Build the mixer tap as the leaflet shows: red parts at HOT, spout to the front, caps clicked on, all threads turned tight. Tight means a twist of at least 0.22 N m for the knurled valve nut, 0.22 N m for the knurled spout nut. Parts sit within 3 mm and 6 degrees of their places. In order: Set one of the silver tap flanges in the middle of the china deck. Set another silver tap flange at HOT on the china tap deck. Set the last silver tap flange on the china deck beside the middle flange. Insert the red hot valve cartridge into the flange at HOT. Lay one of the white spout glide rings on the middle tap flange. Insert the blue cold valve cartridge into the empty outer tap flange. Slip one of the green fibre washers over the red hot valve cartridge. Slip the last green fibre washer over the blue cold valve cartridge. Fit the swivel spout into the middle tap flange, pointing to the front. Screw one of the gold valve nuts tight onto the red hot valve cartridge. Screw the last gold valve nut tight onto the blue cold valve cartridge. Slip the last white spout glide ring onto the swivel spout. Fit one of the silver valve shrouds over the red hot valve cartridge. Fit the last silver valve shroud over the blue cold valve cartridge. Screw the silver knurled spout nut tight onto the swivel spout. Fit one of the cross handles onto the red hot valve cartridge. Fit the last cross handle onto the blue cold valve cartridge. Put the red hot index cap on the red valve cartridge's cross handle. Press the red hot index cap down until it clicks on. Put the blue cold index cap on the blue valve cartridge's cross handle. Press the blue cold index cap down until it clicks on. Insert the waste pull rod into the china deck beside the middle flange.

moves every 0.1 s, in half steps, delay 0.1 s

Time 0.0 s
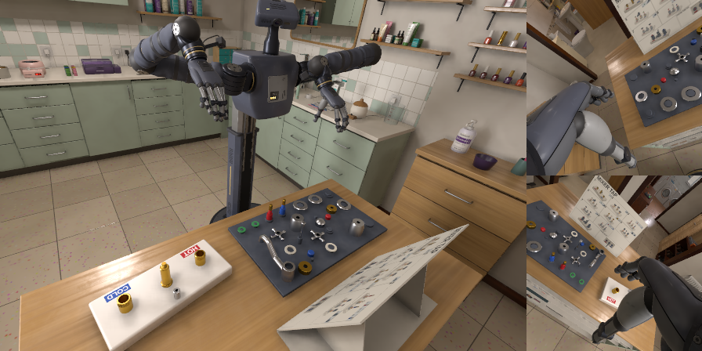C532 R471568442500600500567500426096t515488623i521606624m504606625r487607622l472604602e398551507 L573591496500600500433500575096t515512623i521394624m504394625r487393622l472396602e621533564

hold
R500494500 L500494500
R500480500e500482500 L500480500e500482500
R500466500e500464500 L500466500e500464500
R501460503e499456502 L501458503e500458500
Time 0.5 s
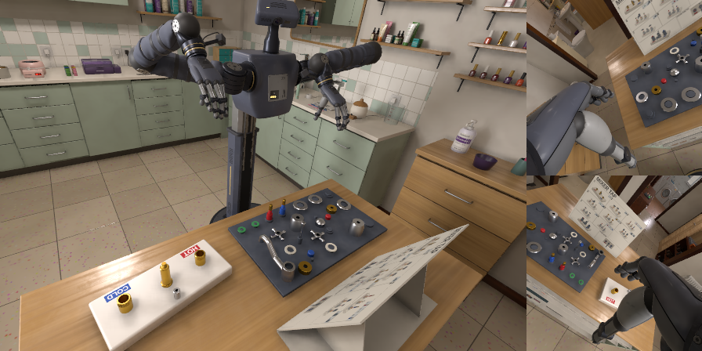C532 R471565442500600500567500426096t515488623i521606624m504606625r487607622l472604602e398549507 L573587496500600500433500575096t515512623i521394624m504394625r487393622l472396602e621531564

R501464503e499460502 L499466502e501462498
R500476500e499474502 L500478500e501476498
hold
hold
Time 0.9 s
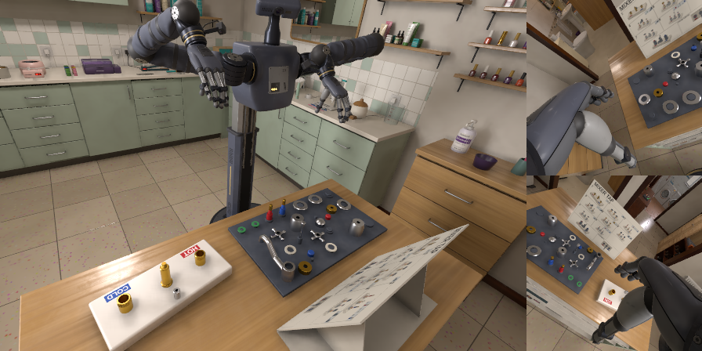C532 R471559442500600500567500426096t515488623i521606624m504606625r487607622l472604602e398541508 L573581497500600500433500574096t515512623i521394624m504394625r487393622l472396602e621523564

R500500500 L500500500
hold
hold
B500500498
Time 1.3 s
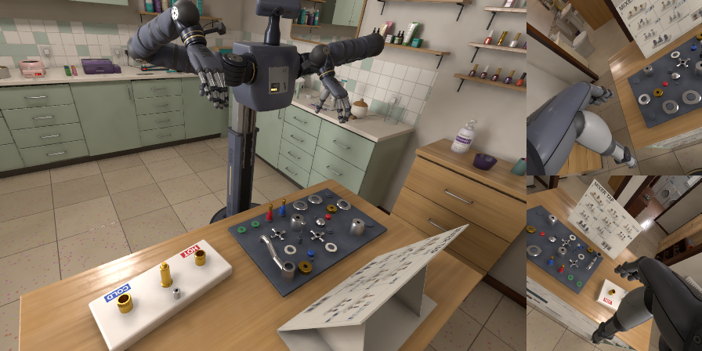C532 R471559442500600500567500426096t515488623i521606624m504606625r487607622l472604602e398541508 L573581496500600500433500575096t515512623i521394624m504394625r487393622l472396602e621523564

B500500493
B500500485
B500500477
R497500501 B500500470
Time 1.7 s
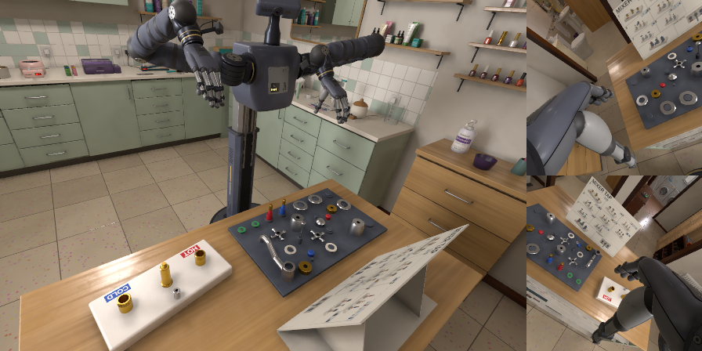C532 R467559443500600500565500424096t515488623i521606624m504606625r487607622l472604602e397541510 L571581494500600500436500576096t515512623i521394624m504394625r487393622l472396602e620523561

B500500463
R497500501 L498500499 B500500456
B500500449
B500500443
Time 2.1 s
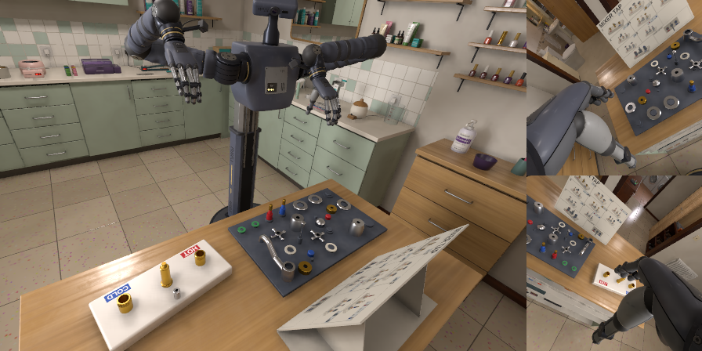C532 R450559449500600500555500417096t515488623i521606624m504606625r487607622l472604602e389541522 L559581487500600500445500584096t515512623i521394624m504394625r487393622l472396602e617523549

B500500438
R497498501 L497498501 B500500433
B500500429
B500500425
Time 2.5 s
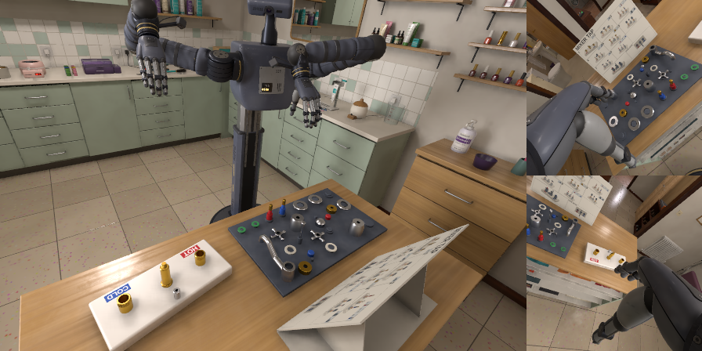C532 R425559462500600500538500408096t515488623i521606624m504606625r487607622l472604602e380541545 L539581479500600500462500593096t515512623i521394624m504394625r487393622l472396602e609523529

R499500502 B500500422
B500500420
B500500418
B500500416
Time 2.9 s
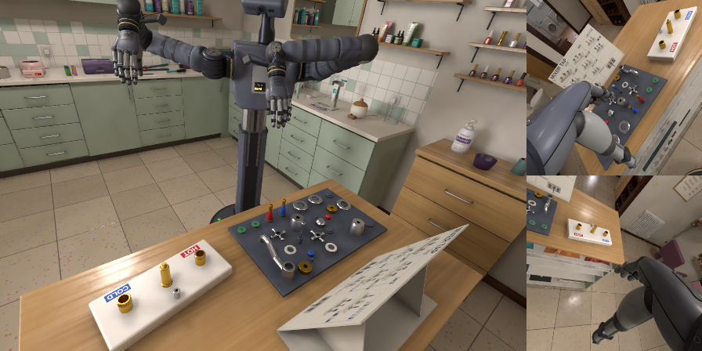C532 R395559488500600500512500401096t515488623i521606624m504606625r487607622l472604602e374541584 L510581474500600500488500599096t515512623i521394624m504394625r487393622l472396602e588523501

B500500416
B500500417
B500500418
B500500419
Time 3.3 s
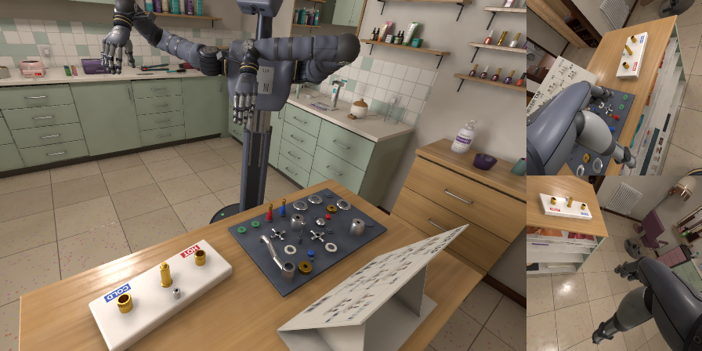C532 R377559515500600500490500401096t515488623i521606624m504606625r487607622l472604602e376541609 L486581475500600500510500599096t515512623i521394624m504394625r487393622l472396602e571523487

B500500422
B500500426
B500500430
B500500434
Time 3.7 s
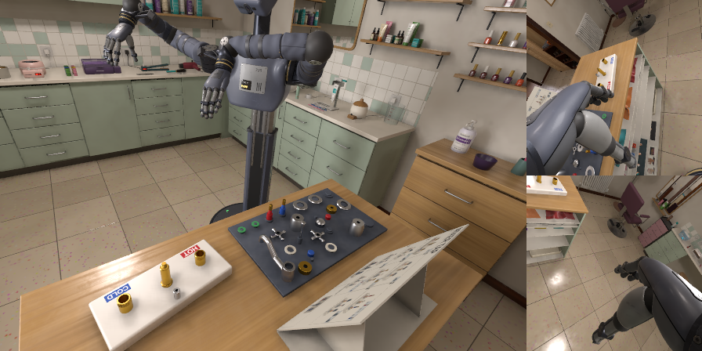C532 R364559547500600500467500406096t515488623i521606624m504606625r487607622l472604602e386541638 L461581483500600500533500594096t515512623i521394624m504394625r487393622l472396602e546523475

B500500439
B500500445
B500500451
R501500496 B500500458
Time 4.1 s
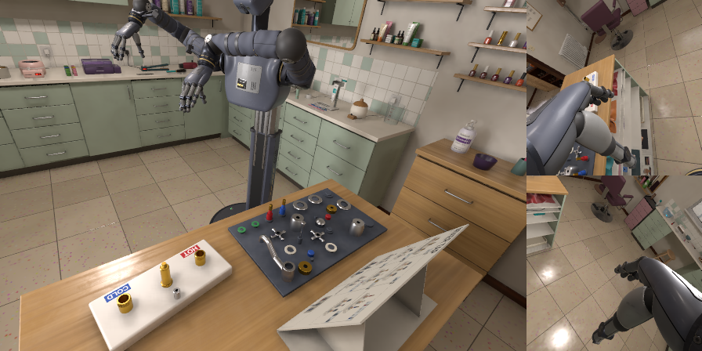C532 R360559573500600500451500413096t515488623i521606624m504606625r487607622l472604602e398541660 L444581493500600500549500587096t515512623i521394624m504394625r487393622l472396602e525523469

L503500499 B500500465
B500500472
B500500479
L501500498 B500500487
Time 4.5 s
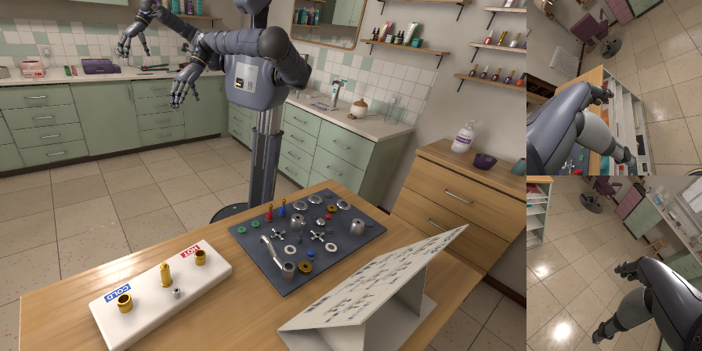C532 R360559587500600500442500418096t515488623i521606624m504606625r487607622l472604602e407541671 L435581499500600500558500581096t515512623i521394624m504394625r487393622l472396602e512523467

R501498496 L501500496 B500500494
B507500499
R501500498 B519500500
B534500500
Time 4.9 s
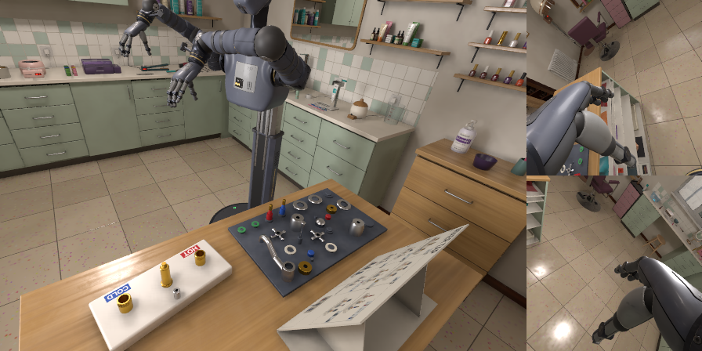C532 R359558589499600500441500419096t515488623i521606624m504606625r487607622l472604602e408541673 L433581500500600500559500580096t515512623i521394624m504394625r487393622l472396602e509523466

B546500499
B554500499
B559500498
B560500498
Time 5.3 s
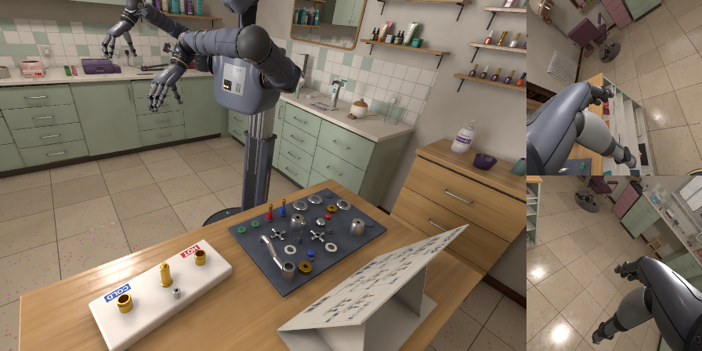C532 R346559571500600500441500420096t515488623i521606624m504606625r487607622l472604602e398541658 L420582482500600500560500580096t515512623i521394624m504394625r487393622l472396602e498523452

B556500498
B548500499
B537500499
L504498506 B524500499
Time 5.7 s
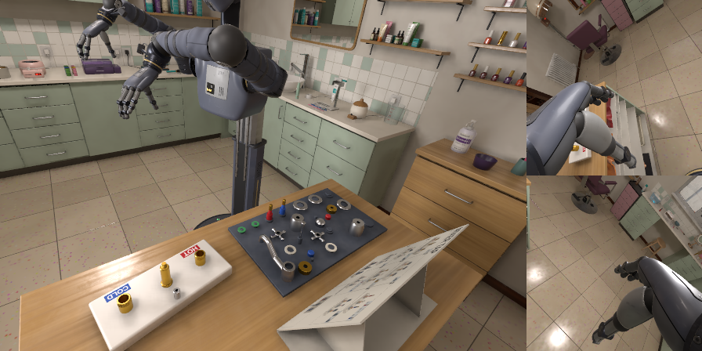C532 R332559553500600501440500420096t515488623i521606624m504606625r487607622l472604602e384541639 L405582463500600500560500580096t515512623i521394624m504394625r487393622l472396602e483523432

B510500500
B502500503
B499500509
B499500517
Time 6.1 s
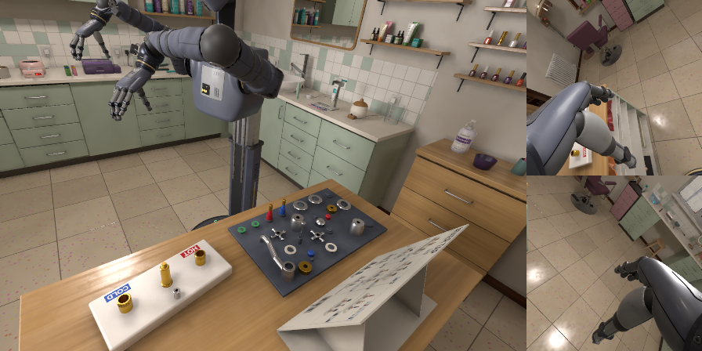C532 R330559550500600500441500420096t515488623i521606624m504606625r487607622l472604602e380541634 L404581461500600500560500580096t515512623i521394624m504394625r487393622l472396602e479524427

B500500524
L498502493 B500500530
R500500494 B500500535
B500500541
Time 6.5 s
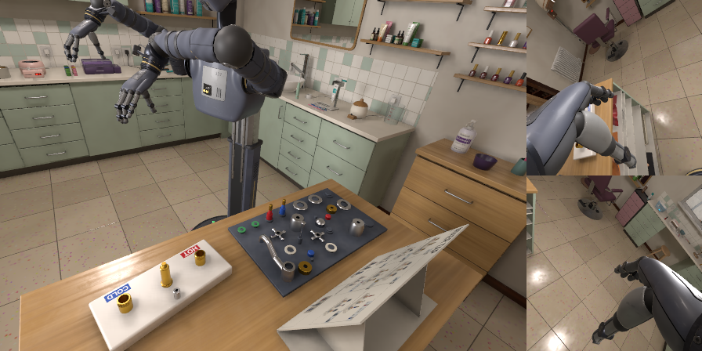C532 R330559539500600500447500415096t515488623i521606624m504606625r487607622l472604602e374541628 L410582455500600500553500585096t515512623i521394624m504394625r487393622l472396602e487523428

L504498501 B500500546
B500500552
B500500557
R500500496 B500500562
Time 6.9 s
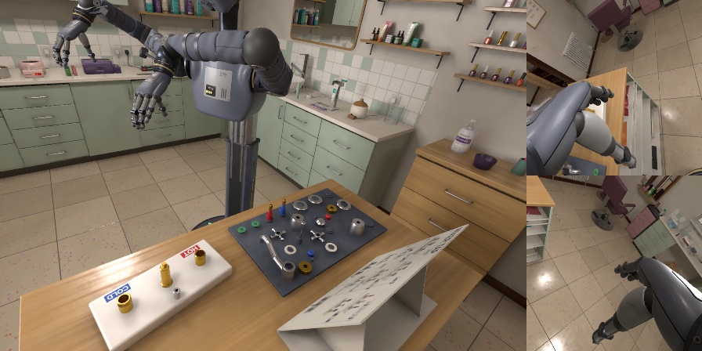C532 R333559518500600500460500408096t515488623i521606624m504606625r487607622l472604602e364541613 L424581447500600500540500591096t515512623i521394624m504394625r487393622l472396602e503523430

L503500499 B500500566
B500500570
B500500574
B500500577
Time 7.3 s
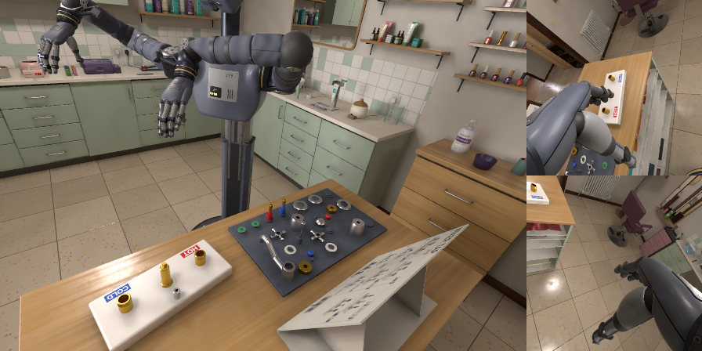C532 R341559489500600500479500402096t515488623i521606624m504606625r487607622l472604602e352541589 L445581438500600500521500598096t515512623i521394624m504394625r487393622l472396602e525524438

B500500579
B500500581
B500500583
B500500585
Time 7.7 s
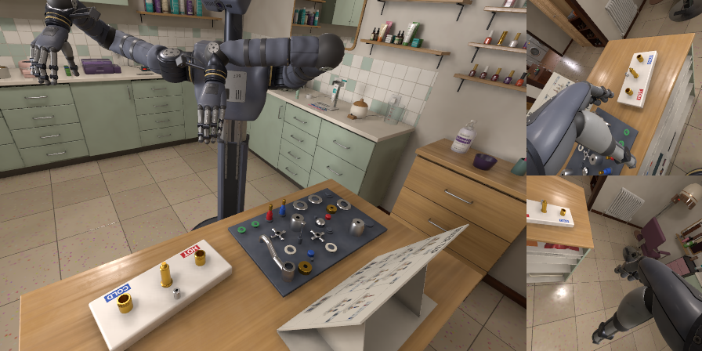C532 R358559458500600500503500400096t515488623i521606624m504606625r487607622l472604602e345541558 L471581434500600500497500600096t515512623i521394624m504394625r487393622l472396602e549524452

B500500585
R502500501 B500500585
B500500584
B500500584
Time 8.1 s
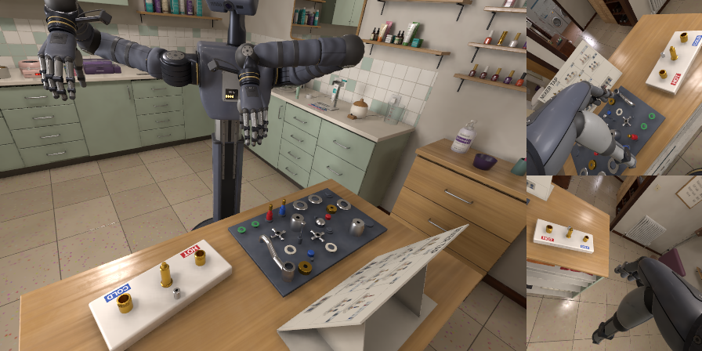C532 R384559430500600500529500404096t515488623i521606624m504606625r487607622l472604602e346541524 L500581436500600500471500596096t515512623i521394624m504394625r487393622l472396602e570524474

B500500582
B500500580
B500500578
B500500575
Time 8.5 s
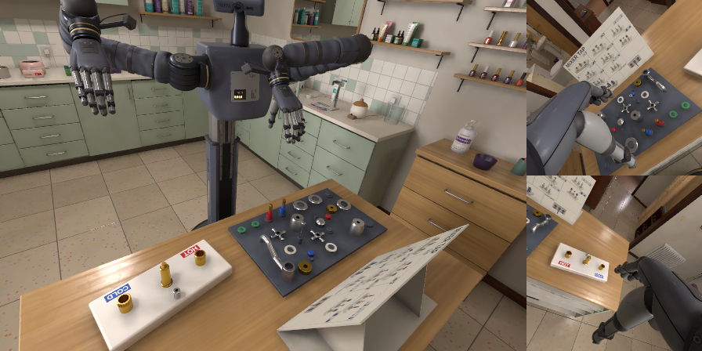C532 R415559411500600500551500414096t515488623i521606624m504606625r487607622l472604602e354541493 L526581445500600500449500586096t515512623i521394624m504394625r487393622l472396602e584524499

B500500571
B500500567
B500500563
B500500559
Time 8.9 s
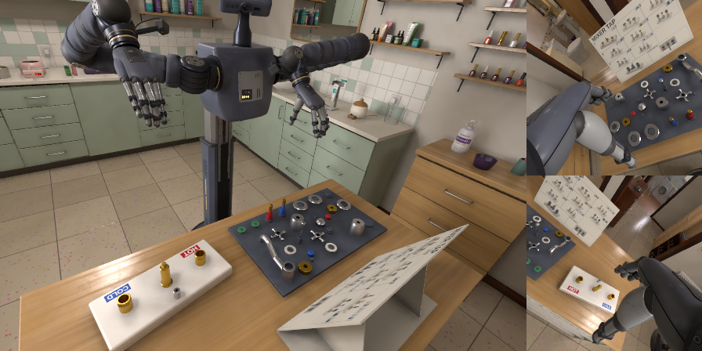C532 R448559401500600500570500429096t515488623i521606624m504606625r487607622l472604602e372541463 L547581460500600500430500572096t515512623i521394624m504394625r487393622l472396602e592524529

B500500554
B500500548
R497498501 B500500542
L498500499 B500500536
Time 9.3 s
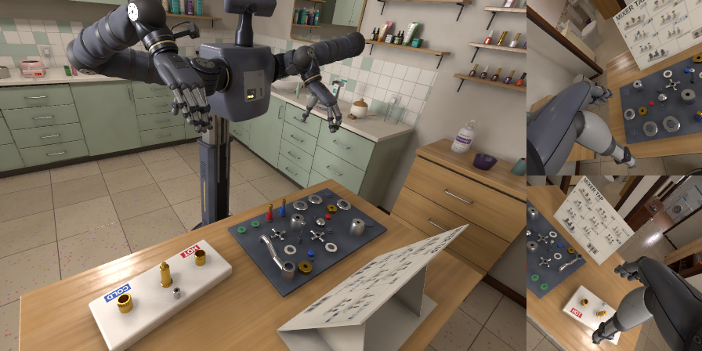C532 R469559398500600500580500440096t515488623i521606624m504606625r487607622l472604602e386541448 L559581471500600500420500560096t515512623i521394624m504394625r487393622l472396602e593524547

B500500530
B500500524
R498500499 B500500518
L498500499 B500500512
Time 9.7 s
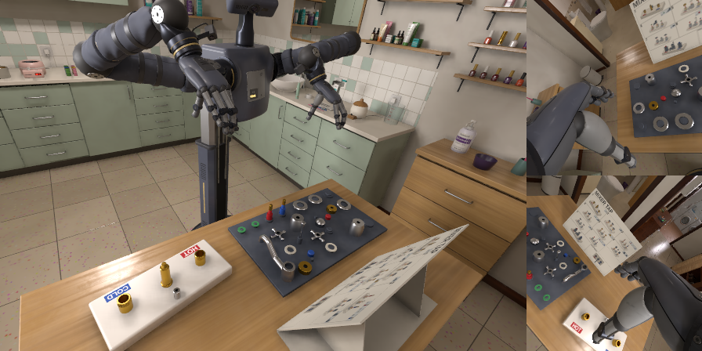C532 R480559398500600500584500446096t515488623i521606624m504606625r487607622l472604602e392541443 L564581477500600500416500554096t515512623i521394624m504394625r487393622l472396602e593524554

R497500501
hold
hold
hold
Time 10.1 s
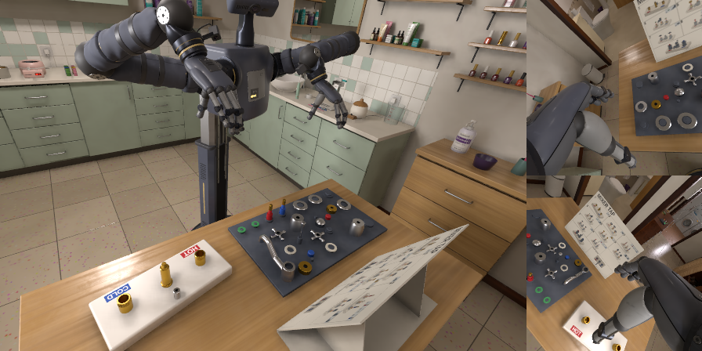C532 R482559398500600500585500447096t515488623i521606624m504606625r487607622l472604602e394541441 L565581479500600500415500553096t515512623i521394624m504394625r487393622l472396602e592524557

hold
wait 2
Ri501500500r500494501l500499500
Ri502500500m501500500r500467498l502482507
Rm502500500r502439474l505451500
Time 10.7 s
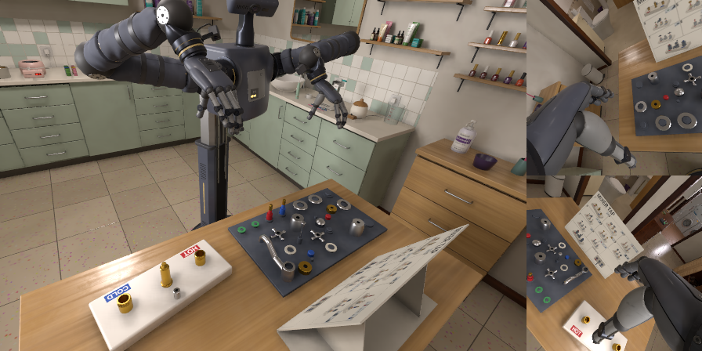C532 R481559398500600500585500447096t515488623i521606624m504606625r487605622l472604602e394541441 L565581479500600500415500553096t515512623i521394624m504394625r487393622l472396602e592524556

Ri502500500m502500500r502446453l507438474
Rr504471452l505458454
Rr502494474l503487462
Rr500499492l501500483
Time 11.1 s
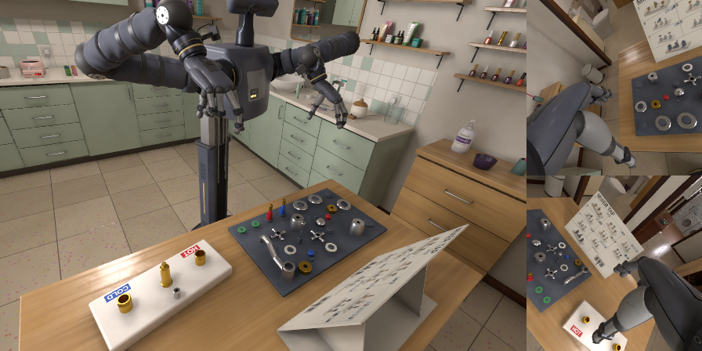C532 R481559398500600500585500447096t515488623i524605624m506606625r490541578l478538580e394541441 L565581478500600500415500553096t515512623i521394624m504394625r487393622l472396602e592524556

Rr500500495l501500494
Rl500500496 L504496506
Rr500500498l500500498 L514486518
Rr500501499l500500499 L527472536
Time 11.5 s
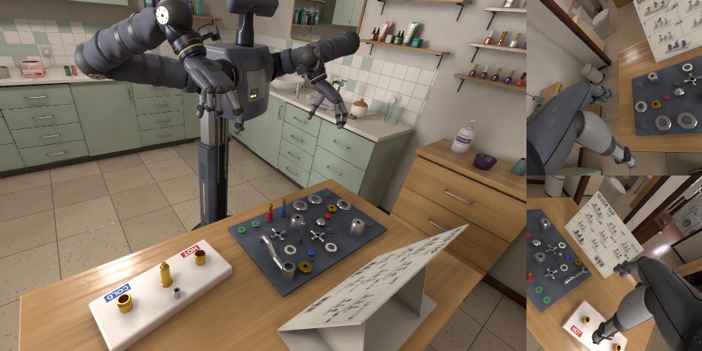C532 R481559398500600500585500447096t515488623i524605624m506606625r490540567l479539561e394541441 L565581479500600500415500553096t515512623i521394624m504394625r487393622l472396602e592523557

L539460554
L546454563
L549452567
L550452565e503492591
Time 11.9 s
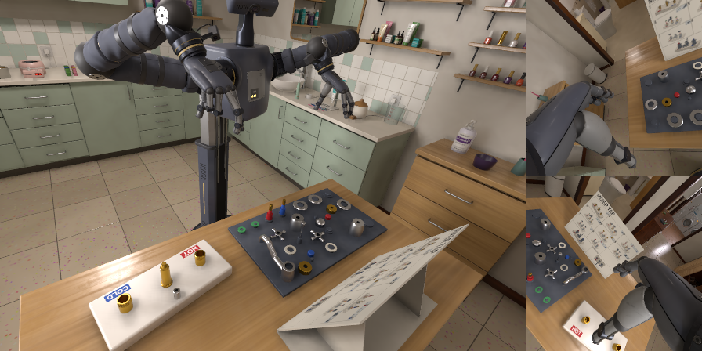C532 R481559398500600500585500447096t515488623i524605624m506606625r490540566l479539560e394541441 L573573489500600500415500553096t515512623i521394624m504394625r487393622l472396602e595522571

L545452561
L538460551
L527472536
L517484522
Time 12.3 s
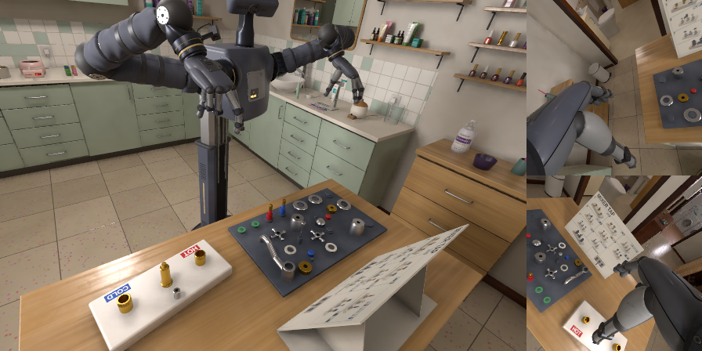C532 R481559398500600500585500447096t515488623i524605624m506606625r490540566l479539560e394541441 L582564502500600500415500553096t515512623i521394624m504394625r487393622l472396602e596522589

L508492507
hold
hold
hold
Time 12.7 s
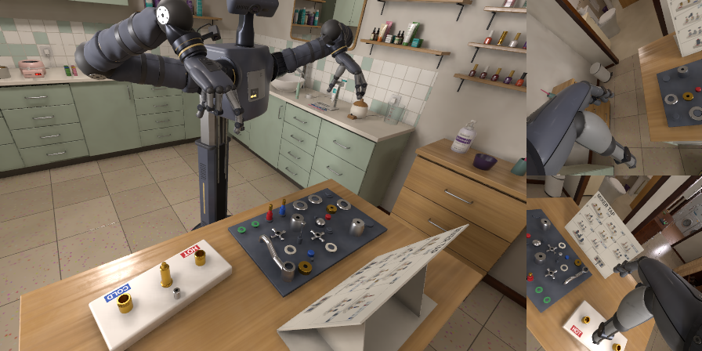C532 R481559398500600500585500447096t515488623i524605624m506606625r490540566l479539560e394541441 L585561505500600500415500553096t515512623i521394624m504394625r487393622l472396602e595522593

hold
R506504500499500502500
R513514499500498504500
R525528497502496507500
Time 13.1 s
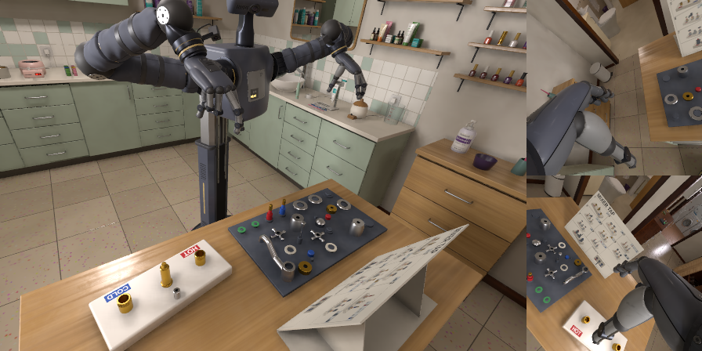C532 R482559398499600500585500447096t515488623i524605624m506606625r490540566l479539560e394541441 L584561505500600500415500553096t515512623i521394624m504394625r487393622l472396602e595522593

R536538495500496511500e529510460
R546548497499496513500e537516450
R554558500499494514500e545520445
R562568505499494514500e553526441
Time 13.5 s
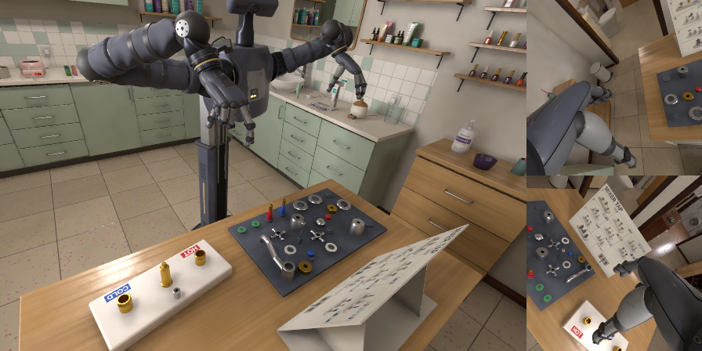C532 R489567398492600500586507449096t515488623i524605624m506606625r490540566l479539560e400543433 L584561505500600500415500553096t515512623i521394624m504394625r487393622l472396602e595522593

R570574513499492514500
R576580519497492514500
R580584527496490511500
R584586537494490509500
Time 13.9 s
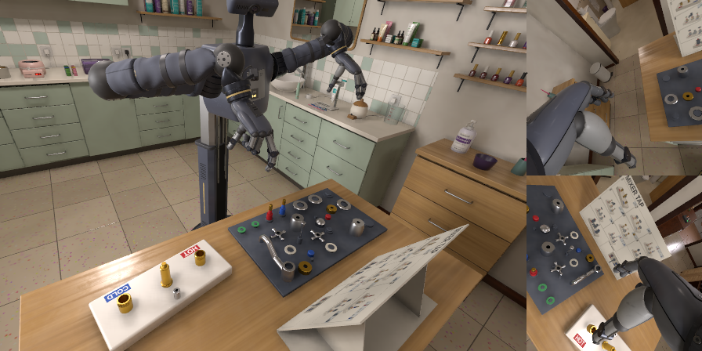C532 R503583400481598498587516454096t515488623i524605624m506606625r490540566l479539560e413550420 L584561505500600500415500553096t515512623i521394624m504394625r487393622l472396602e595522593

R586586549496490505500
R586584560496490500500
R582580571497492497500e586580478
R578570580498492493500e586586489
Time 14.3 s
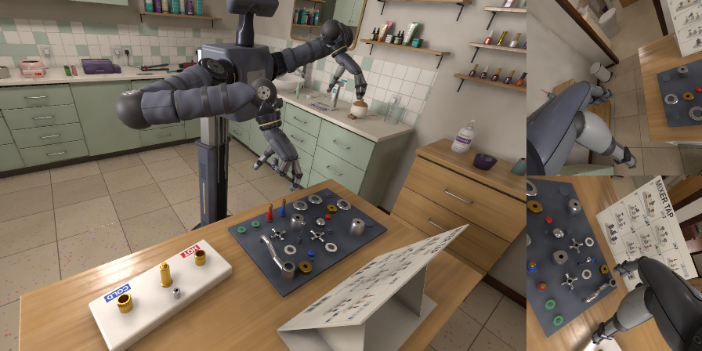C532 R521602410477597493590519460096t515488623i524605624m506606625r490540566l479539560e432564410 L584561505500600500415500553096t515512623i521394624m504394625r487393622l472396602e595522593

R572562584500494489500e580582499
R567554587501496487500e572578507
R558544587503496486500e566578517
R551534584506498485500e557574525
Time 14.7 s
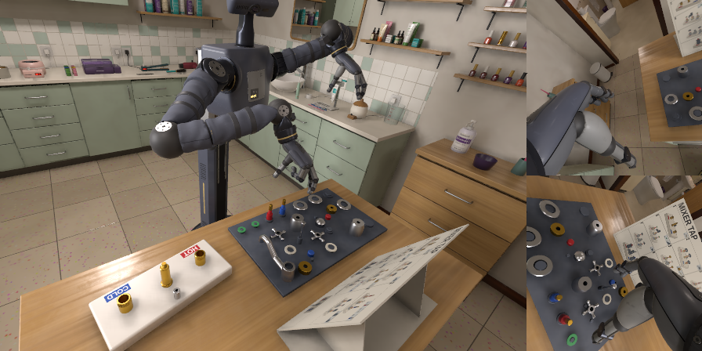C532 R538616428484598492593512464096t515488623i524605624m506606625r490540566l479539560e450582409 L584561505500600500415500553096t515512623i521394624m504394625r487393622l472396602e595522593

R545526578506500485500e550564526
R537518570506500485500e541554527
R529512559507500488500e531546525
R519508544506502491500e524536522
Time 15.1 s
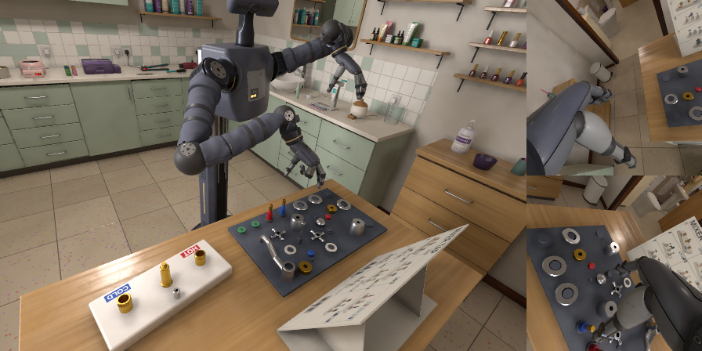C532 R548622445495600496594504465096t515488623i524605624m506606625r490540566l479539560e461596415 L584561505500600500415500553096t515512623i521394624m504394625r487393622l472396602e595522593

R514504531505502493500e518524515
R508502518e510514508
R502500507 L500500500
hold
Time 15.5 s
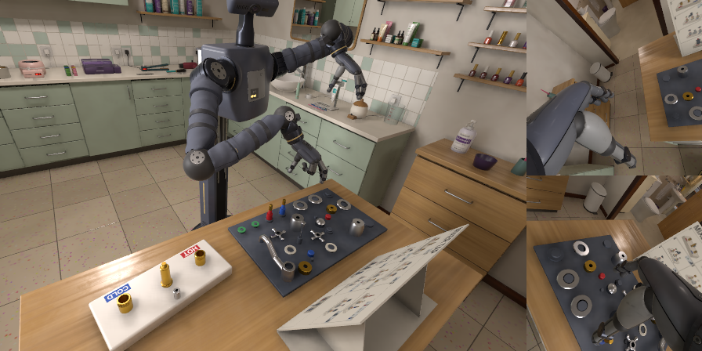C532 R552623452500600500593500464096t515488623i524605624m506606625r490540566l479539560e465602418 L584561505500600500415500553096t515512623i521394624m504394625r487393622l472396602e595522593

hold
hold
R510514506500506500500t500508501i500492501m500492500
R520528514500514500500t500512501m500488500
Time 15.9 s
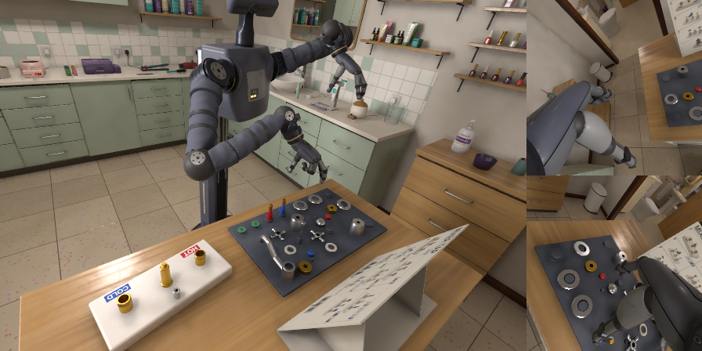C532 R552623453500600500593500464096t515488623i524605624m506606625r490540566l479539560e465602419 L584561505500600500415500553096t515512623i521394624m504394625r487393622l472396602e595522593

R530546522500520500500t500508501i500493501m500489500
R539558526500526500500t500505500i500495500m500495500
R544566530500532500500t500503500i500499500m500499500
R547570534498534499500t500508501i500497500m500498500r500500498l500500499
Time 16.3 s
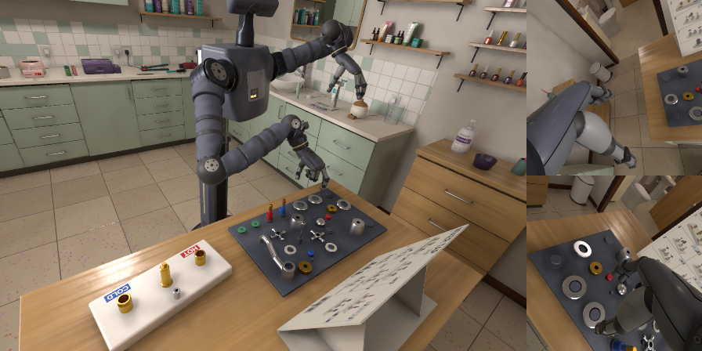C532 R559634458500600501586501449080t515499624i524595626m506594625r490540566l479539560e473610425 L585561505500600500415500553096t515512623i521394624m504394625r487393622l472396602e595522593

R543566532498530499500t500502500i499500500m500499500r500499500l501500500
R537556527500526500500t500506500i500497500m500496500r500500499l500500499
R527540519500520500500t500497500i500499500m501500500r500500501l500500501
R517526511498514499500t500497500m500501500
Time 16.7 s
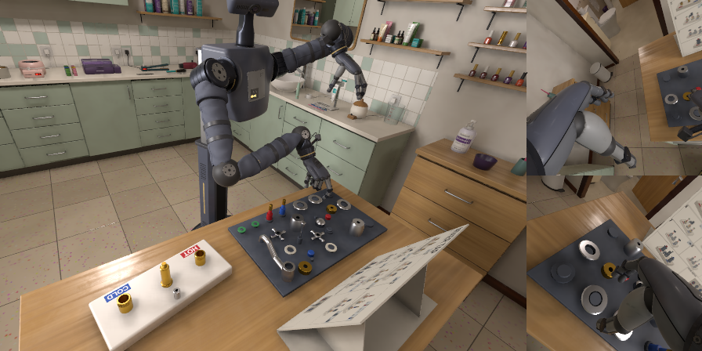C532 R568648464499600500573501431072t515505625i524593626m506592625r490540565l479539559e483618437 L585561505500600500415500553096t515512623i521394624m504394625r487393622l472396602e595522593

R509512506
hold
hold
hold
R498512499t500503500i500496500m500495500
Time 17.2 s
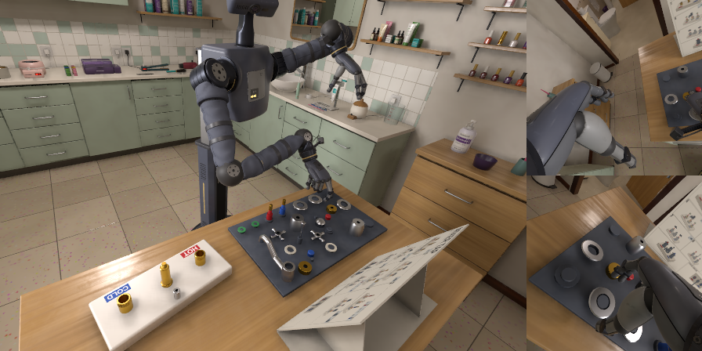C532 R570650465500600500570500428077t515501625i524593626m506593625r490540566l479539560e485620441 L584561505500600500415500553096t515512623i521394624m504394625r487393622l472396602e595522593

R498524499e491500496
R498532499t500503500i500496500m500495500
R498530499t500503500i500496500m500495500
R497524501t500503500i500496500m500495500
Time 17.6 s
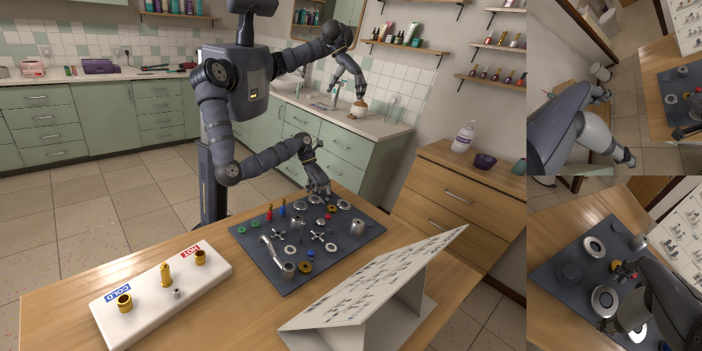C532 R569654465500600499570500428070t515504625i524589626m506588625r490540566l479539560e484620441 L585561505500600500415500553096t515512623i521394624m504394625r487393622l472396602e595522593

R499514502t500503500i500496500m500495500
R500506500t500503500i500496500m500495500
Rt500503500i500496500m500495500
Rt500504500i500496500m500495500
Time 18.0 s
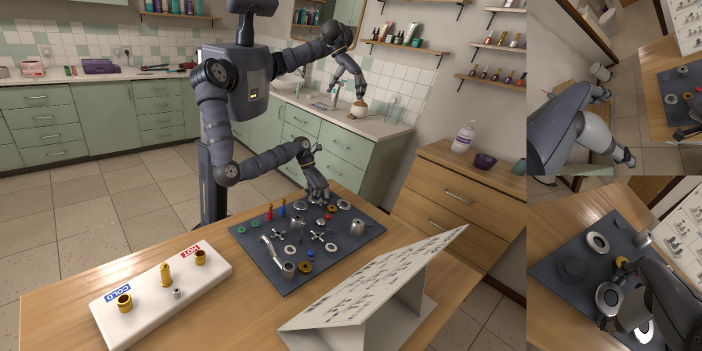C532 R569658465500600499570500428061t515507625i524584626m506583625r490540566l479539560e483621442 L584561505500600500415500553096t515512623i521394624m504394625r487393622l472396602e595522593

Ri500495500m500495500
Rt500504500i500495500m500495500
Rt500504500i500495500m500495500
Rt500499500i500495500m500499500
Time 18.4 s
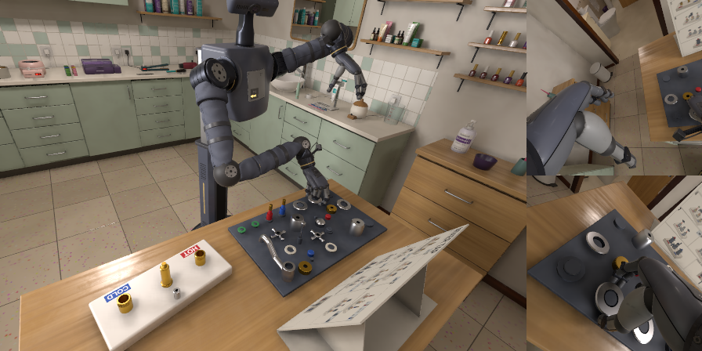C532 R569658465500600499570500428054t515510625i524579626m506578625r490540566l479539560e483621442 L584561505500600500415500553096t515512623i521394624m504394625r487393622l472396602e595522593

Rt500499500i500494500
Rt500504500i500498500m500498500l500500499
Rt501511499i500497499m500496499r500500498l500500498
R499502502502500501500t501517498i499494498m500493498r500500497l501500497
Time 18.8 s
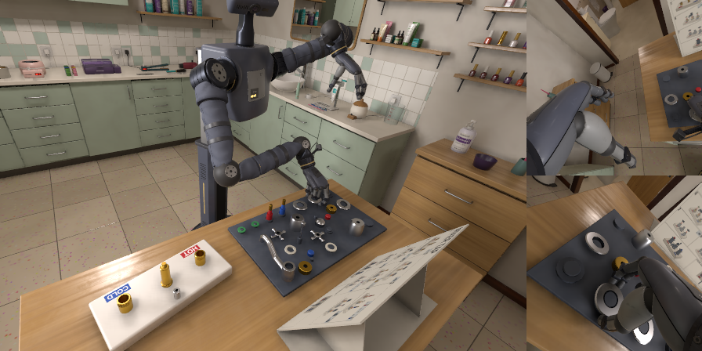C532 R569658465500600499570499428052t515510625i524576626m506577626r490540566l478539560e483621441 L584561505500600500415500553096t515512623i521394624m504394625r487393622l472396602e595522593

R500498500m500493498r500500497
R498484499t501515498i499491499m500491498r500500497l501501497
R498464495500502500500r500500497
R492450482500506500500r500500497l500500498
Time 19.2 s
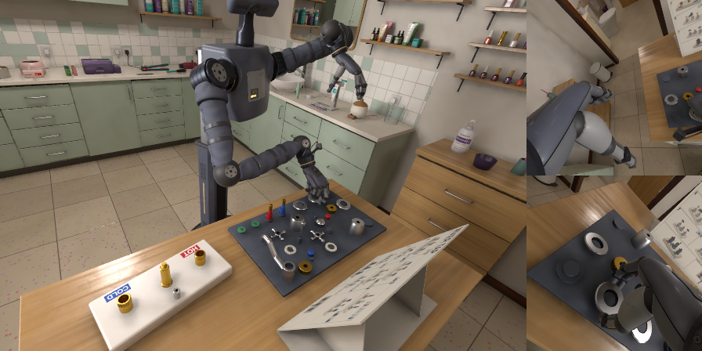C532 R569656465500600500569500428049t515512624i524576625m506576625r490540562l479540556e483621441 L585562505500600500415500553096t515512623i521394624m504394625r487393622l472396602e595522593

R481446467500512500500r500500497l500500498
R466450444500520500500e480482469
R454456426500526500500r500501497l500501498e467480463
R446466414500530500500e456484465
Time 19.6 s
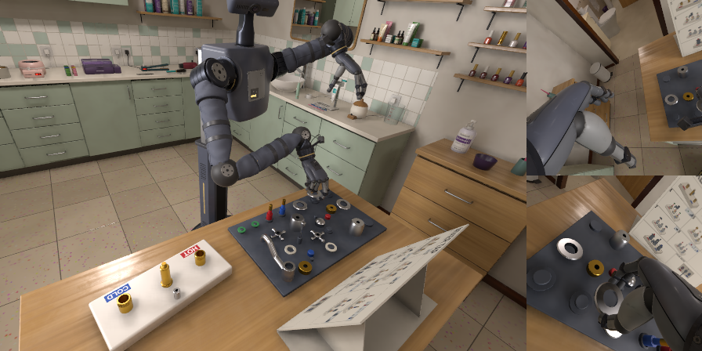C532 R564645456500600500561500421049t515512624i524575625m506576625r490540559l479540554e482619437 L585561505500600500415500553096t515512623i521394624m504394625r487393622l472396602e595522593

R442474413500532500500e450486468
R440480412500534500500r499501499l500501498e447484471
R437484413499534502500e444482474
R433488413499534502500e441480475
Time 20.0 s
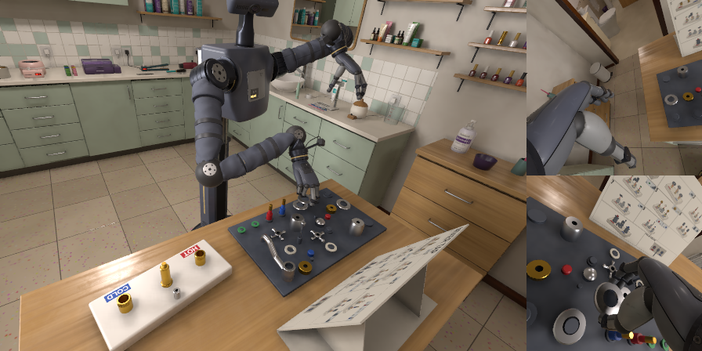C532 R551639436500600500540500408049t515512624i524575625m506576625r490541557l478541551e471615430 L585561505500600500415500553096t515512623i521394624m504394625r487393622l472396602e595522593

R432490415500534500500t500516499r500501499e440478477
R431490419500534500500
R428488420499534502500
R426488421499534502500
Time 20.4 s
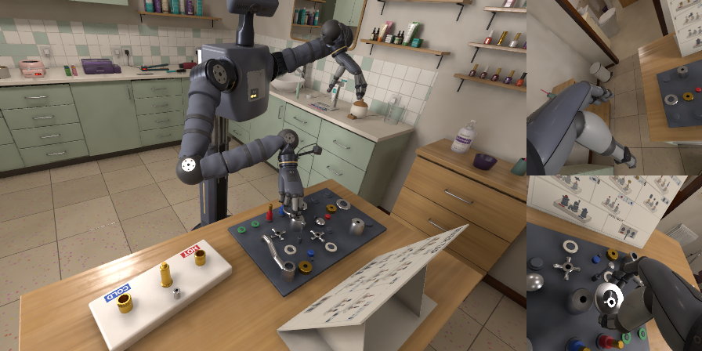C532 R536637418500600501515501401049t515512625i524575625m506576625r490542556l478541551e458610425 L584561505500600500415500553096t515512623i521394624m504394625r487393622l472396602e595522593

R426488421498534499500
R422490424498534499500e439466487
R420490425499534502500e441462487
R419488427499534502500e443462491
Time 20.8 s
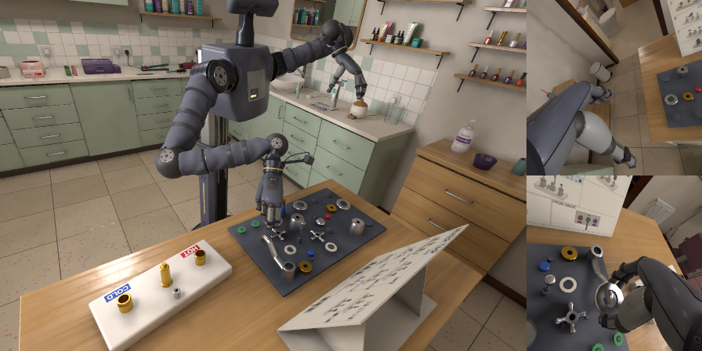C532 R519635401501600500489500401049t515512625i524575625m506576625r490542556l478541551e444604422 L585562505500600500415500553096t515512623i521394624m504394625r487393622l472396602e595522593

R418488431500534500500e446462494
R417488433500534500500e448460497
R414488434499534502500
R411488437499534502500
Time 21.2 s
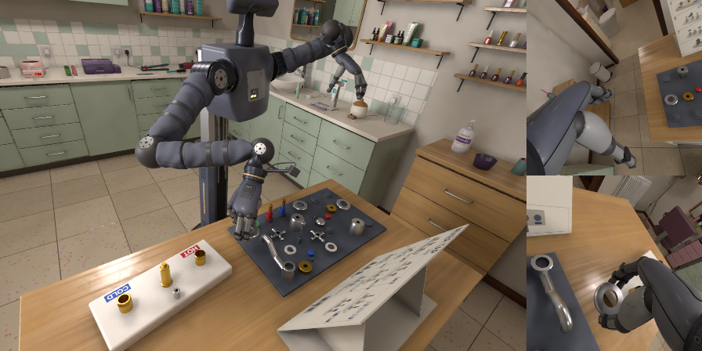C532 R501632386501600500464500407049t515512625i524575625m506576625r490542556l478541551e432596420 L585561505500600500415500553096t515512623i521394624m504394625r487393622l472396602e595522593

R410490439499534502500
R409490441500534500500
R409488443500534500500
R407488446499534502500
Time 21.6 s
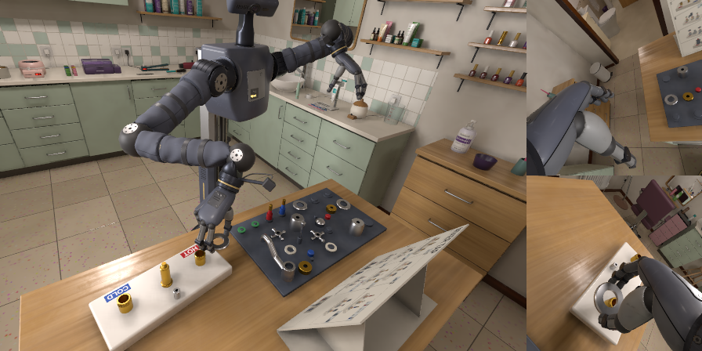C532 R482630372501600501442501419049t515512625i524575625m506576625r490542556l478541551e422588422 L584561505500600500415500553096t515512623i521394624m504394625r487393622l472396602e595522593

R406488448499532502500
R413490453499530502500
R423492461499526502500e486498509
R442494473499520502500e489496506
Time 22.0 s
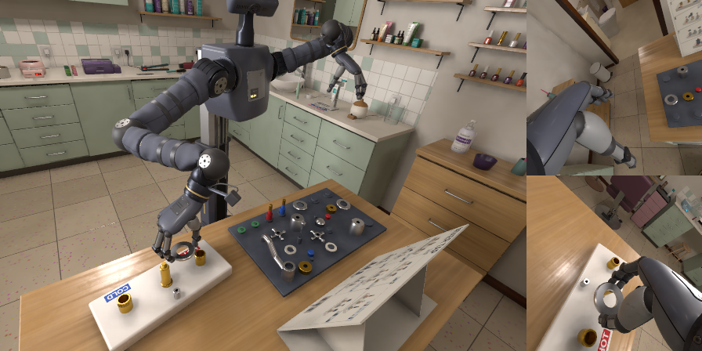C532 R463628361501600501424501435049t515512625i524575625m506576625r490542556l478541551e416586424 L584561505500600500415500553096t515512623i521394624m504394625r487393622l472396602e595522593

R462496483499514502500
R481498493
R494498498
hold
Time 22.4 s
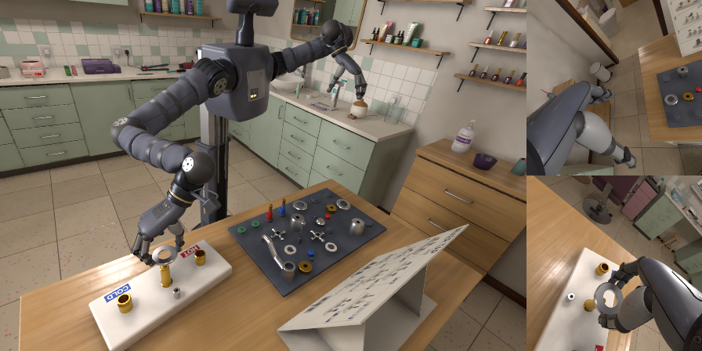C532 R455628358500600500419500441049t515512625i524575625m506576625r490542556l478541551e415586425 L584561505500600500415500553096t515512623i521394624m504394625r487393622l472396602e595522593

hold
hold
hold
R502498501
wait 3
R497516501
R495532502499500497500
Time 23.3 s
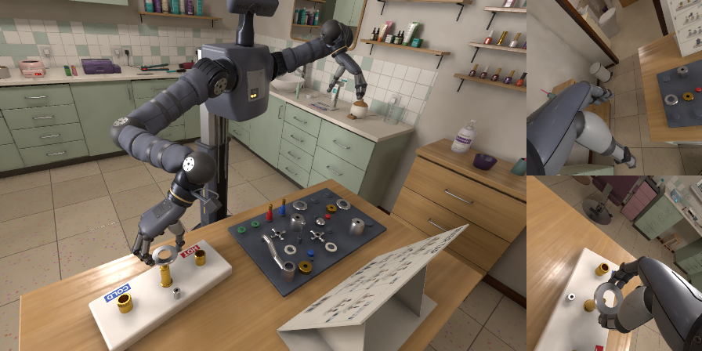C532 R456627358500600500419500441049t515512625i524575625m506576625r490542556l478541551e415586425 L584561505500600500415500553096t515512623i521394624m504394625r487393622l472396602e595522593

R492544503
R493544502
R496538500t501516498m500493499r500501500
R499530502
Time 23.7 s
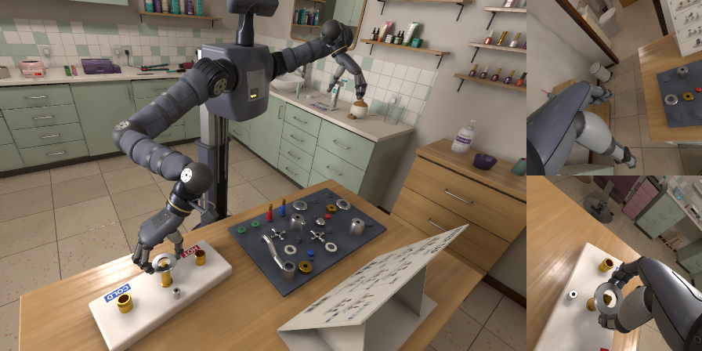C532 R454636358501600500419501441049t515512625i524575625m506576625r490542556l478541551e414590428 L584561505500600500415500553096t515512623i521394624m504394625r487393622l472396602e595522593

R502526501e500502500
R500526500
R500526500
R500526500
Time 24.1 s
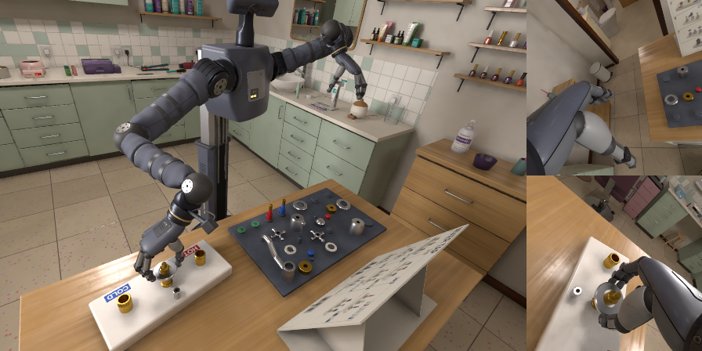C532 R454642358501600500419501441049t515512625i524575625m506576626r490543556l478541551e415591428 L585562505500600500415500553096t515512623i521394624m504394625r487393622l472396602e595522593

R499526502
R499526502
R500524500
R500520500
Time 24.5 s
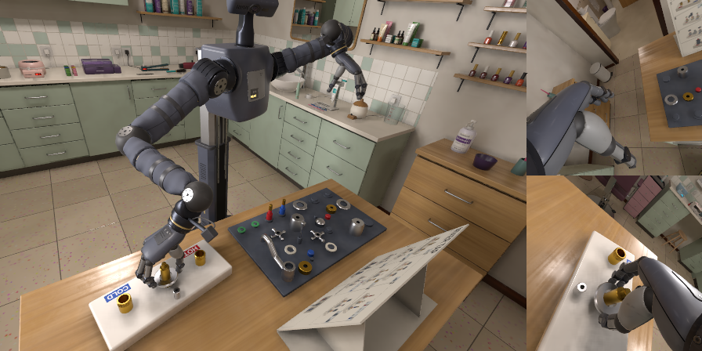C532 R454648358501600500419501441049t515512625i524575625m506576626r490543556l478541551e415593429 L584561505500600500415500553096t515512623i521394624m504394625r487393622l472396602e595522593

R502512501
hold
hold
hold
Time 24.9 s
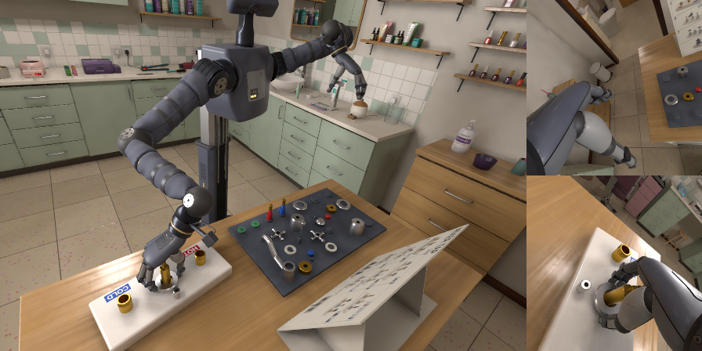C532 R454651358501600500419501441049t515512625i524575625m506576626r490543556l478541551e416595429 L584561505500600500415500553096t515512623i521394624m504394625r487393622l472396602e595522593

Rt501508499i499496499m500496499
R499498502t500501500i500499500m500499500
Rt500499500i500502500m500502500
R500494500t500498500i500503500m500503500
R500476500t500497500i500504500m500504500
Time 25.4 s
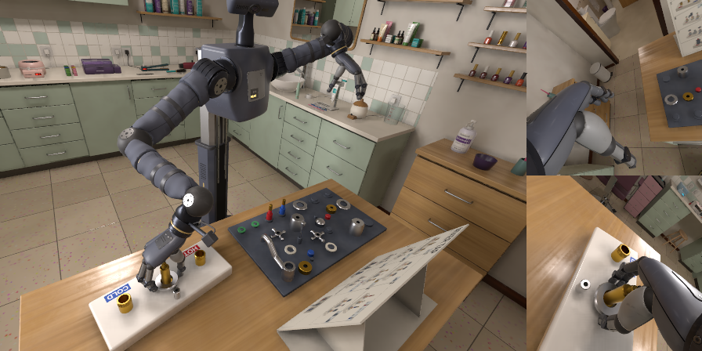C532 R454651358501600500419501441052t515510625i524577626m506578626r490543556l478541551e416595429 L584561505500600500415500553096t515512623i521394624m504394625r487393622l472396602e595522593

R502456501t500493500i500509500m500509500r500499502l500499501
R507434503500496500500t500489500i500514500m500514500r500500504l500498505e490472492
R517420507500494500500t500493500r500499504e492468488
R529424514500488500500e496474488
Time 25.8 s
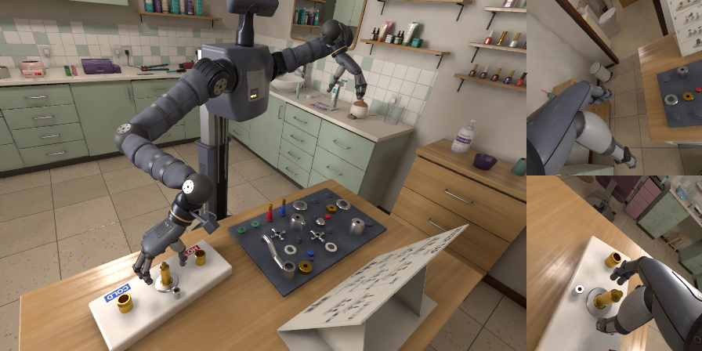C532 R455640358501600499420501440073t515501625i524589626m506590626r490542559l478540554e415591428 L584561505500600500415500553096t515512623i521394624m504394625r487393622l472396602e595522593

R541440521500484500500r500497504l501500502e500480489
R554460528502478501500r500498504
R565478532502472501500t500501500r500499504l501500502
R576496541500468500500
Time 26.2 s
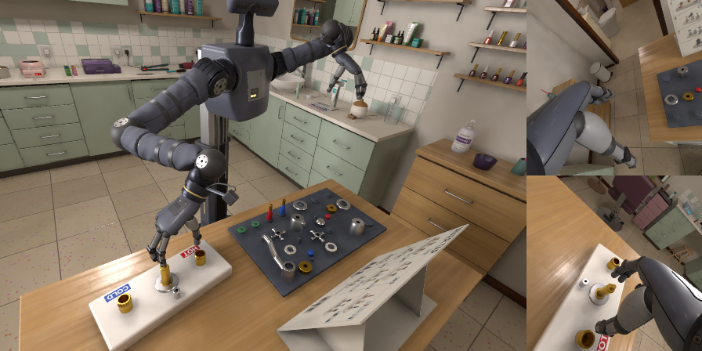C532 R465629363501600500430500429078t515500625i524593625m506593626r490540564l479539557e415586426 L584561505500600500415500553096t515512623i521394624m504394625r487393622l472396602e595522593

R583504546500464500500r500500502l500500502e515490484
R586506549501462498500l500500502e518488481
R585506553501462498500
R582506554501464498500
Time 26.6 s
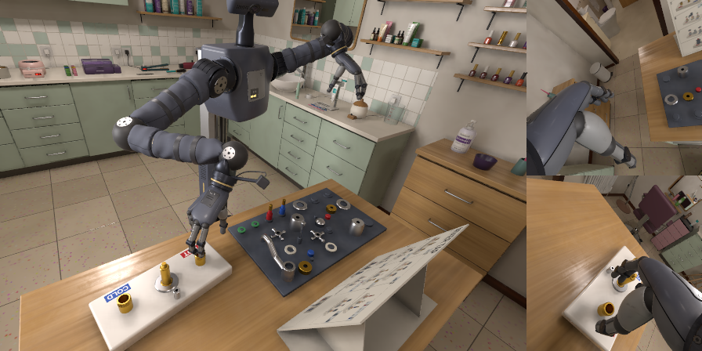C532 R483629374501600500451500413077t515501625i524593625m506593626r490540566l479539559e418584422 L584562505500600500415500553096t515512623i521394624m504394625r487393622l472396602e595522593

R579506555500464500500
R578506559500462500500
R575506560501462498500
R573508561501462498500
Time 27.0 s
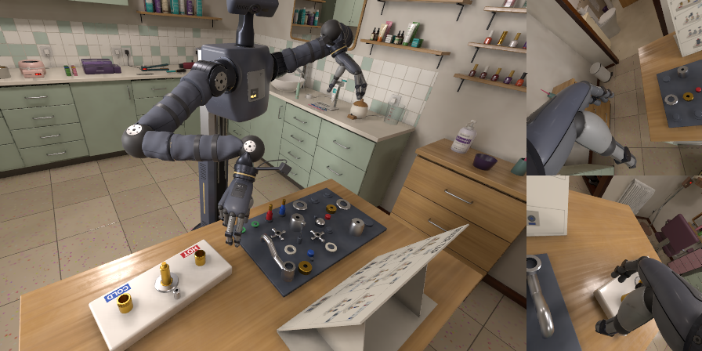C532 R500631386500600500477500403077t515501625i524593625m506593626r490540566l479539559e425588420 L584561505500600500415500553096t515512623i521394624m504394625r487393622l472396602e595522593

R572508563500462500500
R571506566500462500500
R568506568503464499500
R565506569503464499500
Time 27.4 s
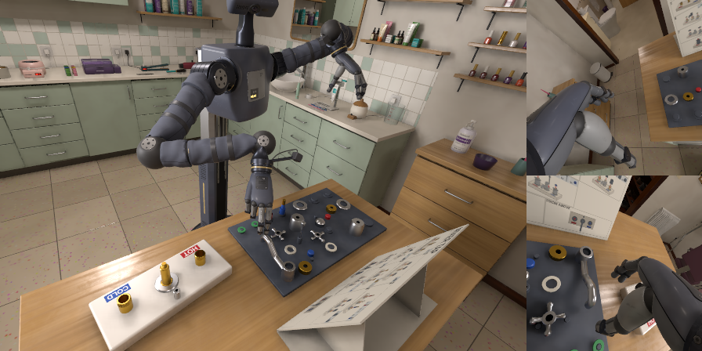C532 R516632400500600500506500400077t515501625i524593625m506593626r490540566l479539559e433596420 L584561505500600500415500553096t515512623i521394624m504394625r487393622l472396602e595522593

R565506571500462500500
R564506572500462500500e543526504
R561506575501462498500e545524507
R558508577501464498500e546526509
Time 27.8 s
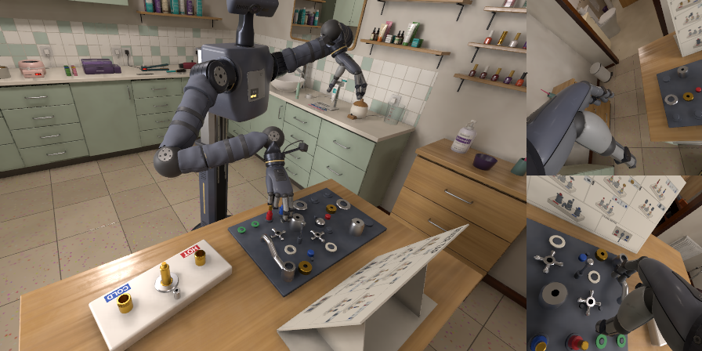C532 R530633416500600500533500406077t515501625i524593625m506593626r490540566l479539559e443603421 L584561505500600500415500553096t515512623i521394624m504394625r487393622l472396602e595522593

R557510578500464500500
R556512582500462500500
R553516583501462498500
R551524584501462498500
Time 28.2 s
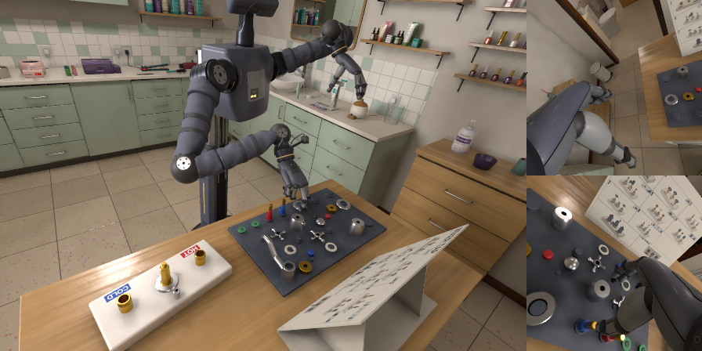C532 R542636433499600500558500419077t515501625i524593625m506593626r490540566l479539559e454609424 L585561505500600500415500553096t515512623i521394624m504394625r487393622l472396602e595522593

R547530583500464500500
R539540571500470500500
R529546557501478498500e517516517
R517544534501486498500
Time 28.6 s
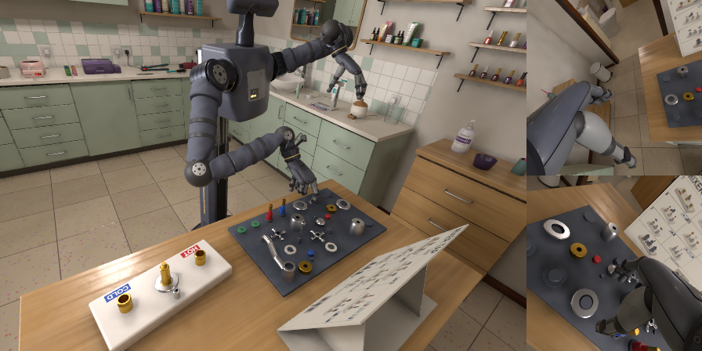C532 R551644450499600500576500435077t515501625i524593625m506593626r490540566l479539559e462615429 L585561505500600500415500553096t515512623i521394624m504394625r487393622l472396602e595522593

R508534514
R500520504502498501500
hold
R500500500
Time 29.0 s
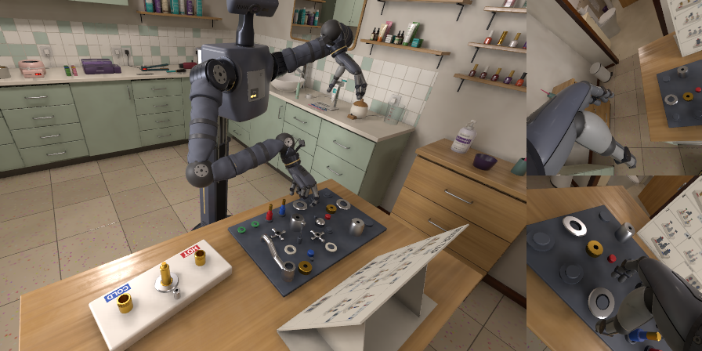C532 R553650453500600500579500439077t515501625i524593625m506593626r490540566l479539559e463617431 L584561505500600500415500553096t515512623i521394624m504394625r487393622l472396602e595522593

hold
R500502500t500503500i500496500m500496500
R498512499t500504500i500495500
R498524499t500504500m500496500
R498530499t500504500i500495500m501495500
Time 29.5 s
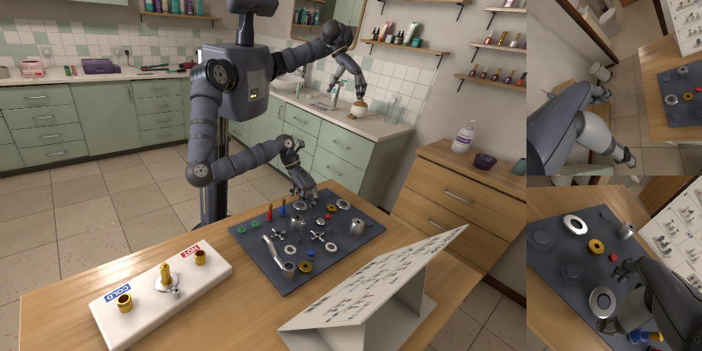C532 R553651453500600500579500439070t515504625i524589625m506590626r490540566l479539559e462617432 L585561505500600500415500553096t515512623i521394624m504394625r487393622l472396602e595522593

R497530501t500504500i500495500m501495500
R499524502t500504500i500495500m500495500
R500514500t500504500i500495500m500495500
R500506500t500504500i500495500m500494500
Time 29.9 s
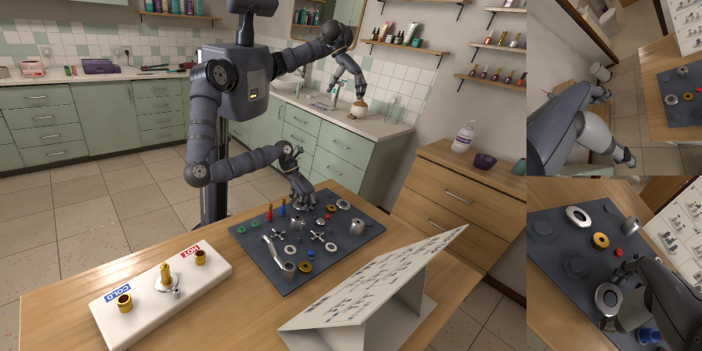C532 R553657453500600500579500439060t515508625i524583625m506584626r490540566l479539559e460618433 L585561505500600500415500553096t515512623i521394624m504394625r487393622l472396602e595522593

Rt500504500i500495500m500494500
Rt500504500i500495500m500494500
Rt500504500i500495500m500494500
Rt500500499i500499500m500498499
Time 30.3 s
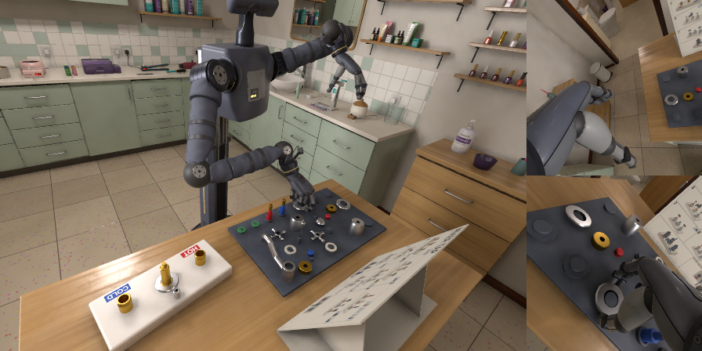C532 R553657453500600500579500439052t515511625i524577626m506579626r490540566l479539559e460619433 L585561505500600500415500553096t515512623i521394624m504394625r487393622l472396602e595522593

R500502500500500500500t500506500i500498500m500497499r500500499l500500499
Rt500513499i499496499m500495498r500500497l500500497
Rt501516499i499494499m500493499l501500497
Rm500493498r500500497
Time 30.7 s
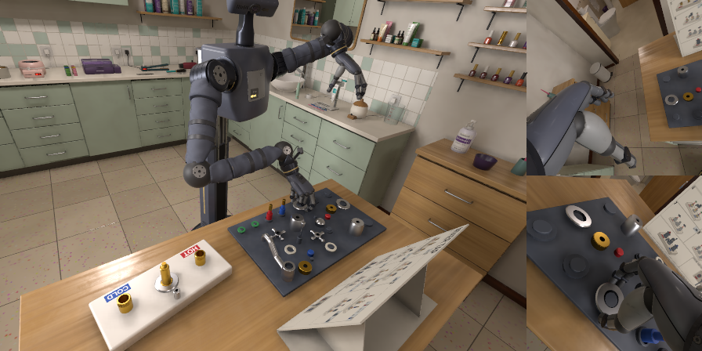C532 R553658453500600500579500439050t515512624i524576625m507578625r490540564l478539557e460619433 L584561505500600500415500553096t515512623i521394624m504394625r487393622l472396602e595522593

Rt501515498i500492499m499491498r500500497l501501498
Rr500500497l500500498
R500496500r500500497l500500498
R498482499i499492499r500500497l500500498
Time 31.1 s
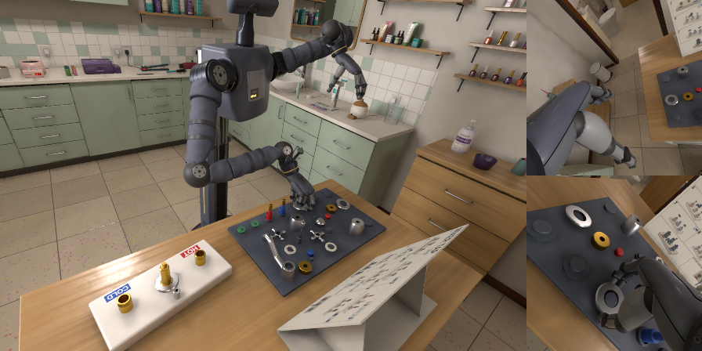C532 R553658453500600500579500439049t515513624i524576625m506578625r490540561l479540555e460619433 L584561505500600500415500553096t515512623i521394624m504394625r487393622l472396602e595522593

R499462497
R494446487500506500500t501516498r500501498l500501498
R489436474500512500500
R479438455500520500500e497476475
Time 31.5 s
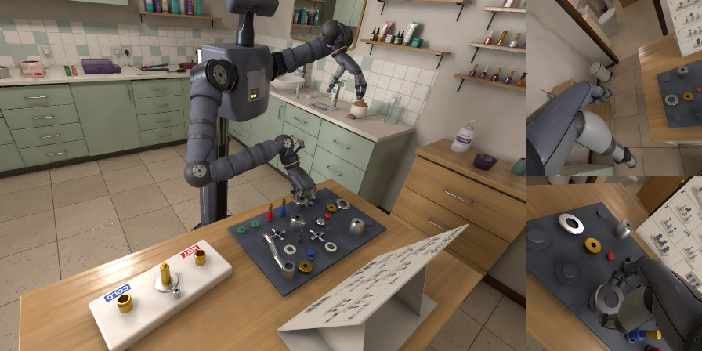C532 R552649451500600500577500437049t515513624i524576625m506577625r490540558l479540552e461617432 L585561505500600500415500553096t515512623i521394624m504394625r487393622l472396602e595522593

R471446437500528500500t500516498r499501499l500501499
R465458426500534500500
R460470426500536500500
R456480427499536502500m500492499r500501499
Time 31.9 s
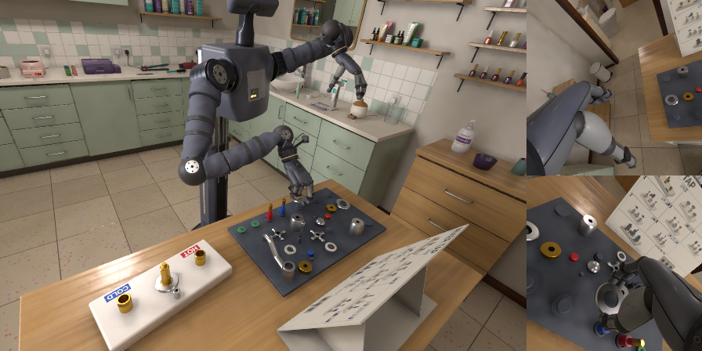C532 R545638437500600500562500421049t515513624i524576625m506577625r490541557l478542551e458612427 L585561505500600500415500553096t515512623i521394624m504394625r487393622l472396602e595522593

R453484428499536502500
R452490430500538500500
R452494432500538500500e464478488
R448498435499536502500m500492498r500501499
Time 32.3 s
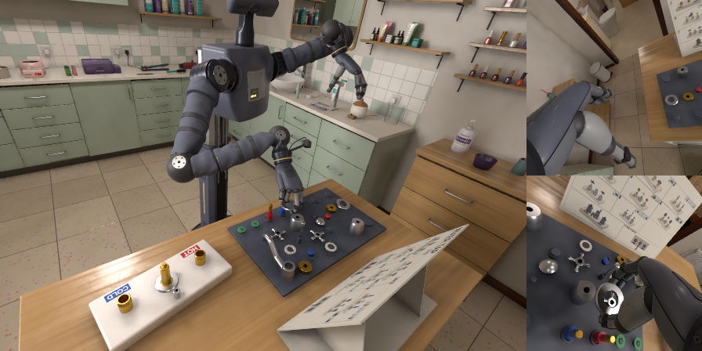C532 R535635422501600501538500407049t515513624i524576625m506577626r490542556l478542551e451609424 L585561505500600500415500553096t515512623i521394624m504394625r487393622l472396602e595522593

R446498436497536501500
R444498439500536500500
R442496441500536500500
R440496444499536502500
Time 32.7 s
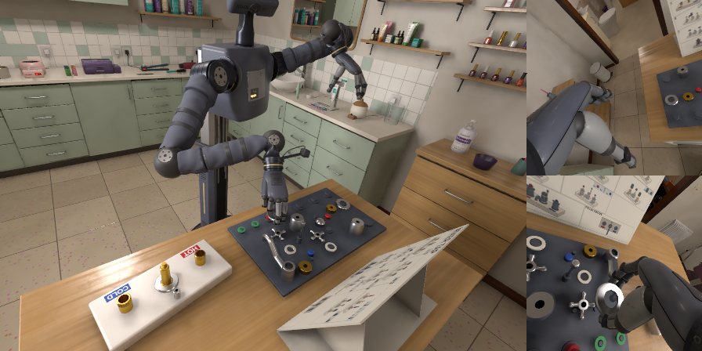C532 R524635408501600501511501401049t515513624i524576625m506577626r490543556l478542551e443604423 L585561505500600500415500553096t515512623i521394624m504394625r487393622l472396602e595522593

R440498446499538502500
R437498447500538500500e465476495
R434498450500536500500
R431496451499536502500
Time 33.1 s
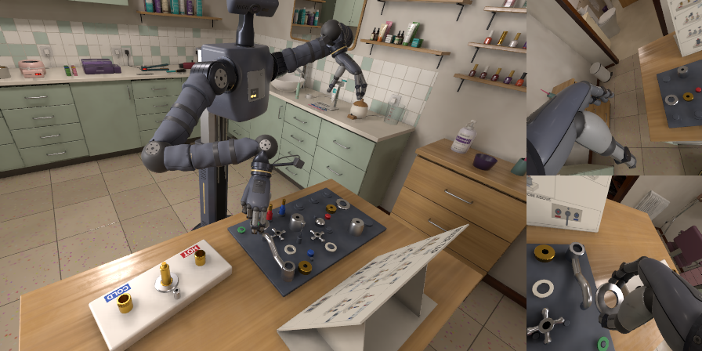C532 R510635396501600501483501401049t515513624i524576625m506577626r490543556l478542551e435600422 L585562505500600500415500553096t515512623i521394624m504394625r487393622l472396602e595522593

R430496455499536502500
R427496456497536501500
R426498458500538500500
R423498461500538500500e461460500
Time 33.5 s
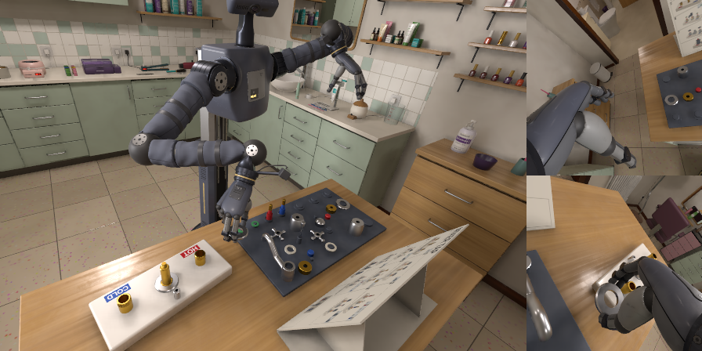C532 R494634386500600500457500410049t515513624i524576625m506577626r490543556l478542551e427595422 L584561505500600500415500553096t515512623i521394624m504394625r487393622l472396602e595522593

R421498465499536502500e459432490
R427496467499532502500e462420487
R435496474500530500500e471432493
R451498483500522500500e480464501
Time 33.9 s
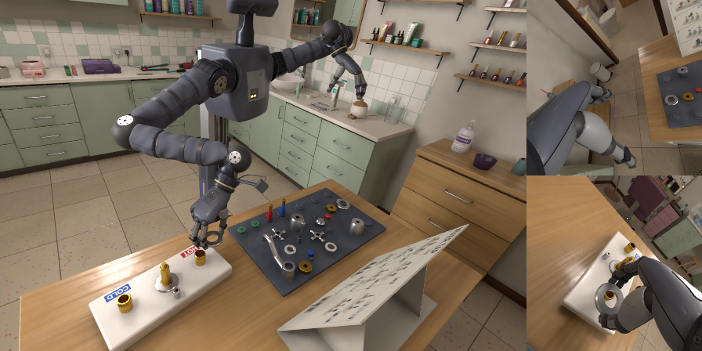C532 R478634378500600500435500424049t515513624i524576625m506577626r490543556l478542551e418583421 L584561505500600500415500553096t515512623i521394624m504394625r487393622l472396602e595522593

R468498488499514502500e490494505
R485498494e497504503
R494498498500502500500e497498501
R499500502e500498500
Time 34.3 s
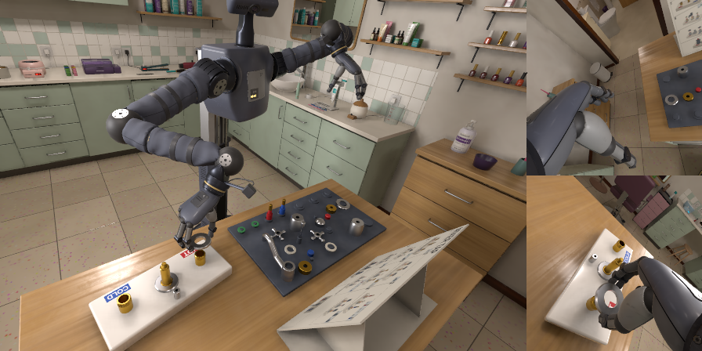C532 R472634376500600500428500430049t515513624i524576625m506577626r490543556l478542551e415579422 L584561505500600500415500553096t515512623i521394624m504394625r487393622l472396602e595522593

hold
R500502500
R499518497501500503500
R499536497
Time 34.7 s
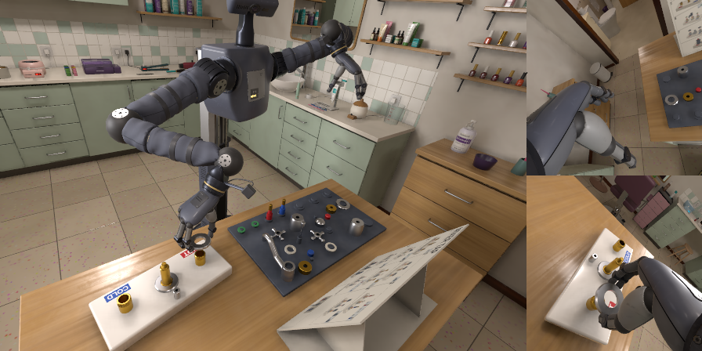C532 R472634376500600500428500430049t515513624i524576625m506577626r490543556l478542551e415578422 L584561505500600500415500553096t515512623i521394624m504394625r487393622l472396602e595522593

R500542496502500501500
R501540498502500501500
R500530500
R500520500
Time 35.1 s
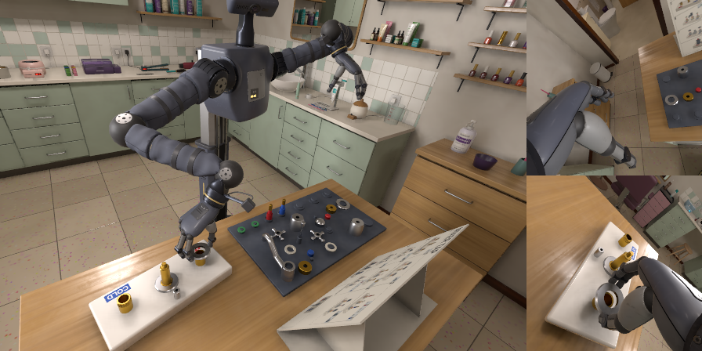C532 R472643375498600502428500430049t515513624i524576625m506577626r490543556l478542551e417581422 L584561505500600500415500553096t515512623i521394624m504394625r487393622l472396602e595522593

hold
R499502502
hold
hold
R500514500
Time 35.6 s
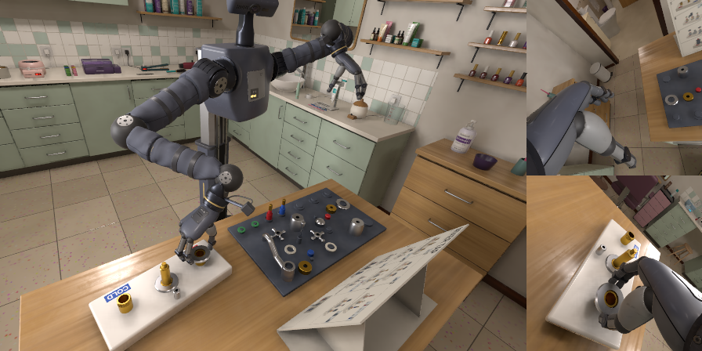C532 R472645375499600501428500430049t515513624i524576625m506577626r490543556l478542551e417583422 L584561505500600500415500553096t515512623i521394624m504394625r487393622l472396602e595522593

R500528500
R502530501
R500524500
R500512500
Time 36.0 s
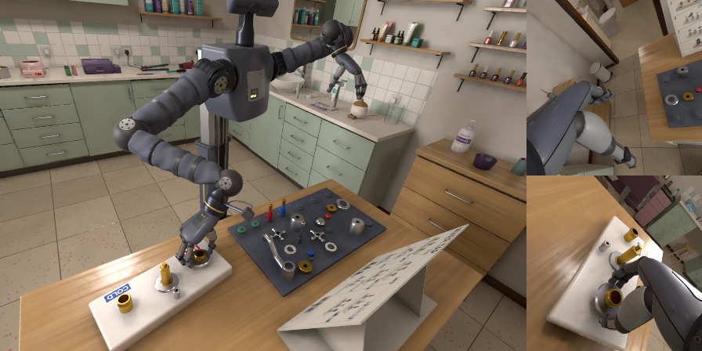C532 R472650375499600501428500430049t515513624i524576625m506577626r490543556l478542551e418586423 L584561505500600500415500553096t515512623i521394624m504394625r487393622l472396602e595522593

R500502500
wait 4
R498500499
hold
hold
hold
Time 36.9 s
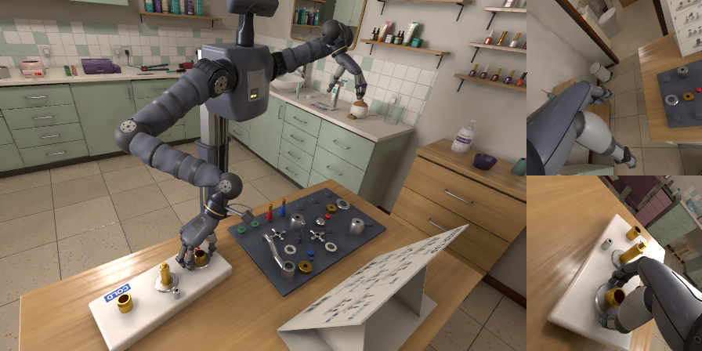C532 R472652375499600501428500430049t515512624i524576625m506577626r490543556l478542551e418587423 L585561505500600500415500553096t515512623i521394624m504394625r487393622l472396602e595522593

Rt500508499i500496499m500496499
R500498500t500501500i500501500m500500501
Rt500499500i500502500m500502500
R500496500t500498500i500503500m500503500
R500482500t500497500i500504500m500504499e498482493
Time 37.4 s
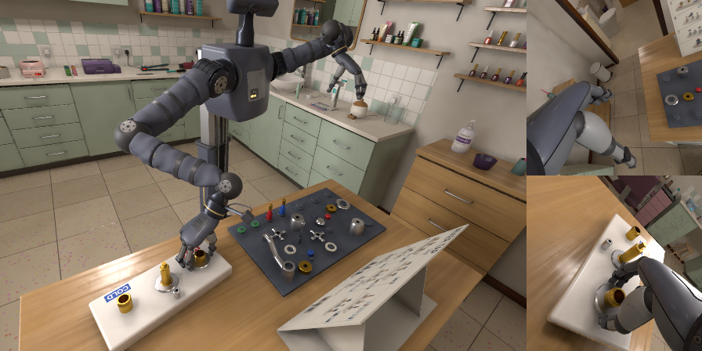C532 R472651375499600501428500430053t515511624i524577625m506579626r490543556l478542551e418586423 L584561505500600500415500553096t515512623i521394624m504394625r487393622l472396602e595522593

R499468502t500493500i500510500m500509500r500499502l500499501
R499466502t500496500m500508500r500497503l500499504
R499474502r500498506l500499503
R502484501r500499504l501499505
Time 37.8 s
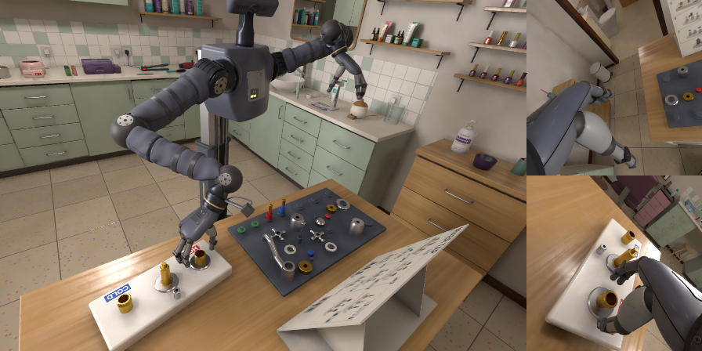C532 R472645375499600501428500430067t515505624i524587625m506587626r490540558l478540554e417582422 L584561505500600500415500553096t515512623i521394624m504394625r487393622l472396602e595522593

Rr500500503l500500503
R500500500r500500502l500500503
Rr500500502
Rr500500502
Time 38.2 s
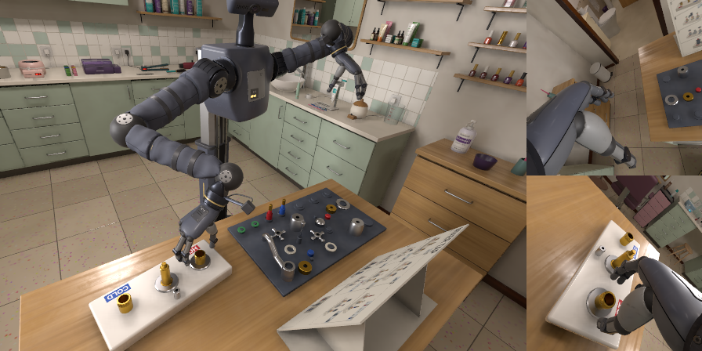C532 R472644375499600501428500430068t515505624i524587625m506588626r490540563l478540558e417581422 L584561505500600500415500553096t515512623i521394624m504394625r487393622l472396602e595522593

Rt500498500i499503500m500495498l501500501
Rt500493501i496509501m499477490r500500502
Rt500487500i494514500m499463472
Rt500486498i493513498m500464460l500499501
Rt500490498i495508498m503480462
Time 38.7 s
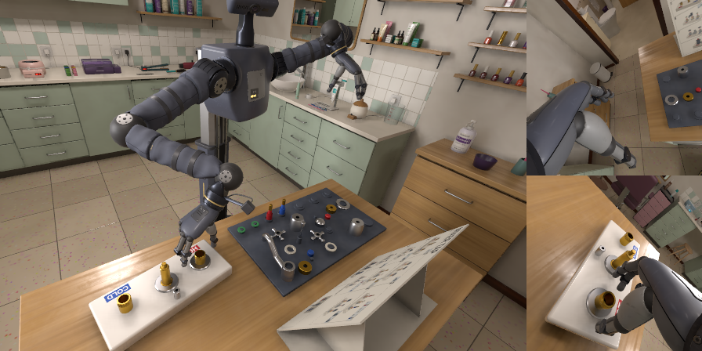C532 R472644375499600501428500430068t515498625i520598626m504563613r490540565l479540559e417581422 L584561505500600500415500553096t515512623i521394624m504394625r487393622l472396602e595522593

hold
hold
Rm500500497
Rt501501500i500496501
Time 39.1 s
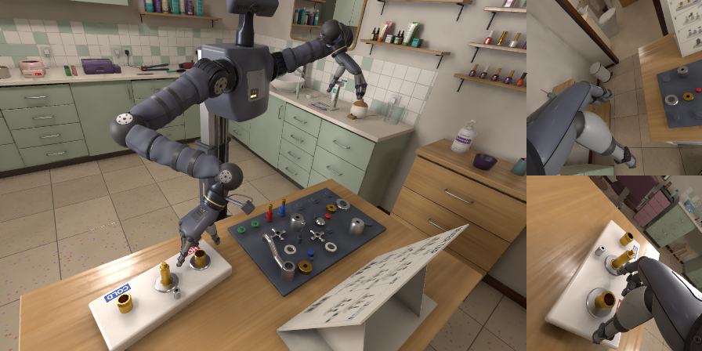C532 R472644375499600501428500430072t515488623i515605624m507543575r490540566l478539560e417581422 L584561505500600500415500553096t515512623i521394624m504394625r487393622l472396602e595522593

R504486501500498500500t501510501i500484501
R509468506500496500500t500514501i500483497
R524460516500490500500t500514499i500487493
R542458529501480498500t500512493i500494493
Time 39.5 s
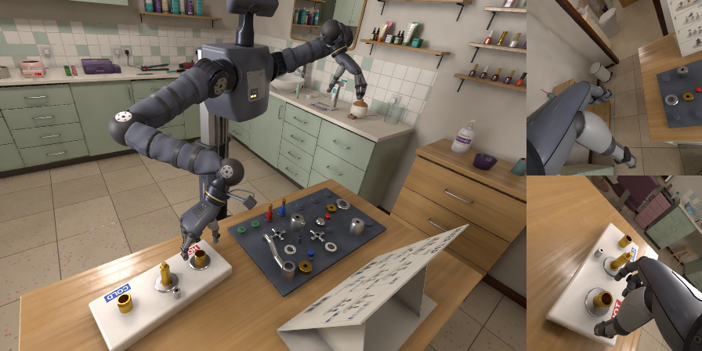C532 R473640376499600501430500429051t515499624i515588623m507544574r490540566l478539560e417580421 L584561505500600500415500553096t515512623i521394624m504394625r487393622l472396602e595522593

R559466541499472497500t500507493i500497494
R573476548499466497500t500503494i500499497
R579486550501464496500t500501499i500499500
R580492553501464496500t499501498i499500500
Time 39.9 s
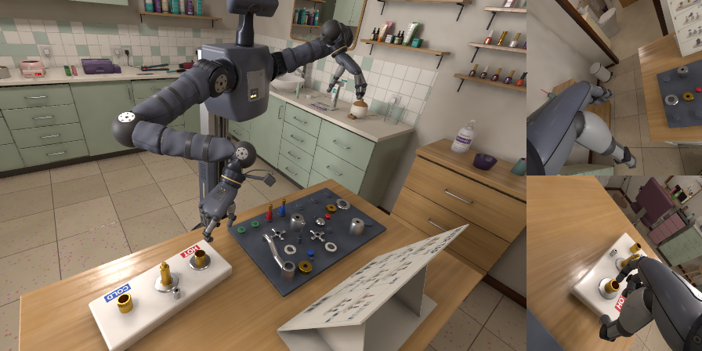C532 R487633385500600501447500415040t515509617i515584616m507544574r490540566l478539560e420579419 L584561505500600500415500553096t515512623i521394624m504394625r487393622l472396602e595522593

R580498553501464496500t499501498
R582502554501462496500t500501498i500500499
R580504553501462496500
R580504553501462496500
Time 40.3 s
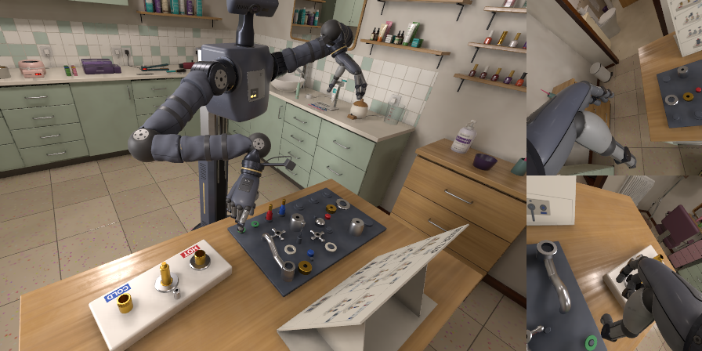C532 R505633397502600502473502404038t515510615i515583616m507543574r490540566l478539560e429590419 L584561505500600500415500553096t515512623i521394624m504394625r487393622l472396602e595522593

R580504553501464496500
R580506553501464496500e555534502
R580506553501464496500e556528500
R580504553503462499500
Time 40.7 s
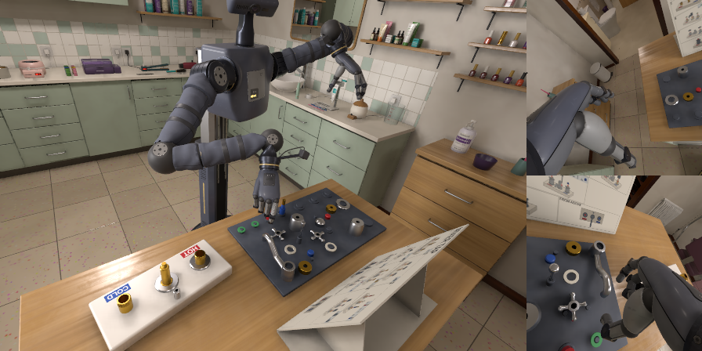C532 R522634409503600504500503400038t515510615i515583615m507544574r490540566l478539560e440599419 L584561505500600500415500553096t515512623i521394624m504394625r487393622l472396602e595522593

R580504553503462499500
R580504553503464497500
R580506553503464497500
R580504553503464497500
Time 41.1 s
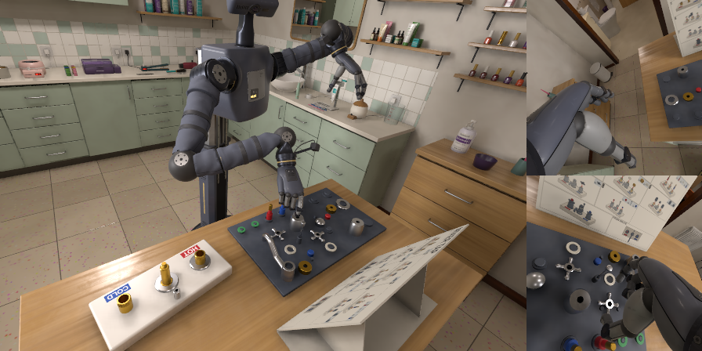C532 R540635420502600506528505404038t515510615i515583615m507544574r490540566l478539560e454605421 L585561505500600500415500553096t515512623i521394624m504394625r487393622l472396602e595522593

R580504553503464497500
R580504553503462497500
R580504553503462497500e558504510
R580504553503464499500
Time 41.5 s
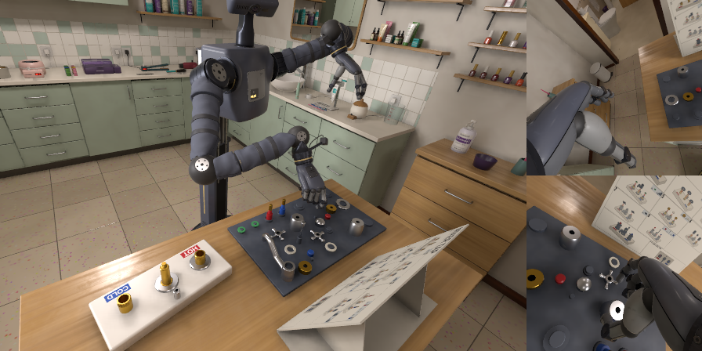C532 R557636432501600509554507416038t515510615i515583615m507544574r490540566l478539560e467609424 L585561505500600500415500553096t515512623i521394624m504394625r487393622l472396602e595522593

R580506553503464499500
R580506553503464497500
R580508553503464497500
R580512553503464499500
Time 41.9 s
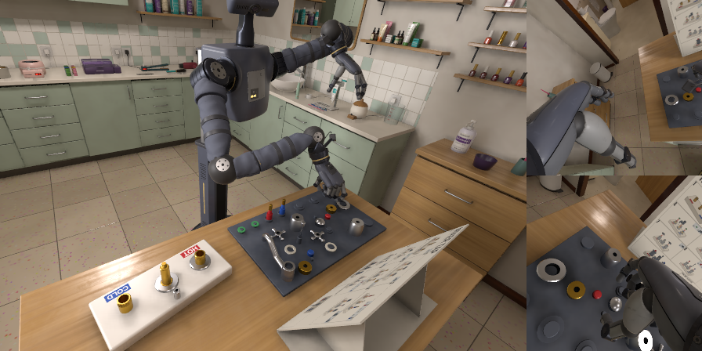C532 R575637444499599511575508434038t515510615i515583615m507544574r490540566l478539560e481610427 L585561505500600500415500553096t515512623i521394624m504394625r487393622l472396602e595522593

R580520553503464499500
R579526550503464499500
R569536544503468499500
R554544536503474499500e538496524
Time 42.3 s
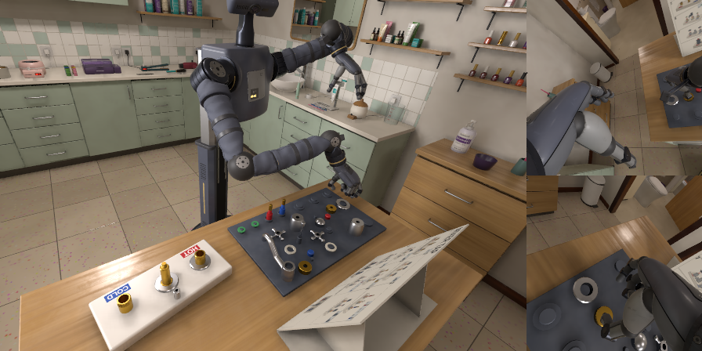C532 R592642456495599512590509457038t515510615i515583615m507543574r490540566l478539560e495609434 L585561505500600500415500553096t515512623i521394624m504394625r487393622l472396602e595522593

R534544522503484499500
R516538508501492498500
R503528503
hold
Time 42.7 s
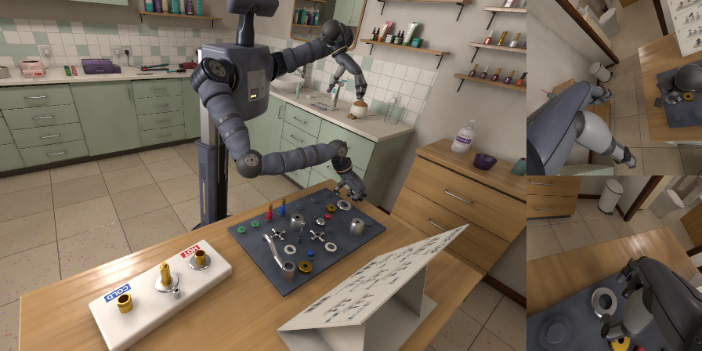C532 R599651460494599512594510467038t515510615i515583615m507543574r490540566l478539560e501609438 L585562505500600500415500553096t515512623i521394624m504394625r487393622l472396602e595522593

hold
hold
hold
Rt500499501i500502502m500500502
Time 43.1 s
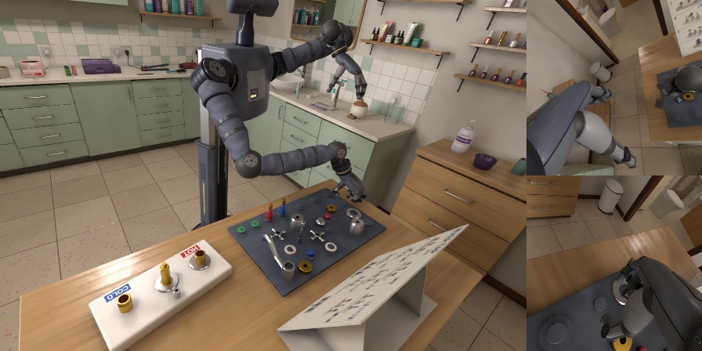C532 R599652460495599512594509467038t515510615i515583615m507543574r490540566l478539560e501610439 L585561505500600500415500553096t515512623i521394624m504394625r487393622l472396602e595522593

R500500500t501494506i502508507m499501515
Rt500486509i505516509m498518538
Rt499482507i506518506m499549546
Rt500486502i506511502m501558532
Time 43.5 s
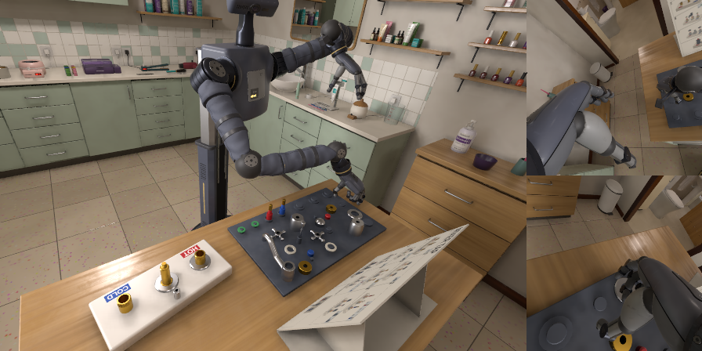C532 R599652460495599512594509467060t516499623i518598624m505552604r490540566l478539560e501610439 L585561505500600500415500553096t515512623i521394624m504394625r487393622l472396602e595522593

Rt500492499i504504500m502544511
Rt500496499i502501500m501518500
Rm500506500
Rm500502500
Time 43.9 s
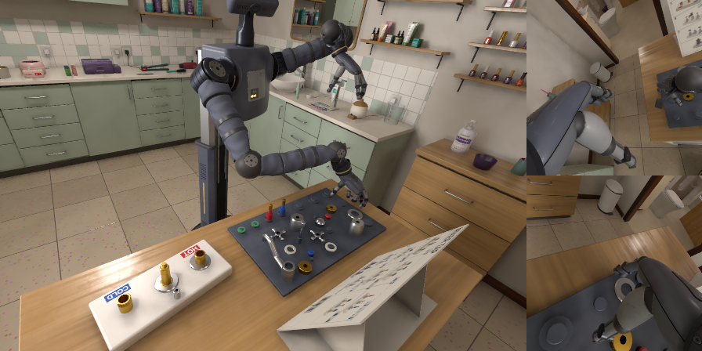C532 R599652460495599512594509467096t515488623i523605624m506605625r490540566l478539560e501610439 L585561505500600500415500553096t515512623i521394624m504394625r487393622l472396602e595522593

R501498496498498499500t500510501i501492501m500492500
R507496488494496498500i501487501m500489500
R511494478491492496500t500508501i500494500m500489500
R514492471487490495500t500505500i500496500m500495500
R514492471486490492500t500506501i500499500m500499500
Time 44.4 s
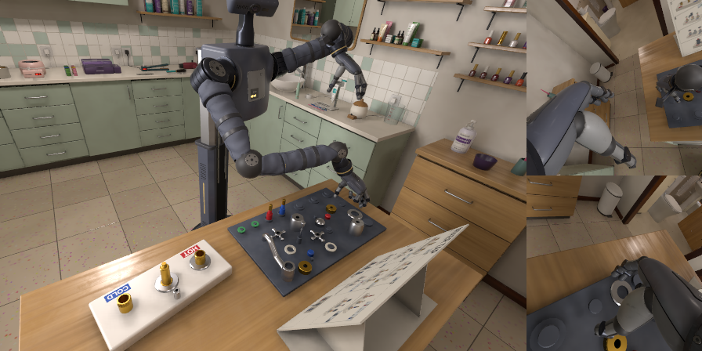C532 R600651458496600508595507470083t515497624i524595625m506595625r490540566l478539560e501609438 L585561505500600500415500553096t515512623i521394624m504394625r487393622l472396602e595522593

R511494477490492494500t500502500i500498500m500499500
R506496485493494495500i500499500
Rt500499500
hold
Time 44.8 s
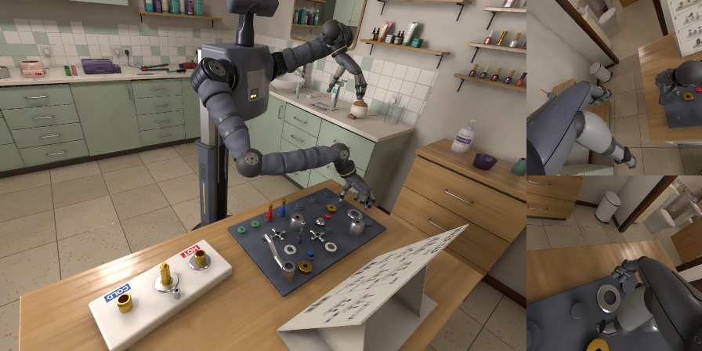C532 R603650452500600500597500476077t515501624i524593625m506593625r490540566l478539560e501607436 L585561505500600500415500553096t515512623i521394624m504394625r487393622l472396602e595522593

hold
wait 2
Rt500498500i498503500m499490499
Rt500493500i495508500m499468485
Rt500489499i494508500m500454462
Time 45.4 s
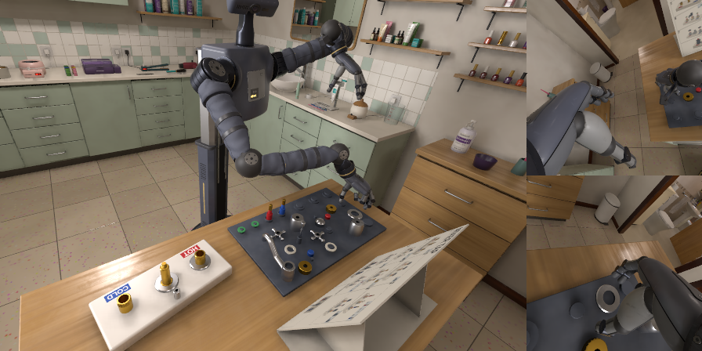C532 R603650452500600500597500476077t515499625i523595626m505586624r490540566l478539560e501607436 L585561505500600500415500553096t515512623i521394624m504394625r487393622l472396602e595522593

Rt500491498i494508498m501466456
Rt500495498m501485470
hold
Rt501499500m500499494
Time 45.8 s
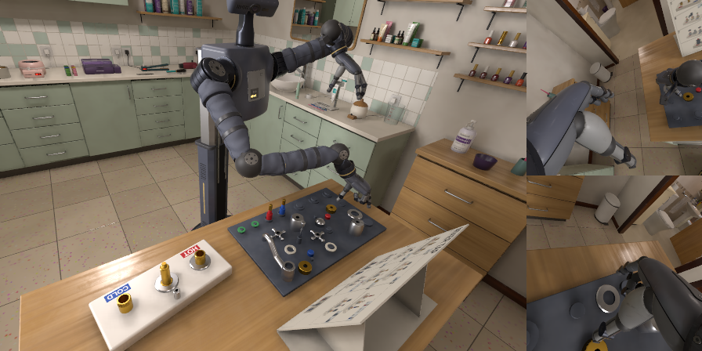C532 R603650452500600500597500476070t515489623i516605624m506543579r490540566l478539560e501607436 L585561505500600500415500553096t515512623i521394624m504394625r487393622l472396602e595522593

hold
Rt500510502i500489502
R500500500500506500500t499516501i499482498
R503500499500514500500i499484496
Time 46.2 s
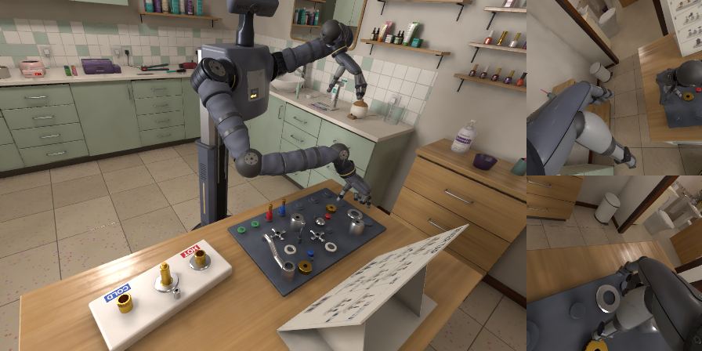C532 R603650452500600500597500475062t516494624i516598625m506543575r490540566l478539560e501607436 L585561505500600500415500553096t515512623i521394624m504394625r487393622l472396602e595522593

R503502499500522500500t500508496i500492493
R503502497500528500500t500505494i500496493
R502502494500534500500t500504493
R503502497500536500500t500503495
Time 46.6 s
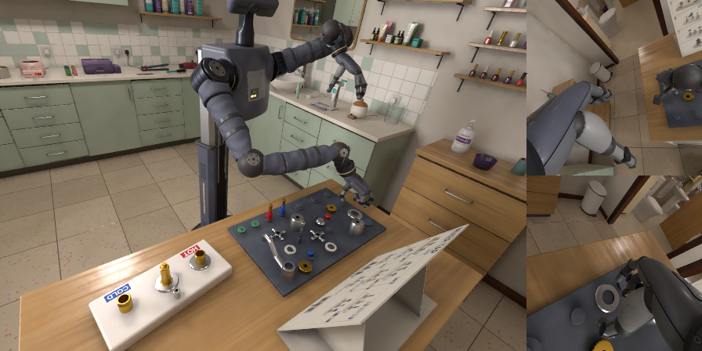C532 R603650451500600500591500459042t515507620i515584617m506543575r490540566l478539560e503608439 L585561505500600500415500553096t515512623i521394624m504394625r487393622l472396602e595522593

R503504497499534502500t500503499i500498500
R503504497499534502500t499501497i500501500
R502502494498536499500t500501498i500501500
R501502496498536499500t500500498i500501500e520498521
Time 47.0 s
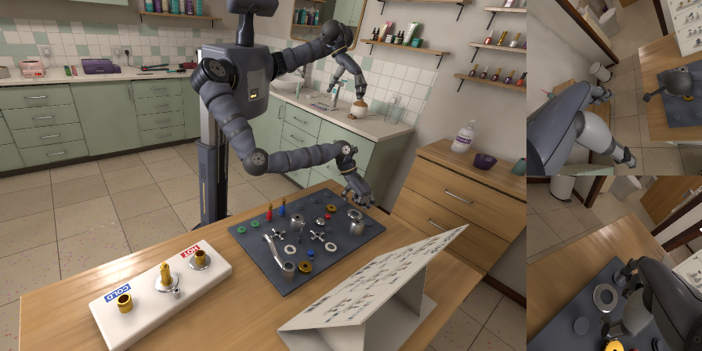C532 R604651451500600500577500436039t515510616i515583616m506543575r490540566l478539560e506610444 L585561505500600500415500553096t515512623i521394624m504394625r487393622l472396602e595522593

R503502497500534500500
R504502495500534500500
R503504497499534502500
R503502497499534502500
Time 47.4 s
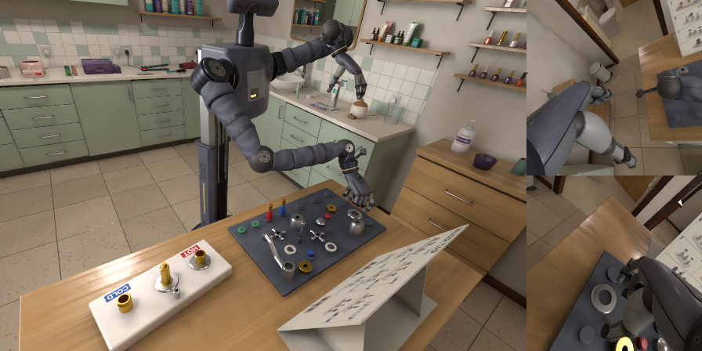C532 R605651450500600500557500418039t515510615i515584616m506543575r490540566l478539560e511610449 L584561505500600500415500553096t515512623i521394624m504394625r487393622l472396602e595522593

R503502497500534500500
R503502497500536500500
R503502497500536500500
R503502497500534500500e529478518
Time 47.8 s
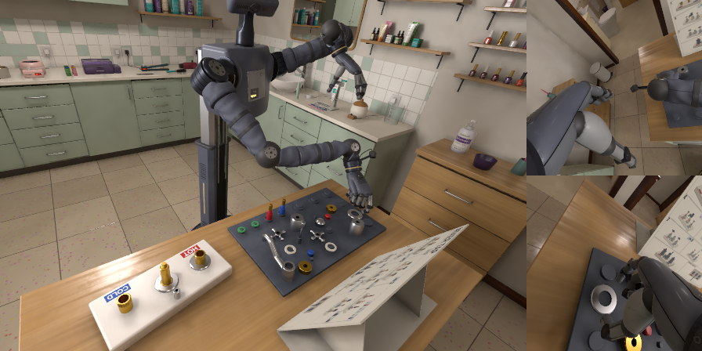C532 R605652449500600501534500406039t515510615i515584616m506543575r490540566l478539560e516608455 L584561505500600500415500553096t515512623i521394624m504394625r487393622l472396602e595522593

R501502496500534500500e531472510
R502502494498534499500e532470512
R503502497499530502500e531468514
R503502497499526502500
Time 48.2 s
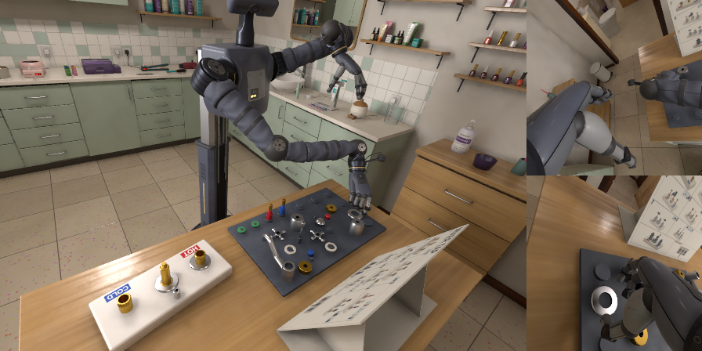C532 R606653448500600500508500400039t515510615i515584616m506543575r490540566l478539560e523603459 L585561505500600500415500553096t515512623i521394624m504394625r487393622l472396602e595522593

R501500498500520500500e520478510
R500500500500512500500
hold
hold
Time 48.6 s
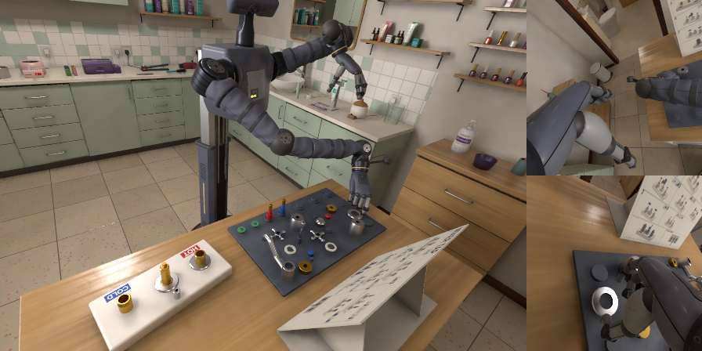C532 R606653448500600500496500400039t515510615i515584616m506543575r490540566l478539560e527598462 L585561505500600500415500553096t515512623i521394624m504394625r487393622l472396602e595522593

hold
hold
Re502490490
R500500500e505478481
Re509470478
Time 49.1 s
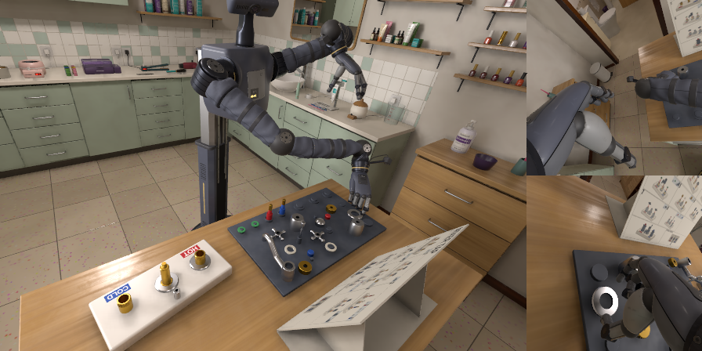C532 R606653448500600500496500400039t515510615i515584616m506543575r490540566l478539560e528597461 L585561505500600500415500553096t515512623i521394624m504394625r487393622l472396602e595522593

Re508468480
Re509466482
Re510466485
Re510466487
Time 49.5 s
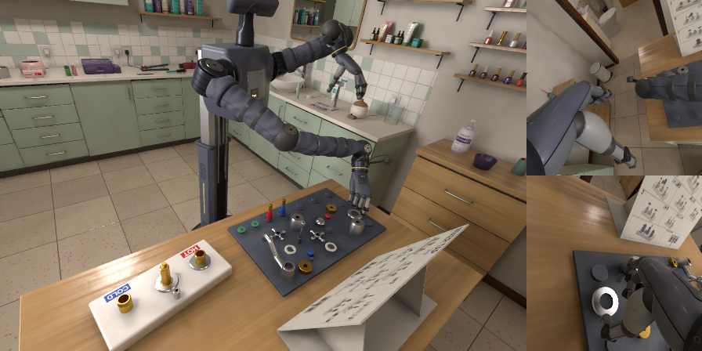C532 R606653448500600500496500400039t515510615i515584616m506543575r490540566l478539560e529591457 L585561505500600500415500553096t515512623i521394624m504394625r487393622l472396602e595522593

Re511464489
Re511462494
Re512462496
Re513462501
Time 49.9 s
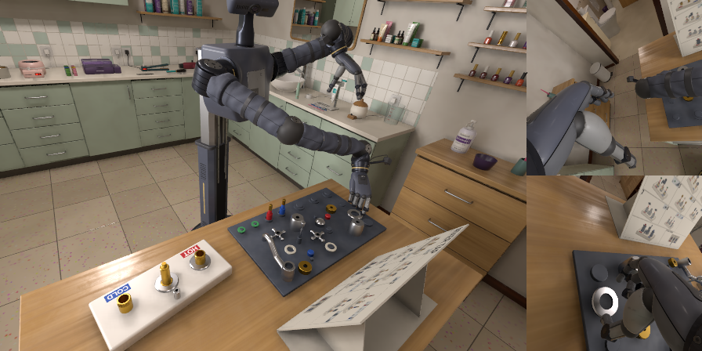C532 R606653448500600500496500400039t515510615i515584616m506543575r490540566l478539560e532583454 L585561505500600500415500553096t515512623i521394624m504394625r487393622l472396602e595522593

Re512464503
hold
R499500497e504488501
hold
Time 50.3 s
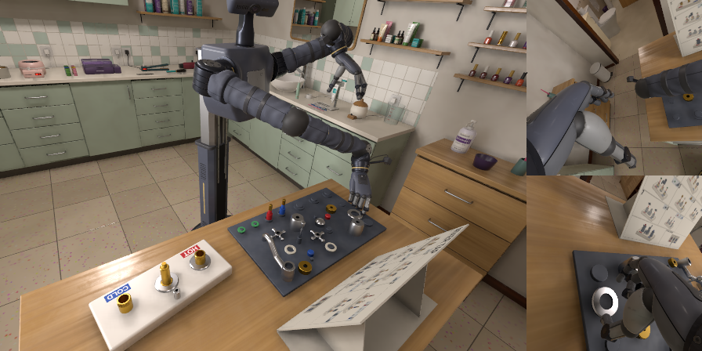C532 R606653448500600500496500400039t515510615i515584616m506543575r490540566l478539560e534576455 L585562505500600500415500553096t515512623i521394624m504394625r487393622l472396602e595522593

hold
R499500502
hold
R499506502
R498516499
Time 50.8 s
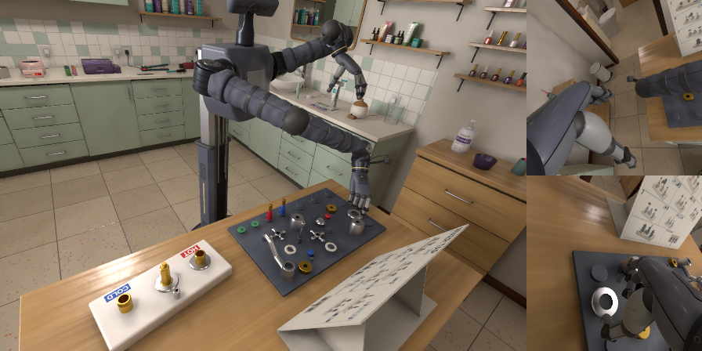C532 R606653448500600500496500400039t515510615i515584616m506543575r490540566l478539560e534575455 L585562505500600500415500553096t515512623i521394624m504394625r487393622l472396602e595522593

R496522499e495522502
R498522499e497526507
R498522499e496524509
R499520502e496520509
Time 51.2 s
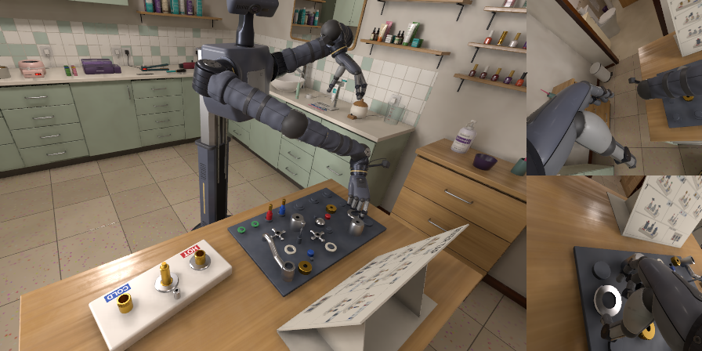C532 R606657448499600500496500400039t515510615i515584616m506543575r490540566l478539560e534579456 L585562505500600500415500553096t515512623i521394624m504394625r487393622l472396602e595522593

R499516502e497518507
R500508500e499512504
hold
hold
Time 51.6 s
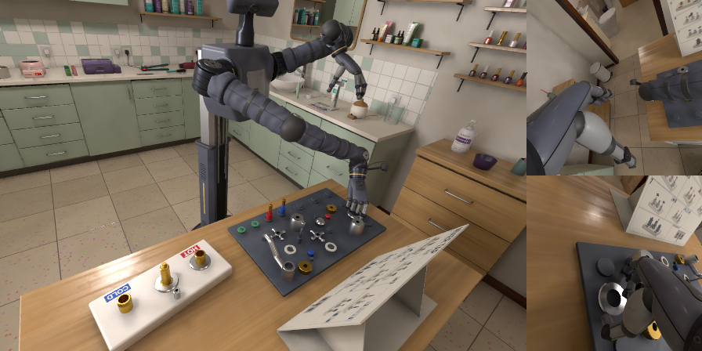C532 R606660448500600500496500400039t515510615i515584616m506543575r490540566l478539560e533583457 L584561505500600500415500553096t515512623i521394624m504394625r487393622l472396602e595522593

R498504499500502500500t500500499i500499499
R498508499t501505493i501495493
R500512500i501495493
R501514498t501505494i501496494e494516509
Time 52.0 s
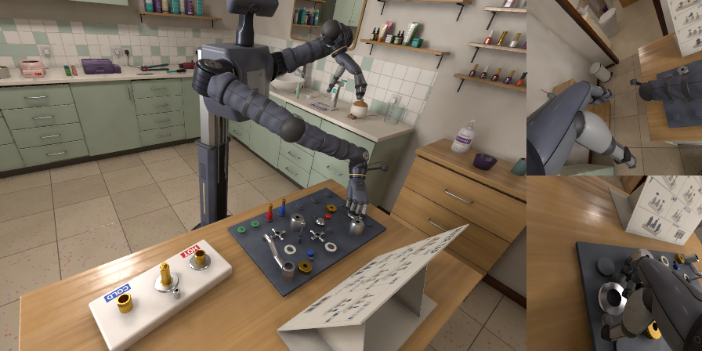C532 R606661448500600500495500400036t515511612i515581613m506543575r490540566l478539560e533583458 L584561505500600500415500553096t515512623i521394624m504394625r487393622l472396602e595522593

R500510500t500500501i499500500e495518507
R498508499t500502502i500496501m500500499l500500499
Rm500500497r500501498l501500498
Rt500504500i501495498r500500497l501500497
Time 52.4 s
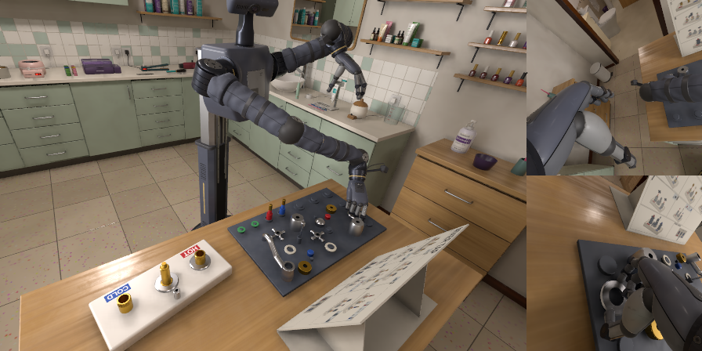C532 R606662448500600500495500400032t516515608i516579609m506543574r490540566l478539559e533586459 L584561505500600500415500553096t515512623i521394624m504394625r487393622l472396602e595522593

Rm500500497r500500497
Rm500500497r500501498l500501498
hold
hold
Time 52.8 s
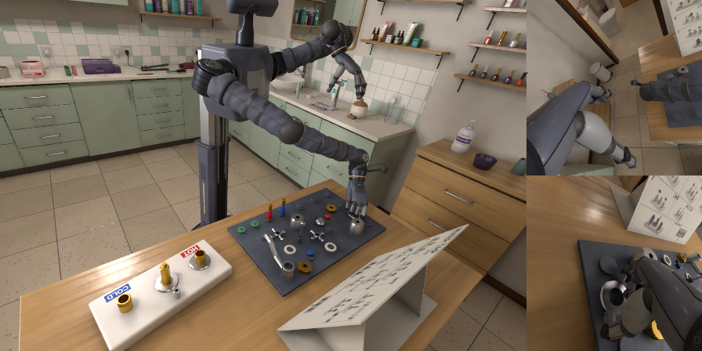C532 R606662448500600500495500400031t515515608i516578608m506543570r490541562l479540556e533586459 L584561505500600500415500553096t515512623i521394624m504394625r487393622l472396602e595522593

R498504499e496510500
R498502499e494510498
R498500499e494510498
R500498500
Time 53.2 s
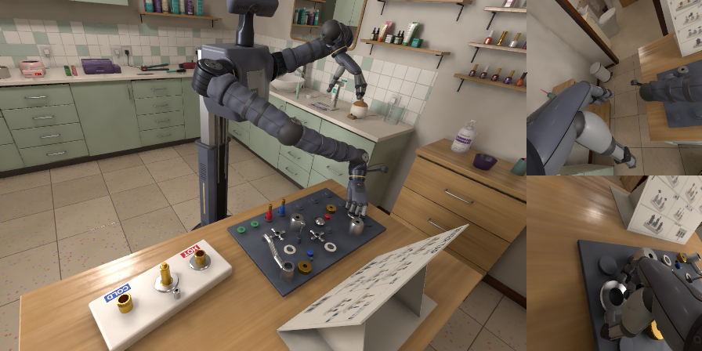C532 R606662448500600500495500400031t515515608i516578608m506543569r490541562l479540556e532587459 L584562505500600500415500553096t515512623i521394624m504394625r487393622l472396602e595522593

R500498500
R500498500
R500498500
R501496498
hold
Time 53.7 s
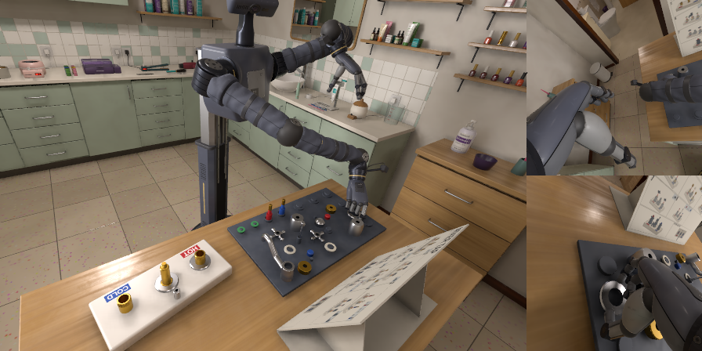C532 R606661448500600500495500400031t515515609i516578608m506543569r490541562l479540556e532587459 L585561505500600500415500553096t515512623i521394624m504394625r487393622l472396602e595522593

R498494499t501505498r500500499
R497494501t501506498i501495499m500501499l500500499
R500490500m500501498r500500498
R502482501t500507498i501493498l500500498
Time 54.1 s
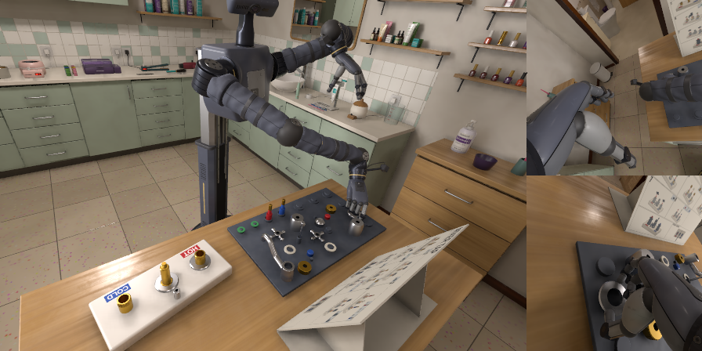C532 R606660448500600500495500400030t516516608i516578608m506544569r490541561l479540555e532587458 L585561505500600500415500553096t515512623i521394624m504394625r487393622l472396602e595522593

R500470500m500500498r499501498
R494456498t500508498i501492498m500500498l500501498
R488444493500502500500
R472438483500508500500t500509498i501491497m500500498r500501498e483466446
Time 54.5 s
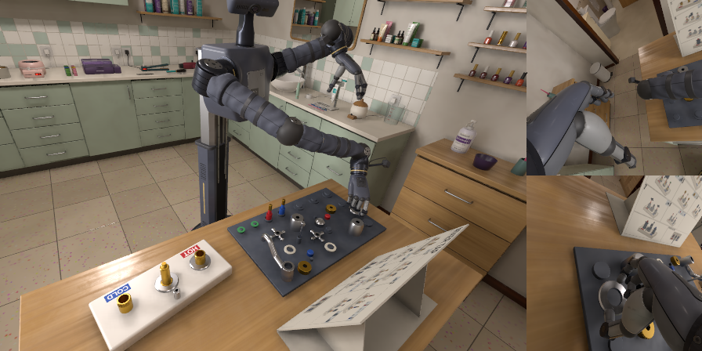C532 R606654447500600500495500400030t516516608i516578608m506544566r490542559l478540553e531584454 L585561505500600500415500553096t515512623i521394624m504394625r487393622l472396602e595522593

R455438472500512500500e474464434
R435446457500518500500t500510498i501490497m500501498r500501498l500501499e459472424
R419456449502522501500e447482421
R411468443502524501500e438490424
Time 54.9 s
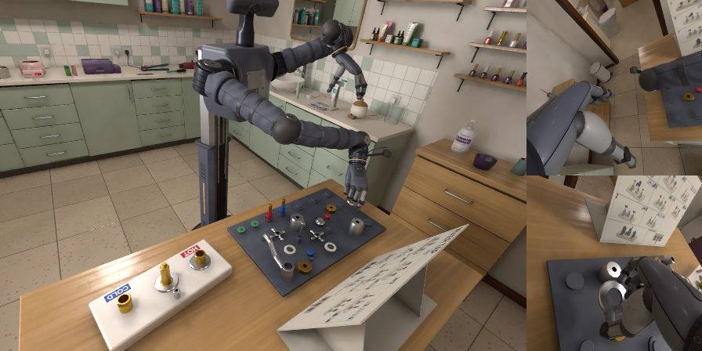C532 R597642442500600499487499401031t516516608i516578608m506545564r490543557l478541552e525578440 L585562505500600500415500553096t515512623i521394624m504394625r487393622l472396602e595522593

R405478441502526501500e435496431
R403486440501526503500e429484434
R404492439499526502500e434470439
R404494439499528502500e429472444
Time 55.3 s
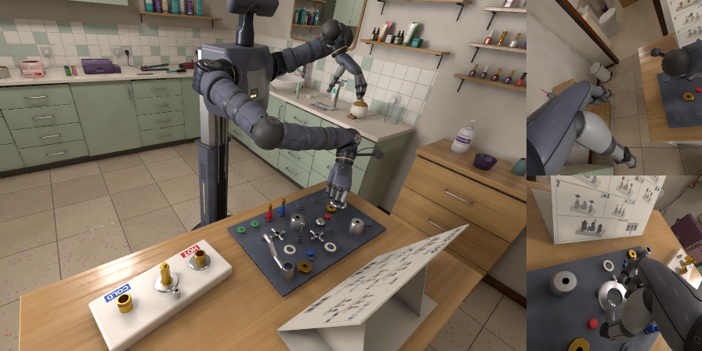C532 R577636429501600500469500405031t516516608i516578608m506545563r490543557l478542552e511575424 L585561505500600500415500553096t515512623i521394624m504394625r487393622l472396602e595522593

R403496440502528501500e427472450
R403496440502526501500e425470455
R404494439499526502500
R403494440499528502500
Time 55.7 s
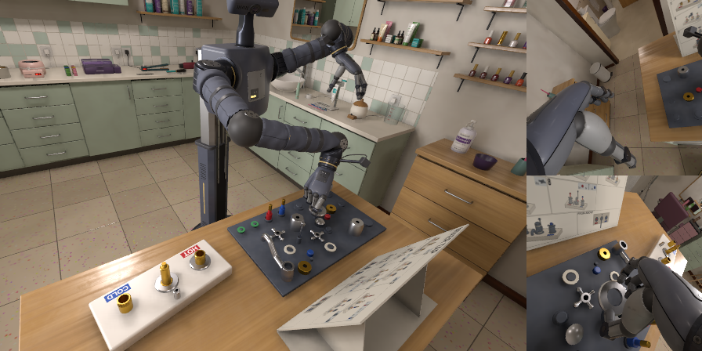C532 R556635416501600500451501413031t516516608i516578608m506545563r490543557l478542552e495569413 L585561505500600500415500553096t515512623i521394624m504394625r487393622l472396602e595522593

R405494441499526502500
R407494442502526501500
R405496441502526501500e414488483
R405496441499526502500e415484488
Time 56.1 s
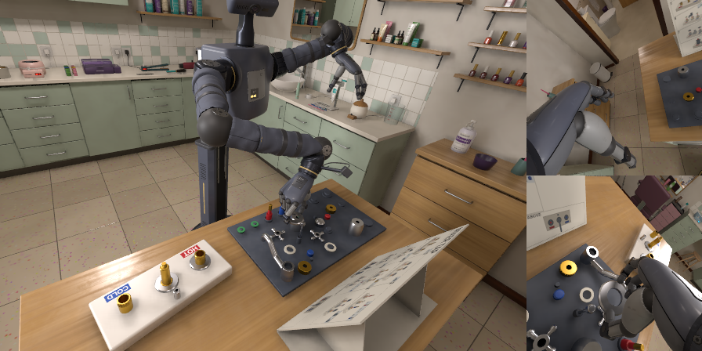C532 R536634403500600500434500425031t516516608i516578608m506545563r490543557l478542552e476567407 L585562505500600500415500553096t515512623i521394624m504394625r487393622l472396602e595522593

R406494439499526502500e421482493
R405494441500526500500
R405492441500526500500
R405494441499526502500
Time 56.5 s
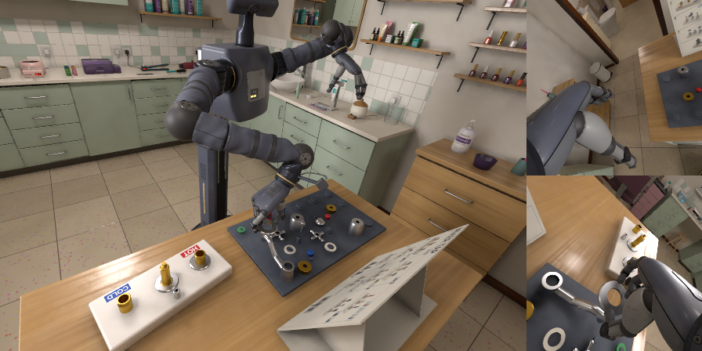C532 R515633389500600500421500439031t516516608i516578608m506545563r490543557l478542552e458564405 L585562505500600500415500553096t515512623i521394624m504394625r487393622l472396602e595522593

R408494440499526502500
R407494442500526500500
R405494441500526500500
R405494441500526500500
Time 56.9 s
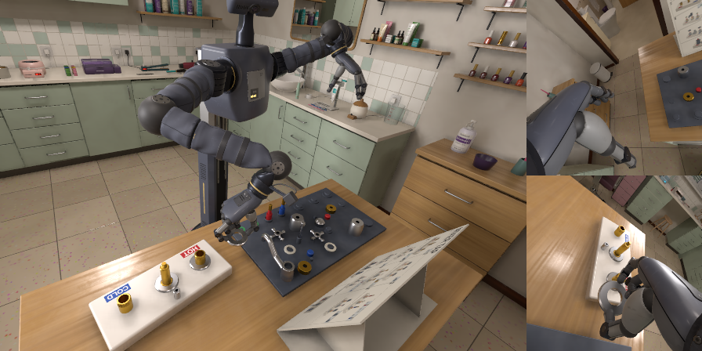C532 R494632376500600500410500456031t516516608i516578608m506545563r490543557l478542552e443562407 L584561505500600500415500553096t515512623i521394624m504394625r487393622l472396602e595522593

R405494441498526499500
R405494441497526501500
R407494442499526502500
R408494440500526500500
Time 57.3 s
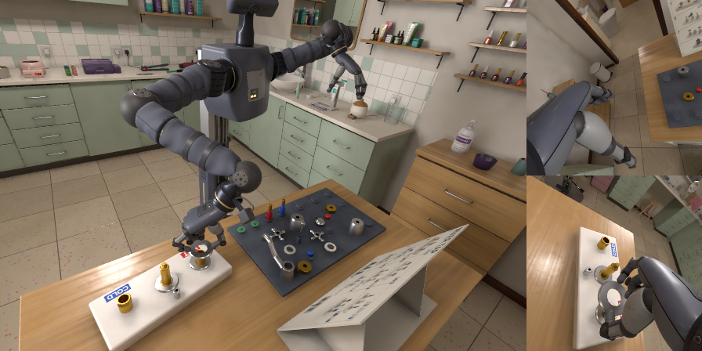C532 R473631363500600500403500474031t516516608i516578608m506545563r490543557l478542552e432560410 L584561505500600500415500553096t515512623i521394624m504394625r487393622l472396602e595522593

R406496439500526500500
R405500441499526502500
R408504444499524502500
R417510448497522501500
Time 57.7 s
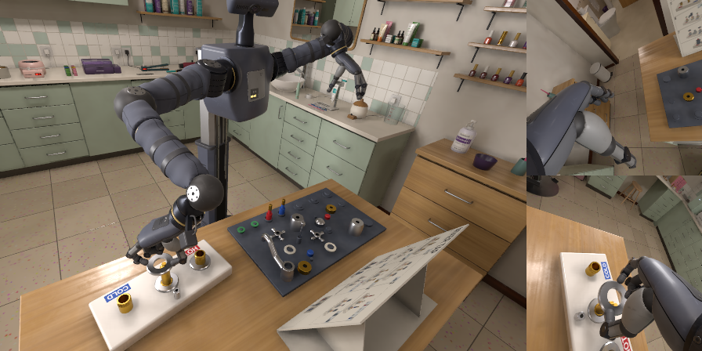C532 R453630350500600501400500494031t516516608i516578608m506545563r490543557l478542552e429560411 L584561505500600500415500553096t515512623i521394624m504394625r487393622l472396602e595522593

R431516456497518501500
R455522472498512499500
R476522484500508500500
R491514494t499510497m500500499r500500499l501500499
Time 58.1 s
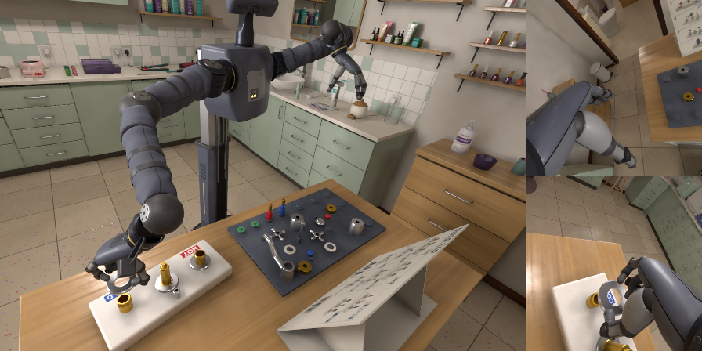C532 R438634341500600500400500508031t516516608i516578608m506545563r490543557l478542552e433562410 L584561505500600500415500553096t515512623i521394624m504394625r487393622l472396602e595522593

hold
hold
hold
R500498500
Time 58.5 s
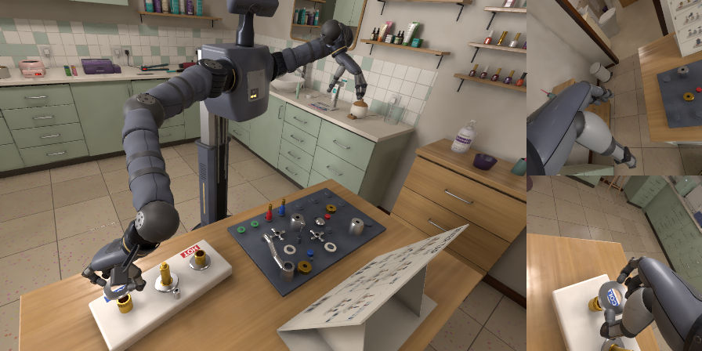C532 R437636340500600500400500509031t516516608i516578608m506545563r490543556l478542551e434563409 L584561505500600500415500553096t515512623i521394624m504394625r487393622l472396602e595522593

hold
R502510501496500500500
R503528503491500501500
R501540503489500500500
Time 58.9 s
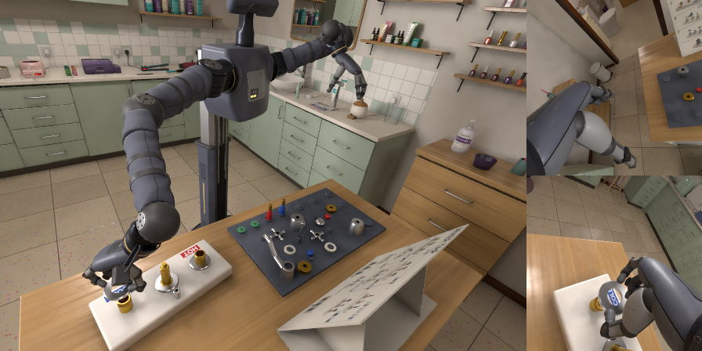C532 R437637340500600498400500509031t516516608i516578608m506545563r490543556l478542551e434564409 L585561505500600500415500553096t515512623i521394624m504394625r487393622l472396602e595522593

R501542503492500499500
R501536503494500500500e504502500
R502526501
R502514501
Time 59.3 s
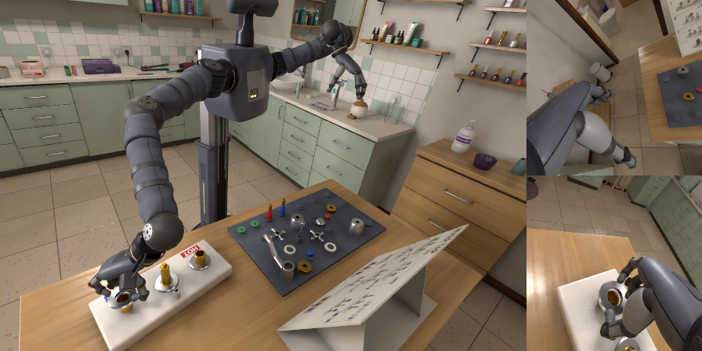C532 R437646340500600492400501509031t516516608i516578608m506545563r490543556l478542551e434565409 L584561505500600500415500553096t515512623i521394624m504394625r487393622l472396602e595522593

hold
hold
hold
hold
R500512500
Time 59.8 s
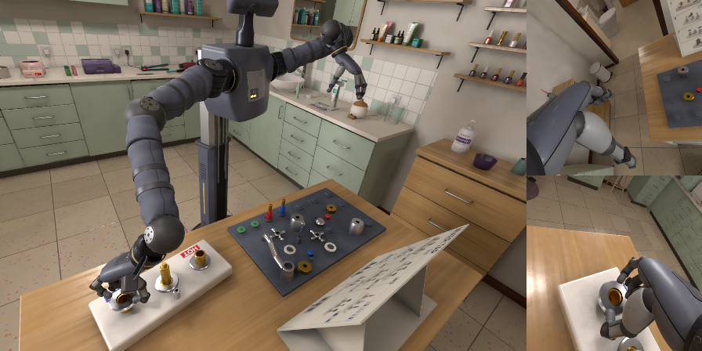C532 R437647340500600492400501509031t516516608i516578608m506545563r490543556l478542551e435566409 L584561505500600500415500553096t515512623i521394624m504394625r487393622l472396602e595522593

R500524500
R500528500
R500522500
R499512502
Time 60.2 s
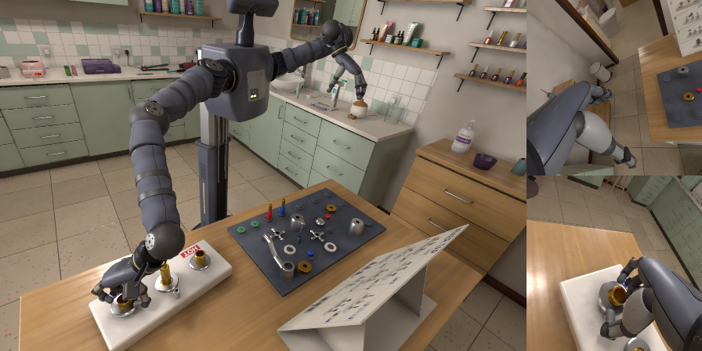C532 R437652340500600492400501509031t516516608i516578608m506545563r490543556l478542551e437568409 L585561505500600500415500553096t515512623i521394624m504394625r487393622l472396602e595522593

hold
hold
hold
R500502500t500505499i501495499
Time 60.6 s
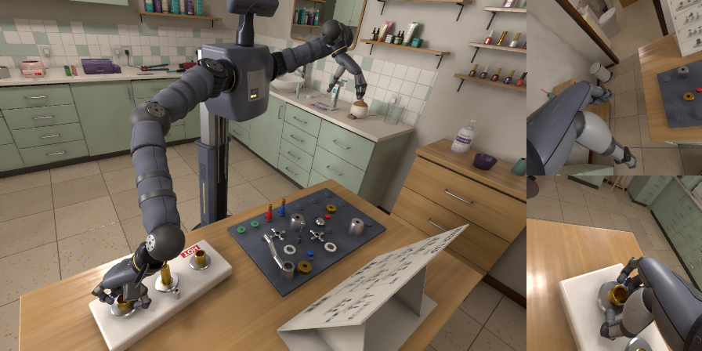C532 R437653340500600492400501509031t516516608i516578608m506545562r490543556l478542551e438568409 L585561505500600500415500553096t515512623i521394624m504394625r487393622l472396602e595522593

Rt499500500i500499500
Rt499498502i499502502
R500500500t499497505i499503505
R500490500t500497506i499505507
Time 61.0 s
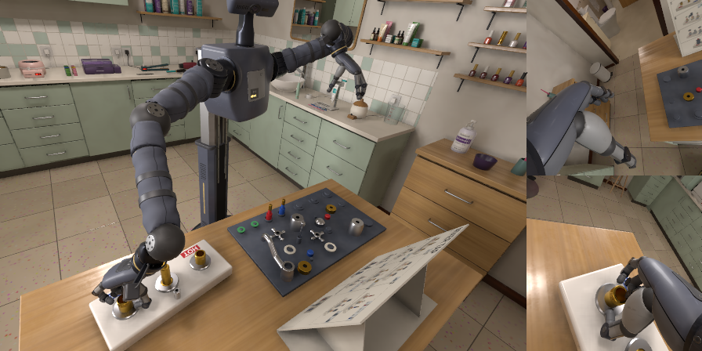C532 R437653340500600492400501509033t515515609i516579610m506545562r490543556l478542551e438568409 L584561505500600500415500553096t515512623i521394624m504394625r487393622l472396602e595522593

R500476500t500497505i500504506
R500464500t500498503m500499504r500498503l500498503
R499460502t500498502i500501502m500498507r500497504
R501468503t500498501m500498507r500498506l501498506
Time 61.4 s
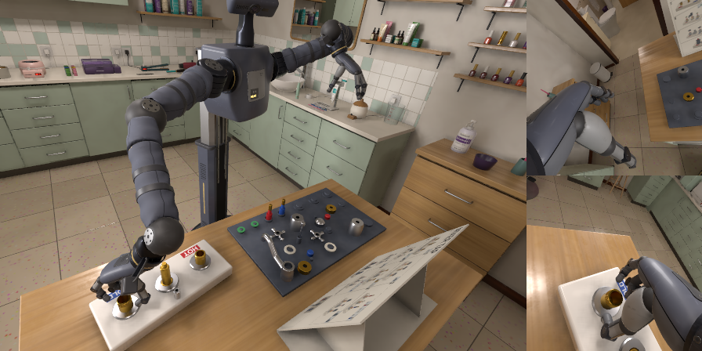C532 R437647340500600492400501509038t515511615i515584617m506544565r490541558l478541552e435566409 L584561505500600500415500553096t515512623i521394624m504394625r487393622l472396602e595522593

R500478500m500500506l501499504
R501490498m500500505
Rt500499500r500500502l500500502
Rm500500502r500500502
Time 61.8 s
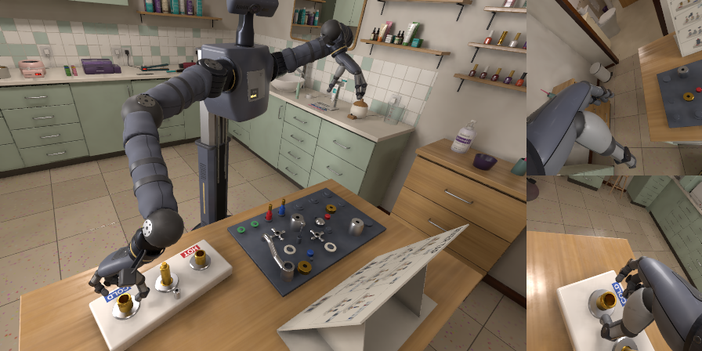C532 R437643340500600492400501509040t515509616i515584618m506543573r490540563l479539557e433564410 L584561505500600500415500553096t515512623i521394624m504394625r487393622l472396602e595522593

Rr500500502l500500502
Rr500500502
hold
Re497510501
hold
Re494516504
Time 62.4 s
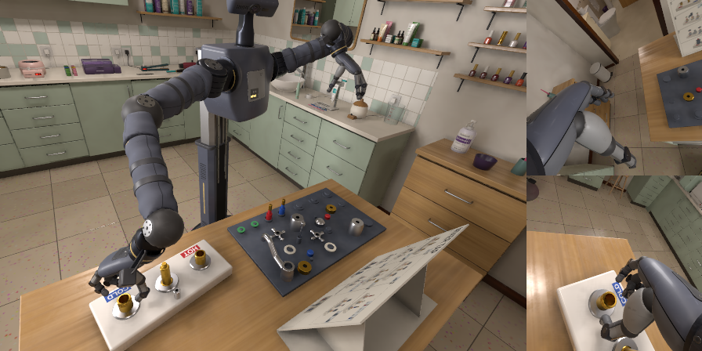C532 R437643340500600492400501509040t515509616i515584618m506543574r490540566l478539559e433565410 L584562505500600500415500553096t515512623i521394624m504394625r487393622l472396602e595522593

hold
Re493518506
hold
Re496518505
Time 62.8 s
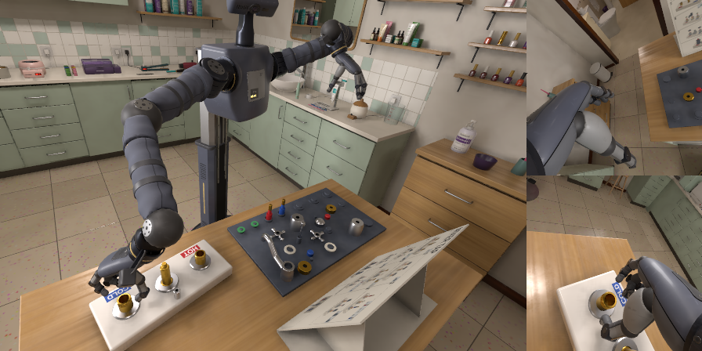C532 R437643340500600492400501509040t515509616i515584618m506543574r490540566l479539559e432568411 L584561505500600500415500553096t515512623i521394624m504394625r487393622l472396602e595522593

R503498499500500500500e499522504
Re499522504
Re499520504
Re497524507
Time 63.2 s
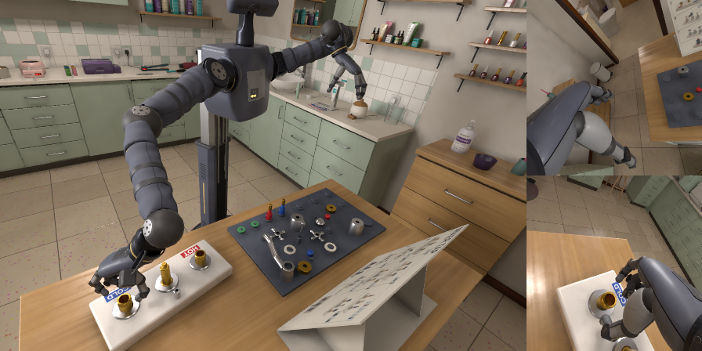C532 R437643340500600493400500509040t515509616i515584618m506543574r490540566l479539559e431572412 L584562505500600500415500553096t515512623i521394624m504394625r487393622l472396602e595522593

Re497526507
Re499526508
Re501528509
Re503532510
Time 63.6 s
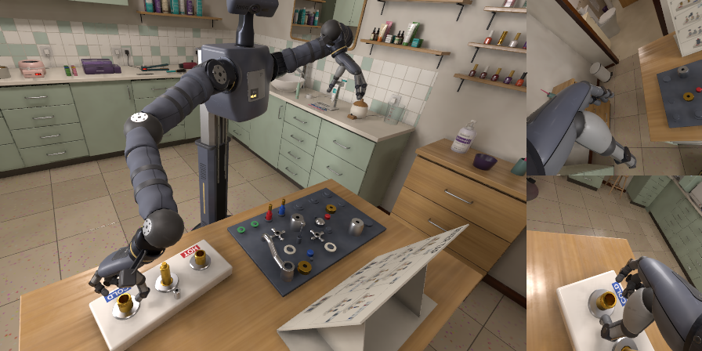C532 R437643340500600493400501509040t515509616i515584618m506543574r490540566l479539559e431577413 L584561505500600500415500553096t515512623i521394624m504394625r487393622l472396602e595522593

Re507536509
Re509536510
Re511536511
Re515538510
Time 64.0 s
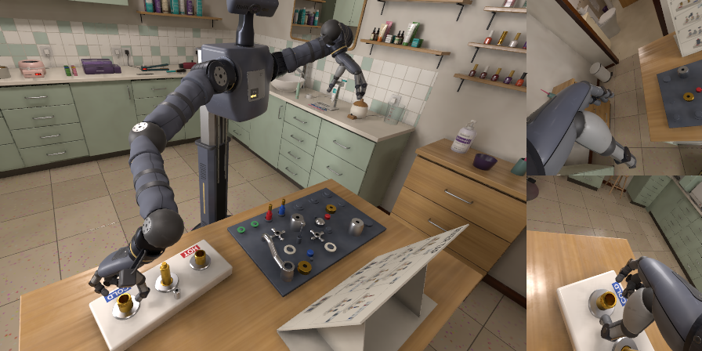C532 R437643340500600493400501509040t515509616i515584618m506543574r490540566l479539559e432585415 L584561505500600500415500553096t515512623i521394624m504394625r487393622l472396602e595522593

Re517536511
Re522536511
Re524536510
Re528536511
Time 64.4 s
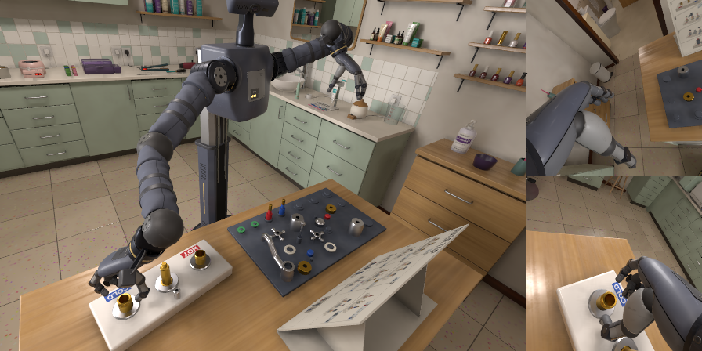C532 R437643340500600493400501509040t515509616i515584618m506543574r490540566l479539559e436593417 L584561505500600500415500553096t515512623i521394624m504394625r487393622l472396602e595522593

Re529532509
hold
hold
hold
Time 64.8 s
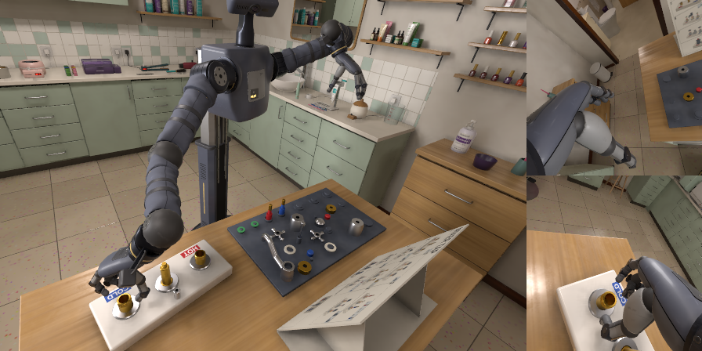C532 R437643340500600493400501509040t515509616i515584618m506543574r490540566l479539559e441599419 L585562505500600500415500553096t515512623i521394624m504394625r487393622l472396602e595522593

Ri500501500
Rt500497503i501504503m500500506
Rt503491506i503511507m499503523
Rt500485507i506516507m499525543
Rt497485504i507512504m500557542
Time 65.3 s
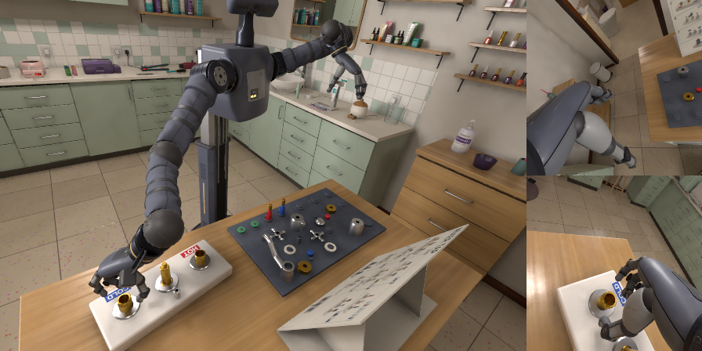C532 R437643340500600493400501509047t516505619i516590622m506543583r490540566l479539559e441599419 L584561505500600500415500553096t515512623i521394624m504394625r487393622l472396602e595522593

Rt499489501i506508500m501558525
Rt500494499i503504499m501534505
Rm501514499
hold
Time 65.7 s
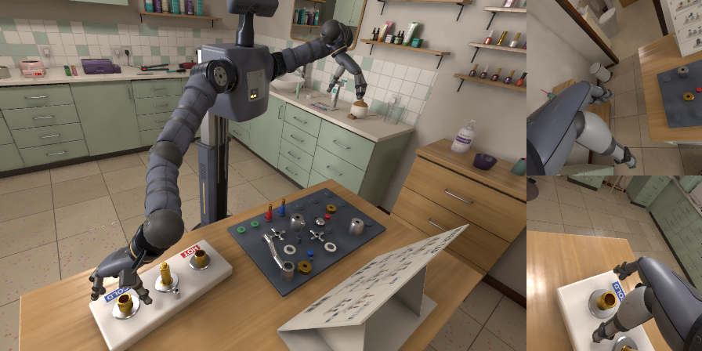C532 R437643340500600493400501509096t515489623i524604625m506602626r490540566l479539559e441599419 L584561505500600500415500553096t515512623i521394624m504394625r487393622l472396602e595522593

Rt500504501i500498500m500497500
R501486503500498500500t500515501i500489501m500487500
R506466507500494500500t500517501i500486501m500487500
R515456512500486500500t500513500i500487500m500487500
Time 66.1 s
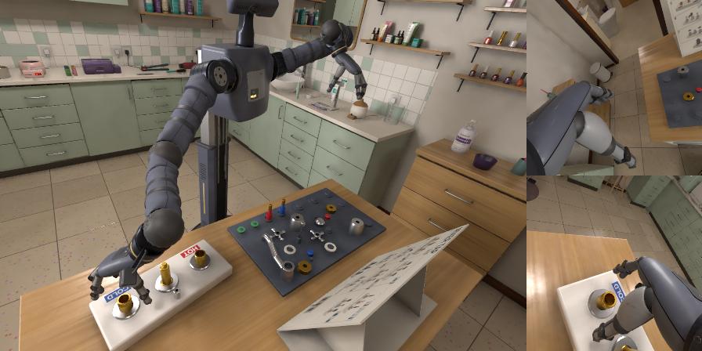C532 R437642340500600493400500509092t515494624i524601625m506600625r490540566l479539559e440598419 L585561505500600500415500553096t515512623i521394624m504394625r487393622l472396602e595522593

R525458518500478500500t500513500i500488500m500488500
R535464527502472501500t500514500i500488500m500488500
R541472531502468501500t500514500i500488500m500488500
R543480532503464499500i500488500m500488500
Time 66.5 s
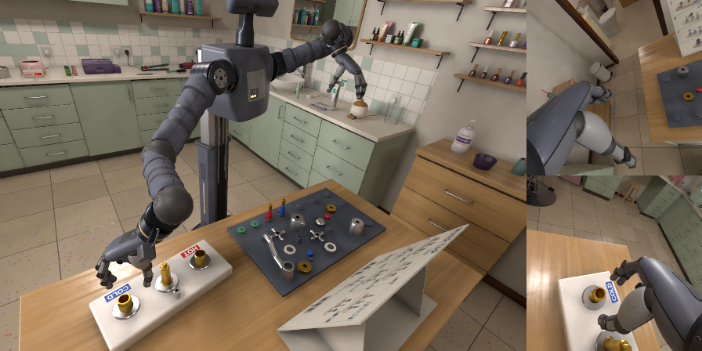C532 R442633344501600493400500494056t515513624i524583625m506583625r490540566l479539559e435599422 L584561505500600500415500553096t515512623i521394624m504394625r487393622l472396602e595522593

R543486532503462499500t500501500i500499500m500499500
R543490534502462501500t500497500i500499500m500499500
R542494536500464500500t500498500i500499500m500499500
R542496536501464498500t500505500i500495500m500496500r500500499
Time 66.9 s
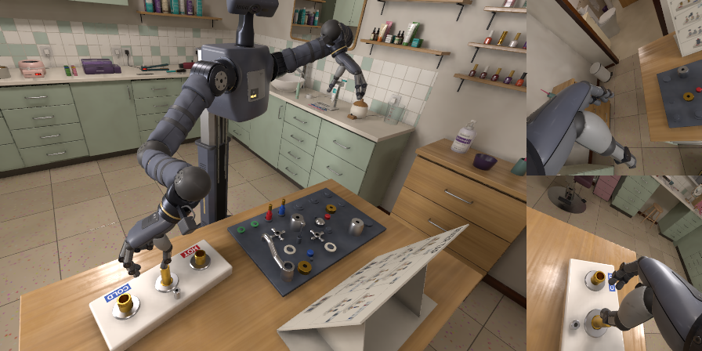C532 R452630351502600494406500466043t515519624i524576625m506576625r490540566l479539559e429603426 L584561505500600500415500553096t515512623i521394624m504394625r487393622l472396602e595522593

R541498533502464501500t500501500i500499500m500499500r500501500
R541498533502464501500t500501500i500499500m500499500r500500501
R542500536502462501500t500505499i500497499m500497499r500500499
R540502535502462501500t500501500i500499500m500500501r500500501
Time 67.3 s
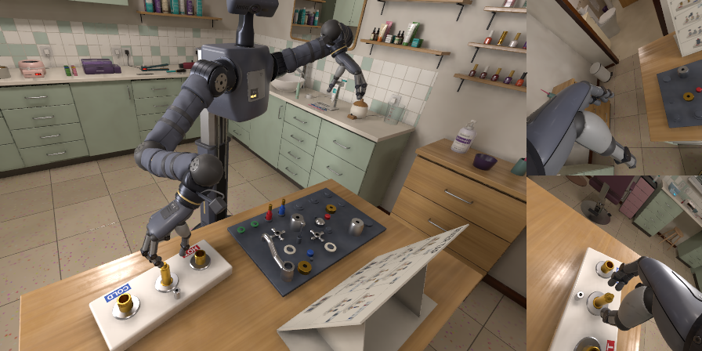C532 R461629359503600495418500442038t515520624i524573625m506573625r490541566l479539559e425605431 L584561505500600500415500553096t515512623i521394624m504394625r487393622l472396602e595522593

R539502537502464501500t500504500i500498500m500499500r500500499
R539502537501464498500t500499500i500501500r500500501
R539504537501464498500t500499500
R539504537500464500500e482498514
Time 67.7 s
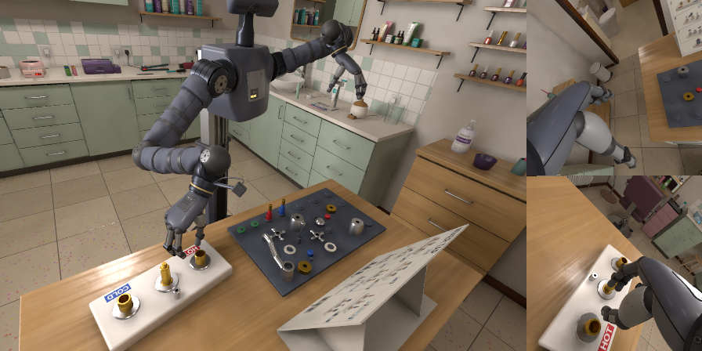C532 R470630367504600497438500422033t515524624i524571625m506572625r490540566l479539559e422607434 L584561505500600500415500553096t515512623i521394624m504394625r487393622l472396602e595522593

R538504539502462501500
R537502538502462501500
R538502539500464500500
R538502539500464500500
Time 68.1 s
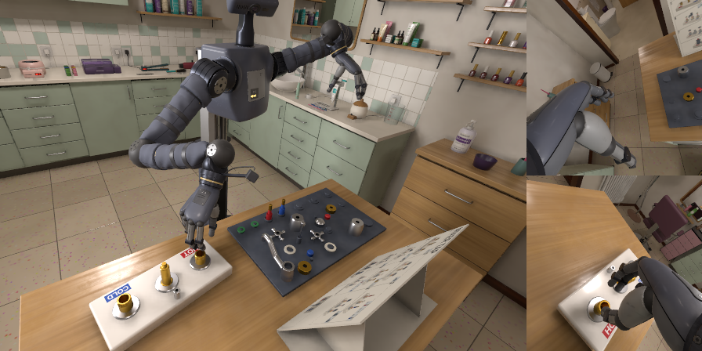C532 R478630375504600499462500407035t515522624i524572625m506571625r490540566l479539559e418607437 L584561505500600500415500553096t515512623i521394624m504394625r487393622l472396602e595522593

R537504538500464500500
R537504538500464500500
R536504540502464501500e486490503
R536502540502462501500
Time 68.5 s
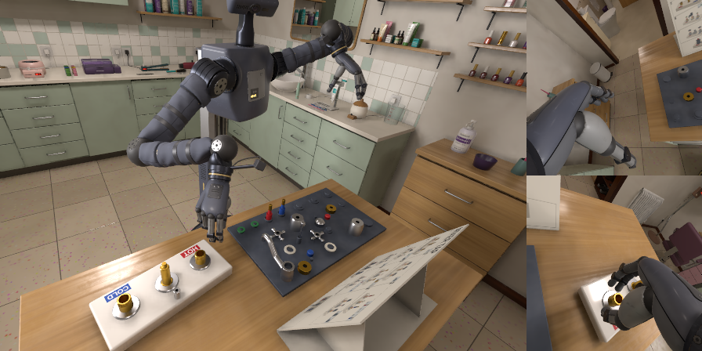C532 R486631384503600499489500401035t515522624i524572625m506571625r490540566l479539559e416607440 L584561505500600500415500553096t515512623i521394624m504394625r487393622l472396602e595522593

R536502540500462500500
R535502542500464500500
R535502542500464500500
R535502542500464500500
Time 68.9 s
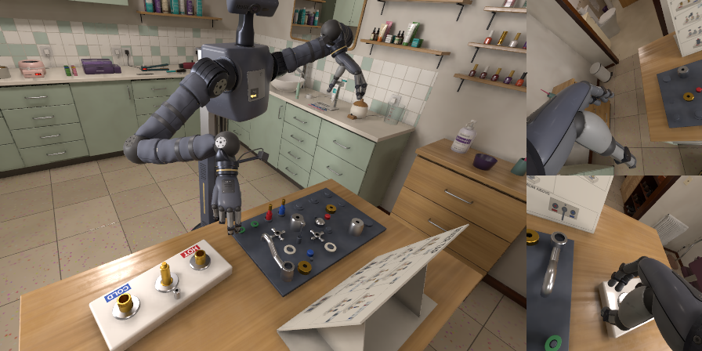C532 R494632393502600501517500401035t515522624i524572625m506571625r490540566l479539559e413605440 L584561505500600500415500553096t515512623i521394624m504394625r487393622l472396602e595522593

R533504541500464500500
R533504541500462500500
R533502543500462500500e495484490
R534502544500464500500
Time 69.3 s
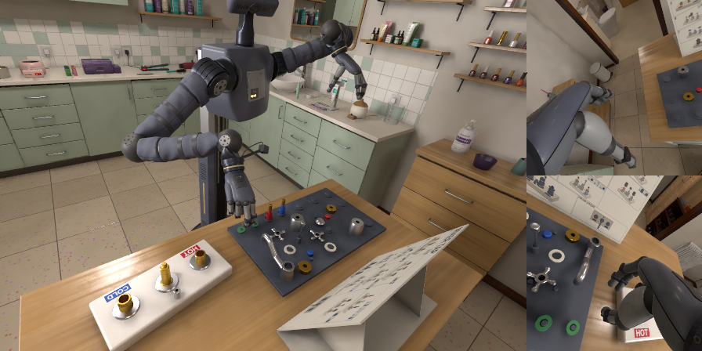C532 R501632402502600501543500410035t515522624i524572625m506571625r490540566l479539559e412603439 L584561505500600500415500553096t515512623i521394624m504394625r487393622l472396602e595522593

R534504544500464500500
R533504543500464500500
R530504544500464500500
R532504545500464500500
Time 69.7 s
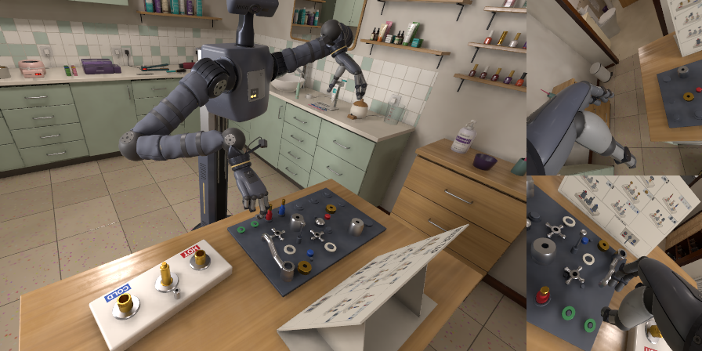C532 R509633411501600501566500425035t515522624i524572625m506571625r490540566l479539559e412600436 L585561505500600500415500553096t515512623i521394624m504394625r487393622l472396602e595522593

R532504545500462500500
R532504545500462500500
R529506546500464500500
R528506543500466500500
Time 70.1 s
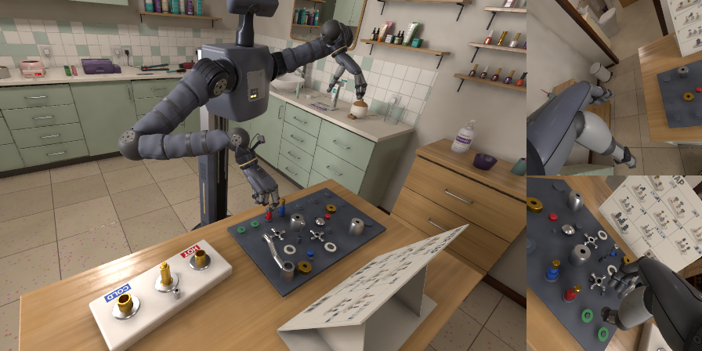C532 R515634421500600500585500447035t515522624i524572625m506571625r490540566l479539559e415598432 L584561505500600500415500553096t515512623i521394624m504394625r487393622l472396602e595522593

R525506540500468500500
R520506531501476498500
R513508520501484498500
R506506511500492500500
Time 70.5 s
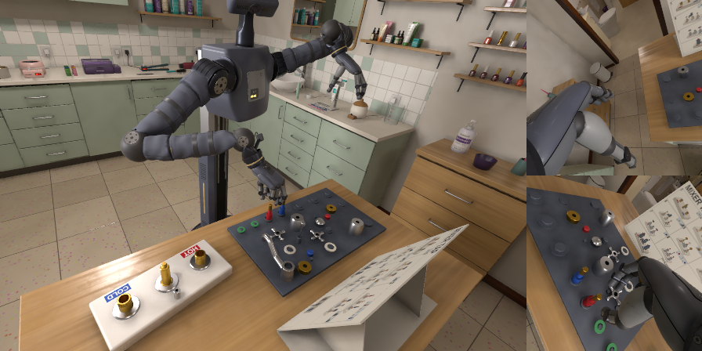C532 R521636430500600500594500467035t515522624i524572625m506571625r490540566l479539559e418597429 L585561505500600500415500553096t515512623i521394624m504394625r487393622l472396602e595522593

hold
hold
R500514500t500501500m500499500
R499528502t500504500i500496500m500496500
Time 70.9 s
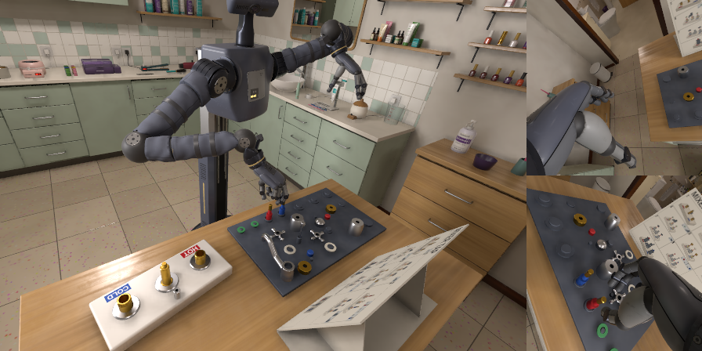C532 R521636431500600500596500471035t515522624i524572625m506571625r490540566l479539559e419597429 L584561505500600500415500553096t515512623i521394624m504394625r487393622l472396602e595522593

R499536502
R500538500t500504500i500496500m500496500
R500536500t500503500i500496500m500496500
R500530500t500503500i500496500m500496500
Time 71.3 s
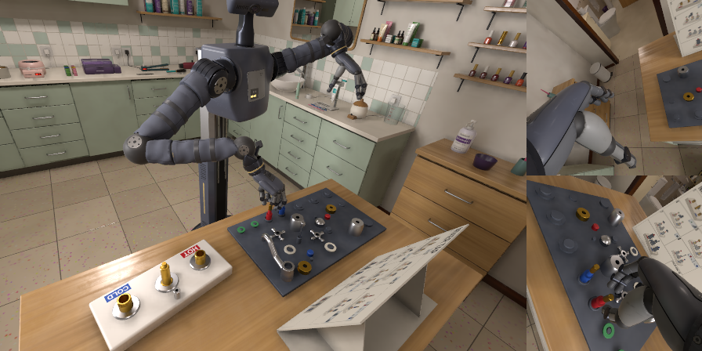C532 R522644431500600500596500471027t515526624i524568625m506567625r490540566l479539559e418600432 L584561505500600500415500553096t515512623i521394624m504394625r487393622l472396602e595522593

R500522500t500503500i500496500m500496500
R500512500t500503500i500496500m500496500
Rt500504500i500496500m500496500
Ri500496500m500496500
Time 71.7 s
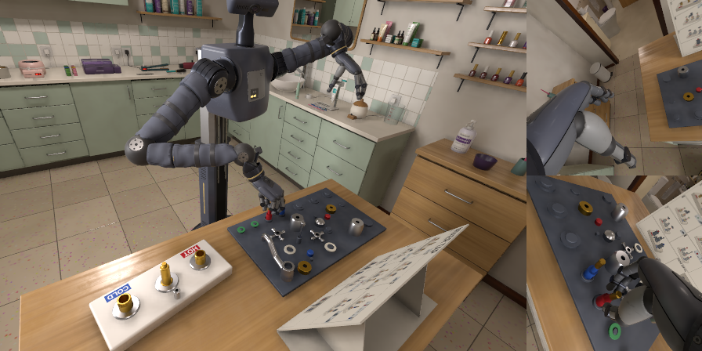C532 R522648431500600500596500471018t515529624i524563625m506562625r490540566l479539559e418602433 L584561505500600500415500553096t515512623i521394624m504394625r487393622l472396602e595522593

R500500500t499504500i500496500m500496500
Rt499504500i500496500m500496500
Rt500504500i500496500m500496500
Rt500504500i500496500m500496500
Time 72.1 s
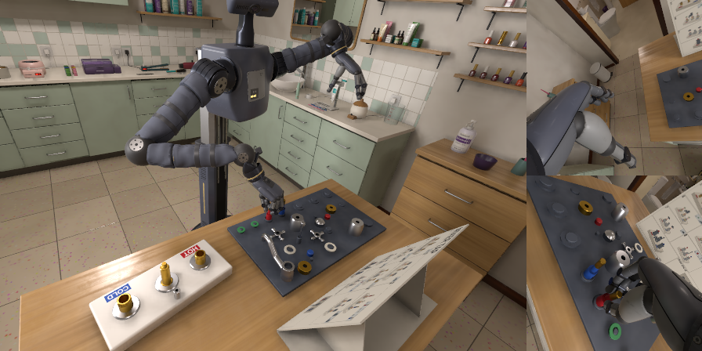C532 R522649431500600500596500471009t515534624i524558625m506557625r490540566l479539559e418602434 L584561505500600500415500553096t515512623i521394624m504394625r487393622l472396602e595522593

Rt500499500i500496500m501500500
Rt500501500i500499500m500499500
Rt501506498i499499499m500498499r500500499
R500498500t501511497i499497499m499495498r500500497l500500498
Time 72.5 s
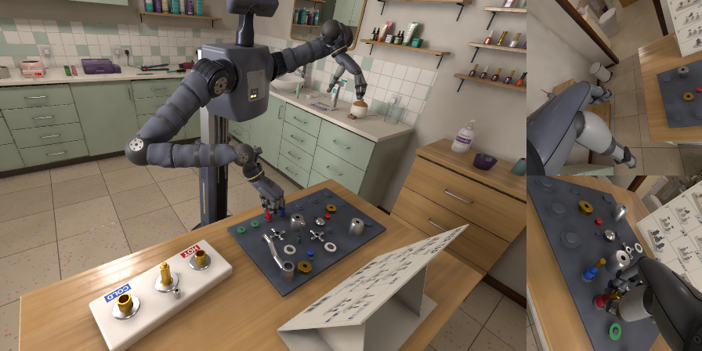C532 R522649431500600500596500471007t515534625i524555626m507556625r490540566l479539559e418602434 L584561505500600500415500553096t515512623i521394624m504394625r487393622l472396602e595522593

R500484500t501509497m500496498l501500497
R498468499r500500497
R491462490500502500500t500507498i499495498m500496498r500500497l501501498
R480464479500506500500r500500497l501501498
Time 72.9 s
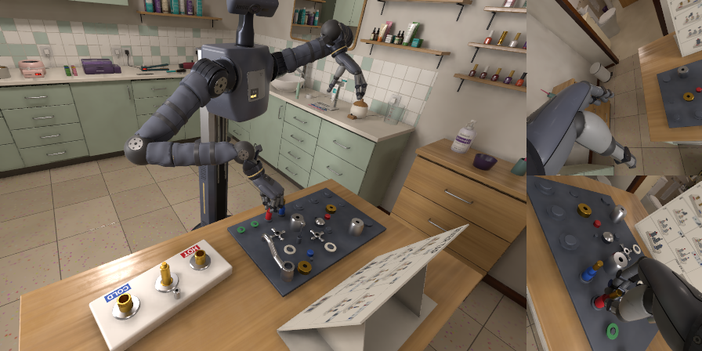C532 R521645431500600500596500471004t515537624i524556626m507555625r490540563l479539557e418601432 L584561505500600500415500553096t515512623i521394624m504394625r487393622l472396602e595522593

R460468459500512500500i499496498r500500497l500500498
R444470441500518500500r500500497l500500498
R433470429500522500500
R429472423500524500500t501509497r500501498l500501498
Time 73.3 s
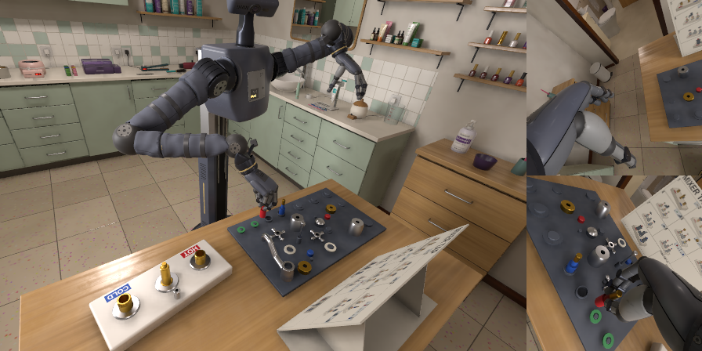C532 R514638422500600500593500462004t515536624i524555625m506555625r490540560l479540554e410591432 L585562505500600500415500553096t515512623i521394624m504394625r487393622l472396602e595522593

R428474420500524500500t501510497i499495498m499495498r500501498
R428474420499524502500t501511496
R428476420499524502500t501510497r500501499l500501499
R426478419499524502500
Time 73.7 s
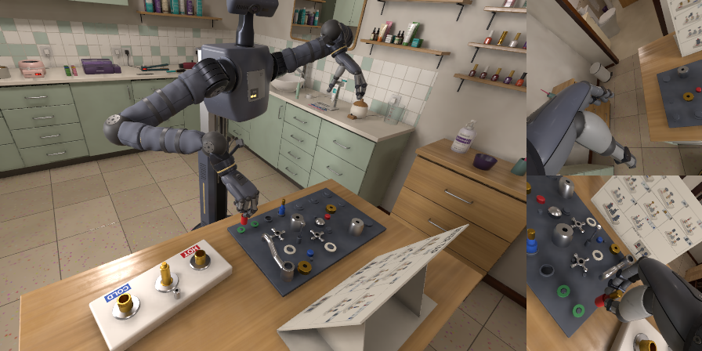C532 R498632405500600500585500447003t515537624i524555625m506555625r490541557l479541552e401590441 L584561505500600500415500553096t515512623i521394624m504394625r487393622l472396602e595522593

R426476419500524500500r499501499
R427476422500524500500
R434478427499522502500t500508498r500501499
R441482436499520502500t500507498i499496499m500496498r500501499
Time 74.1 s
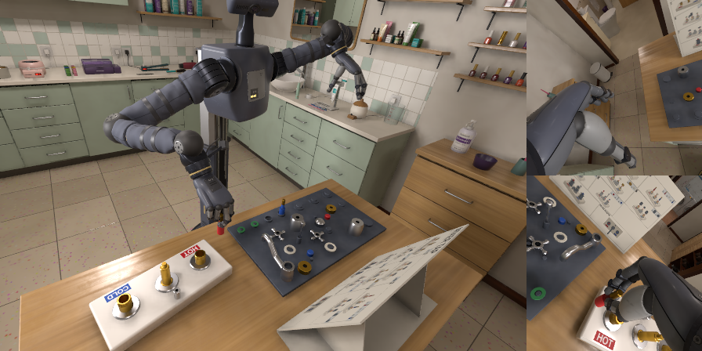C532 R482627388501600501574500432003t515537624i524555625m506555625r490542556l478542551e398592447 L584561505500600500415500553096t515512623i521394624m504394625r487393622l472396602e595522593

R456486453497516501500t500506498e498494499
R471490469498510499500
R487494484500504500500
R495498496499502502500i499497499
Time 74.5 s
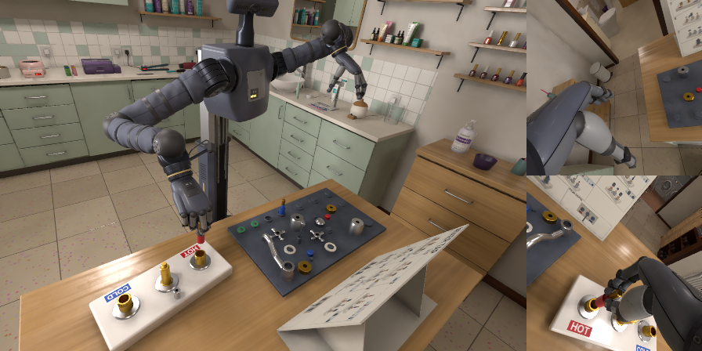C532 R472624377501600500565500424003t515537624i524555625m506555625r490543556l478542551e397591447 L584561505500600500415500553096t515512623i521394624m504394625r487393622l472396602e595522593

hold
hold
R502518501499500497500
R501534498496500494500
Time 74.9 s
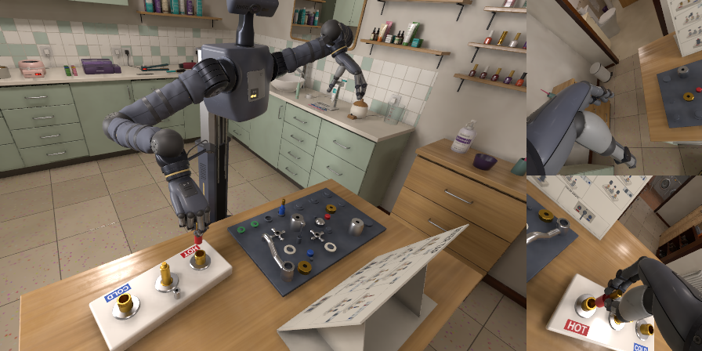C532 R472624376500600500565500424003t515537624i524555625m506555625r490543556l478542551e397591447 L585561505500600500415500553096t515512623i521394624m504394625r487393622l472396602e595522593

R501540498496500494500
R501536498
R500530500499500497500
R499522502
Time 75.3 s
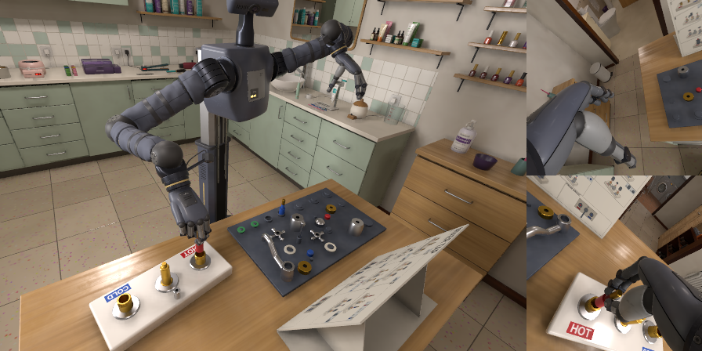C532 R472632376503600498565496424003t515537624i524555625m506555625r490543556l478542551e397594450 L584561505500600500415500553096t515512623i521394624m504394625r487393622l472396602e595522593

R500524500
R500530500
R500530500
R499528502
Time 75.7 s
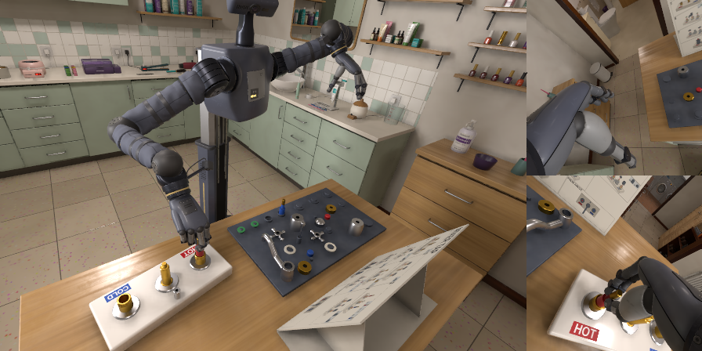C532 R472638376504600498565496424003t515537624i524555625m506555625r490543556l478542551e398596452 L584561505500600500415500553096t515512623i521394624m504394625r487393622l472396602e595522593

R500516500
hold
hold
Rt499505499m500497499
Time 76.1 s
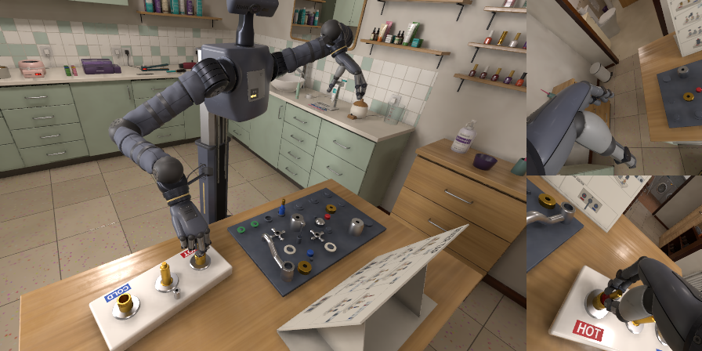C532 R472641376504600498565496424003t515537624i524555625m506554625r490543556l478542551e398597452 L584561505500600500415500553096t515512623i521394624m504394625r487393622l472396602e595522593

R500498500t500502500i500499500m500499500
Rt500499500i500501500m500501500
R502496501t500498500i500502500m500502500
R504484501t500497500i500504500m500503500
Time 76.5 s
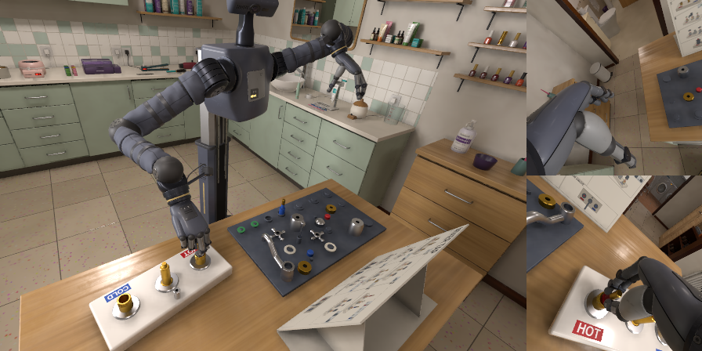C532 R472641376504600497565496424005t515536625i524555626m506555626r490543556l478542551e398597452 L584561505500600500415500553096t515512623i521394624m504394625r487393622l472396602e595522593

R508472501500498500500t500496500i500505500m500504500
R525470501500494500500t500489500i500513500m500513500r500500503l501498502e503482475
R547476501500492500500t500481500i500519500m500520500r500499504l501497503
R572484503501488503500t500481500i500520500m500520500r500498507l500498505
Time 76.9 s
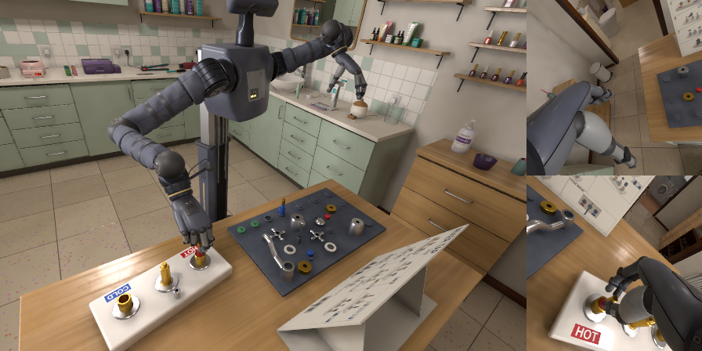C532 R475636376504600497566495425017t515530625i524562625m506562625r490543557l478541552e398595449 L584561505500600500415500553096t515512623i521394624m504394625r487393622l472396602e595522593

R591490504501484503500t500488500r500499504
R602494508500482500500m501506500r500501503l500500503
R603500511500480500500r500500502
R604502515502480501500r500500502l501500502
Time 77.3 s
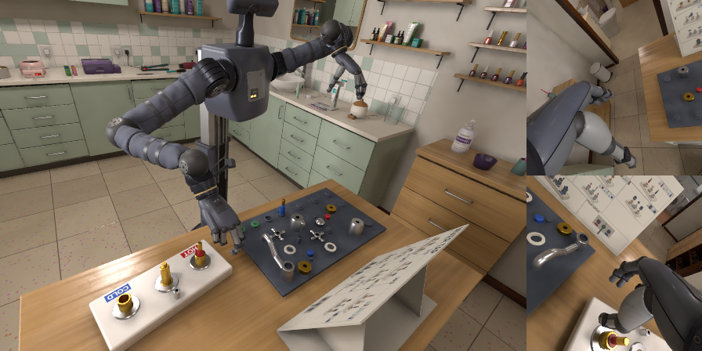C532 R493634377503600498574497433055t515512625i524582625m506581626r490541563l478539557e406590436 L585561505500600500415500553096t515512623i521394624m504394625r487393622l472396602e595522593

R602504519502482501500
R590506516500484500500r500499501l500500502
R580506514499484497500r500499501e557518471
R581506517501484498500r500499501l500500501e566566490
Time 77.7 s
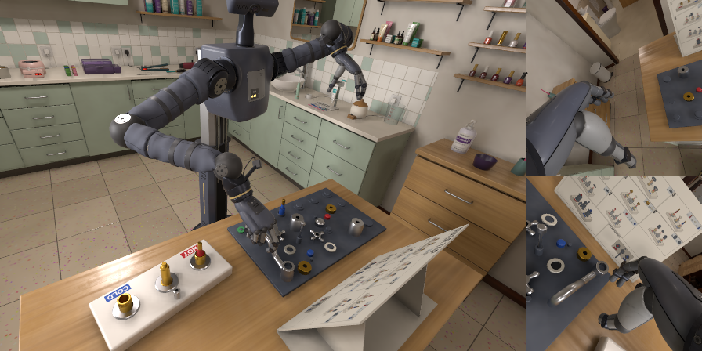C532 R514635381501600499583499444056t515512625i524582625m507582626r490541565l479539559e418581421 L585561505500600500415500553096t515512623i521394624m504394625r487393622l472396602e595522593

R593506526500482500500e582578494
R600506529500480500500
R603506532500480500500
R600508535500482500500
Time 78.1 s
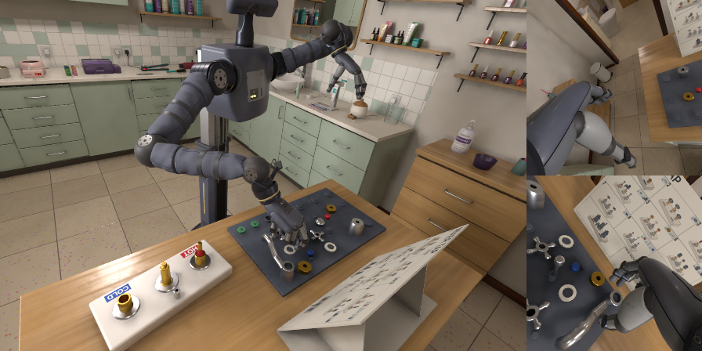C532 R533637385501600500589499455056t515512625i524582625m507582626r490540566l478539560e435596419 L584561505500600500415500553096t515512623i521394624m504394625r487393622l472396602e595522593

R597510538500482500500
R594516539500482500500
R592522540500482500500
R584526537500482500500
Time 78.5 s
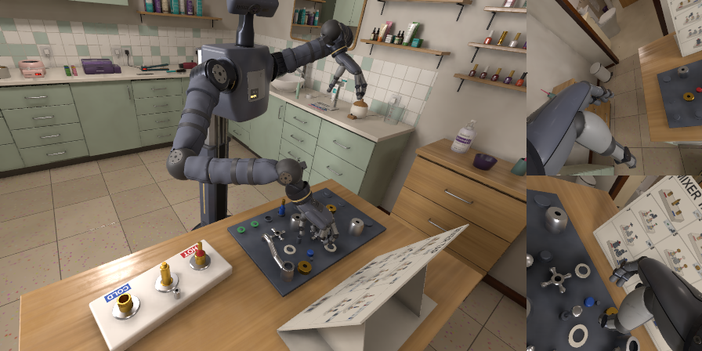C532 R555639394500600500595500468056t515512625i524582625m507582626r490540566l478539560e455604420 L584561505500600500415500553096t515512623i521394624m504394625r487393622l472396602e595522593

R569532532500486500500
R549536523498490499500
R526534515
R510522506
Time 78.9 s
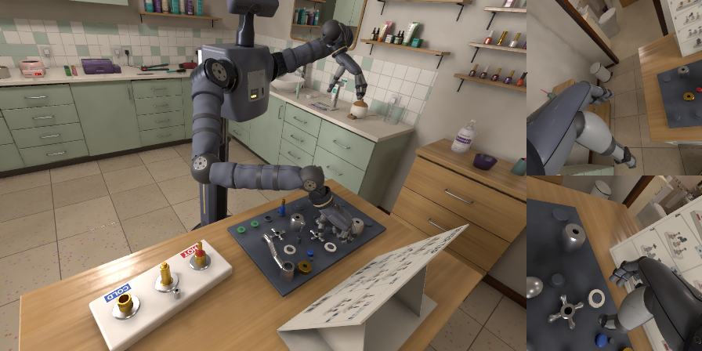C532 R570646401499600500598501479056t515512625i524582625m507582626r490540566l478539560e470608423 L585562505500600500415500553096t515512623i521394624m504394625r487393622l472396602e595522593

R501512503
hold
hold
hold
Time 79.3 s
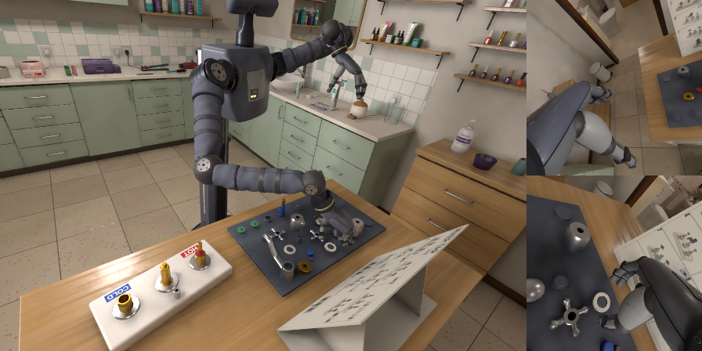C532 R572649401500600500598500479056t515512625i524582625m507582626r490540566l478539560e471609424 L584561505500600500415500553096t515512623i521394624m504394625r487393622l472396602e595522593

R498512499t500505500i500495500m500495500
R496524500
R496532500i500495500m500495500
R498532499t500504500i500495500m500494500
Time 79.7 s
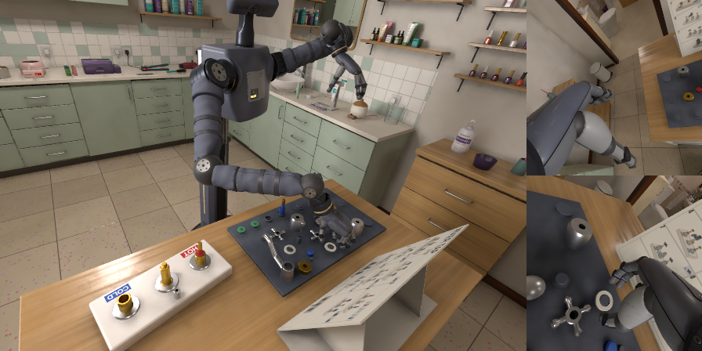C532 R571653401500600500598500479048t515516625i524578625m507578626r490540566l478539560e471610425 L584561505500600500415500553096t515512623i521394624m504394625r487393622l472396602e595522593

R500524500t500504500i500495500m500494500
R500514500t500504500i500495500m500494500
Rt500505500i500495500m500494500
Rt500505500i500495500m500494500
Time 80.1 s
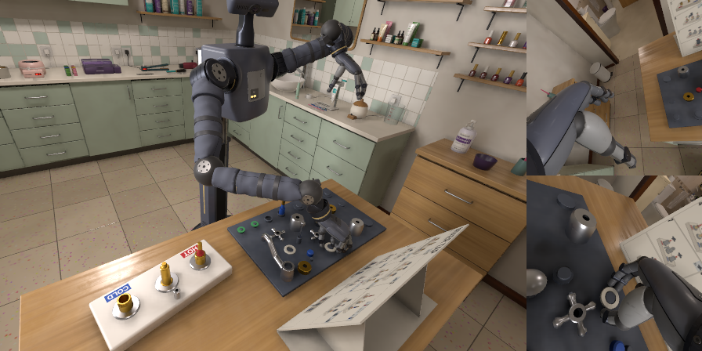C532 R571657401500600500598500479037t515520625i524572625m507571626r490540566l478539560e470611426 L585561505500600500415500553096t515512623i521394624m504394625r487393622l472396602e595522593

Rt500505500i500495500m500494500
Rt500500499i500494500m500499500
Rt500504499i499499500m500498499
Rt500509498i499498499m500496498r500500499l500500499
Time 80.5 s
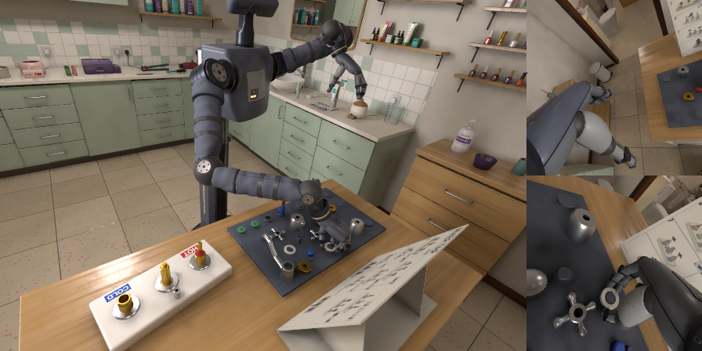C532 R571657401500600500598500479032t515521625i524567626m507567626r490540566l478539560e470611426 L585561505500600500415500553096t515512623i521394624m504394625r487393622l472396602e595522593

Rt501514498i499497499m500494498r500500497l501500497
Rt501511498m500495498
Rr500500497l501501497
R500498500r500500497l501501497
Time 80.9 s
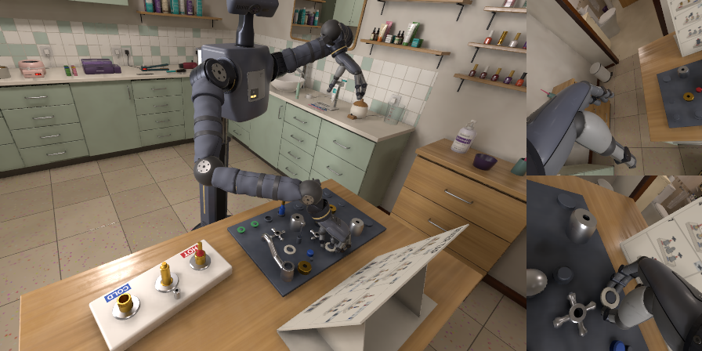C532 R571657401500600500598500479030t515523624i524568626m507567626r490540563l479539557e470611426 L585561505500600500415500553096t515512623i521394624m504394625r487393622l472396602e595522593

R496484499i499495499m499494498
R491468496500502500500r500500497l500500498
R474460485500510500500l500500498
R451462472500518500500t500510498r500501497l500500498
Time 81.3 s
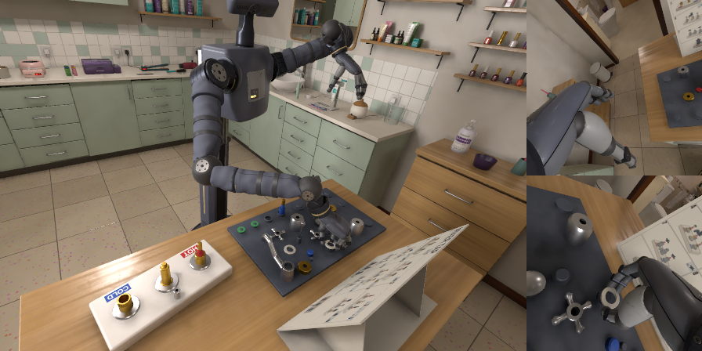C532 R570653401500600500597500478030t515523624i524568626m506567626r490540559l479540554e469610425 L585562505500600500415500553096t515512623i521394624m504394625r487393622l472396602e595522593

R430466460500526500500l500501498
R416470452502530501500
R409472451502532501500r499501499
R407476453500534500500
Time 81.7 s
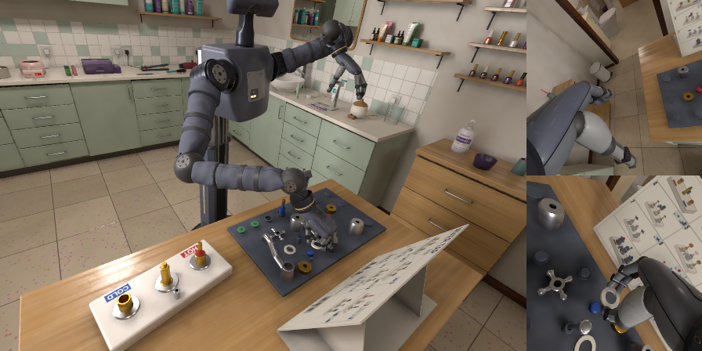C532 R554645391500600500591500458030t515523624i524568626m506567626r490541557l479541552e457607422 L584561505500600500415500553096t515512623i521394624m504394625r487393622l472396602e595522593

R404478454500534500500t500511498r500501499l500501499
R404480456500534500500t500512498i500494499m500493498r500501499
R403480457499534502500i500494498r500502499
R400482459501536503500
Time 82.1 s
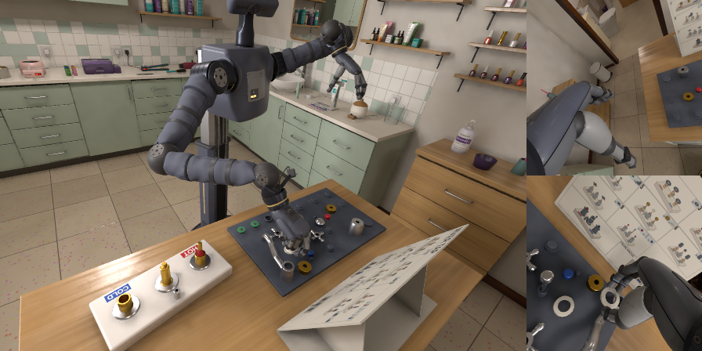C532 R533641381501600500577499436029t515523625i524568626m506567626r490542556l478542551e439601421 L585561505500600500415500553096t515512623i521394624m504394625r487393622l472396602e595522593

R399482460502536501500
R401482463500534500500
R402480466499534502500
R399482467499534502500
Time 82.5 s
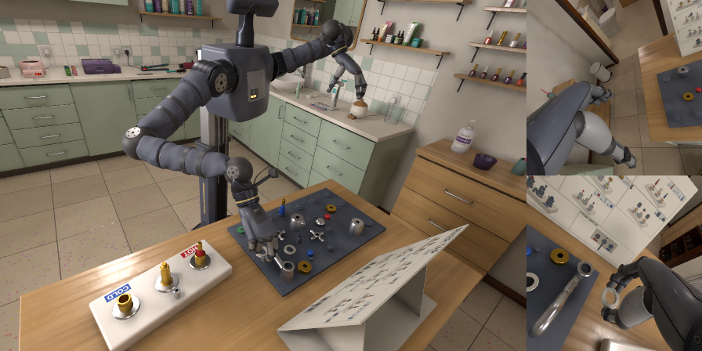C532 R511637373501600500558499418029t515523625i524567625m506567626r490543556l478542551e423591422 L584561505500600500415500553096t515512623i521394624m504394625r487393622l472396602e595522593

R398482469501534503500
R396482470501536503500
R395482472499536502500
R394484473499536502500
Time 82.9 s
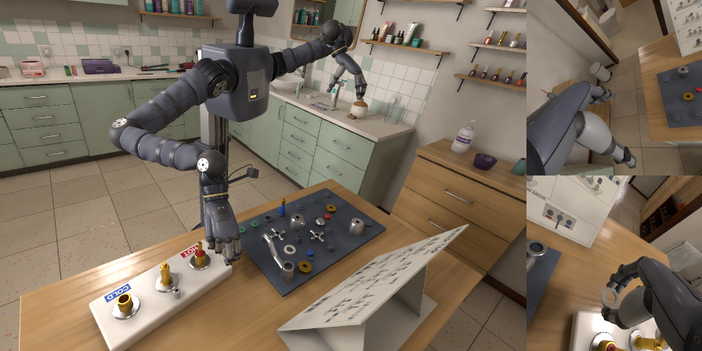C532 R489632366500600500534500406029t515523625i524567625m506567626r490543556l478542551e412588428 L585561505500600500415500553096t515512623i521394624m504394625r487393622l472396602e595522593

R394484475502534501500
R395486478502534501500
R401488483501532503500
R415488486499528502500
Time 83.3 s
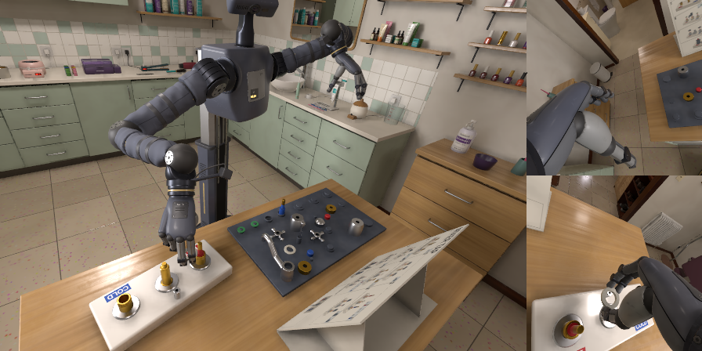C532 R467628360501600500509500400029t515523625i524567625m506567626r490543556l478542551e406593438 L584561505500600500415500553096t515512623i521394624m504394625r487393622l472396602e595522593

R437490490499522502500
R459494495501514503500t501511497i499496499m500494498
R480498496t501510498m500495498
R494500500500502500500i499497499
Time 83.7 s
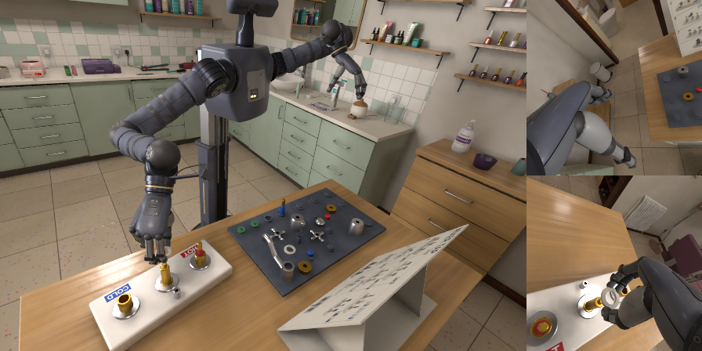C532 R455626358500600500496500400029t515523624i524567625m506567626r490543556l478542551e404596442 L584561505500600500415500553096t515512623i521394624m504394625r487393622l472396602e595522593

R500500500
hold
hold
hold
R500518500499500502500
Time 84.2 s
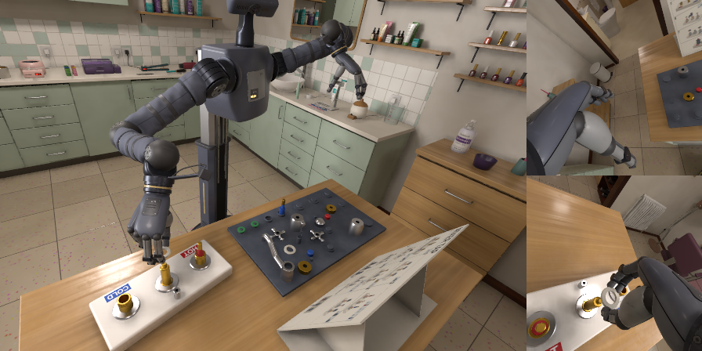C532 R455626358500600500495500400030t515523624i524568625m506567625r490543556l478542551e403596443 L584561505500600500415500553096t515512623i521394624m504394625r487393622l472396602e595522593

R501536498500500504500e499500502
R501544498e499500502
R503540499
R500534500
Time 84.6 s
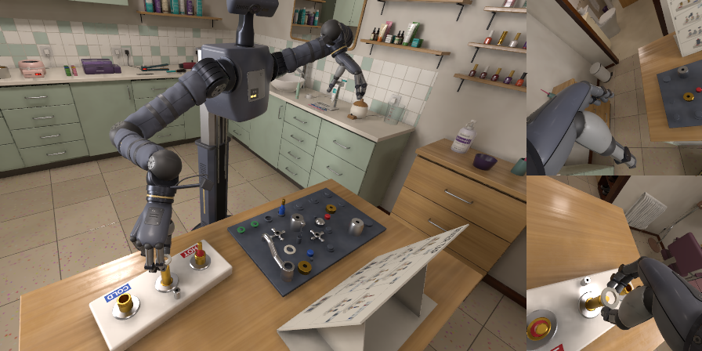C532 R455634358498600500495500400030t515523624i524568625m506567625r490543556l478542551e403596443 L584561505500600500415500553096t515512623i521394624m504394625r487393622l472396602e595522593

R500526500t501511498i499495499
R499524502m500494498
R499528502
R500538500t500512498
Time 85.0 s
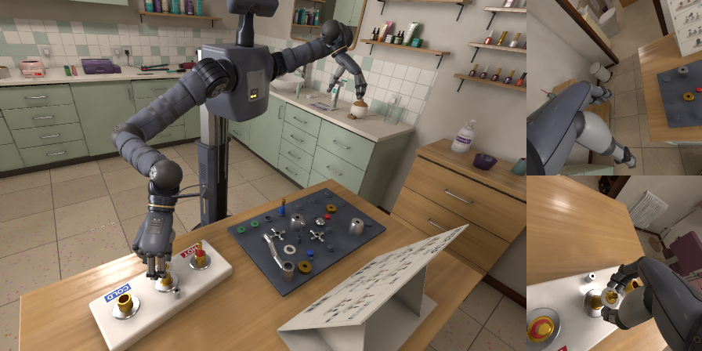C532 R455640358498600500495500400030t515523624i524568625m506567625r490543556l478542551e404598444 L584561505500600500415500553096t515512623i521394624m504394625r487393622l472396602e595522593

R502544501
R500540500
R500530500
R500516500
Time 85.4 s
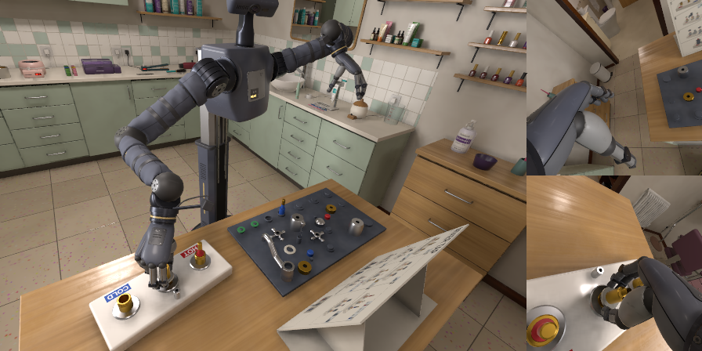C532 R455649358498600500495500400030t515523625i524568625m506567625r490543556l478542551e405601445 L584561505500600500415500553096t515512623i521394624m504394625r487393622l472396602e595522593

R500504500
hold
hold
Rt500506499i500498500m500497499
R500498500t499500500i500499500m500499500
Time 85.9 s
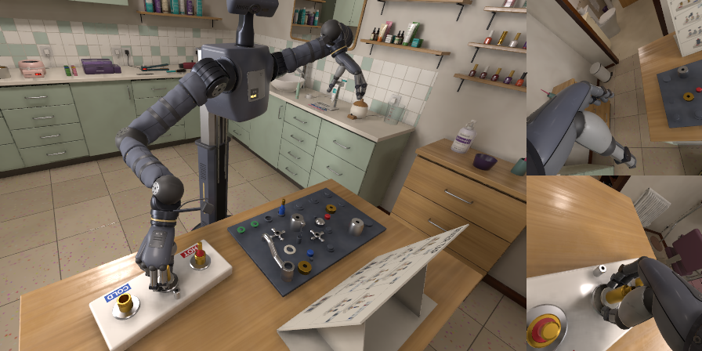C532 R455650358498600500495500400030t515523625i524568625m506567625r490543556l478542551e405601446 L584561505500600500415500553096t515512623i521394624m504394625r487393622l472396602e595522593

Rt500498500i500501500m500501500
R500494500t500497500i500503500m500503500
R500478500t500497500i500504500m500504500e493486495
R501458503499498502500t500494500i500507500m500509500r500499502l500499501
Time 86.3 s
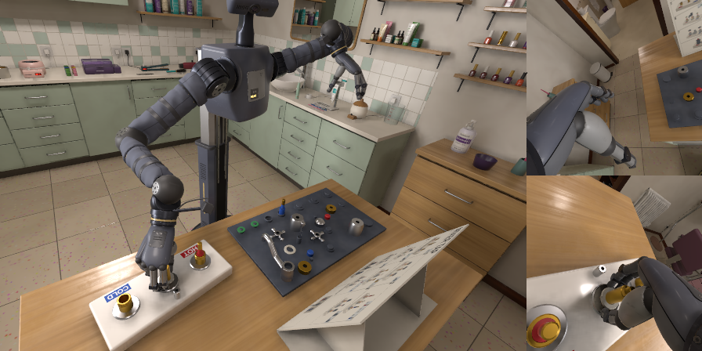C532 R455649358498600500495500400034t515520625i524569625m506569626r490543556l478542551e405601445 L584561505500600500415500553096t515512623i521394624m504394625r487393622l472396602e595522593

R508438507499496502500t500496500i500506500r500496504l501497503
R518424514500492500500t501498500r500499505l501498505
R532424521500484500500r500499503
R544434530500478500500i500501500r500501504l500500502
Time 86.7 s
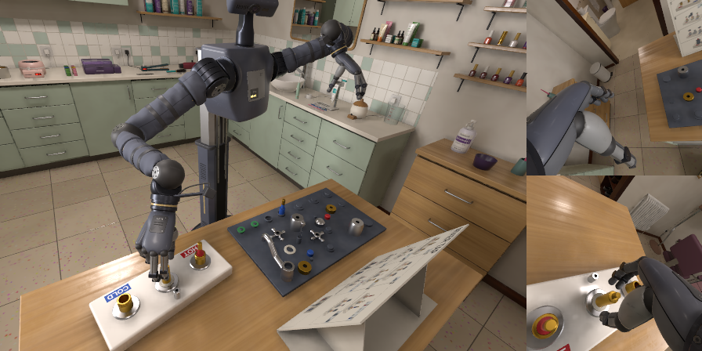C532 R457637359498600499498499400046t515516625i524576625m506577626r490541560l479539554e404597444 L584561505500600500415500553096t515512623i521394624m504394625r487393622l472396602e595522593

R556450539503472499500t500501500r500501503l500500502
R565464547503468499500r500501503e497484490
R568480550500466500500r500500502l500500502e497486492
R567492554500464500500e498492495
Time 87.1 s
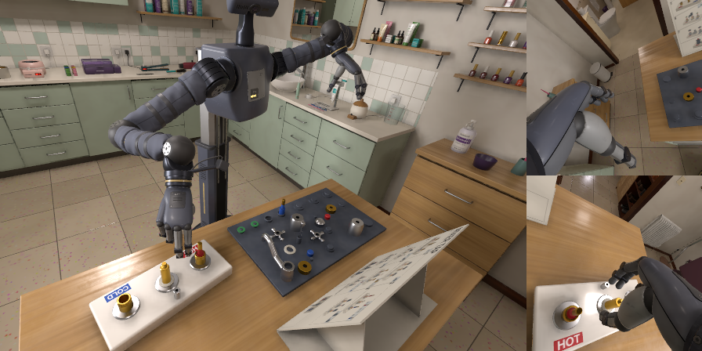C532 R468625368498600500518500402046t515516625i524577625m506577626r490542564l478539557e403594442 L584561505500600500415500553096t515512623i521394624m504394625r487393622l472396602e595522593

R566500556501464498500r500499501l500500502e500494494
R568504557501464498500
R566508556501464498500r500499501l501500501
R563512557501462498500
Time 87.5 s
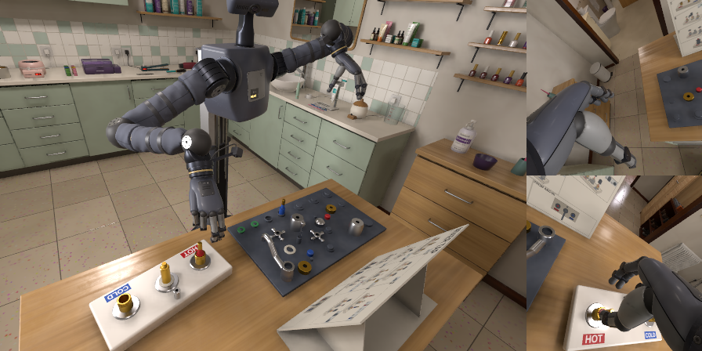C532 R483625380498600499544500410046t515516625i524577625m506577626r490541565l478539559e403592440 L584561505500600500415500553096t515512623i521394624m504394625r487393622l472396602e595522593

R563514559503464499500
R562512561503464499500
R561512563501464498500e511480477
R559512562500464500500
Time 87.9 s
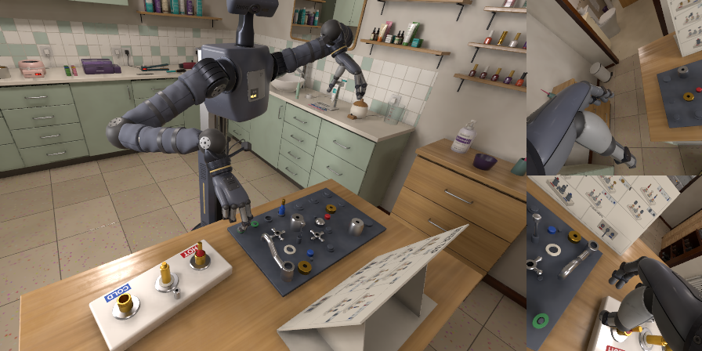C532 R497628393499600499567500426046t515516625i524577625m506577626r490540566l479539559e405591437 L584561505500600500415500553096t515512623i521394624m504394625r487393622l472396602e595522593

R559512564500464500500
R556512565501464498500
R555512567501464498500
R555512567503464499500
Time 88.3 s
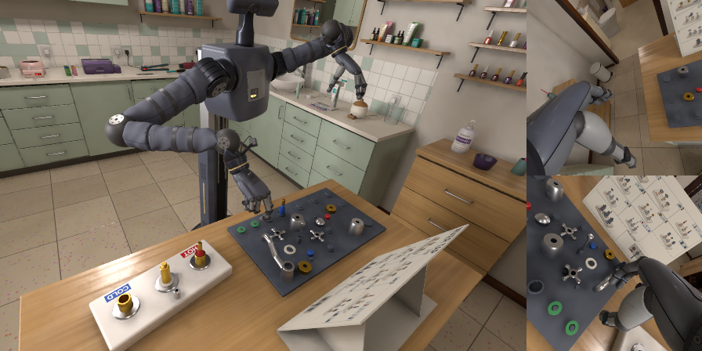C532 R509630407499600499585500447046t515516625i524577625m506577626r490540566l479539559e409585430 L584561505500600500415500553096t515512623i521394624m504394625r487393622l472396602e595522593

R555512569503464499500
R553512568501464498500
R552512570501464498500
R552512570501464498500
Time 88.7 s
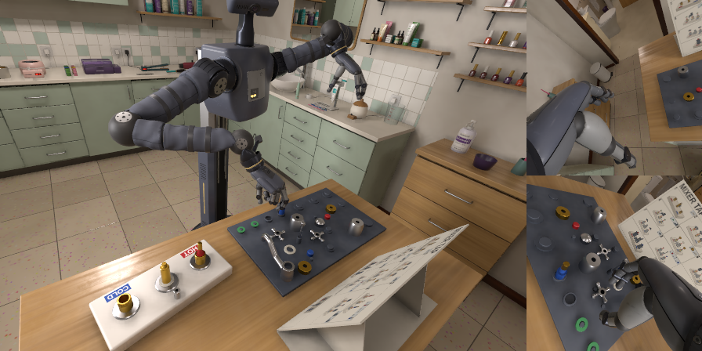C532 R521633422499600499596500472046t515516625i524577625m506577626r490540566l479539559e418580421 L585561505500600500415500553096t515512623i521394624m504394625r487393622l472396602e595522593

R547510566501468498500
R539510558503472499500
R530506544502478501500
R519504529500486500500
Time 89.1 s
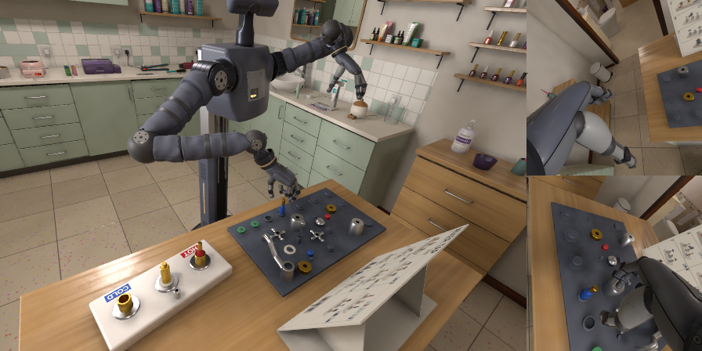C532 R531636436500600500600500496046t515516625i524577625m506577626r490540566l479539559e428593421 L584561505500600500415500553096t515512623i521394624m504394625r487393622l472396602e595522593

R509502514
R500500504501498498500
hold
R498500499500500500500
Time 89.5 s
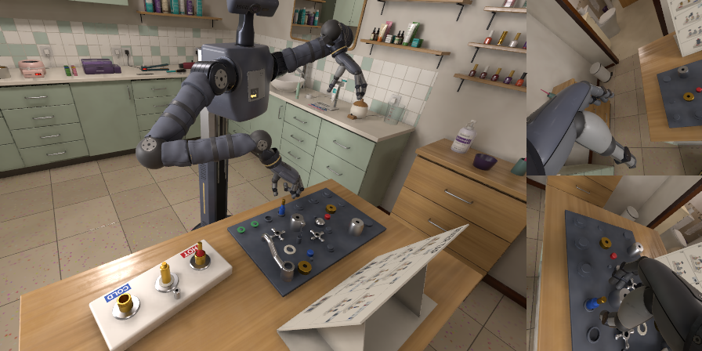C532 R533636440500600500600500502046t515516625i524577625m506577626r490540566l479539559e431597422 L585561505500600500415500553096t515512623i521394624m504394625r487393622l472396602e595522593

R500502500t500505500i500496500m500495500
R502514501i500495500m500494500
R502528501t500506499i500495500m500494499
R502536501t500505499i500495500m500494499
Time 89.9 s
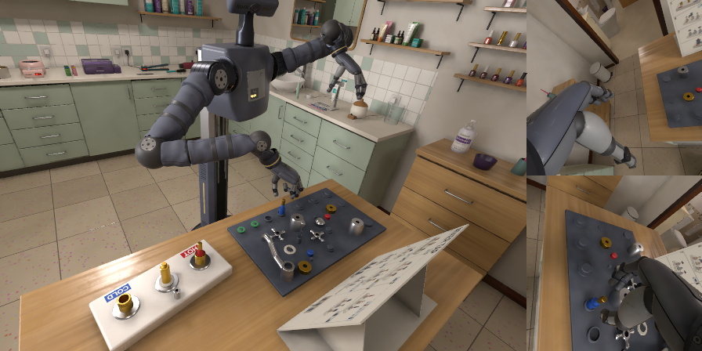C532 R533637440500600500600500502039t515520625i524574625m506574626r490540566l479539559e431597422 L585561505500600500415500553096t515512623i521394624m504394625r487393622l472396602e595522593

R500538500t500504500i500495500m500495500
R500536500t500503500i500495500m500496500
R500530500t500503500i500495500m500496500
R500520500t500504500i500495500m500495500
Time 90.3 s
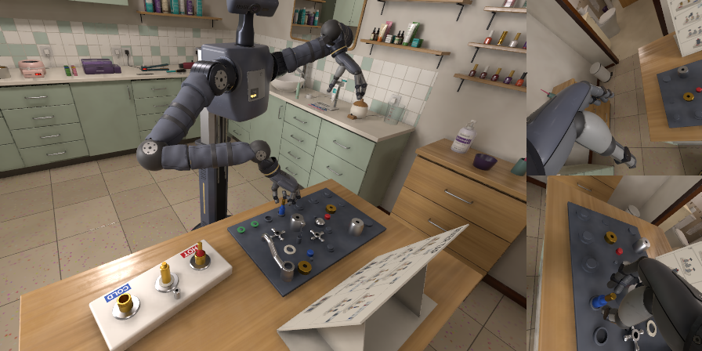C532 R534645440500600500600500502028t515525624i524568625m506567625r490540566l479539559e431600424 L584561505500600500415500553096t515512623i521394624m504394625r487393622l472396602e595522593

R500512500i500495500m500495500
Rt500504500i500495500m500495500
Rt500504500i500495500m500495500
Rt500504500i500495500m500495500
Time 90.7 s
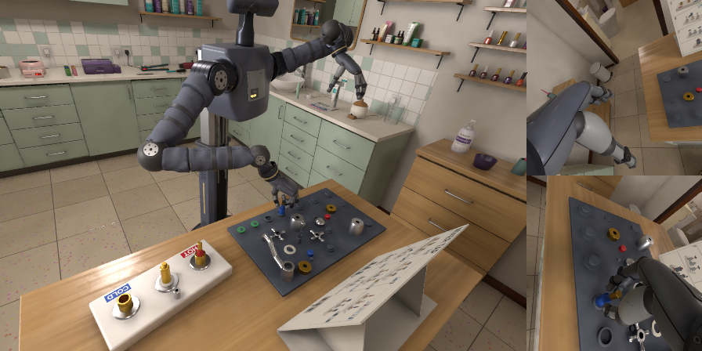C532 R534649440500600500600500502017t515529624i524561625m506561625r490540566l479539559e431601425 L585561505500600500415500553096t515512623i521394624m504394625r487393622l472396602e595522593

Rt499504500i500495500m500495500
Rt499504500i500495500m500495500
Rt500504500i500494500m500495500
Rt500501500i500498500m500499500
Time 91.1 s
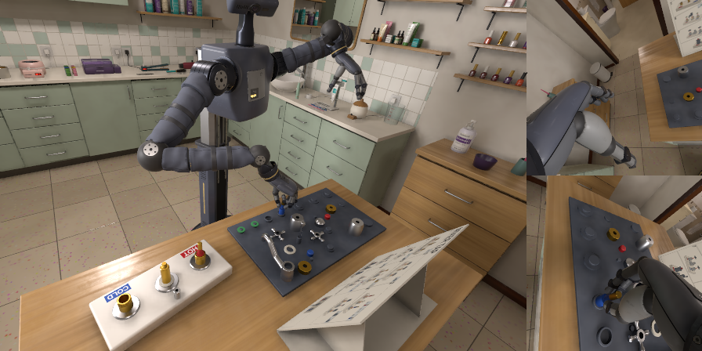C532 R534649440500600500600500502007t515534624i524556626m506555625r490540566l479539559e431601425 L585561505500600500415500553096t515512623i521394624m504394625r487393622l472396602e595522593

Rt501505498i499498498m500498498r500500499l500500499
Rt501510497i498497498m500497498r500500497l500500497
Rt501512496i498496498m500496497
Rr500500497l501500497
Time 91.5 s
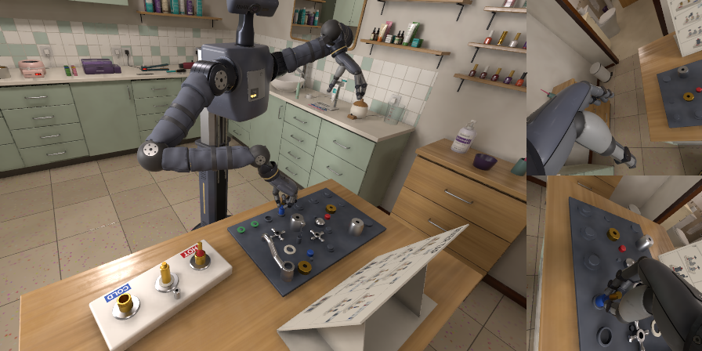C532 R534649440500600500600500502004t515535624i524554625m506554625r490540565l479539558e431601425 L584561505500600500415500553096t515512623i521394624m504394625r487393622l472396602e595522593

Ri499494498m499494498r500500497
Rl501501498
R500496500r500500497l500500498
R500484500
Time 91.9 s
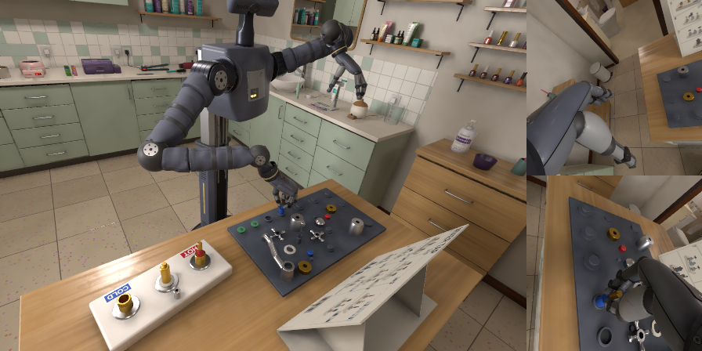C532 R534649440500600500600500502003t515536624i524554625m506554625r490540561l479540555e431601425 L584561505500600500415500553096t515512623i521394624m504394625r487393622l472396602e595522593

R498468499r500501497l500500498
R496458494500502500500
R493454484500508500500
R482456463500516500500r499501499l500501499
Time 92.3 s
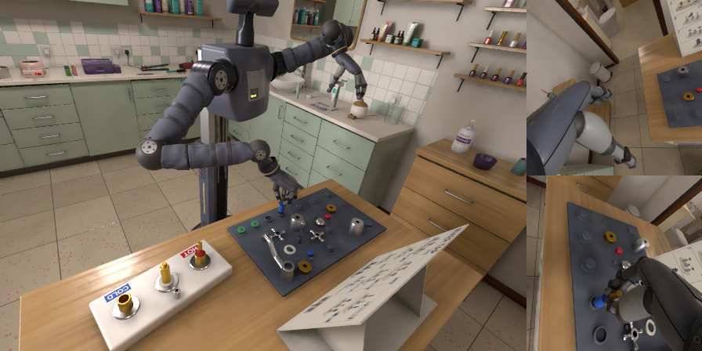C532 R533643439500600500600500502003t515536624i524554625m506553625r491541558l479540553e430598423 L585561505500600500415500553096t515512623i521394624m504394625r487393622l472396602e595522593

R471460441502524501500
R460466426500530500500e457436489
R454474420500536500500r500501499l500501499
R452480419500536500500
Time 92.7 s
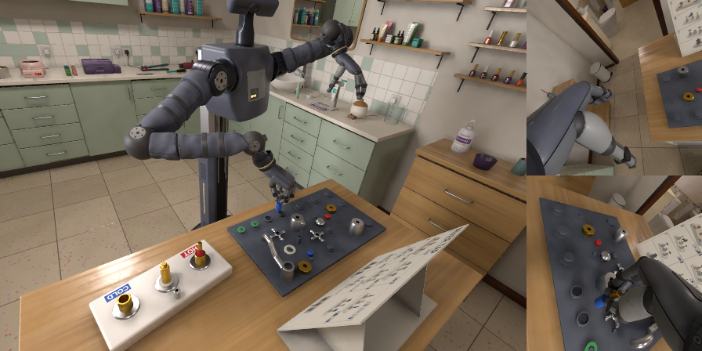C532 R528634427500600500599500485003t515536624i524554625m506553625r490542557l479541552e424587420 L585562505500600500415500553096t515512623i521394624m504394625r487393622l472396602e595522593

R452484419500536500500e460434504
R453486423499536502500e461486521
R448488424499536502500e465528535
R444490424499536502500e467542541
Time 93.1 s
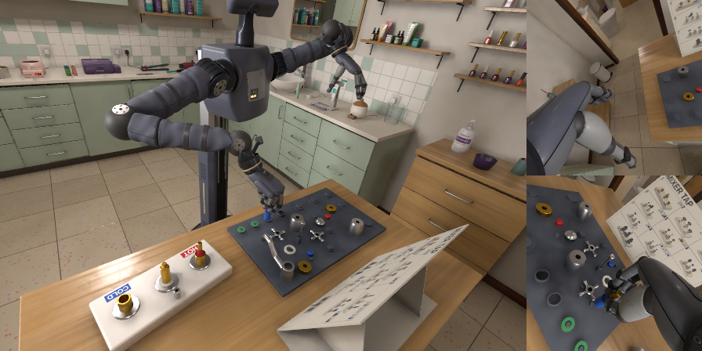C532 R517630410500600500591500459003t515536624i524554625m506553625r490542556l478542551e415576421 L585561505500600500415500553096t515512623i521394624m504394625r487393622l472396602e595522593

R441492425499536502500e470538538
R441492427497536501500e479532532
R442492430497536501500e480526529
R440490433500536500500e486522525
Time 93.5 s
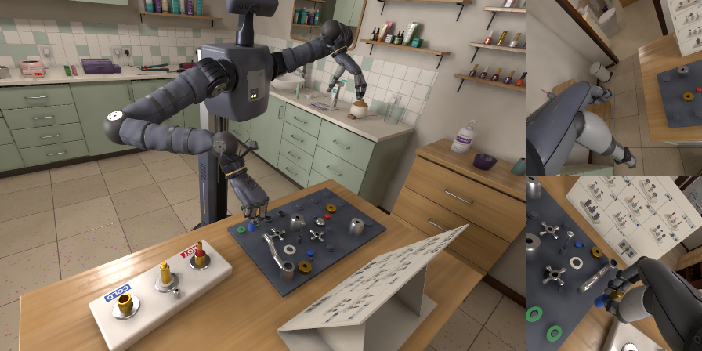C532 R505628394500600500577500436003t515536624i524554625m506553625r490542556l478542551e408584430 L584562505500600500415500553096t515512623i521394624m504394625r487393622l472396602e595522593

R438490435500538500500t500509497e489518522
R435492436499538502500e491514518
R434492438499536502500e495510513
R434492438499536502500e494508510
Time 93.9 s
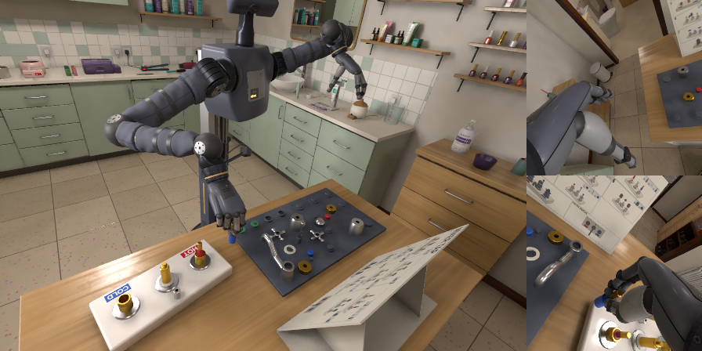C532 R492626379500600500556500417003t515536624i524554625m506553625r490542556l478542551e406588434 L584561505500600500415500553096t515512623i521394624m504394625r487393622l472396602e595522593

R433490441500536500500e496508509
R430490442500536500500e497506507
R428490444499536502500e499504504
R427492445499536502500e499502502
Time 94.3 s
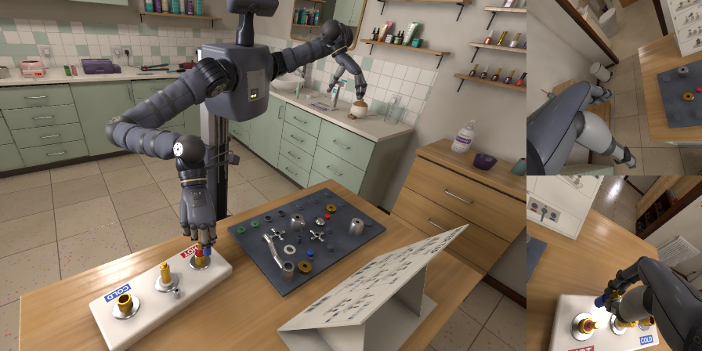C532 R477624366501600500531500405003t515536624i524554625m506553625r490542556l478542551e405590437 L585561505500600500415500553096t515512623i521394624m504394625r487393622l472396602e595522593

R426490447499536502500
R424490448499536502500
R421490450499536502500
R420490451498536499500e500494494
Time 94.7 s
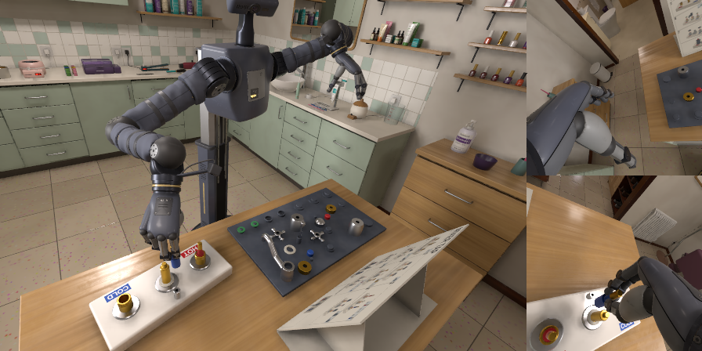C532 R460622354500600501505501400003t515536624i524554625m506553625r490542556l478542551e405590437 L584561505500600500415500553096t515512623i521394624m504394625r487393622l472396602e595522593

R421492456500534500500e500490494
R427498463499532502500e503492493
R438504467499528502500e503494493
R458510477499518502500
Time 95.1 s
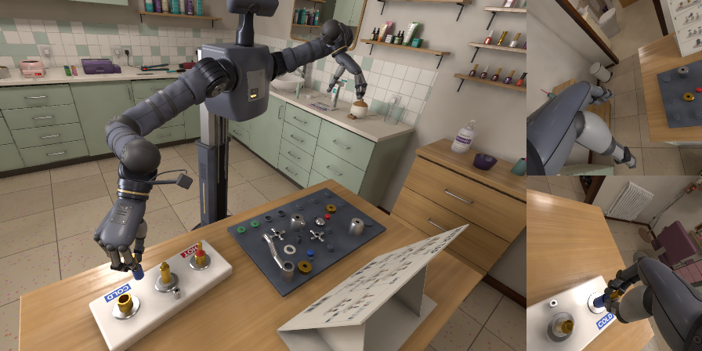C532 R443621344500600501479501402003t515536624i524554625m506553625r490542556l478542551e405589435 L584561505500600500415500553096t515512623i521394624m504394625r487393622l472396602e595522593

R475514486497510501500
R489510496
R497504501500502500500
hold
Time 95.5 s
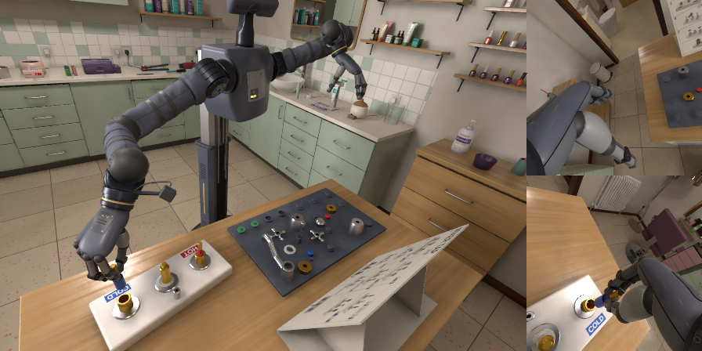C532 R437624341500600500470500405003t515536624i524554625m506553625r490542556l478542551e406589435 L584561505500600500415500553096t515512623i521394624m504394625r487393622l472396602e595522593

hold
hold
hold
R500516500495500502500
R502534501492500503500
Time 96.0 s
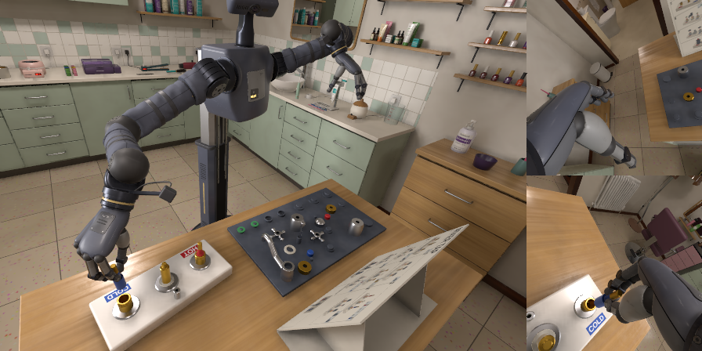C532 R437624341500600499469499405003t515536624i524554625m506553625r490542556l478542551e406589435 L584561505500600500415500553096t515512623i521394624m504394625r487393622l472396602e595522593

R502540501492500503500
R502536501495500502500
R500530500
R500524500t499509498i499493498m500495497
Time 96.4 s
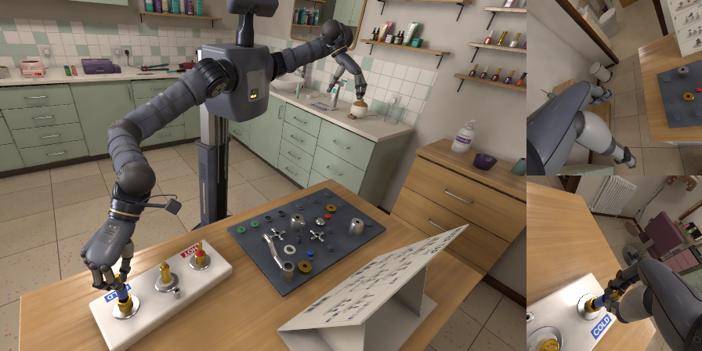C532 R437632341498600495469494405003t515536624i524554625m506553625r490542556l478542551e406592437 L584561505500600500415500553096t515512623i521394624m504394625r487393622l472396602e595522593

R499524502
R499530502e499502504
R500530500
R500526500t502510497i498496498
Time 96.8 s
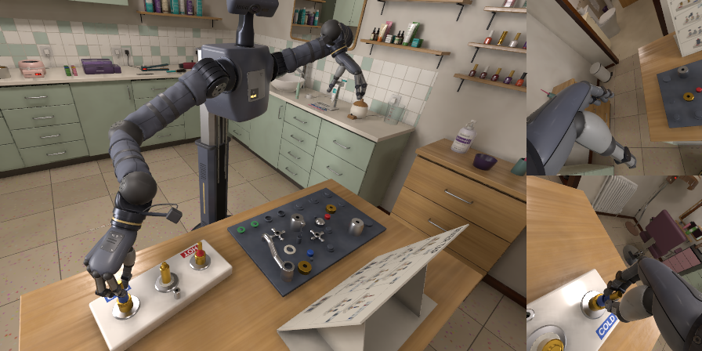C532 R437638341497600495469494405002t513536624i524552625m506553625r490542556l478542551e406593438 L584561505500600500415500553096t515512623i521394624m504394625r487393622l472396602e595522593

R500516500
hold
hold
hold
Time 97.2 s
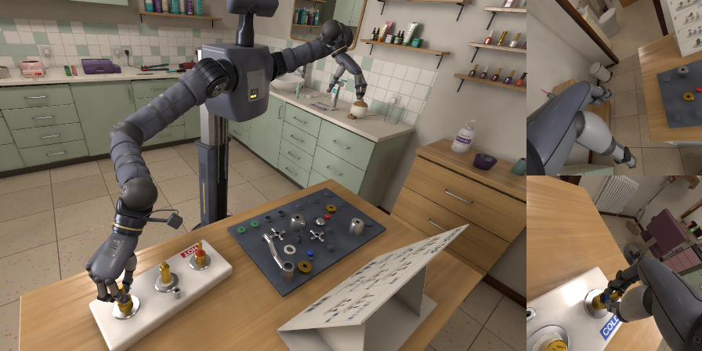C532 R437641341498600495469494405002t514536624i524553625m506553625r490542556l478542551e406594438 L584561505500600500415500553096t515512623i521394624m504394625r487393622l472396602e595522593

Rt501505499i499497499m500497499
R500498500t499500500i500499500m500499500
Rt500499500i500502500m500502500
R500494500t500497500i500503500m500503500
R500478500t500496500i500504500m500504500
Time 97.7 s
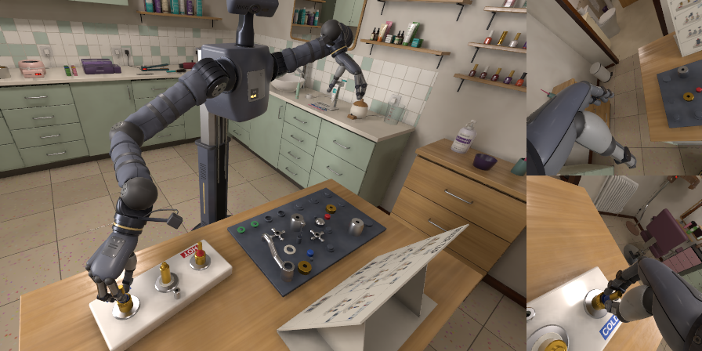C532 R437641341498600495469494405005t513535625i524554626m506554626r490542556l478542551e406594438 L584561505500600500415500553096t515512623i521394624m504394625r487393622l472396602e595522593

R503460503499498502500t501492500i500509500m500510500r500499502l500499501
R512442509500494500500t501486500i500516500m500517500r500497503l501497503
R520434514500490500500t501486500i500518500m500518500r500499506l501498505
R531440525500484500500i500512500r500499504
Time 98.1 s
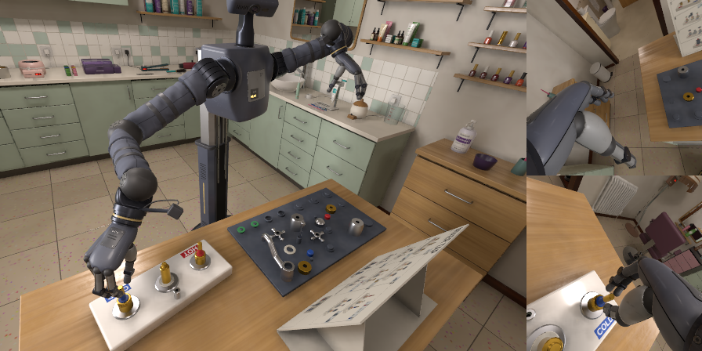C532 R438633341498600494471494404024t514526625i524565626m506565625r490541558l478540552e405592438 L584561505500600500415500553096t515512623i521394624m504394625r487393622l472396602e595522593

R544456535502478501500r500500503l500500502e488492508
R556474544503472499500r500500502l500500502e489496513
R564488551503466499500r500500502e490502515
R564502555503464499500r500500502e488508519
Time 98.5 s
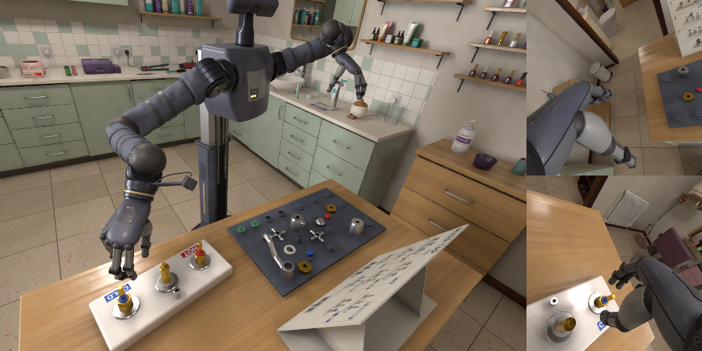C532 R447623348498600495487494401045t514517625i524577626m506577625r490540563l478539556e403591439 L584561505500600500415500553096t515512623i521394624m504394625r487393622l472396602e595522593

R565510558503464499500r500500502l500500502e490510520
R564518562503464499500r500500502e490510520
R562524561503464499500e490508520
R559530562503464499500e491506518
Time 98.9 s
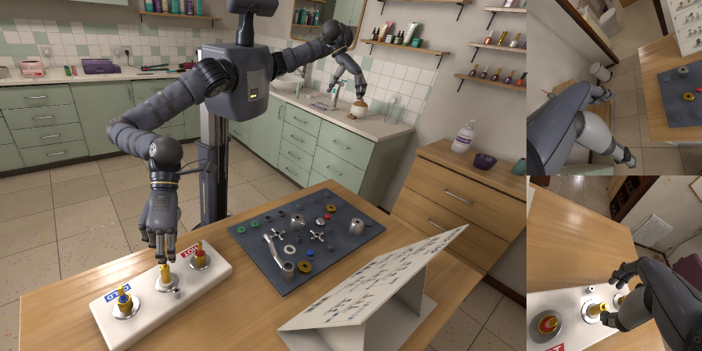C532 R461625361500600496514496401046t514516625i524577626m506577625r490540565l478539559e401593443 L584561505500600500415500553096t515512623i521394624m504394625r487393622l472396602e595522593

R559530564503462499500
R555530567502462501500
R555530569502464501500
R553530568503464499500
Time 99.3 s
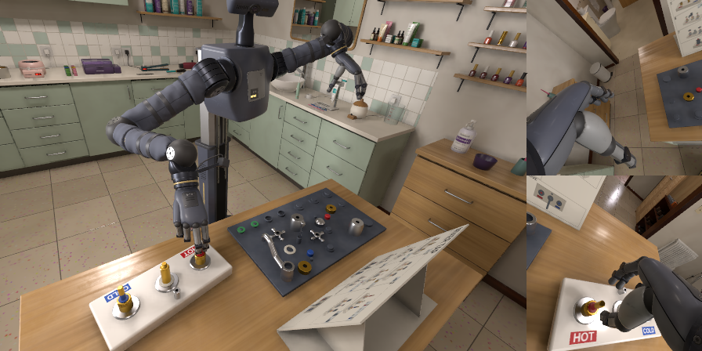C532 R474631375500600497541497409046t514516625i524577626m506577625r490540566l478539559e399594447 L584561505500600500415500553096t515512623i521394624m504394625r487393622l472396602e595522593

R550530569503464499500e493496506
R549530571502464501500e496492500
R549530573502464501500e498494499
R546530574502464501500e500494496
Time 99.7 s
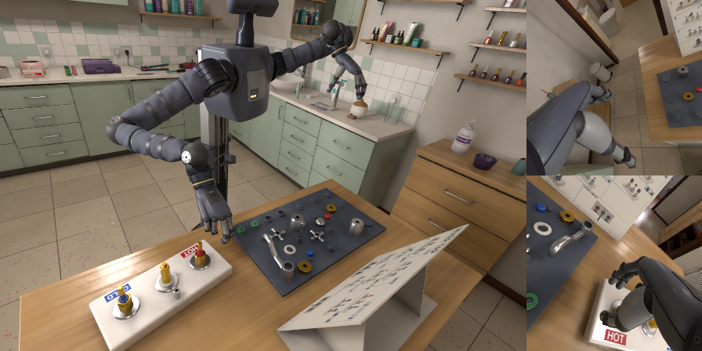C532 R485638391500600498564498423046t514516625i524577626m506577625r490540566l478539559e398594448 L584561505500600500415500553096t515512623i521394624m504394625r487393622l472396602e595522593

R544532575502464501500
R539532571503466499500
R534528561503470499500
R524524544500480500500
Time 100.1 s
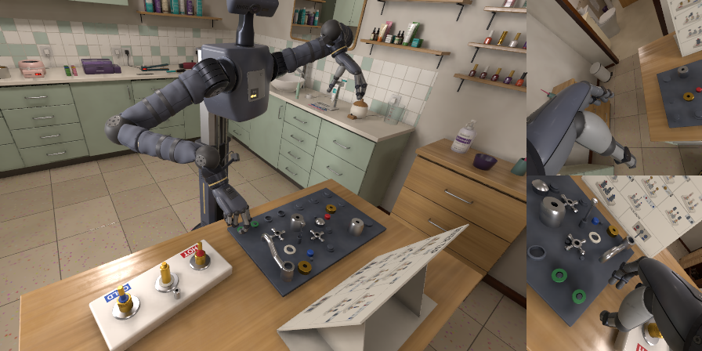C532 R495645407500600500582500443046t514516625i524577626m506577625r490540566l478539559e399593447 L585562505500600500415500553096t515512623i521394624m504394625r487393622l472396602e595522593

R514518529500488500500
R507510516
R502502505500498500500
hold
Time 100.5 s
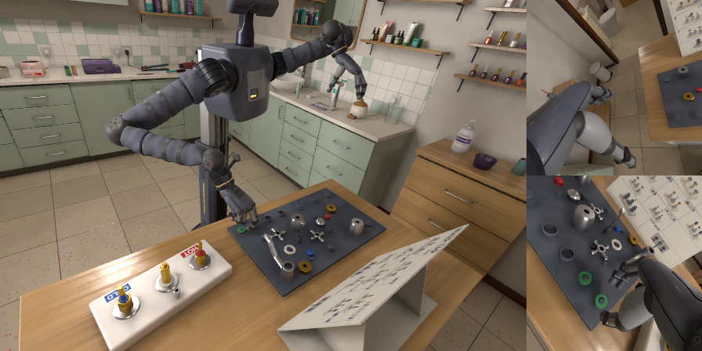C532 R498649414500600500588500452046t514516625i524577626m506577625r490540566l478539559e400593446 L585561505500600500415500553096t515512623i521394624m504394625r487393622l472396602e595522593

hold
R500512500t501505500i500495500m501496500
R497524501m501495500
R497530501t500505500i500494500m500495500
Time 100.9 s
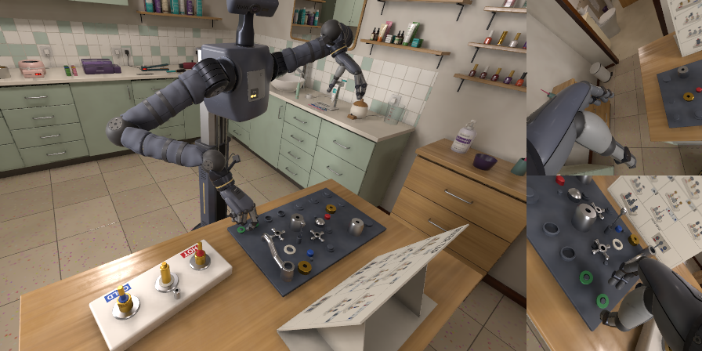C532 R498651414500600500588500452041t515519625i524574626m506575625r490540566l478539559e400594446 L584561505500600500415500553096t515512623i521394624m504394625r487393622l472396602e595522593

R500530500t500505500i500494500m500495500
R500524500t500505500i500494500m500495500
R500516500t500505500i500494500m500495500
Rt500505500i500494500m500495500
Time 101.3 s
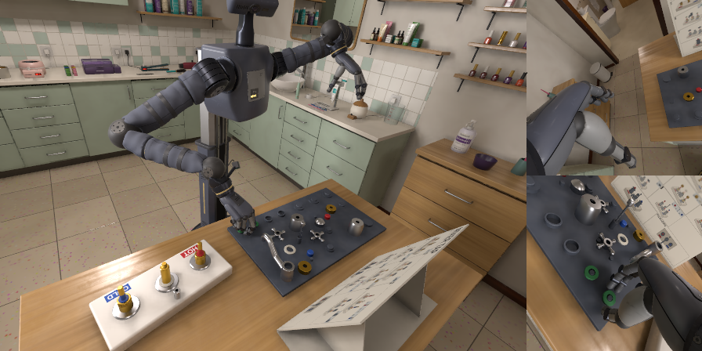C532 R498657414500600500588500452028t515524625i524567626m506569626r490540566l478539559e400596447 L584561505500600500415500553096t515512623i521394624m504394625r487393622l472396602e595522593

Rt500505500i500494500m500495500
Rt500505500i500494500m500494500
Rt500500499i500499500m500494500
Rt500505499i499497499m500499499
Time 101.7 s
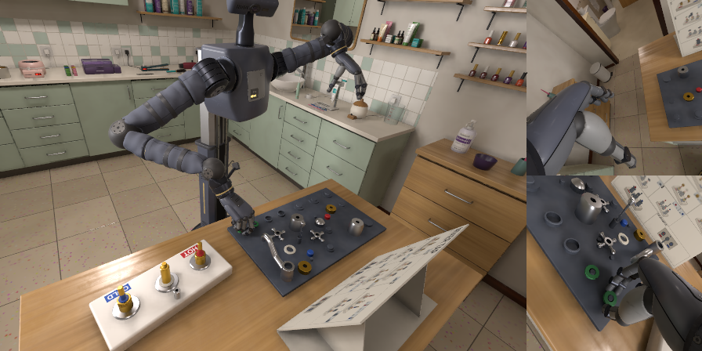C532 R498657414500600500588500452021t515526625i524562626m507563626r490540566l478539559e401596447 L584561505500600500415500553096t515512623i521394624m504394625r487393622l472396602e595522593

Rt501510497i499495498m500498498r500500498l501500498
Rt501508498i499496498m500499498r500500497
Rr500500497l501500497
Ri499496499m500497499r500500497
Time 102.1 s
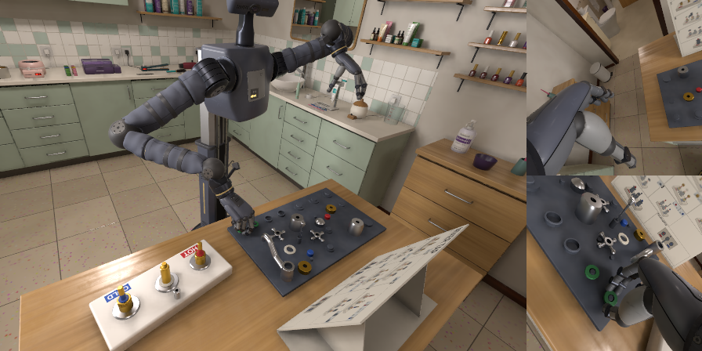C532 R498657414500600500588500452020t515528624i524562626m507564625r490540564l479539557e401596447 L584561505500600500415500553096t515512623i521394624m504394625r487393622l472396602e595522593

R500498500l500501498
R497484497
R495470491500502500500r500501498l500501499
R484460476500510500500l500501499
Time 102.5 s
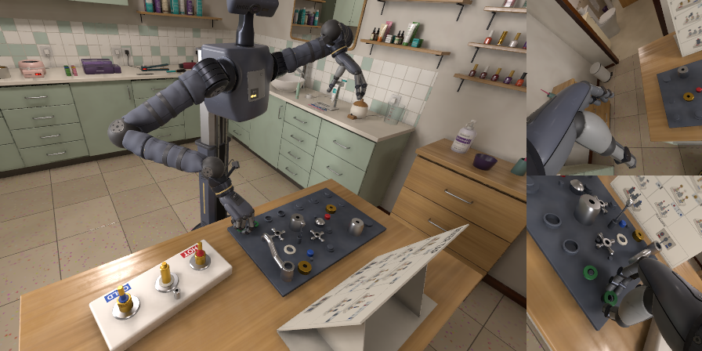C532 R498655413500600500588500452020t515528624i524562626m507563625r490540561l479540555e400596447 L585561505500600500415500553096t515512623i521394624m504394625r487393622l472396602e595522593

R472454461500516500500
R462448444500522500500t500507499r499501499l500500499
R455446433500526500500i499495499
R451448429500528500500t501508499r500501499
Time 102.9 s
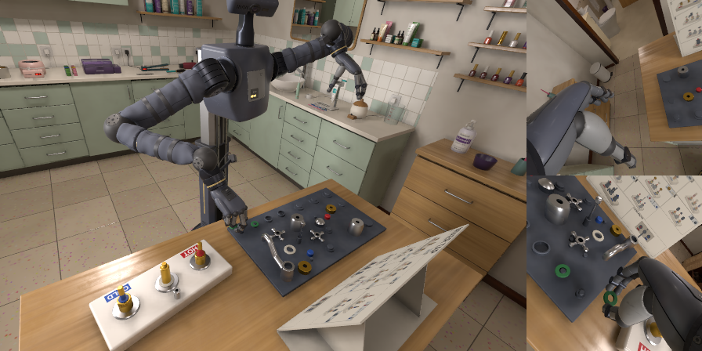C532 R491644404500600500581500441020t515528624i524562626m507563625r490541560l478541554e398592448 L584561505500600500415500553096t515512623i521394624m504394625r487393622l472396602e595522593

R449448426500530500500t501509498r500501499l500500499e497504507
R449450426500530500500r500501498e507516505
R451450427500528500500i499495498e508510497
R455456435499526502500t501508498l501501499
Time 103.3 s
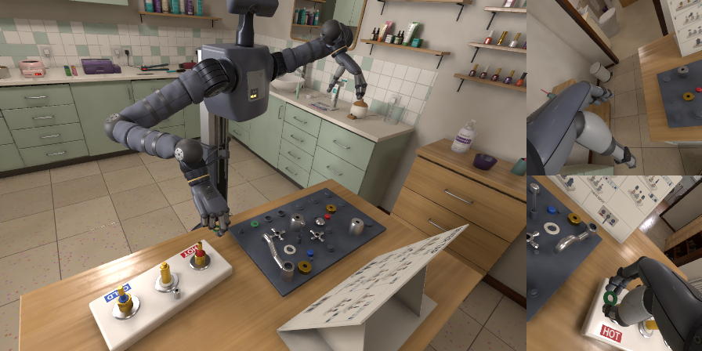C532 R481633388501600500566500425020t515528625i524562626m507564625r490543558l478541553e397593450 L584561505500600500415500553096t515512623i521394624m504394625r487393622l472396602e595522593

R460462443499522502500
R472472457500516500500
R483480472500510500500
R492490486499506502500
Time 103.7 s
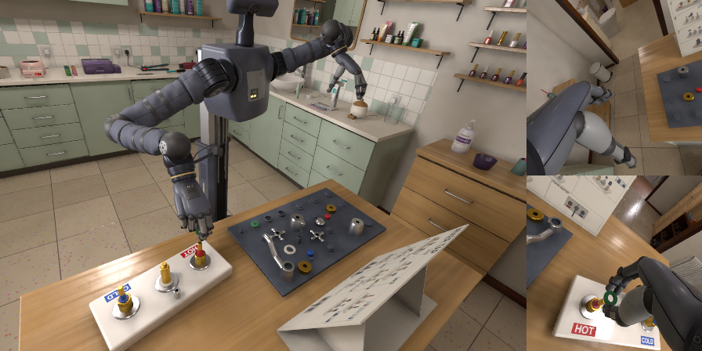C532 R473626377501600500554500416020t515528625i524562626m507564625r490543557l479541552e398592447 L584561505500600500415500553096t515512623i521394624m504394625r487393622l472396602e595522593

R497498497
hold
hold
R502518501
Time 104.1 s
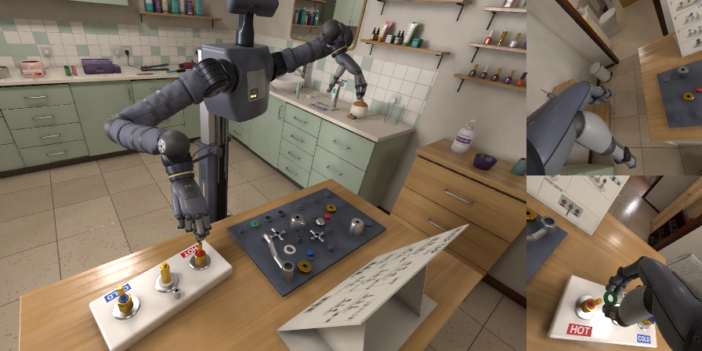C532 R472625376500600500552500415020t515528625i524562626m507564625r490543557l479541552e398592446 L585561505500600500415500553096t515512623i521394624m504394625r487393622l472396602e595522593

R502536501
R502538501
R500534500
R500526500499500497500
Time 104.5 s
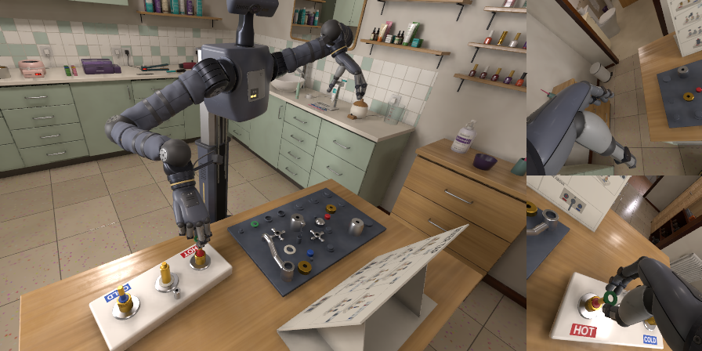C532 R473632376500600500553500415020t515528625i524562626m507564625r490543557l479541552e398593447 L584561505500600500415500553096t515512623i521394624m504394625r487393622l472396602e595522593

R500522500
R500528500500500500500
R500536500
R500538500
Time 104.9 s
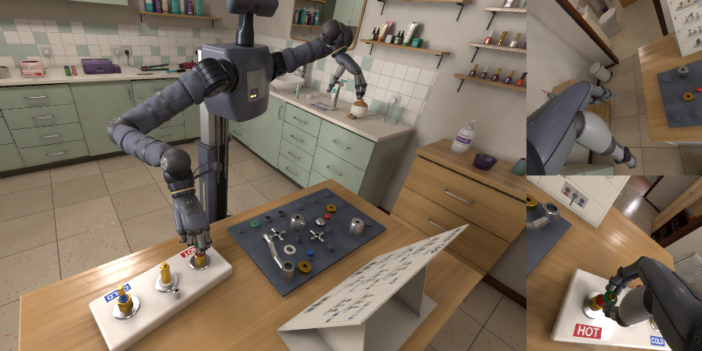C532 R473638376500600500553500415020t515528625i524562626m507564625r490543557l479541552e399595449 L584561505500600500415500553096t515512623i521394624m504394625r487393622l472396602e595522593

R500532500e499502504
R500518500
hold
hold
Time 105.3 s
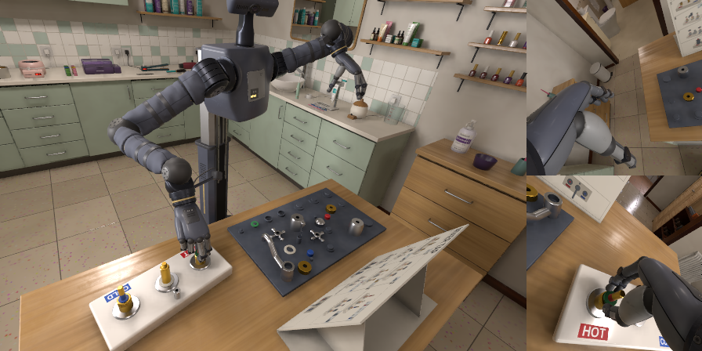C532 R473644375500600500553500415020t515528625i524562626m507564625r490543557l479541552e399596449 L584561505500600500415500553096t515512623i521394624m504394625r487393622l472396602e595522593

hold
R500498500t501504499i500498499m500498499
R500496500t501500500i500499500m500499500
Rt500499500i500501500m500502500
Rt500498500i500503500m500503500
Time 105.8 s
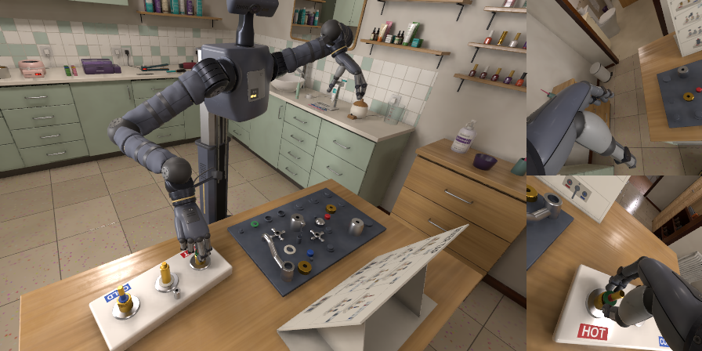C532 R473643375500600500553500415021t515527625i524562626m507564625r490543557l479541552e399596449 L584561505500600500415500553096t515512623i521394624m504394625r487393622l472396602e595522593

R503488503500498500500t500497500i500504500m500505500
R509478506500496500500t500493500i500510500m500508500r500500502l500499502
R521478513500488500500t500491500i500512500m500510500r500498504l500498503
R534486522500482500500r500500504l501498503
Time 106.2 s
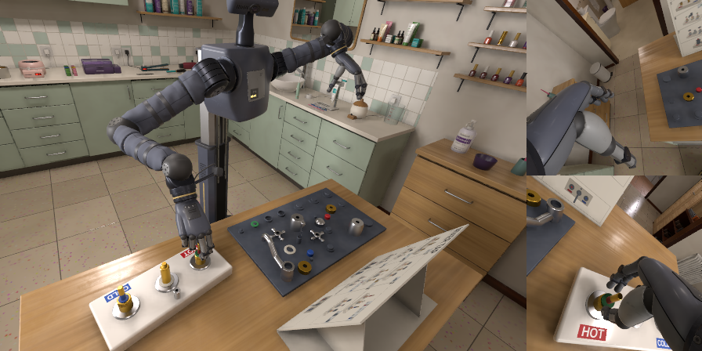C532 R474640376500600500555500416034t515522625i524570626m507571625r490542559l479541553e399595449 L584561505500600500415500553096t515512623i521394624m504394625r487393622l472396602e595522593

R548492532500476500500r500498506l501498503
R556496539500470500500l501499503
R556500544500466500500l500500502
R554502547500464500500i499500500l500500502
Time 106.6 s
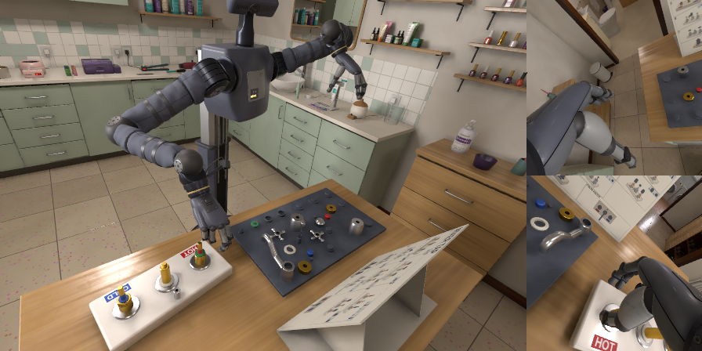C532 R484639384500600500570500429045t515516625i524577626m507577625r490540565l479538557e400593445 L584561505500600500415500553096t515512623i521394624m504394625r487393622l472396602e595522593

R553504551501466498500r500500501
R550504552501466498500e507482477
R545506554500466500500l500501501
R542506557500466500500
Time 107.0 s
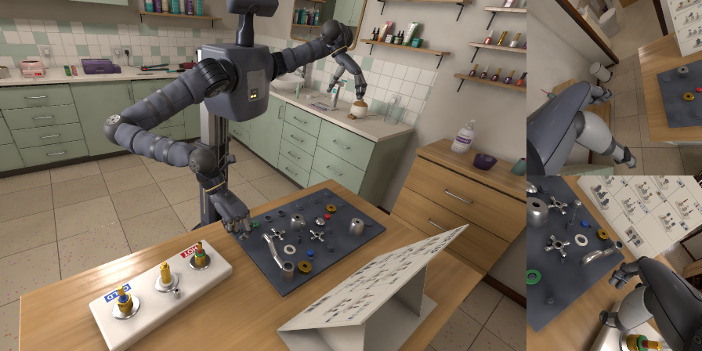C532 R496640395500600500586500450046t515516625i523577626m507577625r490540566l479538559e402590440 L584561505500600500415500553096t515512623i521394624m504394625r487393622l472396602e595522593

R541508559500466500500
R538510562501466498500
R533512564503466499500
R528516565502466501500
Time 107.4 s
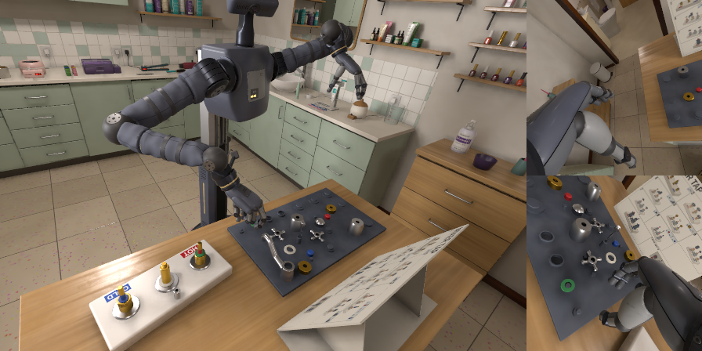C532 R504642408500600500596500473046t515516625i523577626m507577625r490540566l479539559e404587436 L585561505500600500415500553096t515512623i521394624m504394625r487393622l472396602e595522593

R525520562500470500500
R520524553500474500500
R511526537501482498500
R505524519501490498500
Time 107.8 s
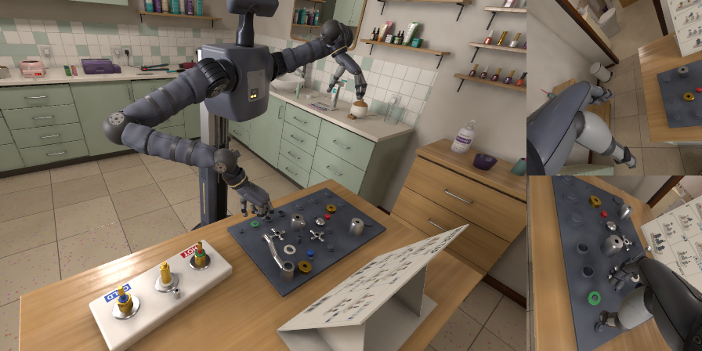C532 R509646420499600500600501495046t515516625i523577626m507577625r490540566l479539559e407585431 L585561505500600500415500553096t515512623i521394624m504394625r487393622l472396602e595522593

R503516508
hold
hold
hold
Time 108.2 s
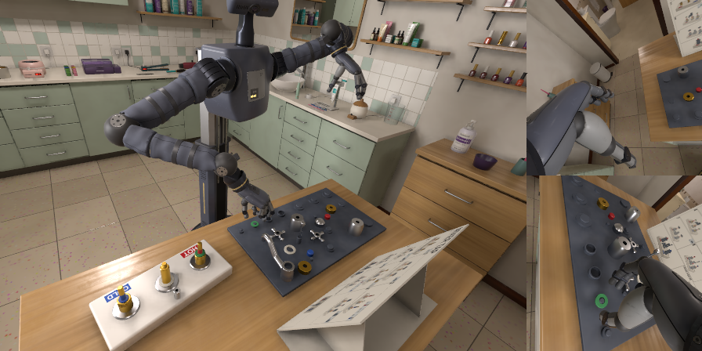C532 R509649422500600500600500497046t515516625i523577626m507577625r490540566l479539559e408585431 L584561505500600500415500553096t515512623i521394624m504394625r487393622l472396602e595522593

R499512502t500506500i500494500m500495500
R499524502
R499530502t500506500i500494500m500495500
R500530500t500505500i500494500m500495500
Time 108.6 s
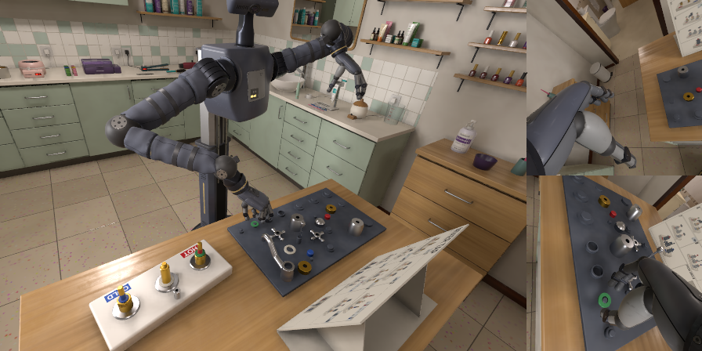C532 R509653422500600500600500497036t515521625i523571626m507572625r490540566l479539559e408586431 L584561505500600500415500553096t515512623i521394624m504394625r487393622l472396602e595522593

R500524500t500505500i500494500m500495500
R500514500t500505500i500494500m500495500
R499508502t500505500i500494500m500495500
R500502500t500506500i500494500m500495500
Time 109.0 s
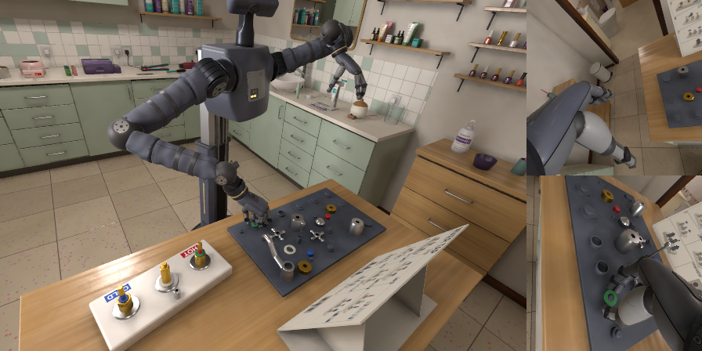C532 R509657422500600500600500497024t515527625i523564626m507566625r490540566l479539559e409589432 L585561505500600500415500553096t515512623i521394624m504394625r487393622l472396602e595522593

Rt500501500i500499500m500495500
Rt500503499i500497499m500499499
Rt501508498i499495499m499498499r500500499l500500499
Rt501510498i499495499r500500497l501500497
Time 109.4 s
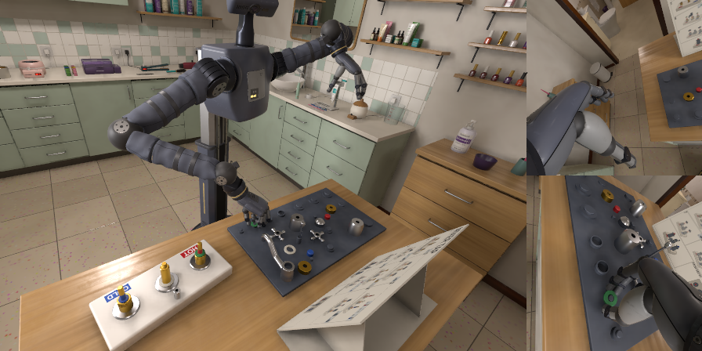C532 R509657422500600500600500497021t515527625i524563626m507563625r490540566l479539559e409589432 L584561505500600500415500553096t515512623i521394624m504394625r487393622l472396602e595522593

Rt501507498m500498499
Rr500500497l501500497
Rr500500497
R498498499l500501498
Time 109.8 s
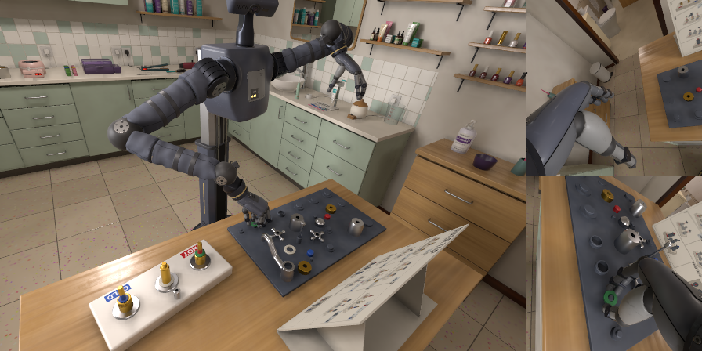C532 R509657422500600500600500497020t515528624i524563626m506563625r490540563l479539556e409589432 L584561505500600500415500553096t515512623i521394624m504394625r487393622l472396602e595522593

R494486498500502500500
R487472495500504500500r500501499
R467468485500512500500
R446468474500522500500
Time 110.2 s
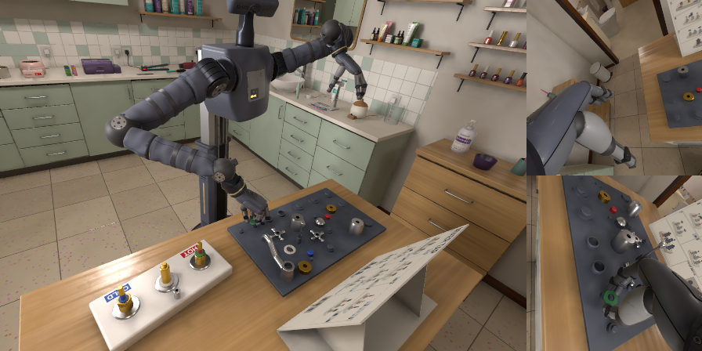C532 R507653421500600500600500495020t515528624i524563626m507563625r490540561l479540554e407587432 L585562505500600500415500553096t515512623i521394624m504394625r487393622l472396602e595522593

R427468463500530500500e443508574
R411468452499534502500t500508499i500494498r500501499l500500499e449540602
R408468444499536502500m500498499r500501498e467564612
R411472441500538500500t501509498i499494498l500501499e482554594
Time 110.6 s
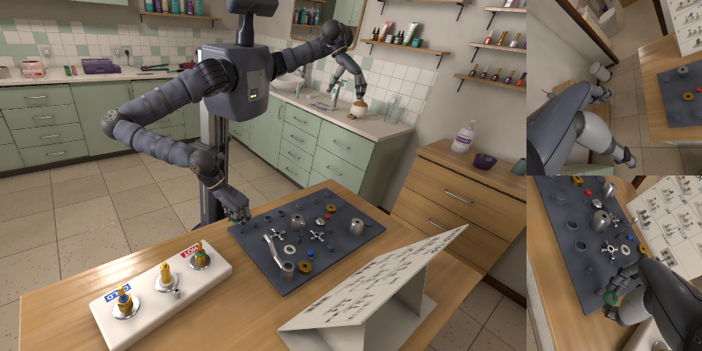C532 R490646412500600500596500472020t514528625i524562626m507563625r490541560l479540554e396589447 L584561505500600500415500553096t515512623i521394624m504394625r487393622l472396602e595522593

R416474439500538500500r499501498l500501499e494542569
R422474437501538503500e503536546
R426474432501538503500l500500499
R428474427500538500500
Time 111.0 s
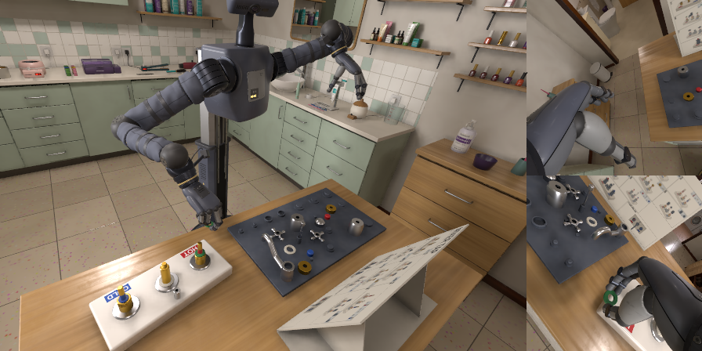C532 R472640399500600500584500446020t514528625i524562626m507563625r490542558l478541553e394599464 L585561505500600500415500553096t515512623i521394624m504394625r487393622l472396602e595522593

R431476424500538500500
R434474422499538502500t502508498
R439474420499536502500
R442474417499536502500
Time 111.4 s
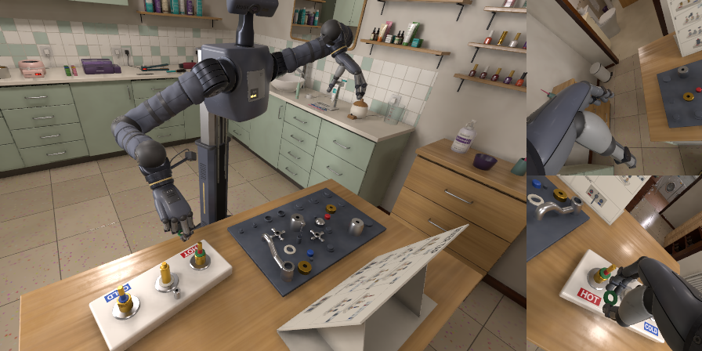C532 R457635382500600501566500425020t515528624i524562626m507563625r490542558l478541552e394599463 L584561505500600500415500553096t515512623i521394624m504394625r487393622l472396602e595522593

R446474412498538499500
R447474410498538499500
R452476408499538502500
R457476406499538502500e518472438
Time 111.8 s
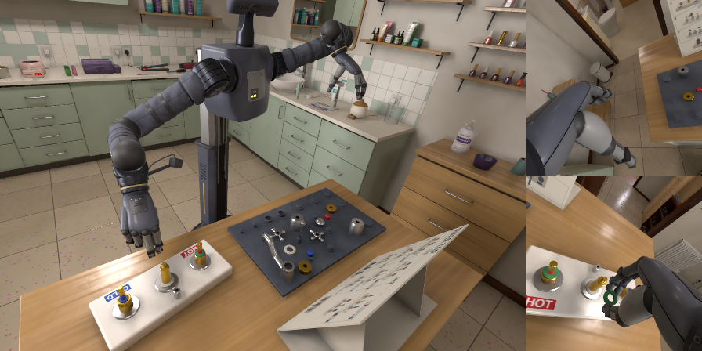C532 R446629363501600500542500409020t515528624i524562626m507563625r490542558l478541552e397597454 L584561505500600500415500553096t515512623i521394624m504394625r487393622l472396602e595522593

R462480410499534502500e519468441
R468484418499530502500e522470444
R479490438497522501500
R488498459497514501500
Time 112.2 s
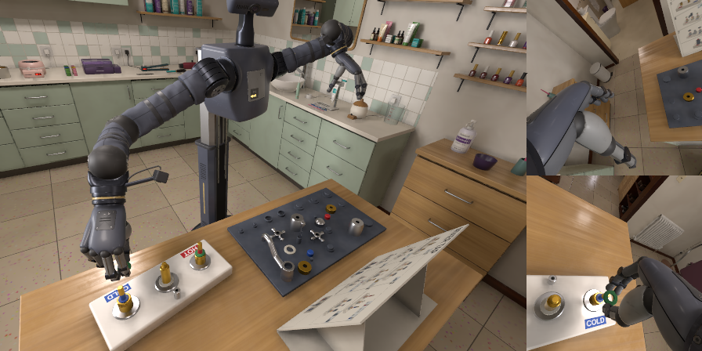C532 R438625344500600501519501402020t515528624i524562626m507563625r490542558l478541552e402591441 L584561505500600500415500553096t515512623i521394624m504394625r487393622l472396602e595522593

R495500481
R497500497499502502500
hold
hold
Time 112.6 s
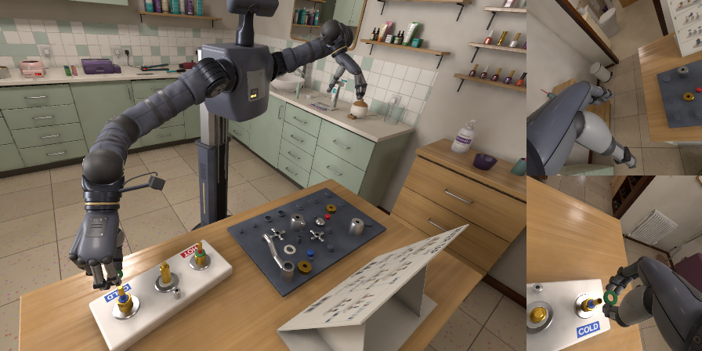C532 R437625340500600500514500401020t515528624i524562626m507563625r490542558l478541552e404589438 L584561505500600500415500553096t515512623i521394624m504394625r487393622l472396602e595522593

hold
hold
R502500501
R502500501
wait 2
R501518498500500494500
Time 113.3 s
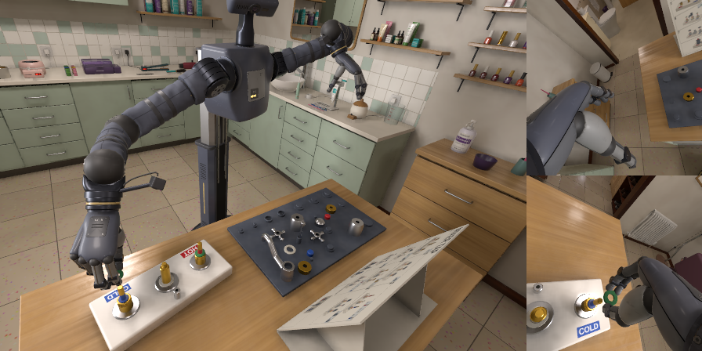C532 R437625341500600500514500401020t515528624i524562626m507563625r490542558l478541552e403589438 L584561505500600500415500553096t515512623i521394624m504394625r487393622l472396602e595522593

R501536498501500487500
R498540499
R500534500500500496500
R500526500
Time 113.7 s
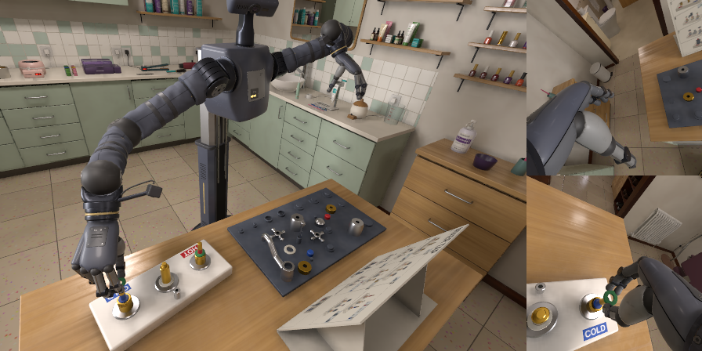C532 R437633340506600500514500401020t515528624i524562626m507563625r490542558l478541552e404593439 L584561505500600500415500553096t515512623i521394624m504394625r487393622l472396602e595522593

R502522501
R499528502
R499538502
R500538500
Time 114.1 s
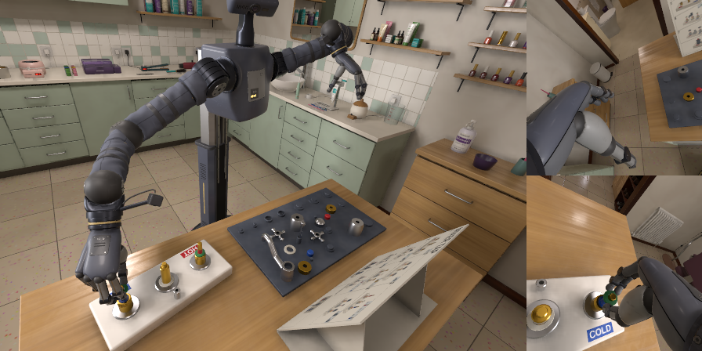C532 R437638340506600500514500401020t515528624i524562626m507563625r490542558l478541552e405594440 L585561505500600500415500553096t515512623i521394624m504394625r487393622l472396602e595522593

R500530500
R500516500
hold
hold
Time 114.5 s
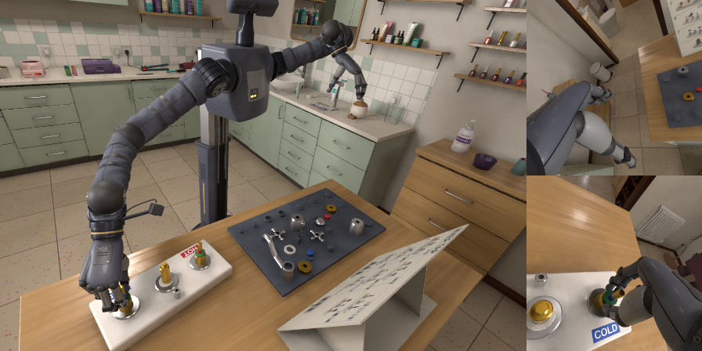C532 R437644340506600500514499401020t515528624i524562626m507563625r490542558l478541552e406596440 L584561505500600500415500553096t515512623i521394624m504394625r487393622l472396602e595522593

hold
hold
Rt502506499i499495498m500499500
R500498500t501502500i500498500
Rt500499500i500501500m500501500
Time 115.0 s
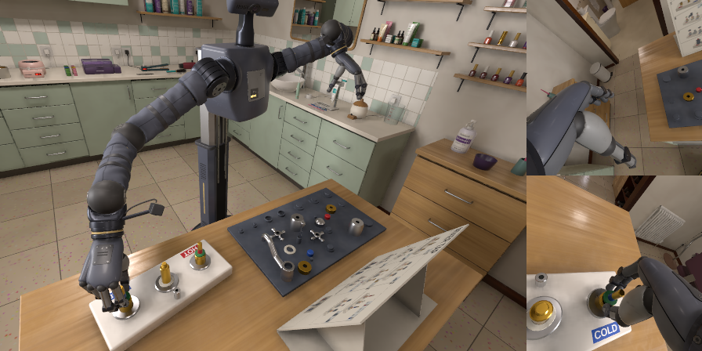C532 R437643340506600500514499401020t515528624i524563626m507563625r490542558l478541552e406596440 L584561505500600500415500553096t515512623i521394624m504394625r487393622l472396602e595522593

R500494500t500498500i500502500m500502500
R501478503t500497500i500503500m500504500e492488499
R506460502t500496500i500504500m500505500
R521452506500496500500t500490500i500513500m500512500r500498503l501498502
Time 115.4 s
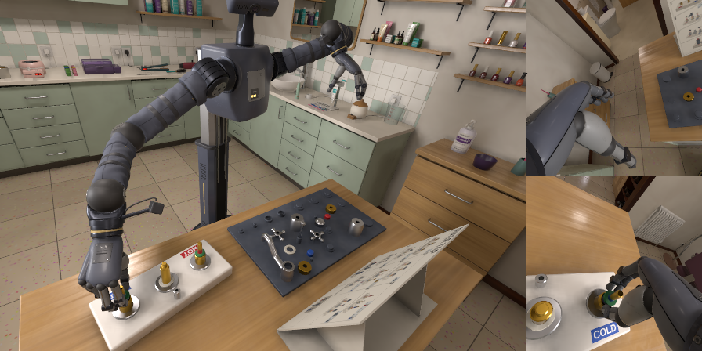C532 R437641340506600500514499401025t515525625i524565626m507565625r490542558l478541552e405595440 L584562505500600500415500553096t515512623i521394624m504394625r487393622l472396602e595522593

R538450513500492500500t500488499i500516499m500514500r501498504l501498503
R563460520500486500500r501497504l500499502
R584472527499482502500t500495500r500500505l500500502
R597488532501480503500i500501500
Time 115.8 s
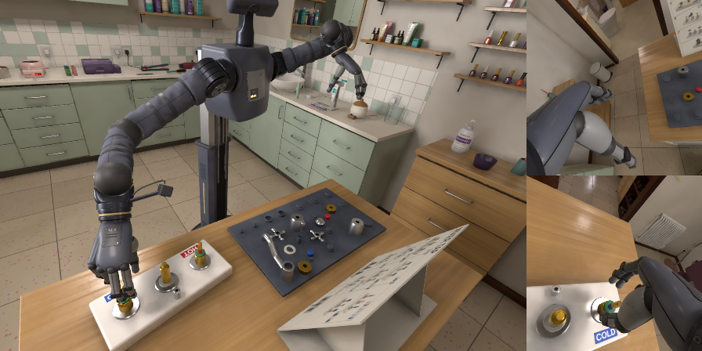C532 R445631343506600500520499402051t515514624i524580625m507580625r490540561l479539555e405593439 L584561505500600500415500553096t515512623i521394624m504394625r487393622l472396602e595522593

R605500535502478501500r500501503l500500502e510488480
R606508535500478500500
R606512535499478502500r500500501l500500502
R605516535499476502500
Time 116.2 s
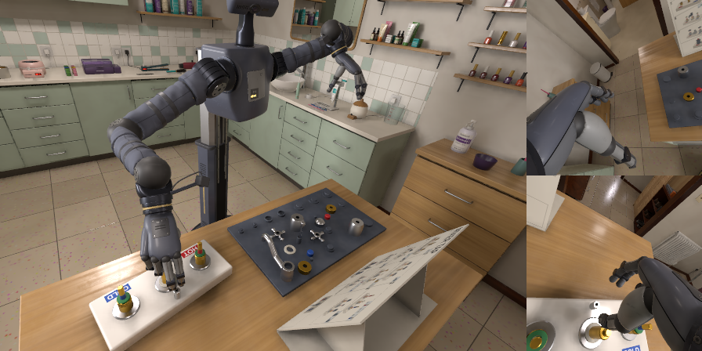C532 R467631350504600501535500406055t515512625i524582625m507581625r490540565l478539557e407591435 L584561505500600500415500553096t515512623i521394624m504394625r487393622l472396602e595522593

R605518533500476500500l501500502
R607518534500478500500
R606518535500478500500e536474458
R605518535500478500500e544482459
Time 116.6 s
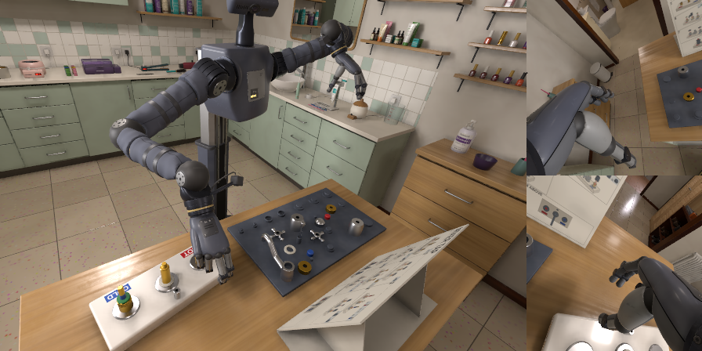C532 R491635358502600501551500414055t515512625i524581625m507581625r490540566l479539559e413587427 L584561505500600500415500553096t515512623i521394624m504394625r487393622l472396602e595522593

R603518534499478502500e554508467
R605518533497478501500
R605518533498478499500
R599516532500478500500
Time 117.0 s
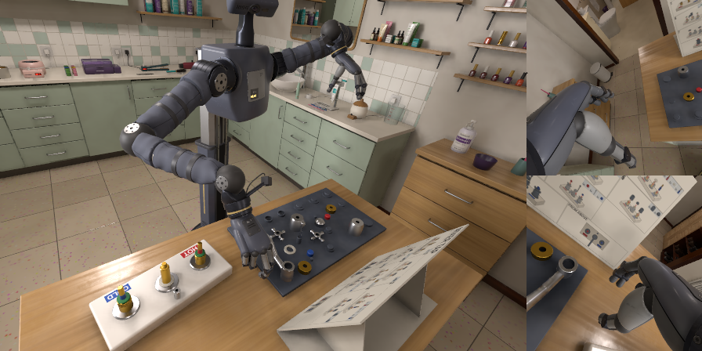C532 R513639365500600501564500424055t515512625i524581625m507581625r490540566l479539559e425589420 L584561505500600500415500553096t515512623i521394624m504394625r487393622l472396602e595522593

R587514530500482500500
R565510521498486499500
R542506514498490499500
R519502507
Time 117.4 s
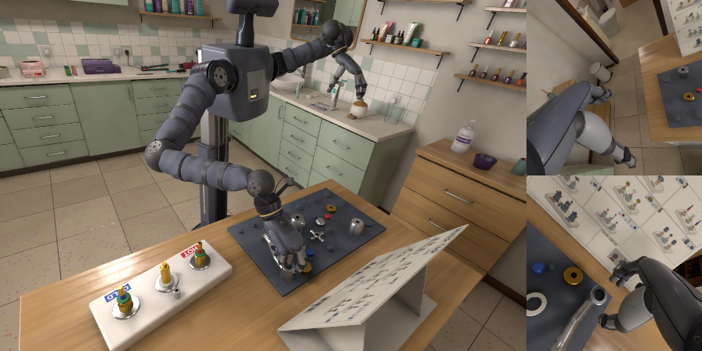C532 R532642372500600500574501433055t515512625i524581625m507581625r490540566l479539559e439598419 L585561505500600500415500553096t515512623i521394624m504394625r487393622l472396602e595522593

hold
hold
hold
hold
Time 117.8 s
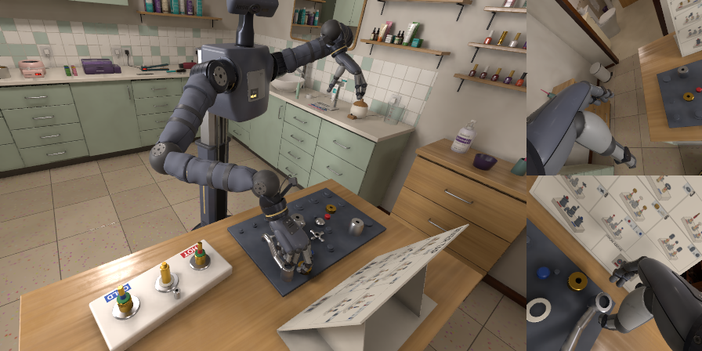C532 R534642372500600500576500435055t515512625i524581625m507581625r490540566l479539559e441599419 L584561505500600500415500553096t515512623i521394624m504394625r487393622l472396602e595522593

hold
R497512501501508496500t500505500i500495500m500495500
R494524500501516492500
R496530500500514494500t500505500i500495500m500495500
R497528501500508496500t500504500i500495500m500495500
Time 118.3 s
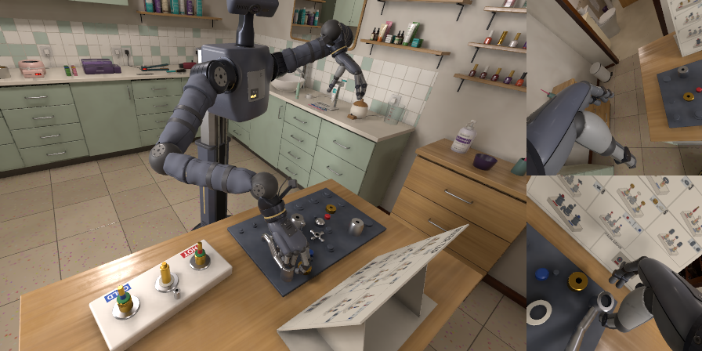C532 R533645373503600500572498430048t515515625i524578625m507577625r490540566l479539559e440601420 L585561505500600500415500553096t515512623i521394624m504394625r487393622l472396602e595522593

R499524502t500504500i500495500m500495500
R500514500t500504500i500495500m500495500
R500508500t500505500i500495500m500495500
Rt500505500i500495500m500495500
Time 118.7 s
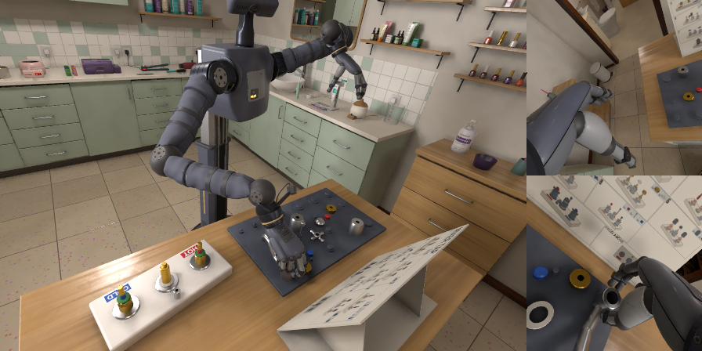C532 R533650373505600500569497428037t515520625i524572625m507571625r490540566l479539559e440603422 L585561505500600500415500553096t515512623i521394624m504394625r487393622l472396602e595522593

Rt500505500i500495500m500495500
Rt500500499i500495500m500501500
Rt500507498i499497499m500497499
Rt501518496i498493498m499492497r500500498l500500498
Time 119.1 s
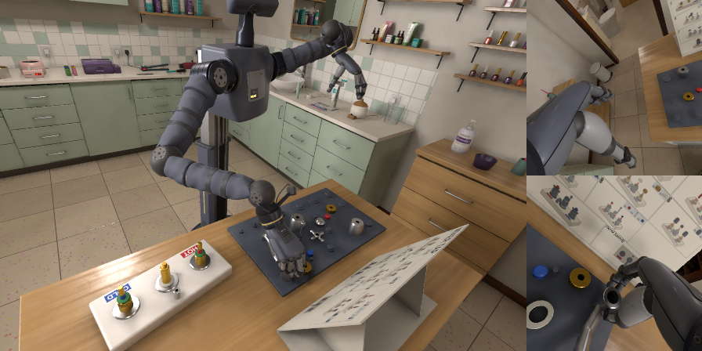C532 R533650372505600500569497428031t515523625i524567626m507569626r490540566l479539559e440603422 L584561505500600500415500553096t515512623i521394624m504394625r487393622l472396602e595522593

Rt502522494i498491497m499490496r500500497
Rr500500497l501500497
Ri499490497m500490497r500500497
R500496500t502520495r500500497l501500498
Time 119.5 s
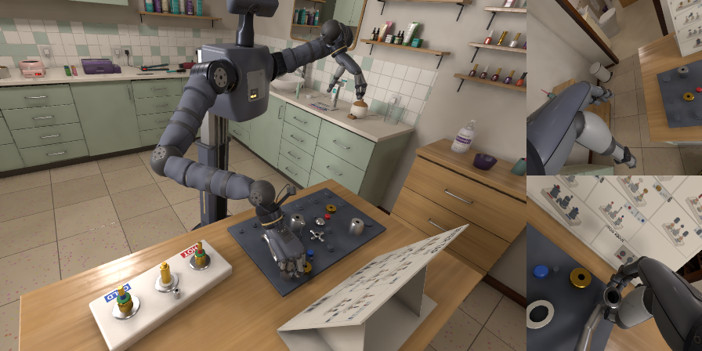C532 R533650373505600500569497428027t515525624i523567625m506567625r490540563l479539557e440603422 L584561505500600500415500553096t515512623i521394624m504394625r487393622l472396602e595522593

R500482500r500500497l500500498
R500466500
R498454499t502521494i499489497m500489496r500500497l500500498
R496450500t503525492i498488497l500501498
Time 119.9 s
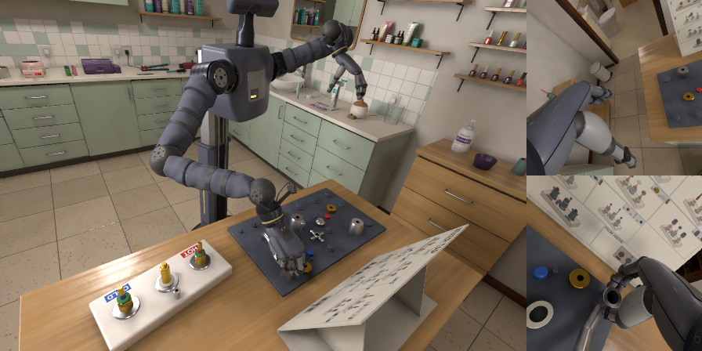C532 R533648373504600500569497428027t515524625i524566625m506567625r490540560l479539554e440602422 L585562505500600500415500553096t515512623i521394624m504394625r487393622l472396602e595522593

R488456497t503528490i498487496m499488495r500501498l500501498
R474462494500498500500t503529490
R448466490501494503500i498486496r499501499l500501499
R425466488501492503500r499501499
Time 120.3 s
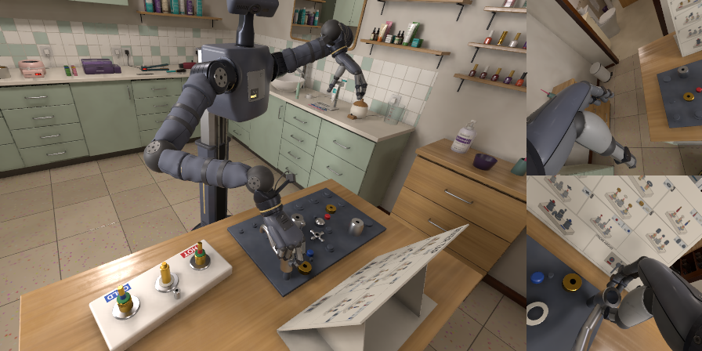C532 R530638372505600499569496428027t515525624i524566625m505566625r491541558l479540552e436598420 L585562505500600500415500553096t515512623i521394624m504394625r487393622l472396602e595522593

R409466486501490503500
R403468485501488503500e427448516
R403470483501488503500t502529490r500501499e436482533
R401474483501490503500e445506541
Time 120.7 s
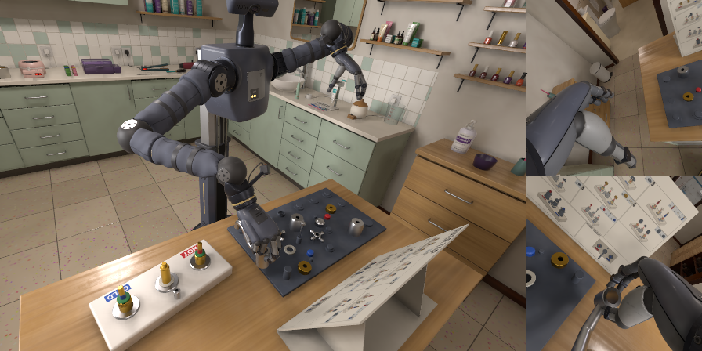C532 R512631369503600499575497434027t515525624i524567625m505566625r490541557l478541551e420584421 L584561505500600500415500553096t515512623i521394624m504394625r487393622l472396602e595522593

R400474482501490503500
R398474481501490503500
R397474483501490503500
R397476483501488503500
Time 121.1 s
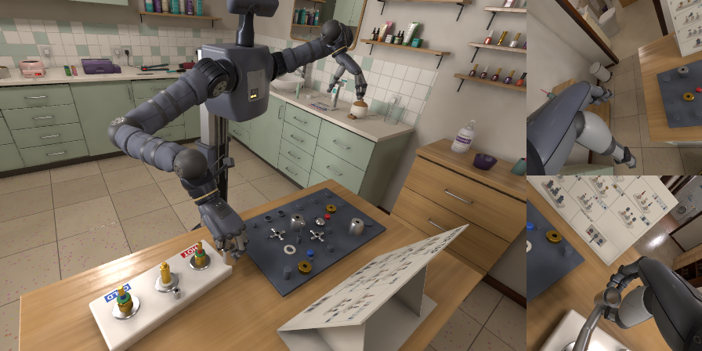C532 R491626364503600499580497440027t515525624i524566625m505566625r490542556l478541551e410588430 L585562505500600500415500553096t515512623i521394624m504394625r487393622l472396602e595522593

R397478483502488505500
R400478482502490505500
R407480485501490503500
R419482487501492503500
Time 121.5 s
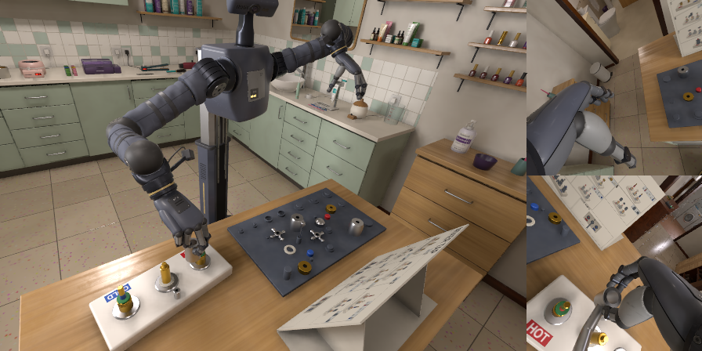C532 R469621360501600499585499447027t515525624i524566625m505566625r490542556l478541551e406591436 L584561505500600500415500553096t515512623i521394624m504394625r487393622l472396602e595522593

R439486491501494503500
R461490495
R482496497
hold
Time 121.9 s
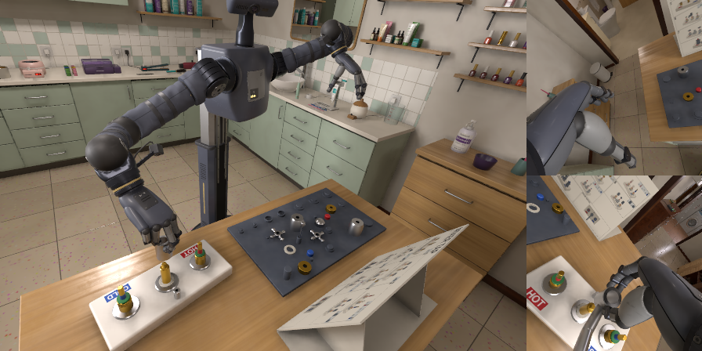C532 R456618358501600499587499451027t514525624i524566625m505566625r490542556l478541551e404591438 L584561505500600500415500553096t515512623i521394624m504394625r487393622l472396602e595522593

hold
R499498502501500503500
R499500502
R502514501507500503500
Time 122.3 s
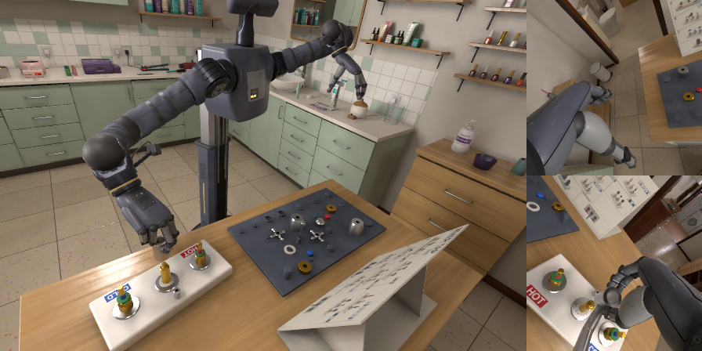C532 R455618358500600500587500451027t514525624i524566625m505566625r490542556l478541551e404591438 L584561505500600500415500553096t515512623i521394624m504394625r487393622l472396602e595522593

R503530499511502504500e502488490
R503540499511504504500e501490492
R500540500511502504500
R500532500
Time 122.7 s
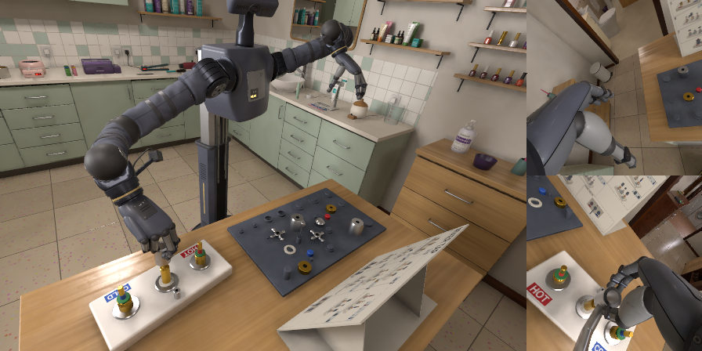C532 R455624358498600506587505450027t514525624i524566625m505566625r490542556l478541551e405589436 L584562505500600500415500553096t515512623i521394624m504394625r487393622l472396602e595522593

R502522501
R501522503
R499528502
R499538502
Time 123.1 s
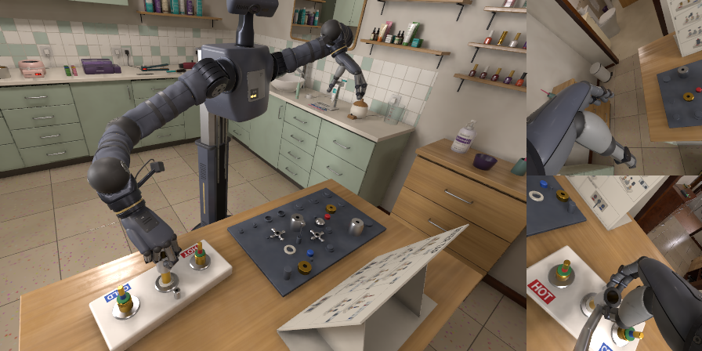C532 R455630358497600509586507450027t514525624i524566625m505566625r490542556l478541551e405590436 L584561505500600500415500553096t515512623i521394624m504394625r487393622l472396602e595522593

R500542500
R500538500
R499528502
R499514502
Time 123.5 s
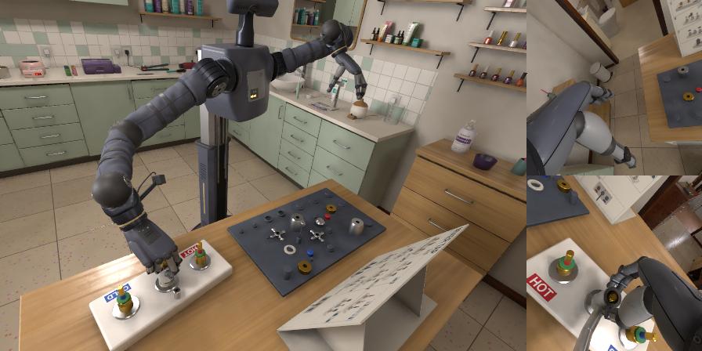C532 R455639358497600509586507450027t514525624i524566625m505566625r490542556l478541551e406593437 L584561505500600500415500553096t515512623i521394624m504394625r487393622l472396602e595522593

hold
hold
hold
hold
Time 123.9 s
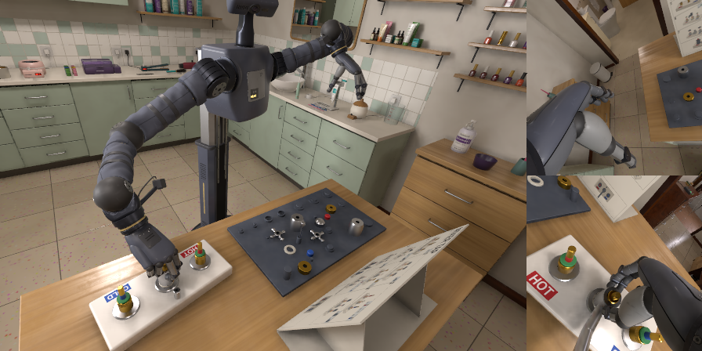C532 R455641358497600508586507450027t514525624i524566625m505566625r490542556l478541551e407594437 L584561505500600500415500553096t515512623i521394624m504394625r487393622l472396602e595522593

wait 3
R499496502500502500500t501515496i499492498m501494498
Rt500499500i500499500m500499500
R500496500t500499500i500502500m500501500
R502494501t500498500i500503500m499503500
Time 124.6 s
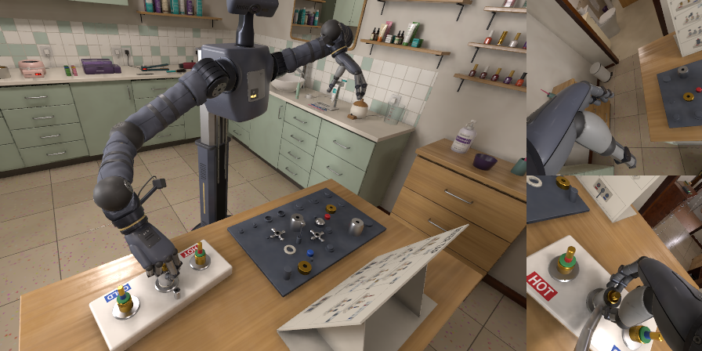C532 R455641358498600508586506449028t514524625i524567626m506567625r490542556l478541551e406594438 L584561505500600500415500553096t515512623i521394624m504394625r487393622l472396602e595522593

R503482503t500497500i500504500m500504500
R507468503t501493500i500507500m500508500r500499502l500499502
R521466506t501493500i500507500m501507500r500497503l500499504
R541472510t501496500r500499506l500499503
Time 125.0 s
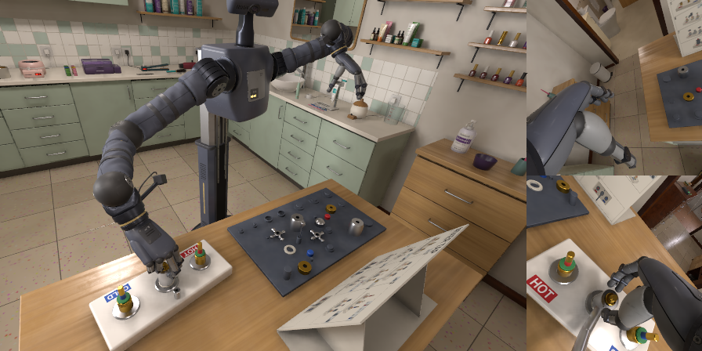C532 R456637358497600508586506449038t514519625i524572626m505572625r490542557l478541552e406593437 L584561505500600500415500553096t515512623i521394624m504394625r487393622l472396602e595522593

R565482515498500499500r500500504l501499505e504490491
R585492518t500501500r500499503
R596502523498502499500r500500502l501499504
R600508524496504499500r500500502l500500502
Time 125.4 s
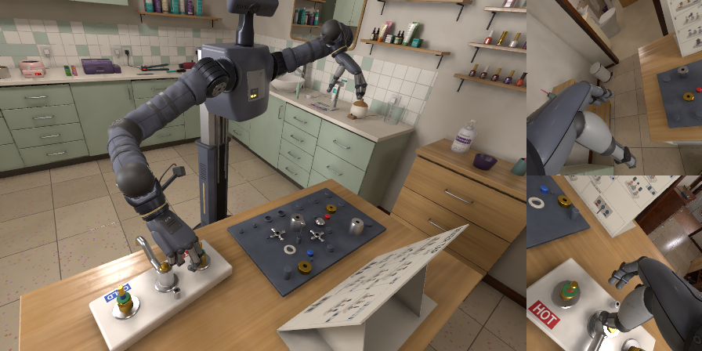C532 R469633361497600507586506449046t515516625i524577626m506577625r490540563l479539557e407591435 L584561505500600500415500553096t515512623i521394624m504394625r487393622l472396602e595522593

R600512524r500500502
R600516524497502497500r500500502
R600518524
R600520524496502499500
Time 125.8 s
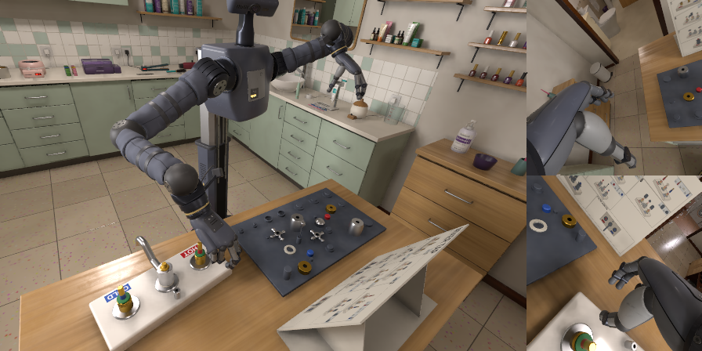C532 R491636367498600505585504448046t515516625i524577626m506577625r490540565l478539559e412589429 L584561505500600500415500553096t515512623i521394624m504394625r487393622l472396602e595522593

R601520522
R601520522496502499500
R601520522497502497500
R600520524497502497500
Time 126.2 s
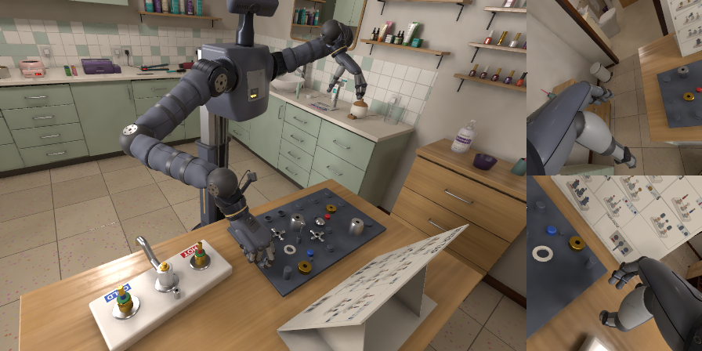C532 R512640372498600503584503446046t515516625i524577626m506577625r490540566l478539559e423590422 L584561505500600500415500553096t515512623i521394624m504394625r487393622l472396602e595522593

R600520524
R598520524496502499500
R590520523
R576520519
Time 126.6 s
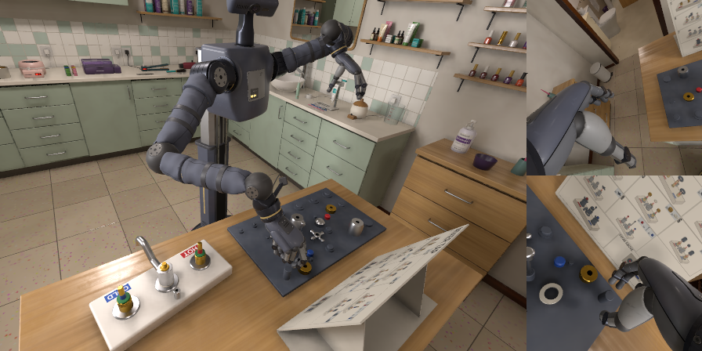C532 R534645377500600502584501445046t515516625i524577626m506577625r490540566l478539559e441602421 L584561505500600500415500553096t515512623i521394624m504394625r487393622l472396602e595522593

R555518513498502499500
R533514509
R516508504498500499500
hold
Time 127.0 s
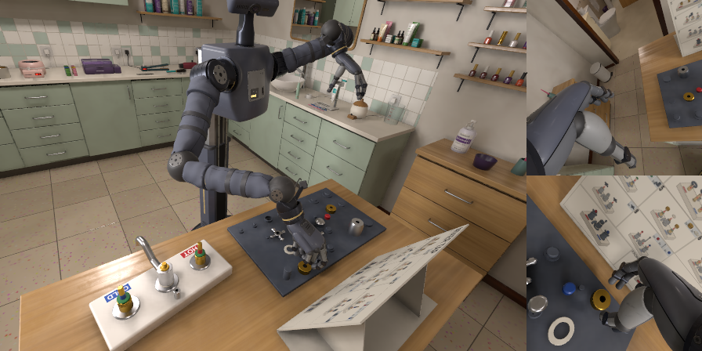C532 R547649380500600501583501444046t515516625i524577626m506577625r490540566l478539559e453607423 L585562505500600500415500553096t515512623i521394624m504394625r487393622l472396602e595522593

hold
hold
hold
R498512499
R498524499
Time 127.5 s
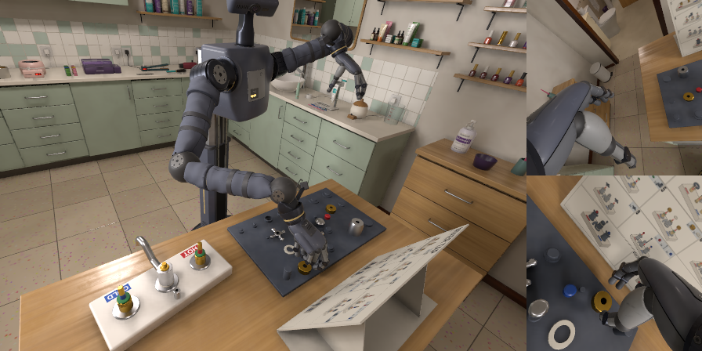C532 R547649380500600500583500444046t515516625i524577626m506577625r490540566l478539559e453607423 L585561505500600500415500553096t515512623i521394624m504394625r487393622l472396602e595522593

R498532499
R498532499
R500524500
R500514500
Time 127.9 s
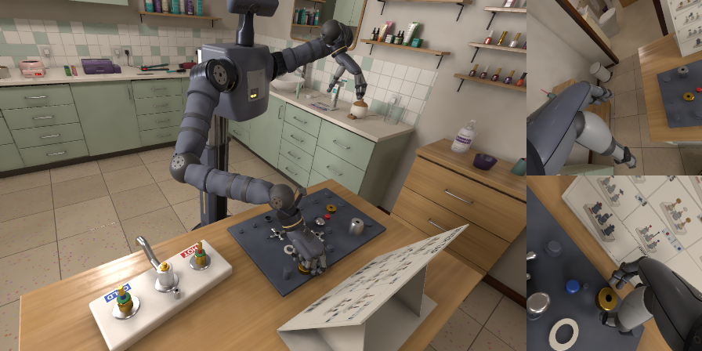C532 R547655380500600500583500444046t515516625i524577626m506577625r490540566l478539559e453609424 L585561505500600500415500553096t515512623i521394624m504394625r487393622l472396602e595522593

hold
hold
hold
Rt500506500i500494500m500495500
hold
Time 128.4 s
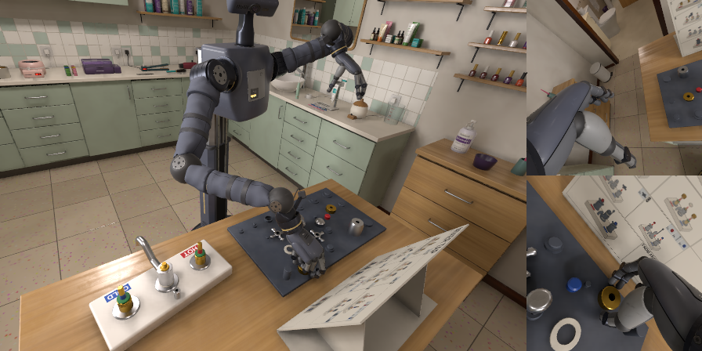C532 R547657380500600500583500444046t515516625i524577626m506577625r490540566l478539559e453610425 L584561505500600500415500553096t515512623i521394624m504394625r487393622l472396602e595522593

Rt500505500i500494500m500495500
Rt500505500i500494500m500495500
Rt500500499i500497500m500495500
Ri499499499m500495500
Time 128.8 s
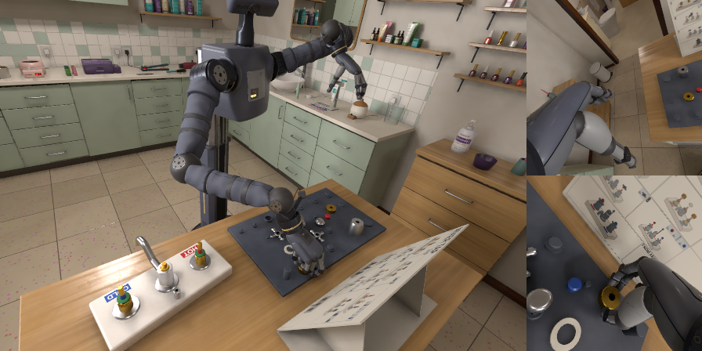C532 R547657380500600500583500444034t515521625i524571626m506570625r490540566l478539559e453610425 L584561505500600500415500553096t515512623i521394624m504394625r487393622l472396602e595522593

Rt500507499i499496499m500499499
Rt501515498i499494499m500498499r500501498l500500498
Rt501517497i499493499m500497498r500500497l501500497
Rt501514497m500495498r500500497
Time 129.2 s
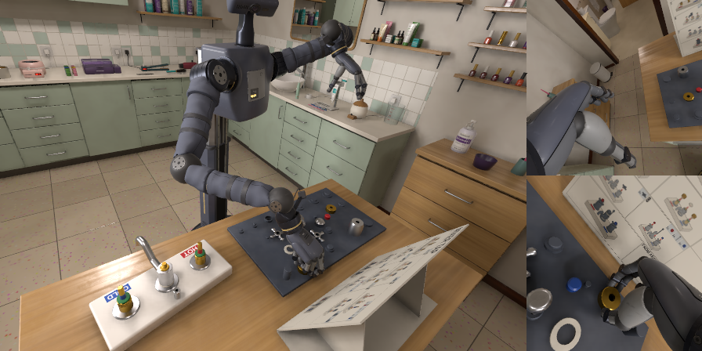C532 R547657380500600500583500444033t515522624i524570626m506569625r490540565l478539559e453610425 L584561505500600500415500553096t515512623i521394624m504394625r487393622l472396602e595522593

Ri499491498r500500497l501501497
Rr500500497
Rt502514497r500500497l500500498
Rm500494498r500500497l500500498
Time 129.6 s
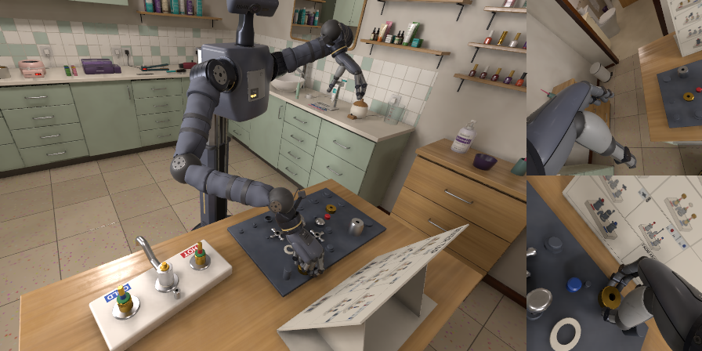C532 R547657380500600500583500444032t515523624i524570626m506569625r490540561l479540555e453610425 L585561505500600500415500553096t515512623i521394624m504394625r487393622l472396602e595522593

Rl500500498
Rt502515497r500501498l500501498
Ri499491498r500501498l500501498
Rt501516497
R500490500i499490498r499501499l500501499
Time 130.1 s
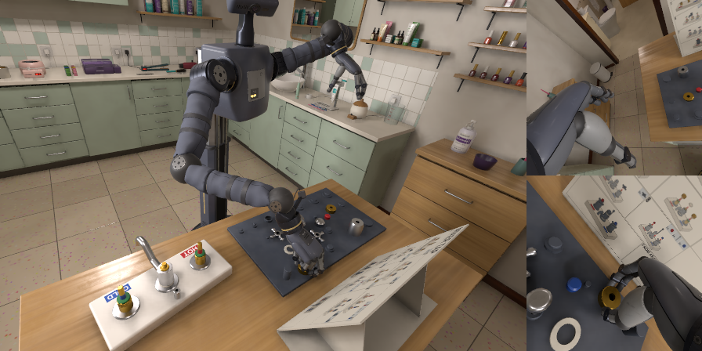C532 R547657380500600500583500444032t515523624i524570626m506569625r490541557l478541552e453610425 L584561505500600500415500553096t515512623i521394624m504394625r487393622l472396602e595522593

R499474502t502516496m500493498
R489458500
R475446499500498500500t502517496r500502499
R449444497500496500500i498489497
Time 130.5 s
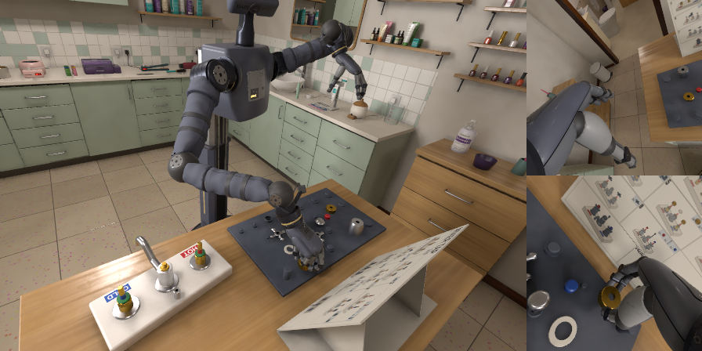C532 R546651380500600500583500445031t515523624i525569626m506569625r490542556l478542551e452608424 L585562505500600500415500553096t515512623i521394624m504394625r487393622l472396602e595522593

R422446495500494500500
R403450494500494500500
R396454496502494501500
R396460496502494501500e402428504
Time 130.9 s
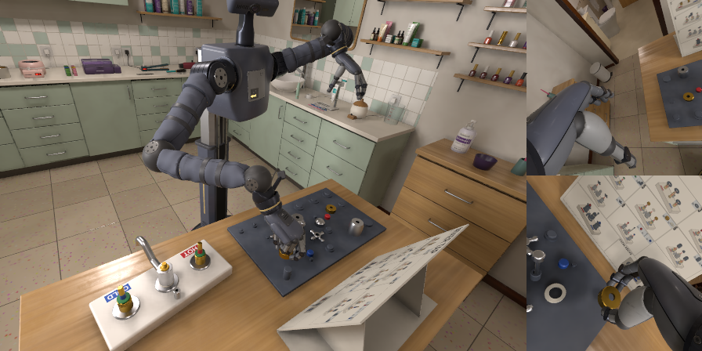C532 R528640379500600499585500448031t515523624i525569626m506569625r490543556l478542551e436599421 L584561505500600500415500553096t515512623i521394624m504394625r487393622l472396602e595522593

R401464495500492500500e414456522
R400468497500492500500e424484539
R394470495502492501500e433504551
R391470494502492501500e443516557
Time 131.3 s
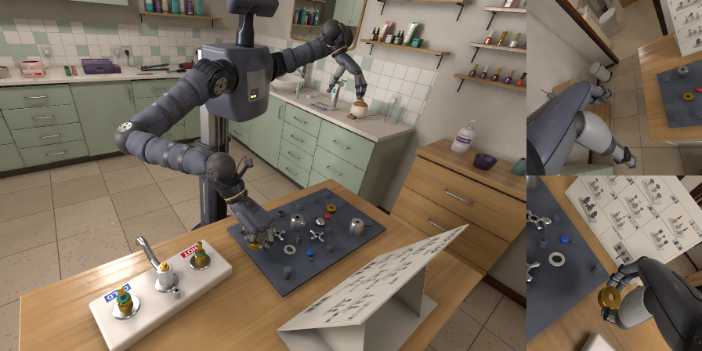C532 R506632378500600499588499453031t515523624i525569626m506569625r490543556l478542551e417589425 L585561505500600500415500553096t515512623i521394624m504394625r487393622l472396602e595522593

R389470493502494501500
R393472494501494503500
R401476495499494502500
R418480496500496500500
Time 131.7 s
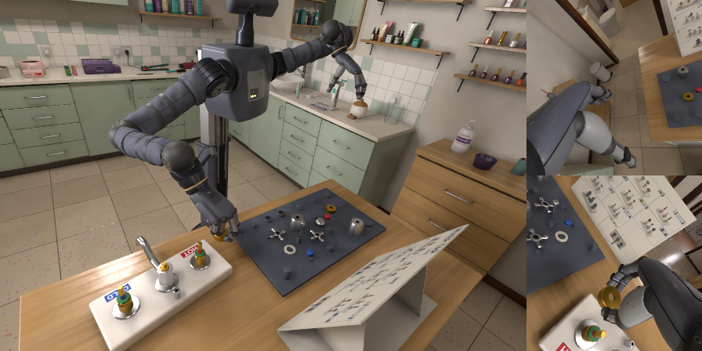C532 R484625376500600500591500458031t515523624i525569626m506569625r490543556l478542551e406593437 L584561505500600500415500553096t515512623i521394624m504394625r487393622l472396602e595522593

R441486496502498501500
R465492497501498503500
R484498498
hold
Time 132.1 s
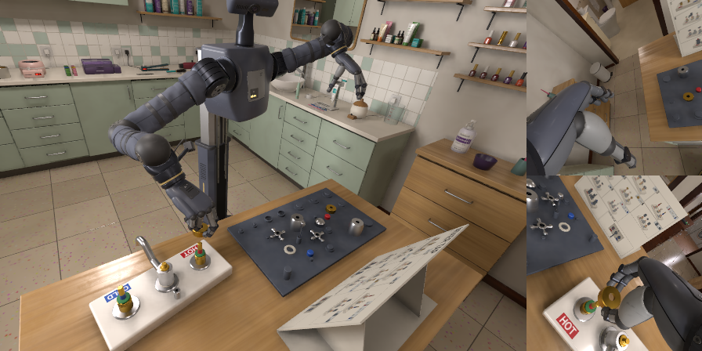C532 R473622376500600500592500460031t515523624i525569626m506569625r490543556l478542551e403595443 L584561505500600500415500553096t515512623i521394624m504394625r487393622l472396602e595522593

hold
hold
hold
R500520500503500499500
R500540500
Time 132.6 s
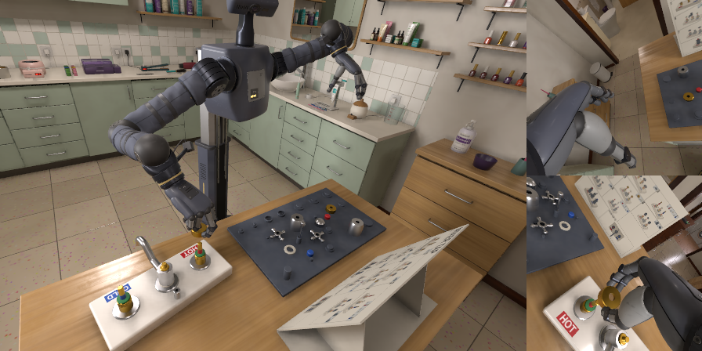C532 R473623376500600500592500460031t515523624i525569626m506569625r490543556l478542551e403595443 L584561505500600500415500553096t515512623i521394624m504394625r487393622l472396602e595522593

R498548499503500499500
R498544499
R500536500501500498500
R502526501
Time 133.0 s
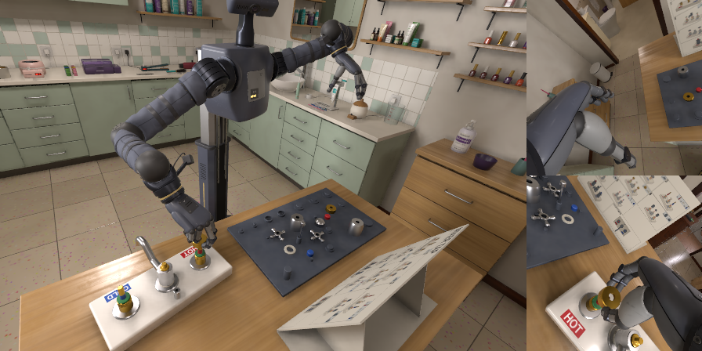C532 R472633375501600502592500460031t515523624i525569626m506569625r490543556l478542551e403598445 L584561505500600500415500553096t515512623i521394624m504394625r487393622l472396602e595522593

R499528502e498504506
R499534502
R499532502
R500524500500504500500
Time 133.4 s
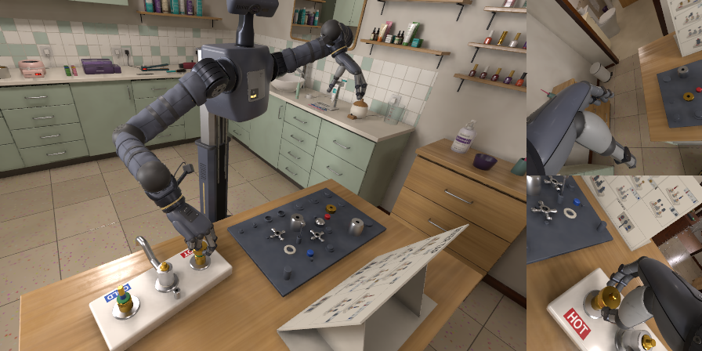C532 R473640376501600502592500460031t515523624i525569626m506569625r490543556l478542551e403599446 L584561505500600500415500553096t515512623i521394624m504394625r487393622l472396602e595522593

R500512500500526500500
R499502502500548500500
R499498502500564500500t503518496
R499498502500566500500
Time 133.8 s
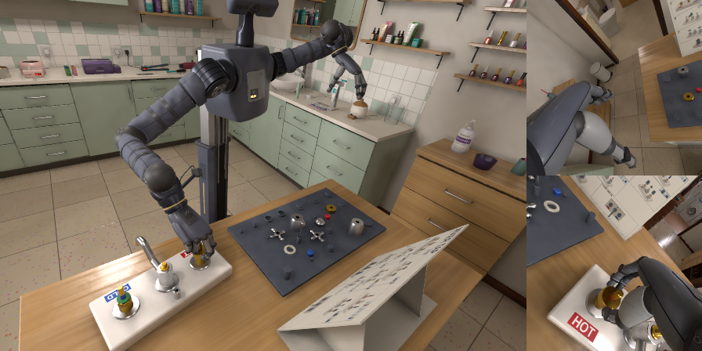C532 R472642376501600502579500439031t514523624i525569626m506569625r490543556l478542551e403602449 L584561505500600500415500553096t515512623i521394624m504394625r487393622l472396602e595522593

R499498502498542499500
hold
R500498500500502500500
hold
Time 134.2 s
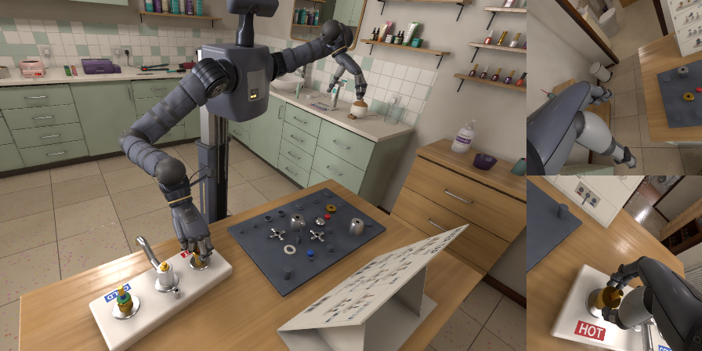C532 R472643376502600501561499421031t515523624i525569626m506569625r490543556l478542551e404605453 L585561505500600500415500553096t515512623i521394624m504394625r487393622l472396602e595522593

Rt502514497i498492498m500494498
Rt501505499i499497499m500498499
R501496503t500499500i500501500m500501500
Rt500498500i500502500m500502500
R503496499t500497500i500503500m500503500
R520494493499500502500t500496500i500504500m500504500
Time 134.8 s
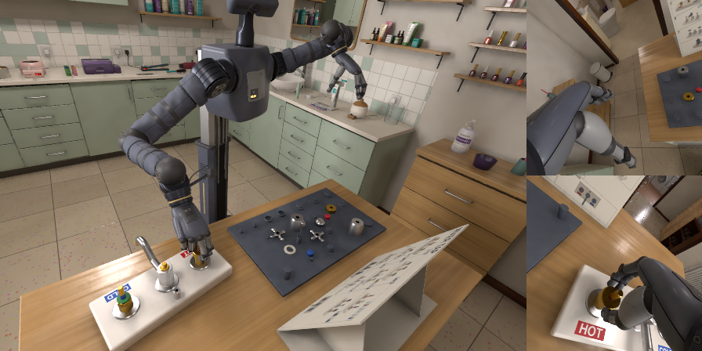C532 R472642376502600501561499421035t514521625i524571626m506571625r490543556l478542551e404605453 L584561505500600500415500553096t515512623i521394624m504394625r487393622l472396602e595522593

R536490486499500504500t500493500i500507500m500507500r500498504l501498502
R537492487499500504500r500499503l500499503
R530496488t503502499r500498507l500498506
R523496485t502508499r500500504l500500504
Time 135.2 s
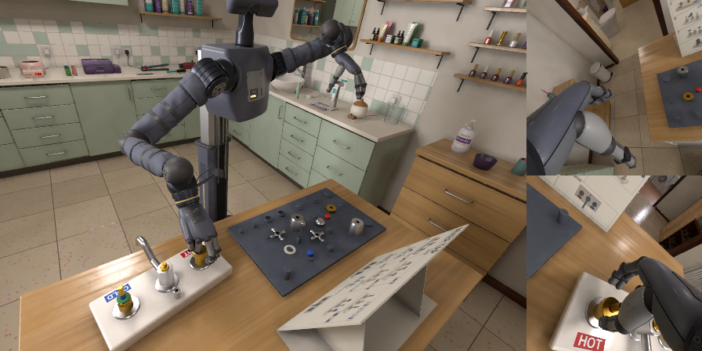C532 R477641374500600500561500421056t514507625i524578626m506577625r490542559l478540553e406605448 L584561505500600500415500553096t515512623i521394624m504394625r487393622l472396602e595522593

R518496481t501511499r500500504l500500502
R511498477t498513500i499500500r500500502l501500502
R502502473t497512500r500500502l500500502
R494504472t494511500r500500502
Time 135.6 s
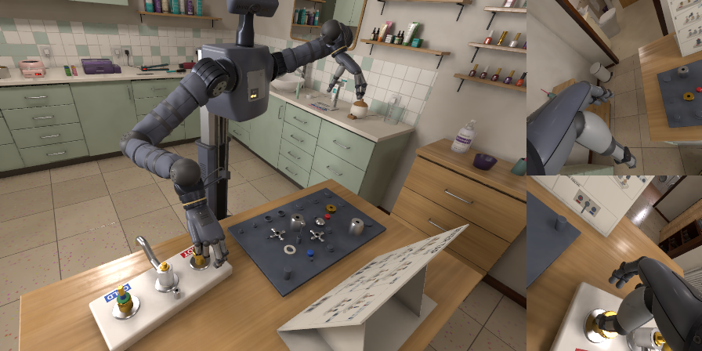C532 R482640371500600500561500421054t520510624i524579626m506578625r490541564l478540557e409604444 L585561505500600500415500553096t515512623i521394624m504394625r487393622l472396602e595522593

R487504473t491509499l500500501
R479504481t491503499r500499501
R477504489t494500500
R475502497t497496500l501499501
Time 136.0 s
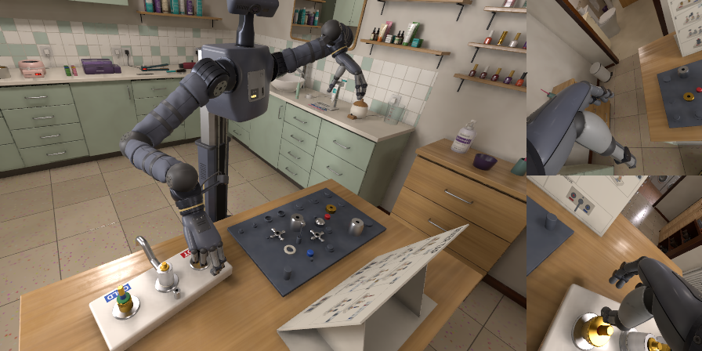C532 R480641366500600500561500421041t514522623i523579626m506578625r490541566l478540559e410603442 L585562505500600500415500553096t515512623i521394624m504394625r487393622l472396602e595522593

R477502504t498493501
R479502511t498490501
R481502516t500488502
R485502522t502486502
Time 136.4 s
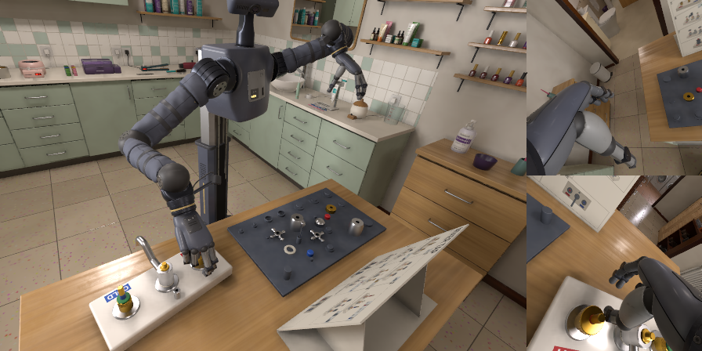C532 R476641366500600500561500421039t511525623i523579626m506578625r490540566l479539560e408603444 L585562505500600500415500553096t515512623i521394624m504394625r487393622l472396602e595522593

R492502527t504487501
R502504529t506489501
R509504527t508492500
R517504522t509495500 L502500501
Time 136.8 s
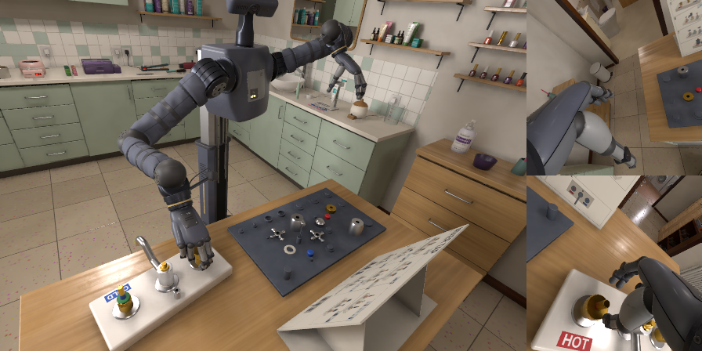C532 R473640370500600500561500421051t509512624i523579626m506578625r490540566l479539560e406604448 L584561505500600500415500553096t515512623i521394624m504394625r487393622l472396602e595522593

R521504517t508499500
R524504510t506503501
R523502501t503506501
R522500494t501507500
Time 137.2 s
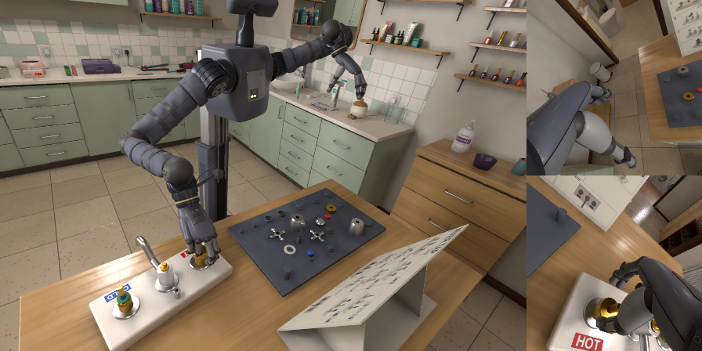C532 R477641374500600500561500421057t518507624i523579626m506578625r490540566l479539560e406605448 L584561505500600500415500553096t515512623i521394624m504394625r487393622l472396602e595522593

R518498488t500508500
R514500482t498509500
R508500475t496509500
R501502475t494509499
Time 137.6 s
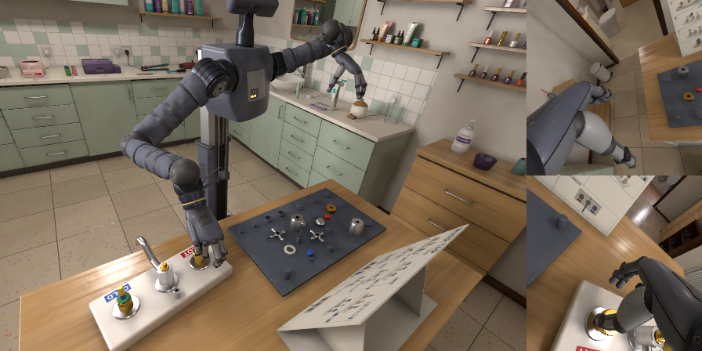C532 R481641372500600500561500421054t521510625i523579626m506578625r490540566l479539560e409605445 L585561505500600500415500553096t515512623i521394624m504394625r487393622l472396602e595522593

R493502474t492507499
R484502476t490505499
R477502482t490501500
R476504490t492498500
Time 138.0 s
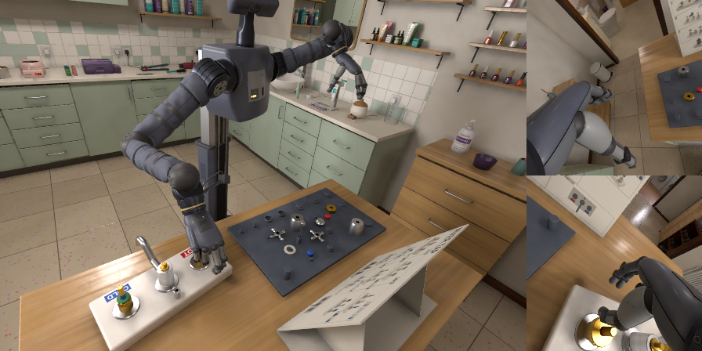C532 R481641367500600500561500421043t518521624i523579626m506578625r490540566l479539560e410604442 L585562505500600500415500553096t515512623i521394624m504394625r487393622l472396602e595522593

R475504497t495495500
R474504505t496492500
R476504512t498490501
R479502520t500488501
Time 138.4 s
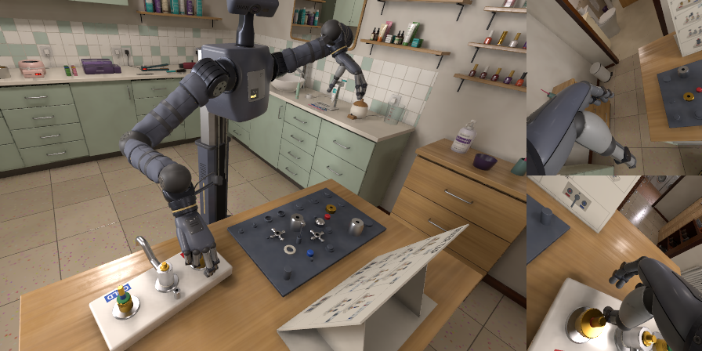C532 R476641365500600500561500421040t511524623i523579626m506578625r490540566l479539560e409603443 L585561505500600500415500553096t515512623i521394624m504394625r487393622l472396602e595522593

R486502525t502488501
R495504528t504489501 L499500502
R502504527t506491501
R509504525t508493501
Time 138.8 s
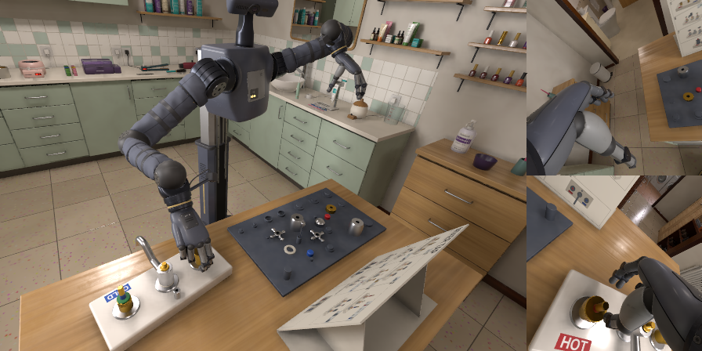C532 R473641369500600500561500421049t508515624i523579626m506578625r490540566l479539560e406604447 L584561505500600500415500553096t515512623i521394624m504394625r487393622l472396602e595522593

R517504522t508496501
R522506515t508499501
R523504507t506503501
R524500499t504506500
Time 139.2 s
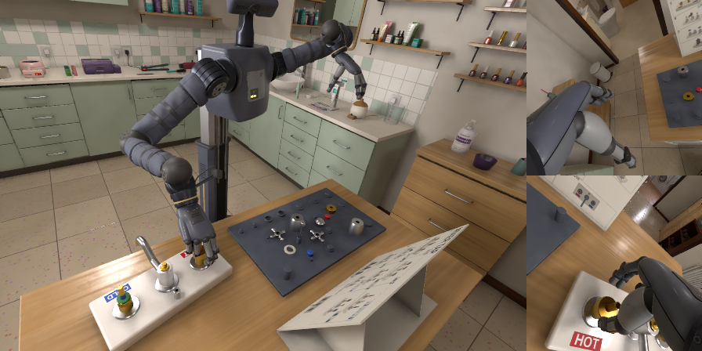C532 R476641373499600500561500421058t515506625i523579626m506578625r490540566l479539560e406605449 L584561505500600500415500553096t515512623i521394624m504394625r487393622l472396602e595522593

R521500491t502508500
R517500485t500509500
R512502481t498509500e507490481
R505502476t496509499
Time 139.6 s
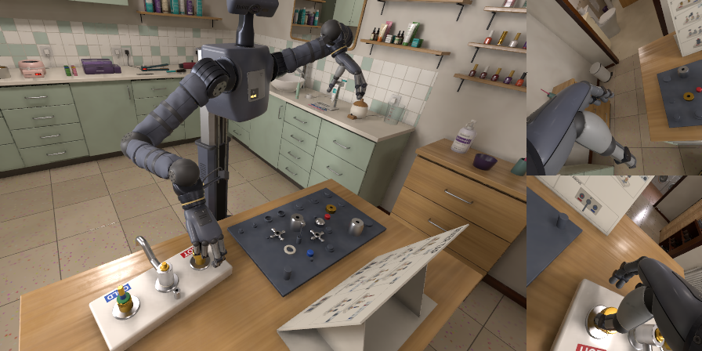C532 R481641372500600500561500421054t520509625i523579626m506578625r490540566l479539560e409605445 L585561505500600500415500553096t515512623i521394624m504394625r487393622l472396602e595522593

R499502474t495508499
R491502475t492506499
R483502478t491503499
R478502485t490500500
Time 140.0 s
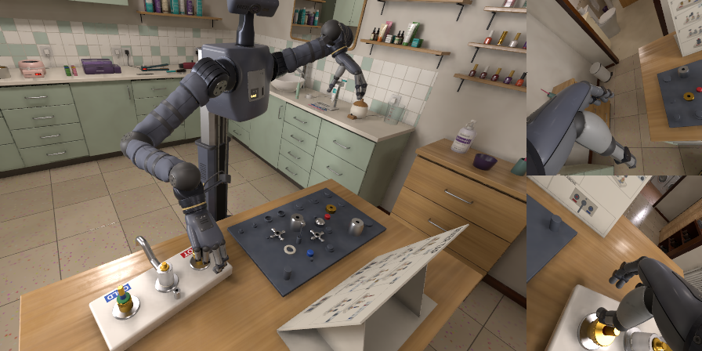C532 R482641368500600500561500421044t521519624i523579626m506578625r490540566l479539560e410603442 L585562505500600500415500553096t515512623i521394624m504394625r487393622l472396602e595522593

R473502492t492497500
R472504500t494495500
R476504508t496493501
R480504513t498490501
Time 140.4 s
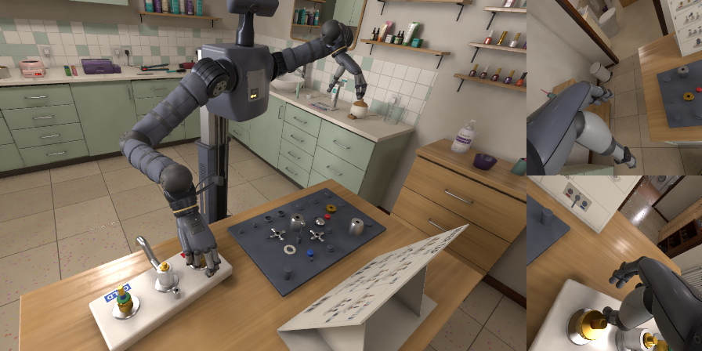C532 R477641365500600500561500421040t512524623i523579626m506578625r490540566l479539560e409603443 L585562505500600500415500553096t515512623i521394624m504394625r487393622l472396602e595522593

R482504519t501489501
R489502523t503489501
R495502528t505490501
R504502527t507491501
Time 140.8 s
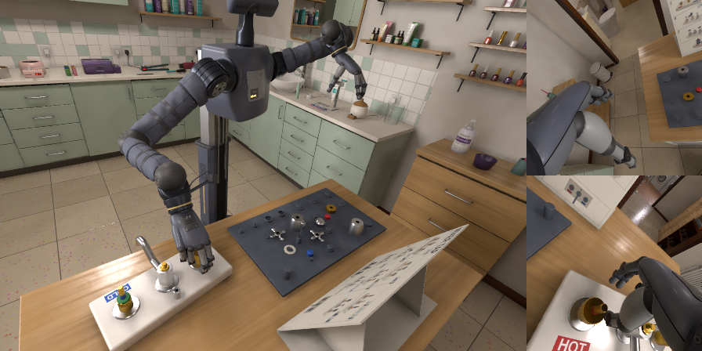C532 R473641368500600500561500421046t508517623i523579626m506578625r490540566l479539560e407604447 L584561505500600500415500553096t515512623i521394624m504394625r487393622l472396602e595522593

R512504524t508494501
R521504519t509498501
R525504514t508501501
R526504506t507504501
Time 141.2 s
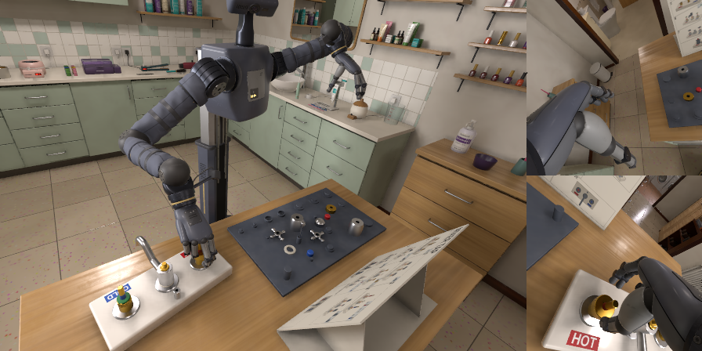C532 R475641373500600500561500421056t512507624i523579626m506578625r490540566l479539560e406605449 L584561505500600500415500553096t515512623i521394624m504394625r487393622l472396602e595522593

R524502499t505507500
R520500488t502508500
R515500482t500509500
R511500478t498508500
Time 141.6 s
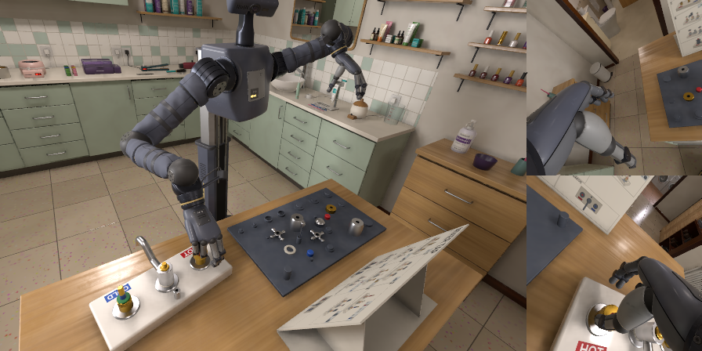C532 R480642373500600500561500421054t520509625i523579626m506578625r490540566l479539560e408605446 L585561505500600500415500553096t515512623i521394624m504394625r487393622l472396602e595522593

R505500476t495509499
R496490473t494508499
R486480471t492506499
R475484475t492502500
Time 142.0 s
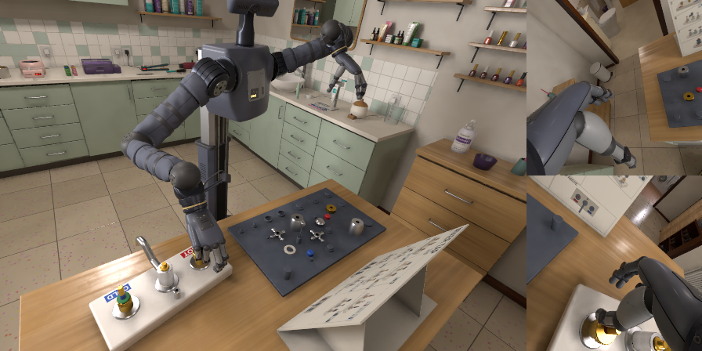C532 R482641368500600500561500421046t521518624i523579626m506578625r490540566l479539560e410604442 L585562505500600500415500553096t515512623i521394624m504394625r487393622l472396602e595522593

R470492488t498498500
R471498504t500496500
R473500513
R483500510
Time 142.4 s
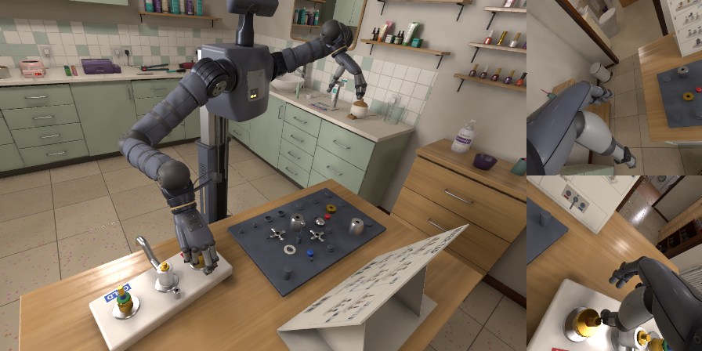C532 R476638365500600500561500421046t515518624i523579626m506578625r490540566l479539560e409603443 L584561505500600500415500553096t515512623i521394624m504394625r487393622l472396602e595522593

hold
hold
hold
hold
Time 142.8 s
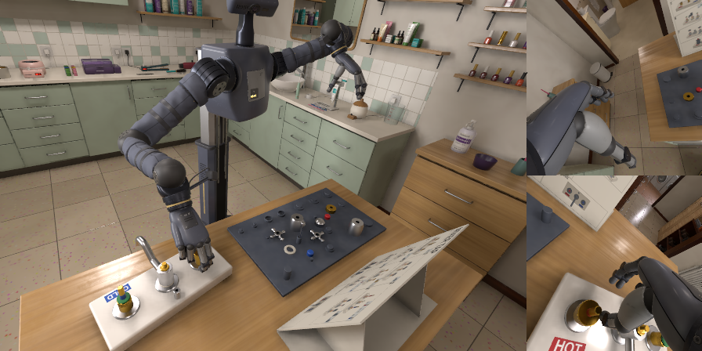C532 R474639366500600500561500421048t515516624i523579626m506578625r490540566l479539560e407603445 L584561505500600500415500553096t515512623i521394624m504394625r487393622l472396602e595522593

R496498516
R495498530
R495500541
R498502542
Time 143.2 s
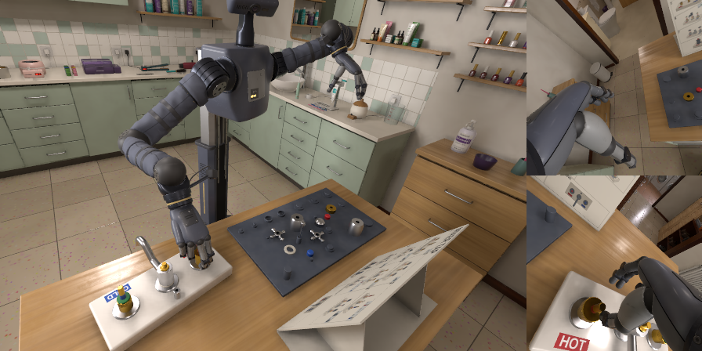C532 R473638369500600500561500421048t515516624i523579626m506578625r490540566l479539560e406604447 L585562505500600500415500553096t515512623i521394624m504394625r487393622l472396602e595522593

R499520530
R499536514
R499528504
hold
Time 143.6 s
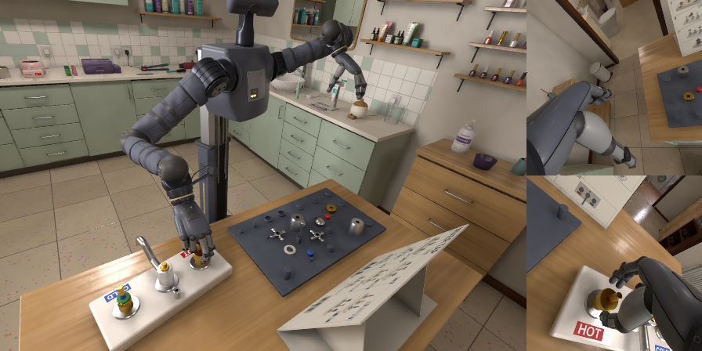C532 R473642376500600500561500421048t515516624i523579626m506578625r490540566l479539560e405606453 L584561505500600500415500553096t515512623i521394624m504394625r487393622l472396602e595522593

hold
hold
R500500500500460500500
R498502499500418500500t500505500i500497500m500498500l500500499
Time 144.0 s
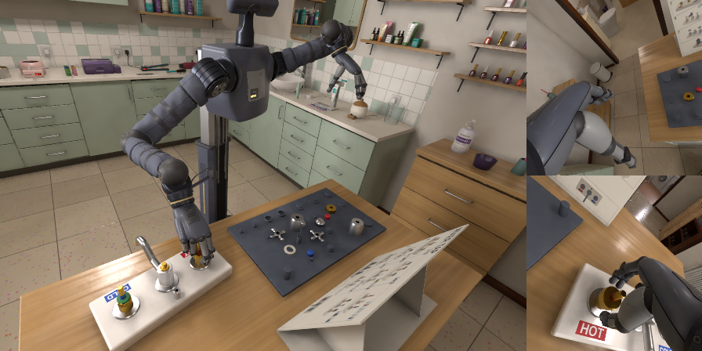C532 R473644376500600500564500423048t515516624i523579626m506578625r490540566l479539560e405607453 L584561505500600500415500553096t515512623i521394624m504394625r487393622l472396602e595522593

R497500497500402500500t500502500l500500499
R499500497501400498500t500506500i500497500m500497500r500500499
R501500498501400498500t500499500i500499500m500499500r500500501l500500501
R503498499500402500500r500500501
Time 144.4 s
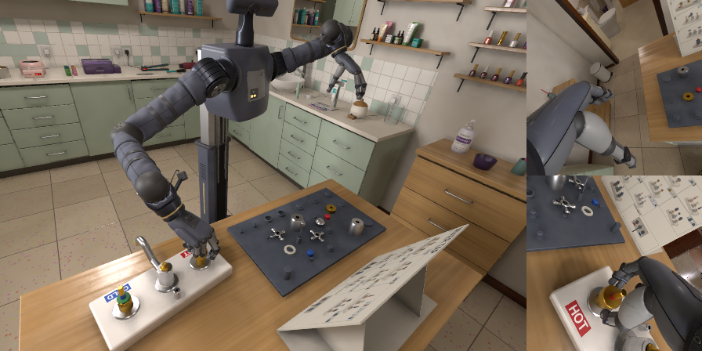C532 R472644376500600500599500485041t515520624i523576626m506576625r490540565l479539559e404597443 L584561505500600500415500553096t515512623i521394624m504394625r487393622l472396602e595522593

R502498501500402500500
R502498501501400498500
R500498500499404497500
R499498497498412499500
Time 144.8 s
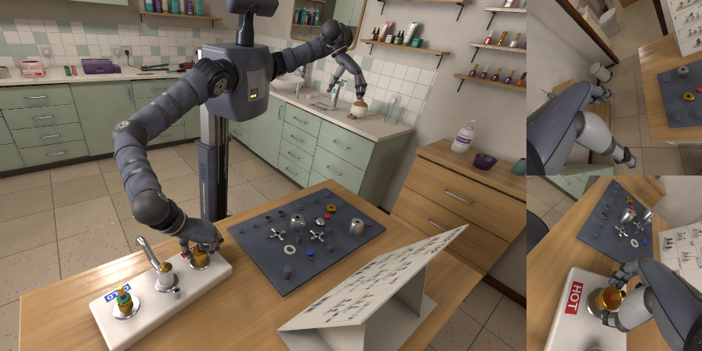C532 R473644376500600500583500556043t515517624i523576626m506576625r490540567l478539560e414589427 L584561505500600500415500553096t515512623i521394624m504394625r487393622l472396602e595522593

R498500499500440500500
hold
R499500502500496500500
hold
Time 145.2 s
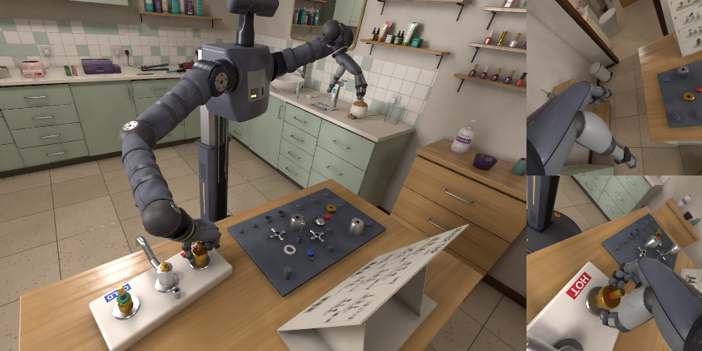C532 R473644375500600500559500581043t515517624i523576626m506576625r490540567l478539560e423585420 L585562505500600500415500553096t515512623i521394624m504394625r487393622l472396602e595522593

hold
hold
R502502501
R502504501
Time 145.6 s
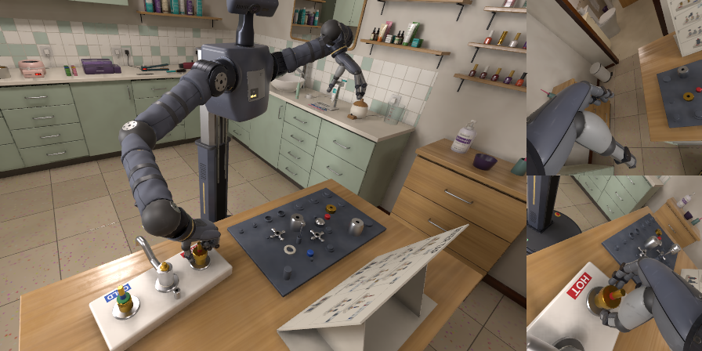C532 R473644375500600500559500581043t515517624i523576626m506576625r490540567l478539560e423585420 L584561505500600500415500553096t515512623i521394624m504394625r487393622l472396602e595522593

hold
R500500500
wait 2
Rt500506500i500494500m500493500
Rt500511500m500489500
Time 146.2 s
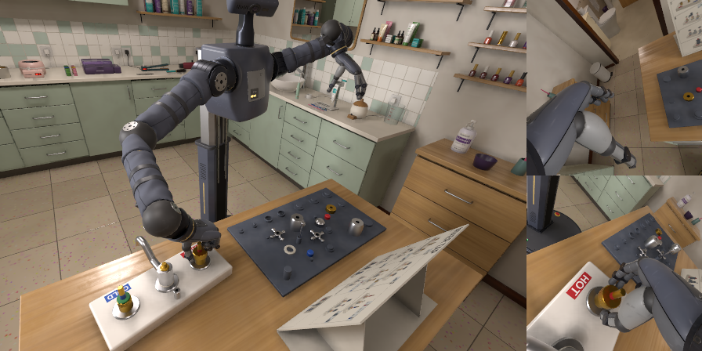C532 R473644375500600500559500581043t515518624i523575626m506576625r490540567l478539560e423586420 L585562505500600500415500553096t515512623i521394624m504394625r487393622l472396602e595522593

Ri500494500m500495500
Rt500501500i500497499
Rt501513497i499492498m500493497r500500498l501500498
Rt503526492i499486496m499487495r500500497l501500497
R500500500500510500500t503531489i498483495m499484493r500500497
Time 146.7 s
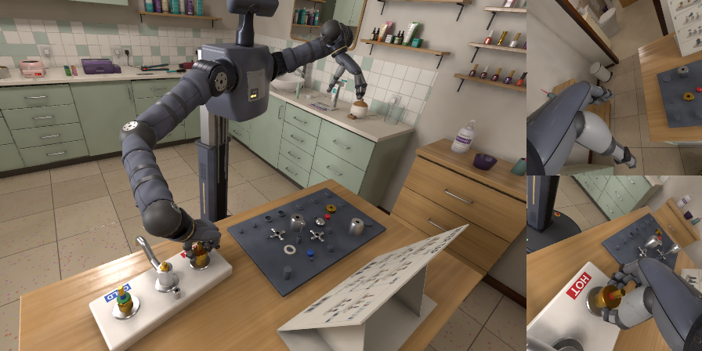C532 R473644375500600500559500581033t515523624i523570625m506570625r490540565l479539559e423586420 L585562505500600500415500553096t515512623i521394624m504394625r487393622l472396602e595522593

R500500500500538500500m500485494r500500497l501500497
R499500502500562500500t504531489i498482495m500484494r500500497
R499500502500570500500t504529490m500485495r500500497l501500498
R501500503500570500500t505530490r500500497l500500498
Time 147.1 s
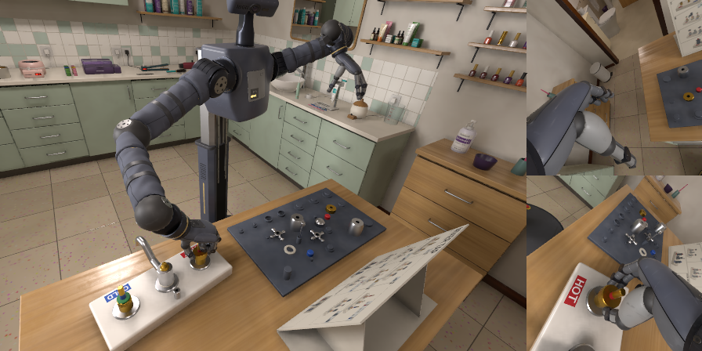C532 R473644375500600500581500558030t513524624i524569625m506569625r490540562l479539556e418586423 L584561505500600500415500553096t515512623i521394624m504394625r487393622l472396602e595522593

R499498502500570500500t506532489l500500498
R499498502500572500500r500501497l500500498
R501500503500572500500m500485494l500501498
R501498503500570500500
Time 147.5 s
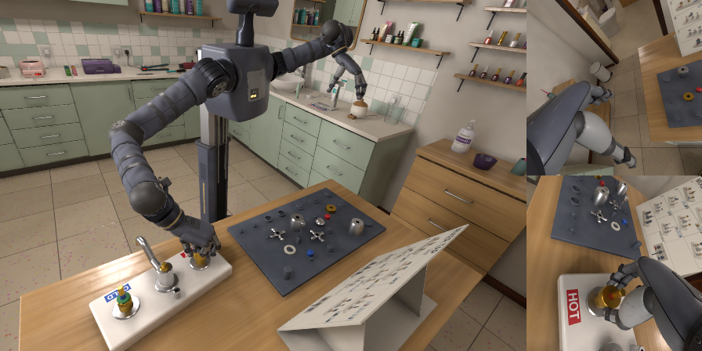C532 R473644375500600500600500509030t513523624i525569625m506568625r491540558l479539553e408591434 L585562505500600500415500553096t515512623i521394624m504394625r487393622l472396602e595522593

R501498503498570499500t507532488r499501498l500501499
R503500503498572499500
R502498505500572500500
R503498503500570500500r500502499l500501499
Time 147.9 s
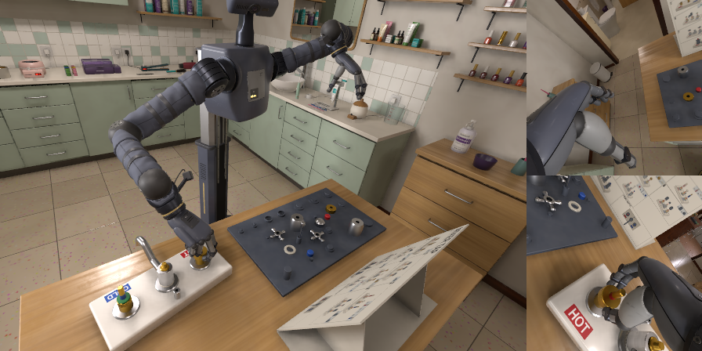C532 R472644375500600500590500457030t514524624i525569625m506568625r490541557l479540552e402596445 L584561505500600500415500553096t515512623i521394624m504394625r487393622l472396602e595522593

R505498504500570500500
R505498504500570500500
R505498504500570500500
R507498505500572500500
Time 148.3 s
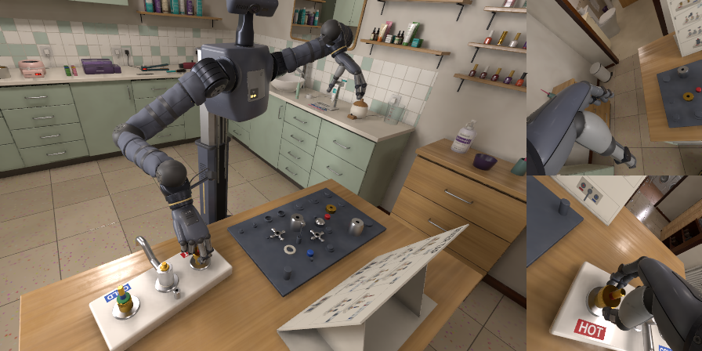C532 R472644375500600500557500418030t514524624i525569625m506568625r490543556l478541551e401600451 L584561505500600500415500553096t515512623i521394624m504394625r487393622l472396602e595522593

R507498503500572500500
R507498503500570500500
R508498501500570500500t508532489i496482495
R508498501499560502500
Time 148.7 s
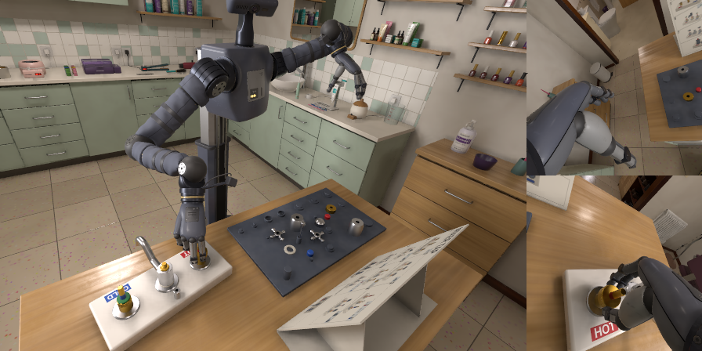C532 R472644376500600500507500400030t514524624i525569625m506568625r490543556l478541551e408610453 L584561505500600500415500553096t515512623i521394624m504394625r487393622l472396602e595522593

R508498501499534502500
hold
hold
R502500501500500500500
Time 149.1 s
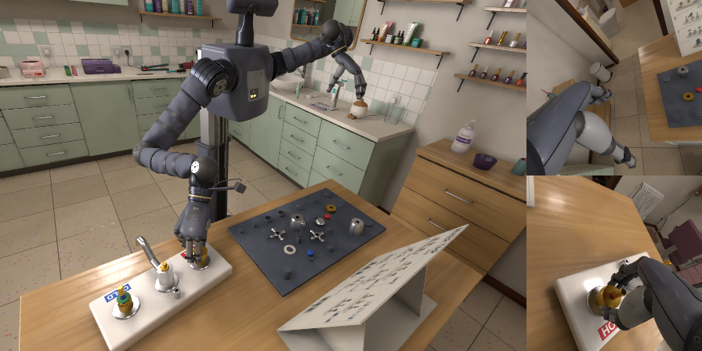C532 R472644376500600500485500401031t515523624i523569626m506568625r490543556l478541551e415614451 L584561505500600500415500553096t515512623i521394624m504394625r487393622l472396602e595522593

R502500501
hold
hold
R500500500
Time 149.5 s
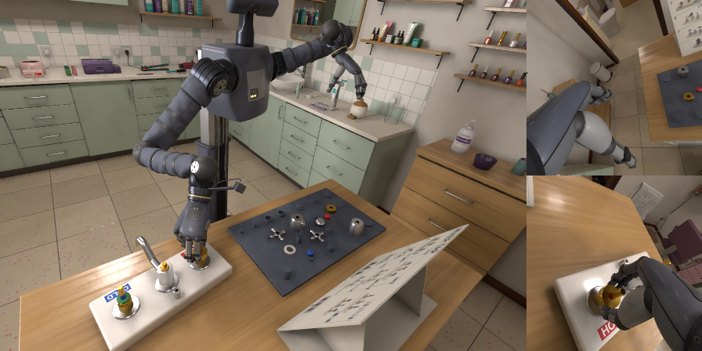C532 R472644376500600500485500401031t517523624i523570626m506568625r490543556l478541551e414614451 L584561505500600500415500553096t515512623i521394624m504394625r487393622l472396602e595522593

Rt504533489m500486495
hold
Rt502533488
hold
Rt501519495i499490497m500492497
Rt500502500i500499500m500499500
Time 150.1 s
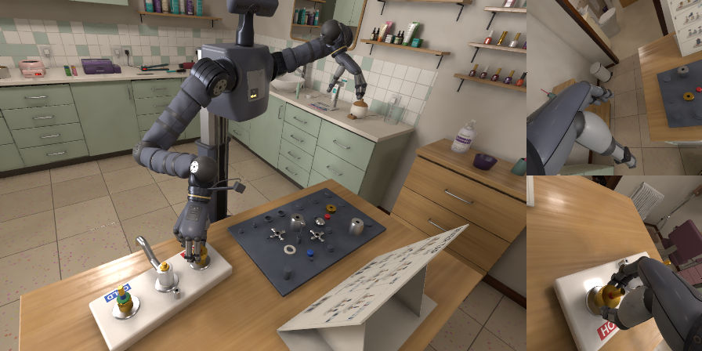C532 R472644376500600500485500401032t517522624i523570626m506568625r490543556l478541551e414614451 L584561505500600500415500553096t515512623i521394624m504394625r487393622l472396602e595522593

Rt500499500i500501500m500501500
Rt500498500i500502500m500502500
Rt500497500i500503500m500503500
Rt500494500i500506500m500507500r500499502l500499501
Rt499496500i500504500r500498504l500499503
Rt498498500r500499503l501497504
Rt498501500m500501500r500499506l501499505
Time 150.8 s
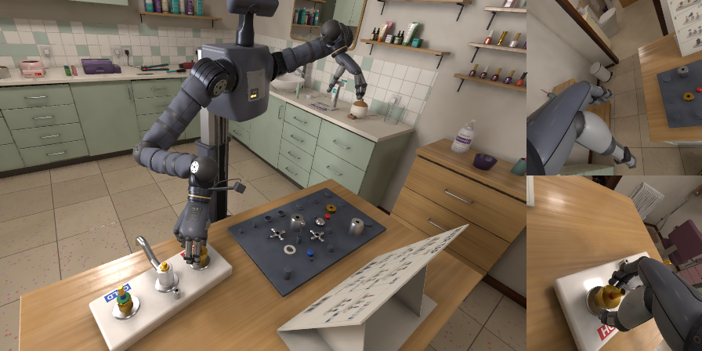C532 R472644376500600500485500401045t517516625i523576626m506575625r490542558l478540552e414614451 L585561505500600500415500553096t515512623i521394624m504394625r487393622l472396602e595522593

hold
R502500501500482500500r500499504l500500502
R506498500500444500500r500500502l500500502
R506496500500434500500r500500502
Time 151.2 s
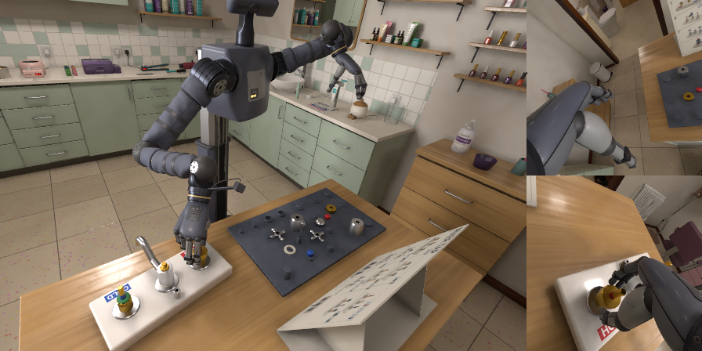C532 R472644376500600500491500400044t515517625i523577626m506576625r490540564l479539557e413614452 L585562505500600500415500553096t515512623i521394624m504394625r487393622l472396602e595522593

R503496499498462499500r500500502l501500502
hold
hold
hold
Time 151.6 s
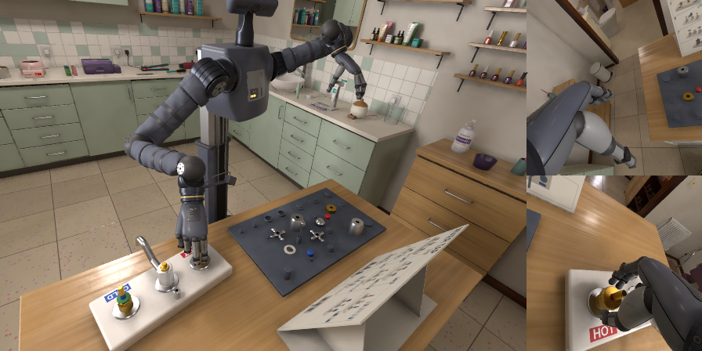C532 R473644376500600499521499402044t515517625i523577626m506576625r490540566l479539559e408609453 L584561505500600500415500553096t515512623i521394624m504394625r487393622l472396602e595522593

Rt500508500i500492500m500492500
Rt500504500i500498500m500498500
Rt501513497i500493498m500494498r500500498l500500499
Rt502524493i499489497m500490496r500500497l500500497
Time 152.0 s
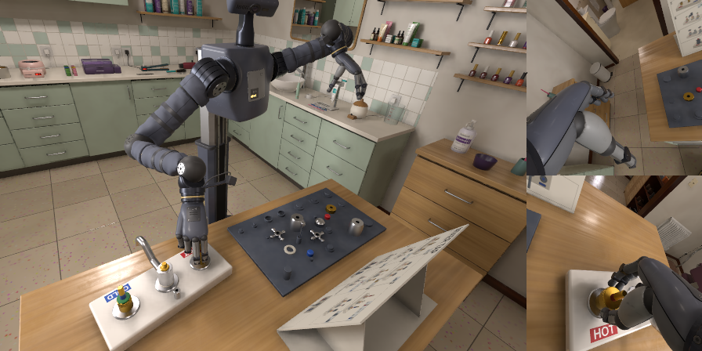C532 R473644376500600499521499402036t515521625i523572626m506572626r490540566l479539559e408609453 L584561505500600500415500553096t515512623i521394624m504394625r487393622l472396602e595522593

Rt502528491i499487497m500487496r500500497
Rt502528491i499487497m499487496r500500497l501500497
R501500498500510500500t502530490r500500497
R501500498502532501500r500500497l501501498
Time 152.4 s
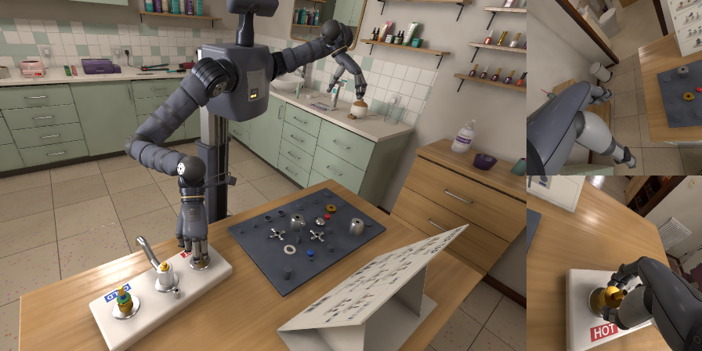C532 R473644376500600499521499402031t516524624i523569625m506570624r490540563l479539556e408609453 L584561505500600500415500553096t515512623i521394624m504394625r487393622l472396602e595522593

R501500498502550501500r500500497l500501498e534522485
R501500498500558500500m500487495l500500498
R500500500500558500500t504530489r500501497l500500498
R500500500500556500500
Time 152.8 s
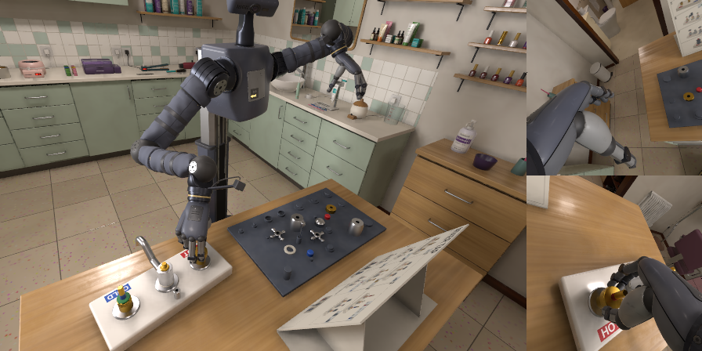C532 R473644376500600500489500401030t514524624i524568625m506571625r490540559l479540553e414614451 L585561505500600500415500553096t515512623i521394624m504394625r487393622l472396602e595522593

R500500500500556500500
R500500500500556500500t507529490m500485495r499501499l500501499
R500500500502546501500e545512479
R500500500502524501500
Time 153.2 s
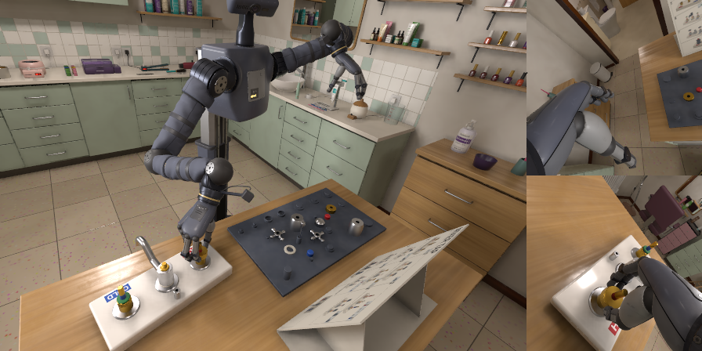C532 R473644376500600499449500414030t512525624i524568625m506572625r490541557l479540552e426619447 L585562505500600500415500553096t515512623i521394624m504394625r487393622l472396602e595522593

Rt510529490r500501499l500501499
hold
hold
R500500500500502500500
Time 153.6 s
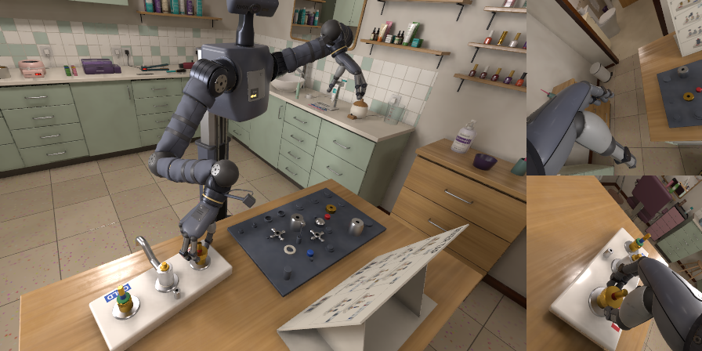C532 R473644376500600500441500420030t511525624i525568625m507572625r490542556l478541551e428620446 L584561505500600500415500553096t515512623i521394624m504394625r487393622l472396602e595522593

R500500500500504500500t511529489i497488496r500501500
R499500502500516500500
R500500500500530500500t512529489
R500498500500534500500
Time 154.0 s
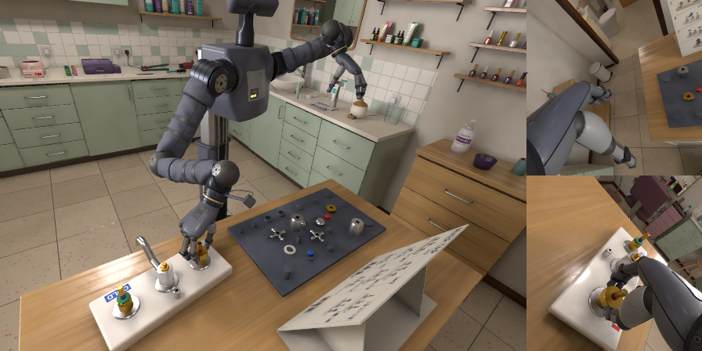C532 R473644376500600500437500422030t513525624i525569625m507572625r490543556l478542551e430620445 L584561505500600500415500553096t515512623i521394624m504394625r487393622l472396602e595522593

R500496496498530499500e570534513
R499498497500526500500t512529490i497487497m498484494e614558543
R499498502e591542536
hold
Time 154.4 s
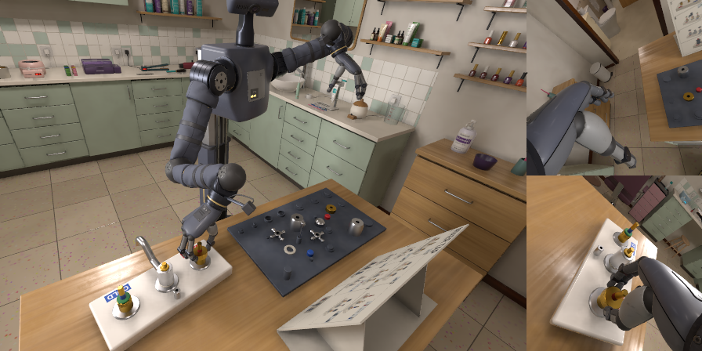C532 R473644375500600500422500437030t512525624i524568624m507572625r490543556l478542551e445628449 L584561505500600500415500553096t515512623i521394624m504394625r487393622l472396602e595522593

R497500501500504500500
Rt514529489
Rt509520495i498491498m500490497
R499498502t502505499i499498499m500498499
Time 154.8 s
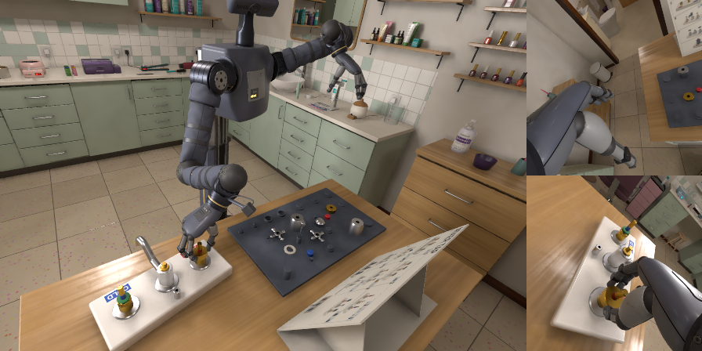C532 R473644376500600500421500439030t513525624i524569625m505572625r490543556l478542551e449629451 L584561505500600500415500553096t515512623i521394624m504394625r487393622l472396602e595522593

Rt499499500i500501500m500501500
R499498502t500498500i500502500m500502500
Rt501497500i500503500m500503500
Rt501494500i500505500m500505500r500499501l500500501
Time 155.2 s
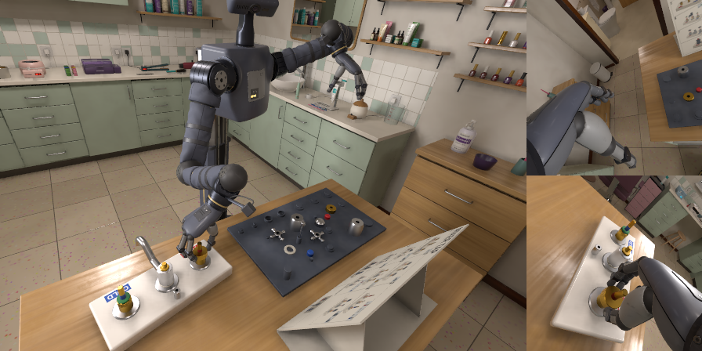C532 R473644376500600500420500439034t512523624i525571625m505574625r490543556l478542551e449629450 L585562505500600500415500553096t515512623i521394624m504394625r487393622l472396602e595522593

R500492500500500500500t502487500i499513500m500511500r500498503l500499503
R503476499t502490500i499511500m500508500r500499503l501497504e522502498
R506456500500496500500i499506500m501504500r500499506l501498505e560510506
R514442508500490500500r500499505l500499503e585510512
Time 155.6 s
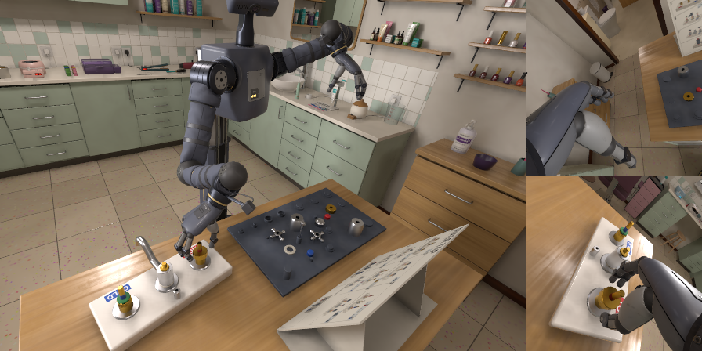C532 R473641376500600500420500440056t514512624i524582625m506583625r490542559l478540553e451629450 L584561505500600500415500553096t515512623i521394624m504394625r487393622l472396602e595522593

R526436515500484500500r500500504l500500502e586506510
R538446519499476502500r500500502l500500502e565500509
R545460522499470502500r500500502e549500511
R551472524500466500500l501500502e537502515
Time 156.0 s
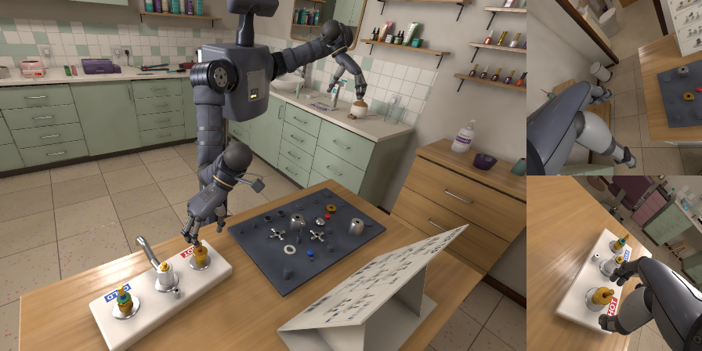C532 R479629378500600500428500430058t514511624i524583625m506583625r490541564l478539557e468631452 L585562505500600500415500553096t515512623i521394624m504394625r487393622l472396602e595522593

R553480525500464500500e520504514
R554488526500464500500r500499501
R554494528500464500500l500500501
R554500528500464500500
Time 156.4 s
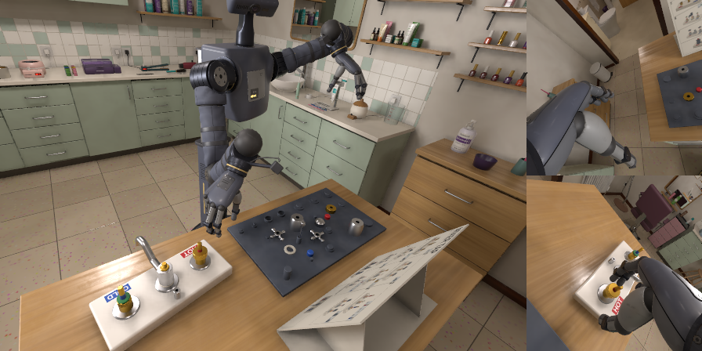C532 R490624384500600500449500414058t514511624i524583625m506583625r490541566l479539559e473631455 L585561505500600500415500553096t515512623i521394624m504394625r487393622l472396602e595522593

R554502528500464500500
R553504529501464498500
R553506529501462498500
R553506529500462500500
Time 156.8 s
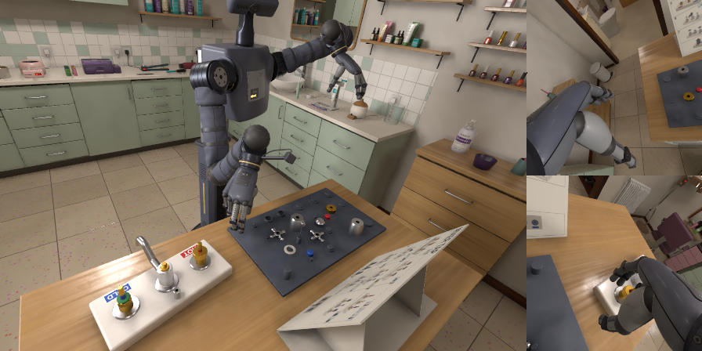C532 R502625390500600500474500403058t514511624i524583625m506583625r490540566l479539560e474633459 L584561505500600500415500553096t515512623i521394624m504394625r487393622l472396602e595522593

R550508531500464500500
R550510531501464498500
R550508531501464498500e489504506
R550508531500464500500e471500486
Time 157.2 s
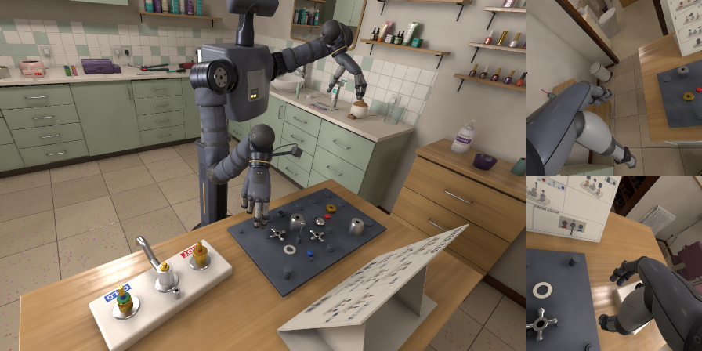C532 R513626397500600500502500400058t514511624i524583625m507583625r490540566l479539560e474634463 L585561505500600500415500553096t515512623i521394624m504394625r487393622l472396602e595522593

R550508531500464500500e464496477
R550510532501464498500e477498487
R550508532501464498500
R549508534500464500500
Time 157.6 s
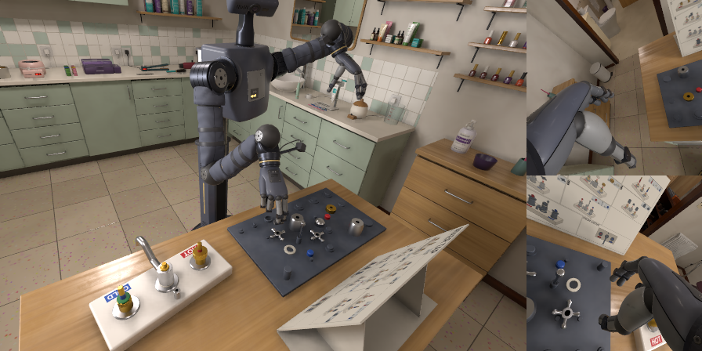C532 R524628403500600500529500404058t514511624i524583625m507583625r490540566l479539560e468634460 L584561505500600500415500553096t515512623i521394624m504394625r487393622l472396602e595522593

R551508535500464500500
R549510534501464498500
R547510534501464498500
R546508535502464501500
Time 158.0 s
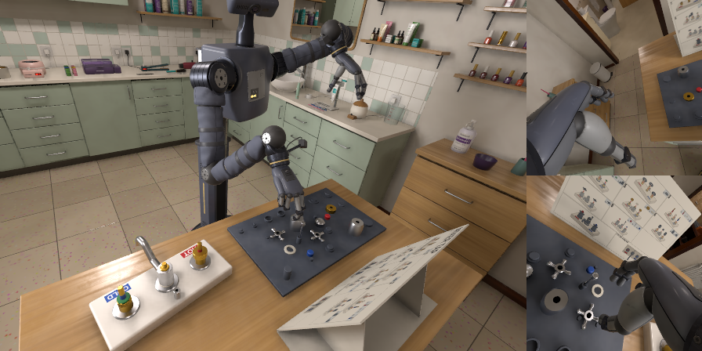C532 R535630411500600499554500416058t514511624i524583625m507583625r490540566l479539560e469634461 L585561505500600500415500553096t515512623i521394624m504394625r487393622l472396602e595522593

R549508534500464500500
R549508534501464498500
R548508536501464498500
R547508538500464500500
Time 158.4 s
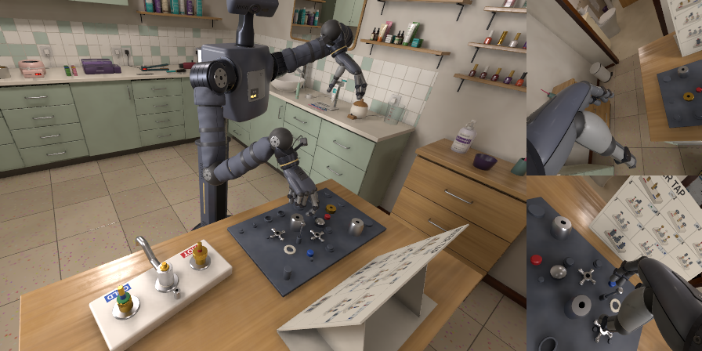C532 R547632420500600500577500436058t514511624i524583625m507583625r490540566l479539560e471634460 L585561505500600500415500553096t515512623i521394624m504394625r487393622l472396602e595522593

R546508537500464500500
R546510537501464498500
R546510537501464498500
R545510539500464500500
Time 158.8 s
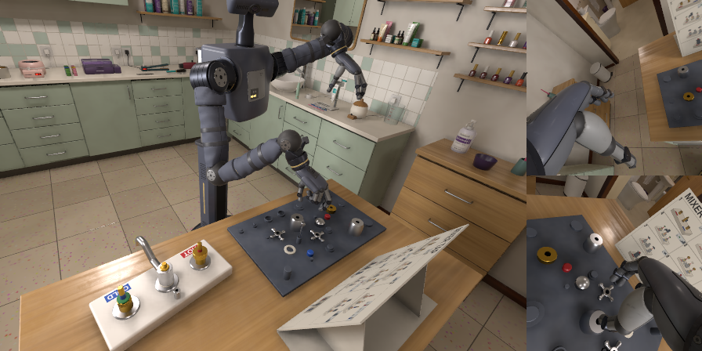C532 R556634427500600500590500457058t514511624i524583625m507583625r490540566l479539560e474633459 L584561505500600500415500553096t515512623i521394624m504394625r487393622l472396602e595522593

R547510540500464500500
R547512540501464498500e509484471
R545512539501464498500e509482467
R541516538500464500500
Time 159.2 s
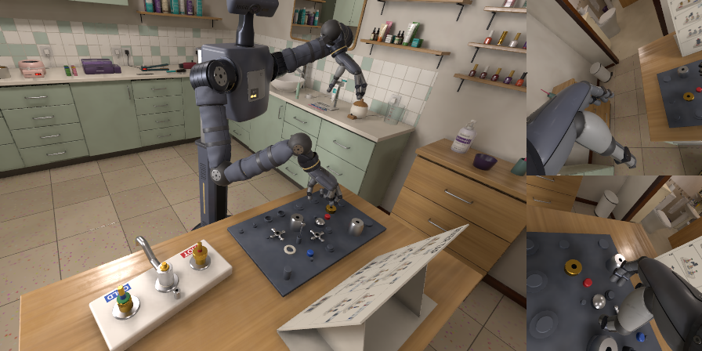C532 R566637436500600500599500483058t514511624i524583625m507583625r490540566l479539560e477631455 L585561505500600500415500553096t515512623i521394624m504394625r487393622l472396602e595522593

R542518540500464500500
R545520544503464499500
R543524543503464499500
R537530536500468500500
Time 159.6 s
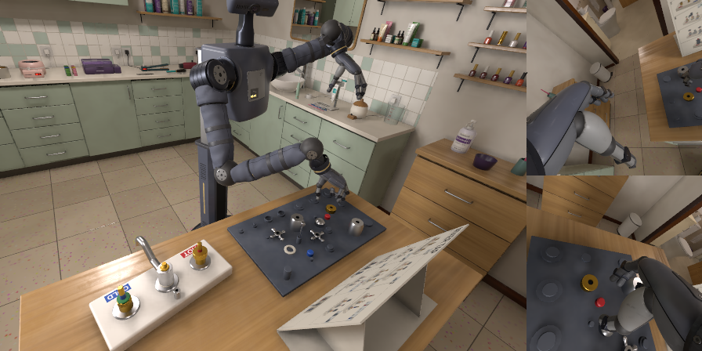C532 R575641445500600500599500510058t514511624i524583625m507583625r490540566l479539560e483628453 L584562505500600500415500553096t515512623i521394624m504394625r487393622l472396602e595522593

R531532530499474497500e514492491
R518534520501482498500e502492484
R507528509e497496490
R503516503500498500500
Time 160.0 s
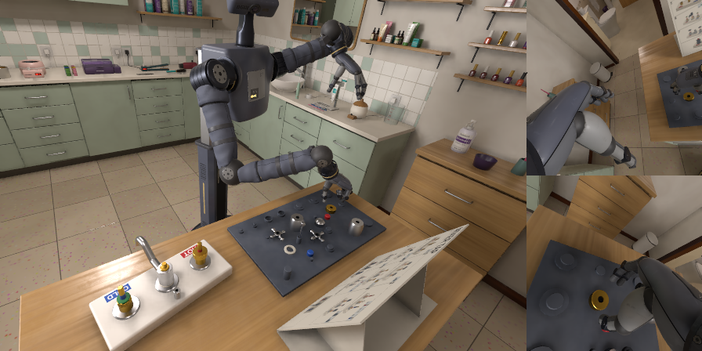C532 R582647451500600500595500530058t514511624i524583625m507583625r490540566l479539560e486626451 L585562505500600500415500553096t515512623i521394624m504394625r487393622l472396602e595522593

hold
hold
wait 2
R498500499
R496498499
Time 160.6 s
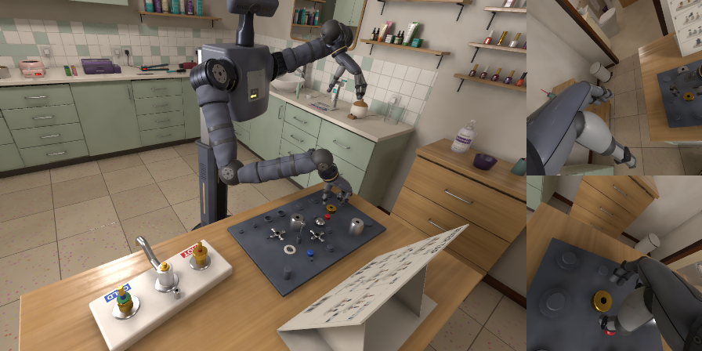C532 R582649452500600500595500531058t514511624i524583625m507583625r490540566l479539560e486626451 L585562505500600500415500553096t515512623i521394624m504394625r487393622l472396602e595522593

hold
hold
R500512500t501502500i500498500m500499500
R503526499t501506500i500495500m500495500
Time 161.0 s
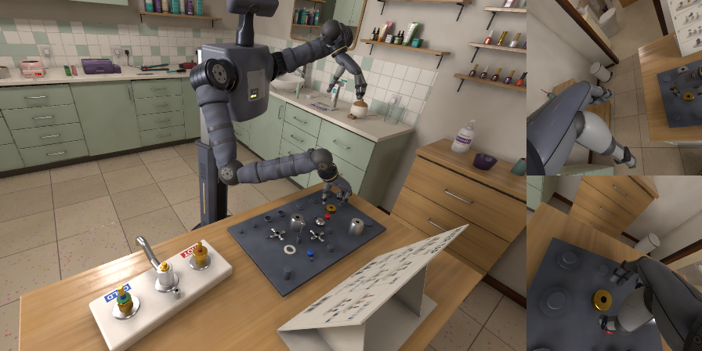C532 R582649451500600500595500531058t514511624i524583625m507583625r490540566l479539560e486626451 L585561505500600500415500553096t515512623i521394624m504394625r487393622l472396602e595522593

R503532499i500495500
R500530500t500505500i500495500m500495500
R500522500t500504500i500495500m500496500
R500514500i500495500m500496500
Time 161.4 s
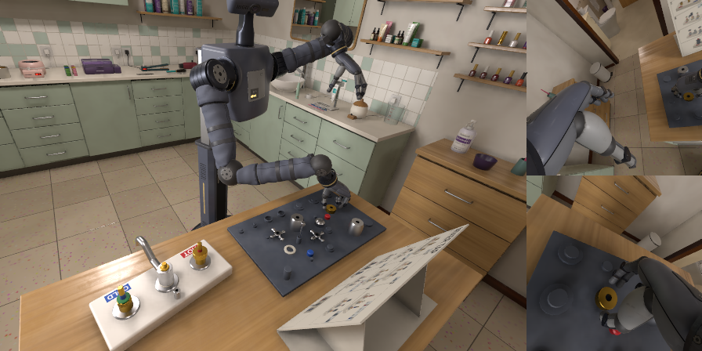C532 R582655451500600500595500531047t515516624i524578625m506578625r490540566l479539560e485627452 L585562505500600500415500553096t515512623i521394624m504394625r487393622l472396602e595522593

Rt500503500i500495500m500496500
Rt500503500i500496500m500496500
Rt500503500i500496500m500496500
Rt500503500i500496500m500496500
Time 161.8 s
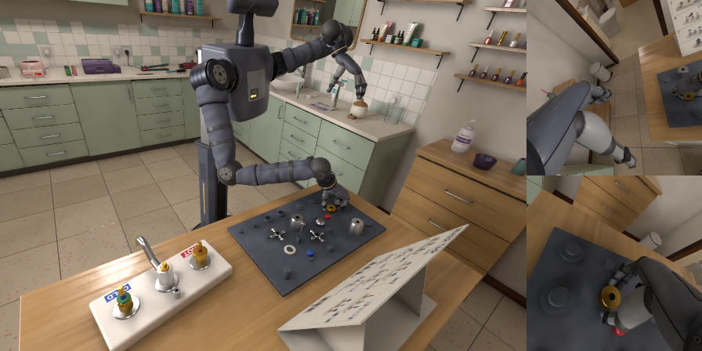C532 R582657451500600500595500531038t515520624i524572625m506573625r490540566l479539560e484627452 L585561505500600500415500553096t515512623i521394624m504394625r487393622l472396602e595522593

Rt500499500i500501500m500496500
Ri500501500m500496500
Rm500496500
Rt500504500i500497500m500499500
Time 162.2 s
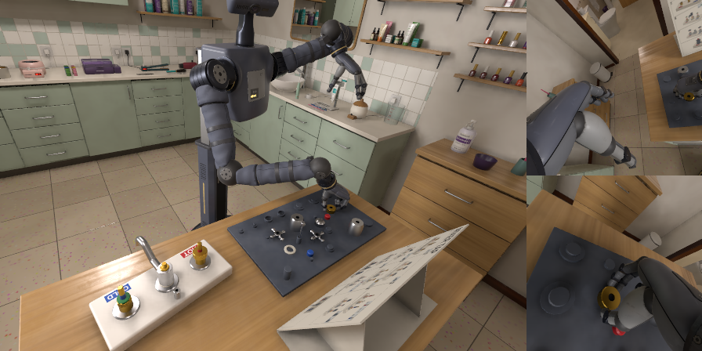C532 R582657451500600500595500531036t515519624i524571625m506569625r490540566l479539560e484627452 L585561505500600500415500553096t515512623i521394624m504394625r487393622l472396602e595522593

Rt500509499i499495499m500498499r500500498l500501498
R500498500m500499499r500500497l501500497
R498484499t500508499m500497499r500500497l501500497
R496468499t501509498i500496499m500496498r500500497l501501497
R485460488500502500500t501511498i500495499m500495498r500500497l501500498
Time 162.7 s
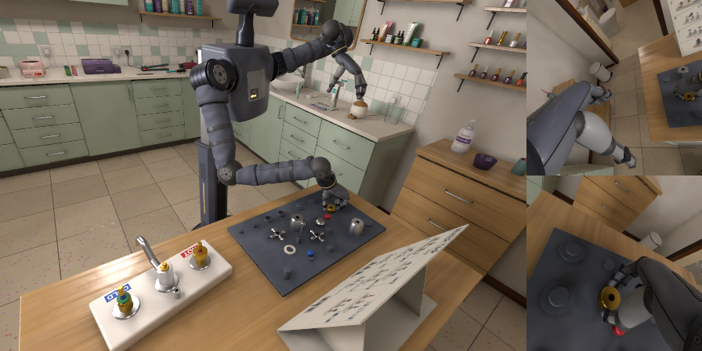C532 R582655451500600500595500531033t515521624i523570625m506569625r490540563l479539557e485627451 L585562505500600500415500553096t515512623i521394624m504394625r487393622l472396602e595522593

R468460477500504500500t501511498i500494499r500500497l500500498
R445462459500508500500t501513497i499493498m499494498r500500497l500500498
R427466445500510500500t501514497i499492498m499493498l500500498
R419472438502510501500t501515497r500501497l500501498
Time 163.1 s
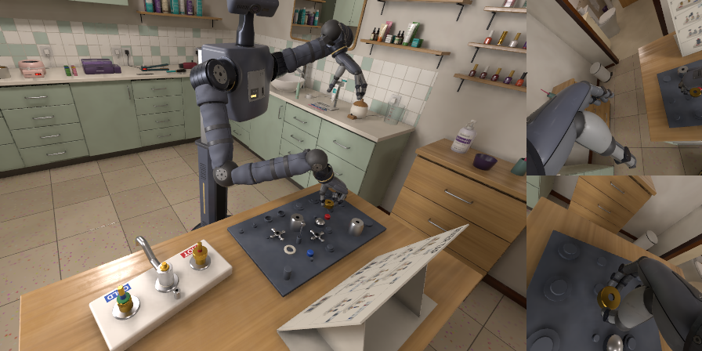C532 R576648446500600499596500528032t515522624i524569625m506568625r490540560l479540554e480626448 L585562505500600500415500553096t515512623i521394624m504394625r487393622l472396602e595522593

R415478437502510501500l500501498
R415480437500512500500e427496482
R413482436500512500500r499501499l500501499e428494487
R413484436499512502500
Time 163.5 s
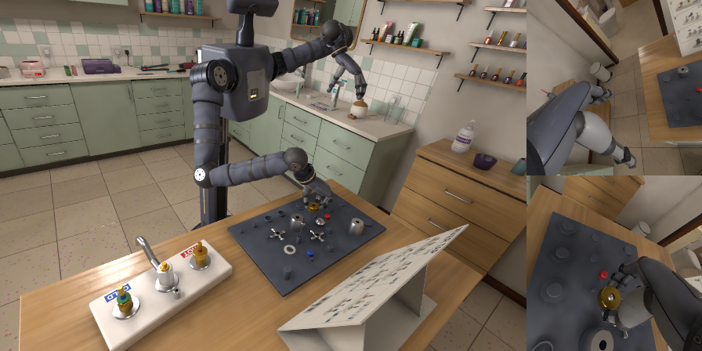C532 R558642432501600500598500519032t515522624i524569625m506568625r491541557l479541552e464625442 L584562505500600500415500553096t515512623i521394624m504394625r487393622l472396602e595522593

R413484436499512502500
R414484434500512500500r500502499
R414484434502512501500
R413484436502512501500e439480497
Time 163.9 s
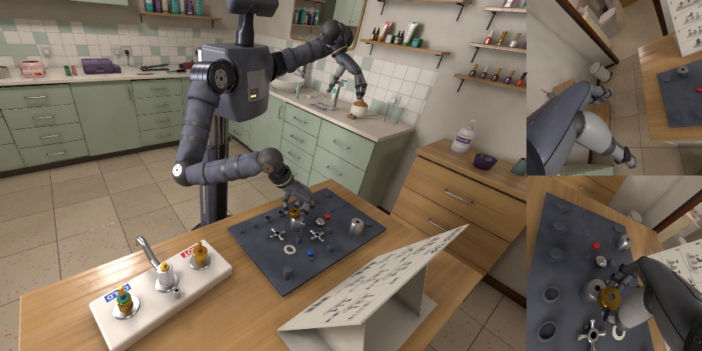C532 R539639418501600500599500510032t515522624i524569625m506568625r490542556l478541551e448622439 L585561505500600500415500553096t515512623i521394624m504394625r487393622l472396602e595522593

R413484436499512502500e444482501
R413486436499510502500e445480502
R414484434499510502500e450480502
R414484434500512500500
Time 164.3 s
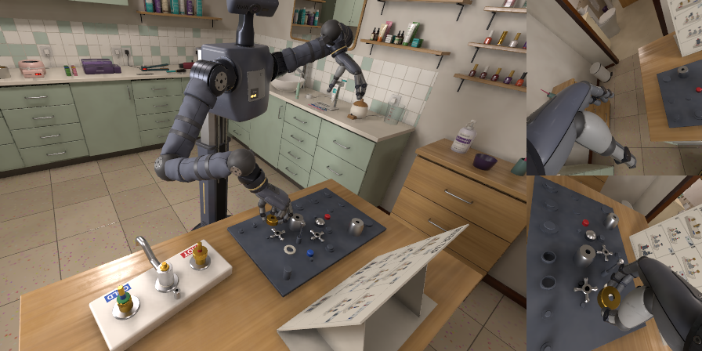C532 R520636404500600500600500502032t515522624i524569625m506568625r490543556l478541551e434618439 L585561505500600500415500553096t515512623i521394624m504394625r487393622l472396602e595522593

R413484436500512500500
R413484436499512502500
R414484434499512502500
R414484434499512502500
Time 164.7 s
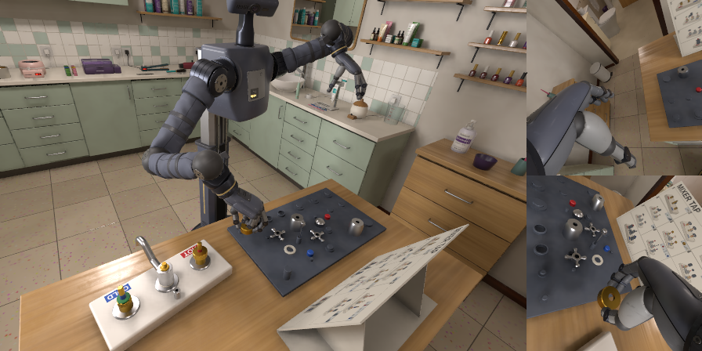C532 R501632389501600500600499493032t515522624i524569625m506568625r490543556l478541551e425614440 L584562505500600500415500553096t515512623i521394624m504394625r487393622l472396602e595522593

R413484436499512502500
R413486436500512500500
R413484436500512500500
R413484436499512502500
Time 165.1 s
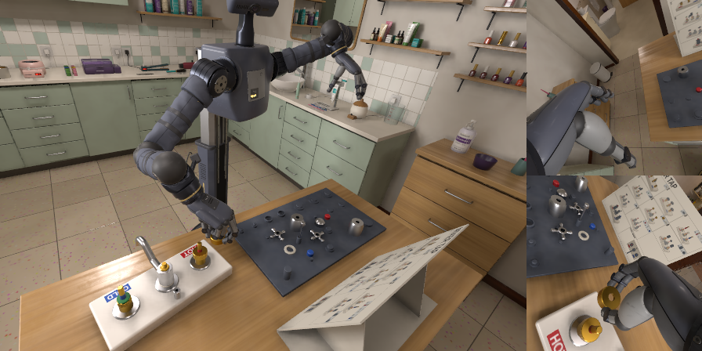C532 R482629375501600500599499484032t515522624i524569625m506568625r490543556l478541551e421609438 L584562505500600500415500553096t515512623i521394624m504394625r487393622l472396602e595522593

R414484434499512502500
R414484434499512502500
R415484437499512502500
R415484437499512502500
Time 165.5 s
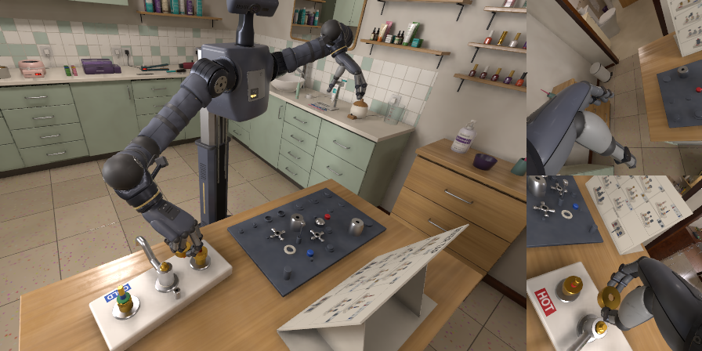C532 R463626360501600500597500475032t515522624i524569625m506568625r490543556l478541551e418603434 L584561505500600500415500553096t515512623i521394624m504394625r487393622l472396602e595522593

R415486437499512502500
R421488439499510502500
R431492447499510502500
R449496461499508502500
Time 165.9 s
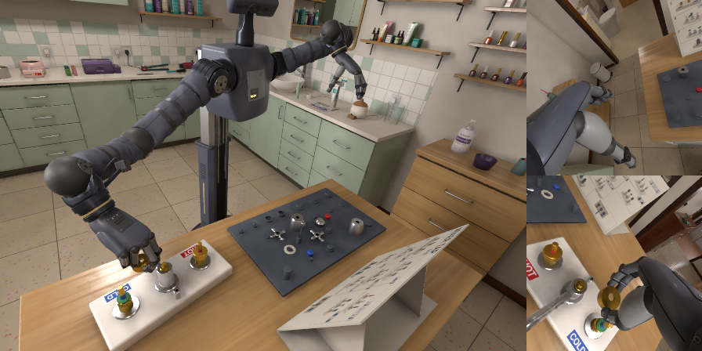C532 R445623347500600501594500467032t515522624i524569625m506568625r490543556l478541551e418593427 L584561505500600500415500553096t515512623i521394624m504394625r487393622l472396602e595522593

R466500476
R485502490497502501500
R497500497
hold
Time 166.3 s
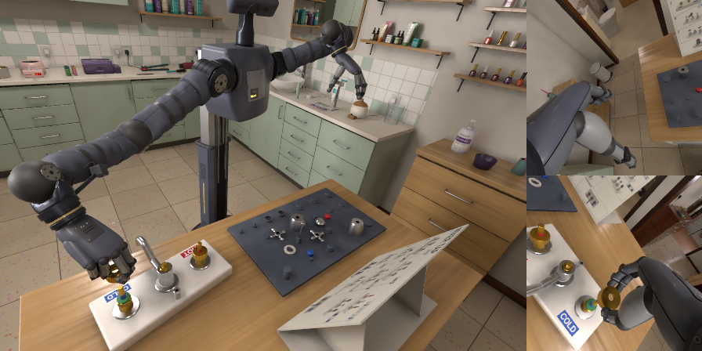C532 R437623340500600500593500463032t515522624i524569625m506568625r490543556l478541551e419587423 L584561505500600500415500553096t515512623i521394624m504394625r487393622l472396602e595522593

R500498500
R500504500
R501520498502500501500
R503538499
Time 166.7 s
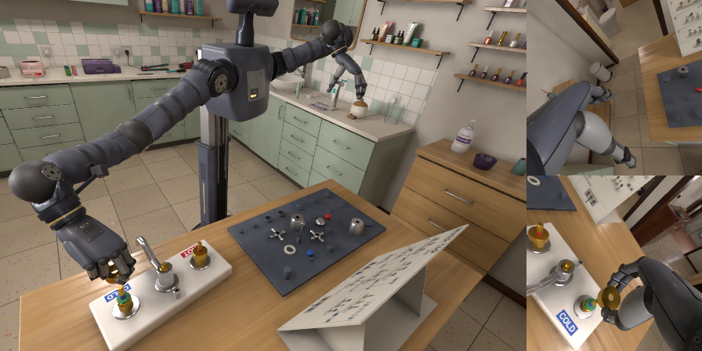C532 R437623340500600500593500463032t515522624i524569625m506568625r490543556l478541551e419587423 L584561505500600500415500553096t515512623i521394624m504394625r487393622l472396602e595522593

R503546499
R501546498
R501536498
R500526500
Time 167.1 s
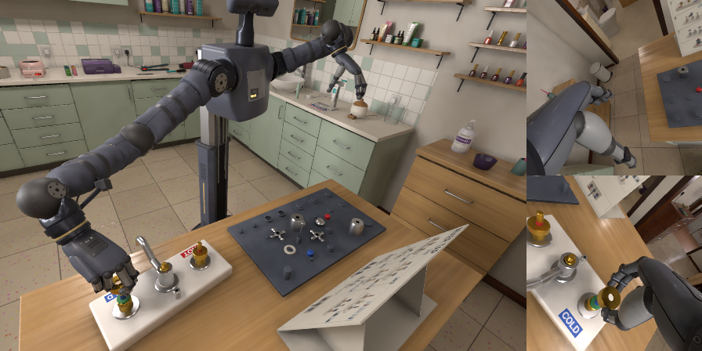C532 R437632340500600501593501463032t515522624i524569625m506568625r490543556l478541551e421589423 L584561505500600500415500553096t515512623i521394624m504394625r487393622l472396602e595522593

R500528500
R499534502
R502532501
R502524501500504500500
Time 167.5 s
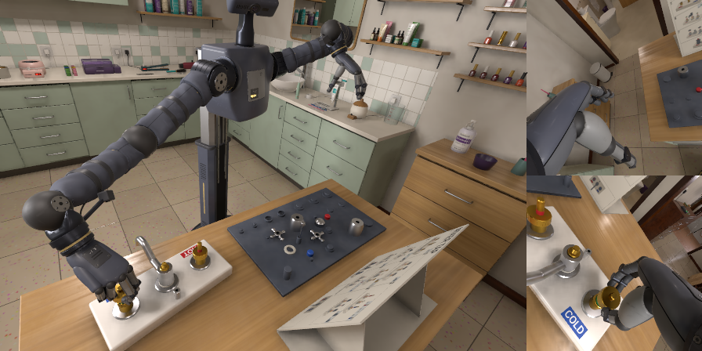C532 R437639340500600501593501463032t515522624i524569625m506568625r490543556l478541551e422590423 L584561505500600500415500553096t515512623i521394624m504394625r487393622l472396602e595522593

R500512500502524501500
R500502500500548500500
R499500502499564502500t501516496m501496499
R499500502500566500500
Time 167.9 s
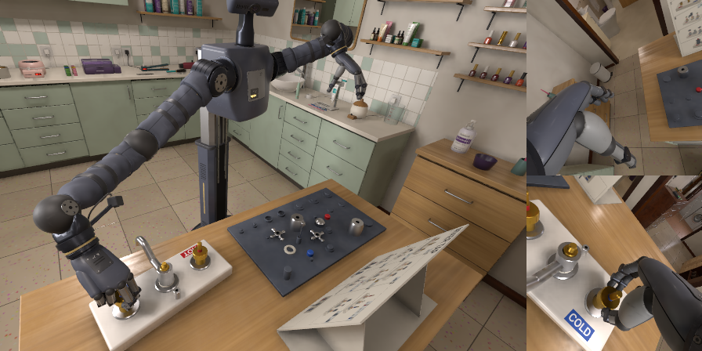C532 R437642340500600501585501447031t514521624i524569625m506567624r490543556l478541551e420596427 L584561505500600500415500553096t515512623i521394624m504394625r487393622l472396602e595522593

R500500500498544499500
hold
Rt504516497i498493499
hold
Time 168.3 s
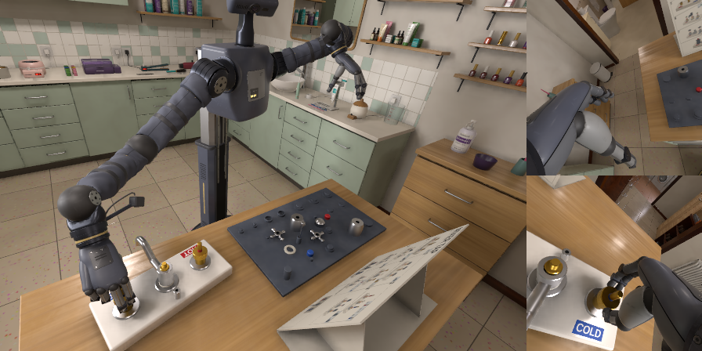C532 R437642340500600500564500423031t513522624i524569625m507568625r490543556l478541551e417603435 L584561505500600500415500553096t515512623i521394624m504394625r487393622l472396602e595522593

Rt503512498i499495499
R500500500502500501500t500504499i500498499m500499499
R500498500t499499500i501501500m500501500
Rt499498500i500502500m500502500
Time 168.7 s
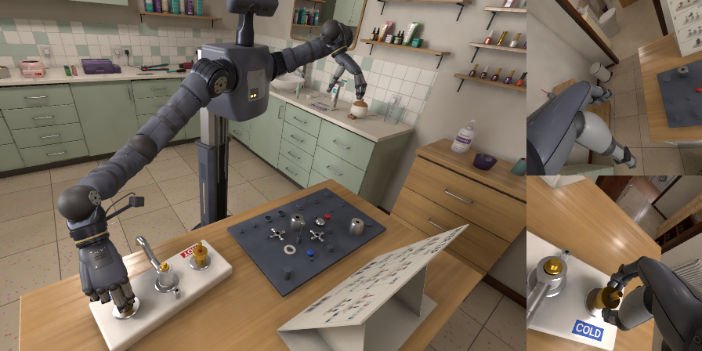C532 R437642340500600501564501423032t514521624i524569625m507568625r490543556l478541551e417602434 L584561505500600500415500553096t515512623i521394624m504394625r487393622l472396602e595522593

R504498500t499497500i500503500m500503500
R520494493498500499500t500496500i500504500m500505500
R535490488t501495500i500506500m500508500r500500503l500500503
R537490489t503498500i500505500r500499504l500499503
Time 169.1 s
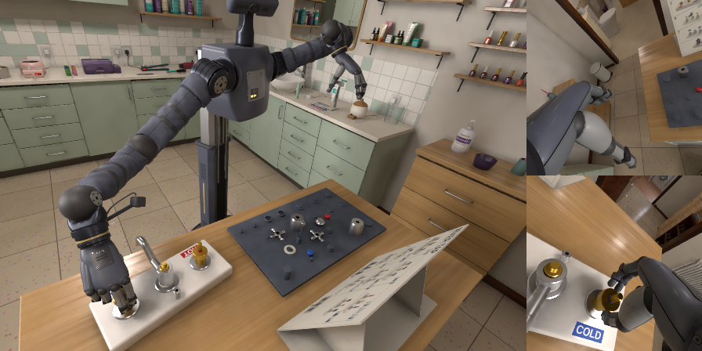C532 R439642339500600501564501423042t512515624i524572625m507571625r490543556l478541551e418602434 L584561505500600500415500553096t515512623i521394624m504394625r487393622l472396602e595522593

R532492489t505504500i500504500r500498507l501498506
R527494485t504509500
R521496480t501512500r500500503l500500503
R511498477t498514499r500500502l500500502
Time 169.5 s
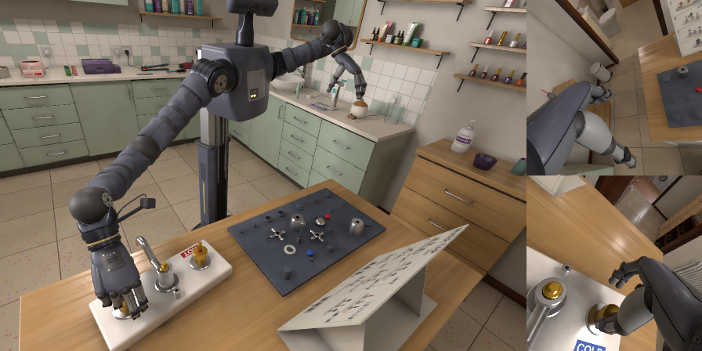C532 R445641337500600501564501423058t518504624i524578625m507578625r490541563l479539557e420602432 L584561505500600500415500553096t515512623i521394624m504394625r487393622l472396602e595522593

R504500474t495514499r500500502
R496500473t493510499
R486500475t491507500m499501501r500499501l500500501
R481502482t492502500r500499501
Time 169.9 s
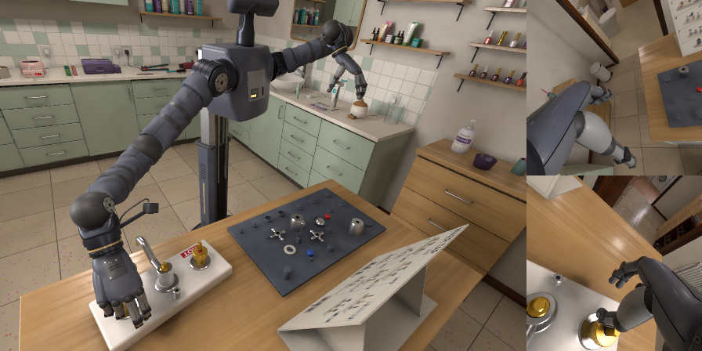C532 R447641333500600500563500423044t520519624i524578625m507578625r490541565l479539559e423599427 L585562505500600500415500553096t515512623i521394624m504394625r487393622l472396602e595522593

R479500487t495498500
R478500496t496495501
R478500502t498493501
R477502510t499492501
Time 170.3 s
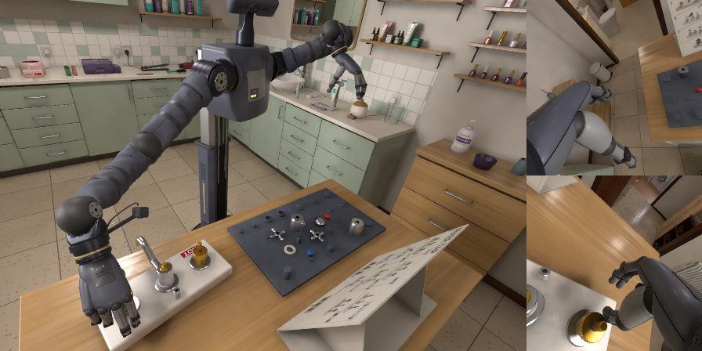C532 R443641329500600500564500423041t512523623i524578625m506579626r490540566l478539559e424596425 L585562505500600500415500553096t515512623i521394624m504394625r487393622l472396602e595522593

R479502515t501490501
R485502522t502489501
R492502525t504488501
R502504529t506489501
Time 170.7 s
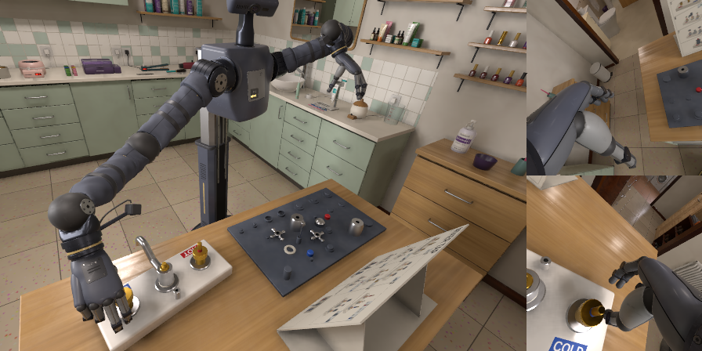C532 R439641332500600500564500423044t509519624i524578625m506579626r490540566l478539560e421597427 L584562505500600500415500553096t515512623i521394624m504394625r487393622l472396602e595522593

R509504527t508492500
R515504523t509496500
R519502516t508501500
R527502508t507504500
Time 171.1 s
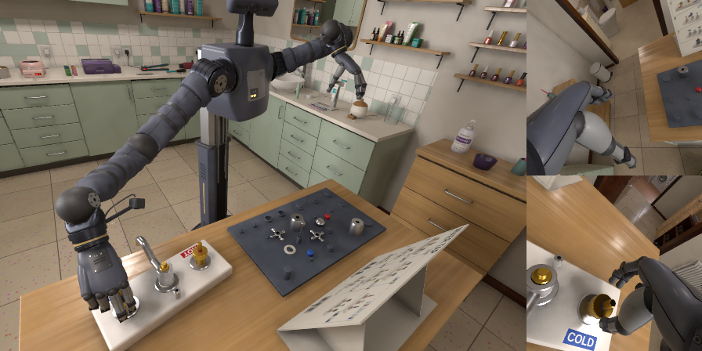C532 R439641337500600500564500423057t513507624i524578625m506579626r490540566l478539560e419601431 L584561505500600500415500553096t515512623i521394624m504394625r487393622l472396602e595522593

R527502502t504506500
R524500494t503509500
R520500487t501510501
R516500481t499511500
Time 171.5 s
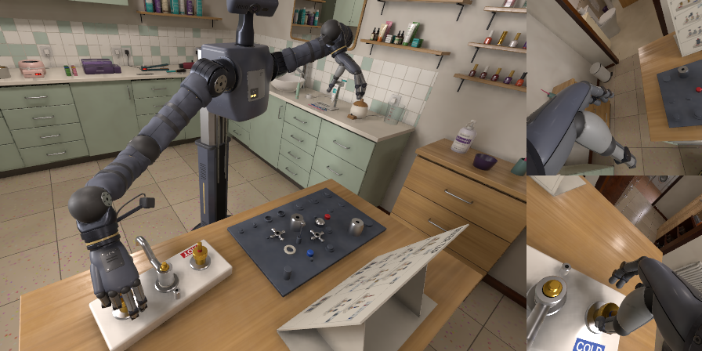C532 R444641338500600501564501423058t519506624i524578625m506579626r490540566l478539560e420602432 L584561505500600500415500553096t515512623i521394624m504394625r487393622l472396602e595522593

R510502476t497511500
R502502473t494510500
R493502474t492508500
R485502477t490505500
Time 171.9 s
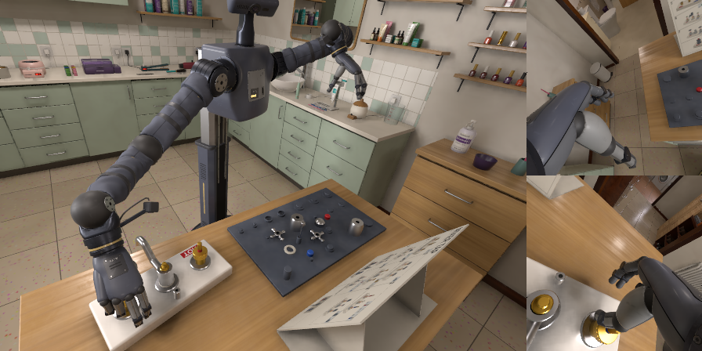C532 R447641334500600501564501423048t523515624i524578625m506579626r490540566l478539560e423600428 L585562505500600500415500553096t515512623i521394624m504394625r487393622l472396602e595522593

R479502481t490501499
R477502489t492498499
R475502497t494495500
R477500504t497493501
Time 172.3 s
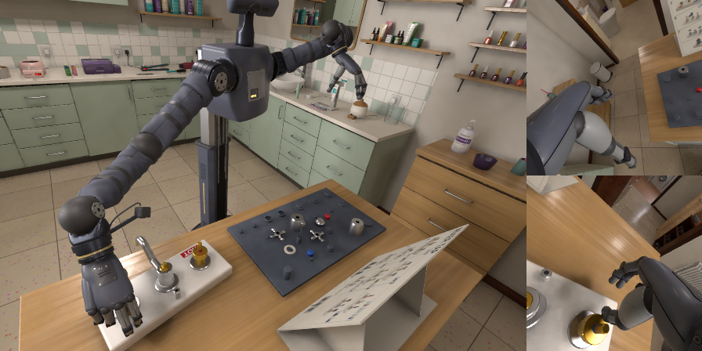C532 R444641330500600501564500423040t514523623i524578625m506579626r490540566l478539560e424596425 L585562505500600500415500553096t515512623i521394624m504394625r487393622l472396602e595522593

R477502510t499491501
R483502517t501489501
R487502523t502489501
R494502526t504489501e478514524
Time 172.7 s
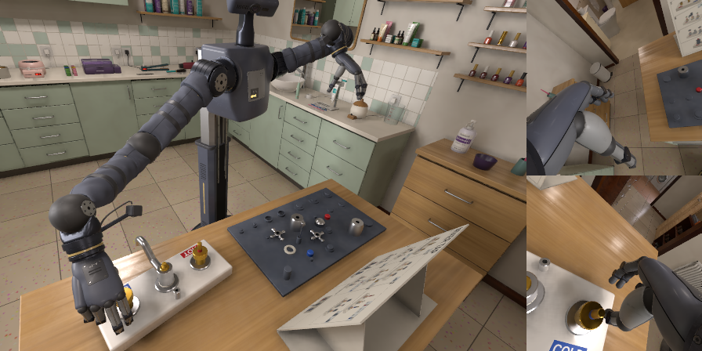C532 R439641331500600500564500423043t509521624i524578625m506579626r490540566l478539560e422597426 L585562505500600500415500553096t515512623i521394624m504394625r487393622l472396602e595522593

R502502529t506490501e480514524
R509502525t508493500
R517502522t509497500
R525502514t508501500
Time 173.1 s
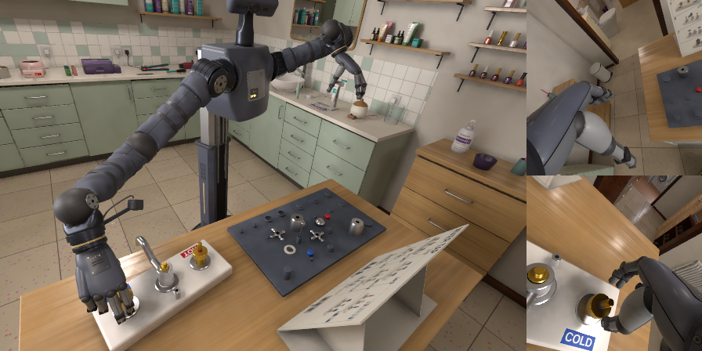C532 R439641336500600500564500423055t510508624i524578625m506579626r490540566l478539560e418599431 L584561505500600500415500553096t515512623i521394624m504394625r487393622l472396602e595522593

R526500506t507504500
R524500499t504507500
R522502494t503509500
R520502487t501511501
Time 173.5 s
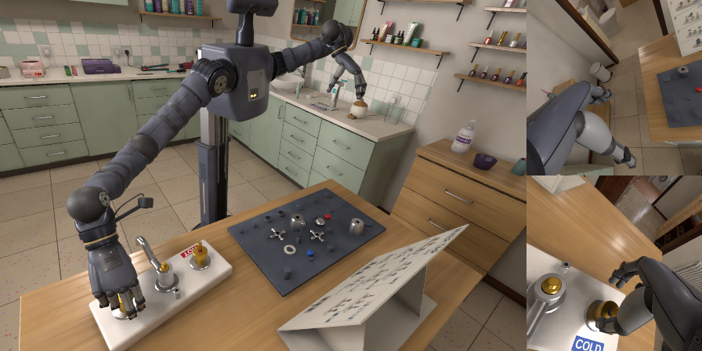C532 R443641338500600500564501423058t518505624i524578625m506579626r490540566l478539560e419601432 L584561505500600500415500553096t515512623i521394624m504394625r487393622l472396602e595522593

R515500478t499511500
R508502475t497511500
R500502472t494510500
R493502474t492508500
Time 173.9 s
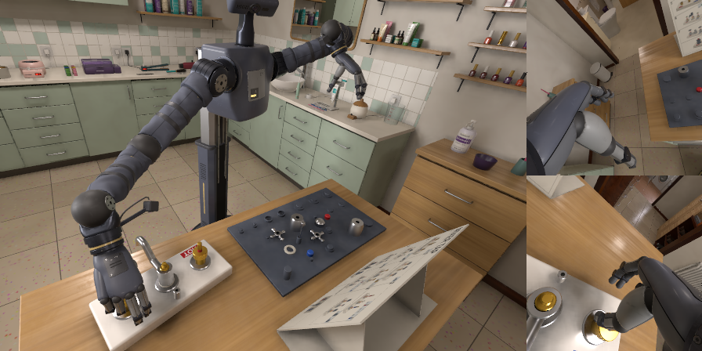C532 R447641335500600501564501423051t523513624i524578625m506579626r490540566l478539560e422600429 L585562505500600500415500553096t515512623i521394624m504394625r487393622l472396602e595522593

R485502477t490505500
R479502483t491500500
R476502490t494497500
R477500499t496494500
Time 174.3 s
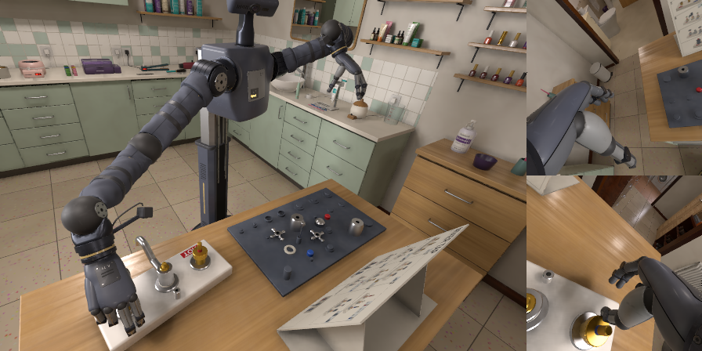C532 R445642330500600501564500423041t515523624i524578625m506579626r490540566l478539560e424596425 L585562505500600500415500553096t515512623i521394624m504394625r487393622l472396602e595522593

R476498506t496491500
R478498513t498489500
R482500519t501488500
R490500526t503489500
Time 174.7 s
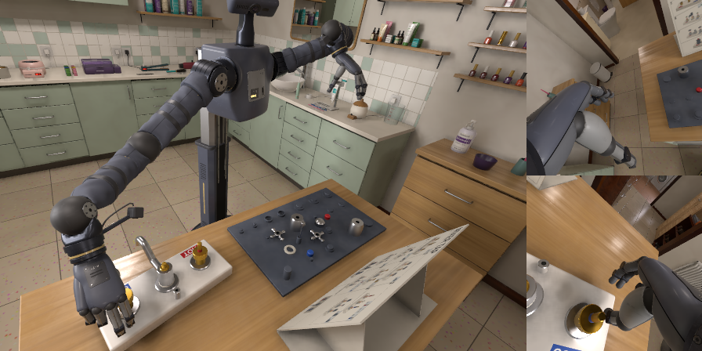C532 R440642330500600500564500423042t510521624i524578625m506579626r490540566l478539560e422596426 L585562505500600500415500553096t515512623i521394624m504394625r487393622l472396602e595522593

R495500528t505489501
R505502526t507492501
R510504523t508495501
R516504519t508498501
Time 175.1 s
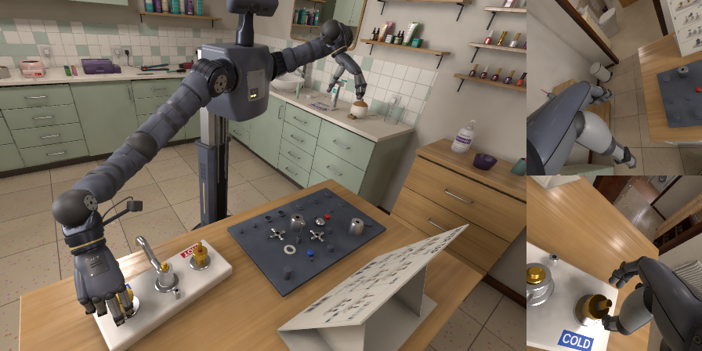C532 R439641335500600500564500423053t510510624i524578625m506579626r490540566l478539560e419599430 L584561505500600500415500553096t515512623i521394624m504394625r487393622l472396602e595522593

R523504513t508501501
R526504506t507503501
R524504499t506506500
R523504492t504509500
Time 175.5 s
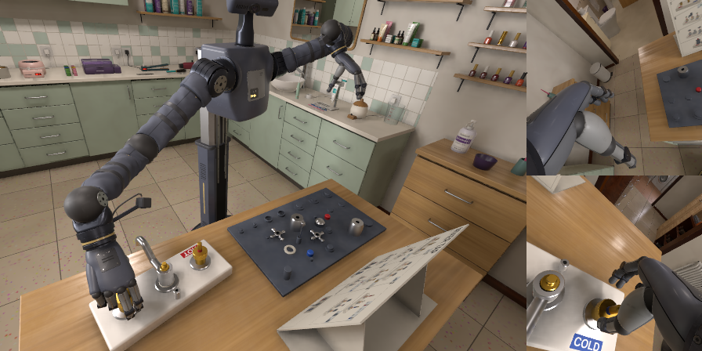C532 R442641338499600500564501423058t516505624i524578625m506579626r490540566l478539560e419601432 L584561505500600500415500553096t515512623i521394624m504394625r487393622l472396602e595522593

R521504485t502510500
R515504478t499511500
R508502475t497511500
R496490471t495511500
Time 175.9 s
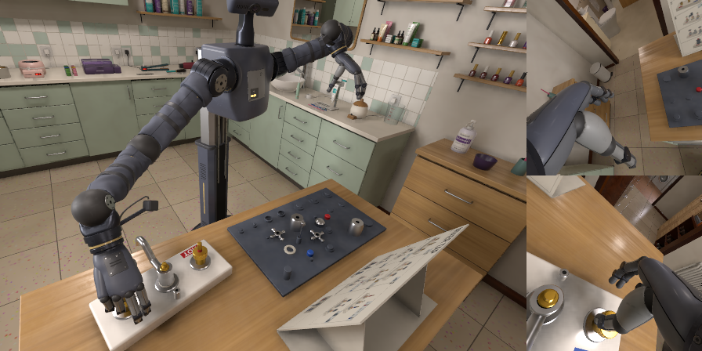C532 R447641335500600501564501423054t522509625i524578625m506579626r490540566l478539560e421600430 L585561505500600500415500553096t515512623i521394624m504394625r487393622l472396602e595522593

R486480469t492509500
R478482474t491505499
R473494487t496499500
R470498501t499496500
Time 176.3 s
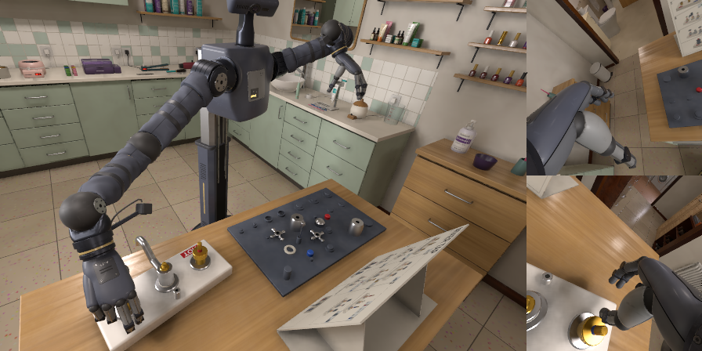C532 R445639330500600501564501423043t516520624i524578625m506579626r490540566l478539560e423595425 L585562505500600500415500553096t515512623i521394624m504394625r487393622l472396602e595522593

R472498511t500495500
R483498510
hold
hold
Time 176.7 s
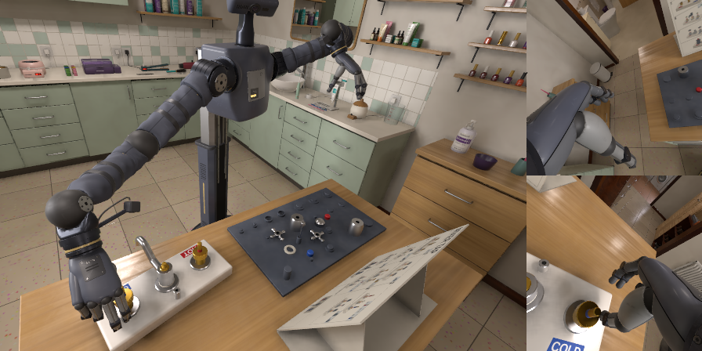C532 R439638331500600500564500423048t515516624i524578625m506579626r490540566l478539560e422595426 L584561505500600500415500553096t515512623i521394624m504394625r487393622l472396602e595522593

hold
hold
hold
hold
R502500501
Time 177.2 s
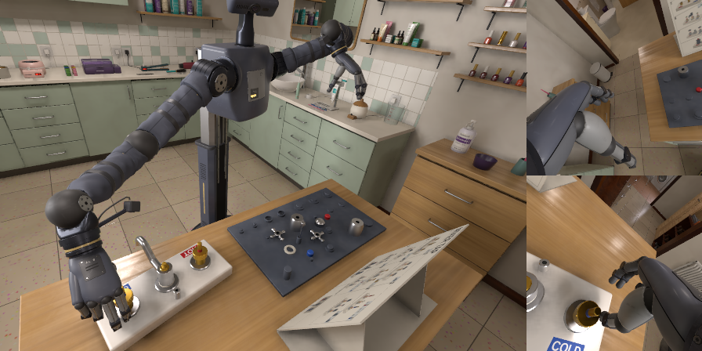C532 R439638331500600500564500423049t515515624i524578625m506579626r490540566l478539560e421595426 L584561505500600500415500553096t515512623i521394624m504394625r487393622l472396602e595522593

hold
hold
hold
R496500516
R493500529
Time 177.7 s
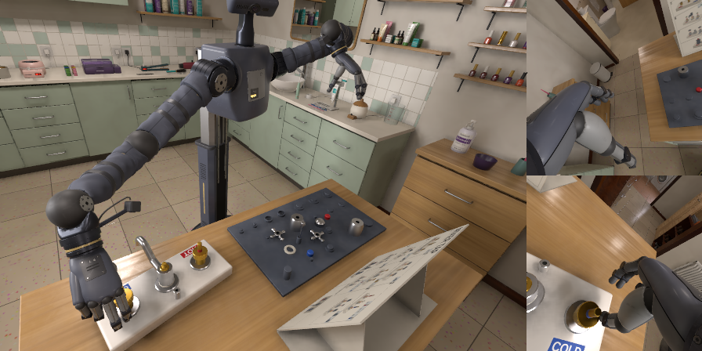C532 R439638331500600500564500423049t515515624i524578625m506579626r490540566l478539560e422595426 L585561505500600500415500553096t515512623i521394624m504394625r487393622l472396602e595522593

R493500540
R497502542
R496520531
R497534514
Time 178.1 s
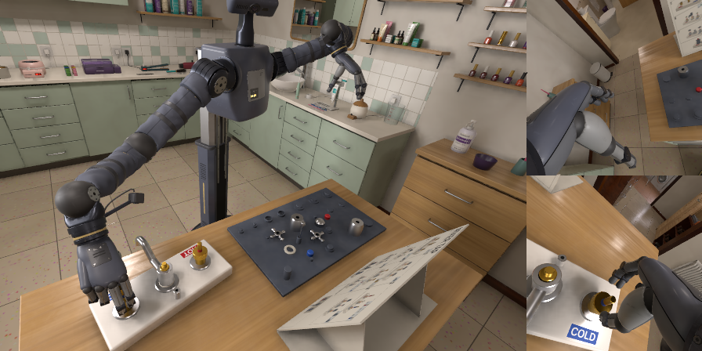C532 R438639339500600500564500423049t515515624i524578625m506579626r490540566l478539560e417600433 L584561505500600500415500553096t515512623i521394624m504394625r487393622l472396602e595522593

R499526504
hold
hold
hold
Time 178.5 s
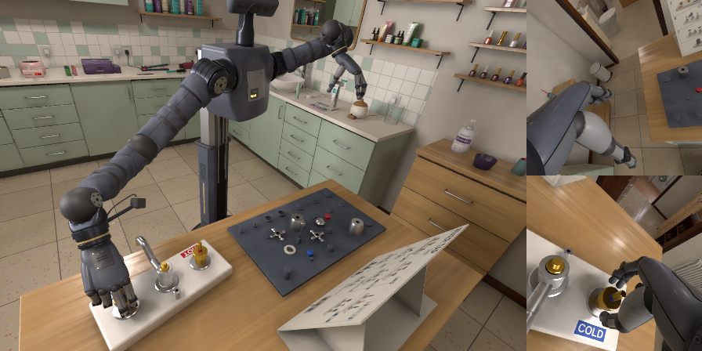C532 R437644340500600500564500423049t515515624i524578625m506579626r490540566l478539560e417603435 L584562505500600500415500553096t515512623i521394624m504394625r487393622l472396602e595522593

hold
hold
R501502498500466500500t500503500i499499500m500498499
R501502498500434500500t501509499i499496500m500495499r500500498l501500499
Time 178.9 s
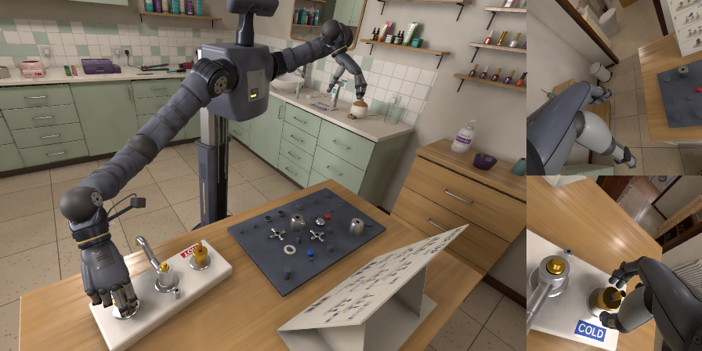C532 R438644340500600500566500425048t515515624i524578625m506579626r490540566l478539560e417603435 L584561505500600500415500553096t515512623i521394624m504394625r487393622l472396602e595522593

R501500498500428500500t500503500i500499500m500498500r500501500l501500500
R500500500500432500500t501508499i500495500m500496499r500500498l500500499
R498498499498450499500t499498500i500501500m500501500r500500501l500500501
R498496499498476499500t499497500i500501500
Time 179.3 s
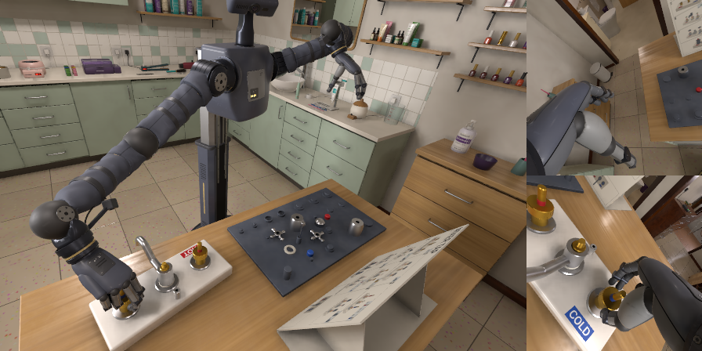C532 R438644340500600500594500467039t516520624i523574625m506574625r490540565l479539559e423592423 L584561505500600500415500553096t515512623i521394624m504394625r487393622l472396602e595522593

hold
hold
Rt500500501
hold
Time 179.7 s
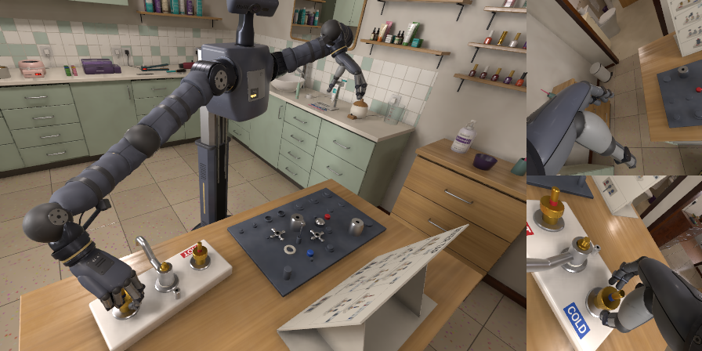C532 R437644340500600500596500473045t515517624i524576625m506576625r490540566l479539560e426588420 L584561505500600500415500553096t515512623i521394624m504394625r487393622l472396602e595522593

Rt500504500i500496500m500497500
Rt500512499i500489500m500489500
Rt500509499i500497500m500497500r500500499l500500499
Rt501518496i499495499m500494498r500500497l500500497
Rt503529491i499490497m500491496
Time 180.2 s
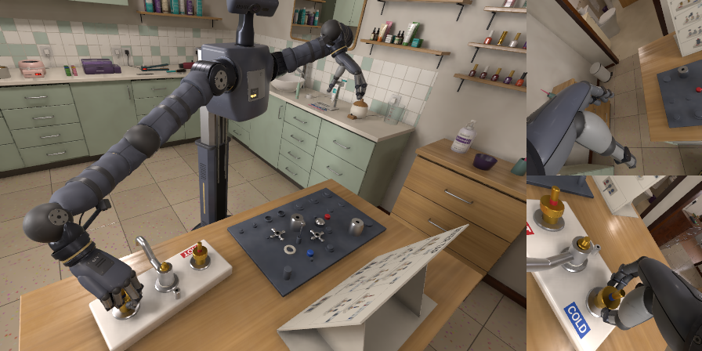C532 R437644340500600500596500473034t515521625i524570625m506570625r490540566l479539560e425588420 L584561505500600500415500553096t515512623i521394624m504394625r487393622l472396602e595522593

Rt503530490i499487497m500489496r500500497l501500497
R504500500500506500500t504531489i498484495m500486495r500500497l501501498
R506500500500528500500t504531489r500500497l501501498e481540531
R504500501500552500500i498484496r500500497l500500498
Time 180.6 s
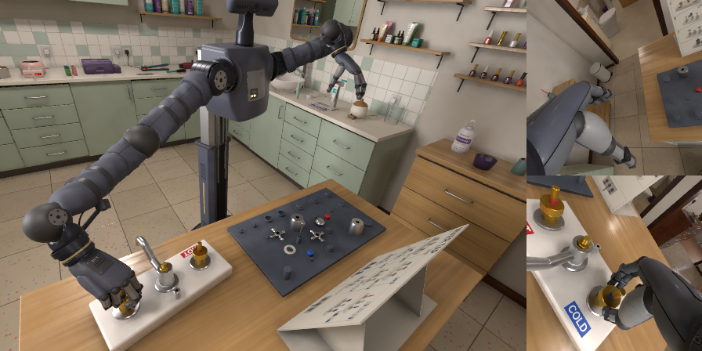C532 R437644340500600500596500471031t514524624i524570625m506569624r490540562l479540556e425589420 L584561505500600500415500553096t515512623i521394624m504394625r487393622l472396602e595522593

R502498501500568500500t506533489i498486497m499488496r500500497l500500498
R502498501500572500500l500500498
R503498499498572499500
R503498499498572499500t509533488i498486496m500487495r500501498l500501498e495546545
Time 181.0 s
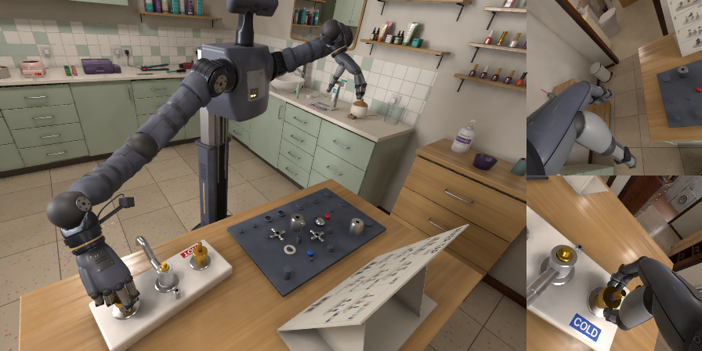C532 R437644340499600501570501428031t511524624i524569625m506569624r491540558l479540553e418603435 L584561505500600500415500553096t515512623i521394624m504394625r487393622l472396602e595522593

R503498499498572499500
R503498499498574499500t513533489
R501498496500574500500m499485495r499501499l500501499
R501498496500572500500
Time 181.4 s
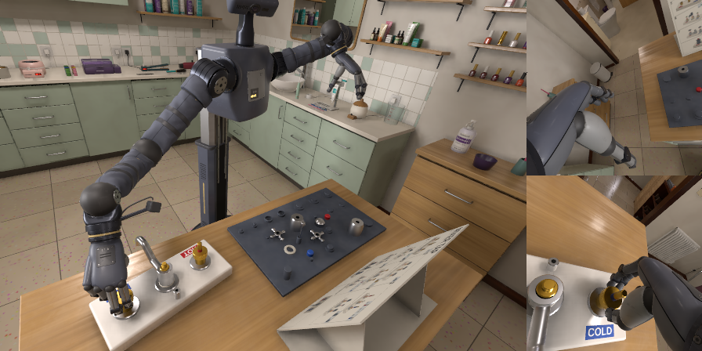C532 R438644341500600500530500405030t508524624i524568625m507570625r491541557l478541551e418609440 L585561505500600500415500553096t515512623i521394624m504394625r487393622l472396602e595522593

R501498498498556499500t516533488r499502499
R501498498497538501500
R499498497499528502500t520532488m499484494
R499498497500526500500
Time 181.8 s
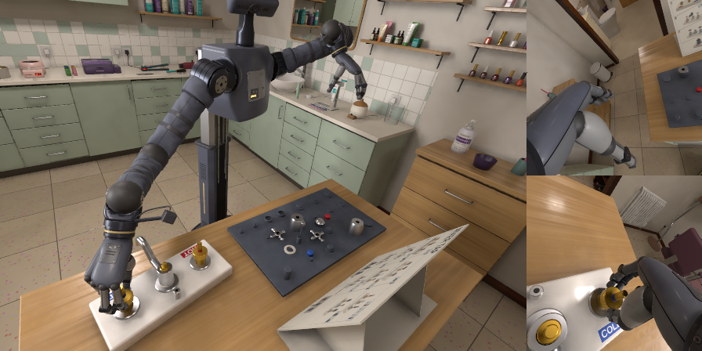C532 R438644340500600500491500400029t506525623i525567625m506570625r490543556l478542551e423613441 L585562505500600500415500553096t515512623i521394624m504394625r487393622l472396602e595522593

R496498499500528500500t521533488
R500500500500498500500t522532488
hold
Rt522533488
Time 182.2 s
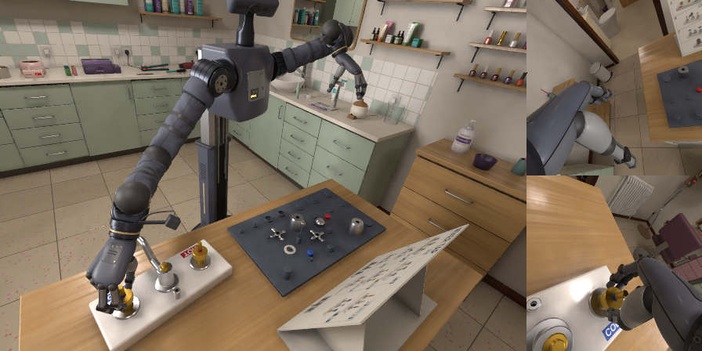C532 R438644340500600500483500402029t508525623i525567625m506571625r490543556l478542551e424614441 L585562505500600500415500553096t515512623i521394624m504394625r487393622l472396602e595522593

hold
hold
R496500499500530500500t505528490
R494498504502554501500t488515495i499490497
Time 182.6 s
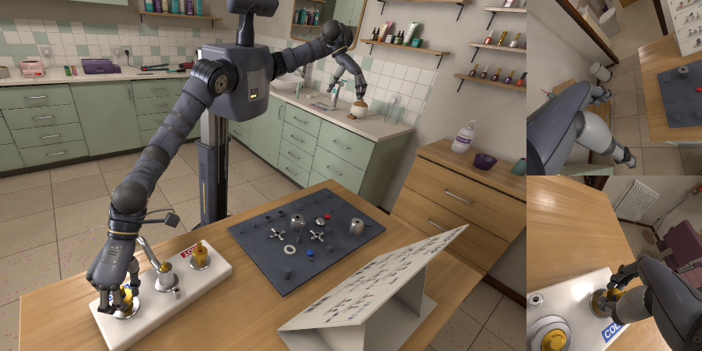C532 R439644340500600499485499401011t532541619i523564624m505569625r490543556l478542551e424614441 L585562505500600500415500553096t515512623i521394624m504394625r487393622l472396602e595522593

R494498509502566501500t488502501i499492498m500487496
R494498510502564501500t488494504i499496499m500490497
R493498512502542501500t489490505i500499500m500492498
R490500513t489487505i500501500m500493498 L496498505
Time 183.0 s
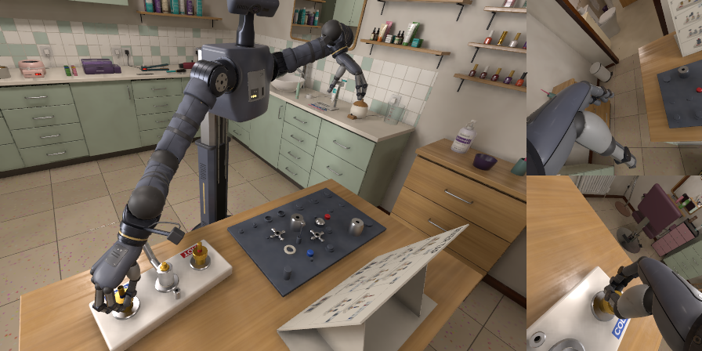C532 R439644338501600499446500416000t527552616i523560624m506568625r490543556l478542551e433615437 L585562504500600500415500553096t515512623i521394624m504394625r487393622l472396602e595522593

Rt489485506i501503501m500494499
Rt489484506i501503501m500496499
Rt491483507i500503501r500500501l500499501
R493502517t491480507i500505501m499500499r500499502 L499498508
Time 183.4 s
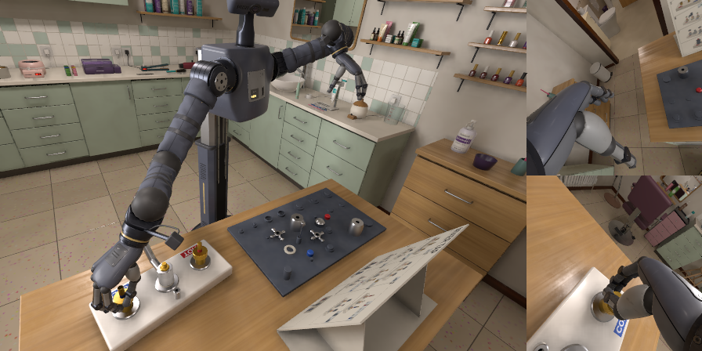C532 R439643338501600499441499419001t528549617i523562624m507568626r490543556l478542551e434615436 L585562504500600500415500553096t515512623i521394624m504394625r487393622l472396602e595522593

Rt490474507i500509501m499505500r500498506l501497503
R495502517t490470507i501511501m500508500r501497506l501498505
Rt489469506m500507500r500499507
R496512509t487471504i500505500
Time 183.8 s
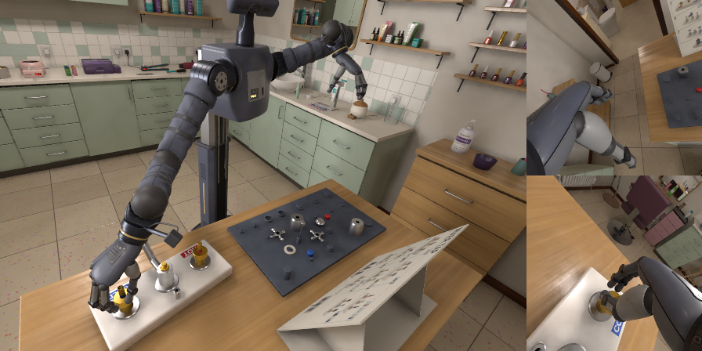C532 R438642339501600498440499420019t529538621i524571626m506572626r490540561l478539554e433615436 L585562505500600500415500553096t515512623i521394624m504394625r487393622l472396602e595522593

R500506500t486484500r500501503l500500502 L498500499
R503488499t494499500
R502474501t499505500r500500501l500500502
R502474501t502506500
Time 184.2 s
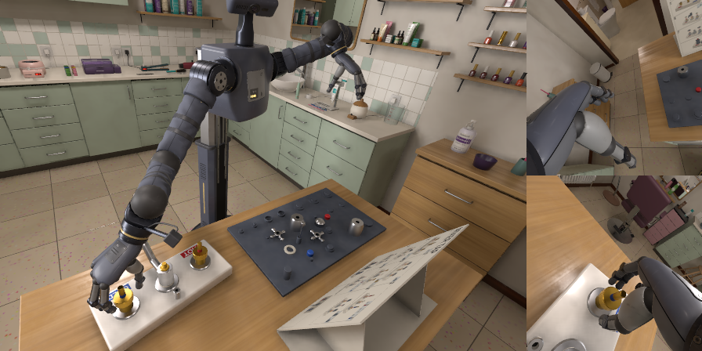C532 R438643340500600500440500420051t513511625i524576626m506576626r490541566l478539558e433615436 L584562505500600500415500553096t515512623i521394624m504394625r487393622l472396602e595522593

R500484500l501500502
R500494500t501502500
R498500499
L499500497
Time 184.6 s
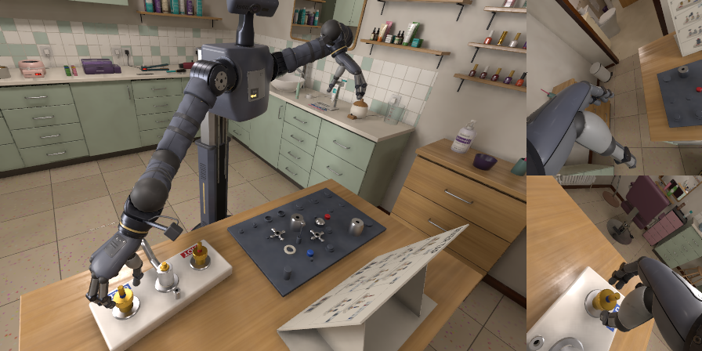C532 R438639340500600500440500420045t515517625i524576626m506576626r490540566l479539560e433614435 L585562505500600500415500553096t515512623i521394624m504394625r487393622l472396602e595522593

R497500501
hold
Rt500497501i499504501m500495498
Rt500488501i497514501m499480487
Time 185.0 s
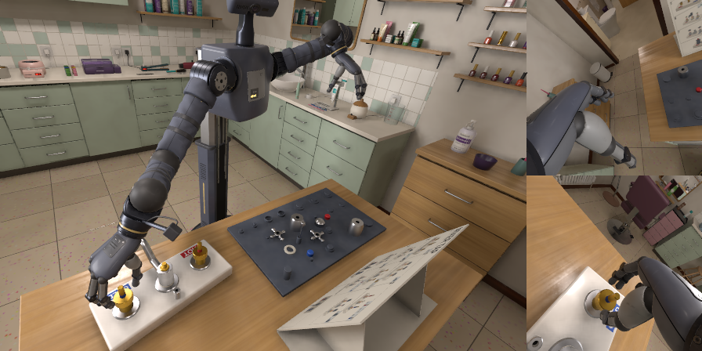C532 R438639340500600500440500420044t515517625i524576626m506576626r490540566l479539560e433614435 L584562505500600500415500553096t515512623i521394624m504394625r487393622l472396602e595522593

Rt500478500i495523500m499472471
Rt500476498i494523497m500475458
Rt500482497i494514496m501486464
Rm501494478
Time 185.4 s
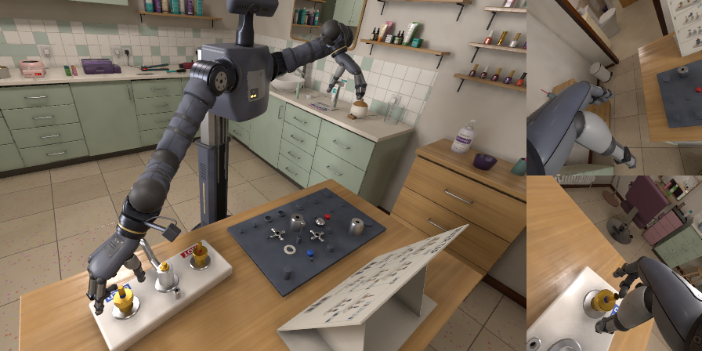C532 R437639340500600500440500420063t515496625i519600626m505549597r490540566l479539560e433614435 L584562505500600500415500553096t515512623i521394624m504394625r487393622l472396602e595522593

Rm501499492
Ri500504499m500500497
R500498500t500504501i500497500
R507486503500498500500t500512501i500488500
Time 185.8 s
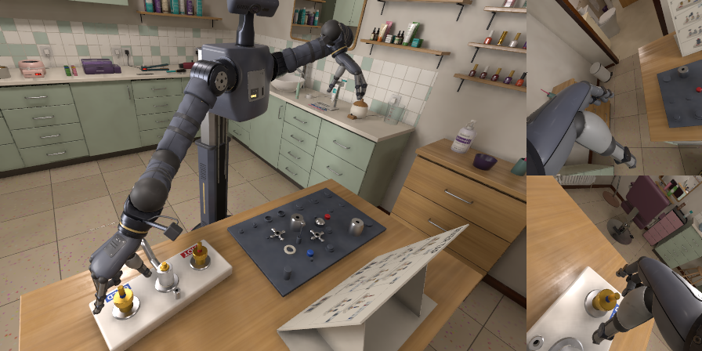C532 R438639340500600500440500420070t515488623i515602625m506543575r490540566l479539560e433614435 L585562505500600500415500553096t515512623i521394624m504394625r487393622l472396602e595522593

R519472505500492500500t500514501i500489500
R538472513500484500500t500512498i500493498
R555480519500478500500t500510493i500491487
R570492525500470500500t501512484i501489482e498508510
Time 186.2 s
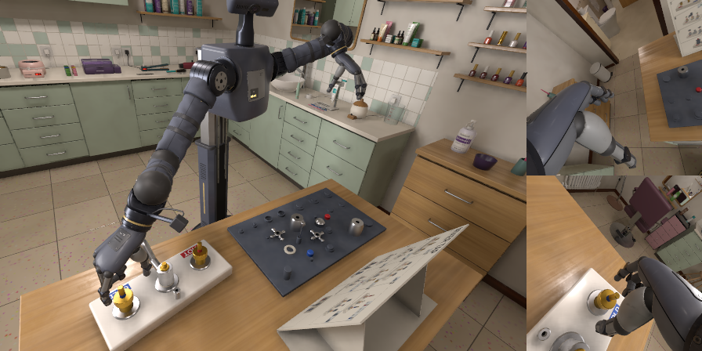C532 R442634341500600500445500416049t515502624i515590625m506544574r490540566l479539560e433614435 L584562505500600500415500553096t515512623i521394624m504394625r487393622l472396602e595522593

R579498529500466500500t501510485i501491485
R582506532500464500500t500504491i501498493
R584510533500464500500t499500499i500501500
R581512534500464500500t500504499i500497499m500500499r500500499l500500499
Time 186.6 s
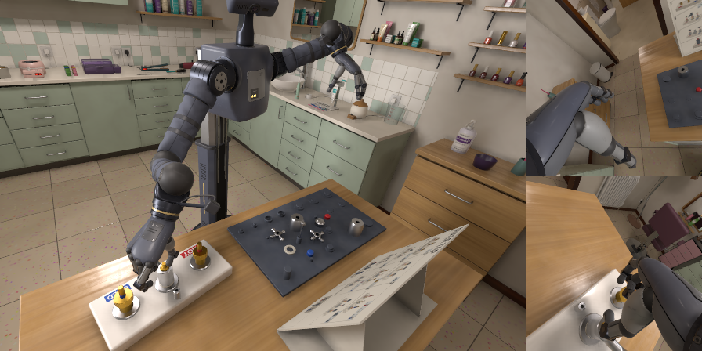C532 R459634348500600500467499406030t516515608i516577608m506544574r490540566l479539560e434617438 L584562505500600500415500553096t515512623i521394624m504394625r487393622l472396602e595522593

R580514536501464498500t500501500i500498500m501500500r500500499
R580518538501462498500t500503499i500496499m500500499l500500499
R580518538501462498500t500500498i500501500m500500501r500500501l500500501
R579518540501464498500r500500501l500500501
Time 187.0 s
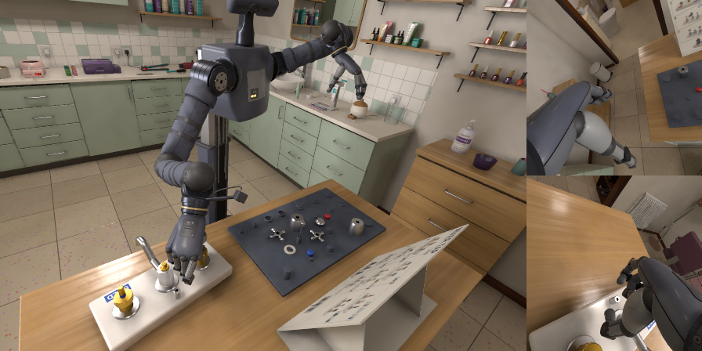C532 R476637355500600500494500400028t516517608i516575607m506544574r490540565l479539559e435620441 L584562505500600500415500553096t515512623i521394624m504394625r487393622l472396602e595522593

R576516541500464500500e502506505
R576516543500464500500e503504503
R575518545500464500500e507506505
R577518545501464498500t500499500
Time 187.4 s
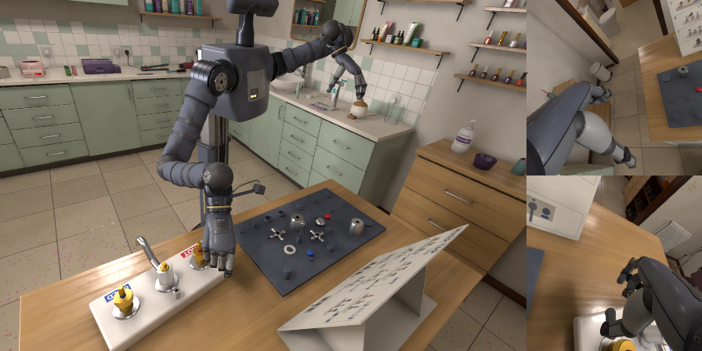C532 R493641364499600500522500402028t516517606i516577607m506544575r490540566l479539560e436621443 L584562505500600500415500553096t515512623i521394624m504394625r487393622l472396602e595522593

R574518546501464498500
R573516548501464498500
R573516550500464500500
R572516552500464500500
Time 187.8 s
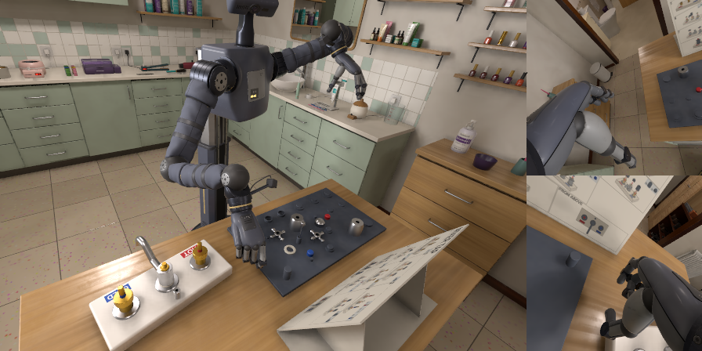C532 R510645375500600500547500412028t516517607i516577607m506544575r490540566l479539560e439623444 L584562505500600500415500553096t515512623i521394624m504394625r487393622l472396602e595522593

R572518552501464498500
R571518554501464498500
R569518555500464500500
R562514550500468500500
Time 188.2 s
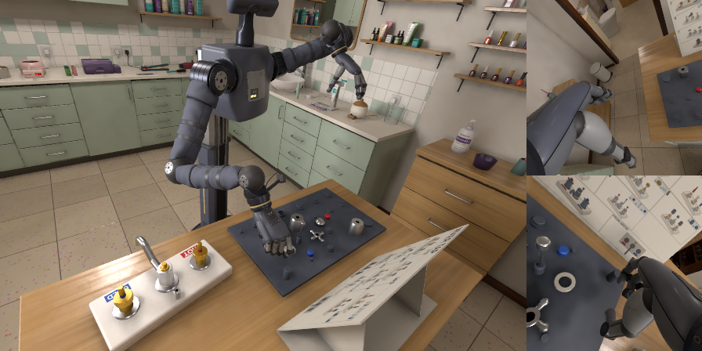C532 R525649386500600500569500428029t516517607i516577607m506544575r490540566l479539560e443624443 L584562505500600500415500553096t515512623i521394624m504394625r487393622l472396602e595522593

R553512545501472498500
R540510535501478498500
R525508523500486500500
R511502511500494500500
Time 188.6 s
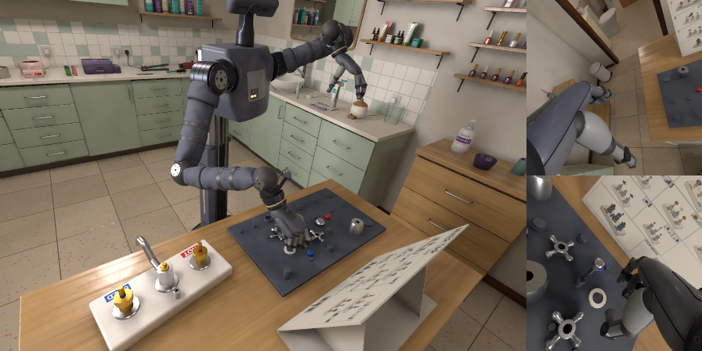C532 R537651396500600500583500444029t516517607i516577607m506544575r490540566l479539560e447625443 L585562505500600500415500553096t515512623i521394624m504394625r487393622l472396602e595522593

R503500503
hold
hold
R498512499
R498524499
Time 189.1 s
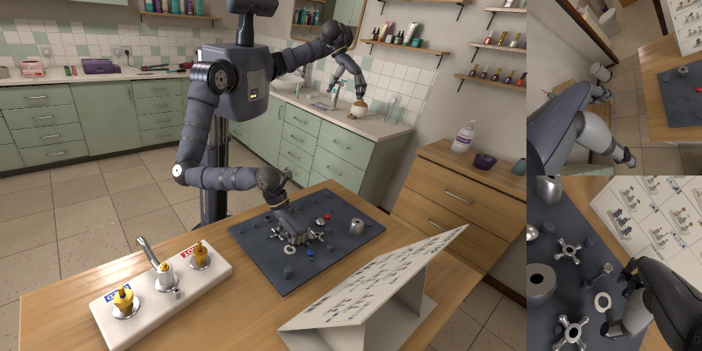C532 R539652397500600500585500447029t516517607i516577607m506544575r490540566l479539560e448625443 L584562505500600500415500553096t515512623i521394624m504394625r487393622l472396602e595522593

R499530502
R499530502
R499528502
R500524500
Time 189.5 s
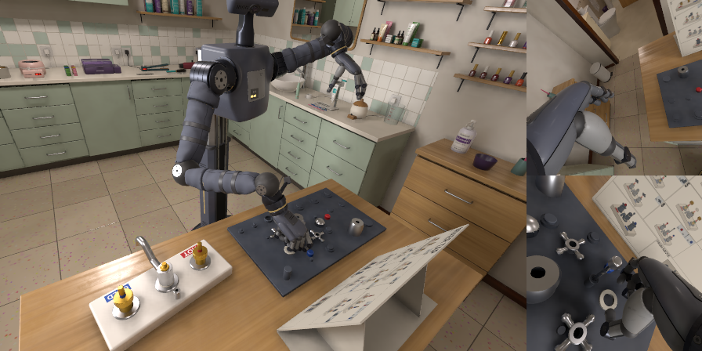C532 R538658398500600500585500447029t516517607i516577607m506544575r490540566l479539560e448626445 L584562505500600500415500553096t515512623i521394624m504394625r487393622l472396602e595522593

R500518500
R500510500
R500504500
hold
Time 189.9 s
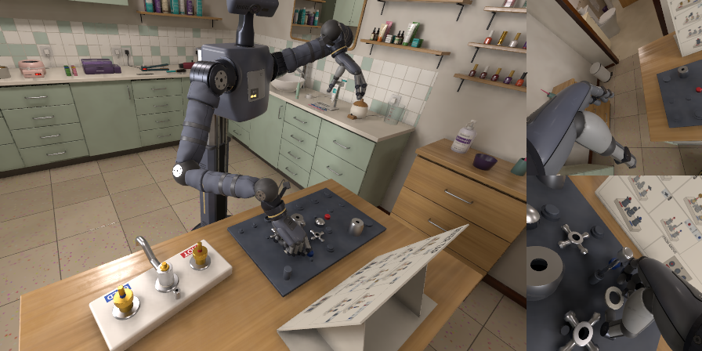C532 R538662397500600500585500447029t516517607i516577607m506544575r490540566l479539560e448626446 L584562505500600500415500553096t515512623i521394624m504394625r487393622l472396602e595522593

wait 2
Rt501505500i501495501
R500500500
R500502500i500495500
Rt500503500i500495500
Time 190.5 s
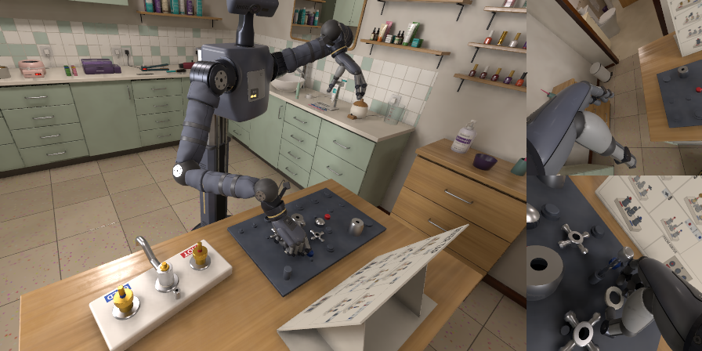C532 R538662397500600500585500447023t517520607i517573608m506544575r490540566l479539560e448626446 L584562505500600500415500553096t515512623i521394624m504394625r487393622l472396602e595522593

Ri500495500
Ri501495500
Rt500498499i500499499
Rt500501499i501497498m500500497r500500498l500500498
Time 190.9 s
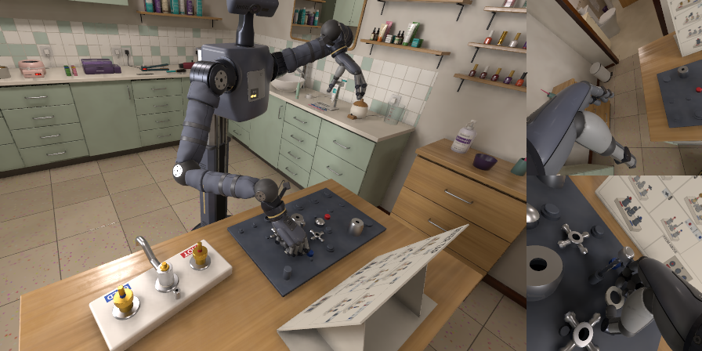C532 R539662397500600500585500447019t517522607i517568608m506544575r490540566l479539560e448627446 L584562505500600500415500553096t515512623i521394624m504394625r487393622l472396602e595522593

Rt500502499r500500497l501500497
Rt500504499i500496499m500500497r500500497
R500494500i500496499m500500497r500500497l501501497
R500486500m500500497r500500497
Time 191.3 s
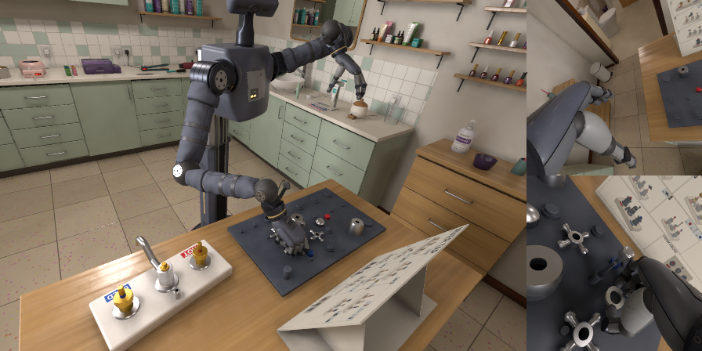C532 R538662398500600500585500447018t517523606i517568608m506544571r490540563l479539557e448627446 L584562505500600500415500553096t515512623i521394624m504394625r487393622l472396602e595522593

R496476499t500503499i501494498m500500497r500500497l500500498
R487472495500498500500m500500497r500500497l500500498
R471468486500494500500
R449464476500492500500m500500497r500501498l500501498
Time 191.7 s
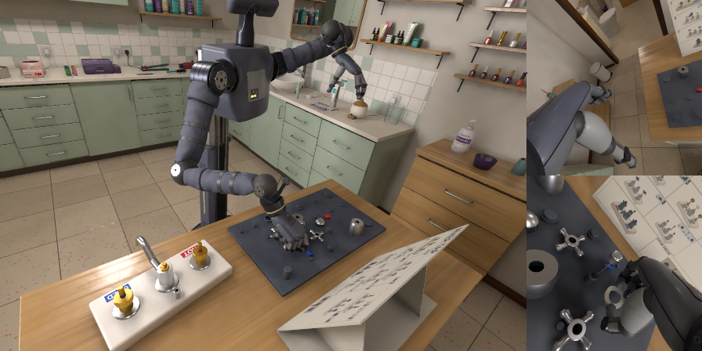C532 R537657397500600500585500448018t517523607i517568608m506544567r490540560l479540554e446625444 L585562505500600500415500553096t515512623i521394624m504394625r487393622l472396602e595522593

R431460467502490501500
R420458462502488501500
R415458460501486498500m500501499r499501499
R413458459500486500500e439462491
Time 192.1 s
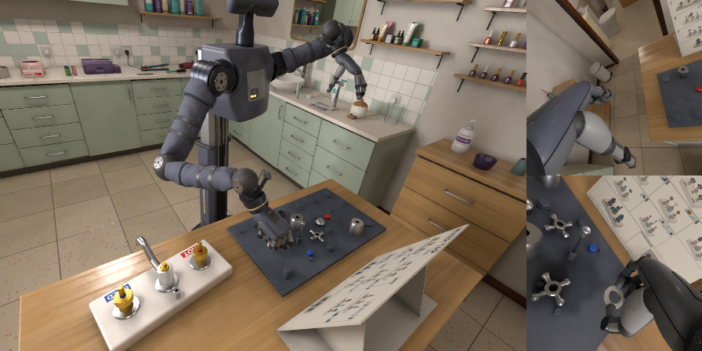C532 R521648389500600500589500455018t517523607i517568608m506544565r490541558l479541552e435619439 L584562505500600500415500553096t515512623i521394624m504394625r487393622l472396602e595522593

R413460459500488500500
R413462459500488500500
R411462459502486501500
R411462459501486503500
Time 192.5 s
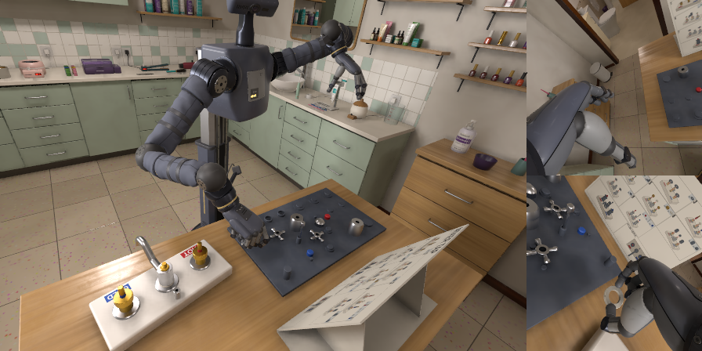C532 R502640380501600500593499464018t517523607i517568608m506545564r490542558l478541552e422611438 L584562505500600500415500553096t515512623i521394624m504394625r487393622l472396602e595522593

R413464459499486502500
R413464459500486500500
R411464459500486500500
R409466458499486502500
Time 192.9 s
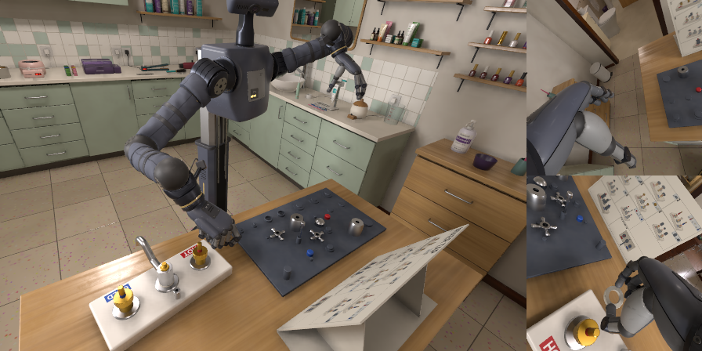C532 R483631371501600500597499474018t517523607i517568608m506545564r490542558l478541552e416604437 L584562505500600500415500553096t515512623i521394624m504394625r487393622l472396602e595522593

R411472459501486503500
R411478459502488501500
R422488463500488500500
R437500469499490502500
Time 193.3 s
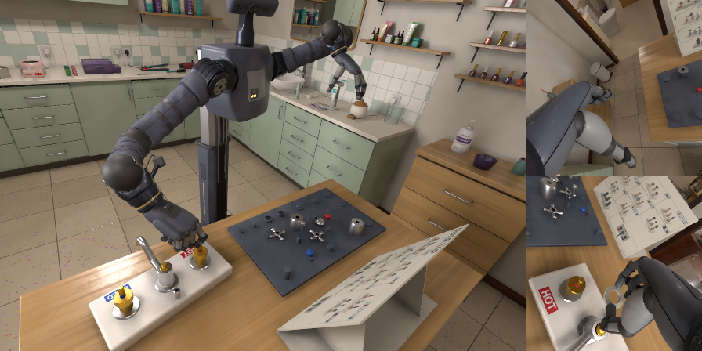C532 R464626362501600500599499484018t517523607i517568608m506545564r490542558l478541552e413598434 L584562505500600500415500553096t515512623i521394624m504394625r487393622l472396602e595522593

R457512479499494502500
R477522489499496502500
R489520496
hold
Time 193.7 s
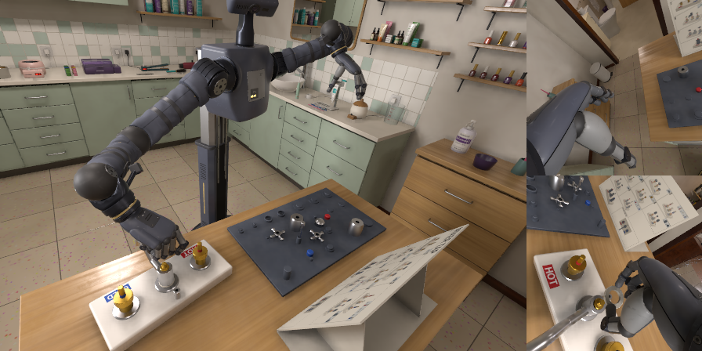C532 R456629358500600500599500489018t517523607i517568608m506545564r490542558l478541552e413595432 L584562505500600500415500553096t515512623i521394624m504394625r487393622l472396602e595522593

hold
hold
R500520500503500503500
R500540500503500508500
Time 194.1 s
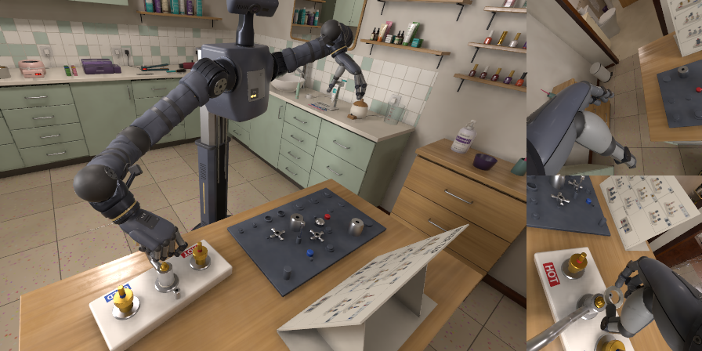C532 R455630358500600500599500489018t517523607i517568608m506545564r490542558l478541552e413595432 L584562505500600500415500553096t515512623i521394624m504394625r487393622l472396602e595522593

R500546500503500508500
R499544502
R499534502
R499522502
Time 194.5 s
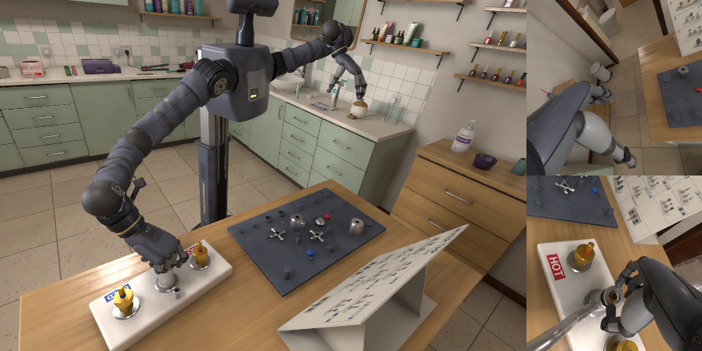C532 R455640358496600502599505489018t517523607i517568608m506545564r490542558l478541552e415597432 L584562505500600500415500553096t515512623i521394624m504394625r487393622l472396602e595522593

R500510500
hold
hold
R500498500t499502499i501496499
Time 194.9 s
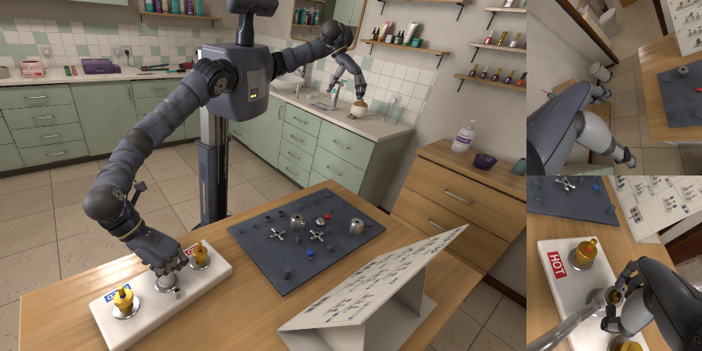C532 R455641358496600502599504489018t517523607i517568608m506545564r490542558l478541552e415598432 L584562505500600500415500553096t515512623i521394624m504394625r487393622l472396602e595522593

Rt499501500i500499500
Rt500499500i500501500
R500496500t500497500i499502500
R500484500t500496500i499504500
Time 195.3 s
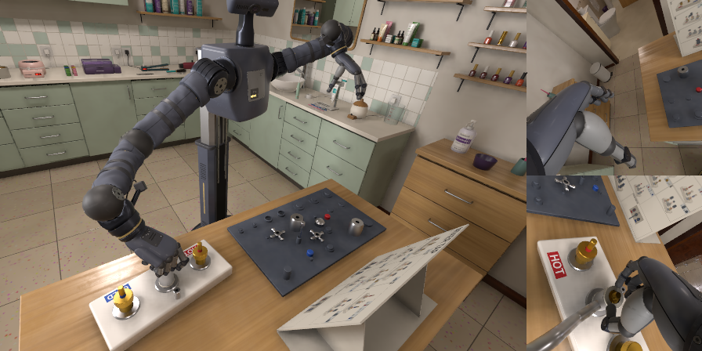C532 R455641358496600502599504489019t517523607i517569608m506545564r490542558l478541552e415598432 L584562505500600500415500553096t515512623i521394624m504394625r487393622l472396602e595522593

R500474500t499493501i499509500m500499503r500500502l500500502
R500476500t499495500m500500506r500499504l500500503
R499486502502500501500m500500506l500499503
R501494503m500500506l500500503
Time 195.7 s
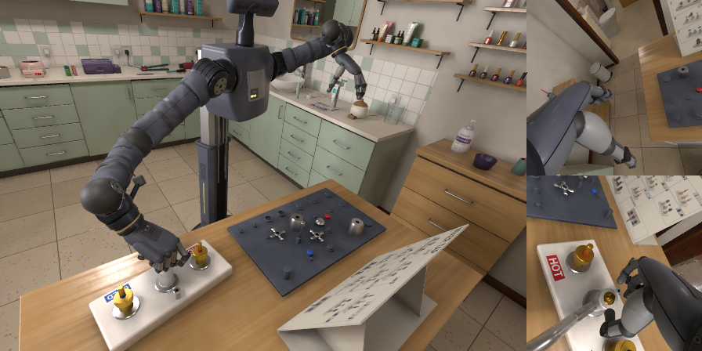C532 R455637358496600502599505489030t516516607i516577608m506544569r490541561l478541555e414596432 L584562505500600500415500553096t515512623i521394624m504394625r487393622l472396602e595522593

Rm500499504r500500502l500500502
Rr500500502
R500500500m500500501r500500502l500500501
Rm500500501r500500502
Rt501498504i500503505m500500505l501500501
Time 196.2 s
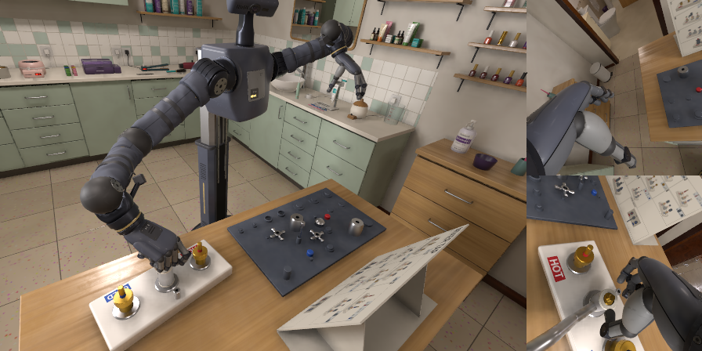C532 R455636358495600503599505489030t516516607i516578608m506544574r490540564l478541557e414596432 L584562505500600500415500553096t515512623i521394624m504394625r487393622l472396602e595522593

Rt502491512i501512514m499505523
Rt500482516i504521516m499528544r500500501l501499501
Rt497477511i506520510m500552543
Rt499483504i506513502m501554525r500500501
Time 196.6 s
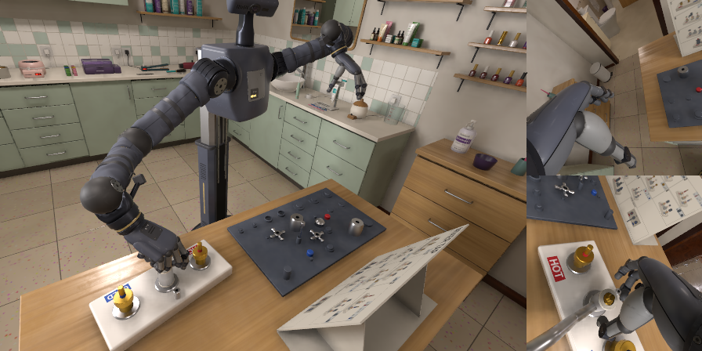C532 R455636358495600503599505489061t517502622i518597624m504558611r490540565l479540559e414596432 L584562505500600500415500553096t515512623i521394624m504394625r487393622l472396602e595522593

Rt499490499i504505499m502536506l500499501
Rt500496499m501516500
hold
Rt500501501i501501500m500499500
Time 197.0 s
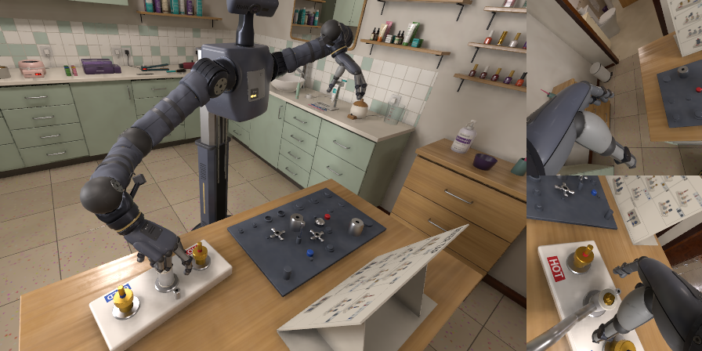C532 R455636358495600503599505489096t515488623i523602625m506606625r490540566l478539560e414596431 L584562505500600500415500553096t515512623i521394624m504394625r487393622l472396602e595522593

R503490503t500515502i501493500m500490500
R507476509t500516502i500491500m500488500
R521470523i500490500m500488500
R536474540500502500500t500505500i500493500m500495500
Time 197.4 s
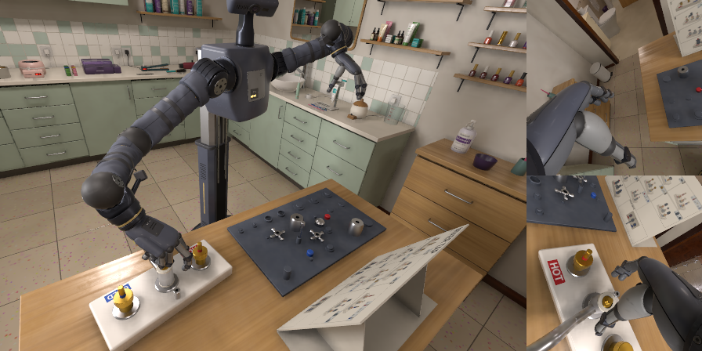C532 R456633360495600503599505489079t515501625i523593626m506595625r490540566l478539560e414596432 L584562505500600500415500553096t515512623i521394624m504394625r487393622l472396602e595522593

R553484557i500497500m500495500
R565490569499502497500t500501498i500498500m500496500
R572500573499502497500t500497500m500497500
R575506572t500504500i500496499m500495499r500500498l501500498e495524528
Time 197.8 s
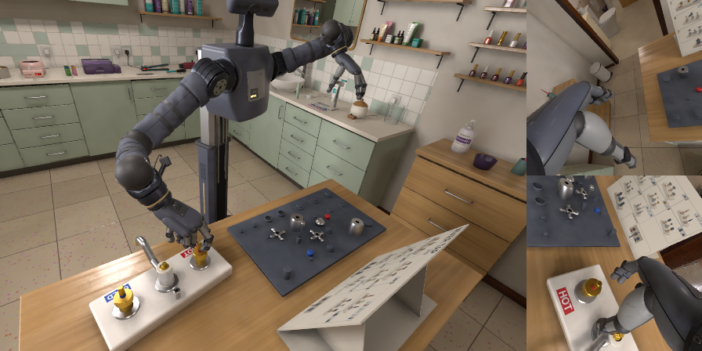C532 R470630375496600502599504487070t515504625i524589626m506589625r490540566l478539560e412603440 L584562505500600500415500553096t515512623i521394624m504394625r487393622l472396602e595522593

R578510569501502498500t500501500i500502500m500499500r501500500l501500500
R579514568501502498500t500507500i500501500m500498500r500500499l500500499
R581514566499502497500t500500499i500501500m500501500r500500501l500500501
R582514565t500501500i500496500m500499500
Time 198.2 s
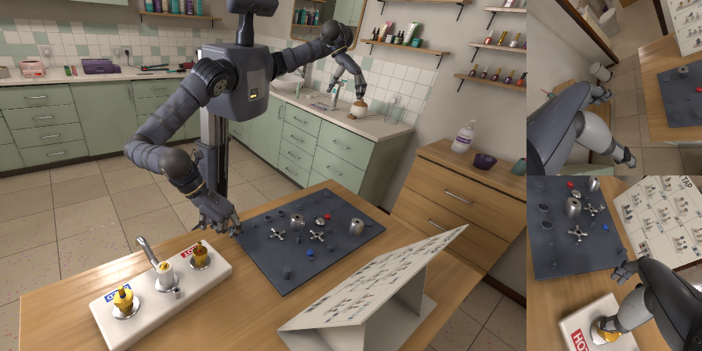C532 R485633388496600501599504486065t515508625i524589626m506586625r490540565l479539559e412606443 L584562505500600500415500553096t515512623i521394624m504394625r487393622l472396602e595522593

R583514563501502498500t500507500i500494500m500496500r500500498l500501498
R584514561501502498500t500499500i500500499m500501500r500500501l500500501
R584514559499502497500i500502500r500500501l500500501
R587514558
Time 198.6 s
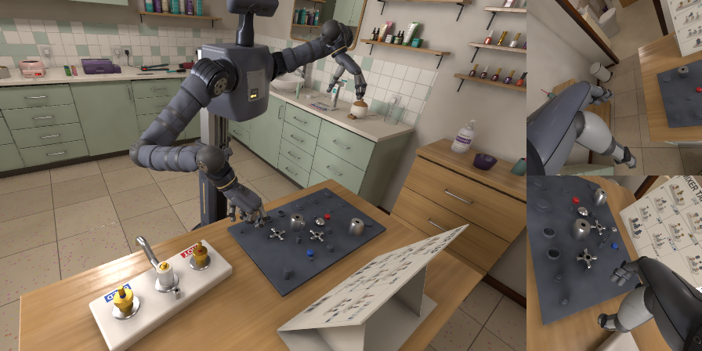C532 R504636401497600501599503484061t515510625i524585625m506585625r490540565l478539559e416610443 L584562505500600500415500553096t515512623i521394624m504394625r487393622l472396602e595522593

R588514556499502497500
R589514552e559532491
R590514550499502497500t500499500
R592514549
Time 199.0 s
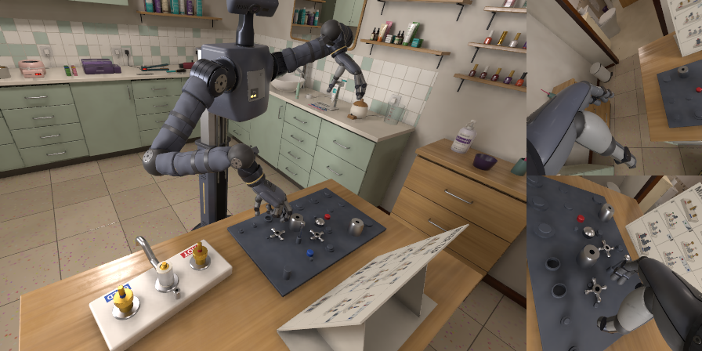C532 R523639413498600500599502483066t515507625i524587626m506587625r490540566l478539560e427615440 L584562505500600500415500553096t515512623i521394624m504394625r487393622l472396602e595522593

R586514544501502498500
R578512537501502498500
R562510529499502497500
R543506521
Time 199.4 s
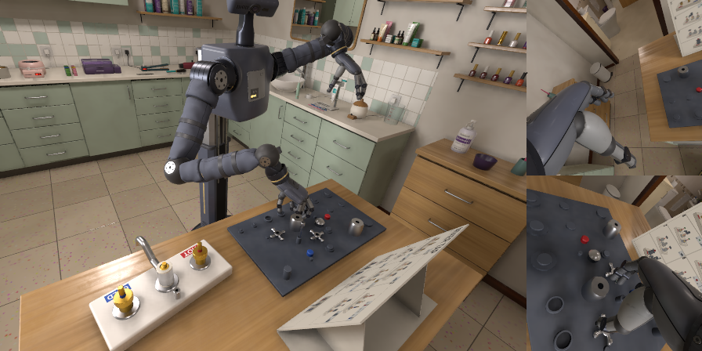C532 R541642422499600500598501482066t515506625i524587626m506587625r490540566l478539560e443621439 L585562505500600500415500553096t515512623i521394624m504394625r487393622l472396602e595522593

R523502511
hold
R500500500
hold
Rm500499500
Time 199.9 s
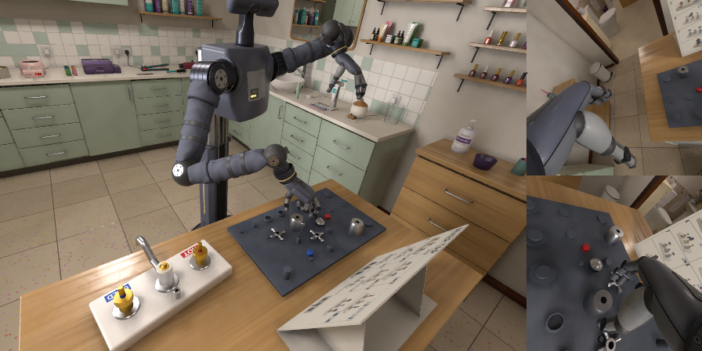C532 R545642424500600500598500481066t515506625i524587626m506587625r490540566l478539560e449623440 L584562505500600500415500553096t515512623i521394624m504394625r487393622l472396602e595522593

R500508500t500504500i500496500m500495500
R500522500
R502532501t500504500i500496500m500495500
R501534503t500504500i500496500m500495500
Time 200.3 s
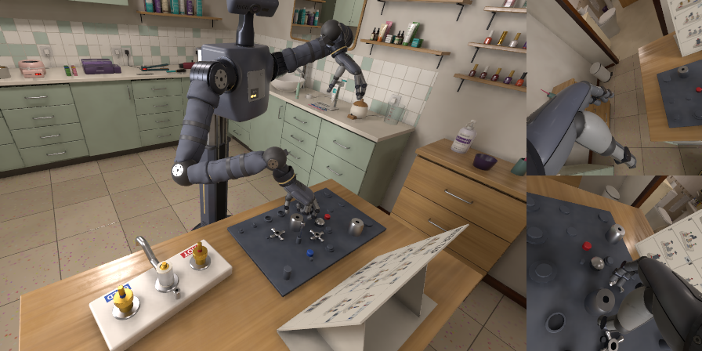C532 R545646424500600500598500481059t515509625i524584626m506583625r490540566l478539560e448623441 L584562505500600500415500553096t515512623i521394624m504394625r487393622l472396602e595522593

R499528502t500504500i500496500m500495500
R498520499t500504500i500496500m500495500
R500510500t500504500i500495500m500495500
Rt500504500i500495500m500495500
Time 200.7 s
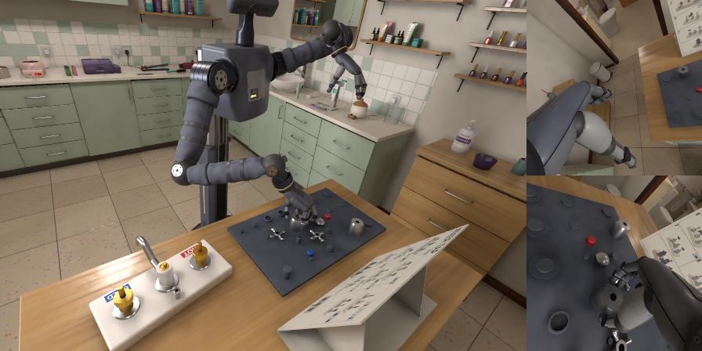C532 R546651425500600500598500481049t515514625i523579626m506577625r490540566l478539560e447624443 L584562505500600500415500553096t515512623i521394624m504394625r487393622l472396602e595522593

Rt500504500i500494500m500495500
Rt500499500i500494500m500501500
Rt500500499i500499500m500499500
Rt500507499i500498499m500497499r500500499l501500499
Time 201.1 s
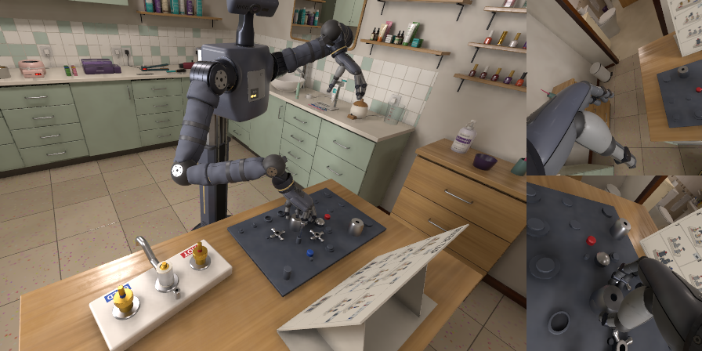C532 R546651425500600500598500481045t515514625i524573626m506574625r490540566l478539560e447625443 L584562505500600500415500553096t515512623i521394624m504394625r487393622l472396602e595522593

Rt501514498i500495498m500494498r500500497l501500497
Rt501517498i499493499m500493498
Rt501515498i499493499r500500497l501500497
Ri499492499m500493498r500500497l501500497
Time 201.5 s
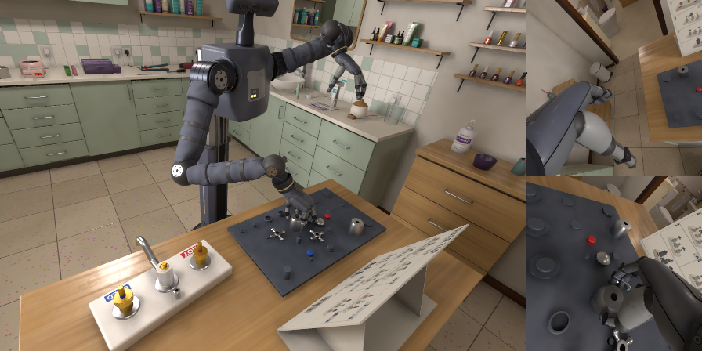C532 R546651425500600500598500481042t515517624i524574625m506573625r490540563l479539557e447625443 L584562505500600500415500553096t515512623i521394624m504394625r487393622l472396602e595522593

R498488499r500500497
R496474499r500500497l500500498e503498497
R485464490t501515498r500500497l500500498
R468462479500502500500
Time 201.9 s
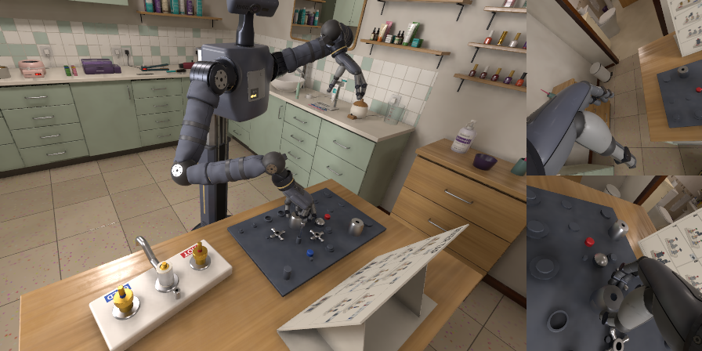C532 R545648424500600500598500481042t515517624i524573625m506573625r490540560l479539554e447624443 L584562505500600500415500553096t515512623i521394624m504394625r487393622l472396602e595522593

R446462464500506500500r500501498l500501498
R427460452500508500500
R416458446500508500500
R412460444500506500500r499501499l500501499e433468495
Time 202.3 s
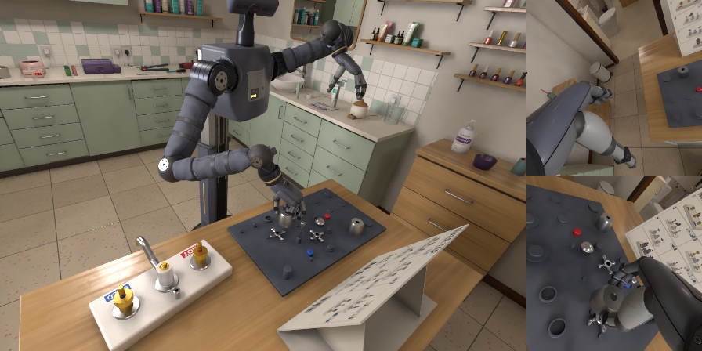C532 R532639416500600500597500477042t515517624i524573625m506573625r491541558l479540552e438620439 L585562505500600500415500553096t515512623i521394624m504394625r487393622l472396602e595522593

R413464442500508500500
R413466442500508500500
R413464442500508500500r500501499l500501500
R412466444501508503500
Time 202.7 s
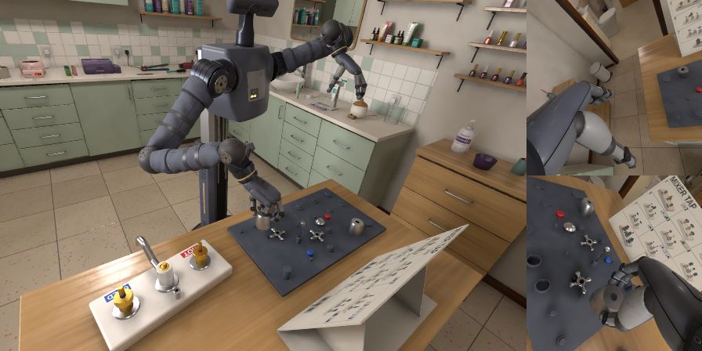C532 R513631403501600500596499472042t515517624i524573625m506573625r490541557l478541551e424613440 L584562505500600500415500553096t515512623i521394624m504394625r487393622l472396602e595522593

R413466442501508503500
R413466442500508500500
R413466442499508502500
R413466442499508502500
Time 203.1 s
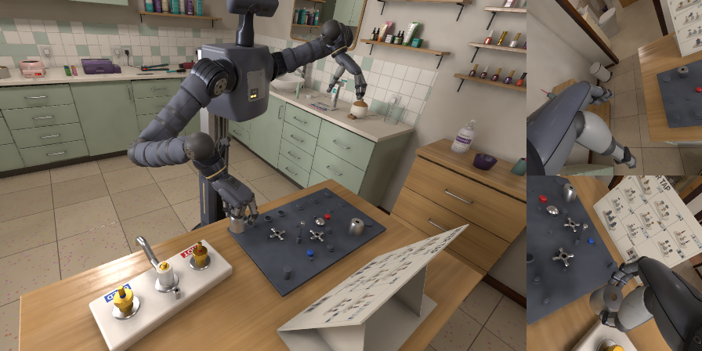C532 R494624390501600500594499466042t515517624i524573625m506573625r490542556l478542551e415608442 L584562505500600500415500553096t515512623i521394624m504394625r487393622l472396602e595522593

R418466446499508502500
R425470451500506500500
R441476459500504500500
R459484473499504502500
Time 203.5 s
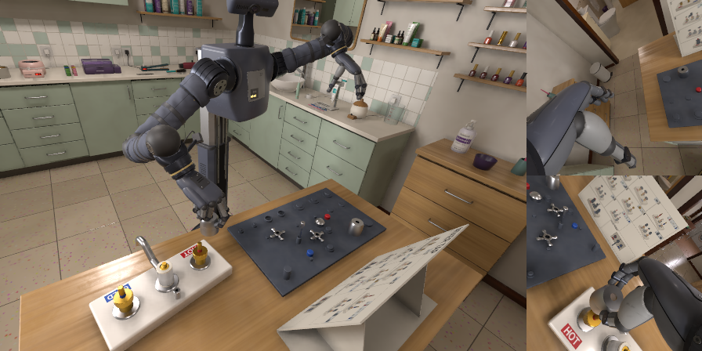C532 R477617379501600500592499461042t515517624i524573625m506573625r490542556l478542551e412605442 L584562505500600500415500553096t515512623i521394624m504394625r487393622l472396602e595522593

R477490487
R491496494
hold
hold
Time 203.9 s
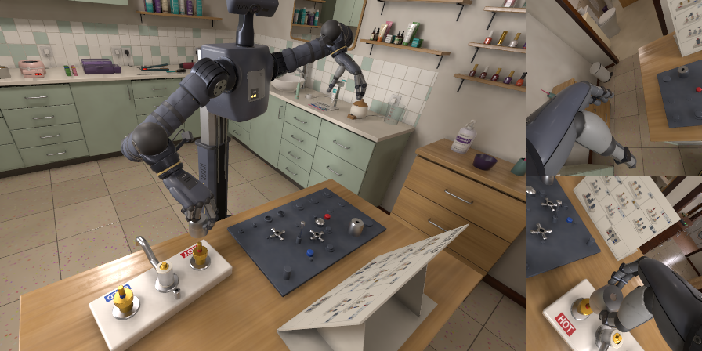C532 R472616376500600500592500460042t515517624i524573625m506573625r490542556l478542551e411604441 L584562505500600500415500553096t515512623i521394624m504394625r487393622l472396602e595522593

R502502501
R500516500
R500532500502500501500
R500544500
R501546498
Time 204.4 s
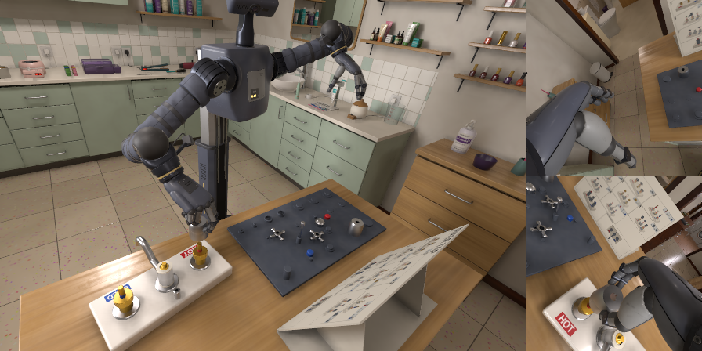C532 R473620376500600500592500460042t515517624i524573625m506573625r490542556l478542551e411605442 L584562505500600500415500553096t515512623i521394624m504394625r487393622l472396602e595522593

R501538498
R502530501
R501528503
R499528502
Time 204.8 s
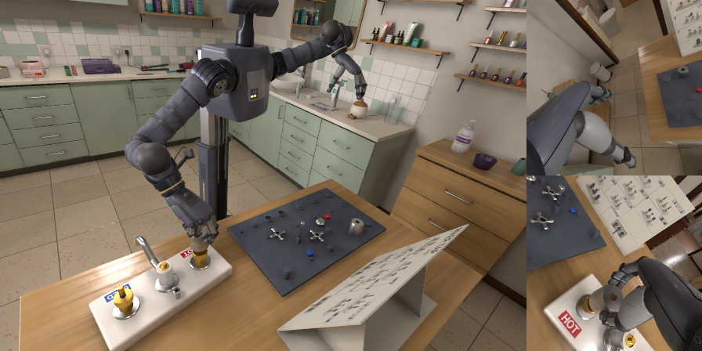C532 R473628375500600501592501460042t515517624i524573625m506573625r490542556l478542551e412608445 L584562505500600500415500553096t515512623i521394624m504394625r487393622l472396602e595522593

R500524500
R500520500
R500518500
R499520502
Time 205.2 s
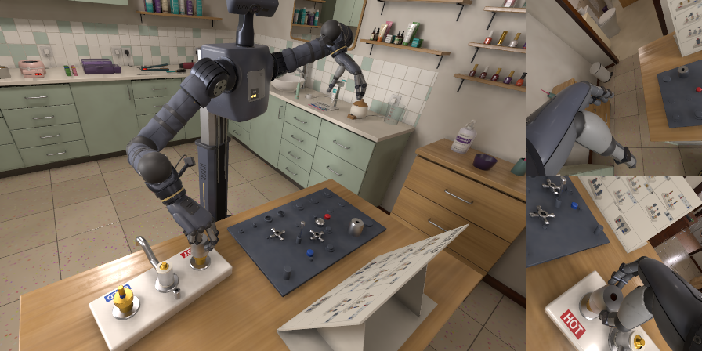C532 R473634375500600501592501460042t515517624i524573625m506573625r490542556l478542551e412609447 L584562505500600500415500553096t515512623i521394624m504394625r487393622l472396602e595522593

R499522502
R500526500
R500528500
R500528500
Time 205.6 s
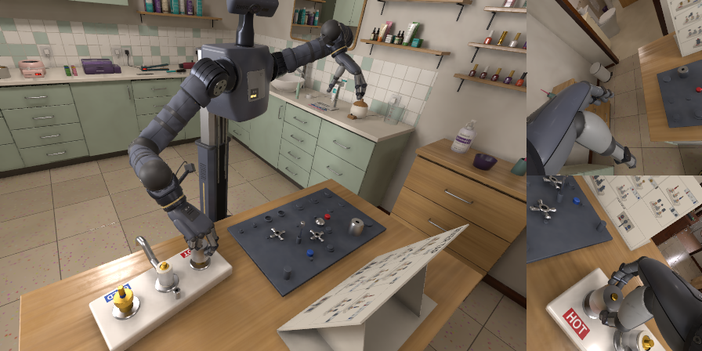C532 R473639376500600501592501460042t515517624i524573625m506573625r490542556l478542551e413611449 L584562505500600500415500553096t515512623i521394624m504394625r487393622l472396602e595522593

R500516500
hold
hold
Rt501511498i499494499m500495499r500501500
Rt500504500i500498500m500498500
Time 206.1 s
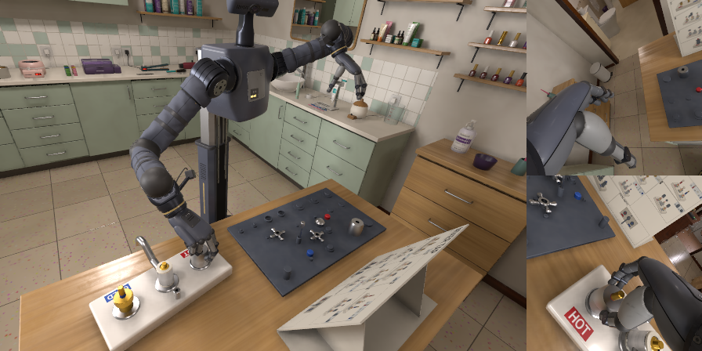C532 R473643375500600501592501460042t515517624i524573625m506573625r490542556l478542551e413612449 L584562505500600500415500553096t515512623i521394624m504394625r487393622l472396602e595522593

R499498502502500501500t500499500i500501500m500501500r500499500
R501494503t500498500i500502500m500502500r500499500
R504480501t500497500i500503500m500503500
R509466504t500496500i500504500m500504500
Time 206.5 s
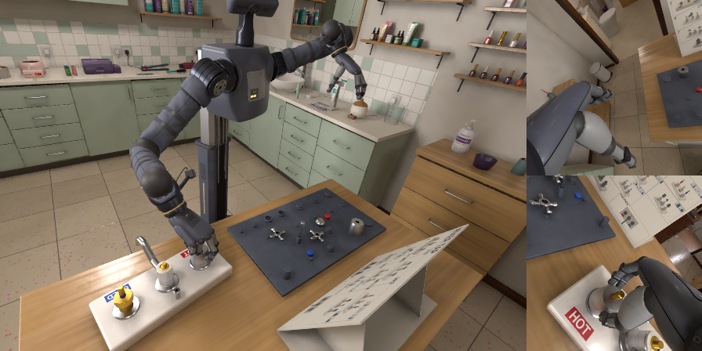C532 R473643376499600502592501460045t515515625i524575626m507575625r490542556l478542551e413612449 L584562505500600500415500553096t515512623i521394624m504394625r487393622l472396602e595522593

R526460510t500490500i500512500m500512500r500500503l501498502
R547462518500498500500t500493500r500499504l500499503
R571470528500494500500r500499507l500498506
R590476533500492500500
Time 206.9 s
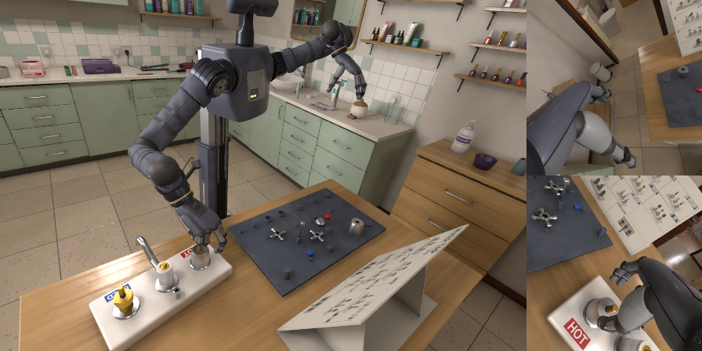C532 R478635378499600501592501460064t515506625i524585626m507585625r490541559l478540553e413610446 L584562505500600500415500553096t515512623i521394624m504394625r487393622l472396602e595522593

R599484537500494500500r500500504l500500503
R602492540498494499500l501500502
R602496540498494499500r500500502
R602498540501494498500e553508469
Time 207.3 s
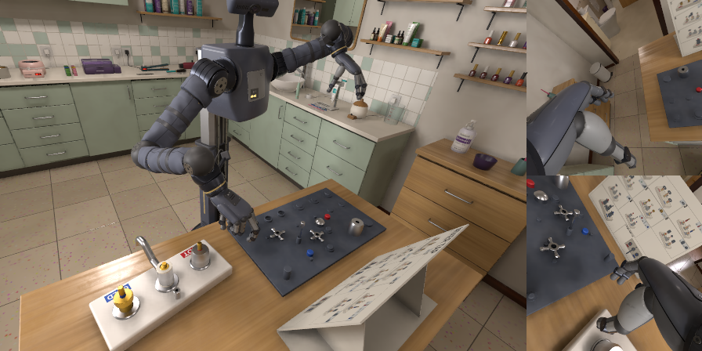C532 R499632386499600501594502465067t515506625i524587626m507587625r490541565l478540558e420610439 L584562505500600500415500553096t515512623i521394624m504394625r487393622l472396602e595522593

R603500538501492498500l500500501e561512470
R603502538501492498500e567512473
R601502538499494497500e572514477
R602500540499494497500e579516484
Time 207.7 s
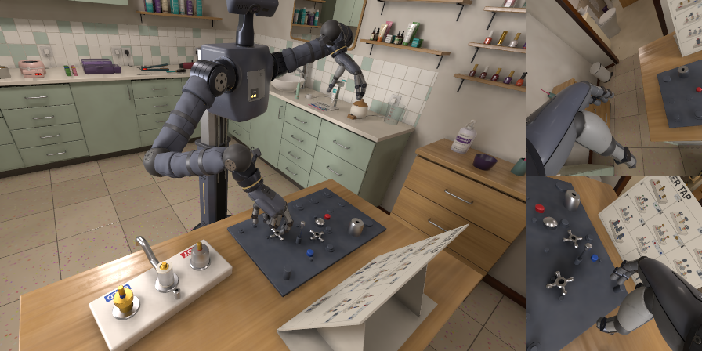C532 R521632394499600501595501470067t515506625i524587626m507587625r490541566l479539559e433611433 L584562505500600500415500553096t515512623i521394624m504394625r487393622l472396602e595522593

R602500542501494498500e586516489
R602500540500494500500e591514493
R603502538498492499500e593514498
R603500538499492497500
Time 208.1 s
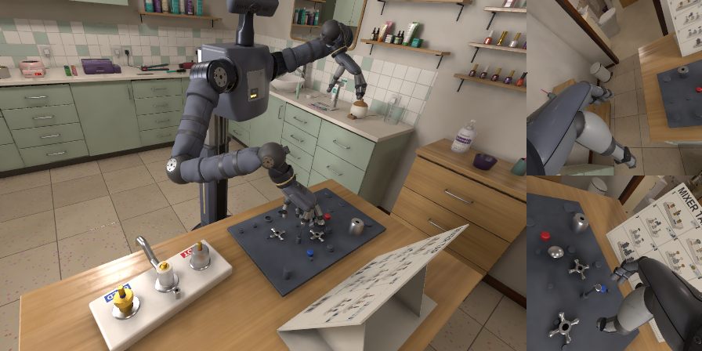C532 R544632403499600501597501475067t515506625i524587626m507587625r490541566l479539559e451614430 L584562505500600500415500553096t515512623i521394624m504394625r487393622l472396602e595522593

R601500540501494498500
R601502540501494498500
R601504540498494499500
R602506540498494499500
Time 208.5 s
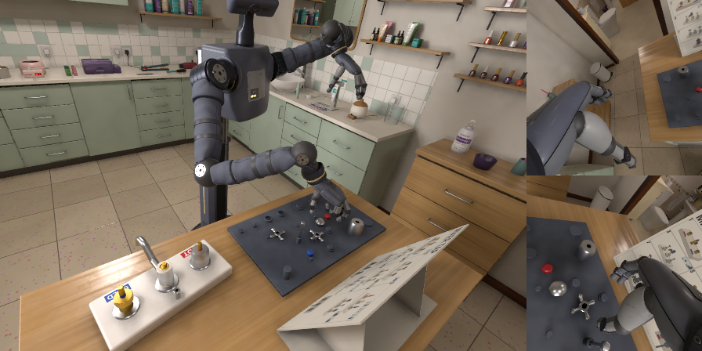C532 R566632412499600501598501480067t515506625i524587626m507587625r490541566l479539559e472616431 L584562505500600500415500553096t515512623i521394624m504394625r487393622l472396602e595522593

R601512540499494497500
R597518538499492497500
R584526533
R565532526501496498500
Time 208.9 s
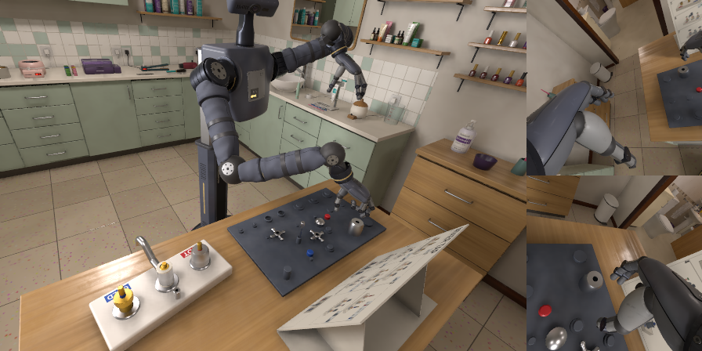C532 R588635420499600500599501485067t515506625i524587626m507587625r490541566l479539559e491613436 L585562505500600500415500553096t515512623i521394624m504394625r487393622l472396602e595522593

R539534515
R519530505
R506518502
R500508500
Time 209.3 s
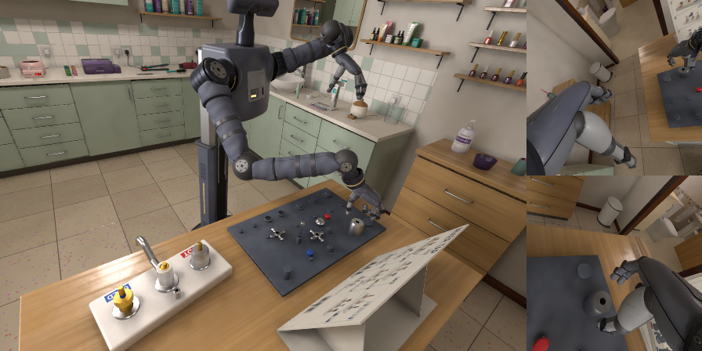C532 R598642424500600500599500487067t515506625i524588626m507587625r490541566l479539559e499613440 L585562505500600500415500553096t515512623i521394624m504394625r487393622l472396602e595522593

hold
R498500499
R498502499t500503500i500497500m500496500
R498512499t500504500i500496500m500495500
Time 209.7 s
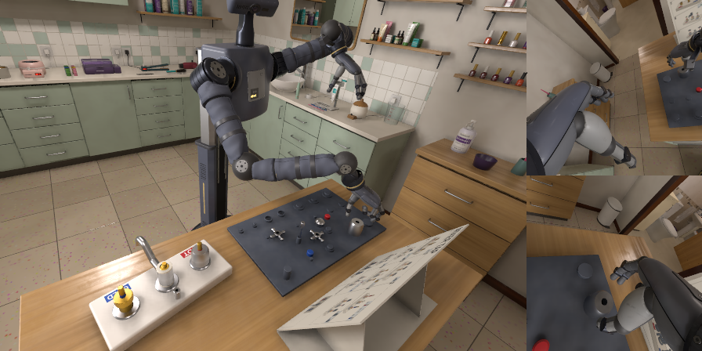C532 R598643424500600500599500487067t515506625i524587626m507587625r490541566l479539559e498613440 L584562505500600500415500553096t515512623i521394624m504394625r487393622l472396602e595522593

R497526497t500504500i500496500m500495500
R499534497t500504500i500496500m500495500
R500532500t500504500i500496500m500495500
R500524500t500504500i500495500m500495500
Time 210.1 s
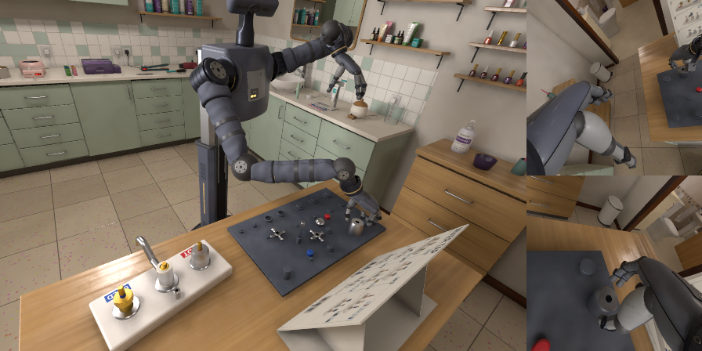C532 R598648424500600500599500487056t515510625i524582626m507580625r490541566l479539559e498614441 L584562505500600500415500553096t515512623i521394624m504394625r487393622l472396602e595522593

R500514500t500504500i500495500m500495500
R497508501t500504500i500495500m500495500
Rt500504500i500494500m500495500
R500500500t500504500i500494500m500495500
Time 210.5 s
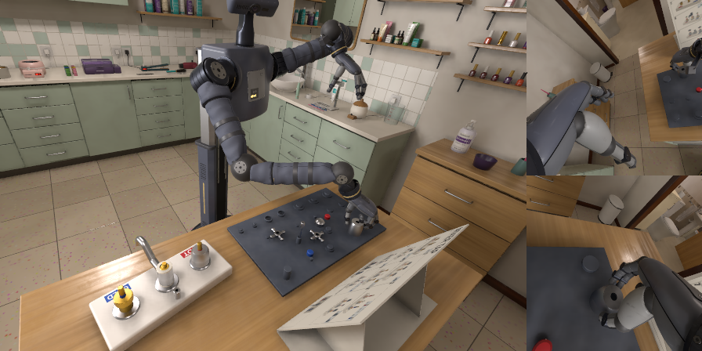C532 R598651424500600500599500487046t515515625i524576626m507575625r490541566l479539559e497615442 L584562505500600500415500553096t515512623i521394624m504394625r487393622l472396602e595522593

Rt500499500i500494500m500500499
Rt500505499i500498499m500498499
Rt500512499i499497499m500496499r500500497l500500498
Rt501517497i499495498m500493498l501500497
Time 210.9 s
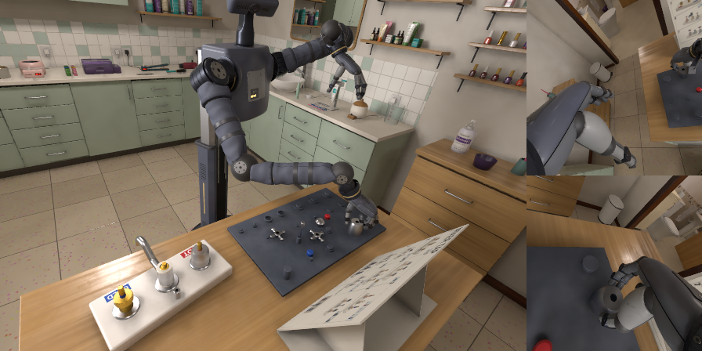C532 R598651424500600500599500487044t515515624i524573626m507573625r490541566l479539559e497615442 L585562505500600500415500553096t515512623i521394624m504394625r487393622l472396602e595522593

Ri499494499r500500497
Rt501516498i499492499m499492498r500500497l501501498
R500496500t501515498r500500497l500500498
R498482499r500500497l500500498
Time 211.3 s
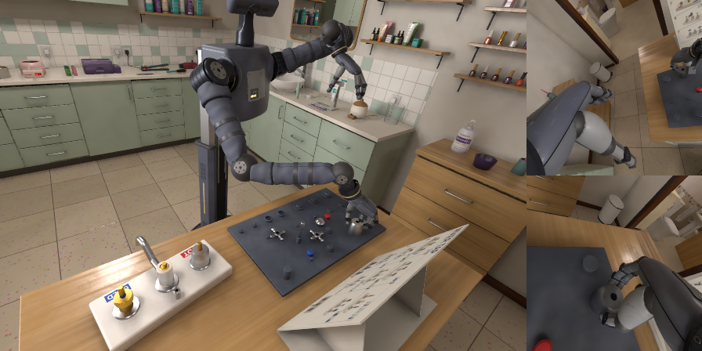C532 R598651424500600500599500487042t515517624i524573626m506573625r490541562l479540556e497615442 L584562505500600500415500553096t515512623i521394624m504394625r487393622l472396602e595522593

R495466496m500492498r500500497l500500498
R482460486500502500500
R465460475500506500500r500501497l500501498
R443464460500512500500
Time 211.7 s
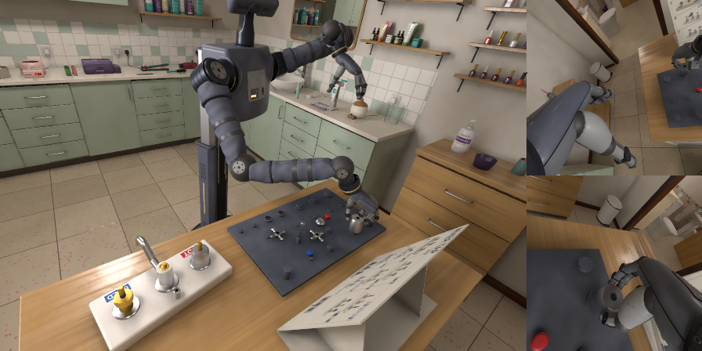C532 R595645422500600500599500486042t516516624i524573626m506572625r490541559l479540553e496614440 L585562505500600500415500553096t515512623i521394624m504394625r487393622l472396602e595522593

R424468448500514500500
R413472442500516500500t500515497r499501499l500501499
R411476443500516500500
R411480443501516503500
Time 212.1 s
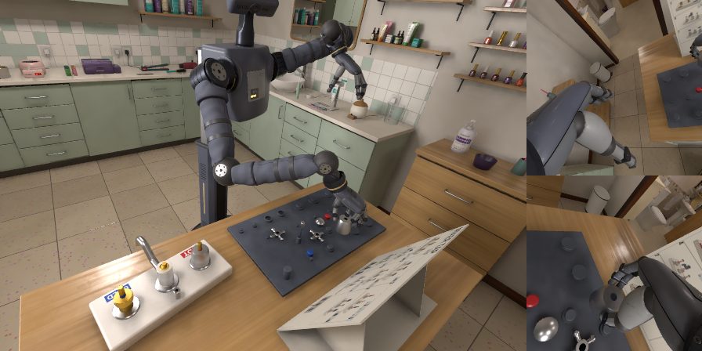C532 R579638411501600500597499475042t515516624i524573626m506572625r490542557l478541552e484615434 L584562505500600500415500553096t515512623i521394624m504394625r487393622l472396602e595522593

R411484443501516503500
R411484443500518500500
R408484444500518500500
R407484446499516502500
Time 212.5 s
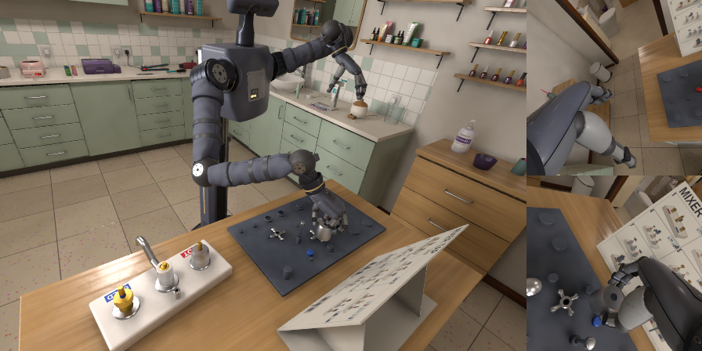C532 R559635398501600500593499462042t515516624i524573626m506572625r490542556l478542552e468615430 L585562505500600500415500553096t515512623i521394624m504394625r487393622l472396602e595522593

R407484446499516502500
R407484446500518500500
R408484449500518500500e434488500
R408484451502516501500e437488503
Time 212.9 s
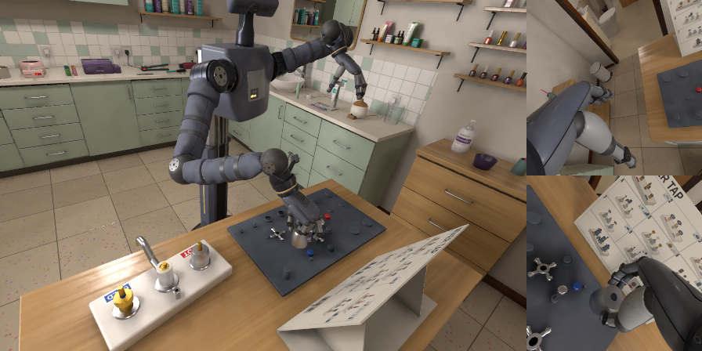C532 R539631386501600500587499451042t515516624i524573626m506572625r490542556l478542552e451612427 L584562505500600500415500553096t515512623i521394624m504394625r487393622l472396602e595522593

R406486450502516501500
R406484450499516502500
R405484452499518502500
R405484452500518500500
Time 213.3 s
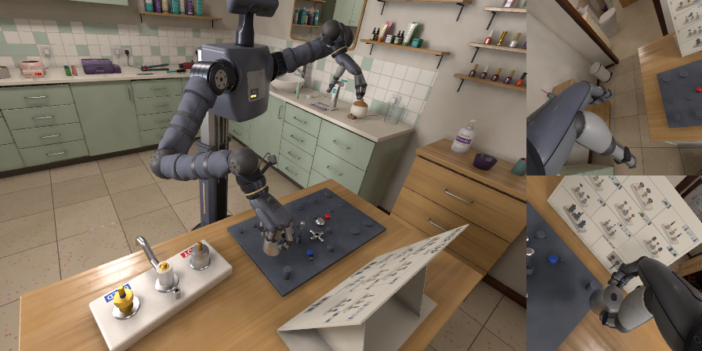C532 R518628375500600500580500440042t515516624i524573626m506572625r490542556l478542552e437609428 L584562505500600500415500553096t515512623i521394624m504394625r487393622l472396602e595522593

R404484454500516500500
R404484456499516502500
R402484455499518502500
R402484455499518502500
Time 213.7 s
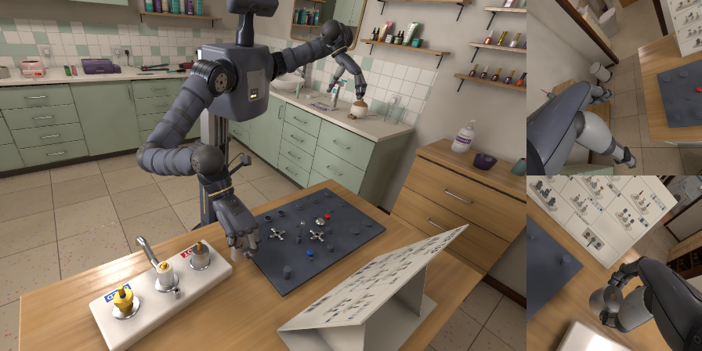C532 R497625365501600500572500430042t515516624i524573626m506572625r490542556l478542552e427606431 L584562505500600500415500553096t515512623i521394624m504394625r487393622l472396602e595522593

R404484456499516502500
R403484457500516500500
R402484459502518501500
R401486461501518503500
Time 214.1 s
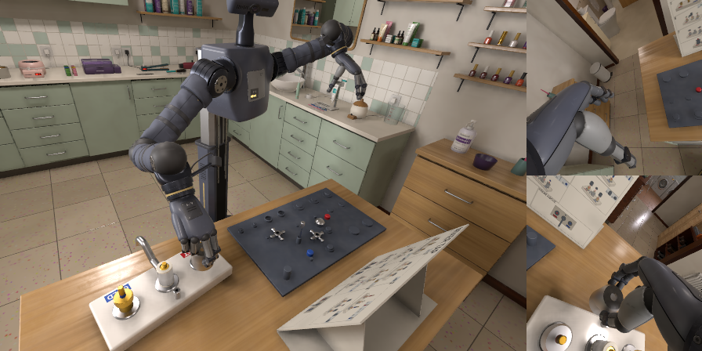C532 R476622355501600500562499422042t515516624i524573626m506572625r490542556l478542552e420605434 L584562505500600500415500553096t515512623i521394624m504394625r487393622l472396602e595522593

R402484459499516502500
R401484461499516502500
R402484464499518502500
R410486467499516502500
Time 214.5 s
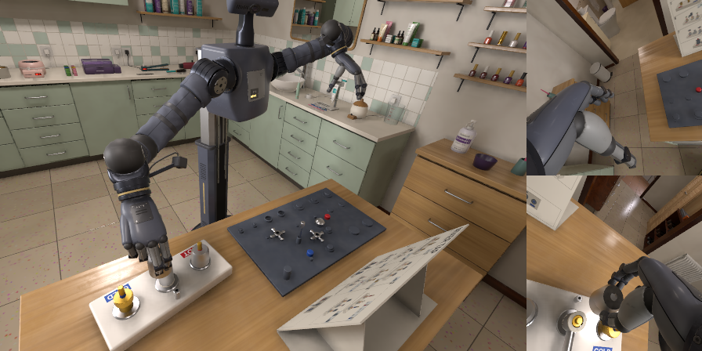C532 R455619346500600500552500415042t515516624i524573626m506572625r490542556l478542552e417602434 L584562505500600500415500553096t515512623i521394624m504394625r487393622l472396602e595522593

R419486470500514500500
R440488478500510500500
R462492487499506502500
R483496495
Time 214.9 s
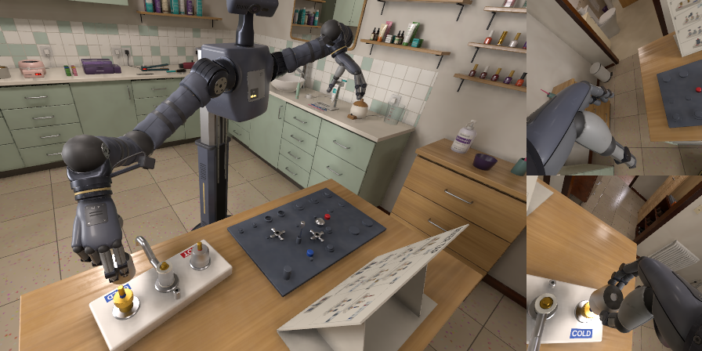C532 R439616341501600500544500410042t515516624i524573626m506572625r490542556l478542552e415599433 L584562505500600500415500553096t515512623i521394624m504394625r487393622l472396602e595522593

hold
hold
hold
R500516500
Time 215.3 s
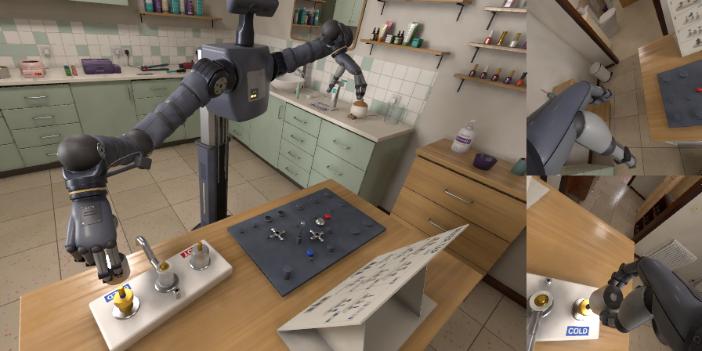C532 R438616340500600500543500410042t515516624i524573626m506572625r490542556l478542552e415598433 L584562505500600500415500553096t515512623i521394624m504394625r487393622l472396602e595522593

R498536499498500499500
R498544499
R499544502
R499538502
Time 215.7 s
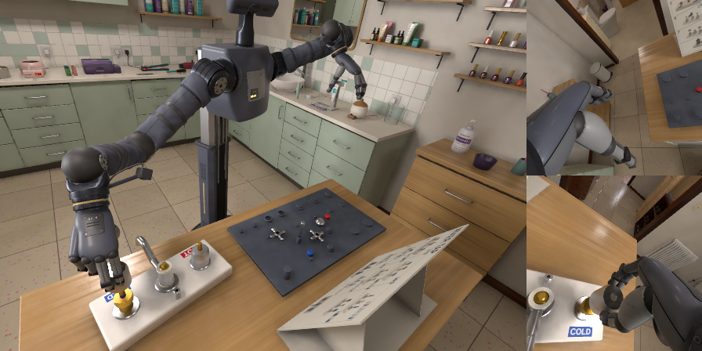C532 R437624340500600499543499410042t515516624i524573626m506572625r490542556l478542552e415601435 L584562505500600500415500553096t515512623i521394624m504394625r487393622l472396602e595522593

R500532500
R500526500
R499526502
R499524502
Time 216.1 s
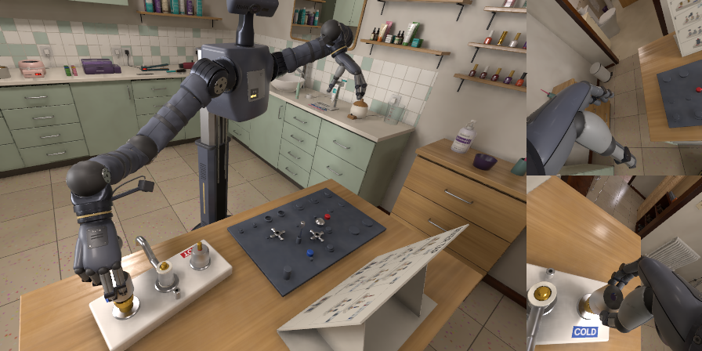C532 R437631340500600499543499410042t515516624i524573626m506572625r490542556l478542552e416604436 L584562505500600500415500553096t515512623i521394624m504394625r487393622l472396602e595522593

R502520501
R502518501
R500520500
R500522500
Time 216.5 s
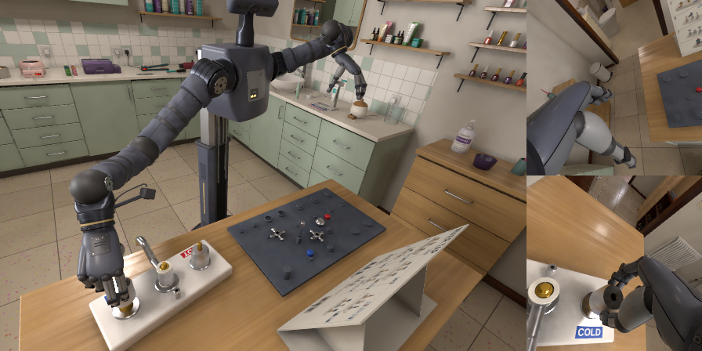C532 R437637340500600499543499410042t515516624i524573626m506572625r490542556l478542552e417606438 L584562505500600500415500553096t515512623i521394624m504394625r487393622l472396602e595522593

R500526500
R499530502
R499528502
R500516500
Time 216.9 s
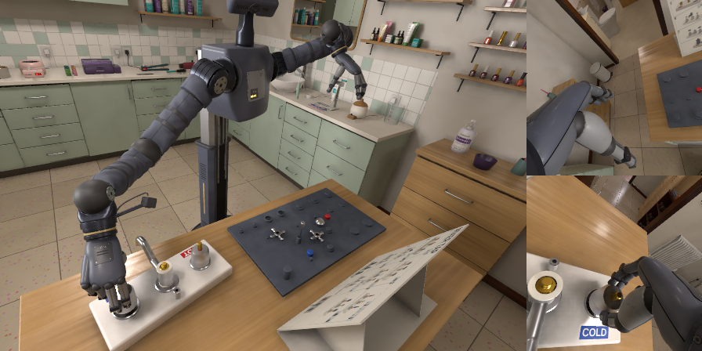C532 R437642340500600499543499410042t515516624i524573626m506572625r490542556l478542552e418607438 L584562505500600500415500553096t515512623i521394624m504394625r487393622l472396602e595522593

hold
hold
Rt500512499i499494499m500494498r500501499
R499496502t500504500i500498500m500498500r500501500
Rt500499500i500501500m500501500r500499500
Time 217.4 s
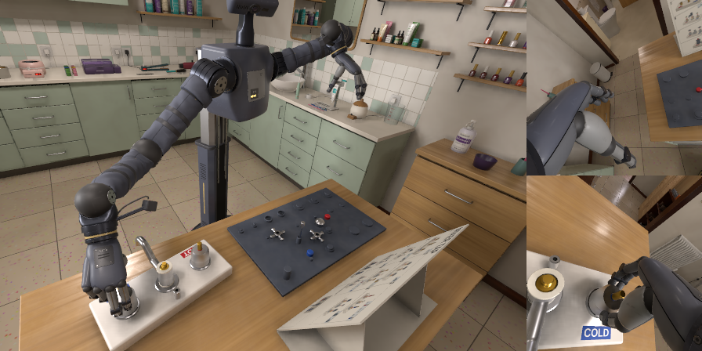C532 R437644340500600499543499410042t515516624i523573626m506572625r490543556l478542551e418608439 L584562505500600500415500553096t515512623i521394624m504394625r487393622l472396602e595522593

R500494500t500498500i500502500m500502500r500499500
R501478503t500497500i500503500m500503500
R504460506t500496500i500504500m500504500
R511452515500494500500t500495500i500508500m500508500r500499502l501498502
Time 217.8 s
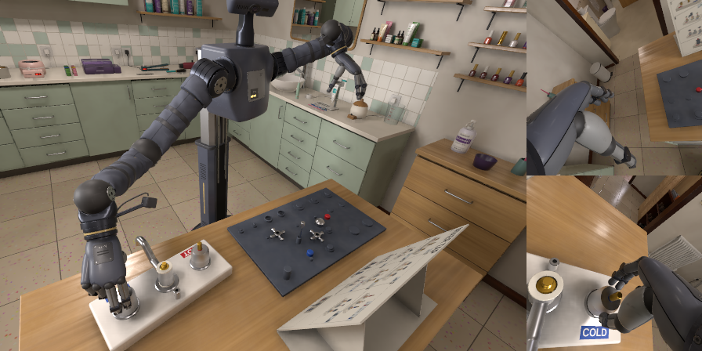C532 R437640340500600499543499410048t515513624i524576626m506575625r490542556l478542551e418608439 L584562505500600500415500553096t515512623i521394624m504394625r487393622l472396602e595522593

R523452528500486500500t500498500r500499506l500499503
R539460548500478500500r500499505l500498506
R552472564500472500500t500501500
R562482572500468500500r500500502l500500503
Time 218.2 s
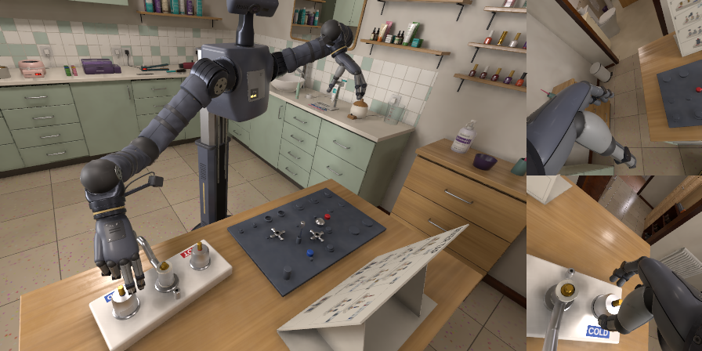C532 R444631348500600499554499416058t515510624i524583626m506583625r490540562l478539556e416607441 L584562505500600500415500553096t515512623i521394624m504394625r487393622l472396602e595522593

R569494576503464499500r500500502l501500502
R571504575503462499500r500500502
R572510573503464499500r500500502
R575514572503464499500r500500502l500500501
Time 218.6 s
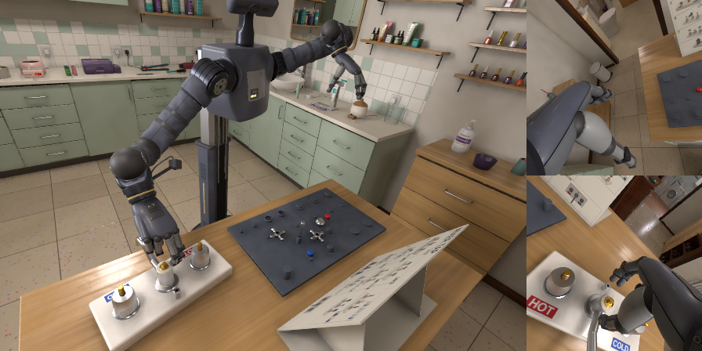C532 R458630364500600499574499433057t515511624i524583626m506583625r490540564l479539559e414611447 L584562505500600500415500553096t515512623i521394624m504394625r487393622l472396602e595522593

R575514571500462500500r500500502
R576514569500462500500
R579514568501464498500
R580516564503464499500
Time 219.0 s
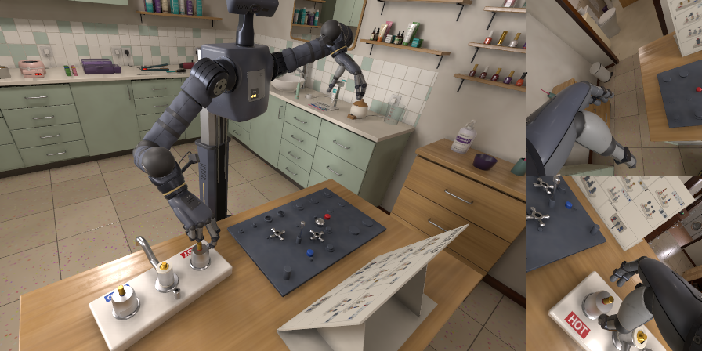C532 R475633380500600499590500456057t515511624i524583626m506583625r490540566l478539560e415614451 L584562505500600500415500553096t515512623i521394624m504394625r487393622l472396602e595522593

R581516562503464499500
R580514559500464500500
R582514558501464498500
R583514556501464498500
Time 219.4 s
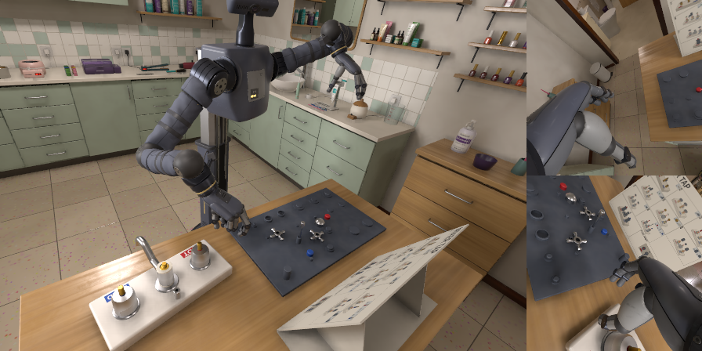C532 R492636393500600499598500482057t515511624i524583626m506583625r490540566l478539560e418616449 L584562505500600500415500553096t515512623i521394624m504394625r487393622l472396602e595522593

R584514554500464500500
R585514553500464500500
R587514551501464498500
R588514550501464498500
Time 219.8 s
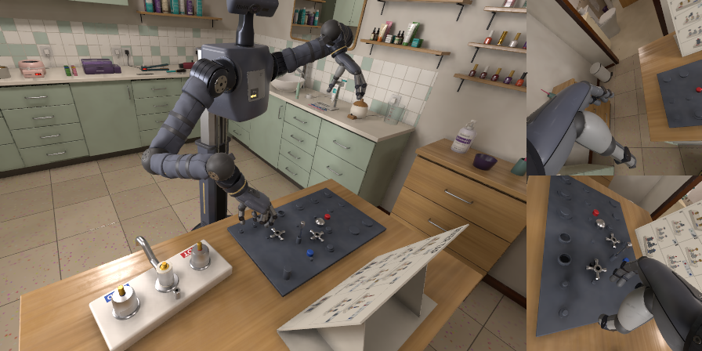C532 R511640405500600500600500509057t515511624i524583626m506583625r490540566l478539560e424616443 L584562505500600500415500553096t515512623i521394624m504394625r487393622l472396602e595522593

R589514546501462498500e570510470
R590514544500464500500e579512473
R592514545500464500500e586510478
R595514544501464498500e593508483
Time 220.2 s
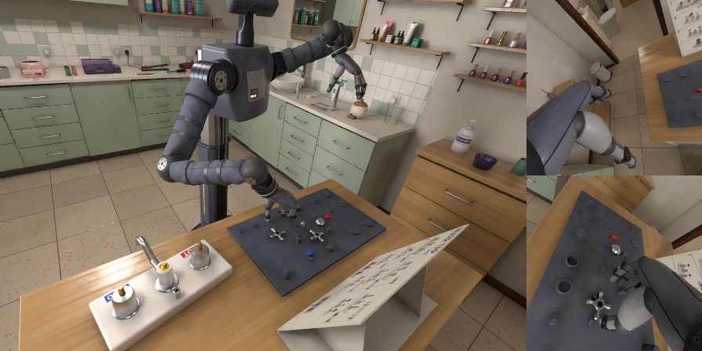C532 R530643415499600500593501536057t515511624i524583626m506583625r490540566l478539560e439618436 L584562505500600500415500553096t515512623i521394624m504394625r487393622l472396602e595522593

R596514540501464498500e598506487
R595514537501464498500e602502491
R593514537500464500500e605498496
R588512533500468500500
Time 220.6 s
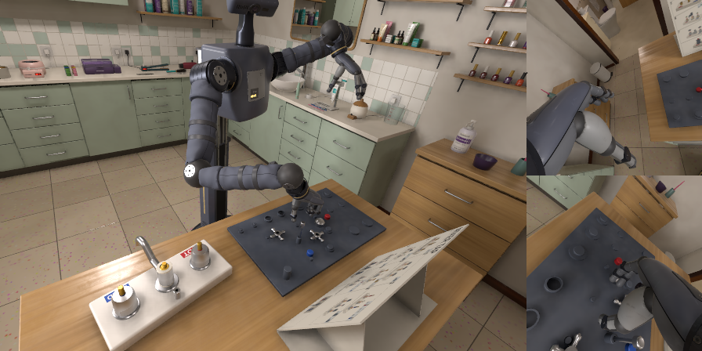C532 R551646424500600500579500561057t515511624i524583626m506583625r490540566l478539560e461619433 L584562505500600500415500553096t515512623i521394624m504394625r487393622l472396602e595522593

R580510527501472498500
R559508519499480497500
R538504513498486499500
R517502507
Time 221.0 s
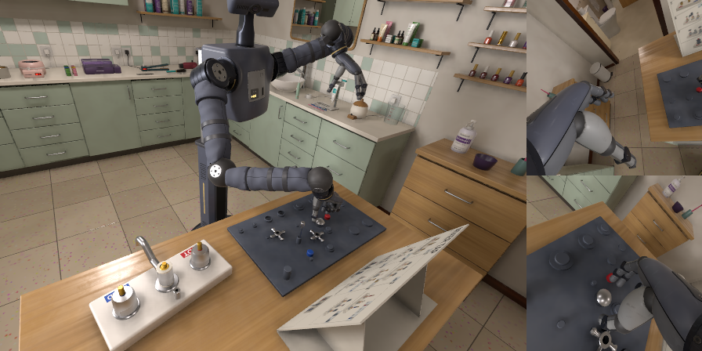C532 R567648429500600500567500575057t515511624i524583626m506583625r490540566l478539560e480616434 L585562505500600500415500553096t515512623i521394624m504394625r487393622l472396602e595522593

R504500501
hold
hold
hold
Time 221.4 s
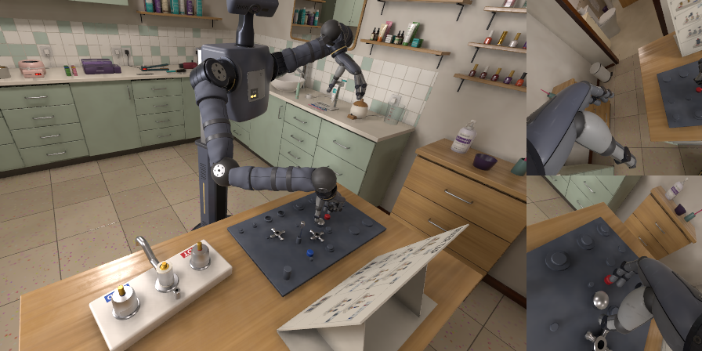C532 R568649430500600500565500576057t515511624i524583626m506583625r490540566l478539560e482616434 L584562505500600500415500553096t515512623i521394624m504394625r487393622l472396602e595522593

hold
R499512502t500505500i500496500m500495500
R501526503
R501534503i500496500m500495500
R499534502t500504500i500495500m500495500
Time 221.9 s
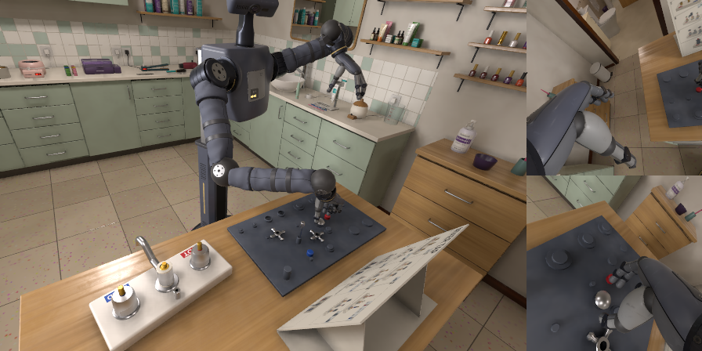C532 R568651430500600500565500576051t515514625i524580626m506579625r490540566l478539560e482616435 L584562505500600500415500553096t515512623i521394624m504394625r487393622l472396602e595522593

R499526502t500504500i500495500m500495500
R500516500t500504500i500494500m500495500
Rt500504500i500494500m500495500
Rt500504500i500494500m500495500
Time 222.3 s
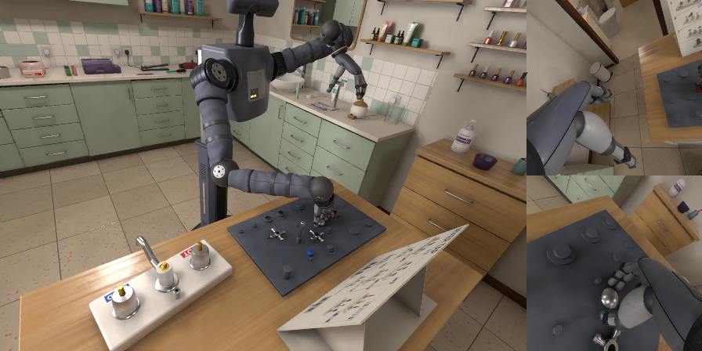C532 R568657430500600500565500576040t515518625i524574626m506573625r490540566l478539560e482618436 L584562505500600500415500553096t515512623i521394624m504394625r487393622l472396602e595522593

Rt500504500i500493500m500495500
Rt500505500i500493500m500495500
Rt500505500i500493500m500495500
Rt500500499i500499500m500494500
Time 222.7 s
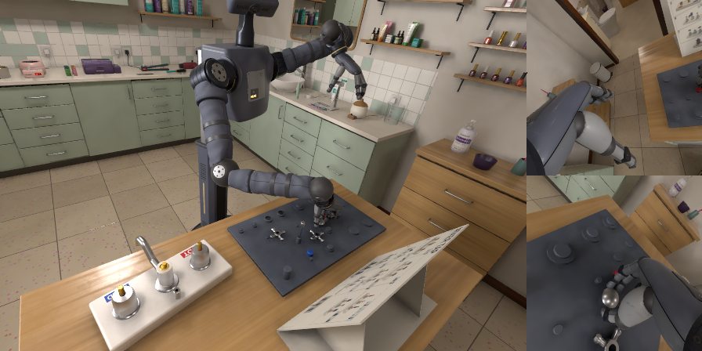C532 R568657430500600500565500576030t515522625i524567626m506567626r490540566l478539560e482618436 L584562505500600500415500553096t515512623i521394624m504394625r487393622l472396602e595522593

Rt500505499i499496499m500498499
Rt501513497i499493498m500497498r500500498l501500498
Rt501517497i499492498m500496498r500500497
Rt502515497r500500497l501500497
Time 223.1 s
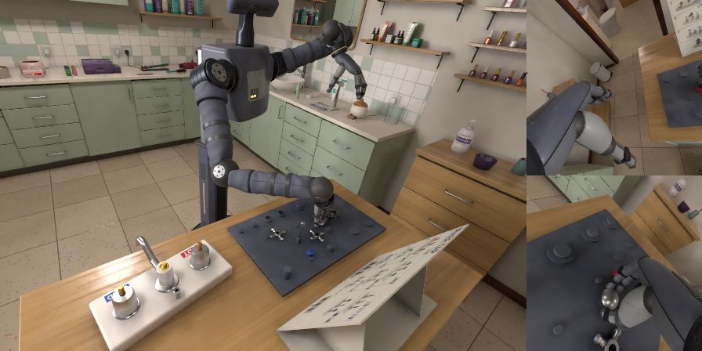C532 R568657430500600500565500576028t515522624i524565626m506565625r490540566l479539559e482618436 L584562505500600500415500553096t515512623i521394624m504394625r487393622l472396602e595522593

Rm500495498r500500497
R499498502r500500497l501500497
R498484499r500500497
R493470497
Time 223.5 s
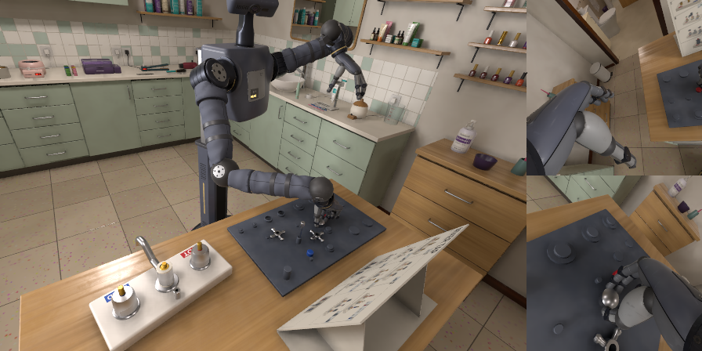C532 R568657430500600500565500576027t515523624i524565626m506565625r490540562l479539556e482618436 L584562505500600500415500553096t515512623i521394624m504394625r487393622l472396602e595522593

R476466490500504500500t502515497i499491497r500501497l500500498
R455468482500508500500m500494498l500500498
R432468471500514500500t502517496i498490497m500493497r500501498
R414468462503516499500t502519495i498489497r500501498l500501499
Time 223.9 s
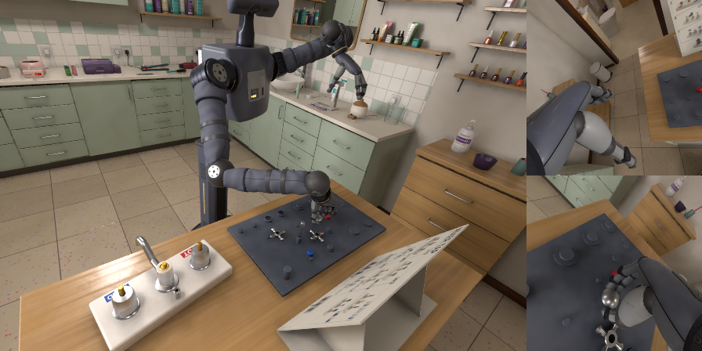C532 R563651428500600499568501574026t515523625i525565626m506565625r490541558l479539553e477617434 L585562505500600500415500553096t515512623i521394624m504394625r487393622l472396602e595522593

R405472458503518499500l500501499
R405474456500518500500r499501499
R406474454499518502500r499501499l500501499
R407474453499518502500e416484499
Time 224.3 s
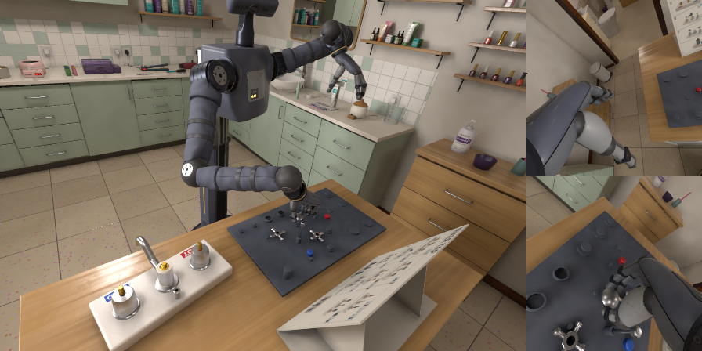C532 R543645419501600500577499564026t515524624i524565626m506565625r490542557l479540552e457616430 L584562505500600500415500553096t515512623i521394624m504394625r487393622l472396602e595522593

R406476450502518501500
R406478448502518501500
R407478446499520502500
R409478447499520502500
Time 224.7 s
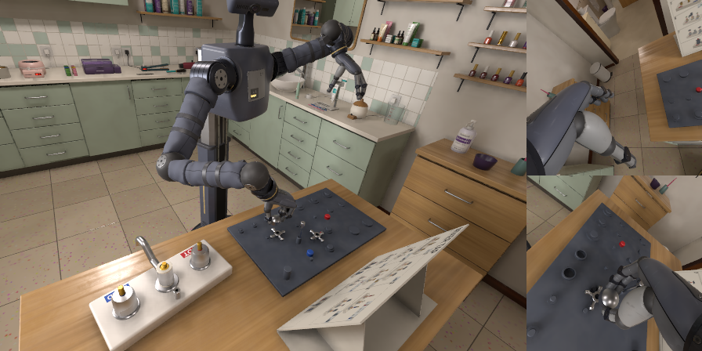C532 R523639408501600500585499553026t515524624i524565626m506565625r490542556l478541551e439612431 L584562505500600500415500553096t515512623i521394624m504394625r487393622l472396602e595522593

R410476445500518500500
R411476443500518500500e454484512
R411476441499518502500
R414478440501518503500
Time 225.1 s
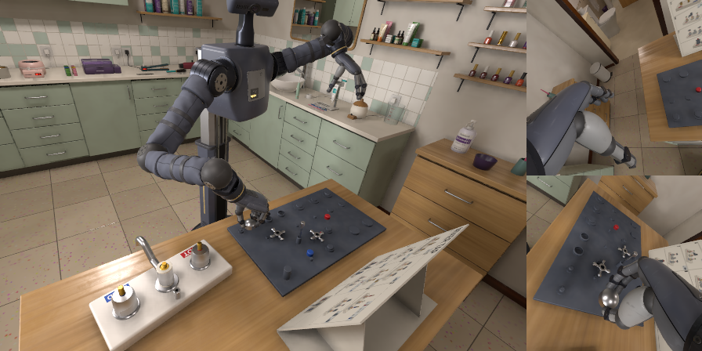C532 R503634396501600500592499540026t515524624i524565626m506565625r490542556l478541551e425608433 L584562505500600500415500553096t515512623i521394624m504394625r487393622l472396602e595522593

R415478438501518503500
R413478438499518502500t503519495r500501500l500501500
R415476437499520502500
R418476435499520502500
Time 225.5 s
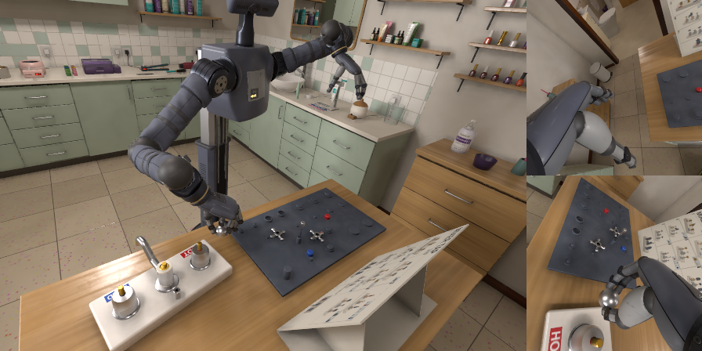C532 R484629383500600500596500527026t515524624i524565626m506565625r490542556l478541551e419604434 L584562505500600500415500553096t515512623i521394624m504394625r487393622l472396602e595522593

R419478434499518502500
R419480434500518500500
R426482437500518500500
R437486443499514502500
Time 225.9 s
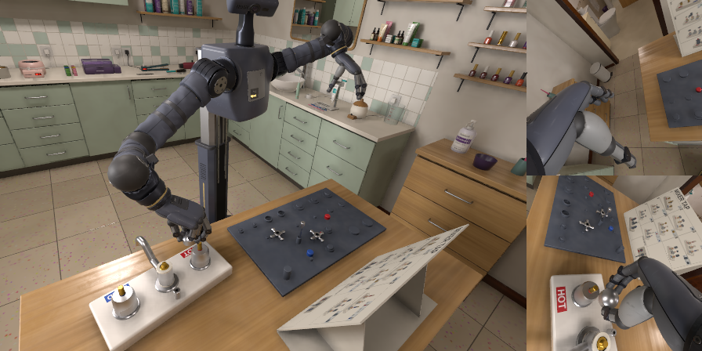C532 R466625368501600500599499513026t515524624i524565626m506565625r490543556l478542551e417598432 L584562505500600500415500553096t515512623i521394624m504394625r487393622l472396602e595522593

R453492456499510502500
R470500473499508502500
R485502488
hold
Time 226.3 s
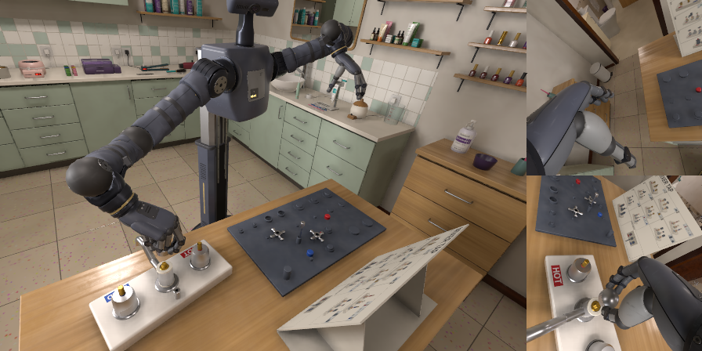C532 R455623358501600501600499504026t515524624i524565626m506565625r490543556l478542551e417593428 L584562505500600500415500553096t515512623i521394624m504394625r487393622l472396602e595522593

hold
hold
R503514499502500501500
R503528499
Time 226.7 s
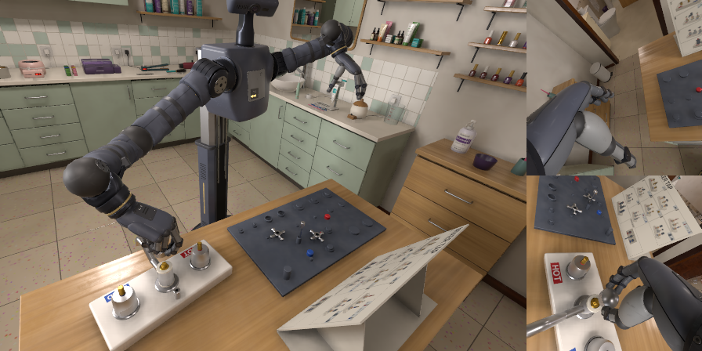C532 R455623358500600500600500503026t515524624i524565626m506565625r490543556l478542551e417593428 L584562505500600500415500553096t515512623i521394624m504394625r487393622l472396602e595522593

R503534499504500501500
R503534499
R503526499
R502520501
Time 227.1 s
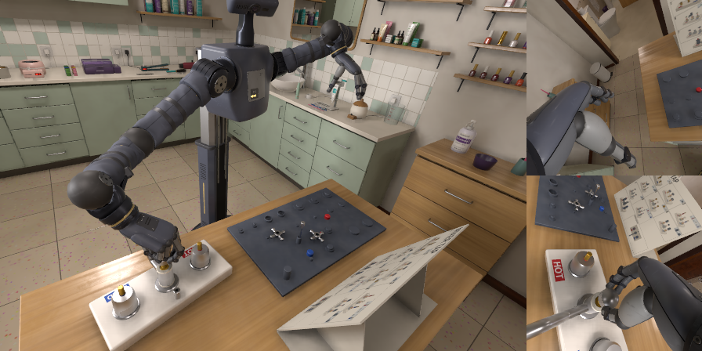C532 R455630357499600502600501503026t515524624i524565626m506565625r490543556l478542551e418594428 L584562505500600500415500553096t515512623i521394624m504394625r487393622l472396602e595522593

R500516500
R499514502500504500500
R500508500500526500500
R500502500500548500500
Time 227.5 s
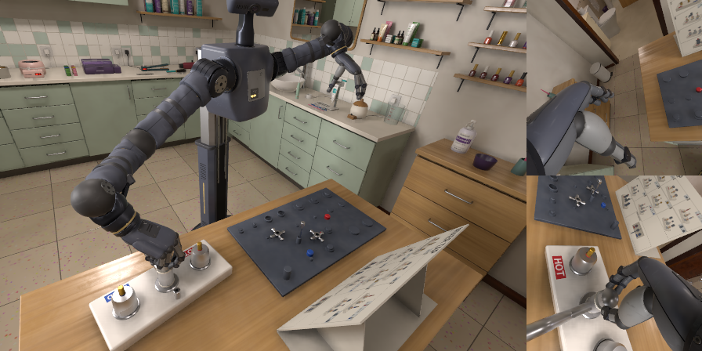C532 R455634358499600502600501502026t516524624i525565626m506564625r490543556l478542551e419596428 L584562505500600500415500553096t515512623i521394624m504394625r487393622l472396602e595522593

R500502500500564500500
R498500499500566500500
R500500500498542499500
R500500500498516499500
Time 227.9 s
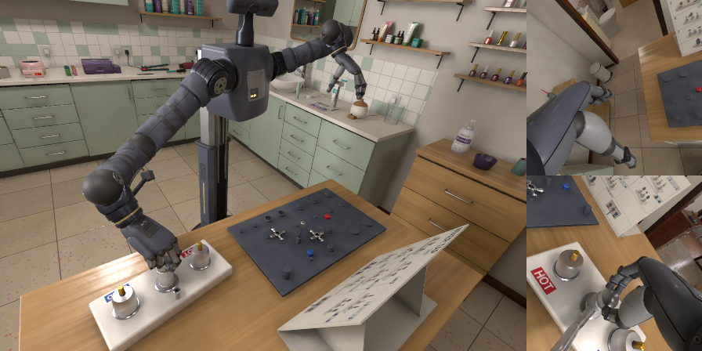C532 R455634357500600503592501461026t515524624i525565626m506564625r490543556l478542551e415603437 L584562505500600500415500553096t515512623i521394624m504394625r487393622l472396602e595522593

hold
Rt504519495i497488496
Rt503514497i498491498m500495499
Rt501505499i499497499m500498499
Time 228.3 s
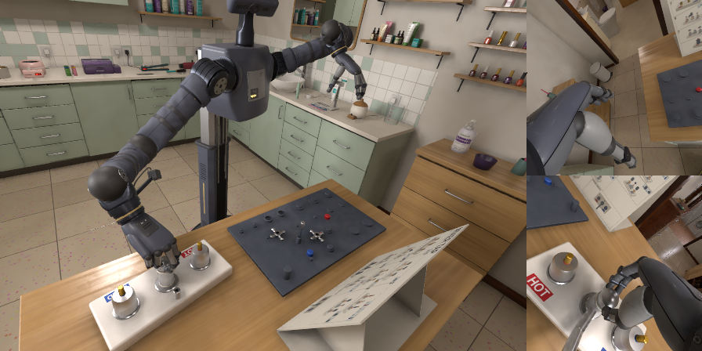C532 R455634358501600502589500455026t515524624i524565626m506564625r490543556l478542551e415605439 L584562505500600500415500553096t515512623i521394624m504394625r487393622l472396602e595522593

Rt499499500i501501500m500501500
R500500500502500501500t499498500i500502500m500502500
R504498500t500497500i500503500m500503500
R522496500497500501500t500496500i500504500m500504500
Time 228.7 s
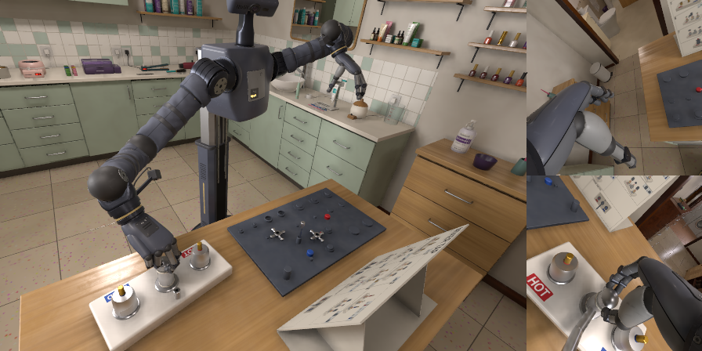C532 R455634357501600503589501455030t515521625i525567626m506566625r490543556l478542551e415605439 L584562505500600500415500553096t515512623i521394624m504394625r487393622l472396602e595522593

R537492499496500500500t500493499i500510499m500509500r500499502l501498503
R536494501496500500500i499508499r500498506l500499503
R527496502t503503499r500499504l501498505
R522496498t504509500l500500503 L504500501
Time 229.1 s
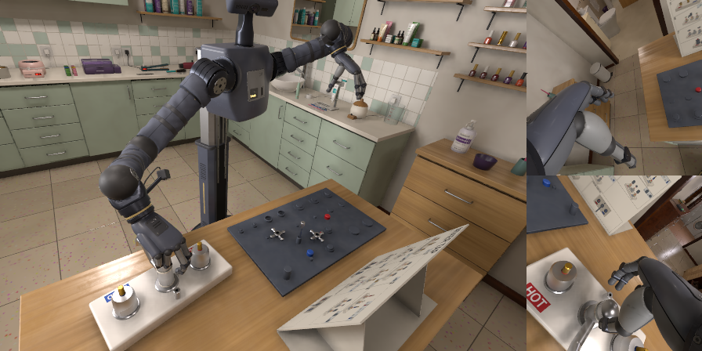C532 R460634358500600500589500455055t513505624i524576625m506575625r490541560l478541554e416605438 L584561505500600500415500553096t515512623i521394624m504394625r487393622l472396602e595522593

R524496494t502512500r500500502l500500503 L504500501
R520498487t500515500i500499500l500500502
R515500482500498500500t497517500r500500502
R506500479t493517499r500500502
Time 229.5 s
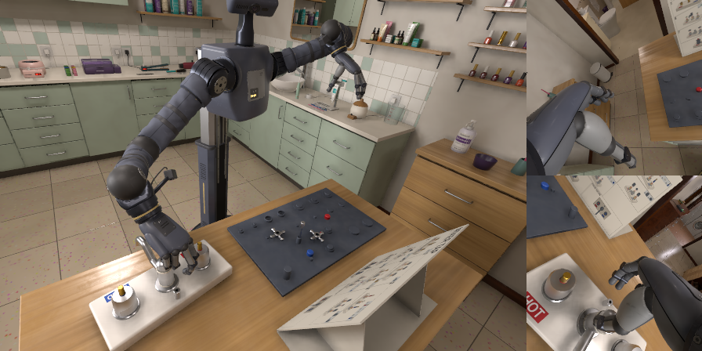C532 R464633357500600500589500454052t523508624i524576625m506575625r490541563l478540558e417605437 L584561506500600500415500553096t515512623i521394624m504394625r487393622l472396602e595522593

R498502478t491513499r500500502l501500501
R492504477t489508499r500500502 L498500495
R488504482t489501500l500499501
R485502488t492497500r500499501l500499501
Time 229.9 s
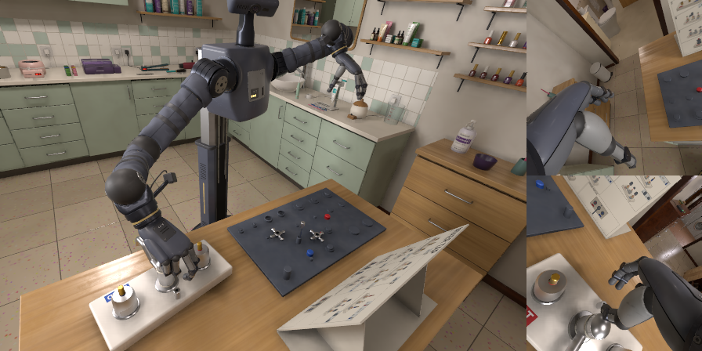C532 R465633353500600500589500455034t516526623i524576625m506575625r490541565l479540559e419603434 L585562505500600500415500553096t515512623i521394624m504394625r487393622l472396602e595522593

R483502493t494493501r500499501
R481502499t497490501
R481502503t500489501
R483502510t502487501
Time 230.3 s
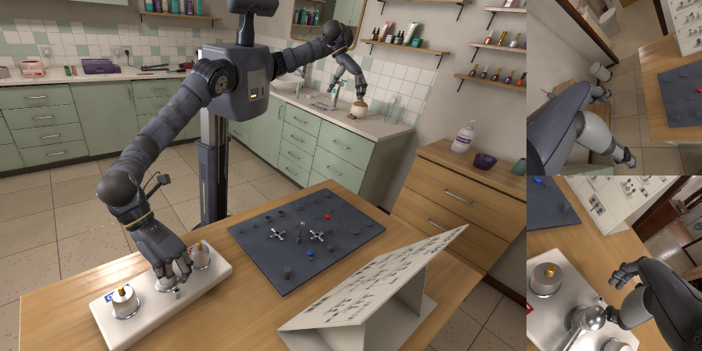C532 R462633351500600500589500455035t509526623i524576625m506575625r490540566l478539560e419602433 L585562505500600500415500553096t515512623i521394624m504394625r487393622l472396602e595522593

R485502516t504486502
R490504520t506486502e485504516
R496504522t508488502
R502504522t511492501
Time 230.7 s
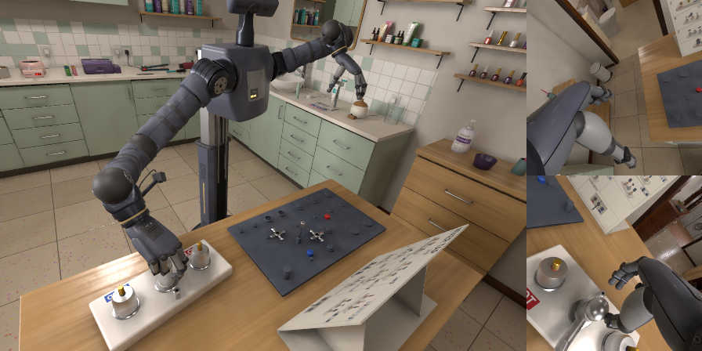C532 R459633354500600500590500455047t507514624i524576625m506575625r490540566l478539560e416603435 L584562505500600500415500553096t515512623i521394624m504394625r487393622l472396602e595522593

R508504518t511497501
R514504514t509501500
R518502509t506505500 L502500501
R519502505t503508500
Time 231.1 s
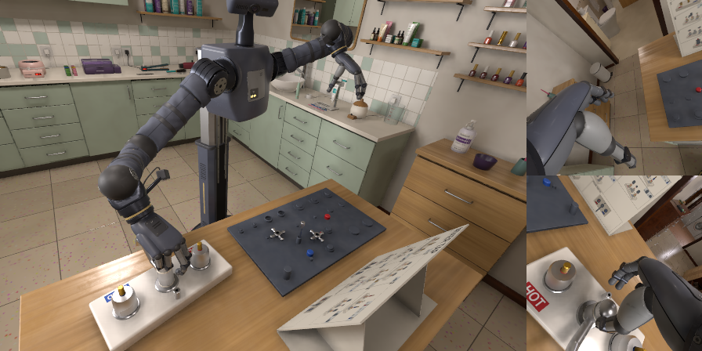C532 R460634357500600500589500455055t518505625i524576625m506575625r490540566l478539560e415604438 L584561505500600500415500553096t515512623i521394624m504394625r487393622l472396602e595522593

R518500498t500509500
R516500493t498511500
R513500488t497512500
R509500482t495513499
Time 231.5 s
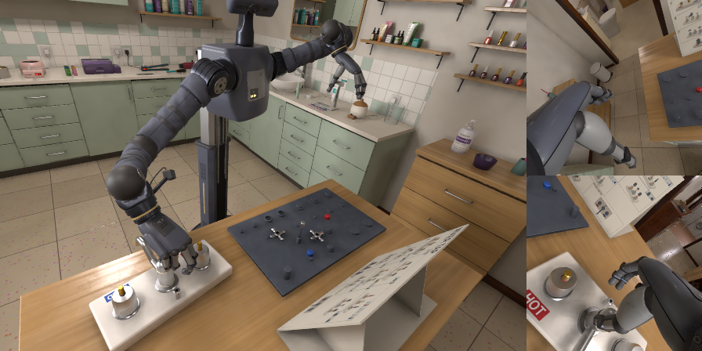C532 R464634357500600501589501455053t522508625i524576625m506575625r490540566l478539560e416604437 L584561505500600500415500553096t515512623i521394624m504394625r487393622l472396602e595522593

R504500478t493513499
R500502478498500499500t491510499
R494502478t489506499 L498500495
R487502480t487501500
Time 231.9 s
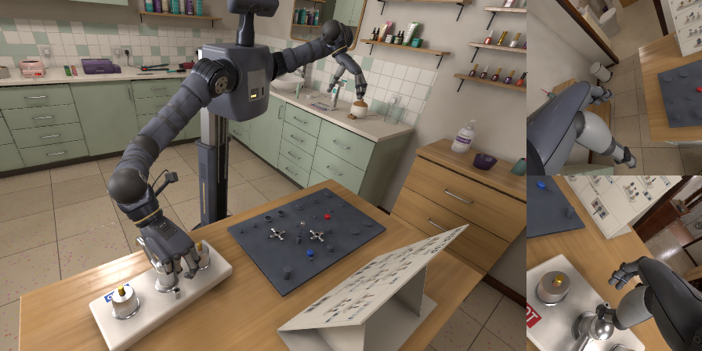C532 R465634354500600500589500454037t523523623i524576625m506575625r490540566l478539560e418603435 L585561506500600500415500553096t515512623i521394624m504394625r487393622l472396602e595522593

R482502485t488496500
R481502493t490493501
R481502499t492489501
R481502505t496487501
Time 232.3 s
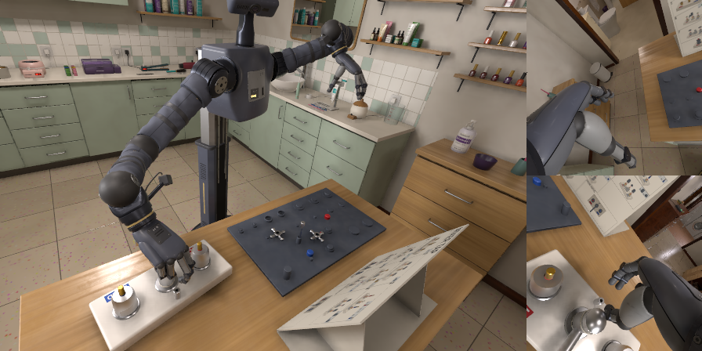C532 R463633352500600500589500455034t510527623i524576625m506575625r490540566l478539560e418602433 L585562505500600500415500553096t515512623i521394624m504394625r487393622l472396602e595522593

R481504510t500486501
R484504513t504486501
R489504517t506487501
R496504520t509490501
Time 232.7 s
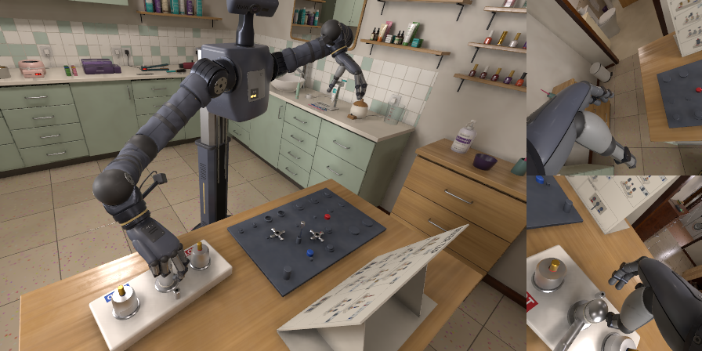C532 R459634353500600499589500455045t506516623i524576625m506575625r490540566l478539560e417603435 L584561505500600500415500553096t515512623i521394624m504394625r487393622l472396602e595522593

R501504520t510494501
R506502517t511498502
R514502514t510502501
R516502508t507506501 L502500501
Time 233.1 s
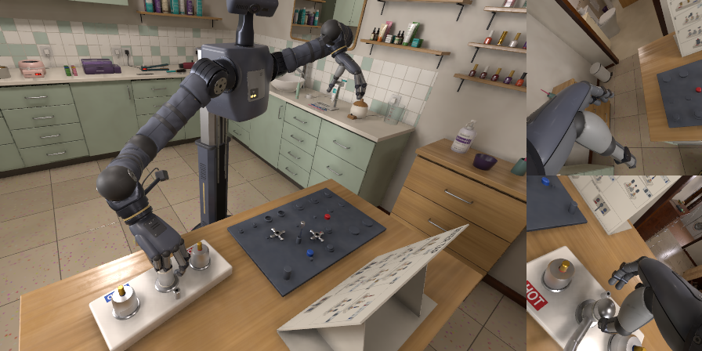C532 R460634357500600500589500455055t515505624i524576625m506575625r490540566l478539560e415604438 L584561505500600500415500553096t515512623i521394624m504394625r487393622l472396602e595522593

R517502505t504509501
R518500498t501510500
R516500493t499512500
R514500486t497512499
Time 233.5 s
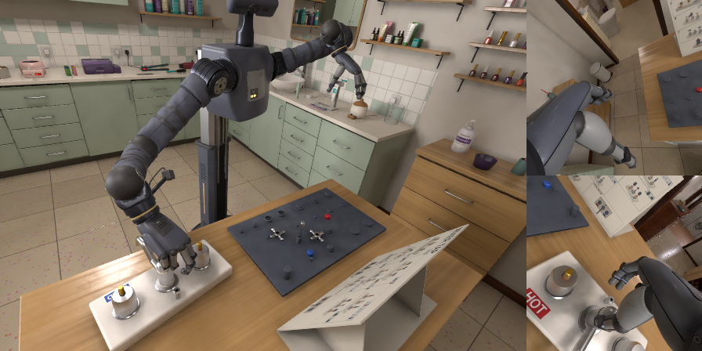C532 R463634358500600500589500455053t521508625i524576625m506575625r490540566l478539560e416605438 L584561505500600500415500553096t515512623i521394624m504394625r487393622l472396602e595522593

R509500482t495513499
R504500480t493511499
R498502478t491508499
R492502477t489504500 L497500497
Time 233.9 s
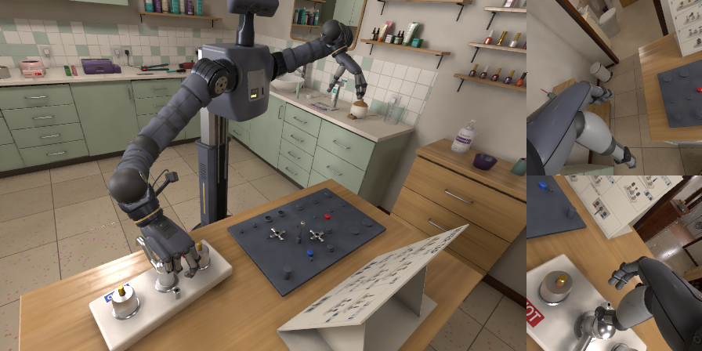C532 R465634355500600500589500455041t525520624i524576625m506575625r490540566l478539560e417604436 L585561506500600500415500553096t515512623i521394624m504394625r487393622l472396602e595522593

R487502480t487500500
R484502487t489495500
R481502493t491492500
R479502498t493489501
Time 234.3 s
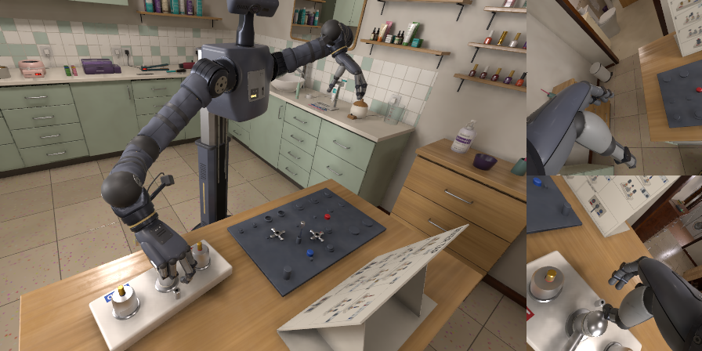C532 R464634352500600500589500455033t513527623i524576625m506575625r490540566l478539560e418603434 L585562505500600500415500553096t515512623i521394624m504394625r487393622l472396602e595522593

R479502505t496486501
R481504510t500485501
R484504513t504486501
R489502517t507487502
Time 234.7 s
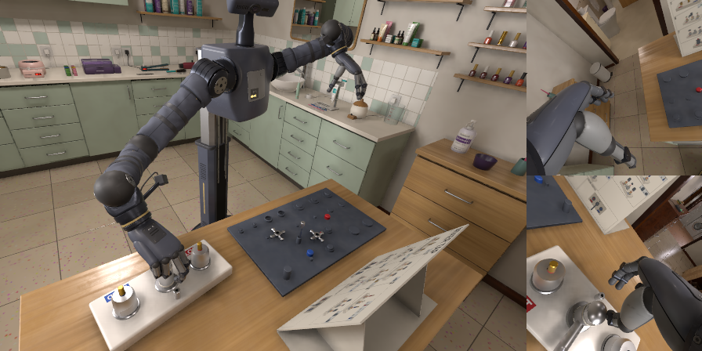C532 R460634352500600500589500455041t506519623i524576625m506575625r490540566l478539560e417603434 L584561505500600500415500553096t515512623i521394624m504394625r487393622l472396602e595522593

R496502520t509489502
R503504520t511493501
R506504517t511498501
R512504513t509503500
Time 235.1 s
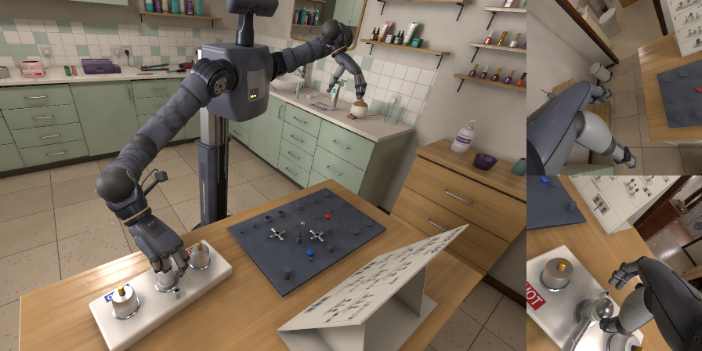C532 R459634356500600500589500455055t513505624i524576625m506575625r490540566l478539560e416604437 L584561505500600500415500553096t515512623i521394624m504394625r487393622l472396602e595522593

R516498508t506506500 L502500501
R521482502t503508500
R525468497t501510500
R520476487t498509500
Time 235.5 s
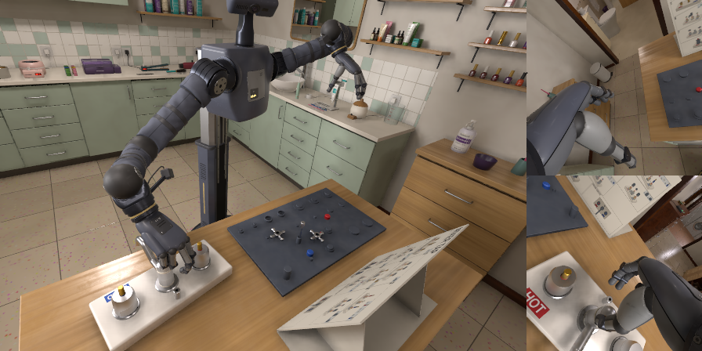C532 R463632357500600500589500455050t520510624i524576625m506575625r490540566l478539560e416605438 L584561505500600500415500553096t515512623i521394624m504394625r487393622l472396602e595522593

R511492478t496506500
R499500476t496503500
R490500477 L498500499
R481500484
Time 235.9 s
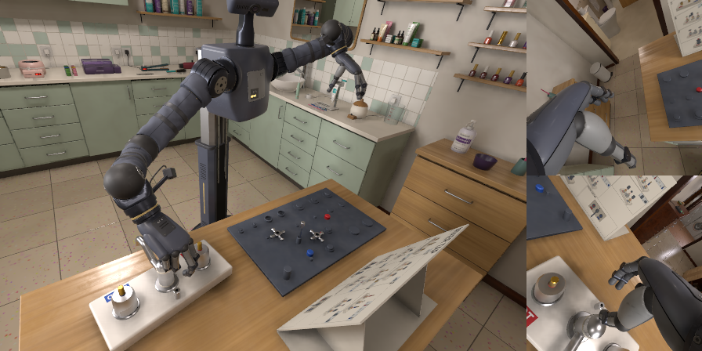C532 R465630353500600500589500455043t516517624i524576625m506575625r490540566l478539560e418602434 L585561505500600500415500553096t515512623i521394624m504394625r487393622l472396602e595522593

R475498492 L500500500
R474500505
R480500513
R487500512
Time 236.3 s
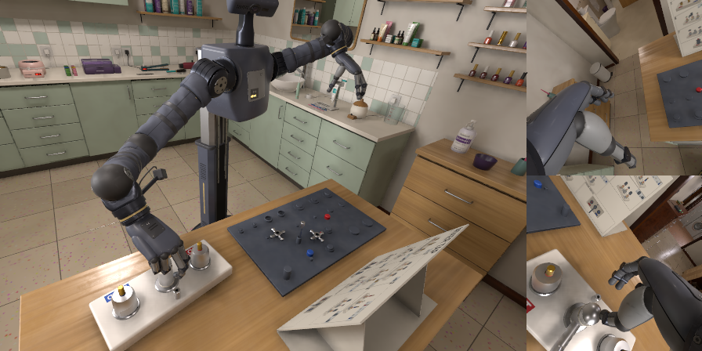C532 R460630352500600500589500455043t515517624i524576625m506575625r490540566l478539560e417601433 L585561505500600500415500553096t515512623i521394624m504394625r487393622l472396602e595522593

hold
hold
hold
R492500516
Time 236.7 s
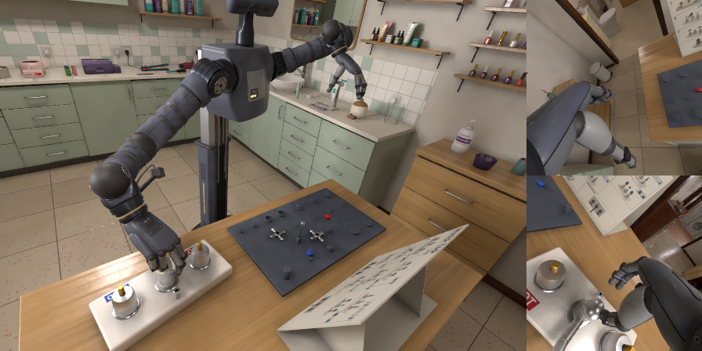C532 R459630353500600500589500455043t515517624i524576625m506575625r490540566l478539560e416602435 L585561505500600500415500553096t515512623i521394624m504394625r487393622l472396602e595522593

R481504531
R481522527
R488538515
R494530504
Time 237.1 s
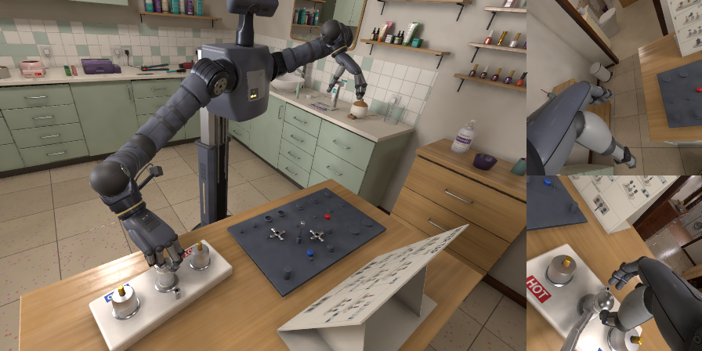C532 R455633358500600500589500455043t515517624i524576625m506575625r490540566l478539560e414605439 L584561505500600500415500553096t515512623i521394624m504394625r487393622l472396602e595522593

hold
hold
hold
R502500501500456500500t500503500i500498500m500498500
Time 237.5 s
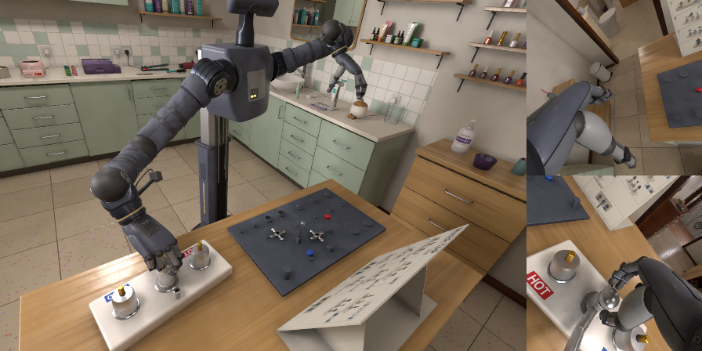C532 R455636358500600500589500455043t515517624i524576625m506575625r490540566l478539560e414606440 L585561505500600500415500553096t515512623i521394624m504394625r487393622l472396602e595522593

R502502501500410500500t500505500
R501500496500394500500t499502500
R501502496500396500500t500505499i500498500m500498500
R499498497500410500500t500499500i500499500m500500501
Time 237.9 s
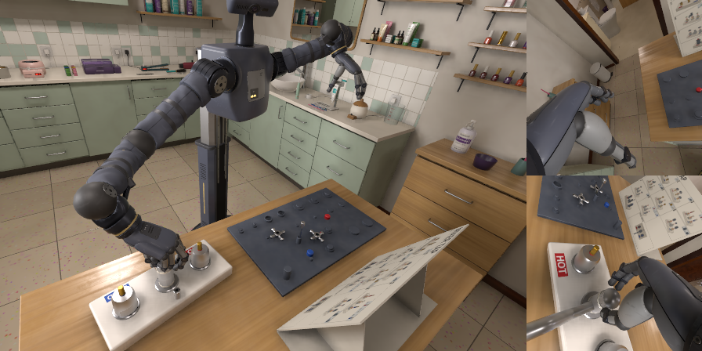C532 R455636358500600500599500516038t515521624i524574625m506573625r490540566l478539560e418596429 L584561505500600500415500553096t515512623i521394624m504394625r487393622l472396602e595522593

R497496501500424500500t500499500
R499496502500434500500i500501500m500501500
R499498502500458500500
R500500500500484500500
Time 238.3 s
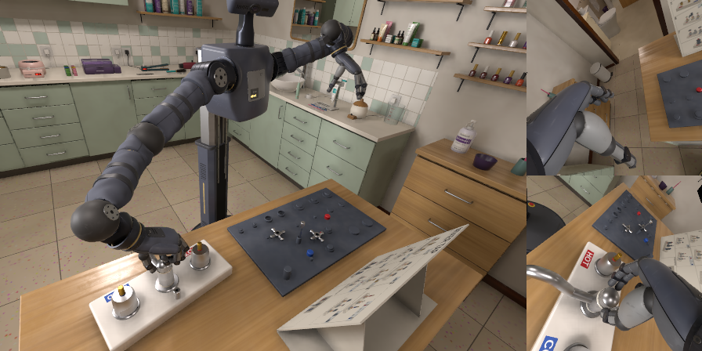C532 R455636358500600500576500564038t515520624i524573625m506574626r490540566l478539560e430585416 L585561505500600500415500553096t515512623i521394624m504394625r487393622l472396602e595522593

R498502499
hold
hold
Rt500503500i500497500m500497500
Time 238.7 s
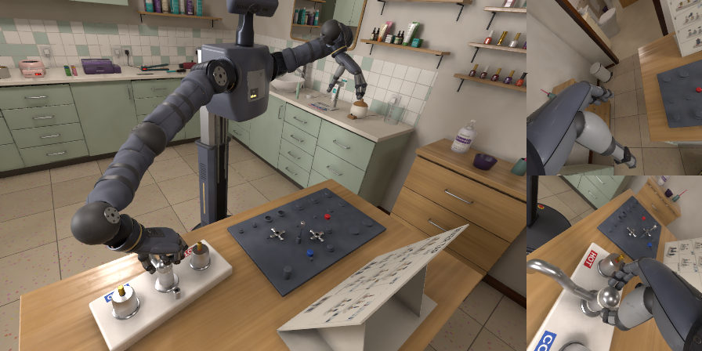C532 R455636358500600500574500567039t515520624i524574625m506574625r490540566l478539560e432584415 L584561505500600500415500553096t515512623i521394624m504394625r487393622l472396602e595522593

R502500501t500511500i500489500m500489500
Rt500507499i500497500m500497499
Rt500499500m500498500
Rt500509498i499495499m500496499
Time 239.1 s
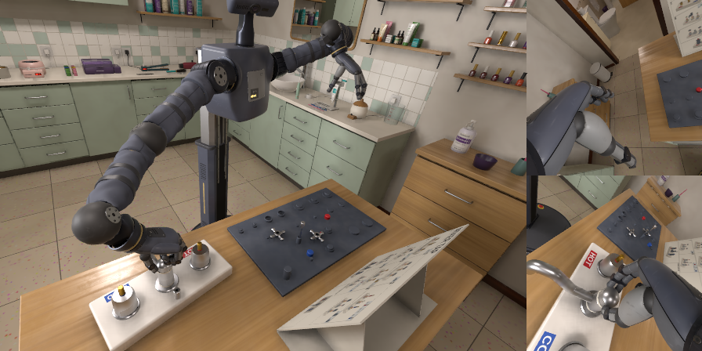C532 R455636358500600500574500567029t515525624i524569626m506568625r490540566l478539560e432584415 L585561505500600500415500553096t515512623i521394624m504394625r487393622l472396602e595522593

Rt502521494i499488497m499489497r500500497l501500498
Rt503532489i498482495m499484494
Rt503532488r500500497l501500497
R500500500500502500500r500500497
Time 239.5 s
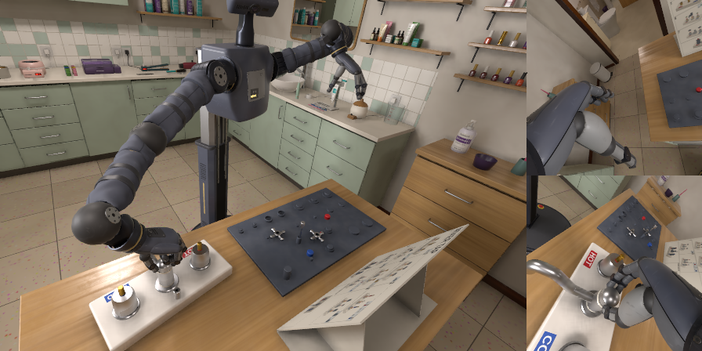C532 R455636358500600500574500567025t515527624i524567625m506566625r490540563l479539558e432584415 L584561505500600500415500553096t515512623i521394624m504394625r487393622l472396602e595522593

R500500500500524500500l501500497
R502500501500552500500i497483495m500485494r500500497
R502500501498566499500l500500498
R502500501498570499500r500501497l500500498
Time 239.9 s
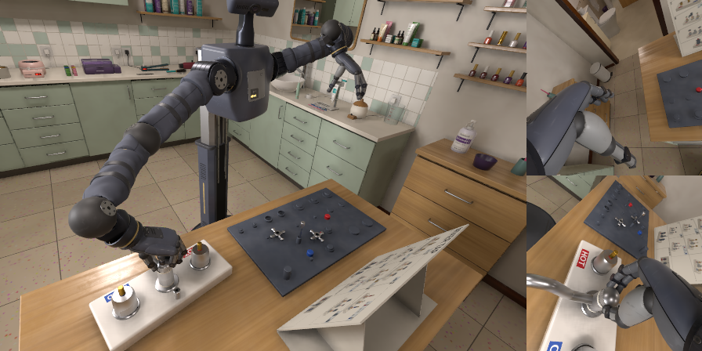C532 R455636358500600500589500546025t515526624i524567625m506566625r490540560l479539555e426586418 L584561505500600500415500553096t515512623i521394624m504394625r487393622l472396602e595522593

R502500501500570500500
R502500501500570500500t505532488i498484495m499486494r500501498l500501498
R502500501500570500500
R502500501500570500500
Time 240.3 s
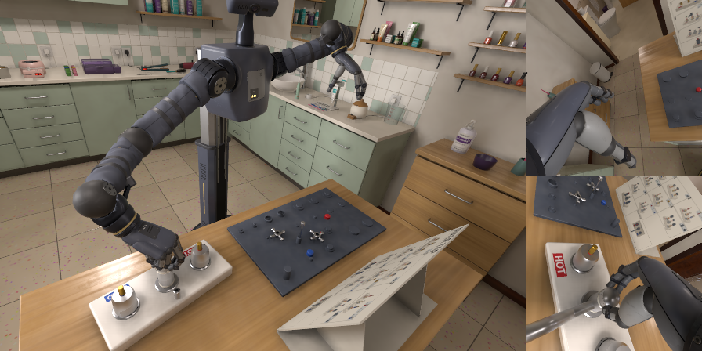C532 R455636358500600500600500496025t514526624i524567625m506566625r490541558l479540552e416595430 L584561505500600500415500553096t515512623i521394624m504394625r487393622l472396602e595522593

R502500501500570500500r499501499l500501499
R504500501498570499500
R504500501498570499500
R504498501500570500500r500502499l500501499
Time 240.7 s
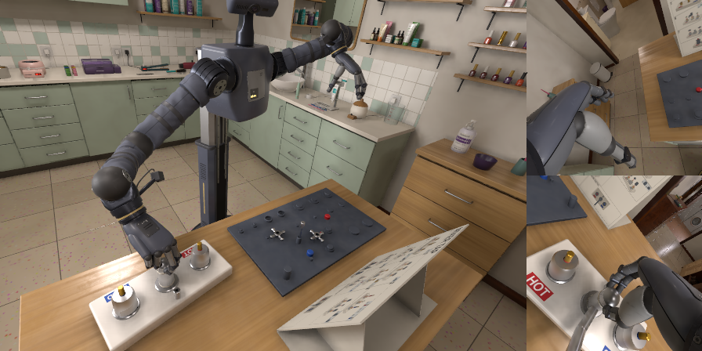C532 R455636358500600500584500446025t514526624i524567625m505566625r490542557l478541551e411603441 L584561505500600500415500553096t515512623i521394624m504394625r487393622l472396602e595522593

R504498501500570500500
R504500501500572500500
R504500501500572500500
R504498500500570500500
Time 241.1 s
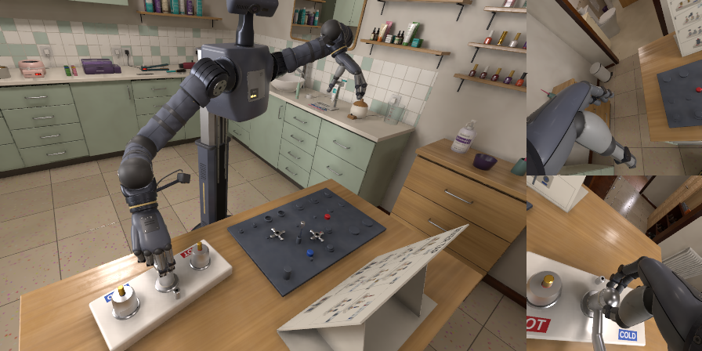C532 R455636358500600500545500411025t514527624i524567625m505566625r490543556l478542550e411609448 L584561505500600500415500553096t515512623i521394624m504394625r487393622l472396602e595522593

R506498500500570500500
R504498500500570500500t507532488i497484495
R504498500502570501500
R504498500501570503500
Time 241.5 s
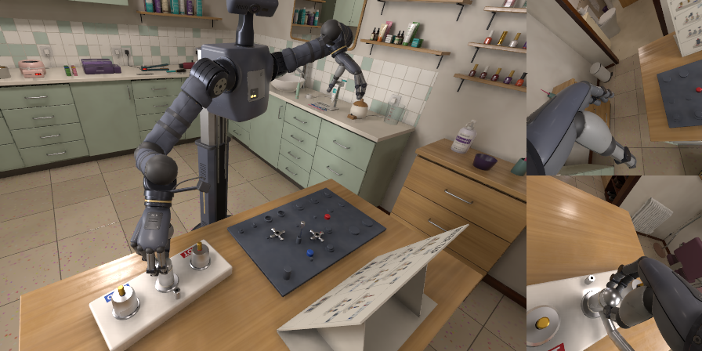C532 R455636358501600500495500400025t513527624i524567625m505566625r490543556l478542550e417615449 L584561505500600500415500553096t515512623i521394624m504394625r487393622l472396602e595522593

R504498500501570503500
R504498500499570502500t510532488m500484493
R504498500500548500500
R504498500502520501500t514532488
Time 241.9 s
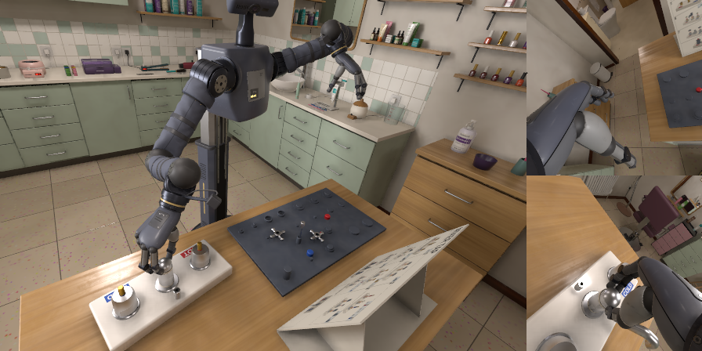C532 R455636358500600499448499415025t509527624i524566625m506567625r490543556l478542550e427618444 L584561505500600500415500553096t515512623i521394624m504394625r487393622l472396602e595522593

hold
hold
Rt514528490i497487496m499485494
Rt506512498i499495499m500494498
Rt500499500i500501500m500501500
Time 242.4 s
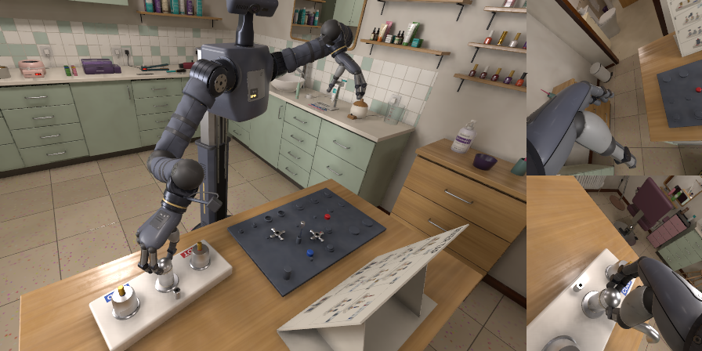C532 R455636358500600500445500417025t509527624i524566625m507567625r490543556l478542550e429618443 L584561505500600500415500553096t515512623i521394624m504394625r487393622l472396602e595522593

R502498501t500498500i500502500m500502500
Rt501497500i500503500m500502500
Rt501497500i500504500m500503500
Rt503494500i500506500m500505500r500498503l500499503
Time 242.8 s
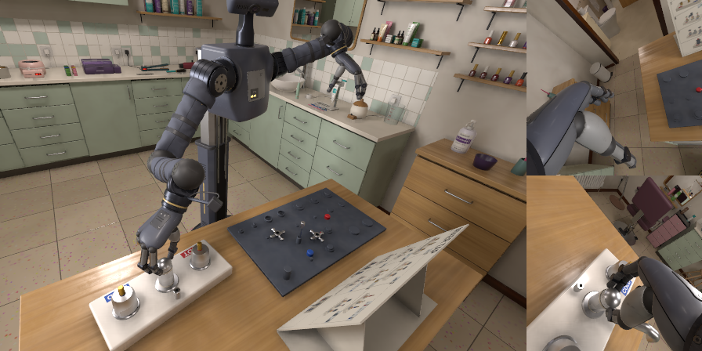C532 R455636358500600500444500417030t508524624i524568625m507570626r490543556l478542550e429618443 L585561505500600500415500553096t515512623i521394624m504394625r487393622l472396602e595522593

Rt505496501i500504500r500499503
Rm500501500r500498506l501498506
Rt504500500r500499503l501499503
hold
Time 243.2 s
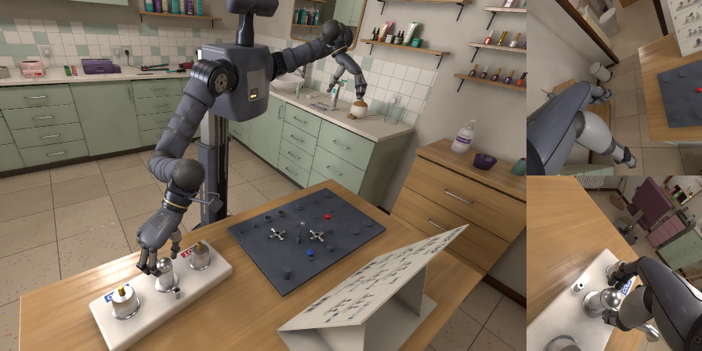C532 R455636358500600500444500417040t512519625i524574625m507575626r490542560l478540554e429618442 L585561505500600500415500553096t515512623i521394624m504394625r487393622l472396602e595522593

R500500500500480500500r500500502l500500502
R500500500500456500500
R499500502500444500500r500500502
R497500501500442500500r500500502l501500502
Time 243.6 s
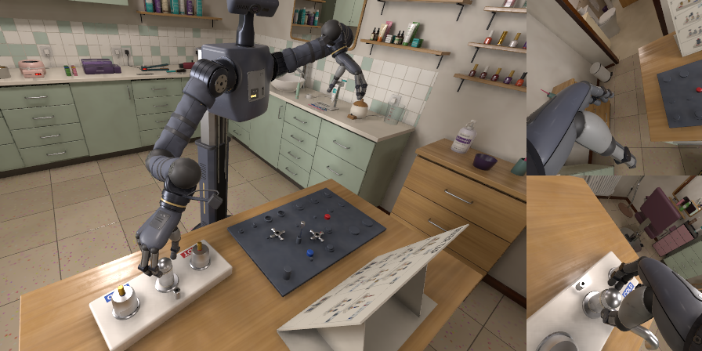C532 R456636358500600500458500409039t515520624i524574625m507574626r490541563l478540557e426618444 L585562505500600500415500553096t515512623i521394624m504394625r487393622l472396602e595522593

R499498502498460499500r500500502
R500498500
R500500500500498500500r500499501
Rr500499501
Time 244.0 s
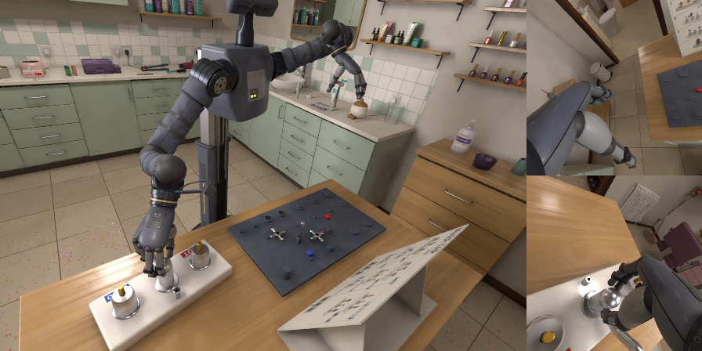C532 R455636358500600499485499401039t515520624i524574625m507574626r490541565l479540559e420616448 L584561505500600500415500553096t515512623i521394624m504394625r487393622l472396602e595522593

Rt500502500i499497500m500497500
Rt500510500i499489500m500489500
Rt501506500i499497500m499497499
Rt502516496i499493498m499492497r500501498l500500498
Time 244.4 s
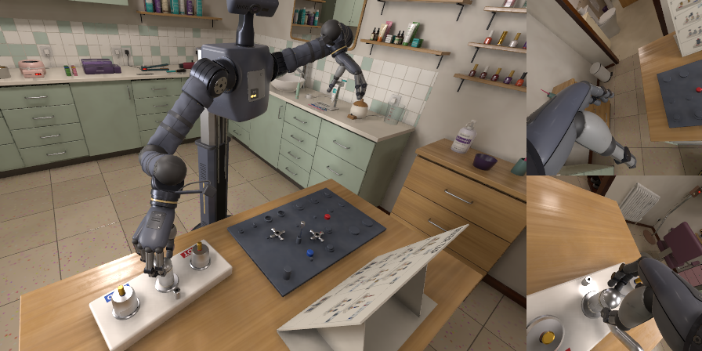C532 R455636358500600500485500401032t515523624i524570626m507570626r490540566l479540559e420616447 L584561505500600500415500553096t515512623i521394624m504394625r487393622l472396602e595522593

Rt503526491i499489496m499488494r500500497
Rt503530489i499486496m500485494r500500497l501500497
R501498498500502500500t503530489i498485496m500484494r500500497
R501498498500518500500r500500497l501501498
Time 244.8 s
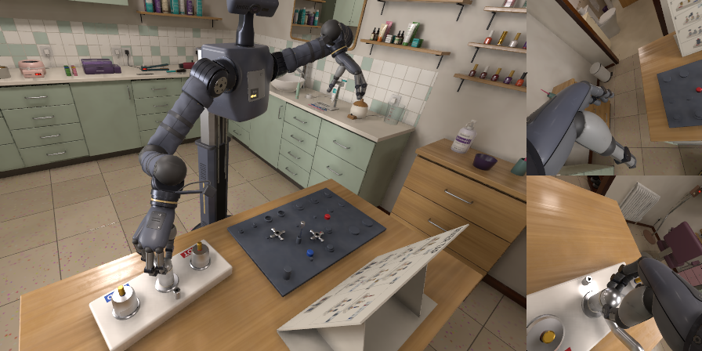C532 R455636358500600500485500401026t515527624i524566625m506568625r490540563l479540557e420616447 L584561505500600500415500553096t515512623i521394624m504394625r487393622l472396602e595522593

R501500498500542500500r500500497l500500498
R502500501500554500500r500500497l500500498
R500500500500556500500
R498500499500558500500t510530489i498488496m498483493r500501497l500501498e539502472
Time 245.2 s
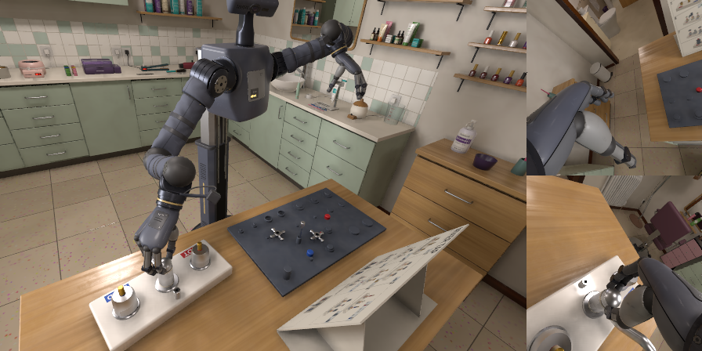C532 R456636358500600500461500408025t510527624i524565625m507569625r490540560l479540554e426618445 L585561505500600500415500553096t515512623i521394624m504394625r487393622l472396602e595522593

R497498501500558500500
R497498503502558501500t515530489m498482493l500501498
R497498503502556501500
R499498504500540500500t518530489r499501499l500501499
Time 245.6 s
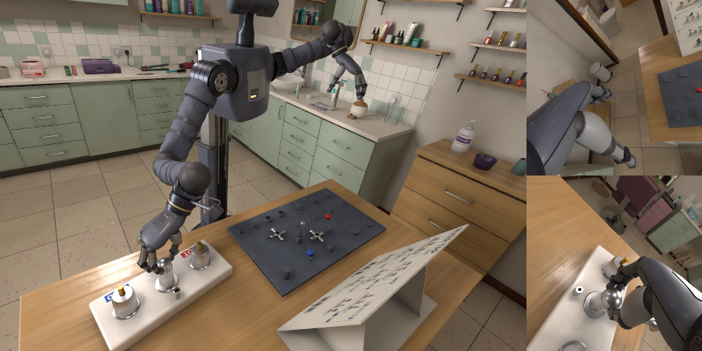C532 R456636358500600500427500432024t506528623i524564625m506569625r490541557l479541552e435618439 L585562505500600500415500553096t515512623i521394624m504394625r487393622l472396602e595522593

hold
Rt521530489r500502499
hold
R499498502500500500500t522530488i497489496
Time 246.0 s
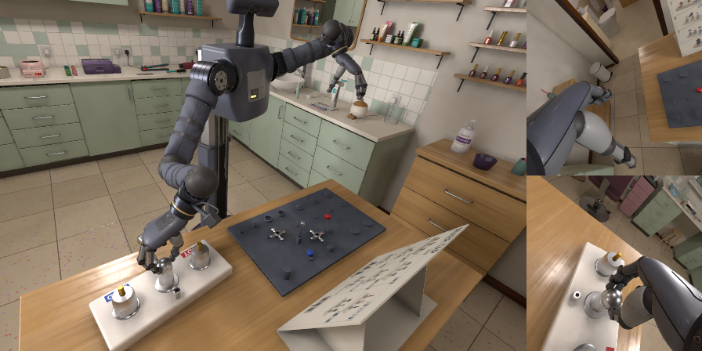C532 R456636357500600499417500445023t505528623i525563624m506569625r490542556l478542551e439618437 L585562505500600500415500553096t515512623i521394624m504394625r487393622l472396602e595522593

hold
Rt524531488
hold
Rt521531488i497488496
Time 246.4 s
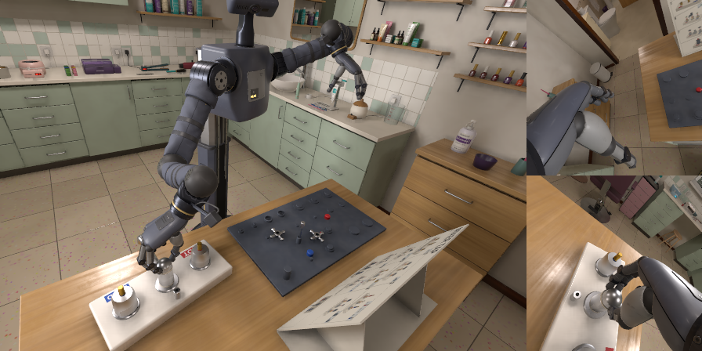C532 R456636357500600499418499443024t506528623i525563624m506569625r490543556l478542551e439618437 L585561505500600500415500553096t515512623i521394624m504394625r487393622l472396602e595522593

Rt501514496i498495498m500491497
Rt481487503i501503500m501501500
Rt480477507i502506501m501505501
Rt480477506i502507502m500506501
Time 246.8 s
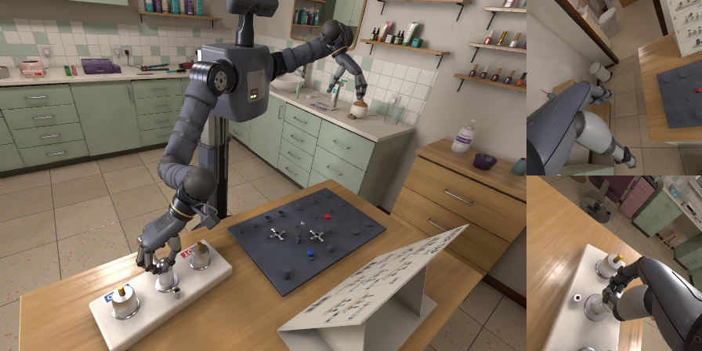C532 R455636356500600498417499444001t528547617i523560623m506567625r490543556l478542551e439618437 L584562504500600500415500553096t515512623i521394624m504394625r487393622l472396602e595522593

Rt482478505i501506501m500506501
Rt488473505i500507501m500505500r500498502l500499502
Rt486479502m500501500r500499504l501498503
Rt497491500i499504500r500497505l501498506
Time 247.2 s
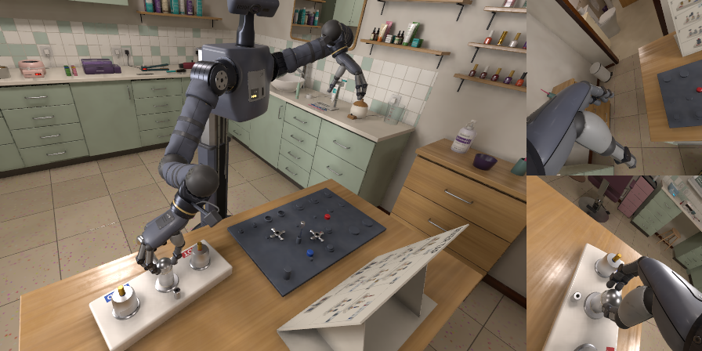C532 R456635358500600499416499445033t513524624i525569625m506574626r490542556l478542551e439618437 L585562505500600500415500553096t515512623i521394624m504394625r487393622l472396602e595522593

Rt501501500i499502500r500499506l500499504
Rt505505500
R501498503502482501500r500501503l500500502
R499498504502452501500r500500502
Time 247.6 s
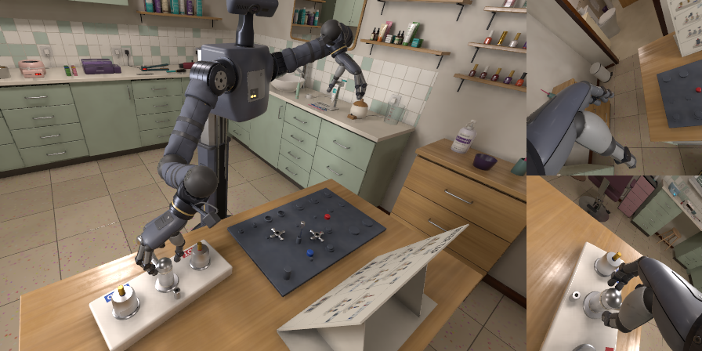C532 R456636357500600499417500445041t512518624i524573625m506573626r490540563l478540557e439618437 L584561505500600500415500553096t515512623i521394624m504394625r487393622l472396602e595522593

R497500503500432500500t501501500r500500502
R497500501500426500500l500500501
R499500502500444500500
R500498500500474500500
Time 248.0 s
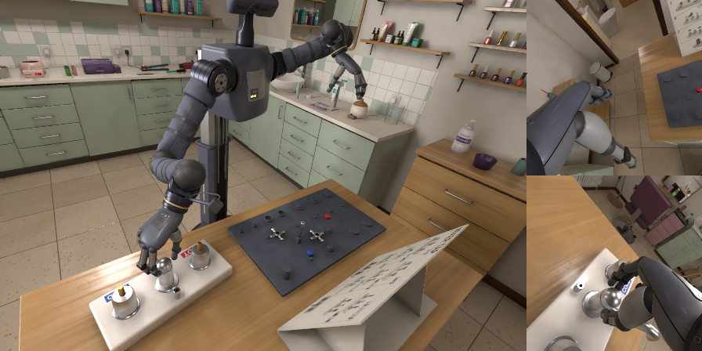C532 R455636358499600500453500412039t514520624i524573625m506573626r490540566l478540559e427618444 L584561505500600500415500553096t515512623i521394624m504394625r487393622l472396602e595522593

R502500501l501499501
hold
hold
hold
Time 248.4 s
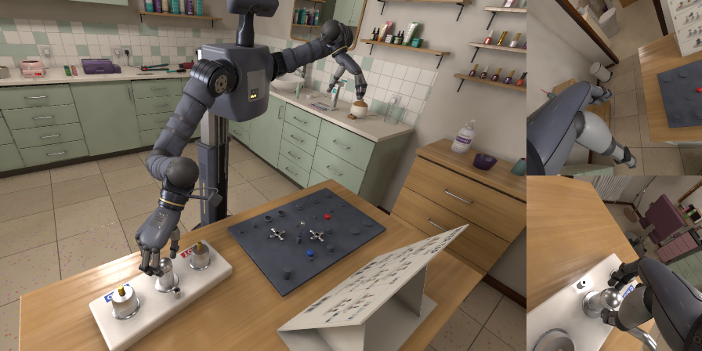C532 R456636358499600500459500409039t515520624i524573625m506573626r490540566l479539560e426618445 L585562505500600500415500553096t515512623i521394624m504394625r487393622l472396602e595522593

hold
R498500499
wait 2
Rm500498499
Rt500509500i500491500m500490499
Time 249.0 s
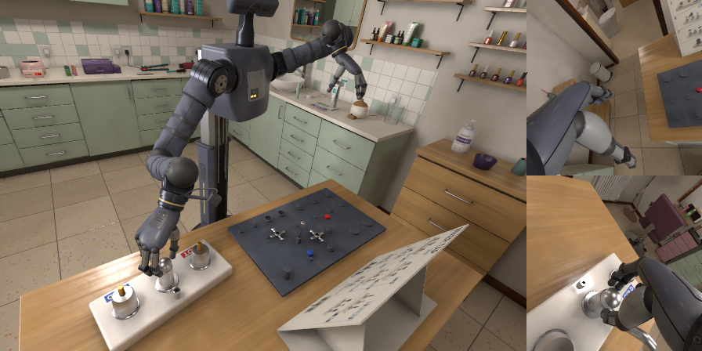C532 R455636358500600500459500409039t515520624i524573625m506573626r490540566l479539560e426618445 L585561505500600500415500553096t515512623i521394624m504394625r487393622l472396602e595522593

Rt501504500i499498500m500498500
Rt501514497i499494498m500494498r500500498l500501498
Rt502523493i498491497m500490496r500500497l500500497
Rt503529489i499487496m500486494
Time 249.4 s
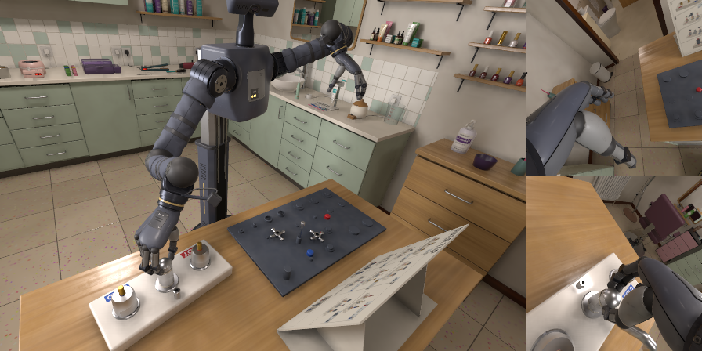C532 R455636358500600500459500409028t515526624i523567624m506569625r490540565l479539559e426618445 L585561505500600500415500553096t515512623i521394624m504394625r487393622l472396602e595522593

Rt502519494i499492498m500490496r500500497l501500497
R500500500498514499500t502519494i499491498m499488496r499500497
R500500500498534499500t502522493i498490498m499487496l501501498e521500485
R500500500500546500500t502520494i499491498m500489496r500500497l500500498
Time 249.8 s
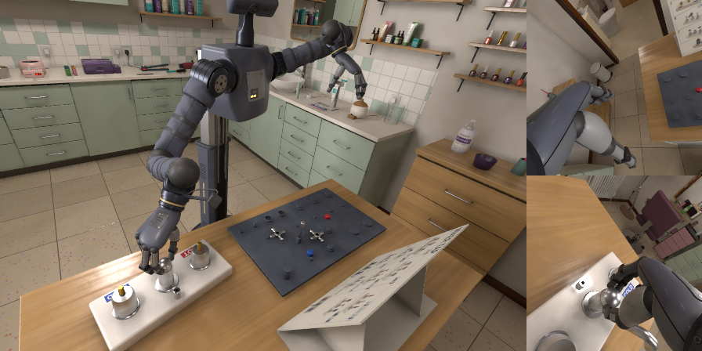C532 R455636358500600499452499412026t514527623i524567624m506569625r490540561l479539555e427619445 L584561505500600500415500553096t515512623i521394624m504394625r487393622l472396602e595522593

R498500499502550501500t504523493i499490497m500487495l500500498
R498500499502552501500t507526492i498489497m499485495r500501497l500500498
R497500501500552500500t510529490i497489497m499483494l500501498
R499498504500538500500t513529490
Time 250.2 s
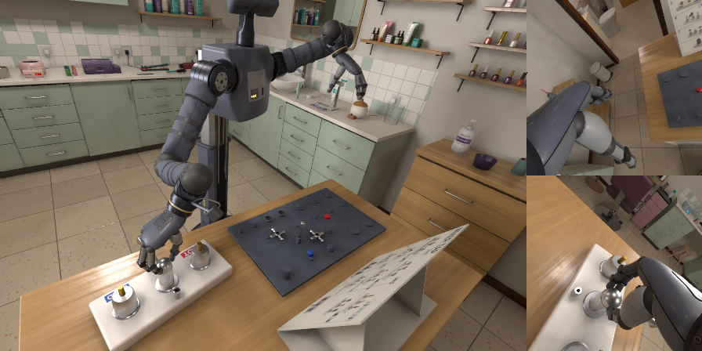C532 R456636358500600500424500435024t507528623i524564624m506569625r490541558l479540553e435619439 L585562505500600500415500553096t515512623i521394624m504394625r487393622l472396602e595522593

R499498504502518501500t516529490m499482493r500501499l500501499
R496500505t519528490r500501499l500501499
hold
Rt518528490m498482493
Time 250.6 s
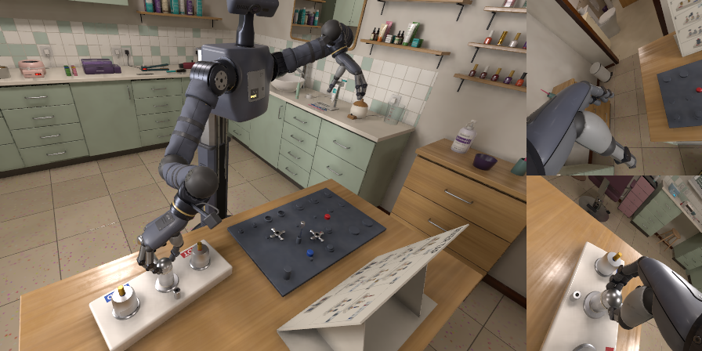C532 R456636357500600500417499444024t505528623i524564624m507569625r490542557l478541551e440618437 L585562505500600500415500553096t515512623i521394624m504394625r487393622l472396602e595522593

R496498505t510514497i499495498m499491497
Rt500499500i500500499m501500500
R496498505501504498500t500498500i500502500m500501500
Rt500497500i499503500m500503500
Rt500497500i499503500m500504500
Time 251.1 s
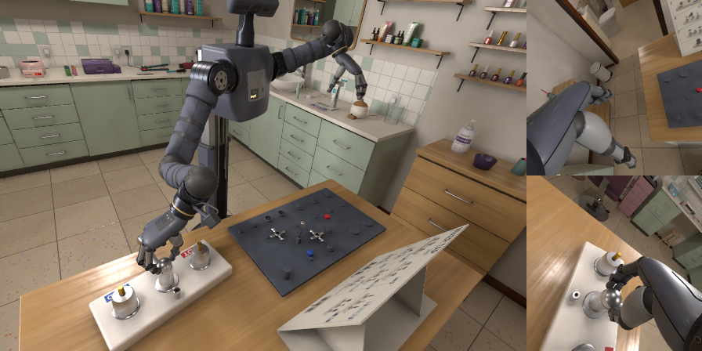C532 R455636358500600500416500445027t504526623i525566624m508570626r490542556l478541551e440618437 L585562505500600500415500553096t515512623i521394624m504394625r487393622l472396602e595522593

Rt503491501i499509501m500508500r500499502l500499502
R502486501500498500500t507488501i500515501m499510500r500499504l501498505
R504468501t508490501i500511501m499506500l500499504
R512456507500492500500t506495501r500499506
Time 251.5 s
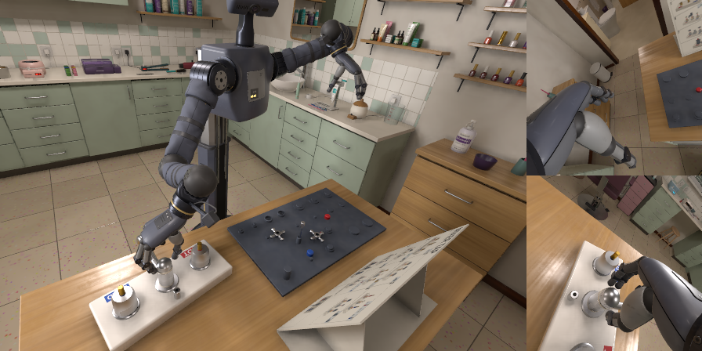C532 R455635358500600500416500445045t507518624i524576625m507579626r490541559l478540553e440618437 L585561505500600500415500553096t515512623i521394624m504394625r487393622l472396602e595522593

R526458515500482500500t504498501i499500500l500500502
R541464521500474500500r500500504
R551472524500468500500r500500502e513510505
R556480528500464500500l500500502e517514511
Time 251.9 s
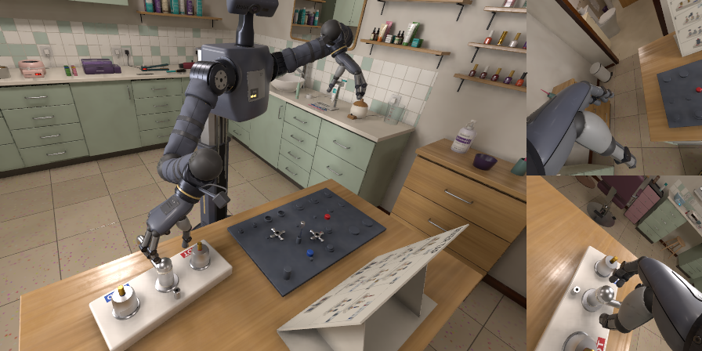C532 R461626361500600500423500436054t514512625i524581626m506581626r490540564l478540557e440617435 L584561505500600500415500553096t515512623i521394624m504394625r487393622l472396602e595522593

R557488529500462500500
R557492529500462500500
R557496531502464501500l501500501
R557498531500464500500
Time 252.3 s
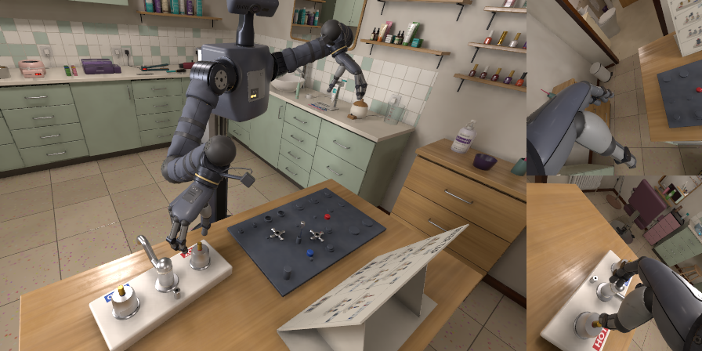C532 R473623367500600499444499417054t514512625i524581626m506581626r490540565l478539558e442619437 L585561505500600500415500553096t515512623i521394624m504394625r487393622l472396602e595522593

R559500530501462498500
R557502529501462498500
R557502529500462500500
R557502529500464500500
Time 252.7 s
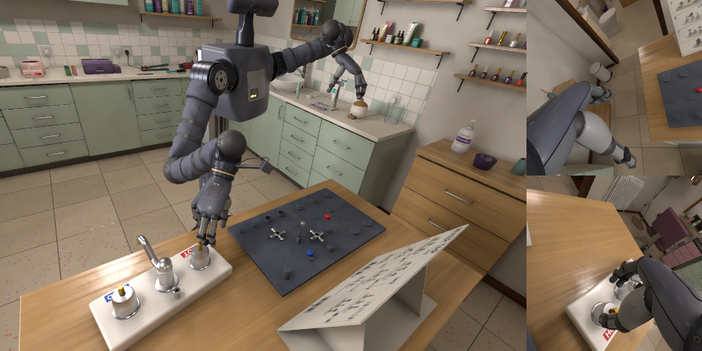C532 R486623374500600500469500405054t514512625i524581626m506581626r490540566l479539559e443621439 L585561505500600500415500553096t515512623i521394624m504394625r487393622l472396602e595522593

R557504529501464498500
R559504530501462498500
R557504529500462500500e501500498
R557502529500462500500e502498494
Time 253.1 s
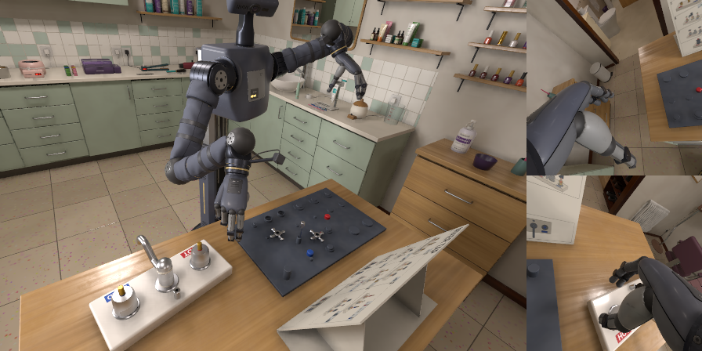C532 R498624380500600500497500400054t514512625i524581626m506581626r490540566l479539559e444622440 L585561505500600500415500553096t515512623i521394624m504394625r487393622l472396602e595522593

R557502529501462498500e506500496
R557504529501464498500
R557504531500464500500
R557504529500462500500
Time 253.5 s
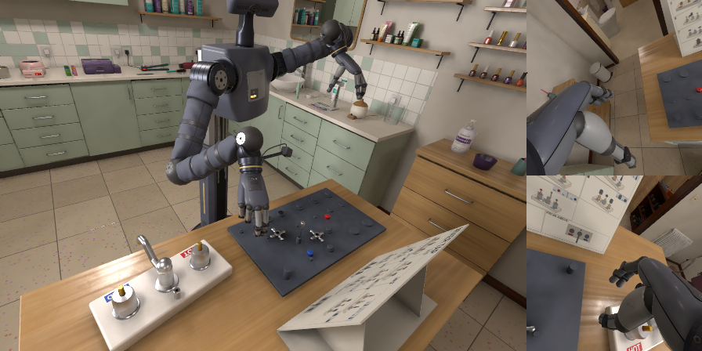C532 R512624387500600500528500404054t514512625i524581626m506581626r490540566l479539559e446622439 L584561505500600500415500553096t515512623i521394624m504394625r487393622l472396602e595522593

R557504529501462498500
R557504529501464498500
R557502529501464498500
R557504529500462500500
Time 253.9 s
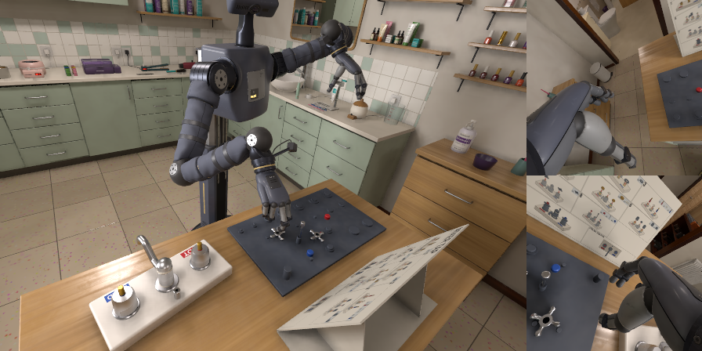C532 R523625393500600500551500414054t514512625i524581626m506581626r490540566l479539559e448622438 L585561505500600500415500553096t515512623i521394624m504394625r487393622l472396602e595522593

R557504531500462500500
R557506531501464498500
R557508529501464498500
R557512529500462500500
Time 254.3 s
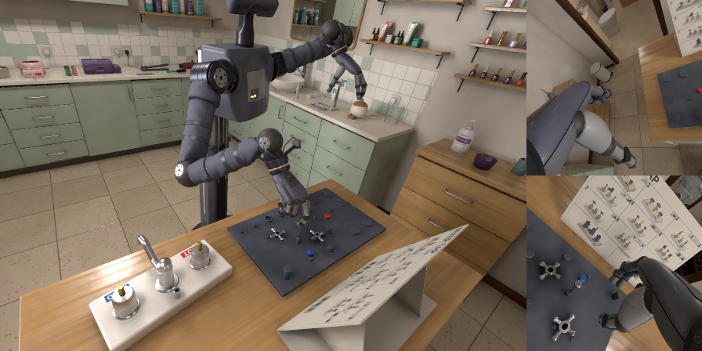C532 R536626400500600500573500432054t514512625i524581626m506581626r490540566l479539559e453621436 L585561505500600500415500553096t515512623i521394624m504394625r487393622l472396602e595522593

R557514529500462500500
R557520529501464498500
R557524529501464498500
R555534530500464500500
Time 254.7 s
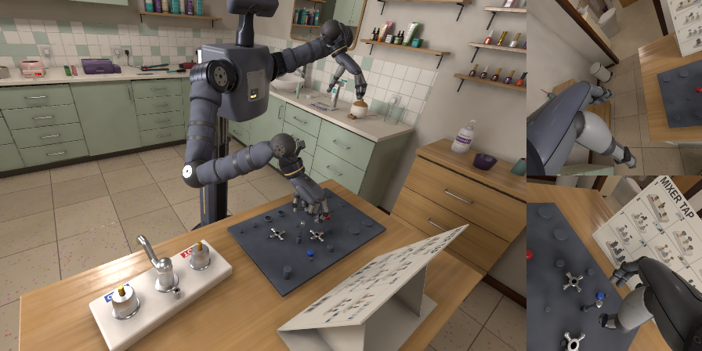C532 R549629406500600500589500455054t514512625i524581626m506581626r490540566l479539559e460620434 L585561505500600500415500553096t515512623i521394624m504394625r487393622l472396602e595522593

R552544527500466500500
R544556524501470498500
R536566518501476498500
R523562511501486498500
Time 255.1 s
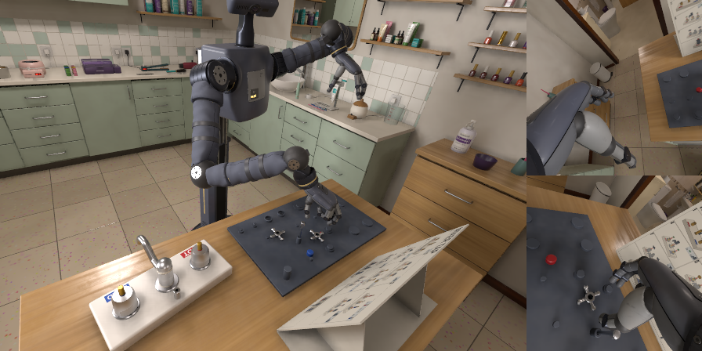C532 R560639412499600500598501479054t514512625i524581626m506581626r490540566l479539559e466620435 L585561505500600500415500553096t515512623i521394624m504394625r487393622l472396602e595522593

R510548506500494500500
R501528503
hold
hold
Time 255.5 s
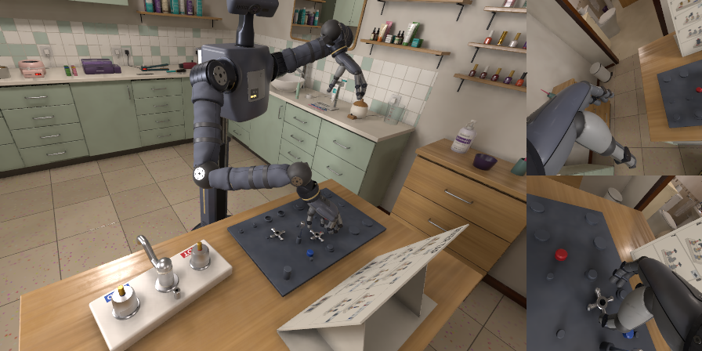C532 R563650413499600500599501486054t514512625i524581626m506581626r490540566l479539559e466622438 L585561505500600500415500553096t515512623i521394624m504394625r487393622l472396602e595522593

R500500500
hold
hold
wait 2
R500512500t501505500i500495500m500495500
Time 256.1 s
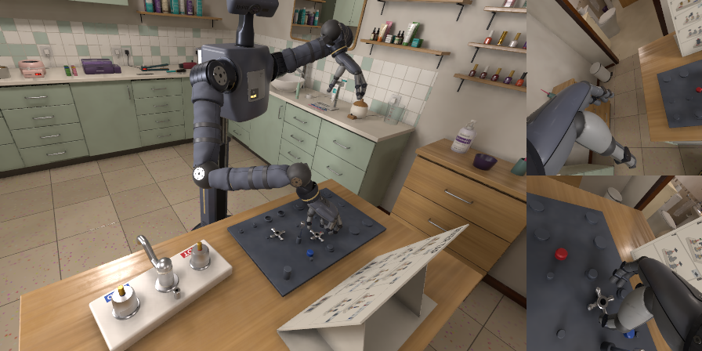C532 R563650413499600500599501486054t514512625i524581626m506581626r490540566l479539559e466622438 L585561505500600500415500553096t515512623i521394624m504394625r487393622l472396602e595522593

R500524500
R500532500i500495500m500495500
R500530500t500505500i500495500m500495500
R500524500t500505500i500495500m500495500
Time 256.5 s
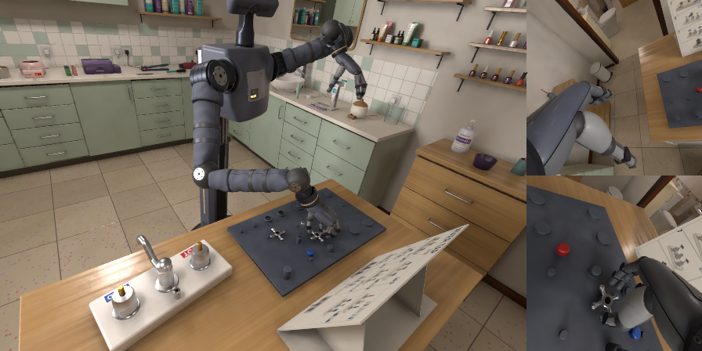C532 R563655413499600500599501486044t515517625i524575626m506576626r490540566l479539559e466623439 L585561505500600500415500553096t515512623i521394624m504394625r487393622l472396602e595522593

R498516499t500505500i500495500m500494500
Rt500505500i500494500m500494500
Rt500506500i500494500m500494500
Rt500506500i500494500m500494500
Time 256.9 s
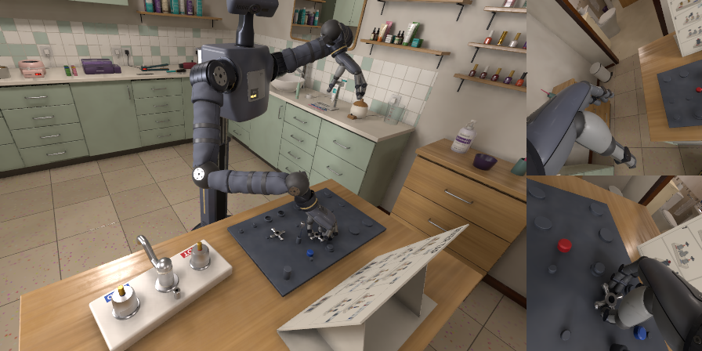C532 R563658413500600500599500486032t515522625i524568626m506569626r490540566l479539559e465624440 L584561505500600500415500553096t515512623i521394624m504394625r487393622l472396602e595522593

R500502500t500503499i500499499m500499499
Rt500509498i500497499m500497498
Rt501515496i499495498m500495497r500500497l500500498
Rt501518496i499493499m499493498
Rt502516496i499493498r500500497l501500497
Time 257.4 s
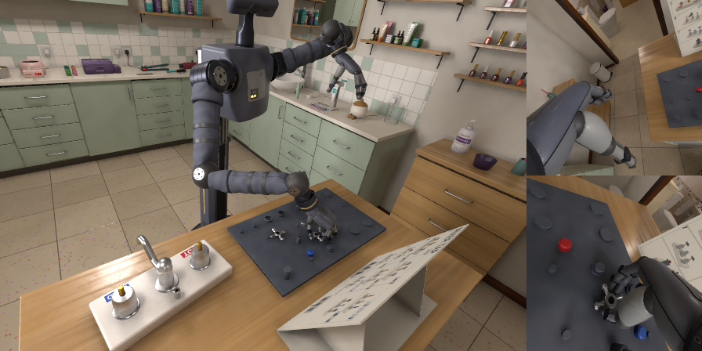C532 R563658413499600500599501486028t515524625i524566625m507567625r490540565l479539559e465624440 L584561505500600500415500553096t515512623i521394624m504394625r487393622l472396602e595522593

Rr500500497
R500498500m500493498l501500498
R500482500t501515496r500500497l500500498
R500460500
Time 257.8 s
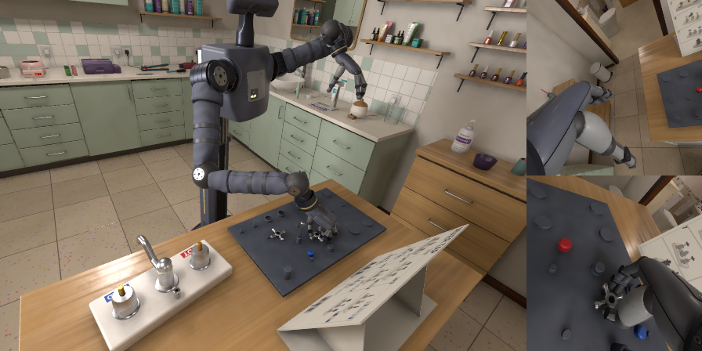C532 R563658413499600500599501486027t515525624i523566625m506567625r491540561l479540555e465624440 L585561505500600500415500553096t515512623i521394624m504394625r487393622l472396602e595522593

R497434497t500514497m499492497r499500497l500500498
R489416496
R478410491
R466416487500498500500i500497500m499491497r500501499l500501499
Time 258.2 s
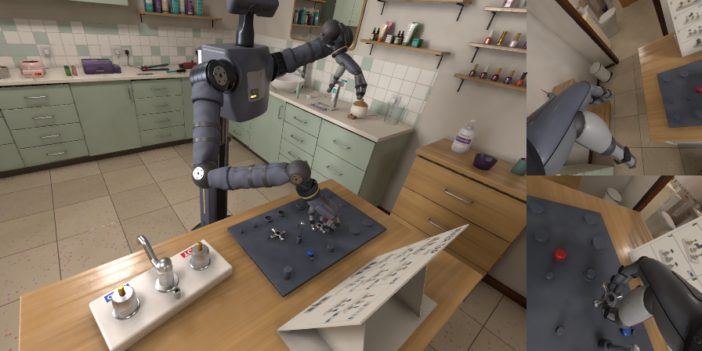C532 R562645413500600500599500486024t516527624i523563624m507567626r490540558l479540553e466621436 L585561505500600500415500553096t515512623i521394624m504394625r487393622l472396602e595522593

R454432480
R443450475500498500500e462484483
R424470468500496500500i501497499m499491496r500501499l500501499e443488491
R411484463502494501500
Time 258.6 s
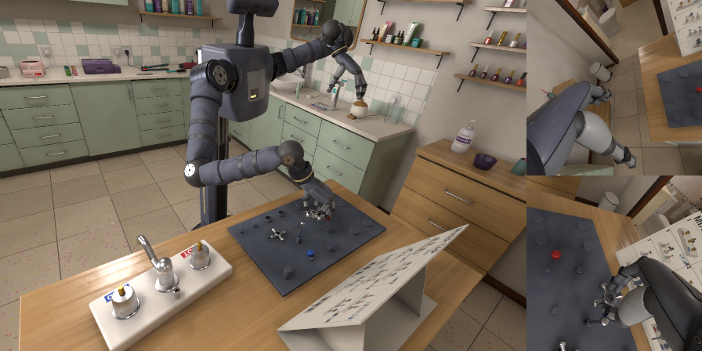C532 R552630409500600499599500487024t516527624i522563625m507568626r490540557l479541552e460617431 L585561505500600500415500553096t515512623i521394624m504394625r487393622l472396602e595522593

R402488459
R398488458500496500500t499513496r500502499
R398490458500494500500
R400490459
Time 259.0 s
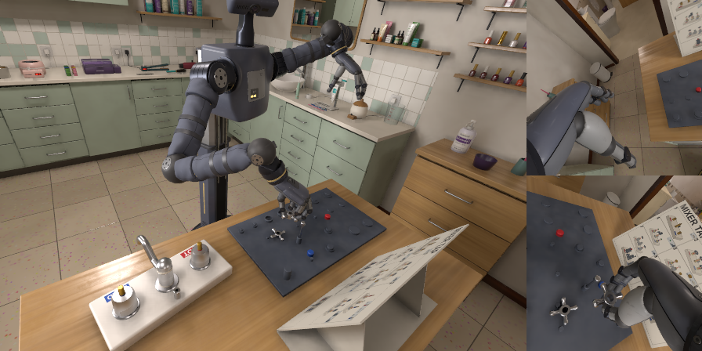C532 R532627400500600500600500490024t516527624i523563625m507568625r490542556l478541551e443613430 L585561505500600500415500553096t515512623i521394624m504394625r487393622l472396602e595522593

R400490459499496502500e438486514
R400490459499494502500
R398488458
R398488458502496501500
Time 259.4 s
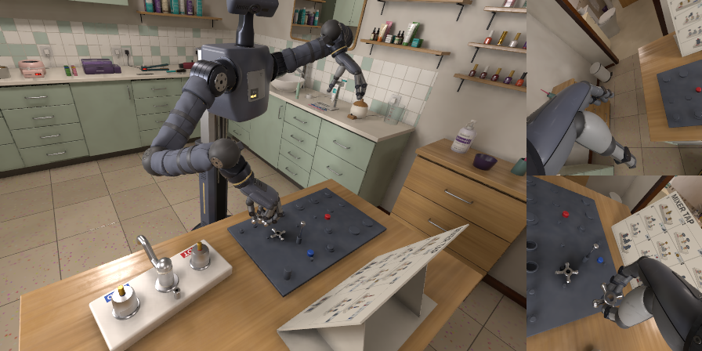C532 R510625391500600499600500494024t516527624i523563625m507568625r490543556l478541551e429609433 L585562505500600500415500553096t515512623i521394624m504394625r487393622l472396602e595522593

R398490458502494501500
R400490459499494502500
R408490462499496502500t498512497i501498500m499490496
R419492466
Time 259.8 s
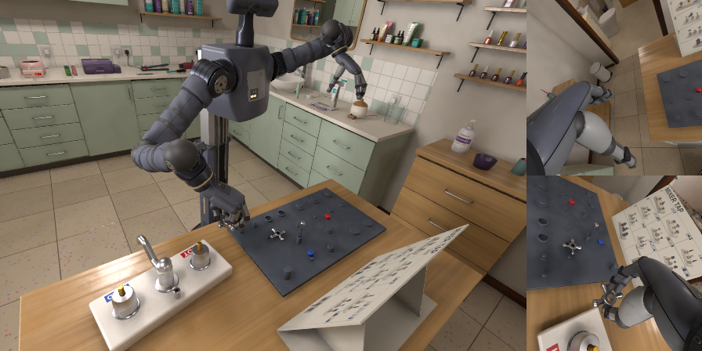C532 R488622381501600500600499498024t516527624i523563625m507568625r490543556l478541551e420607436 L584561505500600500415500553096t515512623i521394624m504394625r487393622l472396602e595522593

R439494476501498503500
R461496485
R481498493499498502500
hold
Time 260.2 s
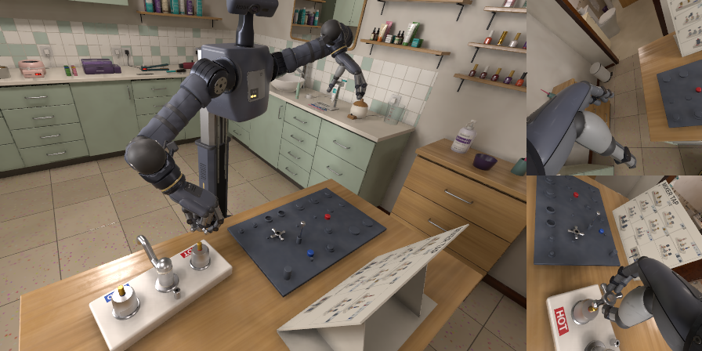C532 R474621376500600500600500499024t515526624i523562625m507568625r490543556l478541551e417604436 L584561505500600500415500553096t515512623i521394624m504394625r487393622l472396602e595522593

hold
hold
R501510498505500498500
R499520497509498493500
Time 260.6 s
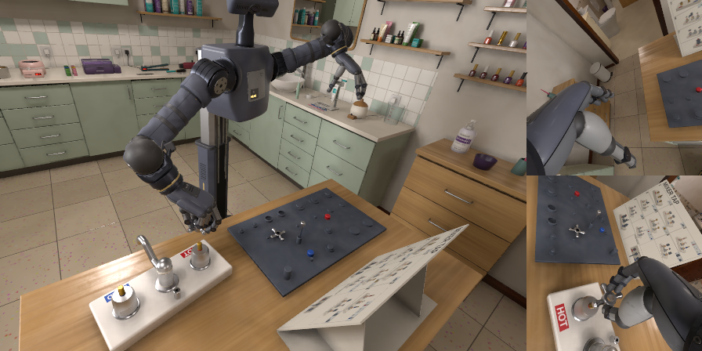C532 R473621376500600500600500500024t515526624i523562625m507568625r490543556l478541551e417604436 L585561505500600500415500553096t515512623i521394624m504394625r487393622l472396602e595522593

R497528497513496490500
R497530497514496491500
R499530497514498492500
R501530498509498495500
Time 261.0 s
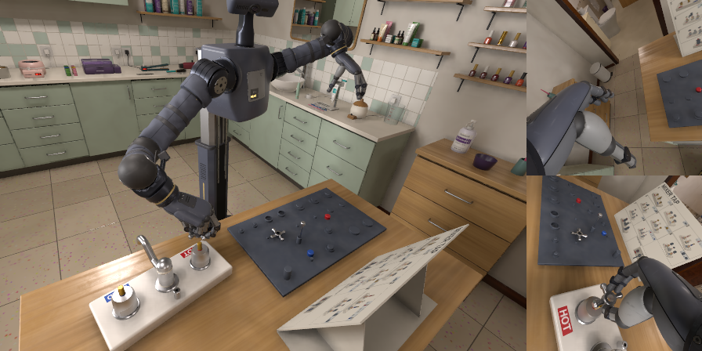C532 R473626375506599509600494502024t515526624i523562625m507568625r490543556l478541551e419605435 L584561505500600500415500553096t515512623i521394624m504394625r487393622l472396602e595522593

R500528500505498498500
R499524502
R499522502
R500522500
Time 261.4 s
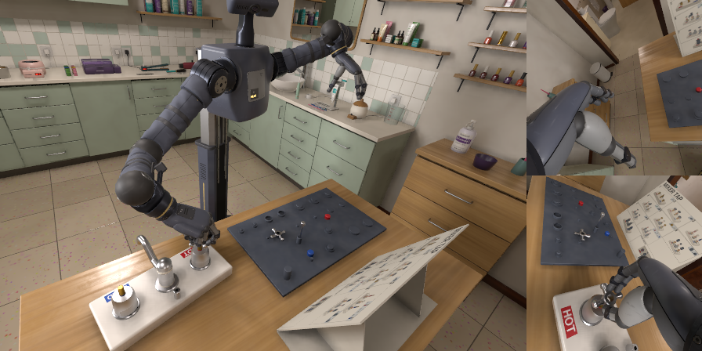C532 R473632375508599514600492503024t515526624i523562625m507568625r490543556l478541551e420606435 L585561505500600500415500553096t515512623i521394624m504394625r487393622l472396602e595522593

R500524500
R500524500
R500516500
R500504500
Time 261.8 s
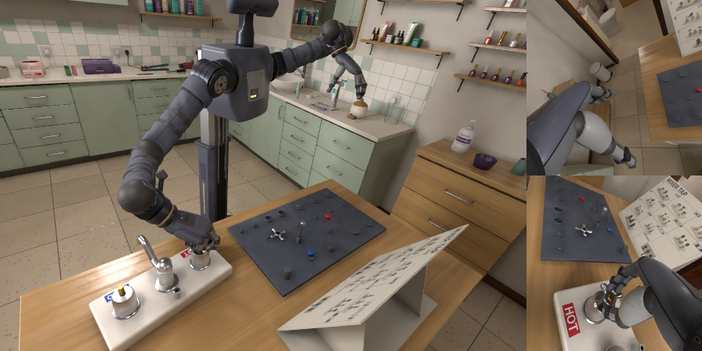C532 R473638375508599514600492503024t515526624i523562625m507568625r490543556l478541551e421608437 L585561505500600500415500553096t515512623i521394624m504394625r487393622l472396602e595522593

hold
hold
Rt499509498i501500500m499492497
R500498500t499503499i501500500m500497499
Rt500499500i500501500m500501500
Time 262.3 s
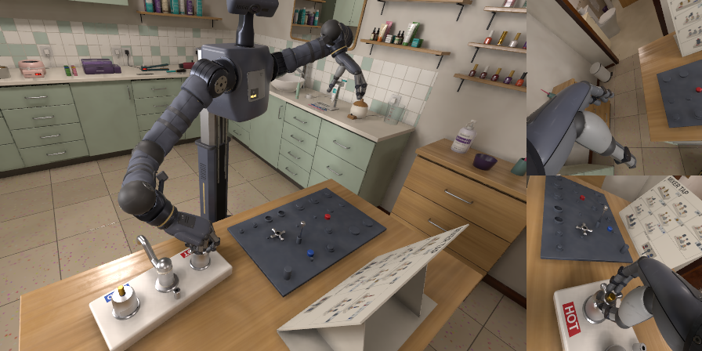C532 R473638375508599514600492503024t515526624i523562625m507568625r490543556l478541551e421608437 L585561505500600500415500553096t515512623i521394624m504394625r487393622l472396602e595522593

R500496500t500498500i500502500m500502500
R500480500t500497500i500504500m500503500
R501464503t500496500i500505500m500504500
R510460508t500489500i500515501m500511500r500500503l500499501
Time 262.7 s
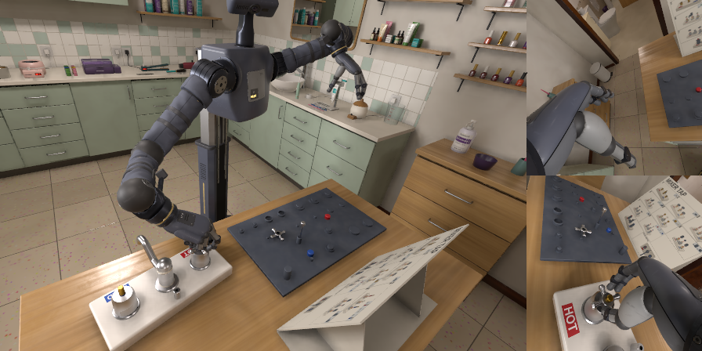C532 R473635375508599514600492503030t515523624i523565625m507571626r490543556l478541551e420608436 L584561505500600500415500553096t515512623i521394624m504394625r487393622l472396602e595522593

R522466515498502499500i500514500r500499504l501498505
R543480528497506501500r500498507l500499504
R560496539497508503500m499502500r500499504l500499503
R575510549494508504500i501502500r499501503l500500502
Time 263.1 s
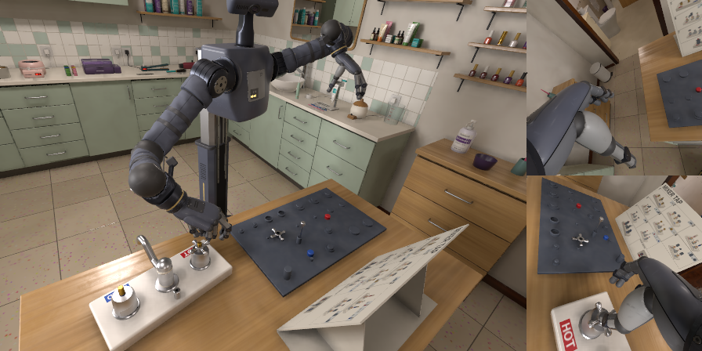C532 R480630379507599512600493500052t515513624i523580625m507581626r490541562l478540555e420608437 L584561505500600500415500553096t515512623i521394624m504394625r487393622l472396602e595522593

R583520556494510504500r500500502
R587528558495510502500r500500502l501500502
R585530557495510502500
R586534555495510502500r500499502l500500502
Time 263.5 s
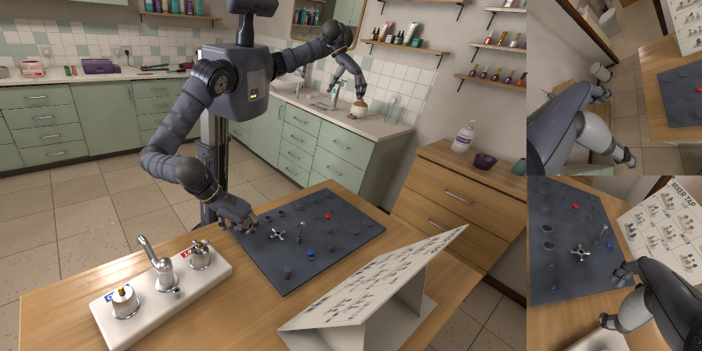C532 R498634391505600507600495493053t515513624i524581625m506581626r490541564l479540558e423614442 L585561505500600500415500553096t515512623i521394624m504394625r487393622l472396602e595522593

R586536555495510502500
R583536556494510504500e540532518
R582536554494510504500
R577536550497510503500
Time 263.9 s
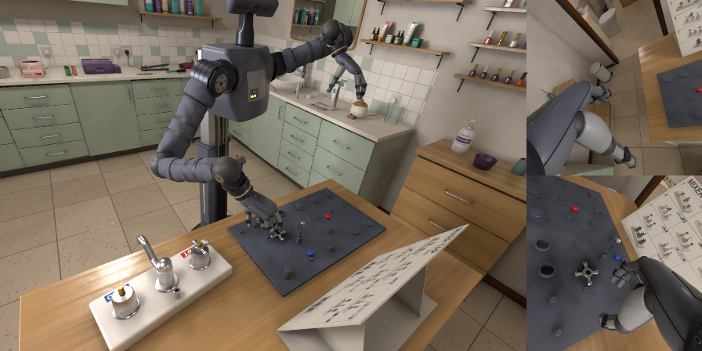C532 R516642403502600503599499486053t515513624i524581625m506581626r490540566l478540559e430620445 L584561505500600500415500553096t515512623i521394624m504394625r487393622l472396602e595522593

R567532543497508503500
R546526531
R527520519498502499500
R512512509498502499500
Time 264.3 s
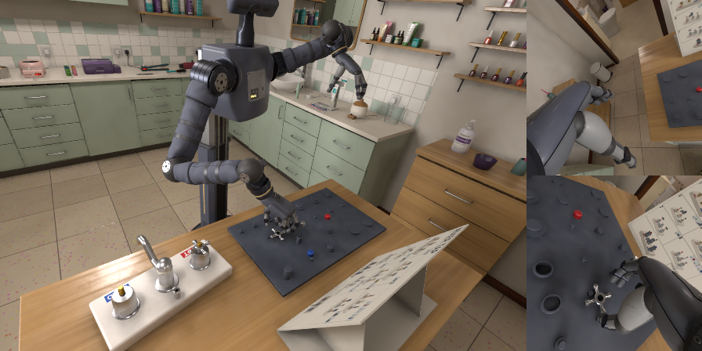C532 R529649411500600500598500481053t515513624i524581625m506581626r490540566l478540559e438626448 L585562505500600500415500553096t515512623i521394624m504394625r487393622l472396602e595522593

hold
hold
hold
hold
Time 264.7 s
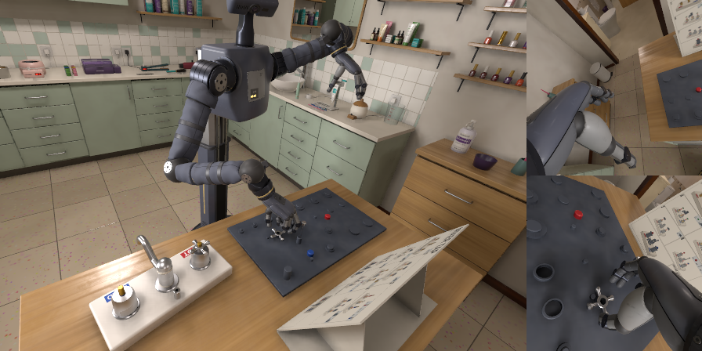C532 R530650412500600500598500480053t515513624i524581625m506581626r490540566l478540559e439626449 L584561505500600500415500553096t515512623i521394624m504394625r487393622l472396602e595522593

hold
hold
R500502500t500501500i500499500m500498499
R502512501t500505500i500495500m500494499
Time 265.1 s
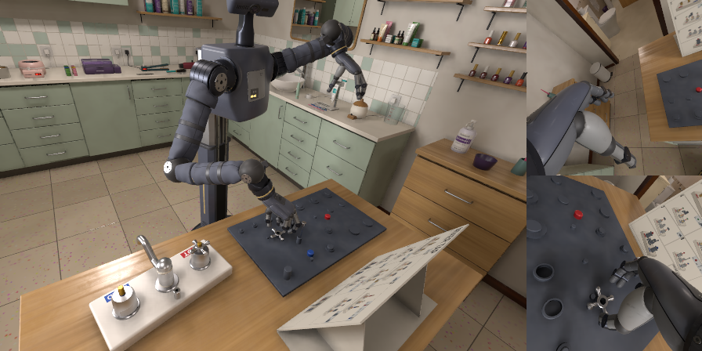C532 R529650412500600500598500480053t515513624i524581625m506581626r490540566l478540559e439626449 L585561505500600500415500553096t515512623i521394624m504394625r487393622l472396602e595522593

R502524501m500495500
R502530501t500505500i500495500m500496500
R502532501500502500500t500504500i500496500m500496500
R500524500t500504500i500496500m500495500
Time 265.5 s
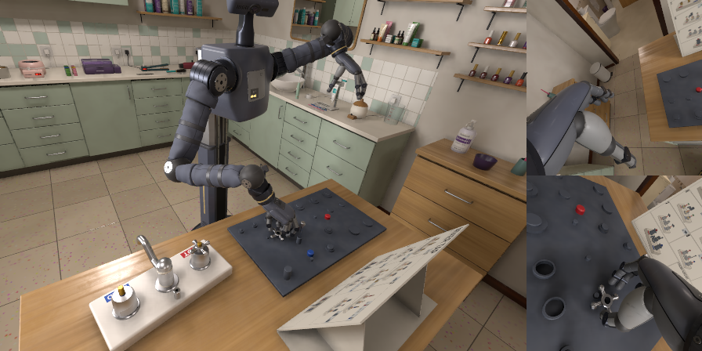C532 R530655412500600500598500480042t515518624i524575625m506575625r490540566l478540559e439627451 L585561505500600500415500553096t515512623i521394624m504394625r487393622l472396602e595522593

R498514499t500504500i500496500m500495500
R500506500t500504500i500496500m500495500
Rt500504500i500496500m500495500
Rt500504500i500496500m500495500
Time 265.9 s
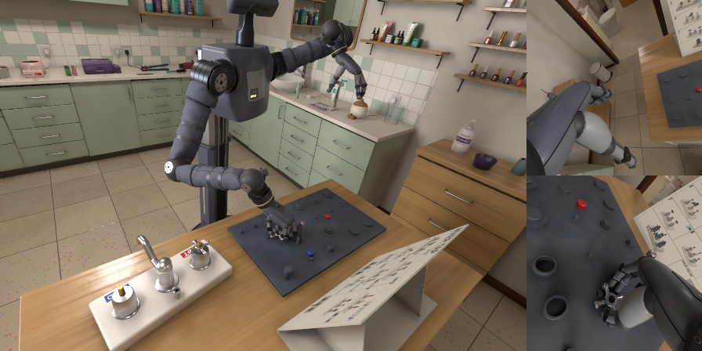C532 R530658412500600500598500479033t515521624i524570625m506569625r490540566l478540559e439628452 L584561505500600500415500553096t515512623i521394624m504394625r487393622l472396602e595522593

Rt500505500i500496500m500495500
Rt500501500i500501500m500499500
Rt501506499i499499500m500498499
Rt501512497i499496499m500495498r500500497l501500498
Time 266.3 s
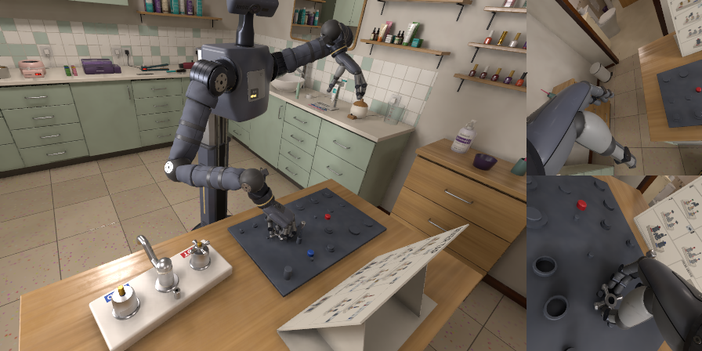C532 R530658412500600500598500480031t515522625i524569625m506567626r490540566l478540559e439628452 L585561505500600500415500553096t515512623i521394624m504394625r487393622l472396602e595522593

Rt501516496i499493498m500493497
Rt501514497r500500497l501501497
R500498500t500509498i500495499m500495498r500500497
R500482500r500500497l500500498
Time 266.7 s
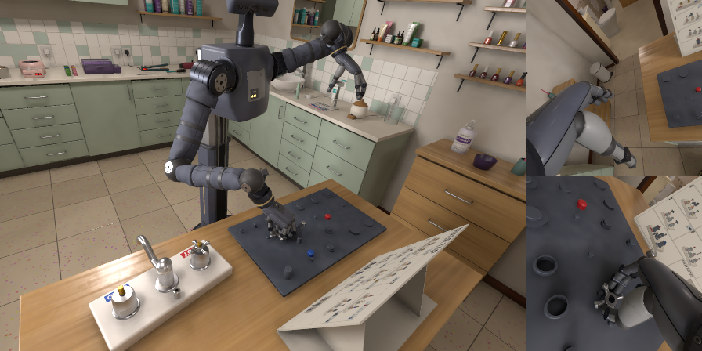C532 R530658412500600500598500480027t515525624i523567625m507566625r490540563l479540556e439628452 L584561505500600500415500553096t515512623i521394624m504394625r487393622l472396602e595522593

R497464497r500500497l500500498
R485450488500506500500i500496499r500500497l500500498e499494487
R470442478500512500500e492492488
R452442464500520500500t501512498i500495499m499494498r500501498l500501498e480488490
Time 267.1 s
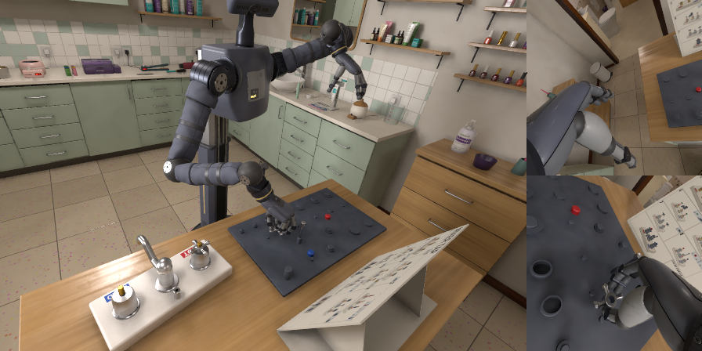C532 R528650410500600500597500476027t515524624i524567625m507566625r490540559l479540554e438627450 L585562505500600500415500553096t515512623i521394624m504394625r487393622l472396602e595522593

R435446451502528501500t501513497i499494499m499493498l500501498
R426454443502532501500t501514497r499501498
R421462439500532500500l500501499
R419468438500534500500r500501499
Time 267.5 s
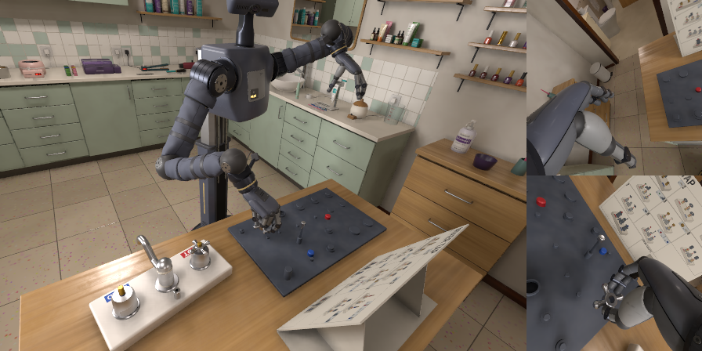C532 R514639399500600500590500457027t515525624i523567625m507565625r490541557l478541552e433624449 L585561505500600500415500553096t515512623i521394624m504394625r487393622l472396602e595522593

R419472438499534502500r500502499l500500499
R419476438499534502500
R420476436499536502500e487494501
R417478437499536502500
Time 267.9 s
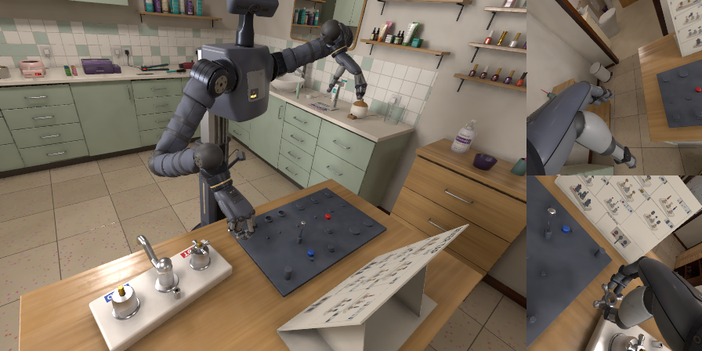C532 R496633385500600500576500435027t515525624i523567625m507565625r490543556l478542551e427621449 L585561505500600500415500553096t515512623i521394624m504394625r487393622l472396602e595522593

R417478437500534500500
R417478437500534500500
R418476435499536502500
R418476435499536502500
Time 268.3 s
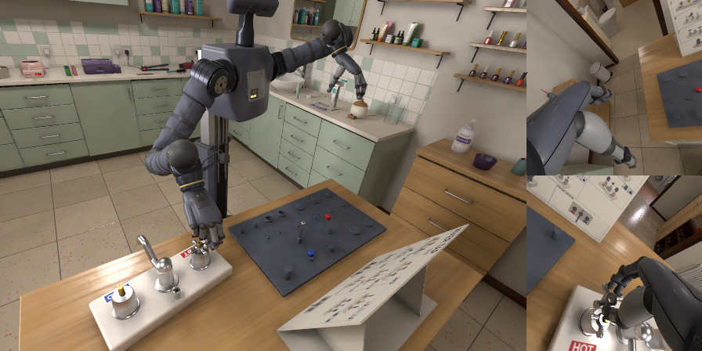C532 R478628371501600500556500417027t515525624i523567625m507565625r490543556l478542551e424619448 L584561505500600500415500553096t515512623i521394624m504394625r487393622l472396602e595522593

R419476438499534502500
R419476438499534502500
R417478437500534500500
R418480435500536500500
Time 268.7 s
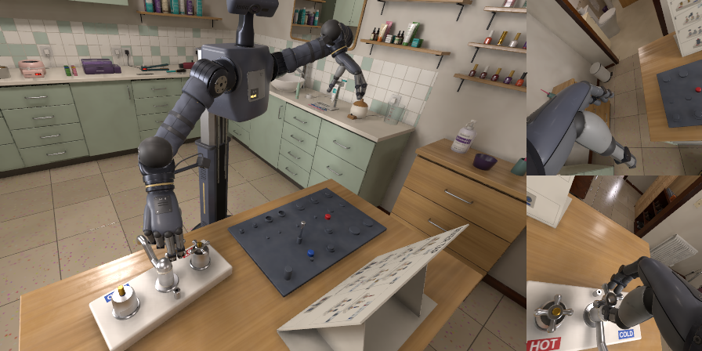C532 R460623357500600500533500406027t515525624i523567625m507565625r490543556l478542551e423615443 L585561505500600500415500553096t515512623i521394624m504394625r487393622l472396602e595522593

R419482438499536502500
R426486443499532502500
R434492448497528501500
R452500464497520501500
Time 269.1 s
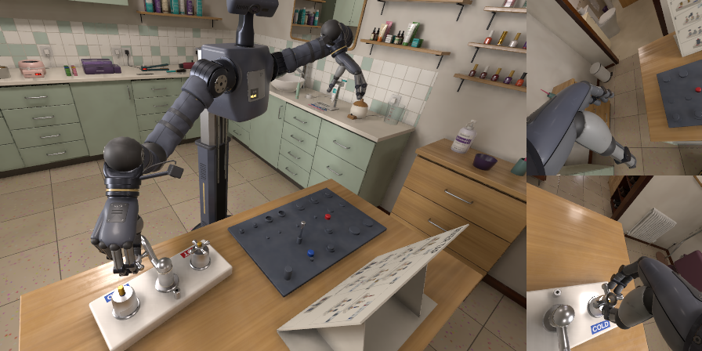C532 R443620344501600501508501400027t515525624i523567625m507565625r490543556l478542551e423609437 L584561505500600500415500553096t515512623i521394624m504394625r487393622l472396602e595522593

R472506478499512502500
R488506491499506502500
hold
hold
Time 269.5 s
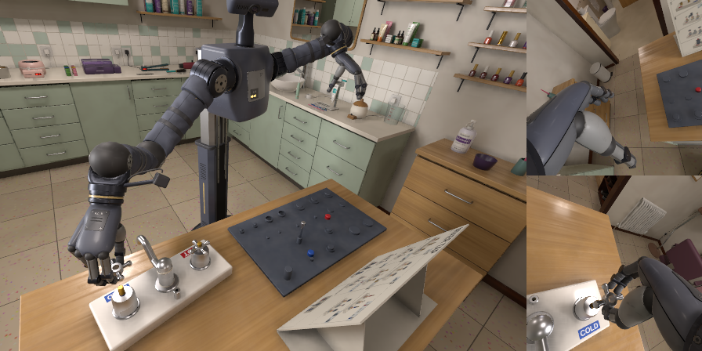C532 R437621340500600500500500400027t515525624i523567625m507565625r490543556l478542551e423607434 L584561505500600500415500553096t515512623i521394624m504394625r487393622l472396602e595522593

hold
hold
hold
R500516500496496499500
R500534500494494498500
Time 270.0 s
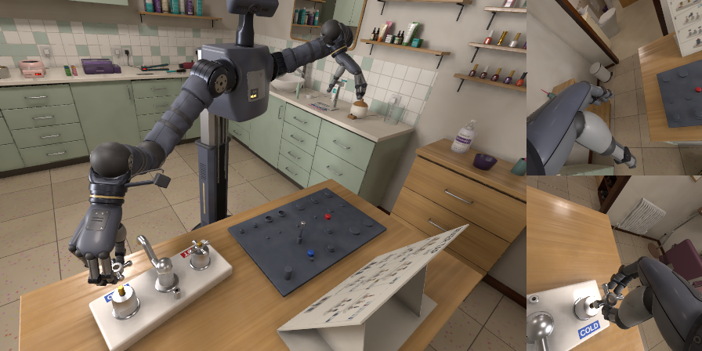C532 R438621340500600500500500400027t515525624i523567625m507565625r490543556l478542551e423607434 L584561505500600500415500553096t515512623i521394624m504394625r487393622l472396602e595522593

R500544500494494498500
R500542500494494498500t500513497i501493498
R500536500
R500526500
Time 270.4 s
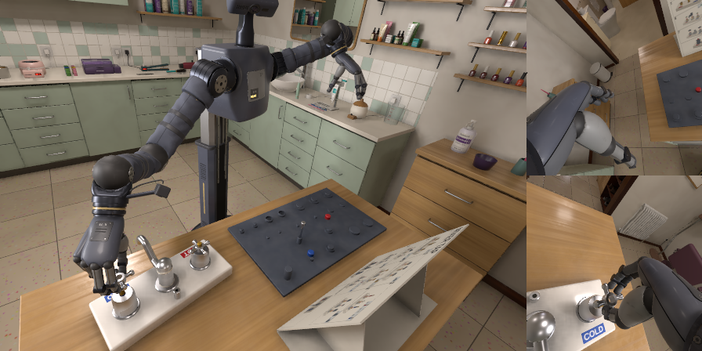C532 R438629340502600496505496400027t515525624i523567625m507565625r490543556l478542551e423612439 L584561505500600500415500553096t515512623i521394624m504394625r487393622l472396602e595522593

R500522500
R499524502i500495499
R499532502
R498538499
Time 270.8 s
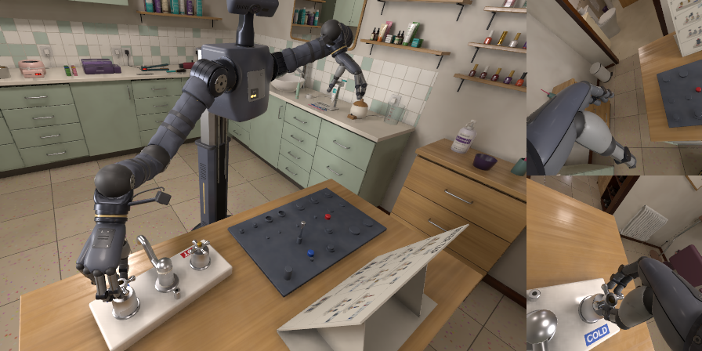C532 R438633339502600495505495400026t514525624i524567625m507565625r490543556l478542551e424613440 L585561505500600500415500553096t515512623i521394624m504394625r487393622l472396602e595522593

R500522496t502513497i499495499m500496499
hold
Rt502510498i499497500m500498500
Ri499498500m500498500
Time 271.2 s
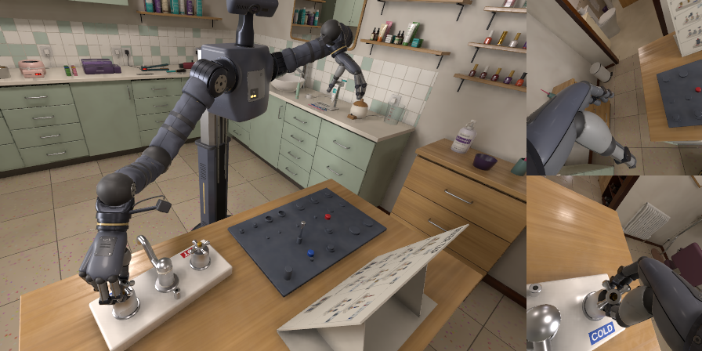C532 R437639340502600496505496400012t514532623i523560624m506558623r490543556l478542551e425615441 L584561505500600500415500553096t515512623i521394624m504394625r487393622l472396602e595522593

Rt502510498i500498500m500498500
Rt502510497i500497499m500497499
R501502498t501511497
Rt501511497m500498500
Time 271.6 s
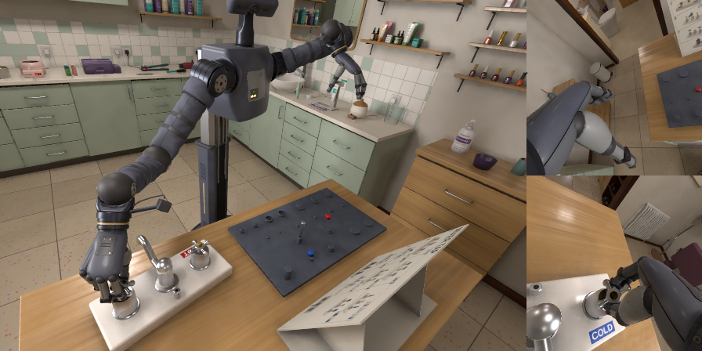C532 R437639340502600496505496400008t515533623i523557623m506555623r490543556l478542551e425615442 L584561505500600500415500553096t515512623i521394624m504394625r487393622l472396602e595522593

hold
Ri500499500m500497499
hold
Rt501509498
R501500496t501508498
R501498496t501507499i500501501m500499500
R501496496
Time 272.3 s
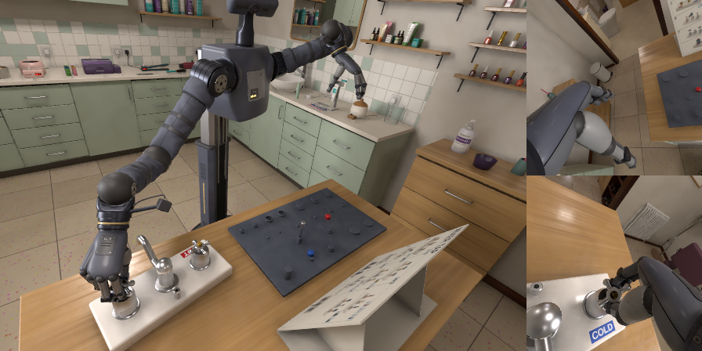C532 R437639340502600496505495400007t515534623i523556623m506555623r490543556l478542551e424615442 L584561505500600500415500553096t515512623i521394624m504394625r487393622l472396602e595522593

R501494496t501506499
Rt501507498
hold
Rt501507498
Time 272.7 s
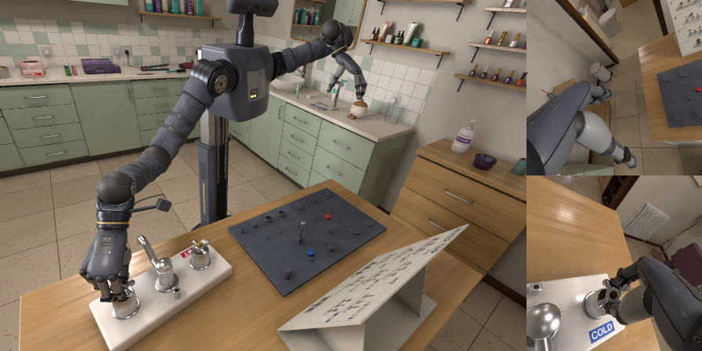C532 R437638340502600496505496400008t515533624i523557624m506555624r490543556l478542551e424615442 L584561505500600500415500553096t515512623i521394624m504394625r487393622l472396602e595522593

hold
Rt501506498i500501500m500499500
R501494496
R501492496
R501492496m500500499l501500501
R501490496t500506499r500500501
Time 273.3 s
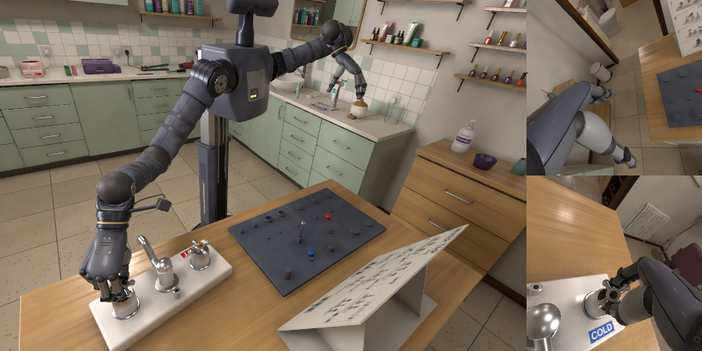C532 R437638340502600496505496400009t516532624i523558624m506555624r490543556l478542551e424615442 L584561505500600500415500553096t515512623i521394624m504394625r487393622l472396602e595522593

hold
hold
hold
hold
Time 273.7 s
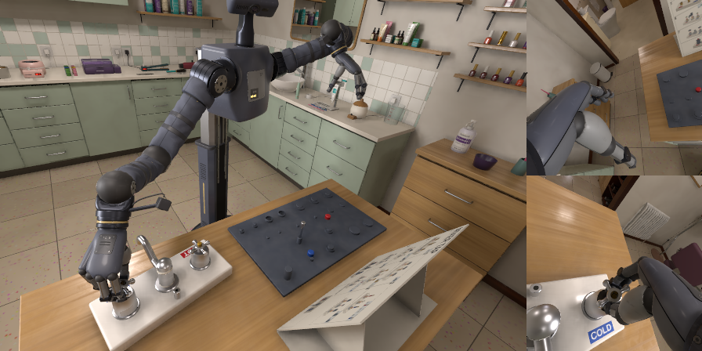C532 R437638340502600496505496400010t515532624i523558624m506556623r490543557l479542552e424615441 L584561505500600500415500553096t515512623i521394624m504394625r487393622l472396602e595522593

R501492498
R501490498
hold
Rt500507498i500499500m500499500
R501494498
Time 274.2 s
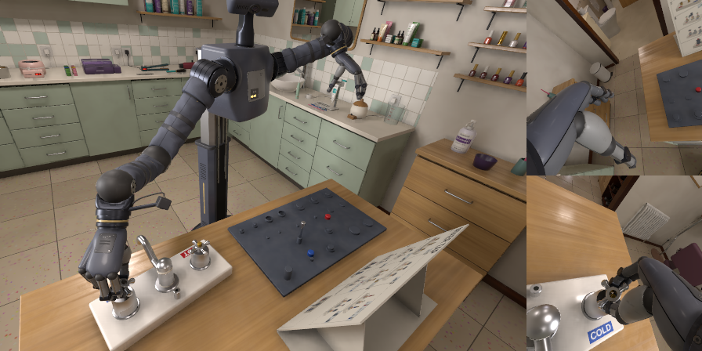C532 R437637340502600496505496400010t515533624i523558624m506556623r490543557l479542552e424614441 L585561505500600500415500553096t515512623i521394624m504394625r487393622l472396602e595522593

hold
Ri500498500m500498500
R501496498
R499496497502500494500t500505499
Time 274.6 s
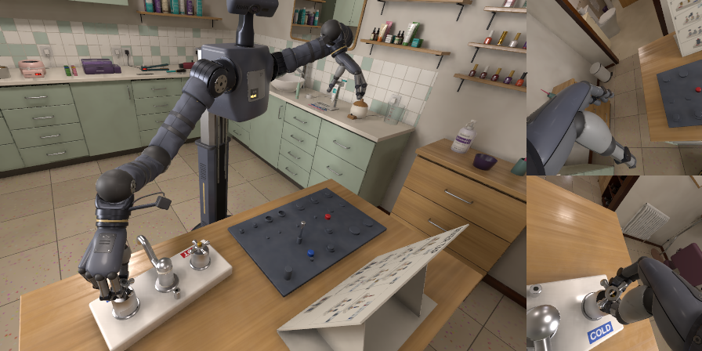C532 R437637340502600496505496400008t515533624i523558625m507555624r490543557l479542552e424614441 L584561505500600500415500553096t515512623i521394624m504394625r487393622l472396602e595522593

R498498499504500489500r500499501l500499501
R496500500508500484500
R496500500510500480500
R496502500510500480500t500506498i500498499
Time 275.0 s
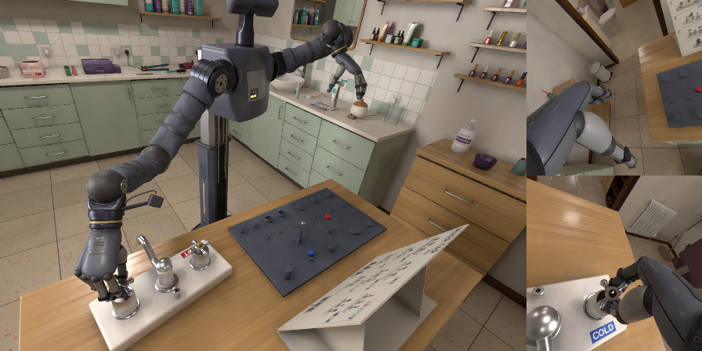C532 R437637340511599500505500400008t515533624i524558625m507555624r490542558l478541552e424614440 L585561505500600500415500553096t515512623i521394624m504394625r487393622l472396602e595522593

R496502500510500480500t500504499r500500501l501500501
R496504500510500480500i500499500r500500502
R496504499507500481500l500500502
R498504499507500483500
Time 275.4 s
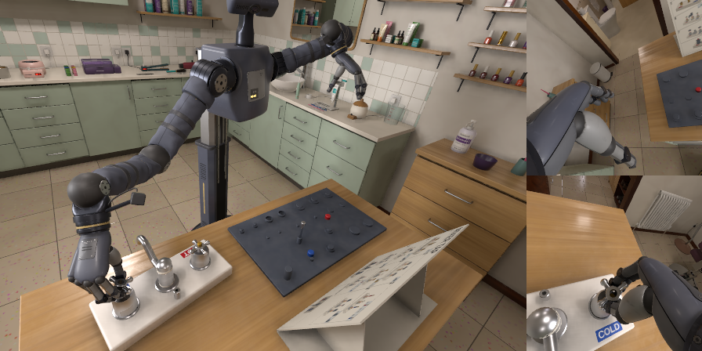C532 R437637340526596507505506400008t515534624i524558625m507555624r490542559l479541553e425612437 L584561505500600500415500553096t515512623i521394624m504394625r487393622l472396602e595522593

R499504502507500488500
hold
R500502500501500498500
Rt500504499m499496499
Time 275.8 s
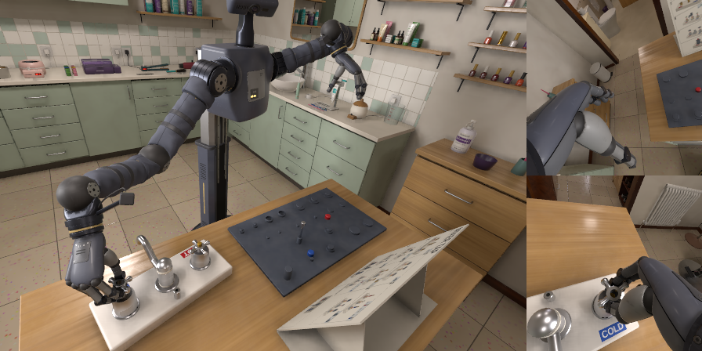C532 R437637340533594510506509401008t515534624i524558625m507556625r490542560l478541555e426610435 L584561505500600500415500553096t515512623i521394624m504394625r487393622l472396602e595522593

Rt500505499
Rt500503499
Rm500497499
R500504500
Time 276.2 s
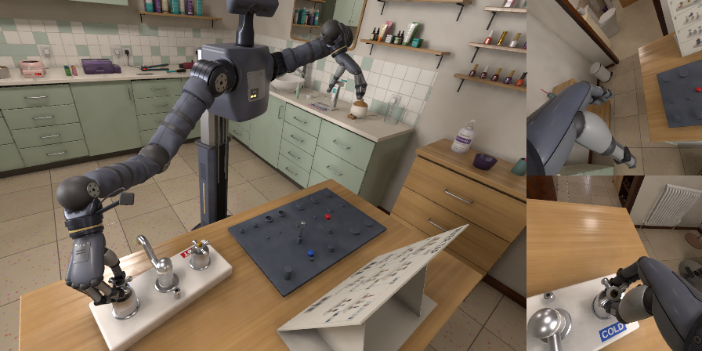C532 R437637340533594510506509401008t515534624i524558625m506556625r490542560l478541555e426610435 L584561505500600500415500553096t515512623i521394624m504394625r487393622l472396602e595522593

R502506501497500501500
R501506503495500502500
R500506504488500504500
R502506505480500507500
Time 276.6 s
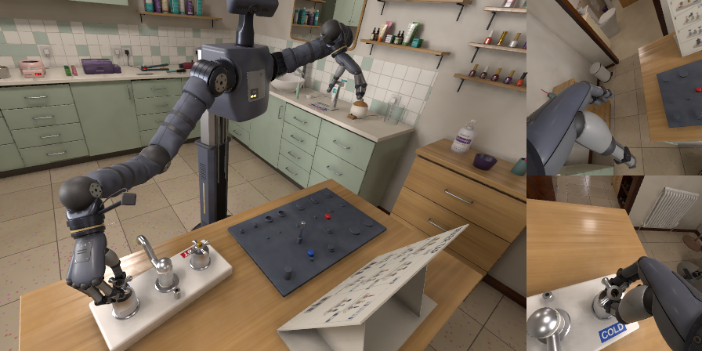C532 R437638340531595505506504400007t516534624i524557625m506555625r490542560l478541555e426613438 L584561505500600500415500553096t515512623i521394624m504394625r487393622l472396602e595522593

R502504507477500508500
R502504507477500508500
R502504505477500508500
R502504505477500508500
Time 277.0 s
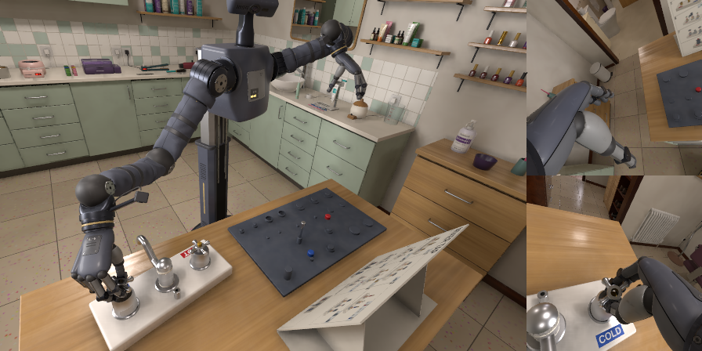C532 R437638341526596491506489401007t515535624i524557625m506555625r490542560l478541555e427618443 L584561505500600500415500553096t515512623i521394624m504394625r487393622l472396602e595522593

R502504505483500506500
R501504503488500504500
R502504501492500503500
hold
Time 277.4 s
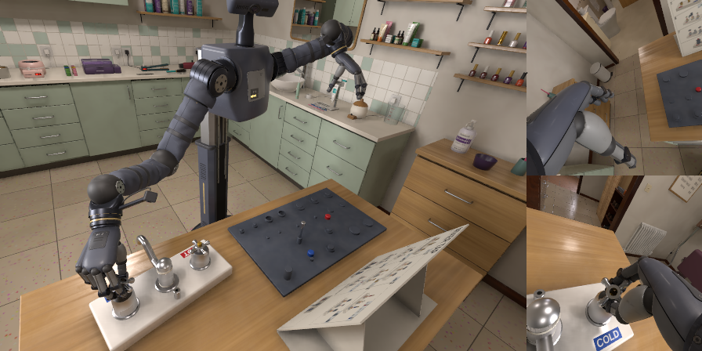C532 R437638341522595480506478403006t516535623i524558625m506556625r490542560l478541555e428622449 L584561505500600500415500553096t515512623i521394624m504394625r487393622l472396602e595522593

R500504500
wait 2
R500502496510498495500t499503499i499498499m500495497
R498500493523498492500r500500499l501500499
R498498493530500490500t499502500m500496498
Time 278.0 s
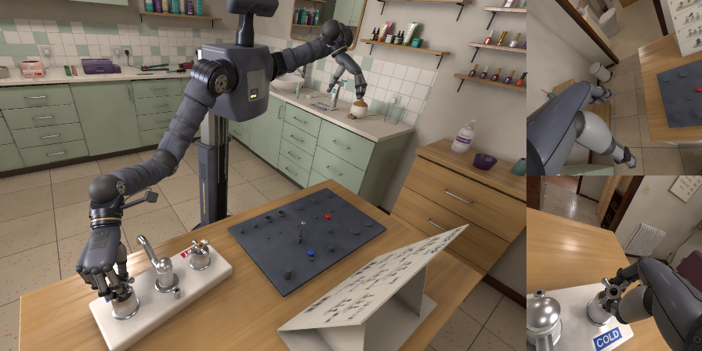C532 R437638341523596482506480402006t516536623i524557625m506555625r490542560l478541555e427621448 L585561505500600500415500553096t515512623i521394624m504394625r487393622l472396602e595522593

R500496494530500490500t499502500i501500500m500497499
R500492494530500490500
R500490496528502489500t500505499i500501501
R501488498516502493500
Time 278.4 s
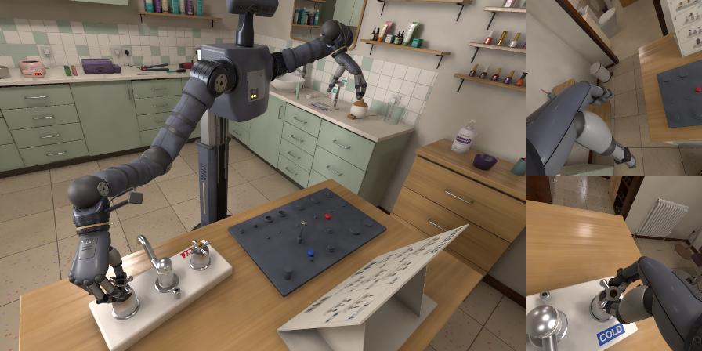C532 R437638340530595504506502400008t515533624i524557625m506555625r490542559l479541554e426613439 L584561505500600500415500553096t515512623i521394624m504394625r487393622l472396602e595522593

R500486500505500498500t501507498i499498499m499495497
R502484501i499496498r500500499l500500499
R502482501i500497499m500494497
R502484501i500499500
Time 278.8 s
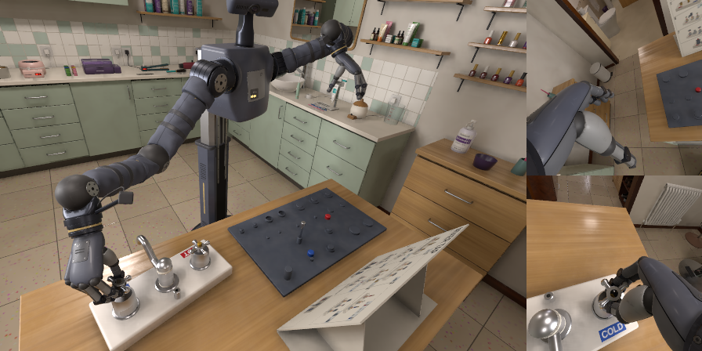C532 R437636340533594511506509401007t514534624i523556624m506555624r490542559l479541553e425610435 L584561505500600500415500553096t515512623i521394624m504394625r487393622l472396602e595522593

R500484500r499501499
R501486503
R501490503
R500492504i500497499l500501499
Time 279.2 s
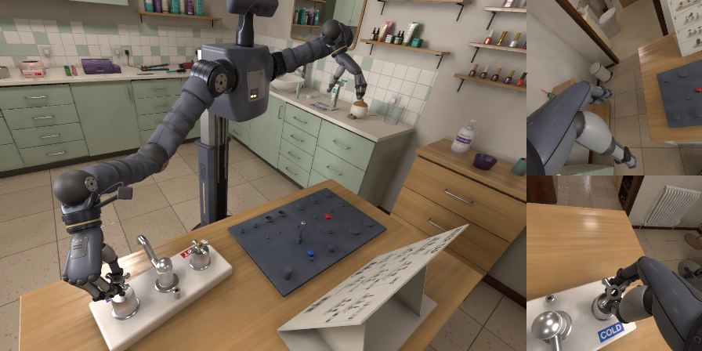C532 R437633340533594510506509401004t514537623i523557625m507554624r490543558l478541553e425609435 L584561505500600500415500553096t515512623i521394624m504394625r487393622l472396602e595522593

R499494502t501502500m500502502
Ri500498500l501500500
Rr500499501
Rt501504499m500499500
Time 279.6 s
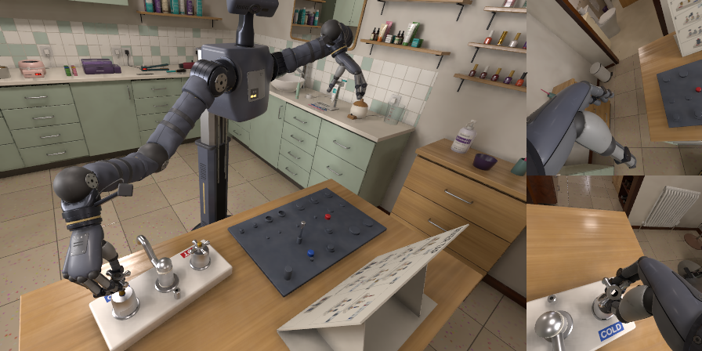C532 R437632340533594510506509401003t515537624i524557625m506552624r490543557l478541552e425609434 L584561505500600500415500553096t515512623i521394624m504394625r487393622l472396602e595522593

Ri499496499
hold
hold
Rt501505499
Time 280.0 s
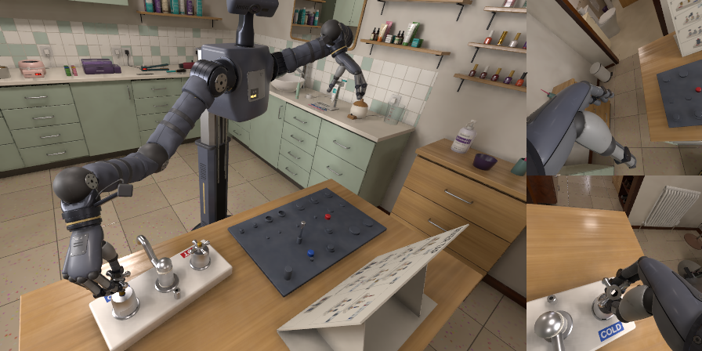C532 R437632340533594510506509401002t515537624i524557625m506551624r490542558l479541553e425609434 L584561505500600500415500553096t515512623i521394624m504394625r487393622l472396602e595522593

Rr500500499
R497498501
Ri499496499m500499500r500501499
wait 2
R502486501
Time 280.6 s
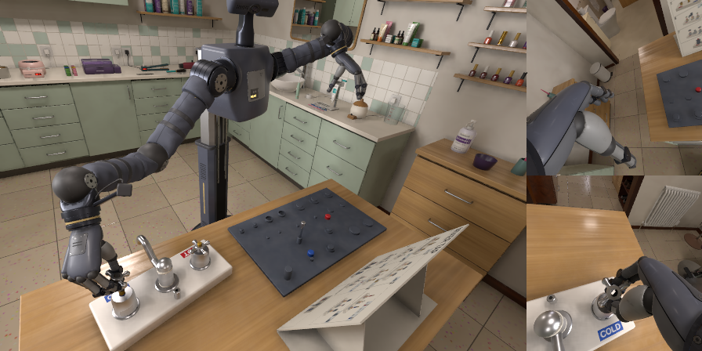C532 R437632340533594510506509401002t515537624i524557626m506551624r490543557l479541552e425609434 L584561505500600500415500553096t515512623i521394624m504394625r487393622l472396602e595522593

R503474497499500502500
R513478490498500506500
R522494483497498507500
R534514473496496511500
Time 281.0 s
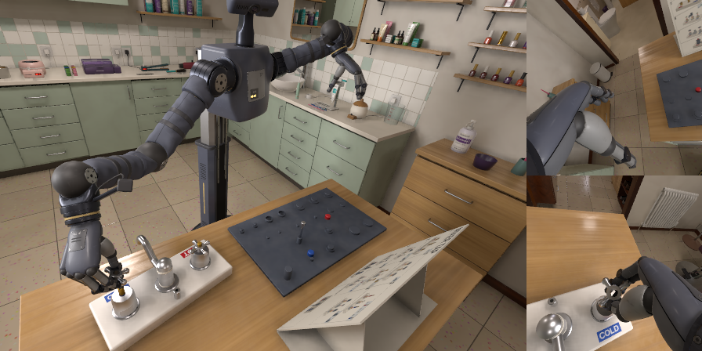C532 R438628339531595510505509401002t515537624i524557626m506551624r490543557l479541552e425607433 L584561505500600500415500553096t515512623i521394624m504394625r487393622l472396602e595522593

R544532464494496515500
R554550457495498517500
R560560452493496519500
R562566451492496520500
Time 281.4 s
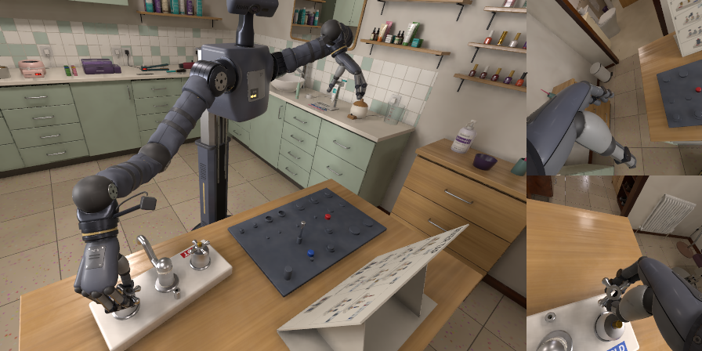C532 R447635332521598508507506400002t515537624i524557626m506551624r490543557l479541552e429606429 L584561505500600500415500553096t515512623i521394624m504394625r487393622l472396602e595522593

R559566454492496520500
R553560458491498518500
R546552464492498514500t502506498i499495498
R531540476496498509500
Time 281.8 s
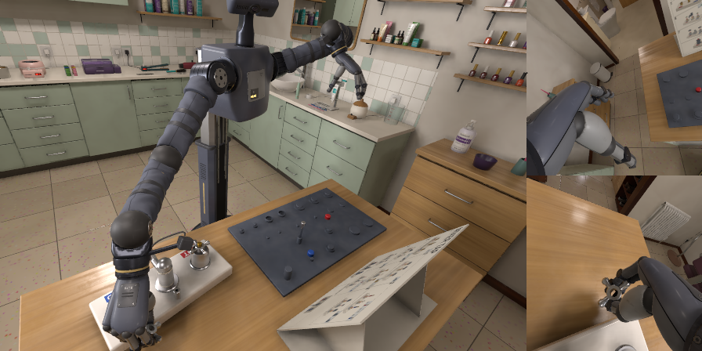C532 R458649321506600503509502400002t515537624i524557626m506551624r490543557l479541552e440604423 L585561505500600500415500553096t515512623i521394624m504394625r487393622l472396602e595522593

R518530488498500506500
R509526495497500503500
R508524497
R506520496497500501500
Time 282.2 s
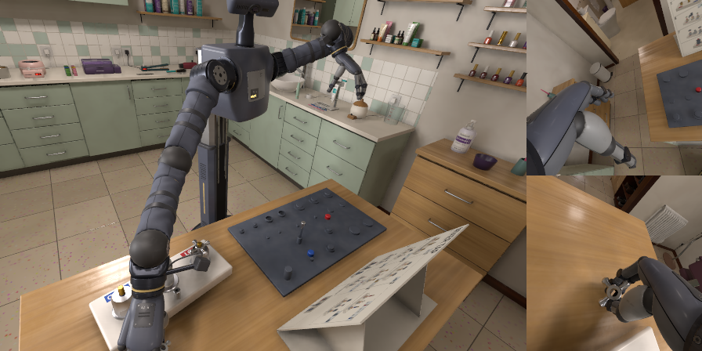C532 R463657318501600501510501400001t515537624i524556625m506551624r490543557l479541552e447602420 L585561505500600500415500553096t515512623i521394624m504394625r487393622l472396602e595522593

R503516499499500502500
R500508500
hold
Ri499498500
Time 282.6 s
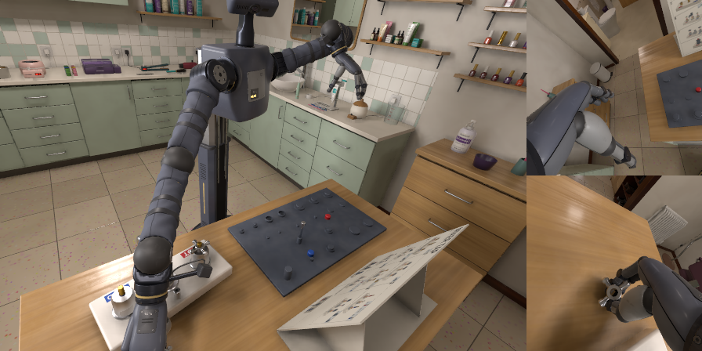C532 R464660317500600500510500401001t515537624i524556625m506551624r490543557l479541552e449602419 L585561505500600500415500553096t515512623i521394624m504394625r487393622l472396602e595522593

Rt501505499i499497499
Rt501504499i500497499
Rt500501500i500498500
Rt500499500i500501500m500501500
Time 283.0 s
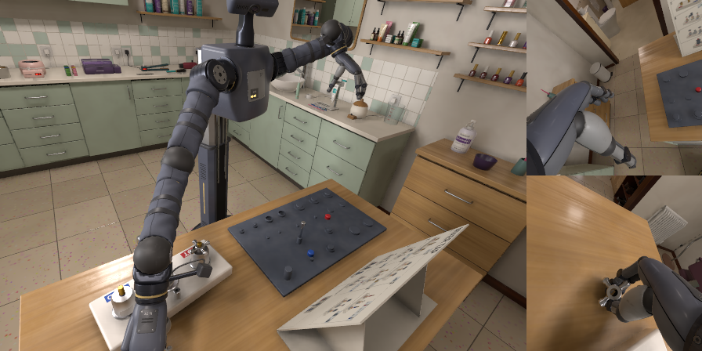C532 R464660317500600500510500401002t515537624i524557625m506551624r490543557l479541552e449602419 L585561505500600500415500553096t515512623i521394624m504394625r487393622l472396602e595522593

Rt500498500i500502500m500503500
Rt500497499i500503499m500504500
Rt500496500i500504500m500505500
Rt501487500i501513500m500516501r500498503l500500502
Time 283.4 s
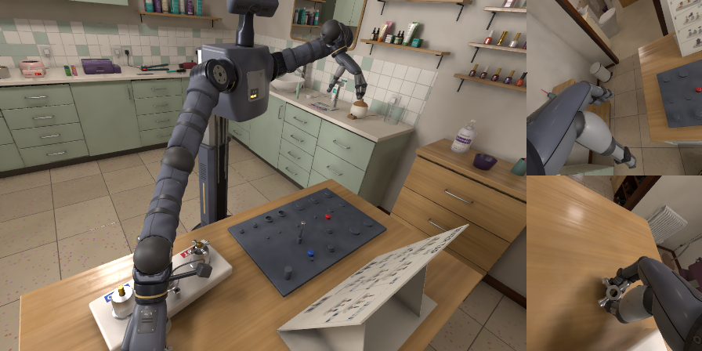C532 R463660317500600500510500401006t515535624i524558625m506553624r490543557l479541552e449602419 L585561505500600500415500553096t515512623i521394624m504394625r487393622l472396602e595522593

Rt501476500i501523500m500521501r500498504l500499503
Ri499522499m500519501r500499503
Rt500492500i499509500m500511500r500500502
Rt500501500i499499500r500500502l500500502
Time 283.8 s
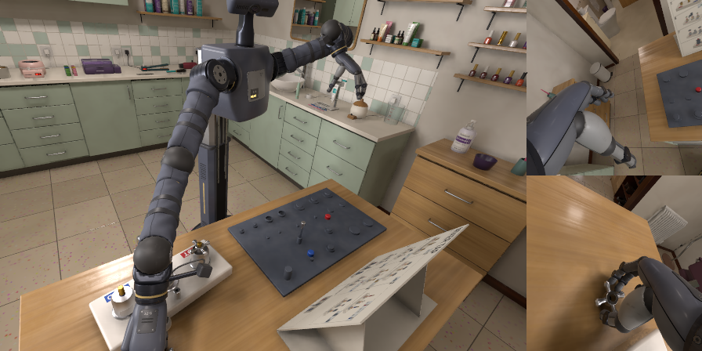C532 R464660317500600500510500401048t515514624i524580625m507574625r490541561l478540555e449602419 L585561505500600500415500553096t515512623i521394624m504394625r487393622l472396602e595522593

hold
Ri500497500r500500502
Rr500500502l500500502
Rr500500502
Rr500500502
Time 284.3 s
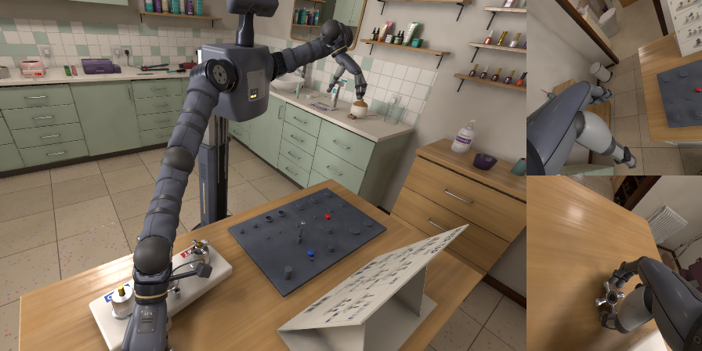C532 R464660317500600500510500401049t515515624i524578625m507579625r490541564l478540558e449602419 L585561505500600500415500553096t515512623i521394624m504394625r487393622l472396602e595522593

Rl501500501
Rt500504500i500496500m500496500l501499501
R500500500500506500500t500505500i500495500m500495500
R499500497500512500500
Rt500504500i500496500m500495500
Ri500496500m500495500
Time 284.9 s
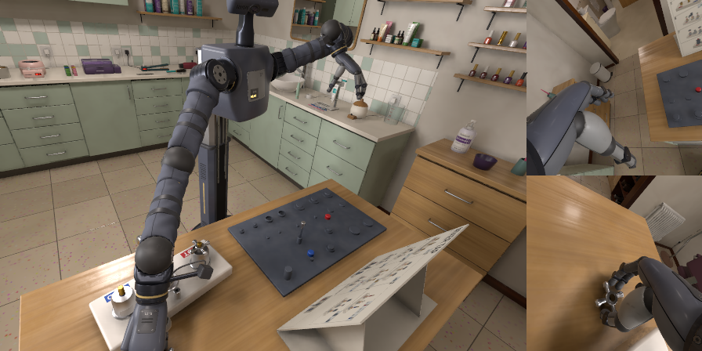C532 R463660317500600500506500400040t515519624i524574625m507574625r490541566l479539559e450602419 L584561505500600500415500553096t515512623i521394624m504394625r487393622l472396602e595522593

Rt500503500i500496500m500495500
Rt499503500i500496500m500495500
Rt499503500i500496500m500495500
Rt500503500i500496500m500495500
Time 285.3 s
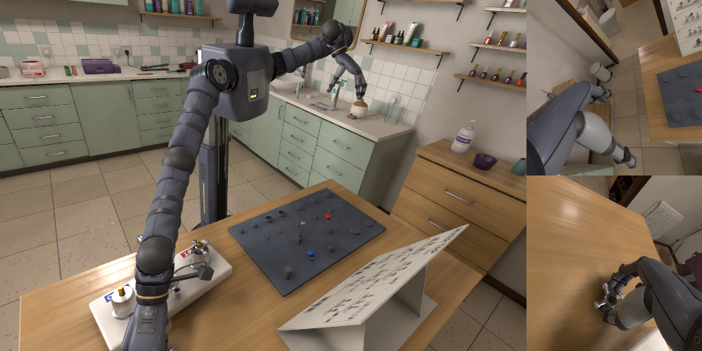C532 R463660317500600500505500400032t515522624i524569625m507568625r490541566l479539559e450602419 L584561505500600500415500553096t515512623i521394624m504394625r487393622l472396602e595522593

Rt500501500i500499500m500499500
Rt501507499i500498500m499498499r500500499l500500499
Rt501513498i499496499m499496498r500500497l501500497
R500496500t501515497i499495499m500495498
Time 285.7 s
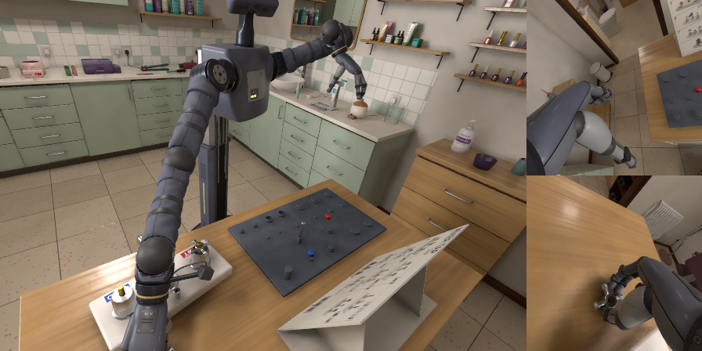C532 R463660317500600500505500400029t515523624i524567625m506566625r490541565l479539559e450602419 L585561505500600500415500553096t515512623i521394624m504394625r487393622l472396602e595522593

R499484502t501515497i499492498m500492498r500500497l501501497
R497468503500502500500r500500497l501500497
R489450511t500509498i500494498m499494498l500500498
R477438519t500510498m499494498r500500497l500500498
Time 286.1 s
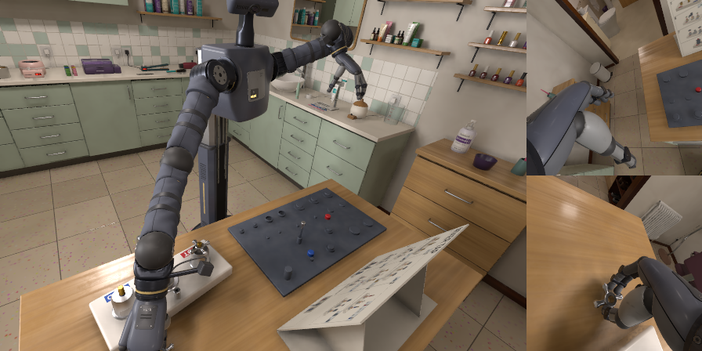C532 R463656317500600500504500400026t515525624i523566625m507566626r490540561l479539555e448603420 L585562505500600500415500553096t515512623i521394624m504394625r487393622l472396602e595522593

R464432531500502500500t500512497m499493497l500500498
R454428540t501514497i500494499r500501497l500501498
R449430547501502498500l500501498
R447434548
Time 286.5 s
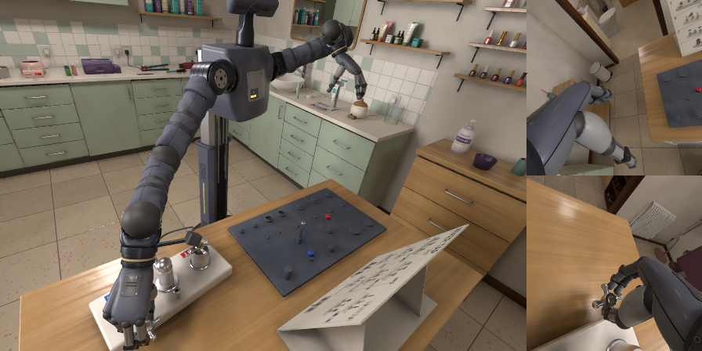C532 R455641324500600499503499400027t515524624i523566625m506565625r490541558l479540552e437605425 L584561505500600500415500553096t515512623i521394624m504394625r487393622l472396602e595522593

R446436550502502501500r499501499l500501499
R447438548502504501500
R451444543
R458454537r500501499
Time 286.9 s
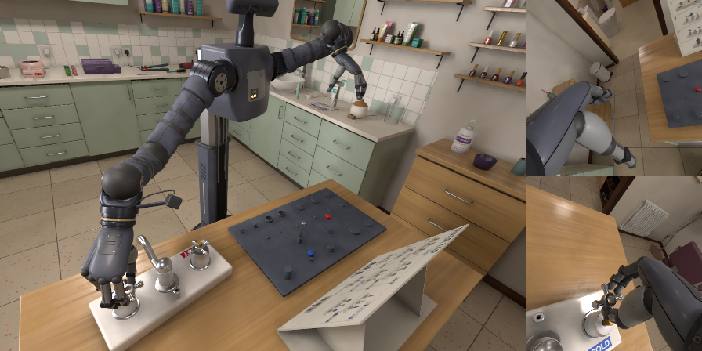C532 R443627335500600499501499400027t515524624i523566625m506565625r490542557l478541551e426607432 L585561505500600500415500553096t515512623i521394624m504394625r487393622l472396602e595522593

R470466527502502501500
R481478516
R491488507
R497496503500500500500
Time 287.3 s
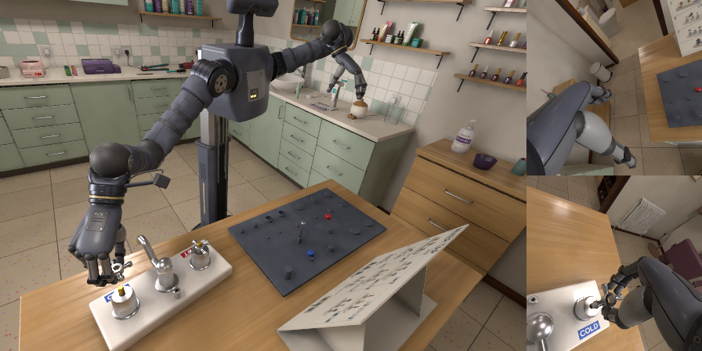C532 R437621340500600500500500400027t515524624i523566625m506565625r490543556l478541551e422607434 L584561505500600500415500553096t515512623i521394624m504394625r487393622l472396602e595522593

hold
R500500500
R500502500
R501516498500496500500t500515496l500501500
R499534497499494497500
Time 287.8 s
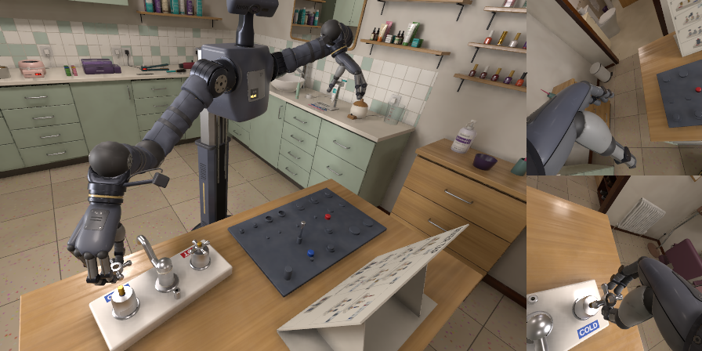C532 R437621340500600500500500400027t515524624i523566625m506565625r490543556l478541551e422607435 L584561505500600500415500553096t515512623i521394624m504394625r487393622l472396602e595522593

R499544497499494497500
R499544497499494497500
R499534497498496499500
R500526500498498499500
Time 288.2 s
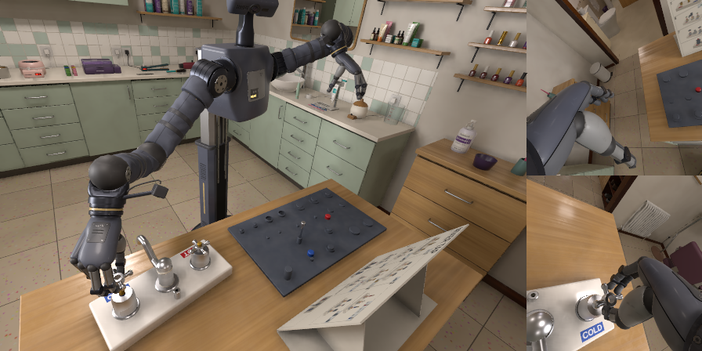C532 R437629339501600499504499400026t515525624i523566625m506566625r490543556l478542551e423610437 L584561505500600500415500553096t515512623i521394624m504394625r487393622l472396602e595522593

R502522501
R502524501
R500526500
R500526500
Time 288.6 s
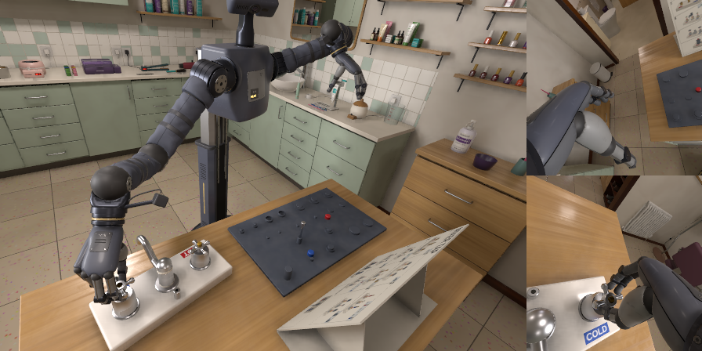C532 R437635339502600499505499400026t515525624i523566625m506566625r490543556l478542551e423612439 L585561505500600500415500553096t515512623i521394624m504394625r487393622l472396602e595522593

R500516500
hold
Rt500509498i500496499m500494498
hold
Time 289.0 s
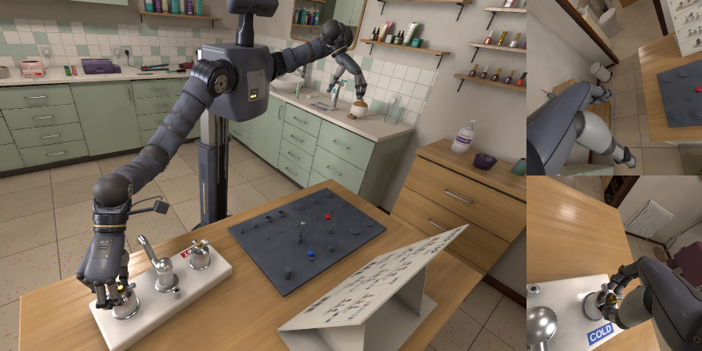C532 R437638339502600499505499400026t515525624i523566625m506566625r490543556l478542551e424613440 L584561505500600500415500553096t515512623i521394624m504394625r487393622l472396602e595522593

Rt500508498m500495498
Rt500504500i500498500m500498500
R499496502t501500500i500501500m500501500
Rt500499500i500502500m499502500
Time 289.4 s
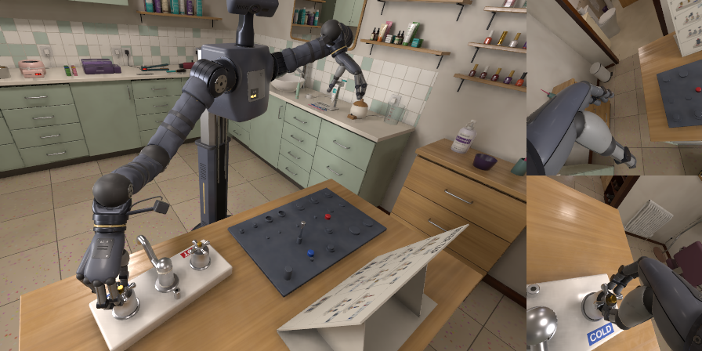C532 R437638339502600499505498400028t514524624i523566625m507566625r490543556l478542551e424613440 L584561505500600500415500553096t515512623i521394624m504394625r487393622l472396602e595522593

R500496500t500498500i500504500m499503500
R500482500t500497500i500504500m500504500
R502464501t500494500i500507500m500508500r500499502l501498502
R508452507500496500500t500496500r500498506l500499503
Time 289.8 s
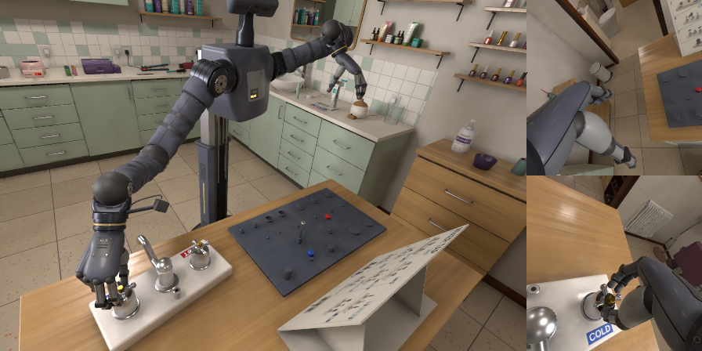C532 R437637339502600499505498400034t515521624i523570626m506569626r490543556l478542551e424612439 L584561505500600500415500553096t515512623i521394624m504394625r487393622l472396602e595522593

R519452518502490501500t500498500r500500505l501498505
R537462536502482501500r500499503l500499503
R553472551500474500500r500500502
R566486562500468500500r500500502l500500502
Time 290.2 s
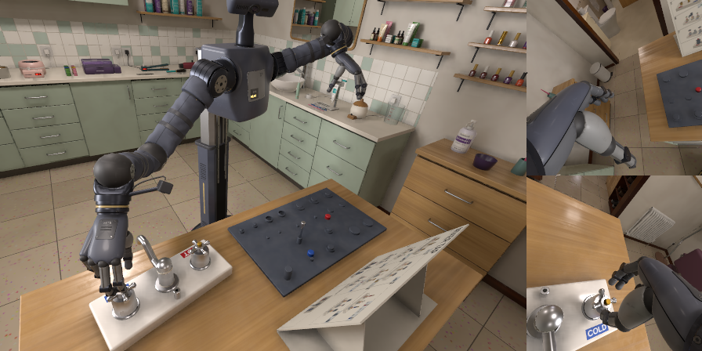C532 R441627343501600499512499401043t515517624i523575626m506576626r490541562l478540556e422611439 L584561505500600500415500553096t515512623i521394624m504394625r487393622l472396602e595522593

R574496568500462500500r500500502
R578504569503462499500r500500502
R581510568503462499500r500500502l501500502
R581516568500462500500r500500502
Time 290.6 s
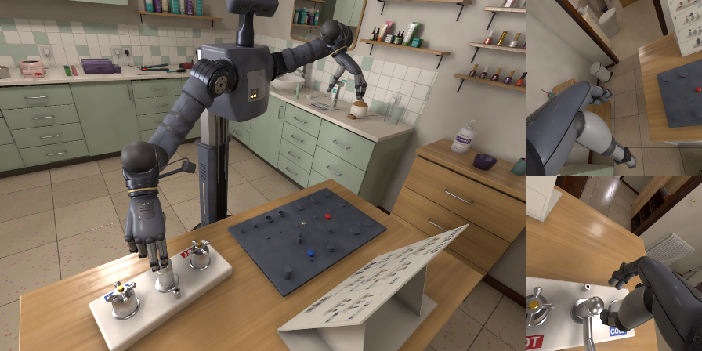C532 R457625357501600499538499407043t515517624i523575626m506576626r490541564l478540557e422615445 L584561505500600500415500553096t515512623i521394624m504394625r487393622l472396602e595522593

R581518568500462500500r500499501
R579516566501462498500r500499501l500499501
R580518564503462499500
R580518564502462501500
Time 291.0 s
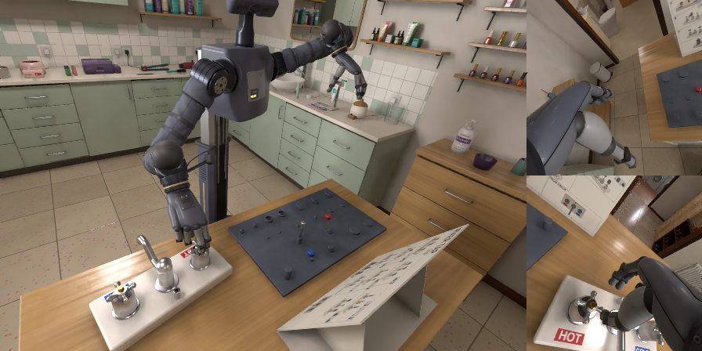C532 R474629372501600499562499422043t515517624i523575626m506576626r490540566l479539559e422619450 L585561505500600500415500553096t515512623i521394624m504394625r487393622l472396602e595522593

R582518565500462500500
R583516563501462498500
R584516561501462498500
R584516561500462500500
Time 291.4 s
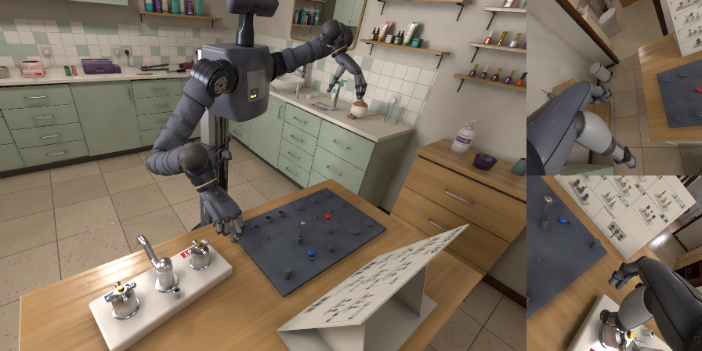C532 R492633386501600500582499443043t515517624i523575626m506576626r490540566l478539560e424621451 L584561505500600500415500553096t515512623i521394624m504394625r487393622l472396602e595522593

R584516561500462500500
R584516559501462498500
R585516557501464498500
R585516557500464500500
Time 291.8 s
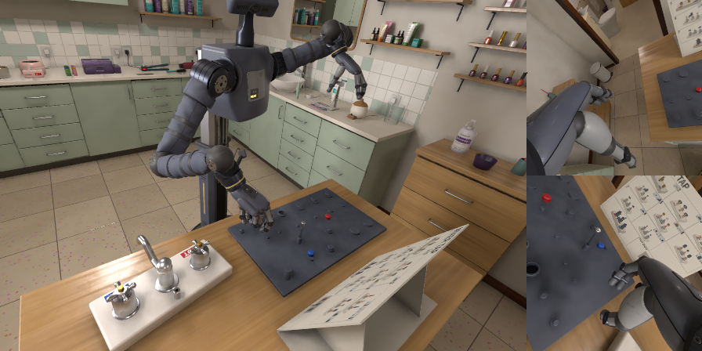C532 R510636399500600500595500469043t515517624i523575626m506576626r490540566l478539560e429622448 L584561505500600500415500553096t515512623i521394624m504394625r487393622l472396602e595522593

R585518557500462500500e553508480
R586518555501462498500e560510483
R588516556501462498500e565508483
R588516556500462500500e569506482
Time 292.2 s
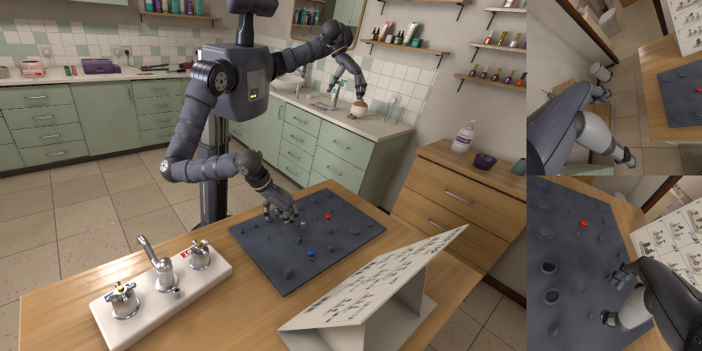C532 R529640412500600500600500497043t515517624i523575626m506576626r490540566l478539560e440623443 L584561505500600500415500553096t515512623i521394624m504394625r487393622l472396602e595522593

R588516554500464500500e576506487
R589516552501464498500e580504493
R589516552501462498500
R589516552501462498500
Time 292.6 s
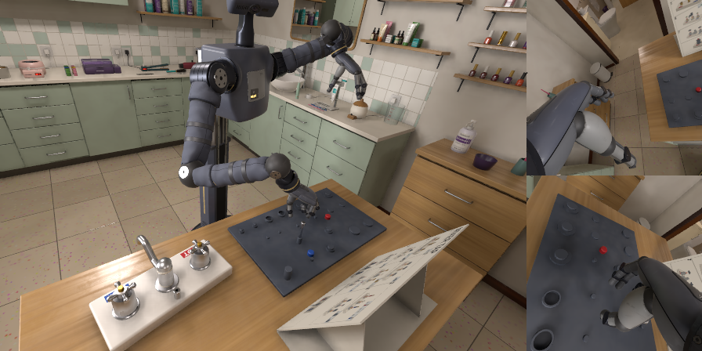C532 R548644424500600500597500525043t515517624i523575626m506576626r490540566l478539560e457624440 L585561505500600500415500553096t515512623i521394624m504394625r487393622l472396602e595522593

R590516550500464500500
R585516546500466500500
R576514541499468497500
R558510532499476497500
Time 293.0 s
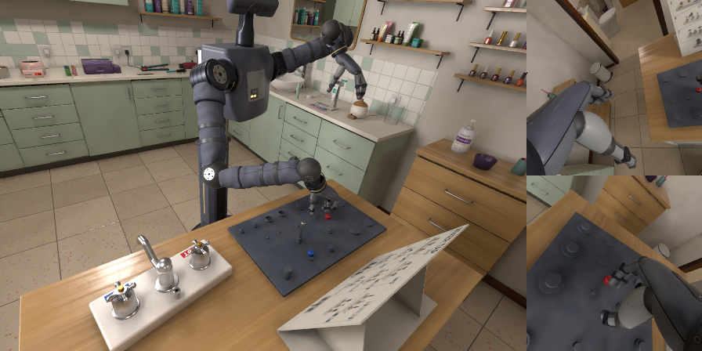C532 R567648435499600500586501550043t515517624i523575626m506576626r490540566l478539560e476622440 L585561505500600500415500553096t515512623i521394624m504394625r487393622l472396602e595522593

R539506522500484500500
R519502512500492500500
hold
R500500500501500498500
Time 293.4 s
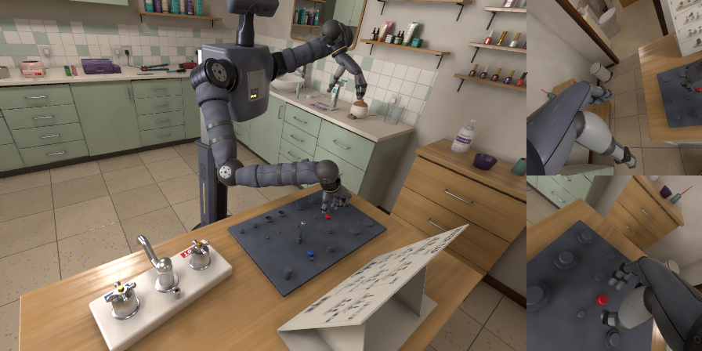C532 R577649440499600500579501562043t515517624i523575626m506576626r490540566l478539560e486620441 L585561505500600500415500553096t515512623i521394624m504394625r487393622l472396602e595522593

hold
Rt500503500i500497500m500497500
R502510501t500505500i500495500m500494500
R502522501t500505500i500495500
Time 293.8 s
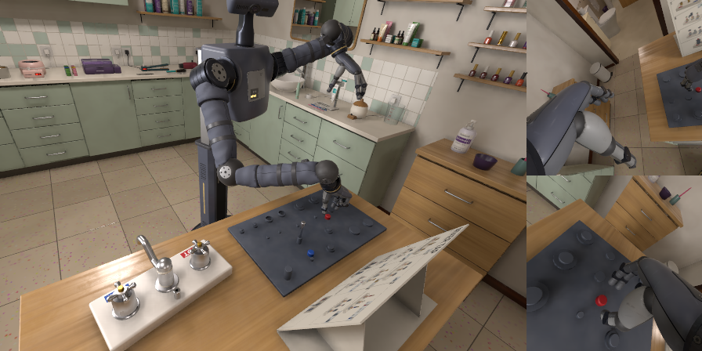C532 R577649440500600500579500562042t515518624i523575626m506575626r490540566l478539560e486620441 L585561505500600500415500553096t515512623i521394624m504394625r487393622l472396602e595522593

R501530503t500505500i500495500m500494500
R500532500t500504500i500495500m500494500
R500526500t500504500i500495500m500494500
R500516500t500505500i500495500m500494500
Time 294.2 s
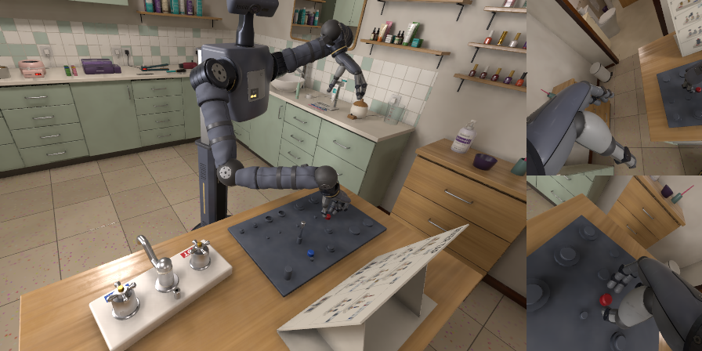C532 R577655440500600500579500562029t515524625i523568626m506568626r490540566l478539560e486621442 L585561505500600500415500553096t515512623i521394624m504394625r487393622l472396602e595522593

R500506500t500505500i500494500m500494500
R500502500t500505500i500494500m500494500
Rt500505500i500494500m500494500
Rt500500499m500499500
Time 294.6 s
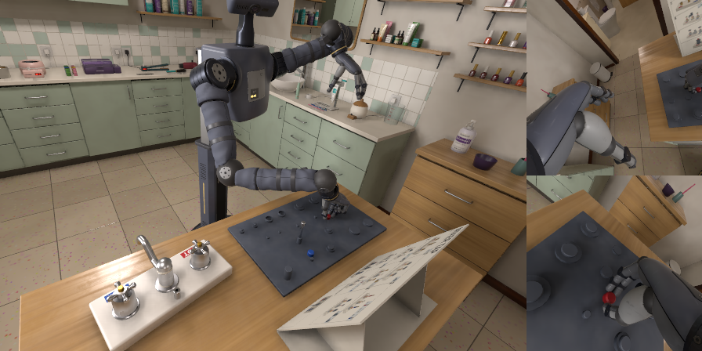C532 R577657440500600500579500562017t515529625i523561626m506560626r490540566l478539560e486621443 L585561505500600500415500553096t515512623i521394624m504394625r487393622l472396602e595522593

Rt500505498i500498499m500497498r500500499
Rt501510497i499497498m500496497r500500497l501501498
Rt501514497i499496498m500495497
Ri499495498r500500497l501500497
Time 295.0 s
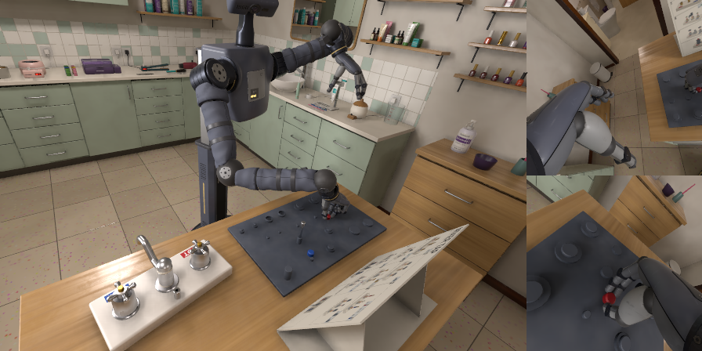C532 R577657440500600500579500562015t515530624i524559625m506559625r490540565l479539559e486621443 L585561505500600500415500553096t515512623i521394624m504394625r487393622l472396602e595522593

Rt501512497r500500497l501500497
R500498500t501511497m499494498r500500497
R498488499r500500497l500500498
R495474496r500500497l500500498
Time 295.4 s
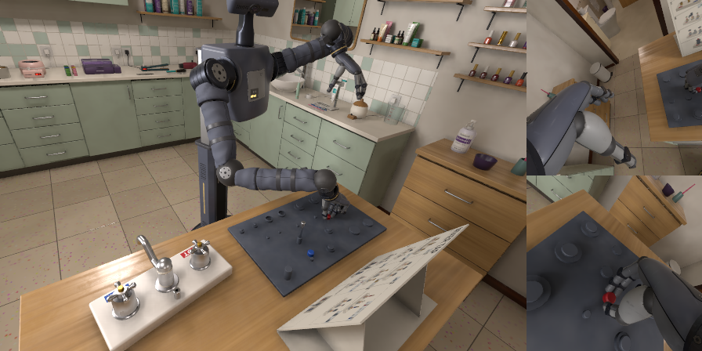C532 R577657440500600500579500562014t515531624i524560625m506559625r490540561l479539556e486621443 L585561505500600500415500553096t515512623i521394624m504394625r487393622l472396602e595522593

R479468487500504500500
R458468475500508500500r500501498l500501498
R437470462500510500500e446506485
R420470451500512500500
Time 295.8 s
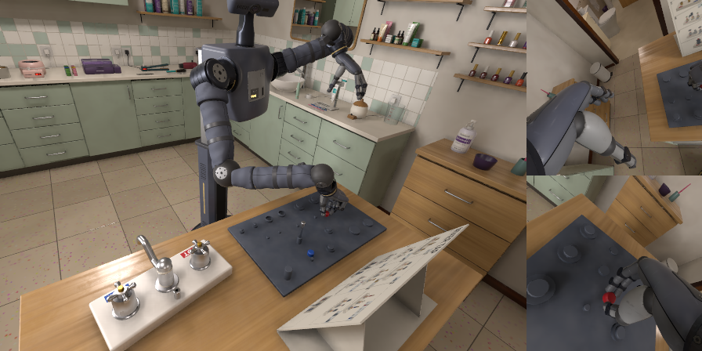C532 R571650436500600500581500559014t515531624i524560625m506559625r490540558l479540553e478621439 L585562505500600500415500553096t515512623i521394624m504394625r487393622l472396602e595522593

R411472448502516501500r500501498l500501499
R409474447502516501500
R412474446499514502500
R412476446499514502500r499502499l500501499
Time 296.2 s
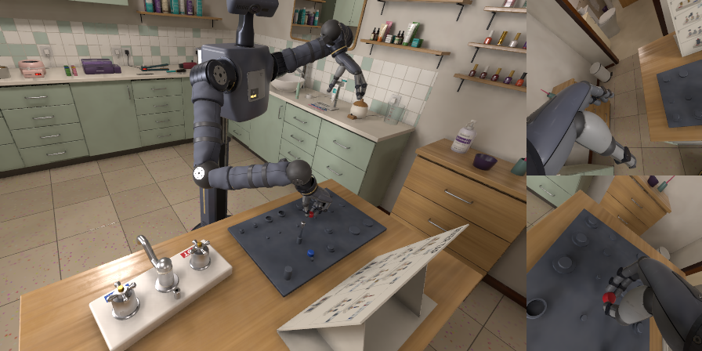C532 R552644425501600500587499549014t515531624i524560625m506559625r490541556l478541552e460620435 L584561505500600500415500553096t515512623i521394624m504394625r487393622l472396602e595522593

R410476445500516500500e425488494
R410478445500516500500
R410478445501516503500
R410476445501516503500
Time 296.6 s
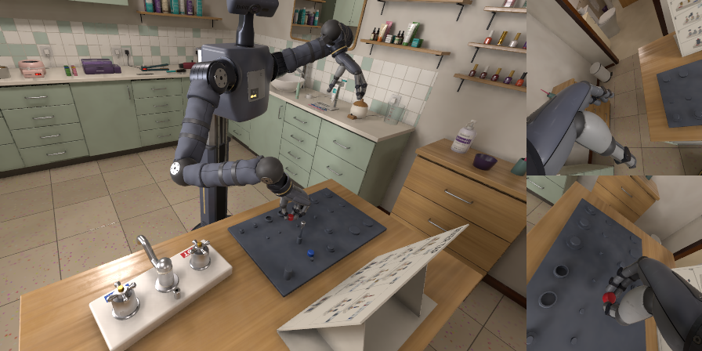C532 R535640414501600500592499540014t515531624i524560625m506559625r490543556l478542551e448618434 L585561505500600500415500553096t515512623i521394624m504394625r487393622l472396602e595522593

R410476445500514500500
R410478445500514500500e441482507
R410478445499516502500e449484510
R410476445499516502500e455484510
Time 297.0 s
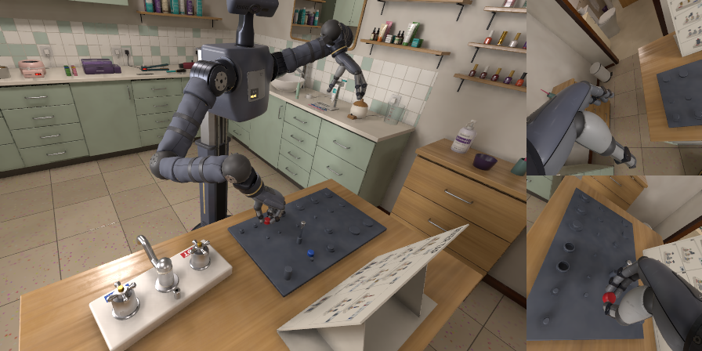C532 R515635402501600500596499529014t515531624i524560625m506559625r490543556l478542551e433614435 L585562505500600500415500553096t515512623i521394624m504394625r487393622l472396602e595522593

R412476446499516502500
R411478448501516503500
R410478445502514501500
R410478445500514500500
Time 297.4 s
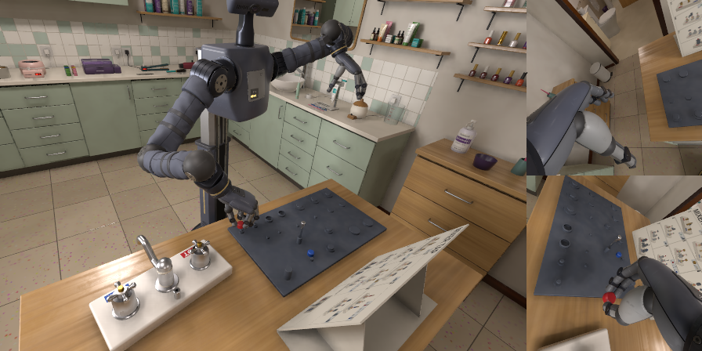C532 R496629390500600500599500517014t515531624i524560625m506559625r490543556l478542551e424610437 L585561505500600500415500553096t515512623i521394624m504394625r487393622l472396602e595522593

R417478450499514502500
R425480455499514502500
R443484465499510502500
R462490476499506502500t500511497
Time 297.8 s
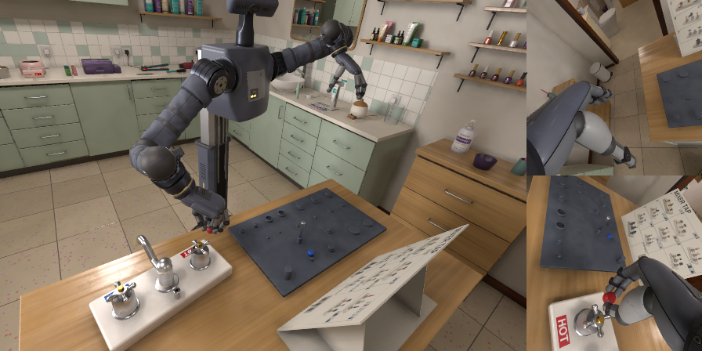C532 R477625379501600500600499506014t515531624i524560625m506559625r490543556l478542551e419607437 L584561505500600500415500553096t515512623i521394624m504394625r487393622l472396602e595522593

R481496488
hold
hold
hold
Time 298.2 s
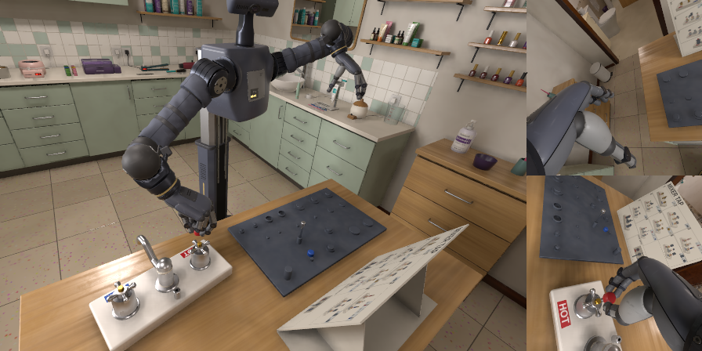C532 R472623375500600500600500504013t515531624i524559625m506559625r490543556l478542551e418605436 L584561505500600500415500553096t515512623i521394624m504394625r487393622l472396602e595522593

hold
R502514501499500504500
R504528501496500505500
R503534503496500505500
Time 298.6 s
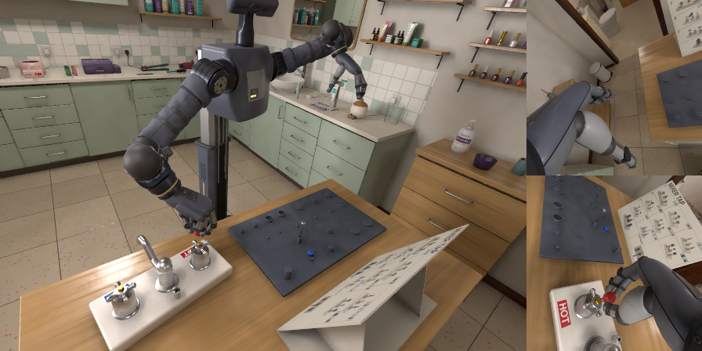C532 R472625375499600499600501504013t515531624i524559625m506559625r490543556l478542551e418605437 L584561505500600500415500553096t515512623i521394624m504394625r487393622l472396602e595522593

R501530503
R502526501499500502500
R502522501
R500516500
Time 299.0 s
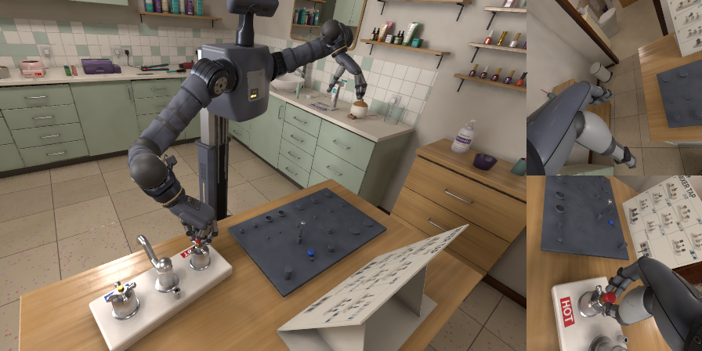C532 R473631376496600498600504504013t515531624i524559625m506559625r490543556l478542551e418607439 L584561505500600500415500553096t515512623i521394624m504394625r487393622l472396602e595522593

R500514500
R500508500
hold
hold
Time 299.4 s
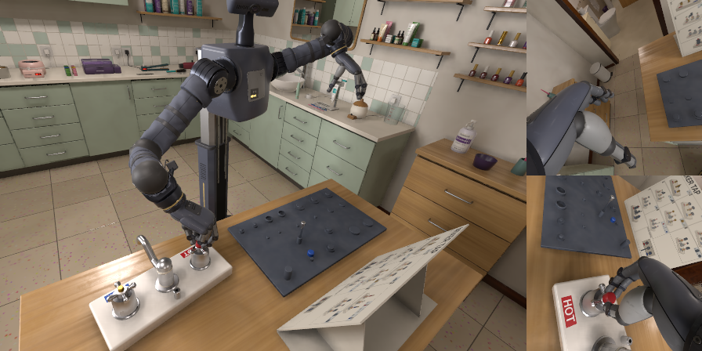C532 R473634376496600498600504504013t515531624i524559625m506559625r490543556l478542551e418608439 L584561505500600500415500553096t515512623i521394624m504394625r487393622l472396602e595522593

Rt500506498i500497499m500497499
R500498500t500499500i500499500m500499500
Rt500499500i500502500m500502500
Rt500498500i500503500m500503500
R499494502t500497500i500504500m500504500
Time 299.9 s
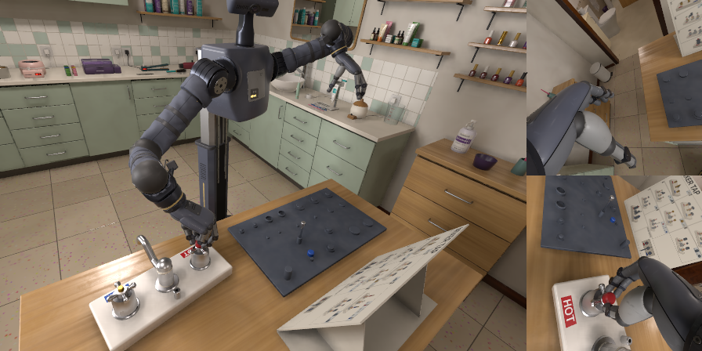C532 R473634376496600498600504504016t515529625i524560625m506560626r490543556l478542551e418608439 L585561505500600500415500553096t515512623i521394624m504394625r487393622l472396602e595522593

R499488502t500497500i500504500m500503500
R500480500501500496500t500499500m500504500r500498504l501498502
R501476498505500493500i500502500r500499504l500499503
R501482498505500493500r500498507l501498506
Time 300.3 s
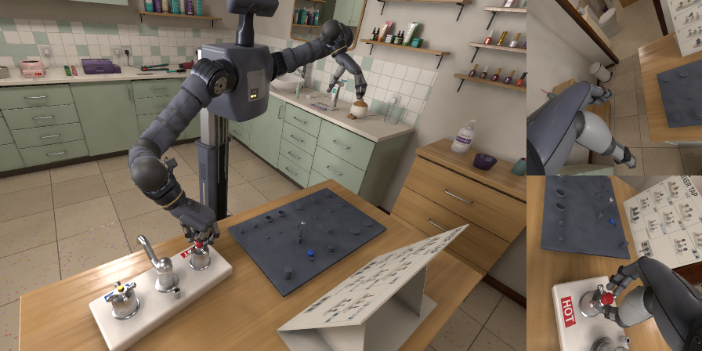C532 R473632376497600498600503504023t514526624i524565625m506564626r490542557l478542551e418608439 L585561505500600500415500553096t515512623i521394624m504394625r487393622l472396602e595522593

R500494500i500501500l500499504
Rr500500503
Rr500500502l500500502
Rt500505500i500496500m501495500r500500503l501499503
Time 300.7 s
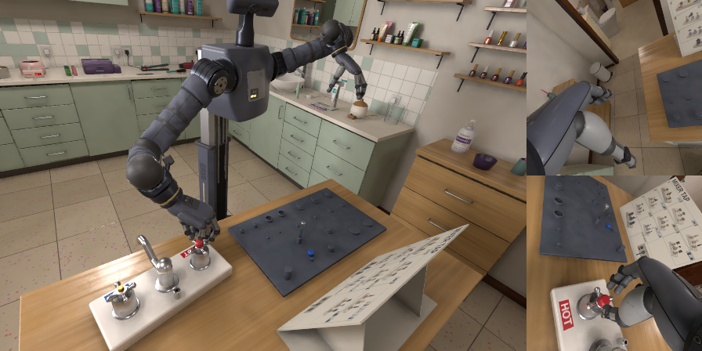C532 R473630376500600500600500504025t515527624i524566625m506566626r490541563l478540557e418607438 L585561505500600500415500553096t515512623i521394624m504394625r487393622l472396602e595522593

Rm501494500
Rt500505500i500495500m500494499
Rt500505500i500495500m500494499
Rt500505500i500495500m500496500
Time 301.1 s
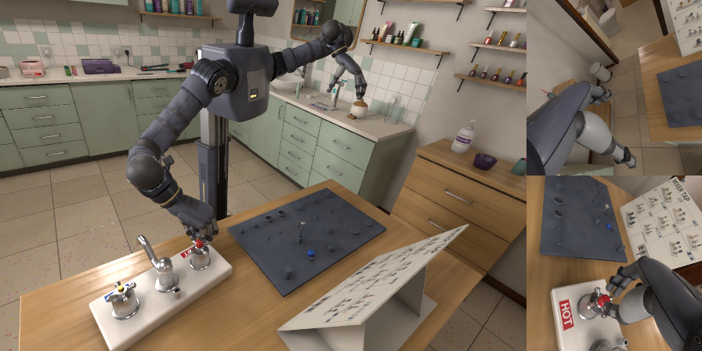C532 R473630376500600500600500504014t515532624i524561625m506560625r490541566l479539560e418607438 L585561505500600500415500553096t515512623i521394624m504394625r487393622l472396602e595522593

Rt500505500i500496500
Rt501509497i499496498m500496498r500500499l500501499
Rt500502500i500499500m499500500r500499500l500501500
R500500500m500501500
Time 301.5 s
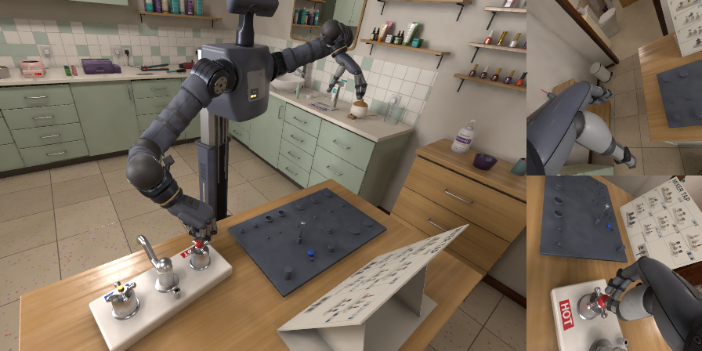C532 R473630376500600500600500504000t515540623i523555624m506555624r490541566l479539559e418607438 L585561505500600500415500553096t515512623i521394624m504394625r487393622l472396602e595522593

R500506500t500497501r500500501
R500514500
R500520500
R500524500
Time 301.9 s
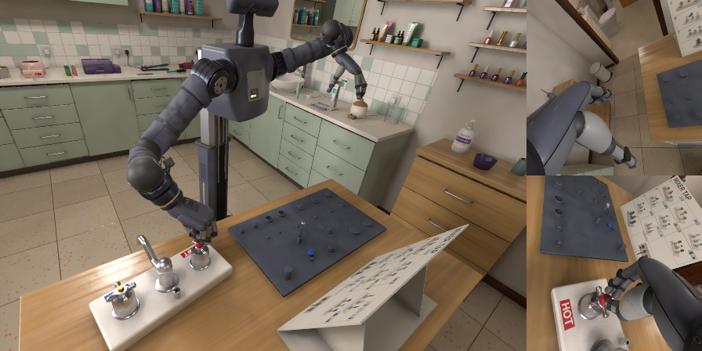C532 R473632376500600500600500504004t515538624i524557625m506556625r490540566l478540560e418608439 L585561505500600500415500553096t515512623i521394624m504394625r487393622l472396602e595522593

R499528502
R499536502m500500501
R498540499t500503499i499498499m500500501r500500499
R498542499t501507498i499496499m500498500r500500497l501500498
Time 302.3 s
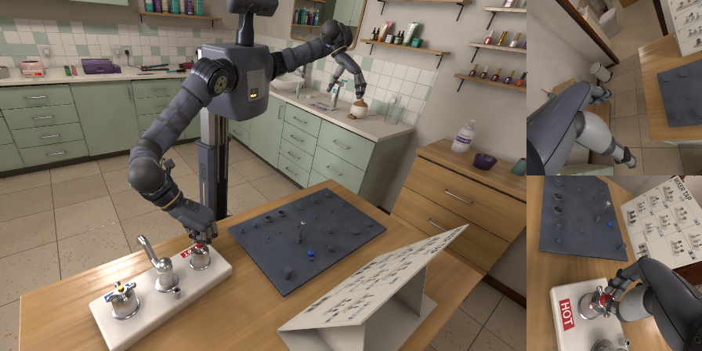C532 R473632376501600498600499504005t515536624i524557625m506556624r490540566l478540560e418608439 L584561506500600500415500553096t515512623i521394624m504394625r487393622l472396602e596522593

hold
R498542499r500500497l500500498
Rr500501498l500500498
hold
R498540499
R498526499
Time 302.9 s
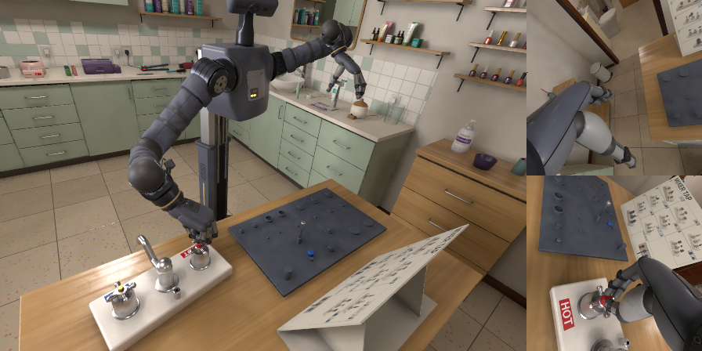C532 R473632376501600498600499504003t515536624i523553625m506556624r490541562l479540556e418608439 L584561506500600499415500553096t515512623i521394624m504394625r487393622l472396602e596522593

R498510499
R498492499
R500480500
R501480503
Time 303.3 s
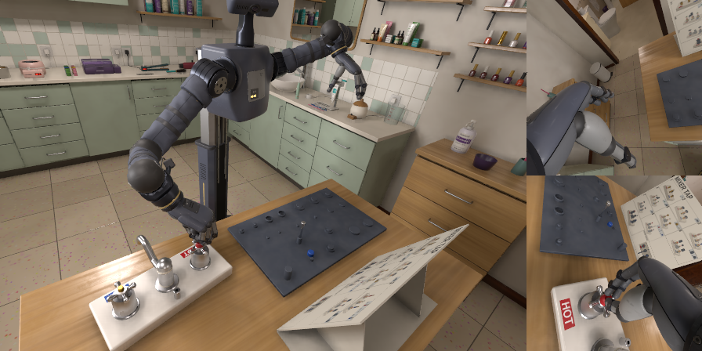C532 R473632376500600500600500504000t515540623i523553625m506556625r490541562l479540556e418608439 L585562505500600500415500553096t515512623i521394624m504394625r487393622l472396602e595522593

Rt499495502i501503501m500502501r500500502l500500502
R499498502
Rr500500502
Ri500501500r500500502l500500501
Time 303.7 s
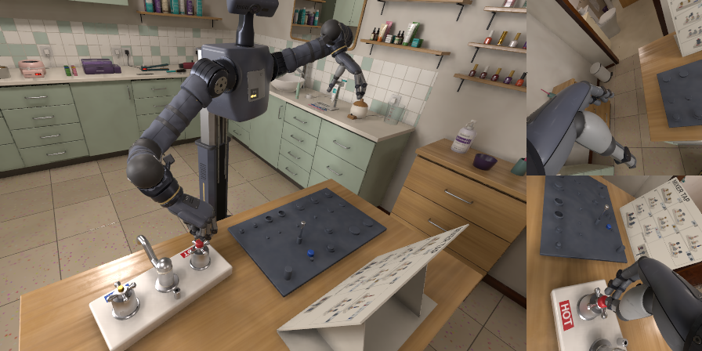C532 R473629376500600500600500504002t515539624i524555625m506556625r490541564l478540558e418607438 L585561505500600500415500553096t515512623i521394624m504394625r487393622l472396602e595522593

Rl500500501
Rr500499501
R504496501t500494500i500506500m500506500
R516488504t500486500i500514500m500514500l501499501
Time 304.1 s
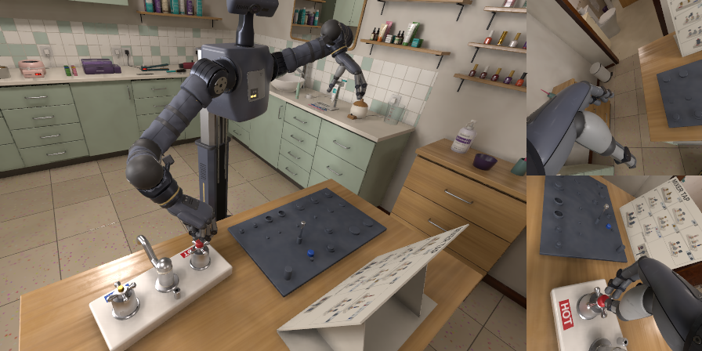C532 R473629376500600500600500504004t515537624i524556625m506556625r490541566l478540559e418607438 L584561505500600500415500553096t515512623i521394624m504394625r487393622l472396602e595522593

R531484508t500484500i500516500m500516500
R555494513500502500500
R579504518
R595516520500502500500
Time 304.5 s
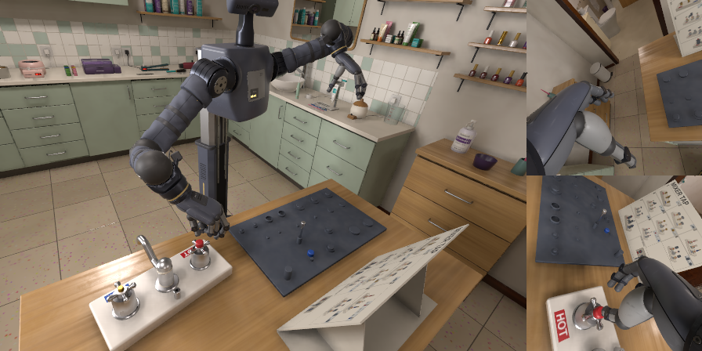C532 R480627377500600500600500503035t514522625i524572625m506572625r490540566l479539560e420607437 L584561505500600500415500553096t515512623i521394624m504394625r487393622l472396602e595522593

R603524523
R605528524501502498500
R605532524501504498500
R605534524
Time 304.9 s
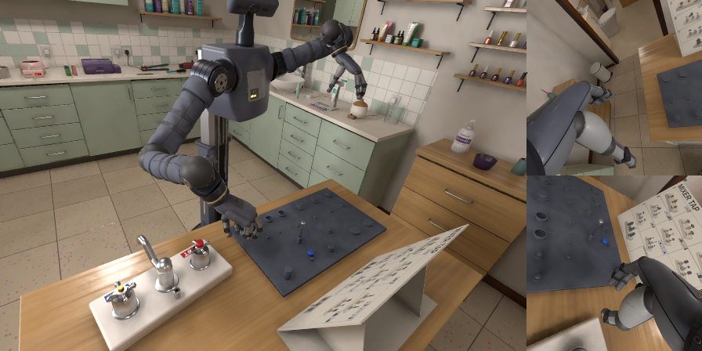C532 R501632382500600501600500502039t514520624i524573625m506574625r490540566l479539560e428609433 L585561505500600500415500553096t515512623i521394624m504394625r487393622l472396602e595522593

R605534524498502499500
R605534524498504499500
R605534524
R605534524e580526505
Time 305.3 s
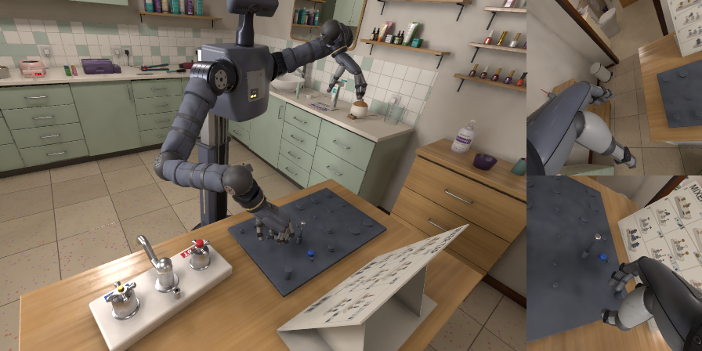C532 R524639387499600500600501500039t514520624i524573625m506574625r490540566l479539560e441613431 L584561505500600500415500553096t515512623i521394624m504394625r487393622l472396602e595522593

R601534522501502498500
R593532521
R579526518498504499500
R557518514
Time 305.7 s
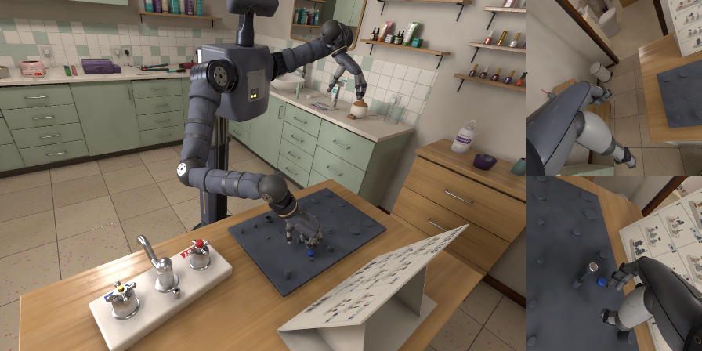C532 R545647392499600501600501498039t514520624i524573625m506574625r490540566l479539560e458618432 L585561505500600500415500553096t515512623i521394624m504394625r487393622l472396602e595522593

R536512508
R516506504
hold
hold
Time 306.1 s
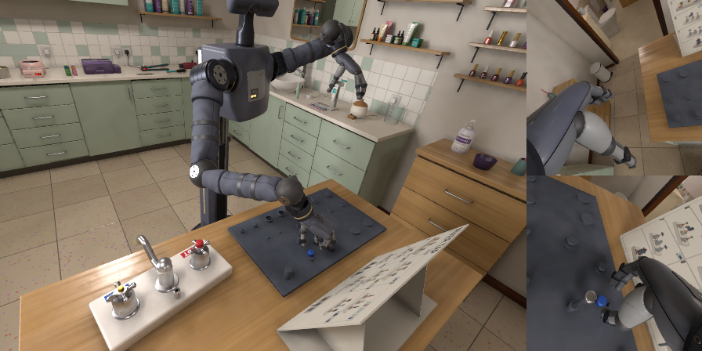C532 R554649394499600500600501497039t514520624i524573625m506574625r490540566l479539560e465618433 L585561505500600500415500553096t515512623i521394624m504394625r487393622l472396602e595522593

R498512499t501503500i500499500m500498500
R500524500t501506500i500495500m500495500
R499532502
R499530502t500505500i500495500m500495500
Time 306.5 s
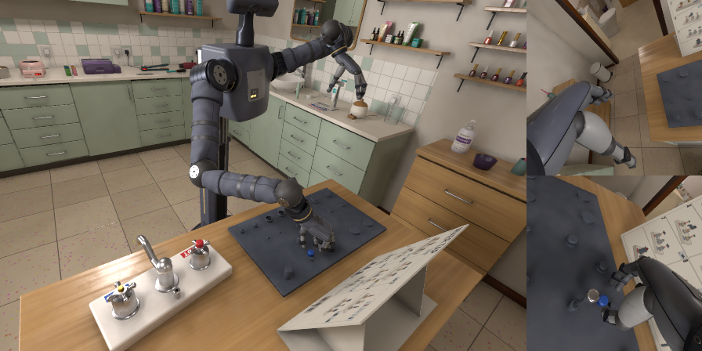C532 R554652394500600500600500497034t515522624i524572625m506571625r490540566l479539560e465619434 L585561505500600500415500553096t515512623i521394624m504394625r487393622l472396602e595522593

R500524500t500504500i500495500m500495500
R498514499t500504500i500495500m500495500
R500506500t500504500i500495500m500495500
Rt500504500i500495500m500495500
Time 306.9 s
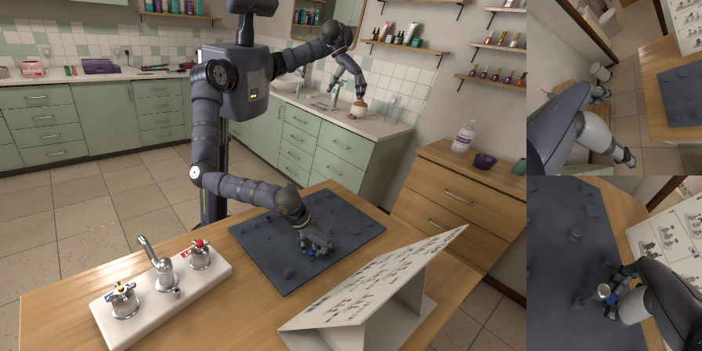C532 R554657394500600500600500497021t515529624i524564625m506564625r490540566l479539560e465620435 L585561505500600500415500553096t515512623i521394624m504394625r487393622l472396602e595522593

Rt500504500i500495500m500495500
Rt499500500i500495500m500495500
Rt500504499i499499499m500499499
Rt501509497i499498498m500498498r500501498l500501498
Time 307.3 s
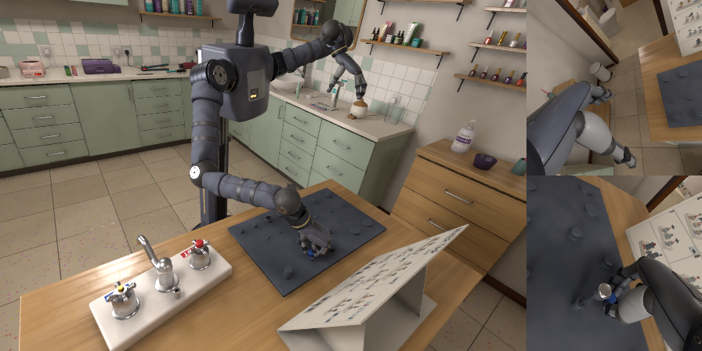C532 R554657395500600500600500497016t515530625i524560626m506560626r490540566l479539560e465620435 L585561505500600500415500553096t515512623i521394624m504394625r487393622l472396602e595522593

Rt501515495i499497498m500497497r500500497l501500497
Rt501512497i499495499m500495498r500500497l501500497
Rr500500497l501500497
R498498499i499493498r500500497
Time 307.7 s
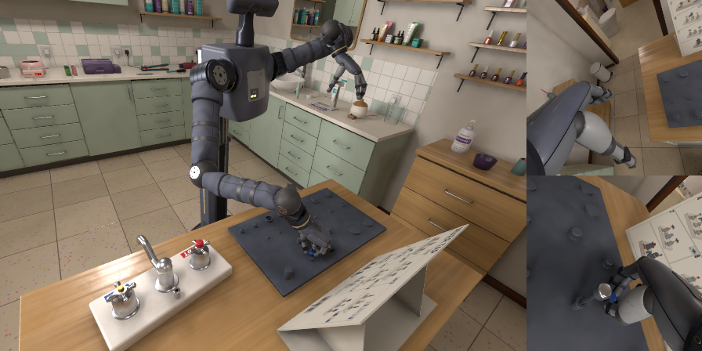C532 R554657395500600500600500497014t516533624i524562625m507561625r490540563l479539557e465620435 L585561505500600500415500553096t515512623i521394624m504394625r487393622l472396602e595522593

R496486499r500500497l500500498
R493472497i499494498r500500497l500500498
R476468490500504500500
R456470481500510500500r500501497l500501498
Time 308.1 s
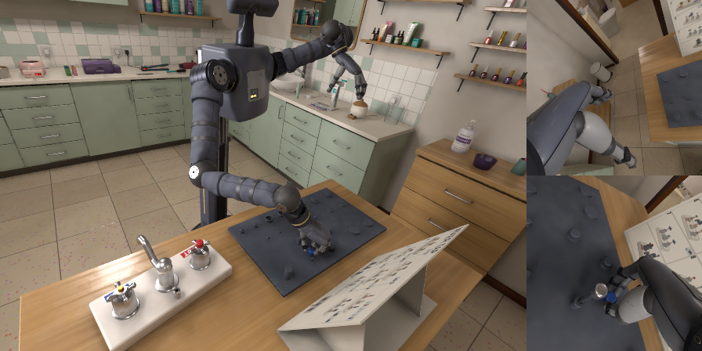C532 R554654394500600500600500497014t515532624i524561625m507561625r490540560l479539554e464620434 L585561505500600500415500553096t515512623i521394624m504394625r487393622l472396602e595522593

R434472470500514500500
R418470461501516498500
R410472460500516500500r499501499l500501499
R408474460500518500500e439490502
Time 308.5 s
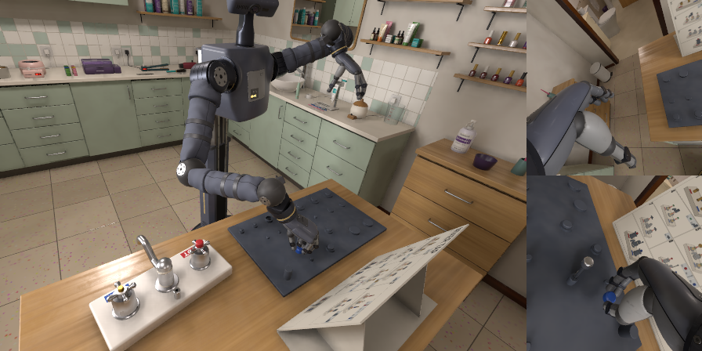C532 R540648388500600500599500488014t515532624i524561625m507561625r490541557l479540552e453618433 L585561505500600500415500553096t515512623i521394624m504394625r487393622l472396602e595522593

R408474460502518501500e442490505
R408476460502518501500r500502499l500501499
R407476457499518502500
R407476457499518502500
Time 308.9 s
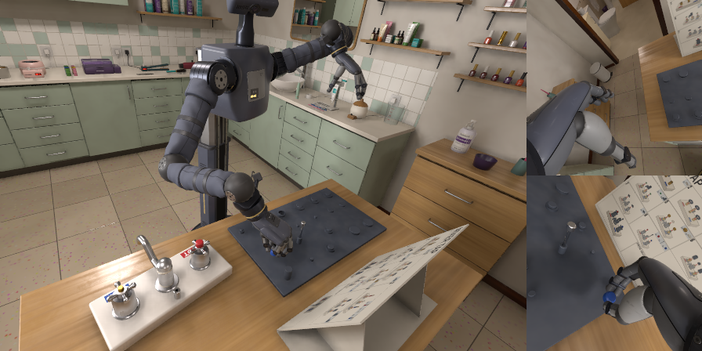C532 R520642379501600500597500474014t515532624i524561625m507561625r490542556l478541551e440615433 L585561505500600500415500553096t515512623i521394624m504394625r487393622l472396602e595522593

R407478459500518500500
R407478459500518500500
R409476458499518502500
R409476458501518503500
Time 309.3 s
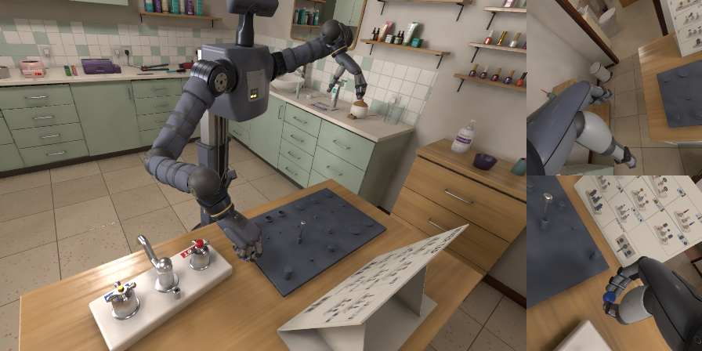C532 R500637370501600500592499461014t515532624i524561625m507561625r490543556l478542551e429612435 L584561505500600500415500553096t515512623i521394624m504394625r487393622l472396602e595522593

R408478460502518501500
R407478459500518500500
R407476457499518502500
R407476457499518502500
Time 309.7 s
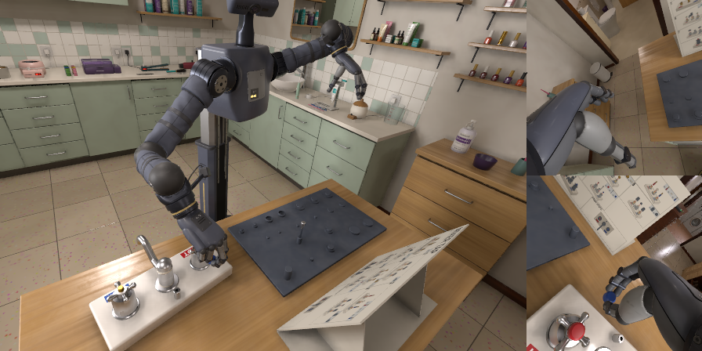C532 R480632361501600500586499449014t515532624i524561625m507561625r490543556l478542551e422608436 L585561505500600500415500553096t515512623i521394624m504394625r487393622l472396602e595522593

R408478460499518502500
R408478460499518502500
R407478457500518500500
R408480460500518500500
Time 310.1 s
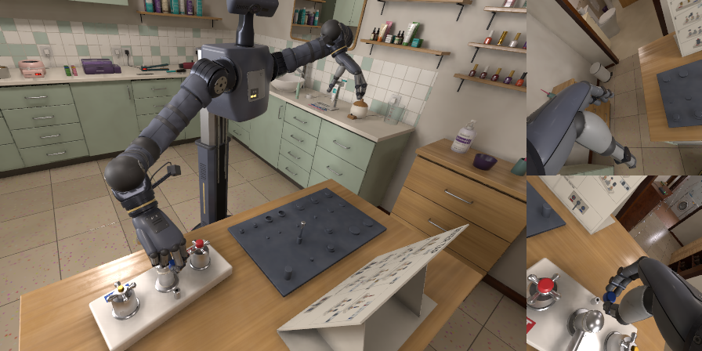C532 R460627351500600500578500438014t515532624i524561625m507561625r490543556l478542551e418604436 L585561505500600500415500553096t515512623i521394624m504394625r487393622l472396602e595522593

R416482463499518502500
R429486468499514502500
R447494475499510502500
R465500484499508502500
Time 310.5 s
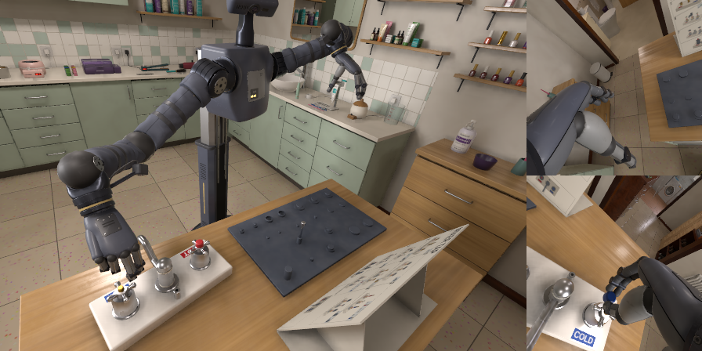C532 R442623343501600500570500429014t515532624i524561625m507561625r490543556l478542551e416599433 L584561505500600500415500553096t515512623i521394624m504394625r487393622l472396602e595522593

R483500493
hold
hold
hold
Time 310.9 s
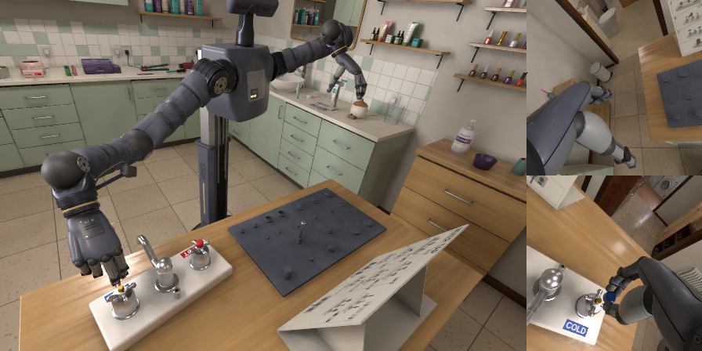C532 R437623341500600500567500426014t515532624i524561625m507561625r490543556l478542551e415598432 L584561505500600500415500553096t515512623i521394624m504394625r487393622l472396602e595522593

hold
hold
R502502501
hold
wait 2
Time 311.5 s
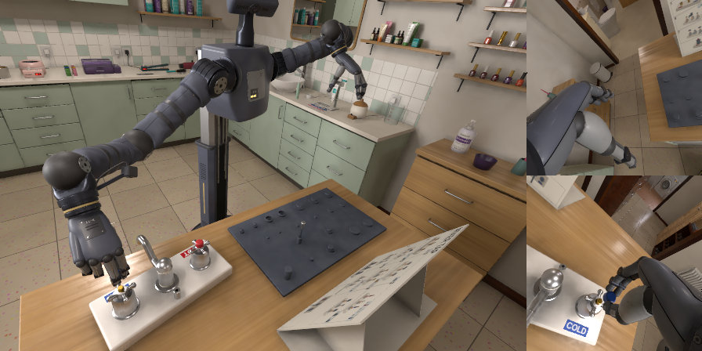C532 R437624341500600500567500426014t515532624i524561625m507561625r490543556l478542551e415598432 L584561505500600500415500553096t515512623i521394624m504394625r487393622l472396602e595522593

R501514498501500498500
R501528498
R501534498501500498500
R501532498
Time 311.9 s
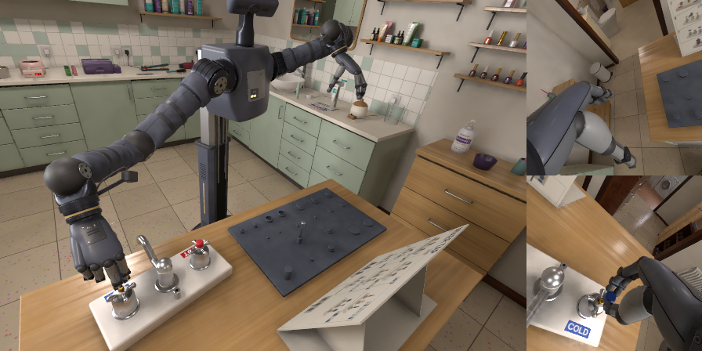C532 R437627341501600500567500426014t515532624i524561625m507561625r490543556l478542551e416599432 L584561505500600500415500553096t515512623i521394624m504394625r487393622l472396602e595522593

R500526500
R497520501
R499518502
R500516500
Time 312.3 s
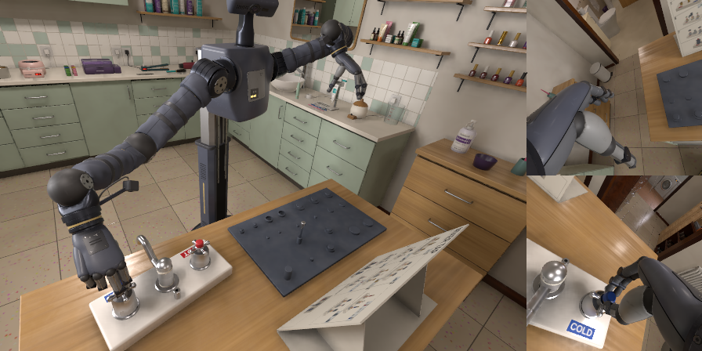C532 R437633340501600500567499426014t515532624i524561625m507561625r490543556l478542551e417601433 L585561505500600500415500553096t515512623i521394624m504394625r487393622l472396602e595522593

hold
hold
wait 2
Rt500505498i500498499m500498499
Rt500501500i500500501m500499500
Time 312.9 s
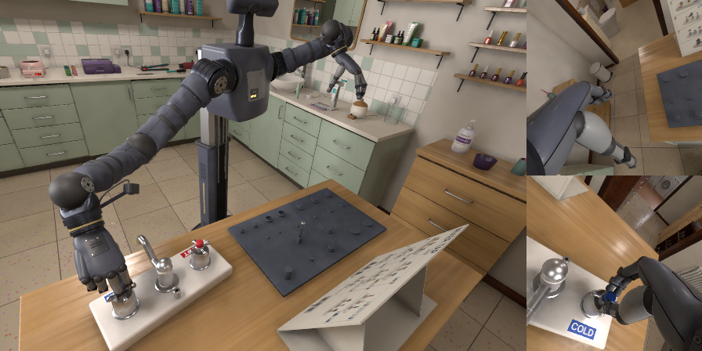C532 R437634340501600500567499426015t515531624i524561625m507561625r490543556l478542551e417601433 L584561505500600500415500553096t515512623i521394624m504394625r487393622l472396602e595522593

R500498500t500499500i500501500m500501500
Rt500497500i500503500m500503500
R500496500t500496500i500504500m500504500
R502490501t500497500i500503500
R502478501t500499500i500502500m500503500r500499504l500499503
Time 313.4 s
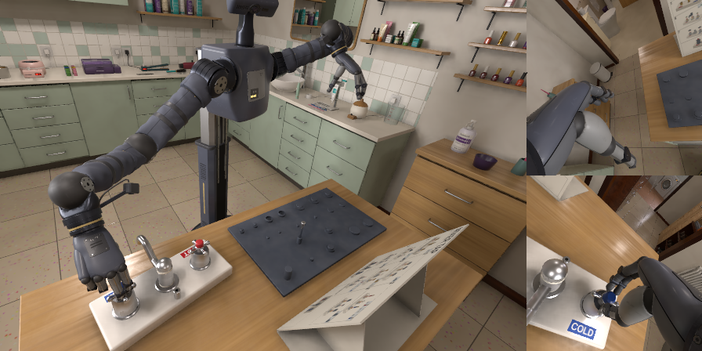C532 R437634340501600500567500426022t515528624i524565626m507564625r490543556l478542551e417601433 L585561505500600500415500553096t515512623i521394624m504394625r487393622l472396602e595522593

R503474499499500502500
R503482499r500498507l501498506
Rl500499503
Rr500501503l500500503
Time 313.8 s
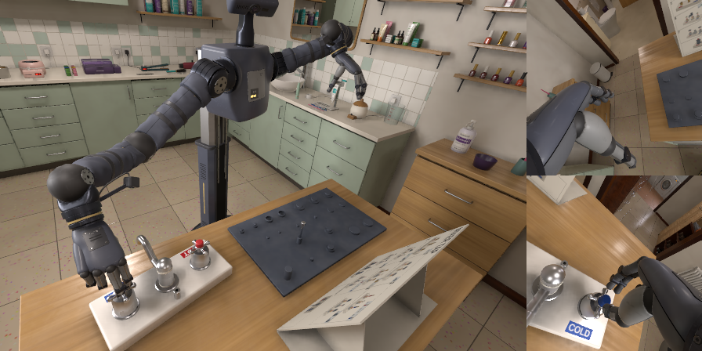C532 R438630340500600500567500426024t515527624i524566626m507567625r490541562l478540556e417600433 L585561505500600500415500553096t515512623i521394624m504394625r487393622l472396602e595522593

Rr500500502l500500502
Rt500504500i500495500m500496500r500499503l501499503
Rt500505500i500494500m500495500
Rt500505500i500494500m500495500
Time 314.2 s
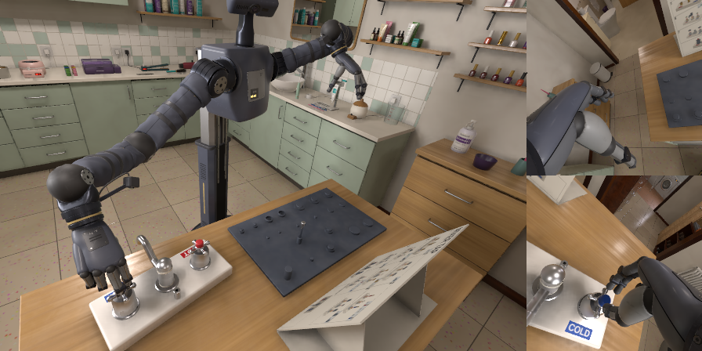C532 R438630340500600500567500426020t515529624i524563626m507565625r490540565l478539559e417600432 L584561505500600500415500553096t515512623i521394624m504394625r487393622l472396602e595522593

Rt500505500i500494500m500495500
Rt500504500m500495500
Rt500504500m500496500
Rt501508497i499495498m499496498r500500499l500500499
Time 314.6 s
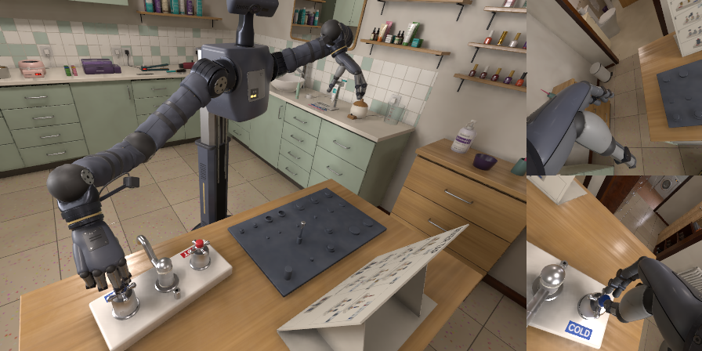C532 R438630340500600500567500426007t515535624i524557626m507558625r490540566l479539560e417600432 L584561505500600500415500553096t515512623i521394624m504394625r487393622l472396602e595522593

Rt500502500i500500499m500499500r500501500l501500500
Ri500501500r500501500l500500501
R499506502r500500501l500500501
R499514502
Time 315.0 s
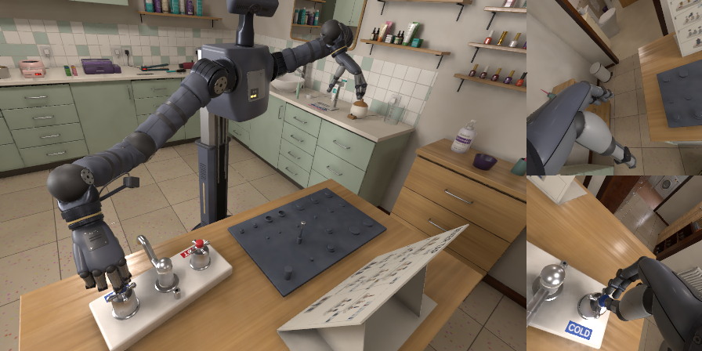C532 R438630340500600500567500426004t515538624i524556625m507557625r490541566l479539560e417600432 L585561505500600500415500553096t515512623i521394624m504394625r487393622l472396602e595522593

R500522500
R500524500
R499530502r500500499
R499540502
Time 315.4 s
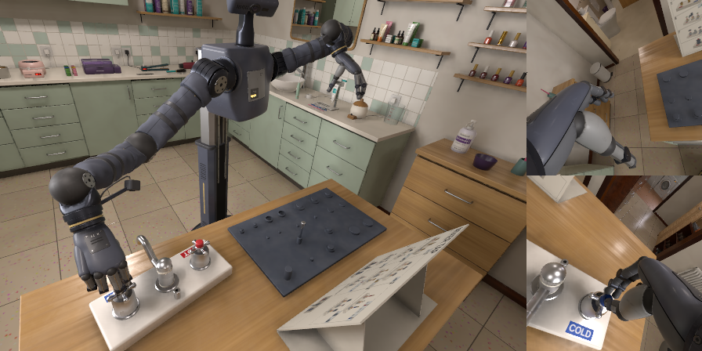C532 R438632340500600498567499426005t515537624i524556625m507557625r490540566l479539560e417601433 L585561506500600500415500553096t515512623i521394624m504394625r487393622l472396602e595522593

R499544502
R499546502
Rm500499501
hold
hold
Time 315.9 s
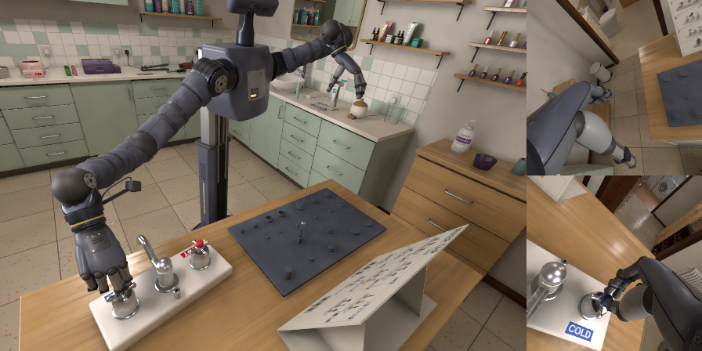C532 R438632340500600497567498426005t515537624i524556625m506556625r490540566l479539560e417601433 L585561506500600499415500553096t515512623i521394624m504394625r487393622l472396602e596522593

R497528501
R497512501
R497496501t501501500m500499501
R499484502 L500498496
R501482503
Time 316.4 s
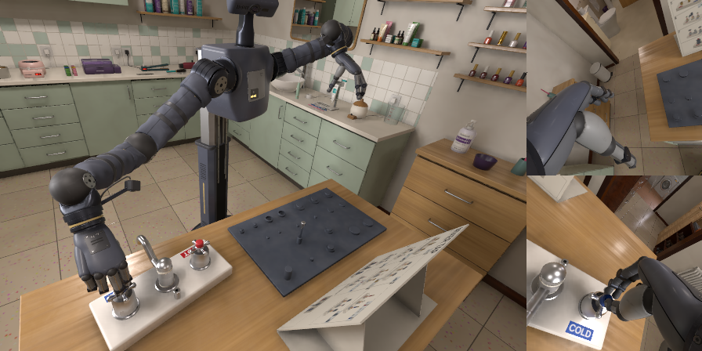C532 R438632340500600500567500426004t515537624i524556625m506556626r490540566l479539560e417600433 L585562505500600500415500553096t515512623i521394624m504394625r487393622l472396602e595522593

R501488503m500500499
hold
hold
hold
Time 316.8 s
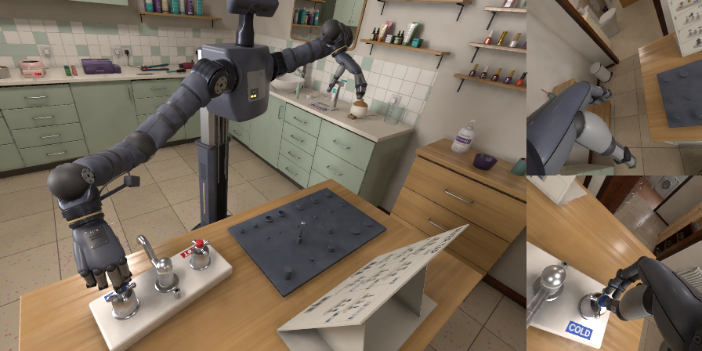C532 R438629341500600500567500426003t515538624i524556625m506556625r490540566l479539560e417600432 L585561505500600500415500553096t515512623i521394624m504394625r487393622l472396602e595522593

hold
hold
R498498499
R498500499
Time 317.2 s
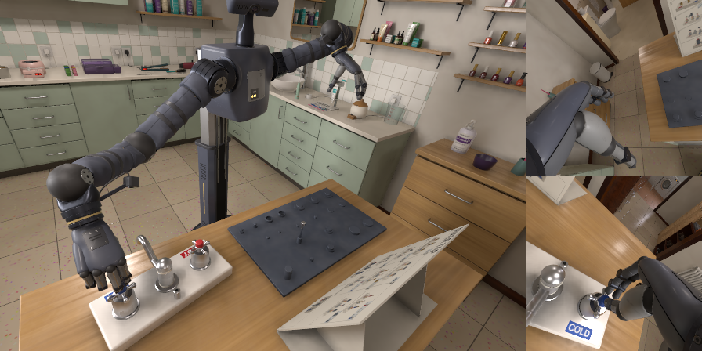C532 R438630340500600500567500426004t515538624i524556625m506556625r490540566l479539560e417600432 L584561505500600500415500553096t515512623i521394624m504394625r487393622l472396602e595522593

hold
hold
hold
R515492510500498500500t500491500i500508500m500509500
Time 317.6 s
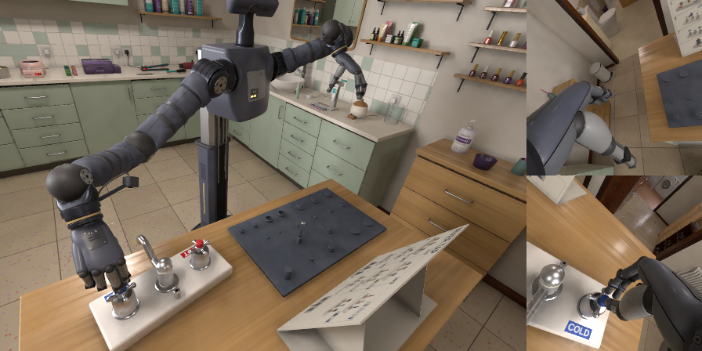C532 R437630340500600500567500426004t515538624i524556625m506556625r490540566l479539560e417600432 L585561505500600500415500553096t515512623i521394624m504394625r487393622l472396602e595522593

R534484522500496500500t500486500i500514500m500514500
R559484536500494500500
R578492548500492500500
R590496555500492500500
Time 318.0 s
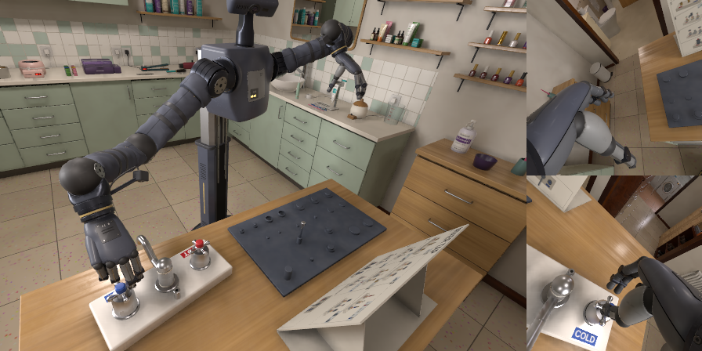C532 R444627344500600500569500428027t515526624i524568625m506568625r490540566l479539560e417602435 L584561505500600500415500553096t515512623i521394624m504394625r487393622l472396602e595522593

R594500556500492500500m500501500
R596502557500490500500
R598504558503490499500
R596504557503490499500
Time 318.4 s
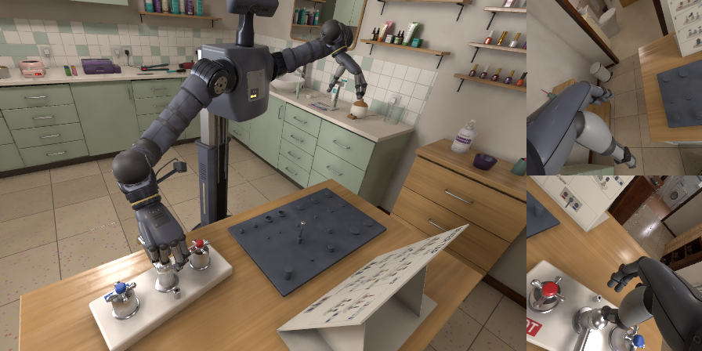C532 R465627357499600499574500433032t515524624i524570625m506570625r490540566l479539560e418608439 L585561505500600500415500553096t515512623i521394624m504394625r487393622l472396602e595522593

R596506557501490498500
R596504557501490498500
R595504559500490500500
R595504559500490500500
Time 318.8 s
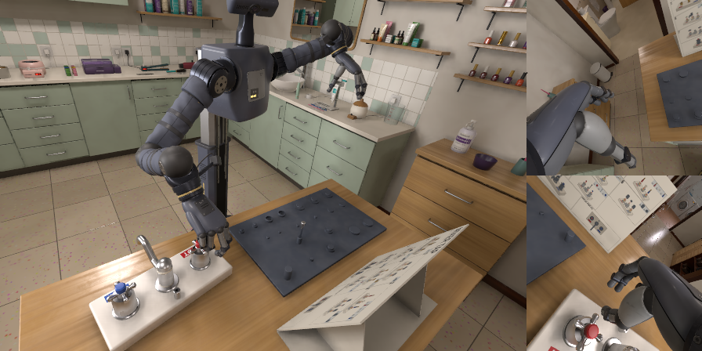C532 R486628369500600500579500438032t515524624i524570625m506570625r490540566l479539560e422612440 L585561505500600500415500553096t515512623i521394624m504394625r487393622l472396602e595522593

R596506557501490498500
R596504557501490498500
R596504557501492498500
R596504557501492498500
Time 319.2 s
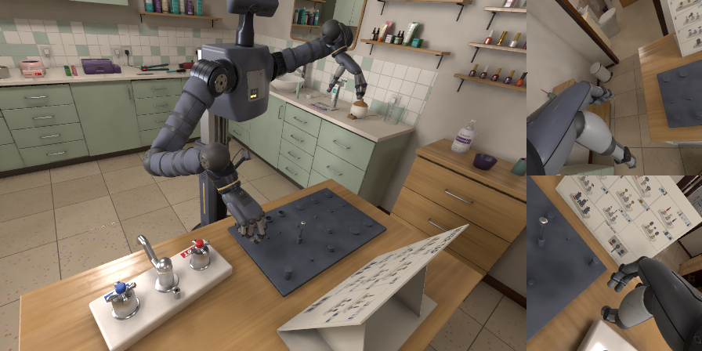C532 R506629382499600500583500444032t515524624i524570625m506570625r490540566l479539560e429614438 L585561505500600500415500553096t515512623i521394624m504394625r487393622l472396602e595522593

R596504557500490500500
R595504559500490500500
R593504558501490498500
R588504554501490498500e571518500
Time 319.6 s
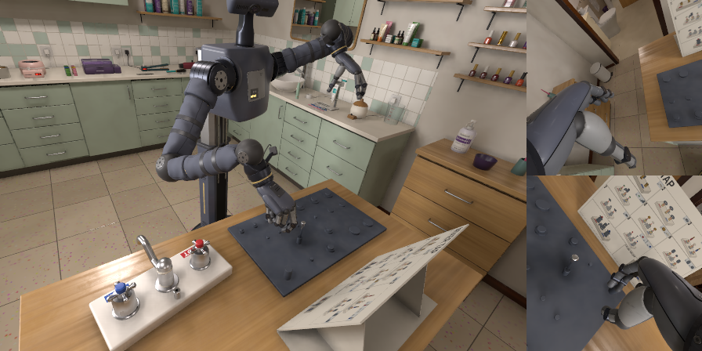C532 R527630395499600500587501450032t515524624i524570625m506570625r490540566l479539560e441616434 L585561505500600500415500553096t515512623i521394624m504394625r487393622l472396602e595522593

R579504546500492500500
R557504535500494500500
R536502523
R517500511
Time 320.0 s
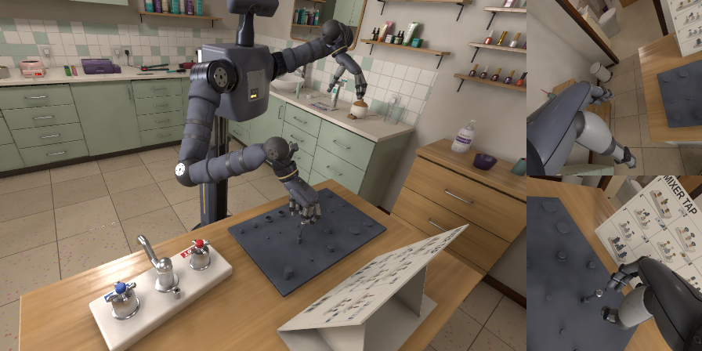C532 R544631405499600500589501455032t515524624i524570625m506570625r490540566l479539560e454619434 L585561505500600500415500553096t515512623i521394624m504394625r487393622l472396602e595522593

hold
hold
R500500500
hold
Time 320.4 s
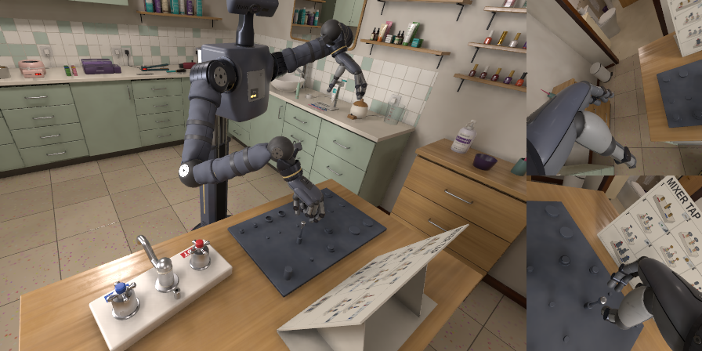C532 R546631406500600500590500456032t515524624i524570625m506570625r490540566l479539560e456620434 L584561505500600500415500553096t515512623i521394624m504394625r487393622l472396602e595522593

hold
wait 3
R500512500t500505500i500495500m500495500
R500526500501500498500
R498532499t500505500i500495500m500495500
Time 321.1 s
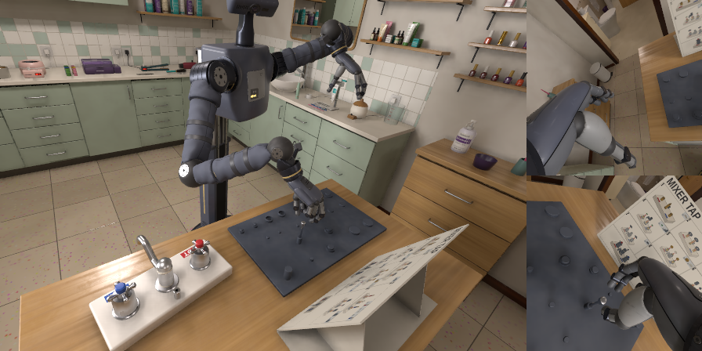C532 R546632406500600500590500456030t515525624i524569625m506569625r490540566l479539560e456620435 L585561505500600500415500553096t515512623i521394624m504394625r487393622l472396602e595522593

R498530499t500504500i500495500m500495500
R500524500t500504500i500495500m500495500
R500514500t500504500i500495500m500495500
R500506500t499504500i500495500m500495500
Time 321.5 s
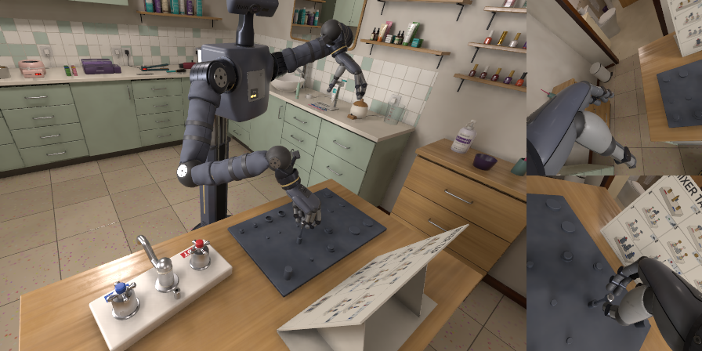C532 R546638406500600501590500456017t516531624i524562625m506562625r490540566l479539560e454622437 L584561505500600500415500553096t515512623i521394624m504394625r487393622l472396602e595522593

Rt499504500i500495500m500495500
Rt500504500i500495500m500495500
Rt500501500i500498500m500499500
Rt501506498i499498499m500498499l500500499
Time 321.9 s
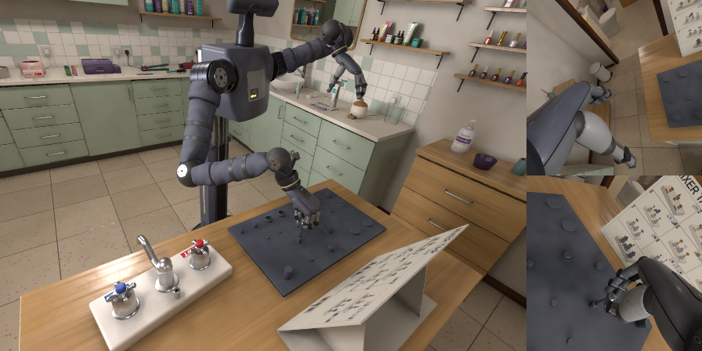C532 R546639406501600501590500456009t515534625i524557626m506557626r490540566l479539560e454622437 L585561505500600500415500553096t515512623i521394624m504394625r487393622l472396602e595522593

Rt501512496i499496498m500496497r500500497l501500497
Rt502516494i498494497m499494496
Rt501514495i498493497r500500497l501501497
Ri498492497m499493497r500500497l501500497
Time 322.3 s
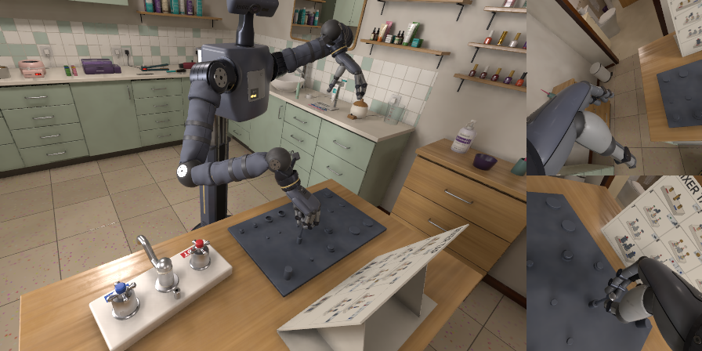C532 R546639406500600501590500456007t515536624i524557625m506557625r490540564l479539558e454622437 L585561505500600500415500553096t515512623i521394624m504394625r487393622l472396602e595522593

R499496502r500500497l500500498
R499484502r500500497l500500498
R498468499
R497460497r500501497l500501498
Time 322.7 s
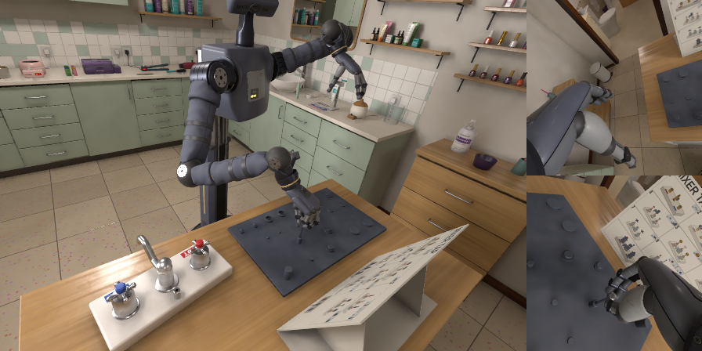C532 R546638406500600501590500456006t515536624i523557625m505557625r490540560l479539555e454622437 L585561505500600500415500553096t515512623i521394624m504394625r487393622l472396602e595522593

R491462494500502500500
R474470483500510500500
R456474470500518500500r499501499l500501498
R438480456500524500500
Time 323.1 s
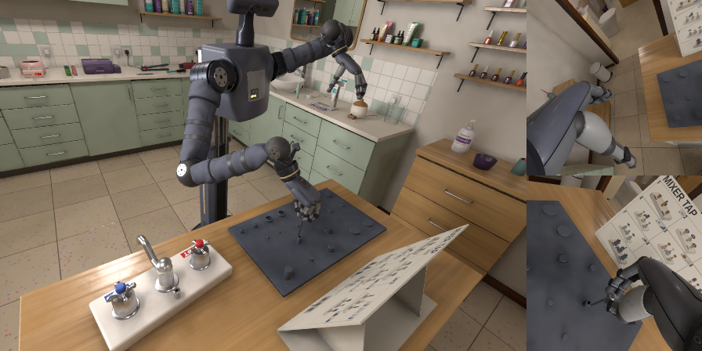C532 R544630404501600500588500453006t515536624i524557625m505557625r490541558l479540553e454619434 L585561505500600500415500553096t515512623i521394624m504394625r487393622l472396602e595522593

R422482446499528502500
R415484443499532502500r500501499
R413486442500532500500e456496508
R416488441500532500500
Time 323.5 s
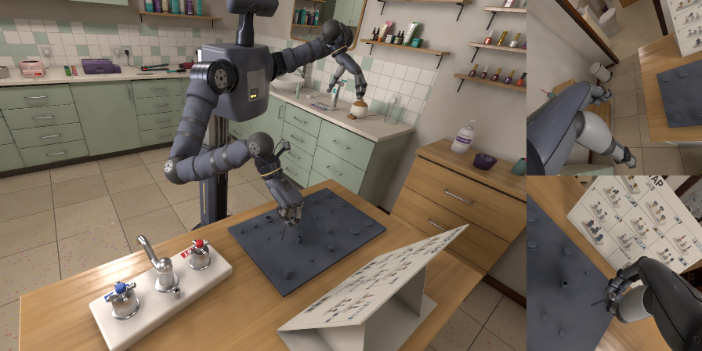C532 R528626393500600500577500436006t515536624i523557625m505557625r490542557l478541551e444617434 L585561505500600500415500553096t515512623i521394624m504394625r487393622l472396602e595522593

R416488441499534502500
R414488440499534502500
R413490442500532500500
R414490440499532502500
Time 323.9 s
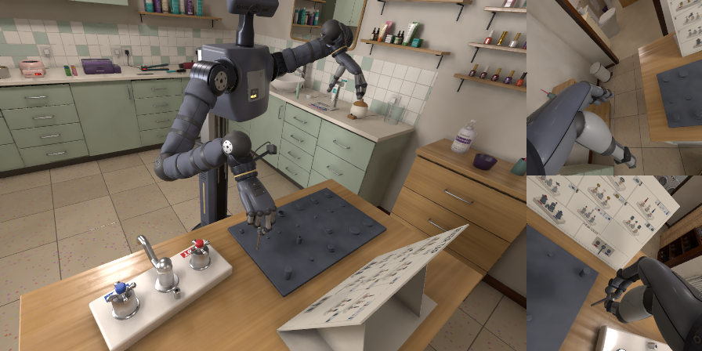C532 R509623380501600500558500419006t515536624i523557625m505557625r490542556l478541551e436616436 L585561505500600500415500553096t515512623i521394624m504394625r487393622l472396602e595522593

R414490440499534502500
R414488440499534502500t500513496r500501499
R413490442499532502500
R414488440499534502500
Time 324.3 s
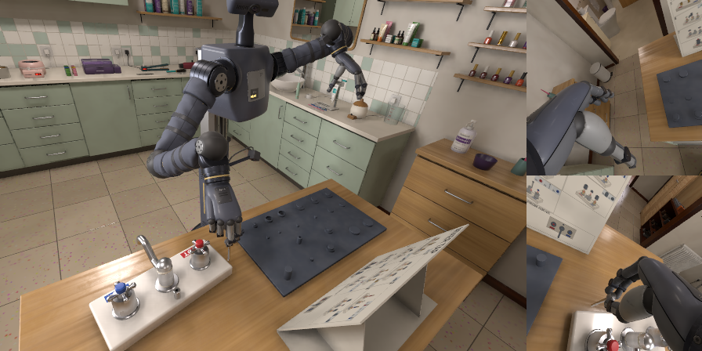C532 R490621367501600500536500407006t515536624i523557625m505557625r490543556l478541551e431614437 L585561505500600500415500553096t515512623i521394624m504394625r487393622l472396602e595522593

R416490441500534500500
R422490446500530500500
R432492454499524502500
R450492468499518502500
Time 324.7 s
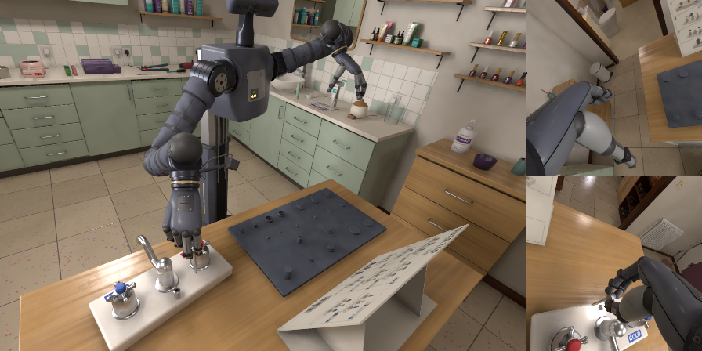C532 R472619355501600500513500401006t514536624i523556625m505557625r490543556l478541551e429612435 L584561505500600500415500553096t515512623i521394624m504394625r487393622l472396602e595522593

R468494479499514502500
R485498490
hold
hold
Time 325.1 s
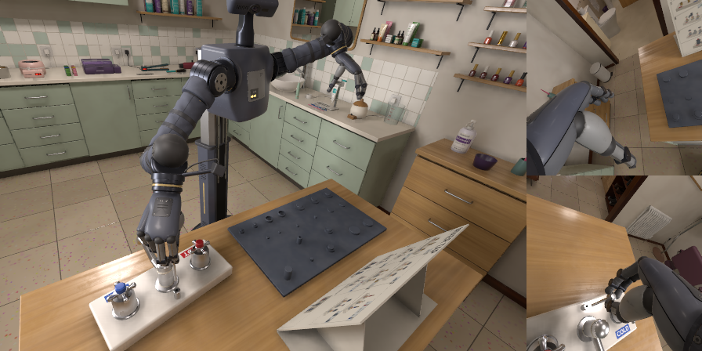C532 R464618349500600500502500400006t514536624i523556625m505557625r490543556l478541551e428610433 L585561505500600500415500553096t515512623i521394624m504394625r487393622l472396602e595522593

hold
R499514502498500499500
R499528502496500499500
R499530502494500500500
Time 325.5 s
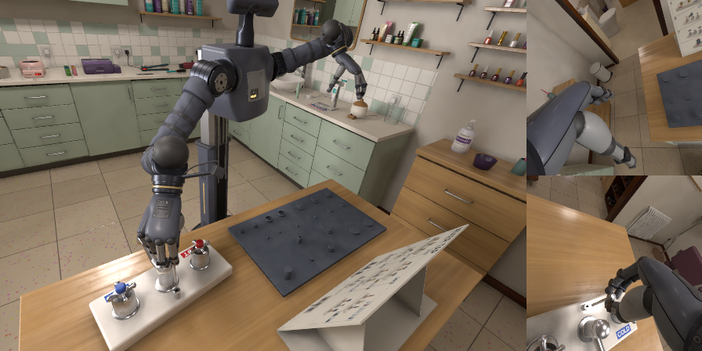C532 R464620349500600499503499400006t514536624i523556625m505557625r490543556l478541551e428610434 L585561505500600500415500553096t515512623i521394624m504394625r487393622l472396602e595522593

R499524502
R499514502498500499500
hold
R500500500
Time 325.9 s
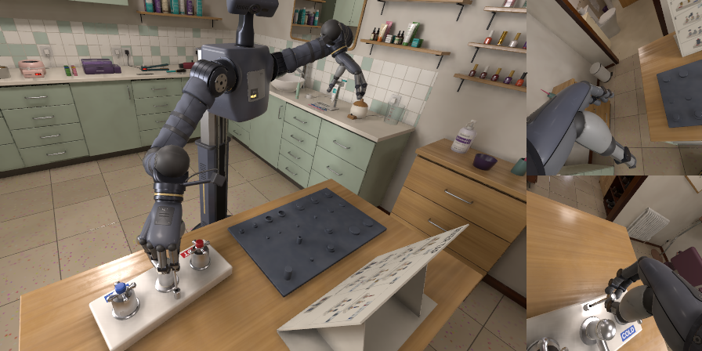C532 R464625349500600497503497400006t514536624i523556625m505557625r490543556l478541551e428614438 L585561505500600500415500553096t515512623i521394624m504394625r487393622l472396602e595522593

hold
R500502500
R500508500
R500518500
R500524500
R500526500
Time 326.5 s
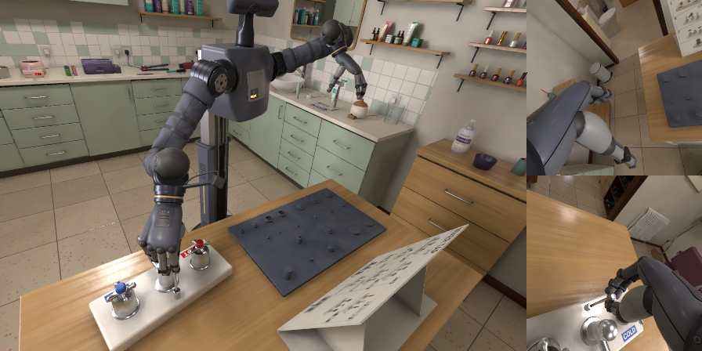C532 R464627349500600497503497400006t514536624i523556625m505557625r490543556l478541551e428614438 L585561505500600500415500553096t515512623i521394624m504394625r487393622l472396602e595522593

R500528500
R500526500
R499516502
hold
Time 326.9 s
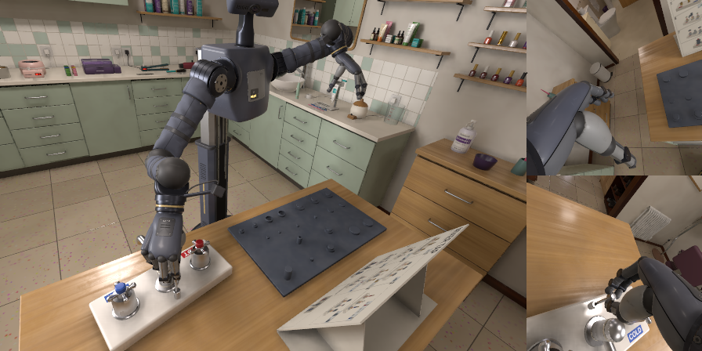C532 R464632349500600497503497400006t514536624i523556625m505557625r490543556l478541551e428616440 L585561505500600500415500553096t515512623i521394624m504394625r487393622l472396602e595522593

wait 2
Rt500507498i499496499m500497499
R502498501t500499500i500499500m500499500
Rt500499500i500501500m500501500
R500496500t500498500i500503500m500503500
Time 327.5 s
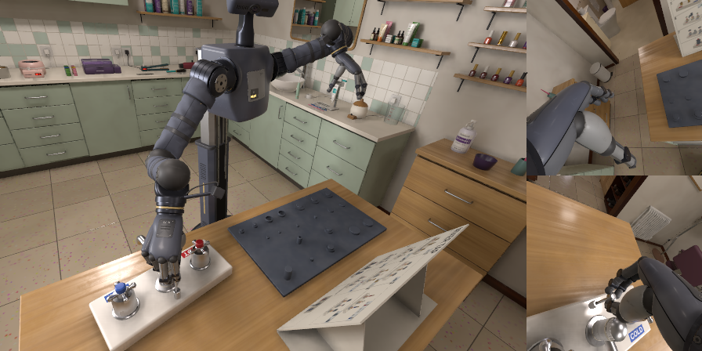C532 R464633349500600497503497400007t514535624i524557625m505557625r490543556l478541551e428617441 L585561505500600500415500553096t515512623i521394624m504394625r487393622l472396602e595522593

R497484501t500497500i500504500m500504500
R493472506t500492500i500509500m500509500r500499502l500499501
R483468521t501485500i500516500m500516500r500496503l500498505
R469468535t501479500i500522500m500522500r500498506
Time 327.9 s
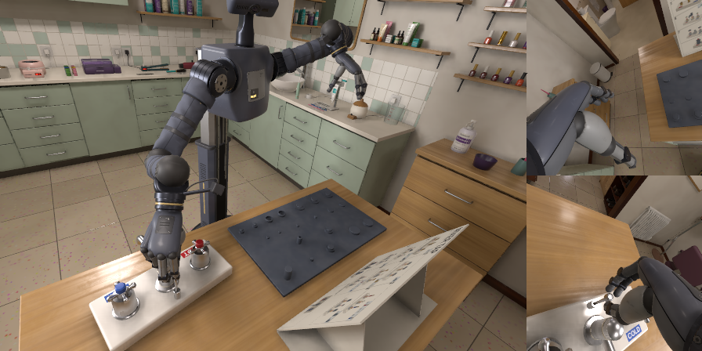C532 R464630350500600497503497400017t514530624i524562625m505562625r490543556l478541551e428616440 L585561505500600500415500553096t515512623i521394624m504394625r487393622l472396602e595522593

R454468551502500501500i500517500m501517500r500499504
R445468562r500500503l501500502
R441468569504500500500r500500502l501500502e463506546
R437470572r500500502
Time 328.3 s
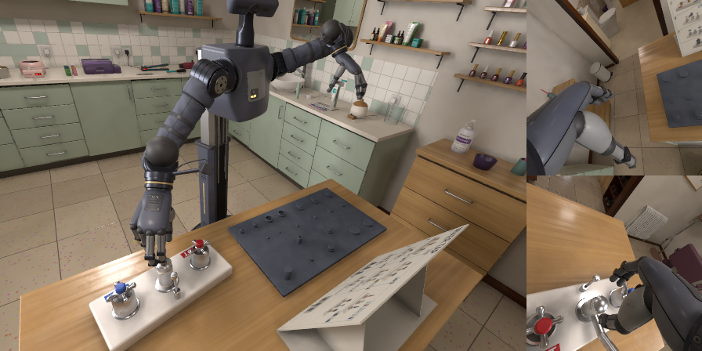C532 R455623360500600497502497400058t515510624i524583626m506584625r490540561l478539556e422617447 L585561505500600500415500553096t515512623i521394624m504394625r487393622l472396602e595522593

R437472572r500500502l500500502
R438474570504500501500r500500502
R445476564r500500502l500500502
R453480554r500500502
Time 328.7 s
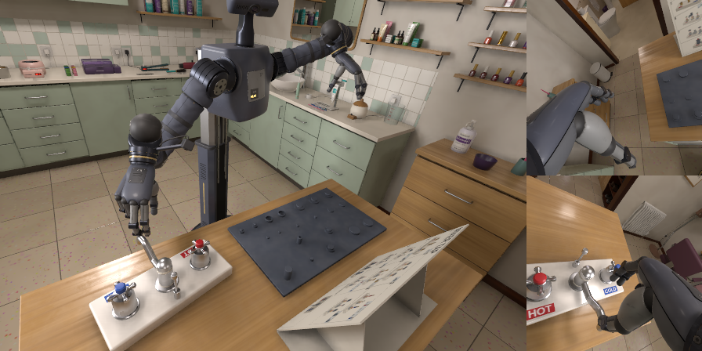C532 R441617375500600499502498400060t515509624i524584625m506585625r490540564l478539558e416619457 L585561505500600500415500553096t515512623i521394624m504394625r487393622l472396602e595522593

R466486538
R478490524
R489496513
R497500503502500501500
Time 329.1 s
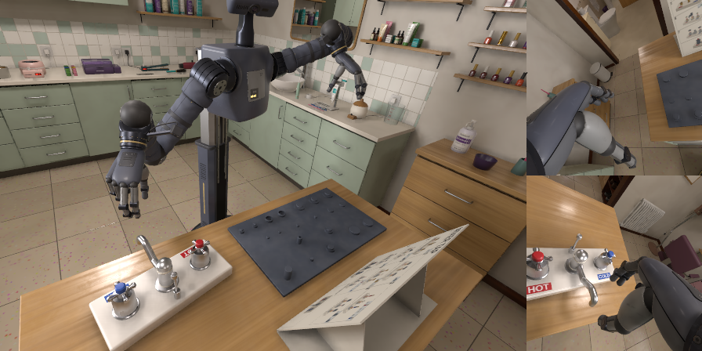C532 R433613384500600499502499400060t515509624i524584625m506585625r490540566l478539560e413620463 L584561505500600500415500553096t515512623i521394624m504394625r487393622l472396602e595522593

R500500500
hold
hold
hold
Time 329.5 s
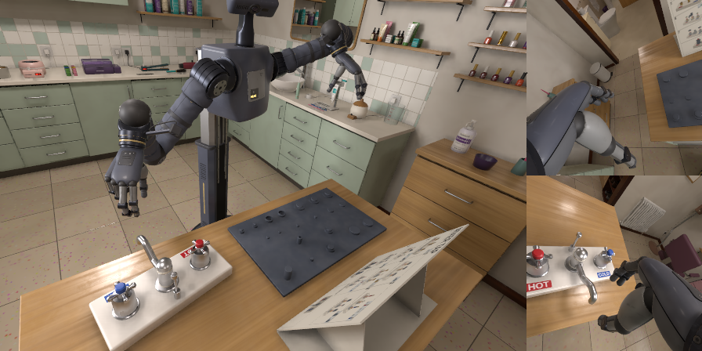C532 R433613385500600500502500400060t515509624i524584625m506585625r490540566l478539560e413620464 L585561505500600500415500553096t515512623i521394624m504394625r487393622l472396602e595522593

hold
hold
hold
hold
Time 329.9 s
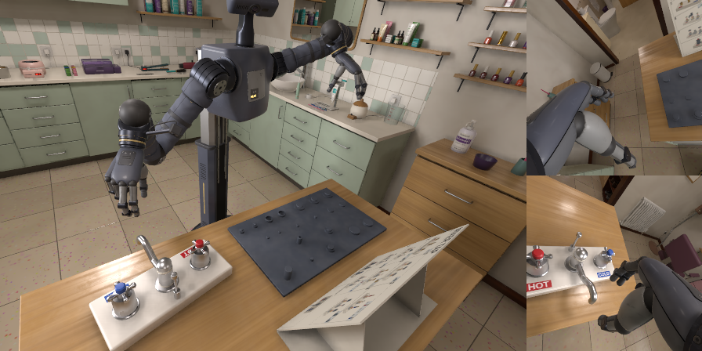C532 R433613385500600500502500400060t515509624i524584625m506585625r490540566l478539560e413620463 L585561505500600500415500553096t515512623i521394624m504394625r487393622l472396602e595522593

hold
hold
hold
hold
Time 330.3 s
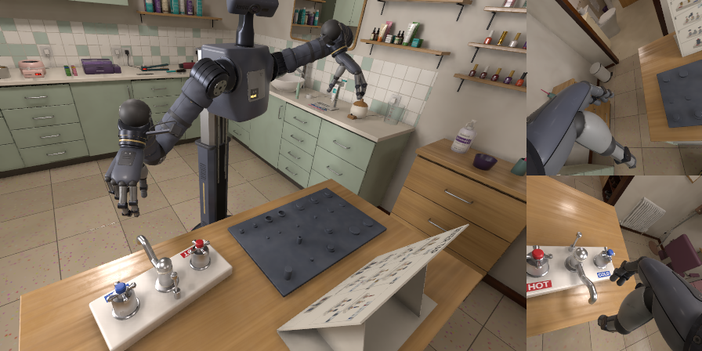C532 R433613385500600500502500400060t515509624i524584625m506585625r490540566l478539560e413620463 L585561505500600500415500553096t515512623i521394624m504394625r487393622l472396602e595522593

done
